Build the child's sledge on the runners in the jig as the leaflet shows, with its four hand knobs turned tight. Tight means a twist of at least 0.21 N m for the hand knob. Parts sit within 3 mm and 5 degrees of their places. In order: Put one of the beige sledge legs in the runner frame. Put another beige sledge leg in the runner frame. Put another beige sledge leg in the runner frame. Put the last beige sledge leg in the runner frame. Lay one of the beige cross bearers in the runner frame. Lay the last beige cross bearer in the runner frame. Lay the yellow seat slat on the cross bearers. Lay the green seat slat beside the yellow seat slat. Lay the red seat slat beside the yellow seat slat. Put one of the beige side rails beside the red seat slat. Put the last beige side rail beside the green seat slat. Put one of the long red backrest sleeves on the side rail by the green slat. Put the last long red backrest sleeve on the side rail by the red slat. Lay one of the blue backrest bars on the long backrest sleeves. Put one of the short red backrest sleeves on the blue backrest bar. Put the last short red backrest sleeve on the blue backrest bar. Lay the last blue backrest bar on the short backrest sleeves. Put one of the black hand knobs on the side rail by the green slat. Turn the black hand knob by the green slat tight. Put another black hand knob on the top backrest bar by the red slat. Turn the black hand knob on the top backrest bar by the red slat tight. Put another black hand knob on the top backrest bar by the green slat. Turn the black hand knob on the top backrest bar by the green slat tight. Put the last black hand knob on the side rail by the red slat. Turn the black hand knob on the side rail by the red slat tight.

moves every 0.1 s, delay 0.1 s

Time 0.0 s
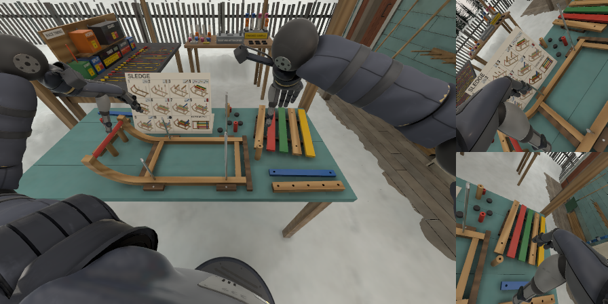C548 R535563349500600500542500591096t515488623i521606624m504606625r487607622l472604602e589534281 L418568349500600500458500409096t515512623i521394624m504394625r487393622l472396602e374573279 E524548

hold
R500498500 L500498500
R500494500e500494500 L500494500e500494500
R500488500e500488500 L500488500e500488500
R500483499e500483500 L500483499e500483499
R500479499e500480500 L500478499e500479501
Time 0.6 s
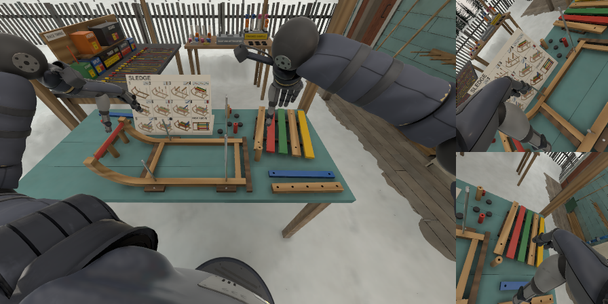C548 R535563349500600500542500591096t515488623i521606624m504606625r487607622l472604602e589535281 L418568349500600500458500409096t515512623i521394624m504394625r487393622l472396602e374574279 E524548

R500474500e499476500 L501474500e500476503
R500474500e499476500 L501474500e500476502
R500477500e500478500 L500478500e500478500
R500479500e500479500 L500479500e500479499
R500478500e500478500 L500478500e500478500
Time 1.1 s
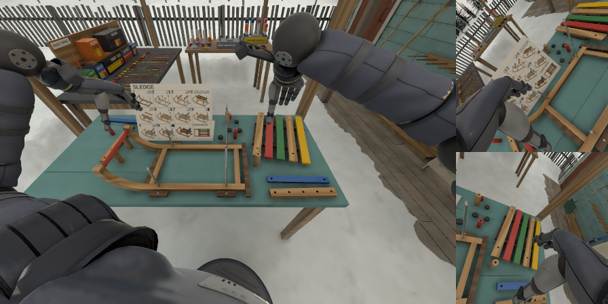C548 R535561349500600500542500591096t515488623i521606624m504606625r487607622l472604602e589535281 L418567349500600500458500409096t515512623i521394624m504394625r487393622l472396602e374573280 E524548

R500477500e500477500 L500477500e500478500
R501478499e501477500 L500477499e500478500
R501478499e501478500 L500478499e500478499
R500477500e500477500 L500477500e500477500
R500477500e500477500 L500478500e500477500
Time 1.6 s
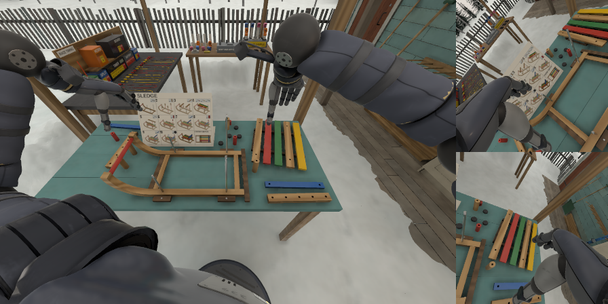C548 R535561349500600500542500591096t515488623i521606624m504606625r487607622l472604602e589535281 L418567349500600500458500409096t515512623i521394624m504394625r487393622l472396602e374574280 E524548

R500477500e500478500 L500477500e500478500
R500478500e500478500 L500478500e500478500
R500479500e500478500 L500478500e500478500
R500478499e500478500 L500478499e500478500
R500479499e500479500 L501479499e500479499
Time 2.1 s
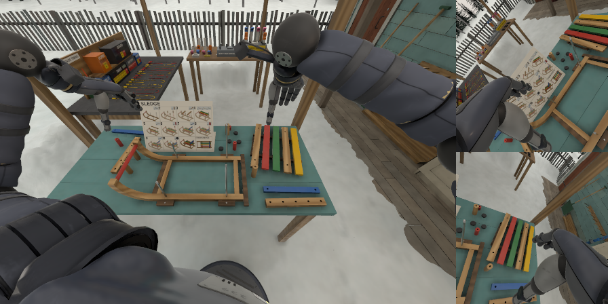C548 R535561349500600500542500591096t515488623i521606624m504606625r487607622l472604602e589535281 L418566349500600500458500409096t515512623i521394624m504394625r487393622l472396602e374573280 E524548

R500481500e501480500 L501482500e500480498
R501486500e501483500 L500486500e500483497
R501491500e501489500 L500491500e500490498
hold
hold
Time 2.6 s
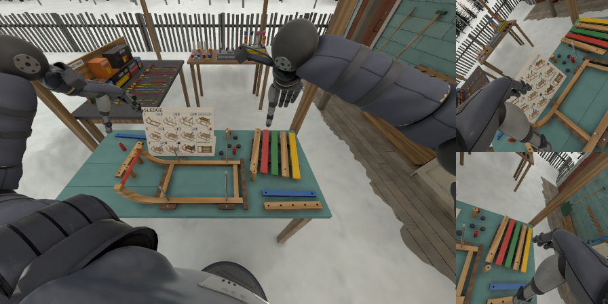C548 R535563349500600500542500591096t515488623i521606624m504606625r487607622l472604602e589534281 L418568349500600500458500409096t515512623i521394624m504394625r487393622l472396602e374573279 E524548

hold
R500499500
Ri501500500r500487501l500497502
Ri502500500m501500500r500460494l502476507
Ri502500500m502500500r502440468l506444494
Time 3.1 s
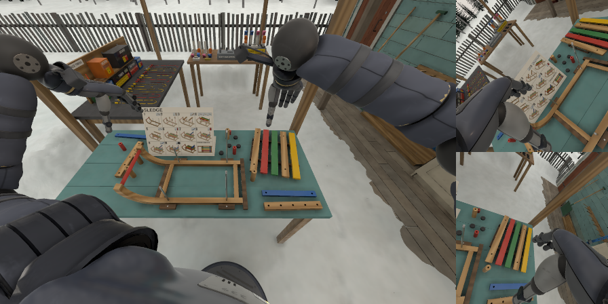C548 R535563349500600500542500591096t515488623i522605624m504606625r487597623l472602604e589534281 L418568349500600500458500409096t515512623i521394624m504394625r487393622l472396602e374573279 E524548

Rm502500500r503451451l507440465
Rr502478455l504465454
Rr501496477l501493468
Rl500501487
Rr500500498
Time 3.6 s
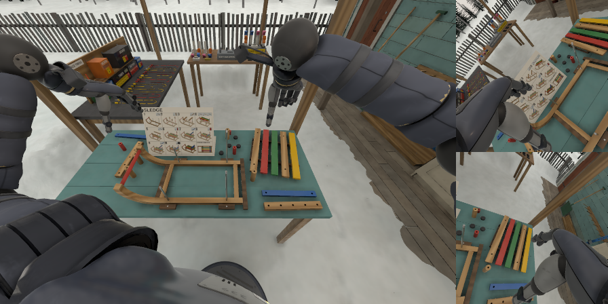C548 R535563349500600500542500591096t515488623i523606624m506606625r490540568l478539563e589534281 L418568349500600500458500409096t515512623i521394624m504394625r487393622l472396602e374573279 E524548

R500500500r500500498l501500498
R498502499499500502500l501500498
R495505498498499504500
R493509497497499506500l500500499e503503499
R490512496496499508500e503503499
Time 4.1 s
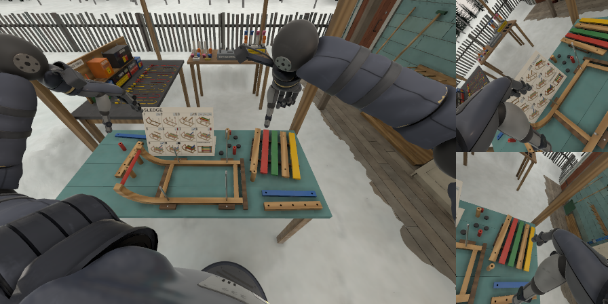C548 R533564349496600498541503591096t515488623i523606624m506606625r490540566l479539560e589535282 L418568349500600500458500409096t515512623i521394624m504394625r487393622l472396602e374573279 E524548

R487514495494499511500e502504500
R483517493492499513500e502507500
R480518492491500516500e504509499
R477519490490501519500e503510500
R475518488489502521500e506511498
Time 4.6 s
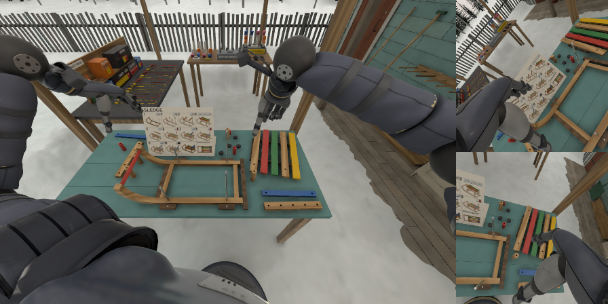C548 R525572346476596487538522590096t515488623i523606624m506606625r490540566l479539559e590538281 L418568349500600500458500409096t515512623i521394624m504394625r487393622l472396602e374573279 E524548

R472516486487503523500e506513498
R470513485485504525500e504513499
R469509485484506527500e504514499
R469505486482508529500e506516497 Le500500501
R470500488480511531500e507516497
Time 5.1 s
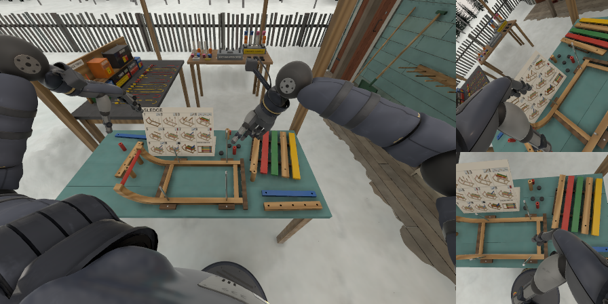C548 R508579338437571469526557578096t515488623i523606624m506606625r490540566l479539559e593545281 L418568349500600500458500409096t515512623i521394624m504394625r487393622l472396602e374573279 E524548

R472495491477513532500e507517496
R476491496475515532500e507519495
R480487503473518533500e506521495
R486486510470520533500e505521495
R493488517468522532500e506519494
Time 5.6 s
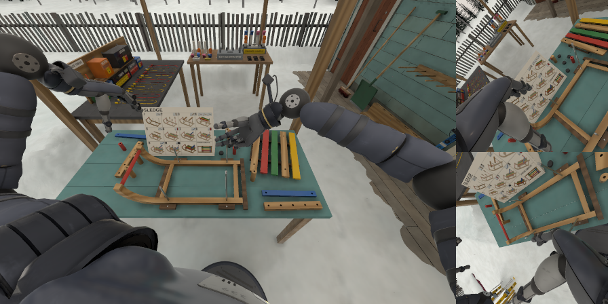C548 R492573335404509473497590543096t515488623i523606624m506606625r490540566l479539559e596554279 L418568349500600500458500409096t515512623i521394624m504394625r487393622l472396602e374573279 E524548

R501490524466524532500e506521493
R508488532463527532500e505521493
R510475538460528535500e502517495
R508453539458527539500e497510500
R507439536457524542500e494504503
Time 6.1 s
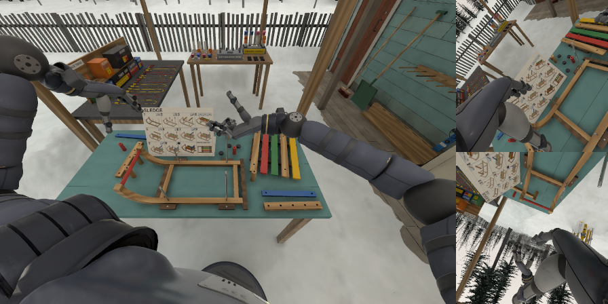C548 R494561354424449540441580491096t515488623i523606624m506606625r490540566l479539559e597564276 L418568349500600500458500409096t515512623i521394624m504394625r487393622l472396602e374573279 E524548

R510438530456520544500
R514447523455516545500
R516458517455513545500
R516468511455510545500
R514478506456508543500e493500504
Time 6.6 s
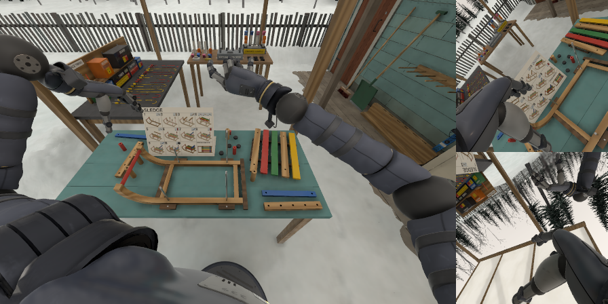C548 R503534370485472595402496483096t515488623i523606624m506606625r490540566l479539559e594565278 L418568349500600500458500409096t515512623i521394624m504394625r487393622l472396602e374573279 E524548

R513487502460508538500e493496505
R513492500465509530500e495494504
R515499499468510524500e496492504
R517508498470512520500e497493503
R520522497469513517500e499498501
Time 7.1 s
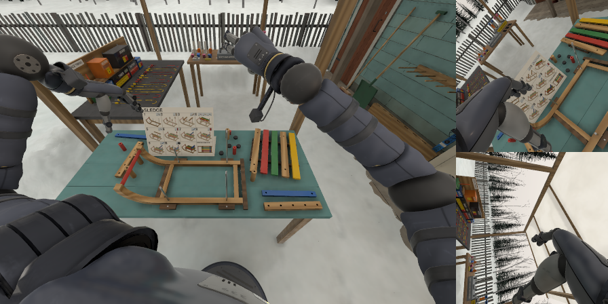C548 R512532371500535593423441522096t515488623i523606624m506606625r490540566l479539559e592562280 L418568349500600500458500409096t515512623i521394624m504394625r487393622l472396602e374573279 E524548

R523535497468514515500e501502499
R526545495468516514500e503503498
R526546492469516512500e504504497
R523543488470515511500e502504498
R521538484473515509500e504503497
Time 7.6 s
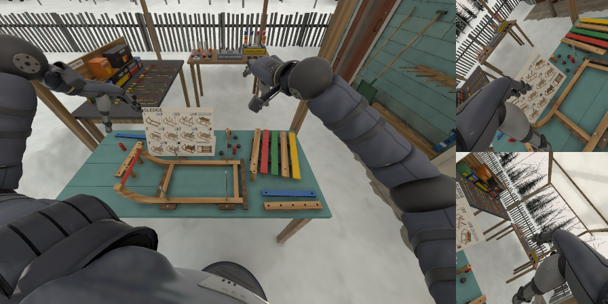C548 R523552367505578563449448568096t515488623i523606624m506606625r490540566l479539559e592563280 L418568349500600500458500409096t515512623i521394624m504394625r487393622l472396602e374573279 E524548

R518534482476514507500
R516529481478513506500
R514525482480512505500
R512521483483510504500
R510517485485508503500
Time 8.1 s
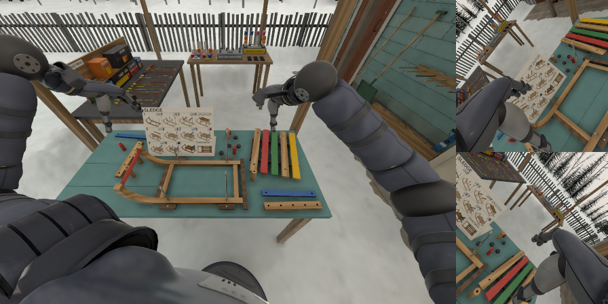C548 R533572355502598520477481596096t515488623i523606624m506606625r490540566l479539559e594566278 L418568349500600500458500409096t515512623i521394624m504394625r487393622l472396602e374573279 E524548

R508513486488507502500
R507510489490506501500
R505507491493504500500
R503504495496503500500
R501502497
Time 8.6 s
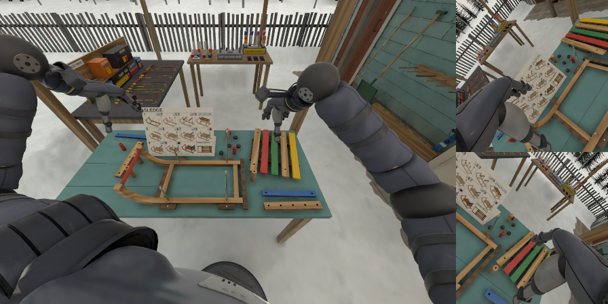C548 R536578349500600501488499599096t515488623i523606624m506606625r490540566l479539559e594567278 L418568349500600500458500409096t515512623i521394624m504394625r487393622l472396602e374573279 E524548

R500501499499500500500
hold
hold
R500509502500504502500t500504501i500493501m500496500e502502498
R501520504500508504500t500512501i500485501m500488500e502510496
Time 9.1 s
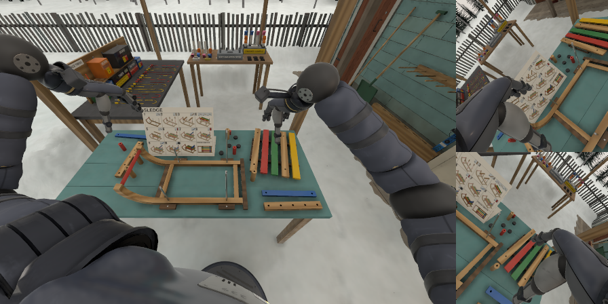C548 R536578348500600500489500599096t515488623i523606624m506606625r490540566l479539559e594567278 L418568349500600500458500409096t515512623i521394624m504394625r487393622l472396602e374573279 E524548

R502533507500513506500i500486501m500488500
R501541509500517508500t500513500i501489500m500488500
R500547510501520510500t500512500i501489500m500488500
R500549511502522511500t500513500i500490500m500488500
R501550510503522510500t500511500i500496500m500489500
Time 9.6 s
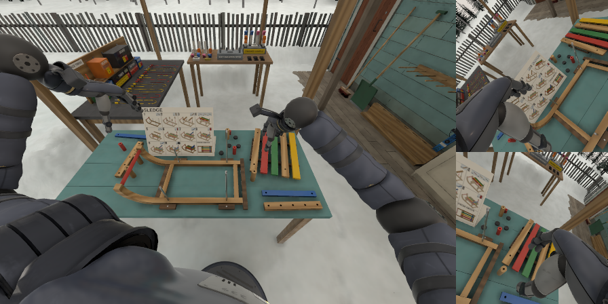C548 R536598353486599503518500598062t515507624i524583626m506587625r490540566l479539559e593578274 L418568349500600500458500409096t515512623i521394624m504394625r487393622l472396602e374573279 E524548

R500550510504522510500t500504500i500496500m500495500
R500550510504522510500t500503500m500496500
R500550510505522510500t500503500e485529487
R500550509506522509500t501513498i499493499m500493498r500501498l500501498e483528487
R499550508507522508500t500502500i500498500m500498500r500501500l500501500e479528487
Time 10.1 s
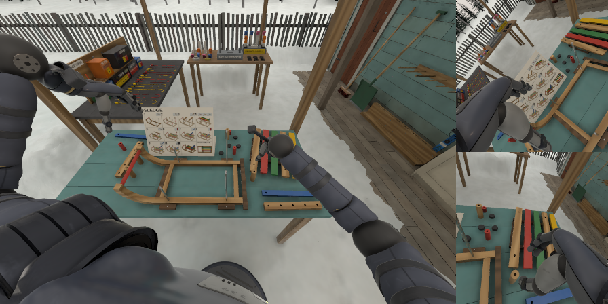C548 R536625359472594519556500583046t515517624i524578626m506577625r490540566l479539559e586596268 L418568349500600500458500409096t515512623i521394624m504394625r487393622l472396602e374573279 E524548

R499551507507522507500t500497500i500501500m500501500r500500501l500500501e476527487
R499549505507520507500t499494501e476523487
R499541502506515505500e481518489
R500532500504509503500e486512492
R501522500502505501500e491507495
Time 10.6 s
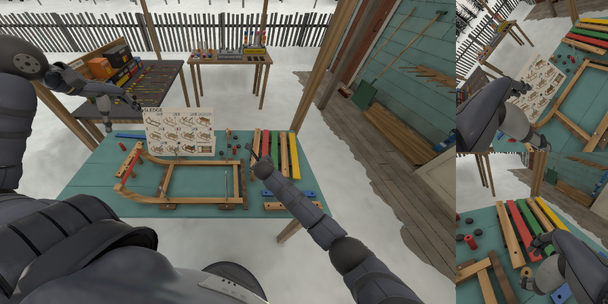C548 R535649362471587539580500560046t515516624i524577625m506577625r490540566l478539560e575609261 L418568349500600500458500409096t515512623i521394624m504394625r487393622l472396602e374573279 E524548

R500515500e495504497
R500507500e498502499
Re500500499
hold
R500500499
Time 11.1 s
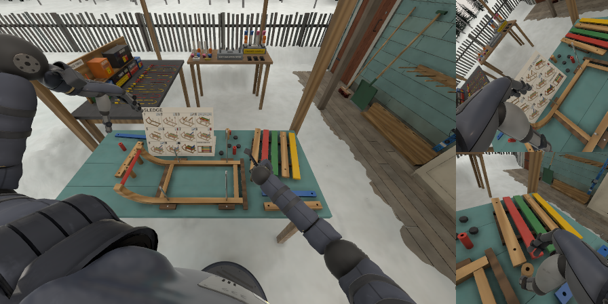C548 R535655363471587541582500558046t515516624i524577625m506577625r490540566l478539560e572611260 L418568349500600500458500409096t515512623i521394624m504394625r487393622l472396602e374573279 E524548

R500501500
R501506502
R501511503
R501515502
R500517501
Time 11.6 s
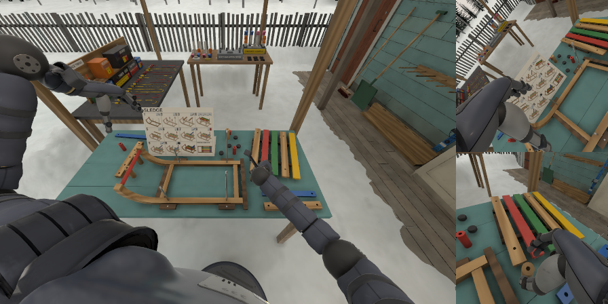C548 R536658363471587540582500558046t515516624i524577625m506577625r490540566l478539560e571611260 L418568349500600500458500409096t515512623i521394624m504394625r487393622l472396602e374573279 E524548

R500520499
R500522499
R500519500e497500502
R500514500e500497504
R500508500e501496504
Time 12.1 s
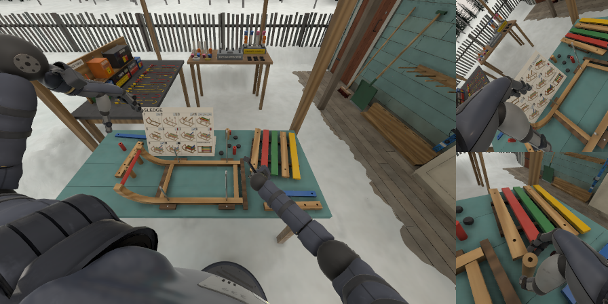C548 R535668363471587541582500558046t515516624i524577625m506577625r490540566l478539560e568612260 L418568349500600500458500409096t515512623i521394624m504394625r487393622l472396602e374573279 E524548

R500505500e501496503
Re501498502
hold
R500500500
hold
Rt500506500i500496500m500496500
Ri500495500
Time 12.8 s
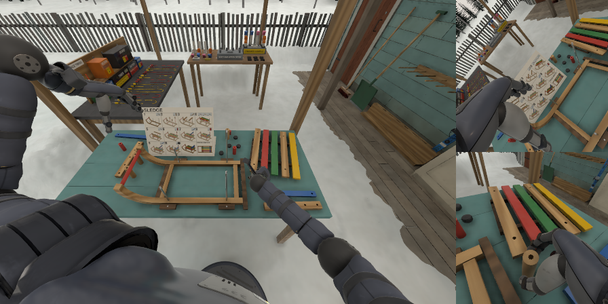C548 R535670363471587541582500558046t515516624i524577625m506577625r490540566l478539560e568611261 L418568349500600500458500409096t515512623i521394624m504394625r487393622l472396602e374573279 E524548

Rt500506500i500495500m500496500
Rt500505500i500495500m500496500
Rt500504500i500495500m500496500
Rt500504500i500495500m500496500
Rt500505500i500495500m500496500
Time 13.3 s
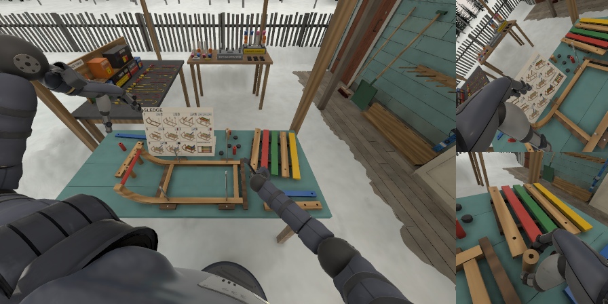C548 R535670363471587541582500558030t515524625i524569625m506570625r490540566l478539560e568611261 L418568349500600500458500409096t515512623i521394624m504394625r487393622l472396602e374573279 E524548

Rt500505500i500495500m500496500
Rt500505500i500495500m500496500
Rt500500499i500500499m500496501
Rt501507498i499497499m500498499r500500499l501500499
Rt501514496i499494498m500496498r500500497l501500497
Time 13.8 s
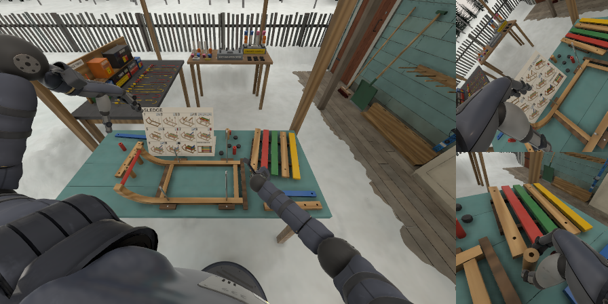C548 R535670363471587541582500558023t515527625i524564626m506565626r490540566l478539560e568611261 L418568349500600500458500409096t515512623i521394624m504394625r487393622l472396602e374573279 E524548

Rt502520495i499491498m500494497
Rt501518495m500493497r500500497l501500497
Rm500492497r500500497l501500497
Ri498491497r500500497
Rr500500497l500500498
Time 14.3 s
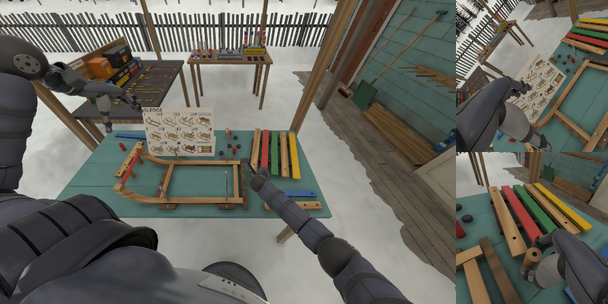C548 R535670363471587541582500558019t516530624i524563625m506566625r490540563l479539556e568611261 L418568349500600500458500409096t515512623i521394624m504394625r487393622l472396602e374573279 E524548

R500499500
R500490499t500511497i499495499m500494498r500501497l500501498
R501479500
R501466500500497499500l500501498
R500457500499493499500r499501499l500501499e522489504
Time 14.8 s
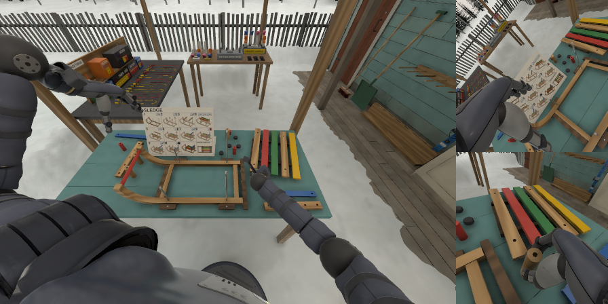C548 R535666363471587541582500558019t516530624i524563625m506566625r491540558l479540553e570611261 L418568349500600500458500409096t515512623i521394624m504394625r487393622l472396602e374573279 E524548

R498451498499489498500e525485506
R495450495499487497500t500512496i499494498m500493497r500501499l500501499e524485506
R488452489499486497500t500514496i499493498m500492497r500501499e520486505
R481455484499486497500t500516495i499492498e515487505
R476459480499486496500i499493498r500502499e511489505
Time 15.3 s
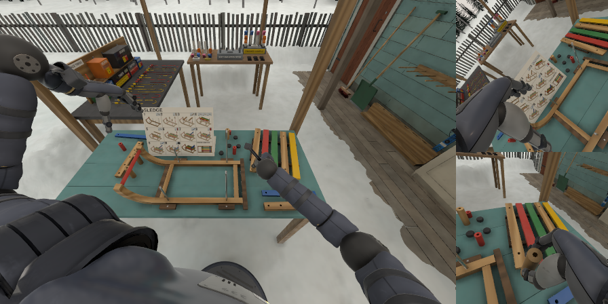C548 R534644362469588535571498570019t516530624i524563625m506566625r490541557l478541551e581604263 L418568349500600500458500409096t515512623i521394624m504394625r487393622l472396602e374573279 E524548

R474462477499487496500e507490506
R472464475499487497500m500492497e505490507
R471464475500486497500e502489508
R471465475500486497500e500488510
R472465475500487497500
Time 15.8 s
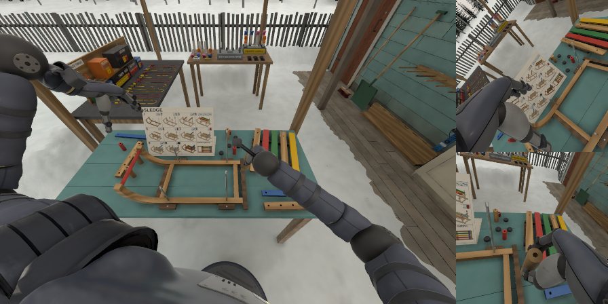C548 R519621348467591524549494587019t515530624i524562625m506566625r490543556l478542551e585598266 L418568349500600500458500409096t515512623i521394624m504394625r487393622l472396602e374573279 E524548

R471465475500487497500
R472465476500487497500
R475469478500488497500t500511497i499496499m500494498
R479475481500490497500
R484482486500492498500e495489509
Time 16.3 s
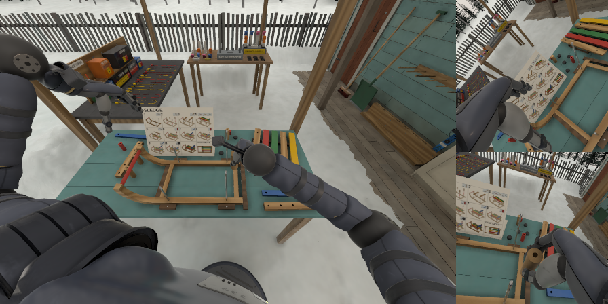C548 R504603335468593517527492596019t515530624i524562625m506566625r490543556l478541551e582592273 L418568349500600500458500409096t515512623i521394624m504394625r487393622l472396602e374573279 E524548

R488489490500494499500e497492506
R493498493500496500500e498497502
R496503496500498500500
R499503499
hold
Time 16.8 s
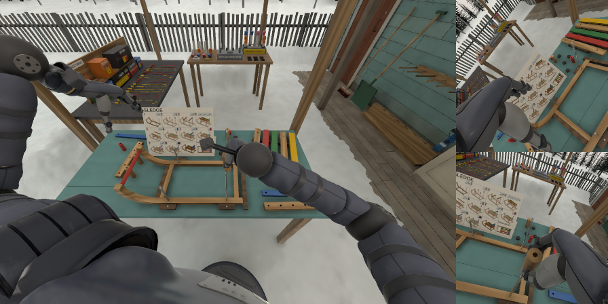C548 R498599330468594514518491598019t515530624i524562625m507566625r490543556l478541551e580589276 L418568349500600500458500409096t515512623i521394624m504394625r487393622l472396602e374573279 E524548

hold
R500502500499500502500
R500503500499500504500
R501503500498500504500
R501503500498500504500
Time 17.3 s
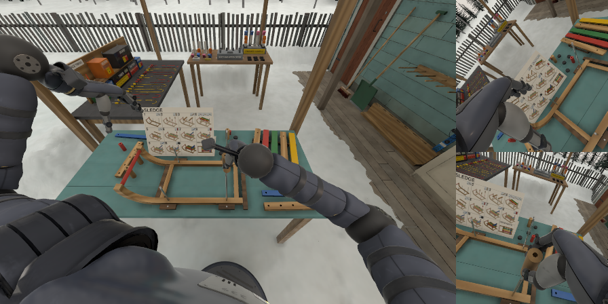C548 R498600330465593513517493598019t515530624i524562625m507566625r490543556l478541551e580590275 L418568349500600500458500409096t515512623i521394624m504394625r487393622l472396602e374573279 E524548

R500503501
R500504500
R500504500
R500505499
R500505500
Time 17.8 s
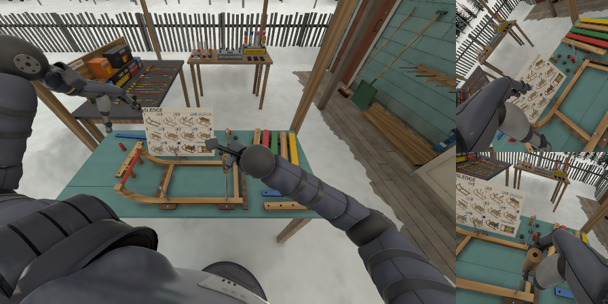C548 R498602330462592512518495598019t515530624i524562625m507566625r490543556l478541551e581592273 L418568349500600500458500409096t515512623i521394624m504394625r487393622l472396602e374573279 E524548

R500505500
R501503500
hold
hold
hold
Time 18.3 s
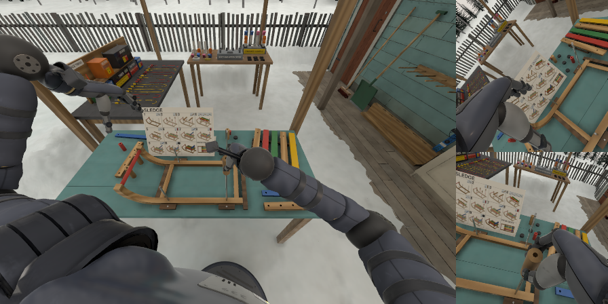C548 R498604330462592512518495598019t515530624i524562625m507566625r490543556l478541551e581593272 L418568349500600500458500409096t515512623i521394624m504394625r487393622l472396602e374573279 E524548

R499501500
R499502500500500499500
R500503500
R500504500
R500505499
R500505499
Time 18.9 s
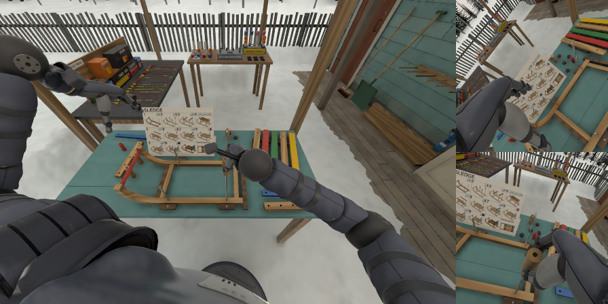C548 R498605330463592512518494598019t515530624i524563625m507566625r490543556l478541551e581593272 L418568349500600500458500409096t515512623i521394624m504394625r487393622l472396602e374573279 E524548

Rt501511497i499495498m499493497
R501504500499500500500t501513496i499494498m499492497
Rt501515496m499491497
Rt500513496m500493497
R500501499t500510497i499496499m500494498
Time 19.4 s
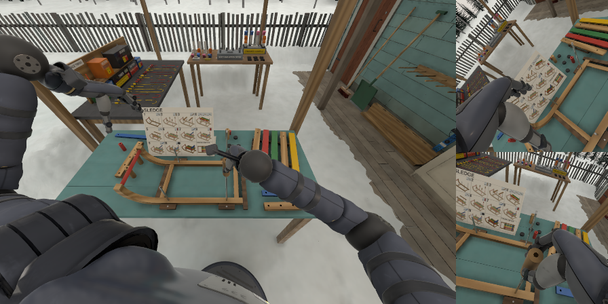C548 R498606330463592511518495598018t516530624i524562625m506565624r490543556l478541551e581594271 L418568349500600500458500409096t515512623i521394624m504394625r487393622l472396602e374573279 E524548

R500506499500500499500
R499513500499500499500
R499521500499500499500i500496499
R500528500e502508493
R500535500500500499500
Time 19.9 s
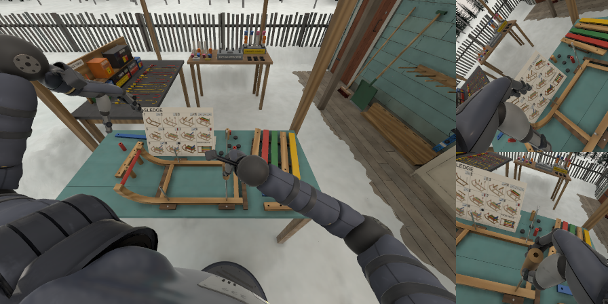C548 R497612330464593510518496598019t516530624i524562625m506566624r490543556l478541551e581596270 L418568349500600500458500409096t515512623i521394624m504394625r487393622l472396602e374573279 E524548

R501540500
R501543500
R500544500
R500543500e499514487
R500544499e499512488
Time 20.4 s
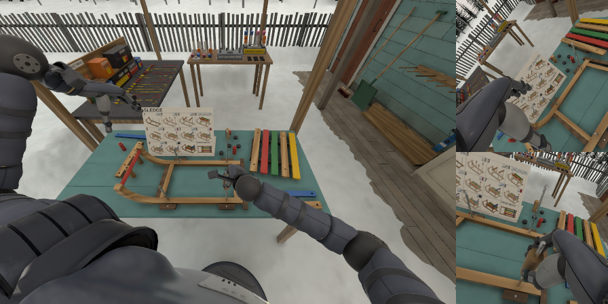C548 R497633330465593510517496598019t516530624i524562625m506566625r490543556l478541551e581604263 L418568349500600500458500409096t515512623i521394624m504394625r487393622l472396602e374573279 E524548

R501543499t499511497
R501542500t499510498
R500538500t499512497i499496499m500493498
R500533500t499511497
R500524499t499510497m500494498e496505495
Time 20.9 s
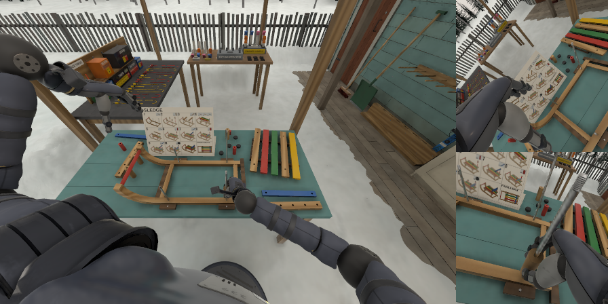C548 R497657330465593510517496598019t515530624i524562625m506566625r490543556l478541551e579611257 L418568349500600500458500409096t515512623i521394624m504394625r487393622l472396602e374573279 E524548

R500517499
R500511500
R500507500
R501503500
hold
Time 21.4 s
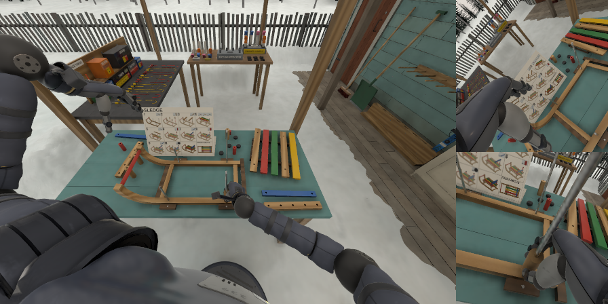C548 R497665330465593510518496598019t515530624i524562625m506566625r490543556l478541551e577613255 L418568349500600500458500409096t515512623i521394624m504394625r487393622l472396602e374573279 E524548

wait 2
Rt500505499i500498500m500497499
Rt500501500i500499500m500499500
R500499500t500498500i500501500m500501500
Rt500497500i500503500m500503500
Rt500497500i500504500m500504500
R500500500t500493500i500510500m500507500r500499502l500499501
Rm500504500r500496504l500498505
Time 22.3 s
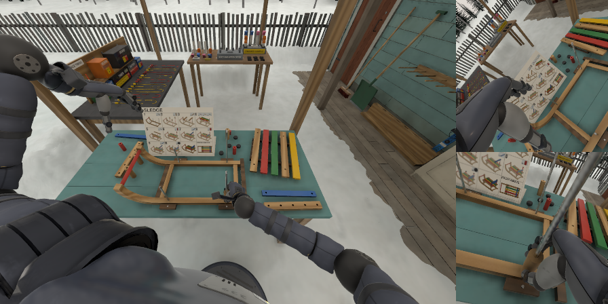C548 R498665330465593510518496598025t515527624i524565626m506569625r490543556l478541551e577613255 L418568349500600500458500409096t515512623i521394624m504394625r487393622l472396602e374573279 E524548

Rr500499505l500499504
Rr500499503
Rr499501504l501499504
Rl501499504
R500499500r500501503l501499504
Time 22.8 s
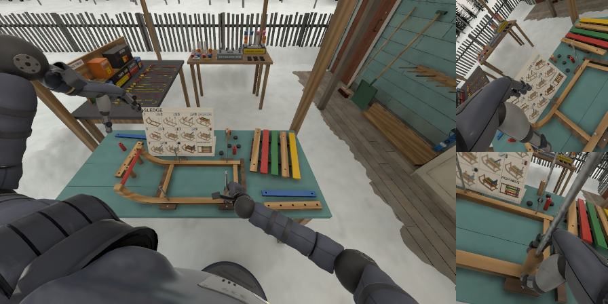C548 R498665330465593510518496598037t515521624i524573626m506573625r490541561l478540556e577613255 L418568349500600500458500409096t515512623i521394624m504394625r487393622l472396602e374573279 E524548

R502494499r500500502
R505486499l500500501
R509475498r500499501
R511464497r500499501e518488506
R512456496e519484508
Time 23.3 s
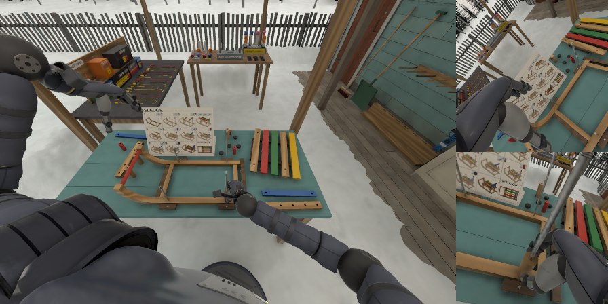C548 R499659330465593511518496598038t515521624i524573626m506573625r490541565l479539560e580612255 L418568349500600500458500409096t515512623i521394624m504394625r487393622l472396602e374573279 E524548

R511452496e517484509
R510450496e514484510
R509450496e512483511
R508449496e510481512
R508450496e509480513
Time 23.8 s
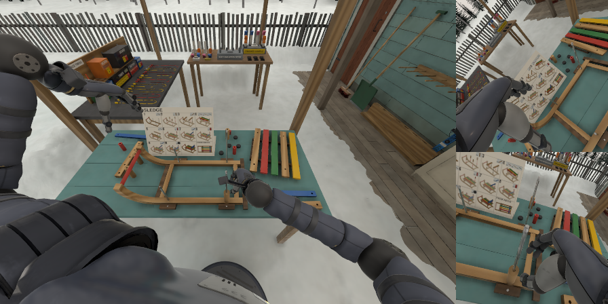C548 R505633328465593511518495598038t515521624i524573626m506573625r490540566l479539560e588603260 L418568349500600500458500409096t515512623i521394624m504394625r487393622l472396602e374573279 E524548

R508450497e506479514
R506449500e504478516
R500454507e496478520
R491463517e487479523
R482475528e477482525
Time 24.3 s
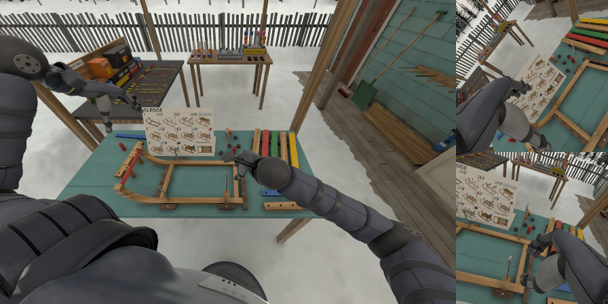C548 R508607328465593511518495598038t515521624i524573626m506573625r490540566l479539560e591592268 L418568349500600500458500409096t515512623i521394624m504394625r487393622l472396602e374573279 E524548

R475486537e470485524
R472499540e469490520
R473511538e473487517
R480519529e484485513
R490522515e497488507
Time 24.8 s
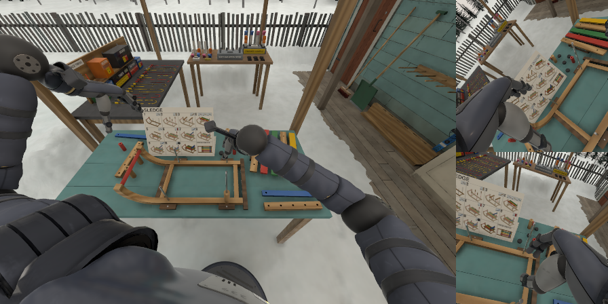C548 R497601344465593510517496598038t515521624i524573626m506573625r490540566l479539560e577584280 L418568349500600500458500409096t515512623i521394624m504394625r487393622l472396602e374573279 E524548

R498518505e503494502
R501510500e503498500
hold
hold
hold
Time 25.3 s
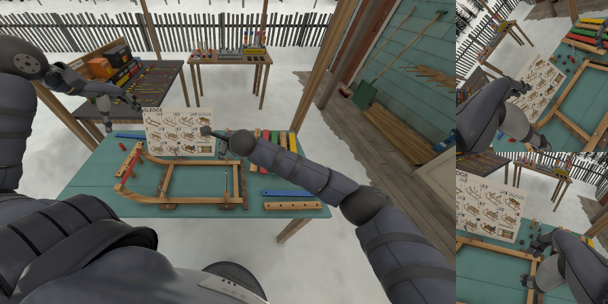C548 R493609350465593510518496598038t515521624i524573626m506573625r490540566l479539560e576580282 L418568349500600500458500409096t515512623i521394624m504394625r487393622l472396602e374573279 E524548

R501500500 B500500504
B500500515
B500500531
R498500499 L498500499 B500500547
R496500499 B500500559
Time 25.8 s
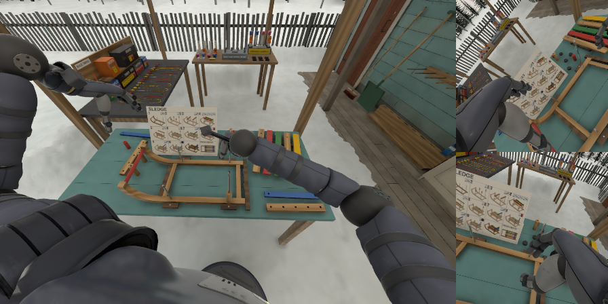C548 R493609350465593510518496598038t515521624i524573626m506573625r490540566l479539560e576580281 L418568349500600500458500409096t515512623i521394624m504394625r487393622l472396602e373573279 E524548

L497500499 B500500567
R499499500 B500500571
L500499498 B500500570
B500500565
B500500557
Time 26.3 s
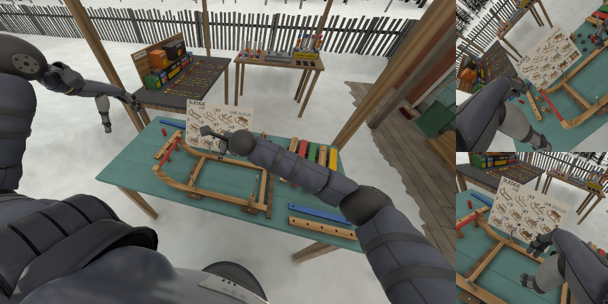C548 R493609350465593510518496598038t515521624i524573626m506573625r490540566l479539560e576580282 L417568349500600500458500409096t515512623i521394624m504394625r487393622l472396602e374573279 E524548

L501500500 B500500546
L502500501 B500500531
R502500500 B500500514
R503500500 L503499501 B506500503
B517500499
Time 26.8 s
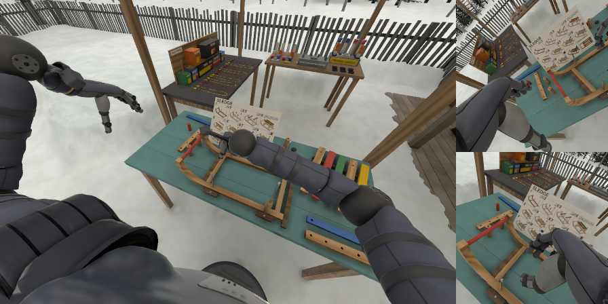C548 R493609350465593510518496598038t515521624i524573626m506573625r490540566l479539560e576580282 L418568349500600500458500409096t515512623i521394624m504394625r487393622l472396602e375573279 E524548

B531500499
B544500499
R502503505 B554500499
B560500500
B562500500
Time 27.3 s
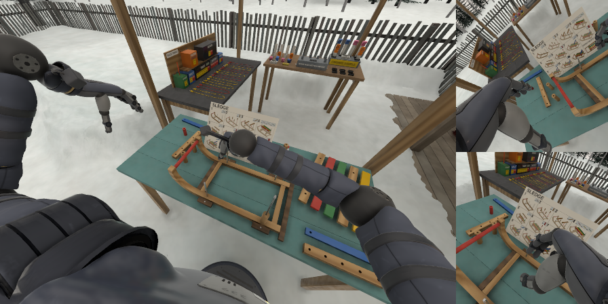C548 R493609350465593511518495598038t515521624i524573626m506573625r490540566l479539560e576580282 L418568349500600500458500409096t515512623i521394624m504394625r487393622l472396602e375573280 E524548

B561500500
B556500500
B548500500
B536500500
B523500500
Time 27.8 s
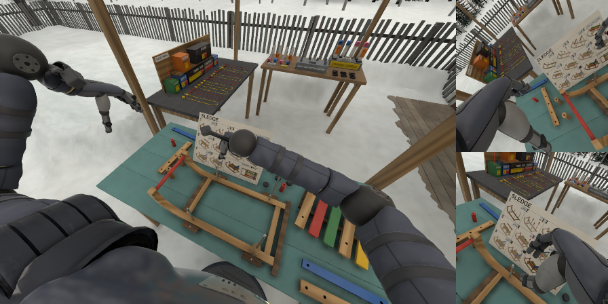C548 R493609349465593510518496598038t515521624i524573626m506573625r490540566l479539560e576580281 L418568349500600500458500409096t515512623i521394624m504394625r487393622l472396602e374573278 E524548

B509500502
B501500513
B499500530
R498499498 B499500547
R498501501 L498501501 B500500553
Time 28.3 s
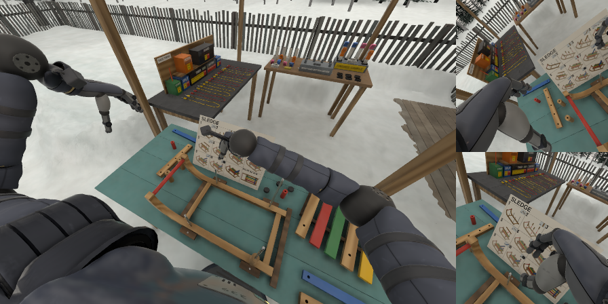C548 R493609350465593510517496598038t515521624i524573626m506573625r490540566l479539560e576580282 L418568350500600500458500409096t515512623i521394624m504394625r487393622l472396602e374573280 E524548

B500500548
B500500534
hold
R503499499 L504499499
hold
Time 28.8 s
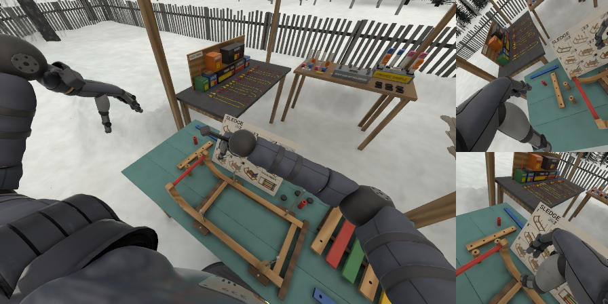C548 R493609350465593510518496598038t515521624i524573626m506573625r490540566l479539560e577580282 L418568349500600500458500409096t515512623i521394624m504394625r487393622l472396602e375573279 E524548

hold
hold
hold
hold
hold
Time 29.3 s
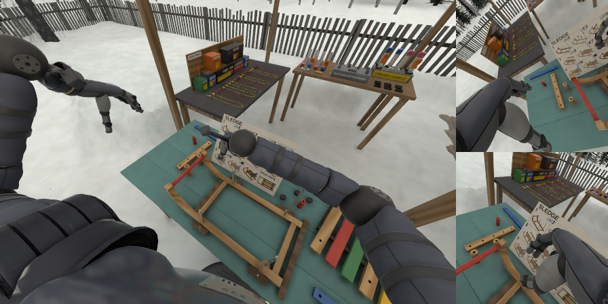C548 R493609350465593510518496598038t515521624i524573626m506573625r490540566l479539560e576580281 L418568349500600500458500409096t515512623i521394624m504394625r487393622l472396602e374573279 E524548

hold
hold
hold
E491510
E471533
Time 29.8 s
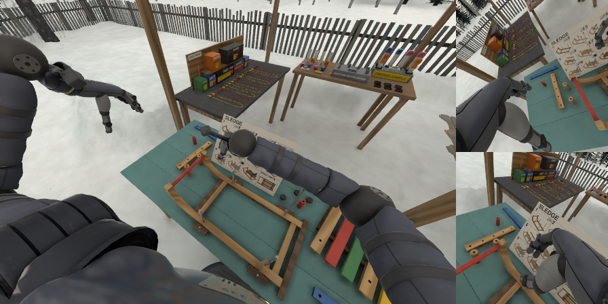C548 R493609350465593510518496598038t515521624i524573626m506573625r490540566l479539560e576580281 L418568349500600500458500409096t515512623i521394624m504394625r487393622l472396602e374573279 E524548

E449558
E439570
E448559
hold
hold
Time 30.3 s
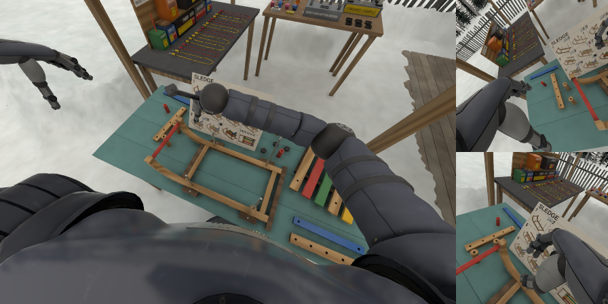C563 R466604350464593502495496600038t515521624i524573626m506573625r490540566l479539560e562575302 L393563333500600500479500402096t515512623i521394624m504394625r487393622l472396602e366568255 E512563

hold
hold
hold
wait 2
R510498499500502500500t500496500i499504500m501504500
R522497498500503501500
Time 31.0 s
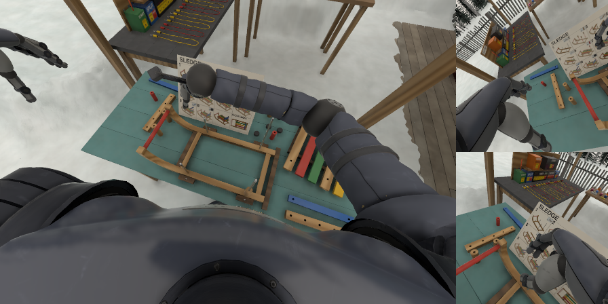C566 R460603350464593500490496599038t515521624i524573626m506573625r490540566l479539560e559574307 L388562329500600500484500401096t515512623i521394624m504394625r487393622l472396602e365567250 E509566

R536499497500505501500i500503500m500503500
R547502496499507501500e540506491
R554503495499508501500e546505488
R556503495499509502500e547505484
R556504498500509502500e545504481
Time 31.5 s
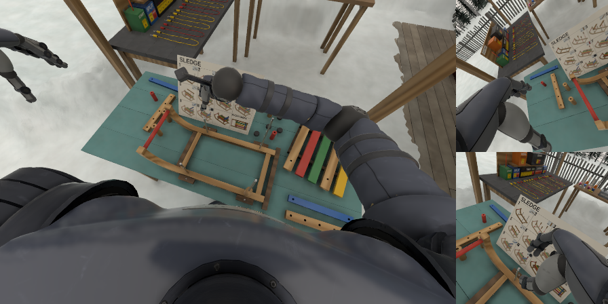C566 R477603348462593503499496600045t515517624i524577626m506577625r490540566l479539560e576577303 L388562329500600500484500401096t515512623i521394624m504394625r487393622l472396602e365567250 E509566

R555504503500509501500
R555504508499509501500
R554504513499509502500
R552504518499509502500e532496480
R550504523500510501500e527493483
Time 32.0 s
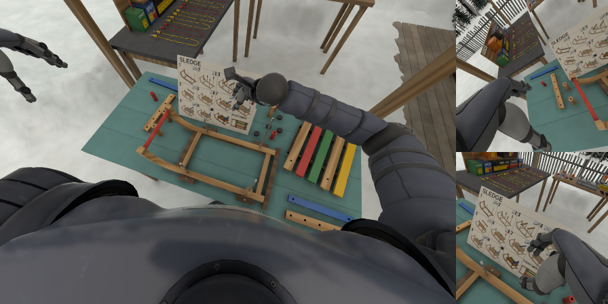C566 R509605350460591510518497598045t515517624i524577626m506577625r490540566l479539560e598579291 L388562329500600500484500401096t515512623i521394624m504394625r487393622l472396602e365567250 E509566

R548503528500510501500e521493486
R546504531500509502500e517494488
R545504533500509502500
R543504535501510501500
R542506536501510501500
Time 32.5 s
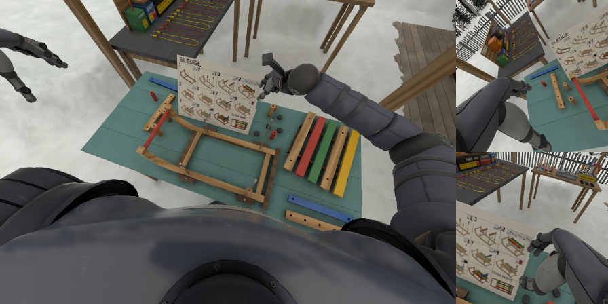C566 R535607365459590516534498594045t515517624i524577626m506577625r490540566l479539560e609575284 L388562329500600500484500401096t515512623i521394624m504394625r487393622l472396602e365567250 E509566

R541510535500510502500
R539516533500511502500
R535525530501512502500e494506502
R526538523501512502500e491512501
R517548514501512502500e487520500
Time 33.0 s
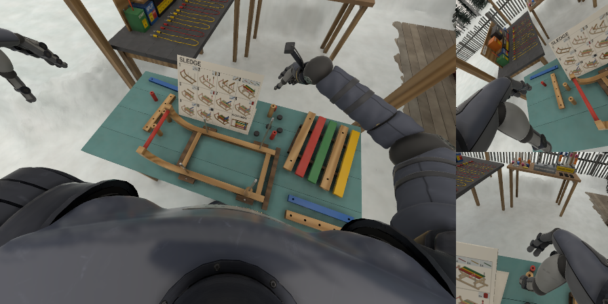C566 R555613382460589524550499587045t515517624i524577626m506577625r490540566l479539560e609576283 L388562329500600500484500401096t515512623i521394624m504394625r487393622l472396602e365567250 E509566

R507554506501512501500e483526497
R501554501501510501500e481527496
R498546499501508501500e483522497
R499536498501506501500e487516498
R500524499
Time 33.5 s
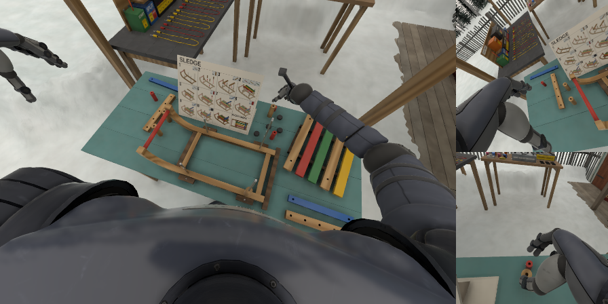C566 R561638388463587532566500575045t515517624i524577626m506577625r490540566l479539560e600588283 L388562329500600500484500401096t515512623i521394624m504394625r487393622l472396602e365567250 E509566

R500517499
R500508500
hold
hold
hold
R500507500
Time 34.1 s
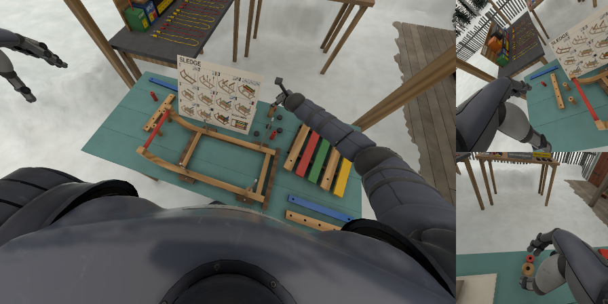C566 R561648388464587534569500572045t515517624i524577626m506577625r490540566l479539560e598591282 L388562329500600500484500401096t515512623i521394624m504394625r487393622l472396602e365567250 E509566

R500515500500501500500
R500525500
R500529500
R501526500
R500518500
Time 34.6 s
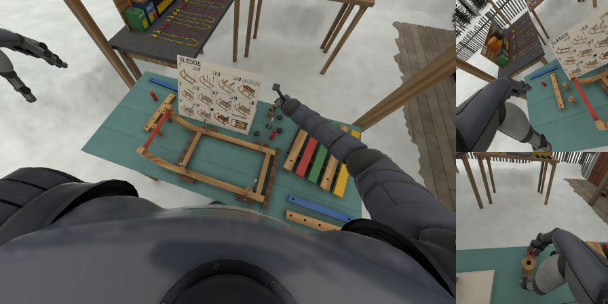C566 R561658388464587534570500572045t515517624i524577626m506577625r490540566l479539560e593595282 L388562329500600500484500401096t515512623i521394624m504394625r487393622l472396602e365567250 E509566

R500511500
R500508499
hold
hold
R500500500
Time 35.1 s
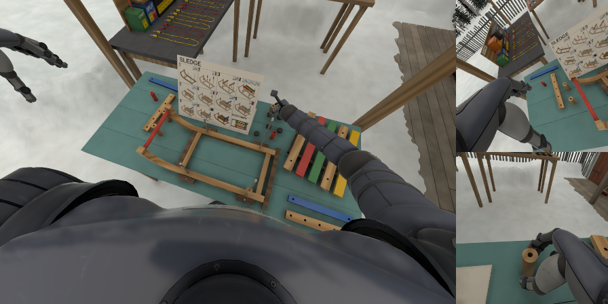C566 R561664387464587535570500572045t515517624i524577626m506577625r490540566l479539560e590597282 L388562329500600500484500401096t515512623i521394624m504394625r487393622l472396602e365567250 E509566

hold
Rt500505500i500495500m500496500
Rt500506500i500494500m500495500
Ri500494500m500495500
Rt500504500i500494500m500495500
Rt500504500i500494500m500495500
Rt500504500i500494500m500495500
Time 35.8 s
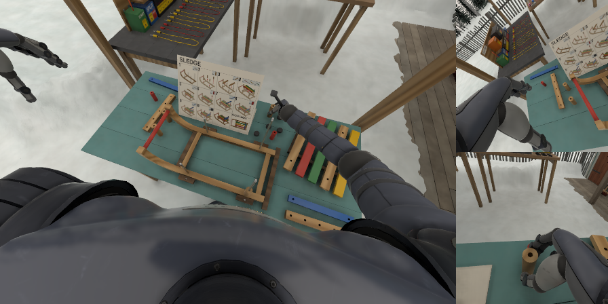C566 R561664388464587535570500572034t515522624i524571626m506572625r490540566l479539560e590597282 L388562329500600500484500401096t515512623i521394624m504394625r487393622l472396602e365567250 E509566

Rt500504500i500494500m500495500
Rt500504500i500494500m500495500
Rt500505500m500495500
Rt500502499i499497499m500500499
Rt501509497i499495498m500498498r500500499l500500499
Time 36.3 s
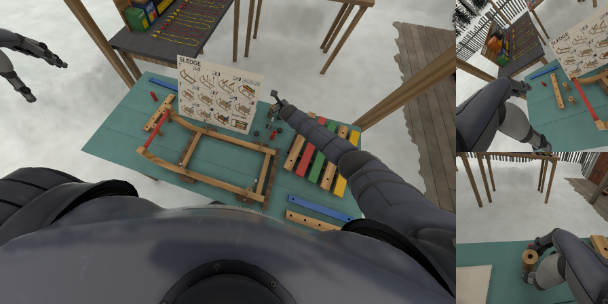C566 R561664388464587535570500572022t515527625i524563626m506564625r490540566l479539560e590597282 L388562329500600500484500401096t515512623i521394624m504394625r487393622l472396602e365567250 E509566

Rt501515495i499492497m500495497r500500497l501500497
Rt502518495i499491497m500492498
Ri498491497r500500497l501501497
Rr500500497l501501497
Rm500492497
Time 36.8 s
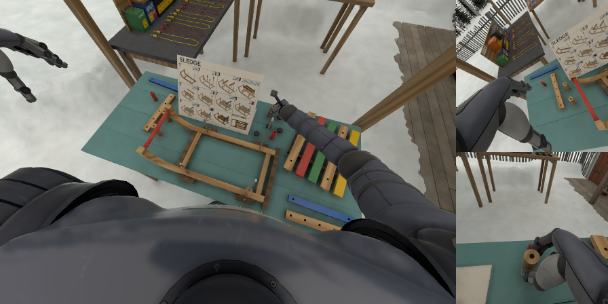C566 R561664388464587535570500572019t515529624i525562625m506564625r490540563l479539557e590597282 L388562329500600500484500401096t515512623i521394624m504394625r487393622l472396602e365567250 E509566

Rr500500497l500500498
R500498500
R500489500m499493497r500501497l500500498e507494501
R501478500500498499500e514490501
R501464501500493499500e522483501
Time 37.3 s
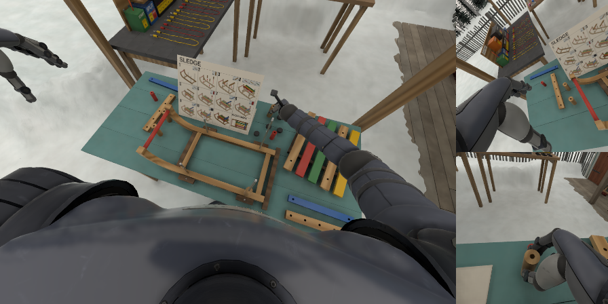C566 R561662387464587535570500572019t515528624i524562625m506564625r490540559l479540553e591596282 L388562329500600500484500401096t515512623i521394624m504394625r487393622l472396602e365567250 E509566

R500453500500487499500r500501499l500501499e528475501
R499447496499480499500
R496447489499475498500
R493451480499473498500r499501499l500501499
R489455472499472498500
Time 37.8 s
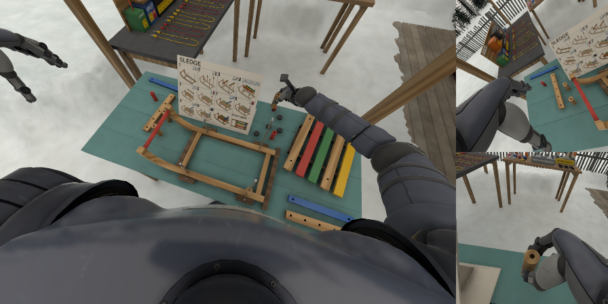C566 R561641386459588526552499585019t515528624i524562625m506564625r490542557l478541552e606583282 L388562329500600500484500401096t515512623i521394624m504394625r487393622l472396602e365567250 E509566

R486459465499471498500
R485462462499471498500
R484464460500472498500e521473488
R484465460500472498500
R484465460500471498500
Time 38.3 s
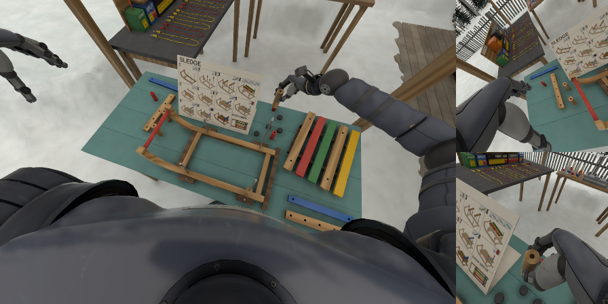C566 R553617367457590501499499600019t515528624i524562625m506564625r490542556l478542551e620567275 L388562329500600500484500401096t515512623i521394624m504394625r487393622l472396602e365567250 E509566

R483465460500471499500
R483465460500472499500
R483465461501472498500
R485469465501475498500
R487474470501479499500
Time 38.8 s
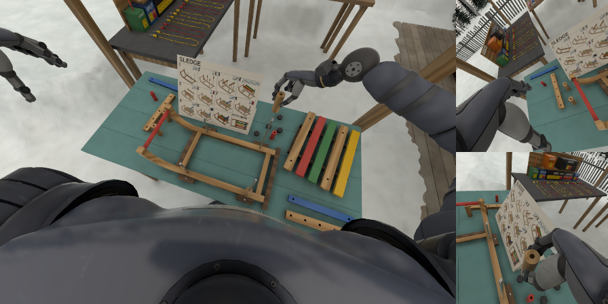C566 R544599345465592482450498587019t515528624i524562625m506564625r490542556l478542551e625559271 L388562329500600500484500401096t515512623i521394624m504394625r487393622l472396602e365567250 E509566

R490483478500484500500
R493490485500488500500
R496498491500493500500
R498503495500497500500
hold
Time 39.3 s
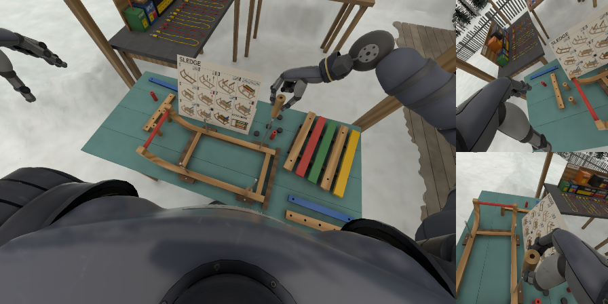C566 R540591333472593475429498570019t515528624i524562625m506564625r490542556l478542551e625557272 L388562329500600500484500401096t515512623i521394624m504394625r487393622l472396602e365567250 E509566

hold
hold
R501502501498500501500
R501504502497500503500
R502504502496500504500e499500501
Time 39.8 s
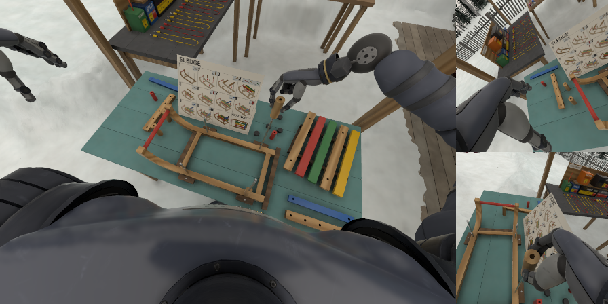C566 R540592333472592473429499570019t515528624i524562625m506564625r490542556l478542551e625558272 L388562329500600500484500401096t515512623i521394624m504394625r487393622l472396602e365567250 E509566

R502504502496500503500
R501503501498500502500
R500504500
R500504500t501516496
R500505500
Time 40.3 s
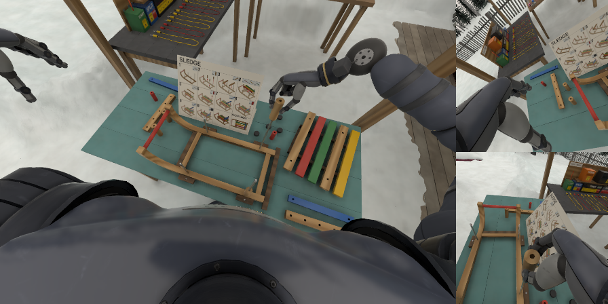C566 R540594334468589469428498570019t515528624i524562625m506564625r490542556l478542551e624559272 L388562329500600500484500401096t515512623i521394624m504394625r487393622l472396602e365567250 E509566

R500506500
R501506500
R501506499
hold
hold
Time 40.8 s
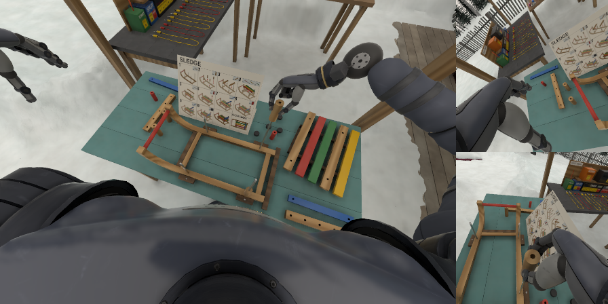C566 R540597334468589469429499570019t515528624i524561625m506563625r490542556l478542551e625560272 L388562329500600500484500401096t515512623i521394624m504394625r487393622l472396602e365567250 E509566

hold
hold
R500500500
R500504500
R500510500500500499500
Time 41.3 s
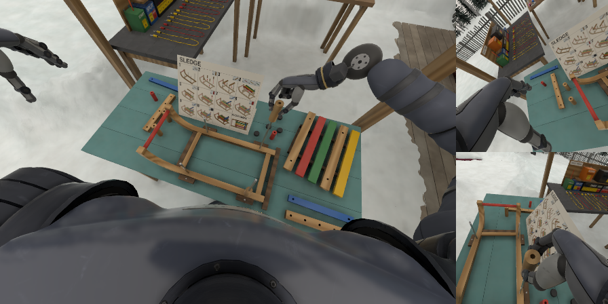C566 R540597334468589469429498570019t515528624i524561625m506563625r490542556l478542551e625560271 L388562329500600500484500401096t515512623i521394624m504394625r487393622l472396602e365567250 E509566

R500518500501500499500
R500527499
R500537499t499516495i499493498m500493497
R500541500
R501545500
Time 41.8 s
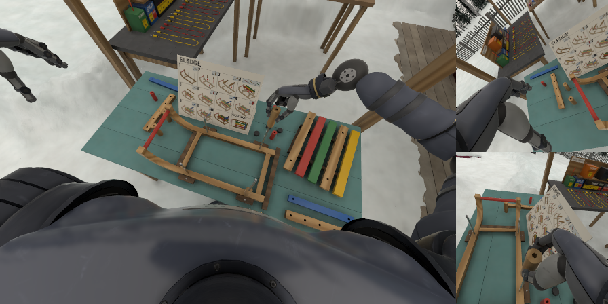C566 R540608333469590470428499570018t515529624i524561625m506564625r490542556l478542551e624565271 L388562329500600500484500401096t515512623i521394624m504394625r487393622l472396602e365567250 E509566

R501545501
R500545501e493516501
R500545501
R501545501
R501546500
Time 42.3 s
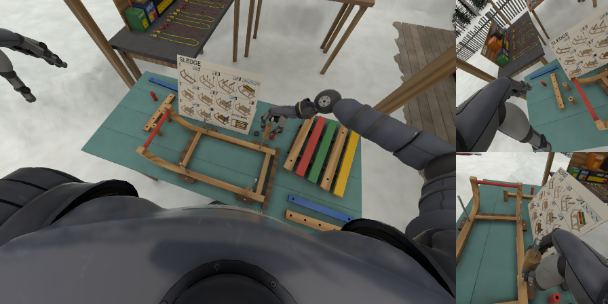C566 R540630334469590470428499570018t514529624i524561625m506564624r490542556l478542551e620574270 L388562329500600500484500401096t515512623i521394624m504394625r487393622l472396602e365567250 E509566

R500543500
R500537500
R500529500
R501522500
R500515500
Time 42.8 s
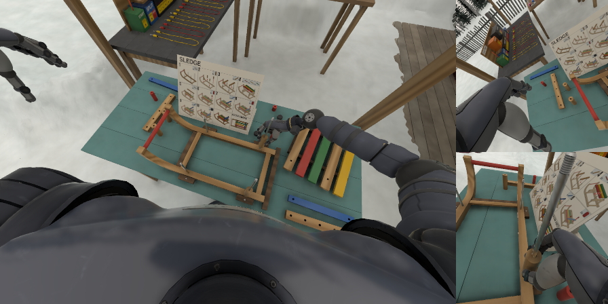C566 R540653333468590469428499570018t514529624i524561625m506564624r490542556l478542551e614585270 L388562329500600500484500401096t515512623i521394624m504394625r487393622l472396602e365567250 E509566

R500509500e497501502
R500505500
hold
hold
hold
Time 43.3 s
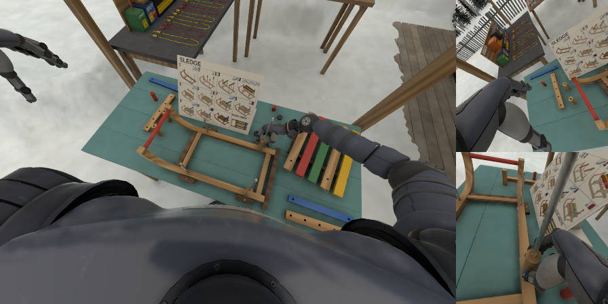C566 R540658334468590470429498570018t514529624i524561625m506564624r490542556l478542551e613587270 L388562329500600500484500401096t515512623i521394624m504394625r487393622l472396602e365567250 E509566

hold
Li501500500r500508501l500501501
Li502500500m501500500r500538496l502520507
Rt502516496 Lm502500500r502562471l505552498
Li502500500r502552451l507561471
Lr503524452l505539452
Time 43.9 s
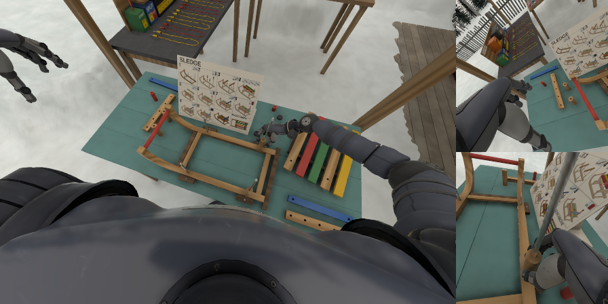C566 R540658333469590470429498570018t514529624i524561625m506564624r490542556l478542551e613586270 L388562329500600500484500401096t515512623i523395624m505394625r487436614l474422609e365567250 E509566

Lr501504474l502512465
R500500500 Ll500499484
hold
Rt500508498i499496499m500496499 L501504502500500499500t500492501i500511501m500508500r500500499l500499497
Rt499500500i500499500m500499500 L504511507500500497500t500488501i500515501m500512500
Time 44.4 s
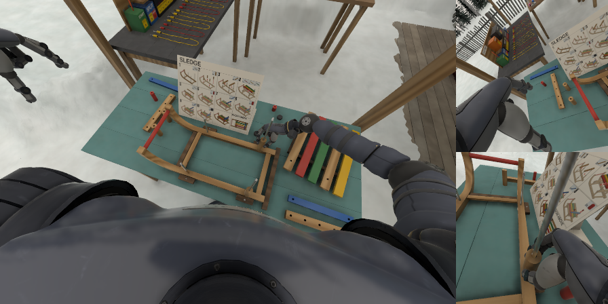C566 R540658334469590470429498570018t515529624i524561625m506564624r490542556l478542551e613586270 L388562329500600500484500401096t515512623i524395624m506394625r490460567l478461561e365567250 E509566

R500499500t500499500i500501500m500501500 L507522512499501495500t500487501i500513500m500512500
Rt500498500i500503500m500503500 L509534517499501493500t500488500i500511500m500512500
R502494502t500497500i500504500m500504500 L510543521499501491500t500487500i500512500m500512500
R504486504t500493500i500510500m500508500r500499502l500499501 L511547522498501491500t500488500i500511500m500512500
R510475506500501499500i500509500r501497503l501497503 L512548522499502491500t500495500i500505500m500506500
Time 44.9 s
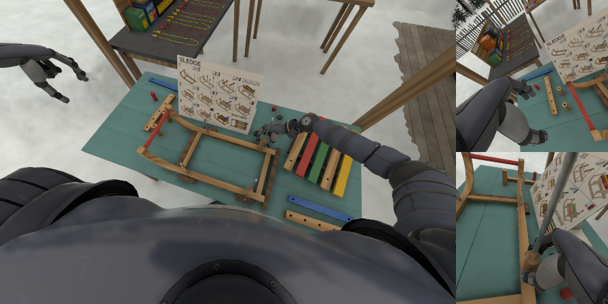C566 R541657334469590470429498570025t514526625i524564626m506567625r490542556l478542551e613586270 L392576336510599498483500402063t515493624i524416626m506413625r490460566l478461560e366571248 E509566

R517466508501503499500t501496500m500503501r500499506l501498505 L513548522499502490500t500497500i500502500m500505500e500501500
R527462506502507498500t501499500m500501501r500499504l501499503 L513547522499501490500t500497500i500501500m500504500
R536464500503512496500l500500502 L512547522499501491500t500501500m501500500
R543467495503516495500r500500502l500500502 L512547522499501491500t500493499i499505499m500503499r500500499l501500499
R544469493504517495500r500500502 L511549521499501491500t500498500i500501500m500501500r500499500l501500500
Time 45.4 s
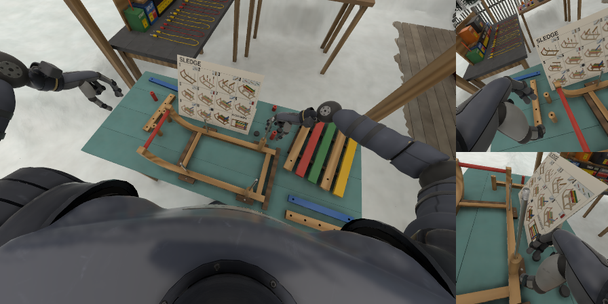C566 R552640336469592476436499577038t515520625i524573626m506573626r490540562l478539556e622576265 L400601347527596494480499402049t515486624i524422625m506422625r490460566l478461560e366571250 E509566

R544469494504517494500r500500502l501500502e524467467 L510550520499501490500t500493500i500503500m500504500r500500499l500500499
R544470494503517494500r500500502l501500502 L508551518499501490500t500501500i500498500m500500501r500500501l500501500
R544470494502518494500r500500502 L505552514499501491500i500498500m500499500
R544470494502518494500r500500502l500500501 L503554508499501491500
R544470494501517493500l500500501 L502549504499501492500
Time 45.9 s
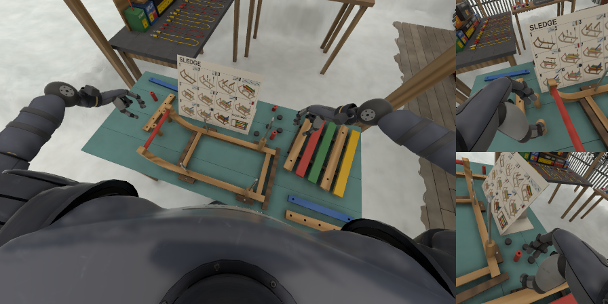C566 R573626334473596490461499592038t515520625i524573626m506573626r490540565l479539559e634560247 L405625356542590490477499403043t515482624i524424625m506424626r490460566l479461559e370578260 E509566

R544470494501517493500 L501539501499501494500
R543470494501517493500 L500528500499500497500l500499500
R543470495500517493500 L500520500
R544470495500518493500 L500511500500500500500
R544470495500518493500
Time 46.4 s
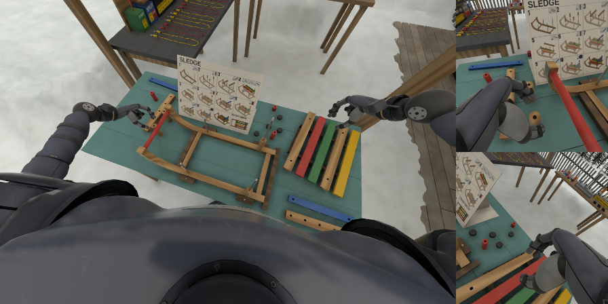C566 R600608331485599500495499600038t515520625i524573626m506573626r490540566l479539560e637549232 L406647358551585487476500403046t515483624i524423625m506422625r490460566l479461559e379592264 E509566

R544470495499517493500
R543471495498517493500
R538474496498515494500
R529480497499512495500
R518488498499507497500
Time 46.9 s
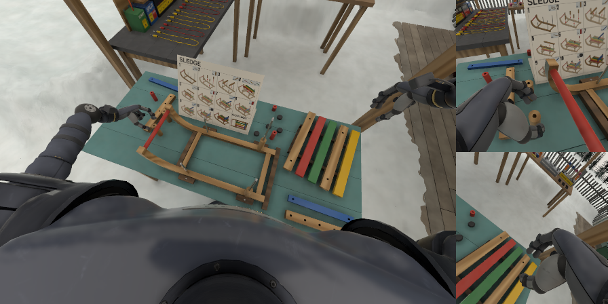C566 R623593328497600501526500596038t515520625i524573626m506573626r490540566l479539560e637544226 L406648358551585487476500403046t515483624i524423625m506422625r490460566l479461559e379592264 E509566

R507495499
R501499500
R500500500500500500500
hold
L500504500t500497500i500501500m500501500r500500499
L499510500t501491499i500504500m500504499r500500498l500500499
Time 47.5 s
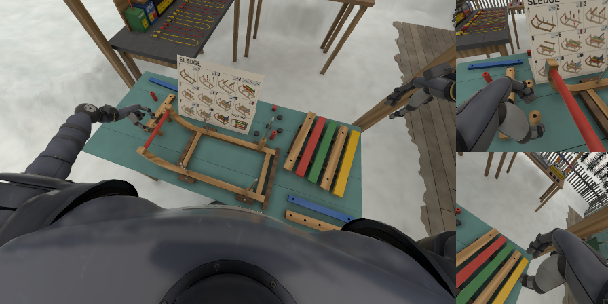C566 R628589327500600500533500594038t515520625i524573626m506573626r490540566l479539560e637544225 L406648358551585487476500403046t515483624i524423625m506422625r490460566l479461559e379592264 E509566

L500518501t500497500i500502500m500502500r500500499l501500500
L500525501t500491499i500505499m500505499r500500498l501500498
L500530501t499504501i500499500m500499501r500500501l500500501
L500531501
L500527500
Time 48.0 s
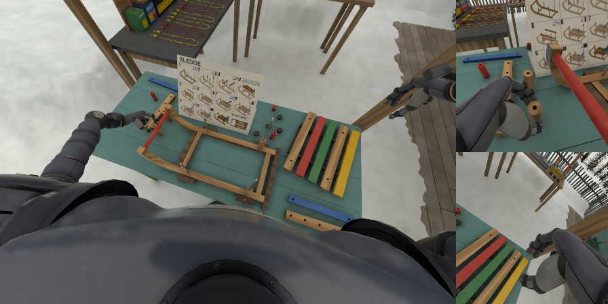C566 R628589327500600500533500595038t515520625i524573626m506573626r490540566l479539560e637544225 L405660358552585487476500403037t515478624i524426625m506426625r490460565l479461559e384597267 E509566

L500519500
L499513500
L499509500501500500500
L500505500
L500502500
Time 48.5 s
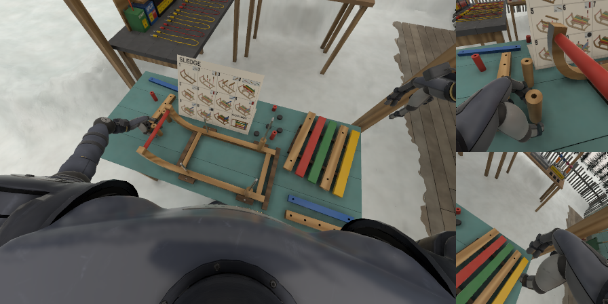C566 R628590327500600500533500595038t515520625i524573626m506573626r490540566l479539560e637544225 L405669358552585487476500403042t515481625i524425625m506424626r490460566l478461560e389601270 E509566

L500500500
hold
hold
Lt500494500i500504500m500506500
hold
Lt500494500i500505500m500506500
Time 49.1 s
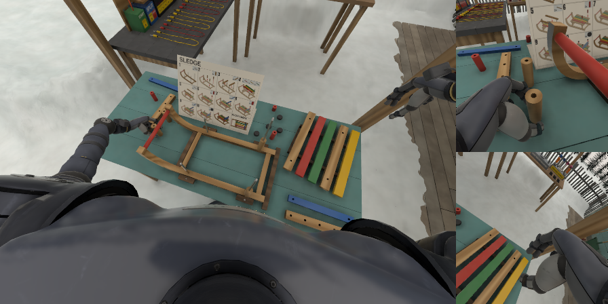C566 R628589327500600500533500595038t515520625i524573626m506573626r490540566l479539560e637544225 L405669358552585487476500403036t515478625i524427625m506428626r490460566l478461560e390601270 E509566

Lt500495500i500504500m500506500
Lt500495500i500504500m500506500
Lt500495500i500504500m500506500
Lt500498500i500504500m500503499
Lt500501499i500504500m500500499
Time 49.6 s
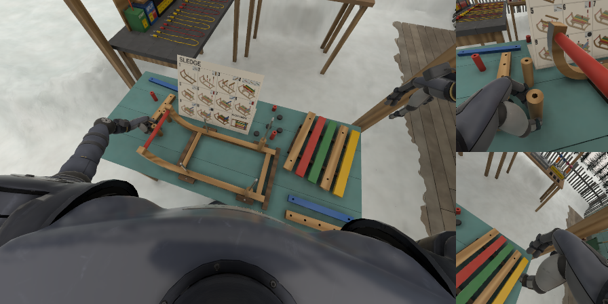C566 R628589327500600500533500595038t515520625i524573626m506573626r490540566l479539560e637544225 L405669358552585487476500403022t515472625i524433625m506436626r490460566l478461560e390601270 E509566

Lt500498499i500499500m500502499
Lt501490498i500502499m500505499r500500499l501500499
Lt502484497i499505499m500507498r500500497l501500497
Lt501484496i499507498m500508497
Li499508498m500509496r500500497l501500497
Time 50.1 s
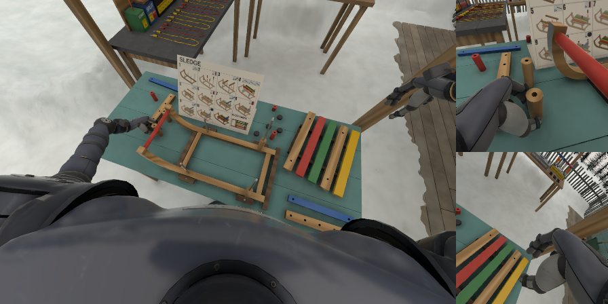C566 R628589327500600500533500595038t515520625i524573626m506573626r490540566l479539560e637544225 L405669358552585487476500403020t515470624i524434625m506436626r490460564l479461558e390601270 E509566

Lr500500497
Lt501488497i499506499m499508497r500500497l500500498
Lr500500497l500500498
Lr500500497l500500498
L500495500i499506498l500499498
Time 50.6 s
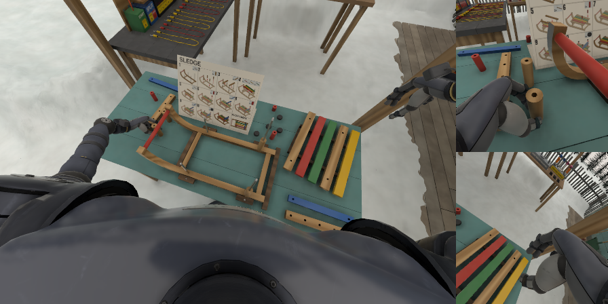C566 R628589327500600500533500595038t515520625i524573626m506573626r490540566l479539560e637544225 L405669358552585487476500403020t515470625i524435626m506437626r490460560l479460554e390601270 E509566

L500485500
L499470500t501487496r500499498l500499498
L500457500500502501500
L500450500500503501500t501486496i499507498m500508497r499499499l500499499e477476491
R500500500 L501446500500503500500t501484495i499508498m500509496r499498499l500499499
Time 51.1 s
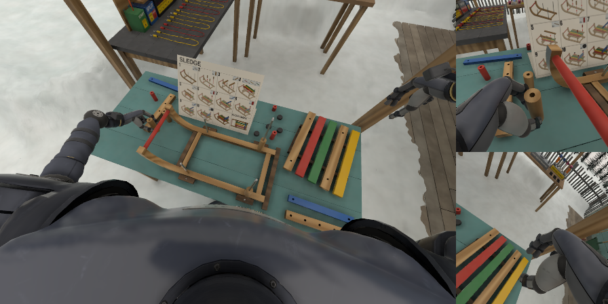C566 R628589327500600500533500595038t515520625i524573626m506573626r490540566l479539560e637544225 L405655358550585487474500403019t515470624i524434625m506437626r491459557l478459552e384597267 E509566

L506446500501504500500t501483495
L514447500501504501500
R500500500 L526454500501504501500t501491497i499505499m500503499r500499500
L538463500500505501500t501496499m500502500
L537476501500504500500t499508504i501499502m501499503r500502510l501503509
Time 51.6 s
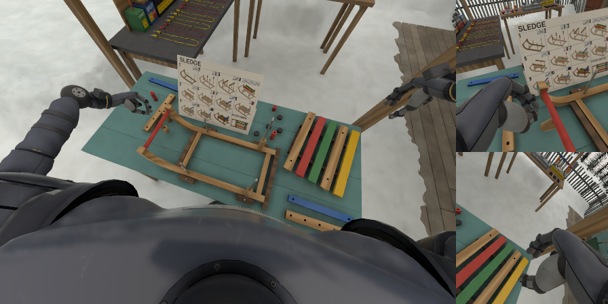C566 R628590327500600500533500595038t515520625i524573626m506573626r490540566l479539560e638544225 L413629358548587485468501405000t516454620i523443624m506445622r490458556l478458551e374585264 E509566

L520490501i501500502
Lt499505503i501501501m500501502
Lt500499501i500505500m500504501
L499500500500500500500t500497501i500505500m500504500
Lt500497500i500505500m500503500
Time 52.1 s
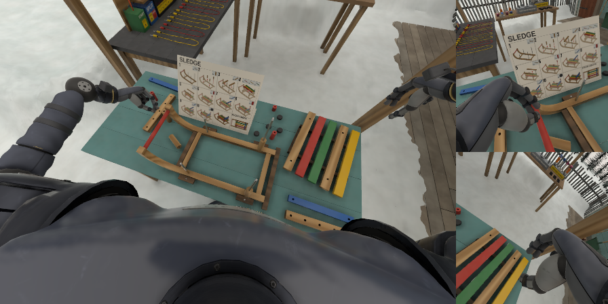C566 R627590327500600500533500595038t515520625i524573626m506573626r490540566l479539560e638544225 L421624358547587483465501406000t515460624i524445626m506447625r490460566l479461560e374583266 E509566

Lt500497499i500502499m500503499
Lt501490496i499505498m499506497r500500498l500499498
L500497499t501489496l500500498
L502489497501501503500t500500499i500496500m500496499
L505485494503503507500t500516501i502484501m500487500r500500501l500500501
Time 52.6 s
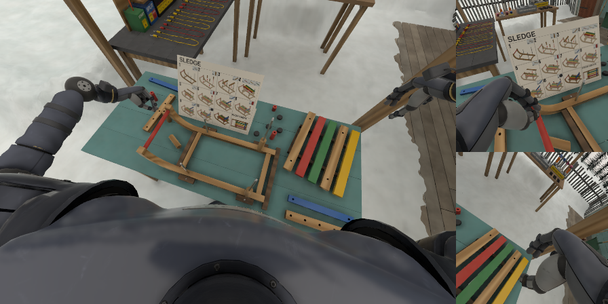C566 R627590327500600500533500595038t515520625i524573626m506573626r490540566l479539560e637544225 L421623358547587483465501406000t515457623i524448625m506450625r490460564l479461558e374583266 E509566

L509494489506507513500t500524501i501477501m500476501r500500502
L513506485508509519500t500521501i500482500
L516514481510511522500
L516516480512511523500
L516517480513511522500
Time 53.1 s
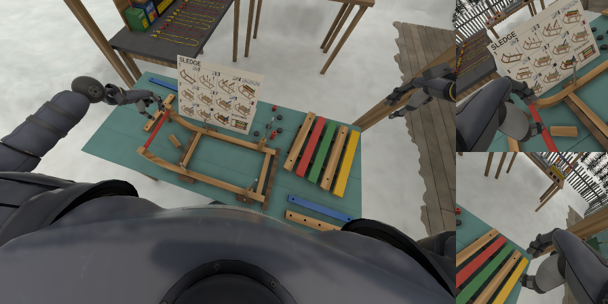C566 R627590327500600500533500595038t515520625i524573626m506573626r490540566l479539560e637544225 L426625351516598492451501413040t515480624i524425625m506425626r490460566l478461559e370576264 E509566

L516517480513512522500
L516518479514512521500
L515520481516511520500
L511526484517511520500
L506534489518511519500
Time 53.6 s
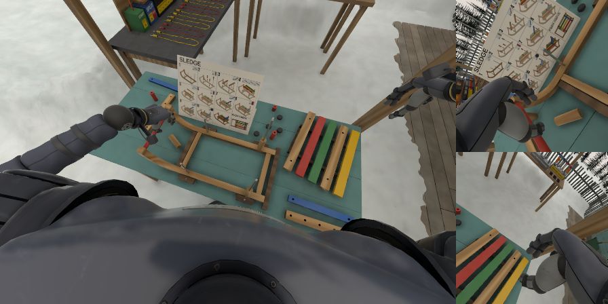C566 R627590327500600500533500595038t515520625i524573626m506573626r490540566l479539560e637544225 L432635341479596519434501425042t515481624i524425625m506425626r490460566l478461559e370579259 E509566

L500544496517511517500
L495550501515509515500
L494544503512507511500
L496533503508505507500
L497522502504503504500
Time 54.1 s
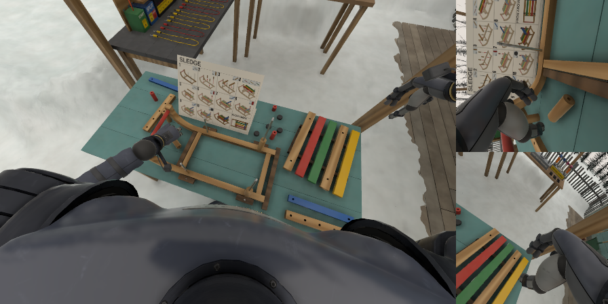C566 R627590327500600500533500595038t515520625i524573626m506573626r490540566l479539560e637544225 L431656341461579548423500437042t515481624i524425625m506425626r490460566l478461559e380595247 E509566

L499515501502501502500
hold
hold
hold
L499500500
L500502500
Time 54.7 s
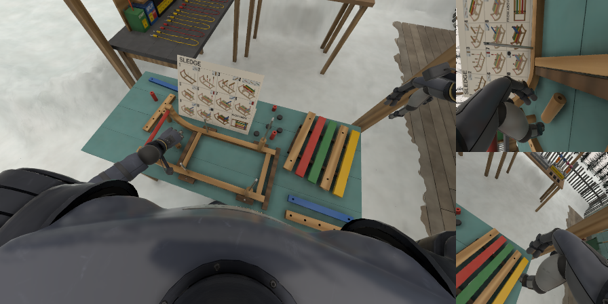C566 R627590327500600500533500595038t515520625i524573626m506573626r490540566l479539560e637544225 L431662342460577550421500438042t515481624i524425625m506425626r490460566l478461559e383599244 E509566

L500506500
L501511500
L501517499
L501520499
L500517499500500499500
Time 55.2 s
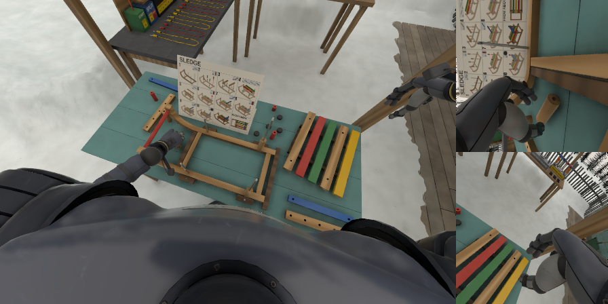C566 R627590327500600500533500595038t515520625i524573626m506573626r490540566l479539560e637544225 L431665342460577550422500438042t515481624i524425625m506425626r490460566l478461559e385601244 E509566

L500512500
L500508500
L500505500
hold
hold
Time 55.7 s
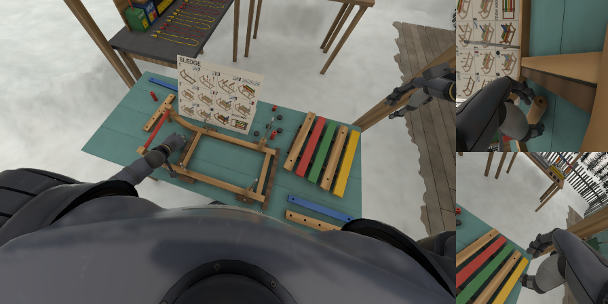C566 R627590327500600500533500595038t515520625i524573626m506573626r490540566l479539560e637544225 L431672342461577550422501438042t515481624i524425625m506425626r490460566l478461559e389604243 E509566

Lt500497500i500501500m500502500
Lt500494500i500505500m500505500
Lm500505500
Lt500495500i500504500m500506500
Lt500496500i500504500m500506500
Lt500496500i500504500m500506500
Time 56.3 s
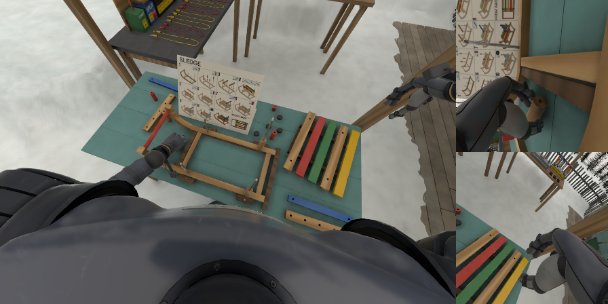C566 R627590327500600500533500595038t515520625i524573626m506573626r490540566l479539560e637544225 L431672342461577550422501438030t515475624i524430625m506430626r490460566l478461559e389604243 E509566

Lt500496500i500504500m500506500
Lt500495500i500504500m500506500
Lt499500500i500505500m500500499
Lt500496499i499501500m500503499
Lt501484495i499505498m500508496r500500498l501500499
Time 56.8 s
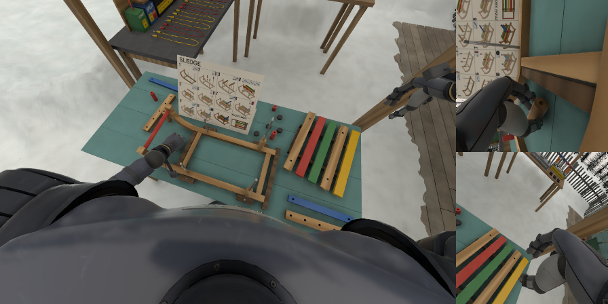C566 R627590327500600500533500595038t515520625i524573626m506573626r490540566l479539560e637544225 L431672342461577550422501438022t515473625i524434625m506436626r490460566l478461559e389604243 E509566

Lt503472490i498511496m500513494r500500497l501500497
Lt504468487i498514495m499515493r500500497
Lt504470488i498514495r500500497l501500497
Li498515495m499516493r500500497
Lt503476491i498513496m500514494r500500497l500500498
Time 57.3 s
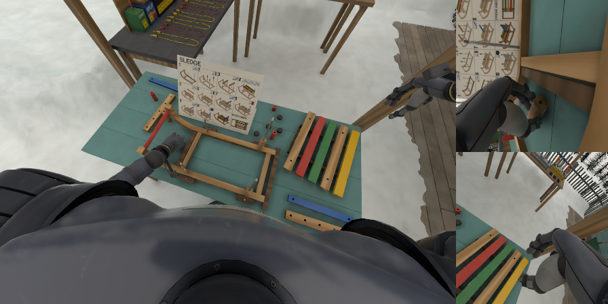C566 R627590327500600500533500595038t515520625i524573626m506573626r490540566l479539560e637544225 L431672342461577550422501438019t515470624i524435625m505437625r490460562l479461556e389604243 E509566

Lt502480494i498511497m500511496r500500497l500500498
Lt502479493l500500498
L500493499499499500500r500499497l500499498
L501483499499499499500
L503473496495497495500
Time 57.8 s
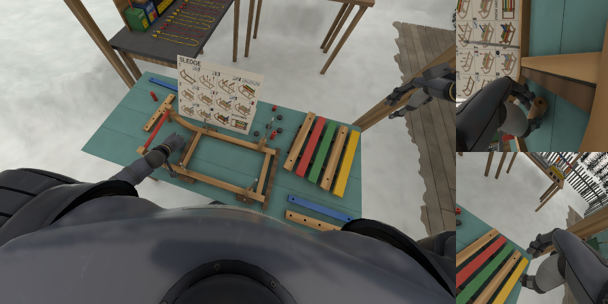C566 R627590327500600500533500595038t515520625i524573626m506573626r490540566l479539560e637544225 L431672342461577550422500438019t515470624i523435625m505437626r490460559l479460553e388604243 E509566

L505468490489494490500r500499499l500499499
L507468485485492486500
L508471483483491484500t502477492i499513496m500513494r500499499l500499499
L509474481483491483500t503474490i498514495m500514493r499499499
L509474482483490482500t503471489i498516495m500515493r499498499
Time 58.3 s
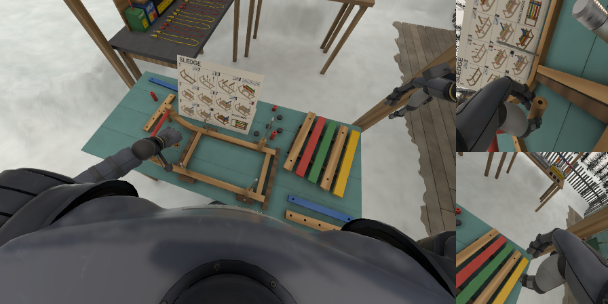C566 R627590327500600500533500595038t515520625i524573626m506573626r490540566l479539560e637544225 L434658336470590532428501430019t515470624i523435625m505437626r490458557l478459551e378592248 E509566

L508475481484490481500t503474490i498514495m500514493
L507475482485490481500t503473490m500515493
L507476481485491480500t503476491i498513496m500513494
L507476481486491479500t502479493i498511497m499512495
L507476481487490479500t503477492i498512496e487467494
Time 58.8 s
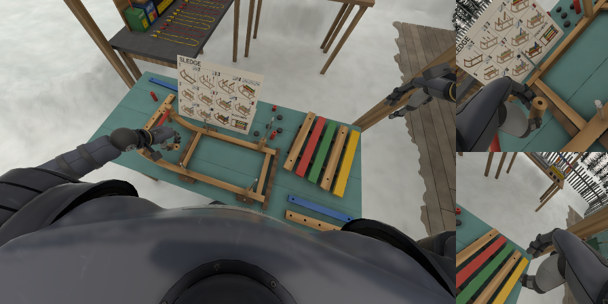C566 R627590327500600500533500595038t515520625i524573626m506573626r490540566l479539560e637544225 L440644324503600498443500418019t515470624i524435625m507437626r490457556l478458551e368577250 E509566

L507477481488490479500t503474490i498513495m499514493
L508477480488490478500t503471489i498515495m499515493e494479483
L508478480489490478500e501498468
L507478480490490477500t503473489i498514495e511519453
L507478479491491477500t504472489i498515495m500515493e521532444
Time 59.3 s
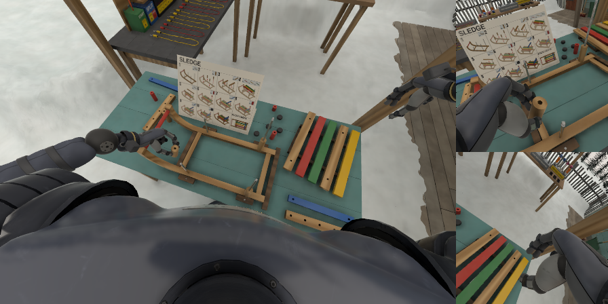C566 R627590327500600500533500595038t515520625i524573626m506573626r490540566l479539560e637544225 L445631312543588481460500409019t515470624i524435625m505437626r490457556l478458551e364565242 E509566

L507480480493492479500t504473490e526532447
L507483482494493481500t504471489e525524458
L505489487495494485500t503476491i498513496m500513494
L504495491497496489500t502480493i498511496m500511495
L502500495498498494500
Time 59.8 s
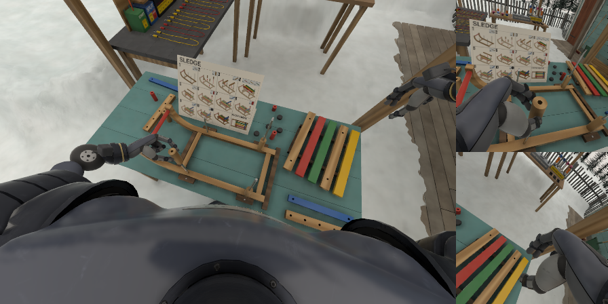C566 R627590327500600500533500595038t515520625i524573626m506573626r490540566l479539560e637544225 L450620303574564480474500404019t515470624i524435625m506437626r490457556l478458551e376578218 E509566

L501504497499499497500
L501505499
hold
hold
hold
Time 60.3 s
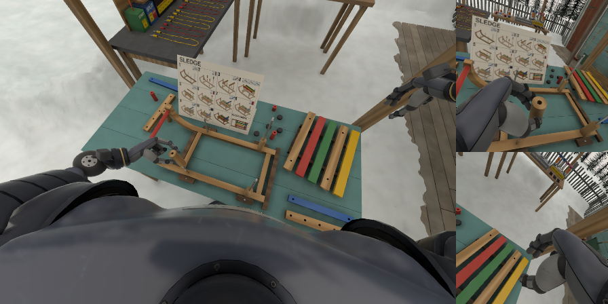C566 R627589327500600500533500595038t515520625i524573626m506573626r490540566l479539560e637544225 L451621302578559481476501403019t515470624i523435625m506437626r490457556l478458551e378580214 E509566

L500501499500500502500
L500502499501500504500e503502497
L500502499502500505500e506506495
L500502500502500504500
L500503500501500503500
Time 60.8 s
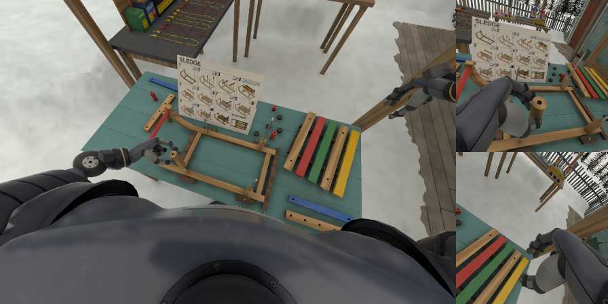C566 R627590327500600500533500595038t515520625i524573626m506573626r490540566l479539560e637544225 L451622301575564482476501403019t515470624i523435625m506437626r490457556l478458551e379581213 E509566

L500504500e502502498
L500504500
L500505500
L500505500
L500507499t502479493i499512497m499512495
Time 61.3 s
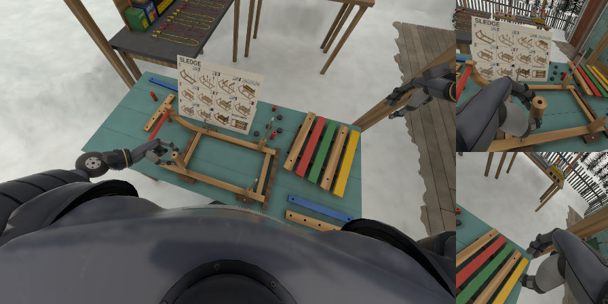C566 R627590327500600500533500595038t515520625i524573626m506573626r490540566l479539560e637544225 L451624301574565482476501403019t516470624i524435625m506437626r490457556l478458551e380582213 E509566

Lt501476491i498514496m499514494
L499505500t500473490i498515495m499515493
Lt499472489i497516495m500516493
hold
hold
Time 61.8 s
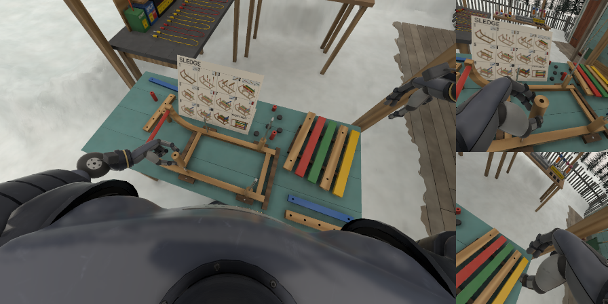C566 R627590327500600500533500595038t515520625i524573626m506573626r490540566l479539560e637544225 L451625301574565483476501403018t518469624i524435625m506437626r490457556l478458551e381583213 E509566

L499501500
L499499500
L500497500
L500496500
Lt500475491i499514495m499515492
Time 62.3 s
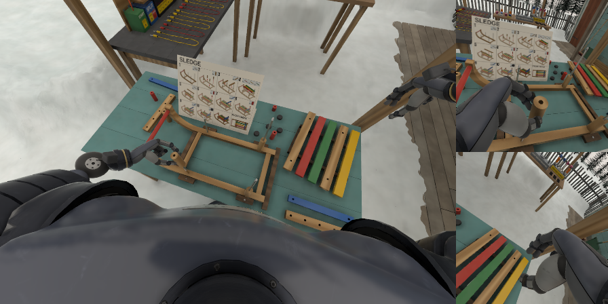C566 R627590327500600500533500595038t515520625i524573626m506573626r490540566l479539560e637544225 L451624301574565482476501403018t516469624i523435625m507437626r490457556l478458551e380582213 E509566

Lt500481494i499511496m499513494
hold
Li499510497
hold
L499498501499500503500e498499502
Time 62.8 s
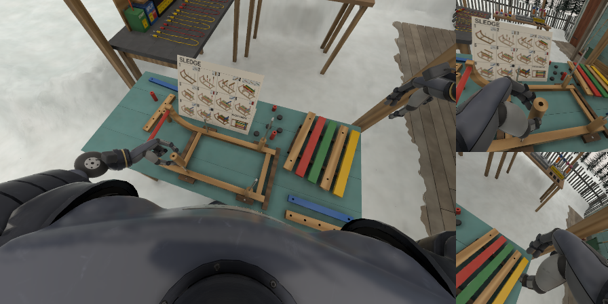C566 R627590327500600500533500595038t515520625i524573626m506573626r490540566l479539560e637544225 L451624301574565482476501403019t514470624i524436625m506437626r490457556l478458551e380582213 E509566

L499497503499500505500e498501504
L499499502499500504500e501504502
L500502501t503480494e505507499
L500504500
L500505500
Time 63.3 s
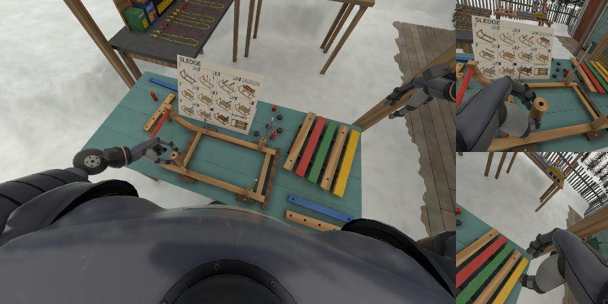C566 R627590327500600500533500595038t515520625i524573626m506573626r490540566l479539560e637544225 L450624302570569482476498403019t514470624i524436625m506437626r490457556l478458551e381584214 E509566

L500505500
L500505500
L500504500
hold
hold
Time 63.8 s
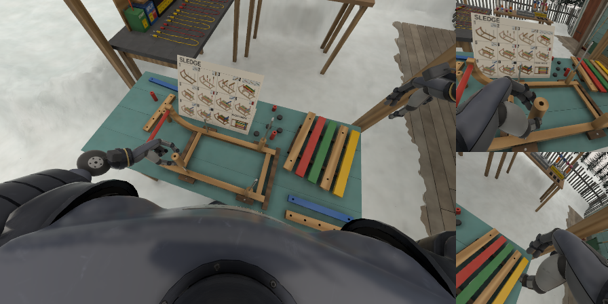C566 R627590327500600500533500595038t515520625i524573626m506573626r490540566l479539560e637544225 L450626302570569481476498403019t515470624i524436625m506437626r490457556l478458551e382585213 E509566

hold
L500502500t503479494
L499505500500500499500
L499506500
L499505500499500499500
L500505500t502478492i498511496m499513493
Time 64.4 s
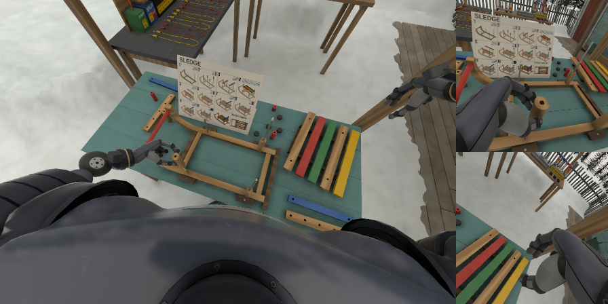C566 R627590327500600500533500595038t515520625i524573626m506573626r490540566l479539560e637544225 L450627302571568482476499403019t516470625i525435625m506437626r490457556l478458551e382585213 E509566

Lt501475491i497512496m499515493
Lt501480493i498510497m499512494
hold
L500500499
L499506499
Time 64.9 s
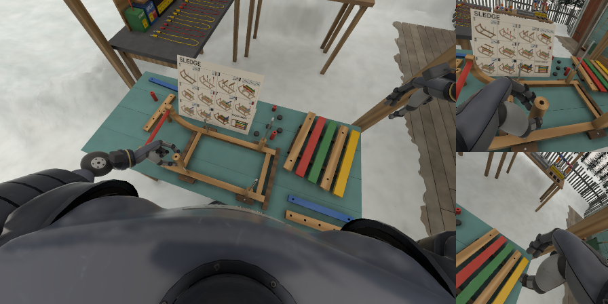C566 R627590327500600500533500595038t515520625i524573626m506573626r490540566l479539560e637544225 L450629302571568481476498403019t516470624i524435625m505437626r490457556l478458551e382586214 E509566

L499513499501500499500
L500521500
L500527500501500499500
L499533500
L499538500
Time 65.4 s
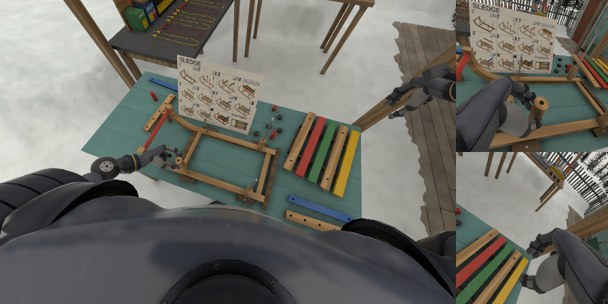C566 R627590327500600500533500595038t515520625i524573626m506573626r490540566l479539560e637544225 L450639302572567482476500403019t515470624i524435625m505437626r490457556l478458551e385589213 E509566

L500537500t503477492i498512496m500513494
L501531500t504474490i498514495m500513493
L501523499t504471489i498515495m500515493
L501517499
L501511499t504472489
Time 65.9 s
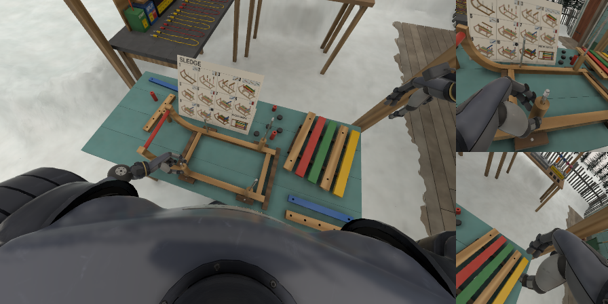C566 R628590327500600500533500595038t515520625i524573626m506573626r490540566l479539560e638544225 L450655302572567482476500403018t514470624i525436625m505438625r490457556l478458551e391597215 E509566

L501507499
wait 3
Lt502485496i498508498m500508497
Lt500501500i500501500m500501500
L500500500t500502500i500499500m500498500
Lt500502500i500498500m500497500
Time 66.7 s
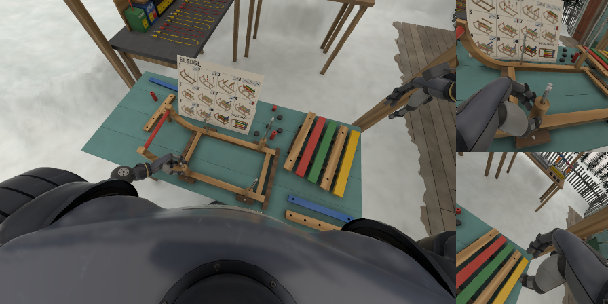C566 R628590327500600500533500595038t515520625i524573626m506573626r490540566l479539560e638544225 L450658302572567482476500403019t514470624i525435626m506438625r490457556l478458551e393599215 E509566

Lt500503500i500496500m500495500
Lt500508500i500492500m500491500r500501502l500501501
L500499500t501510500i499492500m500490500r501504504l501503503
Lt501507500i499495500r500501505l500501504
Lr500501503l501501503
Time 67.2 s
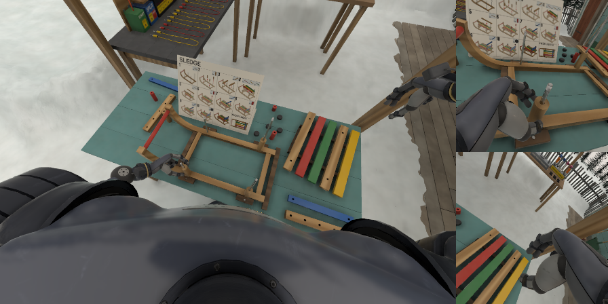C566 R627590327500600500533500595038t515520625i524573626m506573626r490540566l479539560e637544225 L450657302572567482476500403036t514479624i525426626m506428625r490459558l478460552e392599215 E509566

Lm501499500r500499504l500499504
hold
L499499500r500499503l500500503
L495495501r500500502
L490489502
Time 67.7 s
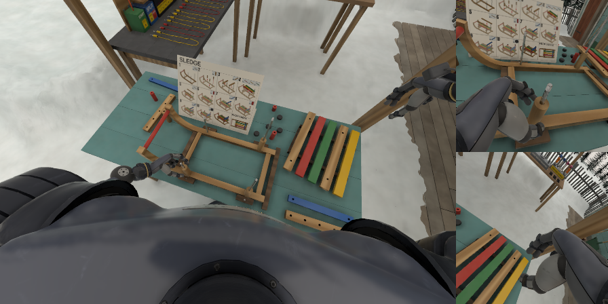C566 R627590327500600500533500595038t515520625i524573626m506573626r490540566l479539560e637544225 L450657302572567482476500403042t515482624i524425626m507425625r490458564l478460558e392599215 E509566

L484479504500499500500r500501501l501500501
L479468505500499501500r500501501
L481457504501498502500l501501501
L490450503501497503500
L494451511501496504500
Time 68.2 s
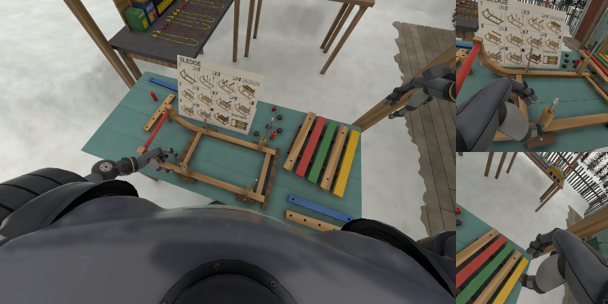C566 R628590327500600500533500595038t515520625i524573626m506573626r490540566l479539560e638544225 L441644304571568484478500403042t515482624i524425626m507425625r490460566l479461559e386591214 E509566

L492460526501496504500
L487473539500496504500
L483487548500496503500
L481495551500497503500
L482498551501497503500
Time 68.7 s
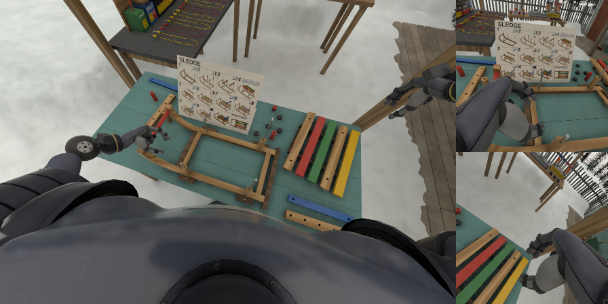C566 R627590327500600500533500595038t515520625i524573626m506573626r490540566l479539560e637544225 L436626319567574489485499401042t515482624i524425626m507425625r490460566l479461560e376584224 E509566

L482498551501497503500e489497546
L482498551501497503500
L482498551501497503500
L482499551501497503500
L482499551500497503500
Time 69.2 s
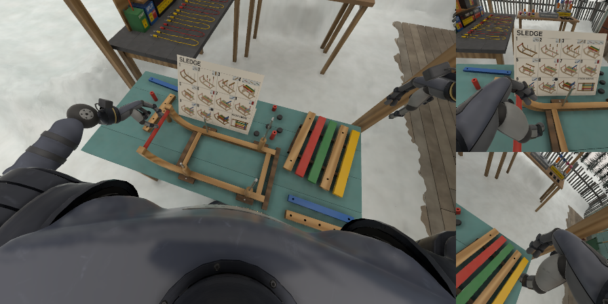C566 R627589327500600500533500595038t515520625i524573626m506573626r490540566l479539560e637544225 L426625347564577493489500401042t515482624i524425626m507425625r490460566l479461560e372583249 E509566

L482498551501496503500
L483502550501496504500
L484511548501496505500
L487523540501496505500
L492538525501495505500
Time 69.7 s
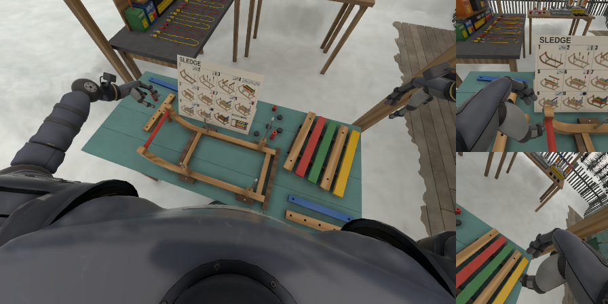C566 R627589327500600500533500595038t515520625i524573626m506573626r490540566l479539560e637544225 L417627374559581497495499400042t515482624i524425626m507425625r490460566l479461560e378587272 E509566

L497544511500495505500
L500539502
L500528500501498502500
L500520499
L500512499
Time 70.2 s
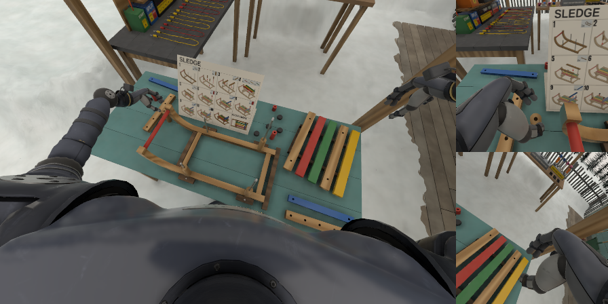C566 R627589327500600500533500595038t515520625i524573626m506573626r490540566l479539560e637544225 L414646381554584500501500400042t515482624i524425626m507425625r490460566l479461560e387595278 E509566

L501506499
L500501500
hold
hold
hold
L500506500
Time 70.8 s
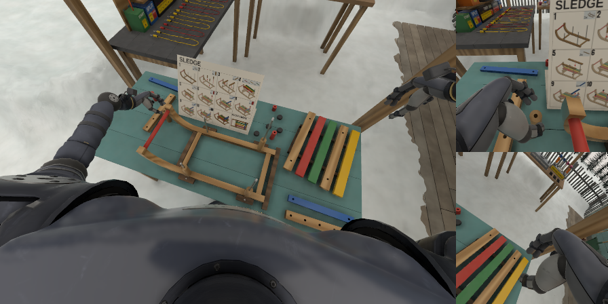C566 R627589327500600500533500595038t515520625i524573626m506573626r490540566l479539560e637544225 L414649381554584501502500400042t515482624i524425626m507425625r490460566l479461560e388596278 E509566

L500514500
L501522500
L501528500
L501530500
L500529500
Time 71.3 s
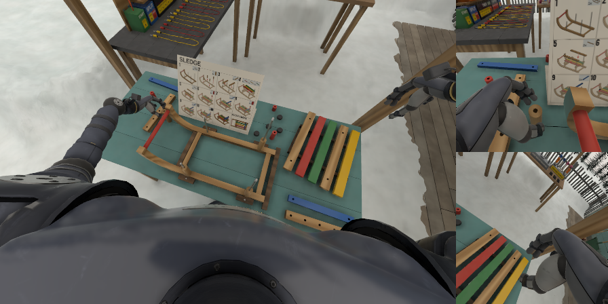C566 R627589327500600500533500595038t515520625i524573626m506573626r490540566l479539560e637544225 L415657381554584501502500400042t515482624i524425626m507425625r490460566l479461560e392599279 E509566

L500522501
L500516500
L500510500
L500507500
hold
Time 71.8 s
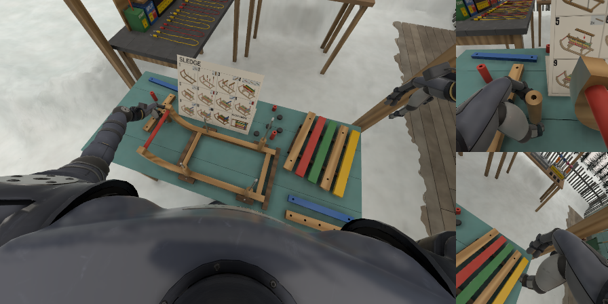C566 R627589327500600500533500595038t515520625i524573626m506573626r490540566l479539560e637544225 L415668381554584501502500400042t515482624i524425626m507425625r490460566l479461560e398603282 E509566

hold
hold
hold
Lt500495500i499506500m500505500
hold
Lt500495500i500506500m500505500
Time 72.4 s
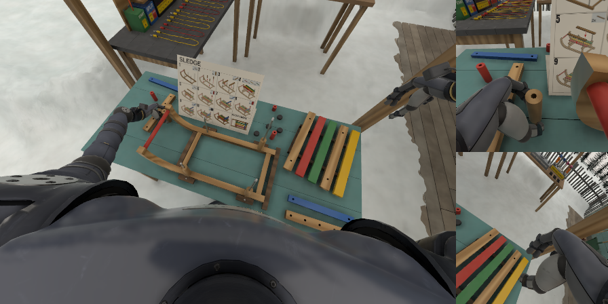C566 R627589327500600500533500595038t515520625i524573626m506573626r490540566l479539560e637544225 L415669381553584501502500400037t515480624i524428626m507428625r490460566l479461560e399603283 E509566

Lt500496500i500506500m500505500
Lt500496500i500506500m500505500
Lt500496500i500506500m500505500
Lt500496500i500507500m500505500
Lt500501500i500502500m500505500
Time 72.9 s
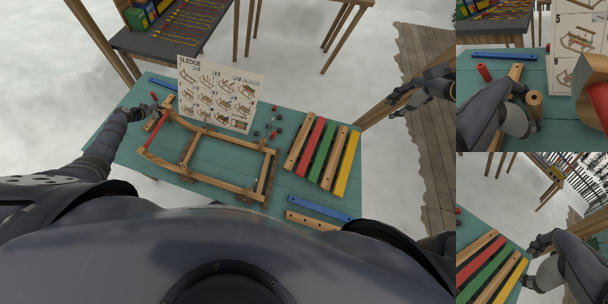C566 R627589327500600500533500595038t515520625i524573626m506573626r490540566l479539560e637544225 L415669381553584501502500400024t515474624i524436626m507435626r490460566l479461560e399603283 E509566

Lt500496499i500503499m500502499
Lt501488497i499505498m499503498r500500498l500499498
Lt502481495i499508497m499505497r500500497l500500497
Lt502481495i498509497m499507497r500500497l501500497
Li498510497m500507497r500500497l501500497
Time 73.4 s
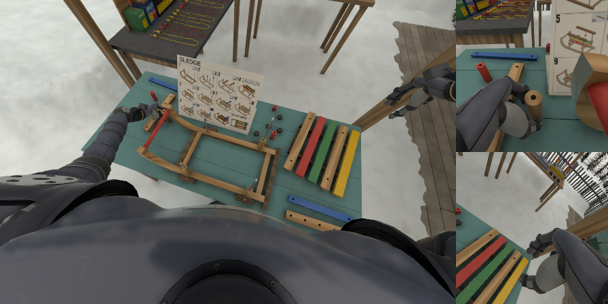C566 R627589327500600500533500595038t515520625i524573626m506573626r490540566l479539560e637544225 L415669381553585501502500400020t515473624i524438626m506437625r490460563l479461557e399603283 E509566

Lr500500497
Lr500500497l500500498
Lr500500497l500500498
hold
L500495500r500499498l500499498
L500485500
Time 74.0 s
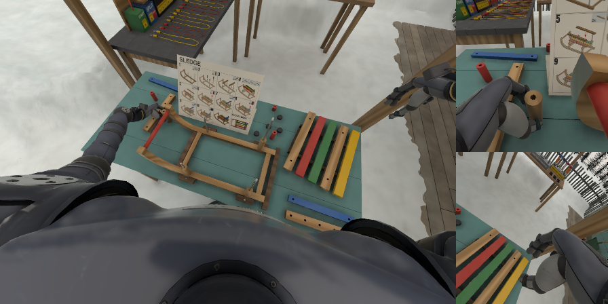C566 R627589327500600500533500595038t515520625i524573626m506573626r490540566l479539560e637544225 L415669381553585501502500400020t515472624i524437626m506437625r490460559l479461554e399603283 E509566

L499471500500500501500
L499458500t501483495r499499499l500499499
L500450499e474480490
L500447499e474477492
L501446499500500501500r500499499l500499499
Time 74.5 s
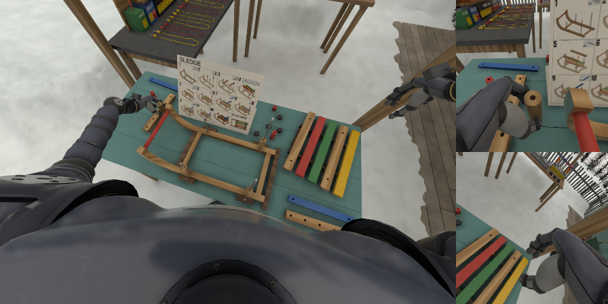C566 R627589327500600500533500595038t515520625i524573626m506573626r490540566l479539560e637544225 L415653381553585501502500400020t515472624i524438626m506437625r490459557l478459552e390597278 E509566

L502445500
L506446499
L512448496500500500500
L523456491500501501500
L536469486500501502500
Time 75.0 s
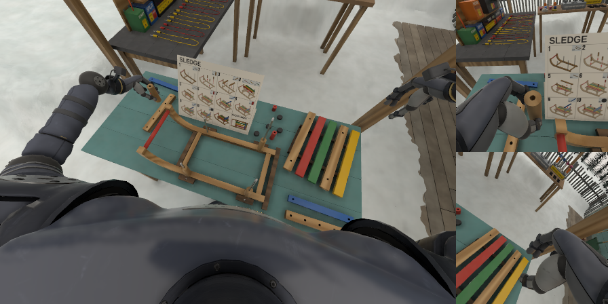C566 R627590327500600500533500595038t515520625i524573626m506573626r490540566l479539560e637544225 L417627380551586501502500400020t514472624i524438626m506437625r490458556l478458551e379586276 E509566

L545485482
L549499480500500501500
L550507480500500501500
L550510481
L550511481500500501500
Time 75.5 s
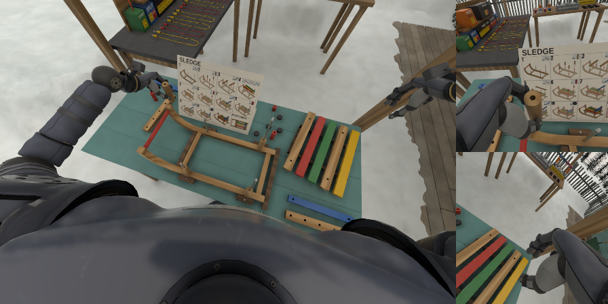C566 R627590327500600500533500595038t515520625i524573626m506573626r490540566l479539560e637544225 L440617371548588502502501400020t514472624i524438626m506437625r490458556l478458551e379586275 E509566

L550511480
L547510481500500501500
L541509484t503483495i498511496m500506498r500499500
L532509488500500501500
L521509492
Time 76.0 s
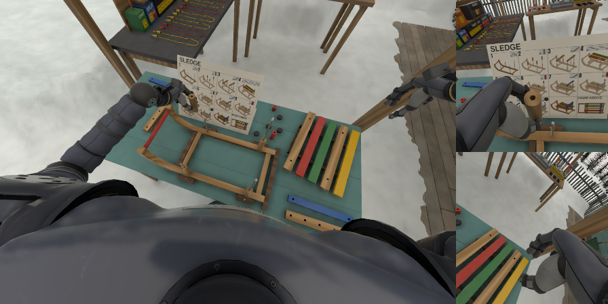C566 R627590327500600500533500595038t515520625i524573626m506573626r490540566l479539560e637544225 L465623361547588502502501400020t514472624i524438626m506437625r490457556l478458551e389598276 E509566

L513509495
L506508497
L502506498
hold
hold
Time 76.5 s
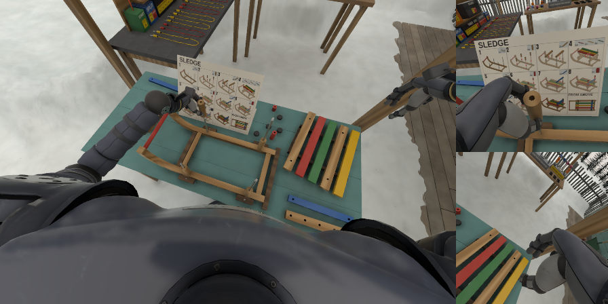C566 R627590327500600500533500595038t515520625i524573626m506573626r490540566l479539560e637544225 L472627358546589502502501400020t515472624i524438626m506437625r490457556l478458551e394603276 E509566

hold
L499503501500500499500
L499505501499500498500
L499505501499500498500
L500504500
L500504500
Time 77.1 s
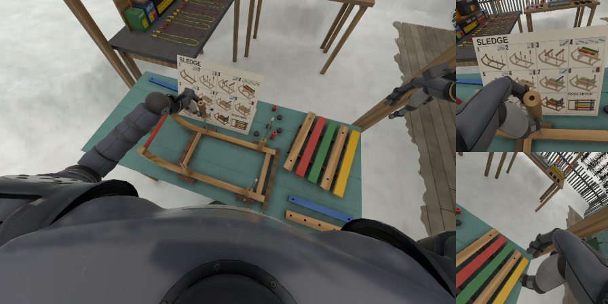C566 R627590327500600500533500595038t515520625i524573626m506573626r490540566l479539560e637544225 L471629358548588501502500400020t515472624i524438626m506437625r490457556l478458551e394603275 E509566

L500505500
L500506500
L500506499
hold
hold
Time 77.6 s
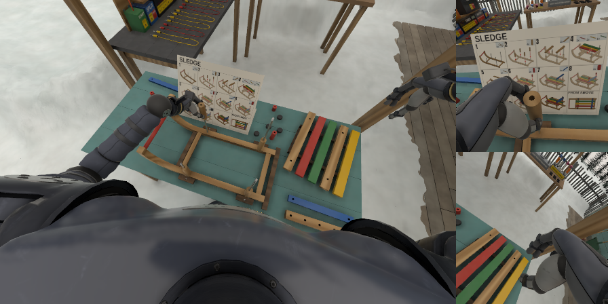C566 R627590327500600500533500595038t515520625i524573626m506573626r490540566l479539560e637544225 L471631358548588501502500400020t515472624i524438626m506437625r490457556l478458551e394604274 E509566

hold
L500506500
L500514500
L500523500
L500529500
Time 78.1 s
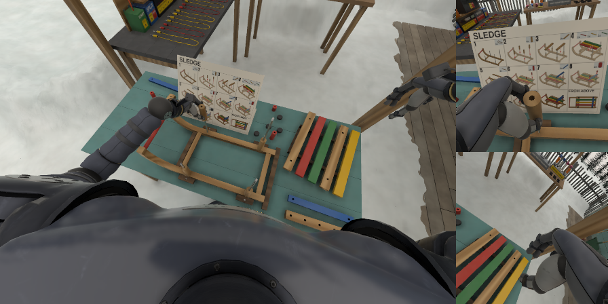C566 R627590327500600500533500595038t515520625i524573626m506573626r490540566l479539560e637544225 L471635358548588501502500400020t515472624i524438626m506437625r490457556l478458551e395604273 E509566

L499537500
L500541500
L500540499
L500534499
L500525500
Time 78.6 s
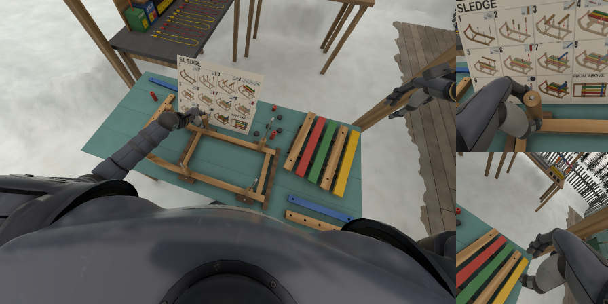C566 R627590327500600500533500595038t515520625i524573626m506573626r490540566l479539560e637544225 L472654358548588501502500400020t515472624i524438626m506437625r490457556l478458551e399609269 E509566

L499518500
L499512500
L499508500
L500503500
hold
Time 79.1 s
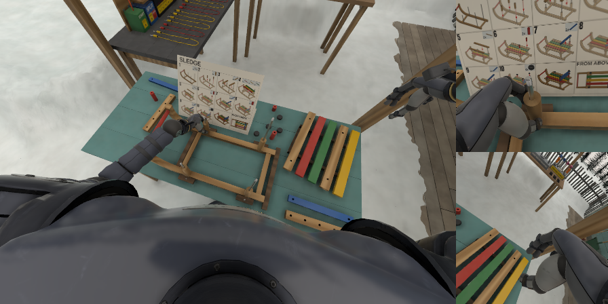C566 R627590327500600500533500595038t515520625i524573626m506573626r490540566l479539560e637544225 L471663358548588501502500400020t515472624i524438626m506437625r490457556l478458551e401611268 E509566

hold
Lt501491498i499506498m500503499
Lt500501500i500501500m500501500
Lt500502500i500499500m500499500
Lt500502500i500497500m500497500
Lt500503500i500496500m500496500
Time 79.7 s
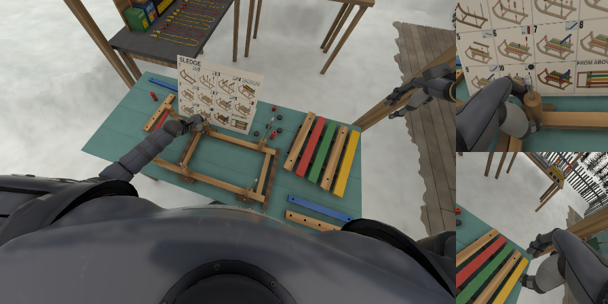C566 R627590327500600500533500595038t515520625i524573626m506573626r490540566l479539560e637544225 L471663358548588501502500400023t515475624i524437626m506437625r490457556l478458551e401611268 E509566

Lt500507500i500490500m500491500r500501502l500501501
Lt500509500i500488500m500488500r500500504l501503503
Lt500506500m500491500r500501504l500501504
Ll500501503
Lr500503504l500499504
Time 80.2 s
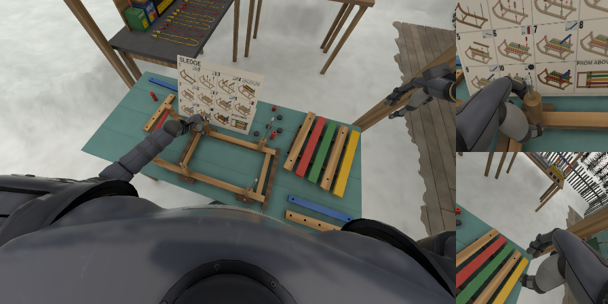C566 R627590327500600500533500595038t515520625i524573626m506573626r490540566l479539560e637544225 L471663358548588501502500400044t514483624i524424626m506424625r490458560l478460554e401611268 E509566

Lr500502504l501501504
Lr500501504l501501504
hold
L499499500r500500502
L497494500
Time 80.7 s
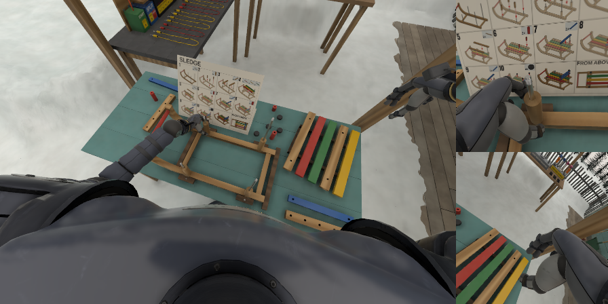C566 R627590327500600500533500595038t515520625i524573626m506573626r490540566l479539560e637544225 L471663358548588501502500400046t514484624i524423626m506423625r490460565l479461559e401611268 E509566

L494487500
L490476499500499501500
L486464499500498501500e482487501
L488455499499494503500e486489503
L494450500499488505500e498497505
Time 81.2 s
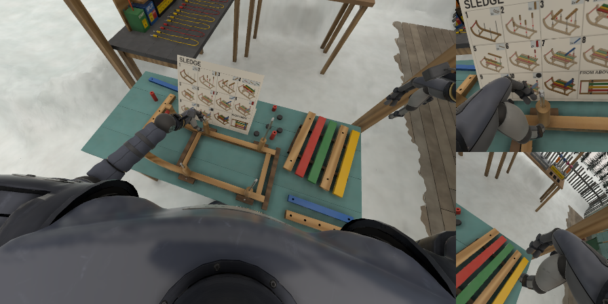C566 R627590327500600500533500595038t515520625i524573626m506573626r490540566l479539560e637544225 L467653358547588502504500400046t514484624i524423626m506423625r490460566l479461560e396607268 E509566

L493451503499484507500
L484456509498481508500
L472467516498482508500
L462482521498484507500
L456492524497486506500
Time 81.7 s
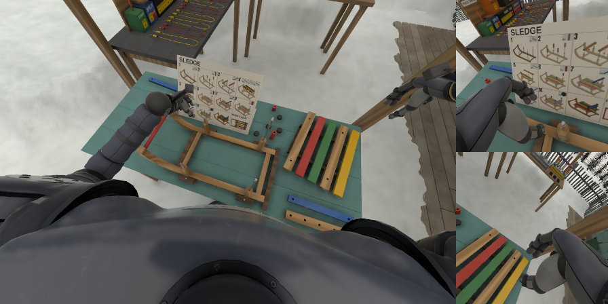C566 R627590327500600500533500595038t515520625i524573626m506573626r490540566l479539560e637544225 L456629363533594512534500406046t514484624i524423626m506423625r490460566l479461560e397606274 E509566

L455495525497488505500
L455496525498488505500
L456497525498488505500e495489514
L456497525497488505500
L455496525497488504500
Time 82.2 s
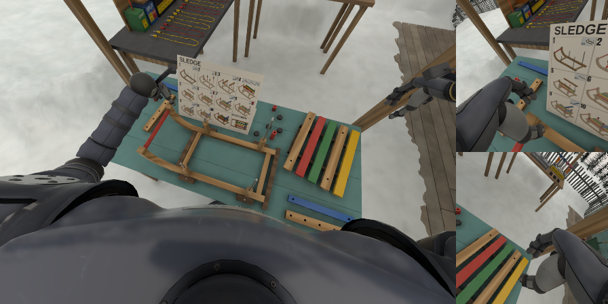C566 R627590327500600500533500595038t515520625i524573626m506573626r490540566l479539560e637544225 L435627375522597514553500415046t514484624i524423626m506423625r490460566l479461560e395601280 E509566

L455498525497488504500
L455501525497488505500
L458508524496486505500
L461518523495484505500
L469530519495484505500
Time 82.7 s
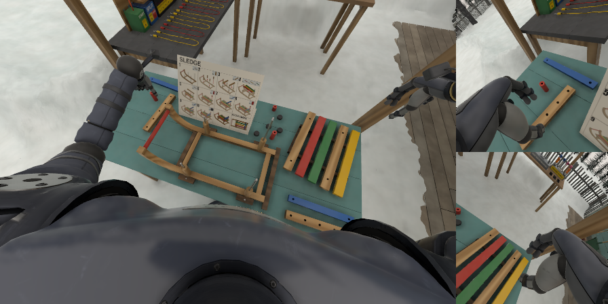C566 R628589327500600500533500595038t515520625i524573626m506573626r490540566l479539560e638544225 L411628389512599511571499429046t514484624i524423626m506423625r490460566l479461560e397596290 E509566

L480541512495485505500
L491549506495486505500
L498552503495487504500
L501547501496489503500
L502538500498492502500
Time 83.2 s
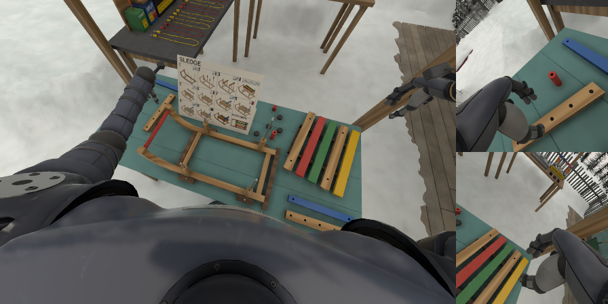C566 R627589327500600500533500595038t515520625i524573626m506573626r490540566l479539560e637544225 L400649394502600503587499451046t515484624i524423626m506423625r490460566l479461560e410597300 E509566

L501528500499495502500
L501520499
L501511500
L500505500500500500500
hold
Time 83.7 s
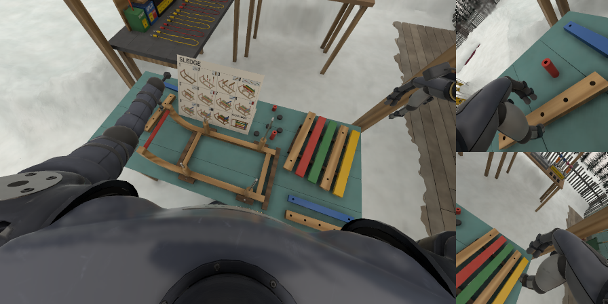C566 R627589327500600500533500595038t515520625i524573626m506573626r490540566l479539560e637544225 L401664394500600500591500458046t515484624i524423626m506423625r490460566l479461560e418598304 E509566

hold
hold
L500508500
L501516500
L502519501
L501517501
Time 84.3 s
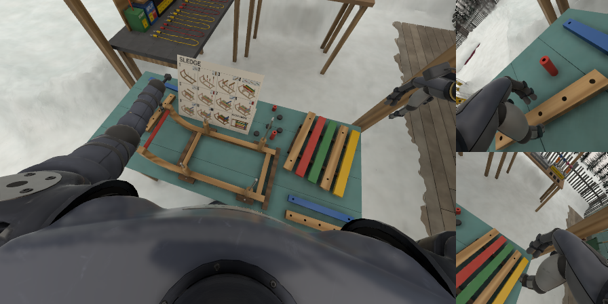C566 R627589327500600500533500595038t515520625i524573626m506573626r490540566l479539560e637544225 L401667394500600500591500459046t515484624i524423626m506423625r490460566l479461560e420597306 E509566

L500513501
L501509500
L500504500
hold
hold
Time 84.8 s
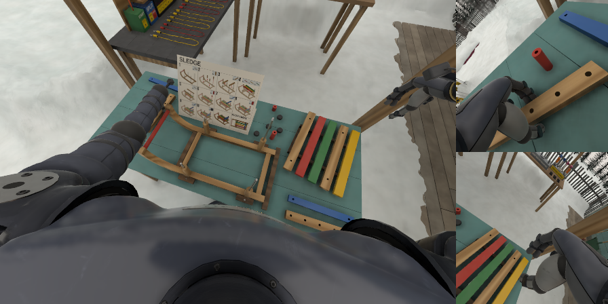C566 R627589327500600500533500595038t515520625i524573626m506573626r490540566l479539560e637544225 L401673395500600500591500459046t515484624i524423626m506423625r490460566l479461560e424596308 E509566

hold
Lt500495500i500506500m500505500
hold
Lt500495500i500506500m500505500
Lt500496500i500506500m500505500
Lt500496500i500502500m500505500
Lt500501500m500505500
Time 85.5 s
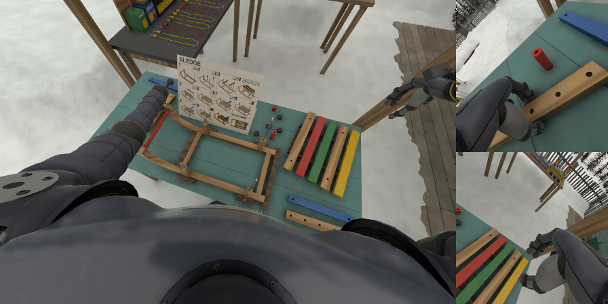C566 R627589327500600500533500595038t515520625i524573626m506573626r490540566l479539560e637544225 L401673395500600500591500459035t515479624i524429626m506428625r490460566l479461560e424596308 E509566

Lt501495499i499504499m500501499r500500499
Lt501487497i499508498m500504498r500500498l500499498
Lt502479495i499511497m500507497r500500497l501500497
L500500500t502479495i499511497m500508497r500500497l501500497
Li498511497m500509497r500500497l501500497
Lr500500497
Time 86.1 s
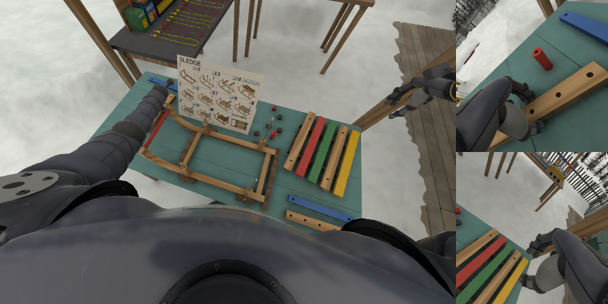C566 R627589327500600500533500595038t515520625i524573626m506573626r490540566l479539560e637544225 L401673395500600500591500459031t515477624i524432625m507431625r490460563l479461557e424596308 E509566

Lr500500497l500500498
Lr500500497l500500498
hold
L500494500r500499498l500499498
L500485500
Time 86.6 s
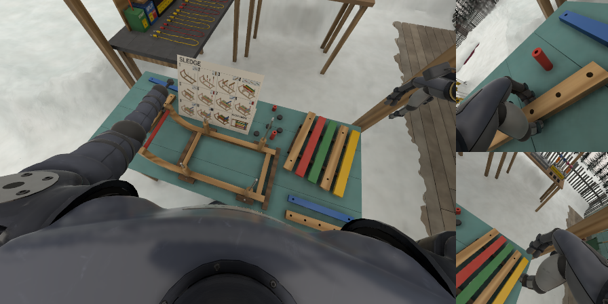C566 R627589327500600500533500595038t515520625i524573626m506573626r490540566l479539560e637544225 L401673395500600500591500459031t515477624i523431625m507431625r491461559l479461553e424596308 E509566

L499471500500504500500e477503487
L499458500500509500500r499499499l500499499
L500450499500515500500
L500447499500519499500
L500446500500521499500r500499499l500499499
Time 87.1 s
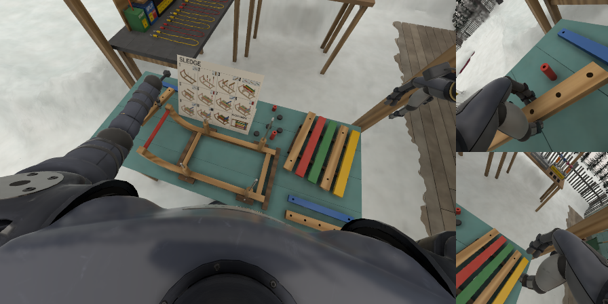C566 R628589327500600500533500595038t515520625i524573626m506573626r490540566l479539560e638544225 L401657395500600500585501448031t515477624i523432625m507431625r490459557l478459552e412598301 E509566

L500445500500521500500
L500445500500521500500
L499445500500521500500r500498499e473479496
L501445499500522499500
L504445497499523499500
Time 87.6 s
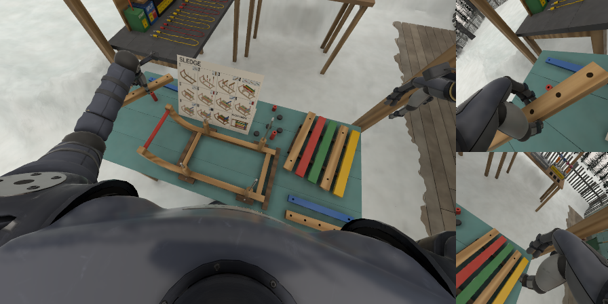C566 R627590327500600500533500595038t515520625i524573626m506573626r490540566l479539560e637544225 L401628395500600500559501419031t515477624i523432625m507431625r490458556l478458551e397591296 E509566

L511449493500525500500
L518454488500526500500
L527463482500527500500
L534472477500527499500
L540484472499525499500
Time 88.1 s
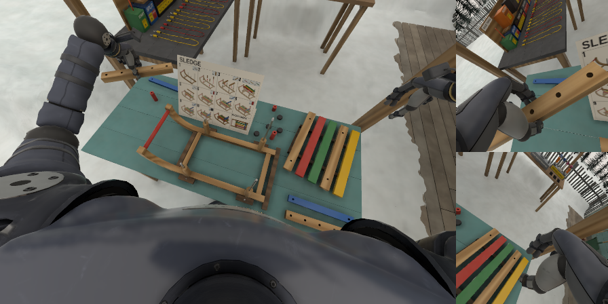C566 R627590327500600500533500595038t515520625i524573626m506573626r490540566l479539560e637544225 L409603389500600500517501401031t515477624i523432625m507431625r490457556l478458551e387582294 E509566

L543492470499523500500
L545497470500522500500
L545499470500521499500
L545501470499521499500
L545501470499521499500
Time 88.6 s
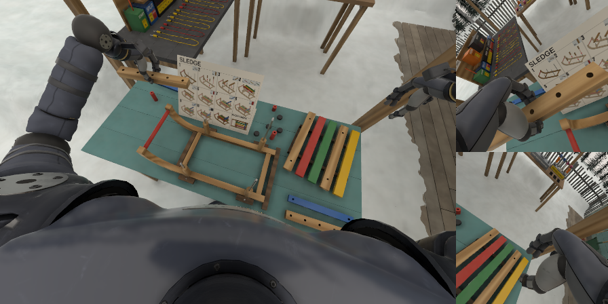C566 R627590327500600500533500595038t515520625i524573626m506573626r490540566l479539560e637544225 L431598374499600501474500403031t515477624i523432625m507431625r490457556l478458551e384582289 E509566

L545500470499521499500
L545500470500521500500
L545500470500521500500
L545500470499521499500
L545500470499521499500
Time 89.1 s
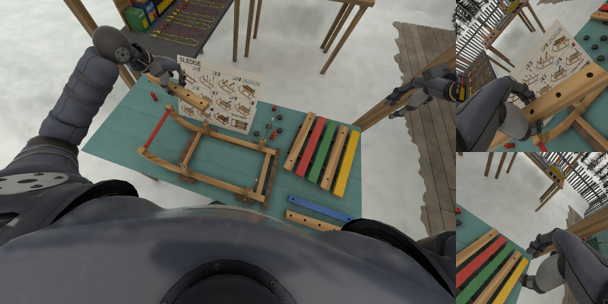C566 R627590327500600500533500595038t515520625i524573626m506573626r490540566l479539560e637544225 L455599357499600500439500421031t515477624i523432625m507431625r490457556l478458551e387585290 E509566

L545500470500521500500
L545499470500521500500
L545499469500521500500
L545499469500521499500
L545500470499520499500
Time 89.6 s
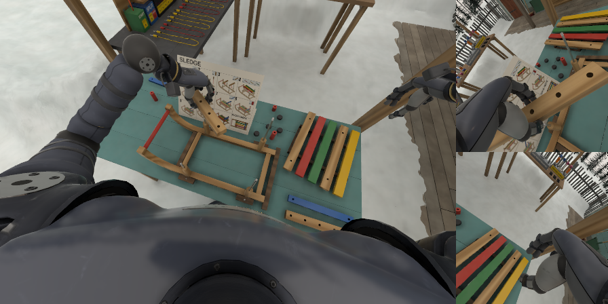C566 R627590327500600500533500595038t515520625i524573626m506573626r490540566l479539560e637544225 L476599343499600500415500447031t515477624i523432625m507431625r490457556l478458551e397590297 E509566

L545500470499520500500
L544500470500521500500
L544499470500521500500
L545499470500521499500
L545499469500521499500t501480495i500511498m499508498
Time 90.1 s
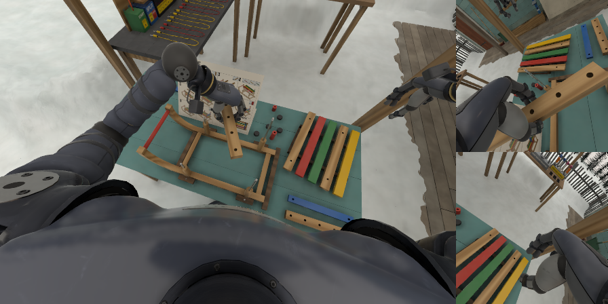C566 R627590327500600500533500595038t515520625i524573626m506573626r490540566l479539560e637544225 L502599325499600500401499487031t515477624i523432625m507431625r490457556l478458551e414593307 E509566

L544500469499521500500
L541500471500520500500
L536500476500517499500
L528501481500513499500
L520503486500509500500
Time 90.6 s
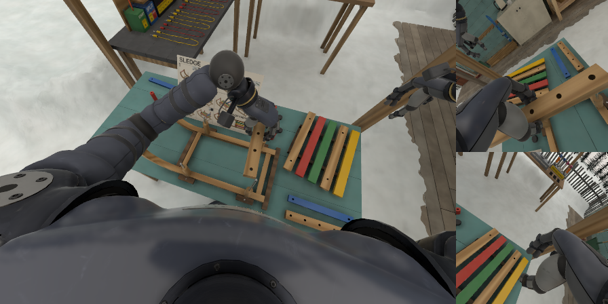C566 R627590327500600500533500595038t515520625i524573626m506573626r490540566l479539560e637544225 L525599309499600500403499523031t513477624i525432626m506431625r490457556l478458551e436593313 E509566

L512505492500505500500t504480495i498510497m499509497
L505506496500503499500
L501505498
hold
L500500500
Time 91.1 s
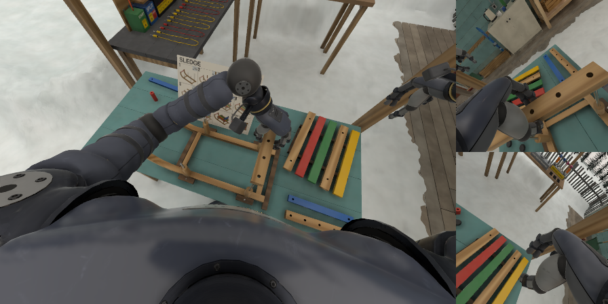C566 R627590327500600500533500595038t515520625i524573626m506573626r490540566l479539560e637544225 L531602305500600500406500533031t515477624i524432626m506431625r490457556l478458551e442594313 E509566

hold
hold
L499502499
L498505498500500499500
L498505498
L499503499
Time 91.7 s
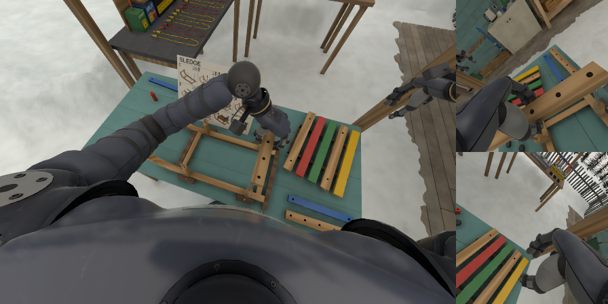C566 R627590327500600500533500595038t515520625i524573626m506573626r490540566l479539560e637544225 L531603305501600500406500533031t515477624i524432626m506431625r490457556l478458551e441595312 E509566

L500503500
L500505500
L499505500
L499505500
hold
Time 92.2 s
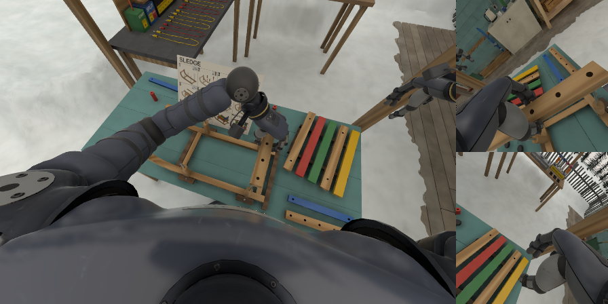C566 R627590327500600500533500595038t515520625i524573626m506573626r490540566l479539560e637544225 L531606305501600500406501533031t515477624i524432626m506431625r490457556l478458551e440596311 E509566

hold
hold
L500500500
hold
L499503500
L500504500
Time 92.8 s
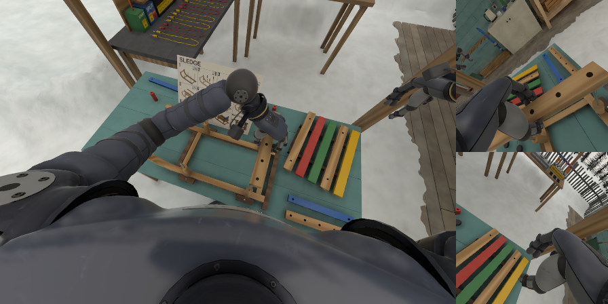C566 R627590327500600500533500595038t515520625i524573626m506573626r490540566l479539560e637544225 L531607305501600500406501533031t515477624i524432626m506431625r490457556l478458551e439597311 E509566

L500505500
L500504499
L499503499
Lt501480495
hold
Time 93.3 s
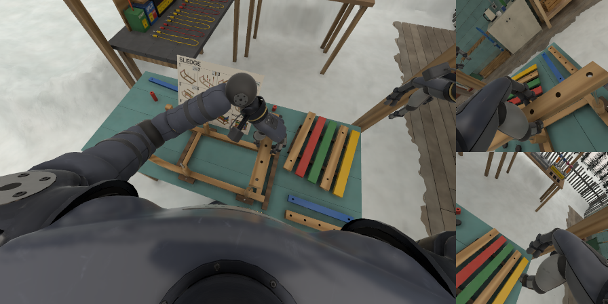C566 R627590327500600500533500595038t515520625i524573626m506573626r490540566l479539560e637544225 L531609305501600500406501533031t515477624i524432626m506431625r490457556l478458551e439598310 E509566

hold
L500505500e500505495
L500512500e498508493
L500520500
L500526500
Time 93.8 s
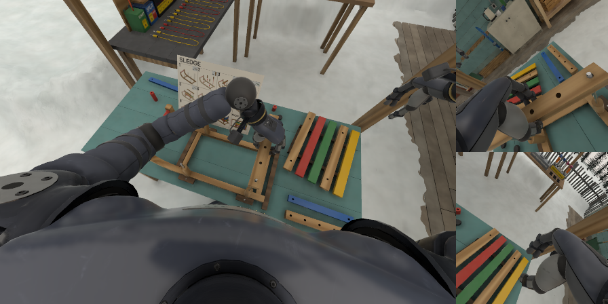C566 R627590327500600500533500595038t515520625i524573626m506573626r490540566l479539560e637544225 L531612305501600500406501533031t514477624i524432626m506431625r490457556l478458551e439600308 E509566

L500533500
L499537500
L499540499
L500539500
L500536500
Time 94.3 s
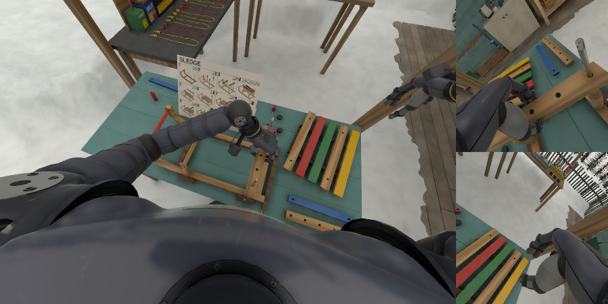C566 R627590327500600500533500595038t515520625i524573626m506573626r490540566l479539560e637544225 L531632304501600500406501533031t514477624i524432626m506431625r490457556l478458551e434605302 E509566

L500530500
L500522499
L499515500
L499510500
L500506500
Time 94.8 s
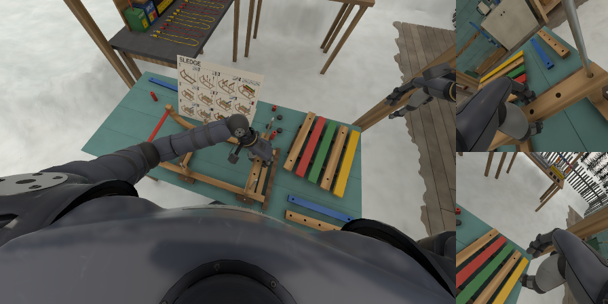C566 R627590327500600500533500595038t515520625i524573626m506573626r490540566l479539560e637544225 L530645305501600500406501533031t514477624i524432626m506431625r490457556l478458551e433609297 E509566

L500503500
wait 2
Lt502485497i499508498m500507498
Lt501495499i500503499m500502499
Lt500501500i500499500m500499500
Lt500502500i500498500m500498500
Lt500503500i500497500m500497500
Lt500504500i500496500m500496500
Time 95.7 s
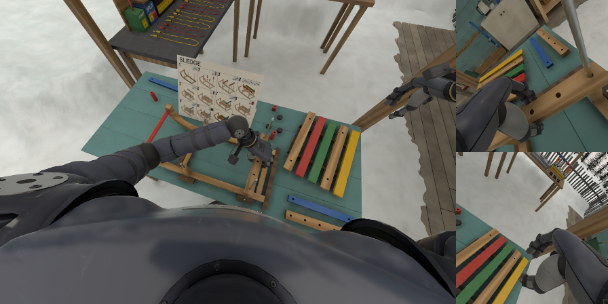C566 R627590327500600500533500595038t515520625i524573626m506573626r490540566l479539560e637544225 L531646305501600500406501533035t514480624i524430626m506429625r490457556l478458551e433609296 E509566

Lt500505500i500493500m500494500r500502504l500502504
Lt501503500l500501503
Lt501501500r500502507l501502505
Lr500501504l500500503
Lr500500504l500500503
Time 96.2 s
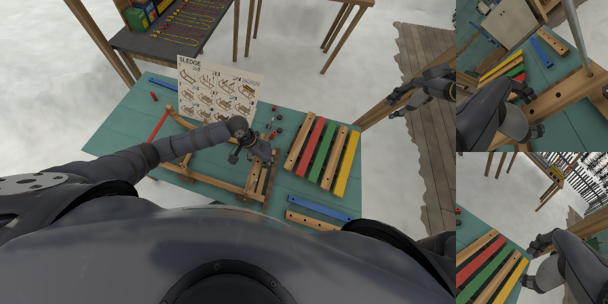C566 R627590327500600500533500595038t515520625i524573626m506573626r490540566l479539560e637544225 L530646305501600500406501533046t515484624i524422626m506423625r490459562l478460555e433609296 E509566

L500499500r500500502l500500502
L500497500r500500502
L499489500r500500502l501500501
L496480502500498500500l501500501
L484474508500493500500r500501501
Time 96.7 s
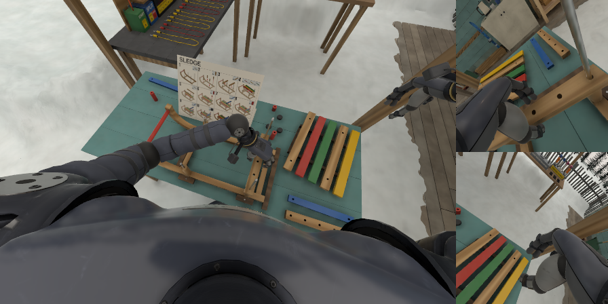C566 R627590327500600500533500595038t515520625i524573626m506573626r490540566l479539560e637544225 L530644305501600500406501533046t515484624i524422626m506423625r490459565l478460558e433609297 E509566

L470473514500487500500l500501501
L459476518500483500500
L453480520500480500500
L451482522500479500500
L452482522500479500500
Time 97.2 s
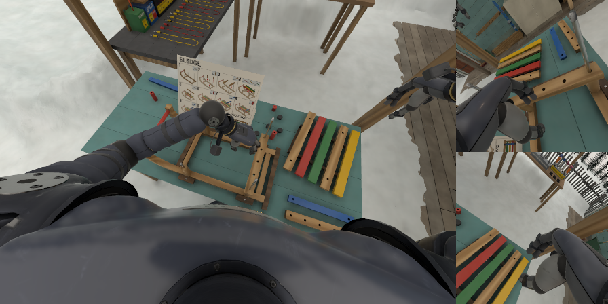C566 R627590327500600500533500595038t515520625i524573626m506573626r490540566l479539560e637544225 L514631312501600501400501509046t515484624i524422626m506423625r490460566l478461559e417605296 E509566

L453482522500479501500
L453482521499479501500e464486484
L452482522500479500500
L452482522500479500500
L452482522500479501500
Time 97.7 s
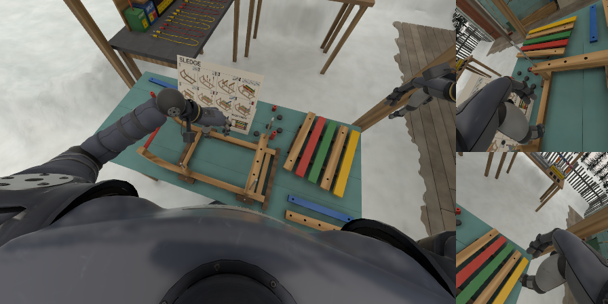C566 R627590327500600500533500595038t515520625i524573626m506573626r490540566l479539560e637544225 L486621325501600501406501466046t515484624i524422626m506423625r490460566l478461559e396597288 E509566

L452482522500479501500
L452482522500479500500
L452482521499479500500
L452482522500479500500
L452482522500479501500
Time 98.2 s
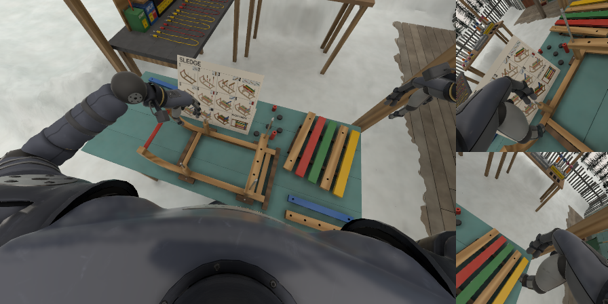C566 R627590327500600500533500595038t515520625i524573626m506573626r490540566l479539560e637544225 L461611337501600500426501433046t515484624i524422626m506423625r490460566l478461559e379583279 E509566

L452482522500479501500
L453482522500479500500
L453482522500479500500
L452482522500479500500
L452482522499479500500
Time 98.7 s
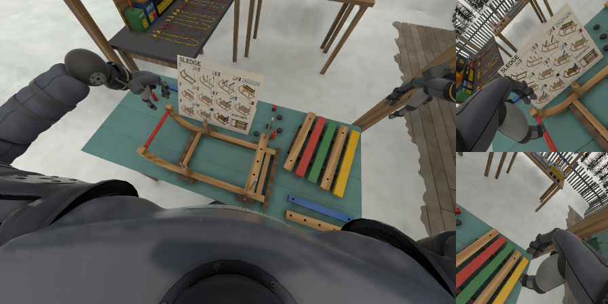C566 R627590327500600500533500595038t515520625i524573626m506573626r490540566l479539560e637544225 L438602348500600501454501411046t515484624i524422626m506423625r490460566l478461559e369568272 E509566

L452482522499479501500e494483496
L452482522500479501500e497488499
L454482521500480501500e498492500
L463486516500484500500e500496502
L474490511500488500500e500498502
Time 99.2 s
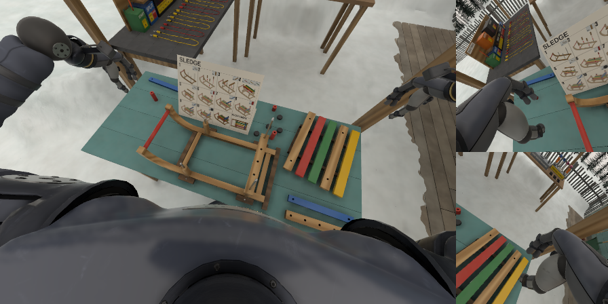C566 R627590327500600500533500595038t515520625i524573626m506573626r490540566l479539560e637544225 L410592361500600500494500400046t515484624i524422626m506423625r490460566l478461559e366559270 E509566

L487495506
L496498502
hold
hold
hold
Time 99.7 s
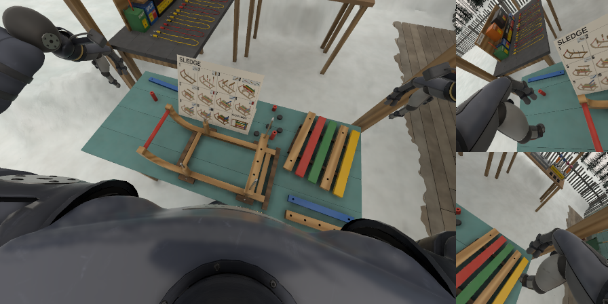C566 R627589327500600500533500595038t515520625i524573626m506573626r490540566l479539560e637544225 L405590363500600500501500400046t515484624i524422626m506423625r490460566l478461559e366559271 E509566

R500496500e500495500 L500496500e500496500
R500489500e500488500 L500489500e500489500
R500480500e500482500 L500481500e500482500
R500475499e500480500 L500475500e500480501
R500475499e500480500 L500475499e500480501
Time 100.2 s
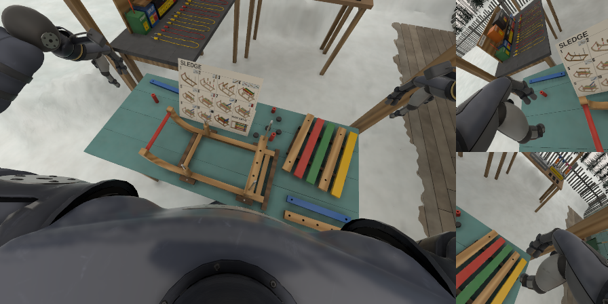C566 R627589327500600500533500595038t515520625i524573626m506573626r490540566l479539560e637544225 L405589363500600500501500400046t515484624i524422626m506423625r490460566l478461559e366559271 E509566

R500478500e500481500 L500478500e500481500
R500481500e500481500 L500481500e500481500
R500482500e500481500 L500481500e500481500
R500482500e500481500 L501482500e500481500
R500481500e500481500 L500481500e500481500
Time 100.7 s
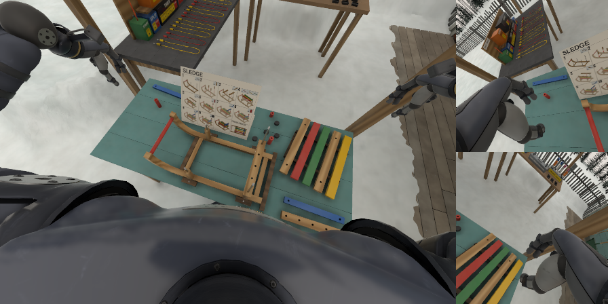C566 R628588327500600500533500595038t515520625i524573626m506573626r490540566l479539560e637544225 L405588363500600500501500400046t515484624i524422626m506423625r490460566l478461559e366558271 E509566

R500481500e500481500 L500481500e500481500
R500483500e500481500 L500484500e500481499
R500489500e500482500 L500489500e500483498
hold
hold
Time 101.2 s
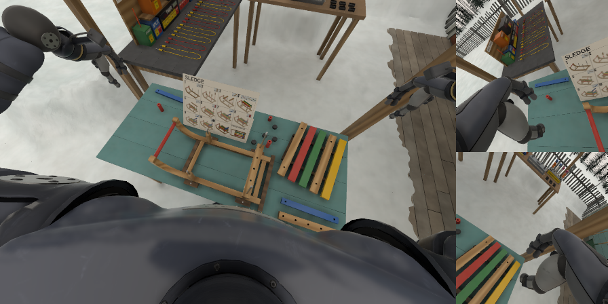C566 R628590327500600500533500595038t515520625i524573626m506573626r490540566l479539560e637545225 L405590363500600500501500400046t515484624i524422626m506423625r490460566l478461559e366560271 E509566

hold
hold
hold
B504500500
B515500500
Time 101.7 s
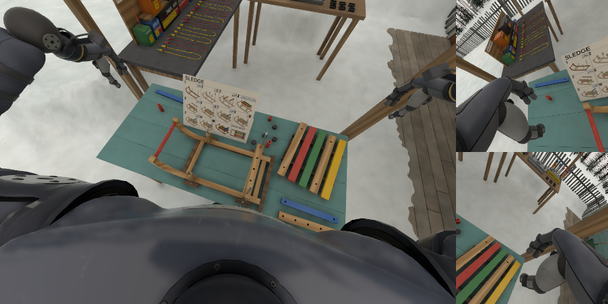C566 R628590327500600500533500595038t515520625i524573626m506573626r490540566l479539560e637544225 L406590363500600500501500400046t515484624i524422626m506423625r490460566l478461559e366559271 E509566

B529500500
B538500500
B537500499
B525500499
hold
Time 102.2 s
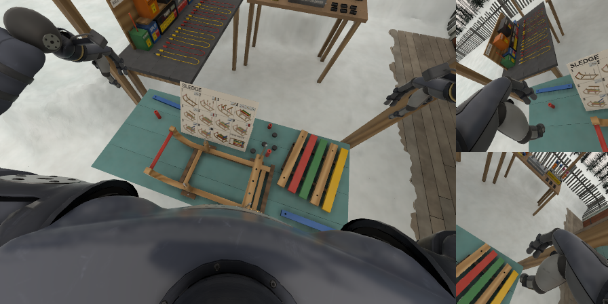C566 R627590327500600500533500595038t515520625i524573626m506573626r490540566l479539560e637544221 L405591363500600499501499400046t515484624i524422626m506423625r490460566l478461559e365559267 E509566

hold
hold
hold
hold
hold
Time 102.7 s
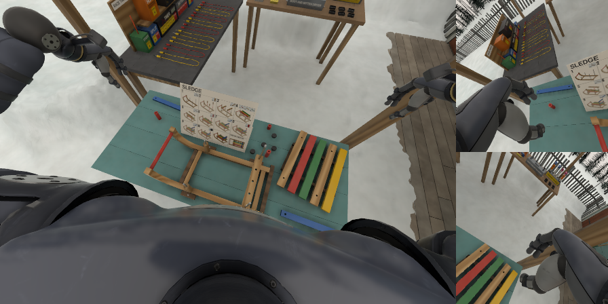C565 R628589328500600501533499594038t515520625i524573626m506573626r490540566l479539560e638544228 L406589364500600501501501400046t515484624i524422626m506423625r490460566l478461559e366559274 E509566

hold
R500501502
hold
hold
hold
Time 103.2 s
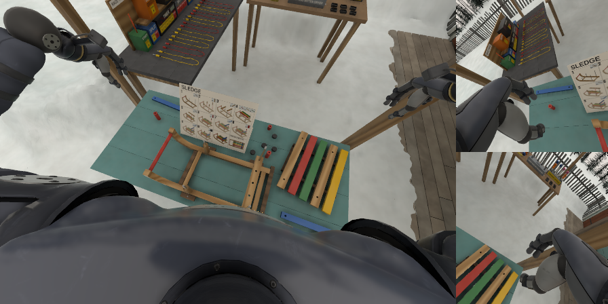C566 R627590327500600500533500595038t515520625i524573626m506573626r490540566l479539560e637544226 L406590363500600500501500400046t515484624i524422626m506423625r490460566l478461559e366559271 E509566

hold
hold
R500501502
Re499503501
Re499503501
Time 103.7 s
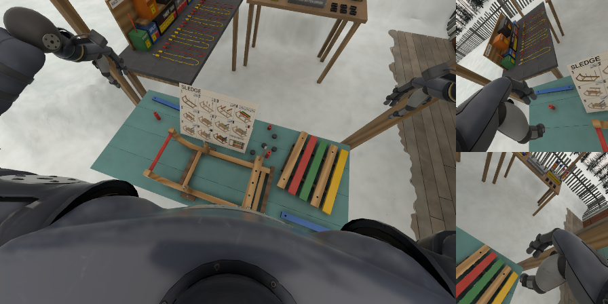C566 R627590327500600500533500595038t515520625i524573626m506573626r490540566l479539560e637544224 L405590363500600499501499400046t515484624i524422626m506423625r490460566l478461559e366559270 E509566

hold
Re499500500
hold
hold
hold
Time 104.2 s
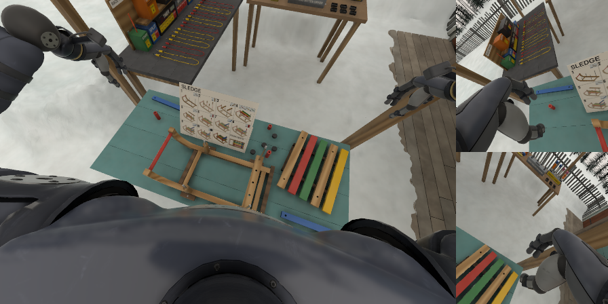C566 R627589327500600500533500595038t515520625i524573626m506573626r490540566l479539560e637544225 L405589363500600500501500400046t515484624i524422626m506423625r490460566l478461559e366559271 E509566

Re498525502 Le501500500
Re497534504
Re496542503
Re494549501
Re491555502
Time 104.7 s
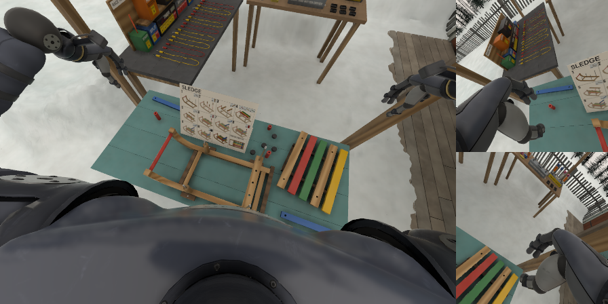C566 R626589329501600500531500595038t515520625i524573626m506573626r490540566l479539560e637550228 L406590363500600500501500400046t515484624i524422626m506423625r490460566l478461559e366559271 E509566

Re489550505
hold
hold
hold
hold
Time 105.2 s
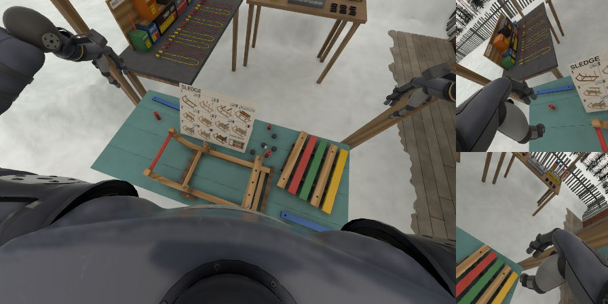C566 R627590328500600500533500595038t515520625i524573626m506573626r490540566l479539560e634567229 L405590363500600500501500400046t515484624i524422626m506423625r490460566l478461559e366559271 E509566

hold
R498502493500495500500t500495500i500505500m500505500e500499491
R495504485500489500500t500493500i500507500m500507500e499501482
R491510476500482500500e493516476
R489517470500477500500e486531474
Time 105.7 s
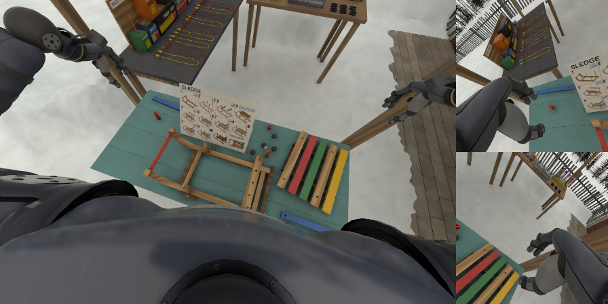C566 R626591323500600500522500597048t515515625i524578626m506579626r490540566l479539560e634567225 L405590363500600500501500400046t515484624i524422626m506423625r490460566l478461559e366559270 E509566

R489521465500475500500
R489522464500474500500
R488522463500473500500
R488522463499472500500
R488522464499472500500
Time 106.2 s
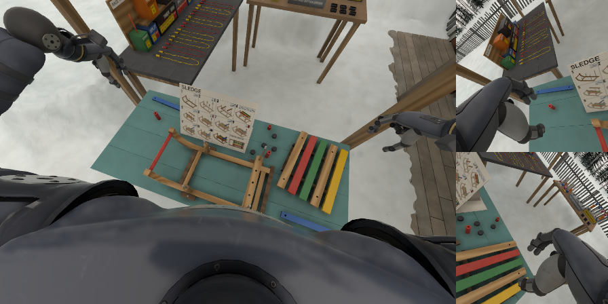C566 R619602305500600501475499597052t515513625i524580626m506580626r490540566l479539560e624584210 L405590363500600500501500400046t515484624i524422626m506423625r490460566l478461559e366559271 E509566

R487522464500472500500
R487522464500472500500
R488522464499472500500
R488522464499472500500
R488522464500472500500
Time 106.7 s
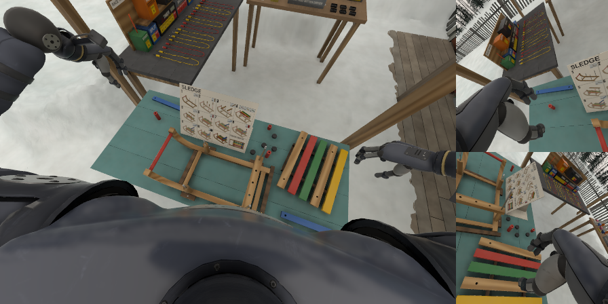C566 R613614285500600500431500572052t515513625i524580626m506580626r490540566l479539560e615590199 L406590363500600500501500400046t515484624i524422626m506423625r490460566l478461559e366559271 E509566

R487522464500472500500
R487522464499472500500
R488522464499473500500
R488522464500473500500
R488522464500472500500
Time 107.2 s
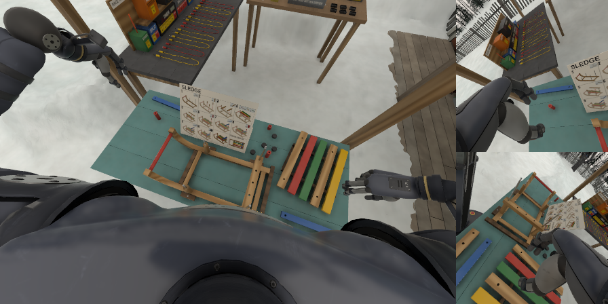C566 R607625268500600500406500534052t515513625i524580626m506580626r490540566l479539560e610590190 L406590363500600500501500400046t515484624i524422626m506423625r490460566l478461559e366559271 E509566

R488522464500472499500
R487522464500473500500
R487522463499473500500
R488522464499472500500
R488523465500472500500
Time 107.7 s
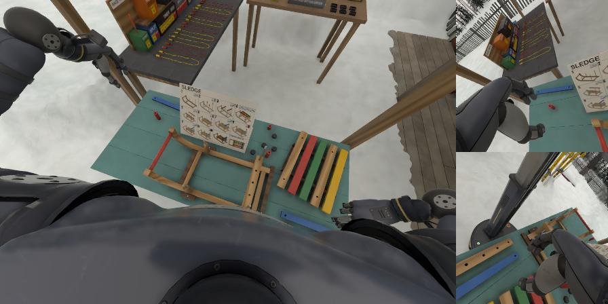C566 R600637249500600501401500484052t515513625i524580626m506580626r490540566l479539560e606586181 L405590363500600500501500400046t515484624i524422626m506423625r490460566l478461559e366559271 E509566

R489525467500473500500
R489528469500473500500
R491533472500472500500
R492537477500473500500
R495544483500474500500
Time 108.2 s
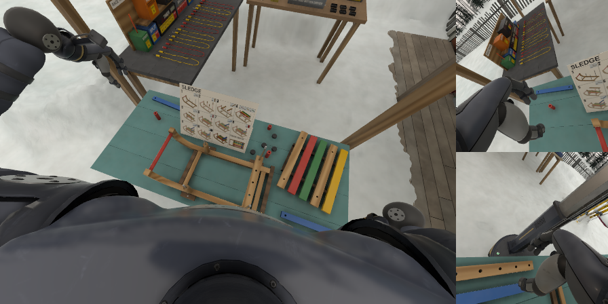C566 R593654230500600501425500433052t515513625i524580626m506580626r490540566l479539560e606580176 L406590363500600500501500400046t515484624i524422626m506423625r490460566l478461559e366559271 E509566

R497549490500474500500
R499552495500476500500e504522523
R499551499500479500500e498527522
R499543500500483500500e494525518
R499533500500488500500
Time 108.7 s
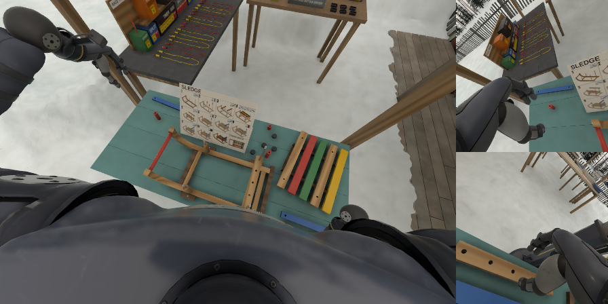C566 R592680226500600500460500408052t515513625i524580626m506580626r490540566l479539560e608587186 L405590363500600500501500400046t515484624i524422626m506423625r490460566l478461559e366559271 E509566

R499523499500494500500
R499515500500498500500
R500507500
R500502500
hold
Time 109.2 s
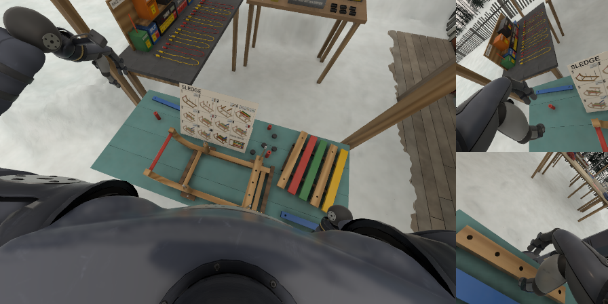C566 R592689226500600500468500405052t515513625i524580626m506580626r490540566l479539560e606594190 L405590363500600500501500400046t515484624i524422626m506423625r490460566l478461559e366559271 E509566

hold
R500508501
R500517501
R501520501
R500518501
R500513501500500499500
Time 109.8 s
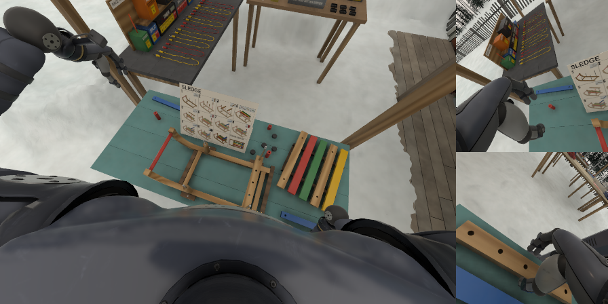C566 R592695226500600500468500405052t515513625i524580626m506580626r490540566l479539560e604597192 L406590363500600500501500400046t515484624i524422626m506423625r490460566l478461559e366559271 E509566

R500509501
hold
hold
hold
Rt500507500i500495500m500494500
hold
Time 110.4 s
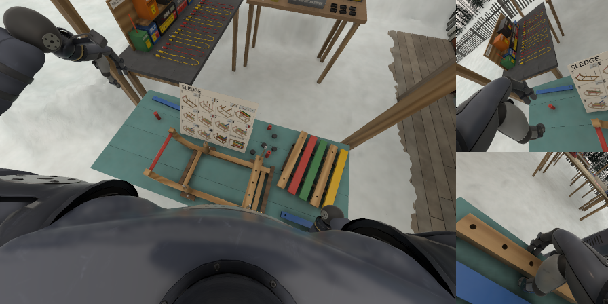C566 R592699227500600500468500405052t515513625i524580626m506580626r490540566l479539560e603600194 L406590363500600500501500400046t515484624i524422626m506423625r490460566l478461559e366559271 E509566

Rt500506500i500494500m500494500
Rt500505500i500494500m500494500
R500501500t500504500i500494500m500494500
Rt500500499i500494500m501494500
Ri500497500m501499500
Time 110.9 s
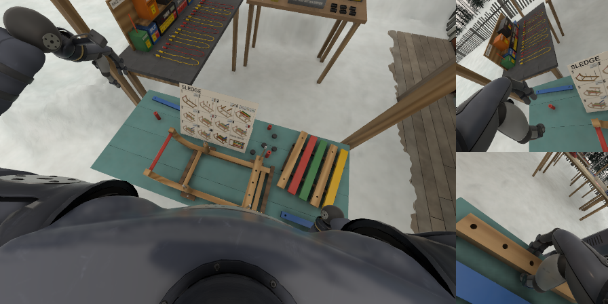C566 R592699227500600500468500405034t515521625i524571626m506571626r490540566l479539560e603600194 L406590363500600500501500400046t515484624i524422626m506423625r490460566l478461559e366559271 E509566

Rt500509498i499497499m500497498r500500499l500500499
Rt501519496i499495498m499494497r500500497l501500497
Rt502524495i499492498m499491497
Rt502521495i499491498m500490497r500500497l501501497
Rr500500497l501501497
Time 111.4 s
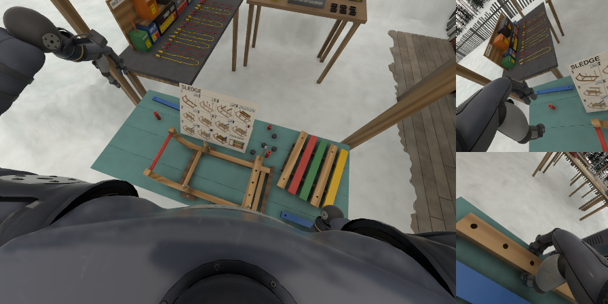C566 R592699227500600500468500405031t515523624i524569625m506569625r490540564l479539557e603600194 L405590363500600500501500400046t515484624i524422626m506423625r490460566l478461559e366559271 E509566

Rt502519495i499490497r500500497
Rr500500497l500500498
hold
R500494500r500501497l500500498
R500484500
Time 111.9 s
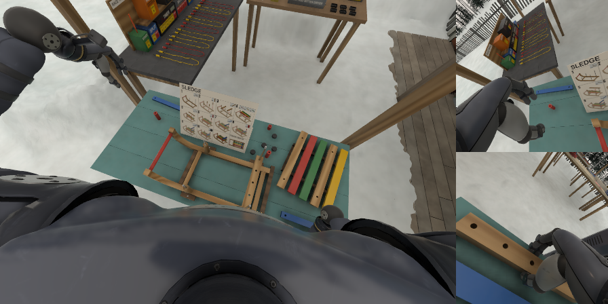C566 R592699227500600500468500405031t515523624i524569625m507569625r490540559l479540554e603600194 L405590363500600500501500400046t515484624i524422626m506423625r490460566l478461559e366559271 E509566

R500470500500503500500e508485488
R500457499500507500500t501519495r500501499l500501499e510478483
R500449499500511500500e512472481
R500446500500514500500e512469481
R499445501500515500500r499501499l500501499e508470481
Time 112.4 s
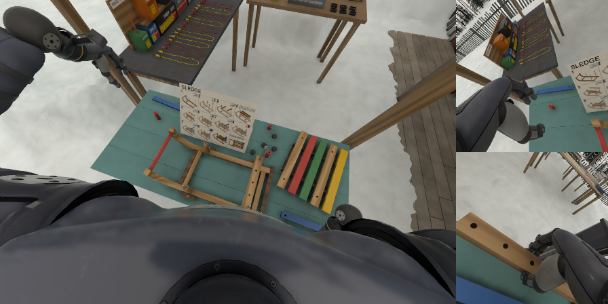C566 R592679227501600500457501410031t515523624i524569625m507569625r490542557l478541552e607590187 L405590363500600500501500400046t515484624i524422626m506423625r490460566l478461559e366559271 E509566

R499444502500515500500e504473481
R496445506500515500500
R493448513500515500500
R488453522500513500500
R483460532500511500500e512504517
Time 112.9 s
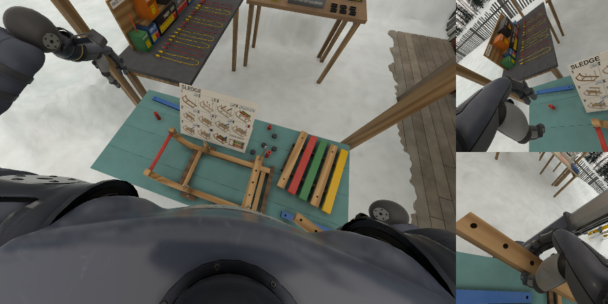C566 R590653230501600501436501423031t515523624i524569625m507569625r490542556l478542551e609578179 L405590363500600500501500400046t515484624i524422626m506423625r490460566l478461559e366559271 E509566

R478470541500509501500e524504535
R475480545500506501500e533501550
R475487546500504500500e532501558
R476491544500503500500e523506558
R474493543500503501500e505523551
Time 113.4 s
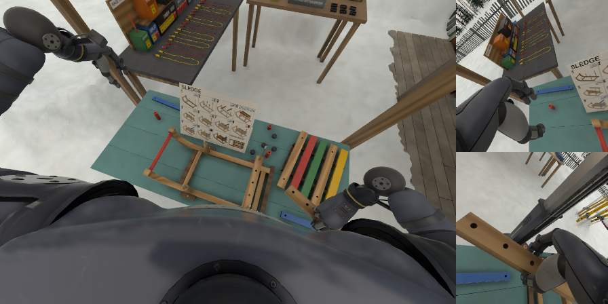C566 R579638250501600500426501432031t515523624i524569625m507569625r490542556l478542551e622579198 L405590363500600500501500400046t515484624i524422626m506423625r490460566l478461559e366559271 E509566

R469494542500503501500e491537548
R463493541501504501500e487535549
R459492539501505500500e488526551
R457492536501506500500e483524549
R455492533500507501500e481521547
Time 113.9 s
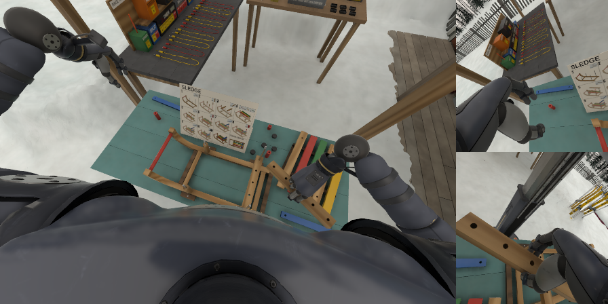C566 R559634274501600500421501438031t515523624i524569625m507569625r490542556l478542551e620594226 L405590363500600500501500400046t515484624i524422626m506423625r490460566l478461559e366559271 E509566

R453491529500508501500e478519544
R452491526501508501500
R450491524501508501500
R449492522501509500500
R449492521500509500500
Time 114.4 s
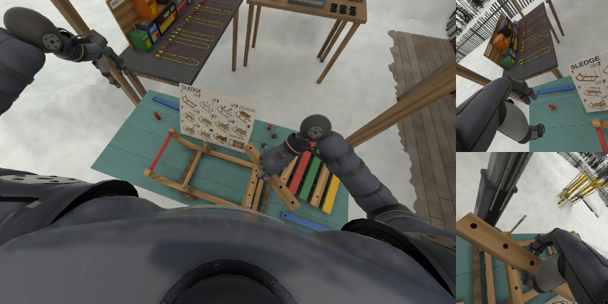C566 R534630289501600500413501450031t515523624i524569625m507569625r490542556l478542551e606605249 L405590363500600500501500400046t515484624i524422626m506423625r490460566l478461559e366559271 E509566

R449492519500509501500
R448491517501510501500
R448491516501510500500e456510525
R447492516501510500500
R447492515500510501500e464497527
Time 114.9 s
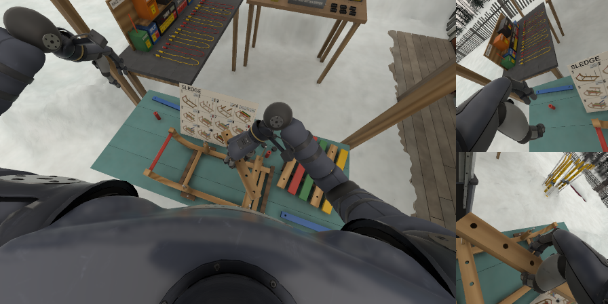C566 R506626299501600500406501466031t515523624i524569625m507569625r490542556l478542551e584612265 L405590363500600500501500400046t515484624i524422626m506423625r490460566l478461559e366559271 E509566

R447491515500509501500e475486534
R448492516501509500500e473485533
R448495516501511500500e465491523
R447499515501512501500
R449506514500514501500e467493512
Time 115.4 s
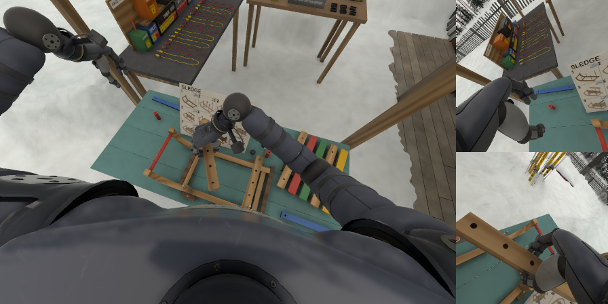C566 R478623307502600500401502484031t515523624i524569625m507569625r490542556l478542551e566607281 L405590363500600500501500400046t515484624i524422626m506423625r490460566l478461559e366559270 E509566

R456520513500517501500e482490513
R466535511501520501500e494492509
R482547507501520501500e501504496
R495551503501519501500e503515482
R501549500500516501500e503519476
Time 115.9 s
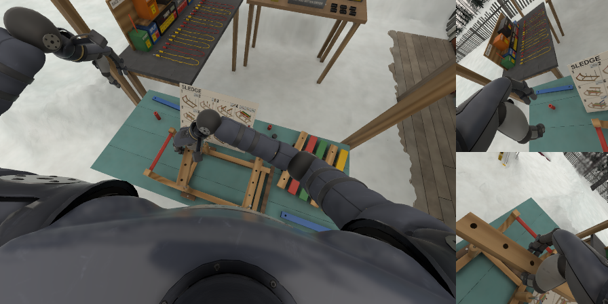C566 R460638313501600499401501516031t515523624i524569625m507569625r490542556l478542551e556604285 L406590363500600500501500400046t515484624i524422626m506423625r490460566l478461559e366559270 E509566

R502541498500513501500e501516479
R502530499501509500500e501512485
R501520500501505500500
R501513501
R501509500
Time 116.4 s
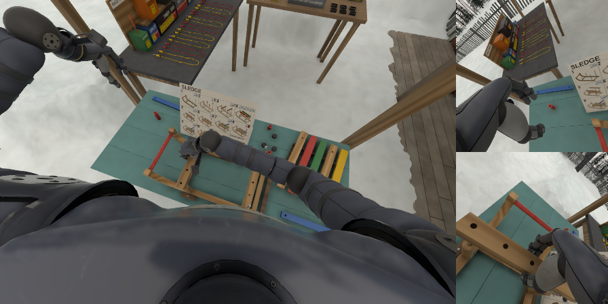C566 R460655313501600500406501533031t515523624i524569625m507569625r490542556l478542551e556611276 L406590363500600500501500400046t515484624i524422626m506423625r490460566l478461559e366559271 E509566

hold
hold
hold
hold
R499502500501501499500
R499505500
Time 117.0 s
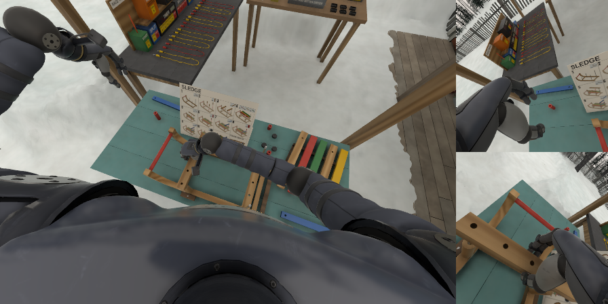C566 R460657313501600500406501533031t515523624i524569625m507569625r490542556l478542551e556612276 L406590363500600500501500400046t515484624i524422626m506423625r490460566l478461559e366559271 E509566

R499505500501501499500
R499503500
R500503500
R500505499t503519495m499489496r500501499
R501506500
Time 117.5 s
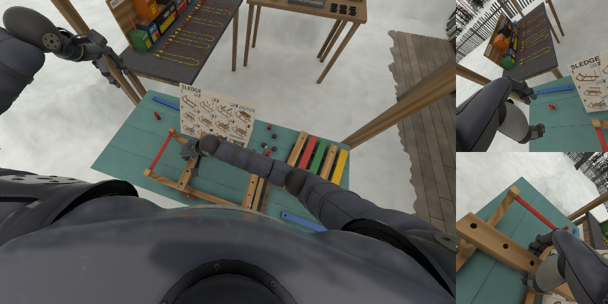C566 R460659313502600501406501535031t515523624i524569625m507569625r490542556l478542551e555612275 L406590363500600500501500400046t515484624i524422626m506423625r490460566l478461559e366559271 E509566

R500505500
hold
hold
hold
R501500500499500501500
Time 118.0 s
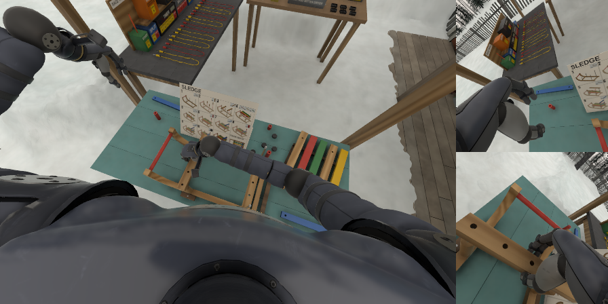C566 R460662313502600501406502535031t516523624i524569625m506569625r490543556l478542551e555613274 L406590363500600500501500400046t515484624i524422626m506423625r490460566l478461559e366559271 E509566

R501500500498500501500
R500502500498500500500
R500504500e501496506
R500505500e503495507
R501505501e503495506
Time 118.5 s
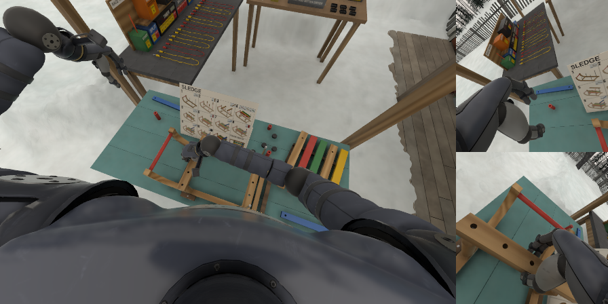C566 R459663313502600499406502534031t516523624i524569625m506569625r490543556l478542551e555612275 L406590363500600500501500400046t515484624i524422626m506423625r490460566l478461559e366559271 E509566

Re502498503
hold
Rt501519495
hold
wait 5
R501506500
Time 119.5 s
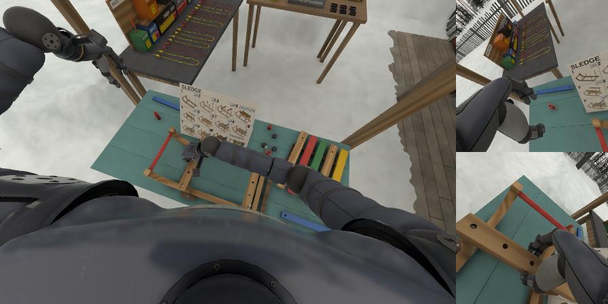C566 R460664313501600499406502534031t515523624i524569625m506569625r490543556l478542551e556611277 L406590363500600500501500400046t515484624i524422626m506423625r490460566l478461559e366559271 E509566

R501512500
R501515500e498500500
R501514500e499498503
R500510501e500497504
R500507501e500497505
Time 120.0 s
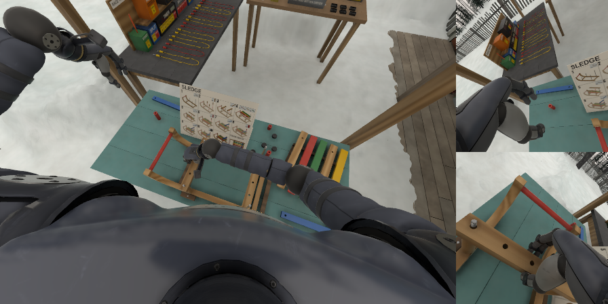C566 R460670313502600499406502534031t515523624i524569625m506569625r490543556l478542551e555611277 L406590363500600500501500400046t515484624i524422626m506423625r490460566l478461559e366559271 E509566

Re500497503
R501501500
hold
hold
Rt500510498i499495499m500495498
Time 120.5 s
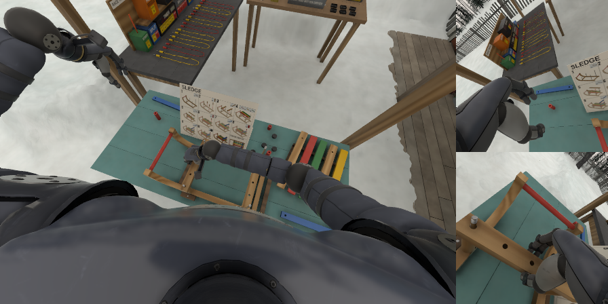C566 R460672313502600499406502534031t515523624i524569625m506569625r490543556l478542551e555610278 L406590363500600500501500400046t515484624i524422626m506423625r490460566l478461559e366559271 E509566

Rt501500500i500499500m500499500
Rt500499500i500501500m500501500
Rt500498500i500503500m500503500
Rt500497500i500504500m500504500
Rt500495500i500506500m500506500r500499502l500499501
Rr500497503l501498505
Rt500498500r500498506l500499504
Rr500499504l501498504
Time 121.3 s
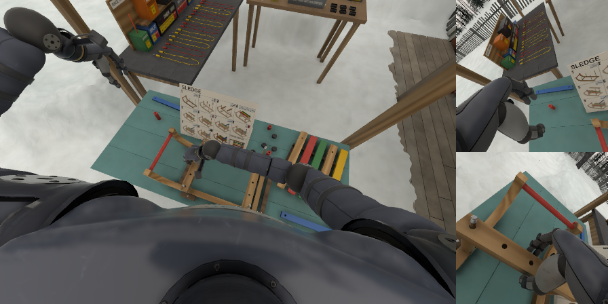C566 R460672313502600499406502534044t515517624i524576625m507576625r490541557l478540552e555610278 L406590363500600500501500400046t515484624i524422626m506423625r490460566l478461559e366559271 E509566

Rl501499504
Rr500500502l501499504
R500499500r500500502
R500494500r500500502
R500485500r500500502
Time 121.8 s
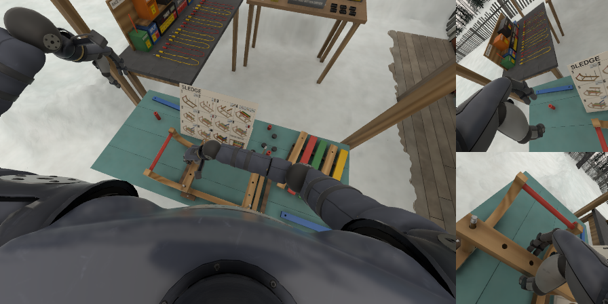C566 R460672313502600499406502534045t515516624i524577625m507577625r490540563l479539559e555610278 L406590363500600500501500400046t515484624i524422626m506423625r490460566l478461559e366559271 E509566

R501473500500503500500r500500502
R500460500500509500500r500500502
R503454499500515500500
R508454497500521500500
R519464494500525500500
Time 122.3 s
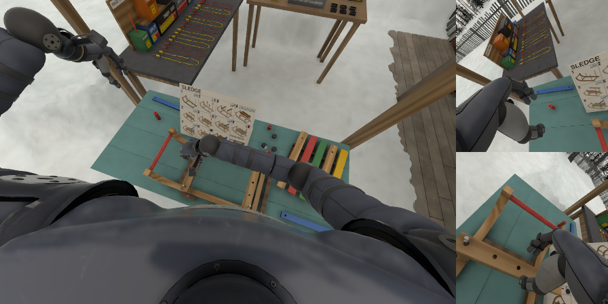C566 R460658313501600499409501542045t515516624i524577625m507577625r490540566l479539559e557610278 L406590363500600500501500400046t515484624i524422626m506423625r490460566l478461559e366559270 E509566

R532479490500526500500
R543495487500526499500e526514474
R549505485500526499500e530514469
R552510484500526499500e531512464
R552512484500525499500e531510461
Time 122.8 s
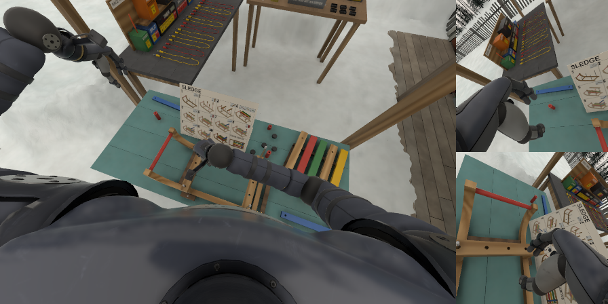C566 R477646308500600499441501581045t515516624i524577625m507577625r490540566l479539559e568616267 L406590363500600500501500400046t515484624i524422626m506423625r490460566l478461559e366559271 E509566

R551513484500524500500e530507461
R551513484500524500500e529504461
R551513484500525499500e527500462
R551513484500525499500e525498463
R551513485500524499500e525496464
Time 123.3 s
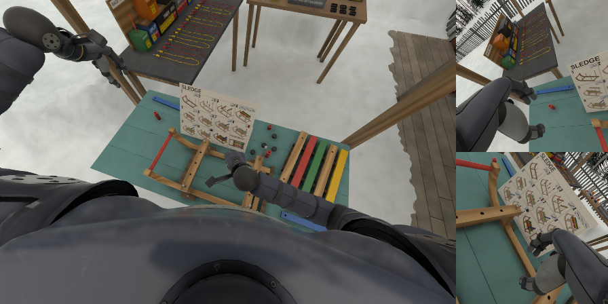C566 R505652300499600499483501599045t515516624i524577625m507577625r490540566l479539559e583619246 L406590363500600500501500400046t515484624i524422626m506423625r490460566l478461559e366559271 E509566

R552512486500524499500e523493466
R551512487500524499500e522491468
R551512488500525500500e521489471
R552512490500525500500
R552512491500525499500
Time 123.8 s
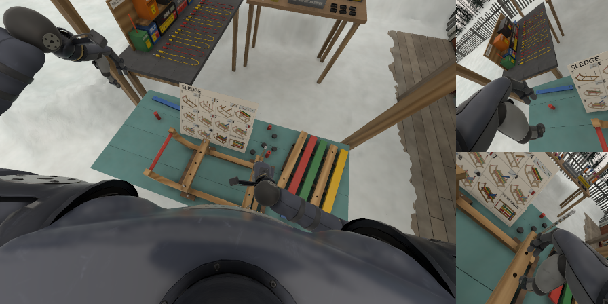C566 R529658293499600500524501597045t515516624i524577625m507577625r490540566l479539559e596615228 L406590363500600500501500400046t515484624i524422626m506423625r490460566l478461559e366559271 E509566

R552512493500525499500
R552512494500525499500e516487484
R553512496500524500500
R553511497500524500500
R553511499500525499500
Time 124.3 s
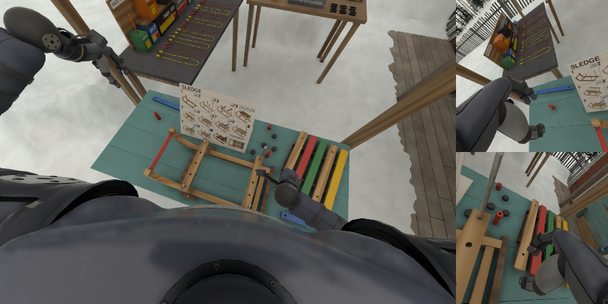C566 R560665289499600500568500573045t515516624i524577625m507577625r490540566l479539559e605608218 L406590363500600500501500400046t515484624i524422626m506423625r490460566l478461559e366559271 E509566

R552511500500525499500e508493495
R552512502500525500500e507494498
R553511504500525500500e505496500
R552511506499524499500e502498503
R552511507499524499500e500501506
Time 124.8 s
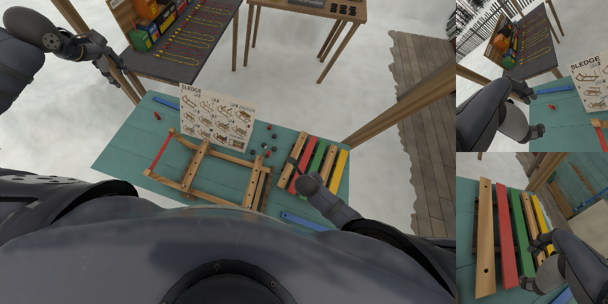C566 R588671289499600501594501535045t515516624i524577625m507577625r490540566l479539559e609603214 L406590363500600500501500400046t515484624i524422626m506423625r490460566l478461559e366559271 E509566

R552511509500524500500e499503509
R552511510500524500500e498505513
R551510510500524499500e497506517
R551510510500524499500e496506520
R551511510500524500500e496506524
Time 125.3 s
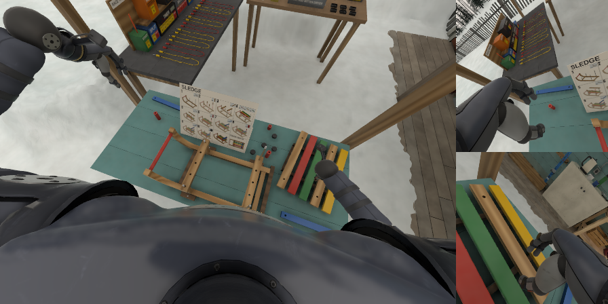C566 R616677293500600500600500491045t515516624i524577625m507577625r490540566l479539559e609605220 L406590363500600500501500400046t515484624i524422626m506423625r490460566l478461559e366559271 E509566

R552511510500524500500
R546511509500521499500
R536511507500516499500
R523511505500511499500
R512511502500506499500
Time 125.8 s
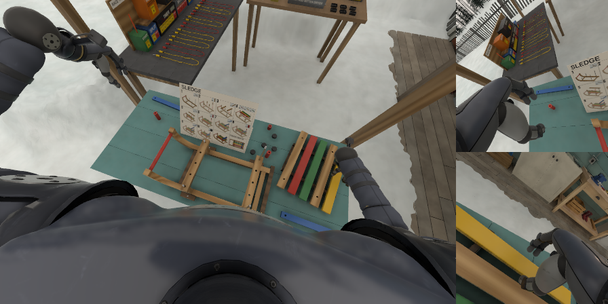C566 R639682297500600500589500455045t515516624i524577625m507577625r490540566l479539559e606608234 L405590363500600500501500400046t515484624i524422626m506423625r490460566l478461559e366559271 E509566

R505509500
hold
R501501500500500500500
hold
hold
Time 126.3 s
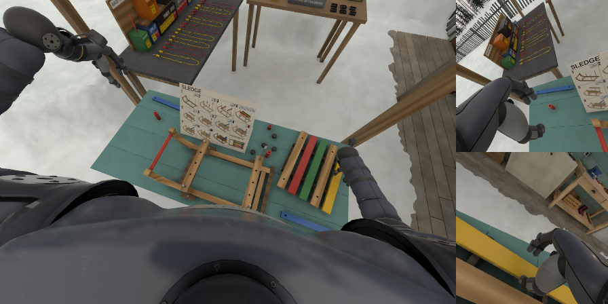C566 R644686298500600500586500448045t515516624i524577625m507577625r490540566l479539559e605608238 L406590363500600500501500400046t515484624i524422626m506423625r490460566l478461559e366559271 E509566

R500507500
R500515499
R499518499
R499516500
R500512500
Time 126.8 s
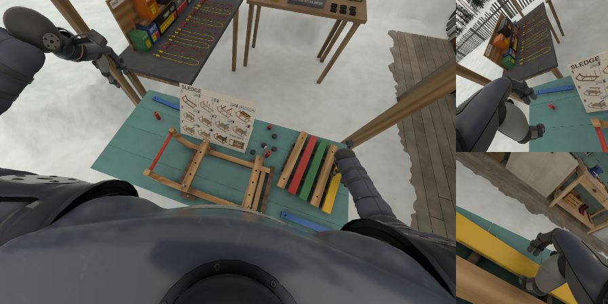C566 R644691298500600500586500448045t515516624i524577625m507577625r490540566l479539559e603609240 L406590363500600500501500400046t515484624i524422626m506423625r490460566l478461559e366559271 E509566

R500508499
R501504500
hold
R500500500
hold
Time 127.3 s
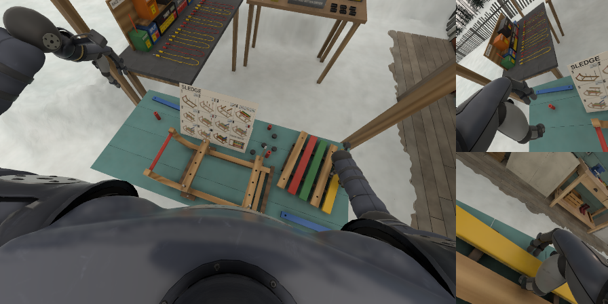C566 R644695298500600500586500448045t515516624i524577625m507577625r490540566l479539559e601610243 L405590363500600500501500400046t515484624i524422626m506423625r490460566l478461559e366559271 E509566

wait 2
Rt500505500i499495500m500495500
hold
Rt500505500i500495500m500495500
Rt500498500i500496500m500495500
Rt500503500i500499500m500498500
Rt501512498i499496499m500496498r500500498l500501498
Rt501521495i499494498m499494497r500500497l501500497
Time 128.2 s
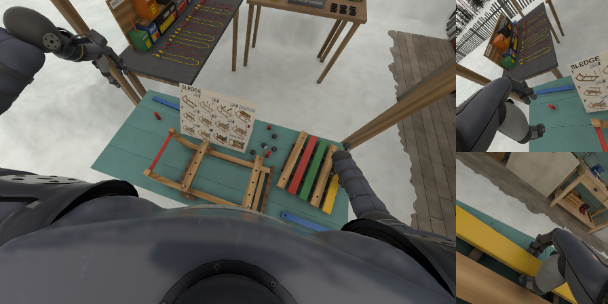C566 R644695298500600500586500448038t515518625i524571625m507571626r490540566l479539559e601610242 L405590363500600500501500400046t515484624i524422626m506423625r490460566l478461559e366559271 E509566

Rt501521495i499492498m499492497r500500497l501500497
Rt501520495i499490498m499489497r500500497l501501497
Ri499489498m500489497r500500497l501500497
Rr500500497l500500498
Rr500500497l500500498
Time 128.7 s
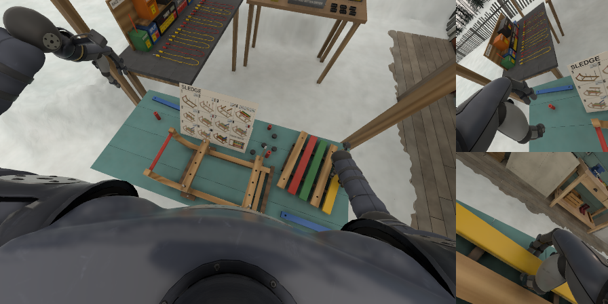C566 R644696298500600500586500448035t515522624i523572625m506571625r490540562l479540555e601610242 L405590363500600500501500400046t515484624i524422626m506423625r490460566l478461559e366559271 E509566

hold
R500494500
R500484500500499500500r500501498l500501499
R501471500500496500500e515491483
R500458499500490500500
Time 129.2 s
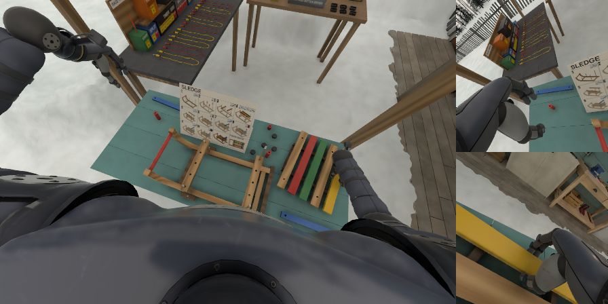C566 R644693298500600500586500449035t515522624i523571625m506571625r490540558l479540553e602610241 L405590363500600500501500400046t515484624i524422626m506423625r490460566l478461559e366559270 E509566

R498451501500484500500r499501499l500501499
R493451505500478500500
R485457511500474500500
R477466518500473501500r500502499
R470474524500473501500e512487498
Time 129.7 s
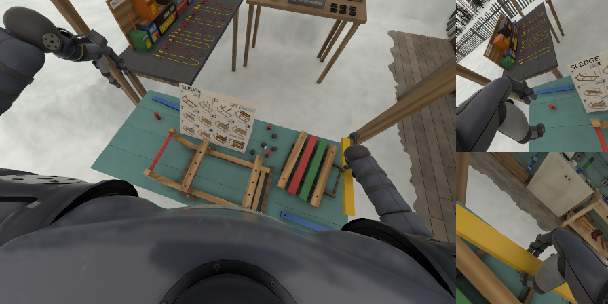C566 R641669301501600500598499478035t515522624i523571625m506571625r490542557l478541551e614601227 L405590363500600500501500400046t515484624i524422626m506423625r490460566l478461559e366559271 E509566

R467480527500472500500e509490504
R465483528500472500500e506494507
R464485528500472500500e503497509
R463485529500473500500e502498511
R463485528500473501500
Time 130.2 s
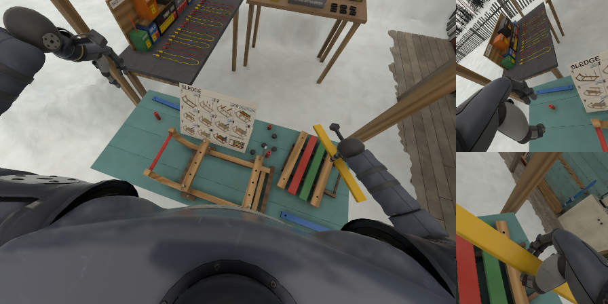C566 R624658314500600500596500529035t515522624i523571625m506571625r490543556l478541551e618597229 L405590363500600500501500400046t515484624i524422626m506423625r490460566l478461559e366559271 E509566

R463485529500472501500
R464485529500472500500
R464485528501472500500
R464486527501473501500
R463485526500473501500
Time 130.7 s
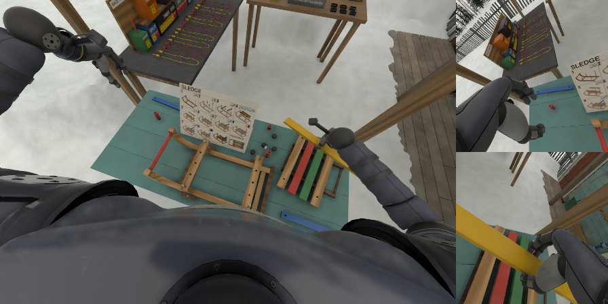C566 R605651330501600500569500573035t515522624i523571625m506571625r490543556l478541551e618596237 L405590363500600500501500400046t515484624i524422626m506423625r490460566l478461559e366559271 E509566

R463485526500472500500
R464485524501472500500e500494521
R464485521500472501500
R464484518500473501500
R464485515500473501500
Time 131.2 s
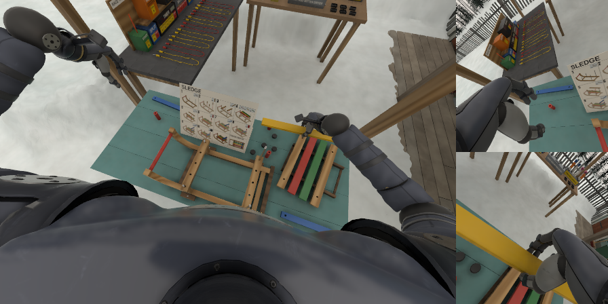C566 R585643343501600500524500597035t515522624i523571625m506571625r490543556l478541551e617594248 L406590363500600500501500400046t515484624i524422626m506423625r490460566l478461559e366559271 E509566

R464485512500472500500
R463485510500472500500
R463485507501472500500
R464485504501473501500
R464485500500473501500
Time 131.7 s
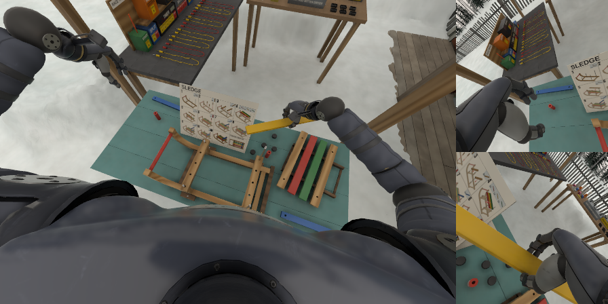C566 R565636350501600500473500596035t515522624i523571625m506571625r490543556l478541551e615592259 L405590363500600500501500400046t515484624i524422626m506423625r490460566l478461559e366559271 E509566

R464485496500472500500
R463485492500472500500
R463485489500472500500
R463485485500472500500
R463485481499473500500
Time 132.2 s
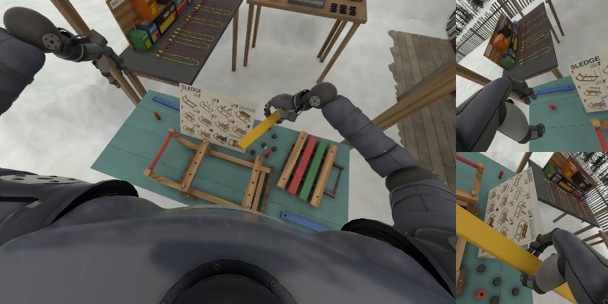C566 R546628347501600500430500571035t515522624i523571625m506571625r490543556l478541551e612589269 L405590363500600500501500400046t515484624i524422626m506423625r490460566l478461559e366559271 E509566

R463485476499473501500
R463485471500472501500
R463485466500472500500
R463485463500473500500
R464485462500473500500
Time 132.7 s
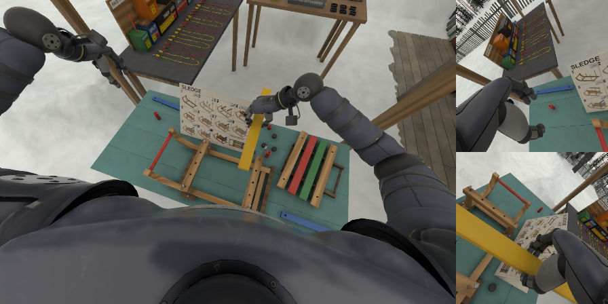C566 R526620334501600500404500527035t515522624i523571625m506571625r490543556l478541551e606588277 L405590363500600500501500400046t515484624i524422626m506423625r490460566l478461559e366559271 E509566

R464486461499473500500
R464488462499473500500
R465492464499473500500
R469498467500473500500
R473506470500473500500
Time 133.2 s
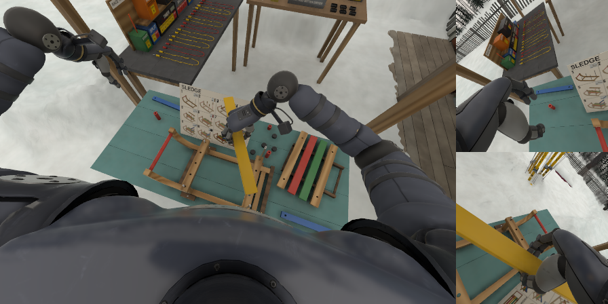C566 R507614314501600500403501477035t515522624i523571625m506571625r490543556l478541551e595588287 L405590363500600500501500400046t515484624i524422626m506423625r490460566l478461559e366559271 E509566

R477516475499472500500
R482527481499472500500
R487538487500473501500
R492547492500475501500
R497552496500476500500
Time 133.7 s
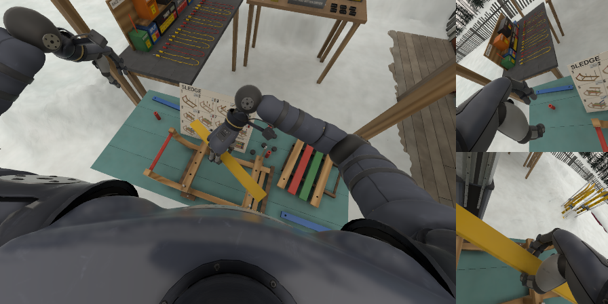C566 R495625302500600500427501432035t515522624i523571625m506571625r490543556l478541551e581592292 L406590363500600500501500400046t515484624i524422626m506423625r490460566l478461559e366559271 E509566

R500554498500477500500
R500550499500479500500
R500544500500482500500
R500534500501486500500e484503501
R500525500501491500500e490502501
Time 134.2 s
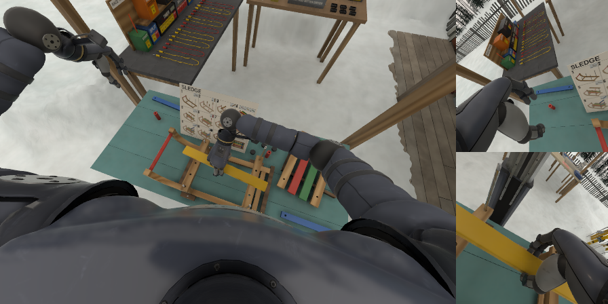C566 R494650301501600500456500410035t515522624i523571625m506571625r490543556l478541551e570597290 L406590363500600500501500400046t515484624i524422626m506423625r490460566l478461559e366559271 E509566

R500516501e494502500
R500510500500498501500
R501506500
hold
hold
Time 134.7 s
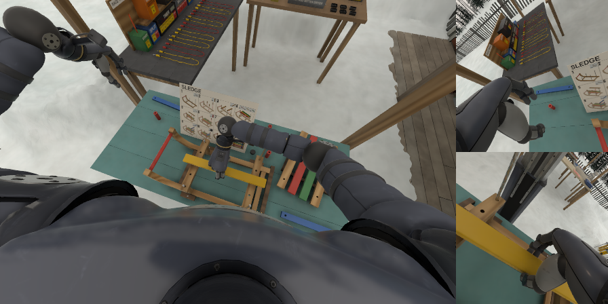C566 R494661301500600500468500405035t515522624i523571625m506571625r490543556l478541551e566598290 L406590363500600500501500400046t515484624i524422626m506423625r490460566l478461559e366559271 E509566

hold
R500502499500501499500
R499504499
R499504499
R500503499
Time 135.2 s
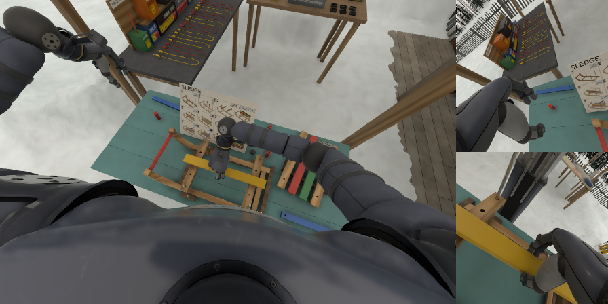C566 R494662301501600500467501406035t515522624i523571625m506571625r490543556l478541551e566599290 L405590363500600500501500400046t515484624i524422626m506423625r490460566l478461559e366559271 E509566

R500504499
R500505500
R500505500
R500504500
R500502500
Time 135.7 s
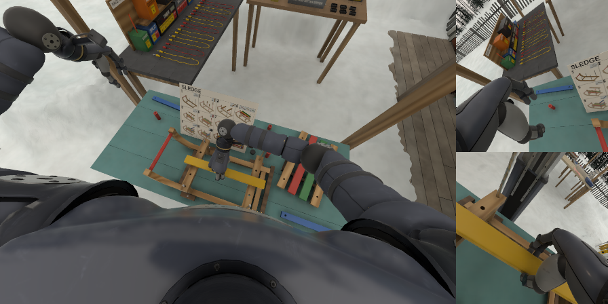C566 R494665301501600500467501406035t515522624i523571625m506571625r490543556l478541551e565600289 L406590363500600500501500400046t515484624i524422626m506423625r490460566l478461559e366559271 E509566

hold
hold
hold
R500497500
R500496500499500498500
R500495500498500497500
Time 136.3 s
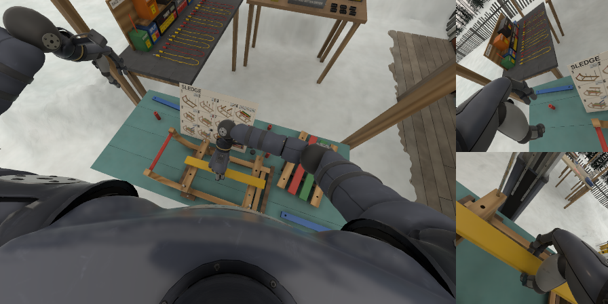C566 R494665301501600500467501406035t515522624i523571625m506571625r490543556l478541551e565600289 L406590363500600500501500400046t515484624i524422626m506423625r490460566l478461559e366559271 E509566

hold
R500500500
R500502500500500501500
R501503500501500502500
R501502500501500502500
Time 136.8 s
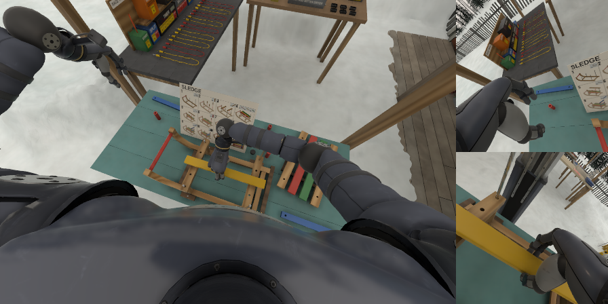C566 R494665301503600499467500406035t515522624i523571625m506571625r490543556l478541551e564599290 L406590363500600500501500400046t515484624i524422626m506423625r490460566l478461559e366559271 E509566

R501502499501500502500
hold
hold
hold
R500499500
R500497500
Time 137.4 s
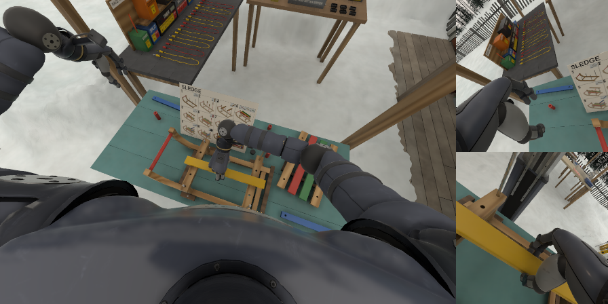C566 R494666301501600500467500406035t515522624i523571625m506571625r490543556l478541551e565600289 L406590363500600500501500400046t515484624i524422626m506423625r490460566l478461559e366559271 E509566

R500496500499500498500
R500496501498500497500
hold
R500500500
R500501499500501501500
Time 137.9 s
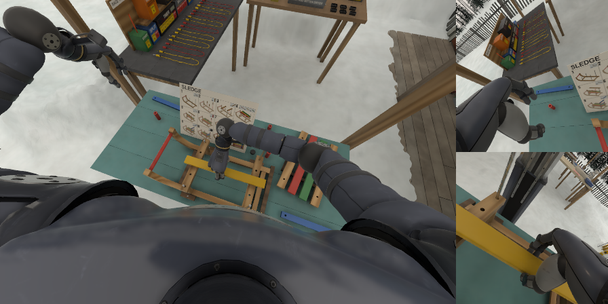C566 R494664301503600498467499406035t515522624i523571625m506571625r490543556l478541551e563599290 L406590363500600500501500400046t515484624i524422626m506423625r490460566l478461559e366559271 E509566

R500502499501501502500
R501502499501500502500
R501502500501499502500
hold
R500500500500500501500
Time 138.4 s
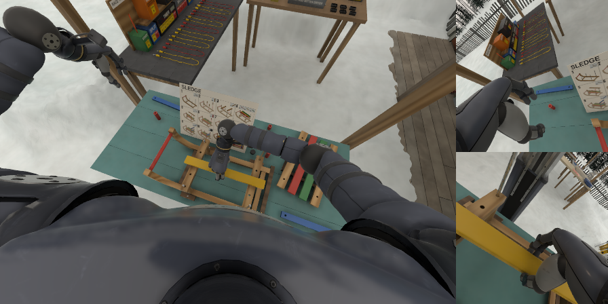C566 R494666301500600499467499406035t515522624i523571625m506571625r490543556l478541551e564600289 L406590363500600500501500400046t515484624i524422626m506423625r490460566l478461559e366559271 E509566

hold
hold
R500502500
R501504500
R501503500
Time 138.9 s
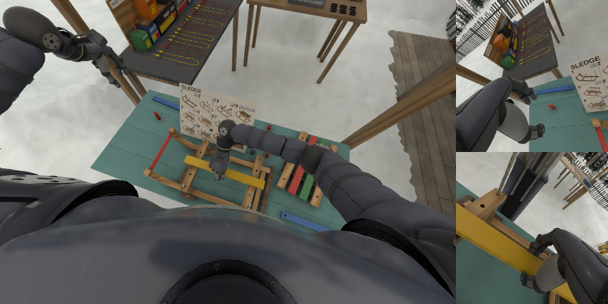C566 R494666301500600499467499406035t515522624i523571625m506571625r490543556l478541551e565600289 L406590363500600500501500400046t515484624i524422626m506423625r490460566l478461559e366559271 E509566

R501502500500500501500
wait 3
R500500500t500510498i500495499m500495498
Rt500499500i500499500m500499500
Rt500499500i500501500m500501500
Rt500498500i500503500m500503500
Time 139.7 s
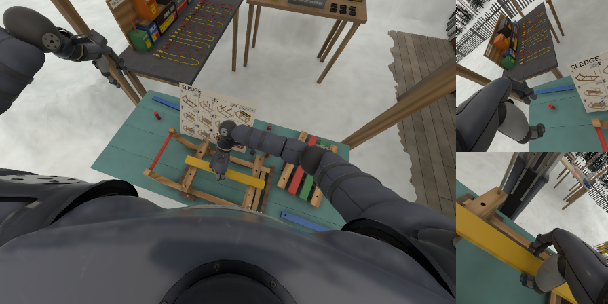C566 R494667301499600499467499406037t515520624i523572625m507572626r490543556l478541551e565601289 L406590363500600500501500400046t515484624i524422626m506423625r490460566l478461559e366559271 E509566

Rt500497500i500504500m500504500
Rt500494500i500506500m500506500r500499502l500499502
Rt500496500r500497503l501497503
Rr500499505l501499505
Rr500499503l500499503
Rr500500502l500500502
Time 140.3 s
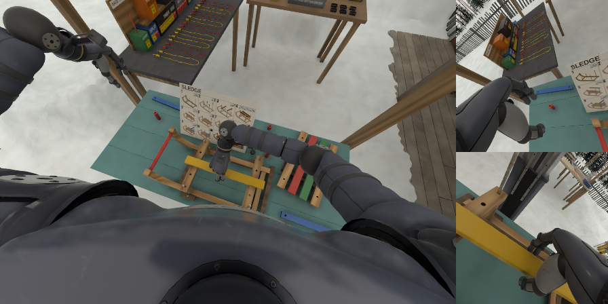C566 R494667301499600499467499406049t515515624i523579625m507579626r490541559l479539554e565601289 L406590363500600500501500400046t515484624i524422626m506423625r490460566l478461559e366559271 E509566

Rr500500502l500500502
R500498500r500500502
R500493499r500500502l501500502
R500485500500501500500r500500502
R503474499500505500500r500500502l500500502
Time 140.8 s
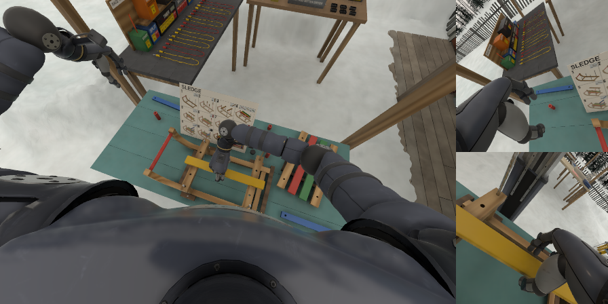C566 R494665301499600499467499406050t515514624i523579625m507579626r490541563l479539558e565600289 L406590363500600500501500400046t515484624i524422626m506423625r490460566l478461559e366559271 E509566

R506462499500511500500r500500502
R518465495500516500500l500500501
R536480489500518500500r500499501e552496484
R550495485500518500500
R554502484499517500500
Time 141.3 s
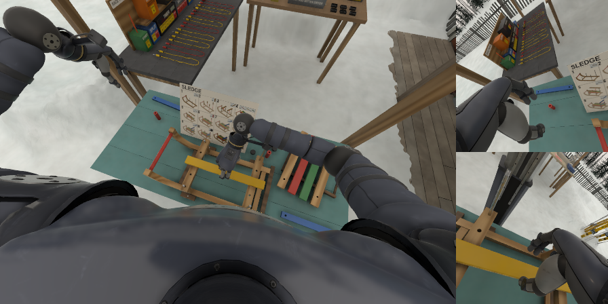C566 R502651299499600500448499415050t515514624i523579625m507579626r490541566l478539560e582598286 L406590363500600500501500400046t515484624i524422626m506423625r490460566l478461559e367559270 E509566

R554505484499516500500
R553505485500515500500
R552505488500515499500
R553505491500516499500
R554505496500517500500
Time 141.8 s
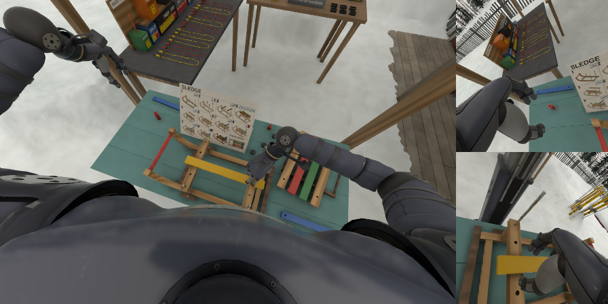C566 R530653291499600500425499434050t515514624i523579625m507579626r490540566l478539560e610594265 L405590363500600500501500400046t515484624i524422626m506423625r490460566l478461559e366559271 E509566

R555506500500516500500
R555506504499516500500
R554505507499516500500
R553505511500517500500
R552505514500517499500
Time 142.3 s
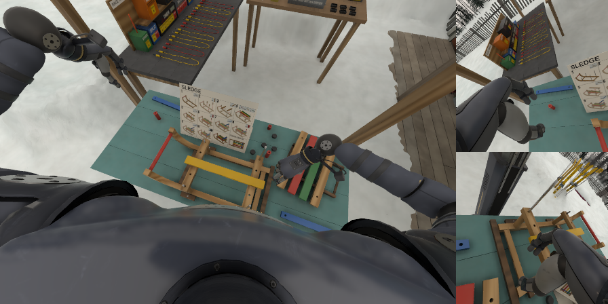C566 R562656291499600500407499463050t515514624i523579625m507579626r490540566l478539560e626582246 L405590363500600500501500400046t515484624i524422626m506423625r490460566l478461559e366559271 E509566

R552505516500516499500e510483488
R551505518500515500500e507486492
R551505520501516500500
R550506521500516500500
R550506521500516499500
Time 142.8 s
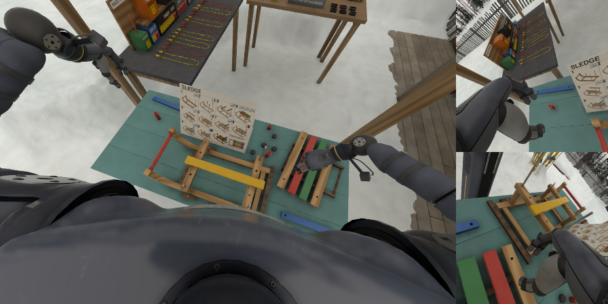C566 R589659300499600500400499492050t515514624i523579625m507579626r490540566l478539560e631574239 L405590363500600500501500400046t515484624i524422626m506423625r490460566l478461559e366559271 E509566

R549506522500516499500
R549510521500518499500
R546517521500520500500
R537529516500521500500
R522542510500523499500
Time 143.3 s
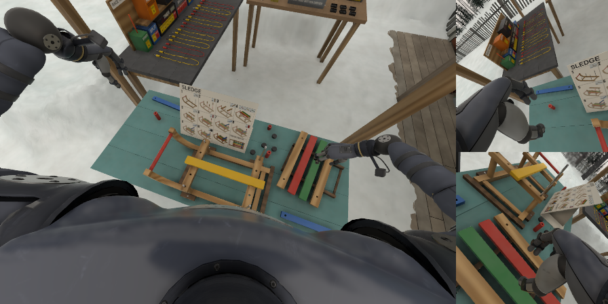C566 R615665312499600500403499526050t515514624i523579625m507579626r490540566l478539560e629577242 L406590363500600500501500400046t515484624i524422626m506423625r490460566l478461559e366559271 E509566

R510546504500521499500e487522505
R502539501500515499500
R499529500501509499500
R498521499
R500512500500501499500
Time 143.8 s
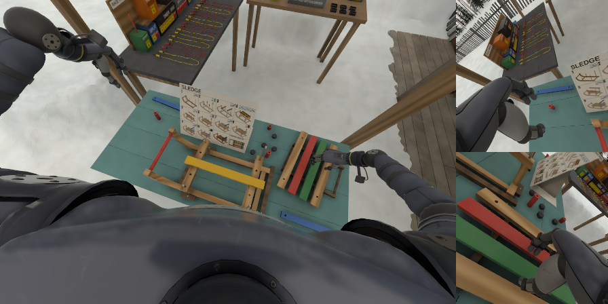C566 R619685313499600500414499552050t515514624i523579625m507579626r490540566l478539560e622588245 L406590363500600500501500400046t515484624i524422626m506423625r490460566l478461559e366559271 E509566

R500505500
hold
hold
hold
R497507501t500503500i500499500m500498499
R496514503t500509499i500496500m500495499r500500498l501500499
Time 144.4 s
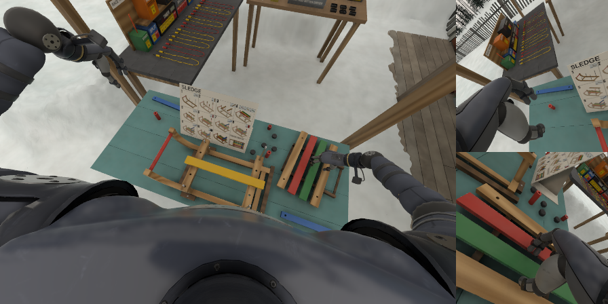C566 R619687313500600500414500552050t515514624i523579625m507579626r490540566l478539560e621590246 L405590363500600500501500400046t515484624i524422626m506423625r490460566l478461559e366559271 E509566

R496515503t500504500i500498500m500498500r500501500l501500500
R499512501t500509499i500494499m500495499r500500498l500500498
R500510500t500496501i500501500m500501501r500500501l500500501
R500507499i500501500l500500501
R501505499t500494501
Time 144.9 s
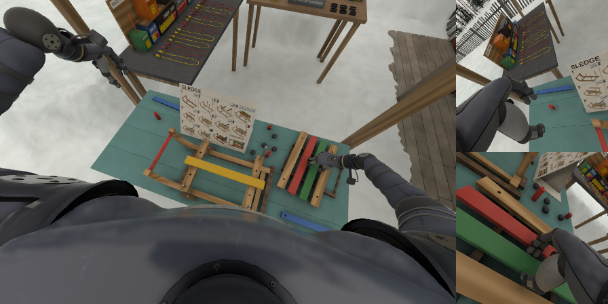C566 R618693314500600500414500552038t515522624i523575625m506575625r490540565l479539559e616595250 L406590363500600500501500400046t515484624i524422626m506423625r490460566l478461559e366559271 E509566

R503503498t500498500m500502500
R503503498500500500500
R502504498m500502500
hold
R501503499
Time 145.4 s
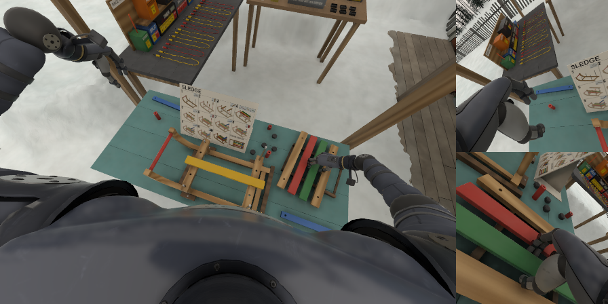C566 R619695314499600500414499552044t515517624i524577625m507577625r490540566l479539560e615596252 L406590363500600500501500400046t515484624i524422626m506423625r490460566l478461559e366559271 E509566

hold
hold
Rt500504500i500501500m499497500
Rt500505500m500496500
Rt500505500m500496500
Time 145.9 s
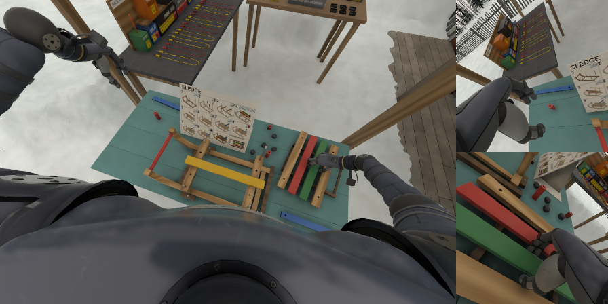C566 R619695314499600501414499552043t515519625i524577625m506577625r490540566l479539560e615596252 L406590363500600500501500400046t515484624i524422626m506423625r490460566l478461559e366559271 E509566

Rt500505500m500495500
Rt500504500
Rt500500499m499500500
Rt500507498i500496500m499496499r500500499l500500499
Rt501515496i499492499m499493498r500500497l501500497
Rt501519496i499491499m500490498
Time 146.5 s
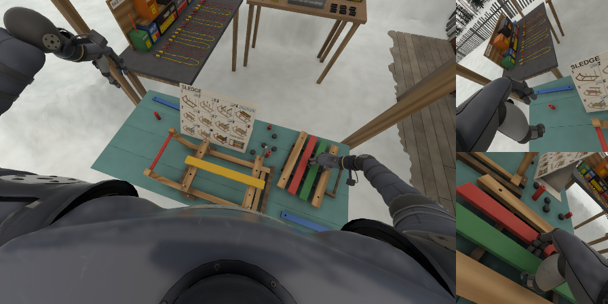C566 R619695314499600501414499552037t515524624i524576625m506576625r490540565l479539559e615596252 L406590363500600500501500400046t515484624i524422626m506423625r490460566l478461559e366559271 E509566

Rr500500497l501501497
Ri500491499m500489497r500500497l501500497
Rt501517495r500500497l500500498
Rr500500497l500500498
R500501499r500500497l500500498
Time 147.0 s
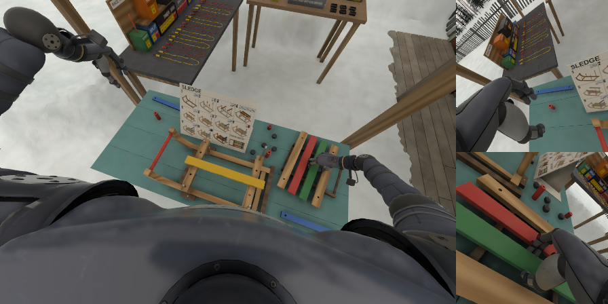C566 R619695314499600501414499552035t515525624i524575625m507575625r490540561l479539555e615596252 L406590363500600500501500400046t515484624i524422626m506423625r490460566l478461559e366559271 E509566

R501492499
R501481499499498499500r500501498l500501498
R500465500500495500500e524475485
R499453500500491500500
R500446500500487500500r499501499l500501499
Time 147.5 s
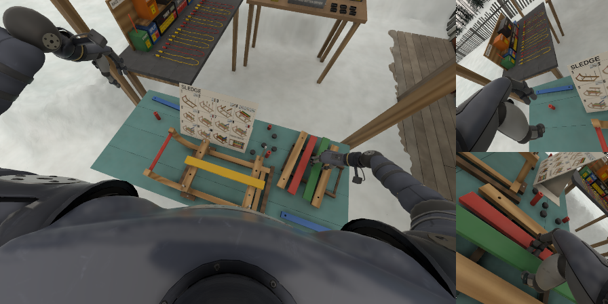C566 R619684313500600500412500547035t515525624i524575625m507575625r491541557l479540552e620590247 L405590363500600500501500400046t515484624i524422626m506423625r490460566l478461559e366559271 E509566

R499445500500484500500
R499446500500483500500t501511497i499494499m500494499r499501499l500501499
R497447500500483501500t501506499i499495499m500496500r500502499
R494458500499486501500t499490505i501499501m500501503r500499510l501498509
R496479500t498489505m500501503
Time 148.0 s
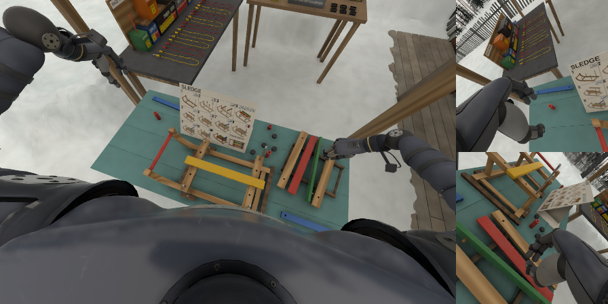C566 R618656313500600501402500520004t517544619i523564624m506562622r490542556l478541551e630575243 L405590363500600500501500400046t515484624i524422626m506423625r490460566l478461559e366559271 E509566

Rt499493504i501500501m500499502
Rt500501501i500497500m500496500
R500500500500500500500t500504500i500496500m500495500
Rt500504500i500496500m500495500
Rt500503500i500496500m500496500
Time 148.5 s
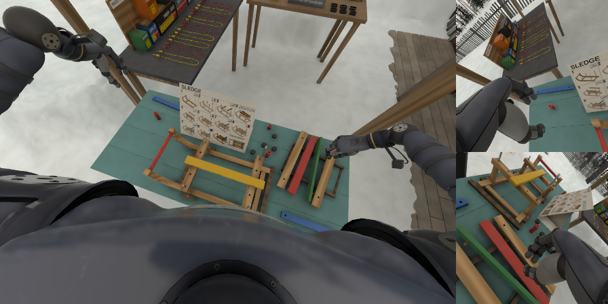C566 R617653313500600500401500517008t515537624i524562625m506560625r490541566l479539560e631573243 L405590363500600500501500400046t515484624i524422626m506423625r490460566l478461559e366559271 E509566

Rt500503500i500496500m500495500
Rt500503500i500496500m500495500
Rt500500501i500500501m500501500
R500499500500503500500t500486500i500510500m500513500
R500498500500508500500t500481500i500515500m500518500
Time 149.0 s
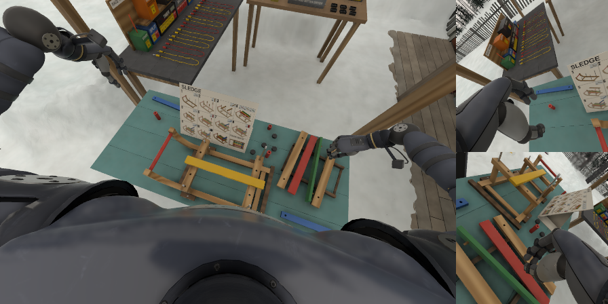C566 R617653313500600500401500517000t515541624i524557625m506554625r490541566l479539560e631573243 L406590363500600500501500400046t515484624i524422626m506423625r490460566l478461559e366559271 E509566

R500500499500515500500
R500503499500521500500
R500505500500524500500
R500506500500525500500
R500506500501526500500
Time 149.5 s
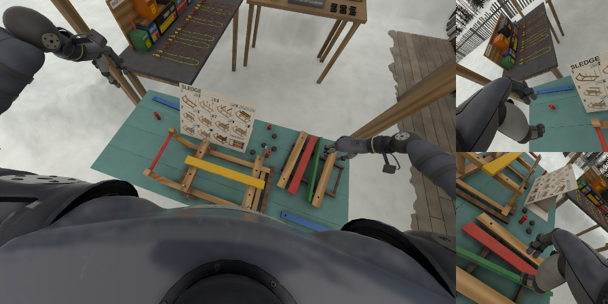C566 R617654313500600499413501549035t515522624i524572625m506572625r490541566l479539560e633570237 L405590363500600500501500400046t515484624i524422626m506423625r490460566l478461559e366559271 E509566

R500506500501526500500
R500506500500526500500
R500506500500526500500
R500506500500526500500
R500506500500526500500
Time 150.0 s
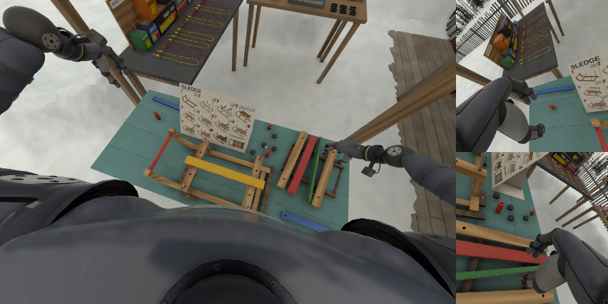C566 R618657313500600499445501584035t515522624i524572625m506572625r490541566l479539560e634565230 L405590363500600500501500400046t515484624i524422626m506423625r490460566l478461559e366559271 E509566

R500506500500523500500
R500504500501520500500
R499504500500518500500
R498504501500518500500
R499505500500520500500
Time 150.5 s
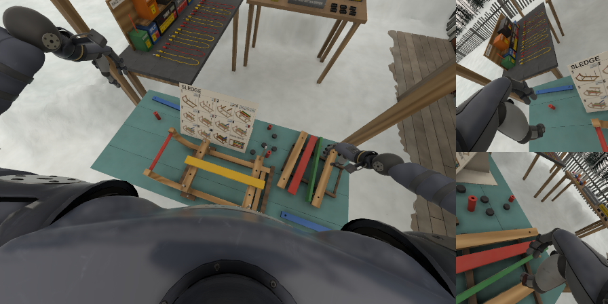C566 R617660313500600499481501598035t515522624i524572625m506572625r490541566l479539560e635563229 L406590363500600500501500400046t515484624i524422626m506423625r490460566l478461559e366559271 E509566

R501506500500523500500
R501506501500526500500
R501506501500527500500
R501506501501527499500
R501506500501527499500
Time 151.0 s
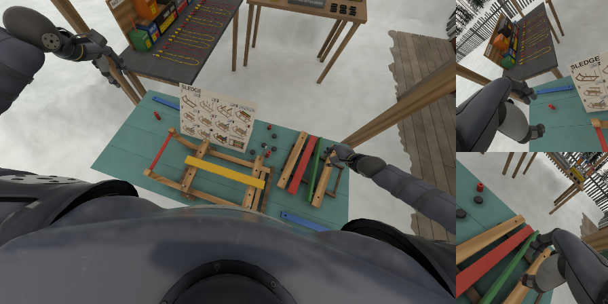C566 R617663314500600499525501597035t515522624i524572625m506572625r490541566l479539560e632571225 L405590363500600500501500400046t515484624i524422626m506423625r490460566l478461559e366559271 E509566

R500506500500527500500
R500506500500526500500
R499506500500526500500
R499507500500526500500
R500507501500526499500
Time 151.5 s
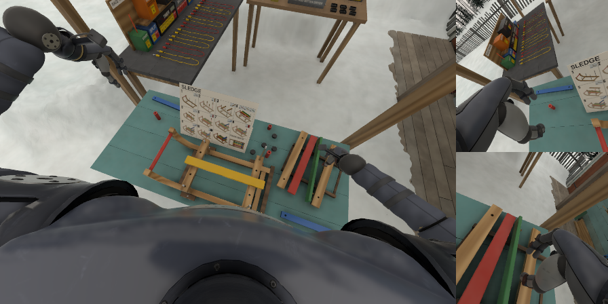C566 R617666314499600500568500574035t515522624i524572625m506572625r490541566l479539560e626585224 L405590363500600500501500400046t515484624i524422626m506423625r490460566l478461559e366559271 E509566

R500506501499527499500
R499506500499527500500
R499506500500526500500
R500507500500526500500
R500507500500526500500
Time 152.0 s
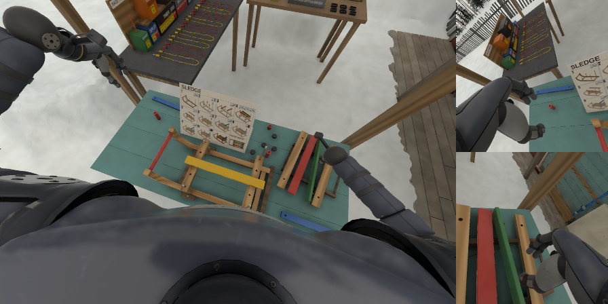C566 R617670314500600500594500533035t515522624i524572625m506572625r490541566l479539560e616599229 L406590363500600500501500400046t515484624i524422626m506423625r490460566l478461559e366559271 E509566

R500506500500526500500e481517518
R500506500499526499500e482514519
R500506501499526499500
R499507501500526500500
R500507500500523500500
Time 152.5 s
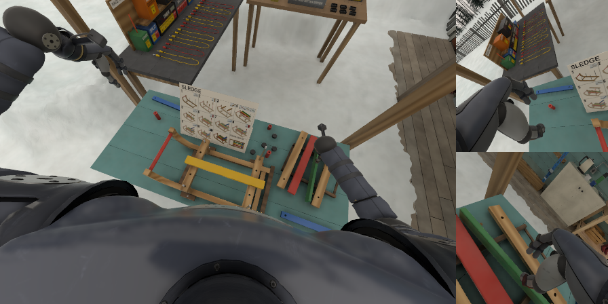C566 R617673314500600500599500485035t515522624i524572625m506572625r490541566l479539560e605608238 L405590363500600500501500400046t515484624i524422626m506423625r490460566l478461559e366559271 E509566

R500507500500518500500
R500509500500512500500
R500512500500507500500
R500510499
hold
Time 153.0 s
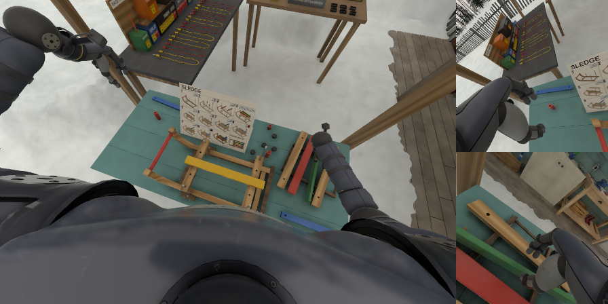C566 R617678314500600500592500461035t515522624i524572625m506572625r490541566l479539560e598612245 L406590363500600500501500400046t515484624i524422626m506423625r490460566l478461559e366559271 E509566

hold
hold
hold
R501505500
R501511500
R500517500
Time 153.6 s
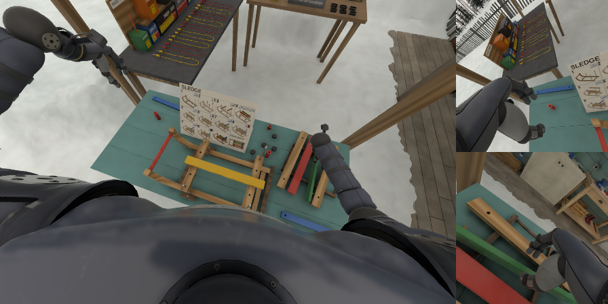C566 R617680314500600500592500461035t515522624i524572625m506572625r490541566l479539560e597612245 L405590363500600500501500400046t515484624i524422626m506423625r490460566l478461559e366559271 E509566

R500520500
R500519500
R500514500
R500509500
R500506500
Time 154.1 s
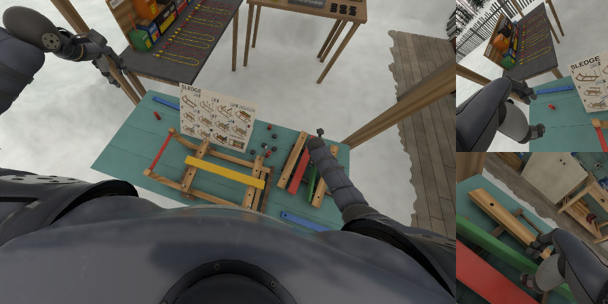C566 R617689314500600500592500461035t515522624i524572625m506572625r490541566l479539560e594614247 L406590363500600500501500400046t515484624i524422626m506423625r490460566l478461559e366559271 E509566

R500503500
hold
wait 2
R500500499
Rt500506500i500495500m500495500
hold
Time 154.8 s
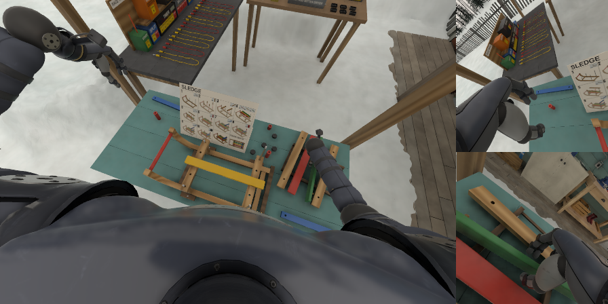C566 R617690314500600500592500461035t515522624i524572625m506572625r490541566l479539560e593614248 L406590363500600500501500400046t515484624i524422626m506423625r490460566l478461559e366559271 E509566

Rt500505500i500495500m500495500
Rt500505500i500495500m500495500
Ri500495500m500495500
Rt500504500i500495500m500495500
Rt500504500i500495500m500495500
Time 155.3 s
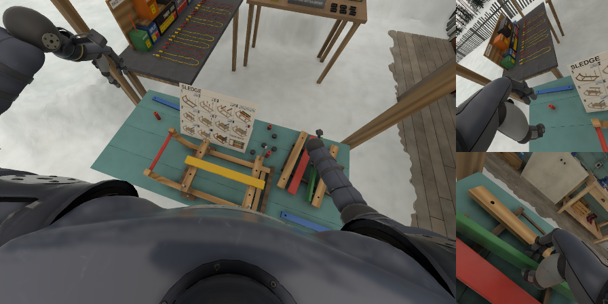C566 R617690314500600500592500461019t515530625i524564626m506564625r490541566l479539560e593614248 L406590363500600500501500400046t515484624i524422626m506423625r490460566l478461559e366559271 E509566

Rt499505500i500494500m500495500
Rt499505500i500494500m500495500
Rt500502499i499499499m500499499
Rt501509497i499496498m500497498r500500499l500500499
Rt502517494i498493497m499494497r500500497l500500497
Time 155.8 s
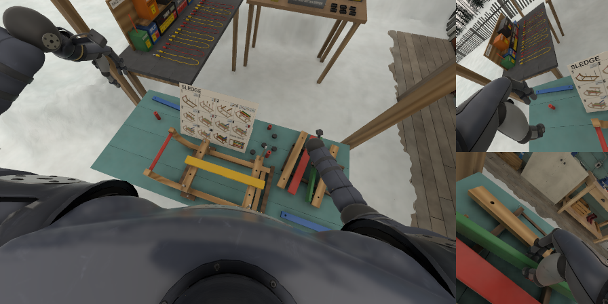C566 R617690314500600500592500461011t515532625i524559626m506559625r490541566l479539560e593614248 L406590363500600500501500400046t515484624i524422626m506423625r490460566l478461559e366559271 E509566

Rt502521493i498490497m499491496
Rt502519493r500500497l501500497
Rt502519493i498490496m500490496r500500497
Rl501501498
Rr500500497l500500498
hold
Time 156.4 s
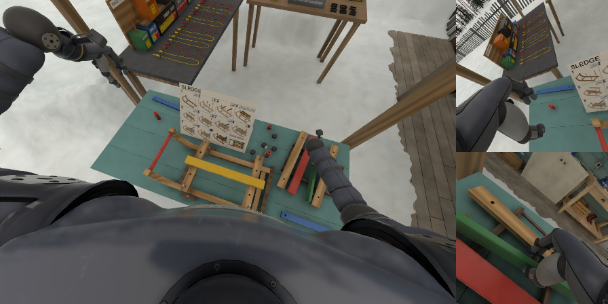C566 R617690314500600500592500461009t515535624i523558625m507558625r490541561l479540555e593614248 L405590363500600500501500400046t515484624i524422626m506423625r490460566l478461559e366559271 E509566

Rr500501497l500500498
hold
Rr500501498l500501498
hold
Rr500501498
Rl500501499
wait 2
R500495499
R500491499
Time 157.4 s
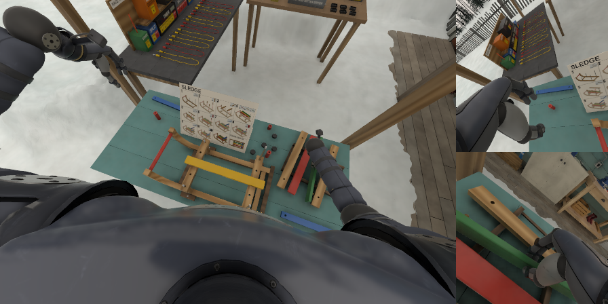C566 R617690314500600500592500461009t515535624i523558625m507558625r490542556l478542551e593614248 L405590363500600500501500400046t515484624i524422626m506423625r490460566l478461559e366559271 E509566

R501485499e509496496
R504482497500501502500
R515484491502503506500
R526491486505504510500
R533496482507505512500
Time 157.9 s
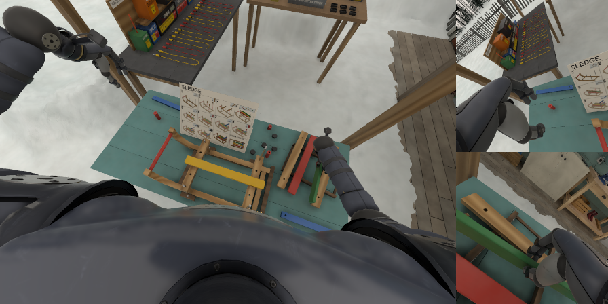C566 R621683311494600502591506458009t515535624i523558625m507558625r490542556l478542551e598612244 L406590363500600500501500400046t515484624i524422626m506423625r490460566l478461559e366559270 E509566

R534500481507506513500
R534502481506506513500
R533503482507505513500
R527504485508504514500
R521507487508502514500
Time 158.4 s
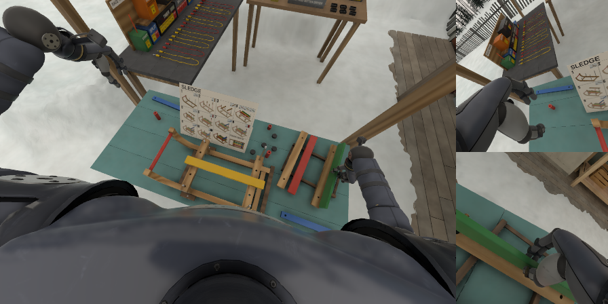C566 R636683303474595515583530452009t515535624i523558625m507558625r490542556l478542551e607607232 L405590363500600500501500400046t515484624i524422626m506423625r490460566l478461559e366559271 E509566

R515508491508501513500
R511509493507501511500
R507510496505500508500
R504511497503500505500
R501509499501500503500
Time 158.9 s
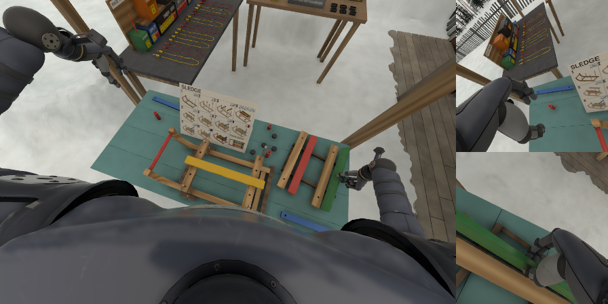C566 R643688298453584528572554457009t515535624i523558625m507558625r490542556l478542551e609606230 L405590363500600500501500400046t515484624i524422626m506423625r490460566l478461559e366559271 E509566

R500506500
R500503500500500500500
hold
hold
hold
Rt502515495i499493498m499492496r500501500
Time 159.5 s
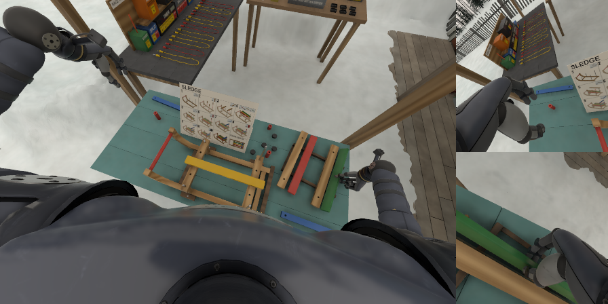C566 R644690298452583529571556457009t515535624i523558625m507558625r490542556l478542551e609606232 L406590363500600500501500400046t515484624i524422626m506423625r490460566l478461559e366559271 E509566

Rt501505499i500498500m500497499
Rt500499500i500501500m500501500r500499500
Rt500498500i500502500m500502500r500499500
Rt500497500i500503500m500503500
Rt500496500i500504500m500504500
R500500500t500491500i500510500m500511500r500500503l500499501
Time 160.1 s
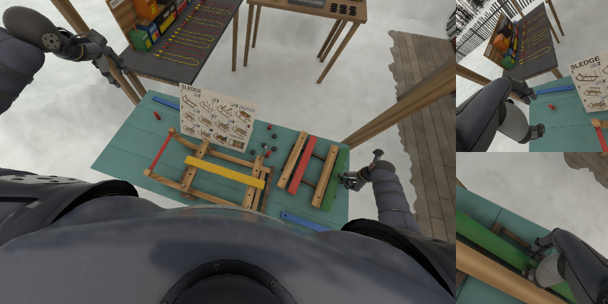C566 R644691298452583529571556457014t515532624i524561626m507561625r490542556l478542551e608606232 L405590363500600500501500400046t515484624i524422626m506423625r490460566l478461559e366559271 E509566

Rt500492500r500499504l501498505
Ri500506500r500499507l500499504
Ri500503500l500499503
Rr500499504l500500502
Rr500500502
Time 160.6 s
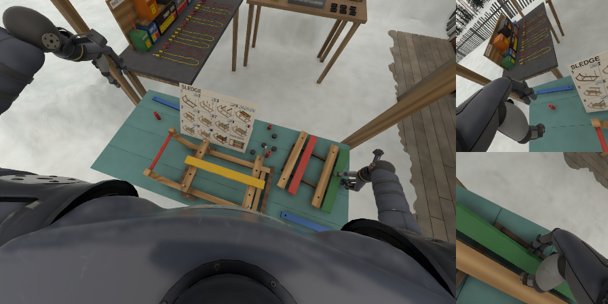C566 R644691298452583529571556457034t515523625i524572626m507572626r490541563l478540556e608606232 L405590363500600500501500400046t515484624i524422626m506423625r490460566l478461559e366559271 E509566

Ri500499500r500500502l501500502
Rm499499500
Rl500500502
R504500497
R510499494m500499499
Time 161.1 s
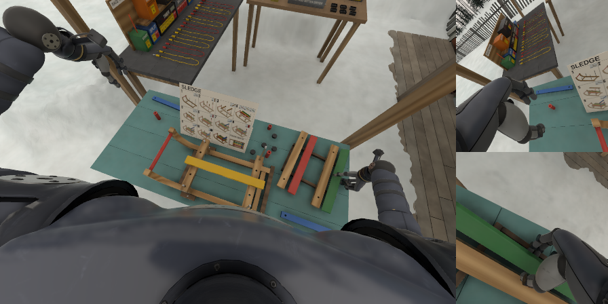C566 R644691298452583529571556457035t515522625i524572626m506572626r490540566l478540559e608606232 L405590363500600500501500400046t515484624i524422626m506423625r490460566l478461559e366559271 E509566

R514497492499500498500
R515494492498500496500m500499499e508493496
R508489495495500492500
R499485500492500487500
R494484503490500484500m500501501
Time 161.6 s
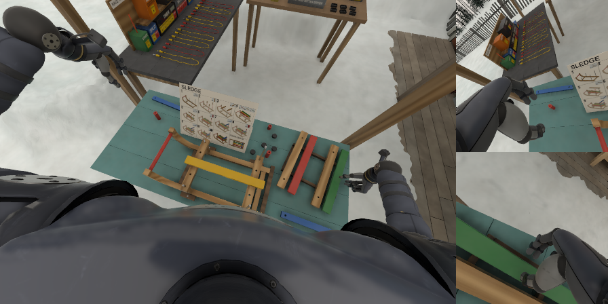C566 R649688295460588524575547454034t515522625i524572626m506571625r490540566l478540559e611604230 L405590363500600500501500400046t515484624i524422626m506423625r490460566l478461559e366559271 E509566

R493486504490500484500
R492494505491500484500
R491503505491500485500
R492506505492500486500
R493506505493500488500
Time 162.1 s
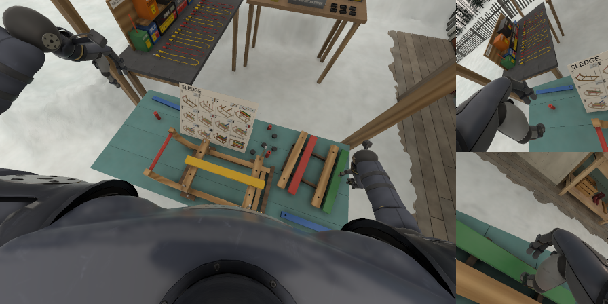C566 R646685296487599508584515449034t515522625i524572626m506572626r490540566l478540559e609605232 L406590363500600500501500400046t515484624i524422626m506423625r490460566l478461559e366559271 E509566

R495505503494500490500
R496504502496500493500
R498502501
hold
hold
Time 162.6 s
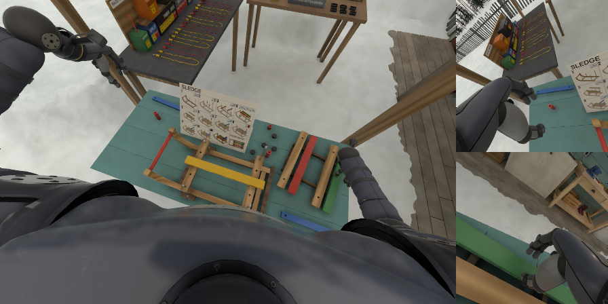C566 R645687297500600500585500448034t515522625i524572626m506572626r490540566l478540559e605608238 L406590363500600500501500400046t515484624i524422626m506423625r490460566l478461559e366559271 E509566

R500500500e506495501
Re513489503
Re517485505
Re518483506
Re517483507
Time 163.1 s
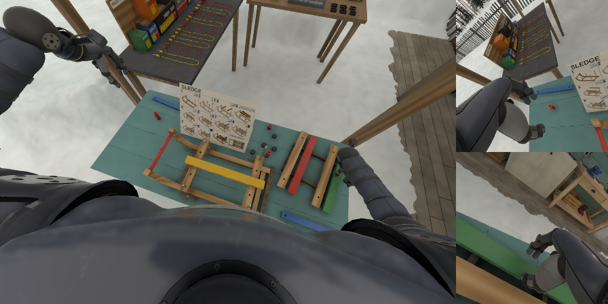C566 R645687298500600500585500448034t515522625i524572626m506572626r490540566l478540559e610604239 L406590363500600500501500400046t515484624i524422626m506423625r490460566l478461559e366559271 E509566

Re515484508
Re513484509
Re512484510
Re511484510
Re510485511
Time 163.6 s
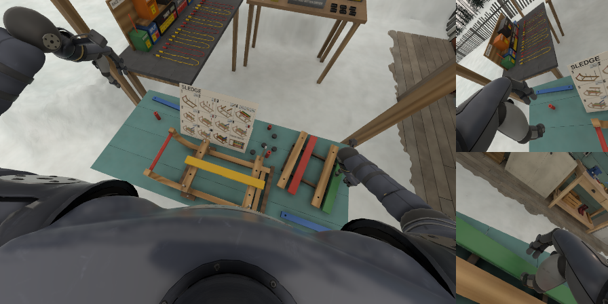C566 R645687298500600500585500448034t515522625i524572626m506572626r490540566l478540559e617596243 L405590363500600500501500400046t515484624i524422626m506423625r490460566l478461559e366559271 E509566

Re509485511
Re508486512
Re507486512
Re505488511
hold
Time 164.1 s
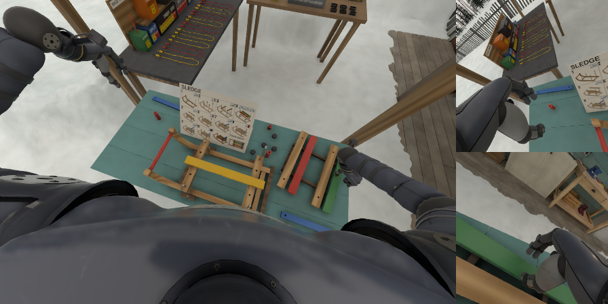C566 R645687298500600500585500448034t515522625i524572626m506572626r490540566l478540559e622588249 L405590363500600500501500400046t515484624i524422626m506423625r490460566l478461559e366559271 E509566

hold
hold
R499495500t500494500i500505500m500505500
R499493500
R500498500500501500500
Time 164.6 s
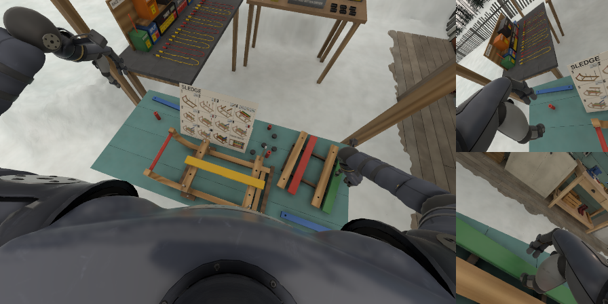C566 R645686298500600500585500448040t515519625i524574626m506574626r490540566l478540559e623586250 L405590363500600500501500400046t515484624i524422626m506423625r490460566l478461559e366559271 E509566

R500505499
R500506499
R500503500
hold
hold
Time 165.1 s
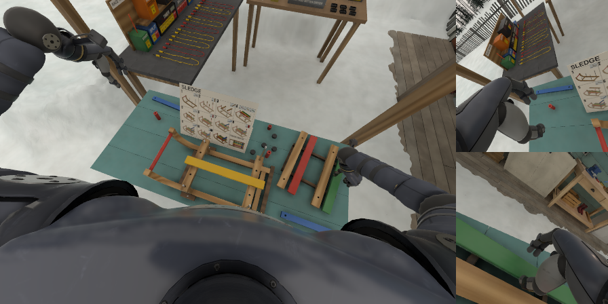C566 R645687297500600500585500447045t515517625i524576626m506577626r490540566l478540559e622586250 L405590363500600500501500400046t515484624i524422626m506423625r490460566l478461559e366559271 E509566

R500507500
R500514500
R499517500
R499516500
R500512500
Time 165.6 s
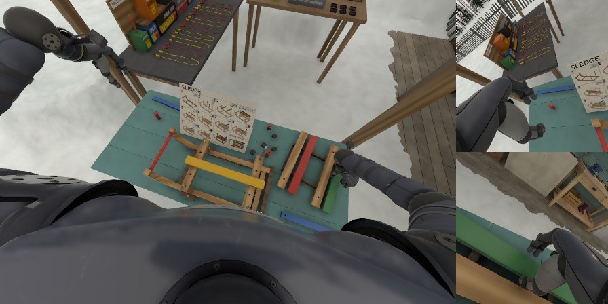C566 R645692298500600500585500447045t515517625i524577626m506577626r490540566l478540559e620589252 L406590363500600500501500400046t515484624i524422626m506423625r490460566l478461559e366559271 E509566

R500508500
R500504500
hold
hold
Rt500506500i500495500m500495500
Rt500507500i500494500m500494500
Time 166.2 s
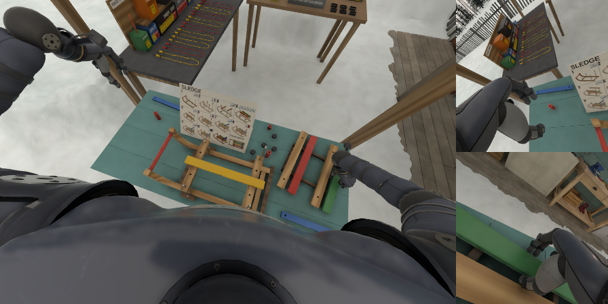C566 R645696298500600500585500447045t515517625i524576626m506576626r490540566l478540559e617592253 L405590363500600500501500400046t515484624i524422626m506423625r490460566l478461559e366559271 E509566

Rt500502500i500493500m500494500
Rt500501499i500498499m500499499
Rt501510498i500495498m500496498r500500499
Rt501519496i499493498m500494497r500500497l501500498
Rt502523495i499490498m500491497
Rt502521495r500500497l501501497
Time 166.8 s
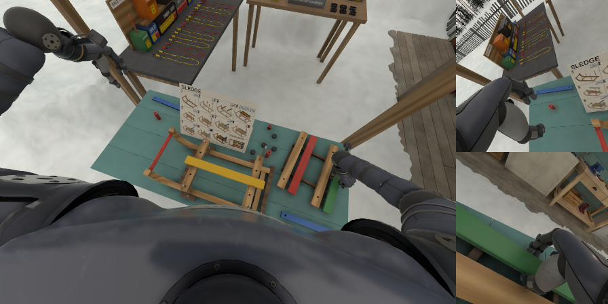C566 R645696297500600500585500447035t515521624i524571625m506572625r490540564l479540558e617592253 L405590363500600500501500400046t515484624i524422626m506423625r490460566l478461559e366559271 E509566

Rr500500497
Rl500500498
Rr500500497l500500498
R500498500
R500489500499499500500r500501497l500501498
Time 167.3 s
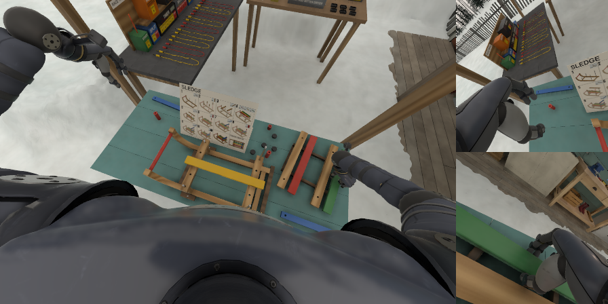C566 R645696297500600500585500447035t515522624i524571625m506572625r491540560l479540554e617592253 L405590363500600500501500400046t515484624i524422626m506423625r490460566l478461559e366559271 E509566

R500477500500498500500
R500464500500493500500r499501498l500501498e523473486
R500453499500487500500
R500447499500482500500
R499445500500479500500r500501499l500500499
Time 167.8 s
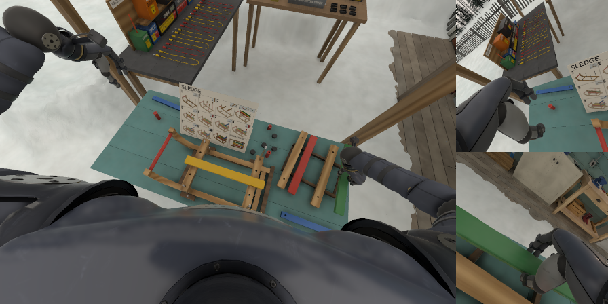C566 R645681297500600500590500456035t515522624i524571625m506572625r490541557l478542552e626582247 L405590363500600500501500400046t515484624i524422626m506423625r490460566l478461559e366559271 E509566

R498444501500477500500
R497444501500476501500
R493448501500475501500
R487452502500473500500
R481459502500472500500
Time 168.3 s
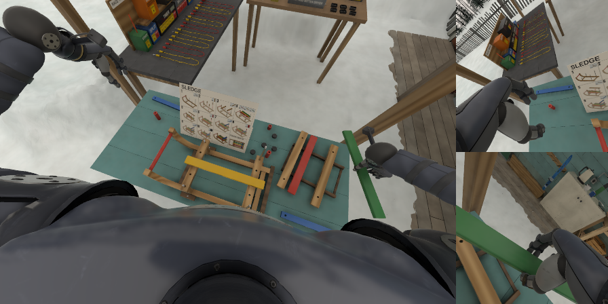C566 R642650298500600500600500502035t515522624i524571625m506572625r490542556l478542551e636561233 L405590363500600500501500400046t515484624i524422626m506423625r490460566l478461559e366559271 E509566

R476466502500472500500
R471474503500472501500
R467480504500472501500
R464486505500473500500
R461490504500473500500
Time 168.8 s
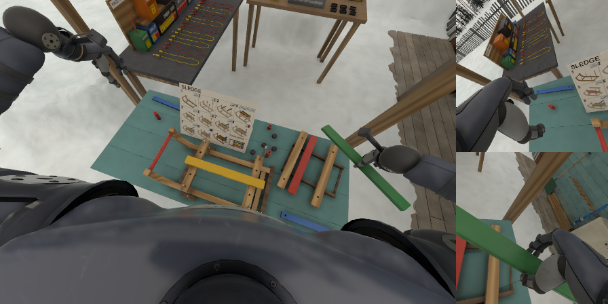C566 R628634300500600500585500552035t515522624i524571625m506572625r490542556l478542551e637548223 L405590363500600500501500400046t515484624i524422626m506423625r490460566l478461559e366559271 E509566

R460492504500472501500
R460492504500472501500
R460491505500472500500
R459491505500472500500
R459491504500472501500
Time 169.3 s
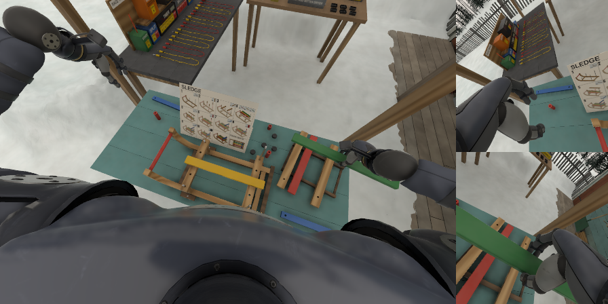C566 R607630302501600500549500587035t515522624i524571625m506572625r490542556l478542551e637546221 L405590363500600500501500400046t515484624i524422626m506423625r490460566l478461559e366559271 E509566

R460492504500473501500
R460492505500473500500
R460491505500472500500
R460491504500472501500
R460491504500472501500
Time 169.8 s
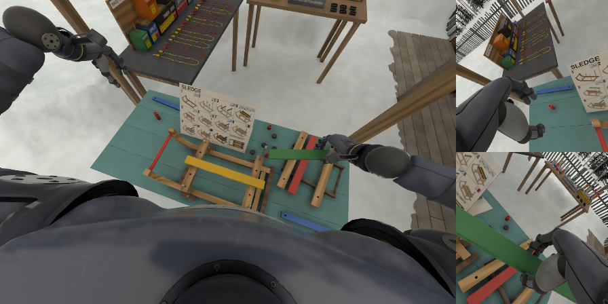C566 R585626305501600500499500600035t515522624i524571625m506572625r490542556l478542551e637549224 L405590363500600500501500400046t515484624i524422626m506423625r490460566l478461559e366559271 E509566

R459491504500472500500e499512519
R460491505500472500500
R460491505500472500500
R460492504499472501500
R459492504500472501500
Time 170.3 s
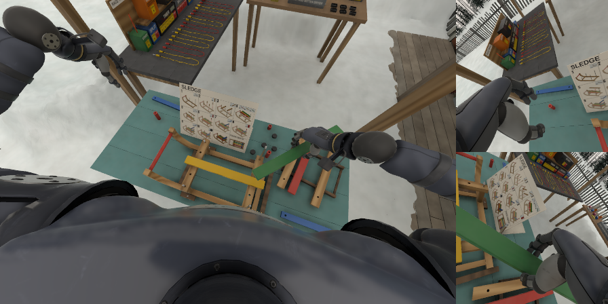C566 R563621307501600499450501586035t515522624i524571625m506572625r490542556l478542551e636556234 L405590363500600500501500400046t515484624i524422626m506423625r490460566l478461559e366559271 E509566

R460492504500472500500
R460491504500472500500
R460491505500472500500
R460491505500472500500
R460491504500472500500e479507545
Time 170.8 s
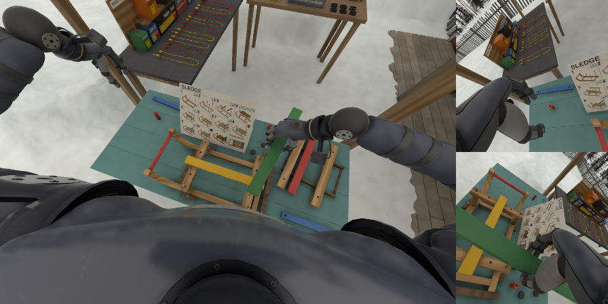C566 R542617310501600499413501550035t515522624i524571625m506572625r490542556l478542551e631565254 L405590363500600500501500400046t515484624i524422626m506423625r490460566l478461559e366559271 E509566

R459491504500472500500e476505546
R460492504500472500500e471505546
R460492504500472501500
R460492504500472501500
R461495504500473500500
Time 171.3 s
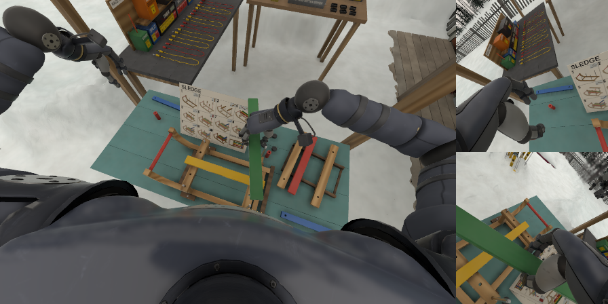C566 R520613312501600499400501500035t515522624i524571625m506572625r490542556l478542551e617568278 L406590363500600500501500400046t515484624i524422626m506423625r490460566l478461559e366559271 E509566

R464499504500473500500
R468506503500472501500
R472514503500472501500
R478525502501472500500
R483535502501473500500
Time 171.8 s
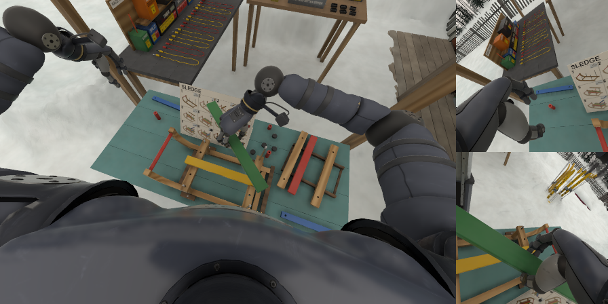C566 R503616314501600499413500451035t515522624i524571625m506572625r490542556l478542551e596572296 L406590363500600500501500400046t515484624i524422626m506423625r490460566l478461559e366559271 E509566

R489545501500474500500e467515508
R494551500500474500500e469515505
R498554500501476500500
R500553500501478500500
R501548499500480500500
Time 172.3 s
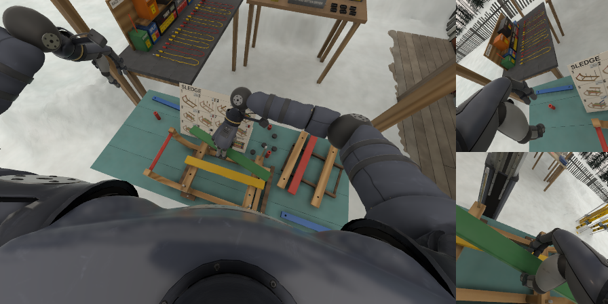C566 R499642315501600500444500417035t515522624i524571625m506572625r490542556l478542551e578581300 L406590363500600500501500400046t515484624i524422626m506423625r490460566l478461559e366559271 E509566

R501540499500483501500
R500529500501489501500
R500520500501494500500
R501513500501497500500
R501509500
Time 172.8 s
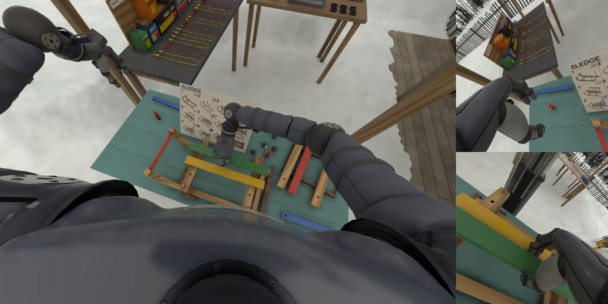C566 R499660315500600500465500406035t515522624i524571625m506572625r490542556l478542551e566588299 L406590363500600500501500400046t515484624i524422626m506423625r490460566l478461559e366559271 E509566

R500504500
hold
hold
hold
R501502500500500499500
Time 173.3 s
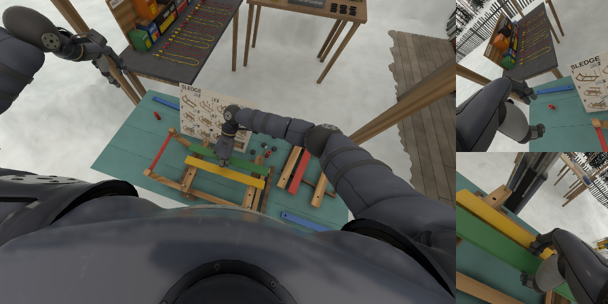C566 R499661315500600501465501406035t515522624i524571625m506572625r490542556l478542551e565589298 L406590363500600500501500400046t515484624i524422626m506423625r490460566l478461559e366559271 E509566

R501504500
R500504500
R500503500
R500503499
R500504499
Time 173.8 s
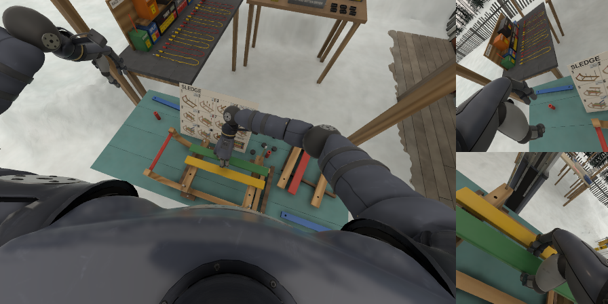C566 R499663315501600501465501406035t515522624i524571625m506572625r490542556l478542551e564589298 L406590363500600500501500400046t515484624i524422626m506423625r490460566l478461559e366559271 E509566

R500505500
R500505500
Rt503520495i498489498m499492498r500501500
hold
hold
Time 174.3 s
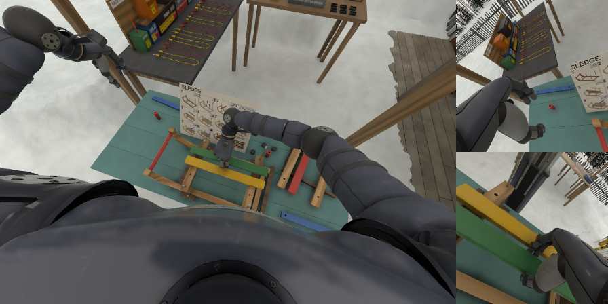C566 R499665315501600501465501406035t515522624i524571625m506572625r490543556l478542551e563590297 L406590363500600500501500400046t515484624i524422626m506423625r490460566l478461559e366559271 E509566

R500499500501500500500
R500498500e500496503
R500496500499500498500
R500495499498500497500
hold
R500500500
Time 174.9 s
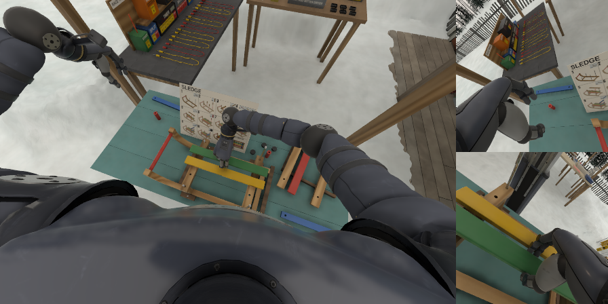C566 R499664315503600500465501406035t515522624i523572626m506572625r490543556l478542551e562589298 L405590363500600500501500400046t515484624i524422626m506423625r490460566l478461559e366559271 E509566

R501501500501500501500
R501502499501500502500
R501502500501501502500
R501503500500501502500
R501502500500500501500
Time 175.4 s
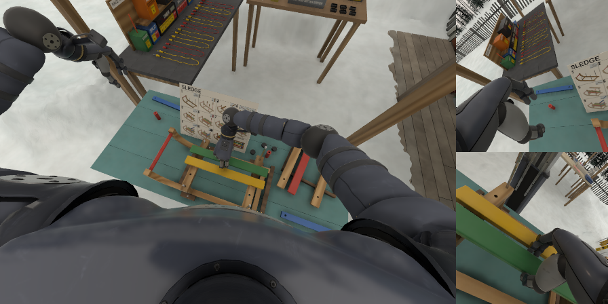C566 R499665315502600500465501406035t515522624i523572626m506572625r490543556l478542551e563589298 L406590363500600500501500400046t515484624i524422626m506423625r490460566l478461559e366559271 E509566

hold
hold
R500499499
R500497499
R500496500500499498500
R499495500499499497500
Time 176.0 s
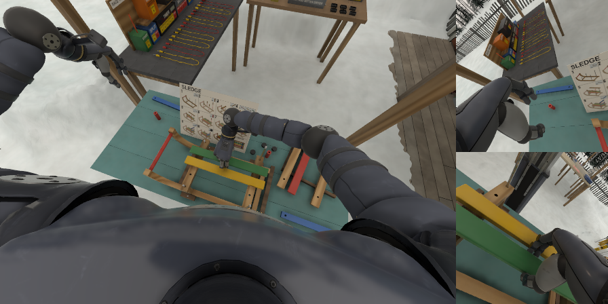C566 R499665315501600501465501406035t515522624i523571626m506572625r490543556l478542551e563590298 L406590363500600500501500400046t515484624i524422626m506423625r490460566l478461559e366559271 E509566

R499497500
R500500500500500500500
R501502500501500501500
R501502500501500502500
R501502500
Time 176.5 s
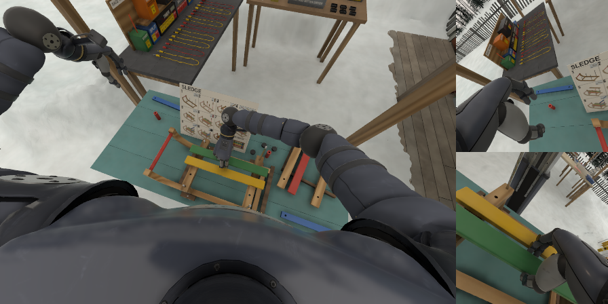C566 R499665315503600500466501406035t515522624i523572626m506572625r490543556l478542551e562589298 L406590363500600500501500400046t515484624i524422626m506423625r490460566l478461559e366559271 E509566

R500502499500500502500t501520495
hold
hold
R500500500
hold
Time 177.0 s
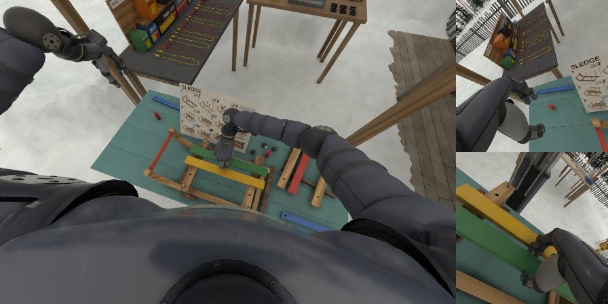C566 R499666315501600501466501406035t515522624i523572626m506572625r490543556l478542551e563590298 L406590363500600500501500400046t515484624i524422626m506423625r490460566l478461559e366559271 E509566

hold
R500501500
R501502500
hold
R501502499500500500500
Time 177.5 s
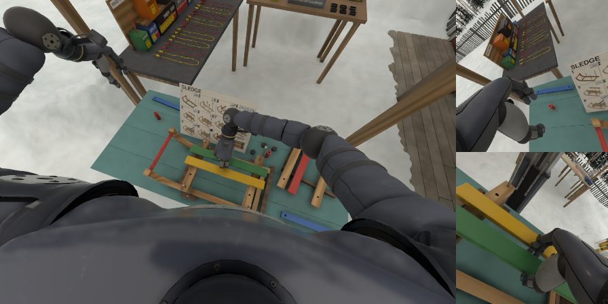C566 R499666315501600500466500406035t515522624i523572626m505572625r490543556l478542551e563590298 L406590363500600500501500400046t515484624i524422626m506423625r490460566l478461559e366559271 E509566

hold
hold
R500499500500500500500
hold
hold
hold
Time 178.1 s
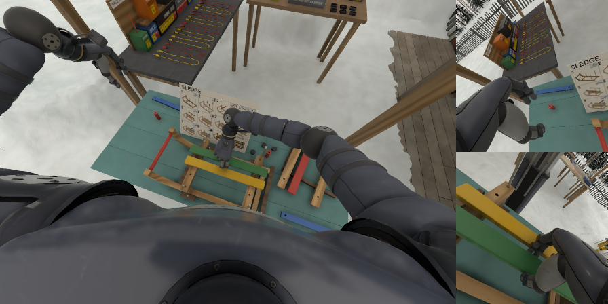C566 R499666315500600500466500406035t515522624i523571626m506572625r490543556l478542551e563590298 L406590363500600500501500400046t515484624i524422626m506423625r490460566l478461559e366559271 E509566

R500500500t501512498i500493499m500495499
R500501500t500502500i500499500m500499500
R500501499t500499500i500501500m500501500
R500501499500499499500t500498500i500503500m500503500
Rt500498500i500504500m500505500
Rt500495500i500507500m500508500r500499501l500499501
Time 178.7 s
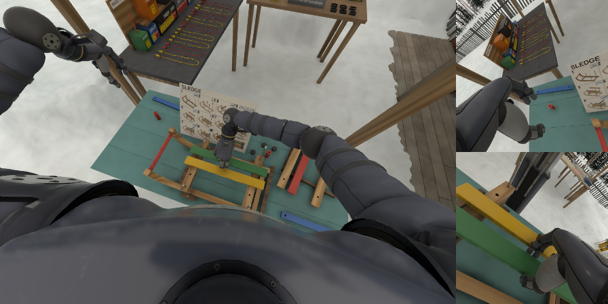C566 R499666315501600500467500406039t515519624i523574626m505572625r490543556l478542551e562590298 L405590363500600500501500400046t515484624i524422626m506423625r490460566l478461559e366559271 E509566

Rm500509501r500500503l500500503
R501501499m501509501r500499504l500499503
Rm501509501r500497505l501498506
Rm501509501r500497504
Ri500499500m501510501r500498503l500500503
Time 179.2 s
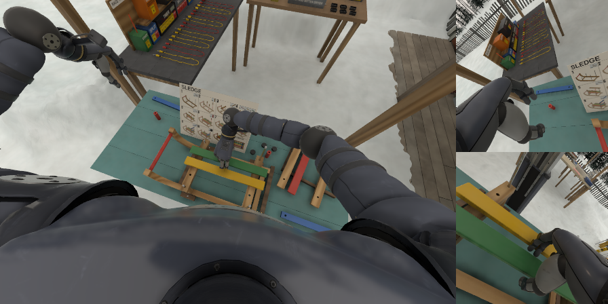C566 R499666315501600500467500406049t515514624i523580626m506576625r490540562l478539556e562590297 L405590363500600500501500400046t515484624i524422626m506423625r490460566l478461559e366559270 E509566

R500500498r500500502l500500502
R500496498500500500500m501510501r500500502
R500488497m501510501
R501478498501503500500m501508501r500501501
R503466501501509500500m500501500r500501501
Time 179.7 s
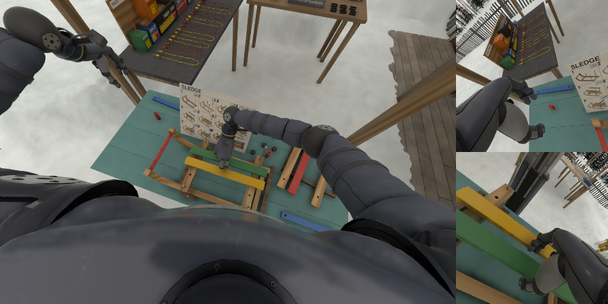C566 R499664315501600499467500406052t515514624i523579626m507584625r490539565l478539559e563589298 L406590363500600500501500400046t515484624i524422626m506423625r490460566l478461559e366559271 E509566

R511466506500515500500m499494500
R526481514499520500500m499493500
R539498520499522500500e540495490
R545509522500522500500e538498487
R546513523500521500500e533500485
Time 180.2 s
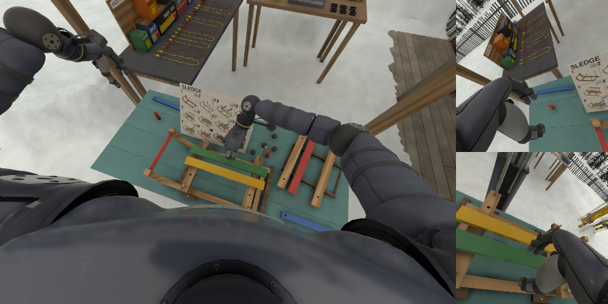C566 R509653320501600500441500419051t515514624i523579626m506580626r490540566l478539559e580585297 L406590363500600500501500400046t515484624i524422626m506423625r490460566l478461559e366559271 E509566

R546515522500520500500e529502484
R546515521500520500500e526502484
R547516518500521500500e525502483
R548515515500521500500e525501482
R549515511501521500500e526501480
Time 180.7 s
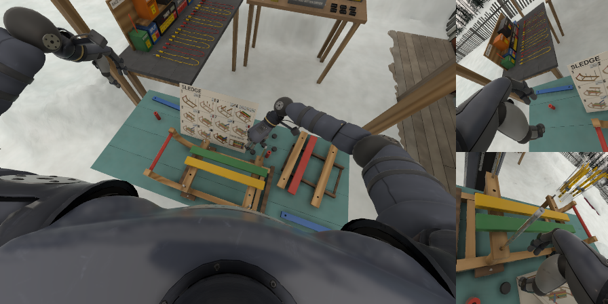C566 R533660331500600499415500447051t515514624i523579626m506580626r490540566l478539559e595586288 L406590363500600500501500400046t515484624i524422626m506423625r490460566l478461559e366559271 E509566

R549516507501521500500
R549516503500521500500
R550515499500521500500
R550515495500521500500
R549515492500521500500
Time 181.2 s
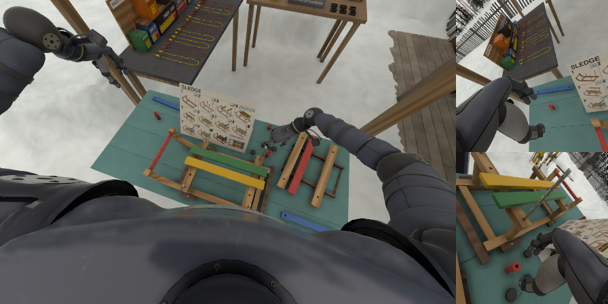C566 R562669334500600499401500488051t515514624i523579626m506580626r490540566l478539559e608587276 L406590363500600500501500400046t515484624i524422626m506423625r490460566l478461559e366559271 E509566

R549515489501521500500e522497472
R549515486501521499500
R548515484500520499500
R547515484500520500500
R548515484500520500500
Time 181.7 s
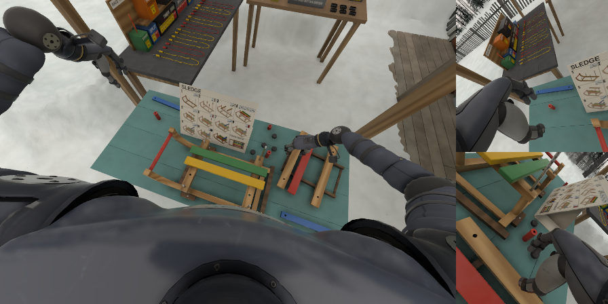C566 R588677327500600499403500526051t515514624i523579626m506580626r490540566l478539559e618586260 L405590363500600500501500400046t515484624i524422626m506423625r490460566l478461559e366559271 E509566

R544514485500518500500
R535514489500514500500
R524514492500510500500
R512513496500506500500
R504511498e497503502
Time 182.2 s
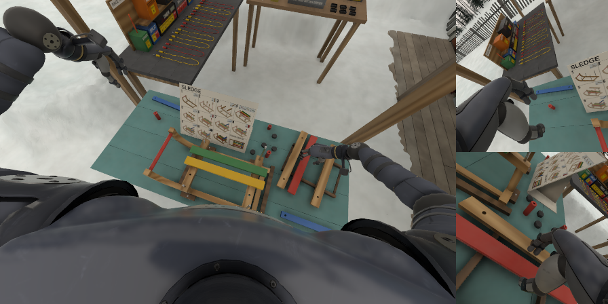C566 R607685320499600499414500551051t515514624i523579626m506580626r490540566l478539559e621588251 L405590363500600500501500400046t515484624i524422626m506423625r490460566l478461559e366559271 E509566

hold
hold
hold
hold
R496507503t500501500i500498500m500499500
R493513505501500500500t501506499i500496499m500496499
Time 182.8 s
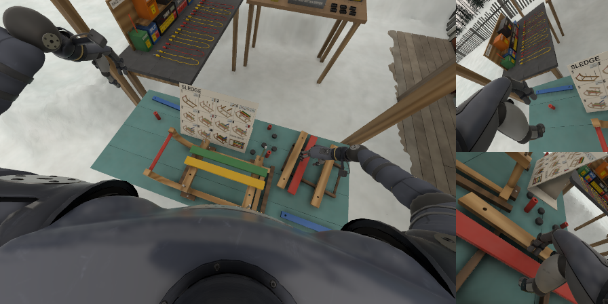C566 R607687320500600499414500552051t515514624i523579626m506580626r490540566l478539559e620589251 L405590363500600500501500400046t515484624i524422626m506423625r490460566l478461559e366559271 E509566

R493511504t500503500i500498500m500497500
R498506501t500506499i500497499m500496499
R500506500t500499500i500501500m501500500
R501509499m500501500
R500508499
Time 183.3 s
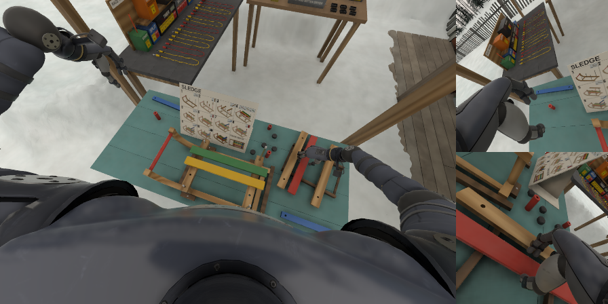C566 R605692322500600500414500552041t515519624i523575625m506576625r490540566l478539559e617593254 L406590363500600500501500400046t515484624i524422626m506423625r490460566l478461559e366559271 E509566

R500506500
R503504499
R506504496
R505504496
R503503498
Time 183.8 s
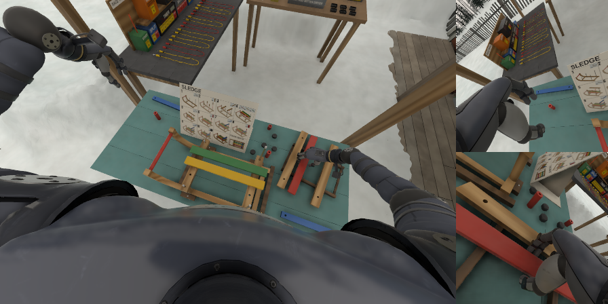C566 R606694321499600500414499552045t515517624i523577625m506577625r490540566l478539559e615595255 L406590363500600500501500400046t515484624i524422626m506423625r490460566l478461559e366559271 E509566

R501502499
hold
hold
hold
Rt500505500i500495500m500495500
hold
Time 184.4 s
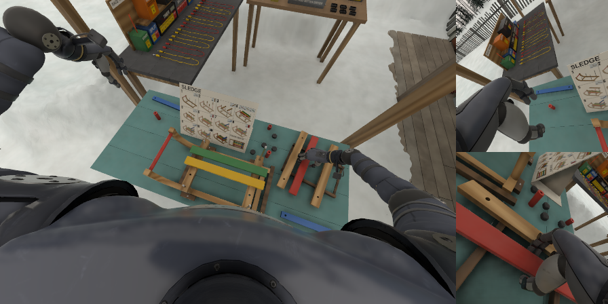C566 R607695320499600500414499552045t515517624i523577625m506577625r490540566l478539559e614595255 L406590363500600500501500400046t515484624i524422626m506423625r490460566l478461559e366559271 E509566

Ri500495500m500495500
Rt500499500i500495500m500501500
Rt500506499i500497499m500497499
Rt501514498i499495499m500493498r500500497l501500498
Rt502521495i499492498m500490497
Rm500492497r500500497l501501497
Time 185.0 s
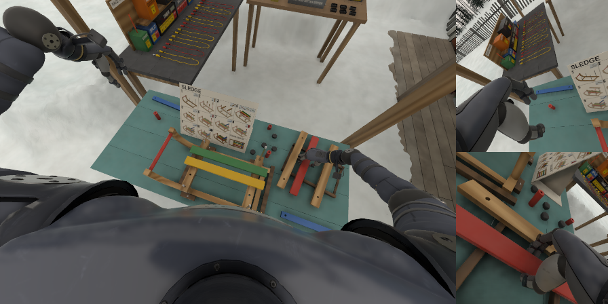C566 R607695320500600500414500552036t515521624i523572625m506572625r490540564l479539558e614595255 L405590363500600500501500400046t515484624i524422626m506423625r490460566l478461559e366559271 E509566

Rt501520495i499490498m500490497r500500497
Rr500500497l500500498
Rr500500497l500500498
hold
Rr500501497l500501498
R500494500
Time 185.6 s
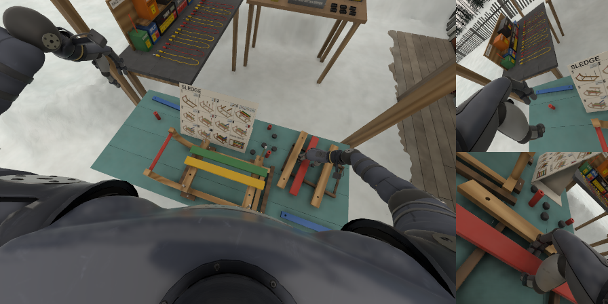C566 R607695320500600500414500552035t515522624i523572625m507572625r490540560l479540554e614595255 L405590363500600500501500400046t515484624i524422626m506423625r490460566l478461559e366559271 E509566

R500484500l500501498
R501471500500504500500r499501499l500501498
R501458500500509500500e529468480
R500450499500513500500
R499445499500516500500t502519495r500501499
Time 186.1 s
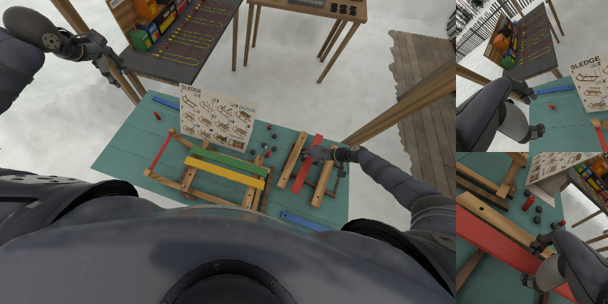C566 R607684320500600500418500557035t515522624i523572625m507572625r490542557l478542551e622587248 L405590363500600500501500400046t515484624i524422626m506423625r490460566l478461559e366559270 E509566

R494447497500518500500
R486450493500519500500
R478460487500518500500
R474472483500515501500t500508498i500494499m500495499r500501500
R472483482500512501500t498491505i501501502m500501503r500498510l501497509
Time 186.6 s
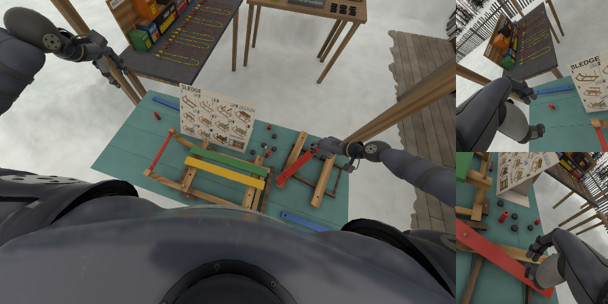C566 R603658317502600500439501580008t517540619i522563623m506563622r490542556l478542551e634565236 L405590363500600500501500400046t515484624i524422626m506423625r490460566l478461559e366559271 E509566

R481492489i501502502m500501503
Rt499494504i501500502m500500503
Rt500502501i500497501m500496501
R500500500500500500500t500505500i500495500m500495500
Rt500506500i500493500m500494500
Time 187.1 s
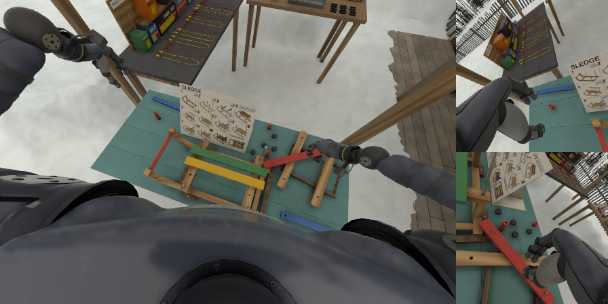C566 R595654313501600500448500585013t515533624i524561626m506561626r490540566l479539560e636561233 L406590363500600500501500400046t515484624i524422626m506423625r490460566l478461559e366559271 E509566

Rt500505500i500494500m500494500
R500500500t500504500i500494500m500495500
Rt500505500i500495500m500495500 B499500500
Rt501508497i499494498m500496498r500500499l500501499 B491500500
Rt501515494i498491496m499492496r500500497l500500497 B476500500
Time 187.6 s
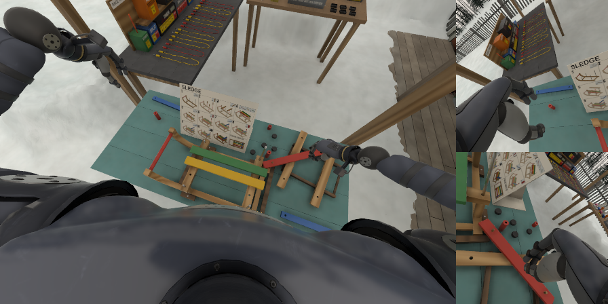C566 R595654313501600500448500585000t515541625i524553626m506553626r490540566l479539560e636561233 L406590363500600500501500400046t515484624i524422626m506423625r490460566l478461559e366559271 E509566

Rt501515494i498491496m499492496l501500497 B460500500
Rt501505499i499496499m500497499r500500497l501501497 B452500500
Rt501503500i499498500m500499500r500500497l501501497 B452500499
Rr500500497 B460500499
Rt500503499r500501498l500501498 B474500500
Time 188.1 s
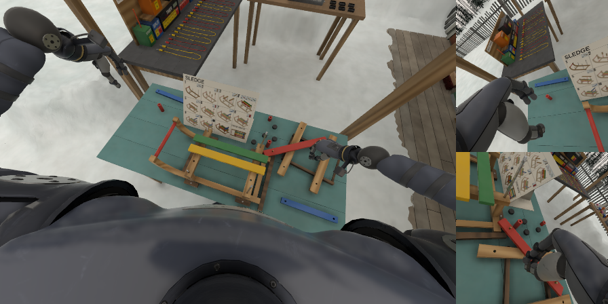C566 R595653314501600501448500585000t515543624i524551626m506551625r490540562l479540556e636561235 L406590364500600500501500400046t515484624i524422626m506423625r490460566l478461559e366559272 E509566

Ri500498499r500501500l499500500
Rt500503499r500500502l500500502
Rm500498499
Rt500504499i499498499
hold
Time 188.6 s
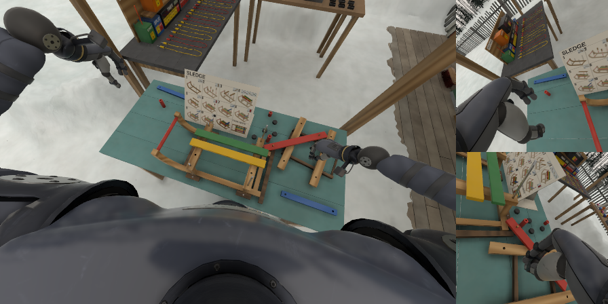C566 R595654313501600500448500585000t515542624i524551626m506551625r490541561l479540556e635561232 L405590363500600499501499400046t515484624i524422626m506423625r490460566l478461559e366559270 E509566

hold
hold
Rr500500499
Rl500500499
hold
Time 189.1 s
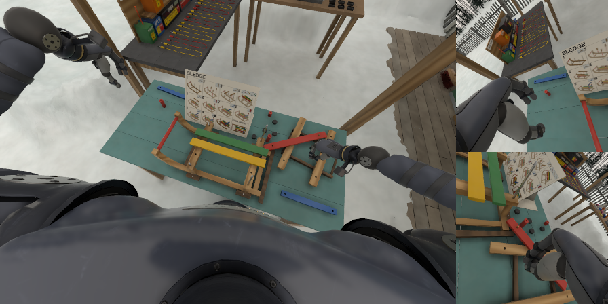C566 R595654313501600501448500585000t515543624i524551626m506551625r490541562l479540556e636561233 L406590363500600500501500400046t515484624i524422626m506423625r490460566l478461559e366559271 E509566

hold
hold
hold
hold
hold
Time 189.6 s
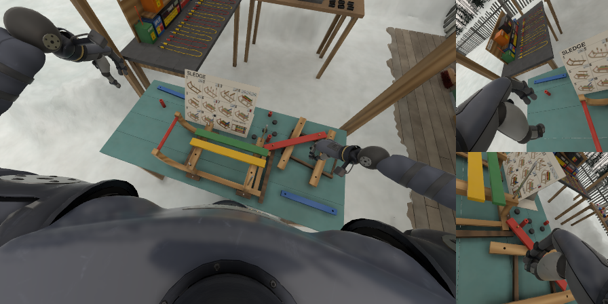C566 R595654313501600501448500585000t515543624i524551626m506551625r490541561l479540555e636561233 L406590363500600500501500400046t515484624i524422626m506423625r490460566l478461559e366559271 E509566

hold
hold
hold
hold
hold
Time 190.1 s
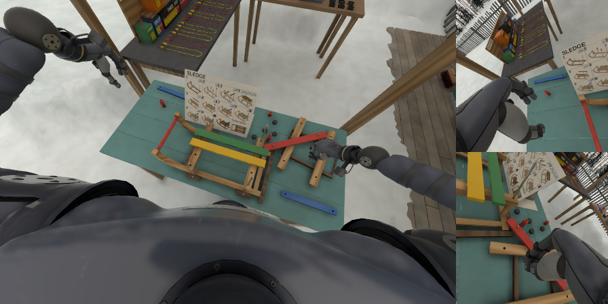C566 R595654313501600500448500585000t515543624i524551626m506551625r490541561l479540555e636561233 L406590363500600500501500400046t515484624i524422626m506423625r490460566l478461559e366559271 E509566

hold
hold
hold
hold
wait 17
Re499506494
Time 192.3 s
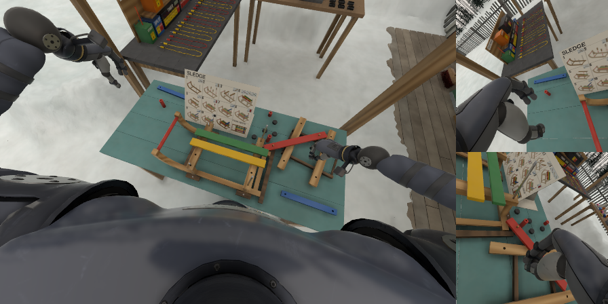C566 R595654313501600500448500585000t515543624i524551626m506551625r490541561l479540555e636561233 L405590363500600500501500400046t515484624i524422626m506423625r490460566l478461559e366559271 E509566

Re498510491
Re497512491
Re497511492
Re496513492
Re496513491
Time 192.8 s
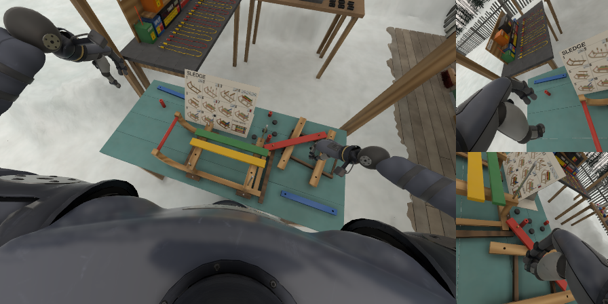C566 R595654313501600500448500585000t515543624i524551626m506551625r490541561l479540555e634566229 L405590363500600500501500400046t515484624i524422626m506423625r490460566l478461559e366559271 E509566

Re495514491
Re494515491
R500500500e493517490
Re492519489
Re490521488
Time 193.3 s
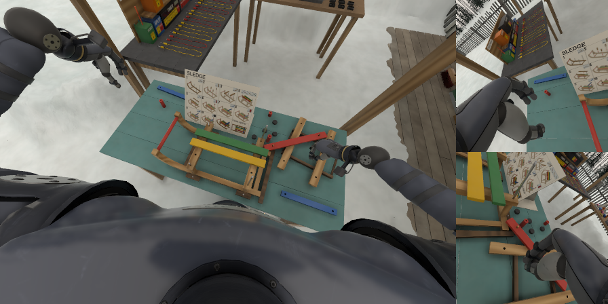C566 R595654313501600500448500586000t515543624i524551626m506551625r490541561l479540555e632573224 L405590363500600500501500400046t515484624i524422626m506423625r490460566l478461559e366559271 E509566

Re487524488
Re484527488
Re482528488
Re483524491
hold
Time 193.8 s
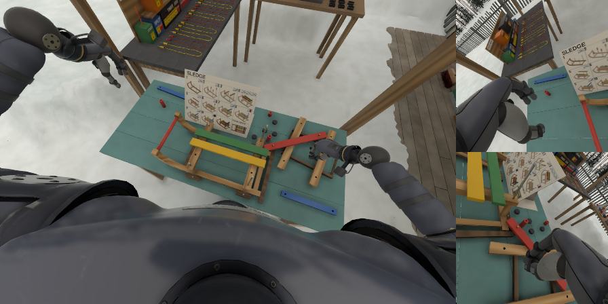C566 R595654313501600501448500585000t515543624i524551626m506551625r490541561l479540555e624586218 L405590363500600500501500400046t515484624i524422626m506423625r490460566l478461559e366559271 E509566

R500500500
hold
hold
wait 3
R501504508500502500500
R502509517500504500500t500496500i500505501m500505500r500500501l500500501
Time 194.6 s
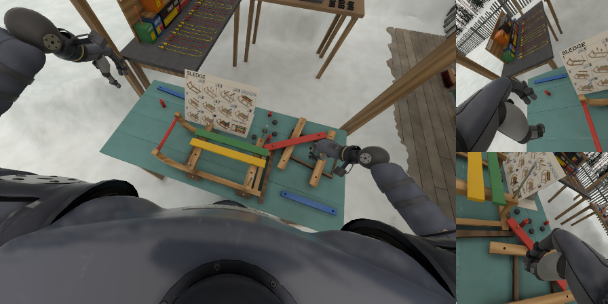C566 R595654313501600500448500585000t515543624i524551626m506551625r490541561l479540555e622589217 L406590363500600500501500400046t515484624i524422626m506423625r490460566l478461559e366559271 E509566

R502515526500506501500t500482501i502516501m500513500r500500502l500500502
R503520533501507500500t500473501i502527501m500523501r500499503
R503523537501508500500t500477500i500518500m500519500r500499503l500500502
R503524539501508500500t500487499i498512499m500515500r500500502
R504524540501509501500r500500502l500500501
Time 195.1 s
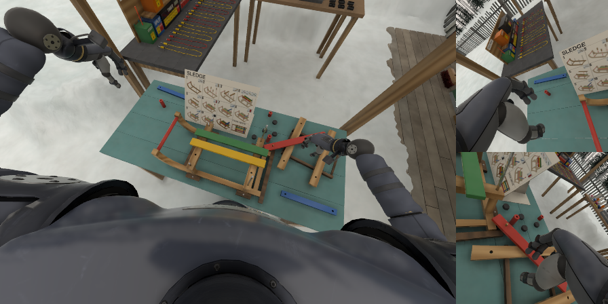C566 R597662327501600501458500591039t515519625i525574627m506572626r490540564l478540558e615600228 L405590363500600500501500400046t515484624i524422626m506423625r490460566l478461559e366559271 E509566

R504524540501509500500l501499502
R504525539500509500500r500500501
R503524537501508500500
R503522530501506500500
R502519521501505500500
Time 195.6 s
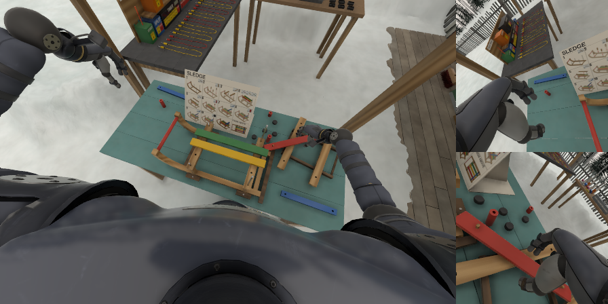C566 R599676348499600501472499596050t515514625i523579626m506579626r490540566l479539560e603608249 L405590363500600500501500400046t515484624i524422626m506423625r490460566l478461559e366559271 E509566

R502515511
R501512504
R501506501500501499500
R500502500
hold
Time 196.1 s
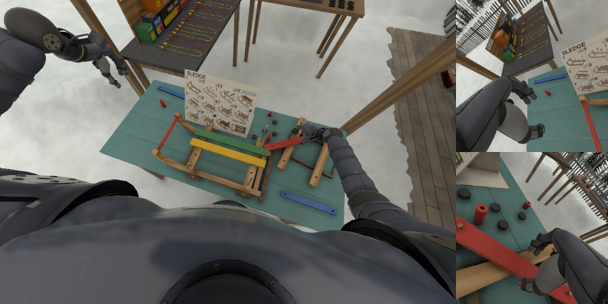C566 R599683354499600502477498597050t515514625i523579626m506579626r490540566l479539560e597609257 L405590363500600500501500400046t515484624i524422626m506423625r490460566l478461559e366559271 E509566

hold
R500508500
R500516500
R499518500499499500500
R499515500
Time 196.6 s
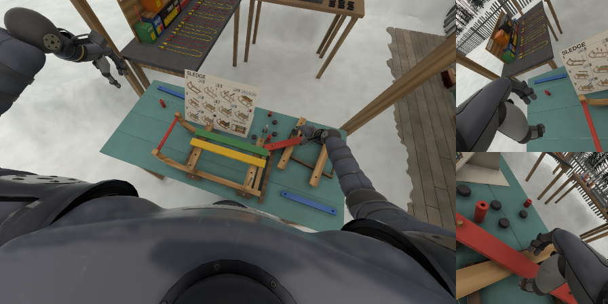C566 R599686354500600501477499597050t515514625i523579626m506579626r490540566l479539560e596609258 L405590363500600500501500400046t515484624i524422626m506423625r490460566l478461559e366559271 E509566

R499511501
R500507500
R500503500
hold
hold
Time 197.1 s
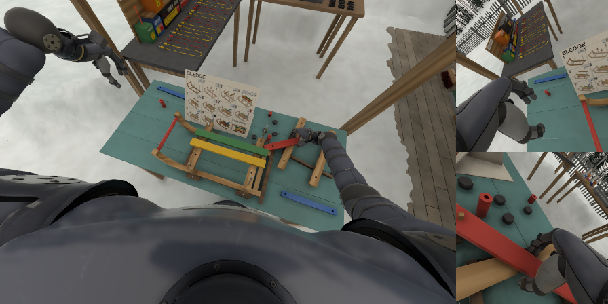C566 R599692354500600500477499597050t515514625i523579626m506579626r490540566l479539560e593609261 L406590363500600500501500400046t515484624i524422626m506423625r490460566l478461559e366559271 E509566

hold
Rt500506500i500494500m500494500
hold
Rt500505500i500493500m500494500
Rt500505500i500493500m500494500
Ri500498500m500494500
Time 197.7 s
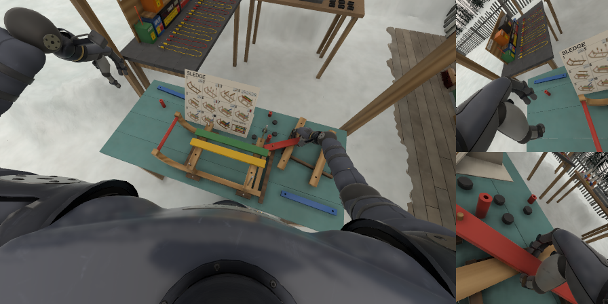C566 R599692354500600501477499597038t515519625i523572626m506573626r490540566l479539560e593609262 L406590363500600500501500400046t515484624i524422626m506423625r490460566l478461559e366559271 E509566

Rt500503499i500497499m500498499
Rt501510498i500495498m500497498r500501498l500500498
Rt501516497i499492498m500494498r500500497l500500497
R500500500t501517496i499491498m500493497
Ri499490498r500500497l501500497
Rm500492498r500500497
Rr500500497l501501498
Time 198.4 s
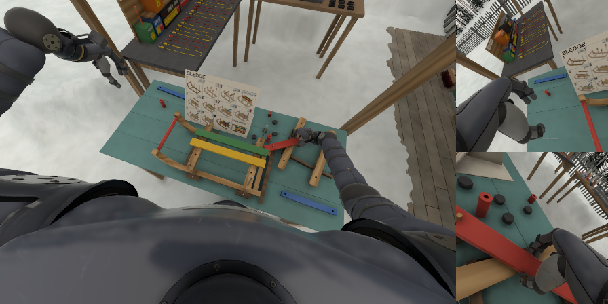C566 R599692354500600500477500597035t515521624i524570625m507571625r491540562l479539556e593609262 L405590363500600500501500400046t515484624i524422626m506423625r490460566l478461559e366559271 E509566

Rr500500497l500500498
R500499500
R501497500t502517497i499491498r499500497l500500498
R502494499
R502491499
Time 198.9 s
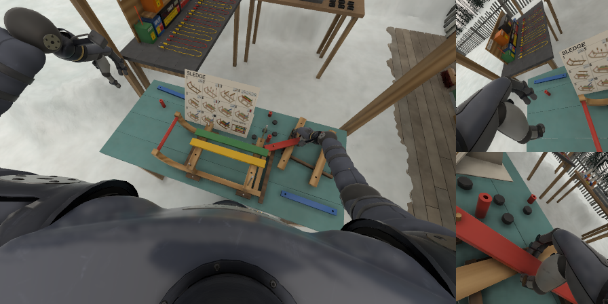C566 R599691354500600501477499597035t515520624i524570625m507570625r490540558l479540553e593609261 L405590363500600500501500400046t515484624i524422626m506423625r490460566l478461559e366559270 E509566

R502488499r500501499l500501499
R503484499
R504481499
R504480498r500502499l500501499
R504482498
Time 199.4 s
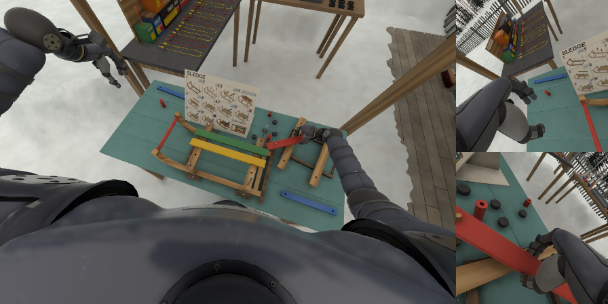C566 R601684354500600501477499597035t515520624i524570625m507570625r490541557l478541552e597608258 L405590363500600500501500400046t515484624i524422626m506423625r490460566l478461559e366559271 E509566

R503485499
R502489499
R500494500
R500498500
hold
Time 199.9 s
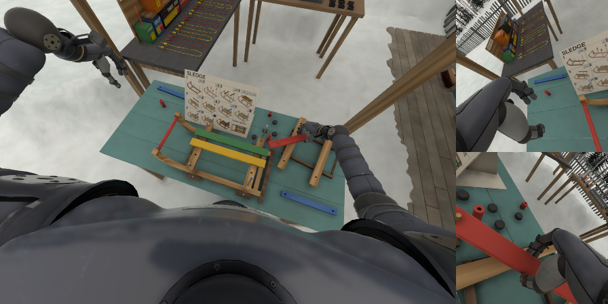C566 R602678353500600501477499597035t515520624i524570625m507570625r490542556l478541551e600607255 L405590363500600500501500400046t515484624i524422626m506423625r490460566l478461559e366559271 E509566

hold
R500498498501499499500
R499496496502498498500
R498494494503496497500
R497493492504495496500
R495489488506493494500
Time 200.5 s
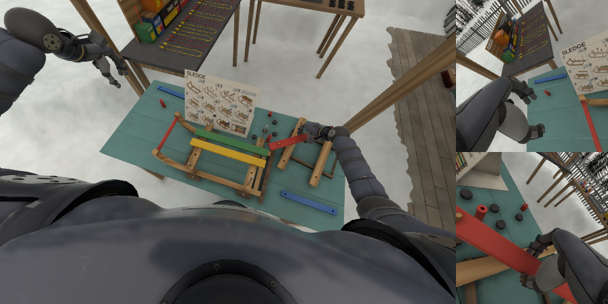C566 R601676352503600504473497596035t515520624i524570625m507570625r490542556l478541551e602607252 L405590363500600500501500400046t515484624i524422626m506423625r490460566l478461559e366559271 E509566

R494486484507491492500
R492484482508490489500
R490484481508489488500t503517496m499493497r499501499
R487483481507490487500
R485482481506492486500
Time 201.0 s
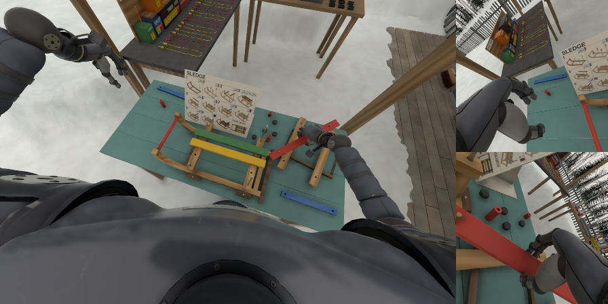C566 R598669344520596519455492589035t516520624i524570625m507570625r490543556l478541551e607607238 L405590363500600500501500400046t515484624i524422626m506423625r490460566l478461559e366559271 E509566

R483483482505493485500
R481484482504494484500
R480483482503495483500
R481483481503496483500
R481484482503496483500t500517496m500494498
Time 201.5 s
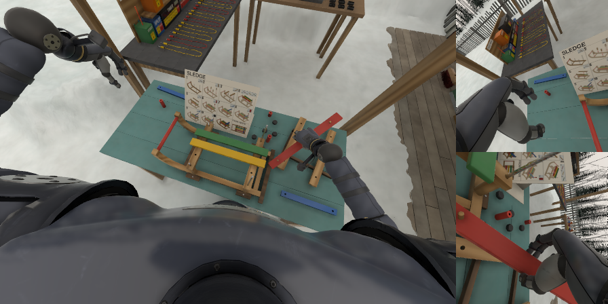C566 R589659334544585530444500583035t517520624i524570625m506570625r489543556l478541551e604609226 L405590363500600500501500400046t515484624i524422626m506423625r490460566l478461559e366559271 E509566

R481485482503496483500
R481484482503496483500
R481484482503496482500
R481484482503496482500
R481484482503496483500e481508484
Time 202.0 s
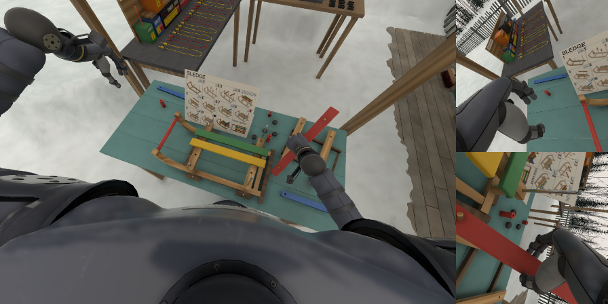C566 R580650325565565538440514579035t516520624i524570625m507570625r489543556l478542551e596613217 L405590363500600500501500400046t515484624i524422626m506423625r490460566l478461559e366559271 E509566

R480484483503496483500e480508486
R479485484502497482500e481507490
R478485485500498482500
R477485487498500482500
R475486489497501483500
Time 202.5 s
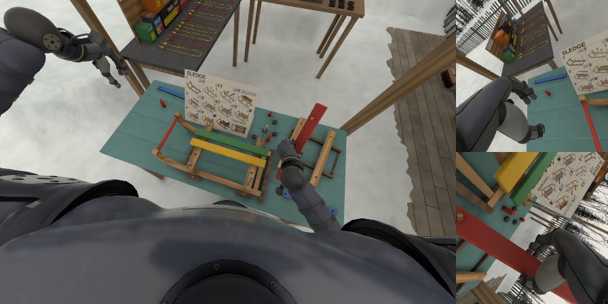C566 R569641317580541544443531576035t516520624i524570625m507570625r489543556l478541551e587617211 L405590363500600500501500400046t515484624i524422626m506423625r490460566l478461559e366559271 E509566

R474487492496503483500
R474488493494504483500
R473488495493505484500
R473488495493505484500e472509525
R474488495493505484500e477507528
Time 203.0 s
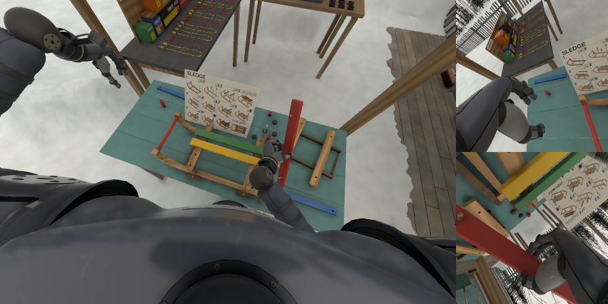C566 R556633312592519535460554575035t516520624i524570625m507570625r489543556l478541551e569623216 L406590363500600500501500400046t515484624i524422626m506423625r490460566l478461559e366559271 E509566

R475488495493505484500t499516497e473505523
R474489495493505485500
R473491494494504484500
R473494494494502484500
R473498495494499484500t502517496
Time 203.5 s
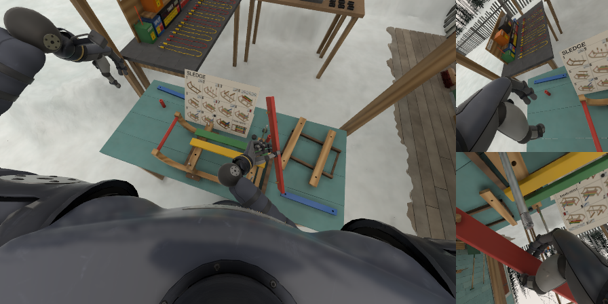C566 R542627309596494527485571569035t515520624i524570625m507571625r489543556l478541551e554625227 L406590363500600500501500400046t515484624i524422626m506423625r490460566l478461559e366559271 E509566

R474504496493496485500e490500512
R477510497494492486500e498500510
R480514497494490487500e501500504
R481517497494488487500
R480518498495488488500
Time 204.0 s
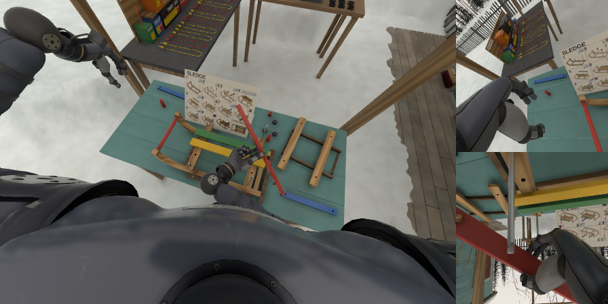C566 R529630308588473540498580559035t515521624i524570625m507571625r489543556l478541551e549625232 L405590363500600500501500400046t515484624i524422626m506423625r490460566l478461559e366559270 E509566

R480519498495488489500
R481518498495487489500
R482518498494487489500
R482518498494487489500
R482517498495487489500
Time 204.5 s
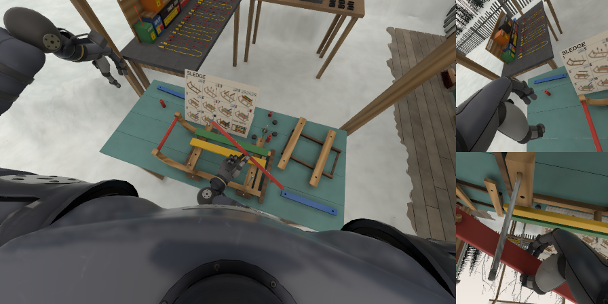C566 R518639308570462560502585552035t515521624i524570625m507571625r489543556l478542551e549625232 L406590363500600500501500400046t515484624i524422626m506423625r490460566l478461559e366559271 E509566

R482517498495488489500
R481518499494488488500
R481519499494487488500
R483525500495487489500e500500510
R485530502495489490500e498499517
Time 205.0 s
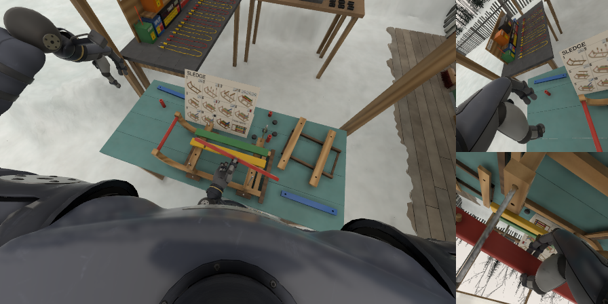C566 R506650308542456579511589544035t515521624i524570625m507571625r489543556l478541551e549625232 L406590363500600500501500400046t515484624i524422626m506423625r490460566l478461559e366559271 E509566

R490529504497492493500e496498519
R495524504498496497500e494498513
R499517503
R501511501499500500500
R501505500
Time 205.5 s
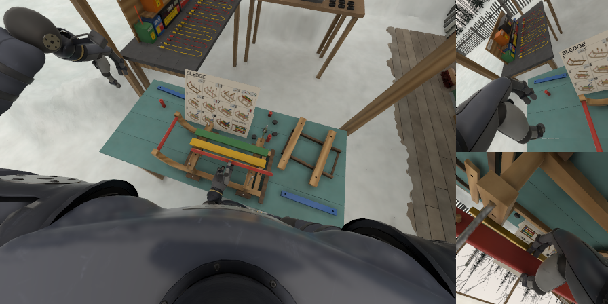C566 R502662309531456584515590542035t515521624i524570625m507571625r489543556l478541551e546625239 L406590363500600500501500400046t515484624i524422626m506423625r490460566l478461559e366559270 E509566

hold
hold
hold
R500502499
R499505498501499501500
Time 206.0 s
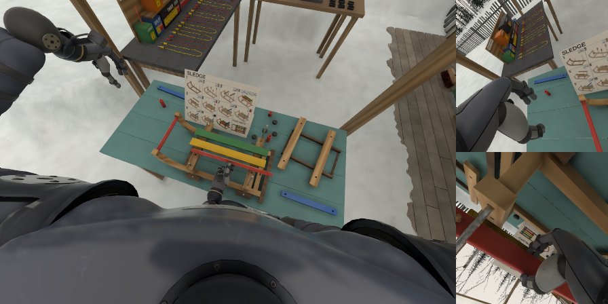C566 R502663310531456585515590541035t515521624i524570625m507571625r489543556l478541551e546624239 L406590363500600500501500400046t515484624i524422626m506423625r490460566l478461559e366559271 E509566

R499506497
R499506497500500501500
R499505498
R500503499
Rt503516497
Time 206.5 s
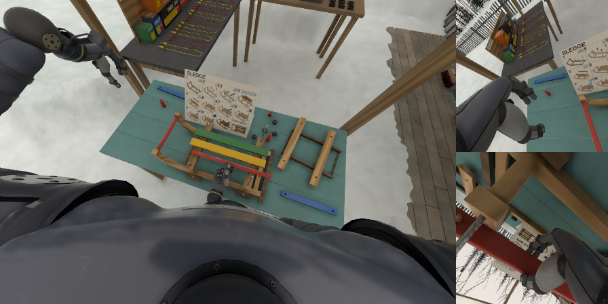C566 R502666309531456584513590542035t515521624i524570625m507571625r489543556l478541551e544624239 L406590363500600500501500400046t515484624i524422626m506423625r490460566l478461559e366559271 E509566

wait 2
Rt501509498i499495499m500496499
Rt500501500i500501500m500501500
Rt500499500i500502500m500502500
Rt500498500i500503500m500503500
Rt500497500i500504500m500504500
Rt500493500i500509500m500508500r500499502l500499501
R500500500t500491500i500511500m500510500r501497503l501497503
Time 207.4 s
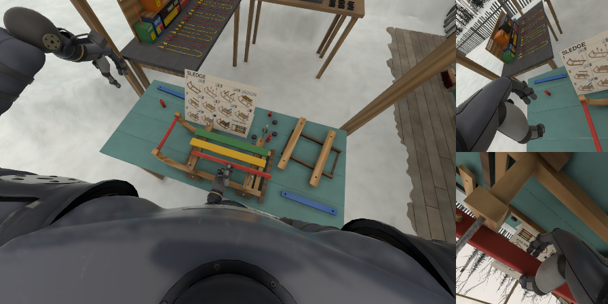C566 R502667308531456585513590542044t515516624i524575626m507575625r489543556l478541551e544624239 L406590363500600500501500400046t515484624i524422626m506423625r490460566l478461559e366559271 E509566

Ri500508500r500498506l501498505
Rt500497500r500499504
hold
R500500500r500500502l500501503
Rr500500502l500500504
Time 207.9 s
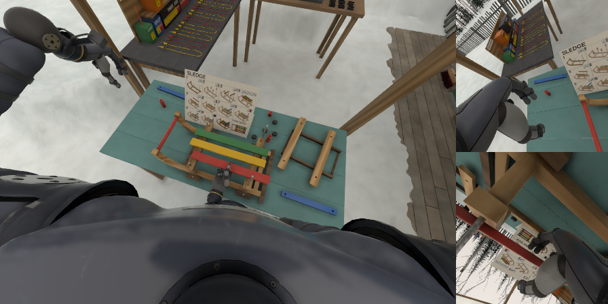C566 R502667308531456585513590542060t515509624i524584626m507584625r490540561l478539556e544624239 L406590363500600500501500400046t515484624i524422626m506423625r490460566l478461559e366559271 E509566

Rr500500502l500500502
Rr500500502l501500501
Rr500500502
Rr500500502
R500500498r500500502
R500501494r500500502
R501501488r500500501
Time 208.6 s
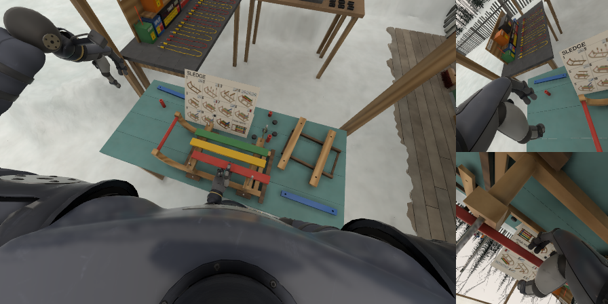C566 R502667308531456585513590542060t515509624i524584626m507584625r490540565l479539559e544624239 L406590363500600500501500400046t515484624i524422626m506423625r490460566l478461559e366559271 E509566

R501502482
R501503476
R502503471
R502503471
R501502476
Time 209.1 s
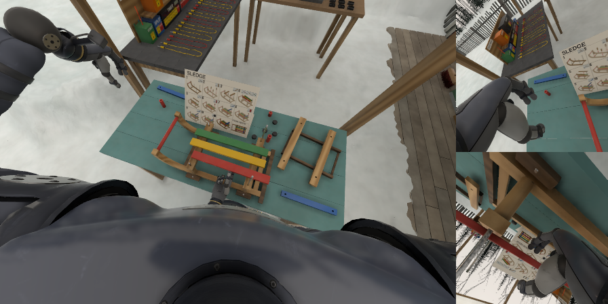C566 R502668300531456585513590542060t515509624i524584626m507584625r490540567l479539559e545625233 L406590363500600500501500400046t515484624i524422626m506423625r490460566l478461559e366559271 E509566

R500501484
hold
hold
hold
R500499500502501504500t500505500i500496500m500495500
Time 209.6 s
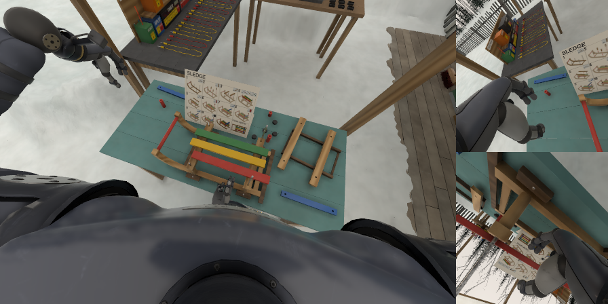C566 R502669291531456585513590542060t515509624i524584626m507584625r490540567l479539559e545625229 L406590363500600500501500400046t515484624i524422626m506423625r490460566l478461559e366559271 E509566

R499497500504502508500
R498494500506503512500t500505500i500495500m500495500
R498491500507504515500t500501500i500499500m499500500
R498491500508505517500t500506500i499497500m499498500r500500499
R498491501508505518500t500502500i500498500
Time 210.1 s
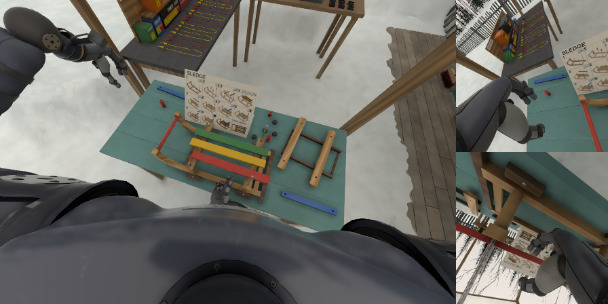C566 R502666291542456579501587548050t515514624i524580626m507579625r490540567l479539559e544625229 L406590363500600500501500400046t515484624i524422626m506423625r490460566l478461559e366559271 E509566

R498490501508505517500t500504500i500497500m500497500
R499490500508505517500t500499500i500499500m500499500
R499490500507505517500t500499500
R498490501505506517500t500499500
R498490501503507517500
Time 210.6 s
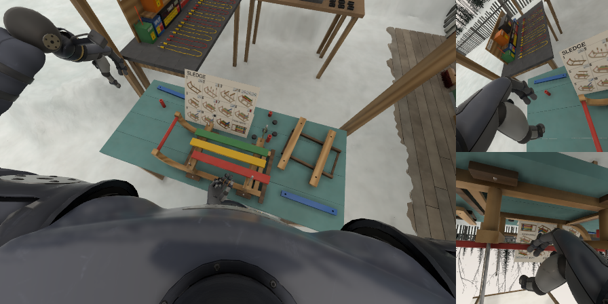C566 R502661290562462568479576561045t515517624i524577626m506577625r490540566l479539559e543625229 L406590363500600500501500400046t515484624i524422626m506423625r490460566l478461559e366559271 E509566

R498489501501507518500
R498489501498507518500
R498489501496508517500e500500498
R499489501496508517500e501500502
R499488502496508517500e503500507
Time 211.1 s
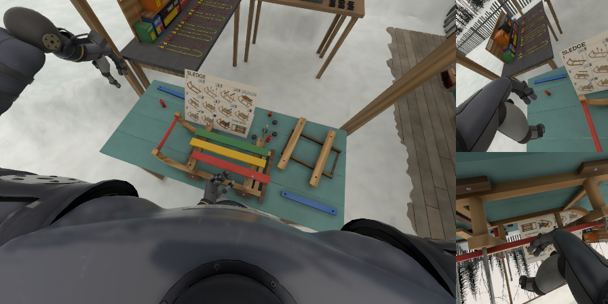C566 R501657291580485558465567565045t515516624i524577626m506577625r490540566l479539559e543625227 L406590363500600500501500400046t515484624i524422626m506423625r490460566l478461559e366559271 E509566

R499489502496508517500e502500506
R499489502497508517500e502501507
R499490503498509516500e502501509
R500492504498510516500e502500513
R500495505500510516500e501500513
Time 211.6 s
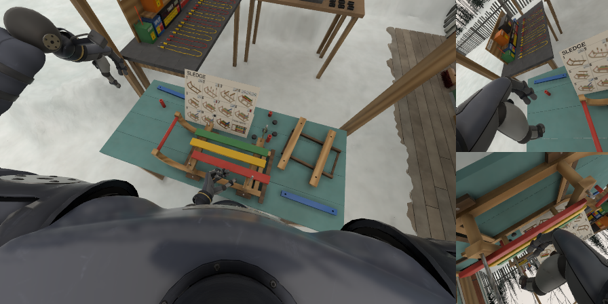C566 R501652291588515546455558568045t515516624i524577626m506577625r490540566l479539559e544625231 L406590363500600500501500400046t515484624i524422626m506423625r490460566l478461559e366559271 E509566

R500497506502511516500e501499514
R500499507503512515500e500499514
R500499508504512514500e501499515
R500499507504512514500e501499513
R500499507504512515500e502499513
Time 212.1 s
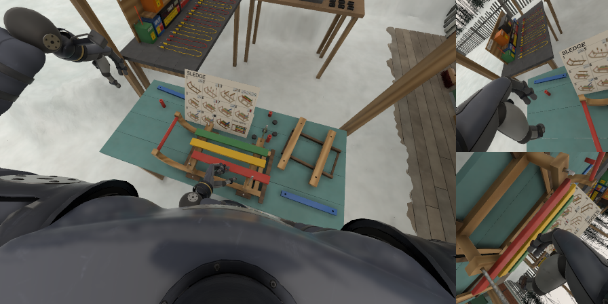C566 R501652294587539529455542579045t515516624i524577626m506577625r490540566l479539559e545625238 L406590363500600500501500400046t515484624i524422626m506423625r490460566l478461559e366559271 E509566

R501499507504513515500e504498516
R502500507503513514500e506498517
R501500507503512514500e505498514
R501500507504512514500e507498513
R501500507504512515500e508498515
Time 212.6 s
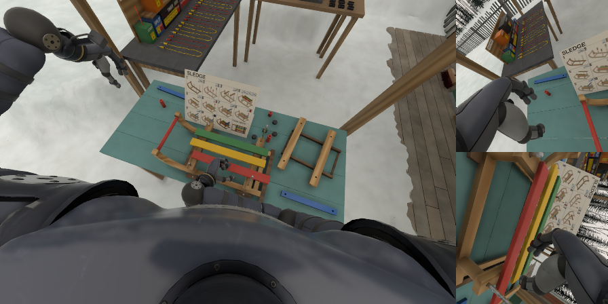C566 R501652297579560513466526590045t515516624i524577626m506577625r490540566l479539559e547624246 L406590363500600500501500400046t515484624i524422626m506423625r490460566l478461559e366559271 E509566

R501500507504512515500e509497515
R502499506504513514500e507499507
R502499506503513514500
R502500506503512515500
R502500506504512515500
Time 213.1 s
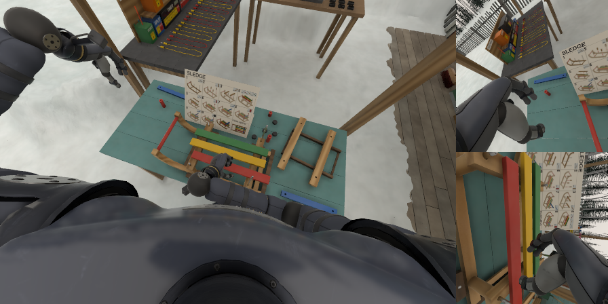C566 R501653300564577502481513597045t515516624i524577626m506577625r490540566l479539559e551623250 L405590363500600500501500400046t515484624i524422626m506423625r490460566l478461559e366559271 E509566

R502500506504512514500
R502501506504512514500
R503501506504512514500
R502501506504512514500
R502501506504512514500
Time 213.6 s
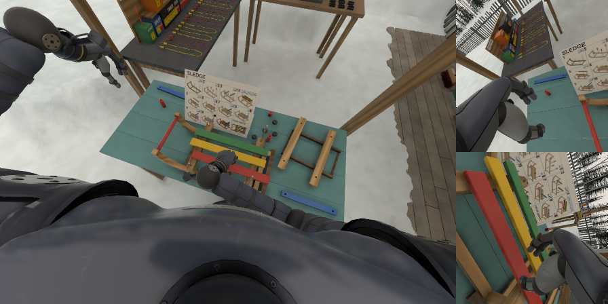C566 R501653303538592496503503600045t515516624i524577626m506577625r490540566l479539559e553624244 L406590363500600500501500400046t515484624i524422626m506423625r490460566l478461559e366559271 E509566

R502501505504513514500
R503501505504513514500e507501494
R503501505504512514500e510500496
R502503505503510512500e508500494
R501506503502508510500e504501491
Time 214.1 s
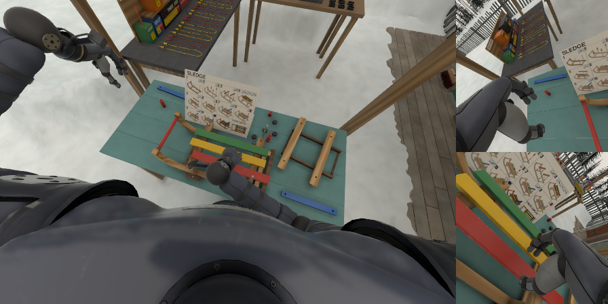C566 R501654306512599498526499597045t515516624i524577626m506577625r490540566l479539559e555625240 L406590363500600500501500400046t515484624i524422626m506423625r490460566l478461559e366559271 E509566

R501509502502506507500
R501511501502503504500
R501508500501501502500
hold
R500500500
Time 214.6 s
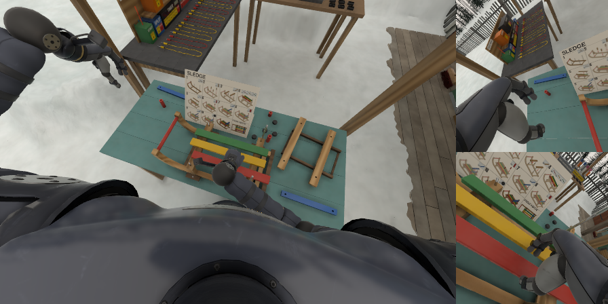C566 R501658308500600500535500594045t515516624i524577626m506577625r490540566l479539559e557625236 L406590363500600500501500400046t515484624i524422626m506423625r490460566l478461559e366559271 E509566

hold
R500501500
R500507500
R500513500
R500515500
R500515499
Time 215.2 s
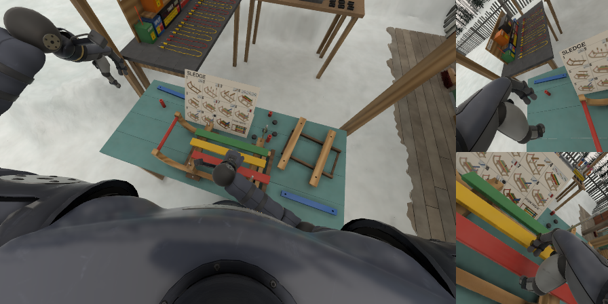C566 R501662308500600500535500594045t515516624i524577626m506577625r490540566l479539559e557625236 L406590363500600500501500400046t515484624i524422626m506423625r490460566l478461559e366559271 E509566

R500511499
R500508499
hold
hold
Rm501501500
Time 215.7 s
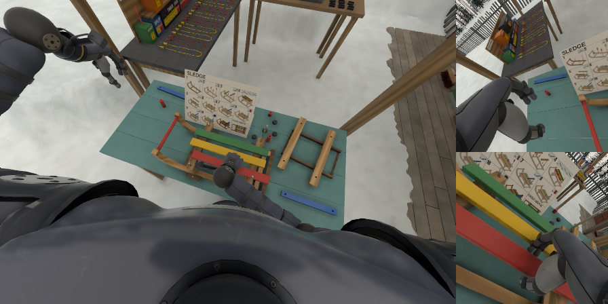C566 R501667307500600500535500594045t515516624i524577626m506577625r490540566l479539559e557625235 L406590363500600500501500400046t515484624i524422626m506423625r490460566l478461559e366559271 E509566

hold
Rt500504500i500495500m500497501
Rt500505500m500496501
Rt500505500i500494500m500495500
Rt500504500i500499500m500494500
Rt500502499i500498499m500498499
Rt500509498i500495498m500496498r500500499l500500499
Rt501516496i499492498m500493497r500500497l500500497
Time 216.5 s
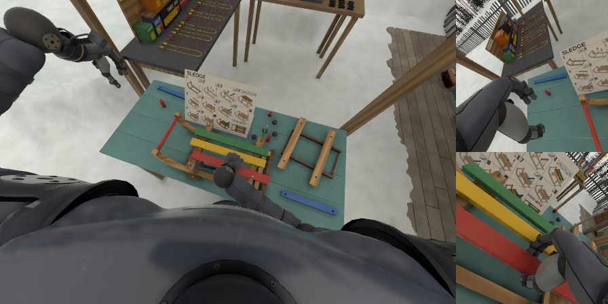C566 R501667307500600500535500594037t515520624i524572625m506572626r490540566l479539559e557625235 L406590363500600500501500400046t515484624i524422626m506423625r490460566l478461559e366559271 E509566

Rt501518497i499491499m500492498
Rr500500497l501500497
Rm499492498r500500497
R500500500i499491498l501501498
Rr500500497l500500498
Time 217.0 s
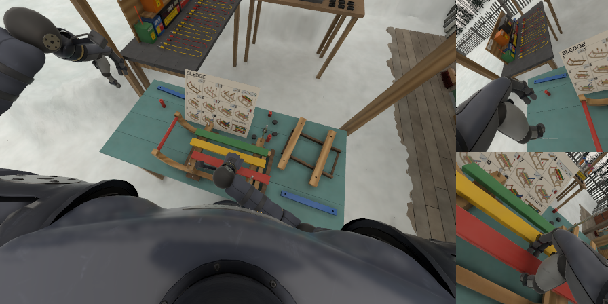C566 R501667307500600500535500594035t515522624i524572626m506572625r490540561l479540555e557625235 L406590363500600500501500400046t515484624i524422626m506423625r490460566l478461559e366559271 E509566

hold
Rr500501497l500500498
R500498500
R500495500
R500492500t502517496r500501499l500501499
R500489500
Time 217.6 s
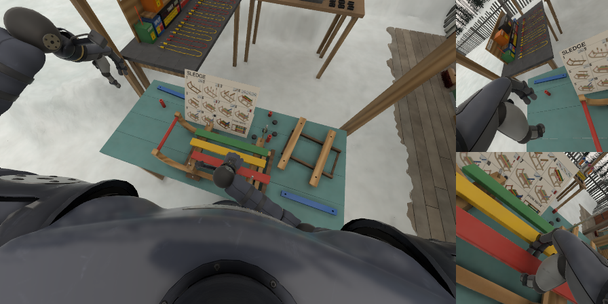C566 R501666307500600500535500594035t515521625i524571625m506572625r490541557l479540552e557625235 L406590363500600500501500400046t515484624i524422626m506423625r490460566l478461559e366559271 E509566

R497488502
R494488504r499501499l500501499
R490492506e492499511
R488497508
R488499509
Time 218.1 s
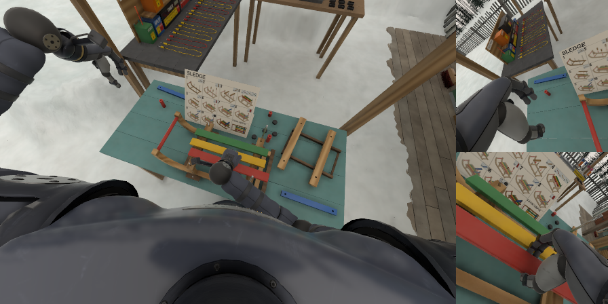C566 R498661309500600500535500594035t515521624i524571625m506572625r490542556l478542551e555625237 L406590363500600500501500400046t515484624i524422626m506423625r490460566l478461559e366559271 E509566

R488499508500499500500
R491499506e494499509
R494499503e499499510
R498500501
hold
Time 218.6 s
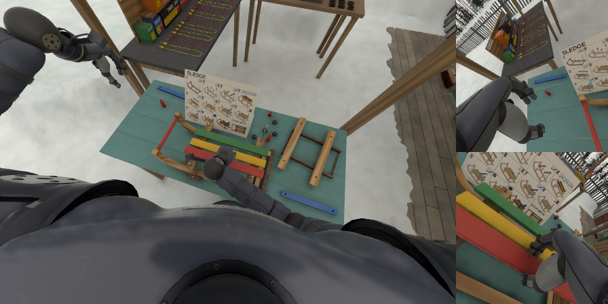C566 R493661313500600500534500594035t515521624i524571625m506572625r490542556l478542551e551625243 L406590363500600500501500400046t515484624i524422626m506423625r490460566l478461559e366559271 E509566

hold
R500499500
hold
R500502500500500501500
R500505500501499501500
R501505499
R501503499
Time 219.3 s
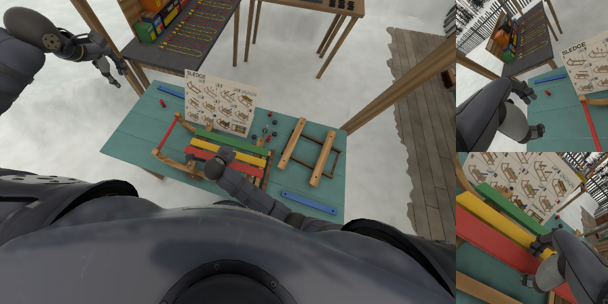C566 R493662313499600501534500594035t515521624i524571625m506572625r490542556l478542551e551625243 L406590363500600500501500400046t515484624i524422626m506423625r490460566l478461559e366559271 E509566

R500503500
R500504500
R500505500
R500505500
hold
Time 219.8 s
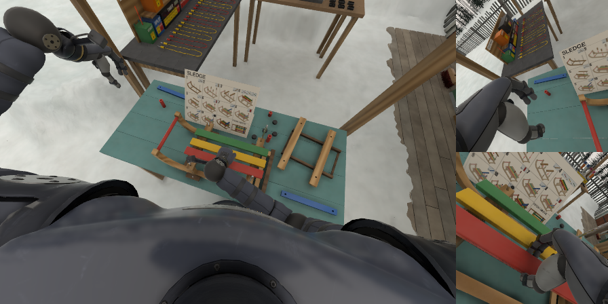C566 R493664313499600501533499594035t515521624i524571625m506572625r490542556l478542551e552625242 L406590363500600500501500400046t515484624i524422626m506423625r490460566l478461559e366559271 E509566

hold
hold
R500501500
R500502500
hold
hold
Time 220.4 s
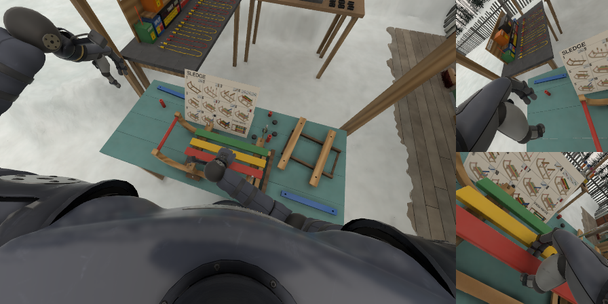C566 R493666313499600501533499594035t515521624i524571625m506572625r490542556l478542551e552625242 L406590363500600500501500400046t515484624i524422626m506423625r490460566l478461559e366559271 E509566

hold
R500500500t500509498i500496499m500496499
Rt500499500i500499500m500499500
Rt500499500i500502500m500502500
R500500500499500500500t500498500i500503500m500503500
Rt500497500i500504500m500505500
Rt500494500i500506500m500507500r500499502l500499501
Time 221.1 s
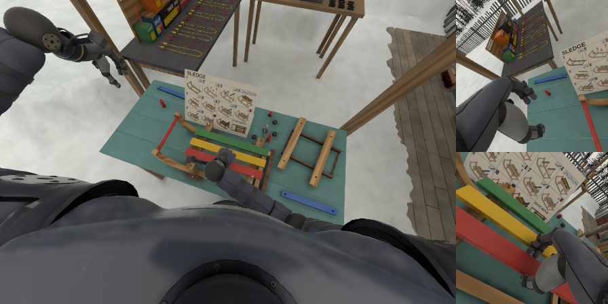C566 R493666313499600501533500594039t515519625i524573625m506573625r490542556l478542551e552625242 L406590363500600500501500400046t515484624i524422626m506423625r490460566l478461559e366559271 E509566

R501500500t500496500m500508500r501497503l501497503
Rm500508500r500499506l500499504
Rr500500504l500499503
Rm500506501r500499503l500501504
R501500501r500500502l501499504
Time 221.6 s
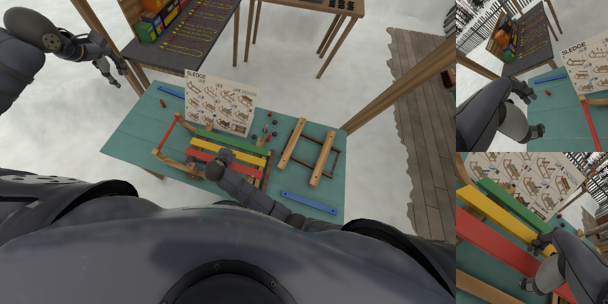C566 R493666313499600500533500594049t515514625i524579625m506578625r490540562l478540555e552625242 L406590363500600500501500400046t515484624i524422626m506423625r490460566l478461559e366559271 E509566

Rm501506501r500500502l501499504
R501494501r500500502
R501485501r500500502
R502473501m500502500
R505461500m499497500r500501501e500499508
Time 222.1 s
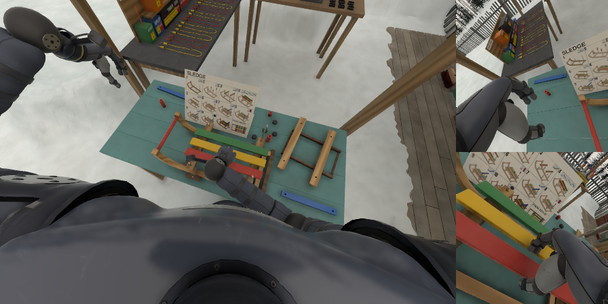C566 R493661313499600500533500594052t515514625i524579625m507584626r490540565l479539560e551625242 L406590363500600500501500400046t515484624i524422626m506423625r490460566l478461559e366559271 E509566

R515458501m499496500e507499509
R531464504e518499506
R544471505e528499502
R550475506e533498501
R551478506e534497500
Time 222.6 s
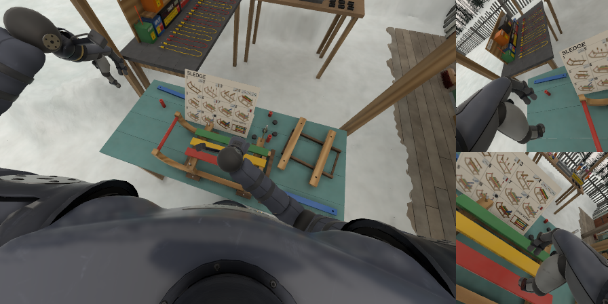C566 R508642314499600500533500594051t515514625i524579625m506580626r490540566l479539560e558624245 L406590363500600500501500400046t515484624i524422626m506423625r490460566l478461559e366559271 E509566

R550478506e533495500
R550478506e533494500
R550478506e533493500
R550478506e533491500
R551478506
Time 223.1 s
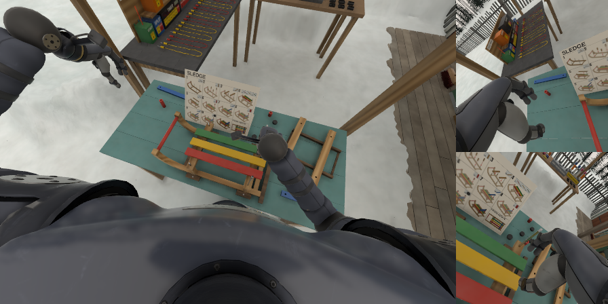C566 R535630317499600500533500594051t515514625i524579625m506580626r490540566l479539560e576621244 L406590363500600500501500400046t515484624i524422626m506423625r490460566l478461559e366559271 E509566

R551478506500500499500
R550478506
R550478506
R550479506
R550478506
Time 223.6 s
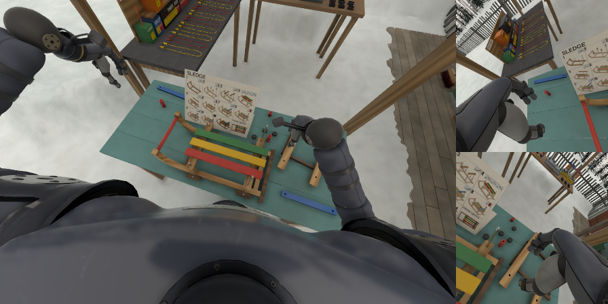C566 R559620320499600500533500594051t515514625i524579625m506580626r490540566l479539560e593615243 L405590363500600500501500400046t515484624i524422626m506423625r490460566l478461559e366559271 E509566

R550478506
R550478506e528481495
R550478506
R550478506
R550478506
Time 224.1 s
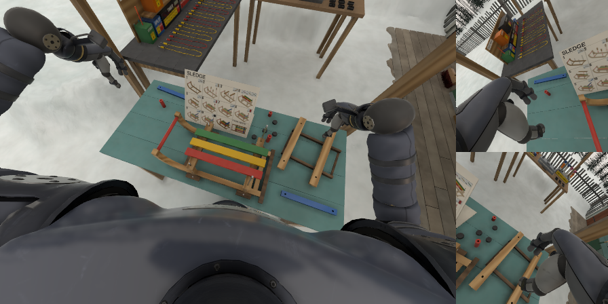C566 R588607323499600500533500594051t515514625i524579625m506580626r490540566l479539560e608606241 L405590363500600500501500400046t515484624i524422626m506423625r490460566l478461559e366559271 E509566

R550478505
R550478505
R551478506
R551478506
R544481505
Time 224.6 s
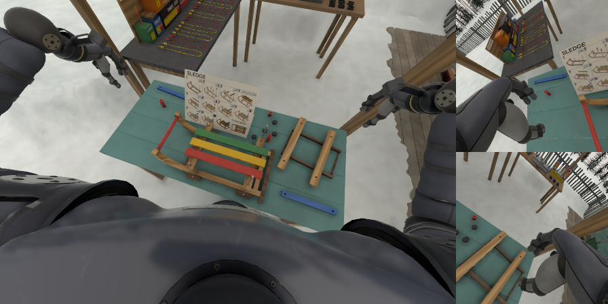C566 R615595326499600500533500594051t515514625i524579625m506580626r490540566l479539560e618596240 L406590363500600500501500400046t515484624i524422626m506423625r490460566l478461559e366559271 E509566

R533485504
R520491502500500499500
R508496501
hold
hold
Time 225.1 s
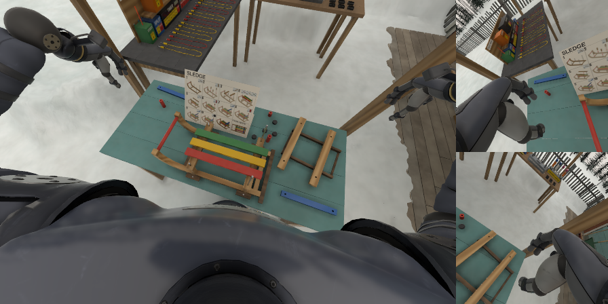C566 R628590327500600500533500594051t515514625i524579625m506580626r490540566l479539560e622590241 L405590363500600500501500400046t515484624i524422626m506423625r490460566l478461559e366559271 E509566

hold
hold
B501500500
B510500500
R500500500 B525500500
B540500500
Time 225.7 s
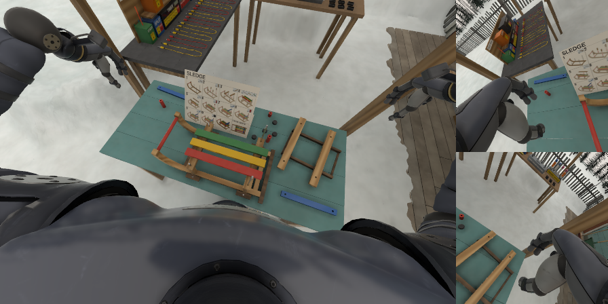C566 R628590328500600500533500594051t515514625i524579625m506580626r490540566l479539560e622590242 L406590363500600500501500400046t515484624i524422626m506423625r490460566l478461559e366559272 E509566

B547500501
B547500501
B538500501
B522500500
B507500498
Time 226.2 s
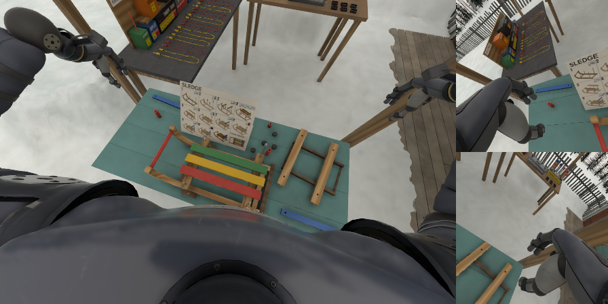C566 R627591327500600499533501594051t515514625i524579625m506580626r490540566l479539560e622590238 L405591362500600499501499400046t515484624i524422626m506423625r490460566l478461559e366559268 E509566

B500500492
B498500483
B499500474
R502503505 B500500465
L503503508 B501500458
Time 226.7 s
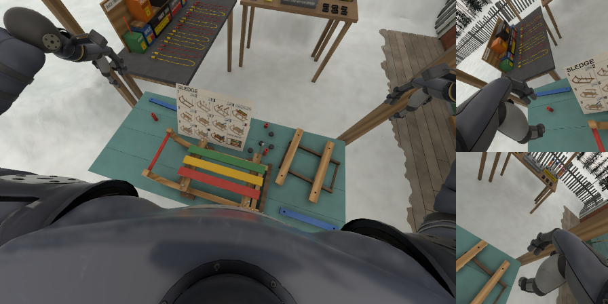C566 R628589328500600501533499594051t515514625i524579625m506580626r490540566l479539560e623590243 L406589364500600500501500400046t515484624i524422626m506423625r490460566l478461559e367559273 E509566

B501500450
R501499496 L501498497 B500500444
B499500438
R501499497 B499500432
B500500427
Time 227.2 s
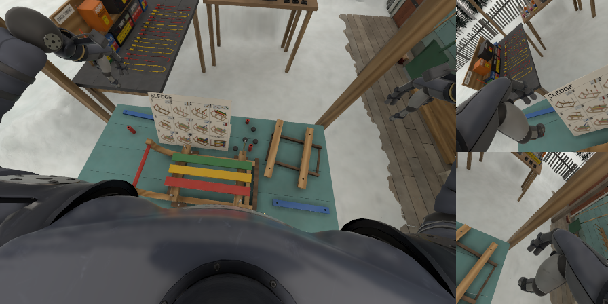C566 R628590327500600500533500594051t515514625i524579625m506580626r490540566l479539560e622590241 L406590364500600500501500400046t515484624i524422626m506423625r490460566l478461559e366560271 E509566

B500500423
L501501502 B500500420
R501500499 B500500418
B500500416
B500500416
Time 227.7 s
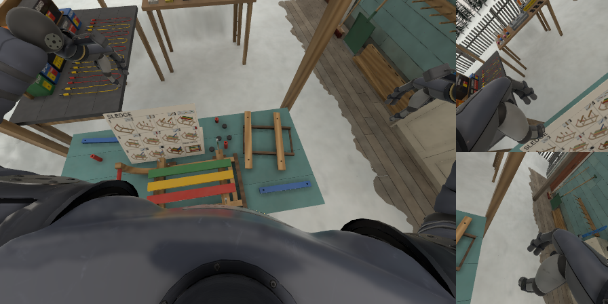C566 R628590327500600500533500594051t515514625i524579625m506580626r490540566l479539560e623590236 L406590363500600499501499400046t515484624i524422626m506423625r490460566l478461559e368560275 E509566

B500500416
R499500500 B500500418
B500500420
B500500423
B500500427
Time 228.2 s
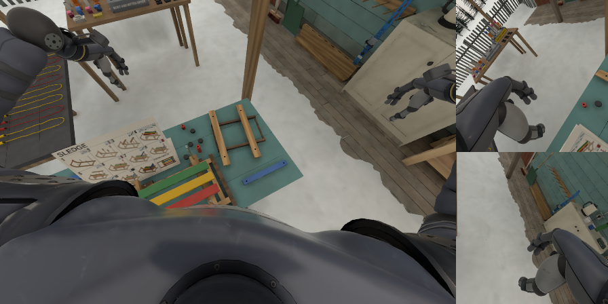C566 R628590327500600500533500594051t515514625i524579625m506580626r490540566l479539560e623590236 L406590364500600499501499400046t515484624i524422626m506423625r490460566l478461559e368560275 E509566

L500499499 B500500432
B500500438
B500500445
B500500452
R499500501 L499500499 B500500459
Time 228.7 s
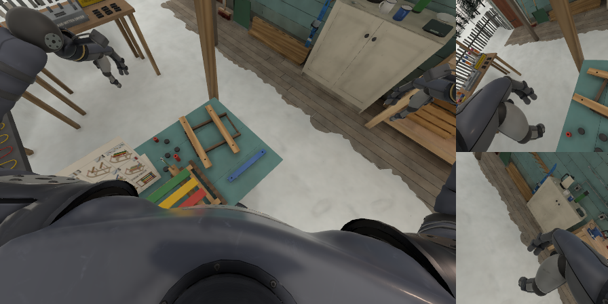C566 R628590327500600500533500594051t515514625i524579625m506580626r490540566l479539560e622590240 L406590363500600500501500400046t515484624i524422626m506423625r490460566l478461559e366560271 E509566

L499500499 B500500467
B500500476
R499499500 L498500500 B500500484
R498499501 L497500499
L498500499
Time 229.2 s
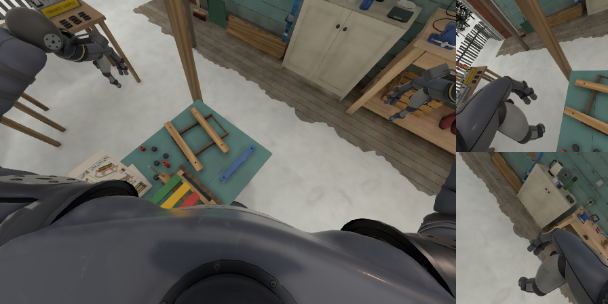C566 R628590327500600500533500594051t515514625i524579625m506580626r490540566l479539560e622590240 L406590363500600500501500400046t515484624i524422626m506423625r490460566l478461559e366560272 E509566

hold
hold
hold
hold
E504500
E522500
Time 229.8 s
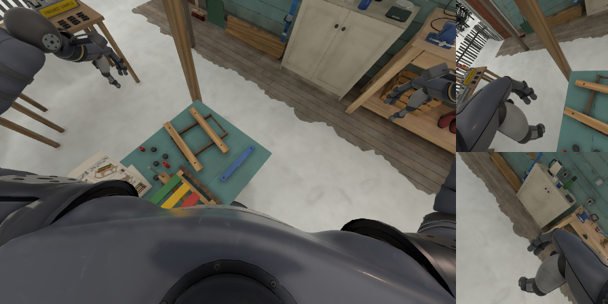C566 R628590327500600500533500594051t515514625i524579625m506580626r490540566l479539560e622590241 L405590363500600500501500400046t515484624i524422626m506423625r490460566l478461559e366559271 E509566

E551500
E585500
E615500
E638500
E649500
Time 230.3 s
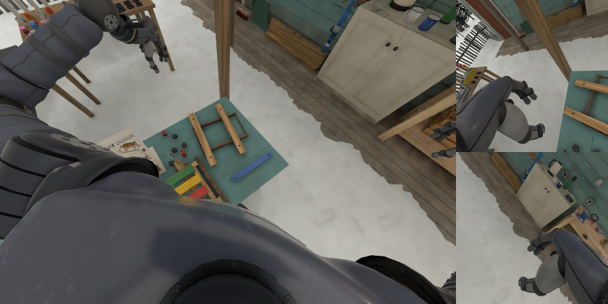C566 R645590296500600500553500584051t515514625i524579625m506580626r490540566l479539560e620590213 L437590381500600500478500402046t515484624i524422626m506423625r490460566l478461559e378559300 E522566

E648500
E635500
E612500
E579500
hold
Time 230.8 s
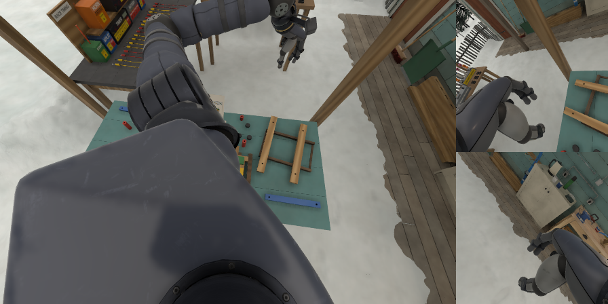C566 R648590178500600500597500525051t515514625i524579625m506580626r490540566l479539560e573590135 L554590383500600500417500444046t515484624i524422626m506423625r490460566l478461559e456559365 E565566

hold
hold
hold
hold
hold
hold
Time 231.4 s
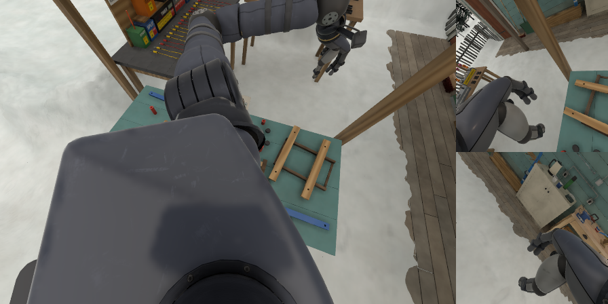C566 R633590148500600500600500504051t515514625i524579625m506580626r490540566l479539560e550590122 L584590368500600500407500462046t515484624i524422626m506423625r490460566l478461559e484559371 E577566

L504505494500502500500t500504500i499497500m501496500
L510510487500505500500
L515520479500508500500i500497500m500497500
L519528474500510500500
L522533470500511500500
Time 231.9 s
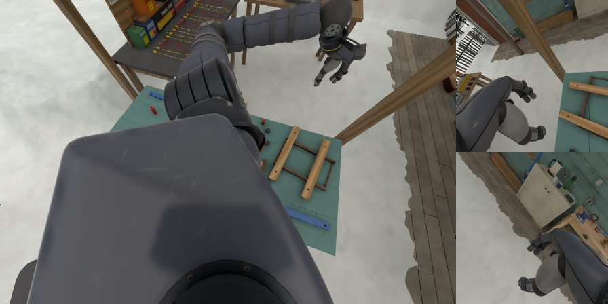C566 R633590148500600500600500504051t515514625i524579625m506580626r490540566l479539560e550590122 L589596362500600500404500470053t515488624i524419626m506419625r490460566l478461559e488565370 E577566

L523534469500512500500
L523535469500512500500
L522535469500512499500
L522535469500512499500
L522535469500512500500
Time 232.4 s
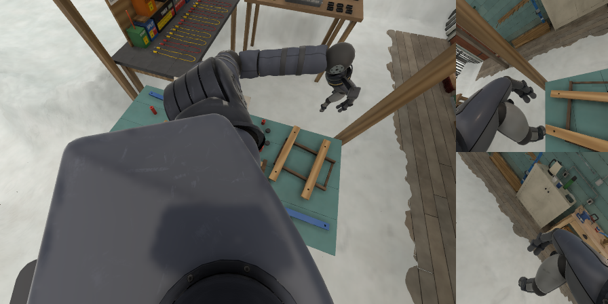C566 R633590148500600500600500504051t515514625i524579625m506580626r490540566l479539560e550590122 L601615345500600500400500492054t515488624i524419626m506419625r490460566l478461559e499581363 E577566

L523535469500512500500
L523535469500512499500
L522535469500512499500
L521535470500511499500
L520538472500512499500
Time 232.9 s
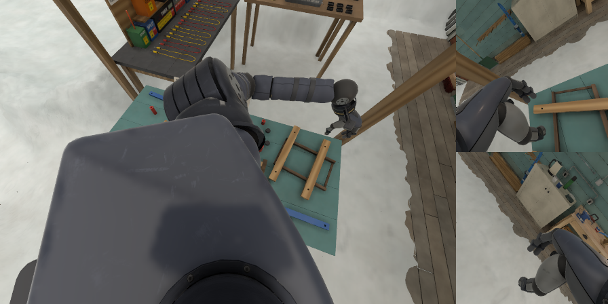C566 R633590148500600500600500504051t515514625i524579625m506580626r490540566l479539560e550590122 L613633328499600500401499514054t515488624i524419626m506419625r490460566l478461559e511592354 E577566

L519540475500512500500
L516543479500512500500
L513546482500512499500
L508549487500511499500
L505550492500510499500
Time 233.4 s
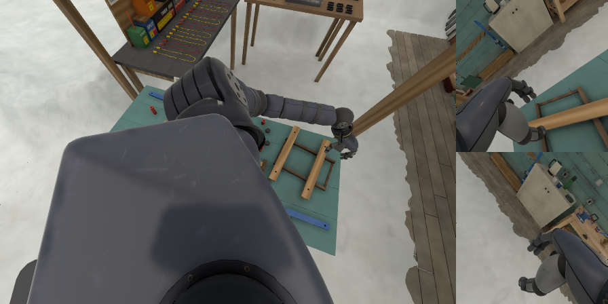C566 R632590148500600500600500504051t515514625i524579625m506580626r490540566l479539560e550590122 L622657317500600500407500536054t515488624i524419626m506419625r490460566l478461559e521600342 E577566

L502551497500510500500
L500550500500510500500
L499542501500508499500
L500532501501505499500
L500521501
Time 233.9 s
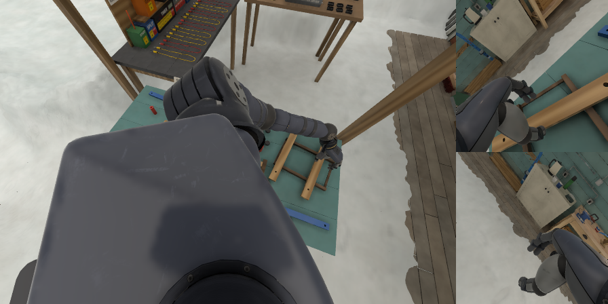C566 R632590148500600500600500504051t515514625i524579625m506580626r490540566l479539560e550590122 L622682315500600499414500551054t515488624i524419626m506419625r490460566l478461559e529604331 E577566

L500514500500501500500
L499508500
hold
hold
hold
L500507501
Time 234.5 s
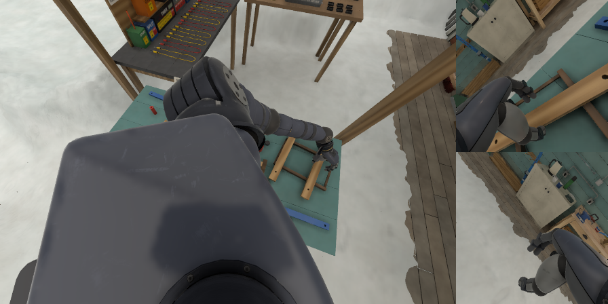C566 R633590148500600500600500504051t515514625i524579625m506580626r490540566l479539560e550590122 L622687315500600500415500552054t515488624i524419626m506419625r490460566l478461559e532605327 E577566

L500514501501501500500
L500516500
L501514500500501499500
L501512501
L500508501
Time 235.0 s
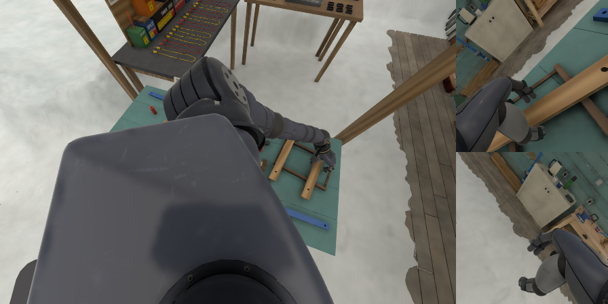C566 R633590148500600500600500504051t515514625i524579625m506580626r490540566l479539560e550590122 L622693316500600500415500553054t515488624i524419626m506419625r490460566l478461559e536605322 E577566

L500504500
hold
hold
hold
Lt500494500i500505500m500505500
hold
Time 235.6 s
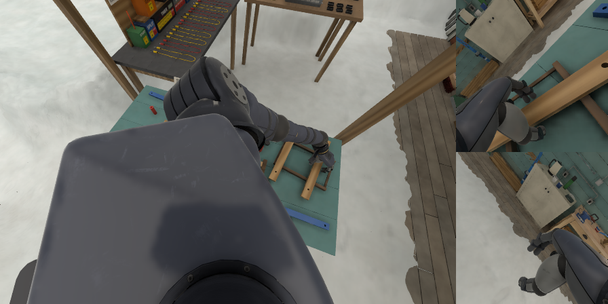C566 R633590148500600500600500504051t515514625i524579625m506580626r490540566l479539560e550590122 L623695316501600500415500553054t515488624i524419626m506419625r490460566l478461559e539604319 E577566

Li500505500m500505500
Lt500496500i500506500m500505500
Lt500496500i500506500m500505500
Lt500496500i500506500m500505500
Lt500501500i500501500m500502500
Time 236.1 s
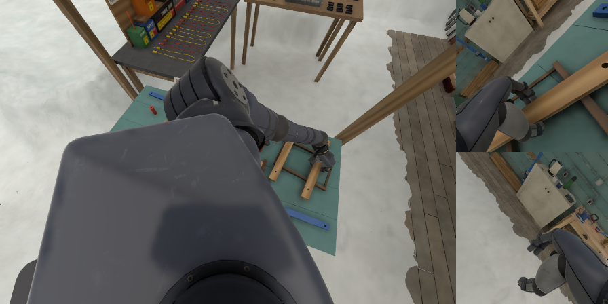C566 R633590148500600500600500504051t515514625i524579625m506580626r490540566l479539560e550590122 L623695316501600500415500553038t515481624i524428626m506427626r490460566l478461559e539604319 E577566

Lt500493499i499504499m500503499r500499499
Lt501484497i499507498m500506498r500500497l501500498
Lt502478495i499510498m500508497
Lt502480495m500508497r500500497l501500497
Lt502479495i499511498m500510497r500500497
Lr500500497l501500498
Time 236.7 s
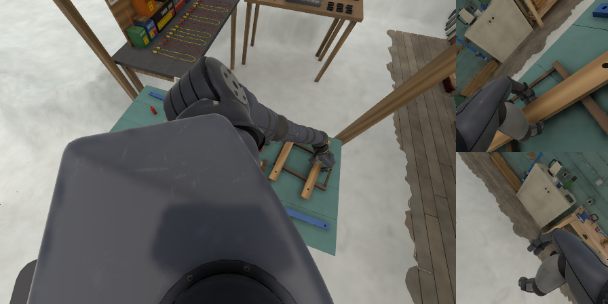C566 R633590148500600500600500504051t515514625i524579625m506580626r490540566l479539560e550590122 L623695316500600500415500553035t515479624i524429626m506429625r490460563l479461556e539604319 E577566

Lr500500497l500500498
hold
L500495501r500499497l500500498
L500485501
L500473501l500499498
L499461499r499499498
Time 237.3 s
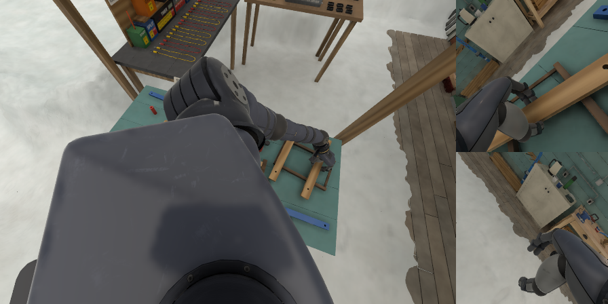C566 R632590148500600500600500504051t515514625i524579625m506580626r490540566l479539560e550590122 L622693316500600500415500553035t515479624i524429626m507429625r491460558l479461553e536605322 E577566

L499453499
L499450500e486489529
L500449499r500498499l500499499e490486526
L501449499e493486523
L501449499
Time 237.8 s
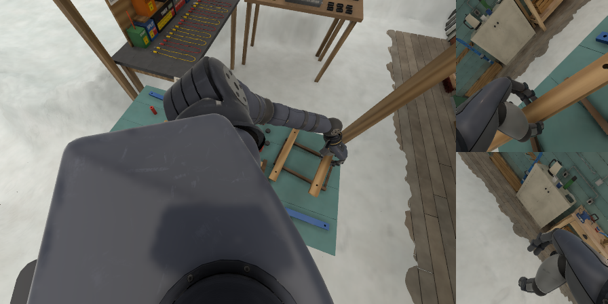C566 R633590148500600500600500504051t515514625i524579625m506580626r490540566l479539560e550590122 L622669316501600501415500553035t515479624i524429626m507429625r490458556l478459552e527601337 E577566

L500449500
L500448500
L500449500
L500449500
L500449500
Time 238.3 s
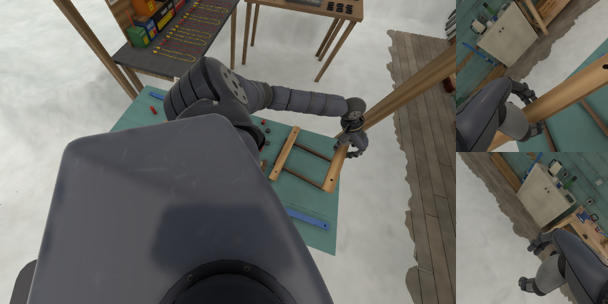C566 R633590148500600500600500504051t515514625i524579625m506580626r490540566l479539560e550590122 L622642316501600500415500553035t515479624i524429626m507429625r490457556l478459551e525594346 E577566

L500455500
L500466500
L500480500
L500491499
L500498500
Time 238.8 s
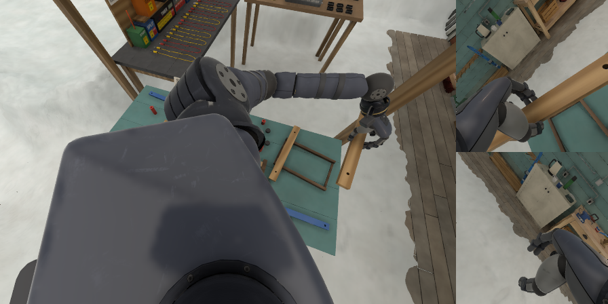C566 R633590148500600500600500504051t515514625i524579625m506580626r490540566l479539560e550590122 L622622316501600500415500553035t515479624i524429626m507429625r490457556l478459551e528587350 E577566

hold
hold
B497500500
B488500500
B474500499
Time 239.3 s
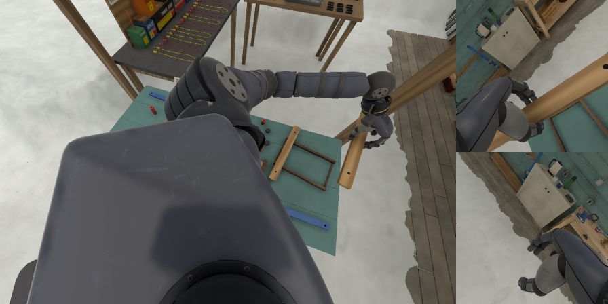C566 R632590148500600500600500504051t515514625i524579625m506580626r490540566l479539560e550590122 L622622316500600500415500553035t515479624i524429626m507429625r490457556l478459551e527587350 E577566

B461500499
B450500499
B443500500
B438500500
B437500500
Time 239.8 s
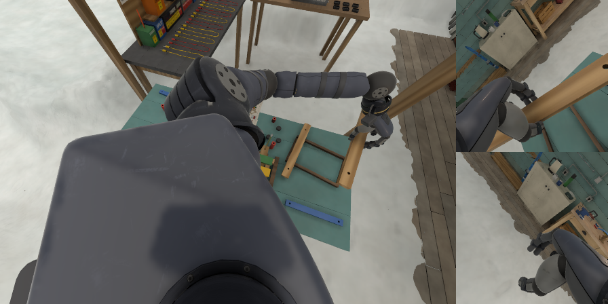C566 R633590148500600500600500504051t515514625i524579625m506580626r490540566l479539560e550590122 L622621316500600500415500553035t515479624i524429626m507429625r490457556l478459551e528587350 E577566

B439500499
B444500499
B452500499
B463500500
B476500500
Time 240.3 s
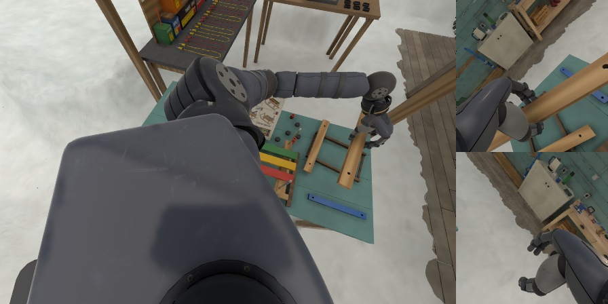C566 R633590148500600500600500504051t515514625i524579625m506580626r490540566l479539560e551590122 L623621316501600500415501553035t515479624i524429626m507429625r490457556l478459551e529587350 E577566

B489500501
B498500507
B501500521
R502501502 L501501501 B501500538
L497499502 B500500553
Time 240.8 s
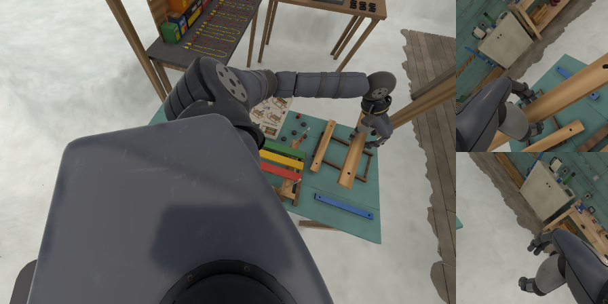C566 R632590148500600500600500504051t515514625i524579625m506580626r490540566l479539560e549590122 L622622316500600500415500553035t515479624i524429626m507429625r490457556l478459551e527587350 E577566

R497497503 B500500563
B499500570
L500500501 B500500572
R501501500 B500500569
B500500562
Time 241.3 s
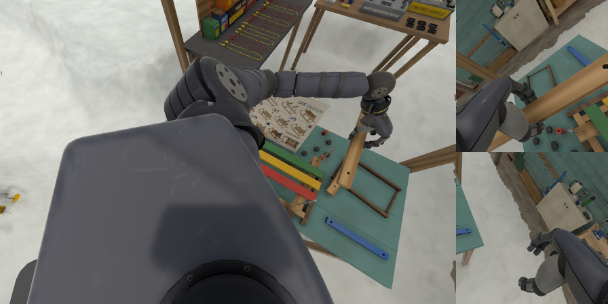C566 R633590149500600500600500504051t515514625i524579625m506580626r490540566l479539560e551590122 L622622316500600500415500553035t515479624i524429626m507429625r490457556l478459551e528587350 E577566

R499500499 B500500552
B500500539
B500500523
R499500497 L500499497
L501499496
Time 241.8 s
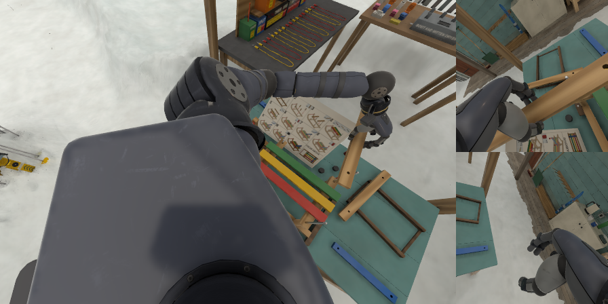C566 R633590149500600500600500504051t515514625i524579625m506580626r490540566l479539560e551590121 L622622316501600500415501553035t515479624i524429626m507429625r490457556l478459551e528587350 E577566

L501499497
Lt503480495l500499500
hold
hold
hold
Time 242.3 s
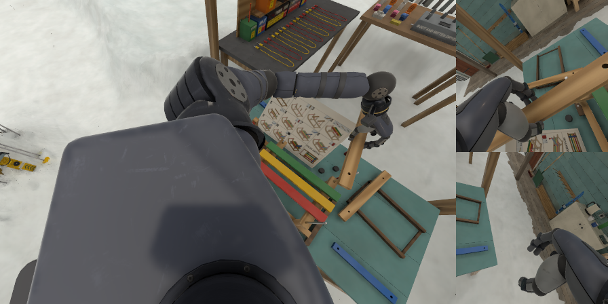C566 R633590149500600500600500504051t515514625i524579625m506580626r490540566l479539560e550590122 L622622316500600500415500553035t516479624i524429626m507429625r490457556l478458551e528587350 E577566

hold
hold
E488500
E462498
E427496
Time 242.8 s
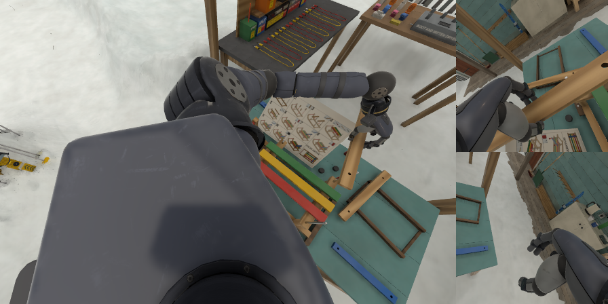C566 R633590150500600500600500505051t515514625i524579625m506580626r490540566l479539560e551590122 L622622317500600500415500553035t516479624i524429626m507429625r490457556l478458551e527587350 E577566

E394494
E371493
E363493
E369493
E390495
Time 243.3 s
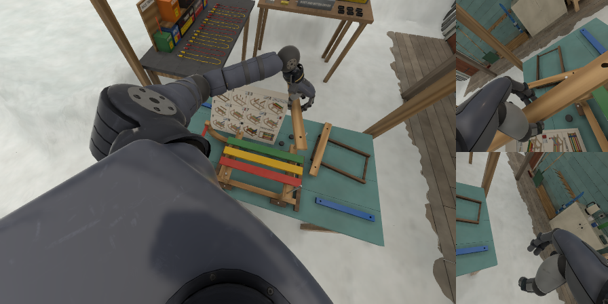C564 R657590229500600500584500555051t515514625i524579625m506580626r490540566l479539560e600590163 L563622367500600500400500502035t516479624i524429626m507429625r490457556l478458551e464588348 E546564

E424496
hold
hold
hold
Lt501480495i499511497
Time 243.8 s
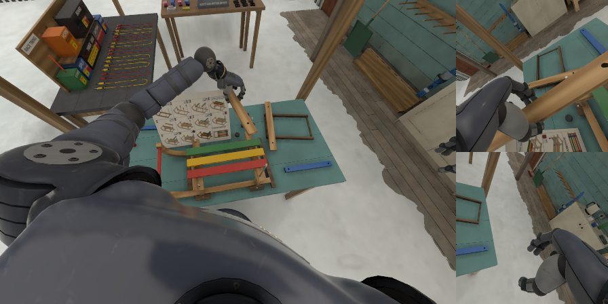C563 R647591290500600500556500583051t515514625i524579625m506580626r490540566l479539560e620591208 L507622381500600500407500464035t516479624i524429626m507429625r490457556l478458551e423588325 E524563

hold
hold
hold
R491500501501497501500t500508500i500492500m500491500 L500490498500501500500
R481501502502493503500t500512500i500488500m500488500 L500481494500504500500
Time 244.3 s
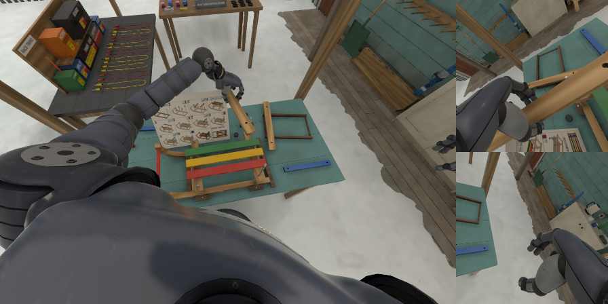C563 R646591292500600500555500583051t515514625i524579625m506580626r490540566l479539560e620591209 L505622381500600500407500463035t516479624i525430625m507429625r490457556l478458551e422588324 E523563

R470506503502489504500t500511500i500488500m500488500 L499482482500511500500
R461510505502486505500t500511500i500489500m500489500 L498490468500519500500
R455513506503484507500t500506500i500494500m500494500 L497498460500524500500
R453514506503483508500t500504500i500496500m500495500 L497502458500526500500
R454514507502483507500t500501499m500498499 L498506457499527500500
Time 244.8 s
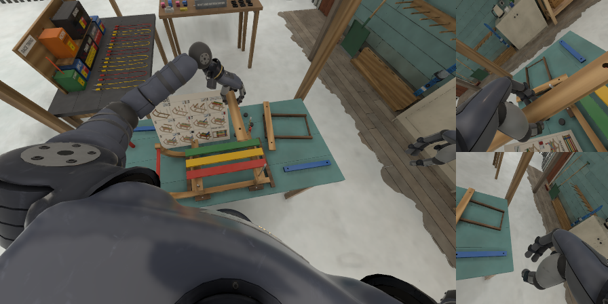C563 R629594294492600503537500593018t515529625i524563626m506563626r490540566l479539560e616596209 L504616370500600501401500486035t516479624i525429625m507429625r490457556l478458551e418586324 E523563

R454514507502483507500t501507498i499495499m500495498r500500499l500500499 L499506457499527500500
R454514507501483508500t500503499i500498499m500498499r500500501l500501500 L498506458499527500500
R454514507501483508500t500507499i500496499m500497499r500500499l500500499e486514509 L498506457499527500500
R454514508500483508500t501510497i499496498m500496498r500500497l501500497e486514511 L498506457500527500500
R453515508500483508500t501510497l501500497e487513512 L498506457500527500500
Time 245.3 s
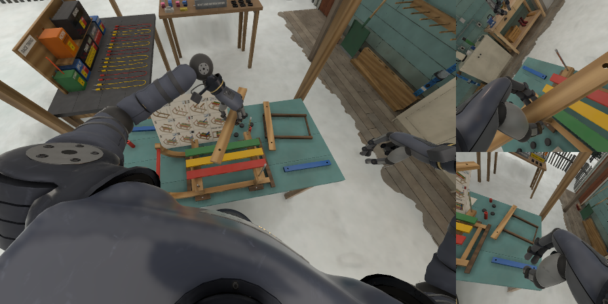C563 R604602298478597501506500600008t515535623i524558625m506558624r490540566l479539559e609603211 L503620347501600500406500535035t516479624i525430625m507429625r490457556l478458551e414588321 E523563

R453515508499483508500t499494502i501504501m500504502r500500502l500500502e487511513 L498505458499526500500
R453514508499483508500r500500502l500500502e487511515 L499505458499526500500
R454514508499483507500r500500502l500500502e486510517 L499505458500526500500
R454514508498483507500r500500501 L498506457500526501500
R453514508497483507500 L498505458499527501500
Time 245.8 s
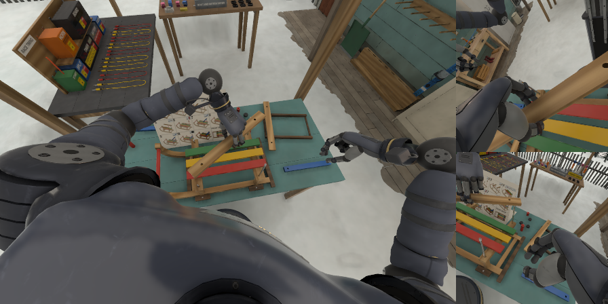C563 R579610302465593491474500597011t515534624i524560625m506560625r490540565l479539559e602610219 L502623324501600500434500575035t516479624i525430625m507429625r490457556l478458551e416590320 E523563

R455514508497484507500 L498505459499526500500
R464511507498487506500 L499505463499523500500
R474507504499491504500 L499505468500519500500
R487504502 L499505476500514500500
R496501500500499501500 L499506484500510500500
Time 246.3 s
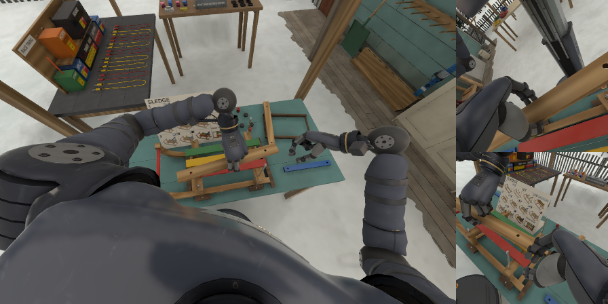C563 R558616306460589477450500587012t515533624i524560625m506561625r490540566l479539559e596613228 L501626304500600500473500596035t516479624i525430625m507429625r490457556l478458551e422594319 E523563

L500507491499506500500
L500507496
L500504499
hold
hold
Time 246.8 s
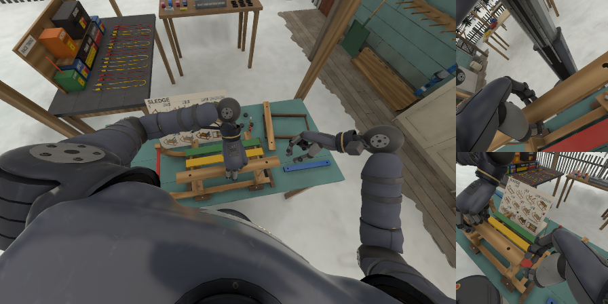C563 R557616306459588476449500586012t515533624i524560625m506561625r490540566l479539559e595613229 L501629299500600499483501598035t516479624i525430625m507429625r490457556l478458551e424596319 E523563

hold
R494503498 L501502501501500500500
R487507497 L502504502
R479513496 L501505501
R475518496 L500504500
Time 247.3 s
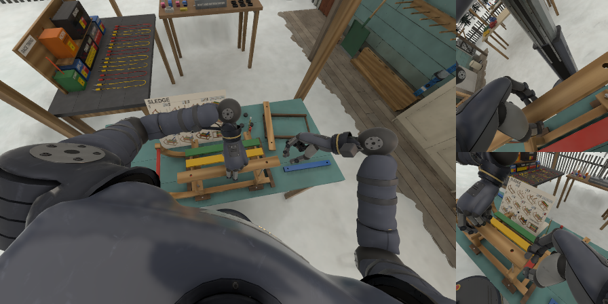C563 R554617305459588477449500586012t515533624i524560625m506561625r490540566l479539559e594614228 L501630300500600500483500598035t516479624i525430625m507429625r490457556l478458551e424596319 E523563

R480519496e485509492 L500504499
R487517497 L500504499
R495514499 L500505500
R499510499 L500505500
R500505500
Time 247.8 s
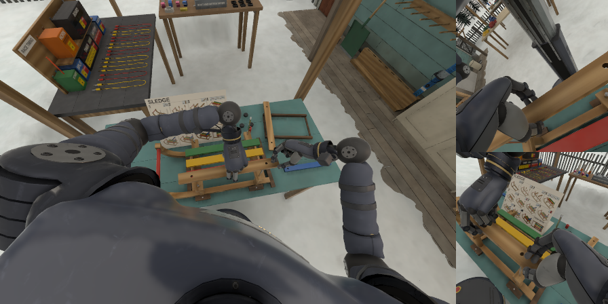C563 R546627304459588476449500586012t515533624i524560625m506561625r490540566l479539559e588618224 L501633300500600500483500598035t516479624i525430625m507429625r490457556l478458551e424597318 E523563

hold
hold
hold
R500503500 L500502500
R500505500 L500505500
R500506499 L500506500
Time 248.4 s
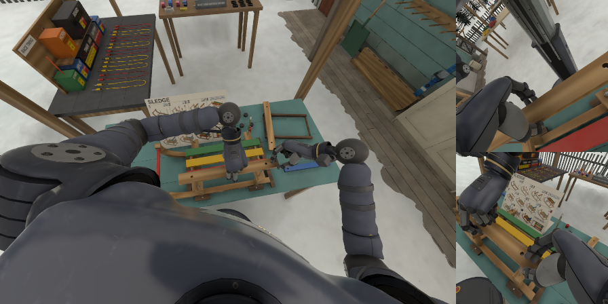C563 R545628304459588477449500586012t515533624i524560625m506561625r490540566l479539559e588618224 L501634300500600500483500598035t516479624i525430625m507429625r490457556l478458551e424597318 E523563

R500505499 L500505500
R500504500
hold
hold
R500499500
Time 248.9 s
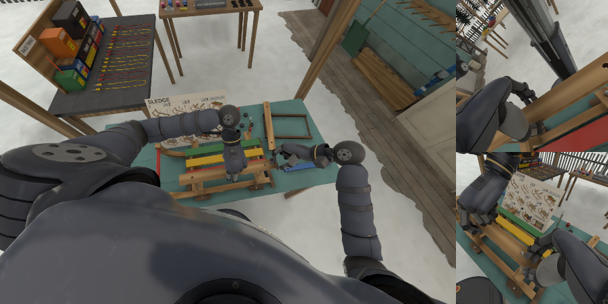C563 R545631304459588476449500586012t515533624i524560625m506561625r490540566l479539559e587618223 L501636300500600500483500598035t516479624i525430625m507429625r490457556l478458551e424598317 E523563

R500500500 L501500500
R500508500 L500504500
R500517500 L500510500
R500521499 L500516500
R500523499 L500521499
R500528499 L500527499
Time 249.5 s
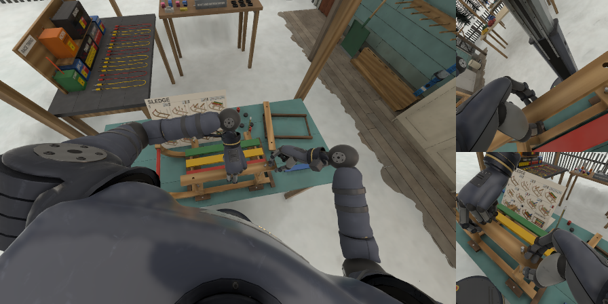C563 R545636304459588476449500586012t515533624i524560625m506561625r490540566l479539559e586619221 L501640300500600500482500598035t515479624i525430625m507429625r490457556l478458551e424599316 E523563

R500531500 L500530500
R500529500 L500528500
R500524500 L499524500
R500518500 L500518500
R500514500 L500513500
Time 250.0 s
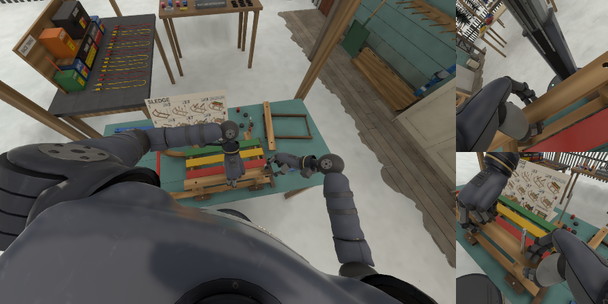C563 R545652304459588476449500586012t515533624i524560625m506561625r490540566l479539559e584620218 L501656300500600500483500598035t516479624i525430625m507429625r490457556l478458551e424603312 E523563

R500509499 L500508499
R500505499 L500505499
R500502500 L500502500
hold
hold
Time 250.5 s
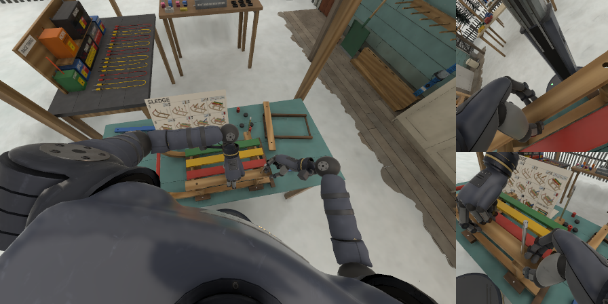C563 R545655304459588476449500586012t515533624i524560625m506561625r490540566l479539559e583620217 L501660300500600500483500598035t516479624i525430625m507429625r490457556l478458551e424604311 E523563

hold
R500501500 L500500500
R500502500 L500502500501500499500
R500503499 L500503500
R500503499 L500503500
R500504500 L500503499
R500505500 L500504499
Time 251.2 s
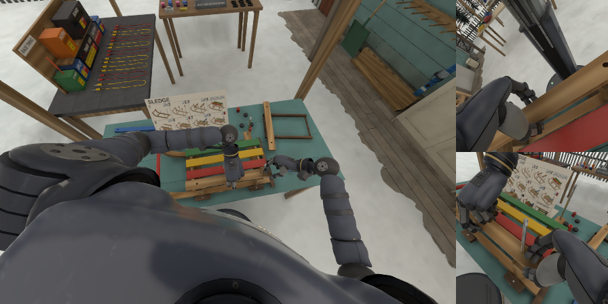C563 R545656304459588476449500586012t515533624i524560625m506561625r490540566l479539559e583621217 L501661300501600501483499598035t515479624i525430625m507429625r490457556l478458551e424604311 E523563

R500506500 L500505500
R500505500e495502500 L500505500
R500503500 L500503500
hold
hold
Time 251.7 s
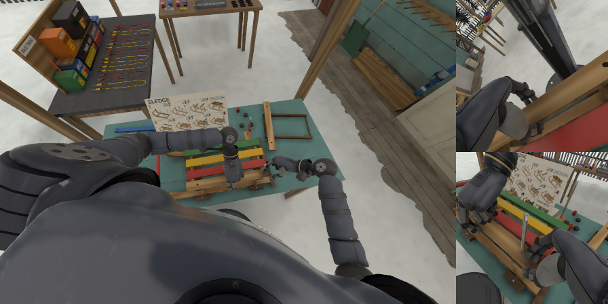C563 R545659304459588476449500586012t515533624i524560625m506561625r490540566l479539559e581621217 L501663300501600501483499598035t515479624i525430625m507429625r490457556l478458551e424605310 E523563

hold
R500501500 L500500499500500499500
L500501499
R500503500 L499503500
R500504500 L500504500
R500505500 L500504500
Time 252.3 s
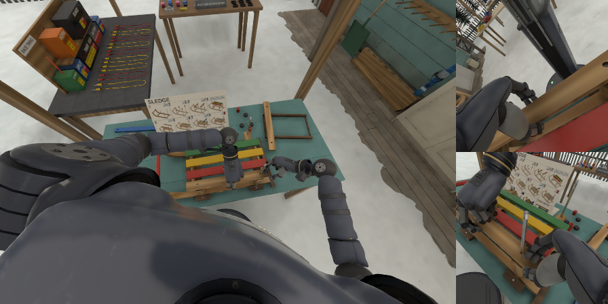C563 R546660304459588476449500586012t515533624i524560625m506561625r490540566l479539559e581621217 L501664300502600501483500598035t515479624i525430625m507429625r490457556l478458551e424605310 E523563

R500505500 L500504500
R500504499 L500503500
hold
hold
hold
R500503500 L500502500
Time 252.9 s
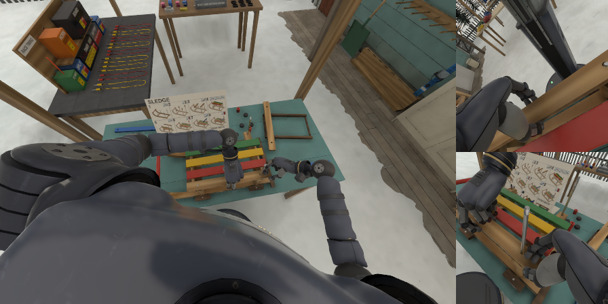C563 R546662304459588477449500586012t515533624i524560625m506561625r490540566l479539559e581621217 L501666300502600501483500598035t515479624i525430625m507429625r490457556l478458551e424605310 E523563

R500505500 L500504500500500499500
R499505500 L499505500
R499503500 L499503500
hold
hold
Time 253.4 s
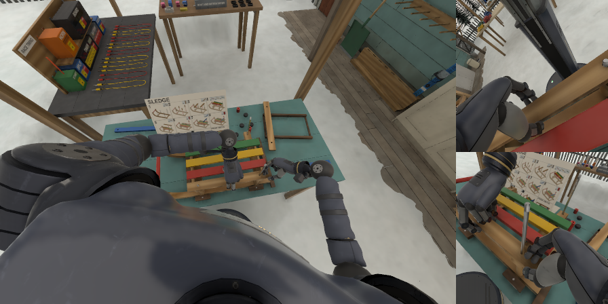C563 R545663304459588477449499586012t515533624i524560625m506560625r490540566l479539559e580621217 L501668300503600501483500598035t515479624i525430625m507429625r490457556l478458551e424606309 E523563

L500500500
hold
R501500500m501502501 L500500500t502484496i499508498m499507498
R505492500 Lt500495499i500503499m500502499
R510482501 Lt500501500i500499500m500499500
R514468502500502499500 L500498500t500502500i500498500m500498500
R517458502501505498500m499499499 L500497500t500503500i500497500m500497500
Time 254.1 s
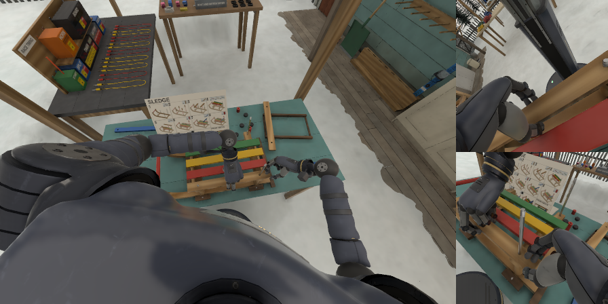C563 R548658304459588477450500586013t515533624i524560625m507562626r490540566l479539559e582621217 L501668300503600501483500598038t515481624i525428625m507428625r490457556l478458551e424606309 E523563

R520454500502510496500 L500490500t500503500i500496500m500496500
R524455497502515494500 L500482500t500505500i500494500m500494500r500502504l501502502
R531460494502516494500e512494485 L500470500t500503500i499495500r500501504l500501503
R539466493502514494500e514493486 L500460499r500502507l501502505
R543470493501513494500e516491488 L500455499500500500500l500501503
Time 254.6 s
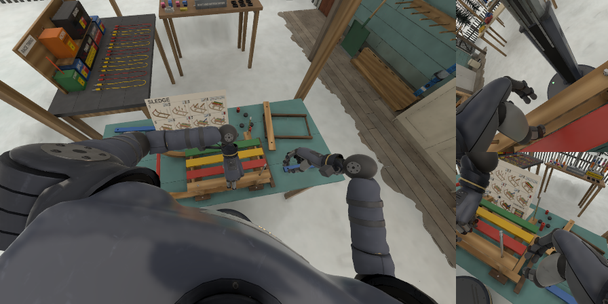C563 R562636304464593489470500595013t515533624i524560625m506561625r490540566l479539559e589618212 L501658300503600501483500598050t515486624i524421625m507421625r490458559l478459553e423604311 E523563

R544470493501513494500 L501453500r500500503l501502503
R544470493501513495500 L501452500r500500502l501501503
R544470493501513494500 L500452500r500500502
R543470494500513494500 L499452500r500500502
R543470494500514494500 L500454500l500500501
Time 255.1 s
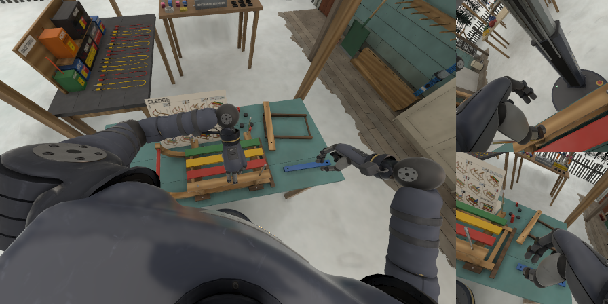C563 R583621300471596498492500600013t515533624i524560625m506561625r490540566l479539559e599612207 L501635300503600501483500598050t515486624i524421625m506421625r490459565l479461558e422598317 E523563

R544471494500514494500 L500463500r500500501
R544471494499513494500e517486502 L500475500
R543470494499513494500e517486505 L500487500
R543470494499513494500
R544470494498513494500 L500500500
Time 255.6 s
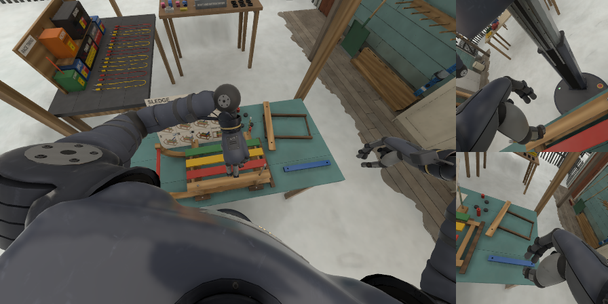C563 R607606297482598503517500599013t515533624i524560625m506561625r490540566l479539559e608604207 L501618300503600501483500598050t515486624i524421625m506421625r490459566l479461559e425593322 E523563

R544470494498513494500
R543471494498514494500
R543471494498514494500
R543470494497513494500
R542471495497513495500
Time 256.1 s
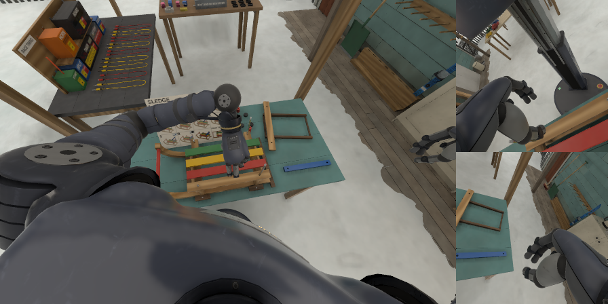C563 R633588293494600503543500590013t515533624i524560625m506561625r490540566l479539559e618592209 L501618300503600501483500598050t515486624i524421625m506421625r490459566l479461559e425593322 E523563

R534477496498510496500
R523485497499507497500
R512492498499504498500
hold
hold
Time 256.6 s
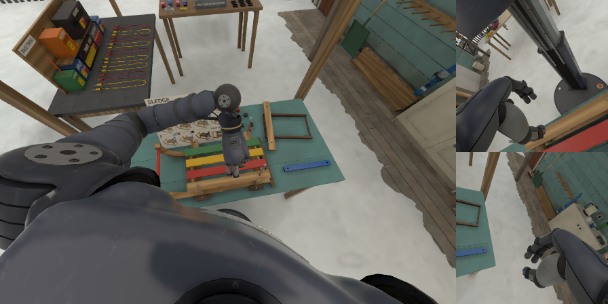C563 R647579291500600500555500583013t515533624i524560625m506561625r490540566l479539559e625583211 L501618300503600501483500598050t515486624i524421625m506421625r490459566l479461559e425593322 E523563

hold
hold
hold
R499500501
hold
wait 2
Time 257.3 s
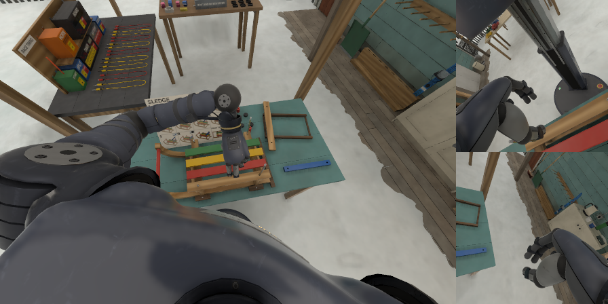C563 R646579292500600500555500583013t515533624i524560625m506561625r490540566l479539559e625583212 L501618300503600501483500598050t515486624i524421625m506421625r490459566l479461559e425593322 E523563

B504500500
B515500500
B531500500
B545500500
B554500500
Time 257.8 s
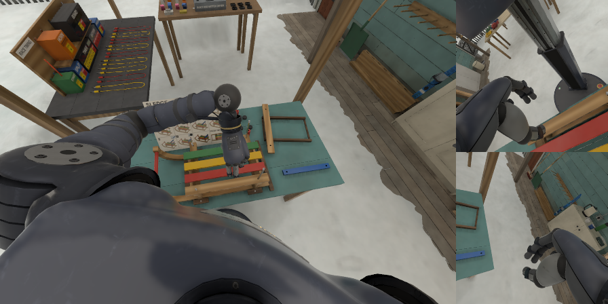C563 R647578292500600500555499583013t515533624i524560625m506561625r490540566l479539559e625583212 L502618300503600502483499598050t515486624i524421625m506421625r490459566l479461559e425593322 E523563

B557500501
B553500501
B543500501
B529500500
B514500500
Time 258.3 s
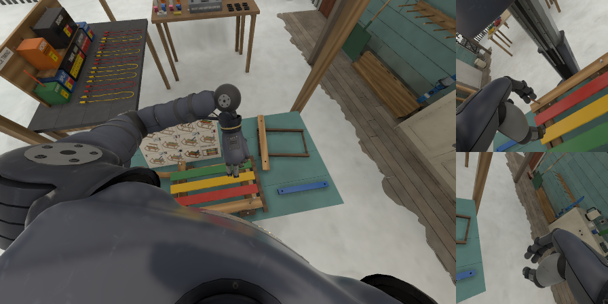C563 R646580291500600499555501583013t515533624i524560625m506561625r490540566l479539559e623583208 L501618299503600500483500598050t515486624i524421625m506421625r490459566l479461559e424593319 E523563

hold
hold
R499499497
hold
hold
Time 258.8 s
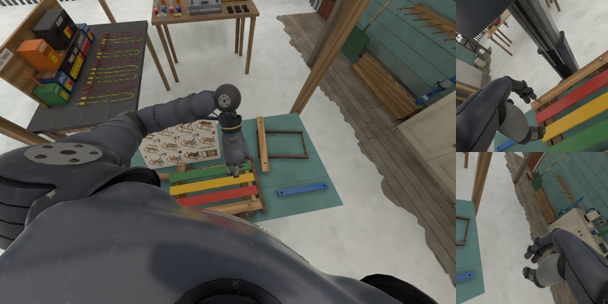C563 R647579292500600500555500583013t515533624i524560625m506561625r490540566l479539559e625583212 L501618300503600501483500598050t515486624i524421625m506421625r490459566l479461559e425593323 E523563

hold
hold
hold
hold
R500503500e500503500 L500503500e500503500
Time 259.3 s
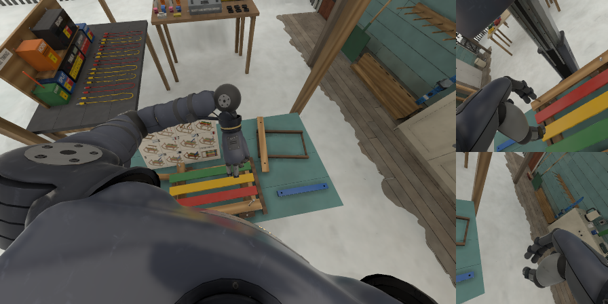C563 R647579292500600500555500583013t515533624i524560625m506561625r490540566l479539559e625583212 L501618300503600501483500598050t515486624i524421625m506421625r490459566l479461559e425593322 E523563

R500509501e500509500 L500509501e500509500
R500516501e500515500 L500515501e500516500
R500521500e500520500 L500521500e500520500
R500525499e499524498 L500526499e499523499
R500526500e498525498 L500527500e499523498
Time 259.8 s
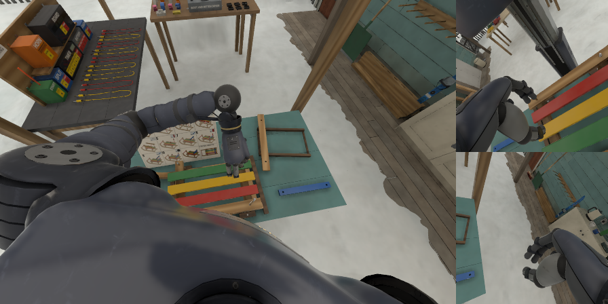C563 R647580291500600500555500583013t515533624i524560625m506561625r490540566l479539559e625582211 L501619300503600501483500598050t515486624i524421625m506421625r490459566l479461559e425592322 E523563

R500522500e499521500 L500522500e500521499
R500520500e500520500 L500519500e500520500
R500520500e500520500 L500519500e500520501
R500521500e500521500 L500520500e500521500
R500520500e500520500 L500521500e500521500
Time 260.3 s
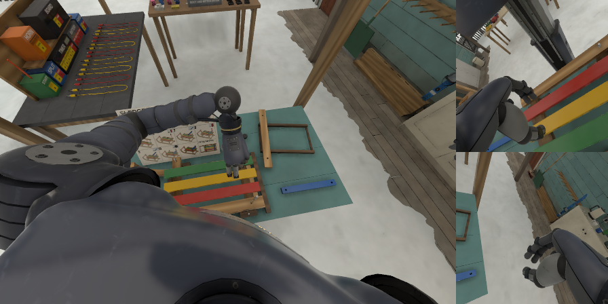C563 R647581291500600500555500583013t515533624i524560625m506561625r490540566l479539559e624583211 L501620300503600501483500598050t515486624i524421625m506421625r490459566l479461559e425592322 E523563

R500520500e500520500 L500520500e500521500
R499519500e500520500 L500519500e500520501
R499520500e500520500 L500520499e500520501
R500520500e500521500 L499521499e500521500
R500520500e500521500 L499520500e500521500
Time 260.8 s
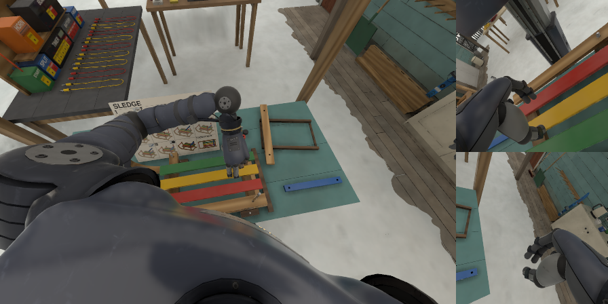C563 R646581292500600500555500583013t515533624i524560625m506561625r490540566l479539559e624583211 L501620299503600501483500598050t515486624i524421625m506421625r490459566l479461559e425592322 E523563

R500518500e501520501 L500518500e500520501
R500514500e502517502 L500514500e502518502
R500507500e502510502 L500507500e501511502
hold
hold
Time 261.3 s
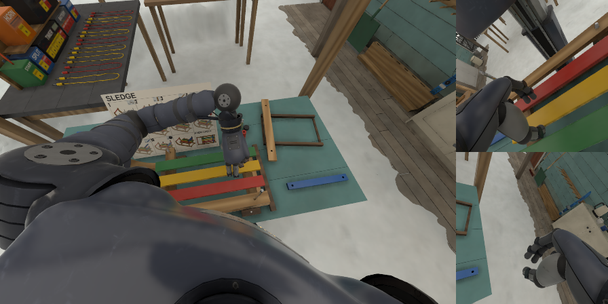C563 R647579292500600500555500583013t515533624i524560625m506561625r490540566l479539559e625583211 L501617299503600501483500598050t515486624i524421625m506421625r490459566l479461559e425593322 E523563

hold
hold
R500501500 L501501501i500499500m500499500
L509499503500497500500t500502500i500498500m500498500
L519498506500494500500
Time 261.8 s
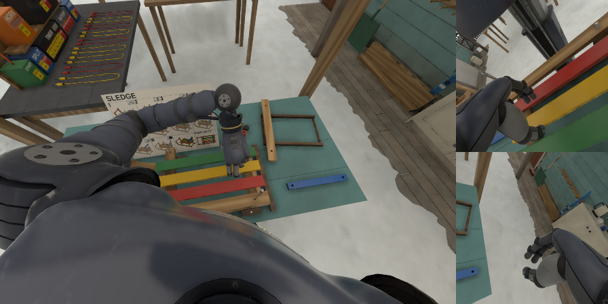C563 R647579292500600500555500583013t515533624i524560625m506561625r490540566l479539559e625583212 L502618300503600501482500598051t515486624i524420625m507420625r490459566l479461559e425593322 E523563

L532500510500491500500t500501500
L542502513500488500500
L547503516500485500500
L548504520500484500500
L544505527500483500500
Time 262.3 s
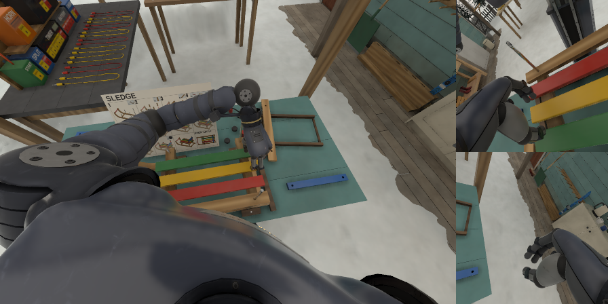C563 R647579292500600500555500583013t515533624i524560625m506561625r490540566l479539559e625583212 L521618306502600501462500592054t515488624i524419625m507419625r490459566l479461559e439594325 E523563

L539505534500482500500
L533505540500481500500
L528505545501481500500
L523505548501482499500
L519504550501482499500
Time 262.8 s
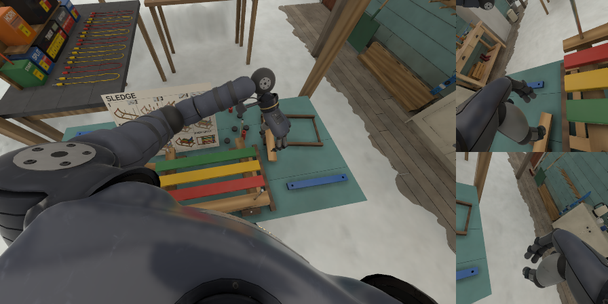C563 R647579292500600500555500583013t515533624i524560625m506561625r490540566l479539559e625583211 L540621326500600501434500575054t515488624i524419625m507419625r490459566l479461559e452593327 E523563

L516504551500482500500
L514505552500482500500
L513506552501482500500
L512508552501481499500
L512514549500479499500
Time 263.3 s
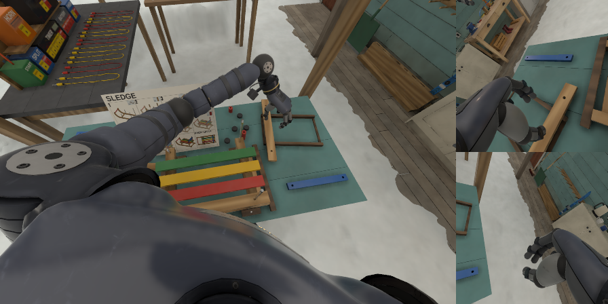C563 R647579292500600500555500583013t515533624i524560625m506561625r490540566l479539559e625583211 L549624353500600500413500550054t515488624i524419625m507419625r490459566l479461559e461587329 E523563

L510523544500477500500
L507536531501476500500
L503545517501477500500
L500543506501483500500
L499533501501488499500
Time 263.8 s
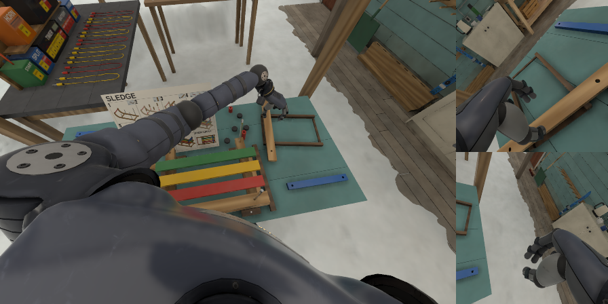C563 R647579292500600500555500583013t515533624i524560625m506561625r490540566l479539559e625583211 L553641369499600499401499512054t515488624i524419625m507419625r490459566l479461559e468588327 E523563

L499523500
L499516500500497500500
L500508500
hold
hold
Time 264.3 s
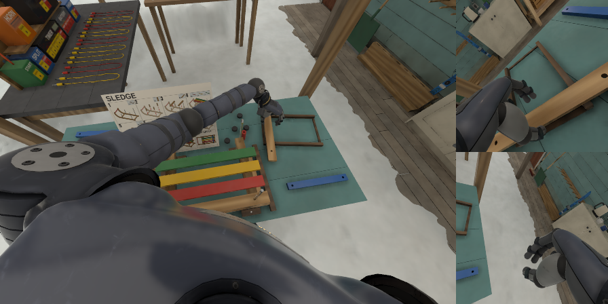C563 R647579292500600500555500583013t515533624i524560625m506561625r490540566l479539559e625583211 L553650369500600500400500503054t515488624i524419625m507419625r490459566l479461559e468593324 E523563

hold
L500507501
L500514501501500500500
L500516500
L500515500
L500511500
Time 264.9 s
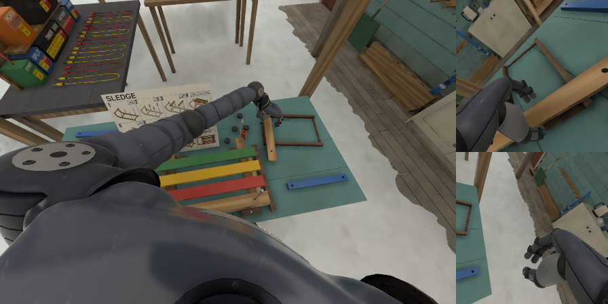C563 R647579292500600500555500583013t515533624i524560625m506561625r490540566l479539559e625583211 L553655369500600500400500503054t515488624i524419625m507419625r490459566l479461559e469593323 E523563

L499507500
L500504500
hold
hold
hold
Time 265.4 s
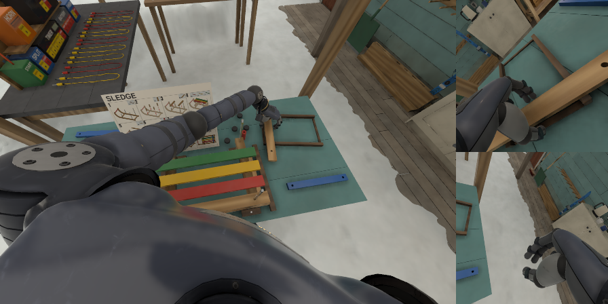C563 R647579292500600500555500583013t515533624i524560625m506561625r490540566l479539559e625583211 L553658369500600500400500503054t515488624i524419625m507419625r490459566l479461559e471594322 E523563

Lt500494500i500505500m500505500
hold
Li500505500m500505500
Lt500496500i500505500m500505500
Lt500496500i500505500m500505500
Li500505500m500505500
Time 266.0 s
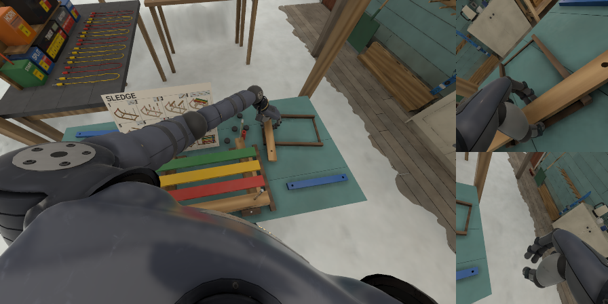C563 R647579292500600500555500583013t515533624i524560625m506561625r490540566l479539559e625583211 L553658369500600501400500503040t515481624i524426625m506426625r490459566l479461559e471594322 E523563

Lt500501500i499500500m500502500
Lt500493499i499503500m500503499r500500499l500499500
Lt501485497i499506499m500506498r500500497l500499498
Lt501479495i500509498m499509497l501500497
Lr500500497l501499497
Lt501480496i499511498m499510497r500500497l501499498
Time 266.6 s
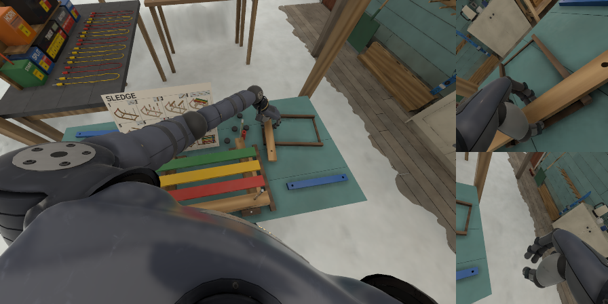C563 R647579292500600500555500583013t515533624i524560625m506561625r490540566l479539559e625583211 L553658369500600501400500503035t515479624i524429625m506429625r490459563l479461557e471594322 E523563

Lr500500497l500500498
Lr500500497l500500498
Lt502480495m500510497r500500497l500500498
R495498502 L500494500
R488495506501499502500e502496503 L500484500r500499498l500499498
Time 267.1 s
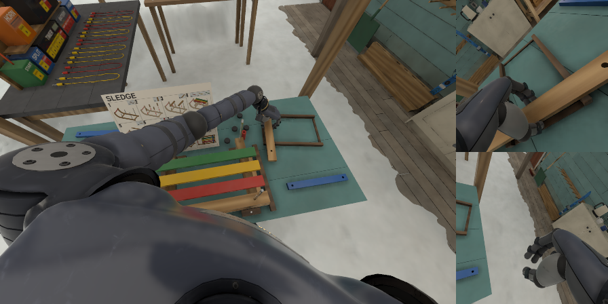C563 R647579292500600500555500583013t515533624i524560625m506561625r490540566l479539559e625583212 L553658369500600501400500503035t515479624i523429626m506429625r490459559l479460554e471594322 E523563

R477494511502497503500e504493502 L500471501500501500500
R466495516503496504500e502497508 L499459500500504500500e488488512
R457496520504495506500e501498512 L499450499500507500500r499499499l500499499
R453496523504495507500e501498515 L499446500500508500500
R453497523504495507500e498502521 L500446500500509500500
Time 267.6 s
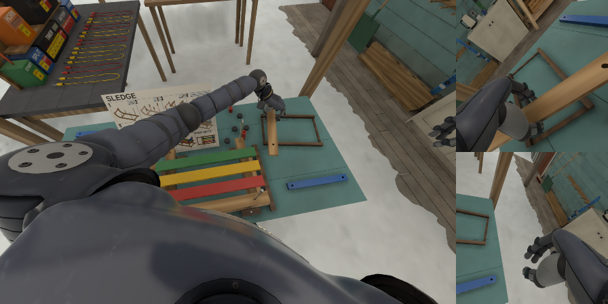C563 R632577299494600504551500586013t515533624i524560625m506561625r490540566l479539559e626581215 L553642369500600501400500508035t515479624i523429626m506429625r490458557l478459552e466590327 E523563

R454497523504495507500 L500446500500510500500r500499499
R454497523504495507500e495504526 L501446500499510500500
R453497523503495507500e497499524 L500446500499509500500
R453497522503495507500 L498446498500510500500
R453497522503495507500 L495446496500511500500
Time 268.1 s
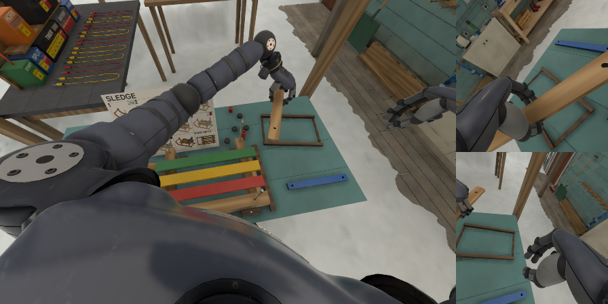C563 R605575313480598509542500591013t515533624i524560625m506561625r490540566l479539559e624582228 L553611369500600501404500527035t515479624i523429626m506429625r490457556l478458551e467578333 E523563

R453497523503495507500 L489449493500513500500
R453497523503495507500 L480454488499516500500
R453497523503495508500 L470463483499518500500
R453497523503495508500 L461474478500518501500
R453497523503495507500 L455486474500518501500
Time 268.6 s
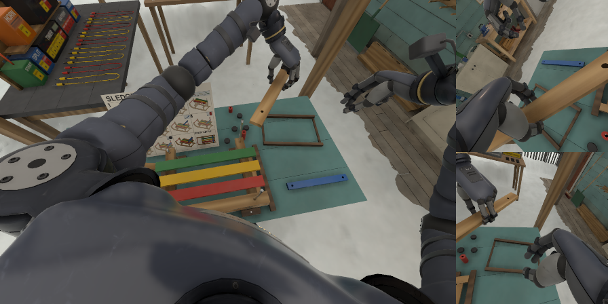C563 R579574325466593511533501594013t515533624i524560625m506561625r490540566l479539559e617586245 L543587363501600501415500553035t515479624i523429626m506429625r490457556l478458551e465568337 E523563

R453496523503495507500 L453496473499518500500e463509501
R459497521502496506500 L453502473499518500500e456503501
R469498516502497505500 L453504473499517501500e452495501
R481499509501498503500 L453504472499517501500e451491499
L453504471499517501500e454494495
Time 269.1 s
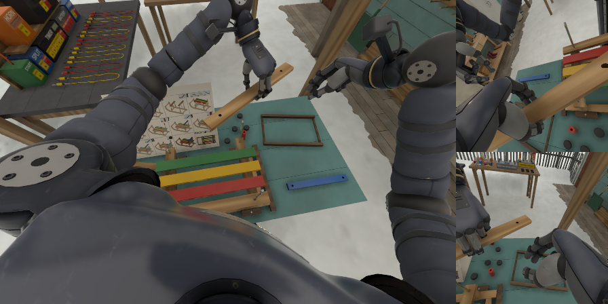C563 R558572336455589512526500597013t515533624i524560625m506561625r490540566l479539559e606588259 L518585349501600501436499577035t515479624i523429626m506429625r490457556l478458551e444569338 E523563

L453504471499517501500e456493493
L454505472499517500500e457492491
L454504473499516500500e459495488
L453504472499516501500e460493486
L456504474499516501500e462489486
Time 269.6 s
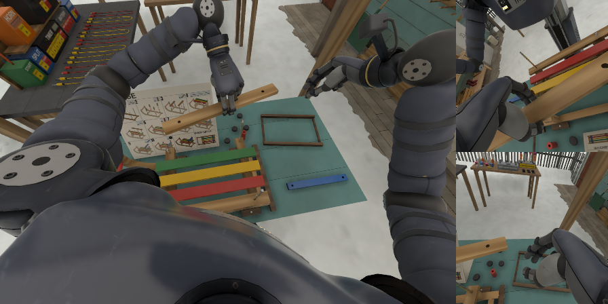C563 R558572336455588512526500597013t515533624i524560625m506561625r490540566l479539559e605588261 L493587335501600501463499593035t515479624i523429626m506429625r490457556l478458551e421566335 E523563

L461504477499514500500e469491486
L470504482499511500500e476497487
R500500500 L479506487499507501500e484499490
L488507492499504501500
L494507496
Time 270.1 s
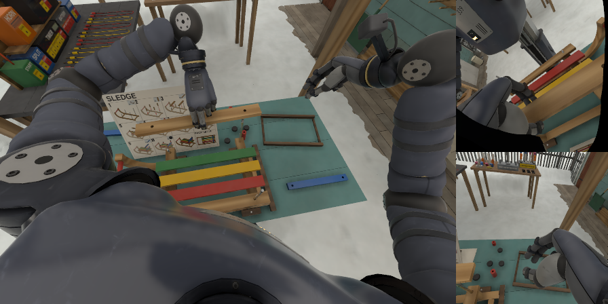C563 R558572336455589512526500597013t515533624i524560625m506561625r490540566l479539559e605588261 L477590325501600501482499598035t515479624i523429626m506429625r490457556l478458551e406563328 E523563

L498506499500501500500
hold
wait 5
R500499499
hold
hold
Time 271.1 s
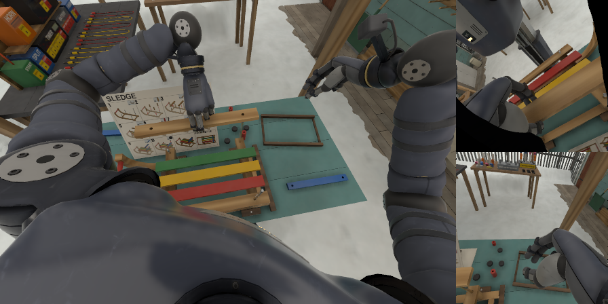C563 R557572336455589512526500597013t515533624i524560625m506561625r490540566l479539559e605588261 L476592325501600501484499599035t515479624i523429626m506429625r490457556l478458551e404563327 E523563

hold
R492503498 L501502499499500501500
R481506497 L502504499
R469509495 L501504499500500501500
R460511493 L500503500
R453513491 L499504500
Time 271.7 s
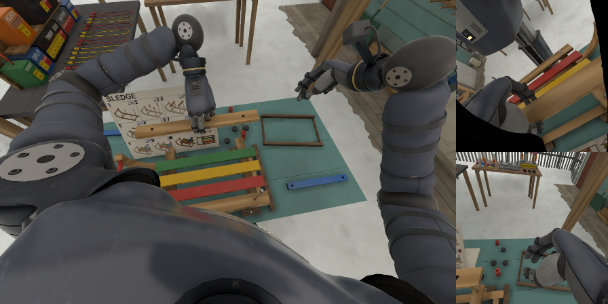C563 R552574336455588512526500597013t515533624i524560625m506561625r490540566l479539559e602590262 L476593325500600500484500599035t515479624i523429626m506429625r490457556l478458551e405564327 E523563

R449514491500500501500 L499505500
R448516491 L500505499
R451517491e485502510 L500505500
R464518493e501495506 L500503500
R480518495e506494501
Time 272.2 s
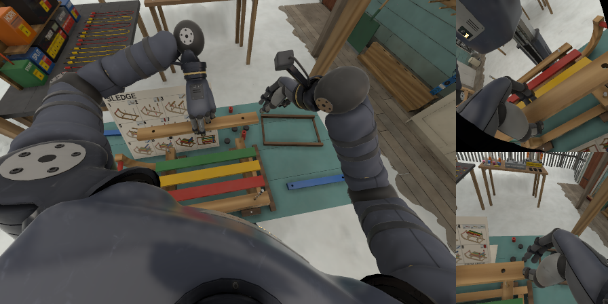C563 R526582331454588512526500597013t515533624i524560625m506561625r490540566l479539559e590594268 L476595325499600500484500599035t515479624i523429626m506429625r490457556l478458551e405565327 E523563

R491516497e505500497
R497512499
R500507500
R500502500
hold
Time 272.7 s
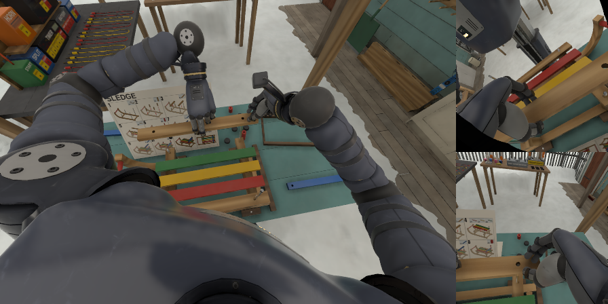C563 R518590330454588512526500597013t515533624i524560625m506561625r490540566l479539559e592594268 L476596325499600500484500599035t515479624i523429626m506429625r490457556l478458551e405565327 E523563

hold
L501500499
R500501500 L501501499
R500503500 L500503500
R500505500 L500504500
R501505500 L500504500
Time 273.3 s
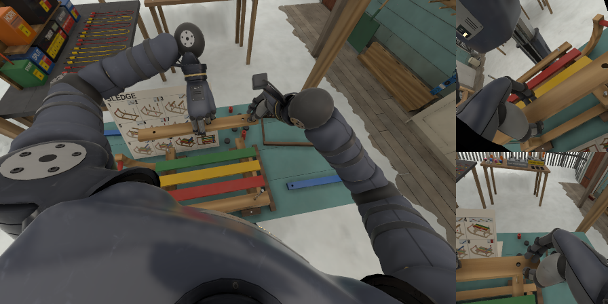C563 R518591330454588512526500597013t515533624i524560625m506561625r490540566l479539559e592594267 L476597325499600500484500599035t515479624i523429626m506429625r490457556l478458551e405565326 E523563

R500505500 L500504500
R500503499 L500503500
hold
hold
hold
R500508500 L500504499
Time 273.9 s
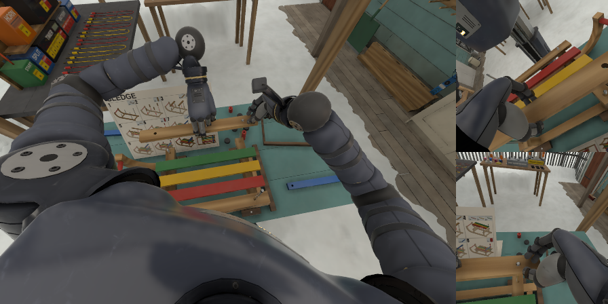C563 R518592330454588512526500597013t515533624i524560625m506561625r490540566l479539559e592595266 L476599325499600500484500599035t515479624i523429626m506429625r490457556l478458551e405566326 E523563

R500517500 L500509499
R500522500 L500516500499500500500
R500523500 L500521500
R500527500 L500527500
R500531499 L500530500
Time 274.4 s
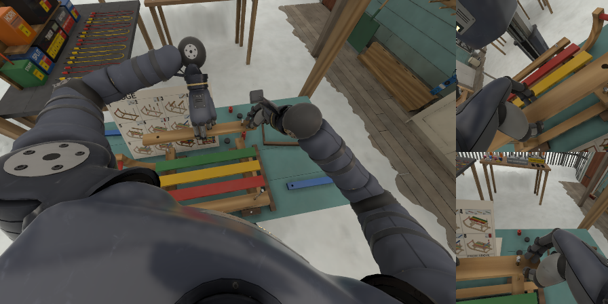C563 R518599330454588512525500597013t515533624i524560625m506561625r490540566l479539559e593599262 L476604325499600499484501599035t515479624i523429626m506429625r490457556l478458551e404568325 E523563

R500529499 L500528500
R501525500 L500524499
R500519500 L500518499
R500513499 L500512500
R500508500 L500507500
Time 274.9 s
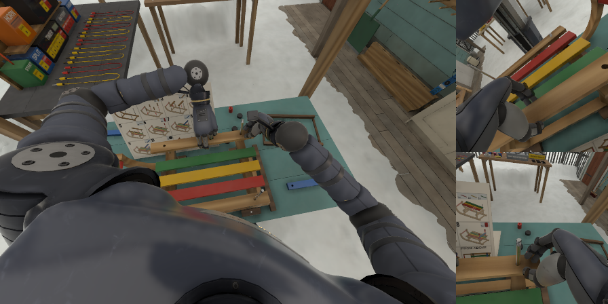C563 R518615330454588512525500597013t515533624i524560625m506561625r490540566l479539559e593605254 L476619325499600499484501599035t515479624i523429626m506429625r490457556l478458551e404573323 E523563

R500506500 L500505500
Re503498500
hold
hold
hold
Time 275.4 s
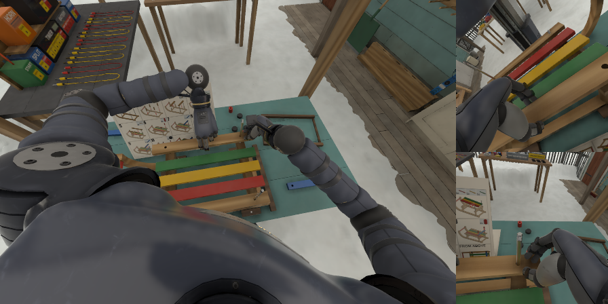C563 R518617330454588512525500597013t515533624i524560625m506561625r490540566l479539559e593605253 L476622325499600499484501599035t515479624i523429626m506429625r490457556l478458551e404574323 E523563

R500501500 L500500500
R500502500 L500501500
R500503499 L500502499
R500504499 L500503499i499511497m500509498
R500504500 L500504499
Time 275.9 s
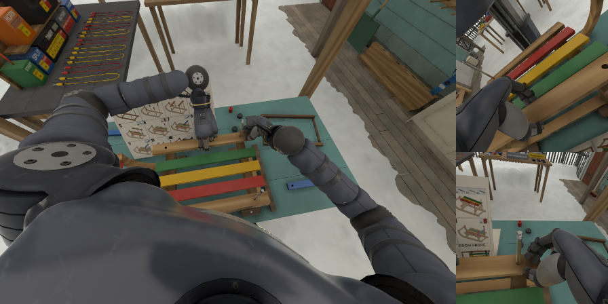C563 R518618330454588512526500597013t515533624i524560625m506561625r490540566l479539559e593605253 L476622325499600499484501599035t515479624i523429626m506429625r490457556l478458551e404574322 E523563

R500505500 L500504500
R500505500 L500505500
R500506500 L500505500e500498501
hold
L500500500
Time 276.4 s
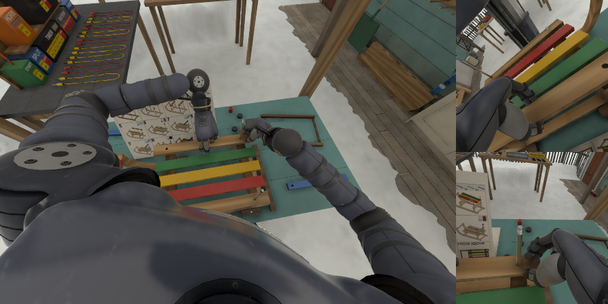C563 R518621330454588512526500597013t515533624i524560625m506561625r490540566l479539559e593606251 L476625325499600499484501599035t515479624i524429625m507429626r490457556l478458551e404574322 E523563

hold
hold
R500501499 L500500500500500499500
R500502499 L500500500500499498500
R500503500 L500502500500499498500
R500504500 L500503499
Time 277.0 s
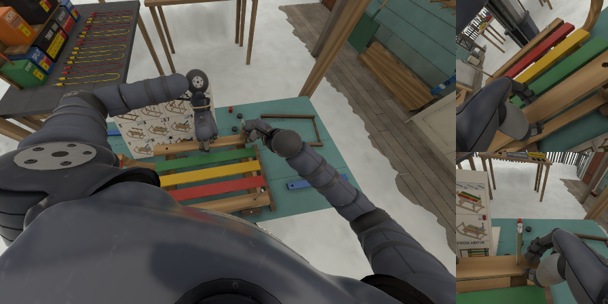C563 R518622330454588512526500597013t515533624i524560625m506561625r490540566l479539559e593606251 L476625325501600499483501599035t515479624i524429625m507429626r490457556l478458551e404574322 E523563

R500505500 L500504500
R500505500 L500504500
hold
hold
hold
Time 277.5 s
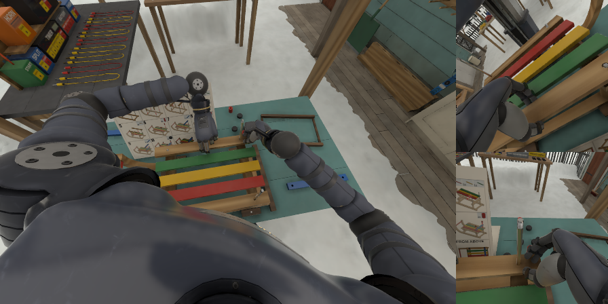C563 R518624330454588512525500597013t515533624i524560625m506561625r490540566l479539559e593607250 L476627325502600499483501599035t515479624i524429625m507429626r490457556l478458551e403575322 E523563

R501502499 L500502500500500499500
R501504500 L500504500
R500503500 L500503500500500499500
hold
hold
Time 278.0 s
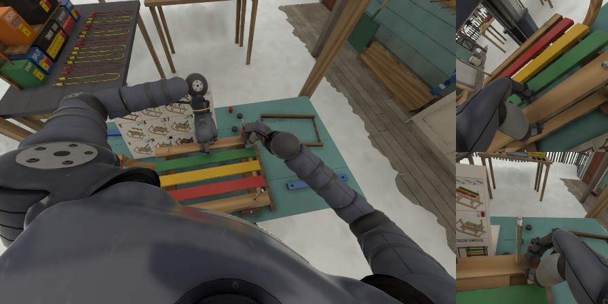C563 R518625330454588512526500597013t515533624i524560625m506561625r490540566l479539559e593607249 L477629325503600499483501599035t515479624i524429625m507429626r490457556l478458551e403575321 E523563

hold
R505491500 L500500499t501490498i499506499m500505499
R511482501 Lt499500500i500501500m500501500
R521473500500500499500 L500499500t500501500i500498500m500498500
R530470497500501498500 L500496500t500502500i500497500m500497500
R539473493499502497500 L498488500500499500500t500503500i500496500m500496500
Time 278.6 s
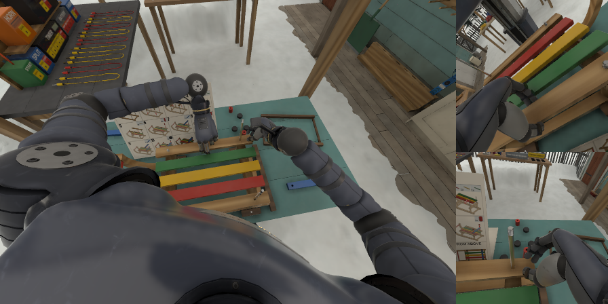C563 R521620330454588512525500597013t515533624i524560625m506561625r490540566l479539559e596604250 L477629325503600499483501599037t515481625i524429626m507428626r490457556l478458551e403575321 E523563

R545481488499503496500e531481486 L495482499500496501500t500506500i500494500m500493500r500501502l500501501
R548484485499503495500e533480480 L485481500499488502500t500504500r500501504l500500503
R548486484498504494500e531480478 L475485501499480502500m500497499l500501503
R547486485498504494500 L468490501499475503500r500501506l501502505
R547486485498504494500 L465494501499473503500l501502504
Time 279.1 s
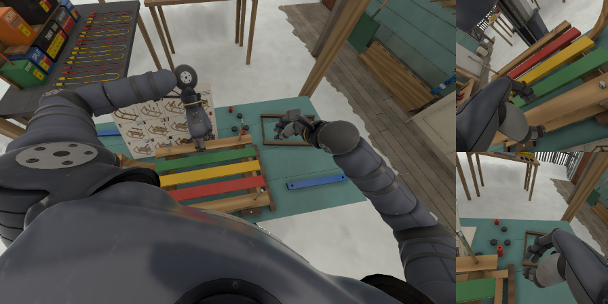C563 R543608324461591513530500595013t515533624i524560625m506561625r490540566l479539559e611594242 L472622325501600499471502596050t515486625i524422626m507420626r490458559l478459553e395569317 E523563

R548486485498503495500 L465496502498473503500r500501505l500500503
R548486485498503495500 L466496502498473503500r500500502l500500502
R548487485497504495500 L466496502498473502500r500500502
R548487485497504495500 L465496502497473502500
R548486485498504495500 L465496502497473502500l501500501
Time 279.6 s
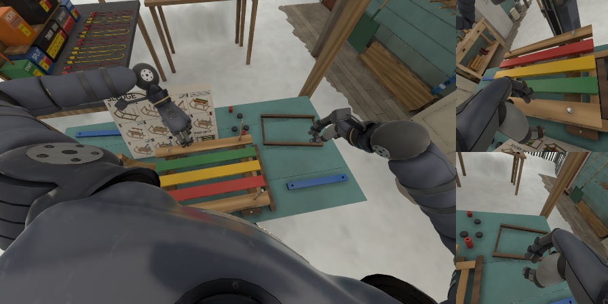C563 R569601316471595512537500593013t515533624i524560625m506561625r490540566l479539559e624582227 L454619326497600496429501570050t515486624i524421626m507420625r490459565l478460558e378551301 E523563

R548486485498504494500 L465496502497473502500
R548486485498504494500e512470469 L465496502497473501500
R548487485497504495500 L465496502497473501500
R549487485497504495500 L465496502497473501500e496470472
R548486486497503495500 L465496502497473501500
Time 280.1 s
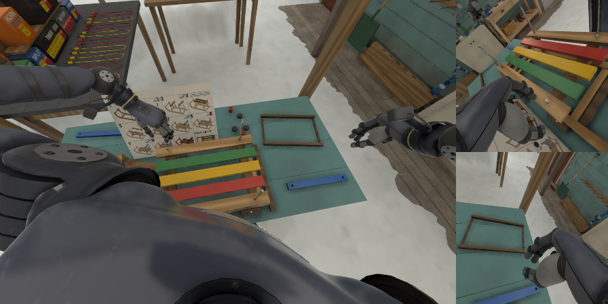C563 R598593307482598509544500590013t515533624i524560625m506561625r490540566l479539559e631568211 L433616327499599488402502522050t515486624i524421626m507420625r490459566l479461559e372530286 E523563

R548486485498503495500 L464496502496473500500
R548486485498504495500 L464496502496473499500
R548487485497504495500 L464496502497473499500e498489474
R548487486497504495500 L464496501497473500500e497497471
R548486486497504495500 L465496501497473499500e496503469
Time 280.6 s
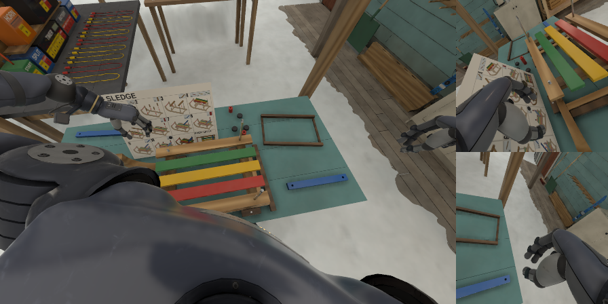C563 R624586299492600505550500587013t515533624i524560625m506561625r490540566l479539559e632555197 L414614328507598483404502472050t515486624i524421626m507420625r490459566l479461559e371520273 E523563

R546487486497504495500 L465496501497473499500e497505470
R537489488498503496500 L464496501497473498500e497507470
R526493492499502497500 L464496501497473498500e498509472
R514496496499501498500 L464496502497473498500e499509473
L464497501498473497500e500511474
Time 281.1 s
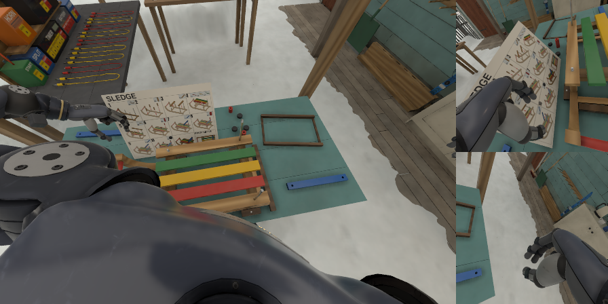C563 R646580292499600501555500584013t515533624i524560625m506561625r490540566l479539559e631548192 L396612329519597484430501429050t515486624i524421626m507420625r490459566l479461559e369523257 E523563

L464496501498473497500e501511473
L465496501498473497500e502510474
L465496500499473497500e502511478
L465496500499473497500e503510478
L465496500499473497500e503507483
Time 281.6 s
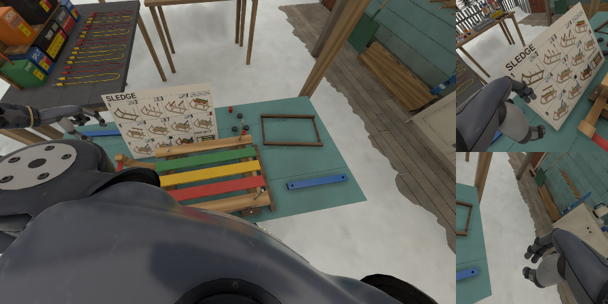C563 R647580292500600500555500584013t515533624i524560625m506561625r490540566l479539559e631548192 L377610330531595493473501404050t515486624i524421626m507420625r490459566l479461559e370529243 E523563

L464496500500473497500e503503487
L465496500500473497500e503499490
L465496500500473497500
L466496500501473497500e503493495
L466497500501473497500e503492496
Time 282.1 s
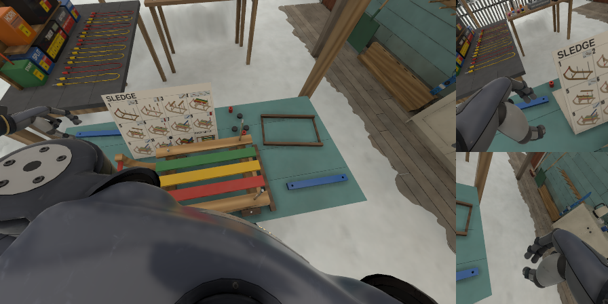C563 R647580292500600500555500584013t515533624i524560625m506561625r490540566l479539559e631548192 L359608331537593509523500403050t515486624i524421626m507420625r490459566l479461559e371530236 E523563

L468501500502473497500e501489504
L470506499502473498500e501486507
R500500500 L475514500502473498500e499487514
L479521500502473497500e497488522
L485532500502473497500e495488535
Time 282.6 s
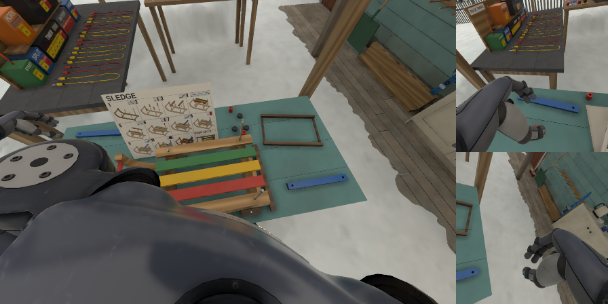C563 R647580292500600500555500584013t515533624i524560625m506561625r490540566l479539559e631548192 L342609332532590530567501426050t515486624i524421626m507420625r490459566l479461559e372524239 E523563

L491542500503474498500e494491550
L497550500503475499500e494500561
L500553500502478499500e496510566
L501546498501483500500e498517556
L501536498501488500500
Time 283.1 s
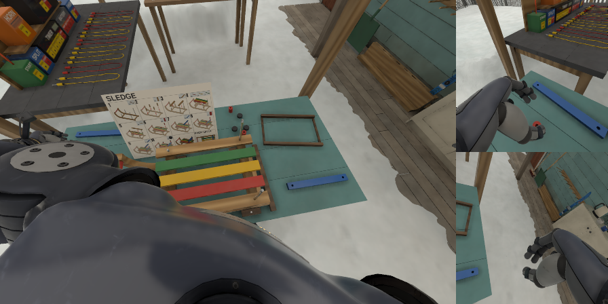C563 R647580292500600500555500584013t515533624i524560625m506561625r490540566l479539559e631548192 L337629332520587545592500460050t515486624i524421626m507420625r490459566l479461559e369523264 E523563

L501524499501493500500
L501515500500497500500
L500508500
L500503500
hold
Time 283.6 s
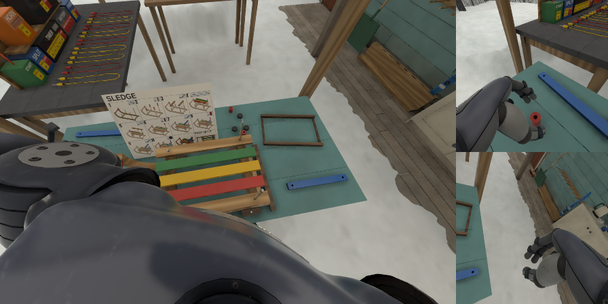C563 R647580292500600500555500584013t515533624i524560625m506561625r490540566l479539559e631548192 L337644332513586549597500475050t515486624i524421626m507420625r490459566l479461559e369531276 E523563

hold
L500505500t500496500i500504500m500504500
L500511500t500495500i500505500m500505500
L500516501t500497500i500501500m500501500e502512516
L500517501t501491499i500504499m499504499r500500498l500500499e503513519
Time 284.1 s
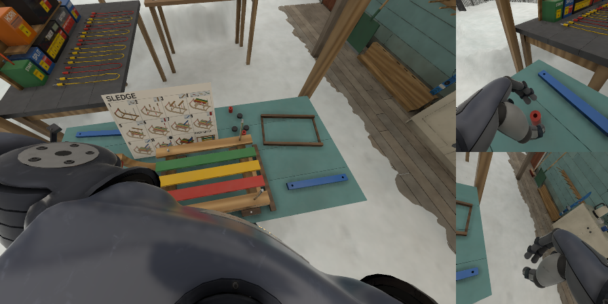C563 R647580292500600500555500584013t515533624i524560625m506561625r490540566l479539559e631548192 L337646332513587549597500475044t515483625i524424626m507424625r490459566l479461559e369532278 E523563

L500516500t500497500i500503500m500502500r500500499l500501500
L500512500t500492498i500506499m500505499r500500498l500500499
L500508499t499503500i500499500m500499500r500500501l500500501
L500506499
Lt500505501m500498501
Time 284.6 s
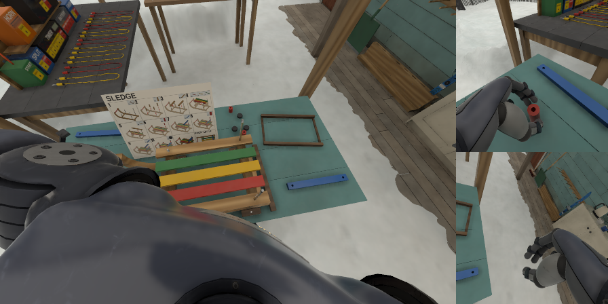C563 R647579292500600500555500584013t515533624i524560625m506561625r490540566l479539559e631548192 L337653332513586549597500475033t515476623i524429625m506428624r490460565l479461559e370538284 E523563

hold
L500500500
hold
Lt500495500i500503500m500504500
Lt500494500i500504500m500505500
Li500504500m500505500
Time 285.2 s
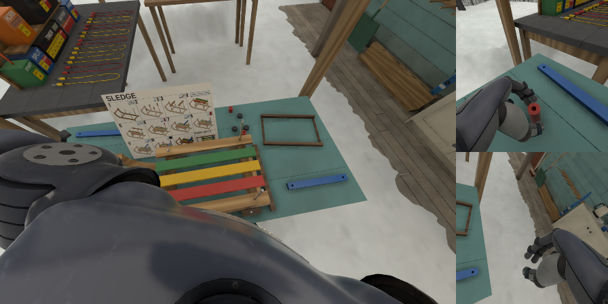C563 R647579292500600500555500584013t515533624i524560625m506561625r490540566l479539559e631548192 L337654332513587549597500475038t515480624i524427625m506426625r490459566l479461560e370539285 E523563

Lt500496500i500504500m500505500
Lt500496500i500504500m500505500
Lt500496500i500504500m500505500
Lt500496500i500504500m500505500
Lt500496500i500504500m500505500
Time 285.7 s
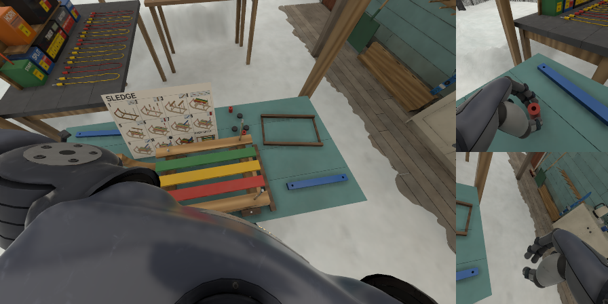C563 R647579292500600500555500584013t515533624i524560625m506561625r490540566l479539559e631548192 L337654332513587549597500475022t515472624i524434625m506436625r490459566l479461560e370539285 E523563

Lt500501500i500504500m500501500
Li500504500
Li500504500
Li500505500
Lt500497500i500501500m500502500
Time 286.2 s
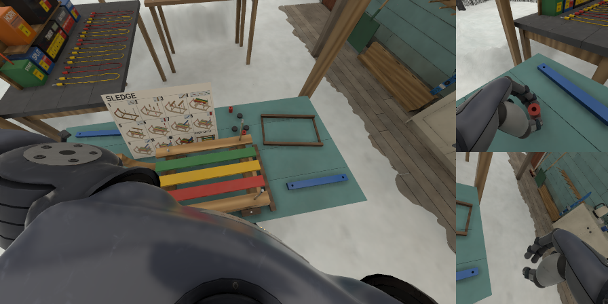C563 R647579292500600500555500584013t515533624i524560625m506561625r490540566l479539559e631548192 L337654332513587549597500475019t515473625i524440625m506437626r490459566l479461560e370539285 E523563

Lt500491498i499501499m500504498r500500499l500500499
Lt501490498i499502499m500504498r500500497l501500497
Lt501490497i499504498m500505498
Lt501489497i499505498r500500497l501499497
Lt501489497m499506498r500500497
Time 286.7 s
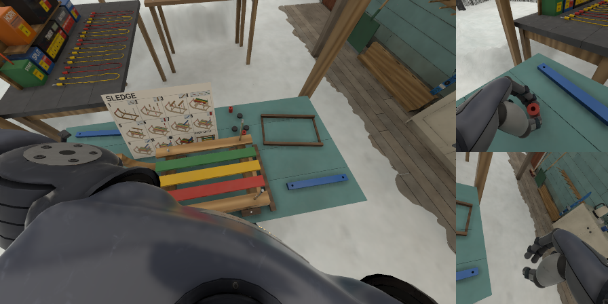C563 R647579292500600500555500584013t515533624i524560625m506561625r490540566l479539559e631548192 L337654332513587549597500475016t515470624i523440625m507438625r490460563l479461557e370539285 E523563

Lr500500497l500500498
Lt501488497r500500497l500500498
Li500506499r500500497l500500498
L500498500m500507497l500499498
L500490500t500487496i499506498r500499497l500499498
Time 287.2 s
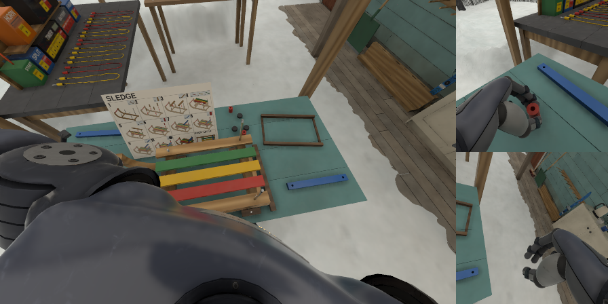C563 R647579292500600500555500584013t515533624i524560625m506561625r490540566l479539559e631548192 L337654332513587549597500475016t516470624i523440625m506438625r490460559l479460554e370539285 E523563

L500479500500502500500l500499498e499481490
L499466500500506500500e498472479
L499456500500512500500t501486496i499506498m500508497r499499499l500499499e499465470
L499449501500517500500t501484495e500465460
L500449500499520501500i499507497r499498499e501471451
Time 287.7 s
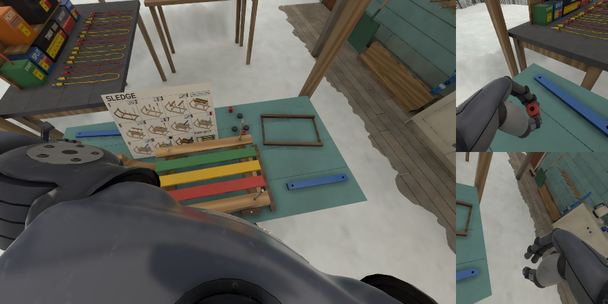C563 R647579292500600500555500584013t515533624i524560625m506561625r490540566l479539559e631548192 L337638332518587546593500463015t515470624i524441625m506438625r490458556l478458551e370528277 E523563

L503459501500517501500
L505470500500513500500
L507476502500512500500e502496471
L510476503500513501500e506483495
L523473506499517501500e511469514
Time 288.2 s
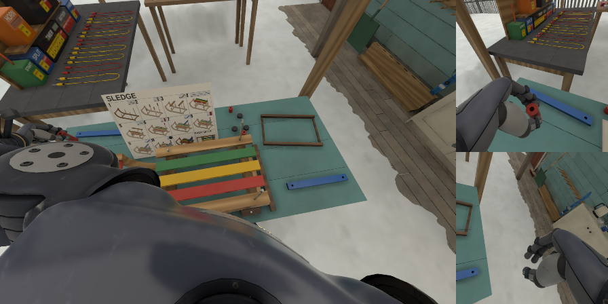C563 R647580292500600500555500584013t515533624i524560625m506561625r490540566l479539559e632548192 L339619333529587540579501439015t515469624i524441624m506438625r489457556l478458551e370519255 E523563

L536472509499520500500
L545477510499520500500
L549482510500519501500
L550487511500518501500
L549489511500517500500
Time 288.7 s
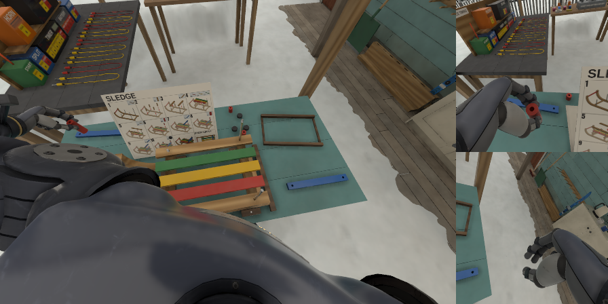C563 R647580292500600500555500584013t515533624i524560625m506561625r490540566l479539559e631548192 L361607337538589527554502416015t515469624i524441624m506438625r489457556l478458551e376504261 E523563

L550491511500516500500
L551491512500516500500e504494502
L551491512500516500500e503494504
L551490511500516500500e504493509
L551490511500515501500e506492513
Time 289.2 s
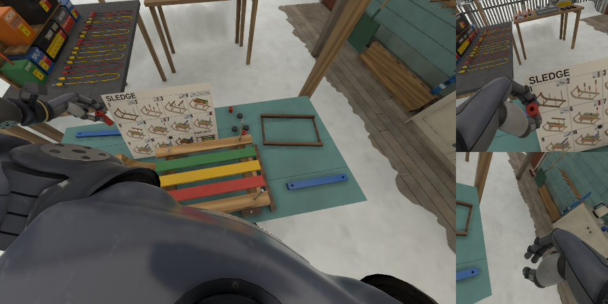C563 R647580292500600500555500584013t515533624i524560625m506561625r490540566l479539559e631549192 L388602342543589514527502404015t515469624i524441624m506438625r489457556l478458551e379500263 E523563

L551491511501515501500
L551491510501516500500
L552490509500516500500
L552490508500516500500
L551490507500516500500
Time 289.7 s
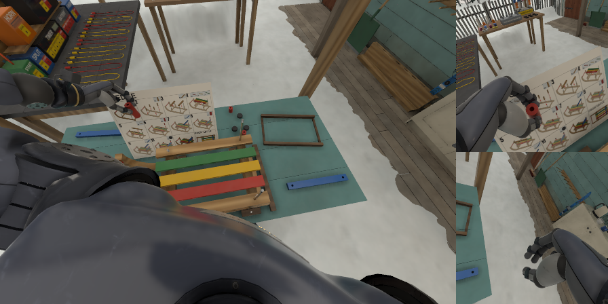C563 R647579292500600500555500584013t515533624i524560625m506561625r490540566l479539559e631548192 L416597347544590502499502400015t515469624i524441624m506438625r489457556l478458551e383496271 E523563

L551491506501516500500
L552491504501516501500i499506498m500509496
L552490503501516501500
L552490501500516500500
L553490500500515500500
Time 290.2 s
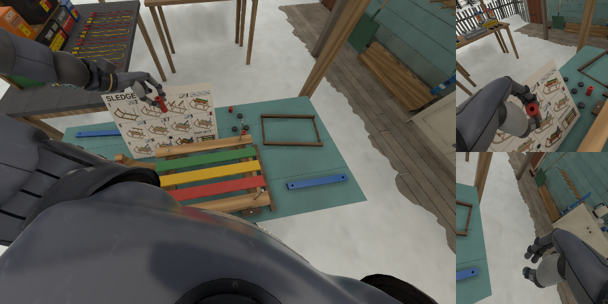C563 R647579292500600500555500584013t515533624i524560625m506561625r490540566l479539559e632548192 L441593348541591491472503404015t515469624i524441624m507438625r489457556l478458551e389492283 E523563

L553490498501515500500
L552489495501516500500
L551490493501516500500
L551490490501515500500
L551490488501515499500
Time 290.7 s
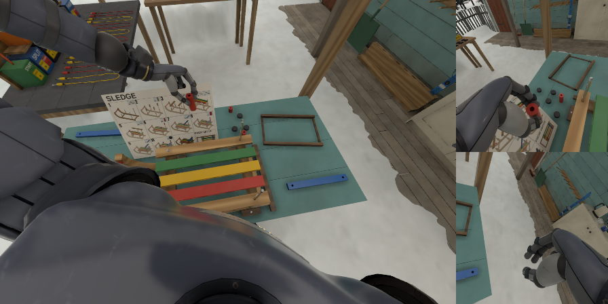C563 R647579292500600500555500584013t515533624i524560625m506561625r490540566l479539559e631548192 L471587345535591479443503418015t515469624i524441624m507438625r489457556l478458551e401487297 E523563

L550490486501515499500
L549490484501515500500e526495518
L549490483501515500500e524498517
L546491484501514500500e522501517
L540493487501512499500e520502515
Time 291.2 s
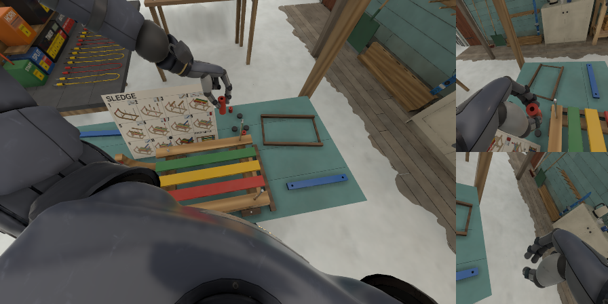C563 R647580292500600500555500584013t515533624i524560625m506561625r490540566l479539559e631548192 L495583337528592472424503435015t515469624i524441624m507438625r489457556l478458551e415484307 E523563

L533494490501510499500e518502513
L524498493500507499500e512505512
L516501495500504500500e506507511
L508505497500502500500e501508509
L503505499e499507506
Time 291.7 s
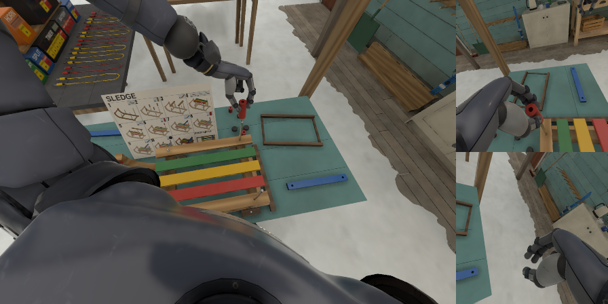C563 R647580292500600500555500584013t515533624i524560625m506561625r490540566l479539559e631548192 L511582331523592468414504449014t515469624i524442624m507438625r489457556l478458551e424485313 E523563

Le499504503
hold
L500500500
hold
L500501500501500500500
L500502499502500502500
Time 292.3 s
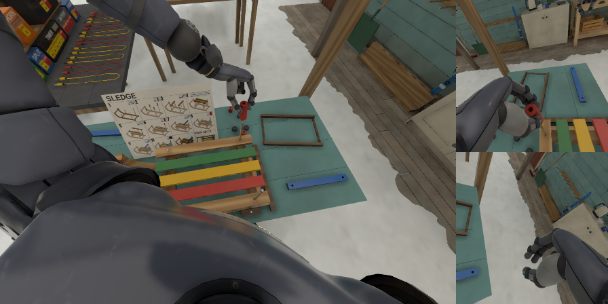C563 R647580292500600500555500584013t515533624i524560625m506561625r490540566l479539559e631548192 L512583331523592468414504449014t515469624i524442624m507438625r489457556l478458551e424487315 E523563

L500503497504500503500t502485496i499505499m499510496e502498499
L500503496504500504500e500500500
L501502497504500503500e500501501
L501502499
L501502500
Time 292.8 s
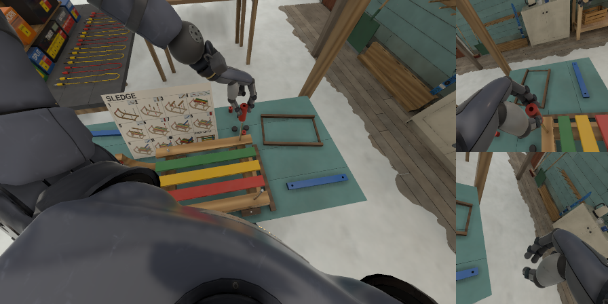C563 R647580292500600500555500584013t515533624i524560625m506561625r490540566l479539559e631548192 L512584331519595473414503449014t516469624i524441625m506438625r489457556l478458551e425487315 E523563

L500504501
L500505500
L500506500
L500505500
L499503500
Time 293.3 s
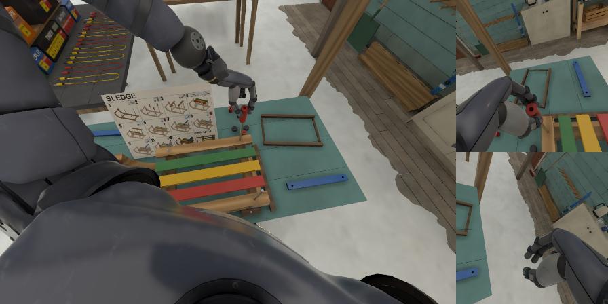C563 R647580292500600500555500584013t515533624i524560625m506561625r490540566l479539559e631548192 L512586330519595474414503450014t516469624i524441625m506438625r489457556l478458551e425488317 E523563

hold
hold
hold
L500507500
L500514500499500499500t500485495m499509496
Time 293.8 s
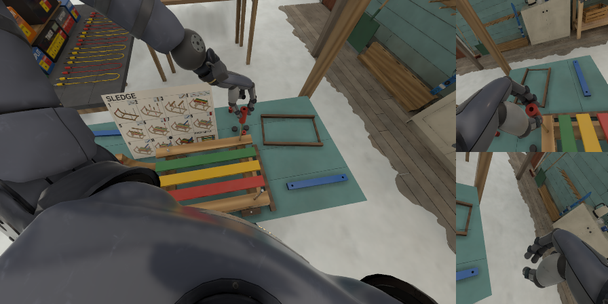C563 R647580292500600500555500584013t515533624i524560625m506561625r490540566l479539559e631548192 L512587331519595474414503450014t516469624i524441625m506438625r489457556l478458551e425489317 E523563

L500522501498500498500
L499530501498500499500
L499538501
L499542501t498487496i499501499m500511495
L499540501
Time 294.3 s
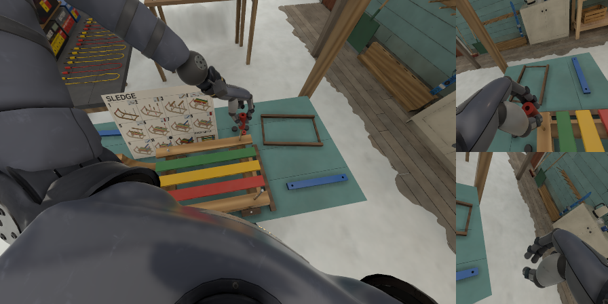C563 R647580292500600500555500584013t515533624i524560625m506561625r490540566l479539559e631548192 L512600330520594472414503450012t518468624i523444624m506438625r489457556l478458551e425500326 E523563

L499534502
L499525502t496487496m500510496
L499518501e502516507
L499512501e502510504
L499508502e501507503
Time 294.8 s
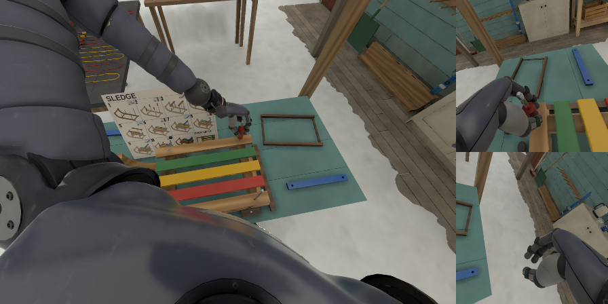C563 R647580292500600500555500584013t515533624i524560625m506561625r490540566l479539559e631549192 L512615330520594472414503450012t517468624i523444624m506438625r489457556l478458551e427514334 E523563

L499504502e500503502
Le500501501
hold
Lt496487496
L500500501
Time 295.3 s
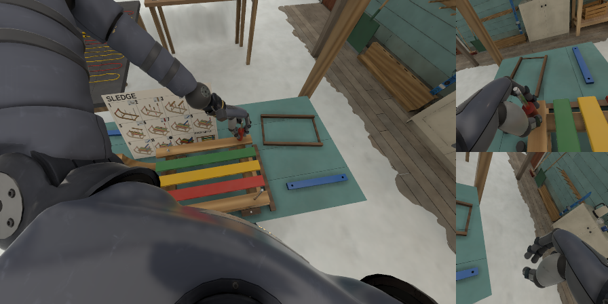C563 R647580292500600500555500584013t515533624i524560625m506561625r490540566l479539559e631548192 L512618331520594472414503450012t517468624i523443624m506438625r489457556l478458551e427516335 E523563

hold
L499500501
hold
Lt496489496i500501500m500509497
Lt498495499m500504499
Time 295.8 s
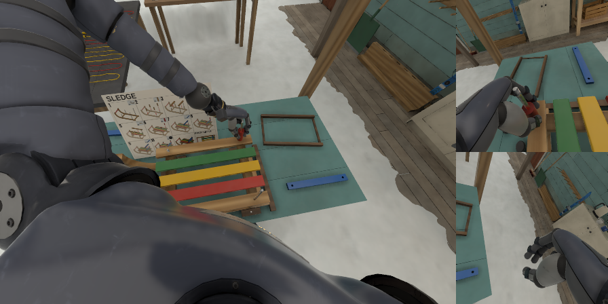C563 R647580292500600500555500584013t515533624i524560625m506561625r490540566l479539559e631548192 L512618330520594472414503449013t516468624i523444624m506437625r489457556l478458551e427516335 E523563

L499500502t500501500i500499500m500500499
Lt501502500i500498500m500499500
L499500502t500503500i500497500m500497500
Lt500503500i500497500m500496500
Lt499507500i500490500m500493500r500502504l501502502
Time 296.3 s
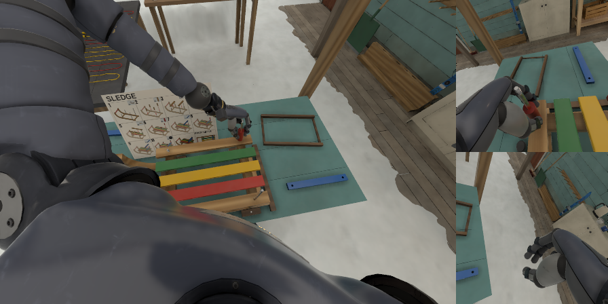C563 R647580292500600500555500584013t515533624i524560625m506561625r490540566l479539559e631548192 L512618331520594472414503449019t516471624i523440624m506434625r489457556l478458551e427516335 E523563

Li500490500m500495500l500501503
Li500492501r500502507l501502506
Ll500500504
Lr500500504l500500502
L500499500l500500502
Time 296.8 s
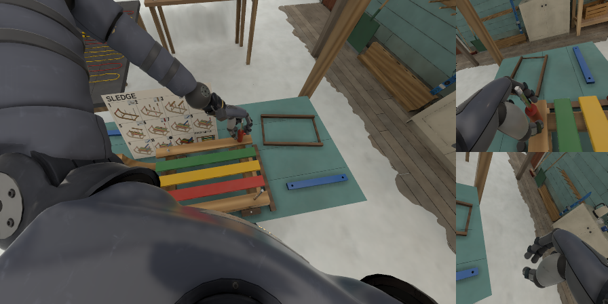C563 R647580292500600500555500584013t515533624i524560625m506561625r490540566l479539559e631548192 L512618331520594472414503449034t515478624i523429625m506429625r490460563l478460557e427516335 E523563

L499498500r500500502
L498491502
L496483505l501500501
L491472510r500500501
L483463515
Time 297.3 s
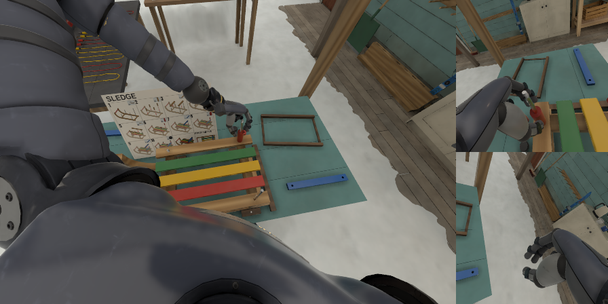C563 R647580292500600500555500584013t515533624i524560625m506561625r490540566l479539559e631548192 L511613332520594472414503450034t515478624i523429625m506429625r490460566l478460559e426513333 E523563

L473464521l500501501
L464470525
L459475527
L458477528e465499476
L458478528e468502477
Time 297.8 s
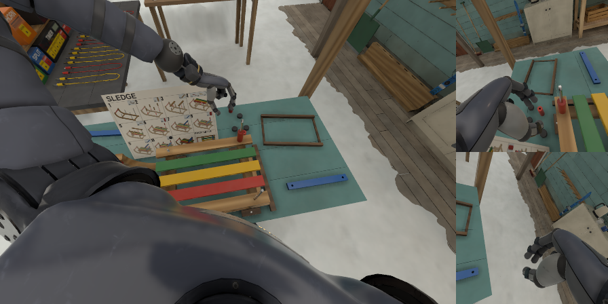C563 R647580292500600500555500584013t515533624i524560625m506561625r490540566l479539559e631548192 L494596345521594472414504449034t515478624i523429625m506429625r490460566l478461560e410503320 E523563

L457478528
L457477528
L458477528
L458477528
L458477529
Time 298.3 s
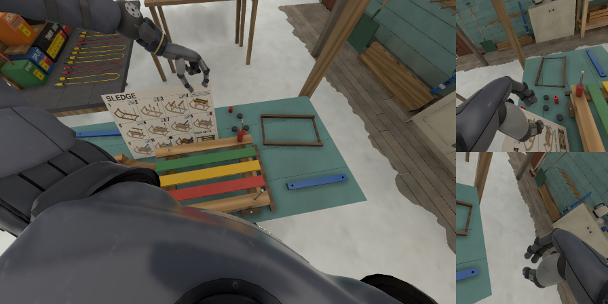C563 R647580292500600500555500584013t515533624i524560625m506561625r490540566l479539559e631548192 L472584360521594472414504449034t515478624i523429625m506429625r490460566l478461560e396504310 E523563

L457477529
L458477528
L458477528
L459478528e499507505
L466482523
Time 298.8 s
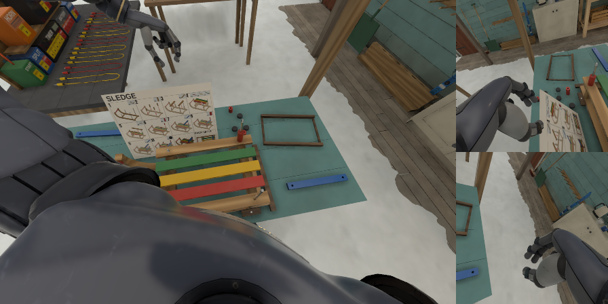C563 R647580292500600500555500584013t515533624i524560625m506561625r490540566l479539559e631548192 L449571375520594472414504449034t515478624i523429625m506429625r490460566l478461560e392506307 E523563

L475487516
L486493509
hold
hold
hold
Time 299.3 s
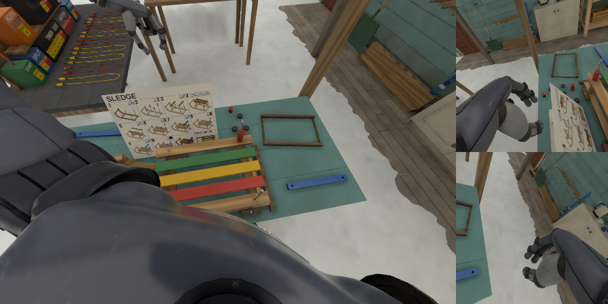C563 R647580292500600500555500584013t515533624i524560625m506561625r490540566l479539559e631548192 L440567381520594472414503449034t515478624i523429625m506429625r490460566l478461560e393509309 E523563

hold
B500500506
B500500519
L499499500 B500500536
R498500501 L498500500 B500500551
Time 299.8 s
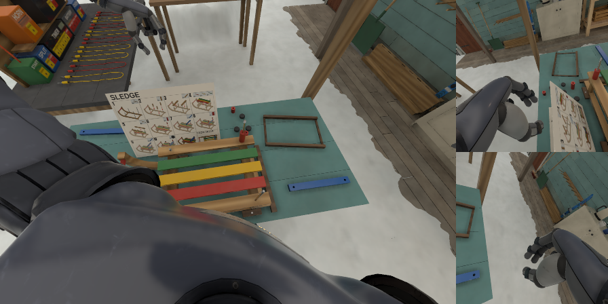C563 R647580292500600500555500584013t515533624i524560625m506561625r490540566l479539559e630548190 L440567381520594472414503450034t515478624i523429625m506429625r490460566l478461560e393508311 E523563

R497499502 L497501500 B500500562
L497501500 B500500569
B500500572
L500499499 B500500571
B500500567
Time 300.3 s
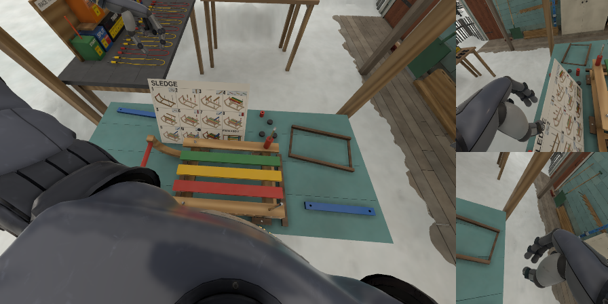C563 R646580292500600500555500584013t515533624i524560625m506561625r490540566l479539559e631549189 L440567381520594472414503449034t515478624i523429625m506429625r490460566l478461560e395509312 E523563

B500500559
B500500547
B500500533
R501500499 L502499500 B500500517
R502500498
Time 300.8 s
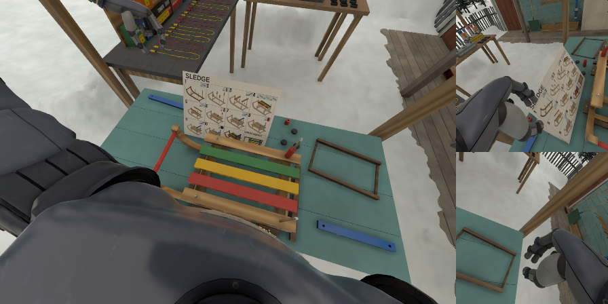C563 R647580292500600500555500584013t515533624i524560625m506561625r490540566l479539559e632549192 L440567381520594472414504449034t515478624i523429625m506429625r490460566l478461560e393509310 E523563

L503499500
R501501499
hold
hold
hold
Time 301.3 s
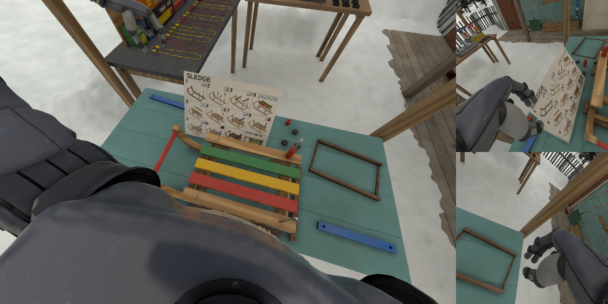C563 R647580292500600500555500584013t515533624i524560625m506561625r490540566l479539559e631548192 L440567381520594472414503449034t515478624i523429625m506429625r490460566l478461560e393508309 E523563

hold
hold
R500503500 L500503500
R500510500e500509500 L500510500e500509500
R500518500e500518500 L500518500e500518500
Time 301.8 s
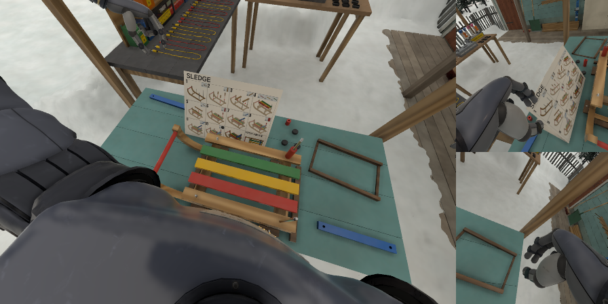C563 R647581292500600500555500584013t515533624i524560625m506561625r490540566l479539559e631548192 L440568381520594472414503449034t515478624i523429625m506429625r490460566l478461560e393508310 E523563

R500523500e500522500 L500523500e500523500
R500523500e500522500 L500523500e500522500
R500520500e500522500 L500520500e500521500
R500512500e500517501 L500512500e500516499
Re500509500
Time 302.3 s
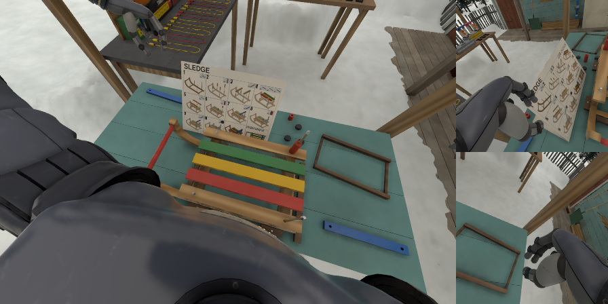C563 R647581292500600500555500584013t515533624i524560625m506561625r490540566l479539559e631548192 L440568381520594472414503449034t515478624i523429625m506429625r490460566l478461560e393509309 E523563

hold
hold
hold
hold
R500494500
R500487500
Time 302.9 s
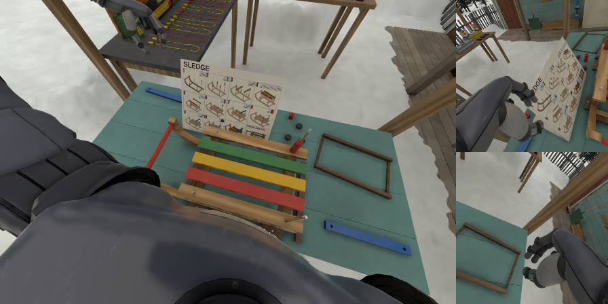C563 R647580292500600500555500584013t515533624i524560625m506561625r490540566l479539559e631549192 L440567381520594472414503449034t515478624i523429625m506429625r490460566l478461560e393508309 E523563

R500479499
R499474499
R500476500
R500483500
R500491500
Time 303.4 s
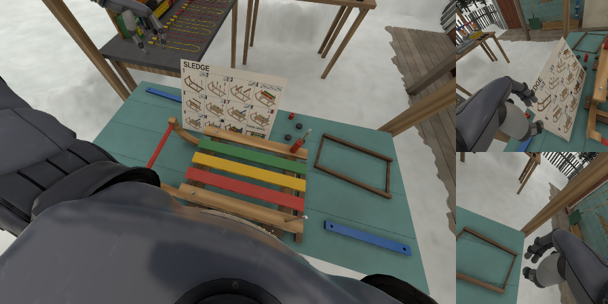C563 R647569292500600500555500584013t515533624i524560625m506561625r490540566l479539559e632550196 L440567381520594472414503449034t515478624i523429625m506429625r490460566l478461560e393509309 E523563

hold
hold
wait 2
L499500501501499499500
L499499503503498497500
L498498505505497495500
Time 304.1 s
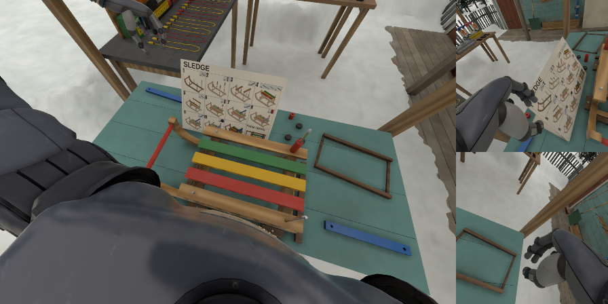C563 R646567292500600500555500584013t515533624i524560625m506561625r490540566l479539559e632551197 L440567381521594473414504449034t515478624i523429625m506429625r490460566l478461560e392509309 E523563

L496497507507496493500e490507493
L495496510509494491500e488509491
L495495512511493489500e485513489
L495495514512491488500e484516488
L494495517513489487500e482522486
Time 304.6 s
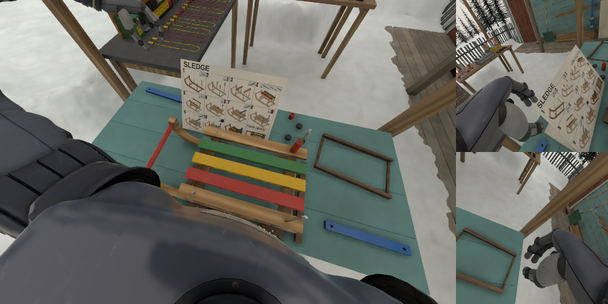C563 R646567292500600500555500584013t515533624i524560625m506561625r490540566l479539559e632551197 L439565386536593488421523444034t515478624i523429625m506429625r490460566l478461560e386514305 E523563

L494494519515488485500e482527487
L494494520515487484500e483530487
L495495521514485484500e484536488
L497496522513484484500e487540491
L501498523512483483500e491544494
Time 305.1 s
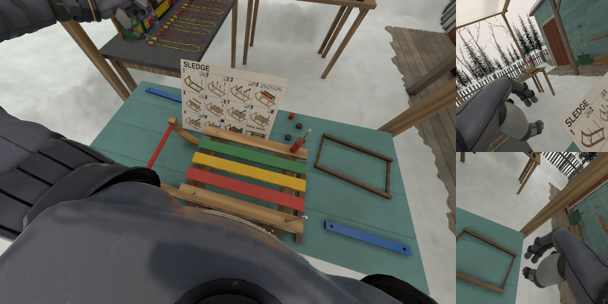C563 R647567292500600500555500584013t515533624i524560625m506561625r490540566l479539559e633551197 L437561398558578522446557438034t515478624i523429625m506429625r490460566l478461560e378528299 E523563

L506501524509482483500
L513502524507483483500e502550505
L522504523504484484500e508550509
L533504521501486485500e515550515
L544504517497488487500
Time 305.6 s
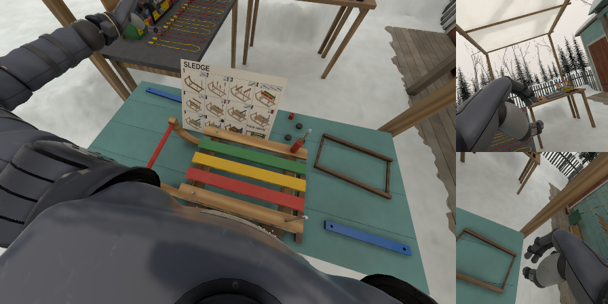C563 R647567292500600500555500584013t515533624i524560625m506561625r490540566l479539559e633551197 L441560410567555549483576438034t515478624i523429625m506429625r490460566l478461560e377553299 E523563

L557502514494491488500
L565499510489494489500e536538530
L566500506481497488500e540530531
L559505501474501487500e537520528
R500500499 L550509496470504486500e532511524
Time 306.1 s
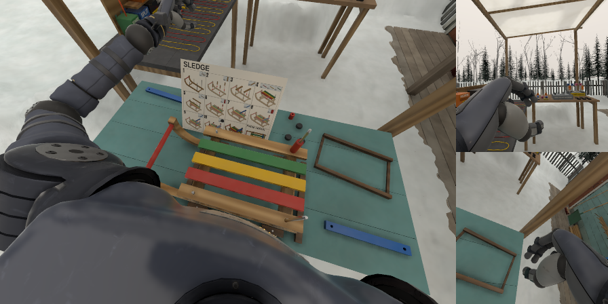C563 R646567292500600500555500584013t515533624i524560625m506561625r490540566l479539559e632551197 L472561418571547552513564424034t515478624i523429625m506429625r490460566l478461560e393574313 E523563

L548510488469508488500e530506522
L561507476469514492500e535503524
L582501462473521499500e546500529
L596494451483526507500e556495532
L596488445495527514500e561488531
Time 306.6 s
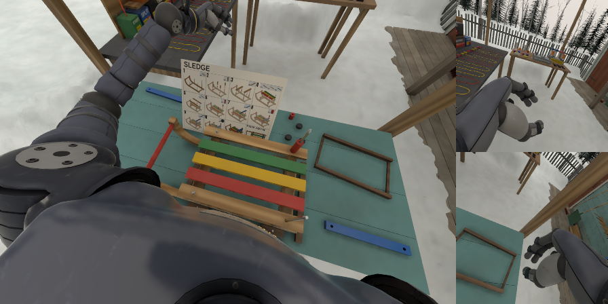C563 R647567292500600500555500584013t515533624i524560625m506561625r490540566l479539559e633551197 L506565406584553508501513401034t515478624i523429625m506429625r490460566l478461560e413577326 E523563

L587484442503526517500e561481527
L576481440507525518500e560478521
L566481439509524518500
L556482439511523518500
L547483440512521518500
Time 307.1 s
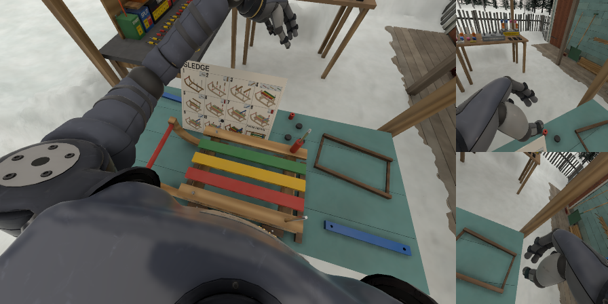C563 R647567292500600500555500584013t515533624i524560625m506561625r490540566l479539559e632551197 L549558373560576475452509413034t515478624i523429625m506429625r490460566l478461560e445568339 E523563

L538485443513519518500
L530487448513517517500
L523489454513515516500
L517491459513513514500
L513492465512511512500
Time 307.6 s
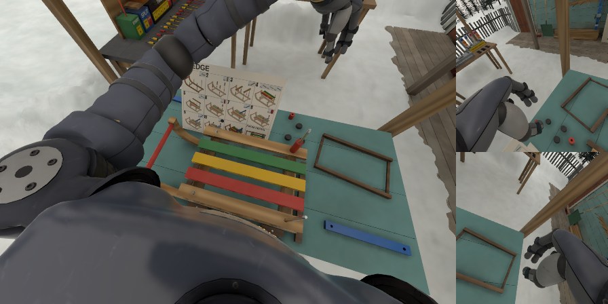C563 R646567292500600500555500584013t515533624i524560625m506561625r490540566l479539559e632551197 L567552344523595481423506436034t515478624i523429625m506429625r490460566l478461560e469550340 E523563

L509494470510509511500
L506495476508507509500
L504496482507505507500e515489494
L503497487505504505500e512493495
L502499492503502503500e506496497
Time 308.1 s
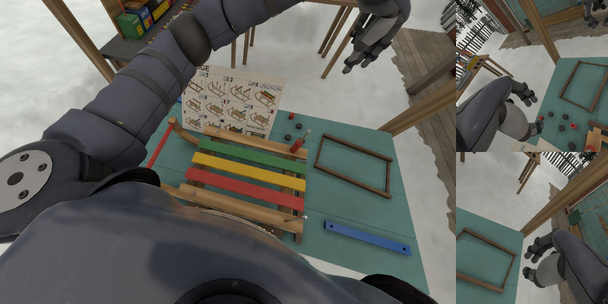C563 R646567292500600500555500584013t515533624i524560625m506561625r490540566l479539559e632551197 L571549330503600498414501450034t515478624i523429625m506429625r490460566l478461560e480540337 E523563

Le502499499
hold
hold
hold
L500510501498500500500t500503500i500497500m500497500
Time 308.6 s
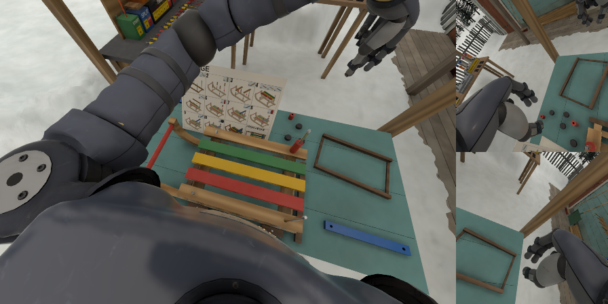C563 R646568292500600500555500584013t515533624i524560625m506561625r490540566l479539559e632551197 L572549328500600500413500451034t515478624i523429625m506429625r490460566l478461560e482540336 E523563

L501522501497500499500
L501536503494499497500
L501545504492499495500
L502551504491498494500
L502553504491498494500
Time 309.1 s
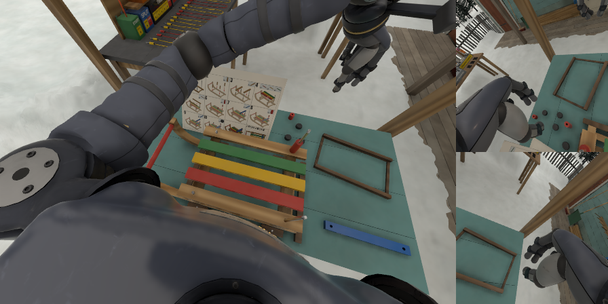C563 R646568292500600500555500584013t515533624i524560625m506561625r490540566l479539559e632551197 L572563329504600492413500450040t515481624i523426625m506426625r490460566l478461560e479551337 E523563

L503554504490498494500
L503555504490498494500
L502555504491498494500e483538493
L502555504491498494500e484535491
L502554504491498494500
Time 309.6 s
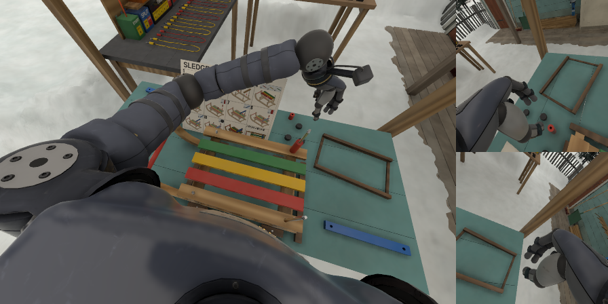C563 R646568292500600500555500584013t515533624i524560625m506561625r490540566l479539559e632551197 L574588330514596477415500448040t515481624i523426625m506426625r490460566l478461560e470573334 E523563

L501554502491498494500
L500555502492499495500
L499553502493499495500
L499544501495498496500
L499534500496499497500
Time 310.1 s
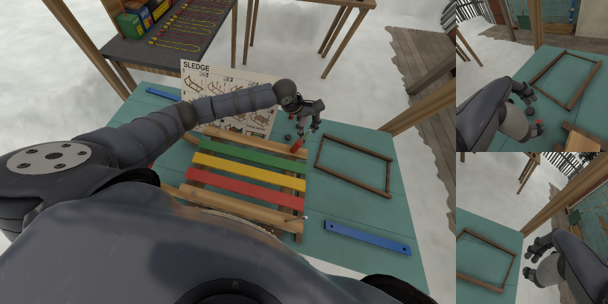C563 R646567292500600500555500584013t515533624i524560625m506561625r490540566l479539559e632551197 L575620331525589461416499445040t515481624i523426625m506426625r490460566l478461560e464590327 E523563

L500523500
L500516500
L500508500
L499503500500499500500
hold
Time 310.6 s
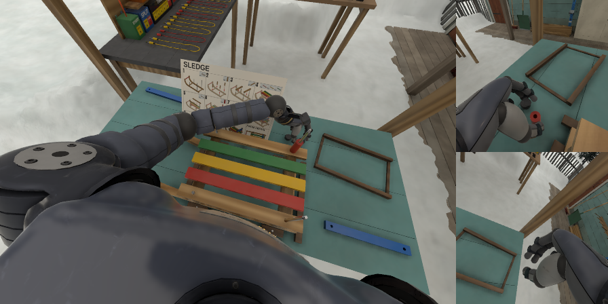C563 R646567292500600500555500584013t515533624i524560625m506561625r490540566l479539559e632551197 L575632331527587458417500445040t515481624i523426625m506426625r490460566l478461560e462596323 E523563

hold
L501504501
L501510503501500500500
L501515502
L500517501
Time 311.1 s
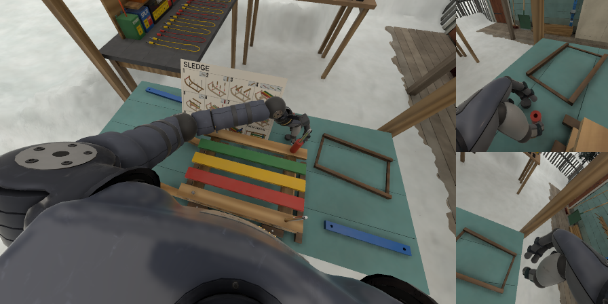C563 R647567292500600500555500584013t515533624i524560625m506561625r490540566l479539559e632551197 L575633331528587458417500444040t515481624i523426625m506426625r490460566l478461560e463596322 E523563

L500515500
L500512499
L500509499
L500506500
L500503500
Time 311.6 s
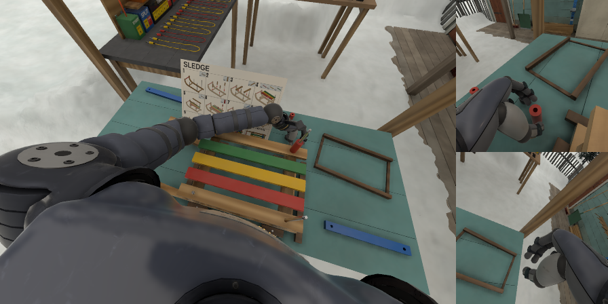C563 R646567292500600500555500584013t515533624i524560625m506561625r490540566l479539559e632551197 L575641332528587459417500444040t515481624i523426625m506426625r490460566l478461560e463599320 E523563

hold
hold
hold
Lt500495500i500505500m500505500
hold
Lt500495500i500505500m500505500
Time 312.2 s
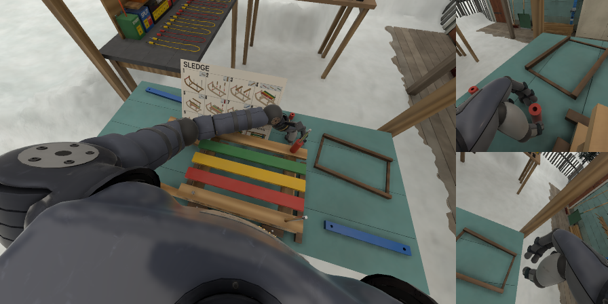C563 R646567292500600500555500584013t515533624i524560625m506561625r490540566l479539559e632551197 L576642332528587459417500444038t515480624i523427625m506427625r490460566l478461560e463599320 E523563

Lt500496500i500505500m500505500
Lt500497500i500505500m500505500
Lt500497500i500505500m500505500
Lt500496500i500505500m500505500
Li500506500m500505500
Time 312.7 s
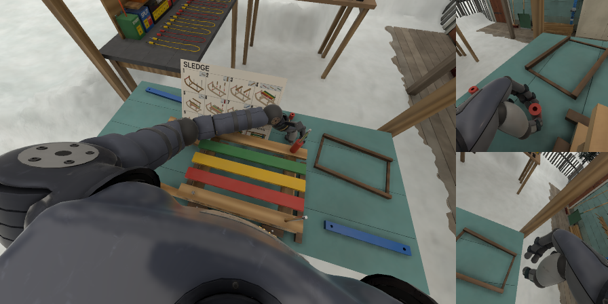C563 R646567292500600500555500584013t515533624i524560625m506561625r490540566l479539559e632551197 L576642332528587459417500444022t515473624i523436626m506436625r490460566l478461560e463599320 E523563

Lt500501500i500506500m500505500
Lt500497499i500502499m500501499
Lt501488497i499503498m500503498r500500498l501499498
Lt502481495i499505497m499505497r500500497
Lt502482495i499508497m499506497l501499497
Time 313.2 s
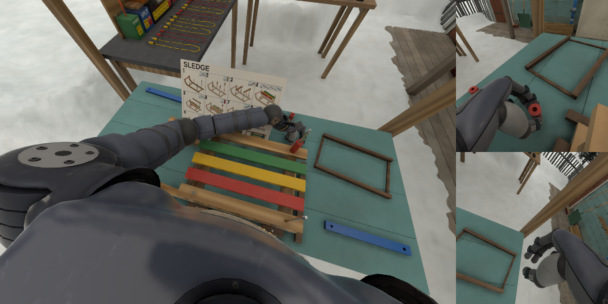C563 R646567292500600500555500584013t515533624i524560625m506561625r490540566l479539559e632551197 L576642332528587459417500444017t515471624i524439625m507439625r490460565l479461559e463599320 E523563

Li499509497m499507497r500500497
Li498510497r500500497l500500498
Lr500500497l500500498
Lr500500497l500500498
L499495500e498496504
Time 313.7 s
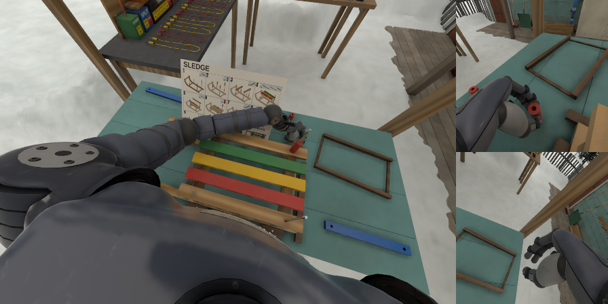C563 R646567292500600500555500584013t515533624i524560625m506561625r490540566l479539559e632551197 L576642332528587459417500444015t515470624i524439625m505440624r490460561l479460555e463599320 E523563

L499485500r500499497l500499498
L500472501500503500500
L501460500500509500500
L501452500501514500500t501485495r500499498l500499498
L501449500501518500500
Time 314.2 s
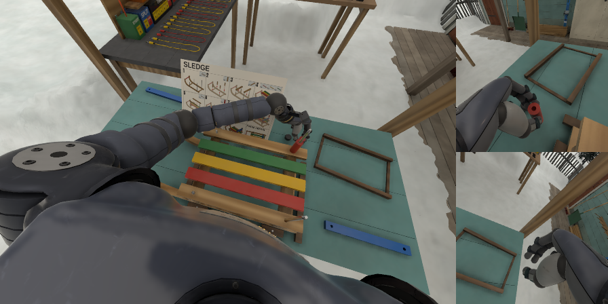C563 R647567292500600500555500584013t515533624i524560625m506561625r490540566l479539559e632551197 L575628332524587457413500451015t515470624i524439625m505440624r490459558l478459552e463594324 E523563

L502448497501520500500
L503449490501520500500
L503453480501519500500
L503459470501518500500
L504465462501515500500e516484503
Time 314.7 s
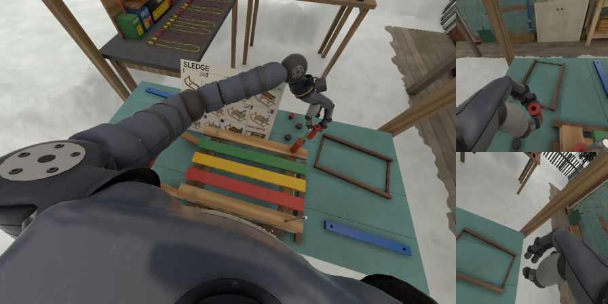C563 R646567292500600500555500584013t515533624i524560625m506561625r490540566l479539559e632551197 L576605327510588454402501481015t515470624i524439625m505440624r490458556l478458551e471581331 E523563

L505471456501513500500e514487501
L505477453500511500500e514491499
L505481451500510500500
L504483451500509500500
L502483450501510499500
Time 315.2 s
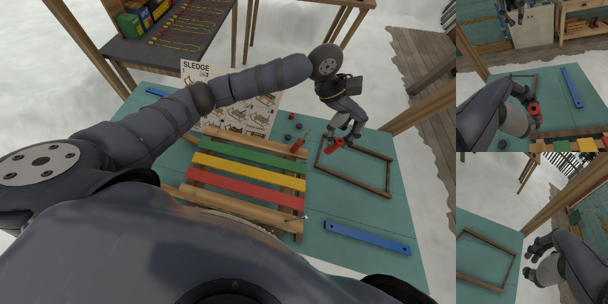C563 R646567292500600500555500584013t515533624i524560625m506561625r490540566l479539559e632551197 L578589301498589454400501506015t515470624i524439625m505440624r490458556l478458551e479575331 E523563

L499483451501512499500
L495482451500513500500e516485498
L490481452500515500500e511474504
L483481455501518499500e506466508
L475482460501520499500e503461509
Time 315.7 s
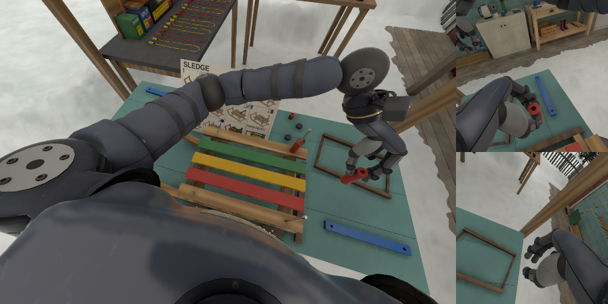C563 R646567292500600500555500584013t515533624i524560625m506561625r490540566l479539559e632551197 L575580276488590457405502530015t515470624i524439625m505440625r490458556l478458551e487568329 E523563

L467482466501522499500e498470508
L460483472500524499500e498486504
L456485477500525499500e497498502
L457487482501523499500e498500501
L462489485500520499500e498501501
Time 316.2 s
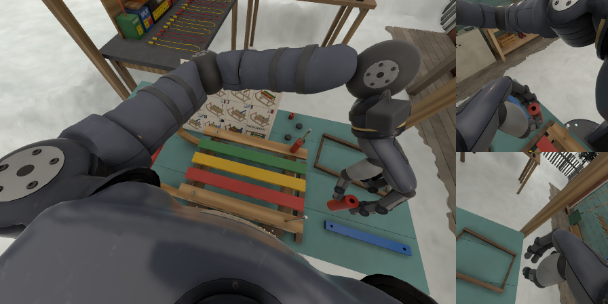C563 R646567292500600500555500584013t515533624i524560625m506561625r490540566l479539559e632551197 L554571260474591467426503567015t515470624i524439625m505440625r490458556l478458551e487556332 E523563

L470492488500517499500
L478497492500512499500
L486501495500508500500
L493505498
L497505499500502500500
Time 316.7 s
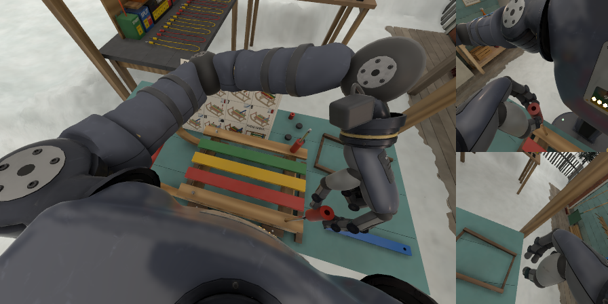C563 R647567292500600500555500584013t515533624i524560625m506561625r490540566l479539559e632551197 L542569255469592475443503582015t515470624i524439625m505440625r490458556l478458551e486557333 E523563

hold
hold
Lt501485496i498511497m501506498r500499500
hold
L500501500500500501500
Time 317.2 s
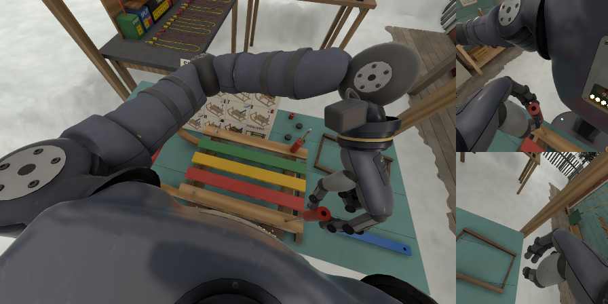C563 R646567292500600500555500584013t515533624i524560625m506561625r490540566l479539559e632551197 L541570255469592475444503583015t515470624i524439626m506440625r490458556l478458551e486558333 E523563

L501504499500500502500
L501505498
L501504499
L500504500
L499505500
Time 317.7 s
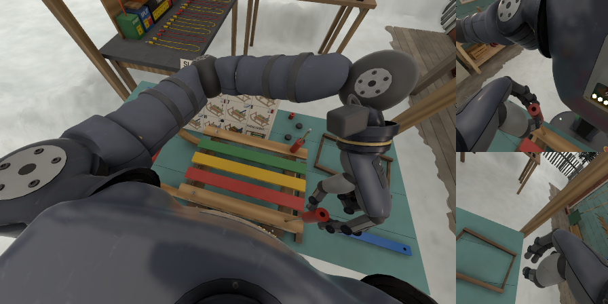C563 R646567292500600500555500584013t515533624i524560625m506561625r490540566l479539559e632551197 L542572255467591475444502583016t514470624i524440626m507440625r490457556l478458551e487558332 E523563

L499506500
L500506500
L500504500
hold
hold
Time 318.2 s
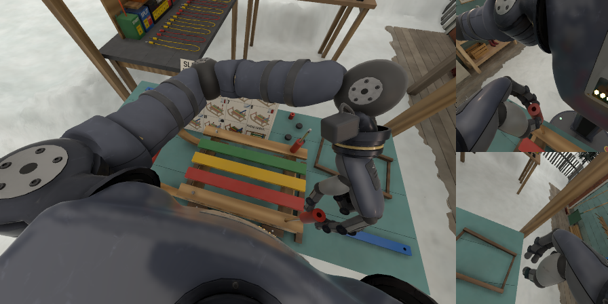C563 R646567292500600500555500584013t515533624i524560625m506561625r490540566l479539559e632551197 L542575255467591475444502583016t514470624i524440626m507440625r490457556l478458551e486560332 E523563

hold
L500506500501500500500
L500514500t503484495i498510496
L500522499501500500500
L500528500
L500536500
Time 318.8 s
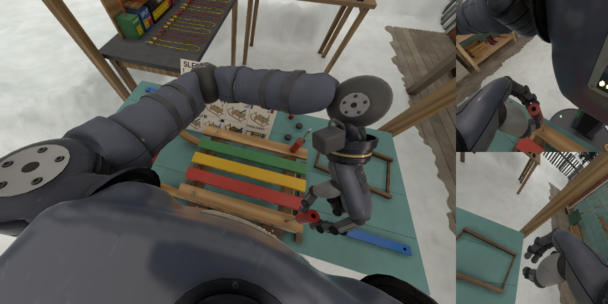C563 R646567292500600500555500584013t515533624i524560625m506561625r490540566l479539559e632551197 L542581255467591476444501583015t515470624i524440625m506440625r490457556l478458551e486563332 E523563

L500540500
L500538500e492517497
L500533500
L499525500
L499518499
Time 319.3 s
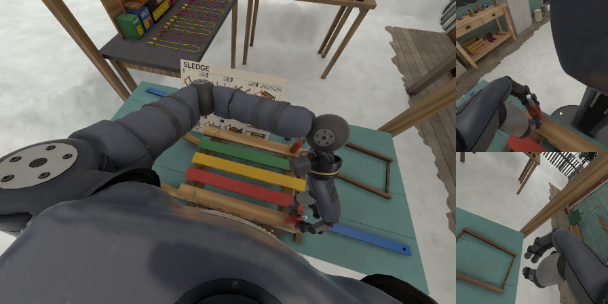C563 R647567292500600500555500584013t515533624i524560625m506561625r490540566l479539559e632551197 L542600255467591476444501583015t515470624i524440625m506440625r490457556l478458551e482573330 E523563

L500511500
L500507500
L500503500
L500501500
hold
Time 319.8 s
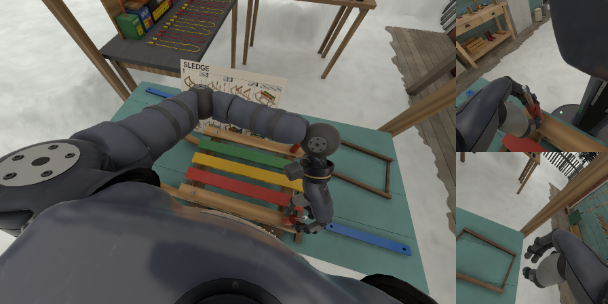C563 R646567292500600500555500584013t515533624i524560625m506561625r490540566l479539559e632551197 L542606255467591476444501583015t515470624i524440625m506440625r490457556l478458551e481576329 E523563

hold
Lt501492498i499505498m500503499
Lt500501500i500501500m500501500
Lt500501500i500499500m500498500
Lt500502500i500497500m500497500
Lt500503500i500496500m500496500
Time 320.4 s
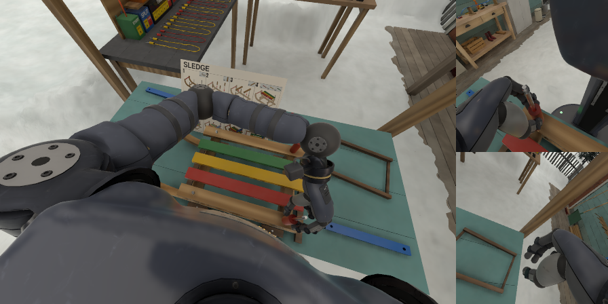C563 R647567292500600500555500584013t515533624i524560625m506561625r490540566l479539559e632551197 L542606255467591476444501583019t515472624i524438626m506438625r490457556l478458551e481576329 E523563

Lt500508500i500490500m500490500r500501502l500501501
Lt500511500i500486500m500486500r500501504l501503503
Lt500508500l500501504
Li500495500r500501506l500501503
Ll500499504
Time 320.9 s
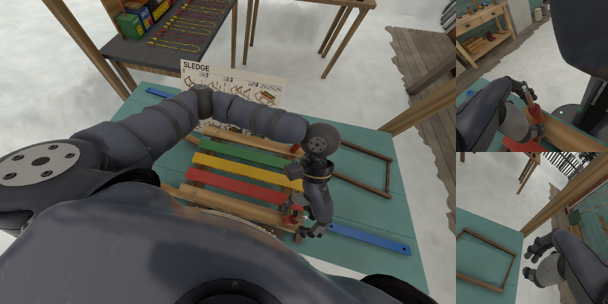C563 R646567292500600500555500584013t515533624i524560625m506561625r490540566l479539559e632551197 L542606255467591476444501583045t515483624i524423626m507423625r490458560l478460554e481576329 E523563

Lr500501505
Lr500500502
L500499500r500500502l500500501
Ll501502502
L502494501
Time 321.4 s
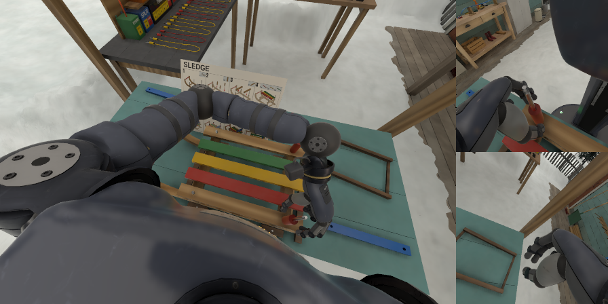C563 R646567292500600500555500584013t515533624i524560625m506561625r490540566l479539559e632551197 L542605255467591476444501583046t515484624i524423626m507423625r490459566l478460558e481576329 E523563

L504486503l501501501
L507474505501499500500
L509461507501496500500
L507451507501491499500
L501447505502485498500e495466513
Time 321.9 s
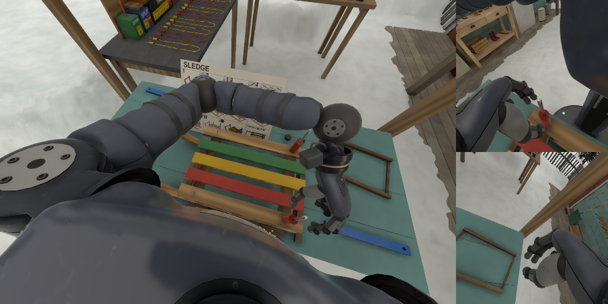C563 R646567292500600500555500584013t515533624i524560625m506561625r490540566l479539559e632551197 L545592257469592476440501580046t515484624i524423626m507423625r490460566l479461559e483570330 E523563

L488452509502481497500e480467517
L472463517502480497500e460474520
L460478525502482498500
L454492530502485499500
L453500531502488499500
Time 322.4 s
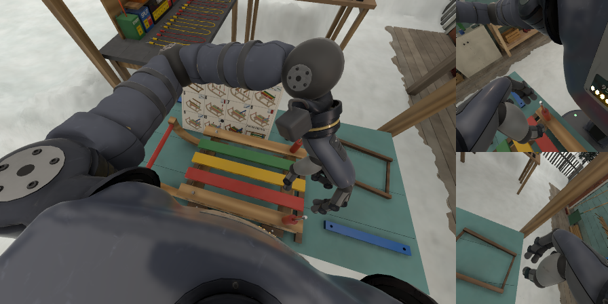C563 R647567292500600500555500584013t515533624i524560625m506561625r490540566l479539559e632551197 L534573266482594472418501557046t515484624i524423626m507423625r490460566l479461559e468556340 E523563

L453504530502490500500
L453505530501491500500
L454505531501491500500
L454505533502491500500
L455505535502491500500
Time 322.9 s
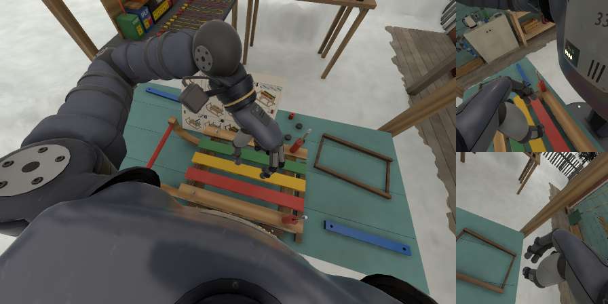C563 R647567292500600500555500584013t515533624i524560625m506561625r490540566l479539559e632551197 L510575282489595472408501540046t515484624i524423626m507423625r490460566l479461559e430558339 E523563

L458505536502491500500
L460505538502491500500
L461505539502491500500e443485459
L462505541502490500500
L463505542502490500500
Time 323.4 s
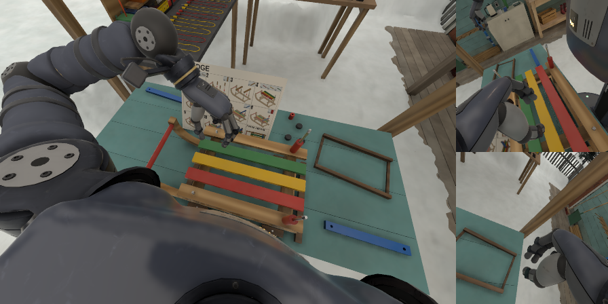C563 R647567292500600500555500584013t515533624i524560625m506561625r490540566l479539559e632551197 L488577302495596474403501523046t515484624i524423626m507423625r490460566l479461559e394555321 E523563

L464505542502490501500
L465504543502490501500
L467504544502490500500
L468505545502490500500
L468505545502490501500
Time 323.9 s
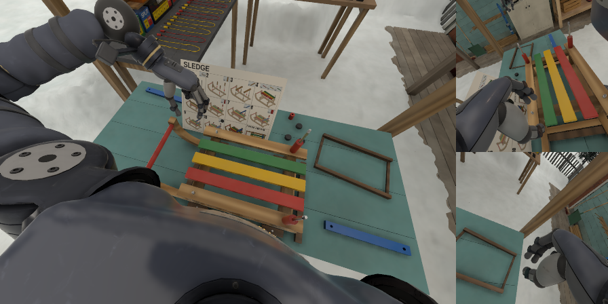C563 R647567292500600500555500584013t515533624i524560625m506561625r490540566l479539559e632551197 L470580326500597476400501504046t515484624i524423626m507423625r490460566l479461559e379547304 E523563

L469505546502490501500
L470505546503490501500
L470505546503490501500
L471504546502490501500
L472504547502490500500
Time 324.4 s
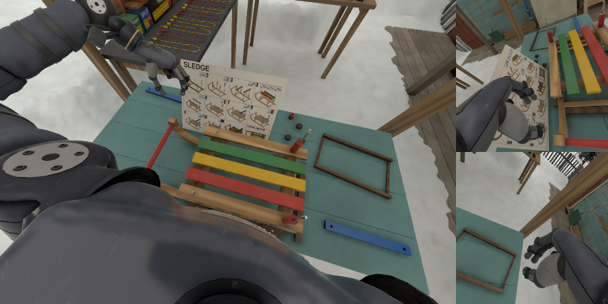C563 R647567292500600500555500584013t515533624i524560625m506561625r490540566l479539559e632551197 L454582351503598480401501486046t515484624i524423626m507423625r490460566l479461559e377545300 E523563

L472504547502491501500
L472505547502491501500
L473504548503490501500
L473504548503490501500
L473504547502490501500e516507521
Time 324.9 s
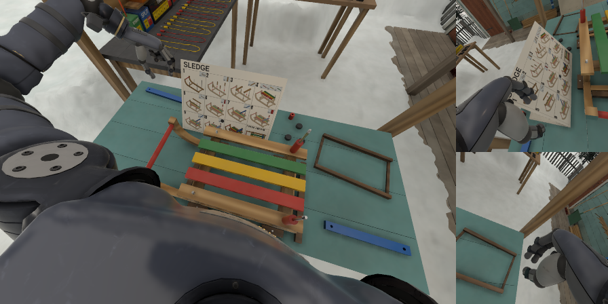C563 R647567292500600500555500584013t515533624i524560625m506561625r490540566l479539559e632551197 L439585376506599484405501468046t515484624i524423626m507423625r490460566l479461559e381550307 E523563

L473504547502490501500e519505524
L473504548503490502500e522504525
L474507548503489502500
L474510547503488502500
L476518544503487502500
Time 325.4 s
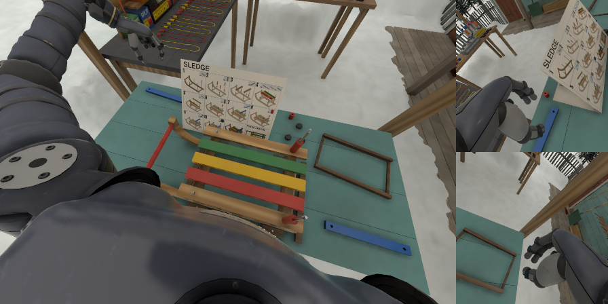C563 R647567292500600500555500584013t515533624i524560625m506561625r490540566l479539559e632551197 L424588402507599489413501450046t515484624i524423626m507423625r490460566l479461559e392553319 E523563

L479528539503485503500
L483539531503482503500
L488546522504481503500
L493552513504481503500
L497554506503482504500
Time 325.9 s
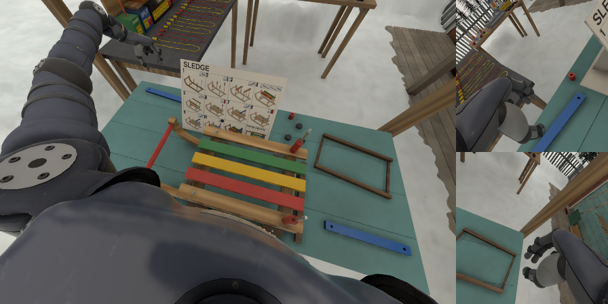C563 R646567292500600500555500584013t515533624i524560625m506561625r490540566l479539559e632551197 L415607418506600495432500427046t515484624i524423626m507423625r490460566l479461559e403557328 E523563

L500555502503482503500e488520486
L502555501503483503500e493518489
L501550500502485503500e498515492
L502540500501489502500
L501529500501493501500
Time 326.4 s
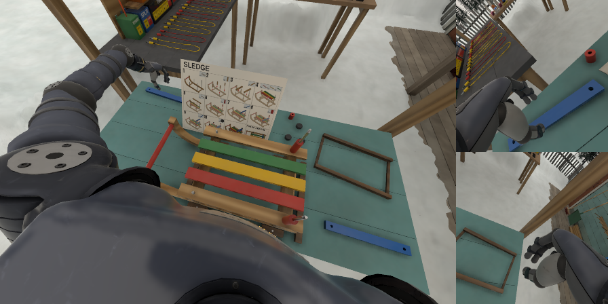C563 R647567292500600500555500584013t515533624i524560625m506561625r490540566l479539559e632551197 L414635419501600499457500410046t515484624i524423626m507423625r490460566l479461559e400567322 E523563

L501520500
L500512499
L500504500500499500500
hold
hold
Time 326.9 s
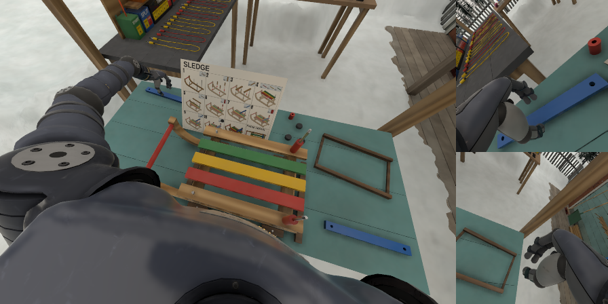C563 R647567292500600500555500584013t515533624i524560625m506561625r490540566l479539559e633551197 L415642419500600500461500408046t515484624i524423626m507423625r490460566l479461559e402571322 E523563

hold
L500507500
L500514500
L500516500
L500514501
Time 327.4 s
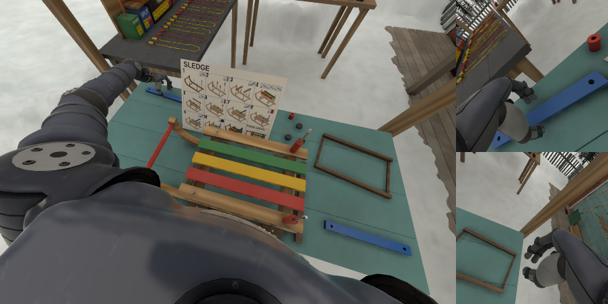C563 R647567292500600500555500584013t515533624i524560625m506561625r490540566l479539559e632551197 L415646419501600500461500408046t515484624i524423626m507423625r490460566l479461559e404573323 E523563

L500511501
L500508500501500501500
hold
hold
hold
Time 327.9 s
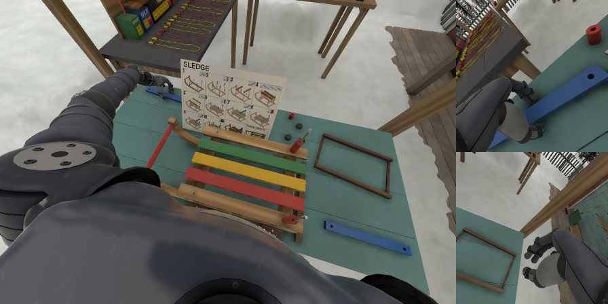C563 R646567292500600500555500584013t515533624i524560625m506561625r490540566l479539559e632551197 L415650420500600500461500408046t515484624i524423626m507423625r490460566l479461559e407576324 E523563

Lt500496500i500505500m500504500
Lt500495500m500505500
Lt500495500i499506500
Lt500496500i500506500m500505500
Lt500496500i500506500m500504500
Lt500496500i500506500m500505500
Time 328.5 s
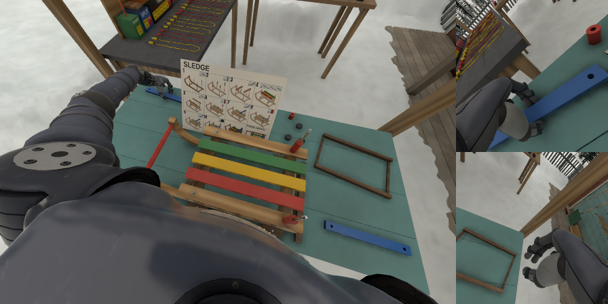C563 R647567292500600500555500584013t515533624i524560625m506561625r490540566l479539559e632551197 L415650420500600500461500408034t515478624i524430626m507428625r490460566l479461559e407576324 E523563

Lt500496500i500506500m500505500
Lt500501500i500501500m500505500
Lm500505500
Lt500494499i499505499m500501500r500500499
Lt501484497i499509498m500503498r500500497l500499498
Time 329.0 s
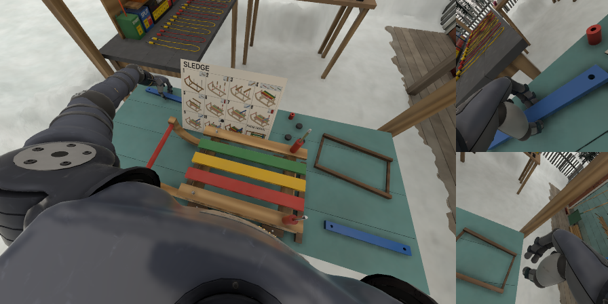C563 R647567292500600500555500584013t515533624i524560625m506561625r490540566l479539559e632551197 L415650420500600501461500408028t515478625i524434626m507435625r490460566l479461559e407576324 E523563

Lt502478494i499511497m499506497l500500497
Lt502478494m499508497r500500497l501500497
Li498512496m499509497r500500497l501500498
Lr500500497l501499498
Lr500500497l500500498
Lr500500497l500500498
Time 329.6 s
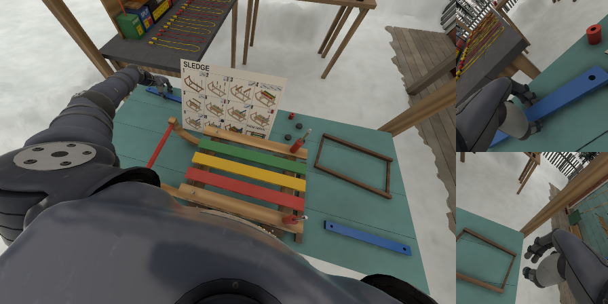C563 R647567292500600500555500584013t515533624i524560625m506561625r490540566l479539559e632551197 L415650420500600500461500408025t514475624i524436626m506435625r491460562l479461556e407576324 E523563

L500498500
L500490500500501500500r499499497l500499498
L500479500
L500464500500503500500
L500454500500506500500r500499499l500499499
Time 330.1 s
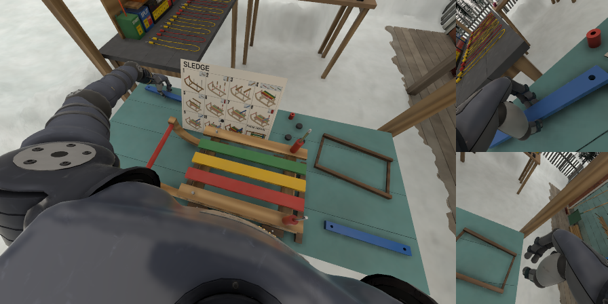C563 R647567291500600500555500584013t515533624i524560625m506561625r490540566l479539559e632551197 L415648420500600500460500408025t514475624i524436626m506435625r490459558l479460552e405574323 E523563

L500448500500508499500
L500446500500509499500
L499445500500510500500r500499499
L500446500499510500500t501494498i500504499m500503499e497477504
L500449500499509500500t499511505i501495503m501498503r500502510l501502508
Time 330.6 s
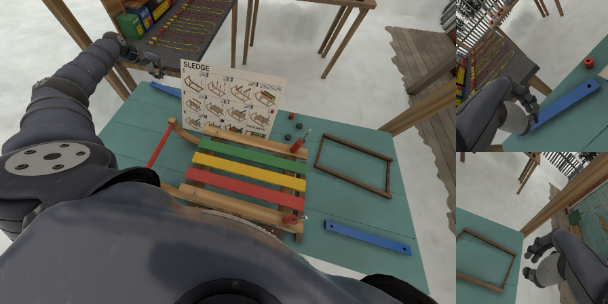C563 R647567292500600500555500584013t515533624i524560625m506561625r490540566l479539559e632551197 L414619420500600501448501415000t516457619i522446622m506443622r490458556l478459551e398563322 E523563

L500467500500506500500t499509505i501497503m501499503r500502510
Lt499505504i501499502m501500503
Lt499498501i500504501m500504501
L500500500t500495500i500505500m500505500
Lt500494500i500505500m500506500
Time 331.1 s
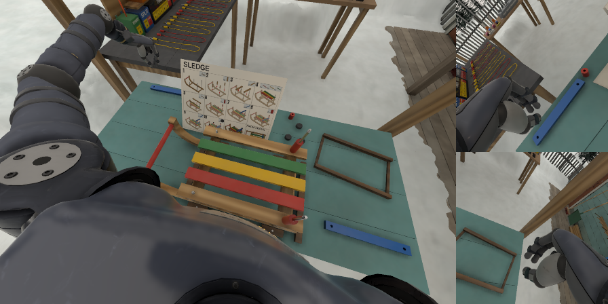C563 R646567292500600500555500584013t515533624i524560625m506561625r490540566l479539559e632551197 L414605420500600501440500420006t515465625i524444626m507443626r490460566l479461559e397558323 E523563

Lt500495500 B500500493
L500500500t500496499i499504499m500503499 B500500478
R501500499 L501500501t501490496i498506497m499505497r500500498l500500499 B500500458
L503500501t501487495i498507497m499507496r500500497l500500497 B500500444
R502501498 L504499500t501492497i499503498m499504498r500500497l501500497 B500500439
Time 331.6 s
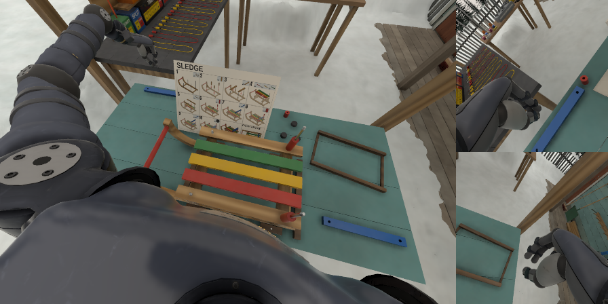C563 R647567291500600500555500584013t515533624i524560625m506561625r490540566l479539559e633551197 L415605420500600500440501420000t515458624i523450625m506450625r490460566l479461559e398557323 E523563

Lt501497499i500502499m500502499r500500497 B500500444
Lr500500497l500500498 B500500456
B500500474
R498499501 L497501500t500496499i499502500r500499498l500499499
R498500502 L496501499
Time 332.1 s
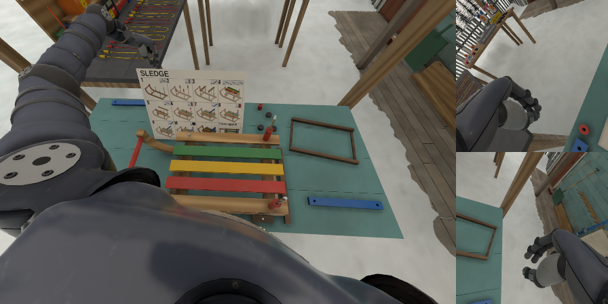C563 R647567291500600500555500584013t515533624i524560625m506561625r490540566l479539559e632550196 L415605420500600500440500420000t515458624i524450625m506450625r490460561l479460555e397558324 E523563

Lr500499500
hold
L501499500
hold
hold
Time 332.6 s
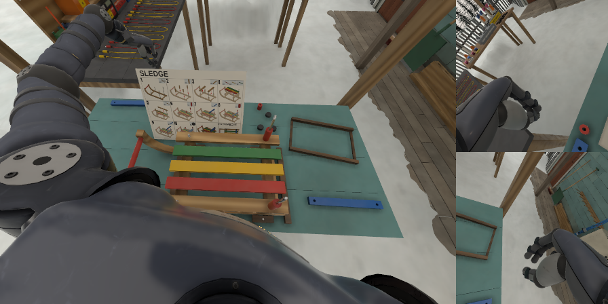C563 R646567291500600500555500584013t515533624i524560625m506561625r490540566l479539559e632551197 L414605420500600500440500420000t515458624i524450626m506450625r490459560l479460555e397558323 E523563

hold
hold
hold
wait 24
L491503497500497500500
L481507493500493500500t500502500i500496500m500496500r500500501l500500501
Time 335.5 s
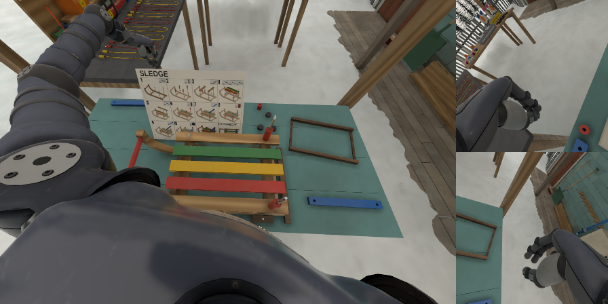C563 R646567291500600500555500584013t515533624i524560625m506561625r490540566l479539559e632551197 L414605420500600501441500420000t515458624i524450626m506450625r490459560l479460555e397558323 E523563

L470515488501488499500t500514501i501486501m501483501r500500502l500500502
L463521485501485499500t500522500i502477500m501478501r499500503
L457526484501484499500t500522500i500480500m500479500r499500503l500500502
L455527484501483500500i499486499r500500502
L456528483501482500500r500500502l500500502
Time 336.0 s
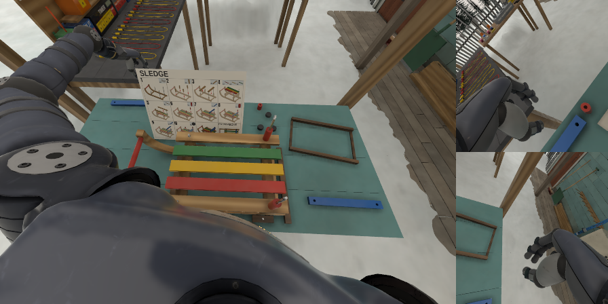C563 R646567292500600500555500584013t515533624i524560625m506561625r490540566l479539559e633551197 L398614414501600502459502409034t515478625i525429626m507428626r490459563l479460557e388558314 E523563

L457529483500482500500t500502500
L460533485500483500500r500501501l500501501
L466537488501484500500r500501501
L480537493501488500500
L493532497500493500500l501501501
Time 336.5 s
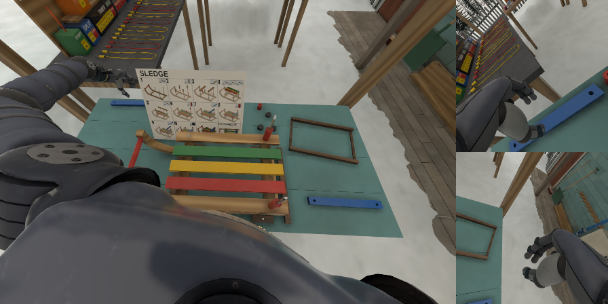C563 R646567292500600500555500584013t515533624i524560625m506561625r490540566l479539559e633551197 L376631406500600503490503401046t515484625i524423625m507423625r490460566l478460559e382559307 E523563

L500524499500497500500
L500516500
L500508500
hold
hold
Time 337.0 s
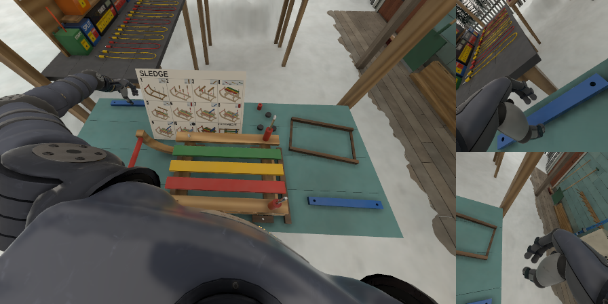C563 R646567291500600500555500584013t515533624i524560625m506561625r490540566l479539559e632551197 L375642405501600503496503400046t515484625i524423625m507423625r490460566l479461560e385564308 E523563

hold
hold
L500507500
L500514500
L501517500
L501514501
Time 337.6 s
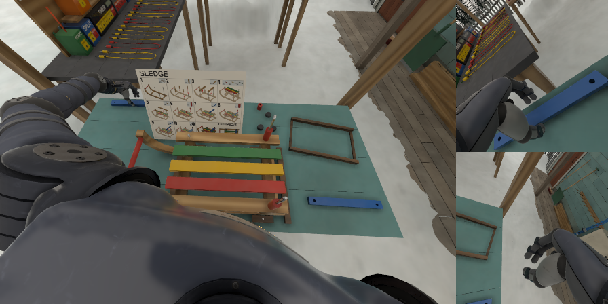C563 R646567292500600500555500584013t515533624i524560625m506561625r490540566l479539559e632551197 L375646405500600503496503400046t515484625i524423625m507423625r490460566l479461560e386566309 E523563

L500511500
L500508499
hold
L500502500
hold
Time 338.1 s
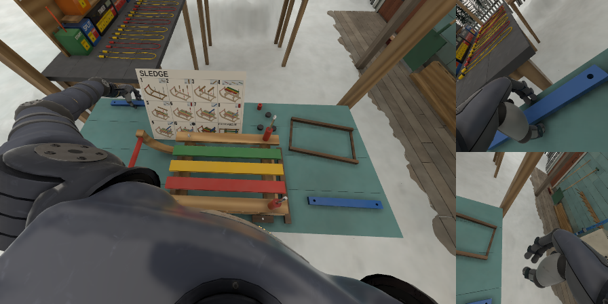C563 R646567292500600500555500584013t515533624i524560625m506561625r490540566l479539559e632551197 L375650406500600503496503400046t515484625i524423625m507423625r490460566l479461560e388570310 E523563

hold
Lt500496500i500504500m500504500
Lt500495500i500505500m500505500
Li500505500m500505500
Lt500495500i500505500m500505500
Lt500495500i500505500m500505500
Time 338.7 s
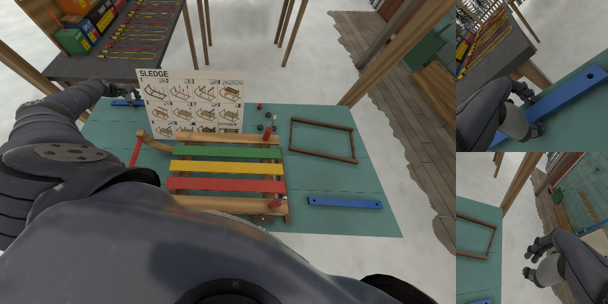C563 R646567292500600500555500584013t515533624i524560625m506561625r490540566l479539559e632551197 L375650406500600503496503400040t515482625i524427625m507428625r490460566l479461560e389570310 E523563

Lt500495500i500505500m500505500
Lt500494500i500505500m500505500
Lt500493500i500505500m500505500
Lt500493499i500505500m500505500
Lt500497499i500505500m500501500
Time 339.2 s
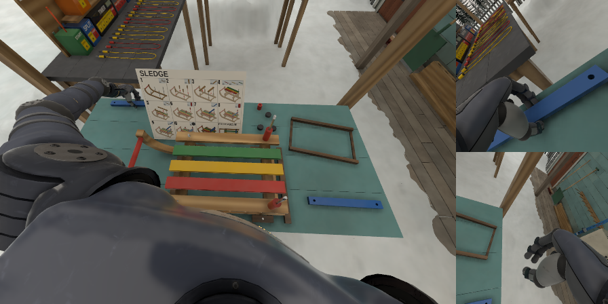C563 R646567292500600500555500584013t515533624i524560625m506561625r490540566l479539559e632551197 L375650406500600503496503400029t515479625i524435625m507435625r490460566l479461560e388570310 E523563

Lt500491498i500502499m499503499r500500499l500500499
Lt501484496i499504498m499505497r500500497l500500498
Lt501478495i499507498m499507497l501500497
Lt502480496i499508498r500500497
Lm500508497r500500497l501499497
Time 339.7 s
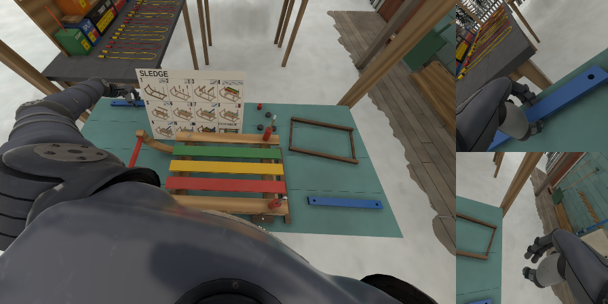C563 R646567292500600500555500584013t515533624i524560625m506561625r490540566l479539559e632551197 L375650406500600503496503400026t515477624i524436625m506436625r490460564l479461558e389570310 E523563

Lt501482496r500500497
Lr500500497l500500498
Li498508497r500499497l500500498
L500500500
L500499500r500499498l500499498e498494500
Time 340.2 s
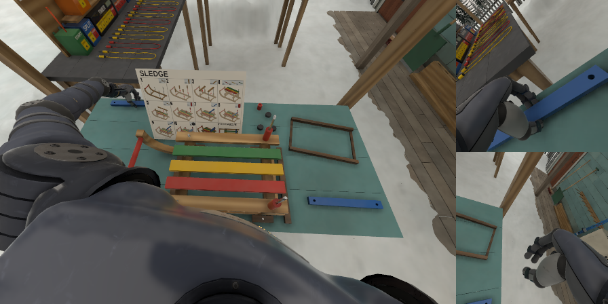C563 R646567292500600500555500584013t515533624i524560625m506561625r490540566l479539559e632551197 L375650406500600503496503400025t515476625i524436626m506436625r490460560l479461554e389570310 E523563

L500496500
L500494498
L498492494r500499498l500499499
L497492490
L495489486
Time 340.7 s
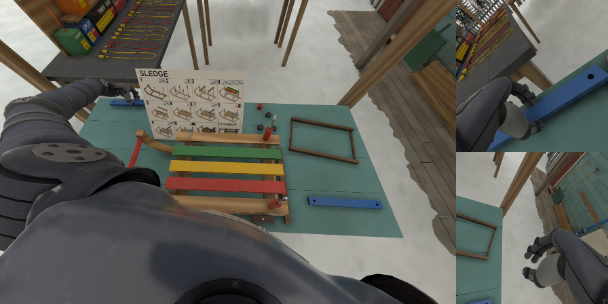C563 R646567291500600500555500584013t515533624i524560625m506561625r490540566l479539559e632551197 L375648404500600503496503400025t515476625i523436625m506436625r490459557l479459552e386567309 E523563

L495487483r499498499l500499499
L495487483
L497490485500500500500
L498494491
hold
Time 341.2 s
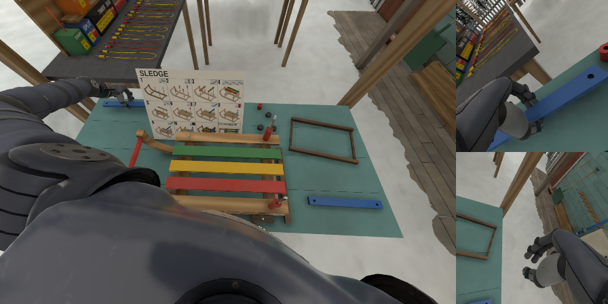C563 R646567292500600500555500584013t515533624i524560625m506561625r490540566l479539559e633551197 L372643396500600504496504400025t515476625i523436625m506436625r490457555l478458551e379557302 E523563

hold
hold
L500497500
L500494500
L500491500
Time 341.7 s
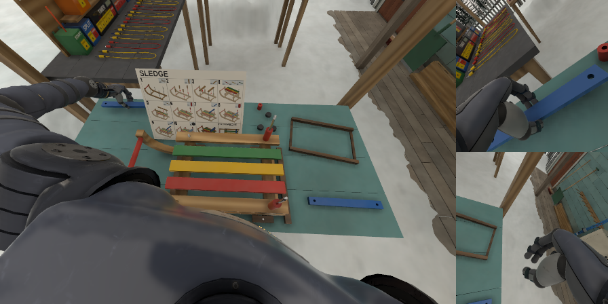C563 R646567291500600500555500584013t515533624i524560625m506561625r490540566l479539559e633551197 L372642395500600503496503400025t515476625i523436625m506436625r490457555l478458551e378556301 E523563

L500489500
L500484500500501500500
L500479499500502500500
L500472499500504500500
L501465500500505500500
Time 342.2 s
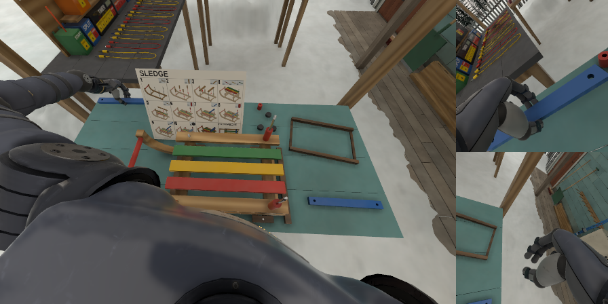C563 R646567291500600500555500584013t515533624i524560625m506561625r490540566l479539559e633551197 L372635395500600504495504400025t515476625i523436625m506436625r490457555l478458551e377552299 E523563

L500456500500507500500
L500449500500510500500
L500445500500511500500
L501445500500511500500
L500446499500511500500
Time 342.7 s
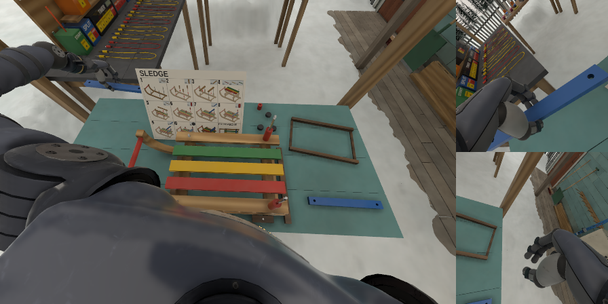C563 R646567291500600500555500584013t515533624i524560625m506561625r490540566l479539559e632551197 L372611396500600504480504402025t515476625i523436625m506436625r490457555l478458551e374542295 E523563

L501446499499512500500
L504446499499512499500
L508448497500512499500
L518453493500513500500
L528458489500514500500
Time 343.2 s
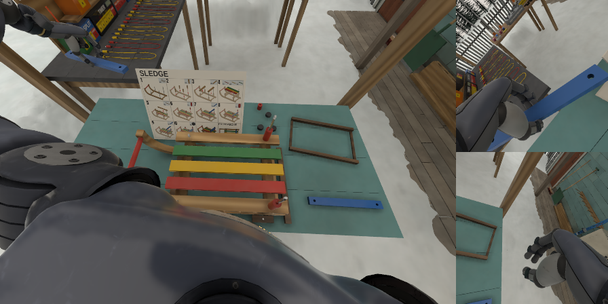C563 R646567291500600500555500584013t515533624i524560625m506561625r490540566l479539559e633551197 L374582395501600503460504409025t515476625i523436625m506436625r490457555l478458551e374540295 E523563

L539469485500513500500
L545481482500512500500
L549493480499511500500
L551499480499510500500
L551502481500509499500
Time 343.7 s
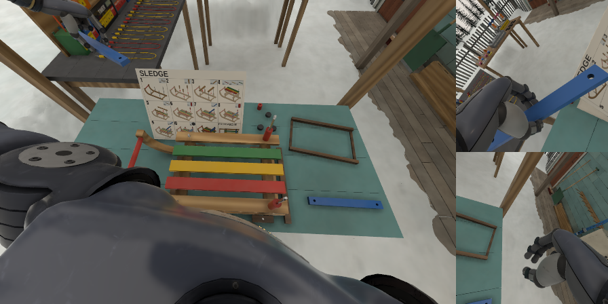C563 R646567292500600500555500584013t515533624i524560625m506561625r490540566l479539559e632551197 L394568387501600503440503420025t515476625i523436625m506436625r490457555l478458551e373536291 E523563

L551503481500509499500
L551503481500509499500
L550502481499509499500
L550502481499509499500
L551503480500509500500
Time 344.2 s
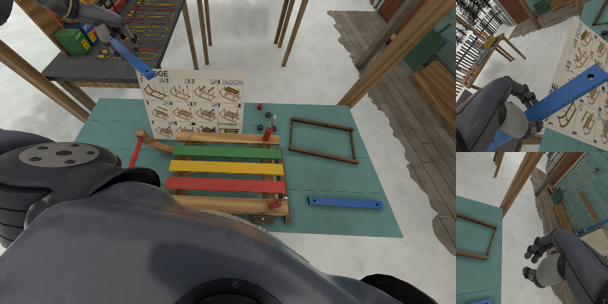C563 R646567292500600500555500584013t515533624i524560625m506561625r490540566l479539559e632551197 L421569376502600502427503432025t515476625i523436625m506436625r490457555l478458551e372533288 E523563

L551503480500509500500
L550502480500509499500
L549502479500509499500
L549502478500509500500
L549502478500509500500
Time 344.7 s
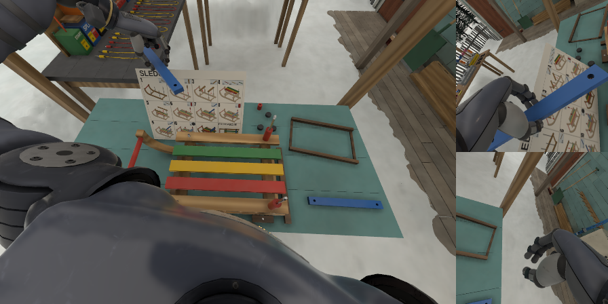C563 R646567292500600500555500584013t515533624i524560625m506561625r490540566l479539559e632551197 L448571365502600502417503445025t515476625i523436625m506436625r490457555l478458551e374540295 E523563

L549502477500509499500e517526529
L549502476500509499500e521524530
L548502474500509500500e524523531
L547502473499509500500e528522532
L546502472499509500500
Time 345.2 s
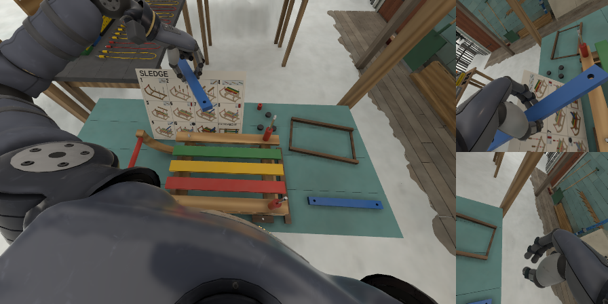C563 R646567291500600500555500584013t515533624i524560625m506561625r490540566l479539559e632551197 L474572352503600502409503459025t515476625i523436625m506436625r490457555l478458551e384553310 E523563

L545503471500509500500
L545503469500509499500
L543502467500509499500
L541502465500509500500
L540502464500509500500
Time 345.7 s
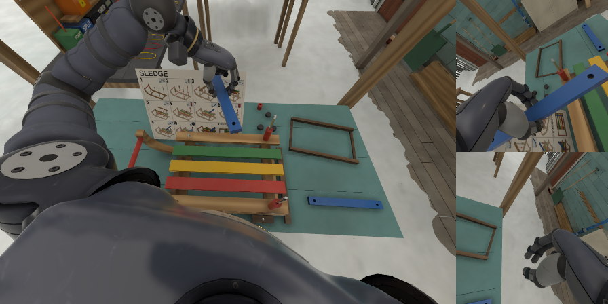C563 R646567291500600500555500584013t515533624i524560625m506561625r490540566l479539559e632551197 L498574336503600501403503475025t515476625i523436625m506436625r490457555l478458551e402563325 E523563

L539502462500509500500
L537502460500509500500
L535502459500509499500
L534502458500509499500
L534502459500508500500
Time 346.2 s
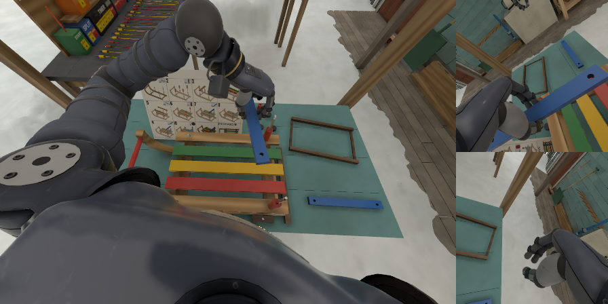C563 R646567291500600500555500584013t515533624i524560625m506561625r490540566l479539559e632551197 L518575315503600501400503491025t515476625i523436625m506436625r490457555l478458551e426567336 E523563

L530502464500507500500
L526502470499506500500
L518504478499505500500
L511505485500503499500
L506506492500502499500
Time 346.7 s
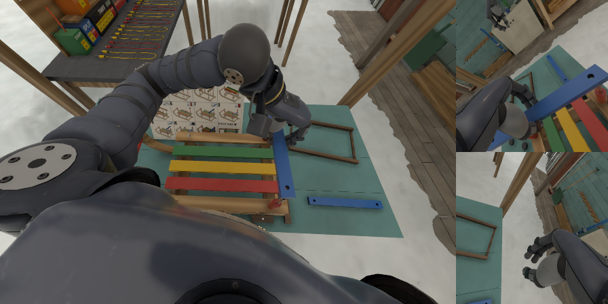C563 R646567292500600500555500584013t515533624i524560625m506561625r490540566l479539559e632551197 L532577298502600500400502504025t515476625i523436625m506436625r490457555l478458551e449567339 E523563

L502506497
L501504499
hold
hold
hold
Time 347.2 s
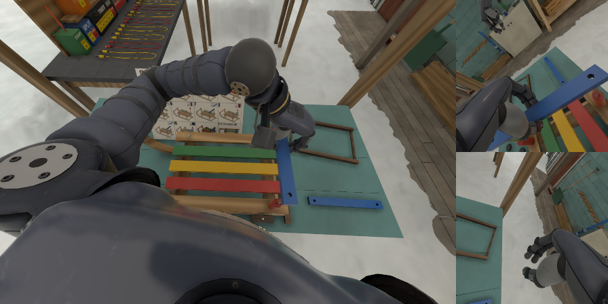C563 R646567291500600500555500584013t515533624i524560625m506561625r490540566l479539559e632551197 L534579295503600500400503506025t515476625i523436625m506436625r490457555l478458551e451569339 E523563

L499501499
L499503498
L499503499
L499503500
L499504500
L500505500
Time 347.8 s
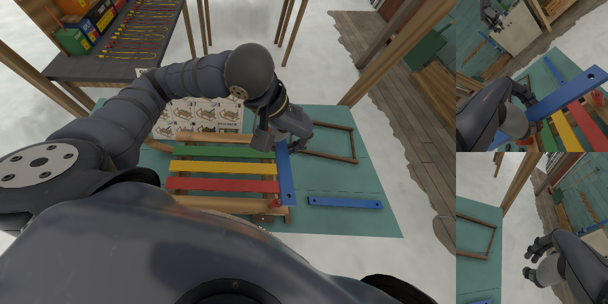C563 R646567291500600500555500584013t515533624i524560625m506561625r490540566l479539559e632551197 L534581295503600500400503506025t515476625i523436625m506436625r490457555l478458551e451570338 E523563

L500505500
L500505500
hold
hold
hold
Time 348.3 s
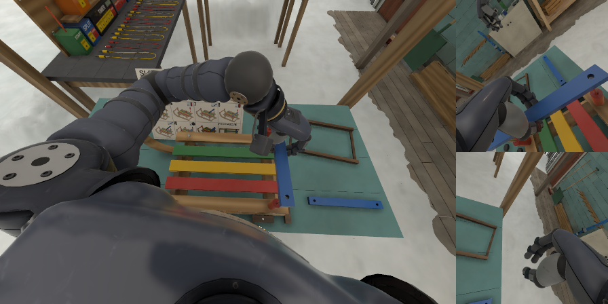C563 R646567291500600500555500584013t515533624i524560625m506561625r490540566l479539559e632551197 L534583295503600500400503506025t515476625i523436625m506436625r490457555l478458551e450572338 E523563

L500500500
L500501500
L500503499
L499505499
L499505500
L500505500
L500503500
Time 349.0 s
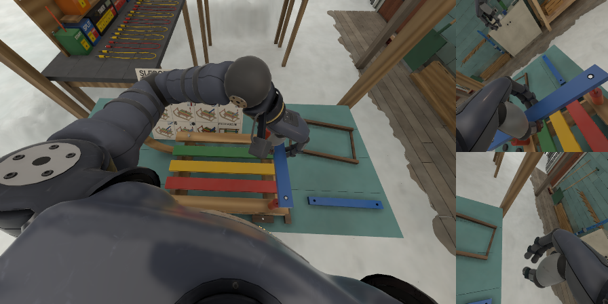C563 R646567291500600500555500584013t515533624i524560625m506561625r490540566l479539559e632551197 L534585295503600500400503506025t515476625i523436625m506436625r490457555l478458551e449573337 E523563

hold
hold
hold
L500505500
L500512500
L499520500
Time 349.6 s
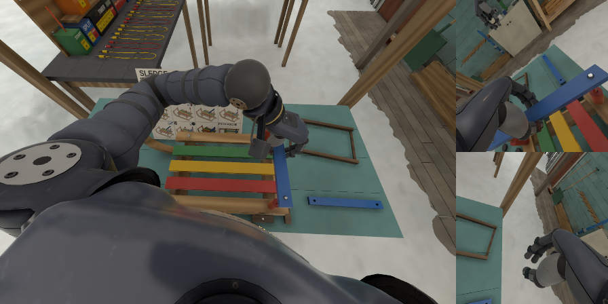C563 R646567292500600500555500584013t515533624i524560625m506561625r490540566l479539559e632551197 L534586295503600500400503506025t515476625i523436625m506436625r490457555l478458551e448574337 E523563

L499524500
L500521500
L500516500
L500510500
L500507500
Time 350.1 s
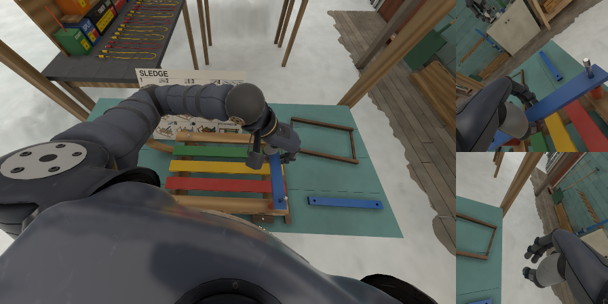C563 R646567291500600500555500584013t515533624i524560625m506561625r490540566l479539559e632551197 L534596295503600500400503506025t515476625i523436625m506436625r490457555l478458551e444580334 E523563

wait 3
Lt500491498i500504499m500505498
Lt500499500i500501500m500501500
Lt500501500i500498500m500498500
Lt500502500i500497500m500497500
Lt500503500i500496500m500496500
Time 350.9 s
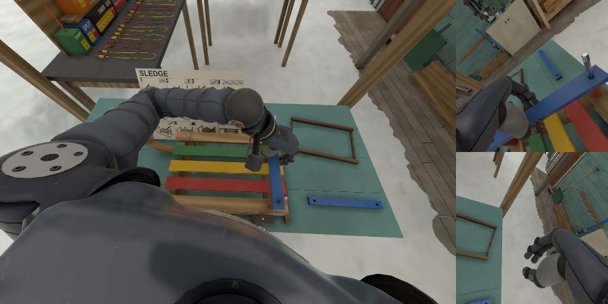C563 R646567291500600500555500584013t515533624i524560625m506561625r490540566l479539559e632551197 L534599295503600500400503506027t515478625i523436625m506436626r490457555l478458551e444581334 E523563

Lt500506500i500493500m500492500r500501502l500501501
Lt500503500i500493500r501504504l501503503
Lt500500499r500501505l500501504
Lr500501503l501501503
Lt500499500r500499505l501501505
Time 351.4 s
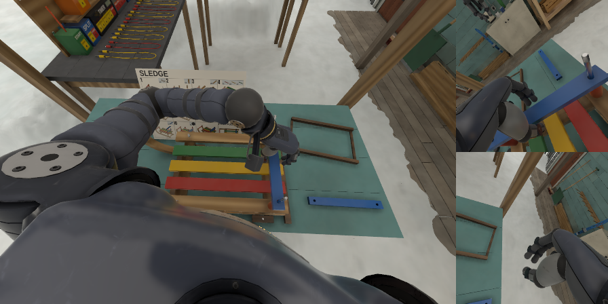C563 R646567291500600500555500584013t515533624i524560625m506561625r490540566l479539559e632551197 L534599295503600500400503506041t515482625i523426625m506426625r490459559l478460553e444581334 E523563

hold
L500499500l500500504
L500493500r500500502
L500484500500499500500
L501474501500495500500r500501501
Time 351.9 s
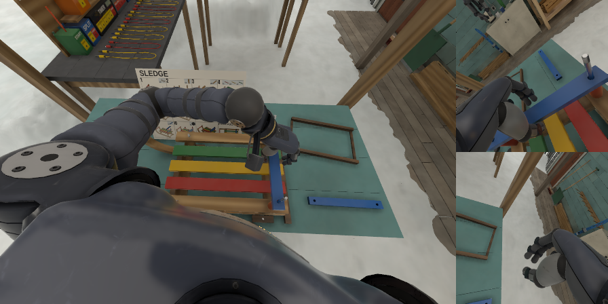C563 R646567291500600500555500584013t515533624i524560625m506561625r490540566l479539559e632551197 L534598295503600500400503506040t515481625i524426625m506426625r490459565l478461559e444580334 E523563

L502465503499489500500r500501501
L509470513499482501500
L520489527498477501500
L528506538498475500500
L530516542498475499500
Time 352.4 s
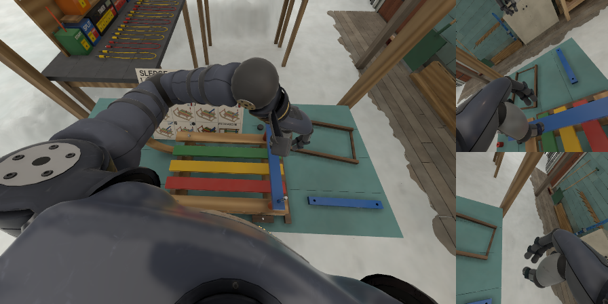C563 R646567292500600500555500584013t515533624i524560625m506561625r490540566l479539559e632551197 L539585301503600499402502481040t515481625i524426625m506426625r490460566l478461560e453573338 E523563

L528519544498475499500
L524521545498474499500
L518522547499473499500
L512523549499473499500e505507496
L506523551499473499500e502505497
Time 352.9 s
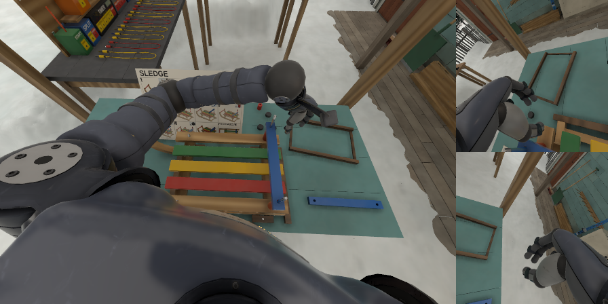C563 R646567292500600500555500584013t515533624i524560625m506561625r490540566l479539559e632551197 L552594324505600496421501438040t515481625i524426625m506426625r490460566l478461560e459577335 E523563

L501523552499472498500e501506497
L496523551500472498500
L493522551500473498500
L491522550500473498500
L488522550500473498500
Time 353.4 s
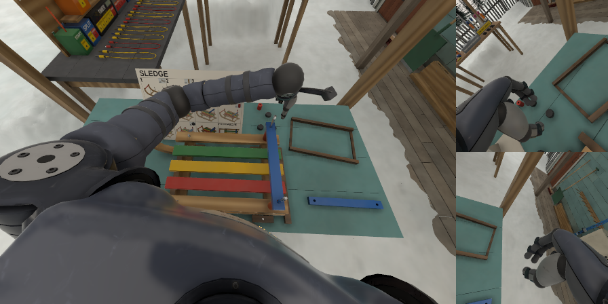C563 R646567291500600500555500584013t515533624i524560625m506561625r490540566l479539559e632551197 L554605348509600497457501410040t515481625i524426625m506426625r490460566l478461560e461580333 E523563

L487522550500473498500
L486522550500473498500e509501498
L486522549500473498500e512499498
L486521549501474498500e517497498
L488524546501474498500
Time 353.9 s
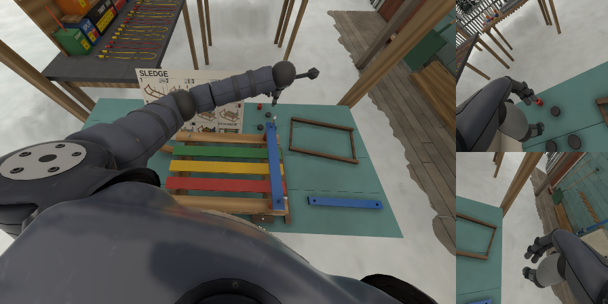C563 R646567291500600500555500584013t515533624i524560625m506561625r490540566l479539559e632551197 L547618377513599501510500401040t515481625i524426625m506426625r490460566l478461560e465582332 E523563

L489530542501473498500
L492533529501476498500
L496533513501483499500
L499528502501490499500
L500520499
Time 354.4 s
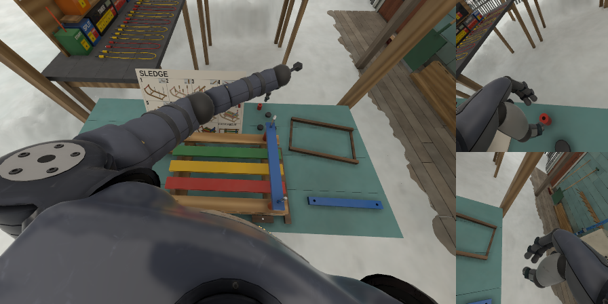C563 R646567291500600500555500584013t515533624i524560625m506561625r490540566l479539559e632551197 L542633396515599508551499414040t515481625i524426625m506426625r490460566l478461560e479581327 E523563

L500512500501499500500
hold
hold
L500499499500500500500
hold
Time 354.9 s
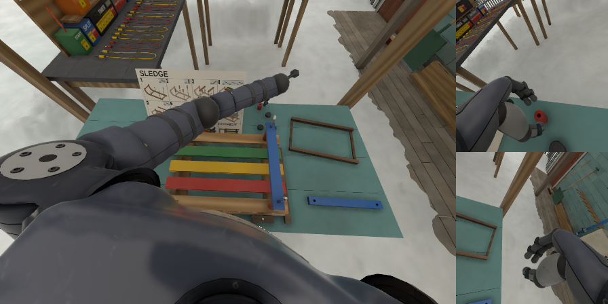C563 R646567291500600500555500584013t515533624i524560625m506561625r490540566l479539559e632551197 L542639396515598510554500416040t515481625i524426625m506426625r490460566l478461560e481583325 E523563

L500500500
hold
hold
L500508500
L500515500
L500519500
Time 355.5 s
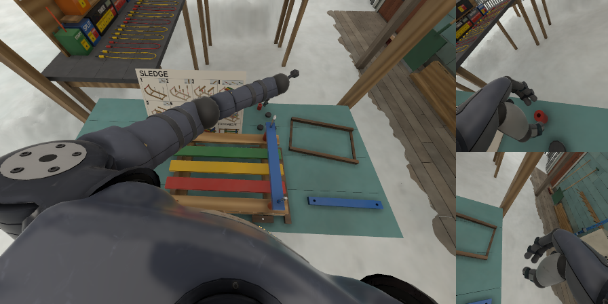C563 R646567291500600500555500584013t515533624i524560625m506561625r490540566l479539559e632551197 L543640396515598510554500416040t515481625i524426625m506426625r490460566l478461560e482583325 E523563

L500517501e506499498
L500513500e504497500
L500507500e503497500
L500504500
hold
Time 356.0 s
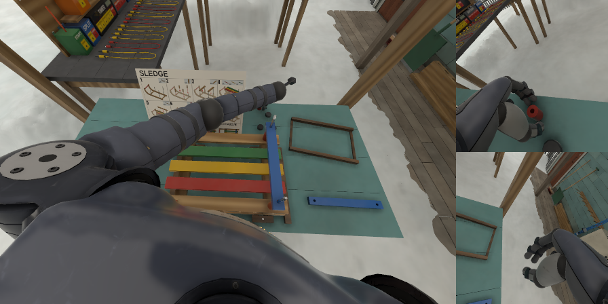C563 R646567292500600500555500584013t515533624i524560625m506561625r490540566l479539559e632551197 L543648396514598509554500416040t515481625i524426625m506426625r490460566l478461560e485582324 E523563

hold
hold
Lt500494500i500505500m500505500
hold
Lt500495500i500505500m500505500
Lt500495500i500505500m500506500
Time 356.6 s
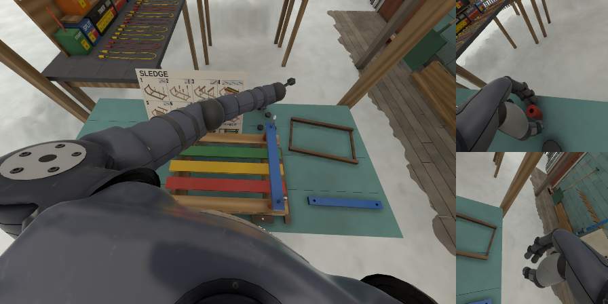C563 R646567291500600500555500584013t515533624i524560625m506561625r490540566l479539559e632551197 L543648396515598510554500416032t515477625i524430625m506430626r490460566l478461560e485582324 E523563

Lt500495500i500505500m500505500
Lt500495500i500505500m500506500
Lt500495500i500505500m500506500
Lt500500499i500505500m500501500
Lt500500499i500505500m500500499
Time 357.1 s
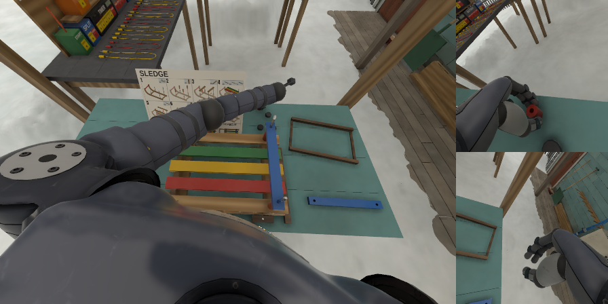C563 R646567291500600500555500584013t515533624i524560625m506561625r490540566l479539559e632551197 L543648396515598510554500416019t515471625i524437625m506437626r490460566l478461560e485582324 E523563

Li500505500
Li500501500m500502499
Lt501492499i499502499m500505499r500500499l501500499
Lt501489497i499503498m500506498r500500497l501500497
Lt501491498m500504499
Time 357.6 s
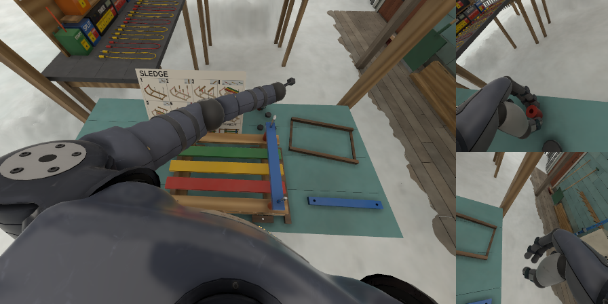C563 R646567291500600500555500584013t515533624i524560625m506561625r490540566l479539559e632551197 L543648396515598510554500416017t515472624i524441626m506438625r490460566l479461560e485582324 E523563

Lt500490497i500504498m499505498r500500497l501500497
Lt500489497i499505498m499506497r500500497
Lr500500497l500500498
Lt500488497i499505499m500507498r500500497l500500498
Lr500500497l500500498
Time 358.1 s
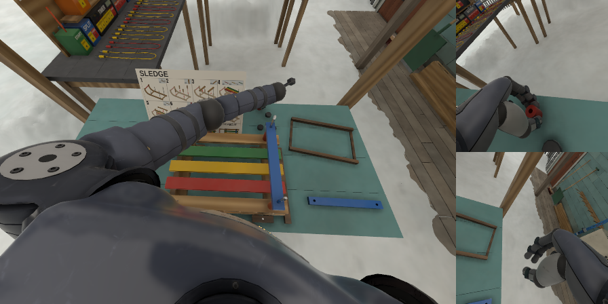C563 R646567291500600500555500584013t515533624i524560625m506561625r490540566l479539559e632551197 L543648396515598509554500416015t516470624i523442625m506438625r490460561l479461555e485582324 E523563

L499497500l500499498
L499493500t500487496m500507497r500499498l500499498
L500487500500501500500i499506498
L500480500500503500500m500508496r499499499l500499499
L499473500500505500500r499499499l500499499
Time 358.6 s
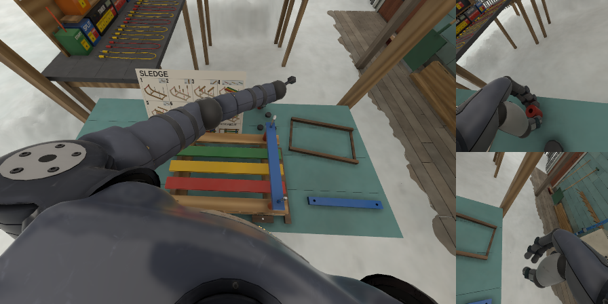C563 R646567291500600500555500584013t515533624i524560625m506561625r490540566l479539559e632551197 L542646396515598509554500416015t516470624i524442625m506438626r491459558l479460552e483582325 E523563

L499467500500508500500t500486496
L500461501500512500500r500499499
L500454501500517501500e474486516
L499450497500521501500t500485496i499506498r500498499e470484517
L498449491500524501500t500484495m499509496e468485515
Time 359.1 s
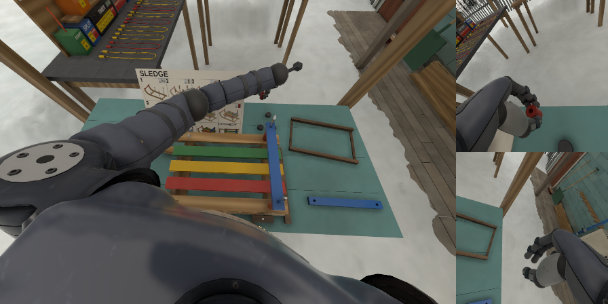C563 R646567291500600500555500584013t515533624i524560625m506561625r490540566l479539559e632551197 L543629396516598508540501409015t516470624i524442625m506438625r490458556l478459551e472579331 E523563

L498453483499525501500e468486512
L498459475499526501500
L497464468500527500500
L496470462500527500500
L496474457500526501500
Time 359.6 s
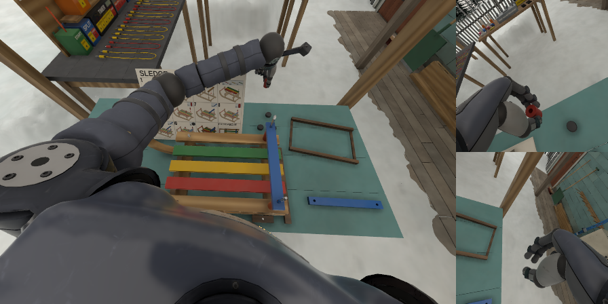C563 R646567291500600500555500584013t515533624i524560625m506561625r490540566l479539559e632551197 L541603385515599500491501400014t516469624i524442625m506438625r490457556l478459551e455572337 E523563

L496477454500526501500
L496478453500526501500
L496480453499526500500e480493501
L496480453499526500500
L496479452500526501500
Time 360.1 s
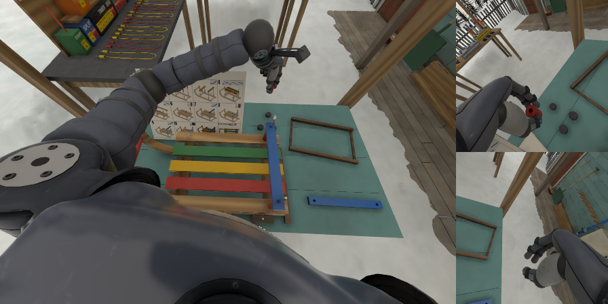C563 R646567292500600500555500584013t515533624i524560625m506561625r490540566l479539559e632551197 L539590361513599495446502416014t516469624i524442625m506438625r490457556l478459551e443570338 E523563

L497478452500526501500
L497479452499526500500t499485495
L497481456499525500500
L497483461500522500500
L498487469500517500500
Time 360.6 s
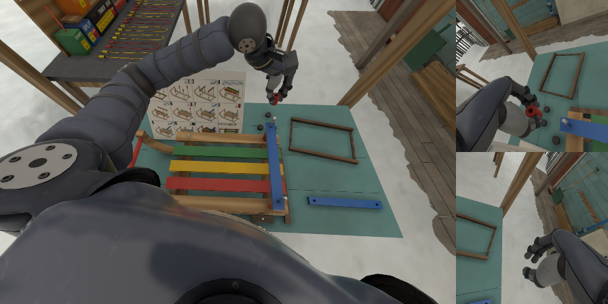C563 R646567292500600500555500584013t515533624i524560625m506561625r490540566l479539559e632551197 L536579336508599491413502450014t515469624i524442625m506438625r490457556l478459551e438566339 E523563

L499494477499512500500
L500500486499508500500
L500504493499504500500
L500504497
hold
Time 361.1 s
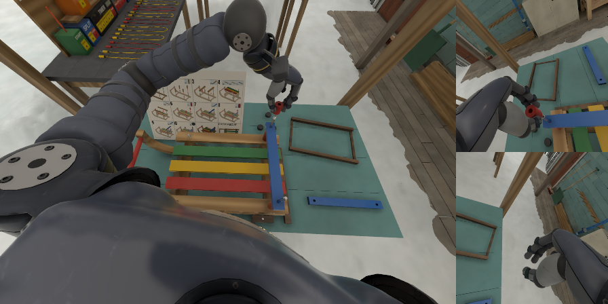C563 R646567292500600500555500584013t515533624i524560625m506561625r490540566l479539559e632551197 L535577325506599489405502469014t515469624i524442625m506438625r490457556l478459551e439566339 E523563

hold
hold
L500503499501500499500
L500505498502500499500
L500505499
L500504500
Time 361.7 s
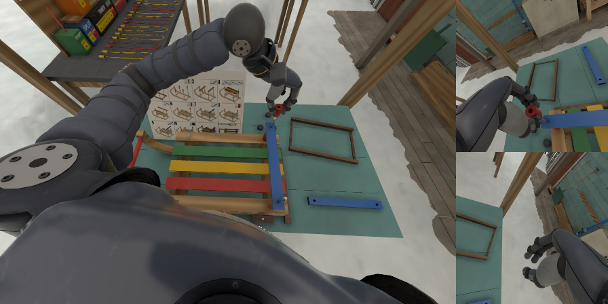C563 R646567291500600500555500584013t515533624i524560625m506561625r490540566l479539559e632551197 L535578324507599490405503469014t515469624i524442625m506438625r490457556l478459551e439567339 E523563

L500505500
L500505500
L500505500
L500505500
hold
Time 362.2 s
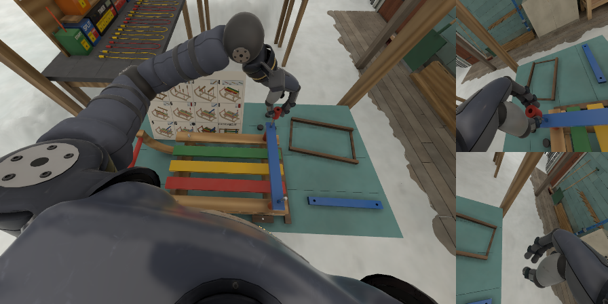C563 R646567291500600500555500584013t515533624i524560625m506561625r490540566l479539559e632551197 L535581324506599491405503469014t515469624i524442625m506438625r490457556l478459551e438569338 E523563

hold
hold
L499501500499500499500
L499501500498500498500
L500503500
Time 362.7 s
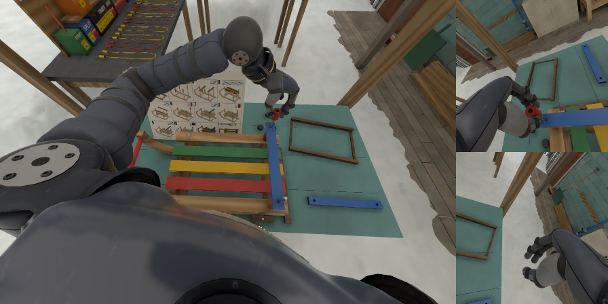C563 R646567292500600500555500584013t515533624i524560625m506561625r490540566l479539559e632551197 L535582324507599490405504469014t515469624i524442625m506438625r490457556l478459551e438569338 E523563

L500504500
L500506500
L500506500
hold
hold
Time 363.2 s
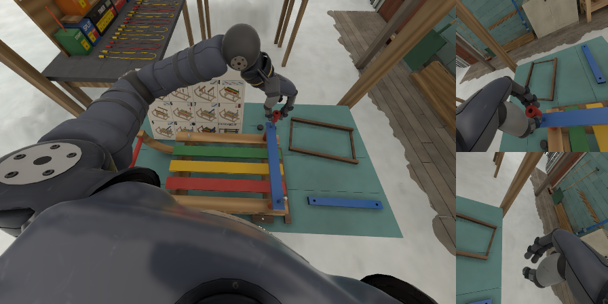C563 R646567292500600500555500584013t515533624i524560625m506561625r490540566l479539559e632551197 L535584324508599489405504469014t515469624i524442625m506438625r490457556l478459551e436571337 E523563

hold
L500504500
L500509500499500500500
L500515500
L500518500
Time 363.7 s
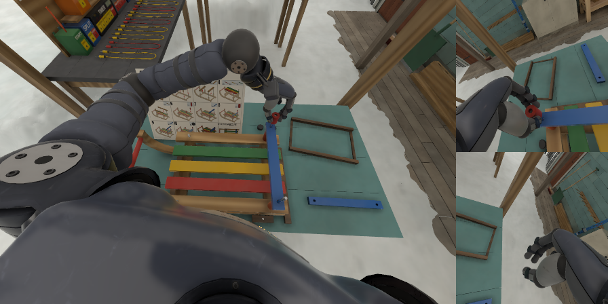C563 R646567292500600500555500584013t515533624i524560625m506561625r490540566l479539559e632551197 L535587324508599488405504469014t515469624i524442625m506438625r490457556l478459551e436572337 E523563

L500516500
L500511500500500499500
L500507500
L500505500
hold
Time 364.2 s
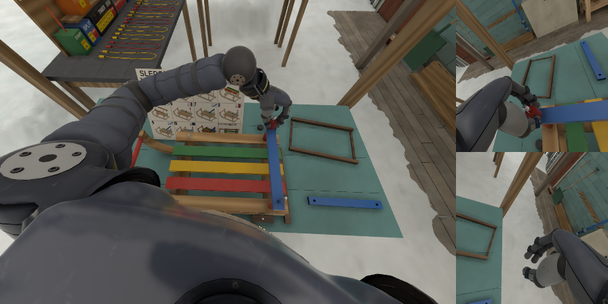C563 R646567292500600500555500584013t515533624i524560625m506561625r490540566l479539559e632551197 L535594324509599488405505469014t515469624i524442625m506438625r490457556l478459551e434576335 E523563

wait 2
Lt500492498i499503499m500505498
Lt500499500i500501500m500501500
Lt500501500i500498500m500499500
Lt500502500i500497500m500497500
Lt500503500i500496500m500496500
Lt500508500i500489500m500493500r500501502l500501501
Lt500507500m500494500r500500504l500501504
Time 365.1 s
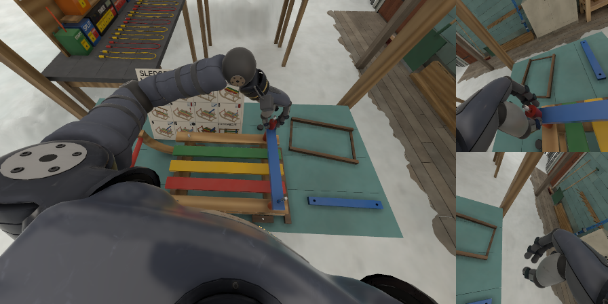C563 R646567291500600500555500584013t515533624i524560625m506561625r490540566l479539559e632551197 L535594324509599488405505469019t515472624i524440625m506436625r490457556l478459551e434577334 E523563

Lt500503500r500501504l500501503
Lr500503504l501501505
Li500499500r500503504l501501504
Lr500502504l501501504
L499498500r500500502l500500502
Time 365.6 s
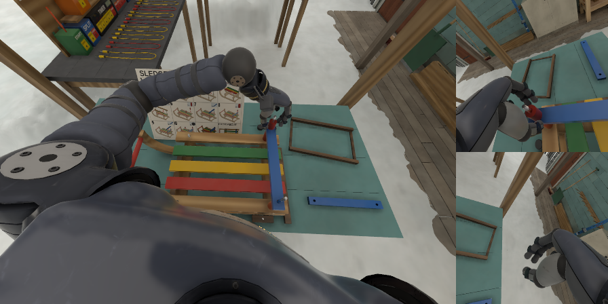C563 R646567291500600500555500584013t515533624i524560625m506561625r490540566l479539559e632551197 L535594324509599488405505469034t515478624i524429625m506429625r490460562l479461557e434577334 E523563

L499495500r500500502
L500490500l500500501
L500483500r500500502e503487506
L500474500e505482508
L500472500e507484507
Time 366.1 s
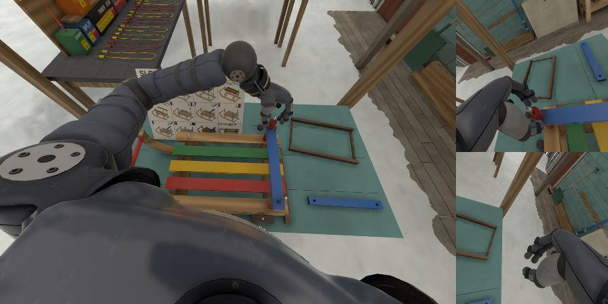C563 R646567291500600500555500584013t515533624i524560625m506561625r490540566l479539559e632551197 L535591324509599488405505469034t515478624i524429625m506429625r490460565l478461559e434574336 E523563

L500477499
L500486499
hold
hold
L500500500
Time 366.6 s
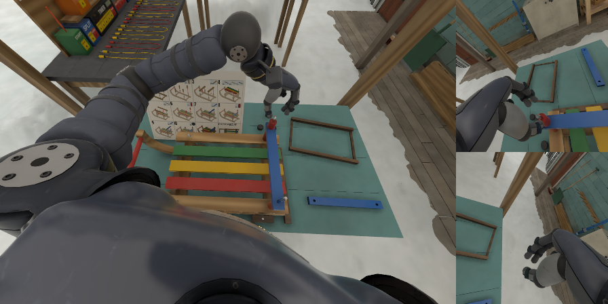C563 R646567292500600500555500584013t515533624i524560625m506561625r490540566l479539559e632551197 L535580324509599488405505469034t515478624i524429625m506429625r490460566l478461560e437568338 E523563

hold
R500498500 L500497500
R500491500e500491500 L500491500e500491500
R500482500e500482500 L500483500e500482500
R499476500e500478500 L499477500e500477500
R499477499e500479501 L499477500e501478500
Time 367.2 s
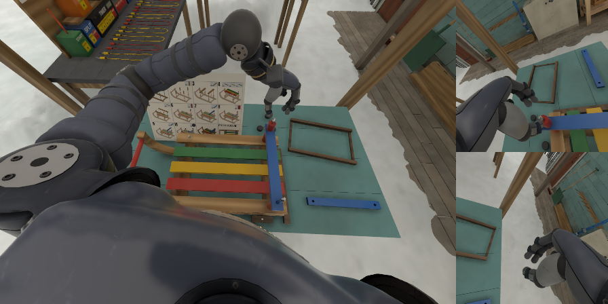C563 R646567291500600500555500584013t515533624i524560625m506561625r490540566l479539559e632551197 L535579324509599488405505469034t515478624i524429625m506429625r490460566l478461560e437568338 E523563

R500480500e500479499 L500480500e500480500
R500488500e500483498 L500488500e500486499
hold
hold
hold
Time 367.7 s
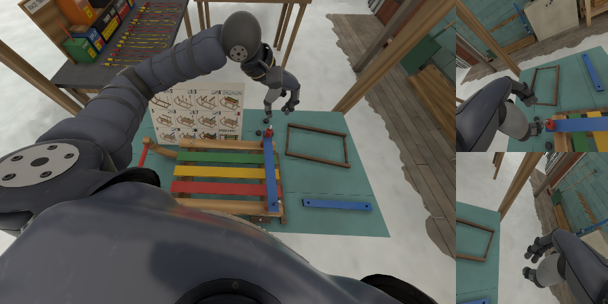C563 R646568291500600500555500584013t515533624i524560625m506561625r490540566l479539559e632550197 L535580324509599488405505469034t515478624i524429625m506429625r490460566l478461560e437568338 E523563

hold
L500499500
B500500499
B500500494
B500500485
B500500476
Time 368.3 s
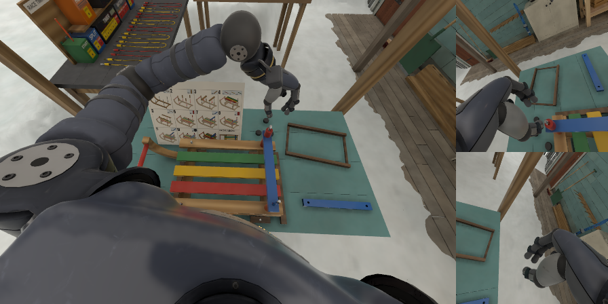C563 R646567291500600500555500584013t515533624i524560625m506561625r490540566l479539559e632550197 L535580324509599488405505469034t515478624i524429625m506429625r490460566l478461560e437568338 E523563

R501500499 B500500468
R501500498 L501500499 B500500460
L501500499 B500500453
B500500446
R501500499 B500500441
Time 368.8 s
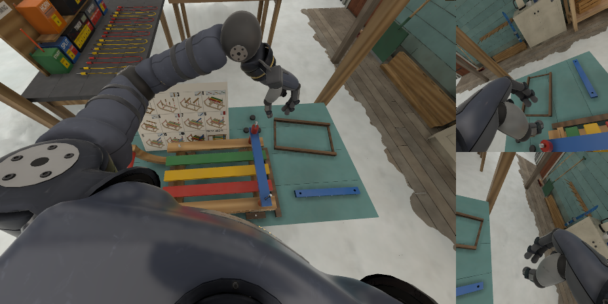C563 R646567291500600500555500584013t515533624i524560625m506561625r490540566l479539559e632550196 L536580324509599488405505469034t515478624i524429625m506429625r490460566l479461560e437568338 E523563

B500500435
B500500430
B500500425
B500500421
B500500419
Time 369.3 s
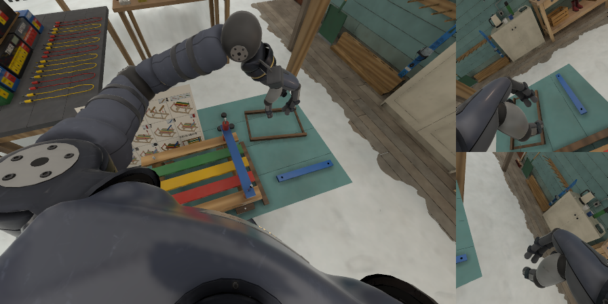C563 R647567291500600500555500584013t515533624i524560625m506561625r490540566l479539559e632550196 L536580324509599488405505469034t515478624i524429625m506429625r490460566l478461560e437568338 E523563

R500499499 B500500417
B500500416
B500500415
R499500499 L501499499 B500500416
B500500417
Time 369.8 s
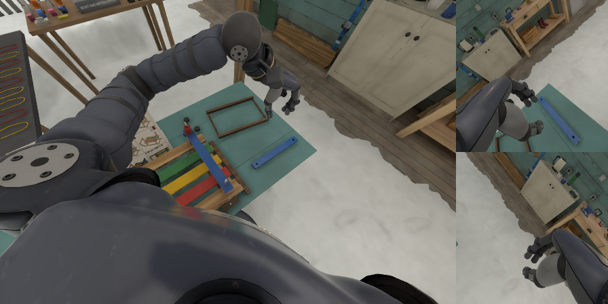C563 R647567291500600500555500584013t515533624i524560625m506561625r490540566l479539559e632550196 L536580324509599488405505469034t515478624i524429625m506429625r490460566l479461560e437568338 E523563

L500500500 B500500419
B500500422
B500500426
B500500431
B500500436
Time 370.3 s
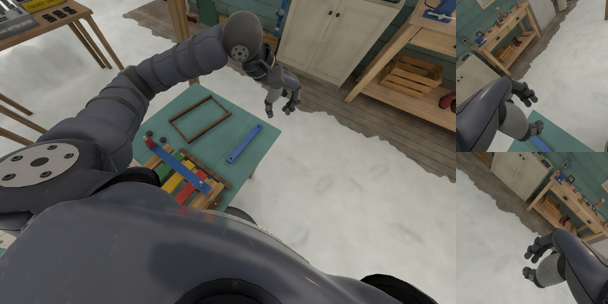C563 R647567291500600500555500584013t515533624i524560625m506561625r490540566l479539559e632550196 L536580324509599488405505469034t515478624i524429625m506429625r490460566l478461560e437568338 E523563

R499499501 L499500500 B500500442
B500500449
B500500456
R499500501 B500500463
L498500500 B500500471
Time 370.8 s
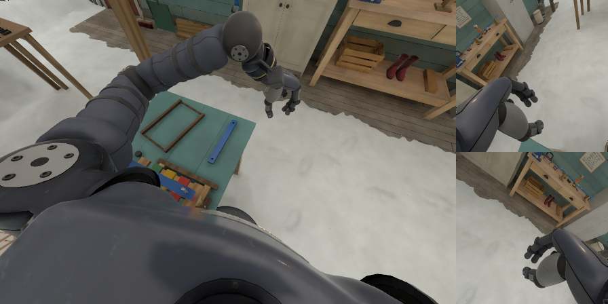C563 R647567291500600500555500584013t515533624i524560625m506561625r490540566l479539559e632550196 L536580324509599488405505469034t515478624i524429625m506429625r490460566l478461560e437568338 E523563

B500500479
R499499501 B500500487
L499499501 B499500495
R499500501 B490500500
B476500501
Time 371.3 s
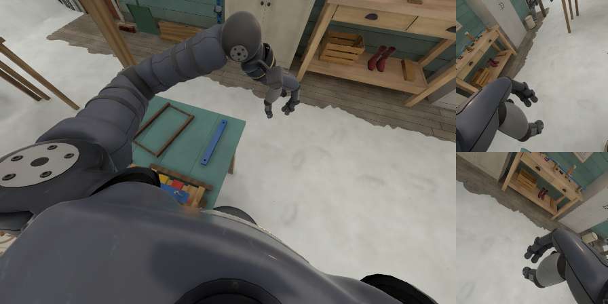C563 R646567291500600500555500584013t515533624i524560625m506561625r490540566l479539559e632550197 L535580324509599488405505469034t515478624i524429625m506429625r490460566l479461560e437568338 E523563

L498499497 B461500501
B450500501
B444500501
B445500501
B451500501
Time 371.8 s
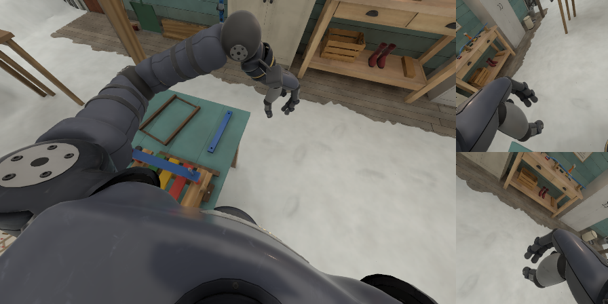C563 R646567291500600500555500584013t515533624i524560625m506561625r490540566l479539559e633550197 L535580324509599488405505469034t515478624i524429625m506429625r490460566l479461560e437568339 E523563

B462500501
B477500500
B492500502
B500500508
B501500518
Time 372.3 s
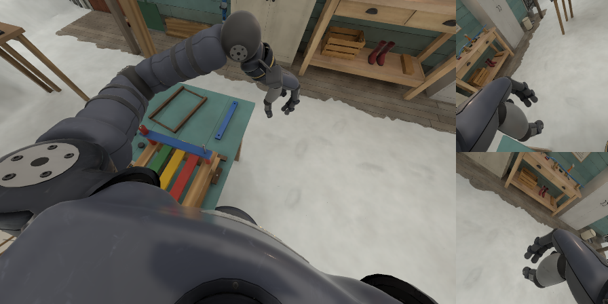C563 R647567292500600501555499584013t515533624i524560625m506561625r490540566l479539559e633550198 L536579324509599488405505469034t515478624i524429625m506429625r490460566l479461560e437568340 E523563

B500500529
R497498499 L497499498500500500500 B500500540
R497497499 B500500549
B500500557
R500501503 B500500564
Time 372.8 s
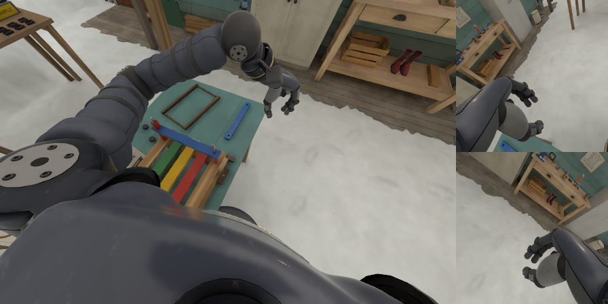C563 R646567292500600500555500584013t515533624i524560625m506561625r490540566l479539559e633551198 L535580324509599488405505469034t515478624i524429625m506429625r490460566l479461560e437568339 E523563

L500500502 B500500571
B500500576
B500500579
L498500499 B500500580
B500500581
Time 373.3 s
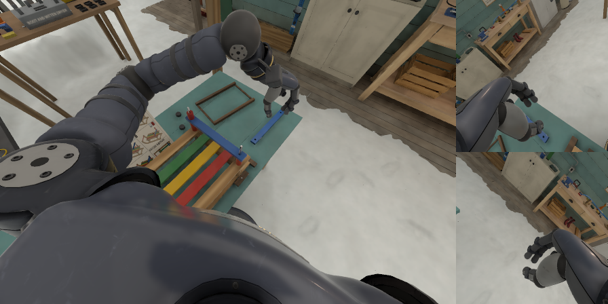C563 R646567292500600500555500584013t515533624i524560625m506561625r490540566l479539559e633551197 L535580324509599488405505469034t515478624i524429625m506429625r490460566l479461560e437568338 E523563

R500500501 L500500500 B500500580
B500500578
B500500574
B500500569
R500500498 B500500562
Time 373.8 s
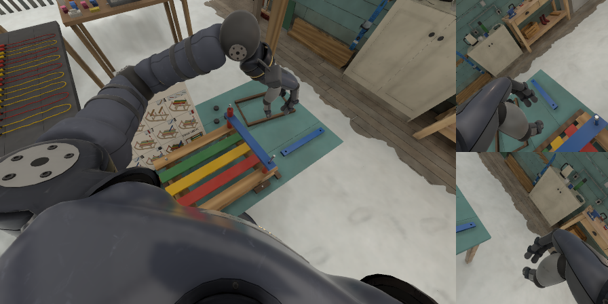C563 R646567292500600500555500584013t515533624i524560625m506561625r490540566l479539559e633551198 L535580324509599488405505469034t515478624i524429625m506429625r490460566l479461560e436568338 E523563

L501500499 B500500554
B500500545
R501499499 B500500535
B500500525
B500500514
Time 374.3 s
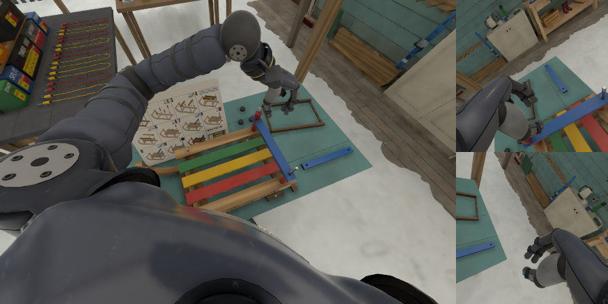C563 R646567292500600500555500584013t515533624i524560625m506561625r490540566l479539559e633551197 L535580324509599488405505469034t515478624i524429625m506429625r490460566l479461560e437568338 E523563

R501500498 L501499499
hold
L501500499
hold
hold
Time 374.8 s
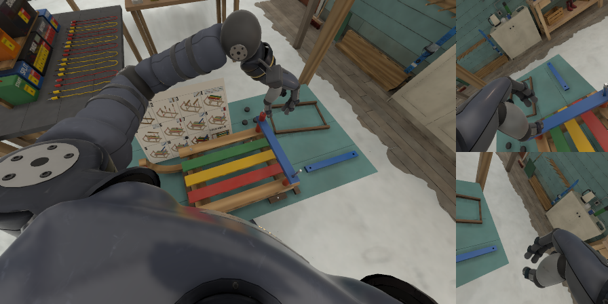C563 R646567292500600500555500584013t515533624i524560625m506561625r490540566l479539559e632551197 L535580324509599488405505469034t515478624i524429625m506429625r490460566l479461560e437568338 E523563

hold
hold
L491498503t500503500i500497500m501497500
L480496507500499500500
L466496511
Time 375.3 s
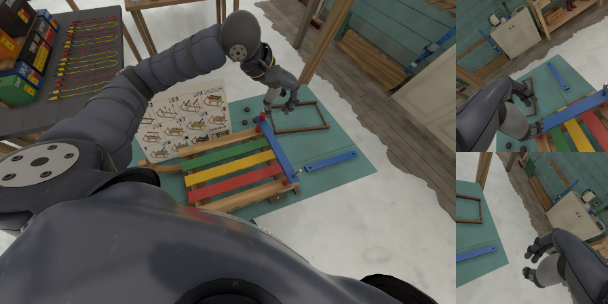C563 R646567292500600500555500584013t515533624i524560625m506561625r490540566l479539559e632551197 L535580324509599488405505469034t515478624i524429625m506429625r490460566l479461560e435568338 E523563

L456498515500499500500m500499500
L450500517500498501500
L449501517
L449501518500498501500
L449500518
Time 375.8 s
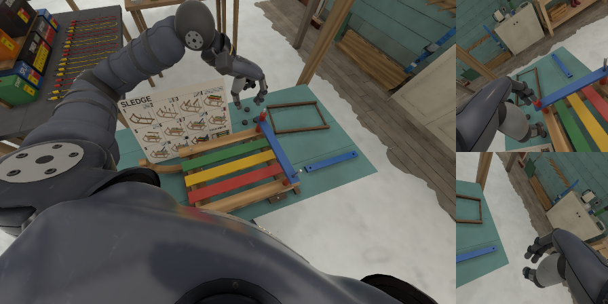C563 R646567292500600500555500584013t515533624i524560625m506561625r490540566l479539559e633551197 L512579333509599488406504466040t515480624i524426625m507426625r490460566l479461560e412566330 E523563

L448500518501498501500
L448501518
L448501518500498501500
L448500518
L448500518500498501500
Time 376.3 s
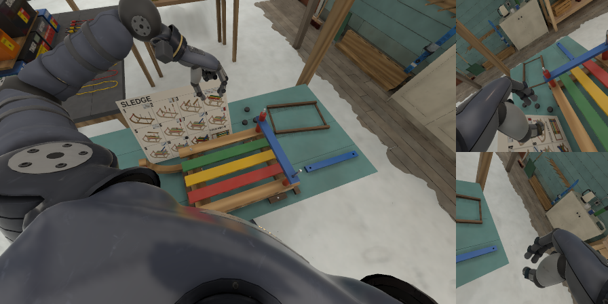C563 R646567292500600500555500584013t515533624i524560625m506561625r490540566l479539559e633551197 L484579343508599490407504463040t515481624i524426625m507426625r490460566l479461560e387557313 E523563

L448500518
L449501518500498501500
L449501518
L448501518500499501500
L448501518501498501500e493480479
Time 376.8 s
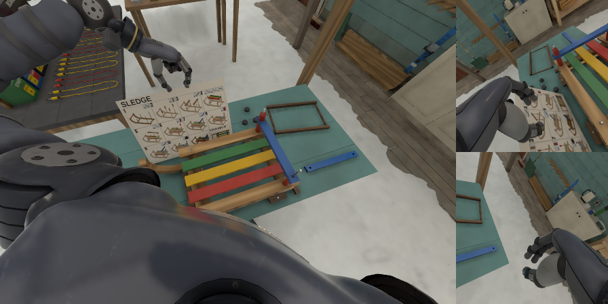C563 R646567292500600500555500584013t515533624i524560625m506561625r490540566l479539559e633551197 L457579352507599490408503460040t515481624i524426625m507426625r490460566l479461560e374540295 E523563

L448500518
L448500518500498501500
L448501518
L449501518500499501500
L449502518500498501500
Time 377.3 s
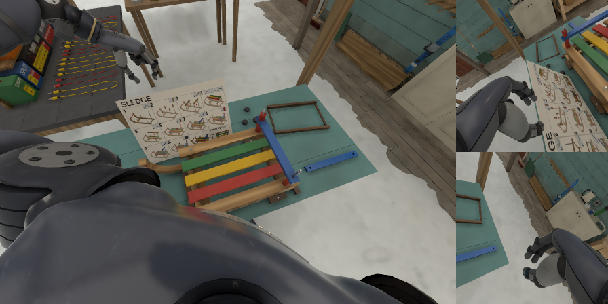C563 R646567292500600500555500584013t515533624i524560625m506561625r490540566l479539559e632551197 L429579362507599491410502457040t515481624i524426625m507426625r490460566l479461560e372533287 E523563

L449505518500498501500
L451512517501498501500
L454520516501498501500
L462532513500498501500
L471542510500498501500
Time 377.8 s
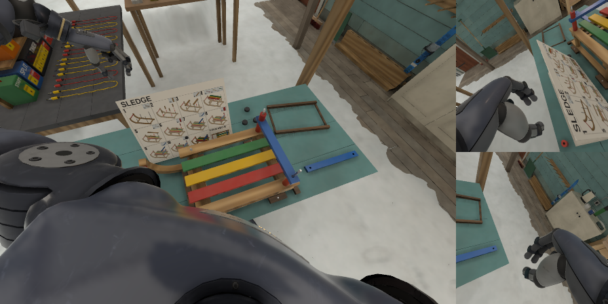C563 R646567292500600500555500584013t515533624i524560625m506561625r490540566l479539559e632551197 L405583371507599492411502454040t515481624i524426625m507426625r490460566l479461560e372536290 E523563

L482549507500498502500
L491552503
L497554501500499501500
L499554500
L500554500501498501500
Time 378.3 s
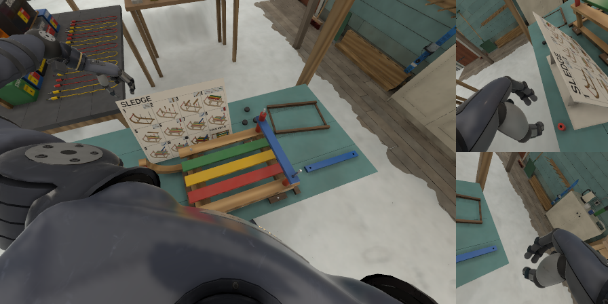C563 R646567292500600500555500584013t515533624i524560625m506561625r490540566l479539559e632551197 L393610375506599491413501452040t515481624i524426625m507426625r490460566l479461560e374543295 E523563

L500555500
L501555500
L501553500500499500500
L500544500
L500534500501499501500
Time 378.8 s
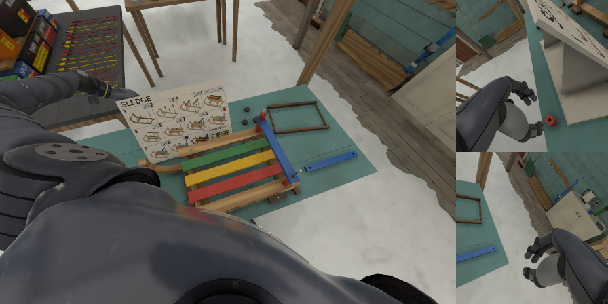C563 R646567292500600500555500584013t515533624i524560625m506561625r490540566l479539559e633551197 L393639375505600492414501450040t515481624i524426625m507426625r490460566l479461560e378555302 E523563

L500523500
L500515499
L500507500
hold
hold
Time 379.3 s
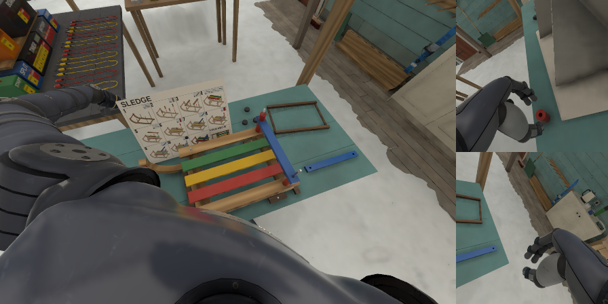C563 R646567292500600500555500584013t515533624i524560625m506561625r490540566l479539559e632551197 L393651375505600493414500449040t515481624i524426625m507426625r490460566l479461560e382563304 E523563

hold
hold
L500507500
L500515500
L500518500
L499516500
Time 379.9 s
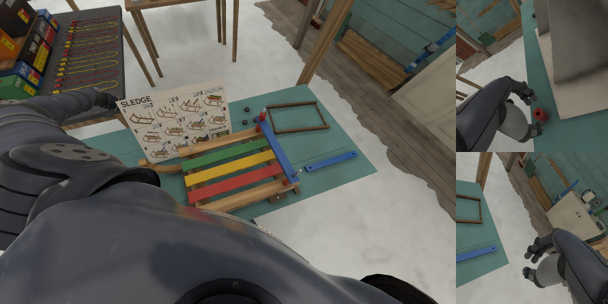C563 R646567292500600500555500584013t515533624i524560625m506561625r490540566l479539559e632551197 L393655375505600493414500449040t515481624i524426625m507426625r490460566l479461560e383565305 E523563

L499512500
L500508499
hold
L500501500
hold
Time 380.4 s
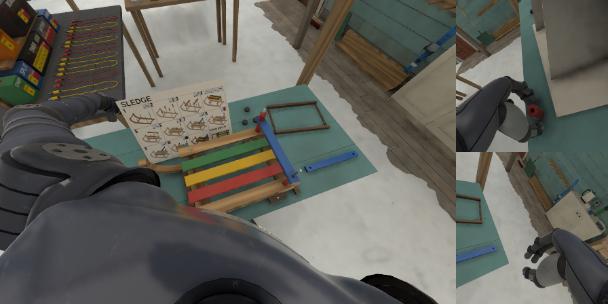C563 R646567292500600500555500584013t515533624i524560625m506561625r490540566l479539559e632551197 L393660375505600493414500449040t515481624i524426625m507426625r490460566l479461560e385570306 E523563

hold
Lt500496500i500504500m500504500
Lt500495500m500505500
Li500504500m500505500
Lt500496500i500504500m500505500
Lt500496500i500504500m500505500
Li500504500m500505500
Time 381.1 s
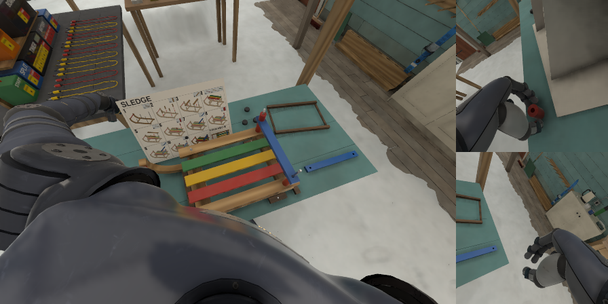C563 R646567292500600500555500584013t515533624i524560625m506561625r490540566l479539559e632551197 L393660375505600493414500449029t515475624i524431625m506432625r490460566l479461560e385570306 E523563

Lt500496500i500504500m500505500
Lt500496500i500504500m500505500
Lt500496500i500504500m500505500
Lt500501500i500505500m500506500
Lt500497499i499501500m500502499
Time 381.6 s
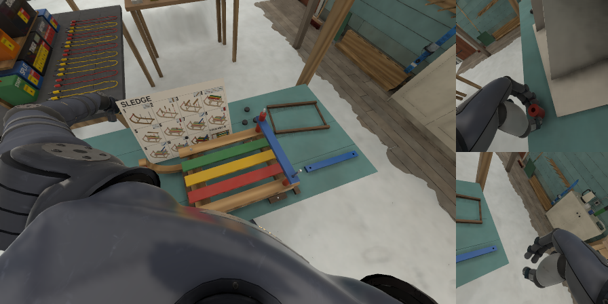C563 R646567292500600500555500584013t515533624i524560625m506561625r490540566l479539559e632551197 L393660375505600493414500449018t515471625i524437625m507439626r490460566l479461560e385570306 E523563

Lt501489497i499503499m499503498r500499498l500500498
Lt502481495i499505498m499505497r500500497l501500497
Li499507497m499507496r500500497
Lt501483495i499509497m500508496r500500497l501499497
Lr500500497
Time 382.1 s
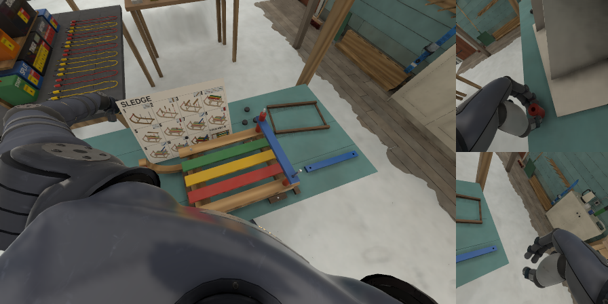C563 R646567292500600500555500584013t515533624i524560625m506561625r490540566l479539559e633551197 L393660375505600493414500449015t516468624i524437625m506441625r490460564l479461557e385570306 E523563

Lm500508497r500500497l500500498
Lr500500497l500500498
hold
L500499500r500499497l500499498
L500495500
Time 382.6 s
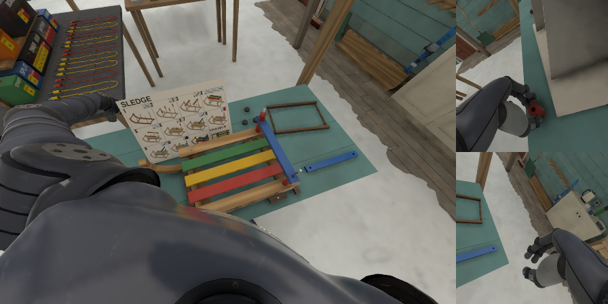C563 R646567292500600500555500584013t515533624i524560625m506561625r490540566l479539559e632551197 L393660375505600493414500449014t515469624i524438625m506441625r490460560l479460554e385570306 E523563

L500490500
L500483500i498509497r499499499l500499499
L500476500500501500500
L499469500500503500500
L500464500500504500500r500499499l500500499
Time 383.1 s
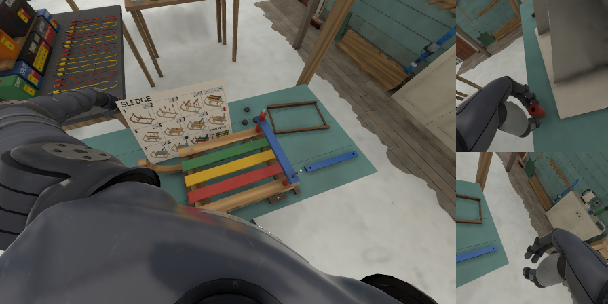C563 R646567292500600500555500584013t515533624i524560625m506561625r490540566l479539559e633551197 L393653375504600493414500449014t515469624i524438625m506441625r490459557l478459552e382564304 E523563

L501456500500506500500
L501449500500507500500
L500446500499508500500
L500446500499508499500
L500446500500508499500
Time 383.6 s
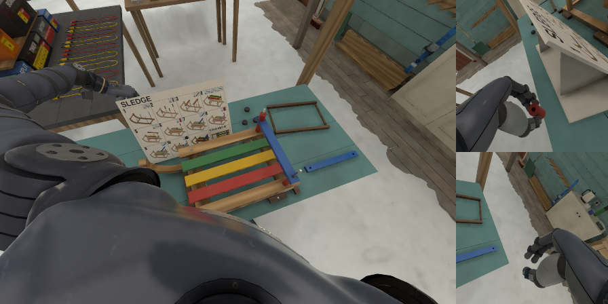C563 R646567292500600500555500584013t515533624i524560625m506561625r490540566l479539559e633551197 L393629375503600492409500459014t515468624i524438625m506442625r490458556l478459551e377552301 E523563

L500446500500508500500i498511497m500504498r500499500
L503447498499508500500i498513496m500501500
L508448496499509499500
L516452492500510499500
L525458487500510500500
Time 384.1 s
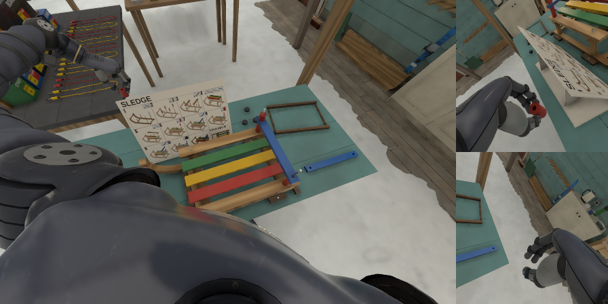C563 R646567292500600500555500584013t515533624i524560625m506561625r490540566l479539559e633551197 L395600374503600492403500474011t514467624i525437626m506445624r490457556l478459551e376545299 E523563

L534468481500510500500
L541478477499509499500
L545488475499508499500
L547496474500508499500
L548500474500507499500
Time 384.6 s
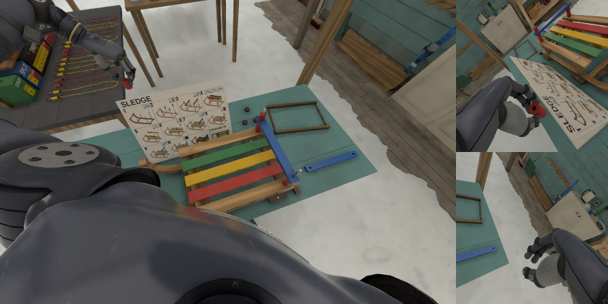C563 R646567292500600500555500584013t515533624i524560625m506561625r490540566l479539559e632551197 L413585364501600491400500491011t514467624i525437626m506445624r490457556l478459551e373539293 E523563

L547500474499507499500
L547500474499507500500
L547501474500507499500
L547501475500507499500
L547500475500507499500
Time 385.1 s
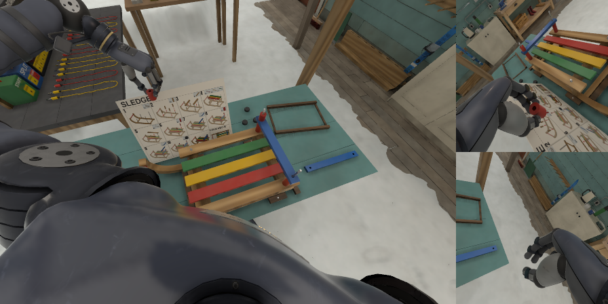C563 R646567292500600500555500584013t515533624i524560625m506561625r490540566l479539559e632551197 L438585350500600491400500505011t514467624i525437626m506445624r490457556l478459551e373538292 E523563

L547500474500507499500
L547500474500507499500t504485495i497514495m500501500
L547500474500507499500
L547500474500507500500e517523528
L548500474500507500500e523522532
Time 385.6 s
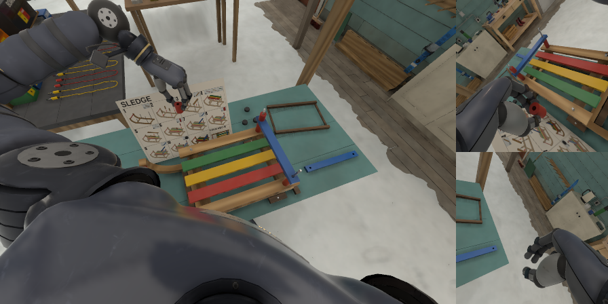C563 R646567292500600500555500584013t515533624i524560625m506561625r490540566l479539559e632551197 L463585336499600491402501518011t514467624i524437626m506445624r490457556l478459551e377547301 E523563

L548500475499507499500
L547500474499506499500
L547500474500506499500
L547500474500507500500
L547500474500507500500
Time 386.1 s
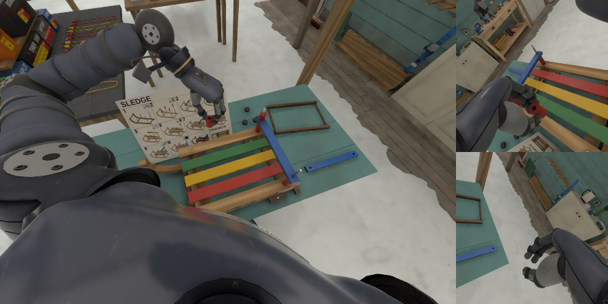C563 R646567292500600500555500584013t515533624i524560625m506561625r490540566l479539559e633551197 L488585322498600491405501530011t514467624i524437626m506445624r490457556l478459551e393560319 E523563

L547500474500507499500
L547500474500507499500i497515495m501500500
L547500474500507499500
L547500474500507499500
L547500474500507500500
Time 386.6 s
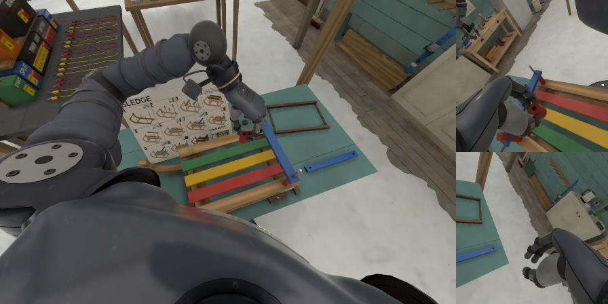C563 R646567292500600500555500584013t515533624i524560625m506561625r490540566l479539559e632551197 L513585308497600491409501542011t515467624i524437626m506445624r490457556l478459551e421568334 E523563

L547500474500507500500
L547500474500507499500e556499506
L545500474500506499500
L540500477500506499500
L534501480500505499500
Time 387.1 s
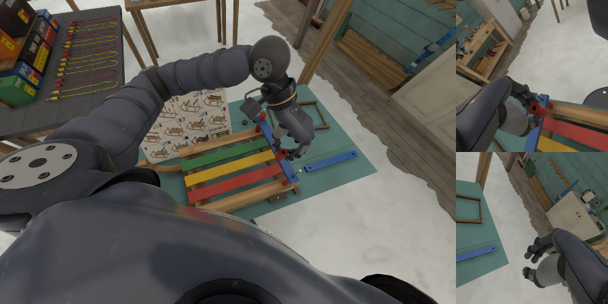C563 R646567292500600500555500584013t515533624i524560625m506561625r490540566l479539559e632551197 L538586294496600491416501554011t515467624i524436626m506445624r490457556l478459551e453569339 E523563

L525503486500504499500m500499501
L516505491
L508507495
L503506498
L501504500
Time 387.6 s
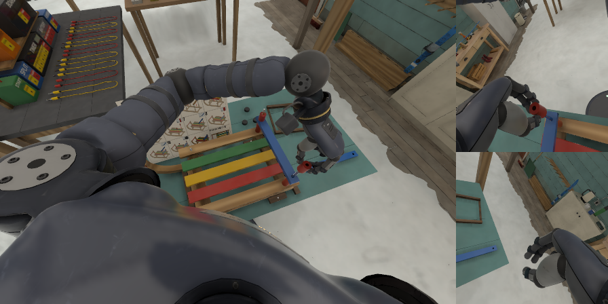C563 R646567292500600500555500584013t515533624i524560625m506561625r490540566l479539559e632551197 L550588287496600492419501558011t515467624i524436626m506445625r490457556l478459551e467569337 E523563

L500501500
L500500500500501500500
hold
hold
L499501501501500497500
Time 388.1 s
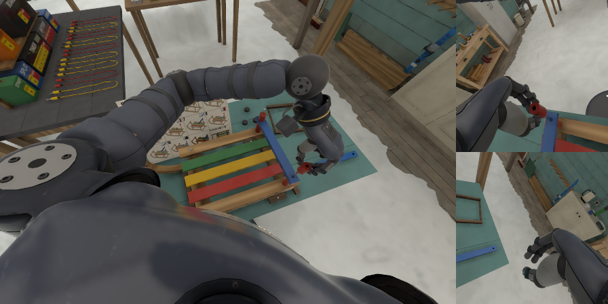C563 R646567292500600500555500584013t515533624i524560625m506561625r490540566l479539559e632550197 L551589287496600492419502559011t515467624i524436626m506445625r490457556l478459551e467570336 E523563

L499503502502500494500
L499504501
L499504500
L500505500
L500505500
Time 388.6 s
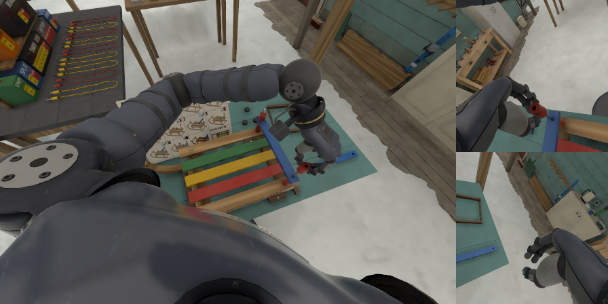C563 R646567292500600500555500584013t515533624i524560625m506561625r490540566l479539559e633550197 L551591287501600493420505559011t515467624i524436626m506445625r490457556l478459551e465572336 E523563

L500505500
L500505500
L500504500
hold
hold
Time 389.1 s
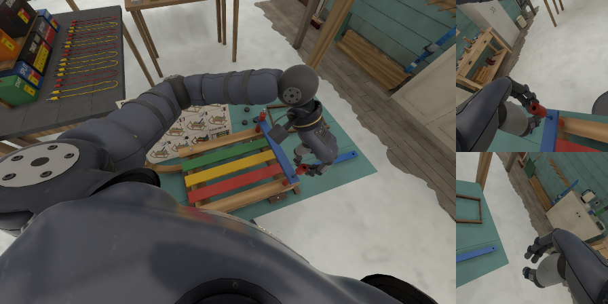C563 R646567292500600500555500584013t515533624i524560625m506561625r490540566l479539559e632550197 L551593287501600493420505559011t515467624i524436626m506445625r490457556l478459551e464573336 E523563

hold
L499505500500500499500
L499511500500500498500t504486495
L499518500
L499525500
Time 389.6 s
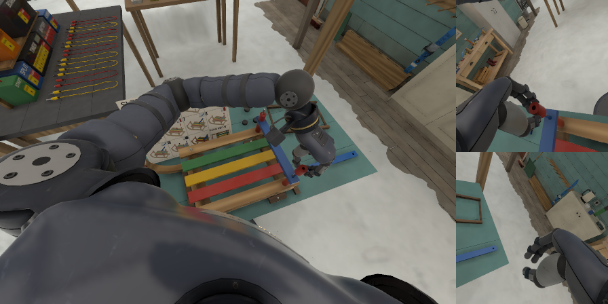C563 R646567292500600500555500584013t515533624i524560625m506561625r490540566l479539559e632550197 L551595287503600493420506559011t515467624i524436626m506444625r490457556l478459551e463575335 E523563

L500522500
L500515499
L499509499501500499500t504488497i498514496
L499506500t504491498i498512496m500499500
hold
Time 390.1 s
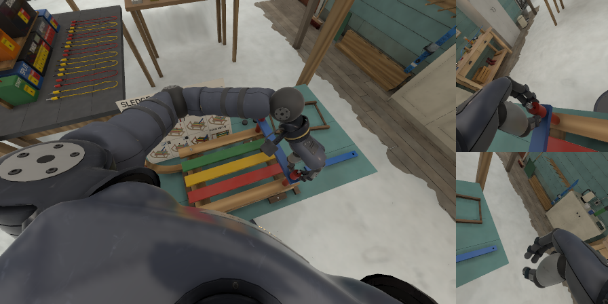C563 R646567292500600500555500584013t515533624i524560625m506561625r490540566l479539559e632551197 L551605287503600494420506559012t515467624i524436626m506444625r490457556l478459551e460580333 E523563

Lt504489497i498513496m500500499
Lt503490497i498511496
hold
hold
hold
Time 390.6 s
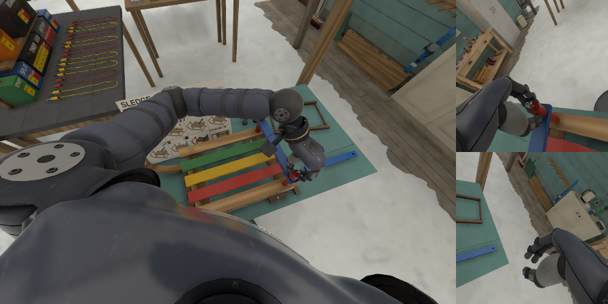C563 R646567292500600500555500584013t515533624i524560625m506561625r490540566l479539559e632551197 L551605287503600494420506559013t515467624i524436625m506443625r490457556l478459551e460580333 E523563

R496507504500497500500t500491500i500509500m500509500 Lt501495499i499506499
R492516510500494500500t500484500i500517500m500517500 Lt500501500i500501500
R488529515500490500500 L500499500t500502500i500499500m500498500
R486539519501487499500 L500497500t500503500i500497500m500497500
R483546521501486499500 L500489500t501503500i500496500m500495500
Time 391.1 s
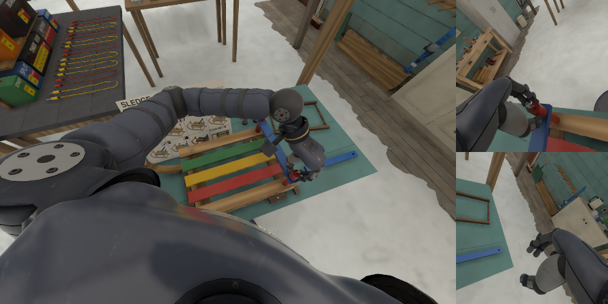C563 R643576296500600500545500589043t515518625i524576625m506577625r490540566l479539559e632553198 L551605287503600494420506559016t515469624i524435626m506442625r490457556l478459551e460580333 E523563

R482547522501486500500 L499479500500499500500t500507500i500493499m500488500r500501502l500501501
R483548522501485500500 L498466501500494500500i500495499r500500504l501503503
R484548522501485500500 L495459504500488501500t500505500i500498500m500492501r500501504l501502505
R483548522501485500500 L482465514500482501500r500503504
R482548522500486500500 L468478526501478501500r500502504
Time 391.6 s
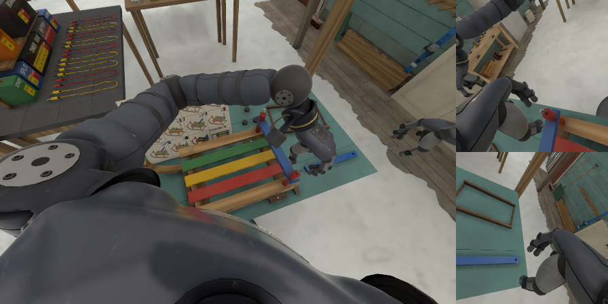C563 R635599307500600502522499597046t515517624i524577625m506578625r490540566l479539559e631563203 L550592288504600494415506552032t515476624i524428625m506430625r490458560l479461554e462574336 E523563

R482547522501486499500 L459489534501478500500r500502503l500500502
R483548521501485499500 L457495536500479500500r500500502
R486550518501485500500 L457497535500480501500r500500502l500500502
R489551515501485500500 L459497534501481501500
R493553509501485500500 L459498534500481501500r500500502l501500502e445488488
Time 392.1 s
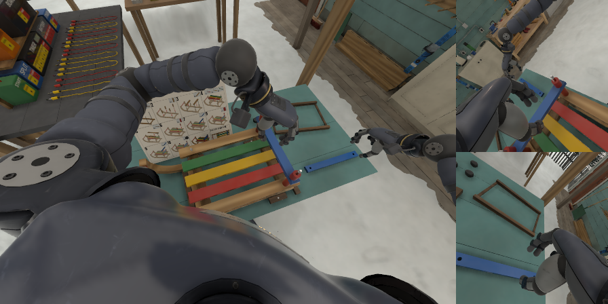C563 R626628319499600502492498600046t515517624i524577625m506578625r490540566l479539559e628578214 L528585306505600497401505512034t515478624i524429626m506429626r490460565l478461558e436569337 E523563

R495553505501485500500 L459498534500480501500
R498544502501488500500 L458497535500480501500
R499534501501492499500 L458497534500481502500
R500524499 L458497534500481502500
R501516499500498500500 L459497534501480501500
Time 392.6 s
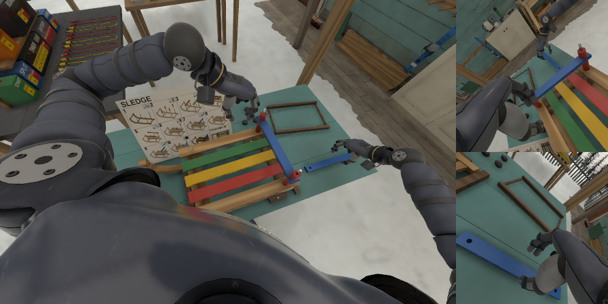C563 R624650321499600503472497596046t515517624i524577625m506578625r490540566l479539559e622588221 L508584323504600498402504479034t515478624i524429626m506429626r490460566l479461559e407563329 E523563

R501507500500499500500 L459497535501480501500
R500502500 L458497535500480501500
L458498535500480501500
L458497534500481501500
L459497534500481501500
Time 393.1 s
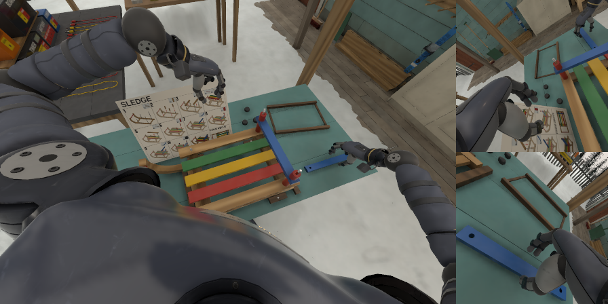C563 R624654321499600503470497595046t515517624i524577625m506578625r490540566l479539559e620590221 L484582344503600500418503442034t515478624i524429626m506429626r490460566l479461559e388554314 E523563

L459497535500480501500
L459497535500480501500
L458498535500480501500
L458498535500480501500
L458497535500480501500
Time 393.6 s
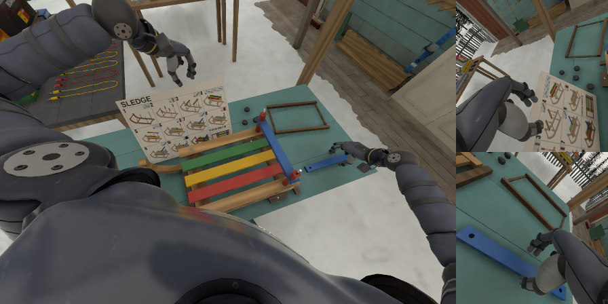C563 R624654321499600503471497596046t515517624i524577625m506578625r490540566l479539559e620590221 L462581363502600500445501417034t515478624i524429626m506429626r490460566l479461559e379547304 E523563

L459497535500481501500
L460497534500481501500
L468498527500485501500
L478498518500489501500
L489499509500494501500
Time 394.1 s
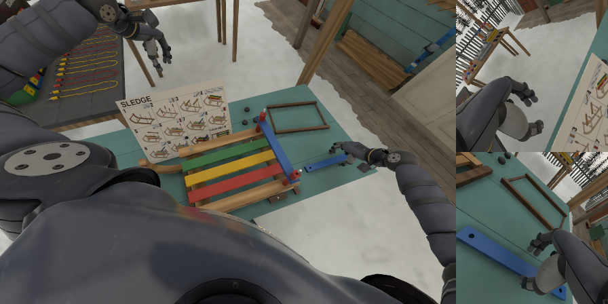C563 R624654321499600503471497596046t515517624i524577625m506578625r490540566l479539559e620590221 L443579379501600500472500404034t515478624i524429626m506429626r490460566l479461559e378546301 E523563

hold
L500500500
hold
R500501500
R500507500
R500514500
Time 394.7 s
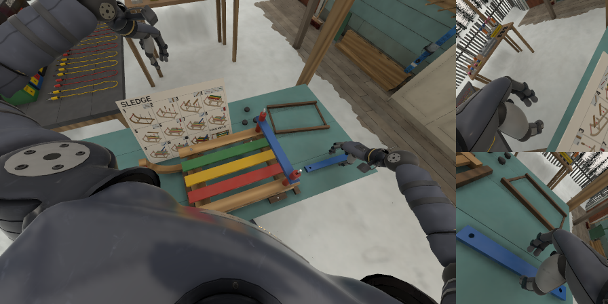C563 R624654321499600503471497596046t515517624i524577625m506578625r490540566l479539559e620590221 L440579381500600500477500403034t515478624i524429626m506429626r490460566l479461559e378546302 E523563

R500516500
R501515500
R500512500
R500508500
R500504499
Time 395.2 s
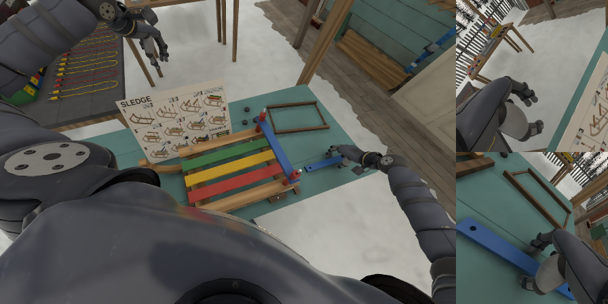C563 R624662321499600503471497596046t515517624i524577625m506578625r490540566l479539559e618593223 L440579381500600500477500403034t515478624i524429626m506429626r490460566l479461559e378546302 E523563

hold
Rt500499500
hold
Rt501504500i500496500m500496500
Rt500505500
Ri500495500m500496500
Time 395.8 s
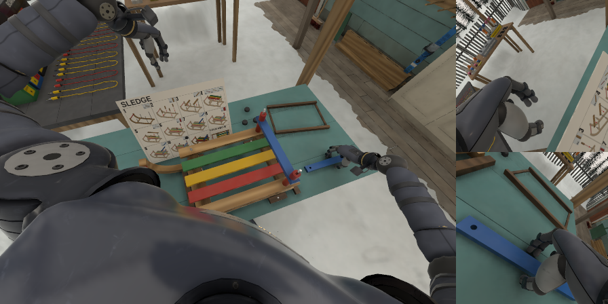C563 R624662321499600503471497596043t515518624i524575625m506576625r490540566l479539559e618593223 L440579381500600500477500403034t515478624i524429626m506429626r490460566l479461559e378546302 E523563

Rt500505500i500496500m500496500
Ri500496500m500496500
Rt500505500i500496500m500496500
Rt500505500i500496500m500496500
Rt500506499i500496500m500496500
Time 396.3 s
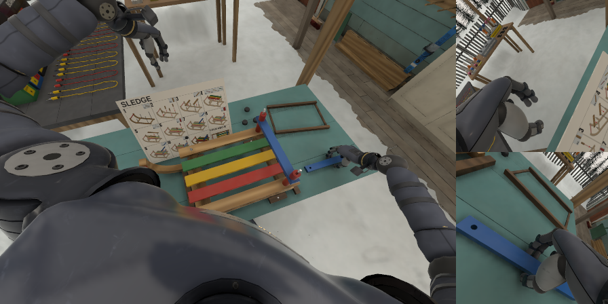C563 R625662321499600503471497596033t515521625i524569625m506569625r490540566l479539559e618593223 L440579381500600500477500403034t515478624i524429626m506429626r490460566l479461559e378546302 E523563

Rt500506499i500496500m500496500
Rt500506500i499495500m500496500
Rt500503500i499499500m501500500
Rt501510498i499497499m500498499r500500498l500500499
Rt502516496i499494498m500495498r500500497l500500497
Rt502517495i499493497m500493497l501500497
Rt502517495i499491497m500491497r500500497
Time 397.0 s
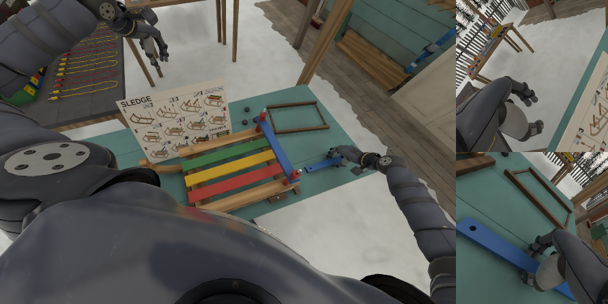C563 R624662321499600503471497596026t515525624i524566625m506566625r490540564l479539558e618593223 L440579381500600500477500403034t515478624i524429626m506429626r490460566l479461559e378546302 E523563

Ri499491498r500500497l501501498
Rt501517496r500500497l500500498
Rr500500497l500500498
Rr500500497l500500498
hold
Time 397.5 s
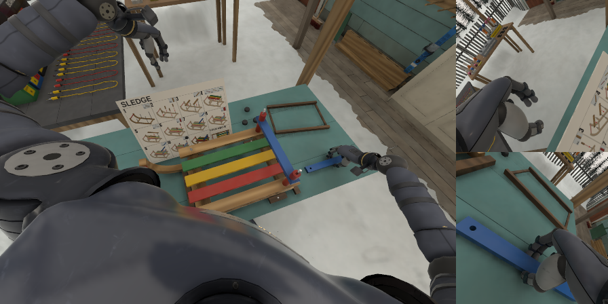C563 R624662321499600503471497596025t515525624i524565625m507565625r491540560l479539554e618593223 L440579381500600500477500403034t515478624i524429626m506429626r490460566l479461559e378546302 E523563

R500500500r500501498l500501498
R500499500
R500497500
R500494500r499501499l500501499
R501492500
R500491500e505494498
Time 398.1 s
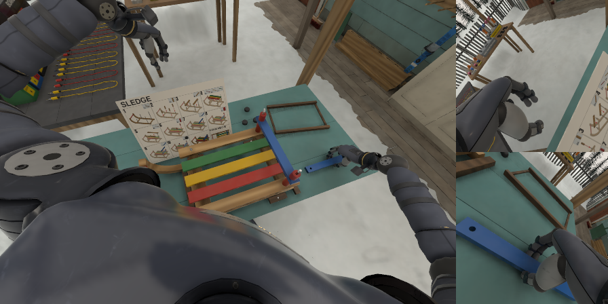C563 R624661321499600503471497596025t515525624i524565625m507565625r490541557l479541552e618593223 L440579381500600500477500403034t515478624i524429626m506429626r490460566l479461559e378546302 E523563

R500490500r500502499e505493498
R500489500
R500488500
R499488500
R500492500
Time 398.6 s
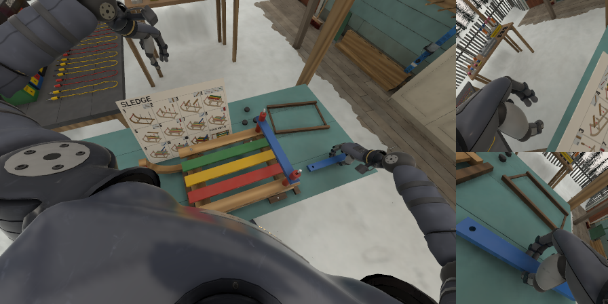C563 R624656321499600503471497596025t515525624i524565625m507565625r490543556l478541551e620590222 L440579381500600500477500403034t515478624i524429626m506429626r490460566l479461559e378546302 E523563

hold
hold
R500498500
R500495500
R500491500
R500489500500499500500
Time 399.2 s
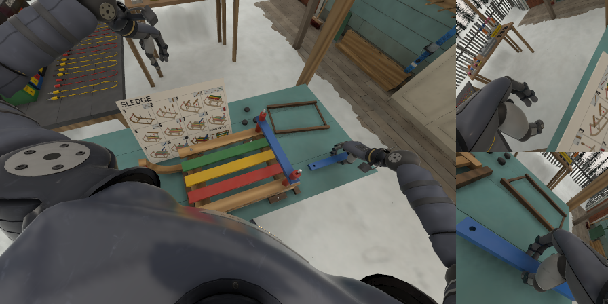C563 R624653321499600503471497596025t515525624i524565625m507565625r490543556l478541551e621589221 L440579381500600500477500403034t515478624i524429626m506429626r490460566l479461559e378546302 E523563

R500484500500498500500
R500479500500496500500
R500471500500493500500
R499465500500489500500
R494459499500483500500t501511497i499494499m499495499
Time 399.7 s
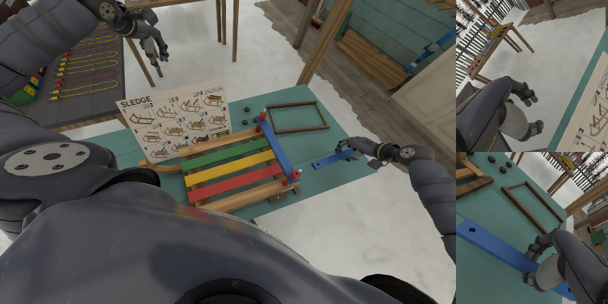C563 R624643321499600503465497594013t515533623i523561624m506561623r490543556l478541551e623585221 L440579381500600500477500403034t515478624i524429626m506429626r490460566l479461559e378546302 E523563

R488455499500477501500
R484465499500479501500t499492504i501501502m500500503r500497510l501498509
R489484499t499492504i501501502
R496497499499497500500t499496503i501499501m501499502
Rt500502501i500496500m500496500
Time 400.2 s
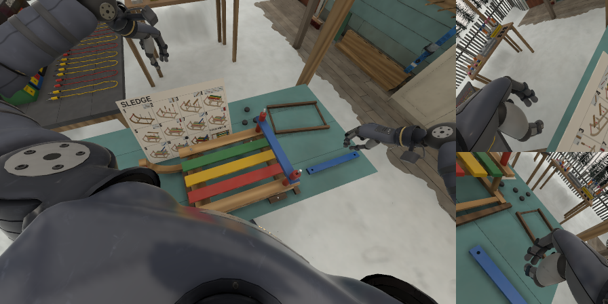C563 R619626321498600503439496579003t515539622i523557625m506557624r490541561l479540556e626580224 L440579381500600500477500403034t515478624i524429626m506429626r490460566l479461559e378546302 E523563

Rt500504500i500495500m500495500
R500499500500501500500t500493500i500508500m500508500
R502494500500503500500t500484500i500515500m500518500
R504497499500506500500t500479500i500518500m500522500
R508518498500510500500i500516500
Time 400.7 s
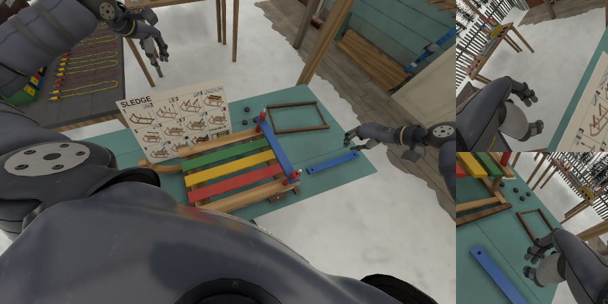C563 R619625321498600502440497580016t515531624i523561625m506563625r490540566l479539560e626580224 L440579381500600500477500403034t515478624i524429626m506429626r490460566l479461559e378546302 E523563

R510540498500514500500
R511551498500516500500
R510550498501516500500
R508542498501512500500
R505531499500508499500
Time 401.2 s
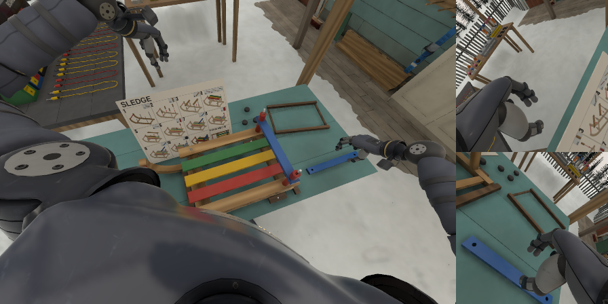C563 R624644320498600503461497592046t515516624i524577625m506577625r490540566l479539560e623586220 L440579381500600500477500403034t515478624i524429626m506429626r490460566l479461559e378546302 E523563

R503521500500505499500
R501513500
R501507500
R500502500
hold
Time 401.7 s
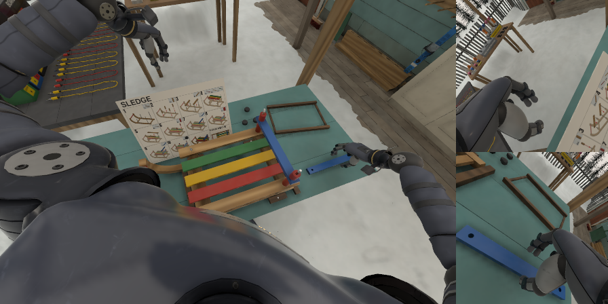C563 R626654319499600503468497595046t515516624i524577625m506577625r490540566l479539560e620590220 L440579381500600500477500403034t515478624i524429626m506429626r490460566l479461559e378546302 E523563

hold
R500507499
R500514499
R500517500
R500514500
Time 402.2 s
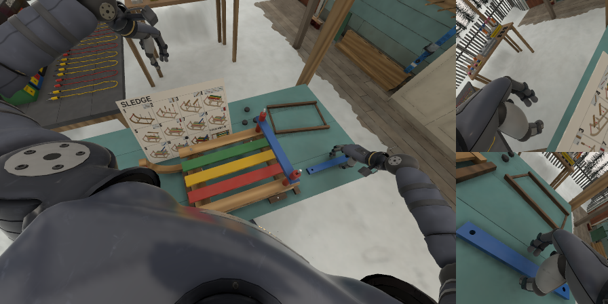C563 R626658319499600503468497595046t515516624i524577625m506577625r490540566l479539560e620591221 L440579381500600500477500403034t515478624i524429626m506429626r490460566l479461559e378546302 E523563

R500511500
R499508500
hold
hold
hold
Rt501505500i500496500m500496500
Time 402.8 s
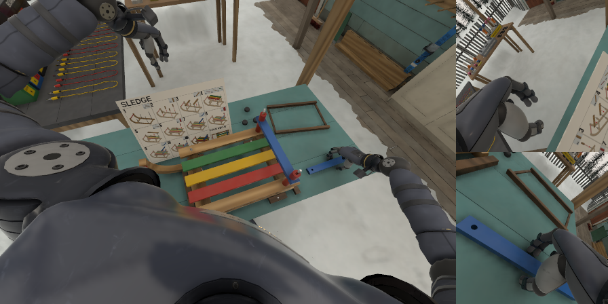C563 R626662319499600503468497595046t514516624i524577625m506577625r490540566l479539560e618593222 L440579381500600500477500403034t515478624i524429626m506429626r490460566l479461559e378546302 E523563

Rt501506500i500495500m500495500
Ri500495500m500495500
Rt500504500i500495500m500495500
Rt500504500i500495500m500495500
Ri500495500m500495500
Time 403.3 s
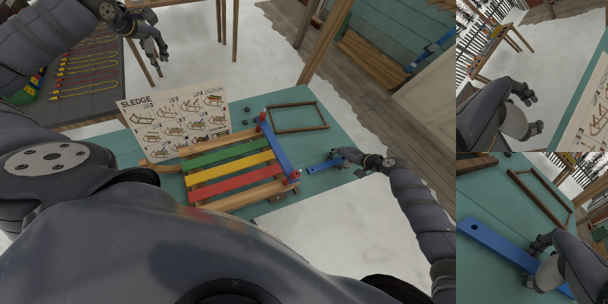C563 R626662319499600503468497595034t515521624i523570625m506570625r490540566l479539560e618593222 L440579381500600500477500403034t515478624i524429626m506429626r490460566l479461559e378546302 E523563

Rt500504500i500495500m500495500
Rt500504500i500495500m500495500
Rt499500500i500495500m500497500
Rt500506499i500498499m500498499l500500499
Rt501513497i499496498m500495497r500500497l500500497
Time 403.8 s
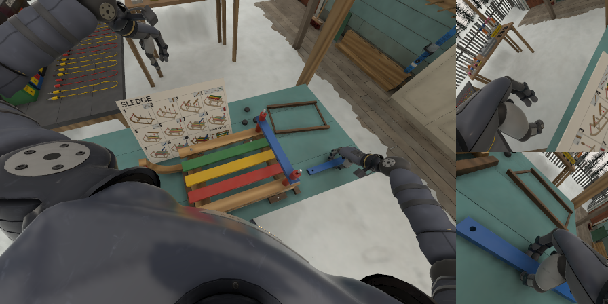C563 R626662319499600503468497595027t515522625i524565626m506565626r490540566l479539560e618593222 L440579381500600500477500403034t515478624i524429626m506429626r490460566l479461559e378546302 E523563

Rt502519496i499494498m500493497
Rt502517496r500500497l501500497
Rt501517496i499492498m499492497r500500497l501501498
Rl501501498
Rr500500497l500500498
hold
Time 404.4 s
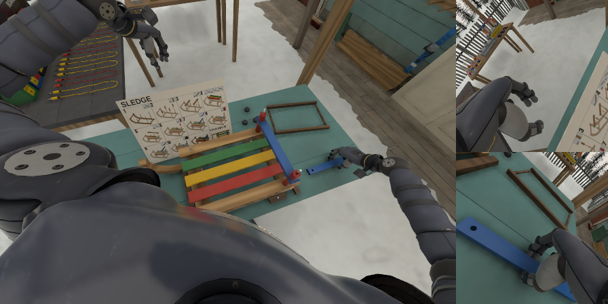C563 R626662319499600503468497595025t515525624i524565625m506565625r490540560l479540555e618593222 L440579381500600500477500403034t515478624i524429626m506429626r490460566l479461559e378546302 E523563

Rm500492497r500501497l500500498
R500499500
R500496500
R501492500500499500500r499501498l500501498
R501488500
R500484500500498500500
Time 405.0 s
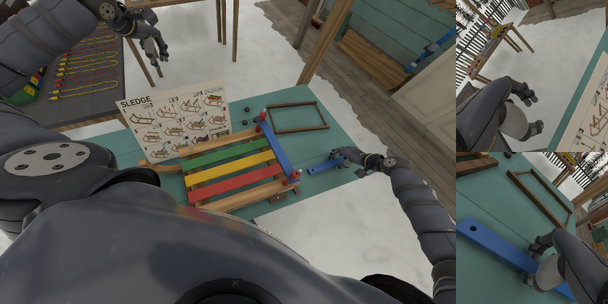C563 R626661319499600503468497595025t515525624i524565625m506565625r490541557l479540552e618593222 L440579381500600500477500403034t515478624i524429626m506429626r490460566l479461559e378546302 E523563

R500479500500496500500r500502499l500501499
R501472500500494500500
R500466500500491501500e510484501
R500458500500486500500
R498450500500481500500
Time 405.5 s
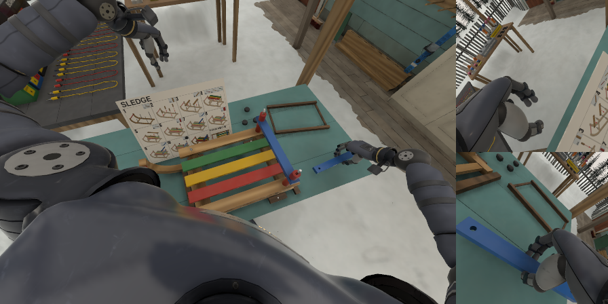C563 R626649319499600503459497591025t515525624i524565625m506565625r490543555l478542551e622588221 L440579381500600500477500403034t515478624i524429626m506429626r490460566l479461559e378546302 E523563

R493448500500478500500
R486450499500476501500
R476456498499474501500
R468462498499473500500
R460469498500473500500
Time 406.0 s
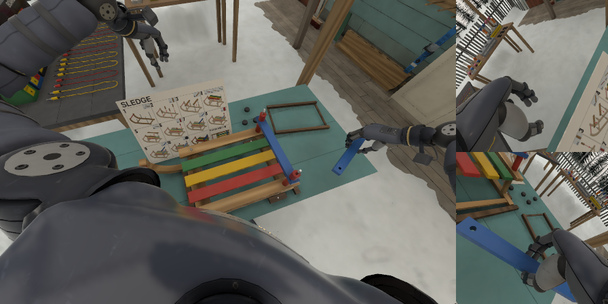C563 R620623319498600503426496568025t515525624i524565625m506565625r490543555l478542550e626579227 L440579381500600500477500403034t515478624i524429626m506429626r490460566l479461559e378546302 E523563

R455473497500474500500
R452477496499474500500
R451480496499475500500
R451481497500476501500e493498525
R451481497500476501500
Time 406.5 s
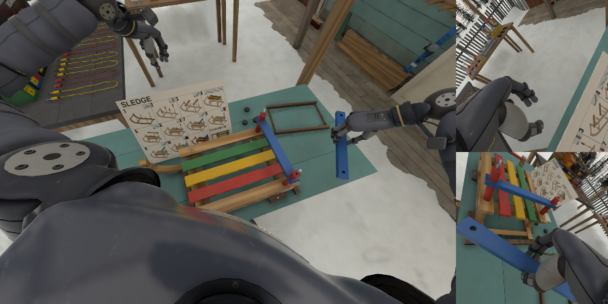C563 R599610317498600501405497530025t515525624i524565625m506565625r490543555l478542550e624578238 L440579381500600500477500403034t515478624i524429626m506429626r490460566l479461559e378546302 E523563

R451481496500478500500
R450481496500480500500
R450481497500482501500
R450482497499484501500
R451481496499488500500
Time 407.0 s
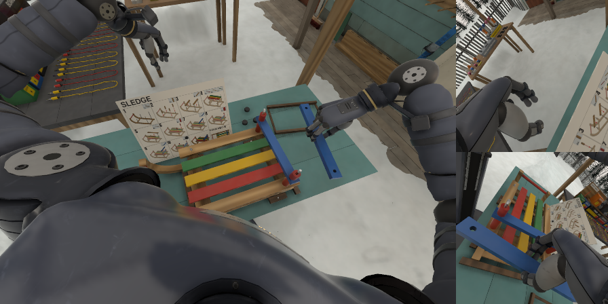C563 R570599316497600500401497486025t515525624i524565625m506565625r490543555l478542550e618577253 L440579381500600500477500403034t515478624i524429626m506429626r490460566l479461559e378546302 E523563

R452481496500491500500
R457484496500494501500
R463487497500496501500
R473492498500497500500
R481497499500498500500
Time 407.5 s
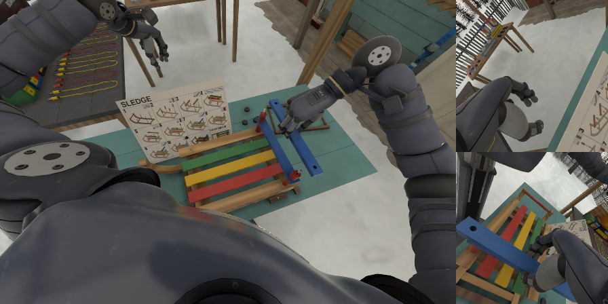C563 R546590314497600499405497470025t515525624i524565625m506565625r490543555l478542550e609576266 L440579381500600500477500403034t515478624i524429626m506429626r490460566l479461559e378546302 E523563

R490502499e497500503
R495505499
hold
hold
hold
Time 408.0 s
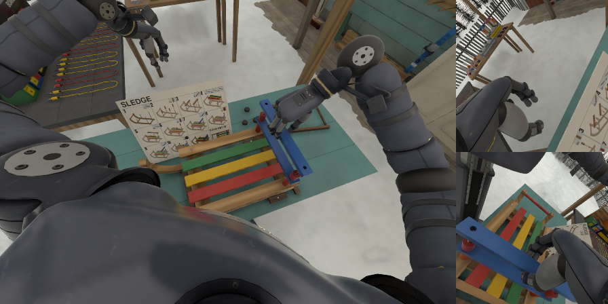C563 R541591314497600499405497469025t515525624i524565625m506565625r490543555l478542550e606576269 L440579381500600500477500403034t515478624i524429626m506429626r490460566l479461559e378546302 E523563

R500503500
R501506500
R501506500
R501504500
R500504500
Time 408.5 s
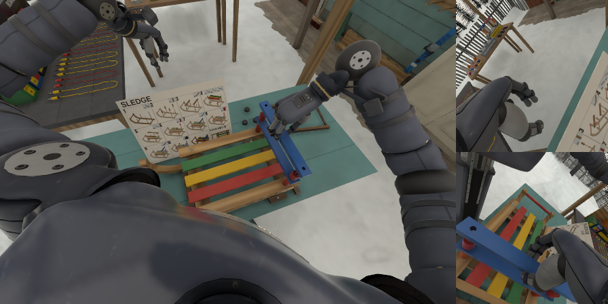C563 R541593314497600499405497469025t515525624i524565625m506565625r490543555l478542550e606577268 L440579381500600500477500403034t515478624i524429626m506429626r490460566l479461559e378546302 E523563

R500505500
R500505500
R500505500
hold
hold
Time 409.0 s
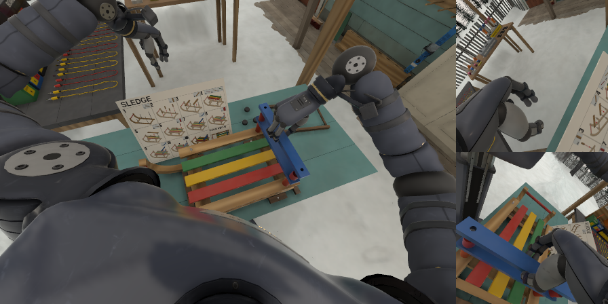C563 R541596314497600499405497469025t515525624i524565625m506565625r490543555l478542550e606579267 L440579381500600500477500403034t515478624i524429626m506429626r490460566l479461559e378546302 E523563

hold
R500502500
R500505500
R500507499
R500506499
hold
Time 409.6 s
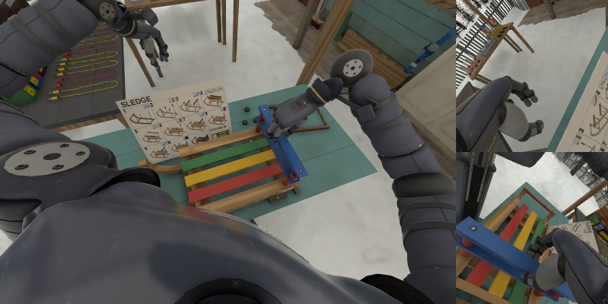C563 R541597314497600499405497469025t515525624i524565625m506565625r490543555l478542550e606580267 L440579381500600500477500403034t515478624i524429626m506429626r490460566l479461559e378546302 E523563

hold
hold
R500502500
R500505500
R500505500
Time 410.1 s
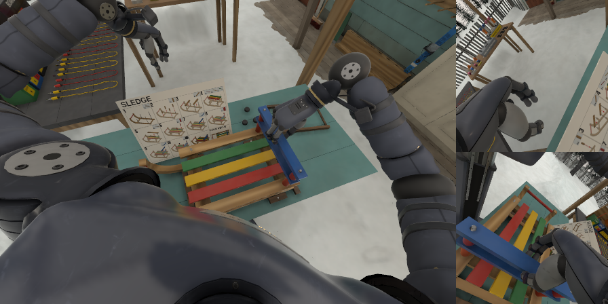C563 R541599314497600499405497469025t515525624i524565625m506565625r490543555l478542550e606580266 L440579381500600500477500403034t515478624i524429626m506429626r490460566l479461559e378546302 E523563

R500503500500500499500
R500502500
hold
Rt502517496m500493498
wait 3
Re500500500 Le501505501
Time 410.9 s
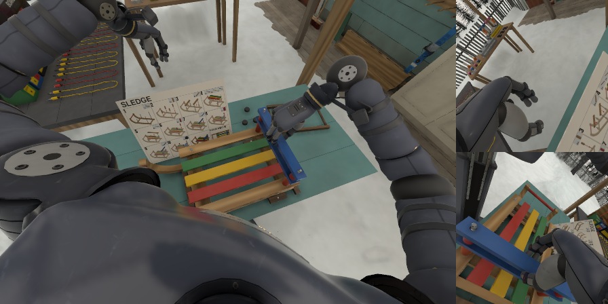C563 R541600314498600499405497469025t515525624i524565625m506565625r490543555l478542550e606581266 L440579381500600500477500403034t515478624i524429626m506429626r490460566l479461559e378546302 E523563

hold
Le502509501
Le503513502
Le504515504
Le504516503
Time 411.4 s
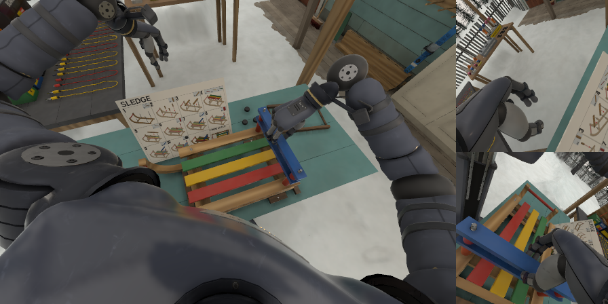C563 R541600314498600499405497469025t515525624i524565625m506565625r490543555l478542550e606581266 L440579381500600500477500403034t515478624i524429626m506429626r490460566l479461559e379550303 E523563

Le506522504
Le508526505
Le511531506
Le512530506
hold
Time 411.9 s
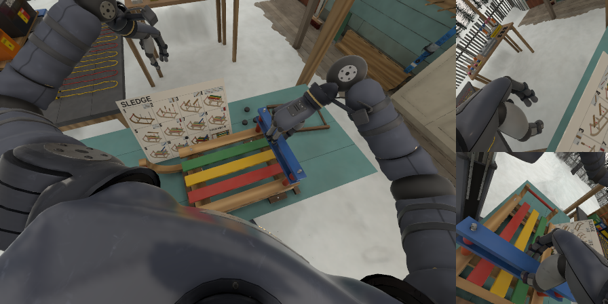C563 R541600314498600499405497469025t515525624i524565625m506565625r490543555l478542550e606581266 L440579381500600500477500403034t515478624i524429626m506429626r490460566l479461559e382562305 E523563

hold
hold
hold
R500500500t501514496i499493498m500494498 L503492503t500503500i500497500m500497500
Rt500506499i500497499m500497499 L507486508t500505500i500495500m500495500
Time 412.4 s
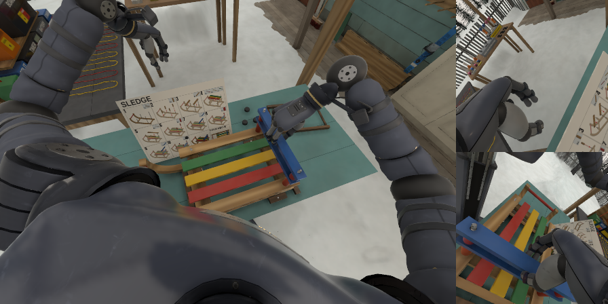C563 R541600314498600499405497469025t515525624i524565625m506565625r490543555l478542550e606581266 L440579381500600500477500403034t515478624i524429626m506428626r490460566l479461559e384566306 E523563

R500499500t500499500i500501500m500501500 L516495519500499500500
R501497500t500498500i500502500m500502500 L525510529
R502490500500501500500t500497500i500503500m500503500 L530520535500499500500
R506483499500504500500t500497500i500504500m500504500 L531523535
R517481496500511500500t500496500i500507500m500507500r500498504l500499503 L534525531501499500500
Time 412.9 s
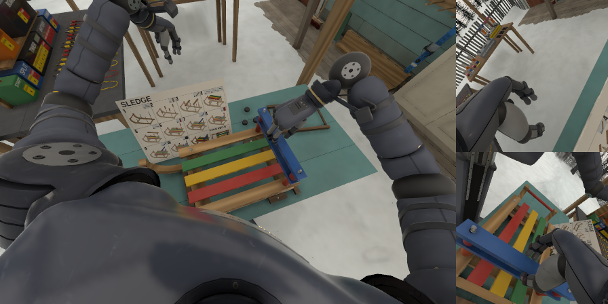C563 R541597314498600499405498470031t515522624i524568625m507568626r490543555l478542550e606580266 L451581394500600499478499402043t515482624i524424626m506424626r490460566l479461559e397571318 E523563

R529483493500519500500t500498500 L536526527501498500500
R538488491500524500500r500498507l501498505 L540526521
R541493491500526500500r500500504l501499503 L543527516501498500500
R540495492500527500500r500500504l501498503 L544529511
R539495492500527500500l501499503 L543528507501498500500
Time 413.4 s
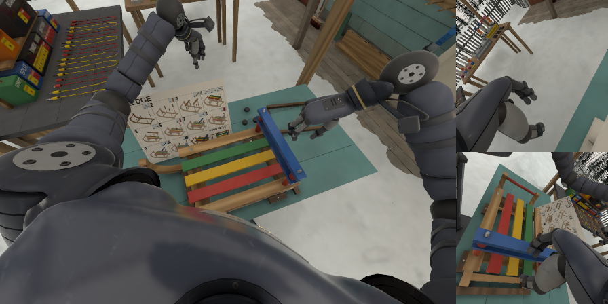C563 R558591310498600500400498508040t515519624i524574625m507574626r490541562l478540556e617577253 L472595406500600500481499402044t515482624i524424626m506424626r490460566l479461559e416578327 E523563

R539495492500527500500r500500502 L544528503
R540495491500527500500r500500502l500500502e519487457 L545527500500499500500
R540495491500526499500e517485458 L545527498500499500500
R540495492499526499500r500499501e514485459 L545526496501498500500
R539495492499527500500 L545526495
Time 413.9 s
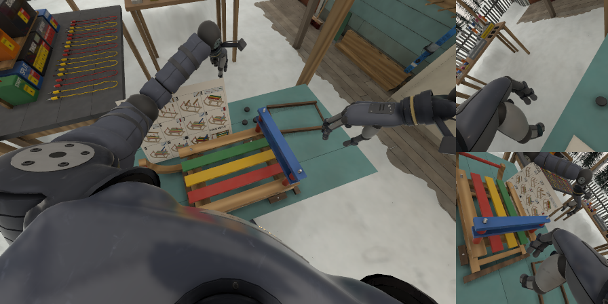C563 R579588306499600501416498555040t515519624i524574625m507574626r490541566l479539559e628572230 L496610407499600499483499401044t515482624i524424626m506424626r490460566l479461559e433585330 E523563

R539494492500527500500 L545526495500499500500
R539495492500526499500 L544527495500499500500
R540495492500526499500 L543529495500498500500
R540495492500527500500 L539534495
R540494492500527500500 L533539496501498499500
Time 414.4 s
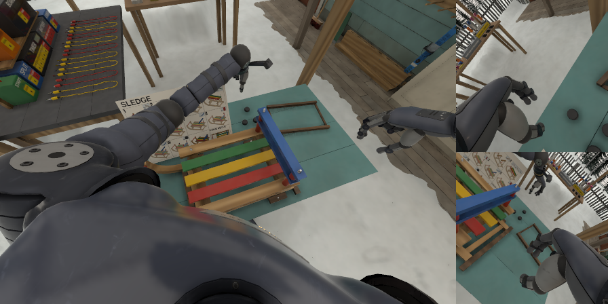C563 R601585301499600501453499588040t515519624i524574625m507574626r490540566l479539559e632563210 L519625404499600499486499401044t515482624i524424626m506424626r490460566l479461559e453589329 E523563

R539494492500526500500 L521546497501498499500
R539495492500526499500 L510548499500498500500
R539495492499527499500 L502542500
R539495492499527500500 L500533500501499500500
R539494492500527500500 L499523499
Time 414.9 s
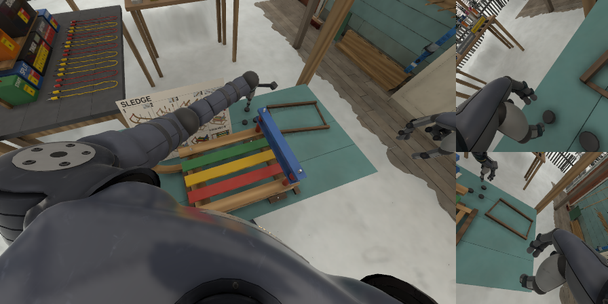C563 R622582297500600500501500600040t515519624i524574625m507574626r490540566l479539559e632553196 L527648403499600499489499401044t515482624i524424626m506424626r490460566l479461559e465593325 E523563

R540494492500526500500 L499515500
R540495492499526500500 L500507500
R538495492499526499500
R530496494500521499500 L500500500
R521497496500515500500
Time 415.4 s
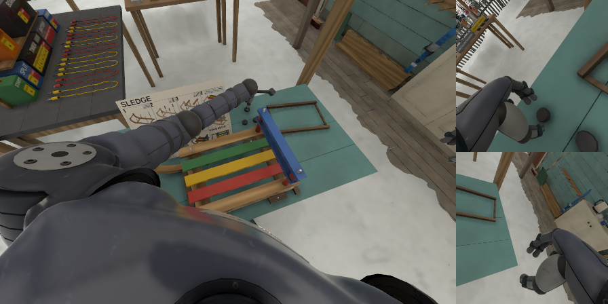C563 R643580292500600500547500588040t515519624i524574625m507574626r490540566l479539559e631548192 L527653403500600500489500401044t515482624i524424626m506424626r490460566l479461559e467594323 E523563

R510498498
R503499499500502499500
hold
hold
hold
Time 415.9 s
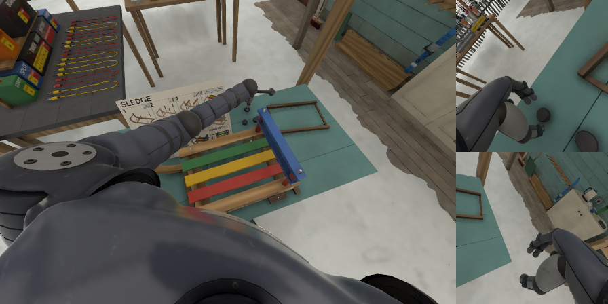C563 R647579292500600500555500583040t515519624i524574625m507574626r490540566l479539559e631548192 L527653403500600500489500401044t515482624i524424626m506424626r490460566l479461559e467594323 E523563

hold
L500506500
L500513500
L500515500
L500513500
L500510500
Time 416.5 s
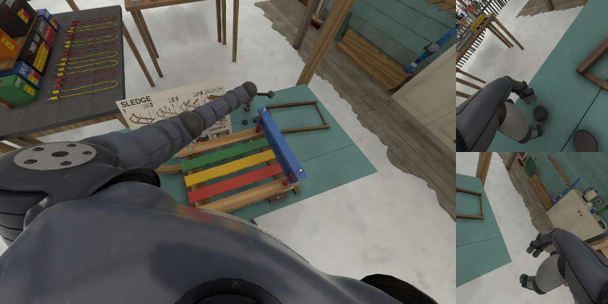C563 R647579292500600500555500584040t515519624i524574625m507574626r490540566l479539559e631548192 L527658403499600500489500401044t515482624i524424626m506424626r490460566l479461559e468595322 E523563

L500508500
hold
hold
hold
Lt500495500i500506500m500506500
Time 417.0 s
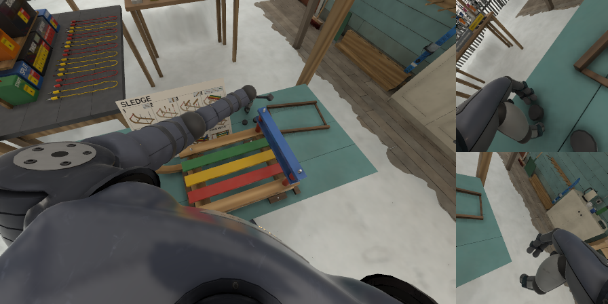C563 R647579292500600500555500584040t515519624i524574625m507574626r490540566l479539559e631548192 L527661403500600500489500401044t515482624i524424626m506424626r490460566l479461559e470594322 E523563

hold
Lt500495500i500506500m500506500
Lt500496500i500506500m500506500
Lt500497500i500506500m500506500
Lt500497500i500506500m500506500
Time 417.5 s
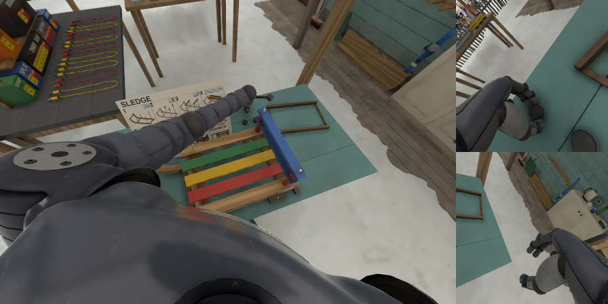C563 R647579292500600500555500584040t515519624i524574625m507574626r490540566l479539559e631548192 L527661403500600500489500401029t515476624i524433626m506432626r490460566l479461559e470594322 E523563

Lt500501500i500502499m500501499
Lt500493499i499503499m500503499r500499499
Lt501486497i499505499m500505498r500500497l500500498
Lt501481495i499507498m500507497
Li499508498m500508497r500500497l501500497
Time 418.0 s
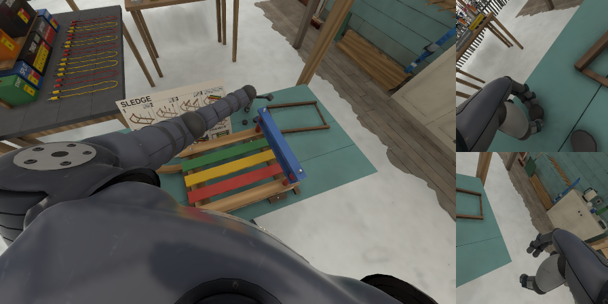C563 R647579292500600500555500584040t515519624i524574625m507574626r490540566l479539559e631548192 L527661403500600500489500401025t515475624i524435626m506435626r490460564l479461558e470594322 E523563

L500500500t501483496i498510497m499510497r500500497
Lt501484496r500500497l501499497
Lr500500497
Lr500500497l500500498
L500497500r500499497l500500498
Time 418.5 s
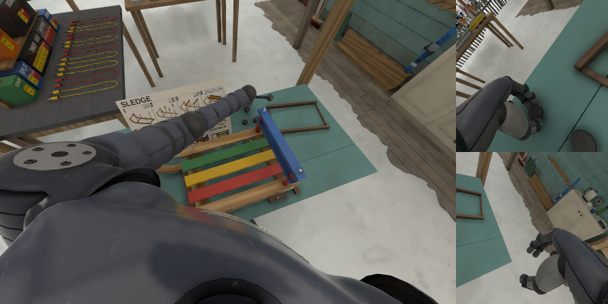C563 R647579292500600500555500584040t515519624i524574625m507574626r490540566l479539559e631548192 L527661403500600500489500401024t515474624i523436625m506435626r490460560l479460554e470594322 E523563

L500492500
L499485500e491498504
L499478500r499499499l500499499e489497505
L500477500e491497505
L500481500
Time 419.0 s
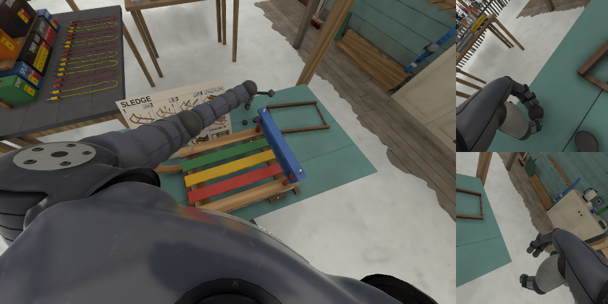C563 R647579292500600500555500584040t515519624i524574625m507574626r490540566l479539559e631548192 L527654403500600500489500401024t515474624i523436625m506436626r490459557l479460552e467594323 E523563

L500488500r500499499l500499499
hold
hold
hold
R500498500 L500498500
R500494500e500494501 L500494500e500494500
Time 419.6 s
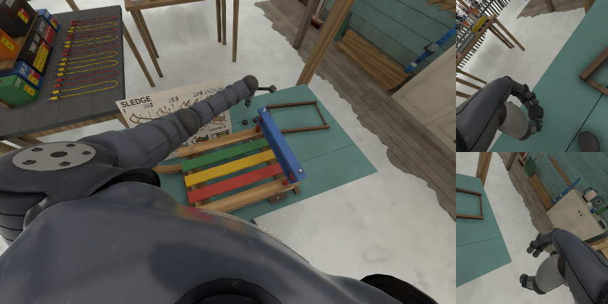C563 R647579292500600500555500584040t515519624i524574625m507574626r490540566l479539559e631548192 L527650403500600500489500401024t515474624i523436625m506436626r490458556l478458551e465593324 E523563

R500487500e500486501 L500487500e500487500
R499481500e500481501 L500481500e500481500
R499476499e500481502 L499476499e499480500
R499474500e500480502 L499474499e498479500
R500478500e500479501 L500477500e499479500
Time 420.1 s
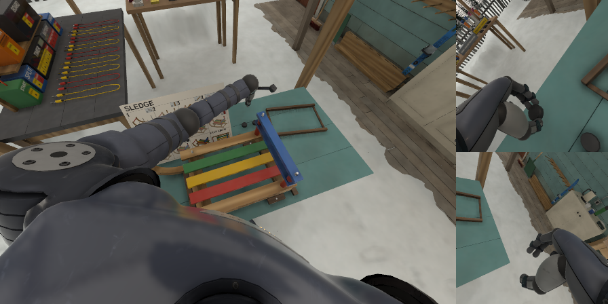C563 R647578292500600500555500584040t515519624i524574625m507574626r490540566l479539559e631548192 L527649403500600500489500401024t515474624i523436625m506436626r490458556l478458551e465593324 E523563

R500480500e500480501 L500480500e500479500
R500480500e500479500 L500480500e500479500
R500479500e500478500 L500479500e500479500
R500478499e500479500 L500479500t500483495r500499499e500480500
R500480499e500481500 L500481500e500481500
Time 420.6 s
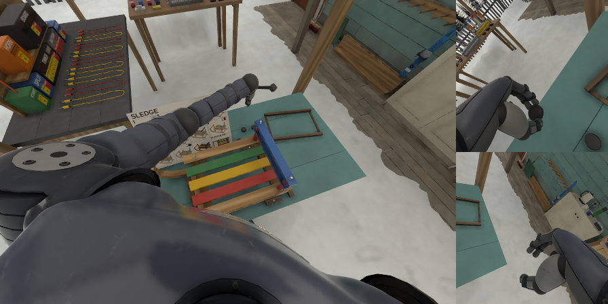C563 R647577292500600500555500584040t515519624i524574625m507574626r490540566l479539559e631548193 L527648403500600500489500401024t515474624i523436625m506436626r490458556l478458551e465593325 E523563

R500483500e500481500 L500483500e500482499
R500483500e500481500 L500482500e500481499
R500481500e500480500 L500481499e500480499
R499479500e500479501 L500478499e500479500
R499478500e500479501 L500478500e500479500
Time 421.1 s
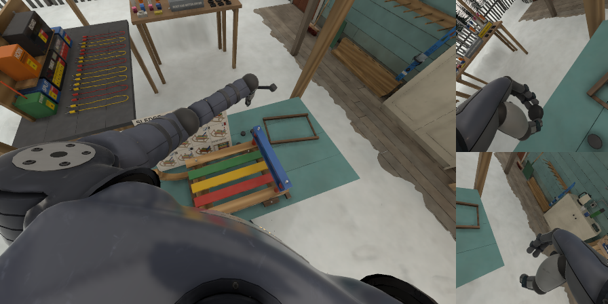C563 R647578292500600500555500584040t515519624i524574625m507574626r490540566l479539559e631549192 L527648403500600500489500401024t515474624i523436625m506435626r490457556l478458551e465593324 E523563

R499481500e500479500 L499481500e500480500
R500488500e500480499 L499488500e501482499
R500494500e500488499 L500495500e501489499
hold
R500500500
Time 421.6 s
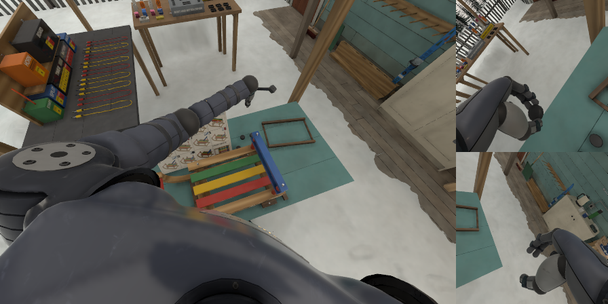C563 R647579292500600500555500584040t515519624i524574625m507574626r490540566l479539559e631548192 L527650403500600500489500401024t515474624i523436625m506435626r490457556l478458551e465593324 E523563

hold
hold
L498490498
L497481493500501500500
L492483479500504500500
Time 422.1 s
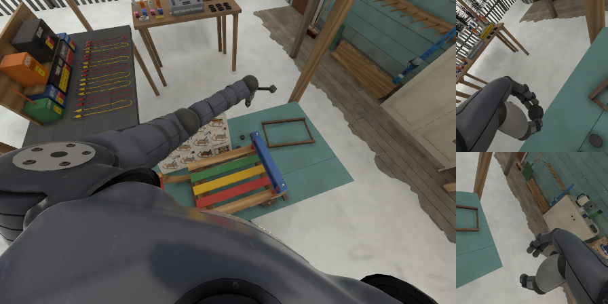C563 R647579292500600500555500584040t515519624i524574625m507574626r490540566l479539559e631548192 L527648403500600500489500401024t515474624i523436625m506435626r490457556l478458551e464593324 E523563

L488491464500508500500
L483499455500510500500
L482502451499511500500
L482506450499511500500
L483506450499511500500e458510482
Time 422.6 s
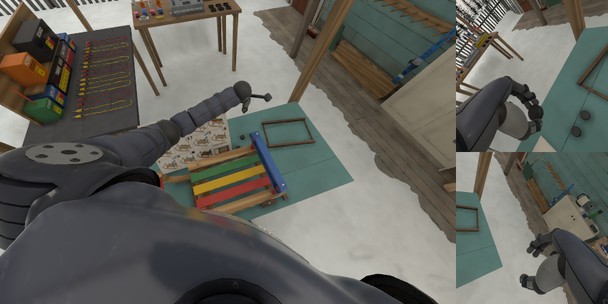C563 R647579292500600500555500584040t515519624i524574625m507574626r490540566l479539559e631548192 L521644385500600501476501403024t515474624i523436625m506435626r490457556l478458551e446602319 E523563

L482507450499511500500e458506482
L481507450499511500500e460504481
L480507450499511500500e461502480
L478506452499511500500e460499481
L475506454499511500500e459494481
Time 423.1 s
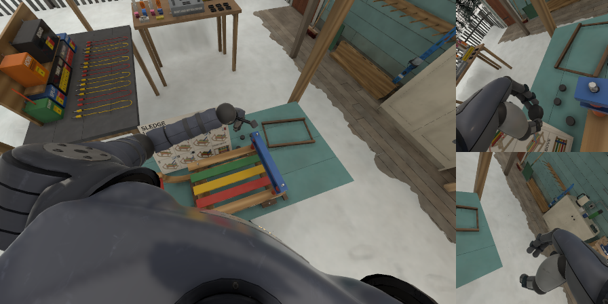C563 R646579292500600500555500584040t515519624i524574625m507574626r490540566l479539559e631548192 L512647361500600501459501409024t515474624i523436625m506435626r490457556l478458551e424606308 E523563

L472506456499511500500
R500500500 L469506459499511500500
L465506462499511500500
L461506466499511500500
L457506471499511500500
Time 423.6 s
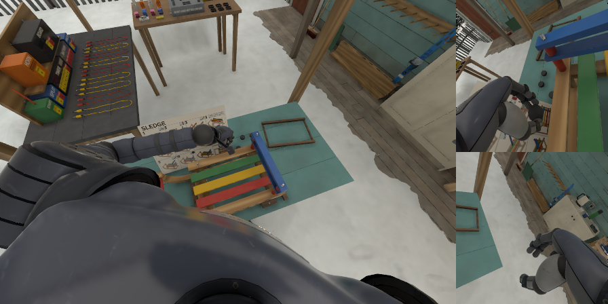C563 R647579292500600500555500584040t515519624i524574625m507574626r490540566l479539559e631548192 L495651336500600500440500420024t515474624i523436625m506435626r490457556l478458551e401599298 E523563

L454506476499510500500
L453505480499510500500t501484496i499508498m500510496
L457505483499509500500
L464505486500507500500
L474506490500505500500
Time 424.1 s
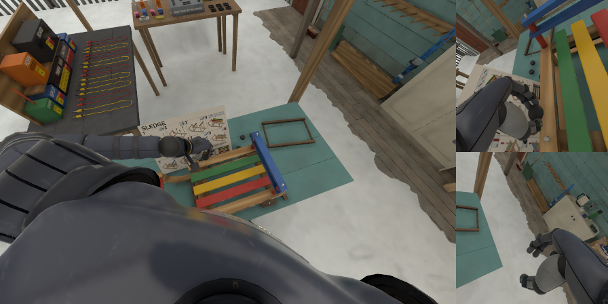C563 R647579292500600500555500584040t515519624i524574625m507574626r490540566l479539559e632548192 L472654323500600499426499433024t515474624i524436625m506435626r490457556l478458551e380575292 E523563

L483507494500503500500
L491507497
L496507499499501500500
hold
L499501500500500500500
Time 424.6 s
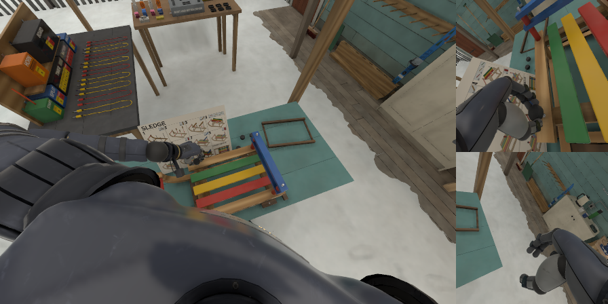C563 R647579292500600500555500584040t515519624i524574625m507574626r490540566l479539559e631548192 L463657320500600499422499437024t515474624i524436626m506435626r490457556l478458551e376567291 E523563

L500500499
hold
hold
L501502500
L501505500
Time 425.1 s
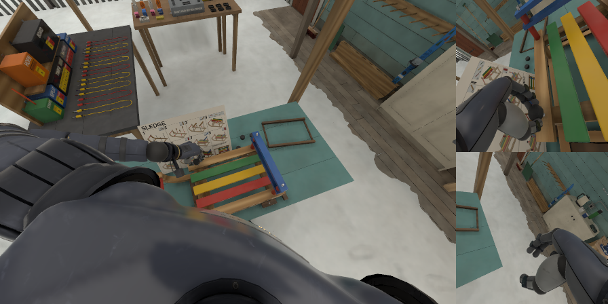C563 R647579292500600500555500584040t515519624i524574625m507574626r490540566l479539559e631548192 L463658320500600499422499437024t515474624i524436626m506435626r490457556l478458551e376567291 E523563

L501505500
L500504500
L500504501
L500505500
L500506500
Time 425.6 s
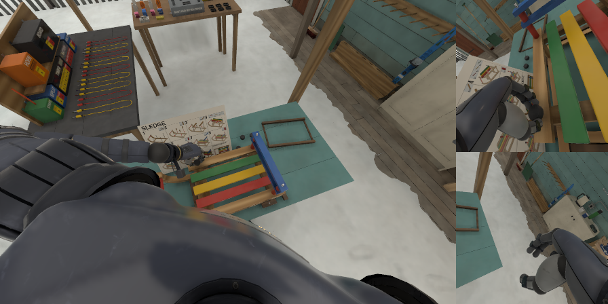C563 R647579292500600500555500584040t515519624i524574625m507574626r490540566l479539559e631548192 L463660320500600499422499437024t515474624i524436626m506435626r490457556l478458551e377570291 E523563

L500506500
L500504500
hold
hold
hold
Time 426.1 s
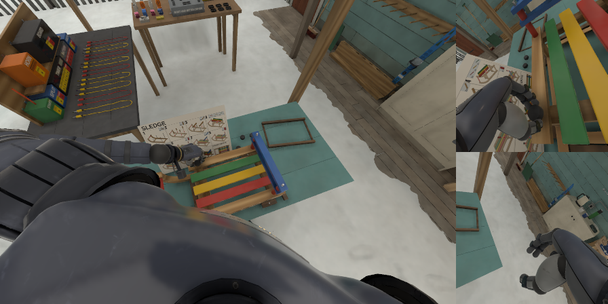C563 R647579292500600500555500584040t515519624i524574625m507574626r490540566l479539559e631548192 L463662320501600499422500437024t515475624i524437625m506436625r490457556l478458551e377571290 E523563

L499501500501506501500
L499501499501513501500
L499502499500518500500
L499502499500520500500
L498501499500521500500
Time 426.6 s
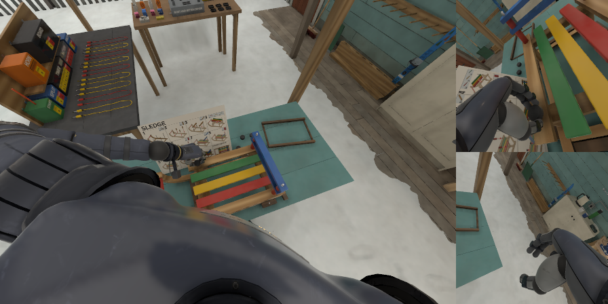C563 R647579292500600500555500584040t515519624i524574625m507574626r490540566l479539559e631548192 L463662320500600500413500450023t515475624i523437625m506436625r490457556l478458551e377569293 E523563

L498501499500521500500
L498501500499521501500
L499501500499521501500
L498502500500521500500e508494516
L498502500500522500500
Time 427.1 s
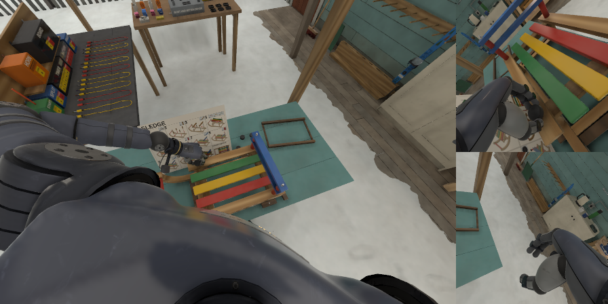C563 R647579292500600500555500584040t515519624i524574625m507574626r490540566l479539559e631548192 L463662320500600500400500490023t516475624i524437625m506436625r490457556l478458551e380563302 E523563

L498501501500522501500
L499501500499522501500t498483496m500508497
L499501501499531500500
L499501501500544500500
L499501501500553500500
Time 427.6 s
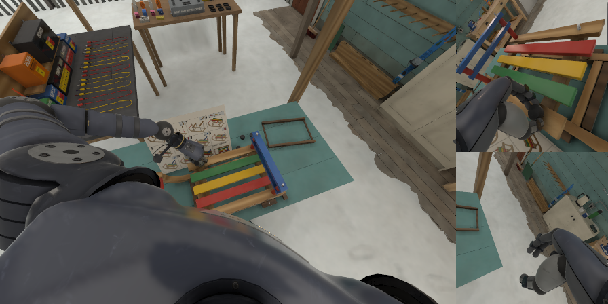C563 R647579292500600500555500584040t515519624i524574625m507574626r490540566l479539559e631548192 L463662320500600500407500538023t516474624i524436625m506436625r490457556l478458551e384565307 E523563

L499501501500556500500e529518525
L500501501500556501500
L500501501500556501500
L500501501500556501500
L500501501500556501500e536510523
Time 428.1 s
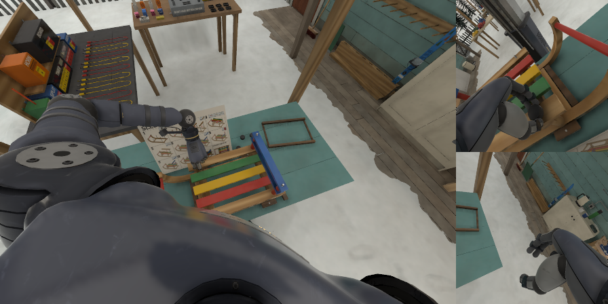C563 R647579292500600500555500584040t515519624i524574625m507574626r490540566l479539559e631548192 L463662320501600500482500598023t516474624i524436625m506436625r490457556l478458551e398573318 E523563

L501501501500556501500
L501501501501556501500e533504519
L501501501501556501500e531500517
L501501501501556501500
L501501501500556500500
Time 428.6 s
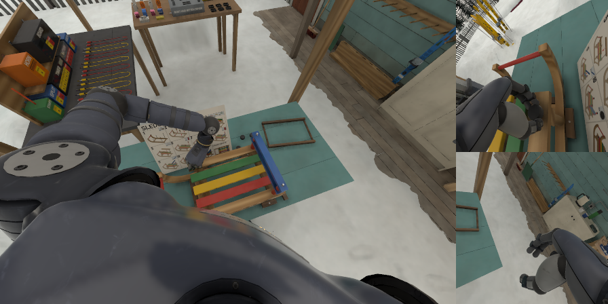C563 R647579292500600500555500584040t515519624i524574625m507574626r490540566l479539559e631548192 L463662320500600500567500574023t516474624i524436625m506436625r490457556l478458551e415576328 E523563

L502500501500555500500
L502500500501542500500e515496508
L502501500501520500500
Lt498483495
L501500500500501500500
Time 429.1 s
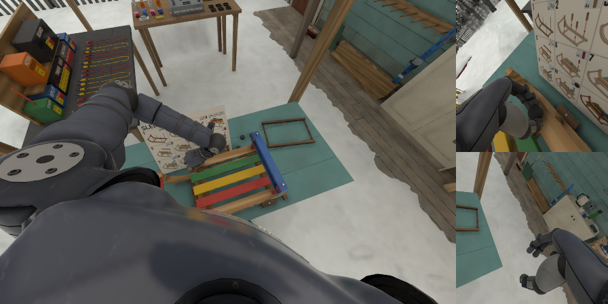C563 R647579292500600500555500584040t515519624i524574625m507574626r490540566l479539559e631548192 L463662320500600500600500506023t515474624i524436626m506436625r490457556l478458551e423575332 E523563

hold
Lt498484496
L501500500500496499500t499492498i500504499m500504499
L502500500500491499500t501500500i500499500m500501500
L502500500501477500500t500502500i500498500m500499500
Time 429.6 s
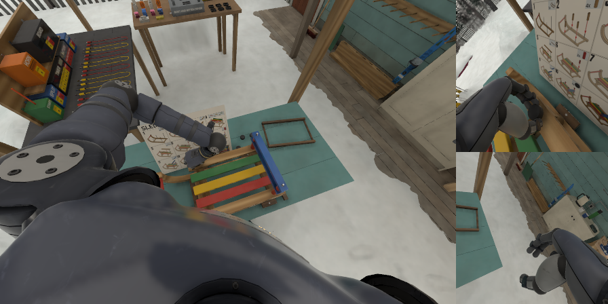C563 R647579292500600500555500584040t515519624i524574625m507574626r490540566l479539559e631548192 L463662320500600500600500509024t514474624i524436626m506434625r490457556l478458551e423575332 E523563

L501500500501460500500t501503500i499497500m500498500
L501501500500449499500t500504500i499497500m500497500
L500500500499445499500t500503500i500497500
L499500500500445500500
L499500499500446500500i500499500m500498500r500500501
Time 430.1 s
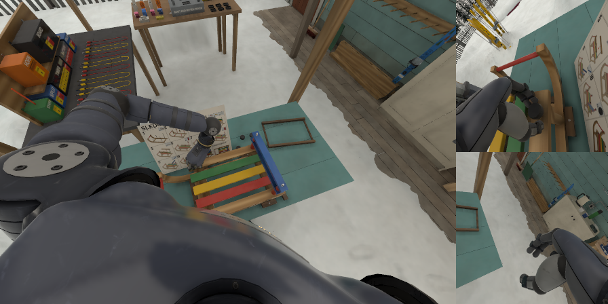C563 R647579292500600500555500584040t515519624i524574625m507574626r490540566l479539559e631548192 L463662320500600500563500578033t515479624i524430626m506430626r490457556l478458551e416576328 E523563

L500500499500446499500t500499500i500498500r500501502l500501501e470493485
L500500500500446499500r500502506l501502505
L499500501500446499500r500501504l500501504
L499500500500446499500r500501506l500501503
L499500499500446500500r500501505l501502503
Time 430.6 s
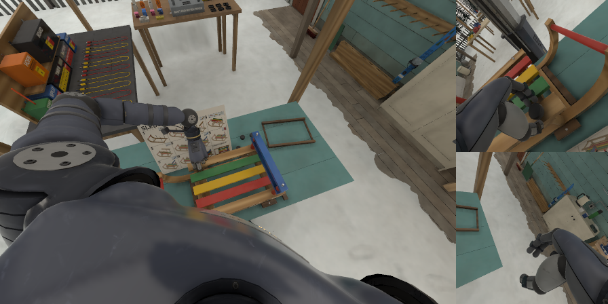C563 R647579292500600500555500584040t515519624i524574625m507574626r490540566l479539559e631548192 L463662320500600500468500595034t515478624i524428626m506429626r490459561l478460555e400573320 E523563

L499500499500446500500l501501503e469482476
L499500499500448499500i500501500
L500500499501451499500r500500501l500500501
L500500498501457500500l500500501
L500499498501468499500l500500501
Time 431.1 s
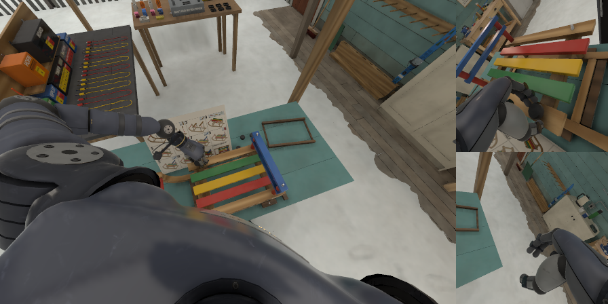C563 R647579292500600500555500584040t515519624i524574625m507574626r490540566l479539559e631548192 L463662321499600500404499529034t515478624i524429626m506429626r490460566l479461558e385565308 E523563

L501499499500476499500
L501500499500479500500
L500500499500480500500
L500500499500480499500e493505486
L500500499500479500500
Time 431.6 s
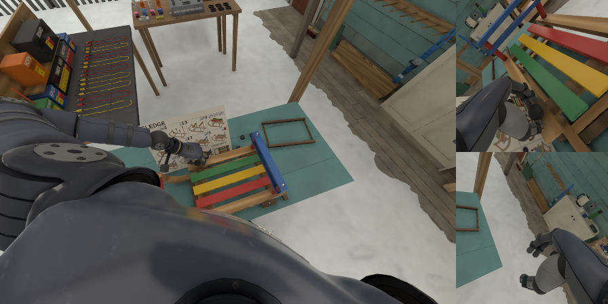C563 R647579292500600500555500584040t515519624i524574625m507574626r490540566l479539559e631548192 L463662320500600500401500486034t515478624i524429626m506429626r490460566l479461559e381562303 E523563

L499500499500478500500
L500500500500477500500
L501500500500477500500
L501500501500475500500
L500500501501464500500e499526474
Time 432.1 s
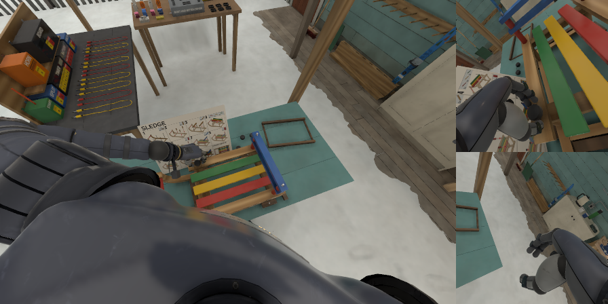C563 R647579292500600500555500584040t515519624i524574625m507574626r490540566l479539559e631548192 L463662320500600500415500448034t515478624i524429626m506429626r490460566l479461559e378567295 E523563

L500500500501452500500e503542462
L500500500501446500500
L500500500500445500500
L500500500500445500500
L501501499500449501500
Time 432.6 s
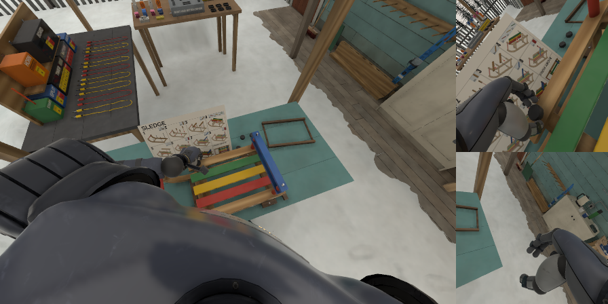C563 R647579292500600500555500584040t515519624i524574625m507574626r490540566l479539559e632548192 L463662321501600500478500403034t515478624i524429626m506429626r490460566l479461559e382589277 E523563

L501501498499468501500
L502500499499488501500
hold
L501501500500500500500
hold
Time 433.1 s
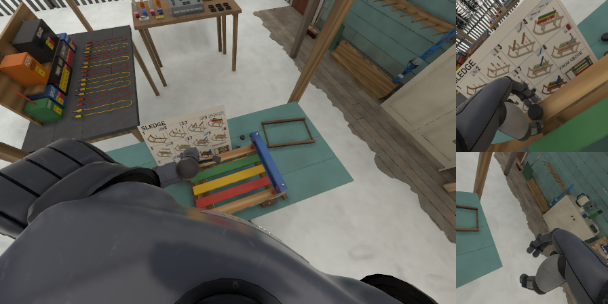C563 R647579292500600500555500584040t515519624i524574625m507574626r490540566l479539559e631548192 L463662320500600500527500404034t515478624i524429626m506429626r490460566l479461559e394605266 E523563

Lt500496500i500506500m501505500
L501500500500502500500t500495500m501506500e497497504
L500500500500504500500t500495500e495495506
L500500500500508500500t500496499i499504499m500503499e491491507
L500500500500515500500t501487497i499507498m499506497r500500498l500499498
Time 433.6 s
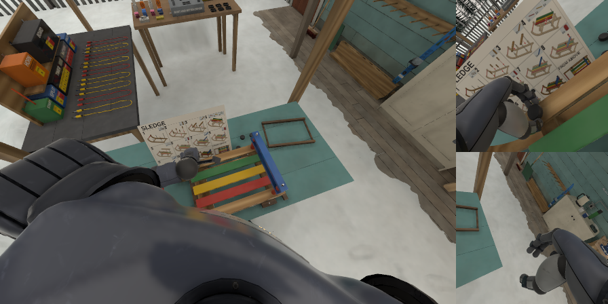C563 R647579292500600500555500584040t515519624i524574625m507574626r490540566l479539559e631548192 L463662320500600500523500403026t515474625i524434626m507433626r490460566l479461559e393604267 E523563

L500500500500531500500t502481494i499510497m499509496r500500497l501500497
L500500500500546500500t501484495i499508497m500507497l501499497
L500499500500553500500t500484496i499508498m500508498r500500497l501499498
L500499501500553499500t500485496r500500497l500500498
L500499501499550499500m500508497r500500497l500500498
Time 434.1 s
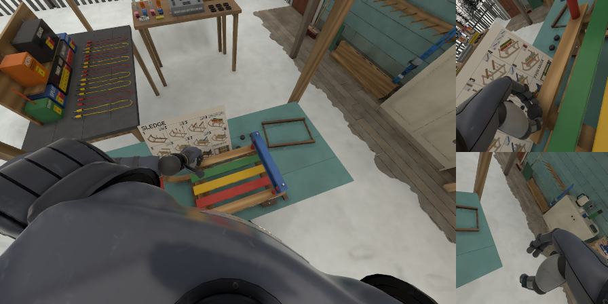C563 R647579292500600500555500584040t515519624i524574625m507574626r490540566l479539559e631548192 L463662320499600500463500407023t516473624i524436625m506434625r490460563l479460556e380586279 E523563

L500500500499546500500t499486496i499507498m500506497r500500497l500500498
L500499500500539500500t499488497i499506498m500505498r500500497l500499498
L500499501500530499500t499490498i499505499m500504499l500499498
L500499501500524499500r499499498
L500499501500522500500i499504499l500499499
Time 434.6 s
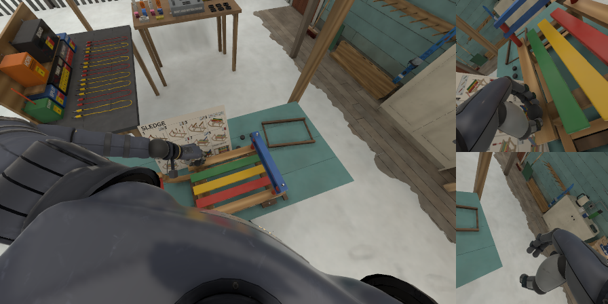C563 R647579292500600500555500584040t515519624i524574625m507574626r490540566l479539559e631548192 L463662320500600500407500463024t515474624i524436625m506434625r491460558l479459552e378567295 E523563

L500500501500521500500t499491498m500504499r500499499l500499499
L500500501500521500500t499492498i499504499m500503499r500498499
L500499501500521500500t498494498i499503499e507493515
L500500501500522500500t498494499r500499501l500500501
L500500501500522500500m500503499
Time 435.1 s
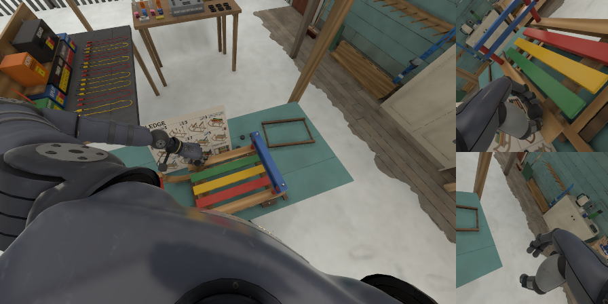C563 R647579292500600500555500584040t515519624i524574625m507574626r490540566l479539559e631548192 L463662320500600500400500500024t516474624i524435626m506434626r490458556l478458551e381562304 E523563

L501499501500522500500t498491498i500505499m500504499
L501499501500528500500t498490498r500500499
L501500501500540500500t497492498l501500499
L501500501499550501500t497493498
L502499501499554501500t497495499i499504499m500503499
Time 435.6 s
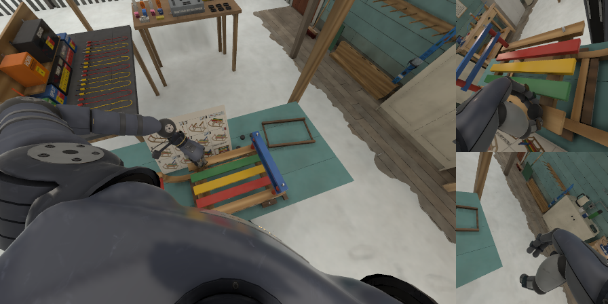C563 R647579292500600500555500584040t515519624i524574625m507574626r490540566l479539559e632548192 L463662320501600501415500553024t515473624i524435626m506434626r490458557l478458551e386566308 E523563

L502499501500555501500t498496499i499503499m500502499r500500501l500501501e532517526
L501499500500555500500i499502499r500500502l500501502
L501499500500555501500t498496499r500501503l500501503
L502499500500555501500t498494498i499503499
L502499500500555501500t499491498i499504499m500504499r499500500e535508521
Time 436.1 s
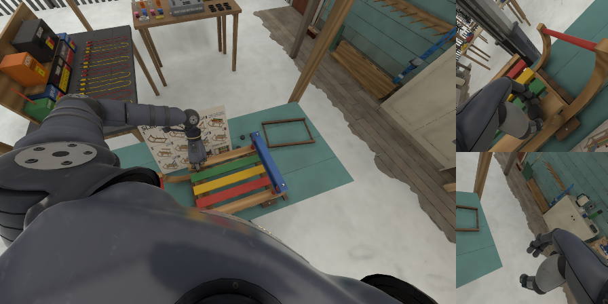C563 R647579292500600500555500584040t515519624i524574625m507574626r490540566l479539559e632548192 L463662320501600500498500600025t515474624i524435625m506434626r490459559l478460554e401575320 E523563

L502499500500555501500t499489498i499506499r499499498l500499499
L502499500501555501500t499487497i499507499m500506498l500499498e532500519
L502499499501555501500t498488497i499507498r500499498
L501499499501555501500t498491497i499506498m500505498r500499498l500499498
L501499499501555501500t498493498i499504499m500504499
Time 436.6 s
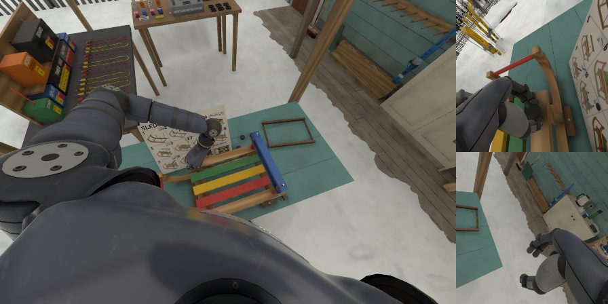C563 R647579292500600500555500584040t515519624i524574625m507574626r490540566l479539559e631548192 L463662320501600500582499557024t515473624i524435626m506434626r490458557l478459552e417576329 E523563

L501499499501545501500t498494498m500503499l501500500
L502498499501524501500t498491498m500504499
Li500505499
L501499499
Ll500500499
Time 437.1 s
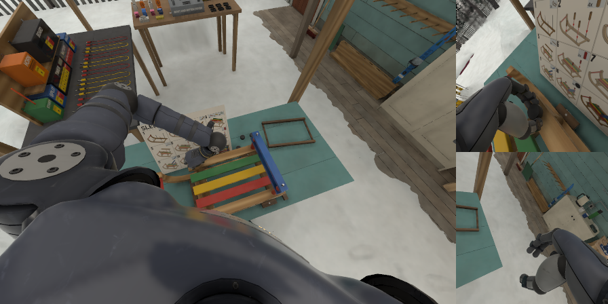C563 R647579292500600500555500584040t515519624i524574625m507574626r490540566l479539559e631548192 L463662320500600500600500509024t515473624i524435626m507434626r490457556l478458552e422576331 E523563

L501499499500498500500t499495499i499502499m500502499
L501499500500493500500t500499500i499500500m500501500l500500501
L500500500500481500500t500501500i500498500m500499500l500500501
L500500499500463499500t500503500i500497500m500498500e490500496
L500500499500450499500t501504500i500496500m500497500
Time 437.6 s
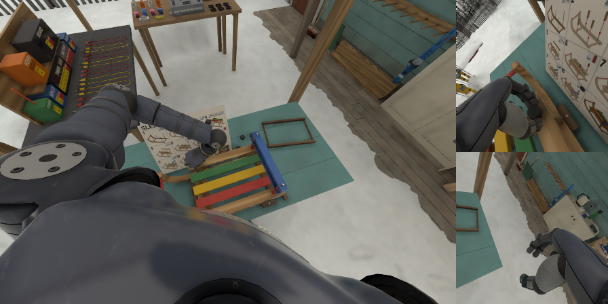C563 R647579292500600500555500584040t515519624i524574625m507574626r490540566l479539559e631548192 L463662320500600500596500529027t514475624i524433626m507432626r490457556l478458552e422576331 E523563

L500500500500446500500t501504500m500497500
L500500501500446500500t500501500i500496500m500497500r500501501l501500501
L499500500500445500500i500498500r500502504l500500501
L499500500500445500500m500500499r500501503l501503504e469493484
L499500500500446499500r500503504l500501503
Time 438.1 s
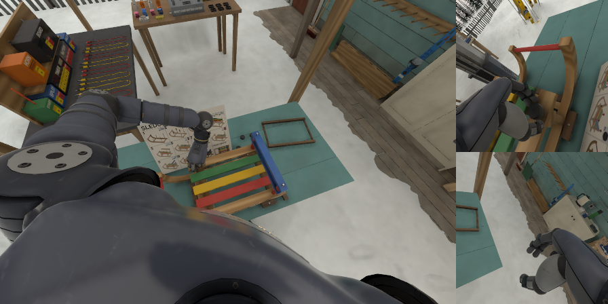C563 R647579292500600500555500584040t515519624i524574625m507574626r490540566l479539559e631548192 L463662320500600500527500596035t515478624i524428626m507428626r490459559l478459553e410576325 E523563

L500500500500446499500r500501505
L499500499500446499500l501501503
L499500500501446500500r500499503l501502503
L499500500501446500500r500500502l501501503e469480477
L500500499500448499500
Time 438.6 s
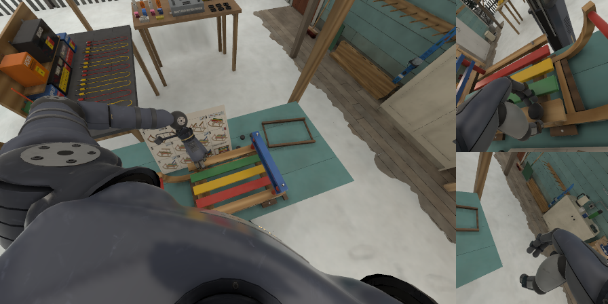C563 R647579292500600500555500584040t515519624i524574625m507574626r490540566l479539559e631548192 L463662320499600500433499574034t515478624i524428626m507428625r490460565l479461558e393571314 E523563

L500500499500452499500r500500501
L500500499501456500500
L500500499501465500500
L501499498501474499500
L501500498500479499500
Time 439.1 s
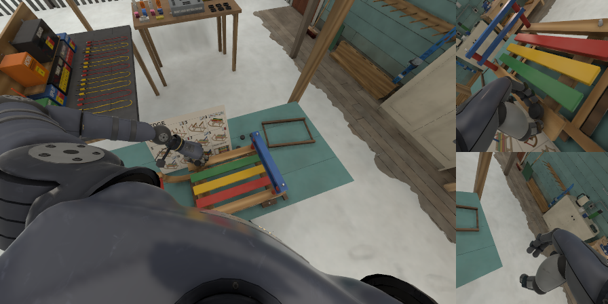C563 R647579292500600500555500584040t515519624i524574625m507574626r490540566l479539559e631548192 L463662321499600500400499506034t515478624i524428626m507428625r490460566l479461559e383563306 E523563

L500500499500480499500
L500500499500480500500e493507485
L500500499500479500500
L500500500500477500500
L500500501500476500500
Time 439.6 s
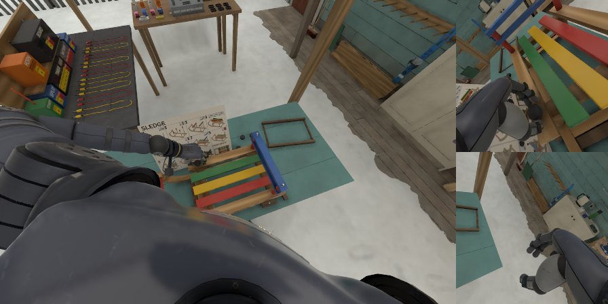C563 R647579292500600500555500584040t515519624i524574625m507574626r490540566l479539559e631548192 L463662320500600500405500468034t515478624i524428626m507428625r490460566l479461559e379564299 E523563

L500500500500475500500
L500500501500473500500
L501500501500463500500
L500500500501452500500
L500499500501446500500
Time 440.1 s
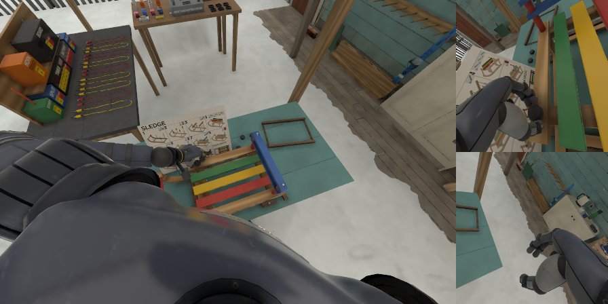C563 R647579292500600500555500584040t515519624i524574625m507574626r490540566l479539559e631548192 L463662320500600499437499422034t515478624i524428626m507428625r490460566l479461559e378573290 E523563

L500499500501445500500
L500500499500445500500
L501501499499449501500
L502501499499468501500
L502501499500488501500
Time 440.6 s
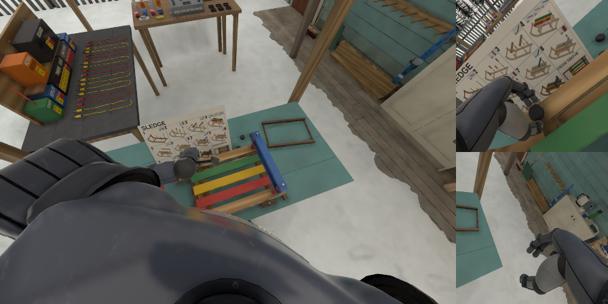C563 R647579292500600500555500584040t515519624i524574625m507574626r490540566l479539559e631548192 L463662321501600500521500402034t515478624i524428626m507428625r490460566l479461559e391602270 E523563

hold
hold
L500500500500502500500t500496500i499506499m500504500
L501500500500503500500t500495500i499507499m500505500
L501500500499508500500t500495500m500505500
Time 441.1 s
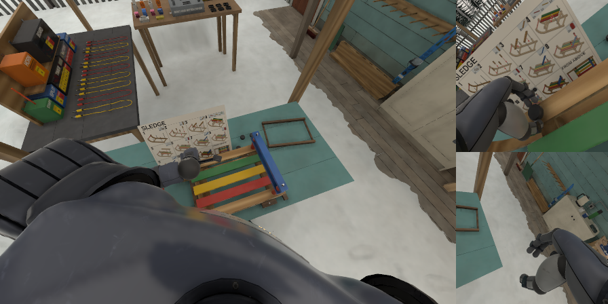C563 R647579292500600500555500584040t515519624i524574625m507574626r490540566l479539559e632548192 L463662320500600501530501405030t515476624i524432625m507431625r490460566l479461559e395605268 E523563

L501500500500516500500t501494498m499502499
L500500500500532500500t502482495i499507498m499506497r500500497l500499498e471464522
L500500500500546500500t503474491i499511496m499510495l501500497
L499499501500553499500t501476492m500511496r500500497l501500497
L499499501500554499500t501475491i499511497m500511496r500500497l501500498
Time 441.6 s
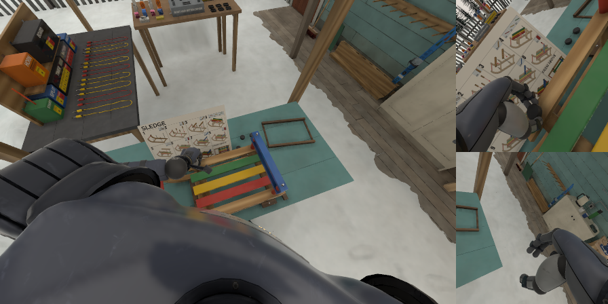C563 R647579292500600500555500584040t515519624i524574625m507574626r490540566l479539559e631548192 L463663320499600500477500403022t516472624i524435624m506434624r490460563l479461557e384592277 E523563

L500499501500552500500t500475491r500500497l500500498
L500499501499549500500t500477492i498510497m500510496r500500497l500500498
L500499502499540499500t499479493i498509497m500509497r500500497l500500498
L500499502500529499500t499482494i499507498m500508497r500499497l500499498
L500499502501523499500t499484495i499506498m500506498l500499498
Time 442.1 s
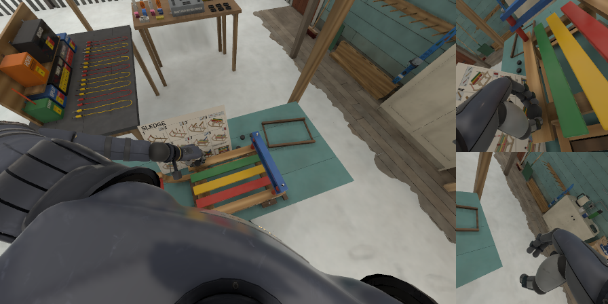C563 R647579292500600500555500584040t515519624i524574625m507574626r490540566l479539559e631548192 L463663320499600499414499448022t516472624i523436625m506434624r490460560l479461554e378569293 E523563

L501499502500521500500t498485495i499506498r500499498
L501499502500520500500t498486496i499505499m500505498r500499499l500499499
L501499502500521500500t498485496m500506498r500499499
L501499502500521500500t499482494i499507498m500507497r500499499l500499499
L501499502500521500500i499508497m500508497r499499499
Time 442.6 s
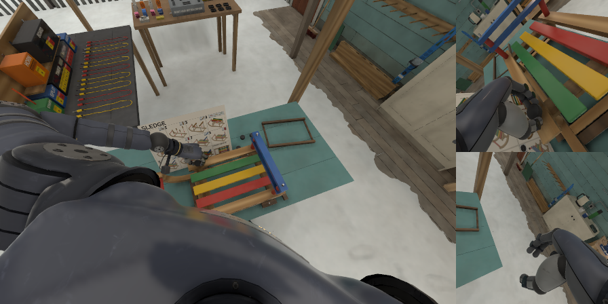C563 R647579292500600500555500584040t515519624i524574625m507574626r490540566l479539559e631548192 L463663320500600500401500485023t516472624i524435625m506433624r490459557l478459551e380563302 E523563

L501499502500522500500t498483495r499499499e507500511
L501499502500522499500t498482494
L502499502500527499500t498480494i498509498m500509497
L502499502500539500500r500499500
L502498502500550500500
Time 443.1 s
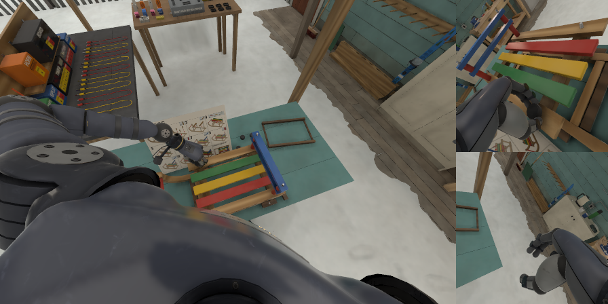C563 R647579292500600500555500584040t515519624i524574625m507574626r490540566l479539559e632548192 L463663320500600500405500533022t515472624i524435625m506433624r490458556l478458551e384564307 E523563

L503498502500555500500e528518525
L503499502500556500500t499483494i499508497m500508497
L503499501500555500500t499484495i499507498m500507498
L503498500500555501500t498485495i499506498e536512526
L503498500500556501500t498484495i499507498
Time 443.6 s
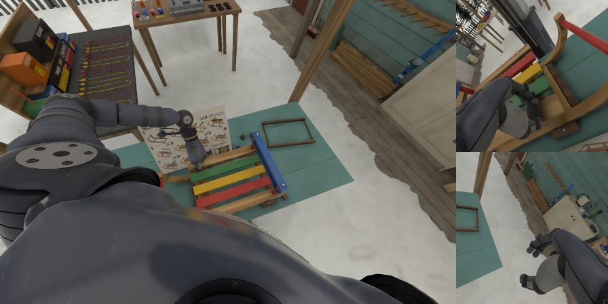C563 R647579292500600500555500584040t515519624i524574625m507574626r490540566l479539559e632548192 L463663320501600501474500597023t515472624i524435625m507433625r490457556l478458551e397572317 E523563

L503498500500556501500
L503498499500555501500e534505519
L503498499500555501500e533500519
L502498499500556501500
L502498499500556500500e526497513
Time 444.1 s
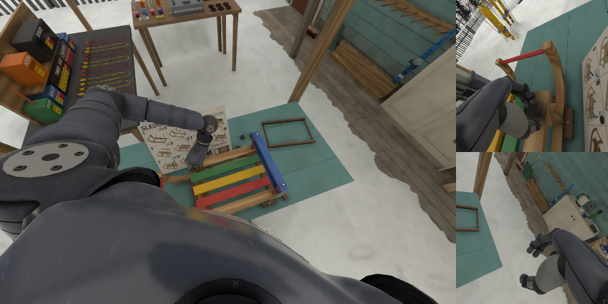C563 R647579292500600500555500584040t515519624i524574625m507574626r490540566l479539559e632548192 L463662320500600500560499580023t515472624i524435625m507433625r490457556l478458551e415575328 E523563

L502498499500555500500
L501498498500547501500
L501498498500527501500
hold
hold
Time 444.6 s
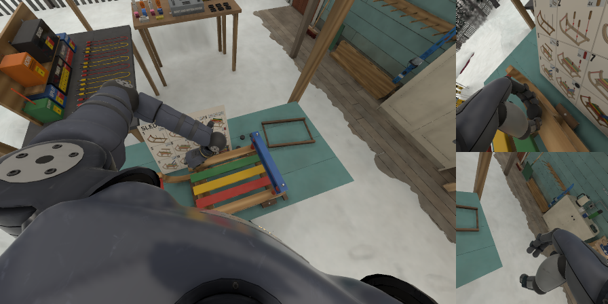C563 R647579292500600500555500584040t515519624i524574625m507574626r490540566l479539559e631548192 L463663320500600500600500510023t514472624i524435625m507433625r490457556l478458551e423574332 E523563

L500498499501495500500t500487496i499505498m499506497
L500499499501486500500t500494499i499502500m500503499
L500499499500470500500t500501500i500499500m500499500
L500499498500455500500t500502500i500498500m500498500
L500499499500447500500t500503500i500497500m500497500
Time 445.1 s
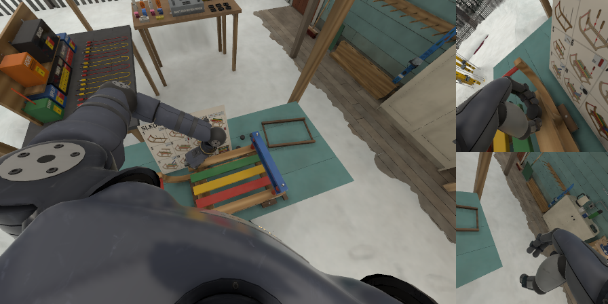C563 R647579292500600500555500584040t515519624i524574625m507574626r490540566l479539559e631548192 L463663320500600500592500540026t514473624i524434625m507431625r490457556l478458551e422575332 E523563

L500499500500445499500i500498500e477498490
L500500500500445499500
L500500500500446499500t501501500i500499500r500501502l500501501
L500500500500446499500
L500500500500446499500l500500501e467491481
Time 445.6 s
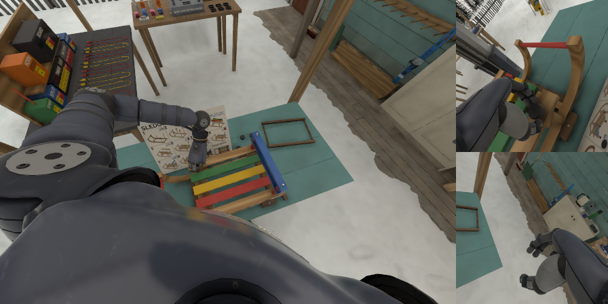C563 R647579292500600500555500584040t515519624i524574625m507574626r490540566l479539559e631548192 L463662320500600500515500599031t514476624i524431625m507429625r490458557l478459551e409575325 E523563

L499500500500446500500t500501500r500500502l501500501
L499500500500446499500i500499500r500500503l501500501
L499500499500446499500t500501500r500500504l501502505
L499500499500446499500r500500502
L500500499500450499500i500499500r500500502
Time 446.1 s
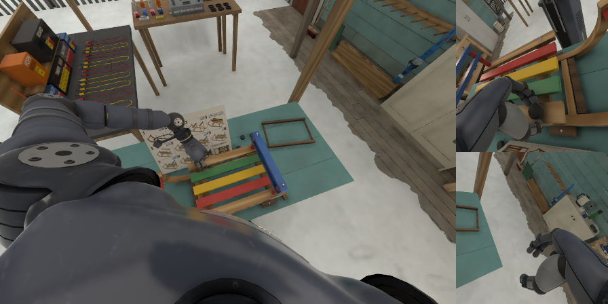C563 R647579292500600500555500584040t515519624i524574625m507574626r490540566l479539559e631548192 L463662320499600500425500566033t514477624i524430625m507429625r490458561l479461555e391569314 E523563

L500500499501454500500r500500502l500500503e483483485
L500500499501462500500l500500502
L501499499501472499500r500500502
L501500499500478499500r500501501l501500501
L501500498500480500500r500501501
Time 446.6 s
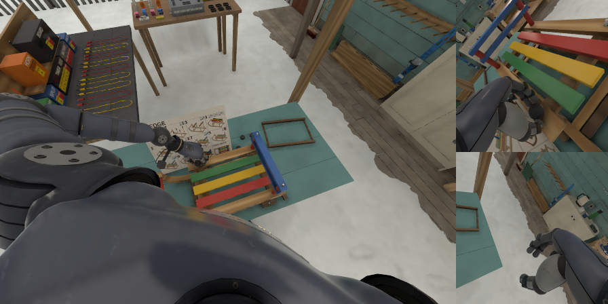C563 R647579292500600500555500584040t515519624i524574625m507574626r490540566l479539559e631548192 L463662321500600501400500502033t514477624i524429625m507429625r490458564l478461559e383562306 E523563

L500500498500481500500r500501501e493505487
L500500499500481500500
L500500500500479500500r500501501
L501500501500476500500
L500500501500475500500
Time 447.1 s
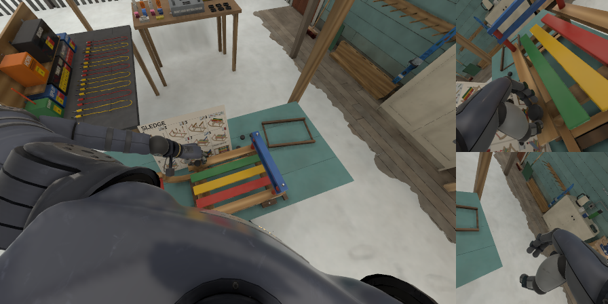C563 R647579292500600500555500584040t515519624i524574625m507574626r490540566l479539559e631548192 L463662320500600500406500465033t514477624i524429625m507429625r490460566l479461559e379564300 E523563

L500500501500475500500
L500500500500470500500e498520479
L500500500501459500500
L500500500501449500500
L500500500501445500500
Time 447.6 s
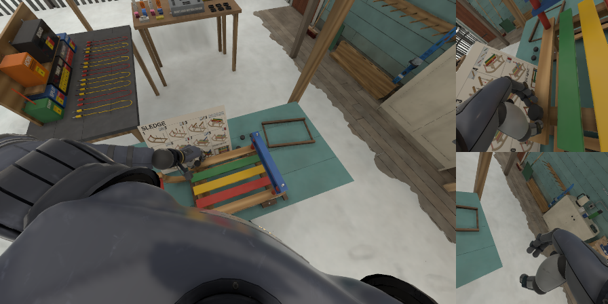C563 R647579292500600500555500584040t515519624i524574625m507574626r490540566l479539559e631548192 L463663320500600500443500418034t514477624i524429625m507429625r490460566l479461559e378574289 E523563

L500500500500445500500e527559467
L501500500500445500500
L502500499500455500500e538550476
L502500498499476501500t501500500
hold
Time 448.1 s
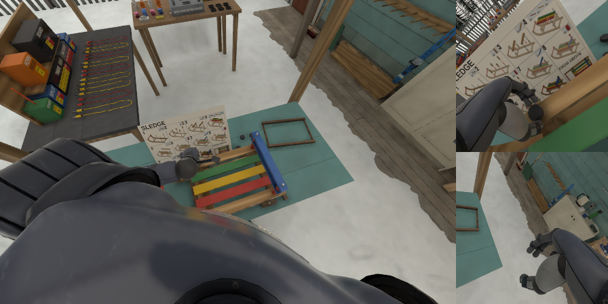C563 R647579292500600500555500584040t515519624i524574625m507574626r490540566l479539559e631548192 L463662320501600501529500404034t514478624i524429625m507429625r490460566l479461559e391602272 E523563

L500501500
hold
hold
L501500500500501500500t500497500i500502500m500503500
L501500500500503500500t500496500i500504500m500504500
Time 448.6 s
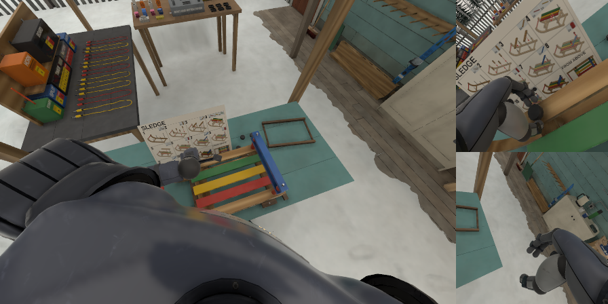C563 R647579292500600500555500584040t515519624i524574625m507574626r490540566l479539559e632548192 L463662320500600500531500405034t515478624i524429625m507429625r490460566l479461559e394604272 E523563

L500500500500508500500m500504500
L500500500500516500500t500501500i500504500m500504500
L500500501500532500500t500494499i499501500m499502499
L500500501500546500500t501480495i499507498m499508497r500500497l500499498
L499500500500553499500t503467488i498513496m499513494l500500497
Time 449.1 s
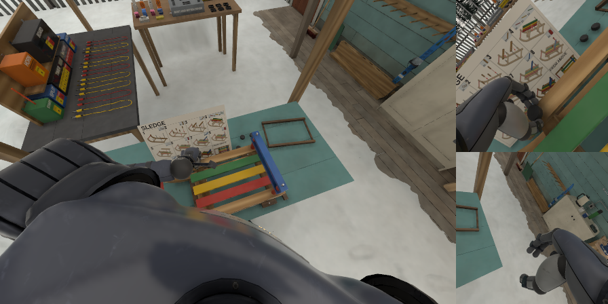C563 R647579292500600500555500584040t515519624i524574625m507574626r490540566l479539559e631548192 L463662320499600500496500400026t516475624i524434625m506434625r490460566l479461559e387597276 E523563

L499499501500554499500t502466486i498514495m500514494r500500497l501500497
L500499501500551499500t502467487i498515495m500515494r500500497l501500498
L500499501500548500500t501470488i498514495r500500497l501499498
L500499502500540500500t500472490i498513496m500514495r500500497l500500498
L500499502500529499500t499476492i499510497m500511496r500500497l500500498
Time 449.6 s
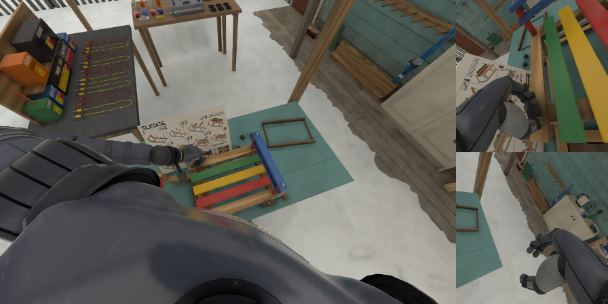C563 R647579292500600500555500584040t515519624i524574625m507574626r490540566l479539559e632548192 L463662320499600500422499437023t517472624i524435624m506434624r490460561l479460555e378571292 E523563

L500499502500522499500t499479494i499508498m500509497l500500498
L501499502500520499500t498483495i499507498m500508497r500499498l500499498
L501499502500520500500t498486496i499505499m500507498r500499498
L501500502500520500500t498488497i499504499m500506498l500499499e508489519
L501500502500521500500t498487497i499505499r500499499l500499499
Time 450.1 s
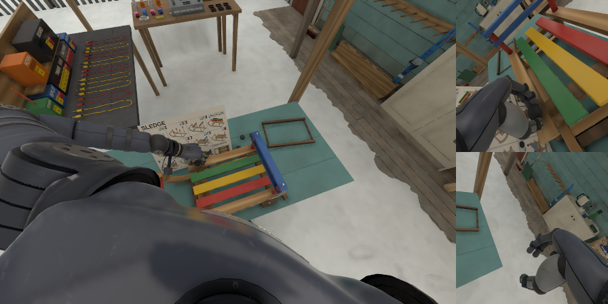C563 R647579292500600500555500584040t515519624i524574625m507574626r490540566l479539559e631548192 L463662320499600500402499480024t516473624i524434625m507434625r490459557l479460552e380564300 E523563

L501499502500521500500t498485496i499506499m500507498
L501499502500521499500t498484495i499507498m499508497r499499499l500499499
L501500502500521499500r499499499
L501500502500522500500t498485496m500507497r500499499
L502499502500533500500t498484495m500508497
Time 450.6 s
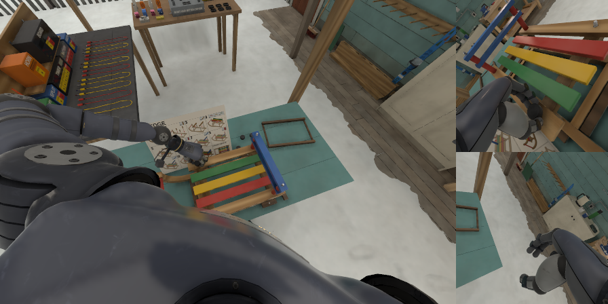C563 R647579292500600500555500584040t515519624i524574625m507574626r490540566l479539559e631548192 L463663320500600500401500517024t516473624i524434625m506434625r490458556l478458551e383562307 E523563

L502499502500547500500t498482495i499509498m500509497r500499500e519512520
L502499502500554500500t498481494
L502499501500555500500
L502499501499555500500
L502499501500556500500t499483495i498508498e537513527
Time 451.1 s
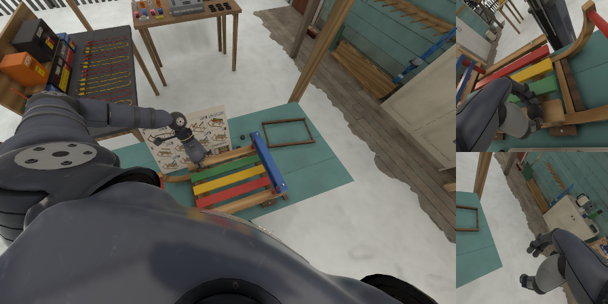C563 R647579292500600500555500584040t515519624i524574625m507574626r490540566l479539559e632548192 L463663320500600501449500586024t515473624i524434625m506434625r490457556l478458551e393569315 E523563

L502499501500556500500
L503499500500555501500
L503499500500555501500t499485496i499507498m500508497
L502499500500556501500e534503518
L502499500500556501500e533497518
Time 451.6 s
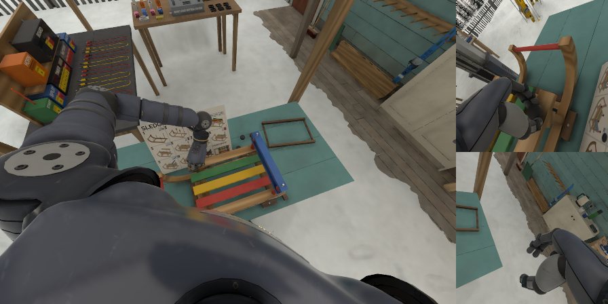C563 R647579292500600500555500584040t515519624i524574625m507574626r490540566l479539559e631548192 L463663320501600500545500589024t515473624i524434625m506434625r490457556l478458551e410574326 E523563

L502499500501555501500
L502499500501555500500e525496512
L501499499500553500500
L501499500500535501500
L501499500500515501500
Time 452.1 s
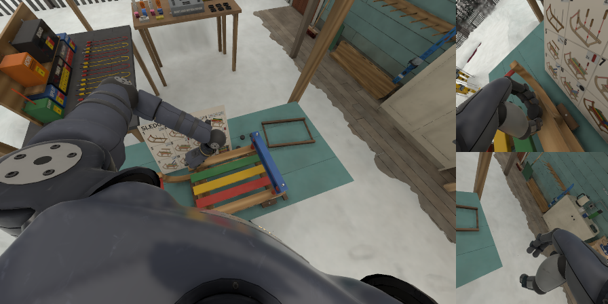C563 R647579292500600500555500584040t515519624i524574625m507574626r490540566l479539559e631548192 L463663320501600500599499515024t515473624i524434625m506434625r490457556l478458551e424573333 E523563

hold
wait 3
L501498499
hold
hold
hold
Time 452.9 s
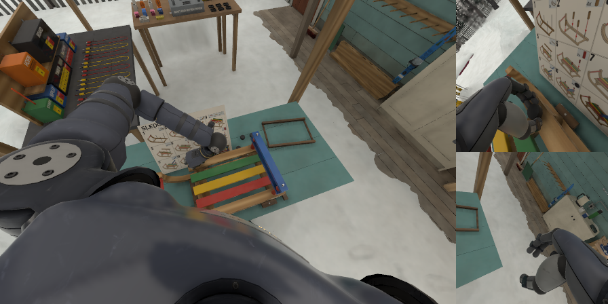C563 R647579292500600500555500584040t515519624i524574625m507574626r490540566l479539559e631548192 L463663320500600500600500509024t515473624i524434625m506433625r490457556l478458551e426573334 E523563

L501498499500494500500t500488497i499506498m500506498
L501499499500486500500t500496499i500502499m500502499
L500499499500470500500t500501500i500499500m500500499
L500499499500454500500t500502500i500498500m500499500
L500499500500446500500t500503500i499497500m500498500
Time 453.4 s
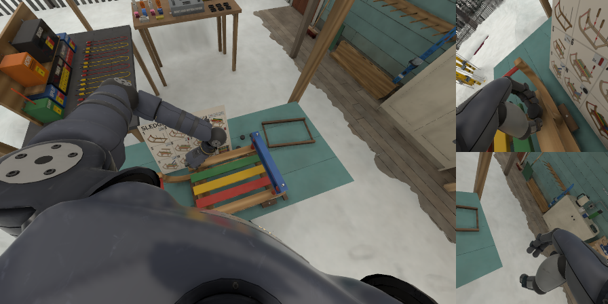C563 R647579292500600500555500584040t515519624i524574625m507574626r490540566l479539559e631548192 L463663320500600500592500539027t514474624i525433625m507431625r490457556l478458551e423573333 E523563

L500499500500445500500t500503500m500498500e475498490
L500500500500446499500m500498500
L500500500500446499500i500499500
L499500500500446500500r500501501l500501501
L499500500500446500500r500501502e466491480
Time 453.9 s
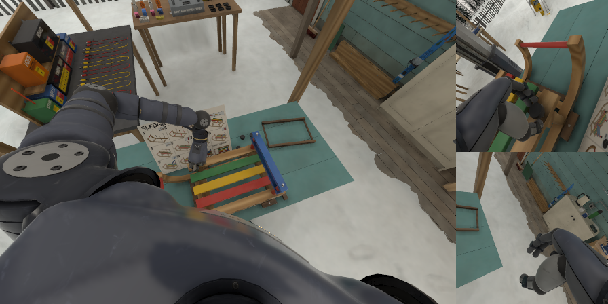C563 R647579292500600500555500584040t515519624i524574625m507574626r490540566l479539559e631548192 L463662320500600500515500599033t514477624i524429625m507429625r490457556l478458551e410573327 E523563

L499501500500446499500l500501501
L499500500501446499500r500501505l501502505
L499500499501446500500t501501500r500501504l501501504
L499500499500446499500
L499500499500450499500r500500502l500500502e476484479
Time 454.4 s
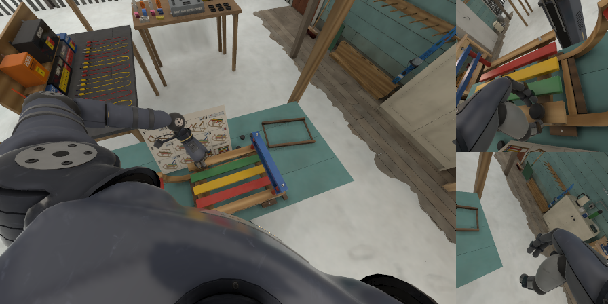C563 R647579292500600500555500584040t515519624i524574625m507574626r490540566l479539559e631548192 L463663320499600500425499566034t515478624i524429625m507428625r490459561l478460556e392568315 E523563

L499500499501455500500r500500502
L500500499501463500500r500500502l500500502
L500500499500472499500r500500502
L500500499500479499500r500500502l501500502
L501500499500481500500
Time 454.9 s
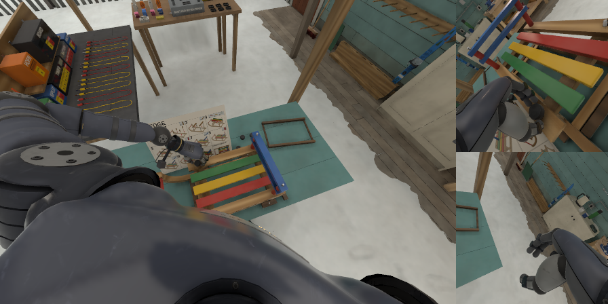C563 R647579292500600500555500584040t515519624i524574625m507574626r490540566l479539559e631548192 L463662321500600500400500503034t515478624i524429625m507428625r490459564l478460558e383561307 E523563

L501500498500481500500r500501501
L500500499500481500500r500501501e492508484
L500500499500480500500
L499500500500477500500
L500500501500476500500
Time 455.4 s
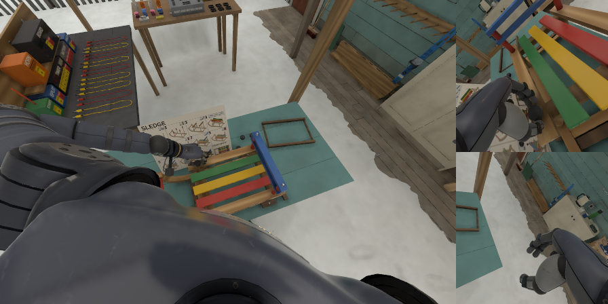C563 R647579292500600500555500584040t515519624i524574625m507574626r490540566l479539559e631548192 L463662320500600500405500468034t515478624i524429625m507428625r490460566l479461559e380564301 E523563

L500500501500475500500
L500500501501472500500
L500500501501462500500
L501500500500451500500
L501500500500446500500
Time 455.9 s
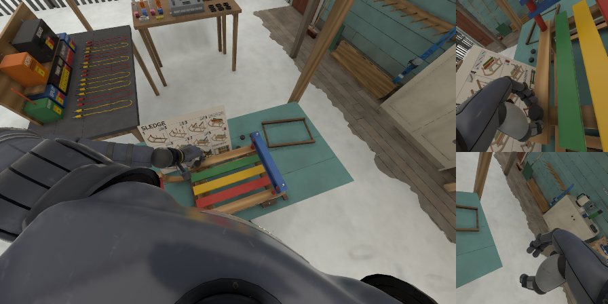C563 R647579292500600500555500584040t515519624i524574625m507574626r490540566l479539559e631548192 L463662320500600500438500421034t515478624i524429625m507428625r490460566l479461559e378572291 E523563

L500500500501445500500
L500500500500445500500
L501500499500450500500
L501501498500470501500e527534486
L502501498499490501500
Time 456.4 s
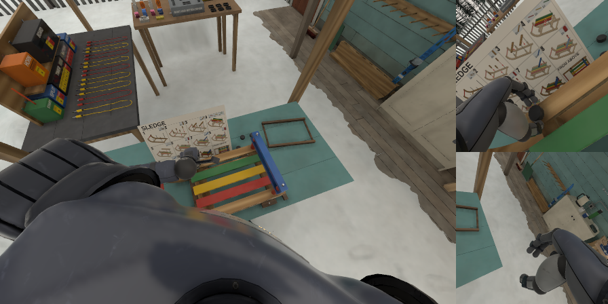C563 R647579292500600500555500584040t515519624i524574625m507574626r490540566l479539559e631548192 L463662321501600501522500402035t515478624i524429625m507428625r490460566l479461559e390600275 E523563

L501501500499499501500
hold
hold
hold
hold
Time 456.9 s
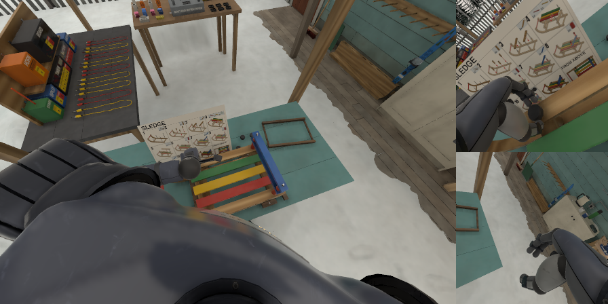C563 R647579292500600500555500584040t515519624i524574625m507574626r490540566l479539559e632548192 L463662320500600500531500405035t515478624i524429625m507428625r490460566l479461559e393603275 E523563

hold
L500501501
hold
hold
Lm500501500
L500500500500501500500t500495500i500504500m500505500
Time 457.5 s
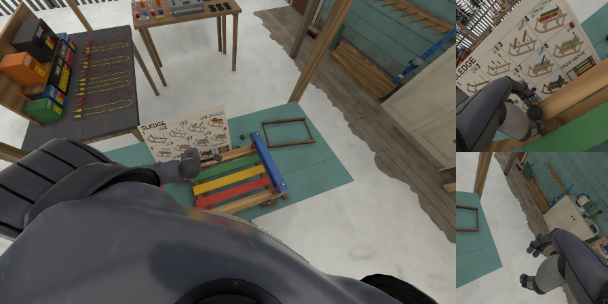C563 R647579292500600500555500584040t515519624i524574625m507574626r490540566l479539559e631548192 L463662320500600500531500405035t515478624i524429625m507429625r490460566l479461559e393603275 E523563

L500500500500503500500
L500500499500508500500i500504500m500505500
L500500500500516500500t500494499m499503499
L500500501500531500500t501481495i499507498m499509496r500500498l500500498
L500500501500546500500t502469488i498513495m499514493r500500497
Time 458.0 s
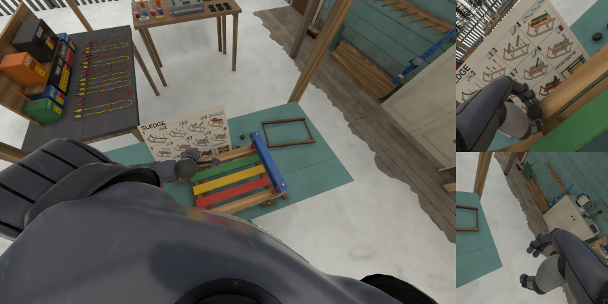C563 R647579292500600500555500584040t515519624i524574625m507574626r490540566l479539559e631548192 L463663320500600500513500401026t516475624i524434625m506433625r490460566l479461559e390599277 E523563

L500499500500553499500i498512496r500500497l501500497
L500499501500554499500t502471489i498513496m500514494r500500497
L500499502500551499500t501472490m500514495r500500497l501500498
L500499501500548500500t501473491i498512497m500513496r500500497l500500498
L500499501500540500500t500476492i499511497m500511496r500500497l500500498
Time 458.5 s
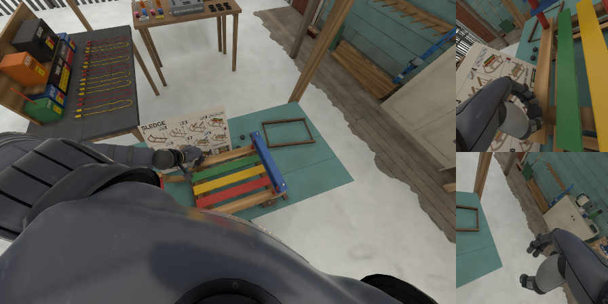C563 R647579292500600500555500584040t515519624i524574625m507574626r490540566l479539559e632548192 L463663320499600500428499430023t517473624i523435625m505435625r490460561l479460555e378574290 E523563

L500499502500529499500t499480494i499509498m500510497r500500497l500500498
L501499502500522499500t498484495i499507498m501508497l500499498
L501499502500520499500t498487497i499505499m501506498r500499498l500499498
L501499502500520500500t497489497i499504499m501505498
L501499502500520500500t497489497i499503499r499499499l500499499
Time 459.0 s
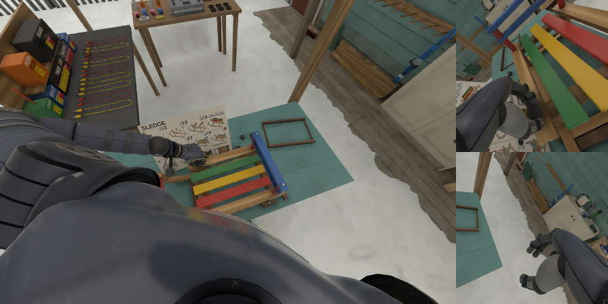C563 R647579292500600500555500584040t515519624i524574625m507574626r490540566l479539559e632548192 L463663320500600500404500473024t516474624i524435625m506434625r491460557l479459552e379565299 E523563

L501500502500520500500i499504499r499499499e510490520
L501500502500520500500t498486497i499505499m500506498l500499499
L501499502500520500500t498483495i499507498m499507497r500498499
L501499502500520500500t498482495m499508497
L501499502500520500500t498483495
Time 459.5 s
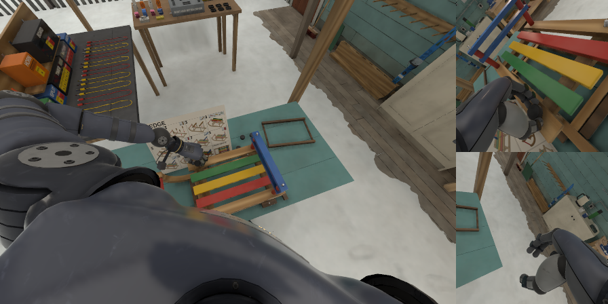C563 R647579292500600500555500584040t515519624i524574625m507574626r490540566l479539559e631548192 L463663320500600500400500504024t516474624i524435625m506434625r490458556l478458551e383561307 E523563

L502499502500529500500e511504513
L502499502500543500500
L502499502500552500500
L502499502499555500500
L503499502499555500500e534513528
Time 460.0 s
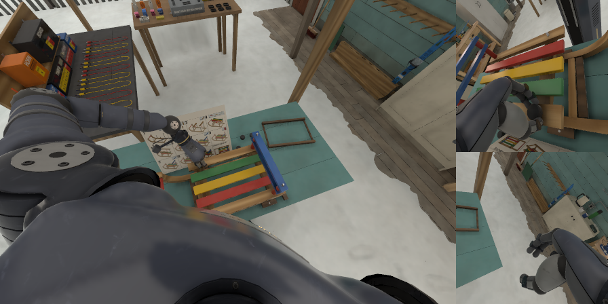C563 R647579292500600500555500584040t515519624i524574625m507574626r490540566l479539559e632548192 L463663320500600501422499563024t516473624i524435625m506434625r490457556l478458551e390565314 E523563

L503499502500555500500
L503499501500556500500
L503499501500556500500e537507523
L503499501500555501500
L503498500500555501500
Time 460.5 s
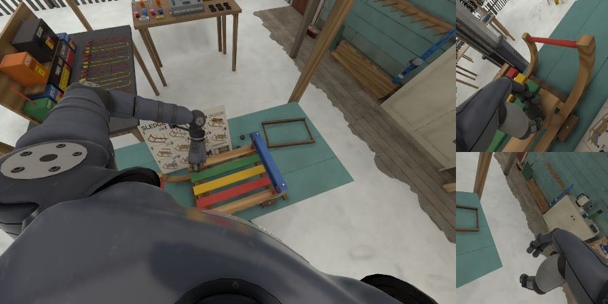C563 R647579292500600500555500584040t515519624i524574625m507574626r490540566l479539559e632548192 L463663320501600500511500599024t516473624i524434625m506434625r490457556l478458551e408571326 E523563

L503498500500556501500e533501516
L503499500500556500500
L502499500501555500500t497484495i498508498
L502498500501555500500
L502498499500541501500e518495508
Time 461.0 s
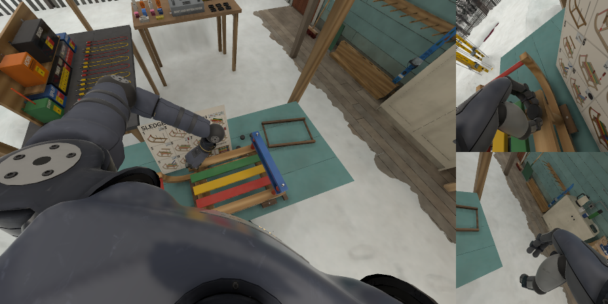C563 R647579292500600500555500584040t515519624i524574625m507574626r490540566l479539559e631548192 L463663320501600500593499536024t515473624i524434625m506434625r490457556l478458551e423572333 E523563

L502498499500520501500
hold
hold
hold
L502499499500495500500t499493498i500504499m500504499
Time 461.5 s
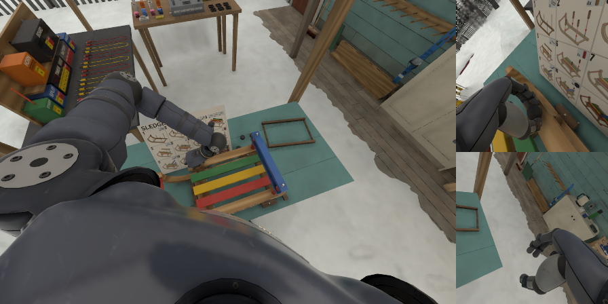C563 R647579292500600500555500584040t515519624i524574625m507574626r490540566l479539559e631548192 L463663320500600500600500509024t514473624i523434625m506433625r490457556l478458551e427570335 E523563

L501499499500487500500t500501500i500499500m500499500
L501499499500470499500t500502500i500498500m500499500
L501500499500454500500t501503500i499497500m500498500
L500500500500447500500i500498500m500497500
L500500500500446500500t500502500
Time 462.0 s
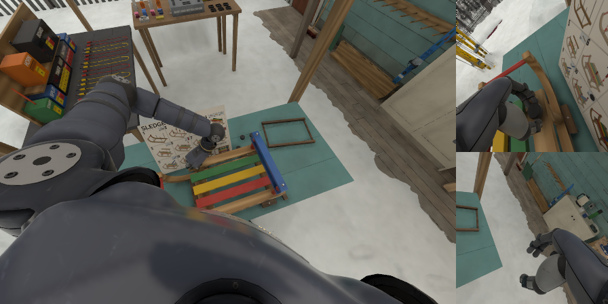C563 R647579292500600500555500584040t515519624i524574625m507574626r490540566l479539559e631548192 L463663320500600500582500557030t514476624i523431625m506430626r490457556l478458551e423572333 E523563

L500500500500446499500i500499500e471497488
L500500500500446499500r500501501l500501501
L500499500500446500500t500501500r500503503
L499500500500446500500r500502506l501502505
L499500500500446499500e464490477
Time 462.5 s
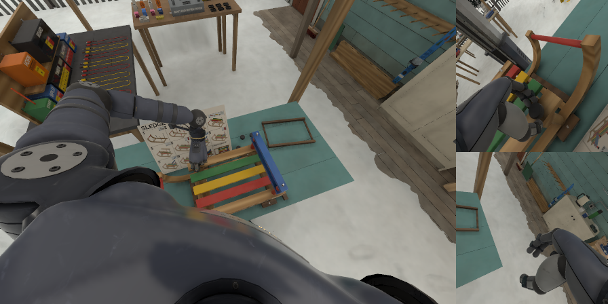C563 R647579292500600500555500584040t515519624i524574625m507574626r490540566l479539559e631548192 L463663320499600500496500600033t514477624i523429625m506429626r490460558l478459552e407571326 E523563

L499500499500446499500r500500503l500501503
L500500499500446499500t501500501r500500502l500500502
L500500499501447499500r500500502
L500500499501451500500r500500502l500500502
L500500499501455500500r500500502
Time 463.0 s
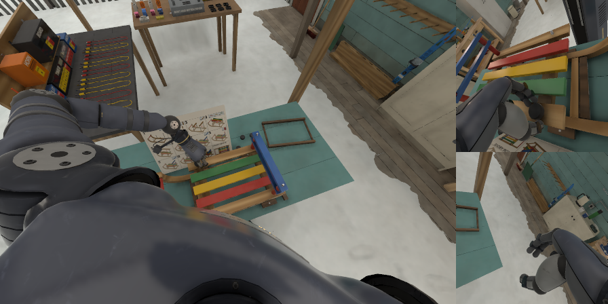C563 R647579292500600500555500584040t515519624i524574625m507574626r490540566l479539559e631548192 L463663321500600500419500559034t515478625i523429625m506429626r490460563l478461557e390566313 E523563

L500500499500462499500r500500502l500500502e488488489
L500499499500472499500
L501499499500480500500l501500501
L501500499500482500500
L500500499500482499500
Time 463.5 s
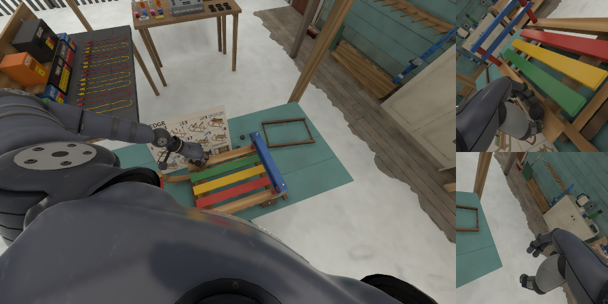C563 R647579292500600500555500584040t515519624i524574625m507574626r490540566l479539559e631548192 L463663320499600500400499498033t515477625i523429625m506429626r490460566l479461559e384560308 E523563

L500500499500482499500
L500500499500481500500
L500500500500478500500
L500500501500477500500
L500500501500476500500
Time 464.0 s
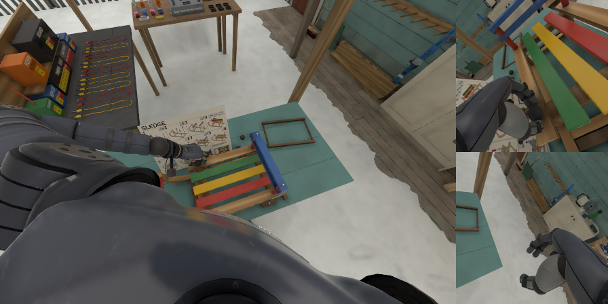C563 R647579292500600500555500584040t515519624i524574625m507574626r490540566l479539559e631548192 L463663320500600500407500462034t515478625i523429625m506429626r490460566l479461559e380564301 E523563

L501500500500475500500
L501500500500465500500
L500500501501453500500e503536474
L500499500501446500500
L500500499500445500500
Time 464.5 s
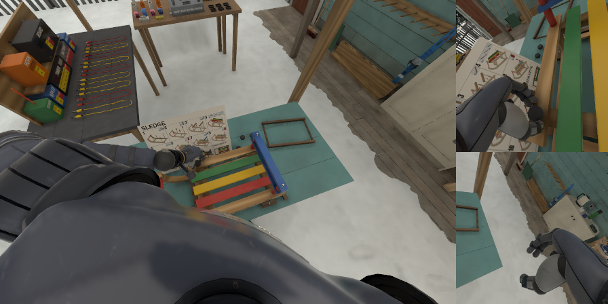C563 R647579292500600500555500584040t515519624i524574625m507574626r490540566l479539559e631548192 L463663320500600500450500414034t515478625i523429625m506429626r490460566l479461559e379575291 E523563

L501500500500445500500t500499499
L501501500500445501500e538559473
L501501500500446501500
L502500499499448501500
L502500498499466501500t501500500
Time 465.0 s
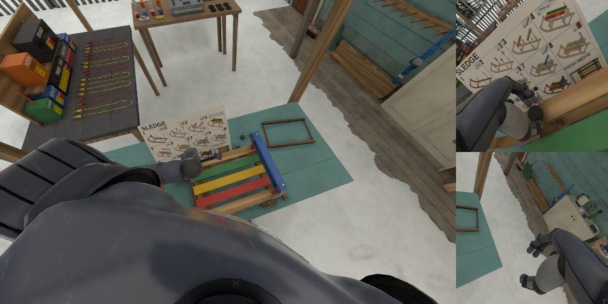C563 R647579292500600500555500584040t515519624i524574625m507574626r490540566l479539559e631548192 L463663321501600501546500411034t514478624i523429625m506429626r490460566l479461559e394604276 E523563

L502501499499487501500
hold
L500500500500500500500
hold
L501500500t500497500i500503500m500504500
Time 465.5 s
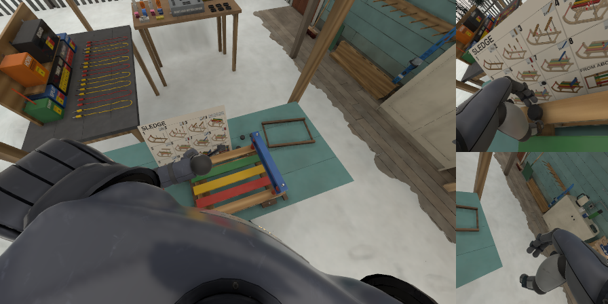C563 R647579292500600500555500584040t515519624i524574625m507574626r490540566l479539559e632548192 L463663320500600500564500423034t515478624i523429625m506429626r490460566l479461559e404612272 E523563

Lt500496500i500505500m500506500
Lt500496500i500505500
Lt500496500i500505500m501501499
Lt500501500i500501500m500502499
Lt501489497i499506498m500508497r500500499l500500499
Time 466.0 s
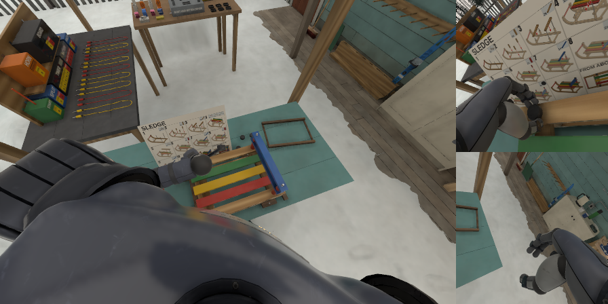C563 R647579292500600500555500584040t515519624i524574625m507574626r490540566l479539559e631548192 L463663320500600500563500423027t515475624i524434626m506432626r490460566l479461559e404612272 E523563

Lt502475492i498512496m499514495r500500497l500500497
Lt502475492
Lt502476492i499511496m500514495r500500497l501500497
Lr500500497
Li499511497l501499498
Lr500500497l500500498
hold
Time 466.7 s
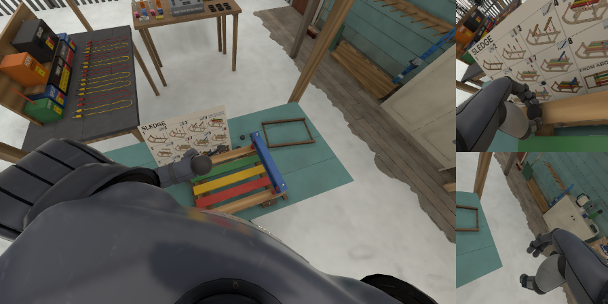C563 R647579292500600500555500584040t515519624i524574625m507574626r490540566l479539559e631548192 L463663320500600500563500423023t516473624i524436625m507434625r490460561l479460555e404612272 E523563

Lt501476492r500499497l500500498
hold
hold
L500499500r499499499l500499499
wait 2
L500499500500507500500r500499499l500499499e491493506
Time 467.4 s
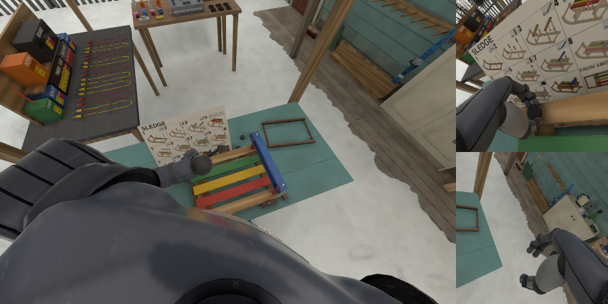C563 R647579292500600500555500584040t515519624i524574625m507574626r490540566l479539559e631548192 L463663320500600500563500423023t516473624i524436625m507434625r490459557l478459552e404612272 E523563

L500499500500516500500
L499499500500530499500
L499499500499542499500
L499499500500549500500t501474491r500499500e458450525
L500499501500550500500t501470489i498512496m499515494
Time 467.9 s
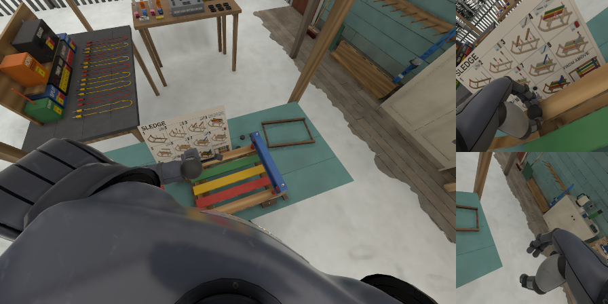C563 R647579292500600500555500584040t515519624i524574625m507574626r490540566l479539559e631548192 L463663320500600500528500404022t517473624i524437625m507434625r490458556l478458551e392601277 E523563

L500499501500550500500t502467487i497514495m499517493
L500499501499550500500t502465485i497515494
L499499501499551500500
L499499501500549499500i498514495
L499498501500540499500
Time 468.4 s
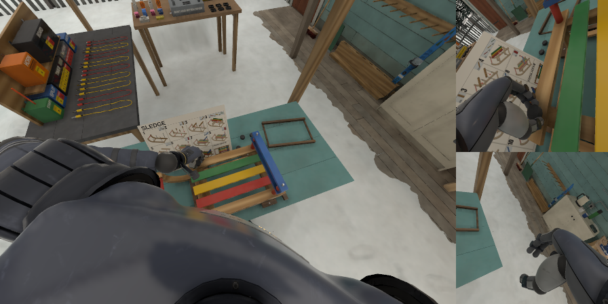C563 R647579292500600500555500584040t515519624i524574625m507574626r490540566l479539559e631548192 L463663320499600500440499420021t518473624i523437625m506435625r490457556l478458551e379575290 E523563

L499498502500531499500t500466486
L500499502499527500500
L500499502500526500500
L500498502500523500500
L500498502500520500500
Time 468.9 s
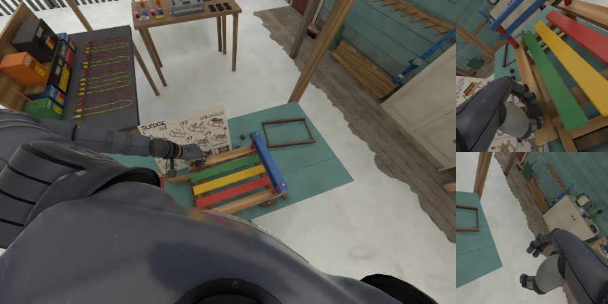C563 R647579292500600500555500584040t515519624i524574625m507574626r490540566l479539559e631548192 L463663320500600500405500468022t518472624i524437625m506435625r490457556l478458551e379565300 E523563

L500499502500518500500
L500499503500518500500t499466486
L500498503500519501500e508496513
L501499503500524501500
L501499502500529500500
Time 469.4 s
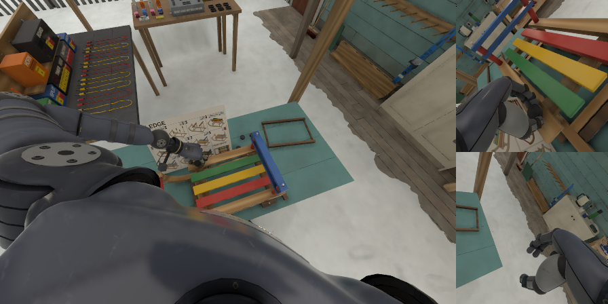C563 R647579292500600500555500584040t515519624i524574625m507574626r490540566l479539559e631548192 L463663320500600500400500502022t518472624i524436625m506435625r490457556l478458551e383561307 E523563

L501498502500533500500t498467486
L501498502500539500500
L502498502500545500500
L502498502500549501500
L502498502500550501500
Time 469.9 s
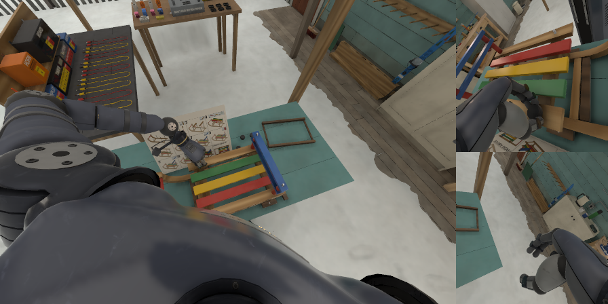C563 R647579292500600500555500584040t515519624i524574625m507574626r490540566l479539559e632548192 L463663320501600500421500562022t517472624i524436625m506435625r490457556l478458551e390566313 E523563

L502498502500537501500
L502498502500517501500t497467486
hold
hold
L503498502501508500500
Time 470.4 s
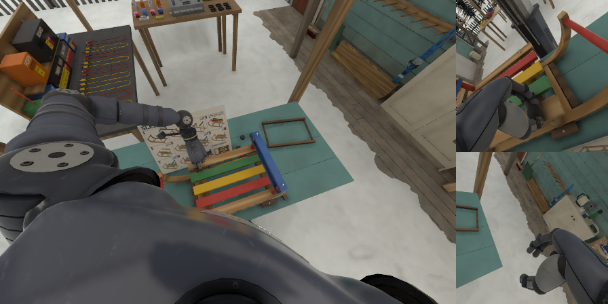C563 R647579292500600500555500584040t515519624i524574625m507574626r490540566l479539559e631548192 L463663320500600500461500592022t517472624i524436625m506435625r490457556l478458551e398570319 E523563

L503498502500516500500
L503498502500519500500
L503498502501519500500
L503498501501520500500
L503498501501520500500
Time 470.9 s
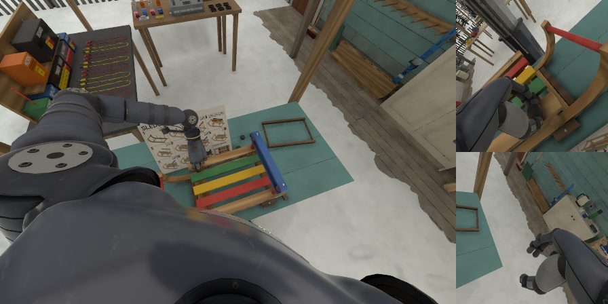C563 R647579292500600500555500584040t515519624i524574625m507574626r490540566l479539559e632548192 L463663320500600499485501599022t516472624i524436625m506434625r490457556l478458551e402572322 E523563

L503498501501520500500
L503498501501519501500
L503498501500519501500
L503498501500520500500
L503498501501520500500e513499508
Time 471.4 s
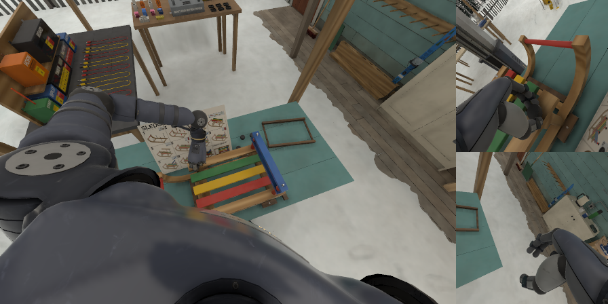C563 R647579292500600500555500584040t515519624i524574625m507574626r490540566l479539559e632548192 L463663320500600499519501598022t516472624i524436625m506434625r490457556l478458551e408574325 E523563

L503498500501520500500
L503498500501520500500
L503498500501520500500
L502498501500520500500
L502498501500520500500t495467486
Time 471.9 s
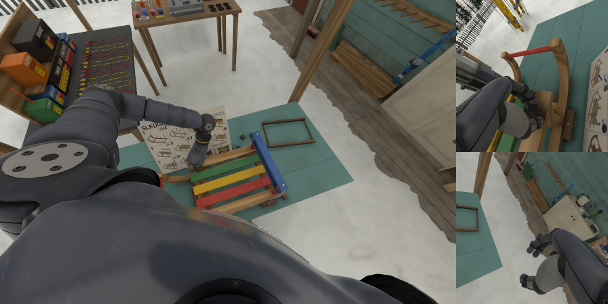C563 R647579292500600500555500584040t515519624i524574625m507574626r490540566l479539559e632548192 L463663320500600500552500586021t518472624i523436625m506435625r490457556l478458551e414574328 E523563

L502498500501520500500
L502498500501519500500
L502498500501513500500
hold
hold
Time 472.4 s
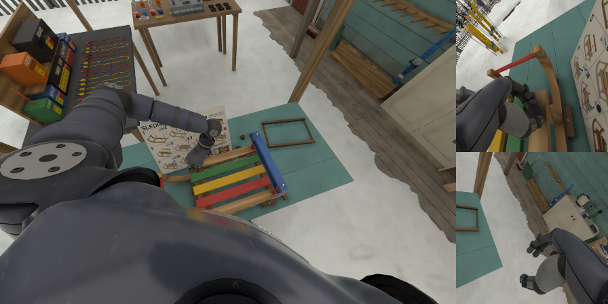C563 R647579292500600500555500584040t515519624i524574625m507574626r490540566l479539559e632548192 L463663320500600500574500567021t519471624i523435625m506435625r490457556l478458551e418575330 E523563

Lt495476491i499513496m500512495
Lt497491498i500504499m500504499
Lt500501500i500499500m500499500
Lt499502500i499498500m500498500
Lt499503500i499497500m500497500
Lt499504500i500497500m500497500
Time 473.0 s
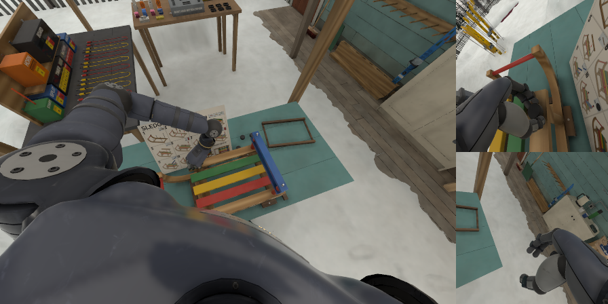C563 R647579292500600500555500584040t515519624i524574625m507574626r490540566l479539559e631548192 L463663320500600500576500565026t520473624i524432626m505433626r490457556l478458551e418575330 E523563

Lt497504500i500496499m500496499r500501502l500502504
Lt497503500m501497499r500502506l500501503
Lt497501500i500499500m501499500r500501504l501502506
Ll501500503
Lt498500500r500500502l500500503
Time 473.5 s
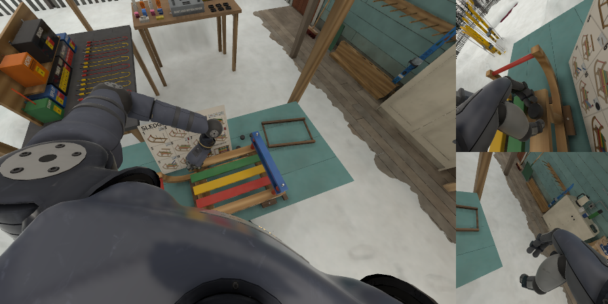C563 R647579292500600500555500584040t515519624i524574625m507574626r490540566l479539559e631548192 L463663320500600500576499565035t517478624i523428625m506428625r490459561l478460555e418575330 E523563

Lt499500500i500501500l500500502
Lr500500502
Lr500500502l500500501
Lr500500502l500500501
Lr500500502
L499500500
Lr500501501
Lr500501501
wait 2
L500497500t500502500i500498500m500498500l501501501
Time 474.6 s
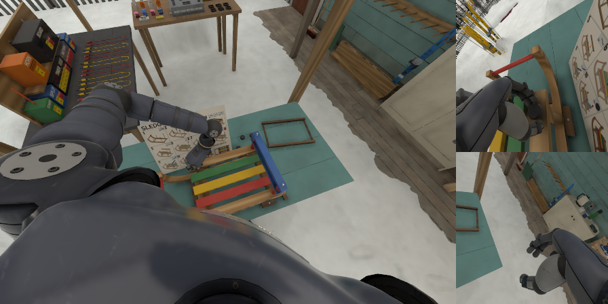C563 R647579292500600500555500584040t515519624i524574625m507574626r490540566l479539559e631548192 L463663320500600500576500565034t515478624i523429625m506428626r490460566l478460559e418575330 E523563

L500493500500496500500
L500488500500477500500e487491498
L500483499500457500500
L500480500500447500500
L499481500499444499500
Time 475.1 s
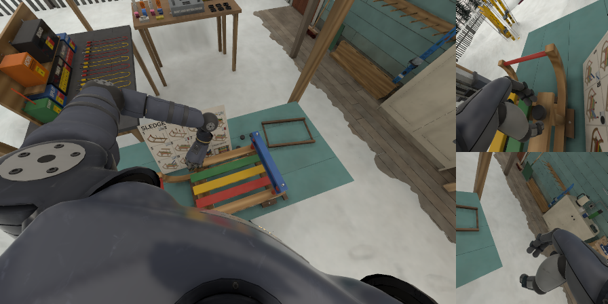C563 R647579292500600500555500584040t515519624i524574625m507574626r490540566l479539559e631548192 L463658320500600501552499586038t515479624i523427625m506427626r490460566l479461560e412572329 E523563

L499488500500444499500
L499496499500444499500e464486476
L500500499500444499500e466484475
L501500500500444499500
L500500500500444499500
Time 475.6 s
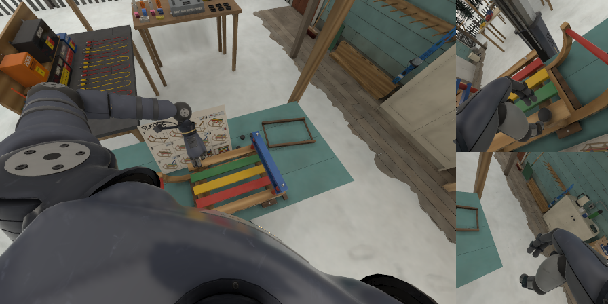C563 R647579292500600500555500584040t515519624i524574625m507574626r490540566l479539559e631548192 L463653320500600501454499589038t515479624i523427625m506427626r490460566l479461560e393565317 E523563

L499500500500448499500
L500500499500467499500
L500500499500487499500
hold
hold
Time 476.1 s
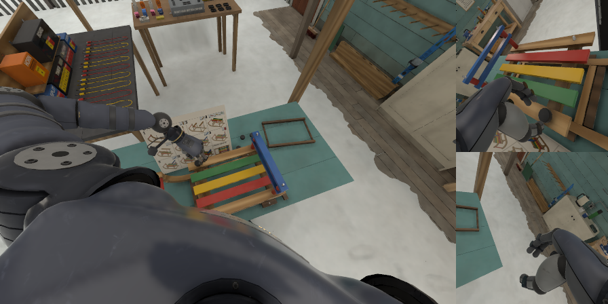C563 R647579292500600500555500584040t515519624i524574625m507574626r490540566l479539559e632548192 L463653321500600500407500537038t515480624i523427625m506427626r490460566l479461560e383559308 E523563

hold
hold
L507498504500498500500m500501500
L515497511500495500500
L525501519500492500500
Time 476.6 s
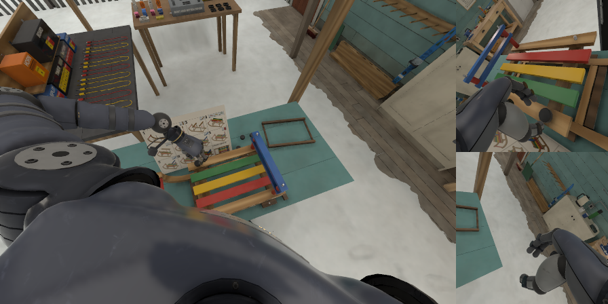C563 R647579292500600500555500584040t515519624i524574625m507574626r490540566l479539559e632548192 L464653321500600500407500536038t515479624i523427625m506427626r490460566l479461560e383559308 E523563

L533507525500489500500
L538511529500487500500e526516524
L539511531500487500500
L540511531501487500500
L540511530501487500500
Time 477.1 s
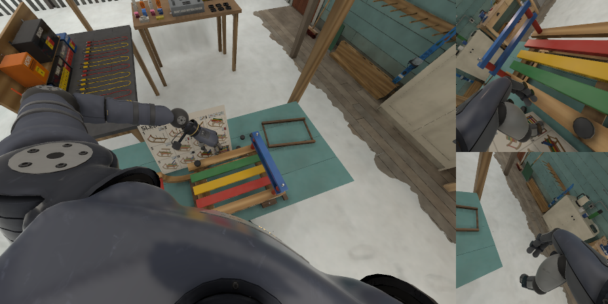C563 R647579292500600500555500584040t515519624i524574625m507574626r490540566l479539559e631548192 L481656334500600499401500517037t515480624i523427625m506427626r490460566l479461560e394567318 E523563

L539511530500486500500
L539511530500486500500
L539512530501486500500
L538515530501486500500
L535522527501485500500
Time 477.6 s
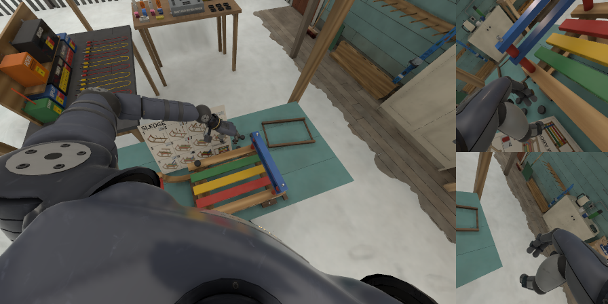C563 R647579292500600500555500584040t515519624i524574625m507574626r490540566l479539559e631548192 L502662350500600499400500492037t515480624i523427625m506427626r490460566l479461560e413576327 E523563

L531529523501485500500
L520539515501485500500
L509546508501486500500e525527491
L501542502501489500500
L499532500501493500500
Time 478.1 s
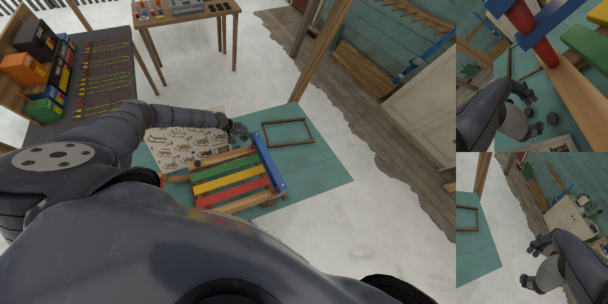C563 R647579292500600500555500584040t515519624i524574625m507574626r490540566l479539559e631548192 L516679360500600500406500466037t515480624i523427625m506427626r490460566l479461560e431589327 E523563

L498523500
L499516500500499500500
L499509500
hold
hold
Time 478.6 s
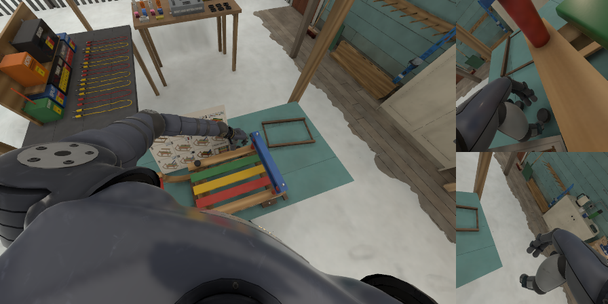C563 R647579292500600500555500584040t515519624i524574625m507574626r490540566l479539559e631548192 L516690360500600500408500460037t515480624i523427625m506427626r490460566l479461560e437595324 E523563

hold
L499506500
L499513500
L500516500
L501514500
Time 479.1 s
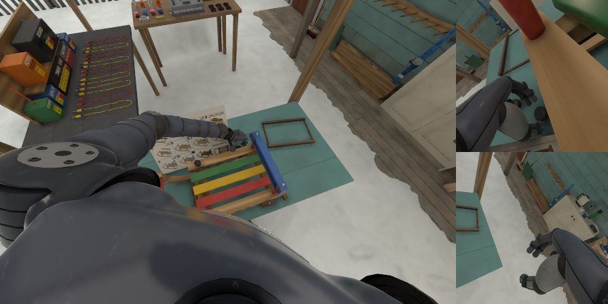C563 R647579292500600500555500584040t515519624i524574625m507574626r490540566l479539559e631548192 L516694360500600500408500460037t515480624i523427625m506427626r490460566l479461560e438595324 E523563

L500511501501500500500
L499507500
L499504500
hold
L500500500
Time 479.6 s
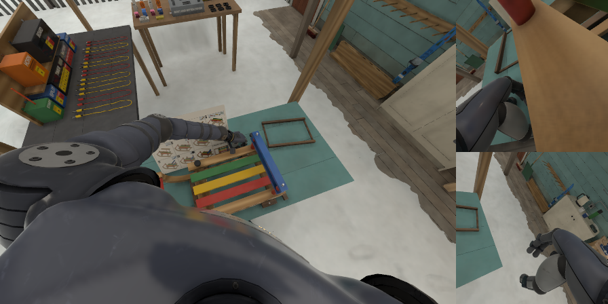C563 R647579292500600500555500584040t515519624i524574625m507574626r490540566l479539559e631548192 L516699360500600501408500460037t515480624i523427625m506427626r490460566l479461560e442597323 E523563

hold
Lt500496500i500504500m500505500
Lt500495500i500505500m500506500
Li500505500m500506500
Lt500496500i500505500m500506500
Lt500501500i500505500m500501500
Lt499500500i500501500m500502499
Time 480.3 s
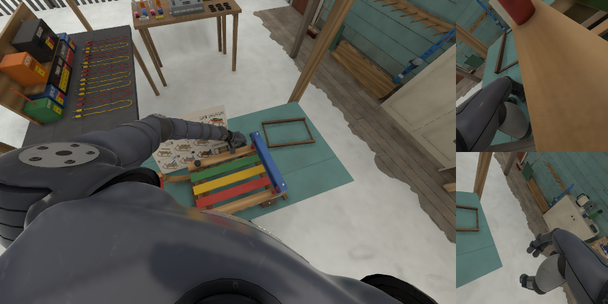C563 R647579292500600500555500584040t515519624i524574625m507574626r490540566l479539559e631548192 L516698360500600501408500460028t515476624i523432625m506434626r490460566l479461560e442597322 E523563

Lt500492498i500502499m500504498r500500499l500500499
Lt501485497i499504499m500507498r500500497l500500497
Lt502484496i499506498m499507497l501500497
Lt502485496i499507498m499508497r500500497
Lt501485496i499508498r500500497l501499497
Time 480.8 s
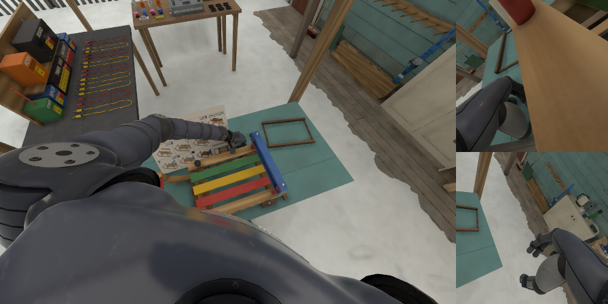C563 R647579292500600500555500584040t515519624i524574625m507574626r490540566l479539559e631548192 L516698360500600501408500460024t515474624i523434625m506435625r490460564l479461557e442597322 E523563

Lm500508497r500500497
Lr500500497l500500498
Lt501484496i499508498r500500497l500500498
L500495500l500500498
L500490500r500499498l500499498
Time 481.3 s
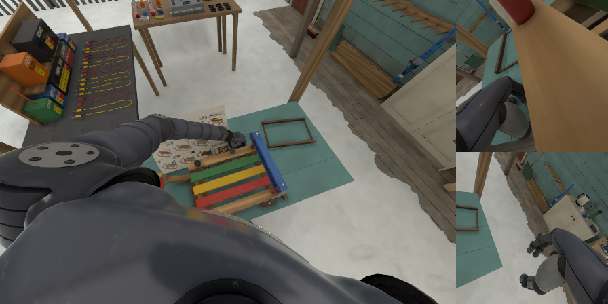C563 R647579292500600500555500584040t515519624i524574625m507574626r490540566l479539559e631548192 L516698360500600501408500460024t516474624i523434625m506436625r490460560l479461554e442597322 E523563

L500482500e488490506
L499475500500501500500e484488507
L500468500500502500500r499499499l500499499e481486507
L500463499500503500500e480483507
L500454500500504500500
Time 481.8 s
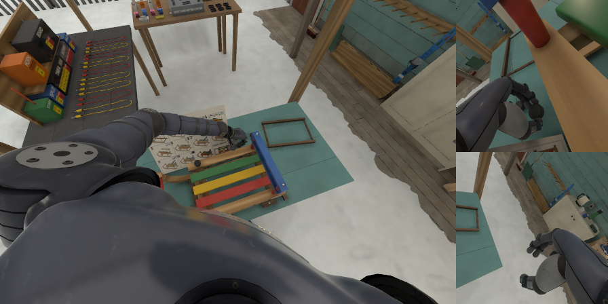C563 R647579292500600500555500584040t515519624i524574625m507574626r490540566l479539559e631548192 L516688360500600501408500461023t516473624i523434625m506436625r490459557l479459552e435593325 E523563

L500447500499505500500r500499499l500499499
L500445500499505500500
L500445500500506500500
L500444499500506500500
L500444498499506500500e487470509
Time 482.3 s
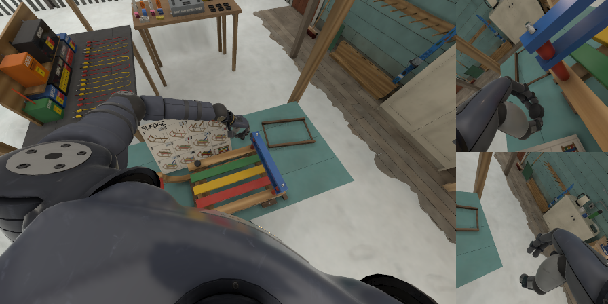C563 R647579292500600500555500584040t515519624i524574625m507574626r490540566l479539559e631548192 L516664360500600501405500468023t516473624i523434625m506436625r490458556l478458551e424580330 E523563

L502445495499507500500
L505447490499508500500
L511453479499509500500
L515460469500510500500
L519472460500511500500
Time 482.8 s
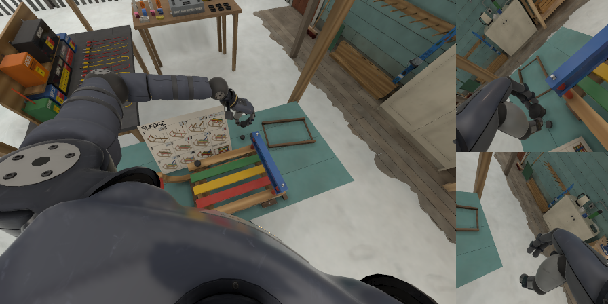C563 R647579292500600500555500584040t515519624i524574625m507574626r490540566l479539559e631548192 L518633356500600501402500482023t516473624i523434625m506436625r490458556l478458551e419567333 E523563

L522482454499512500500e514495507
L524492451499512500500
L525498450500511500500
L524501450500510500500
L524501450499510500500
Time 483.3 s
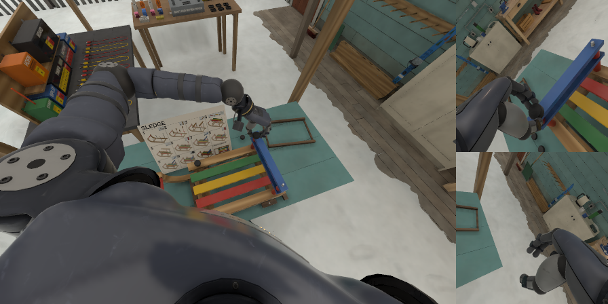C563 R647579292500600500555500584040t515519624i524574625m507574626r490540566l479539559e631548192 L529624331500600501400500503023t516473624i523434625m506436625r490458556l478458551e426565337 E523563

L524500450499511500500
L524500449500511500500t500484496i499509498m500508498r500499500
L524501450500511500500e537507502
L524501450500510500500
L521500456500509500500
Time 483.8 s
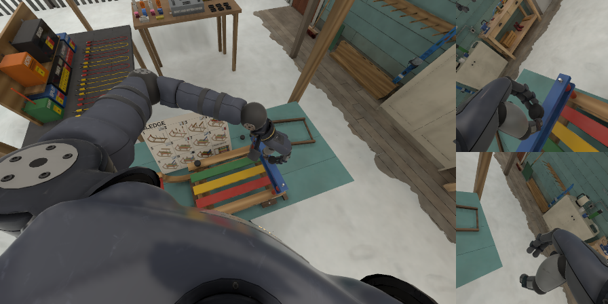C563 R647579292500600500555500584040t515519624i524574625m507574626r490540566l479539559e631548192 L541624307500600500402500521023t515474624i523434625m506436625r490457556l478458551e444571338 E523563

L517501463499508500500
L513503474499506500500
L508505482500504499500
L504506490
L501506495
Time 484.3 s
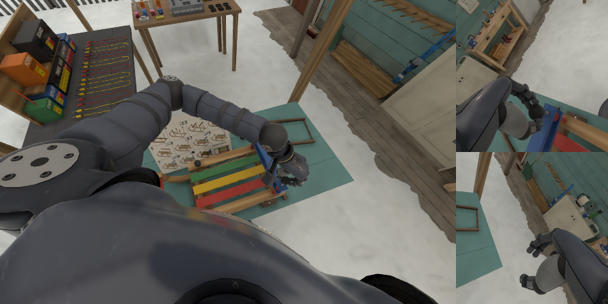C563 R647579292500600500555500584040t515519624i524574625m507574626r490540566l479539559e631548192 L550626287500600500406500535023t514474624i524435625m506436626r490457556l478458550e459575336 E523563

L500504499
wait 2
L500500500
hold
L499503500500500501500
L499505501t502483496
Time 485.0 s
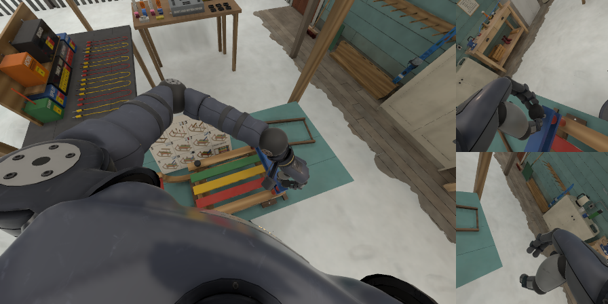C563 R647579292500600500555500584040t515519624i524574625m507574626r490540566l479539559e631548192 L551628286501600500407500536023t514474624i524435625m506436626r490457556l478458550e459576335 E523563

L499505501
L499504501
L499504500
L500505500499500500500
L500506500
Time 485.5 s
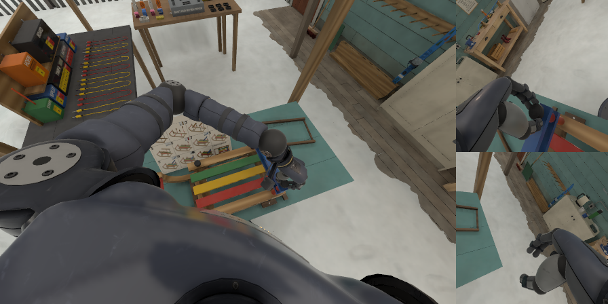C563 R647579292500600500555500584040t515519624i524574625m507574626r490540566l479539559e631548192 L551630286500600500407500536023t515474624i524435625m506436626r490457556l478458550e459577335 E523563

L500506500
hold
hold
hold
L499500500501506500500
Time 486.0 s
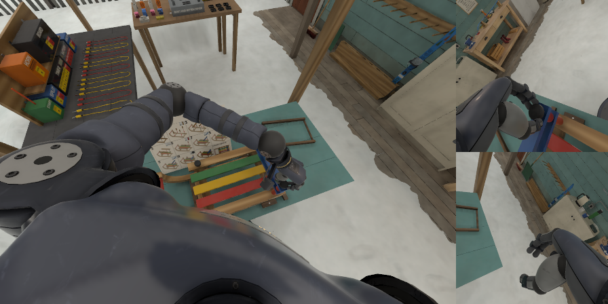C563 R647579292500600500555500584040t515519624i524574625m507574626r490540566l479539559e631548192 L551632286500600499407500536023t515474624i524435625m506436626r490457556l478458550e459578334 E523563

L499501500501515499500
L499501500501526500500
L498501501500535500500
L499501501500541501500
L499501501500545501500
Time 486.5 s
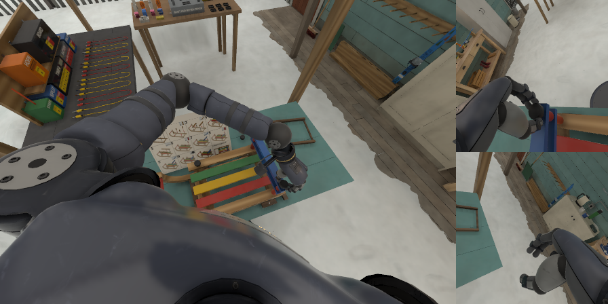C563 R647579292500600500555500584040t515519624i524574625m507574626r490540566l479539559e631548192 L550632286500600500429500571023t515473624i524434626m506436626r490457556l478458550e462572337 E523563

L499501501500548500500
L498501501499550500500
L498501501500551501500
L498501501500551501500
L498501501501551500500e542502478
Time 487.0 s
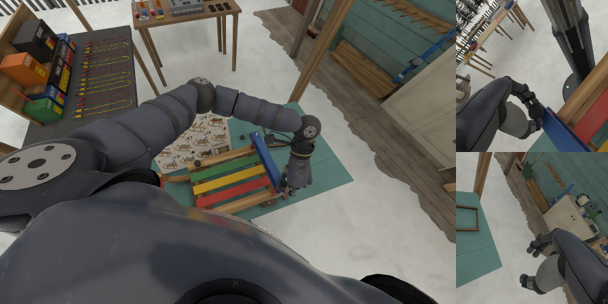C563 R647579292500600500555500584040t515519624i524574625m507574626r490540566l479539559e631548192 L550632286500600500510500599023t515473624i524434626m506435626r490457556l478458550e480572331 E523563

L498500501501551500500
L498500502501551500500
L499501502501552501500
L499500502501544501500e524498480
L499500502501524500500t503484495i499509497
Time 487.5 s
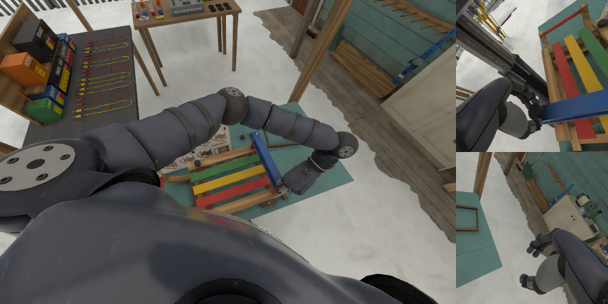C563 R647579292500600500555500584040t515519624i524574625m507574626r490540566l479539559e631548192 L550632286500600500586500551023t514473624i523434626m506435626r490457556l478458550e500570320 E523563

L499500502500507500500
hold
hold
L500500502501494500500t502490498i499505499m500505498
L500499501501485500500t501498500i500501500m500501500
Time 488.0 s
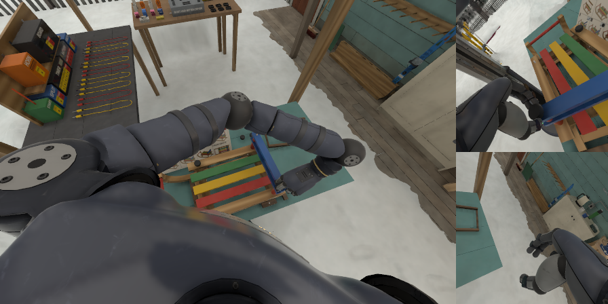C563 R647579292500600500555500584040t515519624i524574625m507574626r490540566l479539559e631548192 L550632286499600500592501540023t515473624i524435625m506436626r490457556l478458550e503571317 E523563

L500499501500469499500t500501500i500499500m500499500
L500500501500453499500t501502500i500498500m500498500
L500500501500446499500t501503500i500497500m500497500e461513522
L500500500500444499500t501504500i500496500m500497500
L500499499500444499500t500502500m500498499
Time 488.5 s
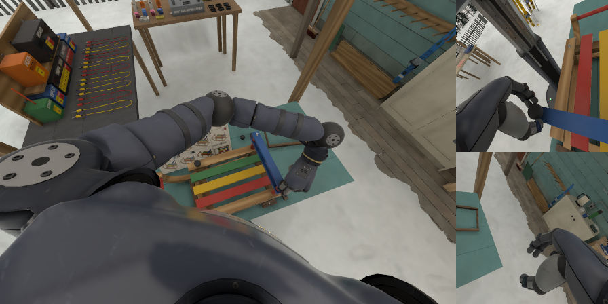C563 R647579292500600500555500584040t515519624i524574625m507574626r490540566l479539559e631548192 L550632286500600501553499585030t515476624i524431626m506431627r490457556l478458550e492576323 E523563

L500500499499444500500
L500500500499444499500m500498499r500501502l500502504e451510514
L500499500500445499500r500502506l500501503
L499499499500448499500r500501504l501502505e461510504
L499499499499451499500l500501502
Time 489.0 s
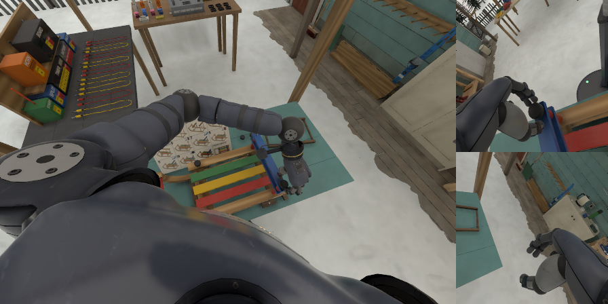C563 R647579292500600500555500584040t515519624i524574625m507574626r490540566l479539559e631548192 L551632286499600501447499585035t515478624i524428626m506428625r490459560l478459554e468581331 E523563

L500500499499452499500r500500502l500500502e473519493
L500500499500452499500l500500502
L500500499500450500500r500500502
L501499500500447500500r500500502
L501500499500445500500r500500502l501500502
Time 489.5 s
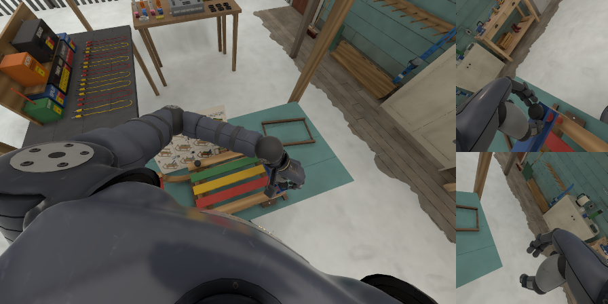C563 R647579292500600500555500584040t515519624i524574625m507574626r490540566l479539559e631548192 L550632286500600500402500521035t515478624i524428626m506428625r490459563l478460557e455592327 E523563

L501500500501445500500r500500502
L500500500501455500500
L500500499501475500500r500501501
Ll500501501
Lr500501501
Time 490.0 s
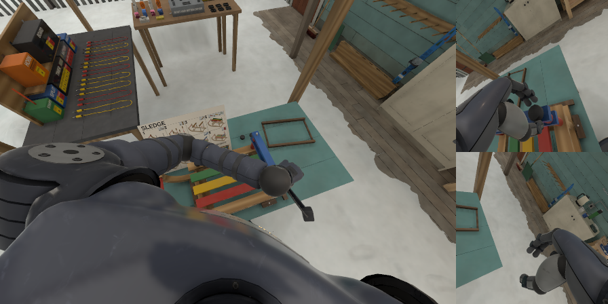C563 R647579292500600500555500584040t515519624i524574625m507574626r490540566l479539559e631548192 L550632286501600500418501443035t515478624i524428626m506428625r490459565l479460559e462608311 E523563

L499500501
hold
Lt500497500i500504500m500503500
L500500499500501501500t500495500i500506500m500505500
L500500500500503501500t500495500m500505500
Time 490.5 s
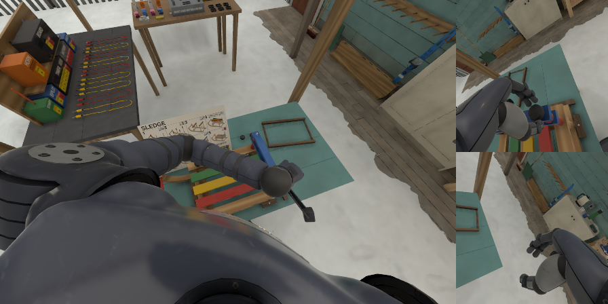C563 R647579292500600500555500584040t515519624i524574625m507574626r490540566l479539559e631548192 L551632286501600500418501443033t515478624i524429626m506429625r490460566l479461560e463608311 E523563

L500500500500508500500t500498500i500502500m500501500
L500500501500514500500t501488497i499505498m500504498r500499498l500499498
L500500501500530500500t502478493i498510496m499508496r500500497l501500497
L500500501500545500500t502475492i498511496m499510496r500500497l501500497e480471533
L500500501499553500500t502475492i499511497r500500497l501499497
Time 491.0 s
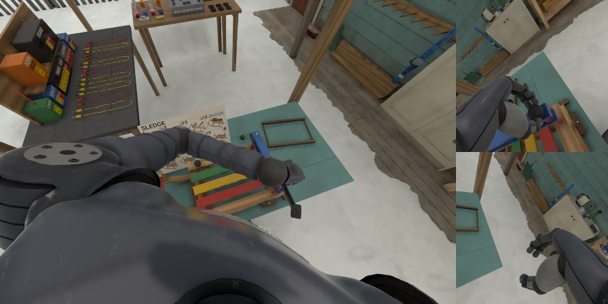C563 R647579292500600500555500584040t515519624i524574625m507574626r490540566l479539559e631548192 L551632286499600501406499465024t516474624i523434625m506434624r490460564l479461558e459604316 E523563

L500499501499554500500t502473490i499513496m500510496r500500497l501500497
L500499501499553499500t501474490r500500497l500500498
L501499501499551499500t501477492i498512497m500509497r500500497l500500498
L501499501499550500500t500478493m500508497r500500497l500500498
L501499501500550500500t500479493i498511497l500499498
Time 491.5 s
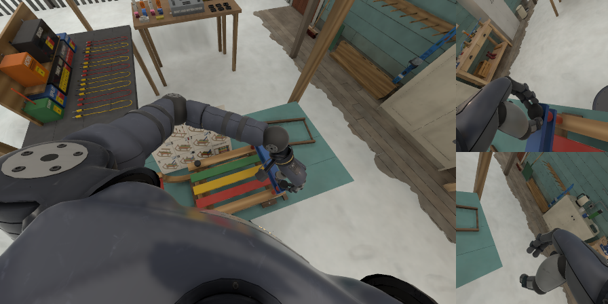C563 R647579292500600500555500584040t515519624i524574625m507574626r490540566l479539559e631548192 L550633286500600501423499563023t516472624i524434625m506434624r491460559l479461554e459585331 E523563

L501499500500551500500t499482494i499510497m500507498r499499498
L501499500500553500500t499484495m500506498l500499499
L501499500499555500500t499485495i499509497m500505498l500499499
L501499500500556501500t499485496i499508498r500499499
L501499500500555501500t499484496i499509498m500506498l500499499
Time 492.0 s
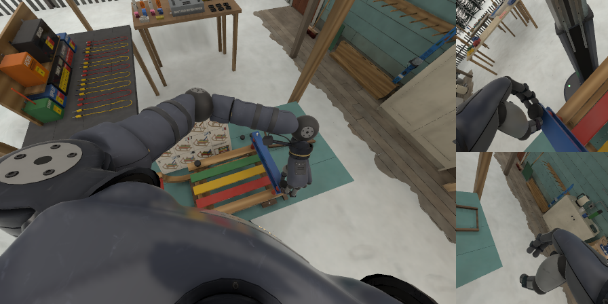C563 R647579292500600500555500584040t515519624i524574625m507574626r490540566l479539559e631548192 L550633286501600500507500600024t515472624i524434625m506434624r490459557l478459551e478579329 E523563

L501499499500555500500t500480494i498512497m500509497r500498499
L501499499500556500500t500479493e543484478
L500499499501556500500t500478493i498514496m500511497
L500498499501543501500m500510497
L501498499501522501500t500480494i499512497
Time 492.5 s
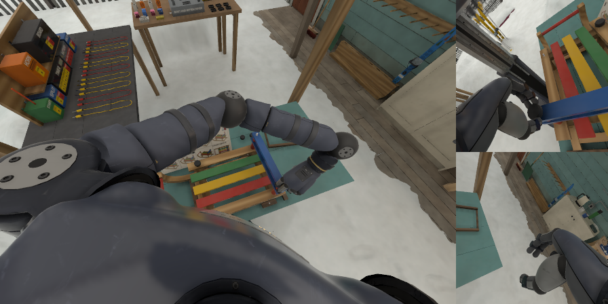C563 R647579292500600500555500584040t515519624i524574625m507574626r490540566l479539559e631548192 L550633286501600500583500556023t514472624i524434625m506434625r490457556l478458551e500572319 E523563

Lt500481494i498510497m500508497
Lt500484496i498509498m500507498
Lt500486496i498508498m500506498
L500499499500497500500t500493498i500504499m500503499
L500499499500492500500t500499500i501500500m500501500
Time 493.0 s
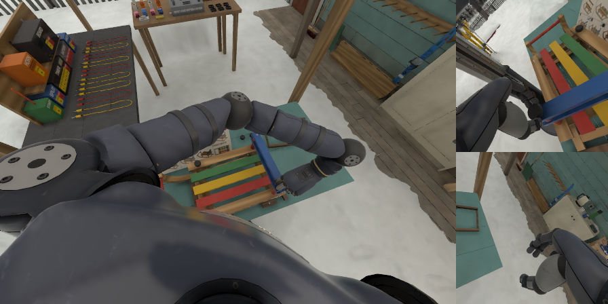C563 R647579292500600500555500584040t515519624i524574625m507574626r490540566l479539559e632548192 L551632286500600500592500540024t514473624i524434625m507433625r490457556l478458551e503571316 E523563

L500500500500479500500t500501500i500499500m500499500
L500500500500461499500t500502500i500497500m500498500e477508516
L500500500500449499500t500503500i500496500m500497500
L499500501500446500500m500497500
L498500501500445500500e454513521
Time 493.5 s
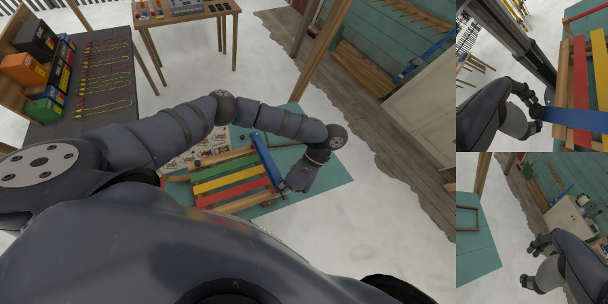C563 R647579292500600500555500584040t515519624i524574625m507574626r490540566l479539559e631548192 L551632286500600500552499586031t514476624i525430626m507430626r490457556l478458551e494574322 E523563

L499500500500445500500t501501500i499499500r500500503l500502504
L499500500500445499500t501501500i499500500r500501504l500501503
L499500499500445499500r500502507l501502506
L499500500499445499500l501500503
L499500499499447499500r500499503l500500503e461521497
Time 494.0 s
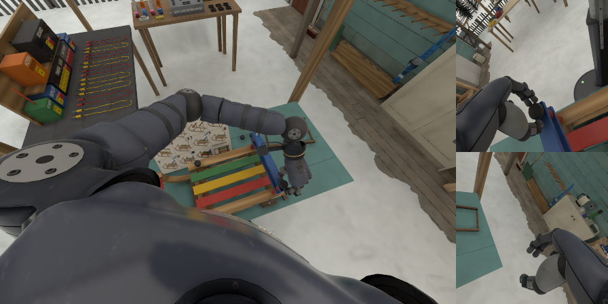C563 R647579292500600500555500584040t515519624i524574625m507574626r490540566l479539559e631548192 L551632286500600501455499589034t514477624i524429626m507429626r490459562l478460556e470581331 E523563

L499500499500448500500r500500502l500500502e467536484
L500500499500447500500
L501500500500446500500r500501502e487535475
L501500500501446500500l501500501
L500500500501445500500
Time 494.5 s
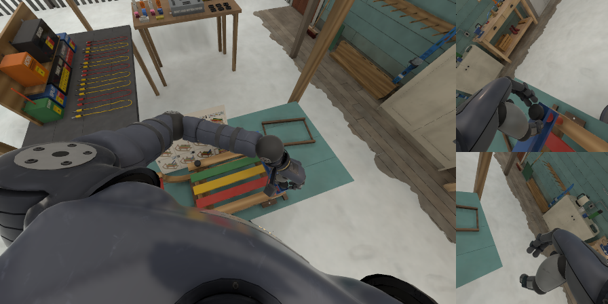C563 R647579292500600500555500584040t515519624i524574625m507574626r490540566l479539559e631548192 L551632286500600499401500513034t515477624i524429626m507429626r490459565l478460558e455596324 E523563

L500500500501444500500e520529466
L500500500501452500500
L500500499501473500500
hold
hold
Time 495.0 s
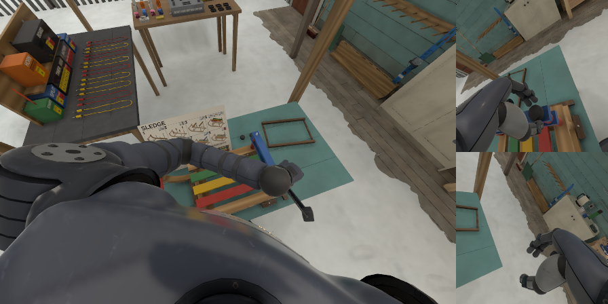C563 R647579292500600500555500584040t515519624i524574625m507574626r490540566l479539559e631548192 L551632286501600500418501443034t514478624i524429626m507429626r490459566l479460559e461610309 E523563

hold
hold
L500500500500501501500t501498500i500504500m500503500
L500500500500503501500t501495500i500506500m500506500
L500500500500508500500t500495500
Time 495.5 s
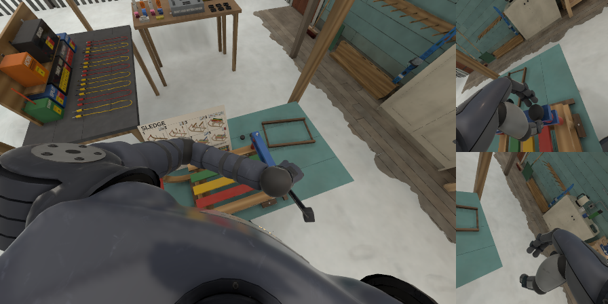C563 R647579292500600500555500584040t515519624i524574625m507574626r490540566l479539559e631548192 L551632286500600500417500444031t515477624i524431626m507430626r490459566l479460559e462609308 E523563

L500500500500516500500t500497499i500502499m500501499
L500500500500532500500t501488497i499505498m499504498r500500498l500500499e485481526
L500500501500546500500t502479494i499509497m499508496r500500497l500500497
L500500501499553500500t502473491i498512496m499512495
L500499501499554500500t501472490i498513496r500500497l501500498
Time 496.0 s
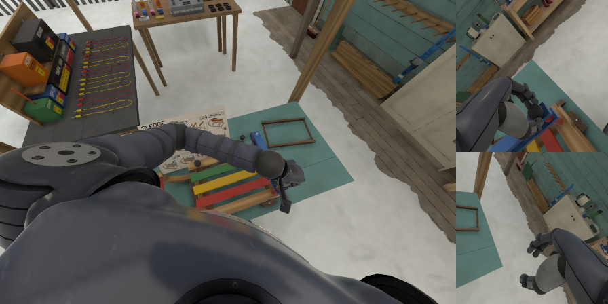C563 R647579292500600500555500584040t515519624i524574625m507574626r490540566l479539559e631548192 L551632286499600501400499494024t516473624i524435625m506434624r490459564l479460557e457602318 E523563

L500499501499553500500t501472490i498515496m500512496r500500497l501499498
L501499501499551500500t501473491l501499498
L501499501499551500500t500476492i498514496m500511496r500500497l500500498
L501499501500551499500t500478493i498511497m500509497l500500498
L501499501500553499500t499484496i499508498m500506498r500499497l500500498
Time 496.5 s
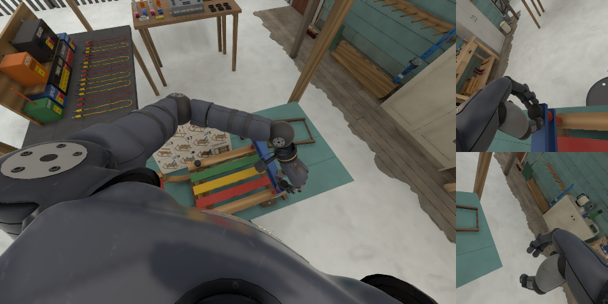C563 R647579292500600500555500584040t515519624i524574625m507574626r490540566l479539559e631548192 L550632286499600500437499578023t516473624i524435625m506435625r490460560l479460554e462584331 E523563

L501499501500554500500t498488497i499506499m500504499l500499498
L501499501500555501500t497490498i499506499m500504499
L501499500500556501500t497492498i499505499m500503499r499499498l500499499
L501500500500556501500t497494498
L501500500500555500500r500499499
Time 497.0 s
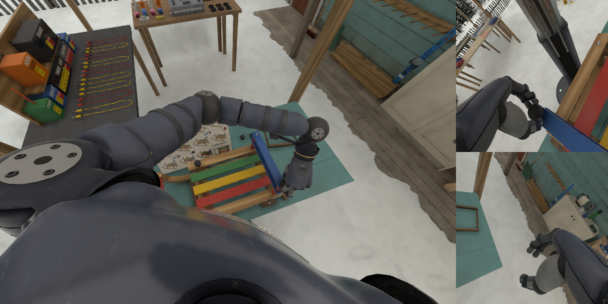C563 R647579292500600500555500584040t515519624i524574625m507574626r490540566l479539559e631548192 L550632286500600500531500595025t515473624i524434626m506433625r490458556l478459551e483579327 E523563

L501499500500555500500r500499500e542483479
L501499500501555501500t498489498i499507498m500505498
L501499499501540501500t499485496i499509497m500507497
L501499499501518501500t500485496m500508497
Lt500486496
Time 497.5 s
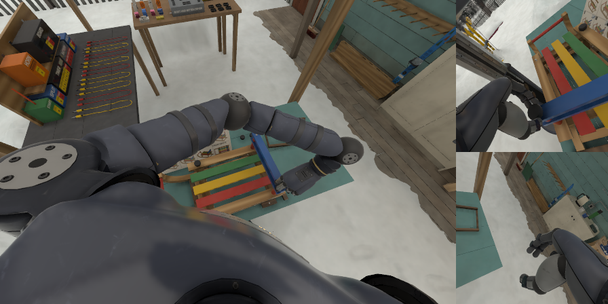C563 R646579292500600500555500584040t515519624i524574625m507574626r490540566l479539559e631548192 L550632286500600500591500541024t514473624i524434625m506434625r490457556l478458551e502572317 E523563

Lm500507498
Lt500488497i499508498m500506498
L501499499500496500500t500494499i499503499m500503499
L500499499500491500500t500501500i500499500m500499500
L500500499500476499500t500502500i500498500m500499500
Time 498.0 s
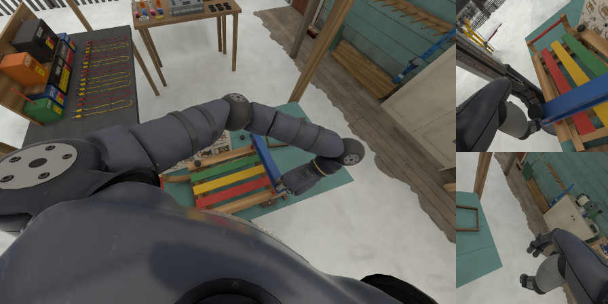C563 R647579292500600500555500584040t515519624i524574625m507574626r490540566l479539559e631548192 L550632286499600500590500543025t514473624i524434625m507433625r490457556l478458551e503572316 E523563

L500500499500458499500t500503500i500497500m500498500e474511516
L499500500500447500500t500503500i500497500m500497500
L499500501500445500500e458513522
L499500501499445500500t500501500r500500501l500500501
L499499501500445499500r500501502l500501501
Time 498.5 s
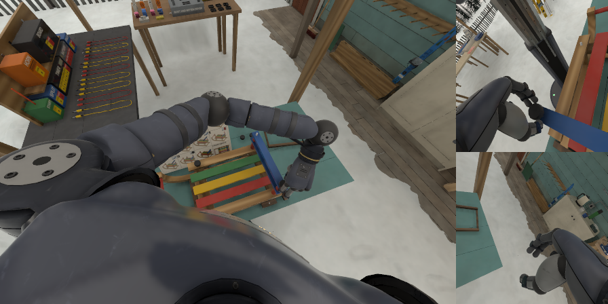C563 R647579292500600500555500584040t515519624i524574625m507574626r490540566l479539559e631548192 L551633286500600501539499592033t514477624i524430626m507429625r490457556l478458551e489577324 E523563

L499500500500445499500t501500500r500502506l501502505
L499500499500445499500r500501504l500501503e453508511
L499500499499446500500l500501502
L499500499499448500500r500500502l500500502e464515499
L500501500500450500500
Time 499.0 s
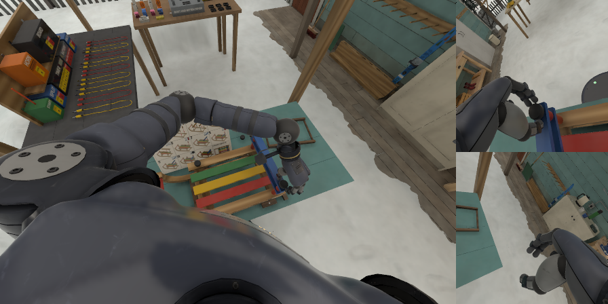C563 R647579292500600500555500584040t515519624i524574625m507574626r490540566l479539559e631548192 L551632286500600501443499582033t515477624i524429626m507429626r490459561l478460555e465583331 E523563

L500500499500450499500r500500502e479524487
L500499499500449499500r500500502l500500502
L500500500500447500500r500500502
L501500500501445500500r500500502
L501500500501444500500l501500501
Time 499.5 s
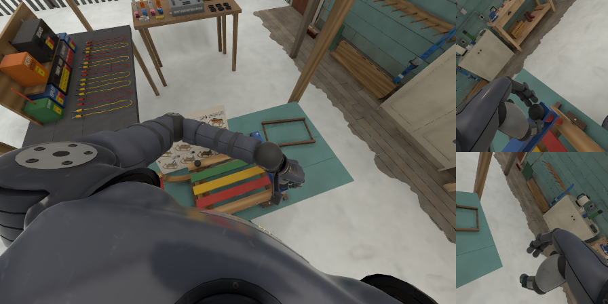C563 R647579292500600500555500584040t515519624i524574625m507574626r490540566l479539559e632548192 L551632286500600499400500494033t515477624i524429626m507429626r490459565l478460558e455597323 E523563

L500500499500452500500r500501501
L500500499500473501500l501501501
hold
L499501501501499501500
hold
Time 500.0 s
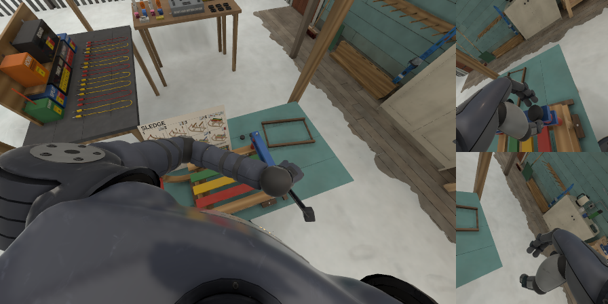C563 R646579292500600500555500584040t515519624i524574625m507574626r490540566l479539559e631548192 L551632286500600499418500443033t515477624i524429626m507429626r490460566l479461560e462609310 E523563

hold
L500500500500501501500t500495500i499506500m500506500
L500500500500503501500
L500500500500509500500t500499500i500504500
L500500500500516500500t501492498i500502499m500502498r500500499l500500499
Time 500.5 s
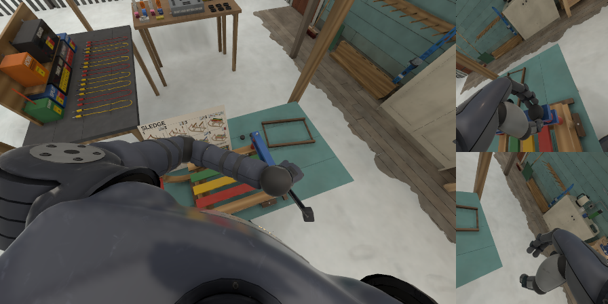C563 R647579292500600500555500584040t515519624i524574625m507574626r490540566l479539559e631548192 L550632286500600500416500446027t515476625i523434626m507433626r490460566l479461560e462608310 E523563

L500500500500531500500t501482495i499507498m499506497r500500497l500500498
L500500501500546500500t501476493i498510497m499509496l501500497e481470535
L500500501500554500500t501476492i499511496m500510496r500500497
L500499501499554500500i499511496r500500497l501499497
L501499501499552500500t501477492i499513496m500511496r500500497
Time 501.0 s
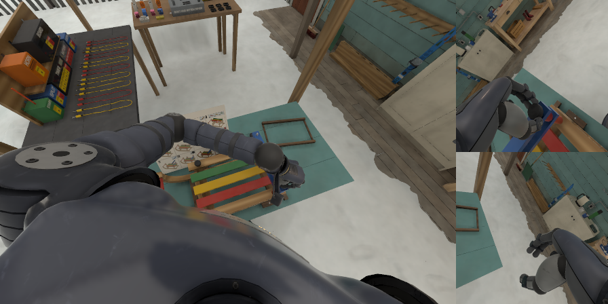C563 R647579292500600500555500584040t515519624i524574625m507574626r490540566l479539559e632548192 L550633286499600501401499515023t516472624i524434625m506434625r490460563l479461557e456597323 E523563

L501499500499551499500t500478493r500500497l500500498
L501499500499550499500i498512497m499510497r500500497l500500498
L501499500499550500500t500480494i498511497m500509497l500500498
L501499500499551500500t499482495i498510497m500508497r500499498l500499498
L501499500500554500500t499484496i498509498m500507498
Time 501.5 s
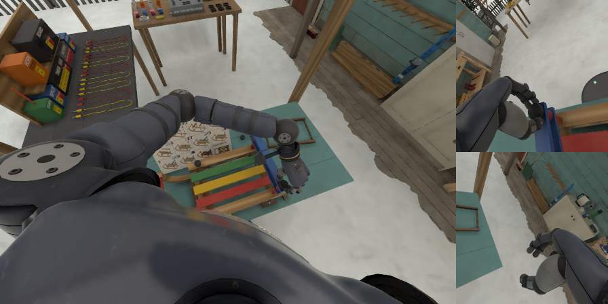C563 R647579292500600500555500584040t515519624i524574625m507574626r490540566l479539559e632548192 L551633286500600501452499587023t516473624i524434625m506435625r491460559l479460553e465582332 E523563

L500499500500555500500t499486496i498508498m500506498r499499499l500499499
L500499500500555501500t499488497i499507498r499499499l500499499
L500499500500556501500t498490497i499507498m500505498
L500499499500556501500r500499499l500499499
L500499500500555501500t498491498r500499499e543483478
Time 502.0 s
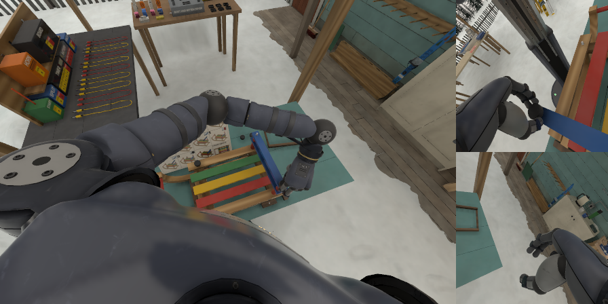C563 R647579292500600500555500584040t515519624i524574625m507574626r490540566l479539559e631548192 L550633286501600500547500588024t516473624i524434625m506434625r490459557l478459551e488577325 E523563

L500499500501555500500t499488497i499508498m500506498r500498499
L500498500501542500500t499485496i499509498m500507497
L500498500501520501500m500508497
L500499500
Lt500487496
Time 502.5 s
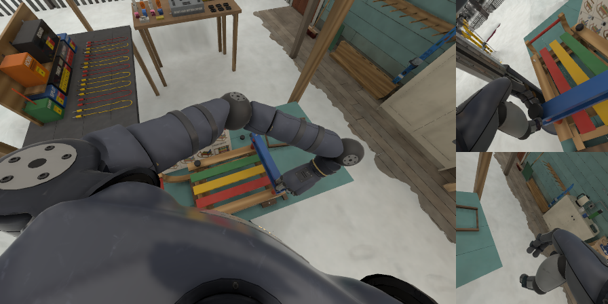C563 R647579292500600500555500584040t515519624i524574625m507574626r490540566l479539559e631548192 L550633286500600500592500540024t515473624i524434626m507434625r490457556l478458551e502571317 E523563

Lt500490498i498507498m500506498
L500499500500497500500t500495499i499503499m500503499
L500499500500492500500t501500500i500499500m500499500
L500499500500477500500t500501500i501498500m500498500
L500500500500459500500t500502500i500497500m500498500e476509516
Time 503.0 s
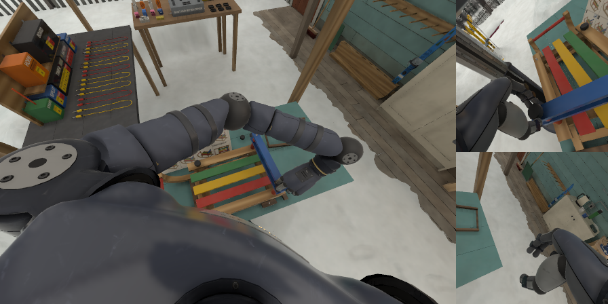C563 R647579292500600500555500584040t515519624i524574625m507574626r490540566l479539559e631548192 L551633286500600500588500548027t514474624i524433626m507432626r490457556l478458551e502572317 E523563

L499500500500448500500t500503500i500497500m500497500
L499500500500445500500
L499500500499445499500i500498500e454514520
L499500500499445499500t501501500r500501502l500501501
L499500500500445500500r500502506l501502505
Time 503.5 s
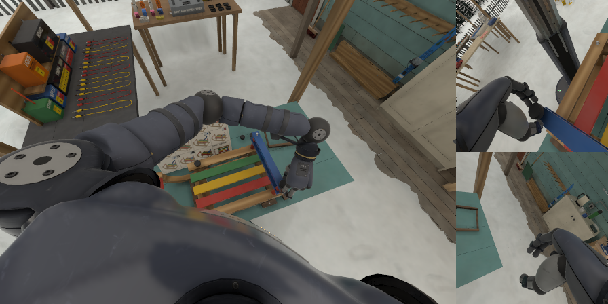C563 R647579292500600500555500584040t515519624i524574625m507574626r490540566l479539559e631548192 L551633286500600501512499599033t514477624i525429626m507429626r490457556l478458551e484578326 E523563

L499500500500445500500r500501504l500502504
L500500499500447499500r500503504l501501506
L500500499500450499500r500502504e464512501
L499500499499452500500i499501499l501500504
L500499499499452500500
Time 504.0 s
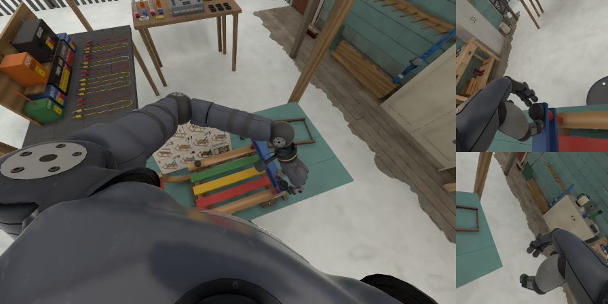C563 R647579292500600500555500584040t515519624i524574625m507574626r490540566l479539559e631548192 L551633286500600501425499566034t515477624i524428626m507429626r490461563l479461558e462584331 E523563

L500500499500451500500i499500500r500499502e486529483
L500500500501449500500
L500500500501446500500
L501500500501444500500
L501500500501448500500
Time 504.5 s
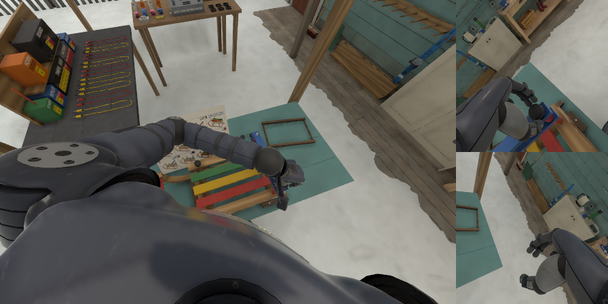C563 R647579292500600500555500584040t515519624i524574625m507574626r490540566l479539559e631548192 L550633286500600500401500490034t515477624i523428625m507429626r490460566l479460560e456599321 E523563

L500500500501467500500
L500501500501487500500
hold
L499501501500500501500
hold
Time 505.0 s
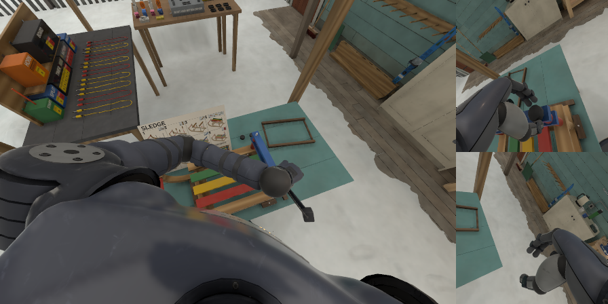C563 R647579292500600500555500584040t515519624i524574625m507574626r490540566l479539559e631548192 L551633286501600500418501443034t515478624i523428625m507429626r490460566l479460560e462608310 E523563

hold
L500500499500501500500t500496500i500504500m500506499
L500500499500503500500i500505500
L500500500500508500500t500501500i500505500
L500500501500516500500t500496499i500501499
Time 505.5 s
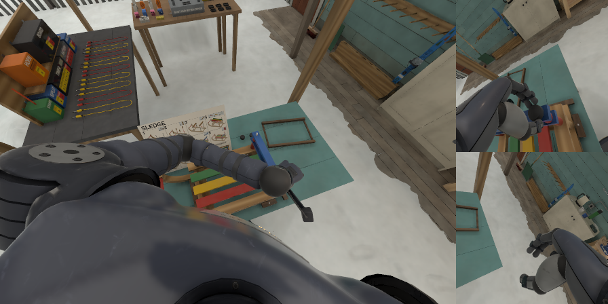C563 R647579292500600500555500584040t515519624i524574625m507574626r490540566l479539559e631548192 L551633286500600500417500444029t515476624i523432625m507433625r490460566l479460560e462608311 E523563

L500500501500532500500t501483496i499506498m499506498r500500498l500500498e485479526
L499500500500546501500t502470490i499511496m499512495r500500497
L499500501500553500500t503467488i499514496m499514494r500500497l500500497
L500499501499554500500m499515493r500500497
L501499501499552500500t501471489m500514494r500500497l501499498
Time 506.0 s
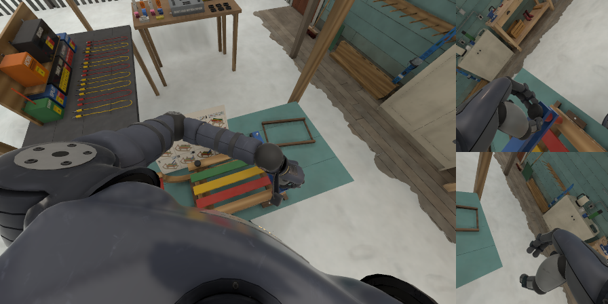C563 R647579292500600500555500584040t515519624i524574625m507574626r490540566l479539559e632548192 L550633286499600501401499514023t516472624i524434625m506435625r490460563l479460557e456596324 E523563

L501499501499549500500t500475491i498512496m500512495r500500497l501499498
L501499501499548499500t499479493i498509497m500510496r500500497l500499498
L501499500499549500500t499482494i498507498m500508497l500500498
L501499500500551500500t498486495i499507498m500507497r500499497l500500498
L501499500500554500500t498487496i499507498m500506497l500499498
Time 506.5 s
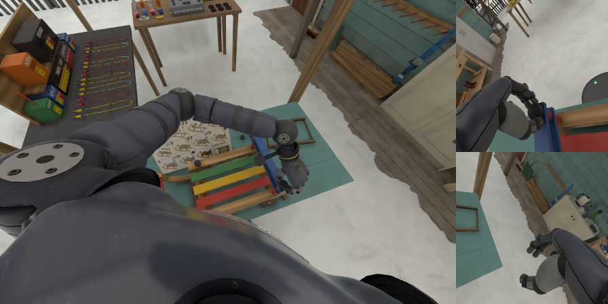C563 R647579292500600500555500584040t515519624i524574625m507574626r490540566l479539559e632548192 L550633286499600501450499587024t516473624i523434625m506434625r490460559l479459554e465581332 E523563

L501499500499555500500t498485496m500507497l500499498
L501498500499555500500t499480494i499510497m500510496r499499499
L501498500500555500500t499476492i499512497m500512496r499498499
L501498500501556500500m499512495l500500499
L500498499501556501500e544483478
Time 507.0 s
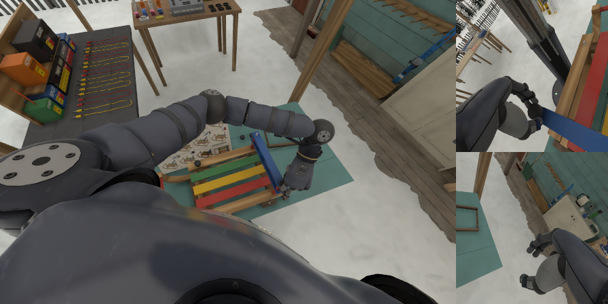C563 R647579292500600500555500584040t515519624i524574625m507574626r490540566l479539559e631548192 L550633286501600500545500589023t515472624i524434625m507434625r490458556l478458551e487577325 E523563

L500498499501555501500t500479493
L501498499500543501500t500480494i498511497m500511496
L500498499500522501500t500481494i498510497m500510496
Lt500483494
Lt499484495i499509497m500509496
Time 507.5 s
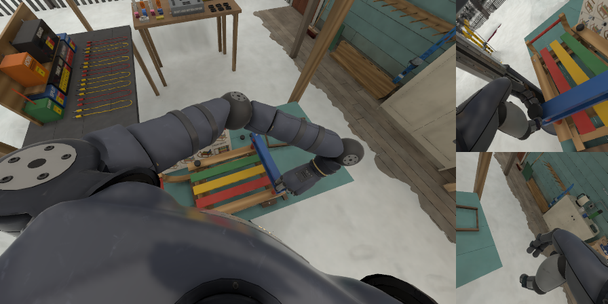C563 R647579292500600500555500584040t515519624i524574625m507574626r490540566l479539559e631548192 L550633286500600500592500540023t515472624i523434625m506434625r490457556l478458551e503571317 E523563

L500498500500501500500
Lt500482494i499509497m500510496
Lt500481494i499510497
L500498499500497500500t500490498i499505499m500505498
L500498499500492500500t500501500i499500500m500501500
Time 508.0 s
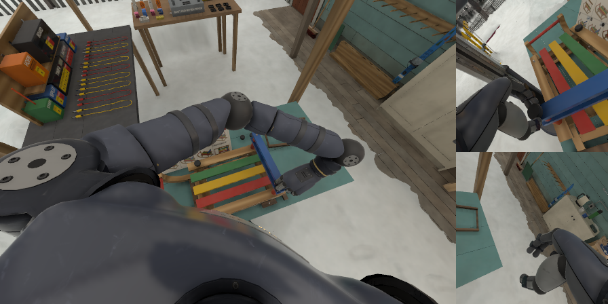C563 R647579292500600500555500584040t515519624i524574625m507574626r490540566l479539559e631548192 L550633286500600500592500540024t514472624i524434625m506434625r490457556l478458551e503571316 E523563

L500499499500479500500t500502500i500499500m500499500e489503508
L500499499500461500500t500503500i500498500m500498500
L500500500500449500500i500498500
L499500501500445500500m500498500e458514522
L499500501500445500500
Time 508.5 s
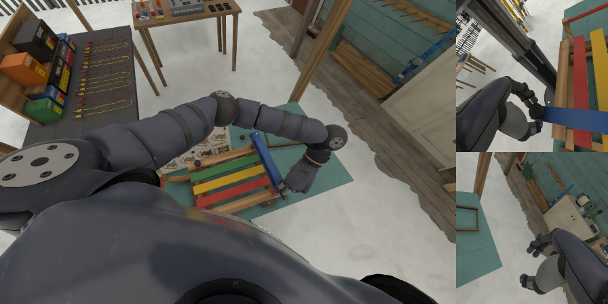C563 R647579292500600500555500584040t515519624i524574625m507574626r490540566l479539559e631548192 L551633286500600500560500580030t514476624i524431625m506431625r490457556l478458551e494575322 E523563

L499500501500445499500t500501500r500500501l500500501
L499501500500445499500e450510517
L499500500500445500500
L499500500500445500500
L499500498499447499500r500502504l500500501e460523495
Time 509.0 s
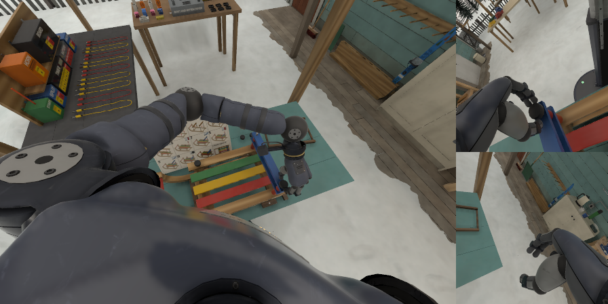C563 R647579292500600500555500584040t515519624i524574625m507574626r490540566l479539559e631548192 L551632286499600501455499589032t514477624i523430625m506430625r490457557l478458552e470580331 E523563

L499500498499448499500e466539482
L500500500500448500500t501501500i500499500m500499500r500500504l501502503
L500500500501448500500r500500502l501502503e487534476
L500501500501447500500r500501503l500500503
L501501500500446500500r500501503l500500503
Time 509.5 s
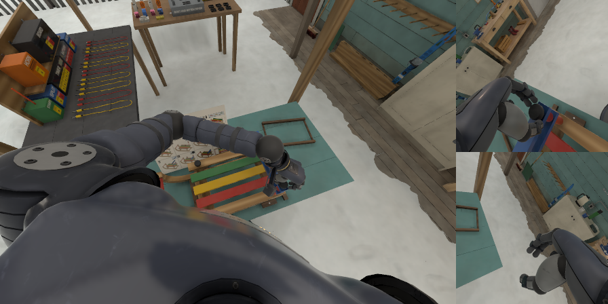C563 R647579292500600500555500584040t515519624i524574625m507574626r490540566l479539559e632548192 L551633286500600500401500515033t515477624i523429625m506429625r490459562l478460555e455595324 E523563

L501500500500445500500e520530466
L500500500501451500500r500500502
L500500500501470501500l501500501
Lr500500501l501500501
hold
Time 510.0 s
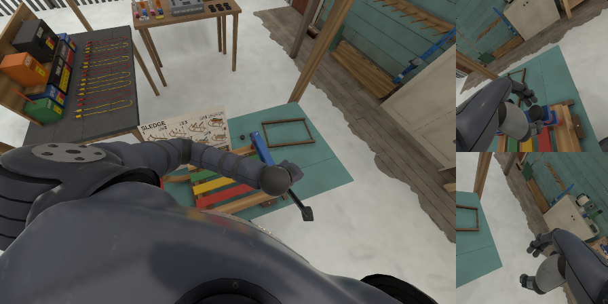C563 R647579292500600500555500584040t515519624i524574625m507574626r490540566l479539559e631548192 L551632286501600500418500443034t515478624i523429625m506429625r490460565l478460558e461610309 E523563

L499501500l500501501
Lt500500501
Lt500499501m500502500
L500500499500501500500t500496500i500504500m500505500
L500500500500502500500t500494500
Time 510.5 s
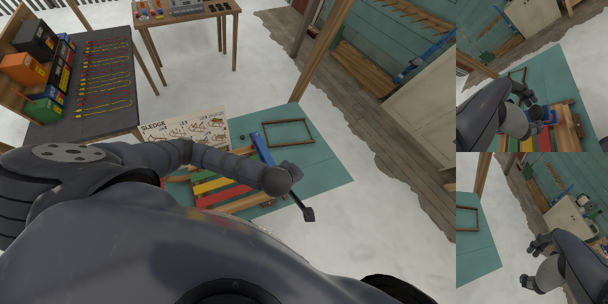C563 R647579292500600500555500584040t515519624i524574625m507574626r490540566l479539559e631548192 L551633286500600500418500443034t515478625i523429625m506429625r490460566l478461559e462610308 E523563

L499500500500507500500t500499500i500504500m500504500
L499500501500513500500t500496499i500499500m500501499e493492512
L500501501500526500500t501484495i499505498m499507497r500500498l501500499
L500501500500542500500t502472491i499511497m499512495r500500497l501499497
L500499501500552500500t502471490i499512497m500513495r500500497
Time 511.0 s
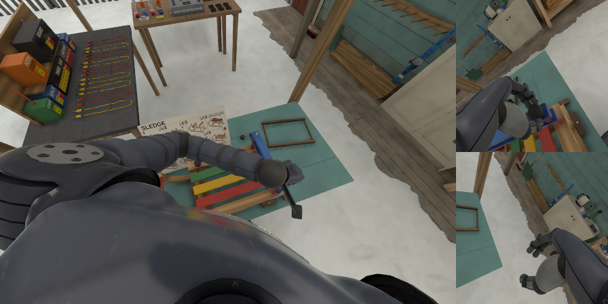C563 R647579292500600500555500584040t515519624i524574625m507574626r490540566l479539559e631548192 L550633286499600500405500469024t516474624i523434624m506434624r490460565l479461558e459606313 E523563

L501499501500555500500t502469488i499513496m500514494r500500497l501499497
L501499501499553500500t501471489r500500497
L501499500499551500500t501474490i498512496m499512495r500500497l500500498
L501499500499551500500t500478492i498510497m500511496r500500497l500500498
L501498500499551499500t500481494i499508498m500509497l500500498
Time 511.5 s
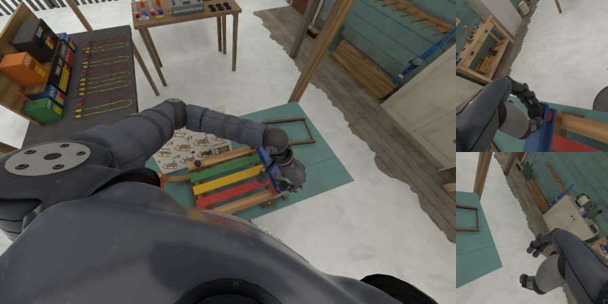C563 R647579292500600500555500584040t515519624i524574625m507574626r490540566l479539559e631548192 L550633286499600501415499553023t516472624i524434625m506435624r490460560l479460555e458588329 E523563

L501499500499553500500t499484495i499507498m500508497r500499497l500499498
L501499500499554500500t499485495m500507497l500499498
L501499500500555500500t498486496i499507498
L501498500500555500500t498485496m500508497r500499499l500499499
L501498499500556500500t499479493i499510497m500511496r500498499
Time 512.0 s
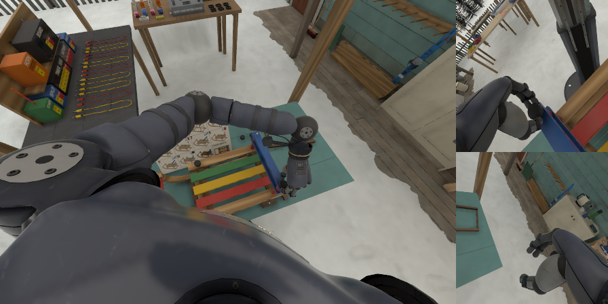C563 R647579292500600500555500584040t515519624i524574625m507574626r490540566l479539559e631548192 L550633286500600500495500600024t516472624i524433625m506434625r490459557l478459551e477581329 E523563

L501498499500556501500t500478493i498511497
L500498499500556501500e544482479
L500498500500555500500m499511496
L500498500501545500500t499479493i499510497
L500498500501524501500t499483495i499509498m499510497
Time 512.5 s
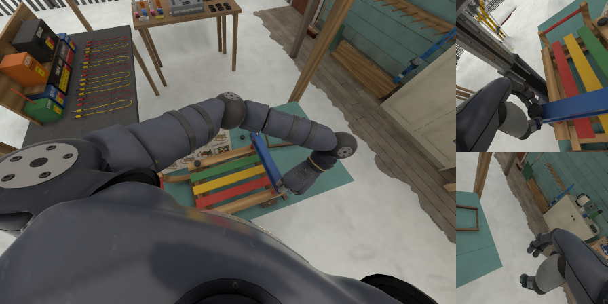C563 R646579292500600500555500584040t515519624i524574625m507574626r490540566l479539559e631548192 L550633286501600499586500551023t516472624i523433625m506434625r490457556l478458551e499573319 E523563

Lt499481494i499510497m500511496
Lm500510496
Lt499483495i499509498
Lt499489497i499506499m500507497
Lt500492498i499504499m500505498
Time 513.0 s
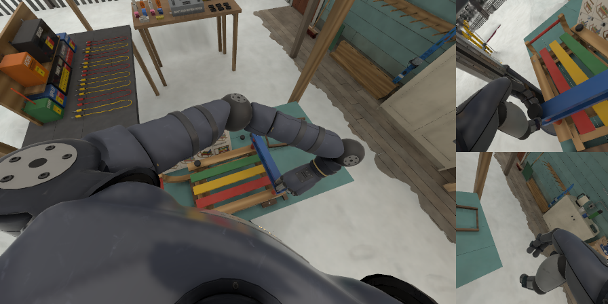C563 R647579292500600500555500584040t515519624i524574625m507574626r490540566l479539559e631548192 L551633286500600500592500540024t514472624i524434625m506434625r490457556l478458551e503572316 E523563

L500499499500496500500t500497499i500502499m500502499
L500499499500488500500t500500499i500500499m500499500
L500499499500472499500t500501500i500498500m500499500e484505511
L500499500500455499500t500502500i500497500m500498500
L499500500500447500500t500502500m500498500
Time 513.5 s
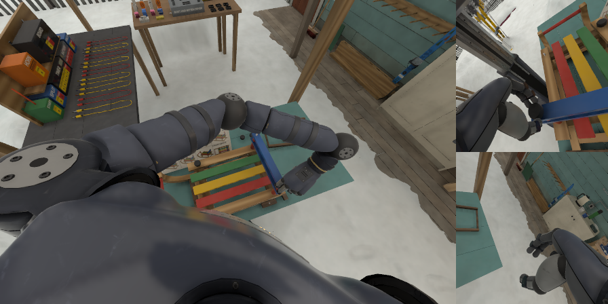C563 R647579292500600500555500584040t515519624i524574625m507574626r490540566l479539559e631548192 L551633286500600500582500558027t514474624i524431625m506432625r490457556l478458551e500573318 E523563

L498500501499445500500i500499500m500498500e457515521
L499500501500445500500t500502500
L499500500500445500500i500501500r500501502l500501501
L499500499500445499500i500500501r500503503l501503503e451511514
L499500500500445499500t501501501r500502506l500501504
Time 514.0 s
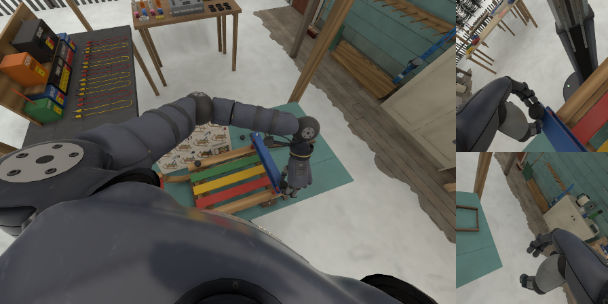C563 R647579292500600500555500584040t515519624i524574625m507574626r490540566l479539559e631548192 L551633286499600501496499600032t514477624i524430625m506429625r490458556l478458551e478581328 E523563

L499500500500447499500i500499500r500501504l500501503e458511505
L499500499499449500500r500500503l500499504
L500500499499449500500r500500502l501501504e473520492
L500500499500450500500r500500502l501501504
L500500499500449500500r500500502
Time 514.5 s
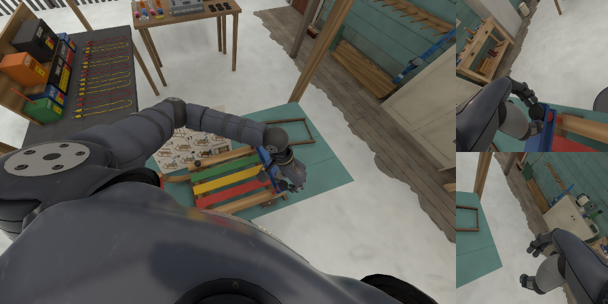C563 R647579292500600500555500584040t515519624i524574625m507574626r490540566l479539559e631548192 L551633286500600500411500545034t515478625i524429625m506429625r490460563l479461558e458587330 E523563

L500500500501446500500r500500502
L501501500501444500500r500500502
L501500500501444500500
L500500500501456500500
L500500500501478500500
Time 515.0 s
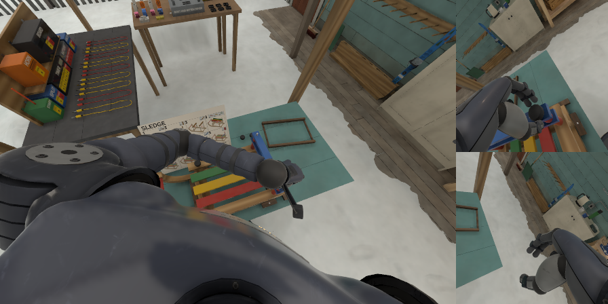C563 R647579292500600500555500584040t515519624i524574625m507574626r490540566l479539559e631548192 L551633286501600499412500452034t515478625i524429625m506429625r490460566l479461560e459605314 E523563

hold
hold
L499500500500500501500
hold
hold
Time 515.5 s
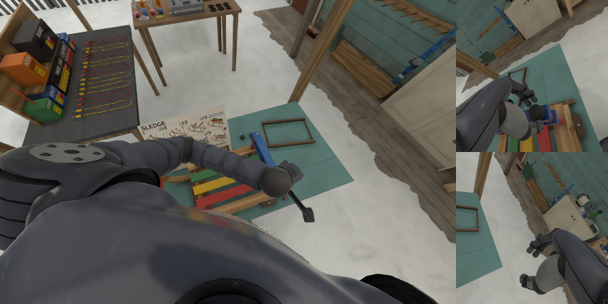C563 R647579292500600500555500584040t515519624i524574625m507574626r490540566l479539559e631548192 L551633286500600500418500443034t515478625i524429625m506429625r490460566l479461560e463608309 E523563

L500500500500501500500t500494500i500504500m500505500
L500500500500503500500
L499500501500508500500t500499500i500504500m500504500
L499500501500516500500t500493498i500501500m500502499
L500501501500532500500t501483495i499505498m500506497r500499498l500500498
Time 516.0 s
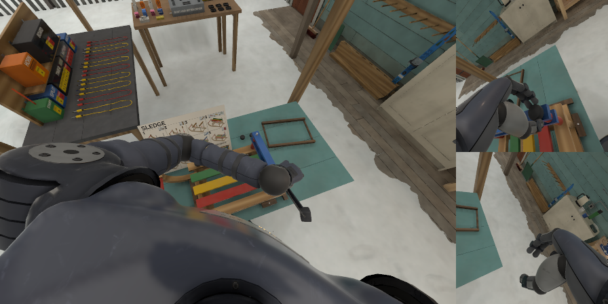C563 R647579292500600500555500584040t515519624i524574625m507574626r490540566l479539559e631548192 L551633286500600500415500447028t515476625i524433625m506433626r490460566l479461560e462608311 E523563

L500501501500546500500t501476493i499509498m500510496r500500497l501500497
L500500501500553500500t501475492i499509497m500510496
L501499501499555500500t501474491i499510497m500511496r500500497l501500497
L501499500499553500500t500476492r500500497
L501499500499551500500t500478492i498509497m499510496l500500498
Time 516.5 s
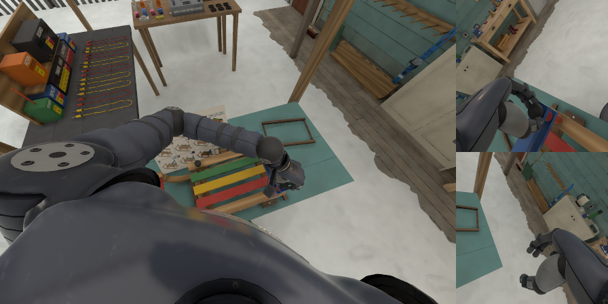C563 R647579292500600500555500584040t515519624i524574625m507574626r490540566l479539559e632548192 L550633286499600501406499533023t517472624i524434625m506434625r491460562l480461556e456593326 E523563

L501499500499550500500t499479494i498509498r499500497l500500498
L501499500499550500500t499481494i499508498m500509497l500500498
L501499500499551500500t499482494m500508497r500499497l500499498
L501499500499553500500t498483495i499508498r500499498
L501499499499555500500t498484495i499507498m500508497l500499499
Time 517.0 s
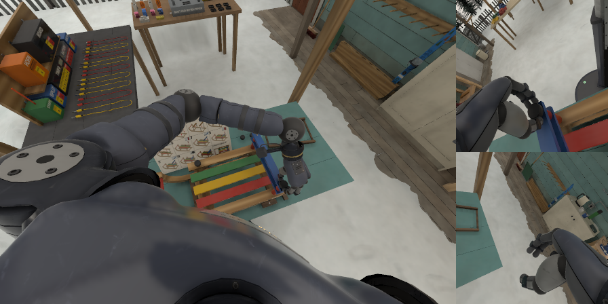C563 R647579292500600500555500584040t515519624i524574625m507574626r490540566l479539559e631548192 L550633286500600501469499595023t517472624i524433625m506434625r490460558l479460553e469581331 E523563

L501499499500556500500t498485495r500499499l500499499
L501499499500556500500
L501499499500555500500
L500498499500555501500t498482495i498509498m500509497r499499499l500499499e543482479
L500498499501555501500t499480493m500510496
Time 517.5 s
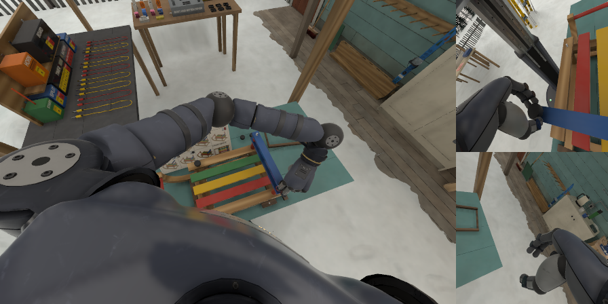C563 R647579292500600500555500584040t515519624i524574625m507574626r490540566l479539559e631548192 L551633286501600500555500583024t516472624i524433625m506434625r490459557l478459552e492576322 E523563

L500498499501542501500t499479493i499510497r500498499
L500498499500520501500
L500498499500506500500t499481494i499509497r500499500
hold
Lt499489497i499505499m500507498
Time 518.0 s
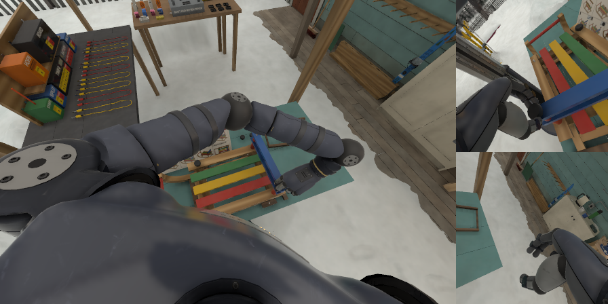C563 R647579292500600500555500584040t515519624i524574625m507574626r490540566l479539559e631548192 L551633286500600500592500539023t515472624i524434625m506433625r490457556l478458551e503571316 E523563

L500498499500496500500t499494499i499502500m500503499
L500499499500491500500t501500500i501500500m500500499
L500499499500477500500t500501500i500499500m500499500
L499500500500460500500t500502500i500498500m500498500e476508516
L499500501500448500500t500502500i500498500m500498500
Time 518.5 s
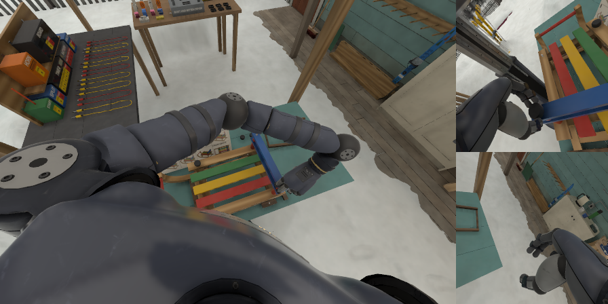C563 R647579292500600500555500584040t515519624i524574625m507574626r490540566l479539559e631548192 L551633286500600500580500560028t515474624i525431625m507431625r490457556l478458551e501573318 E523563

L499500501500445500500m500498500
L499500500500445500500
L499500500500445500500t500502500i499500500r500501502l500501501e450511519
L499500500500445499500r500502506l501502505
L499500500500445499500i499499500m500499500r500501504l500501504
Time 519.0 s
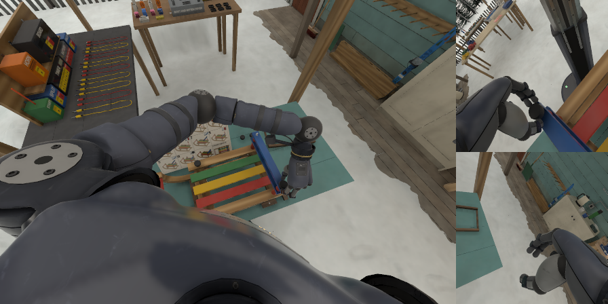C563 R647579292500600500555500584040t515519624i524574625m507574626r490540566l479539559e631548192 L551633286500600501492499600032t515476624i524430625m507429625r490457557l478459551e480579328 E523563

L499500500500445499500r500502506l500501503
L499500499499447499500r500501505l501502503e461526493
L499501499499448500500r500502503e467540481
L500501499500447500500r500500502l501501502
L500500500501446500500l500500501e487535474
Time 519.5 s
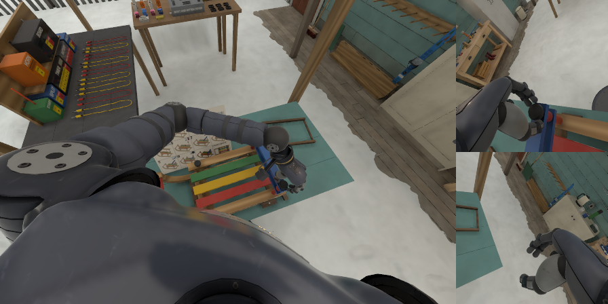C563 R647579292500600500555500584040t515519624i524574625m507574626r490540566l479539559e631548192 L551633286500600500418500557033t515477624i524429625m507429625r490460565l479462557e458590328 E523563

L500500500501445500500
L500500500501445500500l500499501e510534465
L501500500501445500500e521528465
L501500499501454500500l500499501
L500500499501475500500
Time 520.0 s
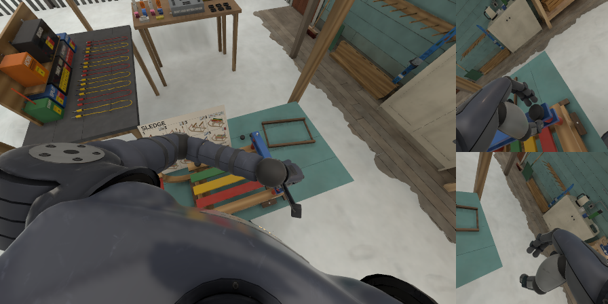C563 R647579292500600500555500584040t515519624i524574625m507574626r490540566l479539559e631548192 L551633286501600499411500454034t515477624i524429625m507428625r490460566l479461559e458607312 E523563

hold
L499501501
hold
hold
L500500500500501501500t500497500i500503500m500503500
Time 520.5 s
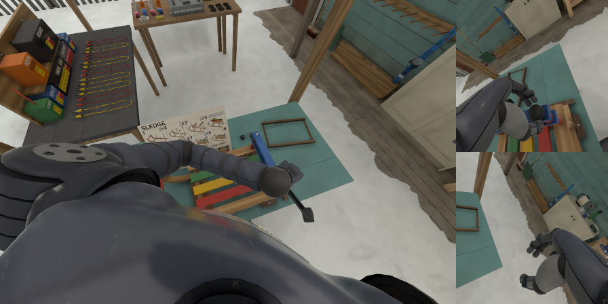C563 R647579292500600500555500584040t515519624i524574625m507574626r490540566l479539559e631548192 L551633286501600500418501443034t515478624i524429625m507428625r490460566l478461559e462611307 E523563

L500500499500503501500t500495500i500504500m500505500
L500500500500508500500i500504500m500505500
L500500501500516500500i500501500m500501500
L500500501500532500500t501486497i499505499m499505498r500500498l500500499e485481527
L500501501500546500500t502474492i499510497m499510496r500500497l501500497
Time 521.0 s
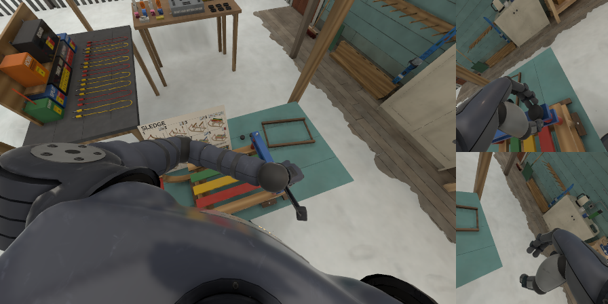C563 R647579292500600500555500584040t515519624i524574625m507574626r490540566l479539559e631548192 L551633286500600500411500454028t515476625i524433625m507433625r490460566l478461559e460609310 E523563

L500500501499553500500t502471489i498512496m499513494r500500497
L500499501499554500500t501474490m500511495r500500497l501499497
L501499501499553500500t501474491i499513496m500512495r500500497
L501499501499551499500t500476492m500512496r500500497l500500498
L501499501499551499500t499477493i499512497m500511497r500500497l500500498
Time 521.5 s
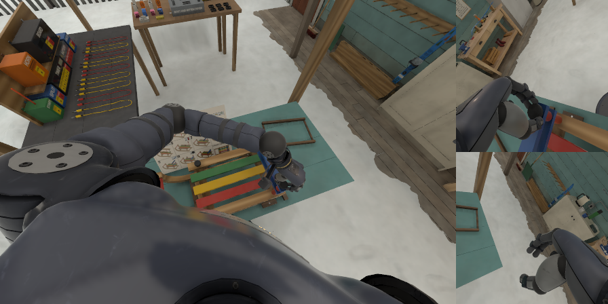C563 R647579292500600500555500584040t515519624i524574625m507574626r490540566l479539559e631548192 L550633286499600501413499550023t517472624i524434625m506434624r490460561l479460555e457591327 E523563

L501499501499552500500t499480494i498510498m500509497l500500498
L501499501500553500500t498483495i498508498m500508497r500499497l500499498
L501499500500554500500t498486496i499507498m500506498l500499498
L501499500500555500500t497488497i499506498m500505498
L501499500500556501500t497489497m500506498r499499499l500499499
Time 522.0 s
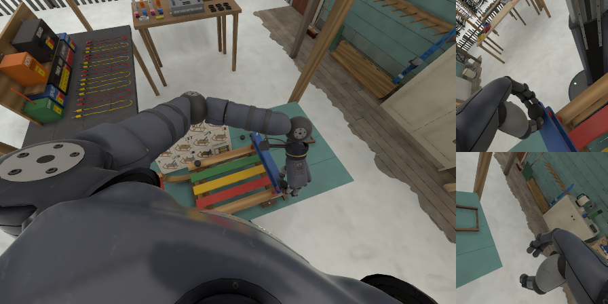C563 R647579292500600500555500584040t515519624i524574625m507574626r490540566l479539559e631548192 L550633286500600501490499600024t517473624i524434625m506434625r490459557l478459552e473582329 E523563

L501499500500556501500t498488497
L501499499500555501500t499487496i499507498m500508497r500498499
L501499499500555500500t499485496i499508498
L501499499500555500500t499484495e537482480
L501498499500540501500t499482495i499509498m500509497
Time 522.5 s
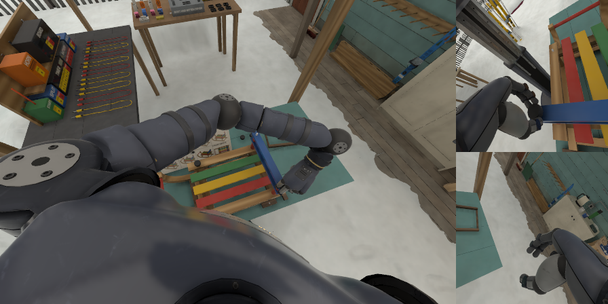C563 R647579292500600500555500584040t515519624i524574625m507574626r490540566l479539559e631548192 L550633286501600500579500562024t516473624i524434625m506433625r490457556l478458551e496576320 E523563

L501498499501518501500
Lt499483495
L500499500500501500500t499485496
Lt499486496i498508498m499509497
Lt498491498i499506499m499506498
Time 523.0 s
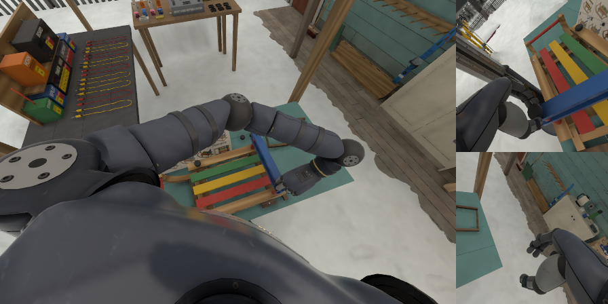C563 R647579292500600500555500584040t515519624i524574625m507574626r490540566l479539559e631548192 L551633286500600500592500540024t515472624i524434625m507433625r490457556l478458551e503572316 E523563

L500499499t499492498i499505499
Lm500506498
L500499499500498500500t499494499i499504499m500504499
L500499499500493500500t500498500i500501500m500501500
L500500499500484500500t500501500i500499500m500499500
L500500499500467499500t500502500i500497500m500498500
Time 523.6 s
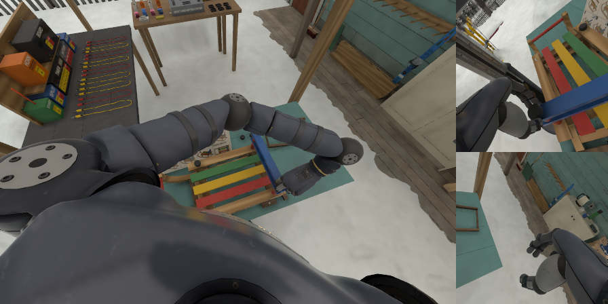C563 R647579292500600500555500584040t515519624i524574625m507574626r490540566l479539559e631548192 L550633286500600500590500543026t515474625i524433626m506433626r490457556l478458551e502572316 E523563

L500500500500452500500t500503500i500496500m500497500e469513518
L499500501500445500500t500503500m500497500
L499500501500444500500
L499500501500445499500r500501502l500501501e451514519
L499500500500445499500r500502506l500501503
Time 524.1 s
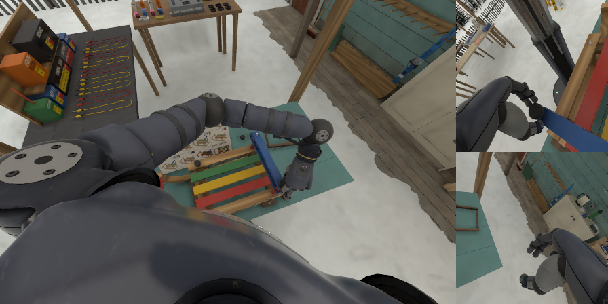C563 R647579292500600500555500584040t515519624i524574625m507574626r490540566l479539559e631548192 L551633286500600501519499598034t514478625i524429626m506429626r490457556l478458551e486579325 E523563

L499500500500444499500r500501505l500501503
L499500500500445500500r500501503l501502505
L499500499499446499500r500500502l500501503e459518498
L500500499499447499500l500500503e464536483
L500500499500447499500r500500502l500500502e472540475
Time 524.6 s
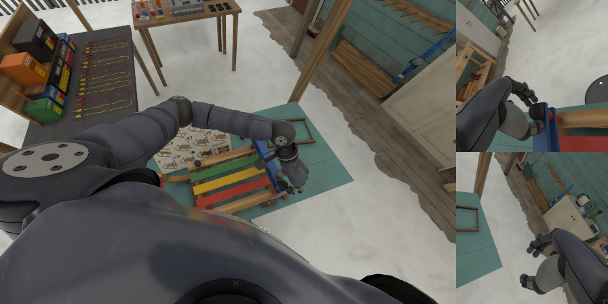C563 R647579292500600500555500584040t515519624i524574625m507574626r490540566l479539559e631548192 L551633286499600501435499576034t514478625i524429626m506429626r490459562l478461556e462586330 E523563

L499500500500447500500
L500500499501446500500r499500502l501500501
L500501500501444500500r499500502l501500501
L501500500501444500500r500500502e518531463
L501500500500444500500
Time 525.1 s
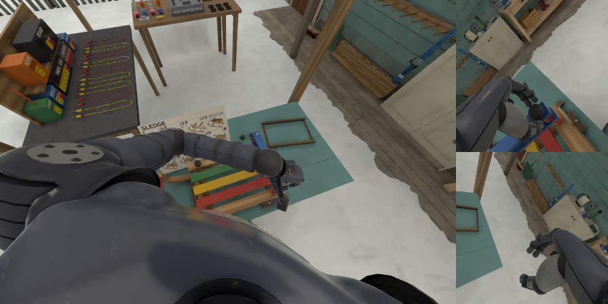C563 R647579292500600500555500584040t515519624i524574625m507574626r490540566l479539559e631548192 L551633286500600500403500477034t514478625i524429626m506429626r490459565l479461559e455605315 E523563

L500500500501444501500r500501501e534523457
L500500499501447501500
L500500498501467501500e524512466
L499500499501487501500
hold
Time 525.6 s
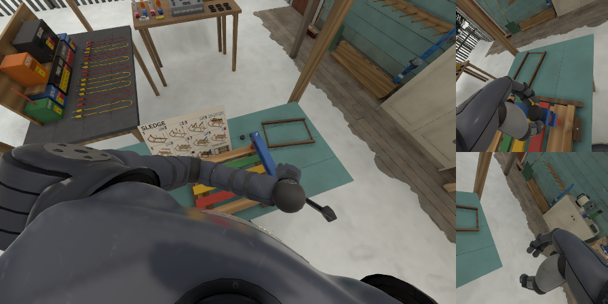C563 R646579292500600500555500584040t515519624i524574625m507574626r490540566l479539559e631548192 L551633286501600500448500414035t514478625i524429626m506429626r490460566l479461559e468616295 E523563

hold
hold
hold
Lt501494500i500506500m500506500
hold
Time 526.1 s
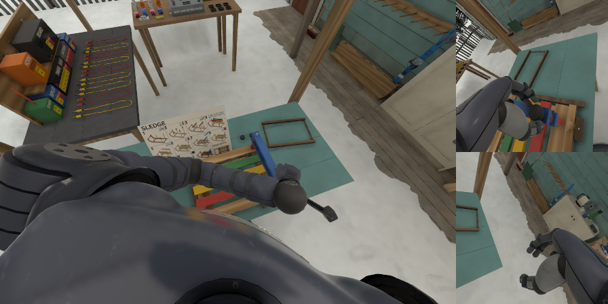C563 R647579292500600500555500584040t515519624i524574625m507574626r490540566l479539559e631548192 L551633286500600500449500414034t514478625i524429626m506429626r490460566l479461559e469617293 E523563

Lt500494500i500506500m500506500
Lt500500499i500507499m500501499
Lt501485496i499507498m500507497r500500499
Lt503471490i498513495m499513494r500500497l500500498
Lt503469489i497513495m499513494
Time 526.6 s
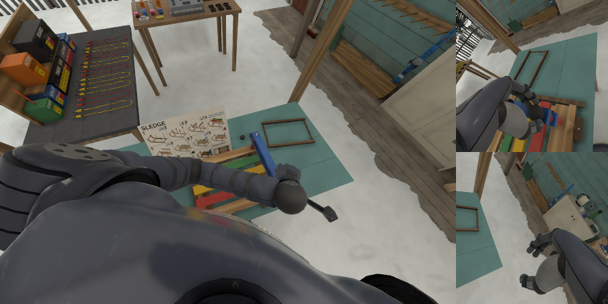C563 R647579292500600500555500584040t515519624i524574625m507574626r490540566l479539559e631548192 L551633286500600500449500414025t515475624i524436626m506434625r490460566l479461559e469617293 E523563

Lt503472491i498512496m500512496r500500497l501500497
Lt503474491r500500497
Lt503473491m500512496r500500497l501499498
L500499500t503472490i497512496r500500497l500500498
hold
Lt503471489i497513496m500512495r500499497l500500498
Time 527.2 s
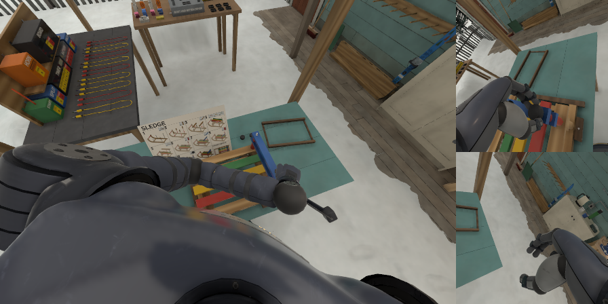C563 R647579292500600500555500584040t515519624i524574625m507574626r490540566l479539559e631548192 L550634286500600501449501414023t515473624i525436625m506435625r490460561l479460555e469617293 E523563

Lt503470489m500513495l500499498
Li497514495m500513494r500499498l500499498
L500498501t503469488r500499498
Lt503468488i497515495m500514494l500499499
Lt503467487r500499499
Lt504465486i498516495m500515494r499498499
Lt504465485i498516494
L500498501499501500500t504463484i497517494
L500498501499507500500m499515493
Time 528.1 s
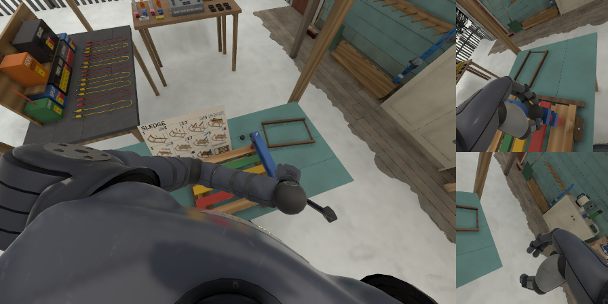C563 R647579292500600500555500584040t515519624i524574625m507574626r490540566l479539559e631548192 L551634286500600501449501414022t515473624i525437625m506436625r490457556l478458551e469617293 E523563

L500498501500515500500
L500498501500528501500
L500498501499540501500
L500498501499546500500e474480540
L500498501499548500500
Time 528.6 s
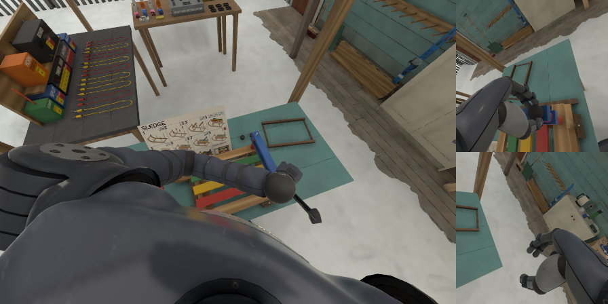C563 R647579292500600500555500584040t515519624i524574625m507574626r490540566l479539559e631548192 L551634286499600501421500439022t516473624i524436625m505436624r490457556l478458551e462614302 E523563

L500498501499548500500
L500498501499548500500
L500498501499547500500t501464484m500514494
L500498501499547500500
L500498501500548500500
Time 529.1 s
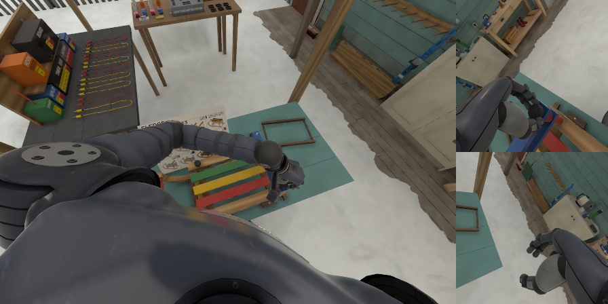C563 R647579292500600500555500584040t515519624i524574625m507574626r490540566l479539559e631548192 L551634286500600501402500521022t518473624i524436625m505436624r490457556l478458551e454600321 E523563

L500498501500545500500t499464484
L501497501499528500500
L501497501499511500500
Lt497465484
hold
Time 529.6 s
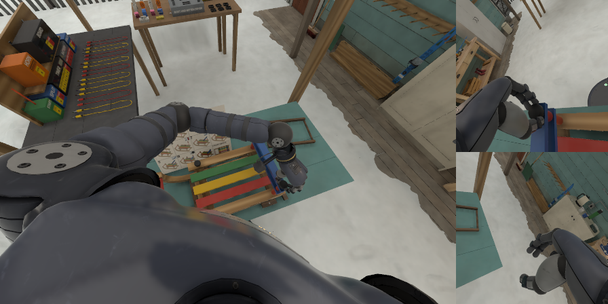C563 R647579292500600500555500584040t515519624i524574625m507574626r490540566l479539559e631548192 L550634286501600500431501572022t519472624i524435625m505436624r490457556l478458551e460590328 E523563

L500497501500502501500t496465484
L501497501501508501500
L501497501501515501500
L500497501500519500500t495465485i498519493
L501497501500520500500
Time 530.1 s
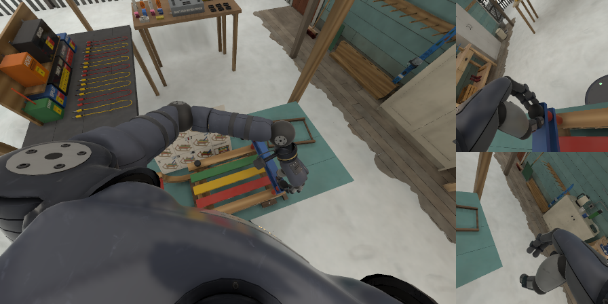C563 R647579292500600500555500584040t515519624i524574625m507574626r490540566l479539559e631548192 L551634286500600500439500579022t518472624i524435625m505436624r490457556l478458551e462589328 E523563

L501497500501520500500
L501497500501520501500
L501497500500520501500
L501497501500520500500
L501497500501520500500
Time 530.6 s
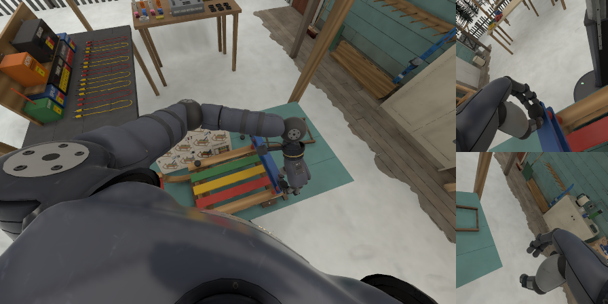C563 R647579292500600500555500584040t515519624i524574625m507574626r490540566l479539559e631548192 L551634286500600499470501595021t517472624i525436625m505436624r490457556l478458551e470587327 E523563

L500497500501520500500t495465485
L500497500501520500500
L500497500500520501500
L500497500500520501500
L500497501501520500500
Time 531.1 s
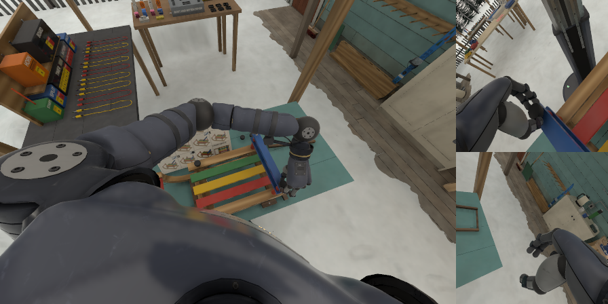C563 R647579292500600500555500584040t515519624i524574625m507574626r490540566l479539559e631548192 L551634286500600500504500600021t517472624i525436625m505436624r490457556l478458551e479585325 E523563

L500497501501520500500
L500497500501520500500
L500497500500520500500t493466485m501515494e519489496
L500497500500519500500
L500497500501513500500
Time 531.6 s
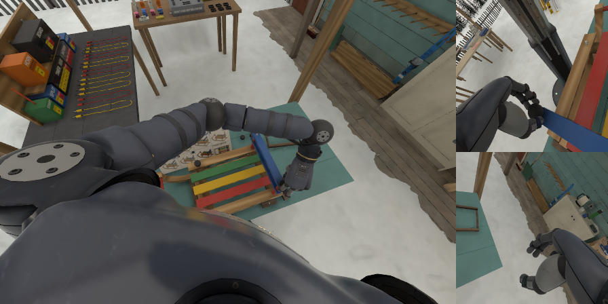C563 R647579292500600500555500584040t515519624i524574625m507574626r490540566l479539559e631548192 L550634286500600500537500593021t518471624i525436625m504435625r490457556l478458551e487581323 E523563

hold
Lt491466485i496519493m501515494
hold
Lt497475491i497514495m501511496
L500497500500502500500t497491498i500505499m500504499
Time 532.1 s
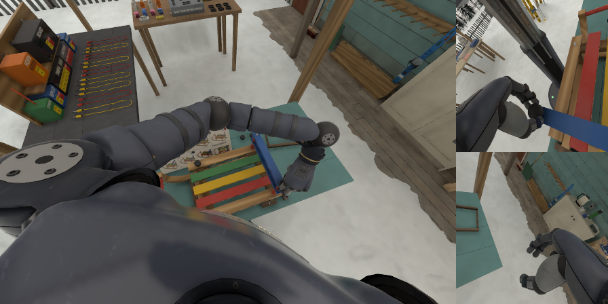C563 R647579292500600500555500584040t515519624i524574625m507574626r490540566l479539559e631548192 L550634286500600500546500589021t518471624i524435625m505435625r490457556l478458551e490580322 E523563

Lt500501500i501500500m499500500
Lt499502500i501498500m499498500
Lt499503499i500498499m500497499
Lt499503499i500497499m500496499
Lt498505500i499496500m501494500r500502504l501502502
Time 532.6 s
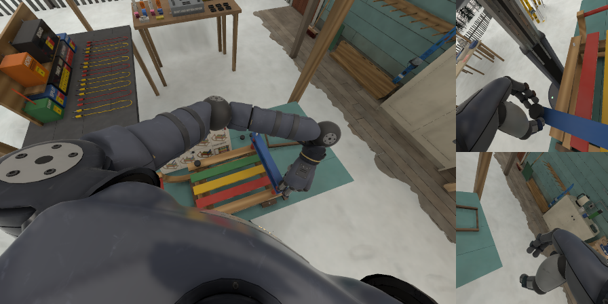C563 R647579292500600500555500584040t515519624i524574625m507574626r490540566l479539559e631548192 L551633286500600500548500588028t519475624i525431625m504432625r490457556l478458551e490580322 E523563

Lt497503500m502496500r500501504l501503503
Li499499500m502499500r500502507l500502505
Lt498500500m501501500l500500503
Lr500500503l501500502
Lr500500502l501500502
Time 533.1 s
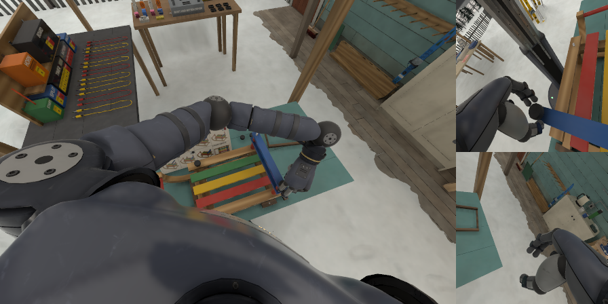C563 R647579292500600500555500584040t515519624i524574625m507574626r490540566l479539559e631548192 L551633286500600500548500588035t515478624i524429625m506428625r490460563l478461556e490579322 E523563

L500500500t500499500r500500502
Lt500501500i500498500m500498500l500500502
L500497500r500500501l500500502
L500493500500496500500r500500501
L500488500500477500500e482490516
L499483500500457500500e465493523
L498480501500446500500e454498523
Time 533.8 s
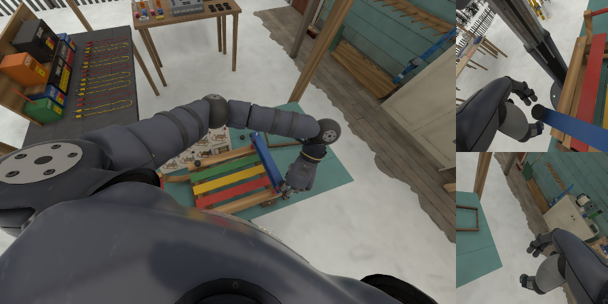C563 R646579292500600500555500584040t515519624i524574625m507574626r490540566l479539559e631548192 L551630286500600500536500593038t515479624i524427625m506427625r490460566l478461559e487578325 E523563

L498481501499447499500e455501518
L499487500499466499500
hold
hold
hold
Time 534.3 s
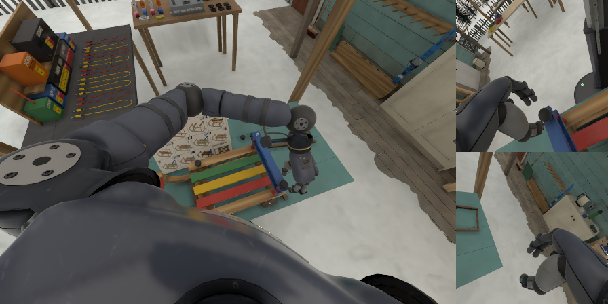C563 R647579292500600500555500584040t515519624i524574625m507574626r490540566l479539559e632548192 L551623286500600500468500595038t515479624i524427625m506426625r490460566l478461560e472577332 E523563

hold
L498500501500500500500
L497497504500497500500t500503500i500497500m500497500
L496494511500493500500
L493493522500487500500t500503500
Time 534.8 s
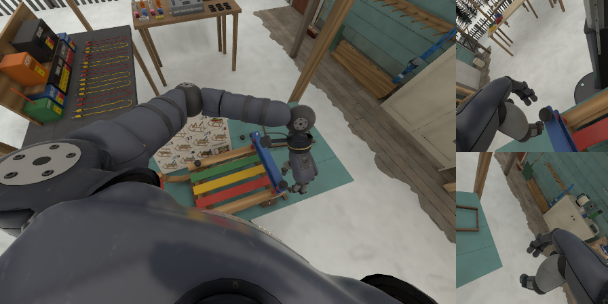C563 R647579292500600500555500584040t515519624i524574625m507574626r490540566l479539559e631548192 L551622286500600500467500594039t515480624i524426625m506426625r490460566l478461560e470577333 E523563

L490496533500480500500
L487498541500475500500
L485499544500473500500
L485499545500472500500
L486500544500472500500
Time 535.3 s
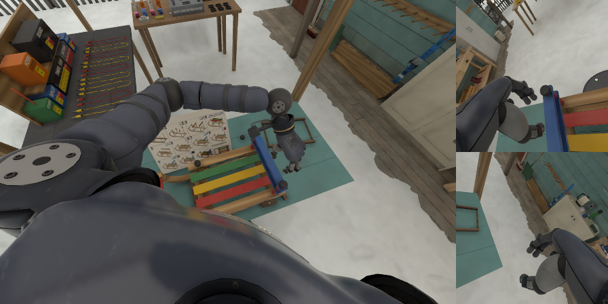C563 R647579292500600500555500584040t515519624i524574625m507574626r490540566l479539559e631548192 L545620304500600500435500576044t515483624i524424625m506424625r490460566l478461560e454575336 E523563

L487499544500472500500
L487499544500472500500e471492500
L487499545501472500500
L486499545501472500500
L486500544500472500500
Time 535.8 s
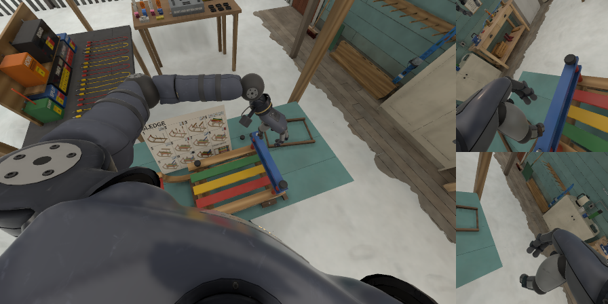C563 R647579292500600500555500584040t515519624i524574625m507574626r490540566l479539559e631548192 L539620326500600500407500538044t515483624i524424625m506424625r490460566l478461560e437573337 E523563

L486499544500472500500
L486499545500472500500
L486499545501472500500
L487500544501472500500
L487502544500472500500
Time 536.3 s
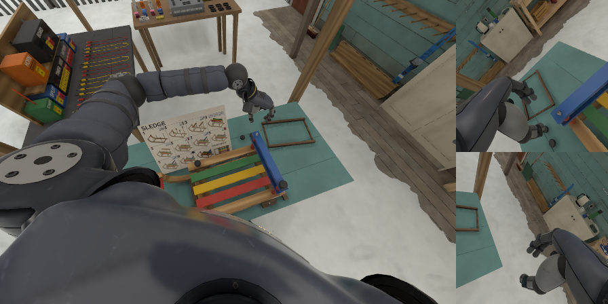C563 R647579292500600500555500584040t515519624i524574625m507574626r490540566l479539559e631548192 L531620352500600500402500481044t515483624i524424625m506424625r490460566l478461560e429571335 E523563

L487506542500472500500
L488512538501472500500e502503500
L490523533501472500500
L492534528500473500500
L494544520500475500500
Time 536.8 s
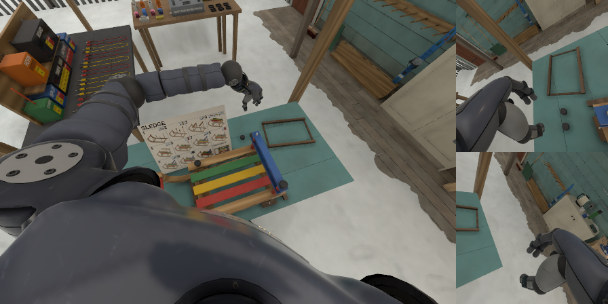C563 R647579292500600500555500584040t515519624i524574625m507574626r490540566l479539559e631548192 L525625374500600500424500435044t515483624i524424625m506424625r490460566l478461560e429573335 E523563

L497551512500477500500
L499555505501480500500
L500557501501482501500e520527488
L500557499500484501500
L500556499500484500500
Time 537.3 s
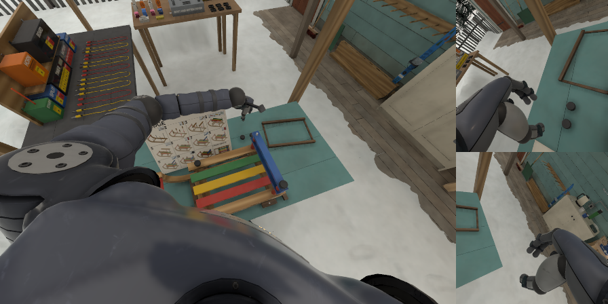C563 R647579292500600500555500584040t515519624i524574625m507574626r490540566l479539559e631548192 L523652380500600500456500410044t515483624i524424625m506424625r490460566l478461560e438587330 E523563

L500556499501484500500
L501556499501484500500
L501551498500486500500e534518483
L500541498500490500500
L500529500501494500500
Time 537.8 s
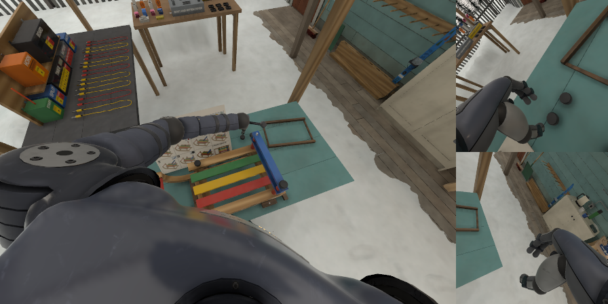C563 R647579292500600500555500584040t515519624i524574625m507574626r490540566l479539559e631548192 L523681380500600500483500401044t515483624i524424625m506424625r490460566l478461560e453600321 E523563

L500520500501497500500
L500512499500498500500
hold
L500500500500500500500
hold
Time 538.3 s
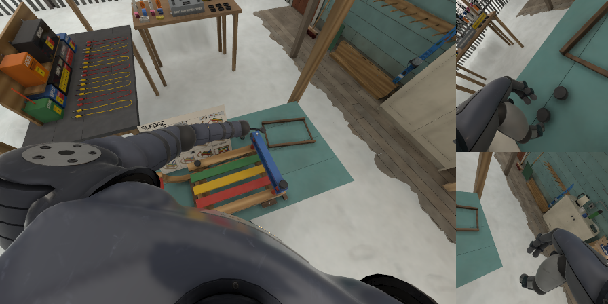C563 R647579292500600500555500584040t515519624i524574625m507574626r490540566l479539559e631548192 L523691380500600500490500401044t515483624i524424625m506424625r490460566l478461560e461602317 E523563

hold
L499507500
L499514500
L501516500
L501513501
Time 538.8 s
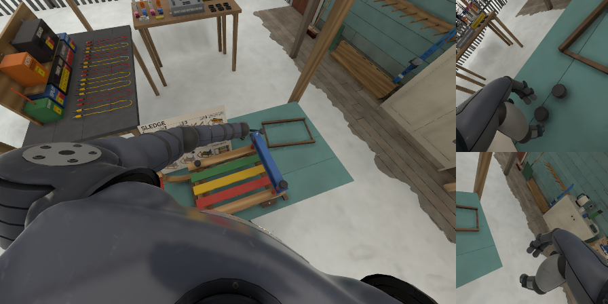C563 R647579292500600500555500584040t515519624i524574625m507574626r490540566l479539559e631548192 L523694380500600500489500401044t515483624i524424625m506424625r490460566l478461560e464603316 E523563

L500510500
L499507500
L499504500
hold
hold
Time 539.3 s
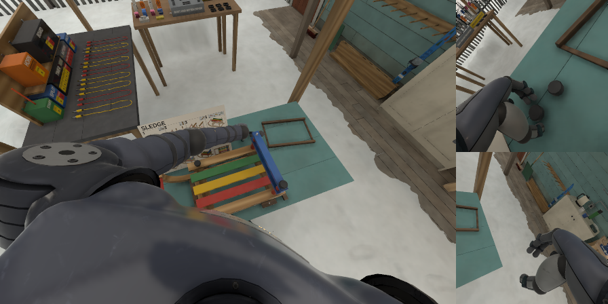C563 R647579292500600500555500584040t515519624i524574625m507574626r490540566l479539559e631548192 L523699380500600500489500401044t515483624i524424625m506424625r490460566l478461560e470603313 E523563

Lt500496500i500504500m500504500
Lt500495500i500505500m500505500
Lt500495500
Lt500496500i500504500m500505500
Lt500497500i500504500m500505500
Lt500497500i500504500m500505500
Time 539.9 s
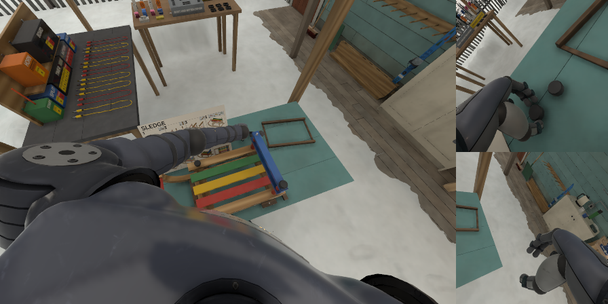C563 R647579292500600500555500584040t515519624i524574625m507574626r490540566l479539559e631548192 L523699380500600500489500401033t515477624i524429625m506429625r490460566l478461560e470603313 E523563

Lt500496500i500504500m500505500
Lt500501500i500504500m500499500
Li499502500m500499500
Lt500493499m500503499r500500499
Lt501486497i499503499m500507498r500500497l501500497
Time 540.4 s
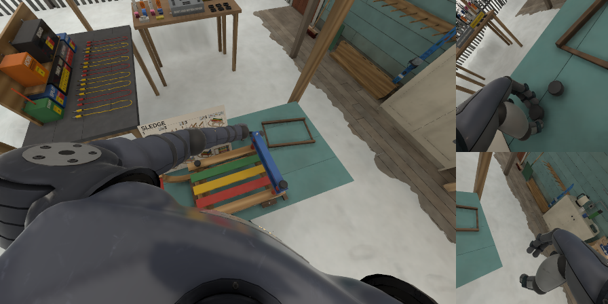C563 R647579292500600500555500584040t515519624i524574625m507574626r490540566l479539559e631548192 L523699380500600500489500401029t515477624i524434625m506432625r490460566l478461560e470603314 E523563

Lt501491498i500502499m500504499
Lt501491498i500504499m500505499r500500497
Lt501490498i499505499m500506498r500500497l501499497
Lt500489498i499506499
Lt500488498m499507498r500500497l500499498
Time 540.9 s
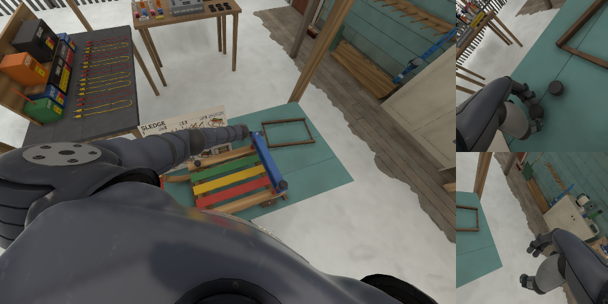C563 R647579292500600500555500584040t515519624i524574625m507574626r490540566l479539559e631548192 L523699380500600500489500401026t515474624i524433625m507433625r490460562l479461556e470603313 E523563

Lt501488497r500499497l500500498
Ll500500498
Lm500506498r500499497l500499498
hold
L500501500
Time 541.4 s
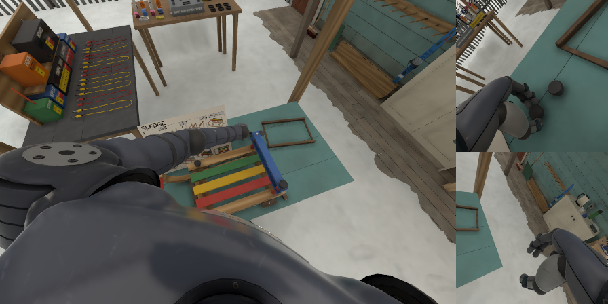C563 R647579292500600500555500584040t515519624i524574625m507574626r490540566l479539559e631548192 L523699380500600500489500401025t515474624i524434625m506434625r490459558l479460552e470603314 E523563

Lr500499499l500499499
hold
hold
L500496500
L499490501
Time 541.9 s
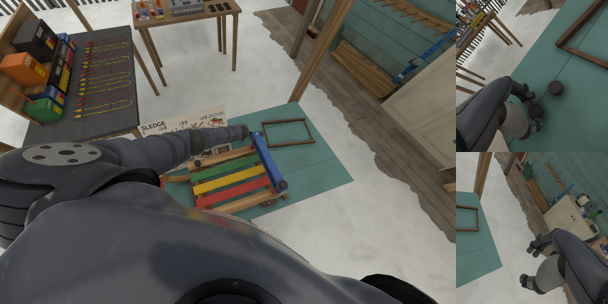C563 R647579292500600500555500584040t515519624i524574625m507574626r490540566l479539559e631548192 L523699380500600500489500401025t515474624i524434625m506434625r490458556l478458551e470603313 E523563

L499483502
L498476502500501500500
L497469503e471492514
L496464504500502500500t500488497i499506498r500499499
L494457507500503500500t500486496i499507498m500507497
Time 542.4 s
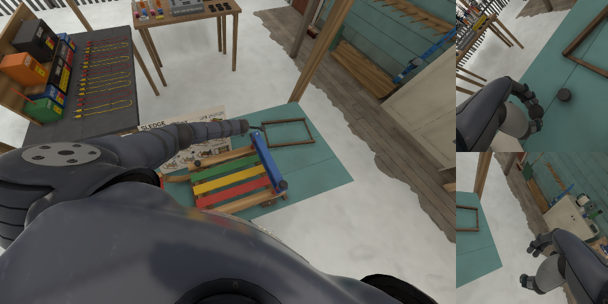C563 R647579292500600500555500584040t515519624i524574625m507574626r490540566l479539559e631548192 L522686381500600500488500401025t515474624i524434625m506434625r490458556l478458551e459602318 E523563

L493451508500503500500t500484496i499507498m500508497
L494447505499503499500t501483496i499507498e471481516
L496447499499504499500m500508497e473480514
L499449490499504500500e477482511
L504451482499504500500e482485508
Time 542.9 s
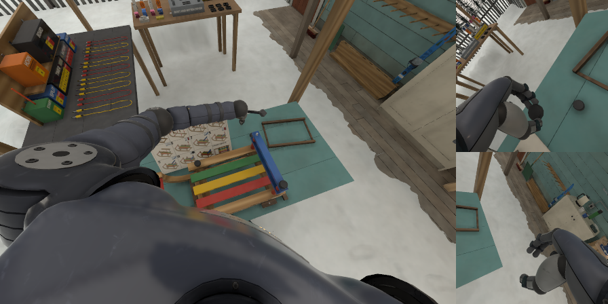C563 R647579292500600500555500584040t515519624i524574625m507574626r490540566l479539559e631548192 L519660383501600500482500402024t514474624i524435625m506434625r490457556l478458551e443593326 E523563

L508455473499505500500e486489506
L510459468500505500500e491491505
L512462464500504500500
L513463462499503500500
L513464462499504500500
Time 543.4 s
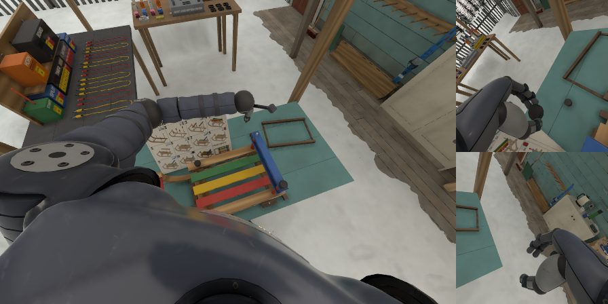C563 R647579292500600500555500584040t515519624i524574625m507574626r490540566l479539559e631548192 L524637367501600500475500403024t514474624i524435625m506434625r490457556l478458551e436588329 E523563

L514465461499504500500
L514465461499504500500e512493506
L514468462499504500500
L511487470499504500500
L508507479499504499500
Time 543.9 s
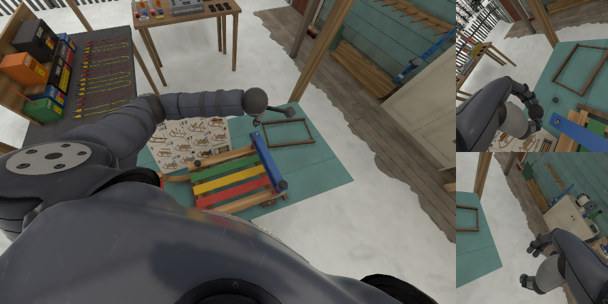C563 R647579292500600500555500584040t515519624i524574625m507574626r490540566l479539559e631548192 L529621349501600499468500405024t514474624i524435625m506434625r490457556l478458551e441585331 E523563

L503517490499503500500
L500517497
L500514500500501500500
L500510500
hold
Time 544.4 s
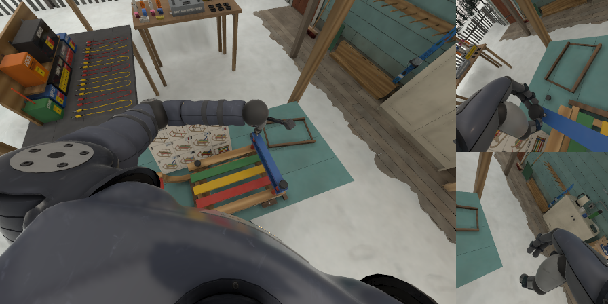C563 R647579292500600500555500584040t515519624i524574625m507574626r490540566l479539559e631548192 L532627343501600498464499407024t514474624i524435625m506435625r490457556l478458551e442588329 E523563

L500501500t503483495
hold
hold
L500502500t501486496i500505499m499507498
L500504501499500500500t500489497i500504499m499506498
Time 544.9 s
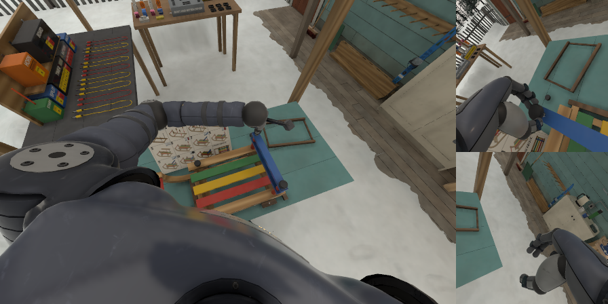C563 R647579292500600500555500584040t515519624i524574625m507574626r490540566l479539559e631548192 L531628343501600498464499407024t516474624i524435625m506435625r490457556l478458551e441589329 E523563

L500505500
L500504500
L500504500
L500505500
L500507500
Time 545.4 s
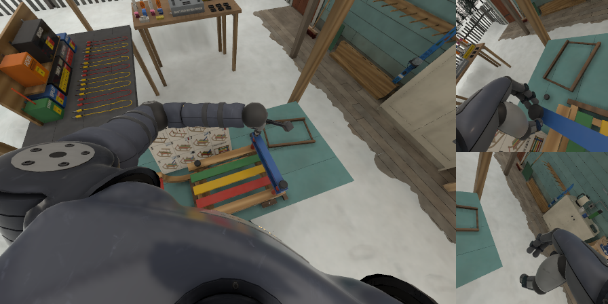C563 R647579292500600500555500584040t515519624i524574625m507574626r490540566l479539559e631548192 L532630343501600498464498407024t515474624i524435625m505435625r490457556l478458551e441590329 E523563

L500508500t501486497i499505499
Lt501485496i499506499m500507498
Lt501483496m500508498
L499506499
Lt501484496i499507498
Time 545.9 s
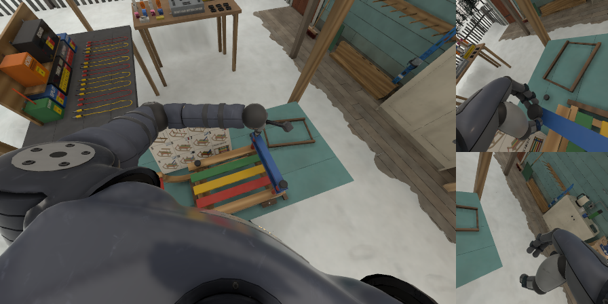C563 R647579292500600500555500584040t515519624i524574625m507574626r490540566l479539559e631548192 L532631344502600498464499407023t515473624i524435625m505435625r490457556l478458551e441590329 E523563

Lm500509497
L499503500
L499500500
L499498500
L499497499
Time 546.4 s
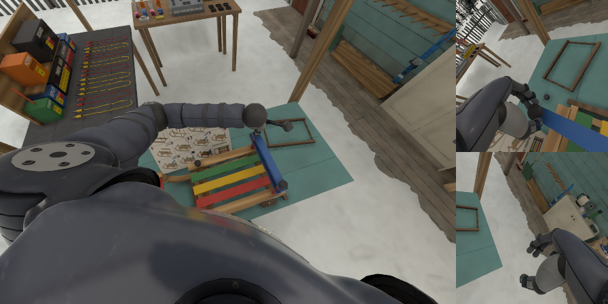C563 R647579292500600500555500584040t515519624i524574625m507574626r490540566l479539559e631548192 L532630343501600498464498407023t515473624i524435625m505434625r490457556l478458551e441590328 E523563

L500497499t500489498i499504499m501506498
hold
L500499500m500506498
Lt501488497
Le499496502
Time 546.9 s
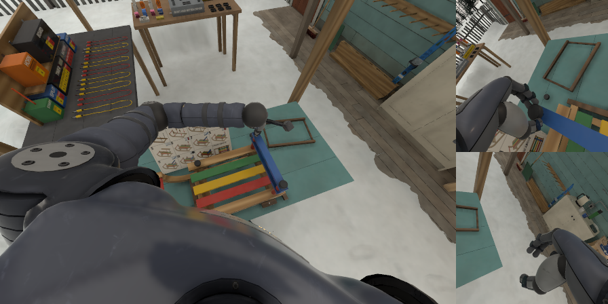C563 R647579292500600500555500584040t515519624i524574625m507574626r490540566l479539559e631548192 L532630343501600498464498407024t515474625i524435625m506434625r490457556l478458551e441590328 E523563

hold
hold
L500501500
L500503500
L500505500
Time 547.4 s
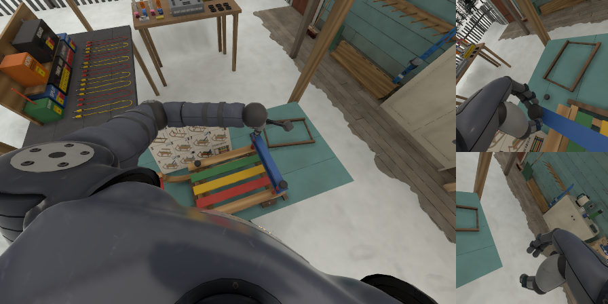C563 R647579292500600500555500584040t515519624i524574625m507574626r490540566l479539559e631548192 L532630343501600498464498407024t515474624i524435625m506434625r490457556l478458551e441589329 E523563

L500506500
L499507500499500500500t501488497
L499508499499500500500t501486496i499505498m500507497
L499508500t501485496i499506498m500508497
Lt501485496i499507498m500509497
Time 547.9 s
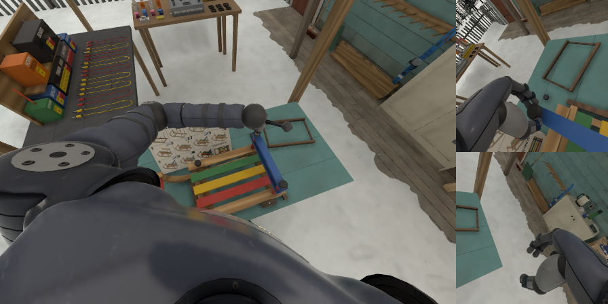C563 R647579292500600500555499584040t515519624i524574625m507574626r490540566l479539559e632548192 L532631343502600498464498407023t515473624i524435625m506434625r490457556l478458551e441590329 E523563

hold
L499507499i499506499
hold
L499504499
L499501499
L499499500
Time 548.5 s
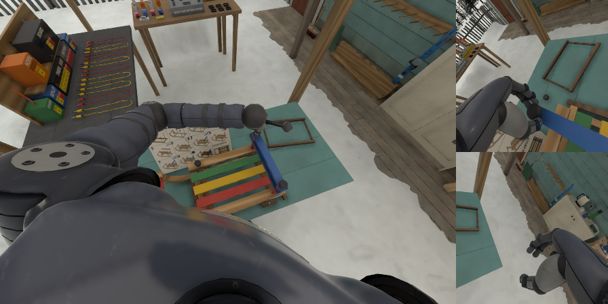C563 R647579292500600500555500584040t515519624i524574625m507574626r490540566l479539559e631548192 L532631343502600497464498407023t515473624i524435625m506434625r490457556l478458551e441590329 E523563

L499497500
Lt502487497i499506499m500508498
Lt501490498i499504499m500507498
hold
hold
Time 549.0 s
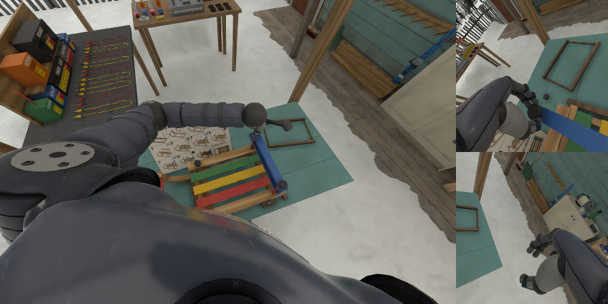C563 R647579292500600500555500584040t515519624i524574625m507574626r490540566l479539559e631548192 L532630343501600497464498407024t515473624i524435625m506434625r490457556l478458551e441589329 E523563

hold
hold
hold
L500502499
L500504499
L500506500
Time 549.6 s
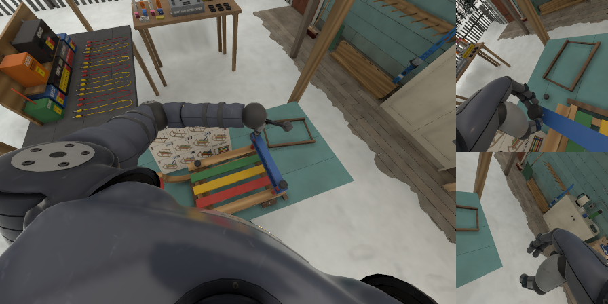C563 R647579292500600500555500584040t515519624i524574625m507574626r490540566l479539559e631548192 L532631343501600497464498407024t515474624i524435625m506434625r490457556l478458551e441589328 E523563

L500506500
L500506500
hold
Lt501486497
Lt501484496i499505499m500507498
Lt501483495i499506498
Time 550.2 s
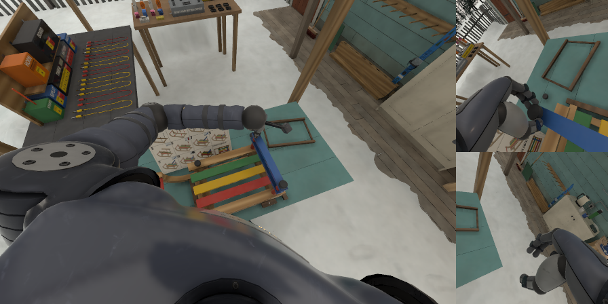C563 R647579292500600500555500584040t515519624i524574625m507574626r490540566l479539559e631548192 L532633343502600497464498407024t515474624i524435625m506435625r490457556l478458551e441590328 E523563

L499503500500501500500
L499503500502506501500m500508497
L500503499503515502500
L500503500502530501500
L499503500500544500500e471476509
L499502500499551500500
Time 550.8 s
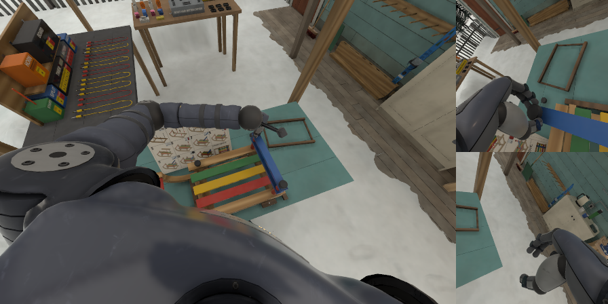C563 R647579292500600500555500584040t515519624i524574625m507574626r490540566l479539559e631548192 L532633343500600500443500418023t515474624i523436625m506435625r490457556l478458551e437588329 E523563

L499503499499552500500e482465514
L500503499500546500500e493458517
L500502500500539500500e503454518
L499502501499535500500e508465513
L499502501499534500500
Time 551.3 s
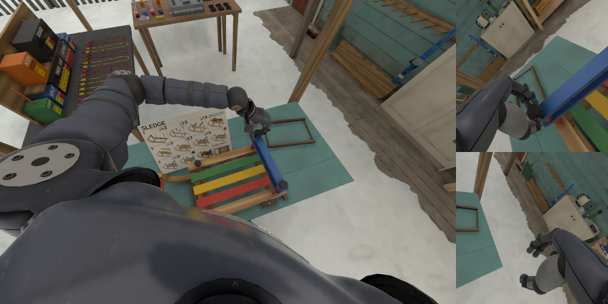C563 R647579292500600500555500584040t515519624i524574625m507574626r490540566l479539559e632548192 L532633342499600501401499488023t515473624i524435625m506435625r490457556l478458551e430568337 E523563

L500502501499534500500
L500502501499536499500
L500502500500542500500
L500502500500548500500
L501502500499552500500t499484496e546504502
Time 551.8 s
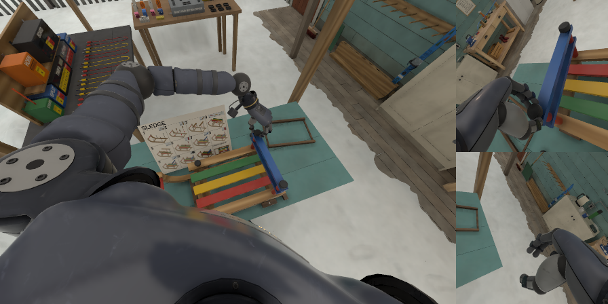C563 R647579292500600500555500584040t515519624i524574625m507574626r490540566l479539559e632548192 L532633343500600501414499551023t516473624i524435625m506435625r490457556l478458551e439567339 E523563

L501502500499553500500
L501502500500553500500
L500502500500552500500e553495495
L501502500500552501500
L501502499500553501500
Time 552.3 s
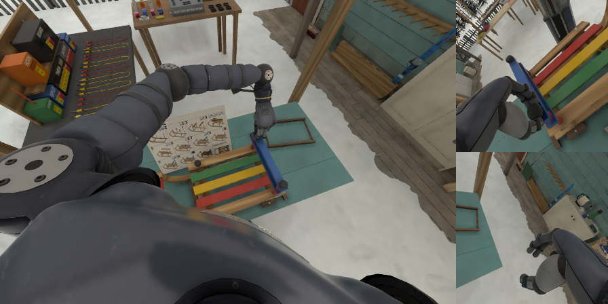C563 R647579292500600500555500584040t515519624i524574625m507574626r490540566l479539559e632548192 L532633343501600500491500600023t516473624i524435625m506435625r490457555l478458551e464567338 E523563

L501502499500553501500
L501502499500553501500e536491489
L501501499500552501500
L500501499500549501500
L500501499500532500500
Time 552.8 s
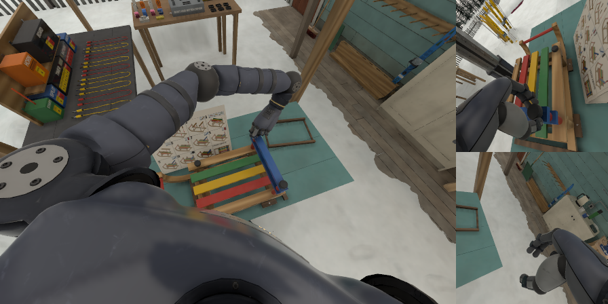C563 R647579292500600500555500584040t515519624i524574625m507574626r490540566l479539559e631548192 L532633343500600500576500566023t516473624i524435625m506435625r490457555l478458551e483563333 E523563

Lt498484496
hold
hold
L501501499500495501500t499488497i500504499m500506498
L501501500500487501500t500496499i500501500m500502500
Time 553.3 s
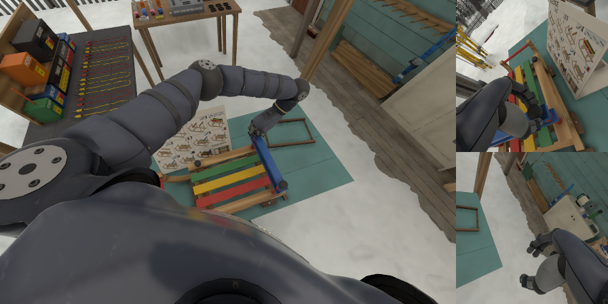C563 R647579292500600500555500584040t515519624i524574625m507574626r490540566l479539559e631548192 L532633343500600500591499542023t515473624i524435625m506435625r490457555l478458551e485561332 E523563

L501501500500470500500t501501500i500499500m500499500e494504501
L500501499500454499500t501503500i499498500m500499500
L500501500500446499500t501504500i499497500m500498500
L500501500499445499500e465508511
L500500500499445499500i500499500m500499499
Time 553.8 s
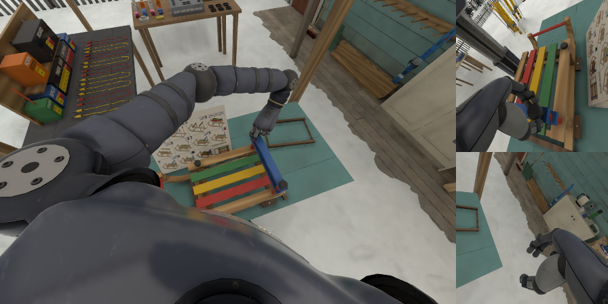C563 R647579292500600500555500584040t515519624i524574625m507574626r490540566l479539559e631548192 L532633343500600501550499587029t515476624i524432625m507432625r490457555l478458551e478565334 E523563

L499499500500446500500m500498500r500501502l500501501
L499499500500446500500i500499500e446505508
L499500500500445499500i500499500l500501501
L499500500500445499500r500501502l500500501
L499500500500446499500i500499500r500503504l501501505e449496499
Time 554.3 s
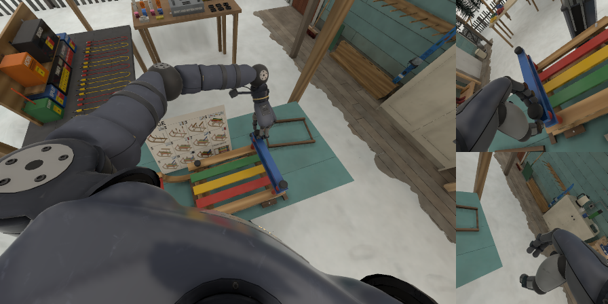C563 R647579292500600500555500584040t515519624i524574625m507574626r490540566l479539559e631548192 L532633343499600500463499593033t515478624i524431625m507430625r490458557l478459552e453568339 E523563

L500499499500452499500m500499500r500501506l501500504
L500499499500458499500i500499500r500500505l501501502
L500500499500461500500l500500502
L500500499500463500500r500500502e483495498
L501500498500464499500r500500502l500500502e486511494
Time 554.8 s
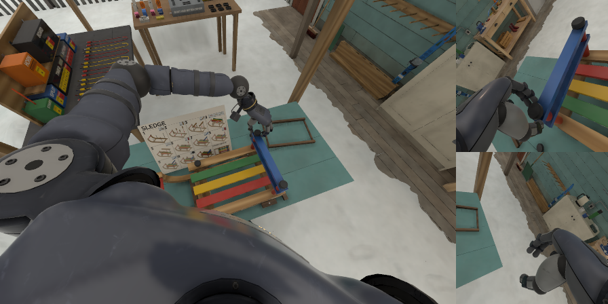C563 R647579292500600500555500584040t515519624i524574625m507574626r490540566l479539559e631548192 L532633343499600500403499523034t515478624i524429625m507429625r490459564l479460556e434564339 E523563

L501500499500463499500l500500502e489530488
L500500500500458500500e494545482
L499500501500452500500
L500500501501448500500l501501501
L501500501501446500500
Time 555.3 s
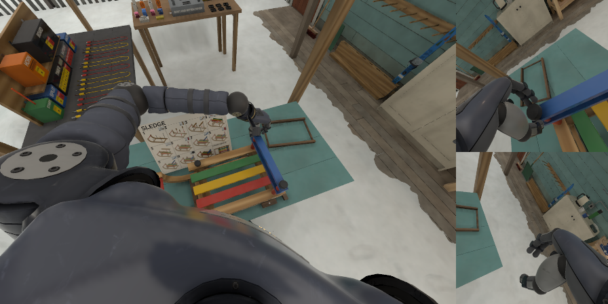C563 R647579292500600500555500584040t515519624i524574625m507574626r490540566l479539559e632548192 L532633342500600499412499452034t515478624i524429625m507429625r490459566l478460559e430579332 E523563

L501500501500445501500
L501500500500447501500e545521492
L500500500501465501500
L499500500501486501500
L498501500500497501500
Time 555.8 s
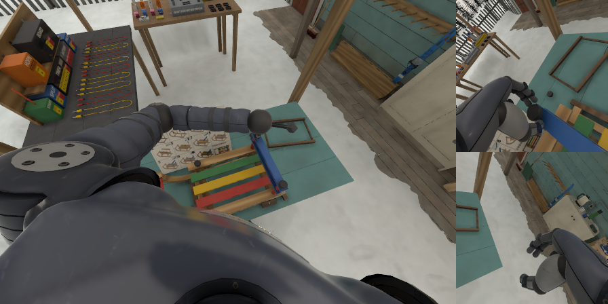C563 R646579292500600500555500584040t515519624i524574625m507574626r490540566l479539559e631548192 L532633343501600500482500402034t515478624i524429625m507429625r490459566l479461560e446591328 E523563

hold
Lt500497500i500502500m500503500
L501500499500501501500t500496500i500504500m500505500
L501500500500503501500m500505500
L501500500500508500500t500501500i500504500m500504500
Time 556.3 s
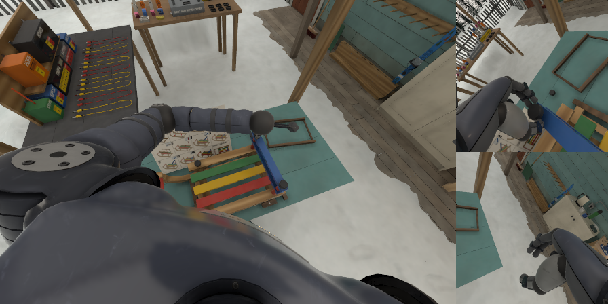C563 R647579292500600500555500584040t515519624i524574625m507574626r490540566l479539559e631548192 L532633343500600500484500401030t515476624i524431625m507431625r490459566l479461560e447591328 E523563

L500500500500515500500t500492499m500503499l500500499
L499500500500529500500t502478494i499508498m499509496r500500497l500500498e474485508
L499500500500544500500t503470490i498511496m499512494l500500497
L499500501500551500500t502473490r500500497l501500497
L500500501499553499500t501471490i498514496m500514495r499500497
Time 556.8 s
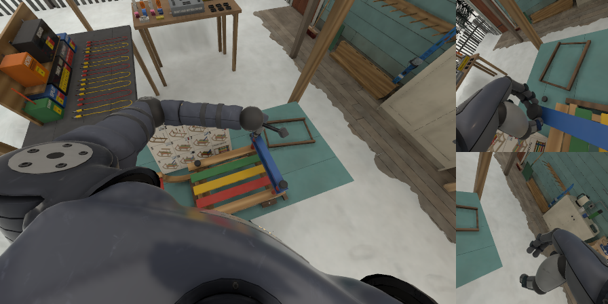C563 R647579292500600500555500584040t515519624i524574625m507574626r490540566l479539559e631548192 L532633343499600500445500417023t516473624i523434625m506435624r491460564l479461558e437586331 E523563

L501500500499549499500t500473491l501499498e482463513
L501500500499545499500t500475491i499514496m500512495r500500497l500500498e496451519
L500500500500541500500t500479493i499510497m500510496l500500498e505452518
L500500501500536500500t500484495i499507498m500507497r500499497l500500498e510467512
L500500501500533500500t499487496i499506498m500506498l500499498
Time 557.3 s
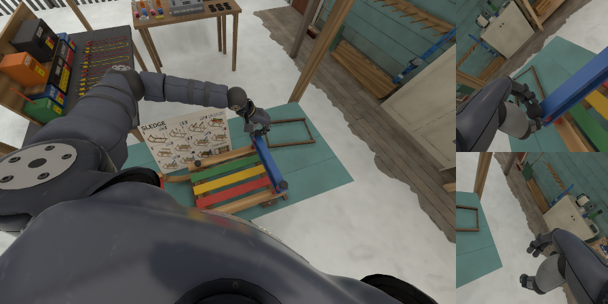C563 R647579292500600500555500584040t515519624i524574625m507574626r490540566l479539559e632548192 L532633342499600500401499488023t516473624i524435625m506435625r490460560l479461554e431565338 E523563

L500500501500534500500t498488497i500505499m500505499r500499498l500499498
L500499501499538500500r500499498
L500499501499541500500t498485496i499508498m500507498l500499499
L501500500499546500500t498485496m500508497r499499499
L501500500500550500500t498486496r499499499l500499499e544505502
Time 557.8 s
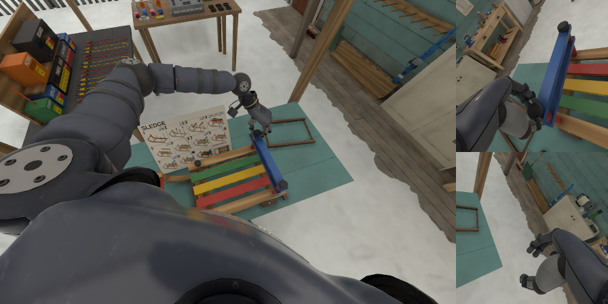C563 R647579292500600500555500584040t515519624i524574625m507574626r490540566l479539559e632548192 L532633343500600500414499552024t516473624i524433625m506434625r490458557l478459551e439565339 E523563

L501500500500553500500t498487497i499508498m500507497
L500500500500554501500t498488497i499507498
L500500500500554501500e557496494
L500500500500554501500m500506498
L500499500500554501500t498488497
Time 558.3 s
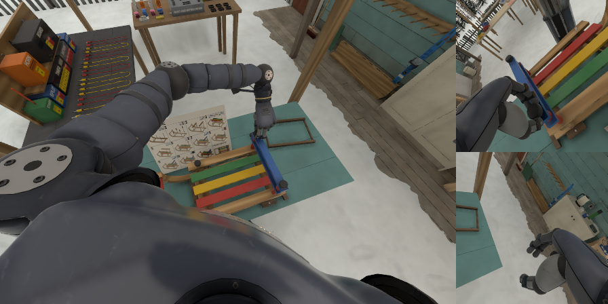C563 R647579292500600500555500584040t515519624i524574625m507574626r490540566l479539559e631548192 L532633343501600501492500600024t516473624i524434625m506435625r490457556l478458551e464566338 E523563

L500499499500554502500e544492488
L500499499500554502500
L500499500501554501500
L500499499501541501500
L500499499500520501500
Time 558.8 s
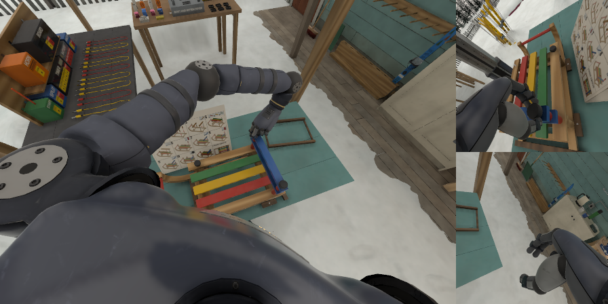C563 R647579292500600500555500584040t515519624i524574625m507574626r490540566l479539559e631548192 L532633343501600500571500570024t515473624i524434625m506434625r490457556l478458551e483562333 E523563

L500499500500505501500
hold
Lt500489497
L500500499500497500500t500495499i499503499m500503499
L500500500500491500500t501500500i500499500m500499500e499500500
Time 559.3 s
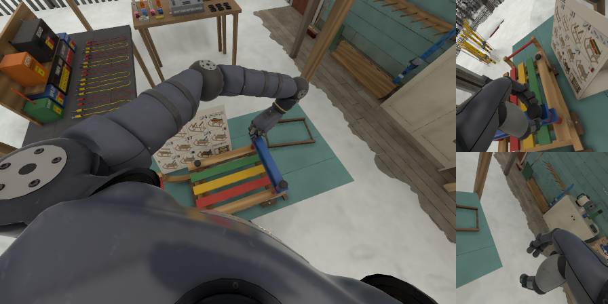C563 R647579292500600500555500584040t515519624i524574625m507574626r490540566l479539559e631548192 L532633343500600500587500549024t514473624i524434625m506434625r490457556l478458551e485561332 E523563

L500500500500477500500t500502500i500498500m500498500
L500500500500460500500t500503500i500497500m500497500
L499501500500449500500t500503500i500497500m500497500e475507509
L499500500500445500500
L499500500500445500500t500502500
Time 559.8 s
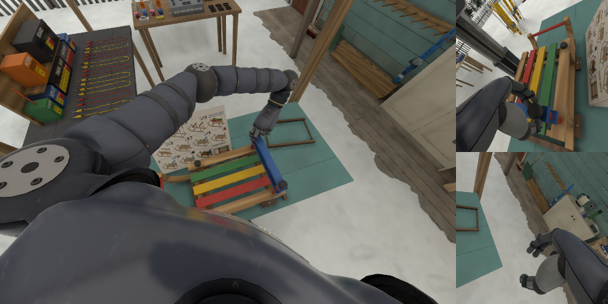C563 R647579292500600500555500584040t515519624i524574625m507574626r490540566l479539559e631548192 L532633343500600500551500586031t514476624i524430625m506430626r490457556l478458551e479564334 E523563

L499500500500445499500t501501500r500503503l500501501e449506511
L499500500500445499500r500502506l501502505
L499499499500445499500r500501504l501501504
L499500499500445499500r500499505l501501506e443500502
L499500500500446499500r500499504
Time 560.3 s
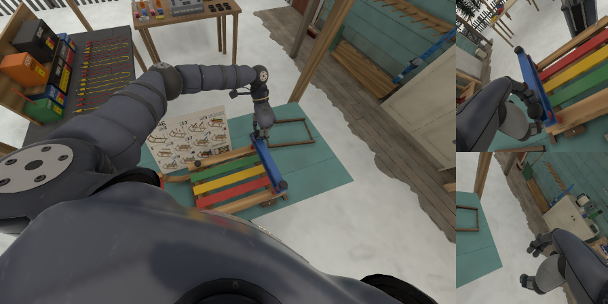C563 R647579292500600500555500584040t515519624i524574625m507574626r490540566l479539559e631548192 L532634343499600500454499589033t515477624i524429625m506429626r490460561l478460554e453567339 E523563

L499500499500451499500l500501504e460488500
L500500498500459499500r500500502l500500502
L500499499500465499500e484481502
L500500499500467500500r500501501e488485501
L500500499500468500500e488502497
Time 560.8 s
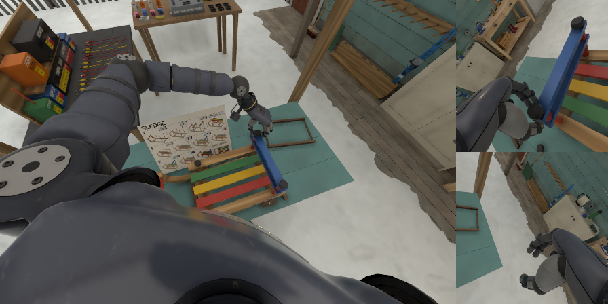C563 R647579292500600500555500584040t515519624i524574625m507574626r490540566l479539559e632548192 L532633343500600500403500525033t515477624i524429625m506429626r490459565l478461559e435561340 E523563

L500500498499468500500e487522492
L500500499500467500500e489532489
L499500501501462500500
L500500501501457500500
L501500501501452499500
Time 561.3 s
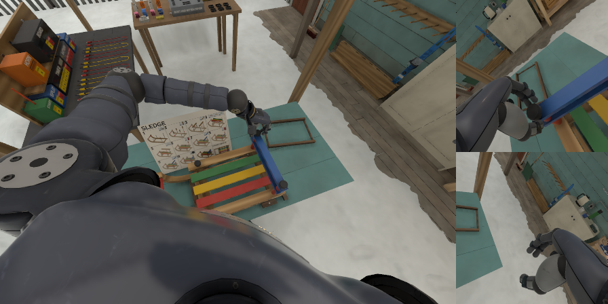C563 R647579292500600500555500584040t515519624i524574625m507574626r490540566l479539559e632548192 L532634342499600500407499464033t515477624i524429625m506429626r490460566l478461560e430570336 E523563

L502500501500448500500
L501500501500445500500
L501500500501445500500e546525492
L500500499501457501500
L500499499500478501500
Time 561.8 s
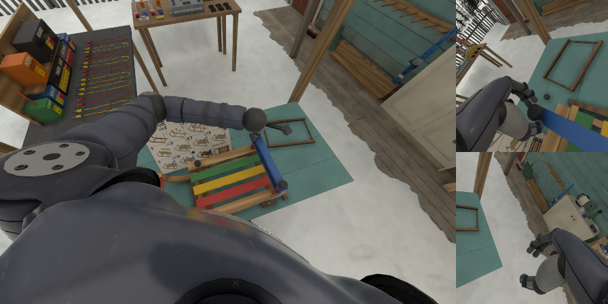C563 R647579292500600500555500584040t515519624i524574625m507574626r490540566l479539559e631548192 L532633343501600500474500403034t515477624i524429625m506429626r490460566l478461560e444585332 E523563

hold
hold
hold
hold
L500501500500501501500t500496500i500504500m500505499
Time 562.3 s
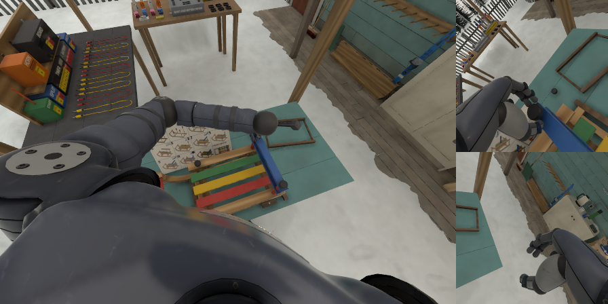C563 R647579292500600500555500584040t515519624i524574625m507574626r490540566l479539559e632548192 L532633343501600500493500400034t515478624i524429625m506429626r490460566l478461560e450587330 E523563

L500501500500503501500t500495500m500506499
L500500500500508500500i500505500m500505500
L500499501500516500500t500496499i500501500m500501500
L499500501500532500500t501484495i499505498m500505497r500500498l501500498e473485507
L499500501500546500500t502473491i498510497m500511495r500500497
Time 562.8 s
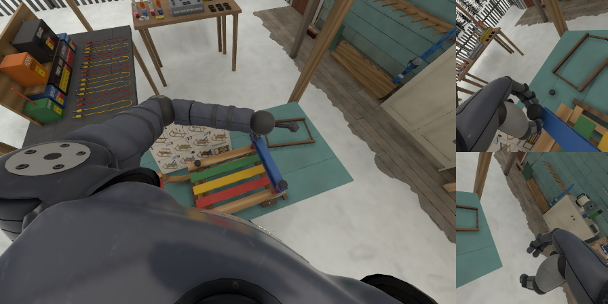C563 R646579292500600500555500584040t515519624i524574625m507574626r490540566l479539559e631548192 L532633343500600500485500401027t515475625i524434625m506434625r490460566l478461560e446586331 E523563

L499500501500553499500t502473490i498511496m500511495r500500497l501500497e460472508
L499499501500554499500t501471490i498513496m500513495r500500497
L500499501500550499500r500500497l501500498e480466509
L500500501499545500500t500473490r500500497l500500498
L500499501499541500500t500476492i499511497m500512496l500500498e502462512
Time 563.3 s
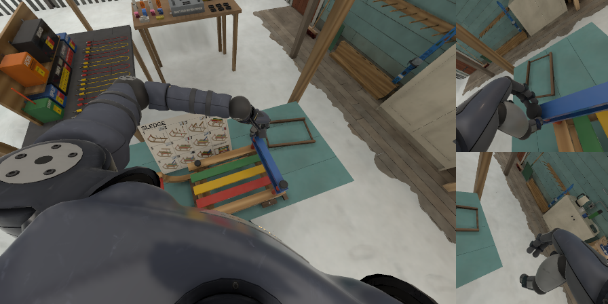C563 R647579292500600500555500584040t515519624i524574625m507574626r490540566l479539559e632548192 L532634342499600500415499447023t516472624i523434625m506434624r490460562l479461556e431572336 E523563

L500499502500536499500t500479493i499509497m500510496r500499497l500500498e508465511
L500499502500532499500t500481494i499508498m500510497l500499498
L501499502500531500500t499483495i499507498m499509497r500499498l500499498
L501500502500534500500t499484495m499508497r500499498
L501499501499537499500t498485496i499506498m500507497l500499499
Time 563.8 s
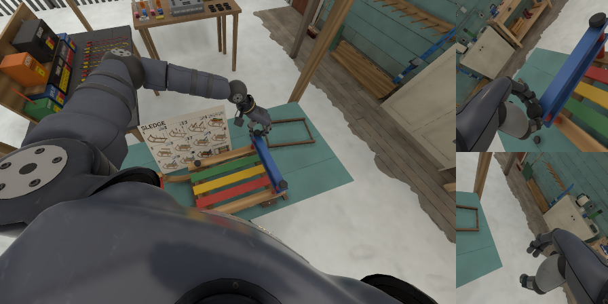C563 R647579292500600500555500584040t515519624i524574625m507574626r490540566l479539559e631548192 L531633343499600501402499517024t516473624i524434625m506434625r490459558l478460553e434560340 E523563

L501499501499541499500t498486496r500499499l500499499
L501499501500547500500t498483495i499508498m500509497r500499499l500499499e537507502
L501499501500552500500t499481495i499509498r500498499
L502499500500554500500t499480494i498510498m500511496
L502499500499555501500e559498495
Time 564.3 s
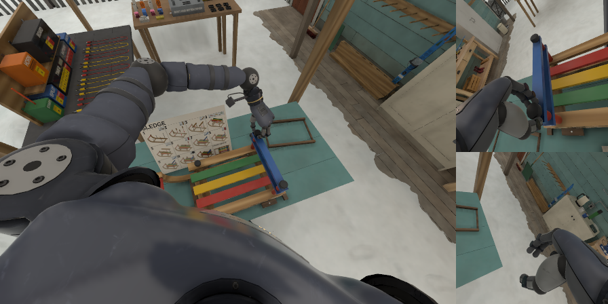C563 R647579292500600500555500584040t515519624i524574625m507574626r490540566l479539559e632548192 L532633343500600501443499582024t516472624i524433625m506433625r490457556l478458551e449565340 E523563

L501499500500555501500t499481494m500510496
L501499499500555501500t499483495i499509498
L501499499500555501500t499485496i499508498m499509497e547493487
L501499499500556501500t498486496i499507498m499508497
L501499499500556501500t498487496i499506498
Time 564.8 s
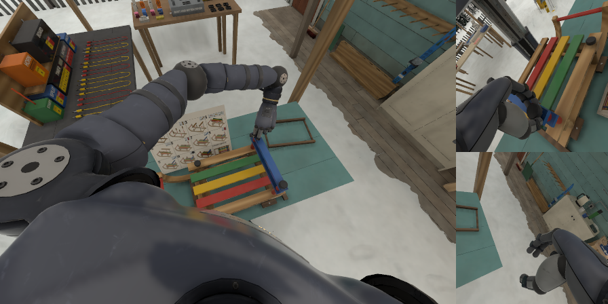C563 R647579292500600500555500584040t515519624i524574625m507574626r490540566l479539559e631548192 L531634343500600500538500593024t515473624i524434625m506434625r490457556l478458551e476564335 E523563

L501499499500550501500m500507497e520490492
L500499499500531501500t499488497m500507498
Lt499486496m500508497
L500499499500502500500m500507497
Lt499489497i499505499m500506498
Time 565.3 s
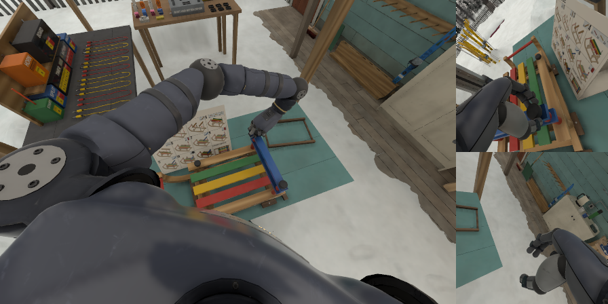C563 R647579292500600500555500584040t515519624i524574625m507574626r490540566l479539559e631548192 L532634343500600500587500549024t515473624i524434625m506434625r490457556l478458551e485560332 E523563

hold
Lt499488497
hold
L500498498
hold
hold
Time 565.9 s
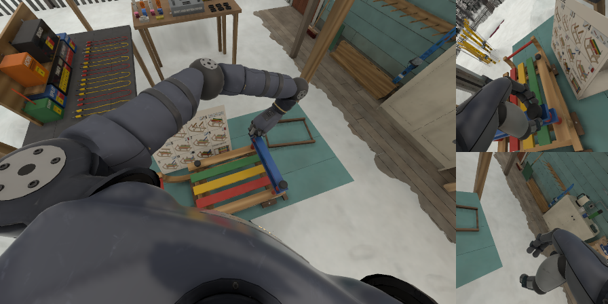C563 R647579292500600500555500584040t515519624i524574625m507574626r490540566l479539559e631548192 L532634343500600500587500549024t515473624i524434625m506434625r490457556l478458551e485560332 E523563

Lt499486496i499506498m500507497
Lt499485496i499507498m500508497
hold
L500498498500497500500t499493498i500503499m500504499
L501499499500491500500t500501500i500499500m500499500
L500499499500477500500t500502500i500498500m500498500
L500499499500460500500t500503500i500497500m500497500e486506505
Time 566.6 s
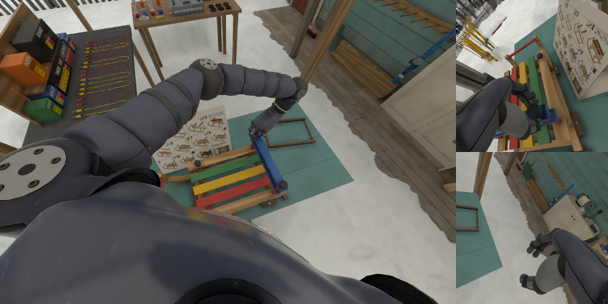C563 R647579292500600500555500584040t515519624i524574625m507574626r490540566l479539559e631548192 L532634343500600500584500554026t515474624i524434625m506433625r490457556l478458551e485561332 E523563

L499500500500449500500t500503500i500497500m500497500
L499501501500445500500t500502500
L499501501500445499500r500501502l500501501e455506513
L499500500500445499500m500499500r500502504l500501504
L499499500500445500500r500504505l500501503e445502509
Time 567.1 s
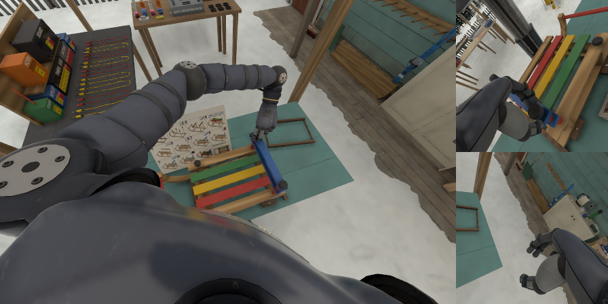C563 R647579292500600500555500584040t515519624i524574625m507574626r490540566l479539559e631548192 L532633343499600500522500597033t515477624i524430625m506430625r490457556l478458551e471565337 E523563

L499499500500445499500i500499500r500502506l501501505
L499500500500445499500r500500504
L499501499500445499500r500499503l500500503e448494500
L500500499500451499500r500500502l500500502
L500499500501460499500r500500502e475478502
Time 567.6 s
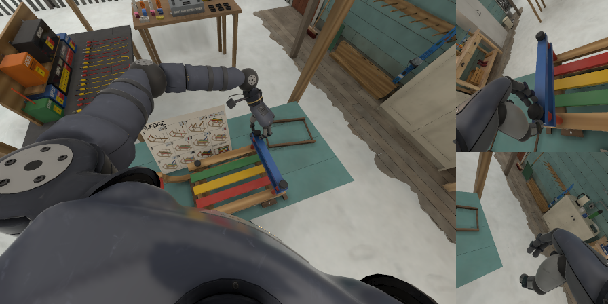C563 R647579292500600500555500584040t515519624i524574625m507574626r490540566l479539559e631548192 L532634343499600500423499563034t515478624i524429625m506429625r490459564l478460557e443565340 E523563

L500500500501466499500
L500499499500468500500l501500501
L500500498499469500500e489499498
L500500499500469499500l500501501e487518494
L499501499500469500500e487531491
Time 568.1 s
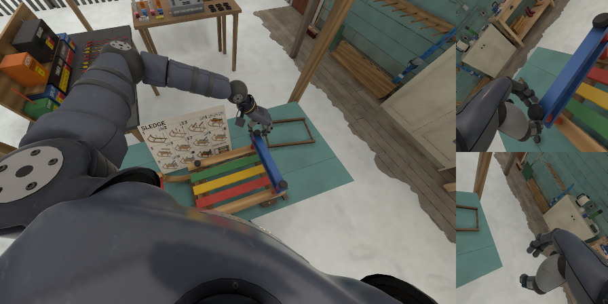C563 R647579292500600500555500584040t515519624i524574625m507574626r490540566l479539559e631548192 L532633343499600500400499504034t515478624i524429625m506429625r490459566l479460559e434557340 E523563

L499500501500466500500
L500500501500460500500
L501499501501455500500
L502499500501451500500
L501500500501447500500
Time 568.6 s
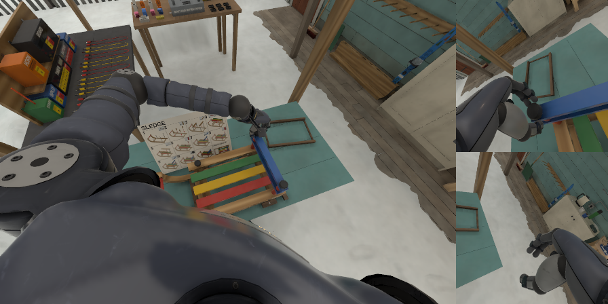C563 R647579292500600500555500584040t515519624i524574625m507574626r490540566l479539559e632548192 L532633342500600499420499440034t515478624i524429625m506429625r490459566l478461560e433571336 E523563

L500500500500445500500
L500500500500450500500e543522492
L500500499501469501500
hold
L500501500
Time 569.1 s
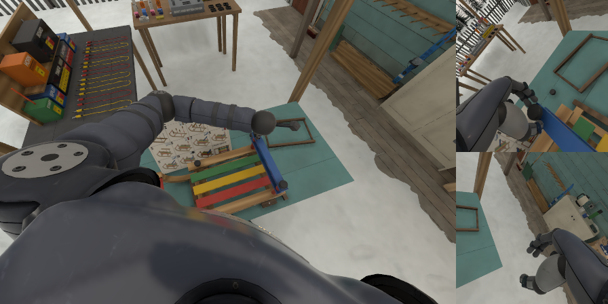C563 R647579292500600500555500584040t515519624i524574625m507574626r490540566l479539559e631548192 L532633343501600500489500401034t515478624i524429625m506429625r490459566l478461560e449584332 E523563

hold
Lt500495500i499505500m500505500
L500500500499501500500
L500500500499503500500i500505500m500505500
L500500500500509500500t501497499i500501499m500501499
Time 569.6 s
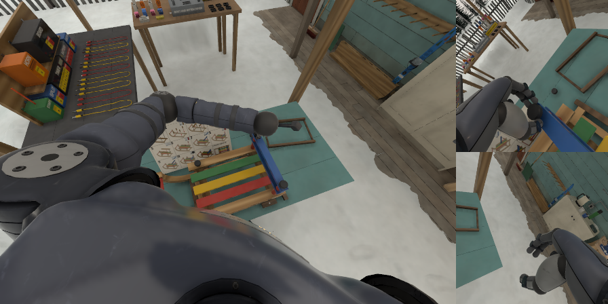C563 R647579292500600500555500584040t515519624i524574625m507574626r490540566l479539559e632548192 L532633343500600500493500400029t515475624i524431625m506432625r490459566l478461560e450584332 E523563

L500500500500518500500t502484496i499506498m500506497r500500498l501499498
L499500500500533500500t503474491i498511497m500511495r500500497e472484506
L499500501500547500500t502471489i498513496m500513494l501500497
L499499501500553500500m500513495r500500497l501500497
L499499501500553499500i499513496m500514495e470471506
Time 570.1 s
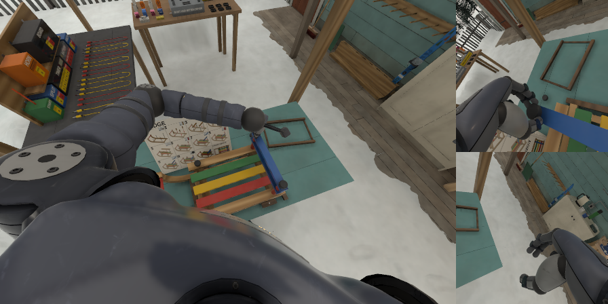C563 R647579292500600500555500584040t515519624i524574625m507574626r490540566l479539559e631548192 L532634342499600500448499414022t516472624i523435625m506434624r490459563l479461557e439578335 E523563

L500500501500548499500t501474490i499512496m500513495r499500497l500500498
L500500501499542499500t500476492i499511497m499512496r499500497l500500498e493467509
L500499501499539500500t499481494i499508498m499509497l500500498
L501499501500535500500t499484495i499506498m500508497r500499497l500499498
L501500502500533500500t499487496i499506499m500507498l500499498
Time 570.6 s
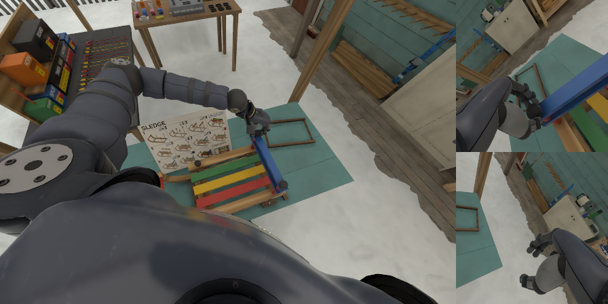C563 R647579292500600500555500584040t515519624i524574625m507574626r490540566l479539559e632548192 L532633342499600500402499482022t516472624i524435625m506434625r490460559l479460554e431562339 E523563

L501499502500532500500t499488497i499504499
L501499502500534499500t499487497r500499499l500499499e515505502
L501500501499537499500t499485496i499505499l500499499
L501499501499539500500t498485496r500498499
L502500501500545500500
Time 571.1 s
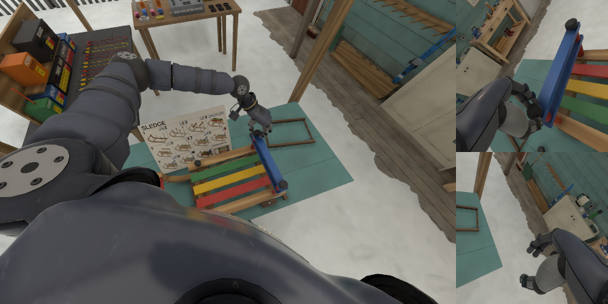C563 R647579292500600500555500584040t515519624i524574625m507574626r490540566l479539559e632548192 L532633343500600501409500542023t516473624i524435625m506434625r490458556l478459551e438562340 E523563

L502500501500551500500t498486496e546506501
L502499500499554500500
L502499500500555501500t497488497
L502500499500555501500m500506498e558494493
L502499499500555501500
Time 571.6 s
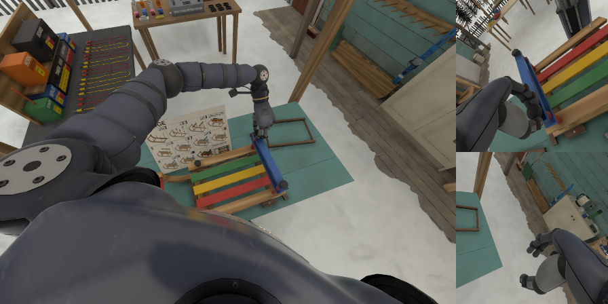C563 R647579292500600500555500584040t515519624i524574625m507574626r490540566l479539559e632548192 L531633343501600501477500597023t516472624i524434625m506434625r490457556l478458551e460565339 E523563

L502499499500556501500t497488497i499504499
L502499499500556501500
L502499498500555501500t497489497e533490489
L502499498500551501500
L501499498500533501500
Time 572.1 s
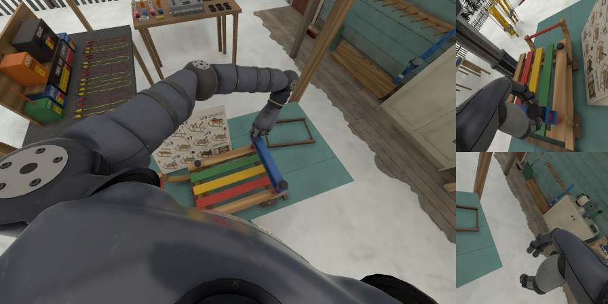C563 R647579292500600500555500584040t515519624i524574625m507574626r490540566l479539559e631548192 L532633343501600500570499572024t515472624i524434625m506433625r490457556l478458551e482562333 E523563

L501499498500513501500
hold
hold
L501500498500495500500t498492498i500503499m500504498
L501500498500486500500t500497500i500501500m500502500
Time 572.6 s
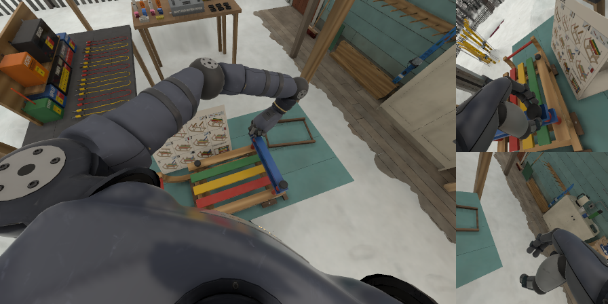C563 R647579292500600500555500584040t515519624i524574625m507574626r490540566l479539559e631548192 L532633343500600500587500549024t515472624i524434625m506433625r490457556l478458551e486560332 E523563

L501500498500470500500t500501500i500499500m500499500
L501500498500454500500t501502500i500498500m500498500e482506506
L500500499500446500500t500503500i499497500m500497500
L499500500500445500500t500503500i499497500m500497500
L499500500500446499500t500503500m500498500e453505513
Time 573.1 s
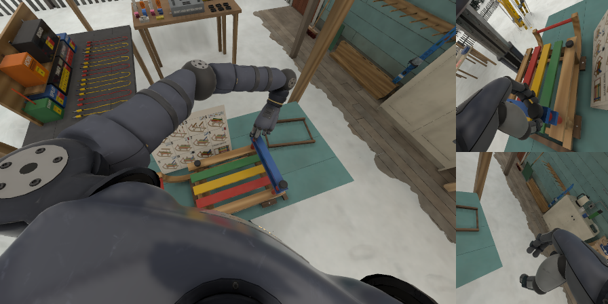C563 R647579292500600500555500584040t515519624i524574625m507574626r490540566l479539559e631548192 L532633343500600501543500590029t514475624i524431625m506430625r490457556l478458551e478563335 E523563

L499500500500445499500r500502504l500501504
L499499500500445499500l500501503
L498500500500445499500r500502506l501502506e442502504
L499500500500445499500t501500500
L499500499500447499500r500500504l500500503e453491500
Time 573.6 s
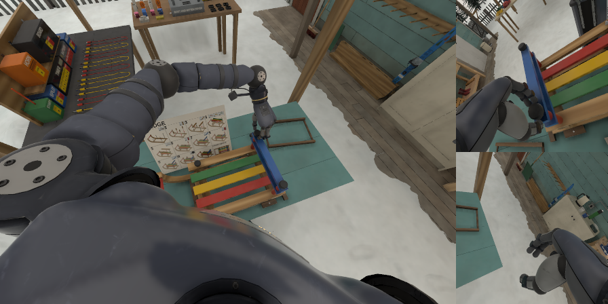C563 R647579292500600500555500584040t515519624i524574625m507574626r490540566l479539559e631548192 L532634343499600501447499585034t514477624i523429625m506428626r490459560l478460555e451565340 E523563

L500500499500455499500r500500502l500500502e467483501
L500500499500463499500r500500502
L500500499500467500500r500500502e488479502
L500500499500468500500e491485501
L500499499500470500500e490501498
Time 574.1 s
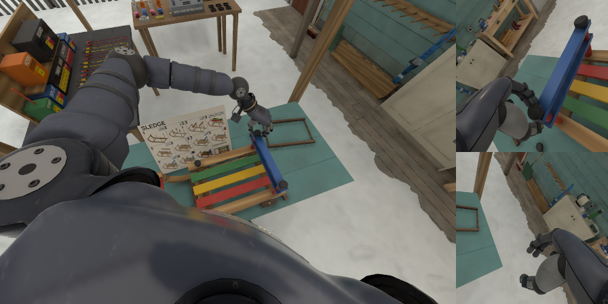C563 R647579292500600500555500584040t515519624i524574625m507574626r490540566l479539559e631548192 L532634343499600501402499521034t515477624i523429625m506428626r490460565l478461559e436557341 E523563

L500500498499470499500e487522493
L500500500500469499500e488536489
L500501500500461500500e493549484
L499500501500451500500
L500499502501445500500
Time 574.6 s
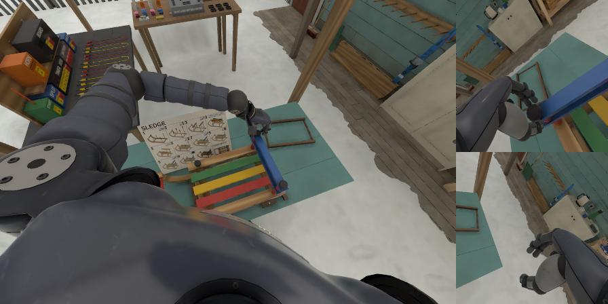C563 R647579292500600500555500584040t515519624i524574625m507574626r490540566l479539559e631548192 L532634342500600500404500471034t515477624i523429625m506428626r490459566l478461559e430570336 E523563

L502499502501444500500
L502500500501444500500
L501500500500447501500e546520494
L500500499500465501500
hold
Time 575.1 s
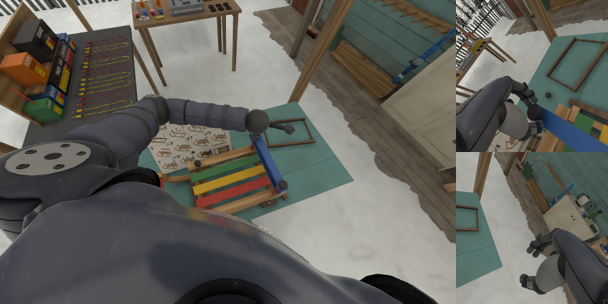C563 R647579292500600500555500584040t515519624i524574625m507574626r490540566l479539559e631548192 L532633343501600500481500402034t515477624i523429625m506428626r490459566l478461559e446586331 E523563

hold
L498500500500500501500
L499500500
Lt500497500i500504500m500504500
L501500500500501500500t500495500i500505500m500505500
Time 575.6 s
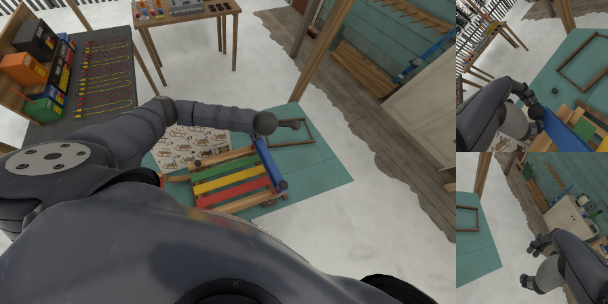C563 R647579292500600500555500584040t515519624i524574625m507574626r490540566l479539559e632548192 L532633343500600500493500400034t515477624i523429625m506428626r490459566l478461559e450587331 E523563

L500500500500503500500i500505500m500505500
L499500500500508500500i500501499m500501499
L499500500500515500500t501489498i500504499m500504498r500500498l501500499
L499501500500529500500t501483495i499507498m500507497r500500497l501500497e475485507
L500500501500544500500t500483495i499508498
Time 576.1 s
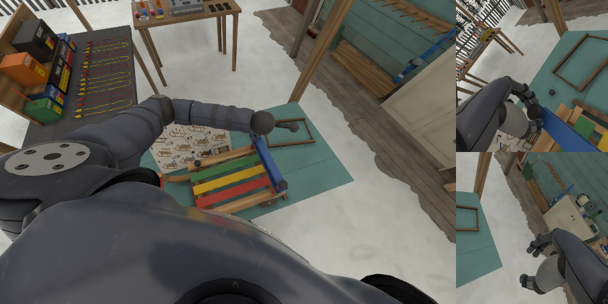C563 R647579292500600500555500584040t515519624i524574625m507574626r490540566l479539559e631548192 L532633343500600500485500401026t516474625i524434625m506433625r490459566l478461559e447586331 E523563

L499500501500553500500t500483495m500508498r500500497l501500497
L499500501500554500500t500482494i499508498m500508497r500500497e467471507
L500500501500549499500t500480494i499510498m500510497l500500498
L500500501499544499500t500481494r500500497l500500498e490468509
L500500501499540500500t499482494m500509497l500500498
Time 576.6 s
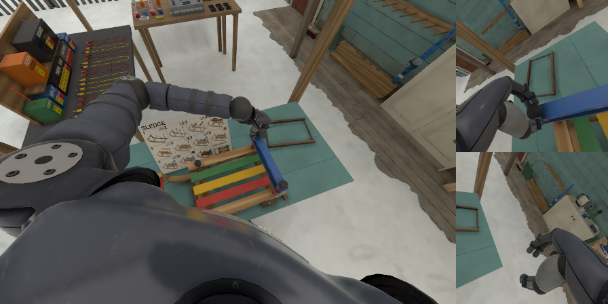C563 R647579292500600500555500584040t515519624i524574625m507574626r490540566l479539559e632548192 L532634342499600500413500452023t516472624i524435625m506434625r491460561l479461555e431572336 E523563

L500500501500537500500t499484495i499507497m500508497r500499497l500499498
L500500502500535500500t499486496i499506498m500506498
L500500502500534500500t499488497i499504499r499499498l500499499
L500500502500536500500t499487497i499505499r499499499l500499499e517502503
L501500502499539499500
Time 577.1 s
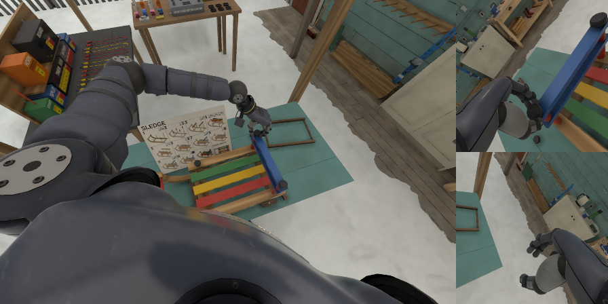C563 R647579292500600500555500584040t515519624i524574625m507574626r490540566l479539559e631548192 L532634343499600501401499517023t516473624i524435625m506434625r490459557l479460552e433563339 E523563

L501500501499542499500r500499499l500499499
L501500501500548500500e539507502
L502500501500553500500t499489497m500505498r500499499
L502500501500555501500
L502500500500555501500i499505499e558496496
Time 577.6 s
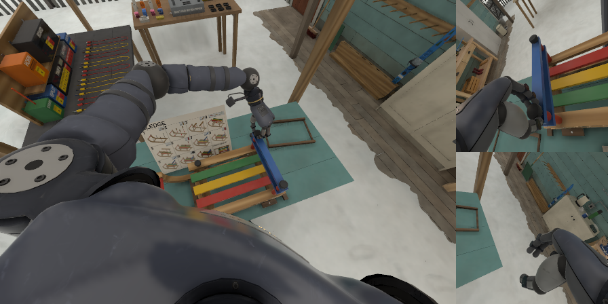C563 R647579292500600500555500584040t515519624i524574625m507574626r490540566l479539559e632548192 L532634343500600501445500583023t516473624i524435625m507434625r490458556l478458551e450567340 E523563

L502499500500555501500
L502499500499555500500t498488497i499506499m499506499
L502499499500555501500i499506498e547493487
L501499499500556501500
L502499499500556501500t498489497m500505498e531489489
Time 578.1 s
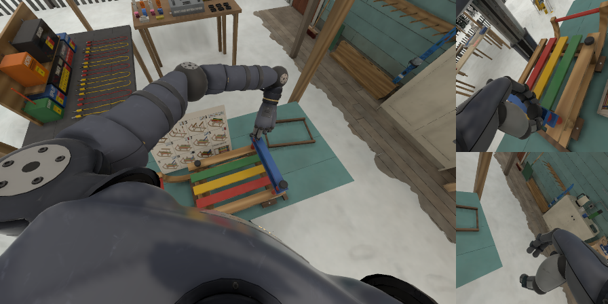C563 R647579292500600500555500584040t515519624i524574625m507574626r490540566l479539559e631548192 L532634343501600500530500595023t516473624i524435625m506434625r490457556l478458551e476564335 E523563

L502499499500549501500i499505499
L501499499500529500500
L501499498500510500500m500506498
hold
hold
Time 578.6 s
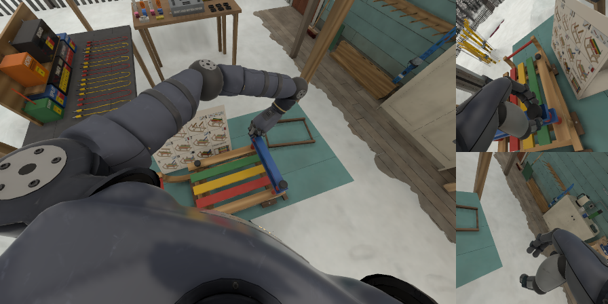C563 R647579292500600500555500584040t515519624i524574625m507574626r490540566l479539559e631548192 L531634343500600500587500549024t516473624i524435625m506434625r490457556l478458551e485561332 E523563

L501500498500494500500t499493498i499504499m500504499
L501500499500486500500t500498500i500501500m500501500
L501500499500470500500t500501500i500499500m500499500e491504502
L501500499500455500500t500502500i500497500m500498500
L500500499500446500500t500503500i500496500m500497500
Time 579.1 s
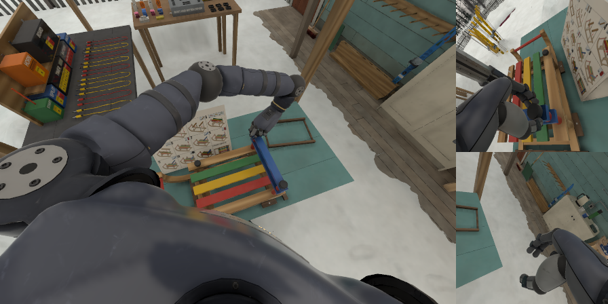C563 R647579292500600500555500584040t515519624i524574625m507574626r490540566l479539559e631548192 L532634343500600500574500567026t516474624i524434626m506432626r490457556l478458551e484562333 E523563

L499500500500445500500t500503500m500497500e460507512
L499500500500445499500i500497500r500500501l500500501
L499500500500445499500r500501504l500501504e447504511
L499500500500445499500i499499500r500503505l501503504
L499500500500445500500r500502506l500501504
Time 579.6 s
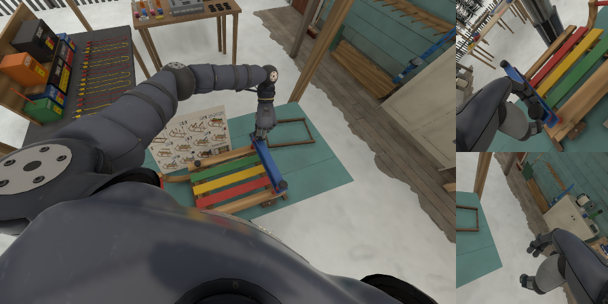C563 R647579292500600500555500584040t515519624i524574625m507574626r490540566l479539559e631548192 L532634343500600501484499599034t515477624i524429626m506429626r490458557l478459552e463566338 E523563

L499500500500445499500r500501503l500500502e445498501
L500499500500447499500r500500502l500500502
L500499499500454499500r500500502e464485500
L500500499500462499500r500500502l501500502
L500500499500466500500r500500502e486480502
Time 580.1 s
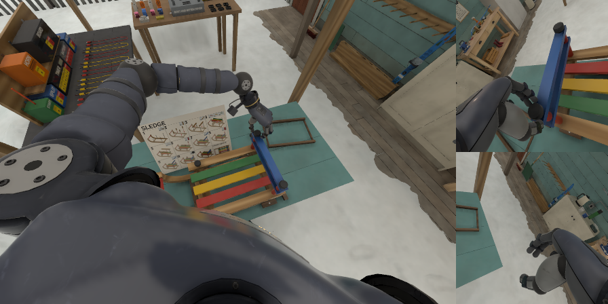C563 R647579292500600500555500584040t515519624i524574625m507574626r490540566l479539559e632548192 L532634343499600500410499544034t515477624i524429626m506429626r490460563l478460557e438564340 E523563

L500500499500468500500r500500502l500500502e489490500
L500500499500469500500e487507496
L500500498500468499500e487526491
L499500500500466500500l501501501e491533489
L499500501500462500500
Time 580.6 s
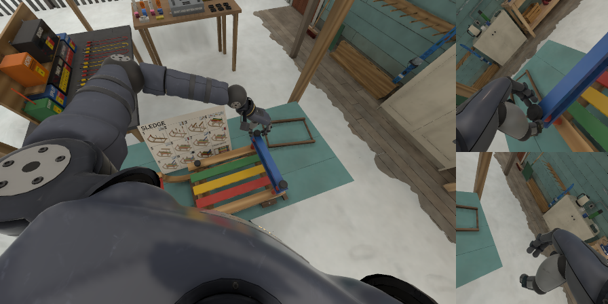C563 R647579292500600500555500584040t515519624i524574625m507574626r490540566l479539559e631548192 L532634343499600500400499492034t515477624i524429626m506429626r490460566l478460559e431564338 E523563

L500500502501458500500
L501499501501453500500
L502500500501448500500
L501500500501445500500e540527493
L501500500500445500500
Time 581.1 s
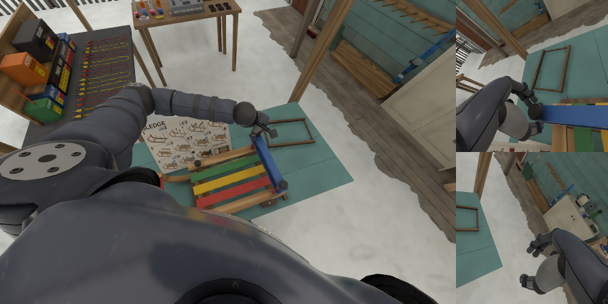C563 R647579292500600500555500584040t515519624i524574625m507574626r490540566l479539559e631548192 L532634343500600500441500419034t515477624i524429626m506429626r490460566l479461560e436580333 E523563

L500500500500461501500
L500501499500483501500
L499500500500496501500
L499500500
Lt500499500i500502500m500502500
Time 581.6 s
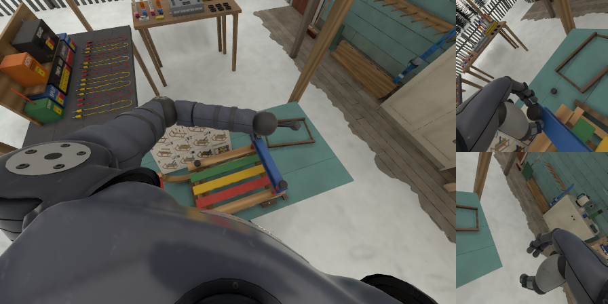C563 R646579292500600500555500584040t515519624i524574625m507574626r490540566l479539559e631548192 L532634343501600500493500400034t515477624i524429626m506429626r490460566l479461560e449587331 E523563

Lt500495500i500506500m500506500
L500500500500502500500
L500500500500507500500t500496500
L500500500500513500500t500493498i500503499m500503498l500500499
L500500500500527500500t501483495i499507497m500507496r500500497l500500498e478486507
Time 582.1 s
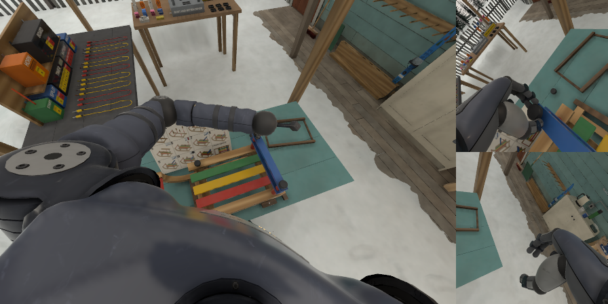C563 R646579292500600500555500584040t515519624i524574625m507574626r490540566l479539559e631548192 L532634343500600500489500401026t515475625i524434626m506433626r490460566l479461560e448587331 E523563

L499500501500542500500t501479494i499509497m500509496l501500497
L499500501500552500500t501480494r500500497
L499500501500554500500t501478493i499509497m499510496r500500497l501499497e466471507
L500499501500550499500t501479493r500500497
L500500501500544499500t501480494r500500497l500500498e487468509
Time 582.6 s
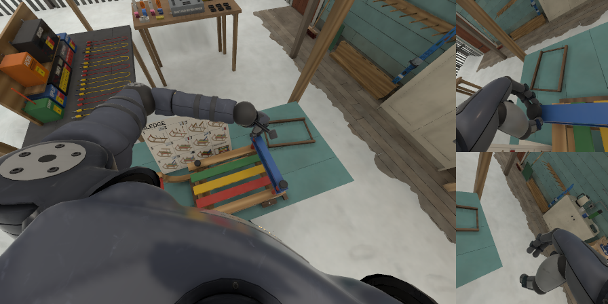C563 R647579292500600500555500584040t515519624i524574625m507574626r490540566l479539559e631548192 L532634343499600500431499428023t516473624i524435625m507434625r490460563l479461557e433576335 E523563

L500499501500540499500t500481494i498508498m500509497r500500497l500500498
L500499501499537500500
L500499502499535500500t500482494i499508498r500499498l500499498
L501499502500534499500t499483495m500508497
L501500502500536499500t499484495i499508498r499499498
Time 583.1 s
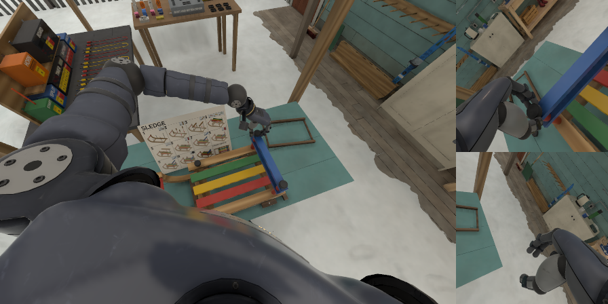C563 R647579292500600500555500584040t515519624i524574625m507574626r490540566l479539559e631548192 L531634343499600500400499502023t516472624i523435625m506434625r491460558l479460553e432563339 E523563

L501499501500539500500i499507498r499499499l500499499e520506502
L501499501500542500500t499485496
L502499501499547500500m500507498r500498499l500499499
L502499501499552500500t498485496e547505501
L501499500500554500500
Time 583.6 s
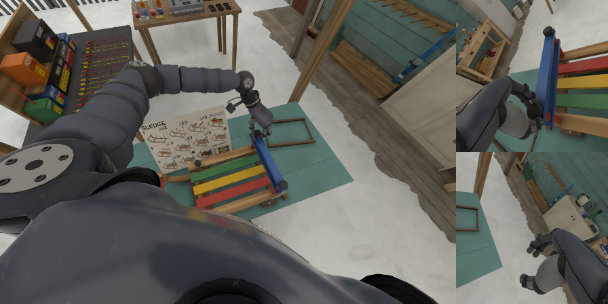C563 R647579292500600500555500584040t515519624i524574625m507574626r490540566l479539559e631548192 L531634343500600501421499561023t516472624i524435625m506434625r490459557l478459551e444567339 E523563

L502499500500555500500t498486496
L502499500500555501500e558494493
L502499500500555501500
L502499499500556501500
L501499499500556501500e542491488
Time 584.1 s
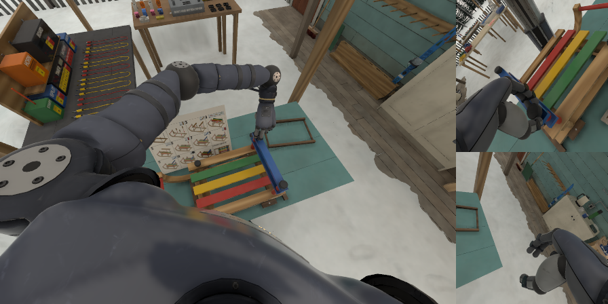C563 R647579292500600500555500584040t515519624i524574625m507574626r490540566l479539559e631548192 L532634343501600501517499599023t516472624i524435625m506433625r490457556l478458551e471565337 E523563

L501499499500555501500
L501499499500551501500t499487496i499506498
L501499499500533501500
L501499499500513501500
Lt499486496i499507498m500508497
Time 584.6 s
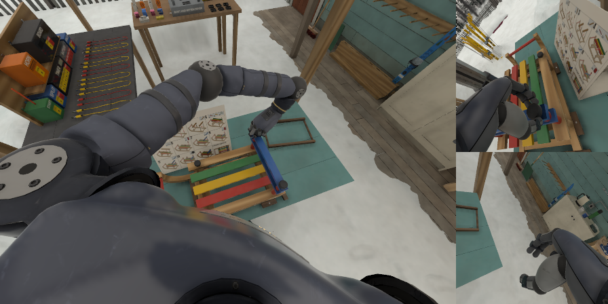C563 R647579292500600500555500584040t515519624i524574625m507574626r490540566l479539559e631548192 L532634343501600500585500553023t516472624i524435625m506433625r490457556l478458551e485562332 E523563

Lt499484495
Lt499487497i499506499m500507498
L500499498500495500500t500496499i499502499m500502499
L500499498500487500500t500501500i500499500m500499500e497500501
L500500499500471500500t500502500i500498500m500498500
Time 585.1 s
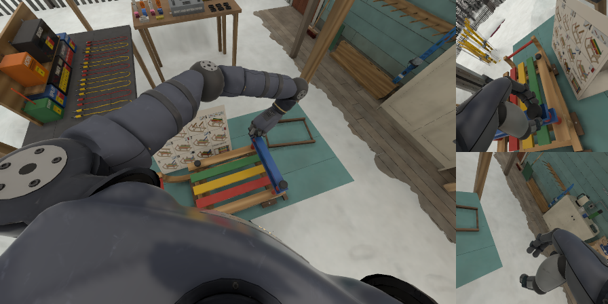C563 R647579292500600500555500584040t515519624i524574625m507574626r490540566l479539559e631548192 L532634343500600500586500551024t515473624i524435625m507433625r490457556l478458551e485562332 E523563

L500500499500456500500t500503500i500497500m500497500
L500500500500449499500i500498500e473507510
L499500501500448499500
L499500501500448500500i500499500m500499500r500502502l500501501
L499500500500448500500t500501500i500499500r500503503e451506510
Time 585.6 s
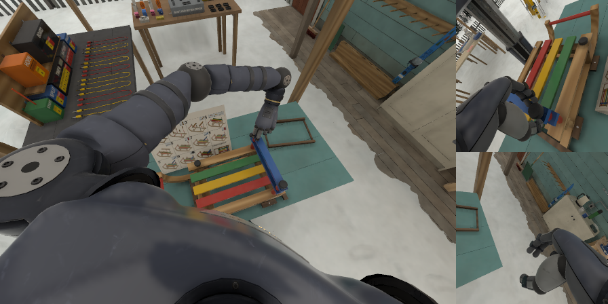C563 R647579292500600500555500584040t515519624i524574625m507574626r490540566l479539559e631548192 L532634343500600500528500596031t515476624i524431625m507430625r490457556l478458551e474565336 E523563

L499500500500449499500i500498500r500501506l501502505
L499500500500449499500r500500505e447501506
L499500499500448499500r500501503
L499499499500449499500r500500502l500500502
L499500499500453499500r500500502l500500502e460491499
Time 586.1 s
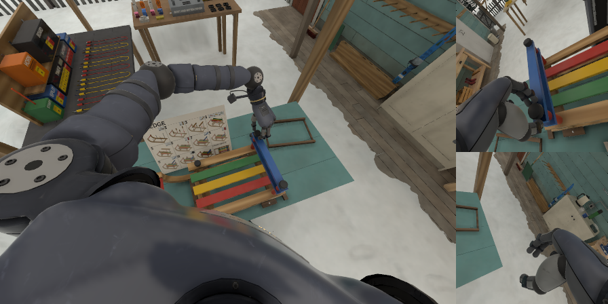C563 R647579292500600500555500584040t515519624i524574625m507574626r490540566l479539559e631548192 L532634343499600500438499579033t515477624i524429625m507429625r490460563l479461556e448566340 E523563

L499500500500457500500r500500502e471481501
L500500500500462500500r500500502l500500502
L500500499500467499500e490478503
L500500499500470499500r500500501
L500499499500471500500
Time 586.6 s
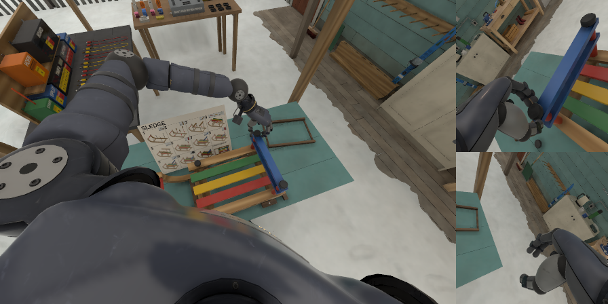C563 R647579292500600500555500584040t515519624i524574625m507574626r490540566l479539559e631548192 L532634343499600500402499520033t515477624i524429625m507429625r490460565l478461559e435558340 E523563

L500500499499469500500
L499501500500466500500
L500500501500464500500
L501499501501459500500
L501500500501453500500
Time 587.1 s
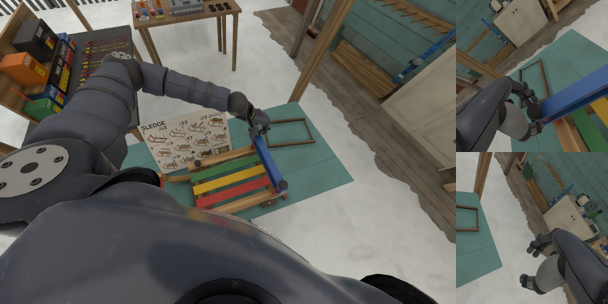C563 R647579292500600500555500584040t515519624i524574625m507574626r490540566l479539559e631548192 L532634343499600500409499458033t515477624i524429625m507429625r490460566l478461559e433562339 E523563

L501500500501449500500e528524497
L501500500500448500500
L501500500500447500500
L500500500500447500500e545523491
L500500500500448501500
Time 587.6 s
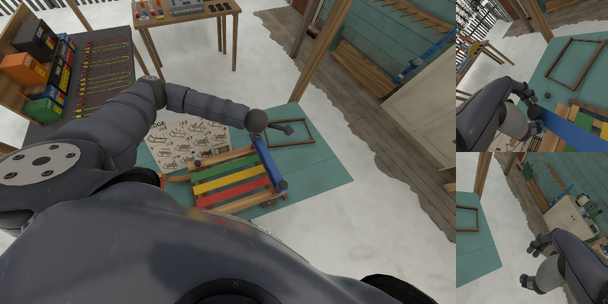C563 R647579292500600500555500584040t515519624i524574625m507574626r490540566l479539559e631548192 L532634343501600500478500403033t515477624i524429625m507429625r490460566l478461559e447576336 E523563

L500500500500450501500e544515488
L500501498500465501500
L500500499500485501500
hold
hold
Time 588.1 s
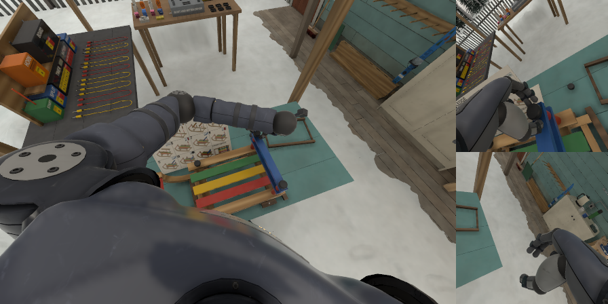C563 R646580292500600500555500584040t515519624i524574625m507574626r490540566l479539559e631548192 L532634343501600500545500411033t515477624i524429625m507429625r490460566l478461559e463583331 E523563

hold
hold
hold
L500501501
hold
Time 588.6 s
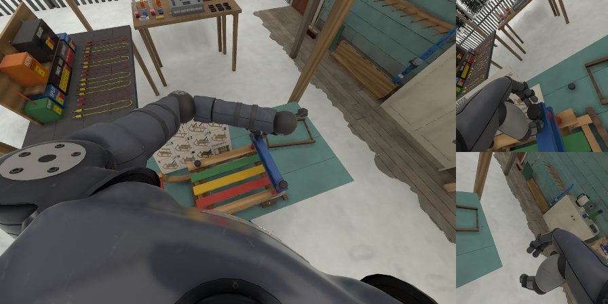C563 R647579292500600500555500584040t515519624i524574625m507574626r490540566l479539559e631548192 L532634343500600500545500411033t515477624i524429625m507429625r490460566l478461559e464583331 E523563

hold
hold
L500500500
Lt500496501i499504501m500505500
hold
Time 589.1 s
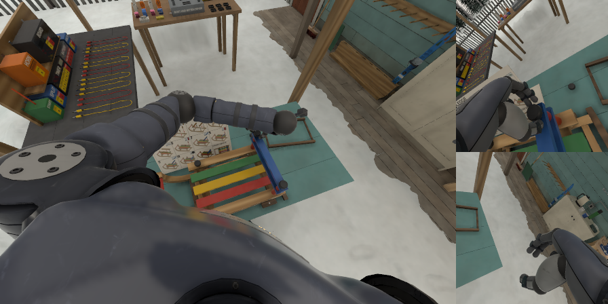C563 R647579292500600500555500584040t515519624i524574625m507574626r490540566l479539559e631548192 L532634343500600500545500411033t515477624i524429625m507429625r490460566l478461559e464583331 E523563

Lt500495500i500505500m500505500
Lt500501500i500507500m500506500
Lt500501499i500507499m500501499
Lt500497499i500501499m499502499
Lt501484496i499504498m499506497r500500499
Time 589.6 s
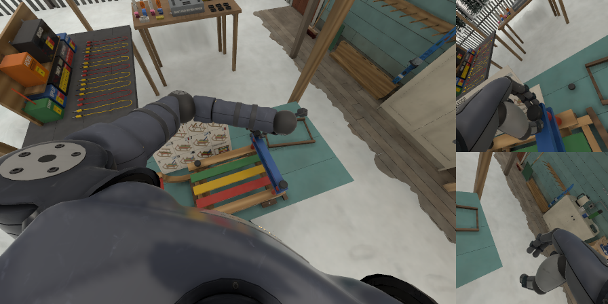C563 R647579292500600500555500584040t515519624i524574625m507574626r490540566l479539559e631548192 L532634343500600500545500411027t515477625i524437626m507434626r490460566l478461559e464583331 E523563

Lt502472492i498510497m499512496r500500497l501500497
Lt502471491i498512496m500513495
Lt502473491i498513496r500500497
Lr500500497l501499498
Ll501499498
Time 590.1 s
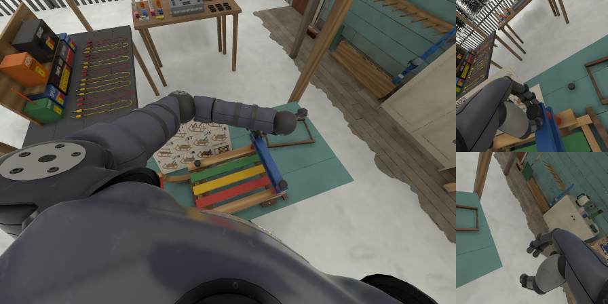C563 R647579292500600500555500584040t515519624i524574625m507574626r490540566l479539559e631548192 L532634343500600500545500411022t516473624i524437625m507435625r490460562l479461556e464583331 E523563

Lt501474491r500500497l500500498
L499500500500502500500l500500498
L499500500500508500500r500499497l500500498e494493505
L499500500500519500500
L499500500500534500500t501472490i498513496m499514494l500499498
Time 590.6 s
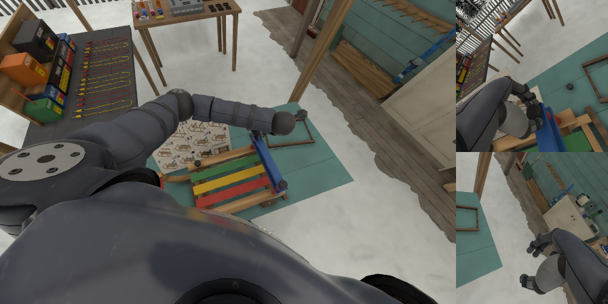C563 R647579292500600500555500584040t515519624i524574625m507574626r490540566l479539559e631548192 L532634343500600500538500407022t515473624i524437625m507435625r490460558l479460553e463582332 E523563

L499500501500544500500t502469488i498515495m499516493r499499499
L499500501500548500500t503466486i498516494m499518492e460479511
L499500501500549500500t503464485i497517494r500499499l500499499
L499500501500550500500i497516494r500499499
L499500501500550500500e463476504
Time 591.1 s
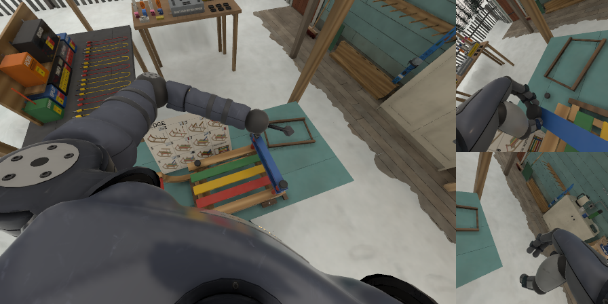C563 R647579292500600500555500584040t515519624i524574625m507574626r490540566l479539559e631548192 L532634343500600500459500409022t515473624i524437625m507435625r490458556l478458551e446573338 E523563

L498500502500550500500
L499500502500547500500
L499500502499541499500e493467506
L499500502499536499500
L499500502500533499500
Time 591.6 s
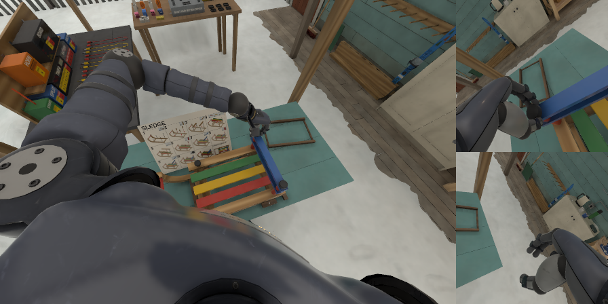C563 R647579292500600500555500584040t515519624i524574625m507574626r490540566l479539559e631548192 L532634343499600500405499469022t516473624i524437625m507435625r490458556l478458551e434559340 E523563

L500500503500529500500
L500499503500525500500
L500499503500524500500e501511499
L501500503500528500500e498530496
L500499503500534499500e502539494
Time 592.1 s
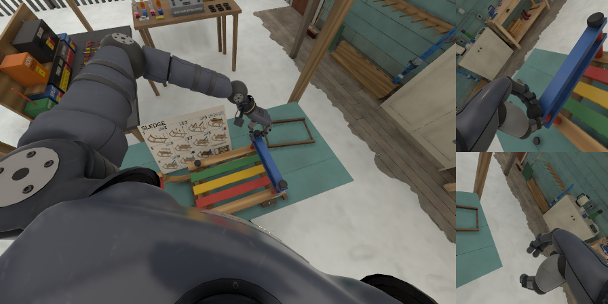C563 R647579292500600500555500584040t515519624i524574625m507574626r490540566l479539559e631548192 L532634343499600500402499518022t517473624i524437625m507435625r490458556l478458551e437552342 E523563

L500499502500537499500
L501499502500525499500t499465485i497518493r500499500
hold
hold
hold
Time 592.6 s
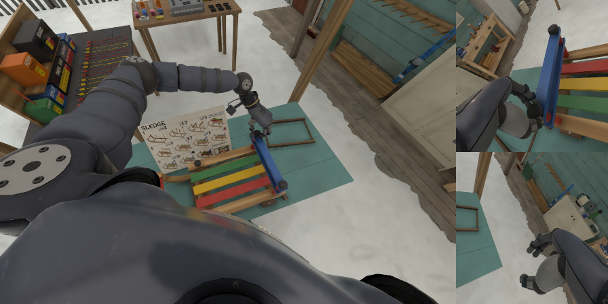C563 R647579292500600500555500584040t515519624i524574625m507574626r490540566l479539559e631548192 L532634343500600500417500556022t519472624i524436625m507435625r490457556l478458551e440563340 E523563

L501499502500508500500t497465485
L501499502500516500500
L501499502500519500500
L501499502500520500500
L501499502500520500500
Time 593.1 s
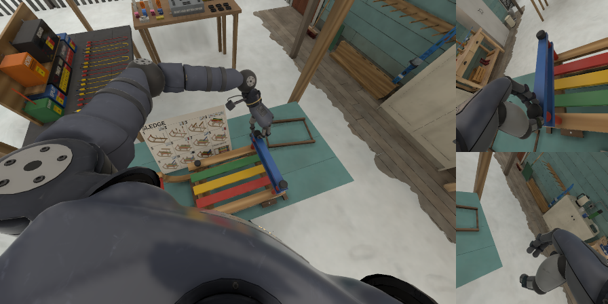C563 R647579292500600500555500584040t515519624i524574625m507574626r490540566l479539559e631548192 L532634343500600500430500572022t518472624i524436625m507435625r490457556l478458550e444565340 E523563

L501499502500520500500t496465485
L501499502500519500500
L501499501500519500500e521497500
L501499501500520500500
L501499502500520500500t495465485
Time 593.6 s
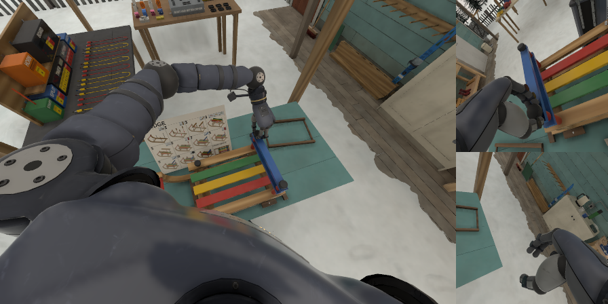C563 R647579292500600500555500584040t515519624i524574625m507574626r490540566l479539559e631548192 L532634343500600500459500591022t518472624i524436625m507435625r490457556l478458550e454566340 E523563

L501499501500520500500
L501499501500520500500
L501499501500520500500
L501499501500520500500t493465485
L501499501500521500500
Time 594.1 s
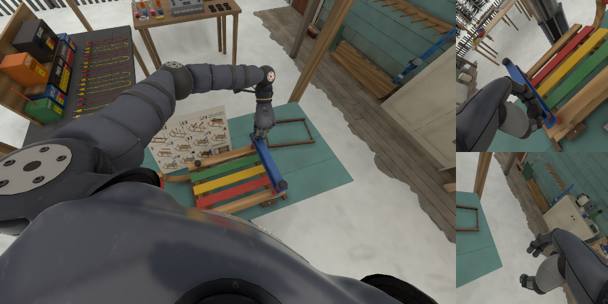C563 R647579292500600500555500584040t515519624i524574625m507574626r490540566l479539559e631548192 L532634343500600500492500600022t519472624i524435625m507435625r490457556l478458550e464566338 E523563

L501499501501521500500e522494497
L500499501501520500500
L499499501500519500500t496466485i498521492m499515493
L499499501500513500500
hold
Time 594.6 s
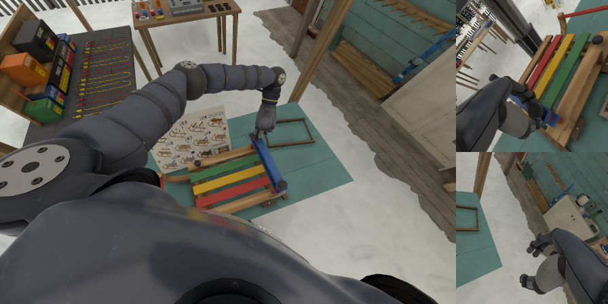C563 R647579292500600500555500584040t515519624i524574625m507574626r490540566l479539559e631548192 L532634343500600500525500597021t515472624i525434626m506437625r490457556l478458550e473564337 E523563

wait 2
Lt498475491i496514496m500512495
Lt499491498i498505499m500504499
Lt500501500i500499500m500499500
Lt500502500i500498500m501498500
Lt499503500i500498500m500497500
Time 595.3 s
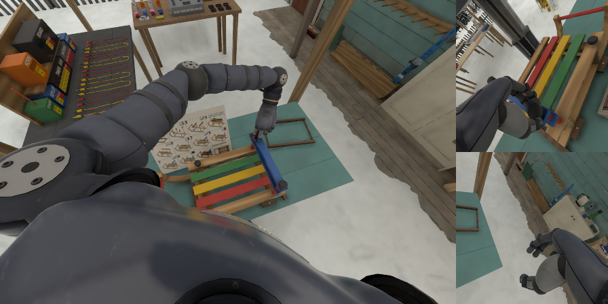C563 R647579292500600500555500584040t515519624i524574625m507574626r490540566l479539559e631548192 L532634343500600500527500596024t515473624i527433626m504435626r490457556l478458550e475564336 E523563

Lt499504500i500497500m500496500
Lt500505500i499496499m501495499r500501502l500502504
Lt500503500i498497499m502496499r500502506l500501503
Li498499500m501498500r500501504l501502505
Li498500500
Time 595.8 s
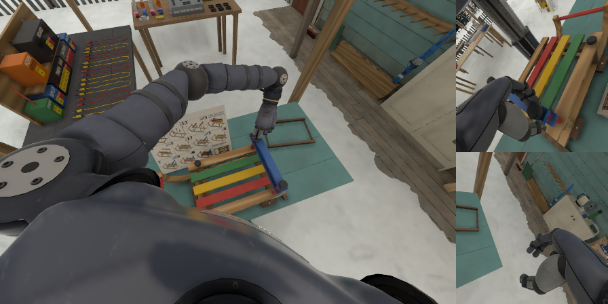C563 R647579292500600500555500584040t515519624i524574625m507574626r490540566l479539559e631548192 L532634343500600500528500596034t515478624i525428625m506428625r490459560l478460554e475564336 E523563

Lr500500502l500500502
Ll500500502
Lr500500502
Lr500500502l500500502
Lr500500502l500500502
Lt500502500i500498500m500498500r500500502
L500497500
L500493500500496500500r500501501
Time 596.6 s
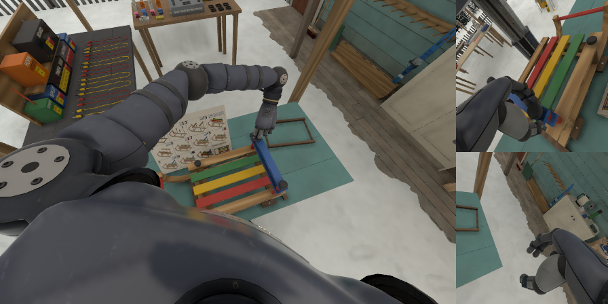C563 R647579292500600500555500584040t515519624i524574625m507574626r490540566l479539559e631548192 L532634343500600500528500596035t515478624i524428625m506428625r490459565l478461559e475564336 E523563

L499487500500477500500
L499483500500457500500e456494512
L498481501500446500500e444492512
L498481501500444500500e441492508
L499487500500444499500e441493503
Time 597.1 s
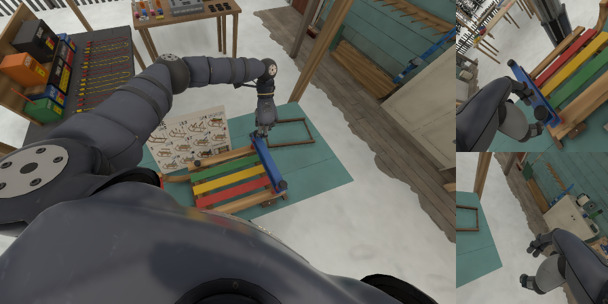C563 R647579292500600500555500584040t515519624i524574625m507574626r490540566l479539559e631548192 L532628343499600501476499597038t515480624i524427625m506426625r490460566l478461559e459562340 E523563

L501494499499447499500e451493500
L501498498499466499500
hold
L501500500500498499500
hold
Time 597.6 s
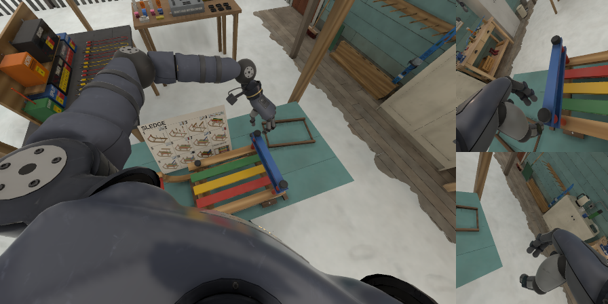C563 R647579292500600500555500584040t515519624i524574625m507574626r490540566l479539559e632548192 L532624343500600500419500558038t515480624i524427625m506426625r490460566l478461559e440559341 E523563

hold
hold
hold
L499500500
L499500500
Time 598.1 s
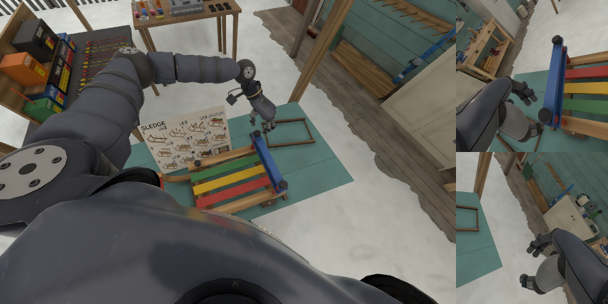C563 R647579292500600500555500584040t515519624i524574625m507574626r490540566l479539559e631548192 L532624343500600500419500558038t515480624i524427625m506426625r490460566l478461559e440559341 E523563

hold
hold
L492494503500496500500
L484488506500491500500
L473485511500484500500
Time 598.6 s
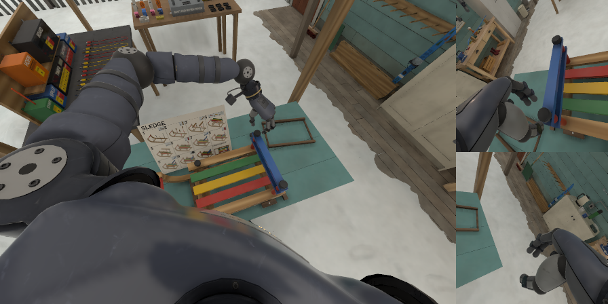C563 R647579292500600500555500584040t515519624i524574625m507574626r490540566l479539559e631548192 L531623343500600500417500556038t515480624i524427625m506426625r490460566l478461559e438558341 E523563

L463485514500478500500e455482491
L457485516500474500500
L456484517500473500500
L456485517500473500500
L456485518500473500500
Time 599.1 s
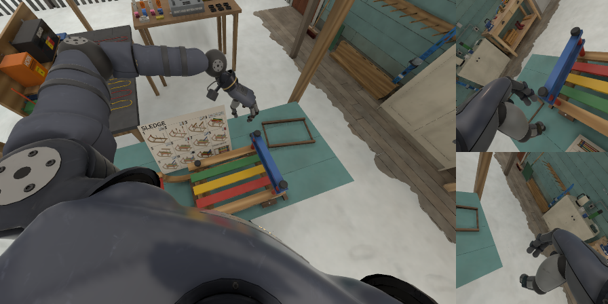C563 R647579292500600500555500584040t515519624i524574625m507574626r490540566l479539559e632548192 L512615351500600500402500520038t515480624i524427625m506426625r490460566l478461559e415550335 E523563

L457485518500473500500
L456485518499474501500
L456485518499474501500
L456485518500473500500
L456485518500473500500
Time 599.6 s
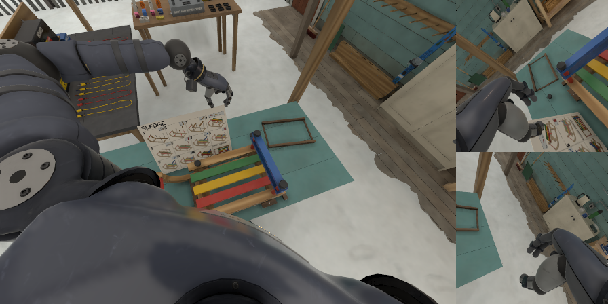C563 R647579292500600500555500584040t515519624i524574625m507574626r490540566l479539559e631548192 L489607361500600500404500471038t515480624i524427625m506426625r490460566l478461559e394546322 E523563

L456485517500473500500
L456485518500473500500
L456485518500473501500
L456485518500473501500
L457485518500473500500
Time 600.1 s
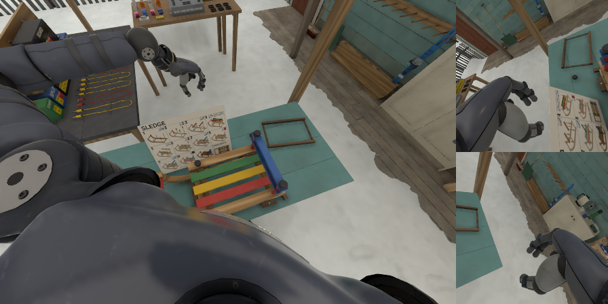C563 R647579292500600500555500584040t515519624i524574625m507574626r490540566l479539559e631548192 L465599371500600500430500428038t515480624i524427625m506426625r490460566l478461559e382544308 E523563

L456485518500473500500
L458485517500474501500
L466488513500479501500
L477492510500485500500
L488496505500492500500
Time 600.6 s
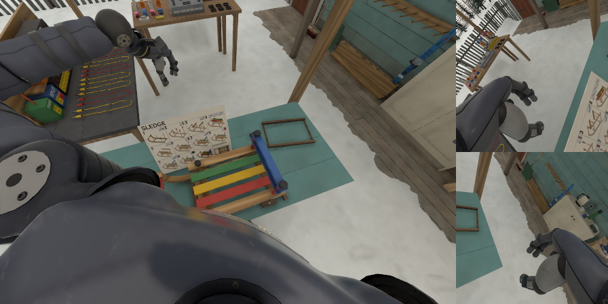C563 R647579292500600500555500584040t515519624i524574625m507574626r490540566l479539559e631548192 L443592380500600500470500405038t515480624i524427625m506426625r490460566l478461559e377544301 E523563

hold
L500500500
hold
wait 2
L501500500
hold
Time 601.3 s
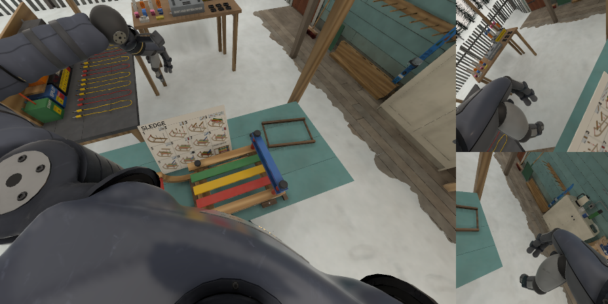C563 R647579292500600500555500584040t515519624i524574625m507574626r490540566l479539559e631548192 L440591381500600500477500403038t515480624i524427625m506426625r490460566l478461559e377543300 E523563

L501500500
hold
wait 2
B500500502
B500500507
B500500515
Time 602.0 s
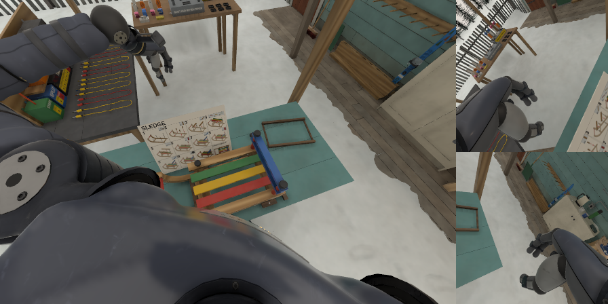C563 R647579292500600500555500584040t515519624i524574625m507574626r490540566l479539559e631548192 L440591381500600500477500403038t515480624i524427625m506426625r490460566l478461559e377543300 E523563

B500500523
L498500500 B500500531
R499499501 B500500538
B500500546
R499500501 L499500500 B500500552
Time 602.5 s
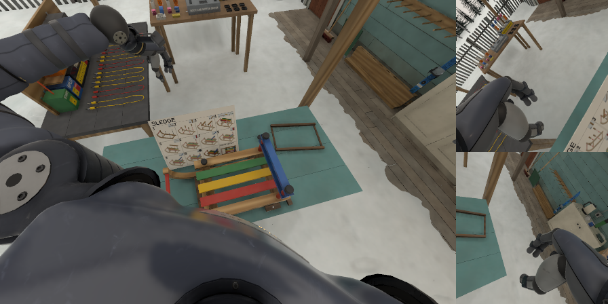C563 R647579292500600500555500584040t515519624i524574625m507574626r490540566l479539559e631548192 L440591381500600500477500403038t515480624i524427625m506426625r490460566l478461559e377543300 E523563

B500500558
B500500563
R499499500 L499500499 B500500568
B500500573
B500500577
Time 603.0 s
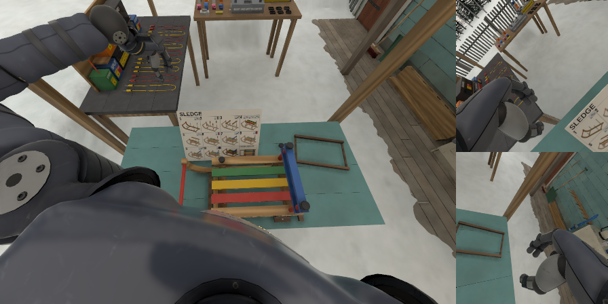C563 R646579292500600500555500584040t515519624i524574625m507574626r490540566l479539559e631549192 L440591381500600500477500403038t515480624i524427625m506426625r490460566l478461559e376544300 E523563

R499500500 L499500500 B500500580
B500500582
R500500500 B500500584
B500500585
B500500585
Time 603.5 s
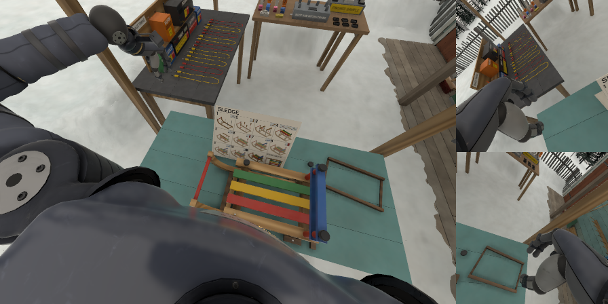C563 R646579292500600500555500584040t515519624i524574625m507574626r490540566l479539559e631549193 L440591381500600500477500403038t515480624i524427625m506426625r490460566l478461559e376544300 E523563

B500500585
B500500584
B500500582
B500500578
B500500575
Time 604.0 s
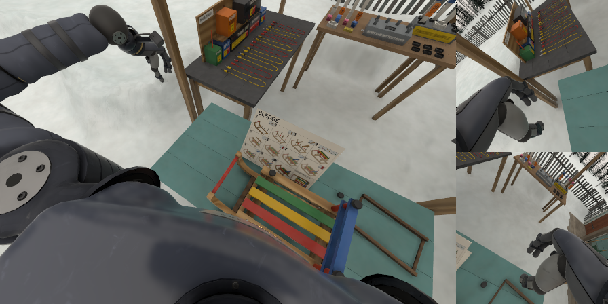C563 R646579292500600500555500584040t515519624i524574625m507574626r490540566l479539559e632549193 L440591381500600500477500403038t515480624i524427625m506426625r490460566l478461559e377544300 E523563

B500500571
B500500566
B500500561
B500500555
L501500500 B500500549
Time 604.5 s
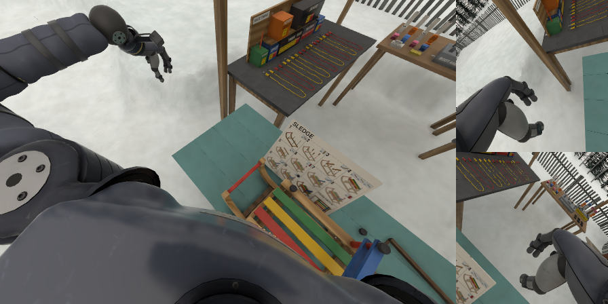C563 R646579292500600500555500584040t515519624i524574625m507574626r490540566l479539559e632549193 L440591381500600500477500403038t515480624i524427625m506426625r490460566l478461559e377544300 E523563

R501500499 B500500541
B500500534
R501500499 L501499500 B500500527
B500500519
R500500499 B500500511
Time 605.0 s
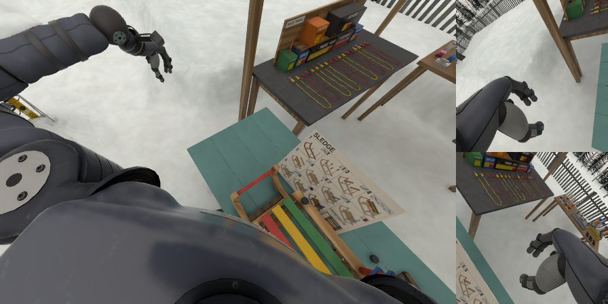C563 R647579292500600500555500584040t515519624i524574625m507574626r490540566l479539559e632549193 L440591381500600500477500403038t515480624i524427625m506426625r490460566l478461559e377544300 E523563

R501500498 L502500500 B498500504
B489500501
B474500500
B459500500
B449500500
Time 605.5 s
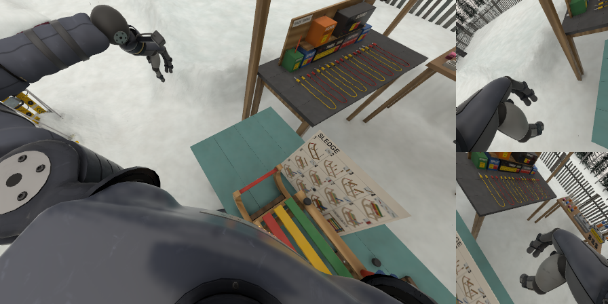C563 R646580291500600499555500584040t515519624i524574625m507574626r490540566l479539559e630548190 L440591381500600499477499403038t515480624i524427625m506426625r490460566l478461559e376543298 E523563

B444500501
B445500501
B452500501
B465500500
B481500500
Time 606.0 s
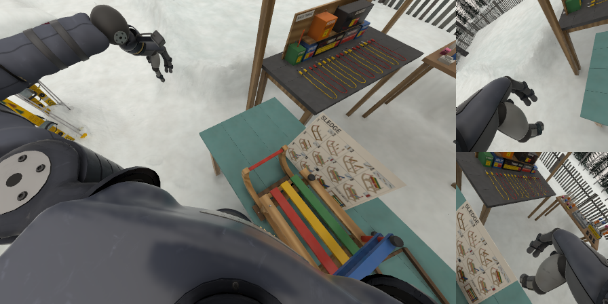C563 R647579292501600501555499584040t515519624i524574625m507574626r490540566l479539559e632548194 L441590382500600501477501403038t515480624i524427625m506426625r490460566l478461559e378544302 E523563

hold
hold
hold
hold
hold
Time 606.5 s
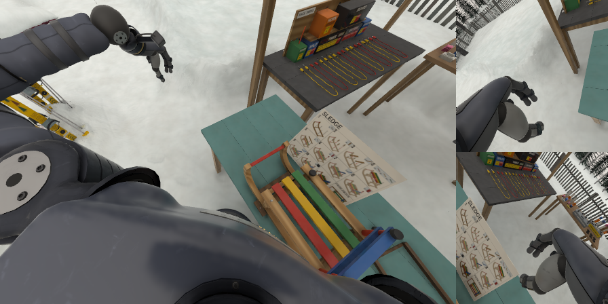C563 R647579291500600500555500584040t515519624i524574625m507574626r490540566l479539559e631548191 L440591381500600500477500403038t515480624i524427625m506426625r490460566l478461559e377543300 E523563

hold
hold
hold
hold
hold
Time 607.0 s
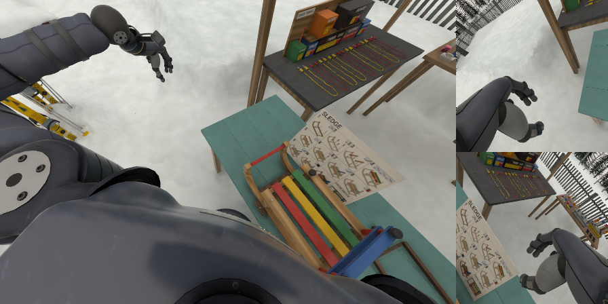C563 R647579292500600500555500584040t515519624i524574625m507574626r490540566l479539559e631548192 L440591381500600500477500403038t515480624i524427625m506426625r490460566l478461559e377544301 E523563

E498500
E484500
E458500
E425500
E393500
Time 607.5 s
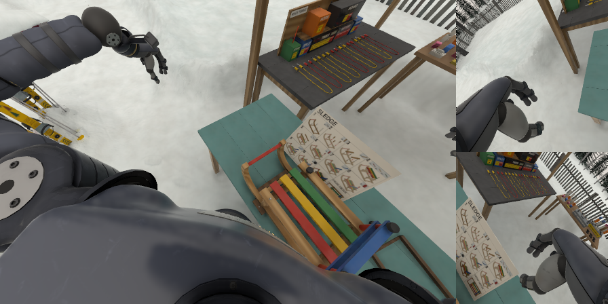C563 R643579300500600500550500587040t515519624i524574625m507574626r490540566l479539559e634548200 L432591378500600500483500402038t515480624i524427625m506426625r490460566l478461559e373544294 E520563

E368500
E353500
E351500
E360500
E380500
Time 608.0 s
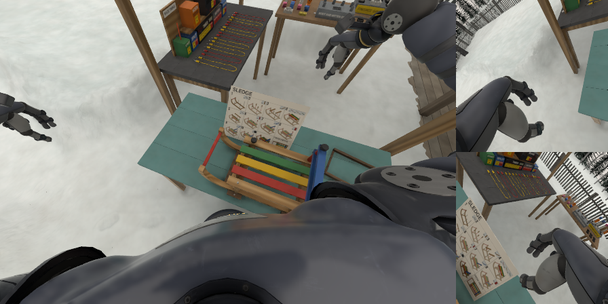C563 R570579375500600500485500599040t515519624i524574625m507574626r490540566l479539559e625548291 L357591305500600500548500412038t515480624i524427625m506426625r490460566l478461559e363543203 E481563

E410500
E446500
hold
hold
hold
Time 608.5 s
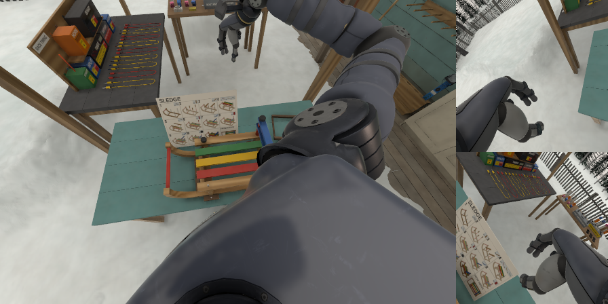C563 R500579392500600500443500582040t515519624i524574625m507574626r490540566l479539559e586548341 L340591234500600500582500442038t515480624i524427625m506426625r490460566l478461559e391543145 E455563

hold
hold
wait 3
Re498508500
Re497514501
Re494518502
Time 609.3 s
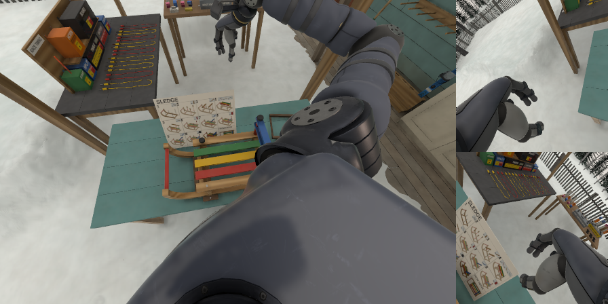C563 R498579392500600500442499582040t515519624i524574625m507574626r490540566l479539559e585549342 L340591233500600500582500443038t515480624i524427625m506426625r490460566l478461559e392544144 E454563

Re493520502
R500500500e490526502
Re487531502
Re485533501
Re487525501
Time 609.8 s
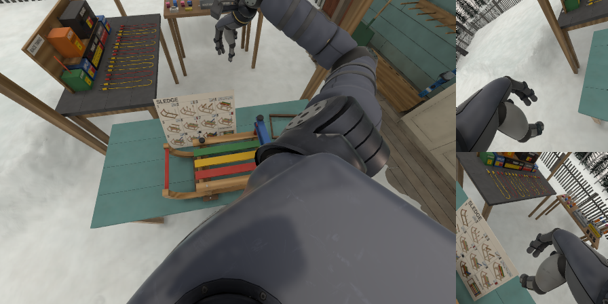C563 R498579392500600500442500582040t515519624i524574625m507574626r490540566l479539559e581562343 L340591233500600500582500443038t515480624i524427625m506426625r490460566l478461559e392544144 E454563

hold
hold
hold
R508505501500501500500t500499500i500501500m500501500
R516513503500502500500t500498500i500502500m500502500
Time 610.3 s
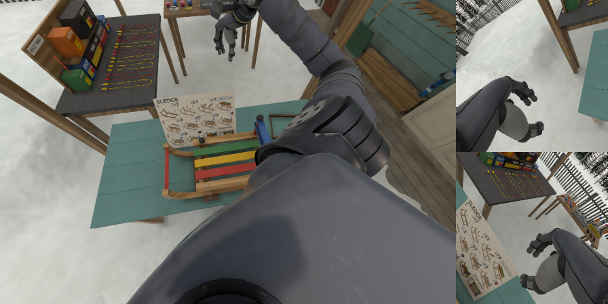C563 R498579392500600500442500582040t515519624i524574625m507574626r490540566l479539559e577568343 L340591233500600500582500443038t515480624i524427625m506426625r490460566l478461559e392543144 E454563

R524524505500503500500e517511483
R530533507500504500500
R534539508500505500500
R535541508500506500500
R536541508500506499500
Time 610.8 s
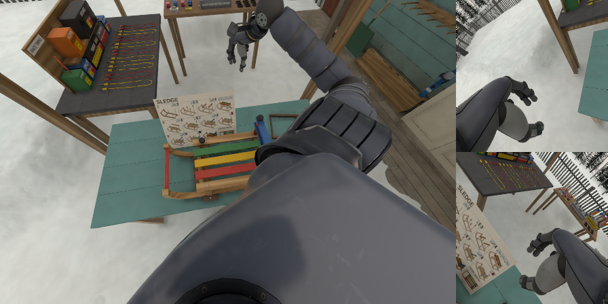C563 R511593395499600500447499585044t515517624i524576625m507576626r490540566l479539559e585576333 L340591233500600500582500443038t515480624i524427625m506426625r490460566l478461559e392544144 E454563

R536541508500505499500
R536541508500505499500
R536541508500505500500
R535541508500505500500
R533542507500505500500
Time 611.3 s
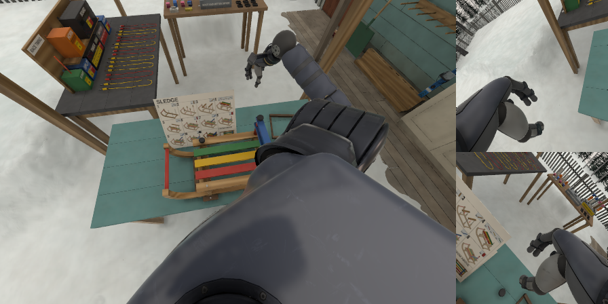C563 R530615399500600500456500590044t515517624i524576625m507576626r490540566l479539559e589590318 L340591233500600500582500443038t515480624i524427625m506426625r490460566l478461559e392544144 E454563

R530544507501505499500
R527547506501505499500
R522549505500505500500
R518551504500505500500
R513552503500504500500
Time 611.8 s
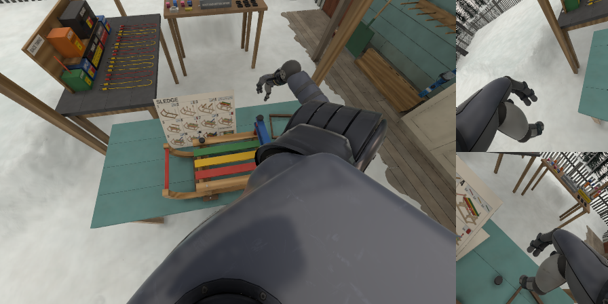C563 R545636403500600500463500593044t515517624i524576625m507576626r490540566l479539559e589597309 L340591233500600500582500443038t515480624i524427625m506426625r490460566l478461559e392543144 E454563

R509553502500504500500
R504554501501503500500
R501554500501503499500
R500555500500503499500
R500553500500503500500
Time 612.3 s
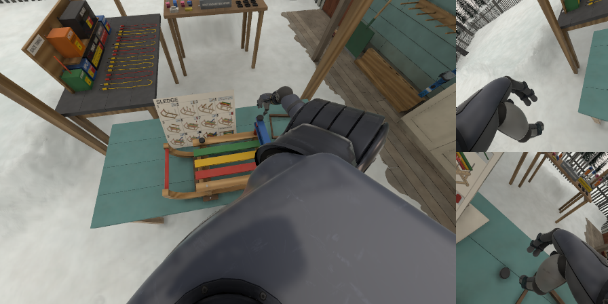C563 R550668404500600500471500596044t515517624i524576625m507576626r490540566l479539559e581606306 L340591233500600500582500443038t515480624i524427625m506426625r490460566l478461559e392544144 E454563

R500544500
R500533500501501500500
R500523500
R500516499
R500507500
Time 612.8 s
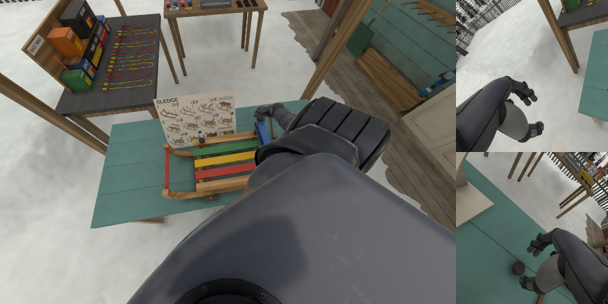C563 R550688404500600500473500596044t515517624i524576625m507576626r490540566l479539559e572610309 L340591233500600500582500443038t515480624i524427625m506426625r490460566l478461559e392543144 E454563

R500502500500501500500
hold
hold
R501506500
R501513500
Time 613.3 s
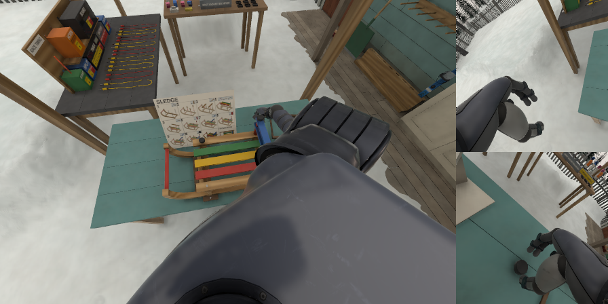C563 R550691404500600500474500597044t515517624i524576625m507576626r490540566l479539559e571611309 L340591233500600500582500443038t515480624i524427625m506426625r490460566l478461559e392543144 E454563

R500516499
R500514499
R500511500
R501508500
hold
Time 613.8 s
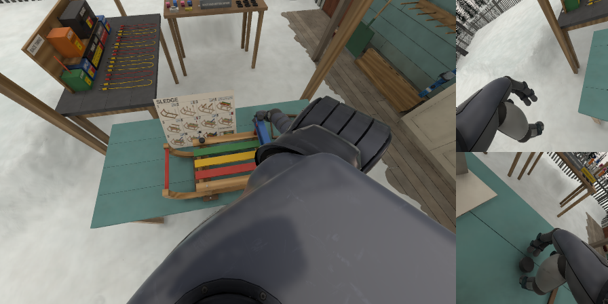C563 R550698403500600500474500597044t515517624i524576625m507576626r490540566l479539559e567611312 L340591233500600500582500443038t515480624i524427625m506426625r490460566l478461559e392543144 E454563

hold
hold
Rt500506500i500495500m500494500
hold
Rt500505500i500495500m500494500
Rt500505500i500495500m500494500
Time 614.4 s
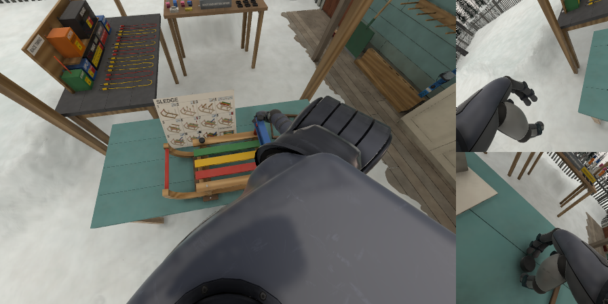C563 R550699404500600500474500597036t515521624i524572625m507572626r490540566l479539559e566611312 L340591233500600500582500443038t515480624i524427625m506426625r490460566l478461559e392543144 E454563

Rt500504500i500495500m500494500
Rt500504500i500495500m500494500
Rt500499500i500495500m500499499
Rt500505499i500499500m499497499
Rt501513497i499497499m499495498r500501498l500501498
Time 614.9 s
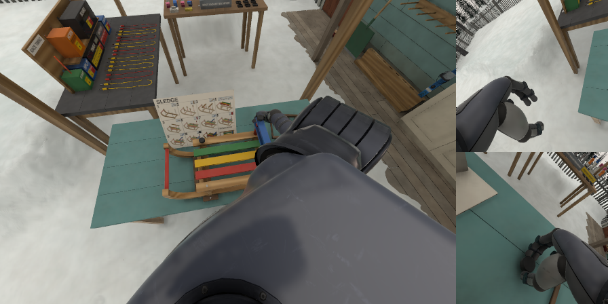C563 R550699404500600500474500597027t515524625i524567626m507566626r490540566l479539559e566611312 L340591233500600500582500443038t515480624i524427625m506426625r490460566l478461559e392543144 E454563

Rt502519495i499494498m499492497r500500497l501500497
Rt501518495i499492498m500491497r500500497l501501497
Rt501517495i499491497m500490496r500500497l501501498
Rr500500497l500500498
Rr500500497l500500498
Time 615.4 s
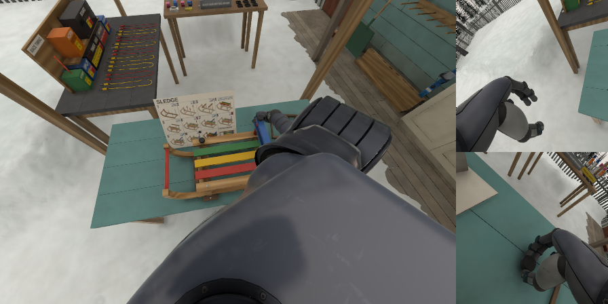C563 R550699404500600500474500597023t515527624i524566625m506565625r490540562l479540556e566611312 L340591233500600500582500443038t515480624i524427625m506426625r490460566l478461559e392543144 E454563

Rm500491497r500500497l500500498
R500498500500499500500
R500493500r500501497l500501498
R500486501500498500500
R500478502500497500500
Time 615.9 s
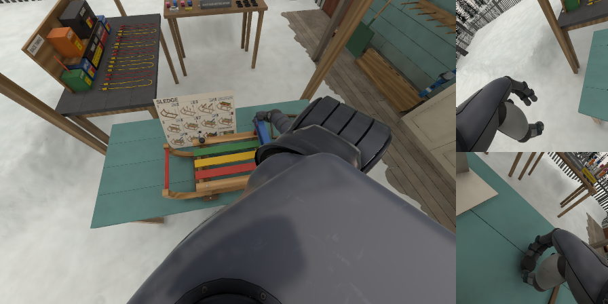C563 R550698403500600500473500596023t515527624i524566625m506565625r490540558l479540553e567611312 L340591233500600500582500443038t515480624i524427625m506426625r490460566l478461559e392543144 E454563

R502471503500495500500r499501499l500501499
R502466506500492500500
R502460508500487500500
R502452511499482500500r500502499
R497448508499478500500
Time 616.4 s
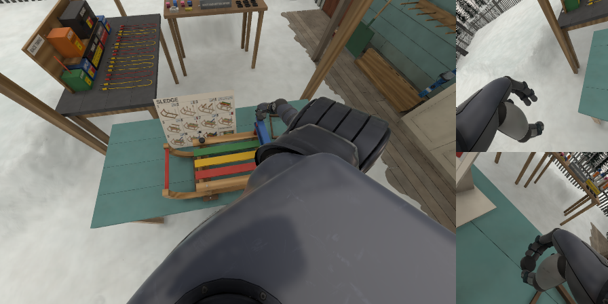C563 R551682406500600500461500592023t515527624i524566625m506565625r490542556l478542551e577605312 L340591233500600500582500443038t515480624i524427625m506426625r490460566l478461559e392544144 E454563

R488448501500476501500
R477457489500478501500
R467469478499482500500
R461482470499486500500
R458491466500489500500
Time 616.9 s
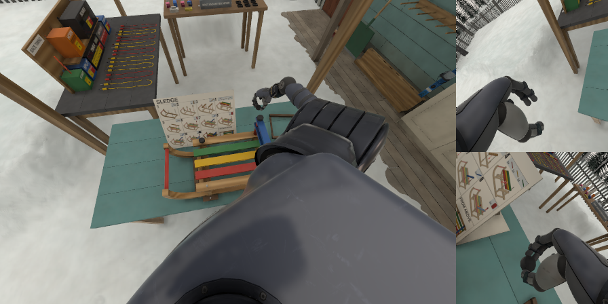C563 R544660405500600500431500573023t515527624i524566625m506565625r490543556l478542551e587595315 L340591233500600500582500443038t515480624i524427625m506426625r490460566l478461559e391544144 E454563

R457497465500491501500
R456499465499492501500
R457499465499492500500
R457499464500492500500
R458499463500491501500
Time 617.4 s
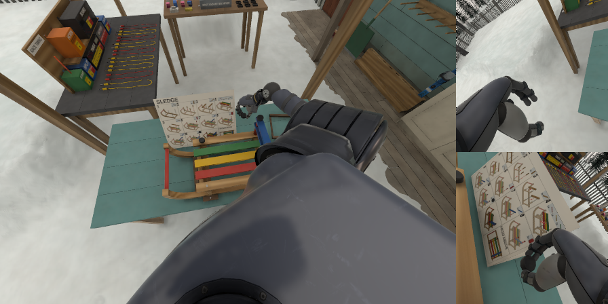C563 R519656385501600500418501557023t515527624i524566625m506565625r490543556l478542551e588597311 L340591233500600500582500443038t515480624i524427625m506426625r490460566l478461559e392543144 E454563

R458499463499491501500
R460498462499491500500e488513495
R462499460500490500500
R463499458500488501500
R465499456500487501500
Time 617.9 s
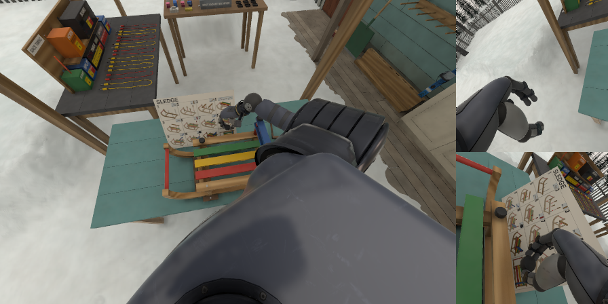C563 R497655365501600500409501543023t515527624i524566625m506565625r490543556l478542551e582603308 L340591233500600500582500443038t515480624i524427625m506426625r490460566l478461559e392544144 E454563

R469498455500486500500
R472499452499484500500
R476499450499482500500
R481499449499481500500t500517495e494506497
R486499447499479500500
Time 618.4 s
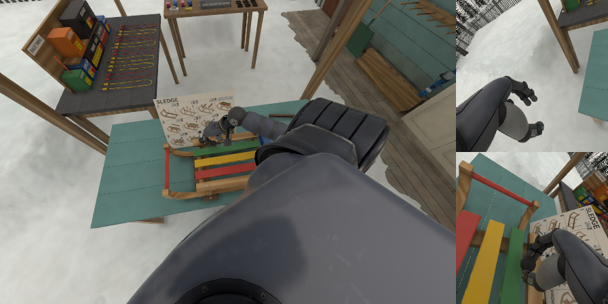C563 R481655340501600500401501516023t515527624i524566625m506565625r490543556l478542551e578607308 L340591233500600500582500443038t515480624i524427625m506426625r490460566l478461559e392544144 E454563

R491499445499477501500
R496499445500477501500
R499499445500476500500
R499499448499477500500
R499499455499480500500
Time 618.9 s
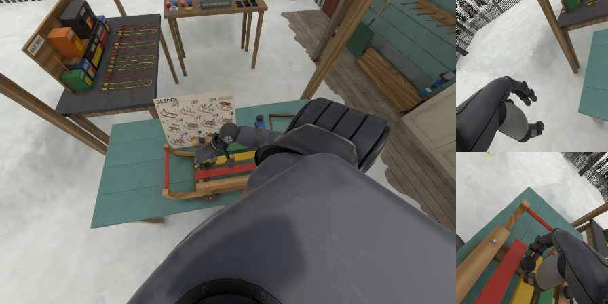C563 R476654311501600500403501474023t514527624i524565625m506565625r490543556l478542551e577608307 L340591233500600500582500443038t515480624i524427625m506426625r490460566l478461559e392544144 E454563

R499501464499485500500
R499503475499489500500
R500506485499493500500
R500507493e498504495
R500506497500499500500
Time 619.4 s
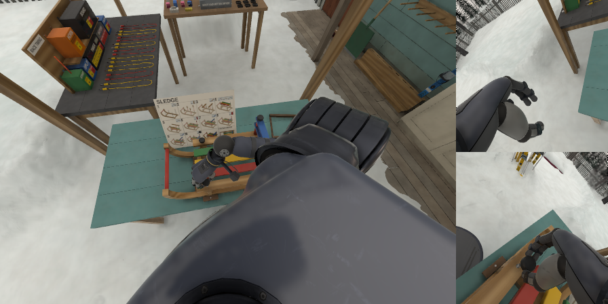C563 R476655294501600499413500450023t514527624i524565625m506565625r490543556l478542551e574610308 L340591233500600500582500443038t515480624i524427625m506426625r490460566l478461559e392544144 E454563

hold
hold
hold
R500503501499500499500
R500506501
R499505500
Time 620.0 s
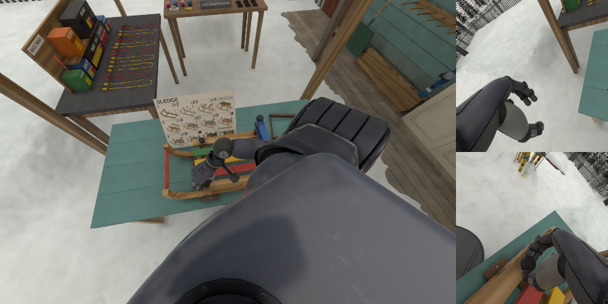C563 R476657293501600499414501450023t514527624i524565625m506565625r490543556l478542551e573611306 L340591233500600500582500443038t515480624i524427625m506426625r490460566l478461559e392544144 E454563

R500504500
R500504500
R501505500
R500506500
R500506500
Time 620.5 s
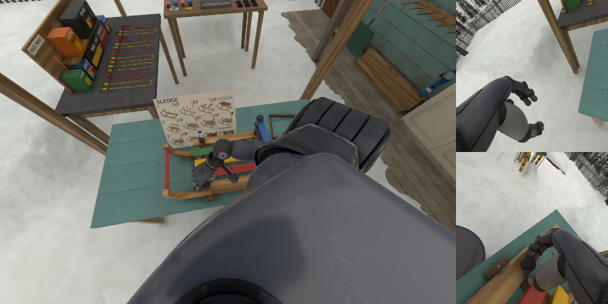C563 R475660293502600498414501449023t514527624i524565625m506565625r490543556l478542551e573611306 L340591233500600500582500443038t515480624i524427625m506426625r490460566l478461559e392544144 E454563

Rt502517495
R500501500
hold
hold
R501500500501507501500
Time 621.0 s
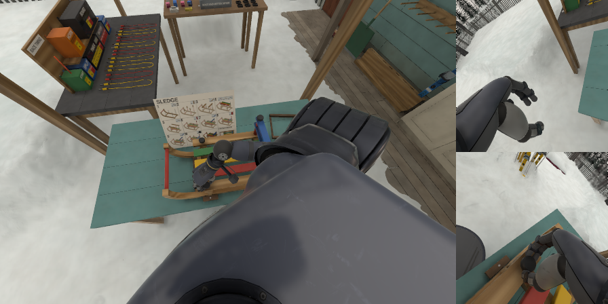C563 R475662293502600498414501449023t515526624i524565625m506565625r490543556l478542551e573611306 L340591233500600500582500443038t515480624i524427625m506426625r490460566l478461559e392543144 E454563

R502500500502515501500
R501500500501529501500e514506456
R500500500501541500500
R501499500501547500500e502510410
R501500500501548500500
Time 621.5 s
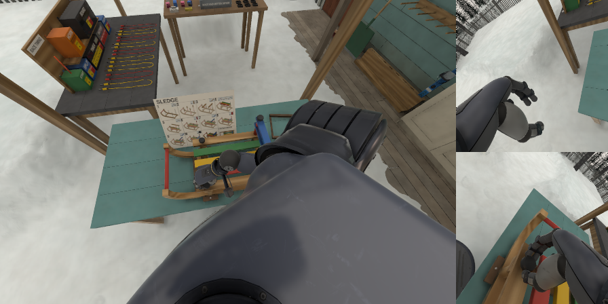C563 R476662293500600499401500486023t515527624i524565625m507565625r490543556l478542551e577613288 L340591233500600500582500443038t515480624i524427625m506426625r490460566l478461559e392544144 E454563

R501500500500549499500e486499420
R501500500500549499500e484497445
R501500500501549499500e481499461
R501500500501545500500e479502473
R500499500501529500500e485502487
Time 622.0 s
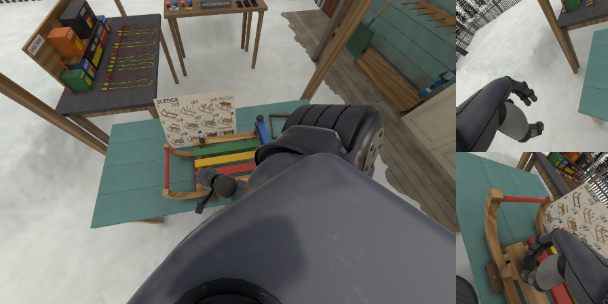C563 R476662293500600499433501574023t515527624i524566625m507565626r490543556l478542551e571614252 L340591233500600500582500443038t515480624i524427625m506426625r490460566l478461559e392544144 E454563

hold
hold
hold
R500499500500494500500t502513497i498493498m500493497e508503517
R500499500500486500500t501504499i499498499m500498499e517505538
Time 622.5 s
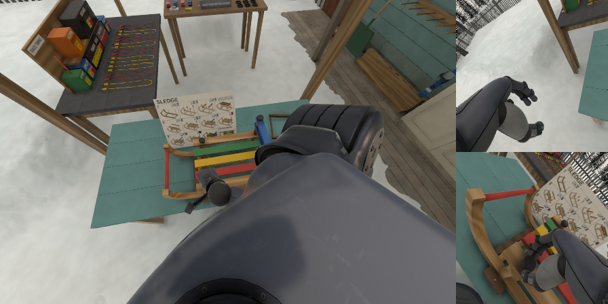C563 R476662293500600500446500584023t515527624i524566625m507565626r490543556l478542551e567615249 L340591233500600500582500443038t515480624i524427625m506426625r490460566l478461559e392544144 E454563

R500499500499471500500t500499500i500501500m500501500
R500499500499456500500t499498500i501502500m500502500e530495584
R500499500500448501500t499497500i501503500m500503500
R500499500499447501500m500503500
R500500499499447500500i500501500
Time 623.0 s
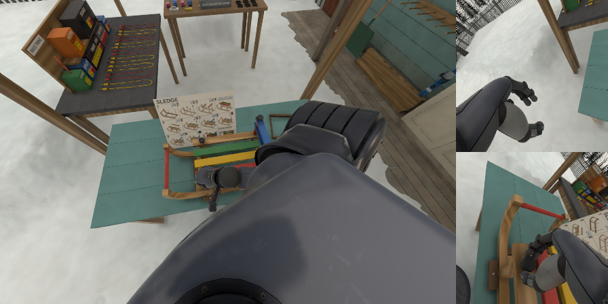C563 R475662293500600501405500530030t515524624i525569625m506569626r490543556l478542551e578613284 L340591233500600500582500443038t515480624i524427625m506426625r490460566l478461559e391543144 E454563

R500500500499447500500m500503500r500499501l500499501
R500500501499447500500i499501500r500499502l500500503
R501500502499448500500r500498506l500499504e468474560
R500500502499448500500r500499504l501497504
R499500500499447500500r500497504l501498504
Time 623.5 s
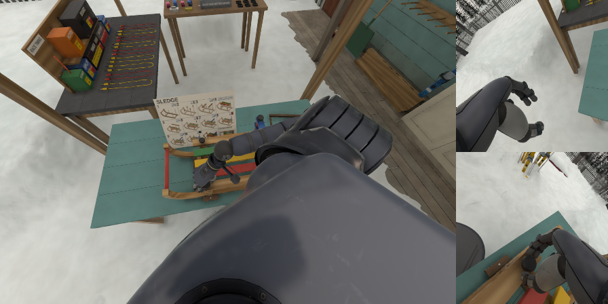C563 R476662293501600501421501439033t515523624i524571625m507572626r490541560l478541555e570598327 L340591233500600500582500443038t515480624i524427625m506426625r490460566l478461559e392543144 E454563

R498499499499446500500r500498504l501499504
R498499499499446500500
R499500499499446500500
R499500499499446500500m500499499r500501501
R499500499500446500500r500501501
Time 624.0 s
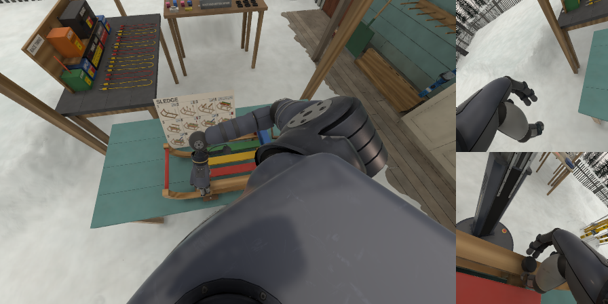C563 R476662294500600500506500400033t515523624i524571625m507572626r490539565l479539559e547597338 L340591233500600500582500443038t515480624i524427625m506426625r490460566l478461559e392543144 E454563

R499500499500446500500r500501501
R499500499500446499500
R498500499501447499500
R498500499501447500500e452490497
R498500498500446500500e447476503
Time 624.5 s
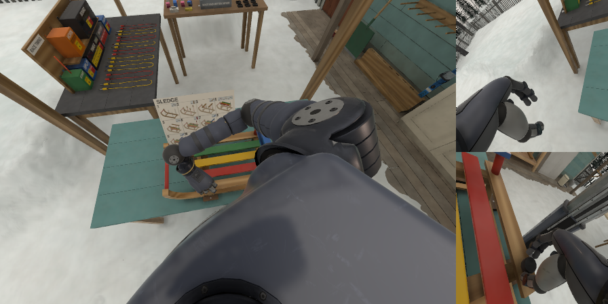C563 R476662293500600499586500449033t515522624i524571625m506571625r490540566l479539559e522597338 L340591233500600500582500443038t515480624i524427625m506426625r490460566l478461559e392543144 E454563

R499499499500446500500e443465504
R499499500501447500500e447466499
R500500500501448500500e455472493
R501500500500448500500
R501500500500447500500
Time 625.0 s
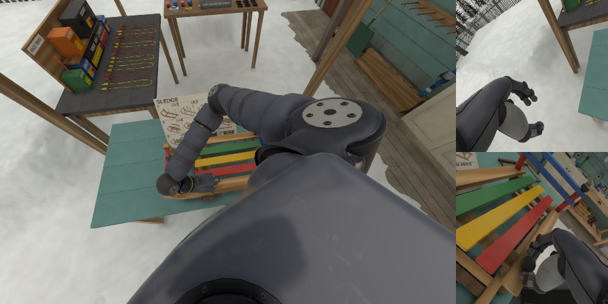C563 R476662293500600500590500543033t515522624i524571625m506571625r490540566l479539559e496583338 L340591233500600500582500443038t515480624i524427625m506426625r490460566l478461559e392544144 E454563

R501500500500451500500
R500500500500469499500
hold
R500500500501499500500
hold
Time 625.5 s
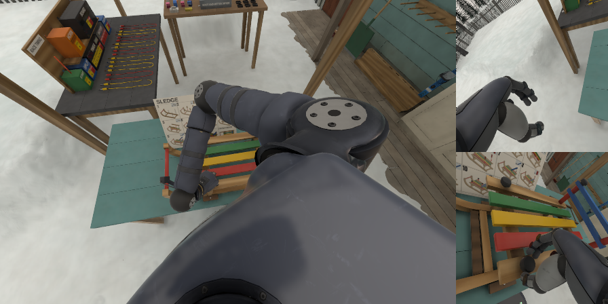C563 R476662294500600500552500585033t515522624i524571625m506571625r490540566l479539559e487577335 L340591233500600500582500443038t515480624i524427625m506426625r490460566l478461559e392544144 E454563

hold
R500500500500502500500t500503500i500497500m500497500
R500500500500503500500t500504500m500496500
R500500500500508500500t500504500i500497500m500496500
R500500500500516500500t501500500i500499500m500499500
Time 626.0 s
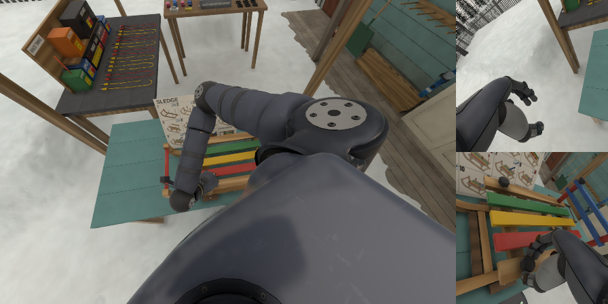C563 R476662293500600500555500584028t515524624i524568625m506568625r490540566l479539559e487578335 L340591233500600500582500443038t515480624i524427625m506426625r490460566l478461559e392544144 E454563

R500500500500532500500t501509498i499497499m500497499r500500499
R500500500500546500500t503523493i499491497m499491496r500500497l500500498
R501500501500552500500t504534486i498484495m499485493l501500497e524509511
R501499501500553500500t505533487r500500497
R501499501500554500500t506533486i498484495m500485494r500500497l501501497
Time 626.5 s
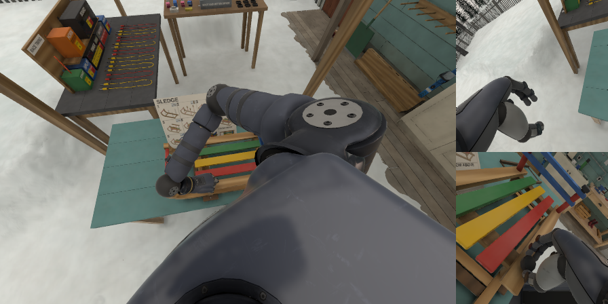C563 R476662293500600500593500536023t513528623i524566624m506566624r490540563l479539557e495582338 L340591233500600500582500443038t515480624i524427625m506426625r490460566l478461559e392544144 E454563

R502498501500554500500t506532487r500500497
R502498501500554501500t506529489i498486496m500487495r500500497l500500498
R502498501500554501500t505526491i498488497m499489496r500501497l500500498e543503515
R502498501500554500500t505521493i498491497m499491497l500500498
R502499500499554500500t505518495i498493498m499493498r500501498l500501498
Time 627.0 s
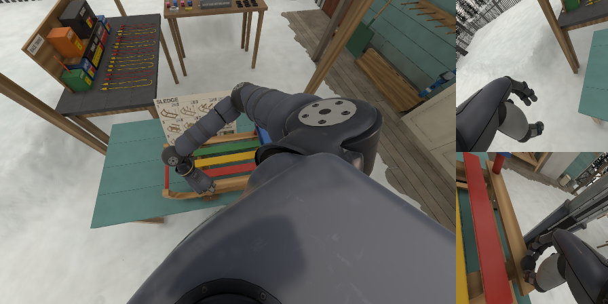C563 R476662293500600501575500434023t513528624i524566625m506566624r490541558l479540553e514586344 L340591233500600500582500443038t515480624i524427625m506426625r490460566l478461559e392543144 E454563

R502499500499554501500t505514496i499494498m500494498
R502499500500554501500t505513497m500495498r499501498l500501499e553496506
R502499499500554500500t504513497l500501499
R502499499500554500500t505517495i498491498m500492497r500501499
R502499499500552501500t505521494i498490498m500491497r500501500
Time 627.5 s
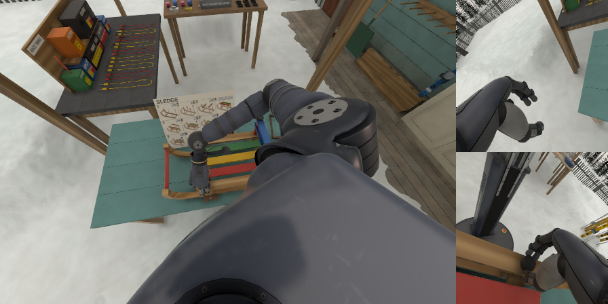C563 R475662294501600500496500400024t514527624i524567625m506566624r490542556l478541551e540586347 L340591233500600500582500443038t515480624i524427625m506426625r490460566l478461559e392543144 E454563

R502498499500550501500t505522493i498489497m500490496e546502488
R502498498500548501500t504523492i498487496m500489496
R502499498500546501500t504521493e540514476
R501499497500546501500t504520494i499488497
R501498497500547501500
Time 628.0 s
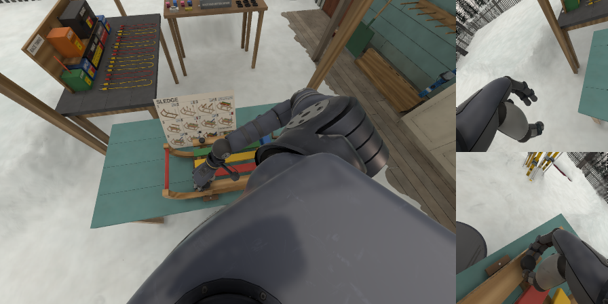C563 R476662294501600500418501442023t514528624i523567625m506566624r490543556l478541551e563589340 L340591233500600500582500443038t515480624i524427625m506426625r490460566l478461559e392543144 E454563

R500498497501549501500t504519494i499489497m500491497
R500498498501552501500t504517495i498490497m500492497
R500498498501554501500t504516496i498492498m500493498
R499498498501554500500t503515496
R499498498501555500500t503514496m500494498
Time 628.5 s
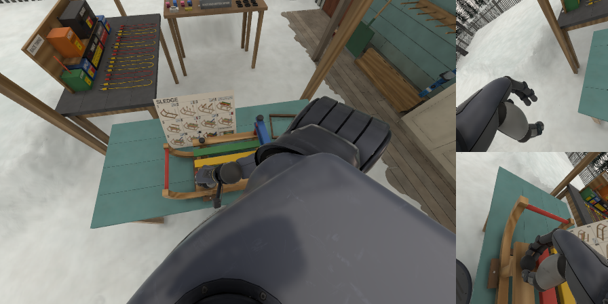C563 R476662293500600499404501529023t515528624i524567625m506566625r490543556l478541551e575606313 L340591233500600500582500443038t515480624i524427625m506426625r490460566l478461559e391543144 E454563

R499498499501555500500t503514497i499492498e480532421
R499498499501548500500t503513497i499493498
R499498499501528500500m500495498
R499498499501510500500
hold
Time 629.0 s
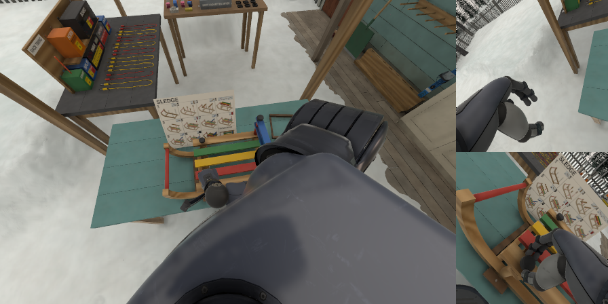C563 R476662294500600499458501591024t515527624i524567625m507566625r490543556l478541551e568619280 L340591233500600500582500443038t515480624i524427625m506426625r490460566l478461559e392544145 E454563

Rt502511497i499494498m500496498
R499498500501498500500t501507498i499496499m500497499
R499499500501493500500t500502500i500499500m500499500
R499499500500484500500t500499500i500501500m500501500
R500499500500467500500t500498500i500502500m500502500e518485547
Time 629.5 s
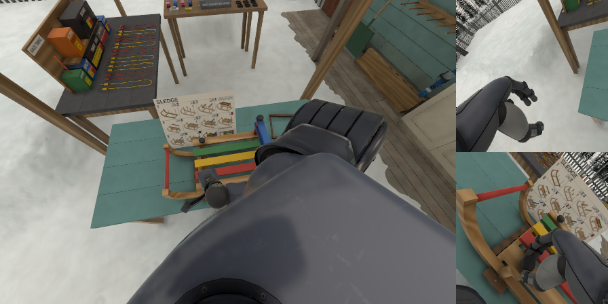C563 R476662294500600500452500588026t515526624i524567625m507566625r490543556l478541551e568619280 L340591233500600500582500443038t515480624i524427625m506426625r490460566l478461559e392544144 E454563

R500499500500452500500t500497500i500503500m500503500
R501500500499446500500i500503500m500503500
R501500500499446500500
R500500500499446500500t500499500r500499504l501498502e494459575
R500500500499446500500l501498505
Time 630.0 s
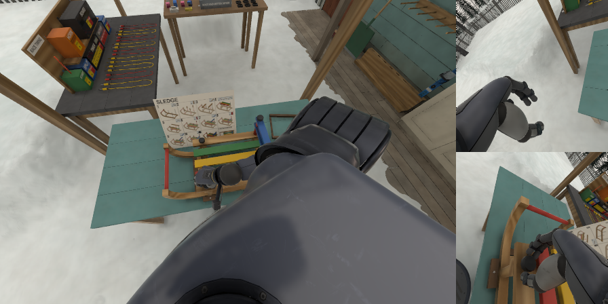C563 R476662293501600501402500519033t515523625i524571625m507571625r490542556l478541551e575607311 L340591233500600500582500443038t515480624i524427625m506426625r490460566l478461559e391544144 E454563

R501500501499449500500r500497504l500498505
R501500502499452500500r500499505
R500500502499453500500r500499505l500500502
R500499501499454500500r500501503l501500502
R499499500499453500500r500500502
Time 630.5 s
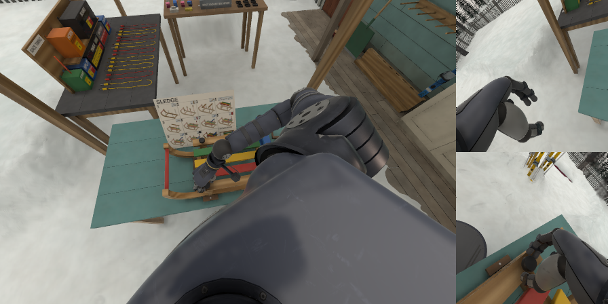C563 R476662293500600501424501435034t515522624i524571625m507571625r490540564l478539557e562588340 L340591233500600500582500443038t515480624i524427625m506426625r490460566l478461559e392544144 E454563

R499500500499450500500l501500502e459497513
R499500500499447500500
R500500499499446499500l500500501
R500499499500445499500
R500500499500445499500
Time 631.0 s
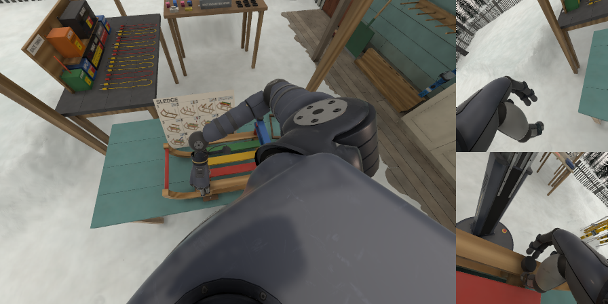C563 R476662293500600500507500400034t515522624i524571625m507571625r490540566l479539559e540586347 L340591233500600500582500443038t515480624i524427625m506426625r490460566l478461559e392544144 E454563

R500500499500445499500
R500500500500445499500e447498492
R500500500500445500500
R499500500501445500500
R500499499501445500500
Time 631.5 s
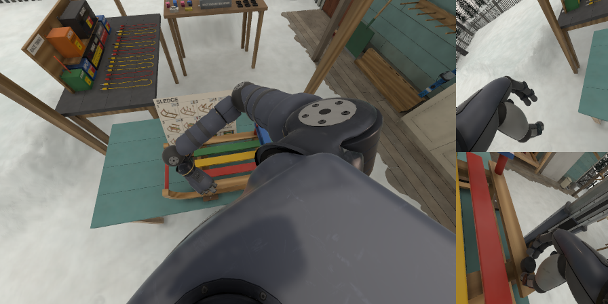C563 R476662293499600499588500452034t515522624i524571625m507571625r490540566l479539559e514586345 L340591233500600500582500443038t515480624i524427625m506426625r490460566l478461559e392543144 E454563

R500499500501445500500e460491486
R500500500501445500500
R499500500501445500500
R500500500501446499500
R500499500500446500500
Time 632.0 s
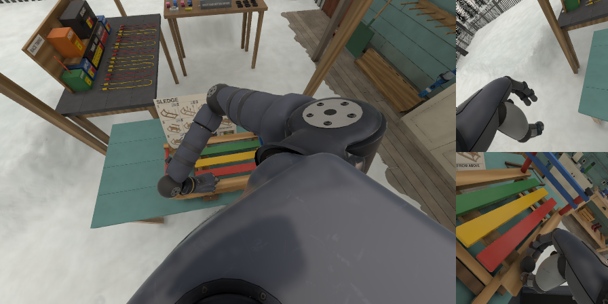C563 R476662293500600500587501549034t515522625i524571625m507571625r490540566l479539559e495582338 L340591233500600500582500443038t515480624i524427625m506426625r490460566l478461559e392544144 E454563

R500499500500456500500
R500500499500477500500
hold
hold
hold
R501500500500502500500t500506500i500496500m500495500
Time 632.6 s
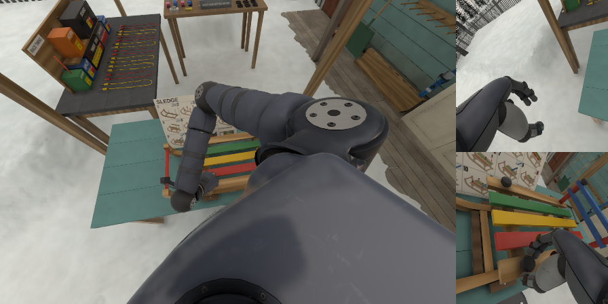C563 R476662293500600500552500586034t515522625i524571625m507571625r490540566l479539559e487578335 L340591233500600500582500443038t515480624i524427625m506426625r490460566l478461559e392544144 E454563

R501500500500504500500
R500500500500508500500i500495500m500495500
R500500501500516500500t501506499i499498500m500498499
R500500501500531500500t502517495i499494498m499493497r500501498l500501498
R501500500500546500500t504526491i498490497m499489495r500500497l501500497
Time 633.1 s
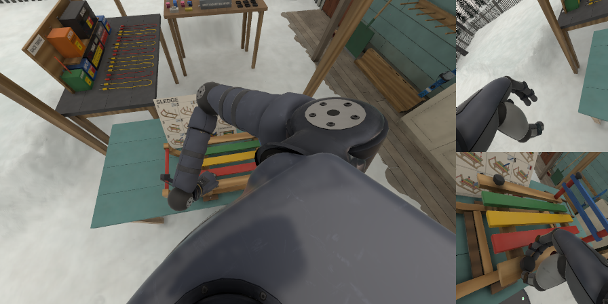C563 R476662293500600500563500578027t514525625i524567625m507567626r490540566l479539559e489579336 L340591233500600500582500443038t515480624i524427625m506426625r490460566l478461559e392544144 E454563

R501500501500553500500t503523492i499491497m499490496r500500497l501501497
R501499501500554500500t503522493i499490497m500490496r500500497l501501498
R502499501500554500500m500490497r500500497l500500498e530507513
R502499501500554500500t503521494r500500497l500500498
R502499501500554500500t503520494i498492498m500491497r500500497l500500498
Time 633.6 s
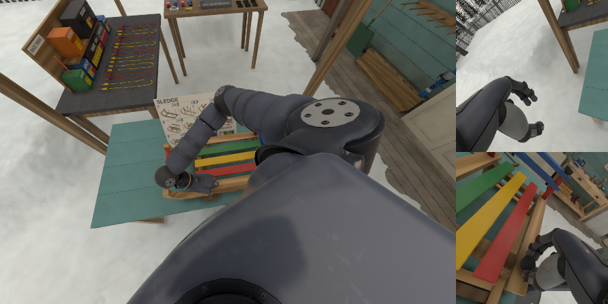C563 R476662293500600500600500498024t514527624i524566625m506566625r490540561l479540555e502585340 L340591233500600500582500443038t515480624i524427625m506426625r490460566l478461559e392544144 E454563

R502499500499554500500t504519494i499493498m500492497r500501497l500501498
R502499500500555500500t504517495m500493497l500501498
R502499500500555500500t504516496i499494499m500493498r500501498l500501498e549500511
R502499500500554501500
R502499500500554501500i499495499r499501499l500501499
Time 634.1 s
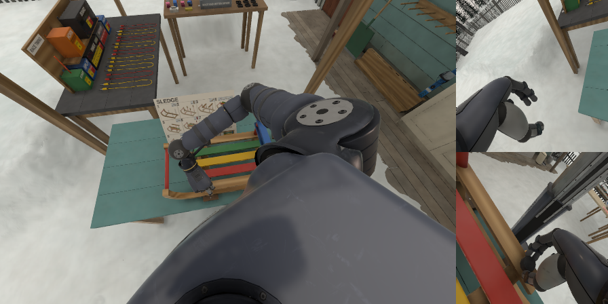C563 R476662293501600500552500415024t514527624i524566625m506566625r490541557l478541552e524587346 L340591233500600500582500443038t515480624i524427625m506426625r490460566l478461559e392543144 E454563

R502499500500554501500t503515496m500494498
R502499500500554500500r499501499
R502499500500552500500t503513497i499495499r500501499
R502499499500550501500e546501489
R502499499500548501500
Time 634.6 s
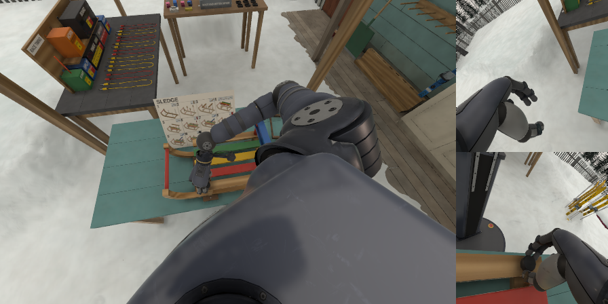C563 R476662294501600500467500406025t514527624i524567625m506567625r490542556l478542551e550586346 L340591233500600500582500443038t515480624i524427625m506426625r490460566l478461559e392543144 E454563

R502499499500547501500r500501500e540513475
R502499498501547500500
R501499497501549500500
R500499498501551501500
R500499498501553501500
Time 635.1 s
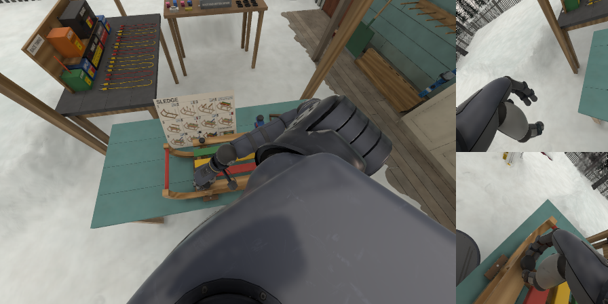C563 R476662293501600500404501473025t514527624i524567625m506567625r490543556l478542551e570595331 L340591233500600500582500443038t515480624i524427625m506426625r490460566l478461559e392543144 E454563

R500499498501555501500
R500499499501555500500t503511497m500494498
R500499499501555500500
R500499499501555500500e478531421
R500498499501547500500t502513497
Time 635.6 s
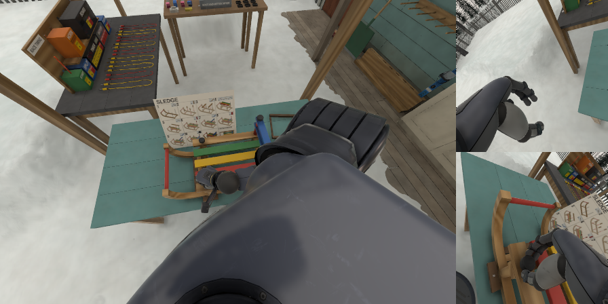C563 R476662294500600499424500565025t515527624i524567625m506566625r490543556l478542551e574614294 L340591233500600500582500443038t515480624i524427625m506426625r490460566l478461559e392544144 E454563

R500498499501526499500t502515496i499493498m500493498
R500499500500509499500
R500499500
hold
hold
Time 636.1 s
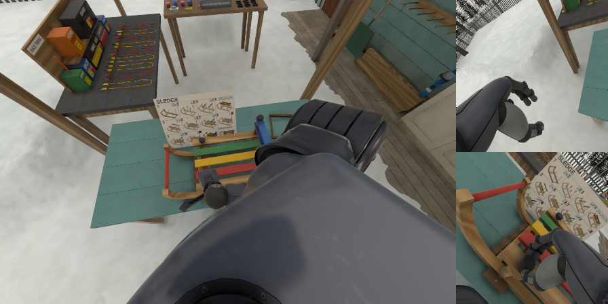C563 R476662293500600499459501591024t515527624i524567625m507566625r490543556l478542551e567620277 L340591233500600500582500443038t515480624i524427625m506426625r490460566l478461559e392543144 E454563

hold
R499498500
hold
hold
R499499500500494501500t500509498i499496499m500496498
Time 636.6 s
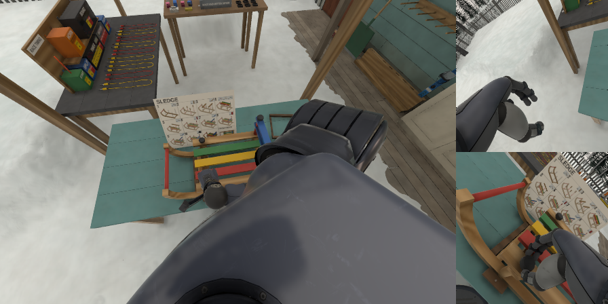C563 R476662293501600500459501591025t516527624i524567625m507566625r490543556l478542551e567620277 L340591233500600500582500443038t515480624i524427625m506426625r490460566l478461559e392543144 E454563

R499499500500486501500t500501500i500499500m500499500
R499499500500470500500t500499500i500501500m500501500
R499499500500455500500t500498500i500503500m500503500e521478566
R500500500500447500500t500497500i500504500m500504500
R501500500499445500500i500502500
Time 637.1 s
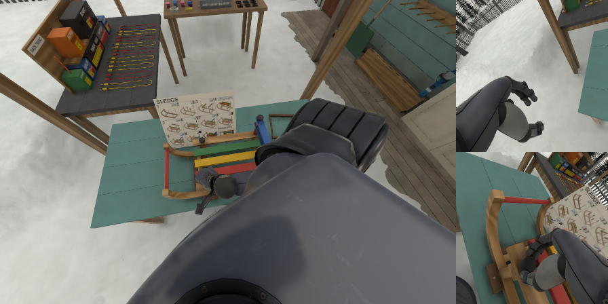C563 R475662293500600500426500567029t516525625i524569625m507568626r490543556l478542551e574615293 L340591233500600500582500443038t515480624i524427625m506426625r490460566l478461559e392544145 E454563

R501500500499445500500i500501500
R501500500499446500500r500499502l500499501
R501500501499449500500r500498506l501498505
R501500502499451500500r500499504l500499503
R500500502499453500500r500497504l501499505
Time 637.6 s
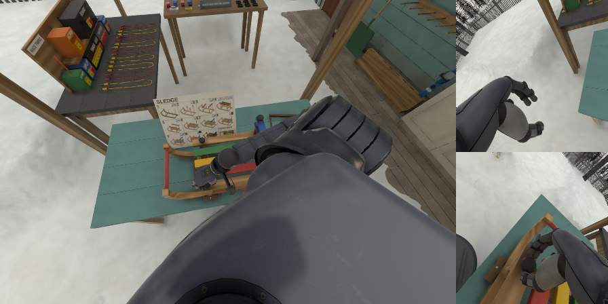C563 R476662293500600501403500475033t516523625i524571625m507571626r490542559l478541553e571596330 L340591233500600500582500443038t515480624i524427625m506426625r490460566l478461559e392544144 E454563

R500500501499454500500t499500500r500498504l501499504
R500500501499453500500
R500500500500450499500l500500502
R500500499500446499500r500501502
R500500499499445499500l500500501
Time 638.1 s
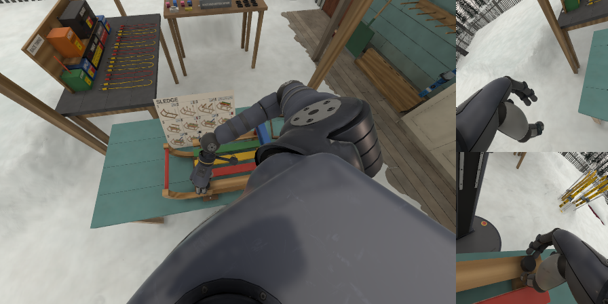C563 R476662293500600501466501406033t515523625i524571625m507571626r490540565l479539559e551586346 L340591233500600500582500443038t515480624i524427625m506426625r490460566l478461559e392543144 E454563

R500500500499445499500
R500500500499444499500
R500500499500444499500
R500500499500445500500
R500500500501445500500e449496490
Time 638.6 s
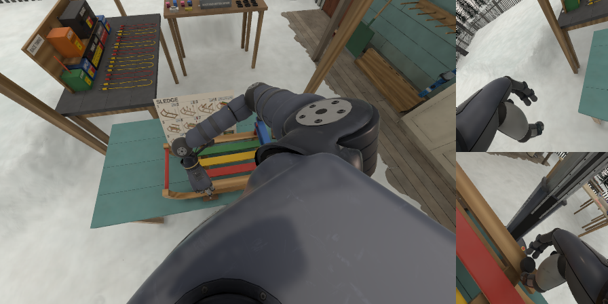C563 R476662293499600500561500421033t515523625i524571625m507571626r490540566l479539559e525588346 L340591233500600500582500443038t515480624i524427625m506426625r490460566l478461559e392543144 E454563

R500500500501445499500
R500500501501445499500
R500500500501445499500
R500499500501445500500
R500499500501445500500e467488488
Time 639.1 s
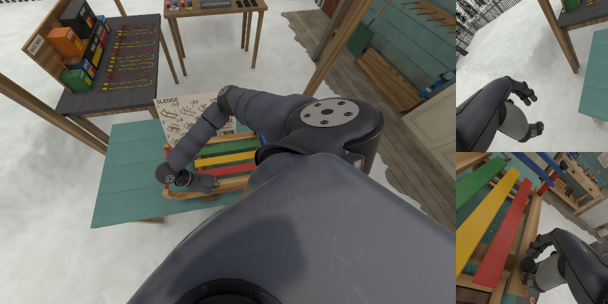C563 R476662293500600500600500509034t515522625i524571625m507571626r490540566l479539559e503586340 L340591233500600500582500443038t515480624i524427625m506426625r490460566l478461559e392544144 E454563

R500500500500446500500
R500500500500446500500
R500500500500454500500
R500500500501475500500
hold
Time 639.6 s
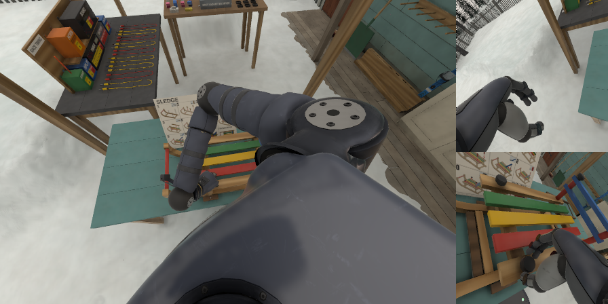C563 R476662294500600500554500584034t515522625i524571625m507571626r490540566l479539559e489579336 L340591233500600500582500443038t515480624i524427625m506426625r490460566l478461559e392544144 E454563

R501500500500500499500
hold
hold
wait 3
R501501500
hold
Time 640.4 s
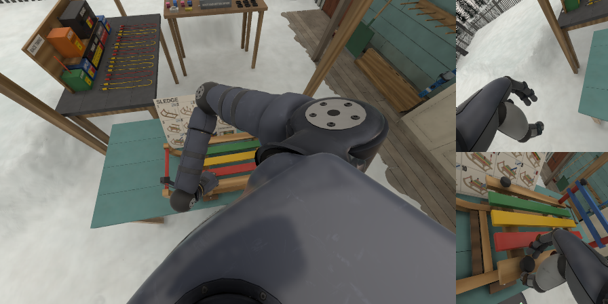C563 R476662293501600500552500585034t515522625i524571625m507571626r490540566l479539559e488578335 L340591233500600500582500443038t515480624i524427625m506426625r490460566l478461559e392544144 E454563

hold
hold
R500500500500501501500t500506500i500495500m500494500
R500500500500503501500
R500500500500508500500t500502500i500498500m500498500
R500500500500516500500t501507498i499499499m500499498r500500499l500500499
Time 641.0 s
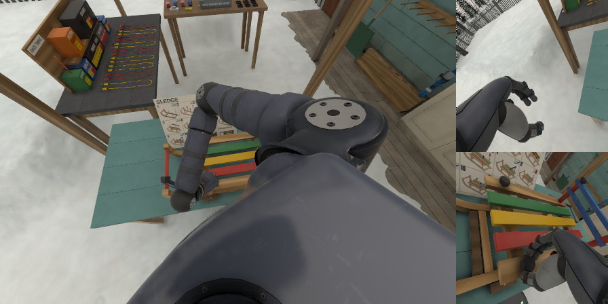C563 R476662293500600500554500584027t515525625i524568626m507567626r490540566l479539559e488579335 L340591233500600500582500443038t515480624i524427625m506426625r490460566l478461559e392544144 E454563

R500500500500531500500t502514496i499495498m499496497r500500497l500500497
R501500501500545500500t502517495i499493498m499493497l501500497e515505508
R501499502500553500500t503522493i499490497m500491497r500500497e516500511
R501499502500555500500t504525492i498489497m500491497r500500497l501501498
R501499501500554500500l501500498
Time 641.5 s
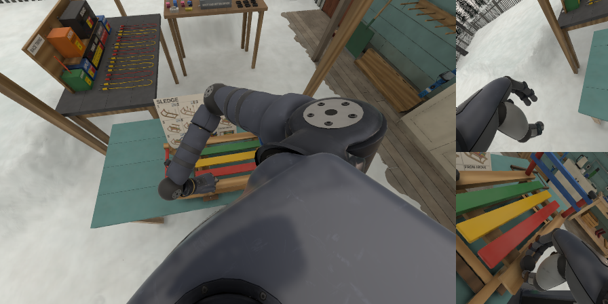C563 R476663293500600500593500537023t513527624i524566625m506565624r490540563l479539557e494581338 L340591233500600500582500443038t515480624i524427625m506426625r490460566l478461559e392544144 E454563

R502498501500554500500t505523492i498491497r500500497l500500498
R502498501499554500500t505521493i499491498m500493498l500500498
R502498501499555500500t505519494i499492498m500494498r500501497l500500498
R503498501500555500500t504518495i499493498m500495498l500501498
R503499500500554500500t504516495i499494498
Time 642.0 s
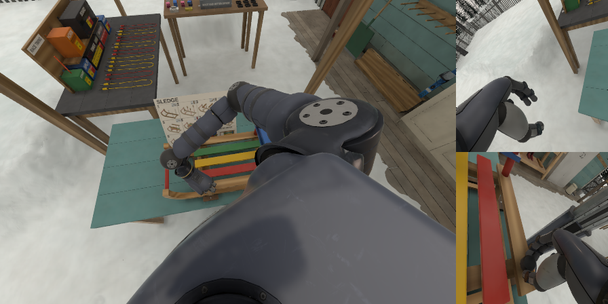C563 R476663293500600500581500442023t513528624i524566625m506565625r490540559l479540553e513586344 L340591233500600500582500443038t515480624i524427625m506426625r490460566l478461559e392543144 E454563

R503499500500554500500t505515496m500495498r499501498l500501499
R503498500500554500500t505514496m500496498l500501499
R503498500500554501500t505515496m500495498r500501499
R503499499500554501500t505516495m500494498r500502499e551494500
R503498499500552501500t506518495i499492498m500493498
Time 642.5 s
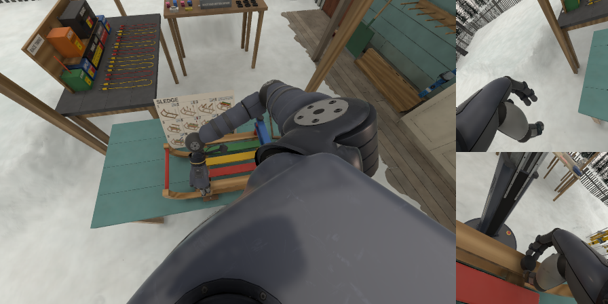C563 R476663293501600501496501400023t513528624i523567625m506566624r490542556l478541551e540586347 L340591233500600500582500443038t515480624i524427625m506426625r490460566l478461559e392543144 E454563

R502498499499549501500t506520494i499490498m500492497e543500491
R502498498499546501500m499491497
R502498498500544500500t505519494
R502498497500544500500t505517495i498490497m500492497
R501498497501546501500e536527460
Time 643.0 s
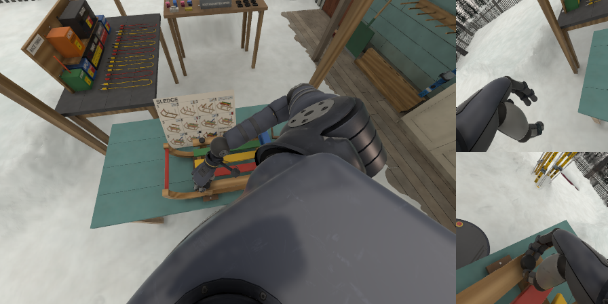C563 R476662294501600500425500434023t514529624i524567625m506566625r490543556l478542551e561587342 L340591233500600500582500443038t515480624i524427625m506426625r490460566l478461559e392543144 E454563

R501498497501549501500t504515496i499491498m500493498
R501498497501552501500i499492498m500494498
R500498498501554501500
R499498498501555500500t504514496m500494498e504541429
R499498498501555500500
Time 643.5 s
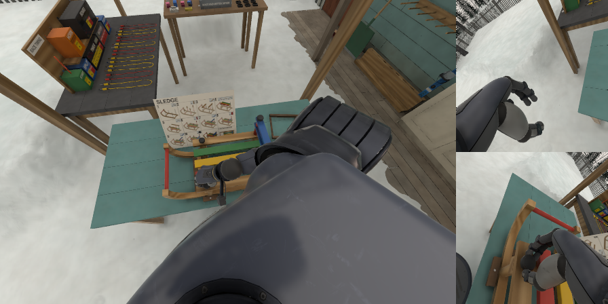C563 R476663293500600499403500525023t514528624i524567625m506566625r490543556l478542551e575605315 L340591233500600500582500443038t515480624i524427625m506426625r490460566l478461559e391544144 E454563

R499498499501555500500i499492498m500495498
R499498499501551500500t503514496e475528429
R499498499501533500500
R499497499501513500500
hold
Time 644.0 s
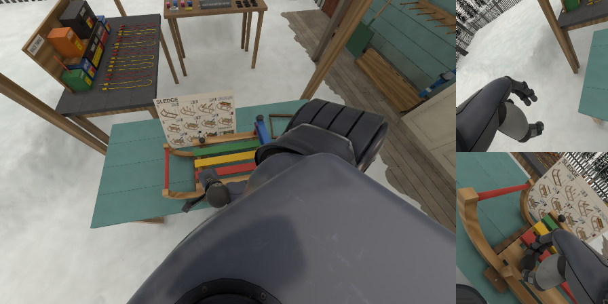C563 R476663294500600500457500590023t514528624i524567625m506566624r490543556l478542551e568619282 L340591233500600500582500443038t515480624i524427625m506426625r490460566l478461559e392544145 E454563

hold
hold
R499498500
R499498500500497500500t501507498i499496499m500497499
R500499500500492500500t501500500i500499500m500499500
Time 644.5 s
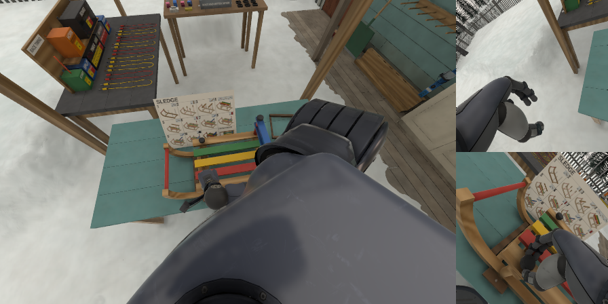C563 R476663293500600500459500591023t514528624i524567625m506566625r490543556l478542551e567620281 L340591233500600500582500443038t515480624i524427625m506426625r490460566l478461559e392544144 E454563

R500499500500479500500t500499500i500502500m500502500
R499499500500461500500t500498500i500503500m500503500e519481554
R499499500499450500500t500497500i500503500m500504500
R501500501499446500500
R501500500499445500500i500500499m500501500
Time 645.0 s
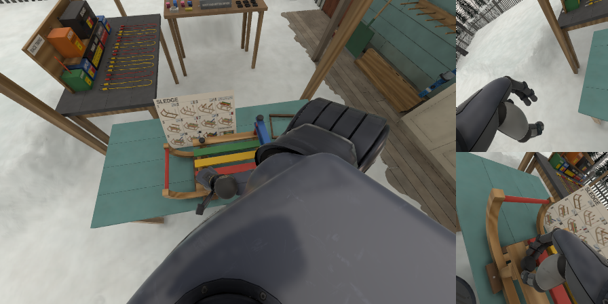C563 R476662293500600500419500559030t515525624i524570625m506569625r490543556l478542551e574613301 L340591233500600500582500443038t515480624i524427625m506426625r490460566l478461559e392544144 E454563

R501500500499445500500t500499500i500499500r500499502l500499501e490458571
R501501500499447500500t500499500i500500501r500496504l500499504
R501500501499450500500m500501500r500499505l500499503
R500500502499453500500i500501500r500499503l501499505
R500500502499454500500r500501504l500500503
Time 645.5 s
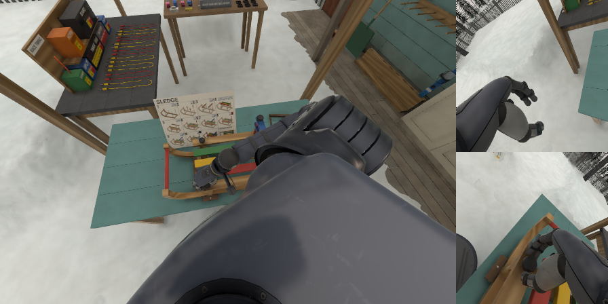C563 R476662293500600501406501466033t515523624i524571626m506571625r490541560l478540554e568593334 L340591233500600500582500443038t515480624i524427625m506426625r490460566l478461559e392544144 E454563

R500500502499454500500l500500503
R500500501499452500500r500500503
R500500500500450499500
R500500499500447499500r500500502l501500501
R500500499499445499500r500500502
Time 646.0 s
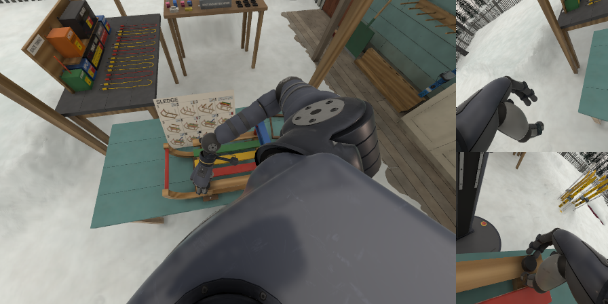C563 R476662293500600501465501406034t515523624i524572625m506571625r490541564l478540558e548584348 L340591233500600500582500443038t515480624i524427625m506426625r490460566l478461559e392543144 E454563

R499500500499445499500r500499501l501499501
R500500500500445499500
R500500499500445499500
R500500499500445499500
R500500500501445500500e450496488
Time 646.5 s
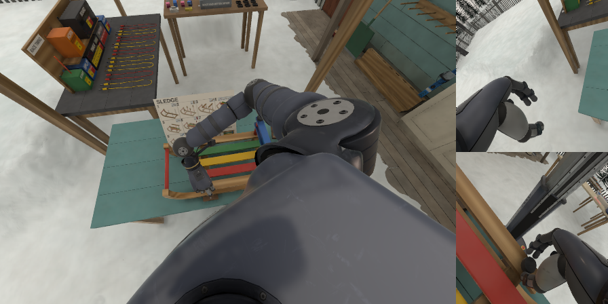C563 R476662293500600500559500419034t515523624i524572625m506571625r490540566l479539559e522586347 L340591233500600500582500443038t515480624i524427625m506426625r490460566l478461559e392544144 E454563

R500500500501445500500
R500499500501445499500
R500499500501445499500
R500500500501445500500
R500500500500445500500e468489486
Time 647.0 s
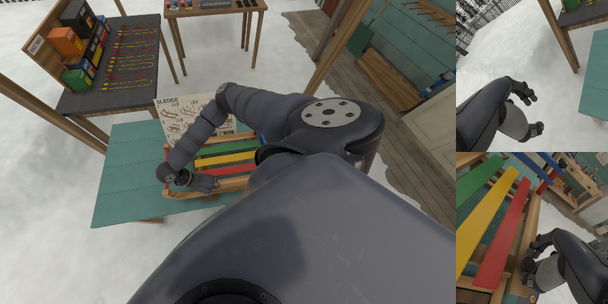C563 R476662293500600499600500507034t515522624i524572625m506571625r490540566l479539559e500583340 L340591233500600500582500443038t515480624i524427625m506426625r490460566l478461559e392544144 E454563

R500500500500445500500
R500500500501447500500
R500500499501462500500
R500499499500483500500
hold
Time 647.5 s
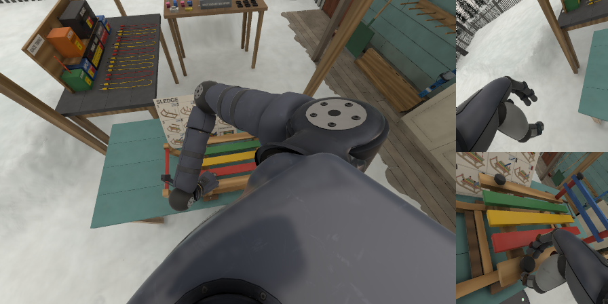C563 R476662293500600500555500584034t515522624i524572625m506571625r490540566l479539559e486577335 L340591233500600500582500443038t515480624i524427625m506426625r490460566l478461559e392543144 E454563

hold
R500501500500502500500t500501500i500498500m500499500
R500500500500504500500t500505500i500495500m500496500
R501500500500509500500i500495500
R501500500500516500500t500504500i500496500m500496500
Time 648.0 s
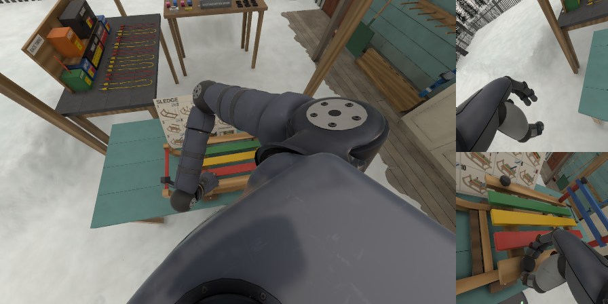C563 R476662293500600500554500584031t515524624i524569625m506570625r490540566l479539559e486577335 L340591233500600500582500443038t515480624i524427625m506426625r490460566l478461559e392543144 E454563

R500500501500531500500t501506498i499497499
R500500501500546500500t502520494i498491497m500493497r500501498l500500498
R501500501500553500500t505531489i498485495m499488495r500500497
R501500501500554500500t505529489r500500497l501500497
R501499501500554500500t506529490i498485496m500489496r500500497
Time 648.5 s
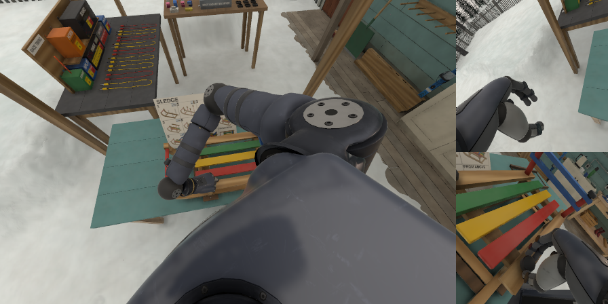C563 R476662293500600500593500536024t513527624i524566625m506565624r490540564l479539558e495582338 L340591233500600500582500443038t515480624i524427625m506426625r490460566l478461559e392543144 E454563

R502499501500554500500t506527490i497486496m500491496r500500497l501501498e534505515
R502499501500554500500t506525492i497487497m500492497r500500497l500500498
R502499501500554500500t506521494i498490497m500494498r500500497l500500498
R502499501500554501500t506518496i499492498m500496499l500500498
R502499501500554501500t506514497i499494498m500497499r500501497l500501498
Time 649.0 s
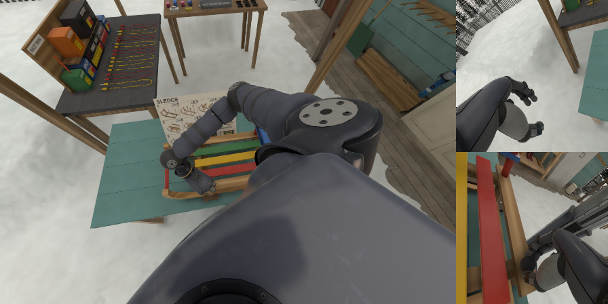C563 R476662293501600500581500442023t512527624i524566625m506565624r490540560l479539554e513586344 L340591233500600500582500443038t515480624i524427625m506426625r490460566l478461559e392543144 E454563

R502499500500554501500t506511497i499495498m500498499l500501498e552498509
R502499500500554501500t506509498i499495499m500499499
R503500500500554501500r499501499l500501499
R503500500500554501500t505513497i499492498m500496499
R503499500500552501500t505518495i498489497m500493498r499502499
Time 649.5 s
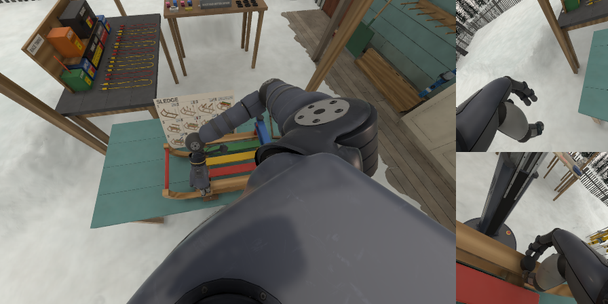C563 R476662293501600501496501400025t514527624i524567626m506566624r490541557l479541552e540586348 L340591233500600500582500443038t515480624i524427625m506426625r490460566l478461559e392543144 E454563

R502499499499550501500e546502489
R502499499499548501500t505516495
R502499498500546500500t505515496m500494498e540515475
R502499498501546500500i499489497
R502499497501548500500i499490497
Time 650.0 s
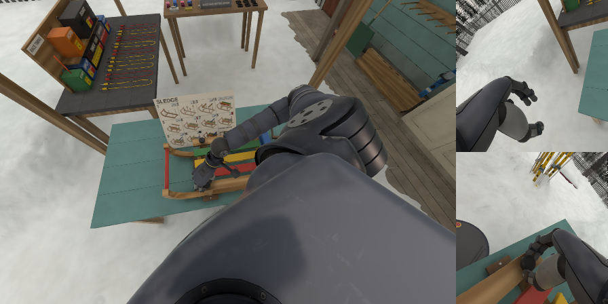C563 R476663294501600499419500442024t514528624i524567626m506566625r490543556l478541551e562588340 L340591233500600500582500443038t515480624i524427625m506426625r490460566l478461559e392543144 E454563

R501499497501549501500t504514496m500495498
R501499498501552501500
R501499498501554501500t504515496m500494498
R500499498501555500500
R500498499501555500500t504517495i498488497e491537423
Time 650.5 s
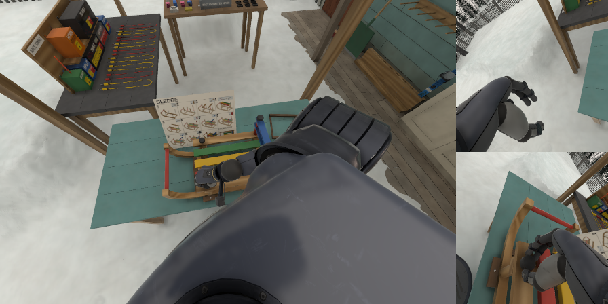C563 R476663293500600499402501519024t515528624i524567625m506566625r490543556l478541551e576606313 L340591233500600500582500443038t515480624i524427625m506426625r490460566l478461559e392543144 E454563

R500498499501555500500
R500498499501548499500
R500498499501529499500
hold
Rt503515496i498489497
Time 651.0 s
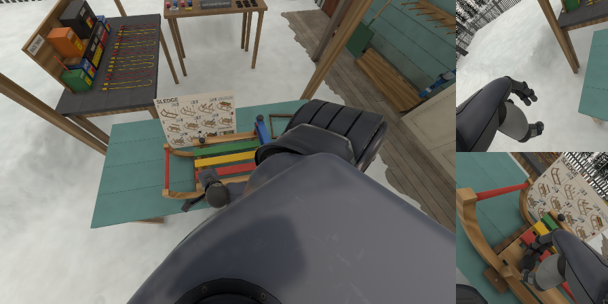C563 R476663294500600499458501591024t515528624i524568625m506566625r490543556l478541551e568619279 L340591233500600500582500443038t515480624i524427625m506426625r490460566l478461559e392544145 E454563

Rt503512497i498490498m500496499
Rt503510498i498491498m500497499
hold
R499498499t502510498i498492498m500498499
R499498500t502509498i499492498
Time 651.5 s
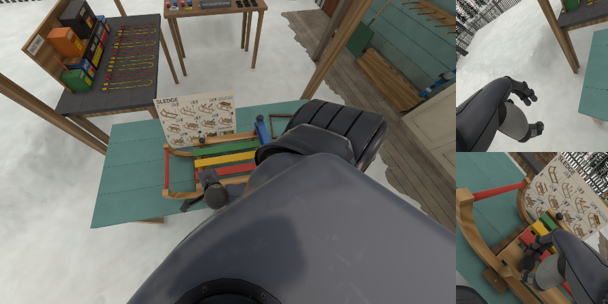C563 R476663293500600500459500591025t516527624i524568626m506566625r490543556l478541551e567620278 L340591233500600500582500443038t515480624i524427625m506426625r490460566l478461559e392543144 E454563

R499498500
Rt502509498i499493498
hold
hold
R500498500500496500500t501504499i500497499m500499499e502499509
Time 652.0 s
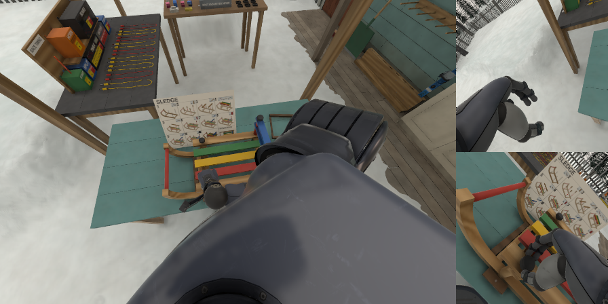C563 R476662293500600500459500591025t515527624i524567626m506566625r490543556l478541551e567620278 L340591233500600500582500443038t515480624i524427625m506426625r490460566l478461559e392544144 E454563

R500499500500490500500t500499500i500501500m500501500
R499499500500475501500t500498500i500502500m500502500
R500500499500459500500t500497500i500503500m500503500
R501500500500449500500t500497500i500504500m500503500e519470574
R501501501499445500500
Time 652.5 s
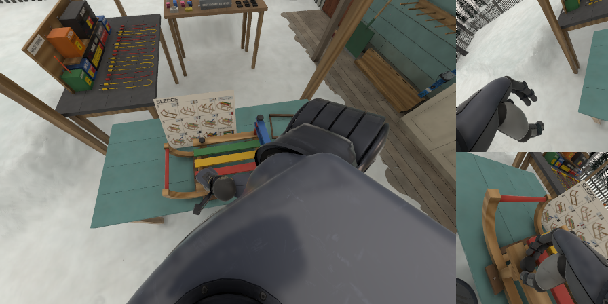C563 R476662293500600501423500564031t515523625i524570626m506569625r490543556l478541551e573616292 L340591233500600500582500443038t515480624i524427625m506426625r490460566l478461559e392544145 E454563

R501500501499445500500i500501500r500500501l500500501
R501500500499445500500r500498504
R501500500499447500500i500499500r500499503l501498505
R501500501499451500500r500498506l500499503
R501500502499453500500m501501500l501498504
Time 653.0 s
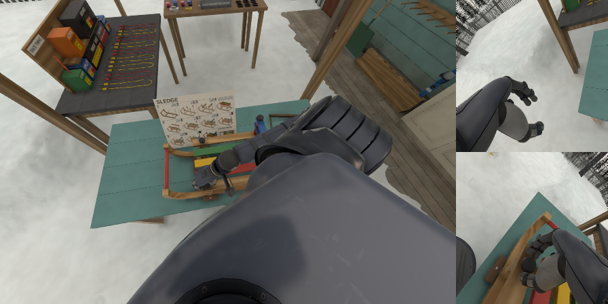C563 R476662293500600500402500480035t515522625i524572626m506571625r490541559l478541553e571596329 L340591233500600500582500443038t515480624i524427625m506426625r490460566l478461559e392544144 E454563

R500500502499454500500t500501500r500500504l501498503
R500500502500454500500r500500502l501499503
R500501501500452500500r500500502
R500500500499449499500r500500502
R500500500499446499500l500501501
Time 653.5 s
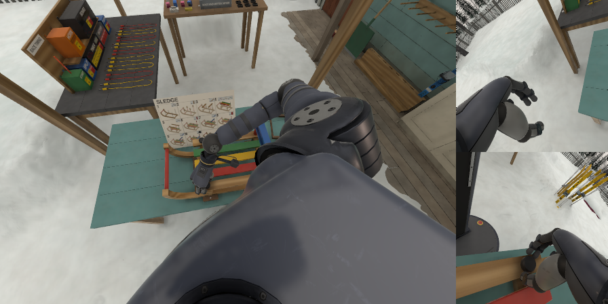C563 R476662293499600501451501413034t515523625i524571626m507572625r490540565l479538558e552585346 L340591233500600500582500443038t515480624i524427625m506426625r490460566l478461559e392544144 E454563

R500500500499445499500
R500500500500445499500
R500500499500445499500
R500500499500445499500
R500499500500445499500
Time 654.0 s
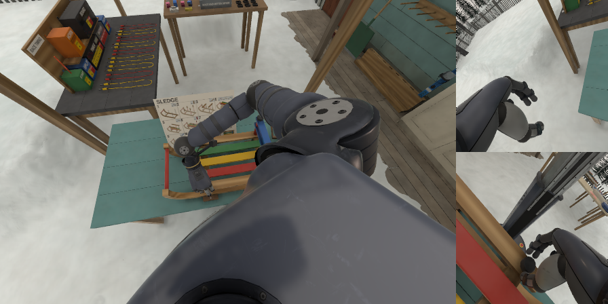C563 R476662293499600500554500416034t515523625i524571626m507572625r490540566l479539559e526586347 L340591233500600500582500443038t515480624i524427625m506426625r490460566l478461559e392543144 E454563

R500499500500445500500e451495488
R500500500501444500500
R500500501501444500500
R500500500501445499500
R500500500501446499500
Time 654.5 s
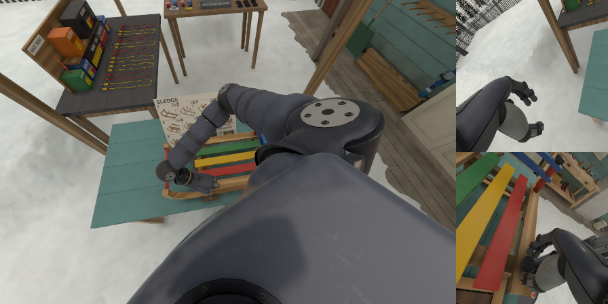C563 R476662293499600499600501502034t515522625i524571626m507572625r490540566l479539559e503584341 L340591233500600500582500443038t515480624i524427625m506426625r490460566l478461559e392544144 E454563

R500500500501446500500
R500500500500446500500e472485490
R500500500500449500500
R500499500500467500500
R501499499500487499500
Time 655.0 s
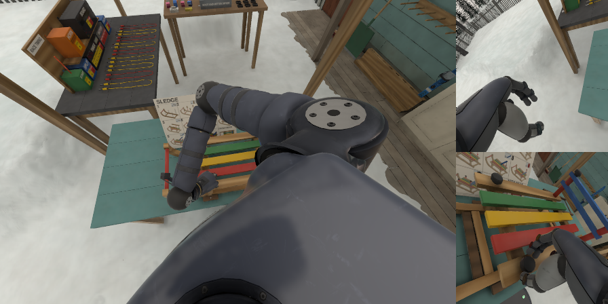C563 R476662293500600500556500583034t515523625i524571626m507572625r490540566l479539559e488578335 L340591233500600500582500443038t515480624i524427625m506426625r490460566l478461559e392544144 E454563

hold
hold
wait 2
R500501500
hold
R501501501
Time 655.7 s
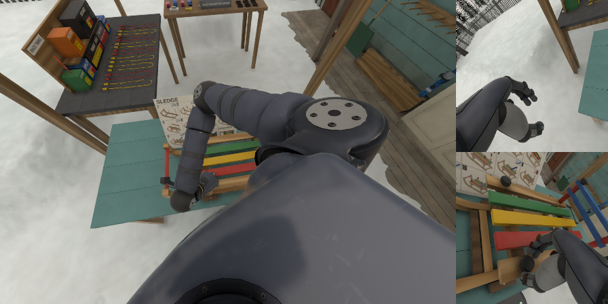C563 R476662293501600500552500585034t515523625i524571626m507572625r490540566l479539559e486577335 L340591233500600500582500443038t515480624i524427625m506426625r490460566l478461559e392544144 E454563

hold
hold
R500500500
Rt500506500i500494500m500495500
hold
Rt500501500i500494500m500495500
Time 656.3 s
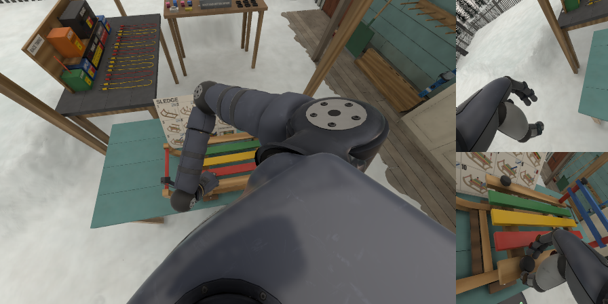C563 R476663293501600500552500585032t515524625i524570626m507570625r490540566l479539559e486577335 L340591233500600500582500443038t515480624i524427625m506426625r490460566l478461559e392544144 E454563

Ri500499499m500495500
Rm500495500
Rt500508498i499496499m500499499
Rt502522494i499489498m499494497r500500498l500500498
Rt503529490i498486496m499490495r500500497l501500497
Rt503527491i498486496r500500497
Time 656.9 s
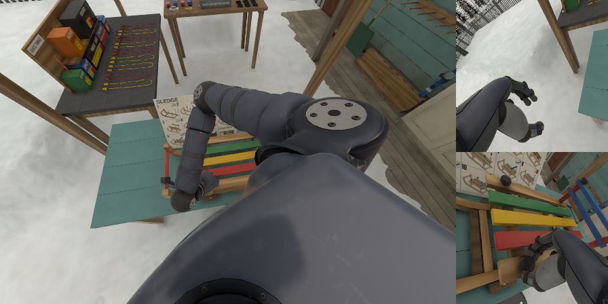C563 R476663293501600500552500585024t515526624i524565625m506565625r490540565l478539558e486577335 L340591233500600500582500443038t515480624i524427625m506426625r490460566l478461559e392543144 E454563

Rt503527491m500489496r500500497l501501498
R500499500500500501500i498486496r500500497l501500498
Rr500500497l500500498
Rm499490496r500500497l500500498
hold
Rr500501497l500501498
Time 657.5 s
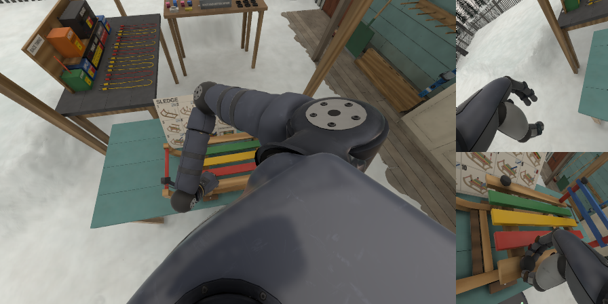C563 R476663293500600500553500585022t515527624i524565625m506564625r490540560l479540554e486578334 L340591233500600500582500443038t515480624i524427625m506426625r490460566l478461559e392544144 E454563

R500498500
hold
Rr500501498l500501499
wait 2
R500498500500507500500r500501499
R500498500500516500500
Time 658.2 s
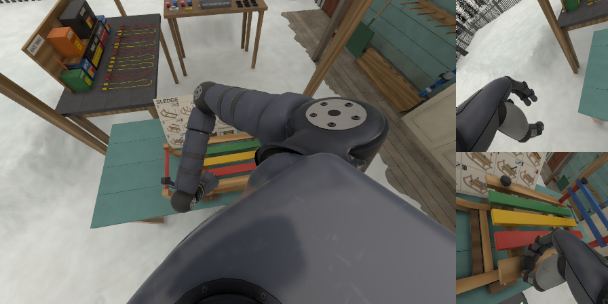C563 R476663293500600500553500585022t515527624i524565625m506564625r490542556l478542551e486578334 L340591233500600500582500443038t515480624i524427625m506426625r490460566l478461559e392543144 E454563

R500498501500531500500
R500498501500545500500
R500498500499552500500t504529490i497485495m500489495
R501498500499553501500t505532488i497483494m500487494
R501498500500553501500t506535485i497482493m500485493
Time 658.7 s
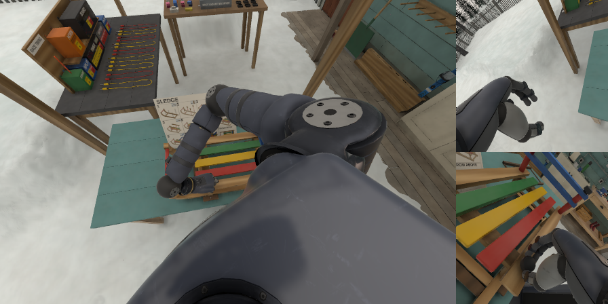C563 R476663293501600500592499539022t514527624i524565625m506564625r490543556l478542551e494583337 L340591233500600500582500443038t515480624i524427625m506426625r490460566l478461559e392543144 E454563

R501498501500554500500t506536485i497481493
R501498501500554500500
R501498501500554501500t507536485e541502515
R501498500500553501500
R501498500499553501500
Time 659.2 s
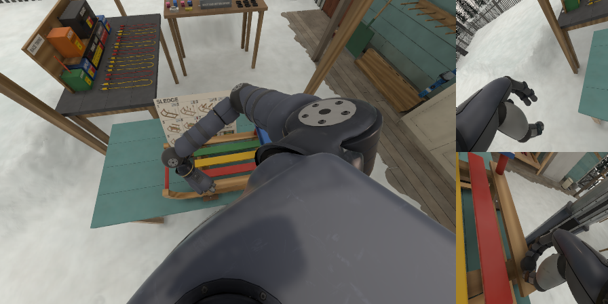C563 R476663293500600501583500445022t513527624i523564625m507564625r490543556l478542551e513587344 L340591233500600500582500443038t515480624i524427625m506426625r490460566l478461559e392544144 E454563

R501498501499554501500
R502498500500554501500
R502498500500554500500e552494504
R502498500500553500500
R502498500500552501500t509536485
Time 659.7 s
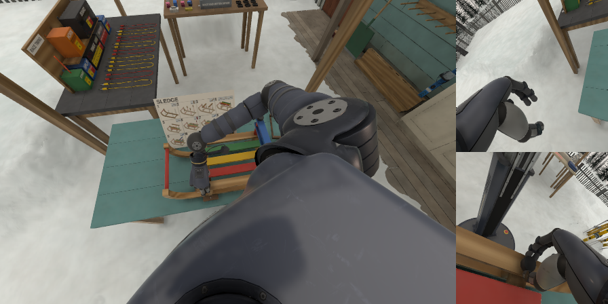C563 R476663293501600500490500400022t512528624i523565625m507564625r490543556l478542551e539587347 L340591233500600500582500443038t515480624i524427625m506426625r490460566l478461559e392544144 E454563

R502497500501551501500e548500490
R502497500500549501500e546507482
R502498499500547501500
R502498498501546501500
R502497498501547500500
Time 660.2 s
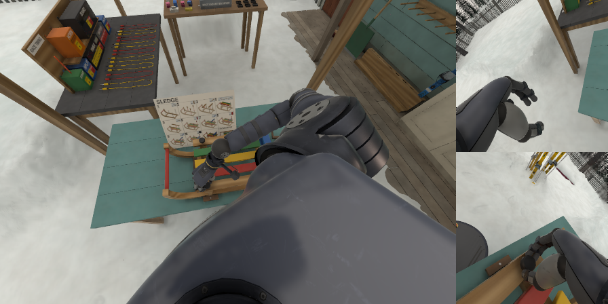C563 R476663294501600499421500439022t515528624i523565625m507564625r490543556l478542551e562589340 L340591233500600500582500443038t515480624i524427625m506426625r490460566l478461559e392543144 E454563

R502497498501541500500
R501497498501523501500
R501497498501508501500
hold
hold
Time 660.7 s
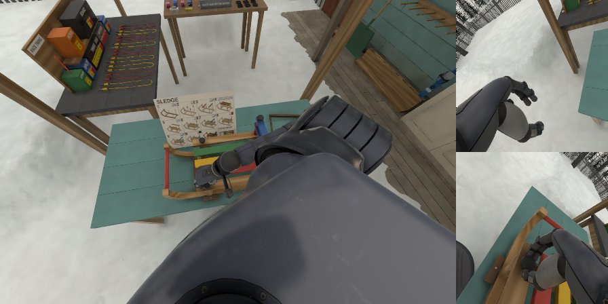C563 R476663294500600500401500490022t515528624i523566625m507564625r490543556l478542551e573598327 L340591233500600500582500443038t515480624i524427625m506426625r490460566l478461559e392544144 E454563

R501497498500507500500
R501497498500514500500
R501497498501518500500
R501497498501519500500
R501497498500519500500
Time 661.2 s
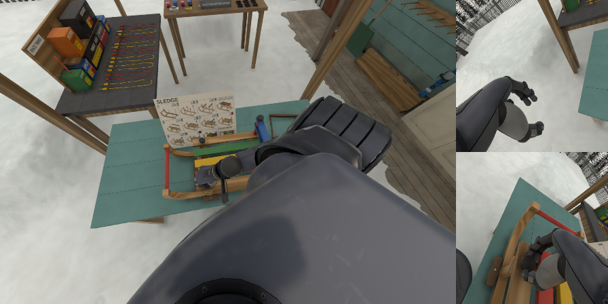C563 R476663294500600500400500506022t515528624i523566625m507564625r490543556l478542551e575601321 L340591233500600500582500443038t515480624i524427625m506426625r490460566l478461559e392544144 E454563

R501497499500519500500t507534485m498484492
R501497499501519500500
R501497499501519500500
R500497499501519500500
R500497499501519500500
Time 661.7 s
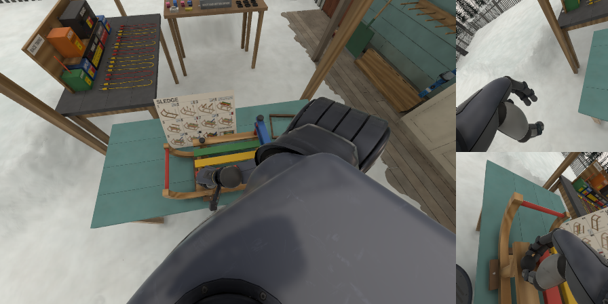C563 R476663294500600499410500543021t514528624i523566626m504564625r490543556l478542551e576608307 L340591233500600500582500443038t515480624i524427625m506426625r490460566l478461559e392544144 E454563

R500497499500520500500
R500497500500520500500
R500497500501519500500
R501497500501519499500
R501497500500520499500
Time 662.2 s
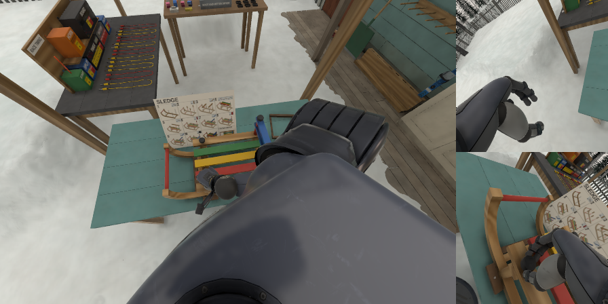C563 R476663293500600500428500569021t512528624i523565625m504564625r490543556l478542551e574615292 L340591233500600500582500443038t515480624i524427625m506426625r490460566l478461559e392543144 E454563

R501497500500520500500e488510475
R501497500500519500500
R501497500500518499500t512534485
R501497500500512499500
Rt514535485
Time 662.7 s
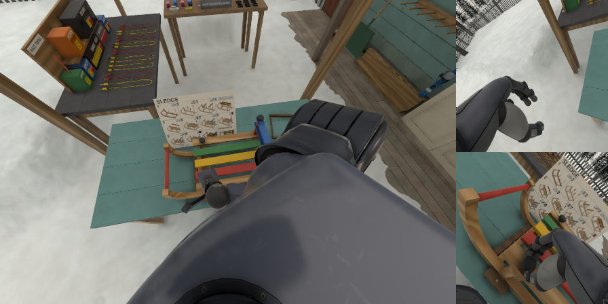C563 R476663293500600500454500589021t510528624i524564625m505565625r490543556l478542551e569619279 L340591233500600500582500443038t515480624i524427625m506426625r490460566l478461559e392543144 E454563

R502497501
hold
R501500500500500500500t516535485
hold
hold
hold
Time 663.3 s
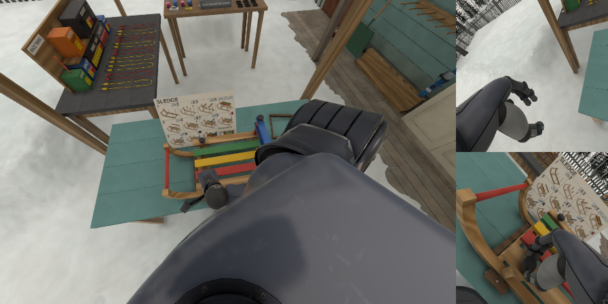C563 R476663293499600500457500590021t509528624i524564625m505565625r490543556l478542551e568620278 L340591233500600500582500443038t515480624i524427625m506426625r490460566l478461559e392544144 E454563

R500500500500500500500t517535484i497481493
hold
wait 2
Rt516534486i497482493
Rt509517495i498491497m500492497
Rt500499500i499500500m500500501
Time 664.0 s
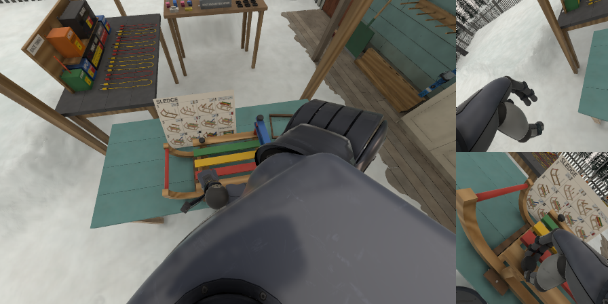C563 R475663293499600500456500590021t510528624i525564625m505565625r490543556l478542551e568619278 L340591233500600500582500443038t515480624i524427625m506426625r490460566l478461559e392543144 E454563

Rt500499500i500502500m500502500
Rt501498500i500503500m500503500
Rt501497500i500504500m500504500
Rt503494500i500506500m500506500r500499502l500499501
Rt504496500i500504500m501503500r500499503l501497503
Rt504499500r500498507l501498505
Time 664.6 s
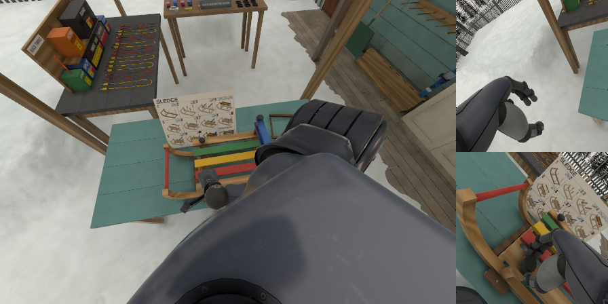C563 R475663293499600500457500590032t510523624i524569625m505570625r490542556l478541552e568620278 L340591233500600500582500443038t515480624i524427625m506426625r490460566l478461559e392543144 E454563

Ri499500500
Rt502501500
Rr500500503l500500502
Rm501500500
Rr500500502l500500502
Rr500500502l500500502
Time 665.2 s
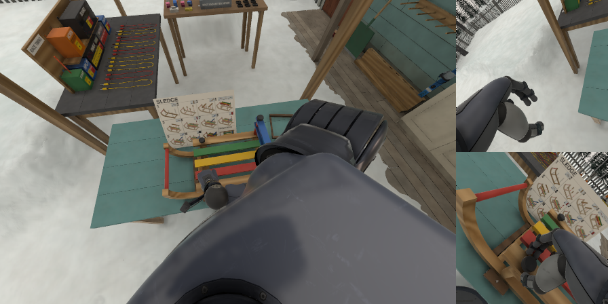C563 R475663293499600500457500590034t515522624i523571625m506571625r490540565l478539558e568620278 L340591233500600500582500443038t515480624i524427625m506426625r490460566l478461559e392543144 E454563

hold
R501500500500502499500
hold
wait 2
R501496501t500499500i500502500m500502500
R501491501500496500500
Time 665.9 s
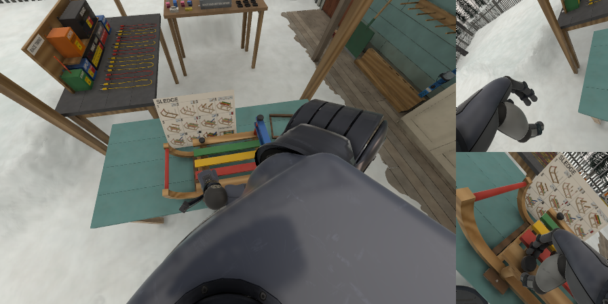C563 R476663293500600500459500591034t515522624i523571625m507571625r490540566l478539560e567620277 L340591233500600500582500443038t515480624i524427625m506426625r490460566l478461559e392543144 E454563

R501484501500477500500
R500480500500457500500e524481561
R501478501500446500500e522471581
R501478501499444500500e514462585
R500478501499444500500e504456583
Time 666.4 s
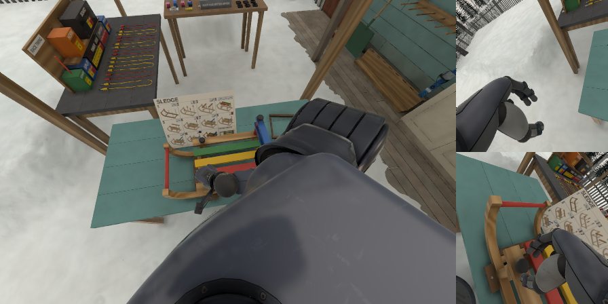C563 R476655294501600501419500558037t514521624i523573625m507573625r490540566l478539560e574613298 L340591233500600500582500443038t515480624i524427625m506426625r490460566l478461559e392544145 E454563

R500477500499444500500
R500478499499446500500
R500478500499448500500
R500479501498449500500
R500479501498449500500
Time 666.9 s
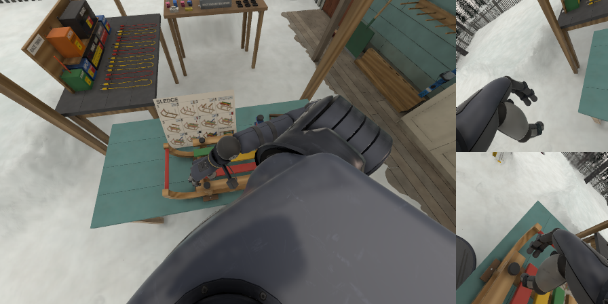C563 R476645293501600501404501472037t514521624i523573625m507573625r490540566l478539560e571591334 L340591233500600500582500443038t515480624i524427625m506426625r490460566l478461559e392543144 E454563

R499485501499448500500
R499493500499446500500e458502514
R499497499499444500500e452509508
R499499499499443500500
R499499500499457499500
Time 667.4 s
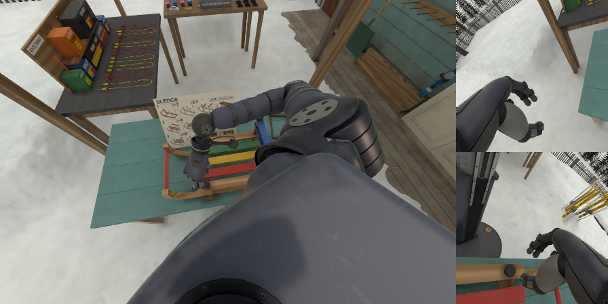C563 R476637293500600501477501403037t514521624i523573625m507573625r490540566l478539560e552586346 L340591233500600500582500443038t515480624i524427625m506426625r490460566l478461559e392543144 E454563

R499499500499480499500
hold
hold
hold
hold
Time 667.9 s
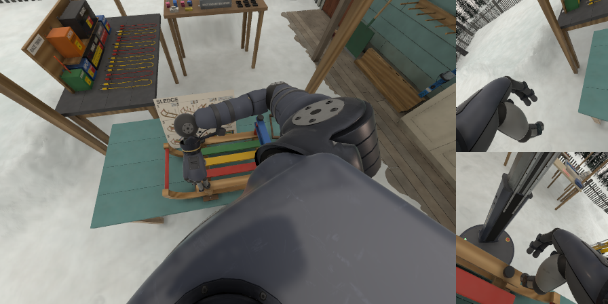C563 R476637293500600499515499401037t514521624i523573625m507573625r490540566l478539560e541588346 L340591233500600500582500443038t515480624i524427625m506426625r490460566l478461559e392544144 E454563

hold
hold
hold
R501500500
hold
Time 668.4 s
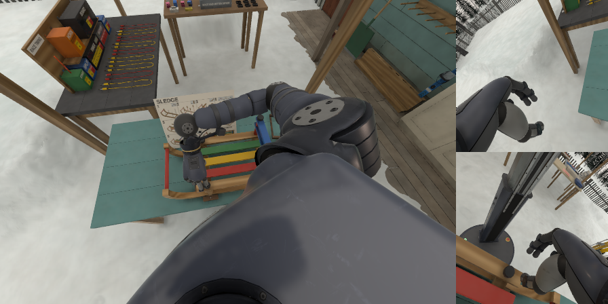C563 R476637293500600500515499401037t514521624i523573625m507573625r490540566l478539560e541588346 L340591233500600500582500443038t515480624i524427625m506426625r490460566l478461559e392543144 E454563

hold
hold
hold
hold
hold
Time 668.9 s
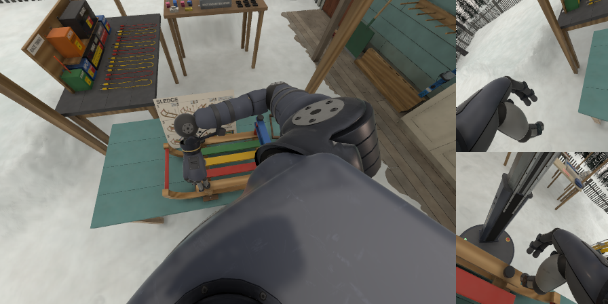C563 R476637293500600500515499401037t514521624i523573625m507573625r490540566l478539560e541588346 L340591233500600500582500443038t515480624i524427625m506426625r490460566l478461559e392543144 E454563

hold
hold
hold
hold
hold
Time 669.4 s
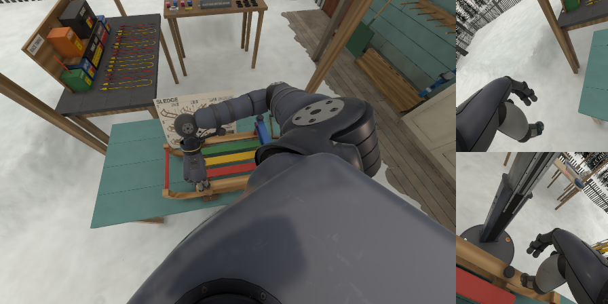C563 R476637293500600500515499401037t514521624i523573625m507573625r490540566l478539560e541588346 L340591233500600500582500443038t515480624i524427625m506426625r490460566l478461559e392544144 E454563

done
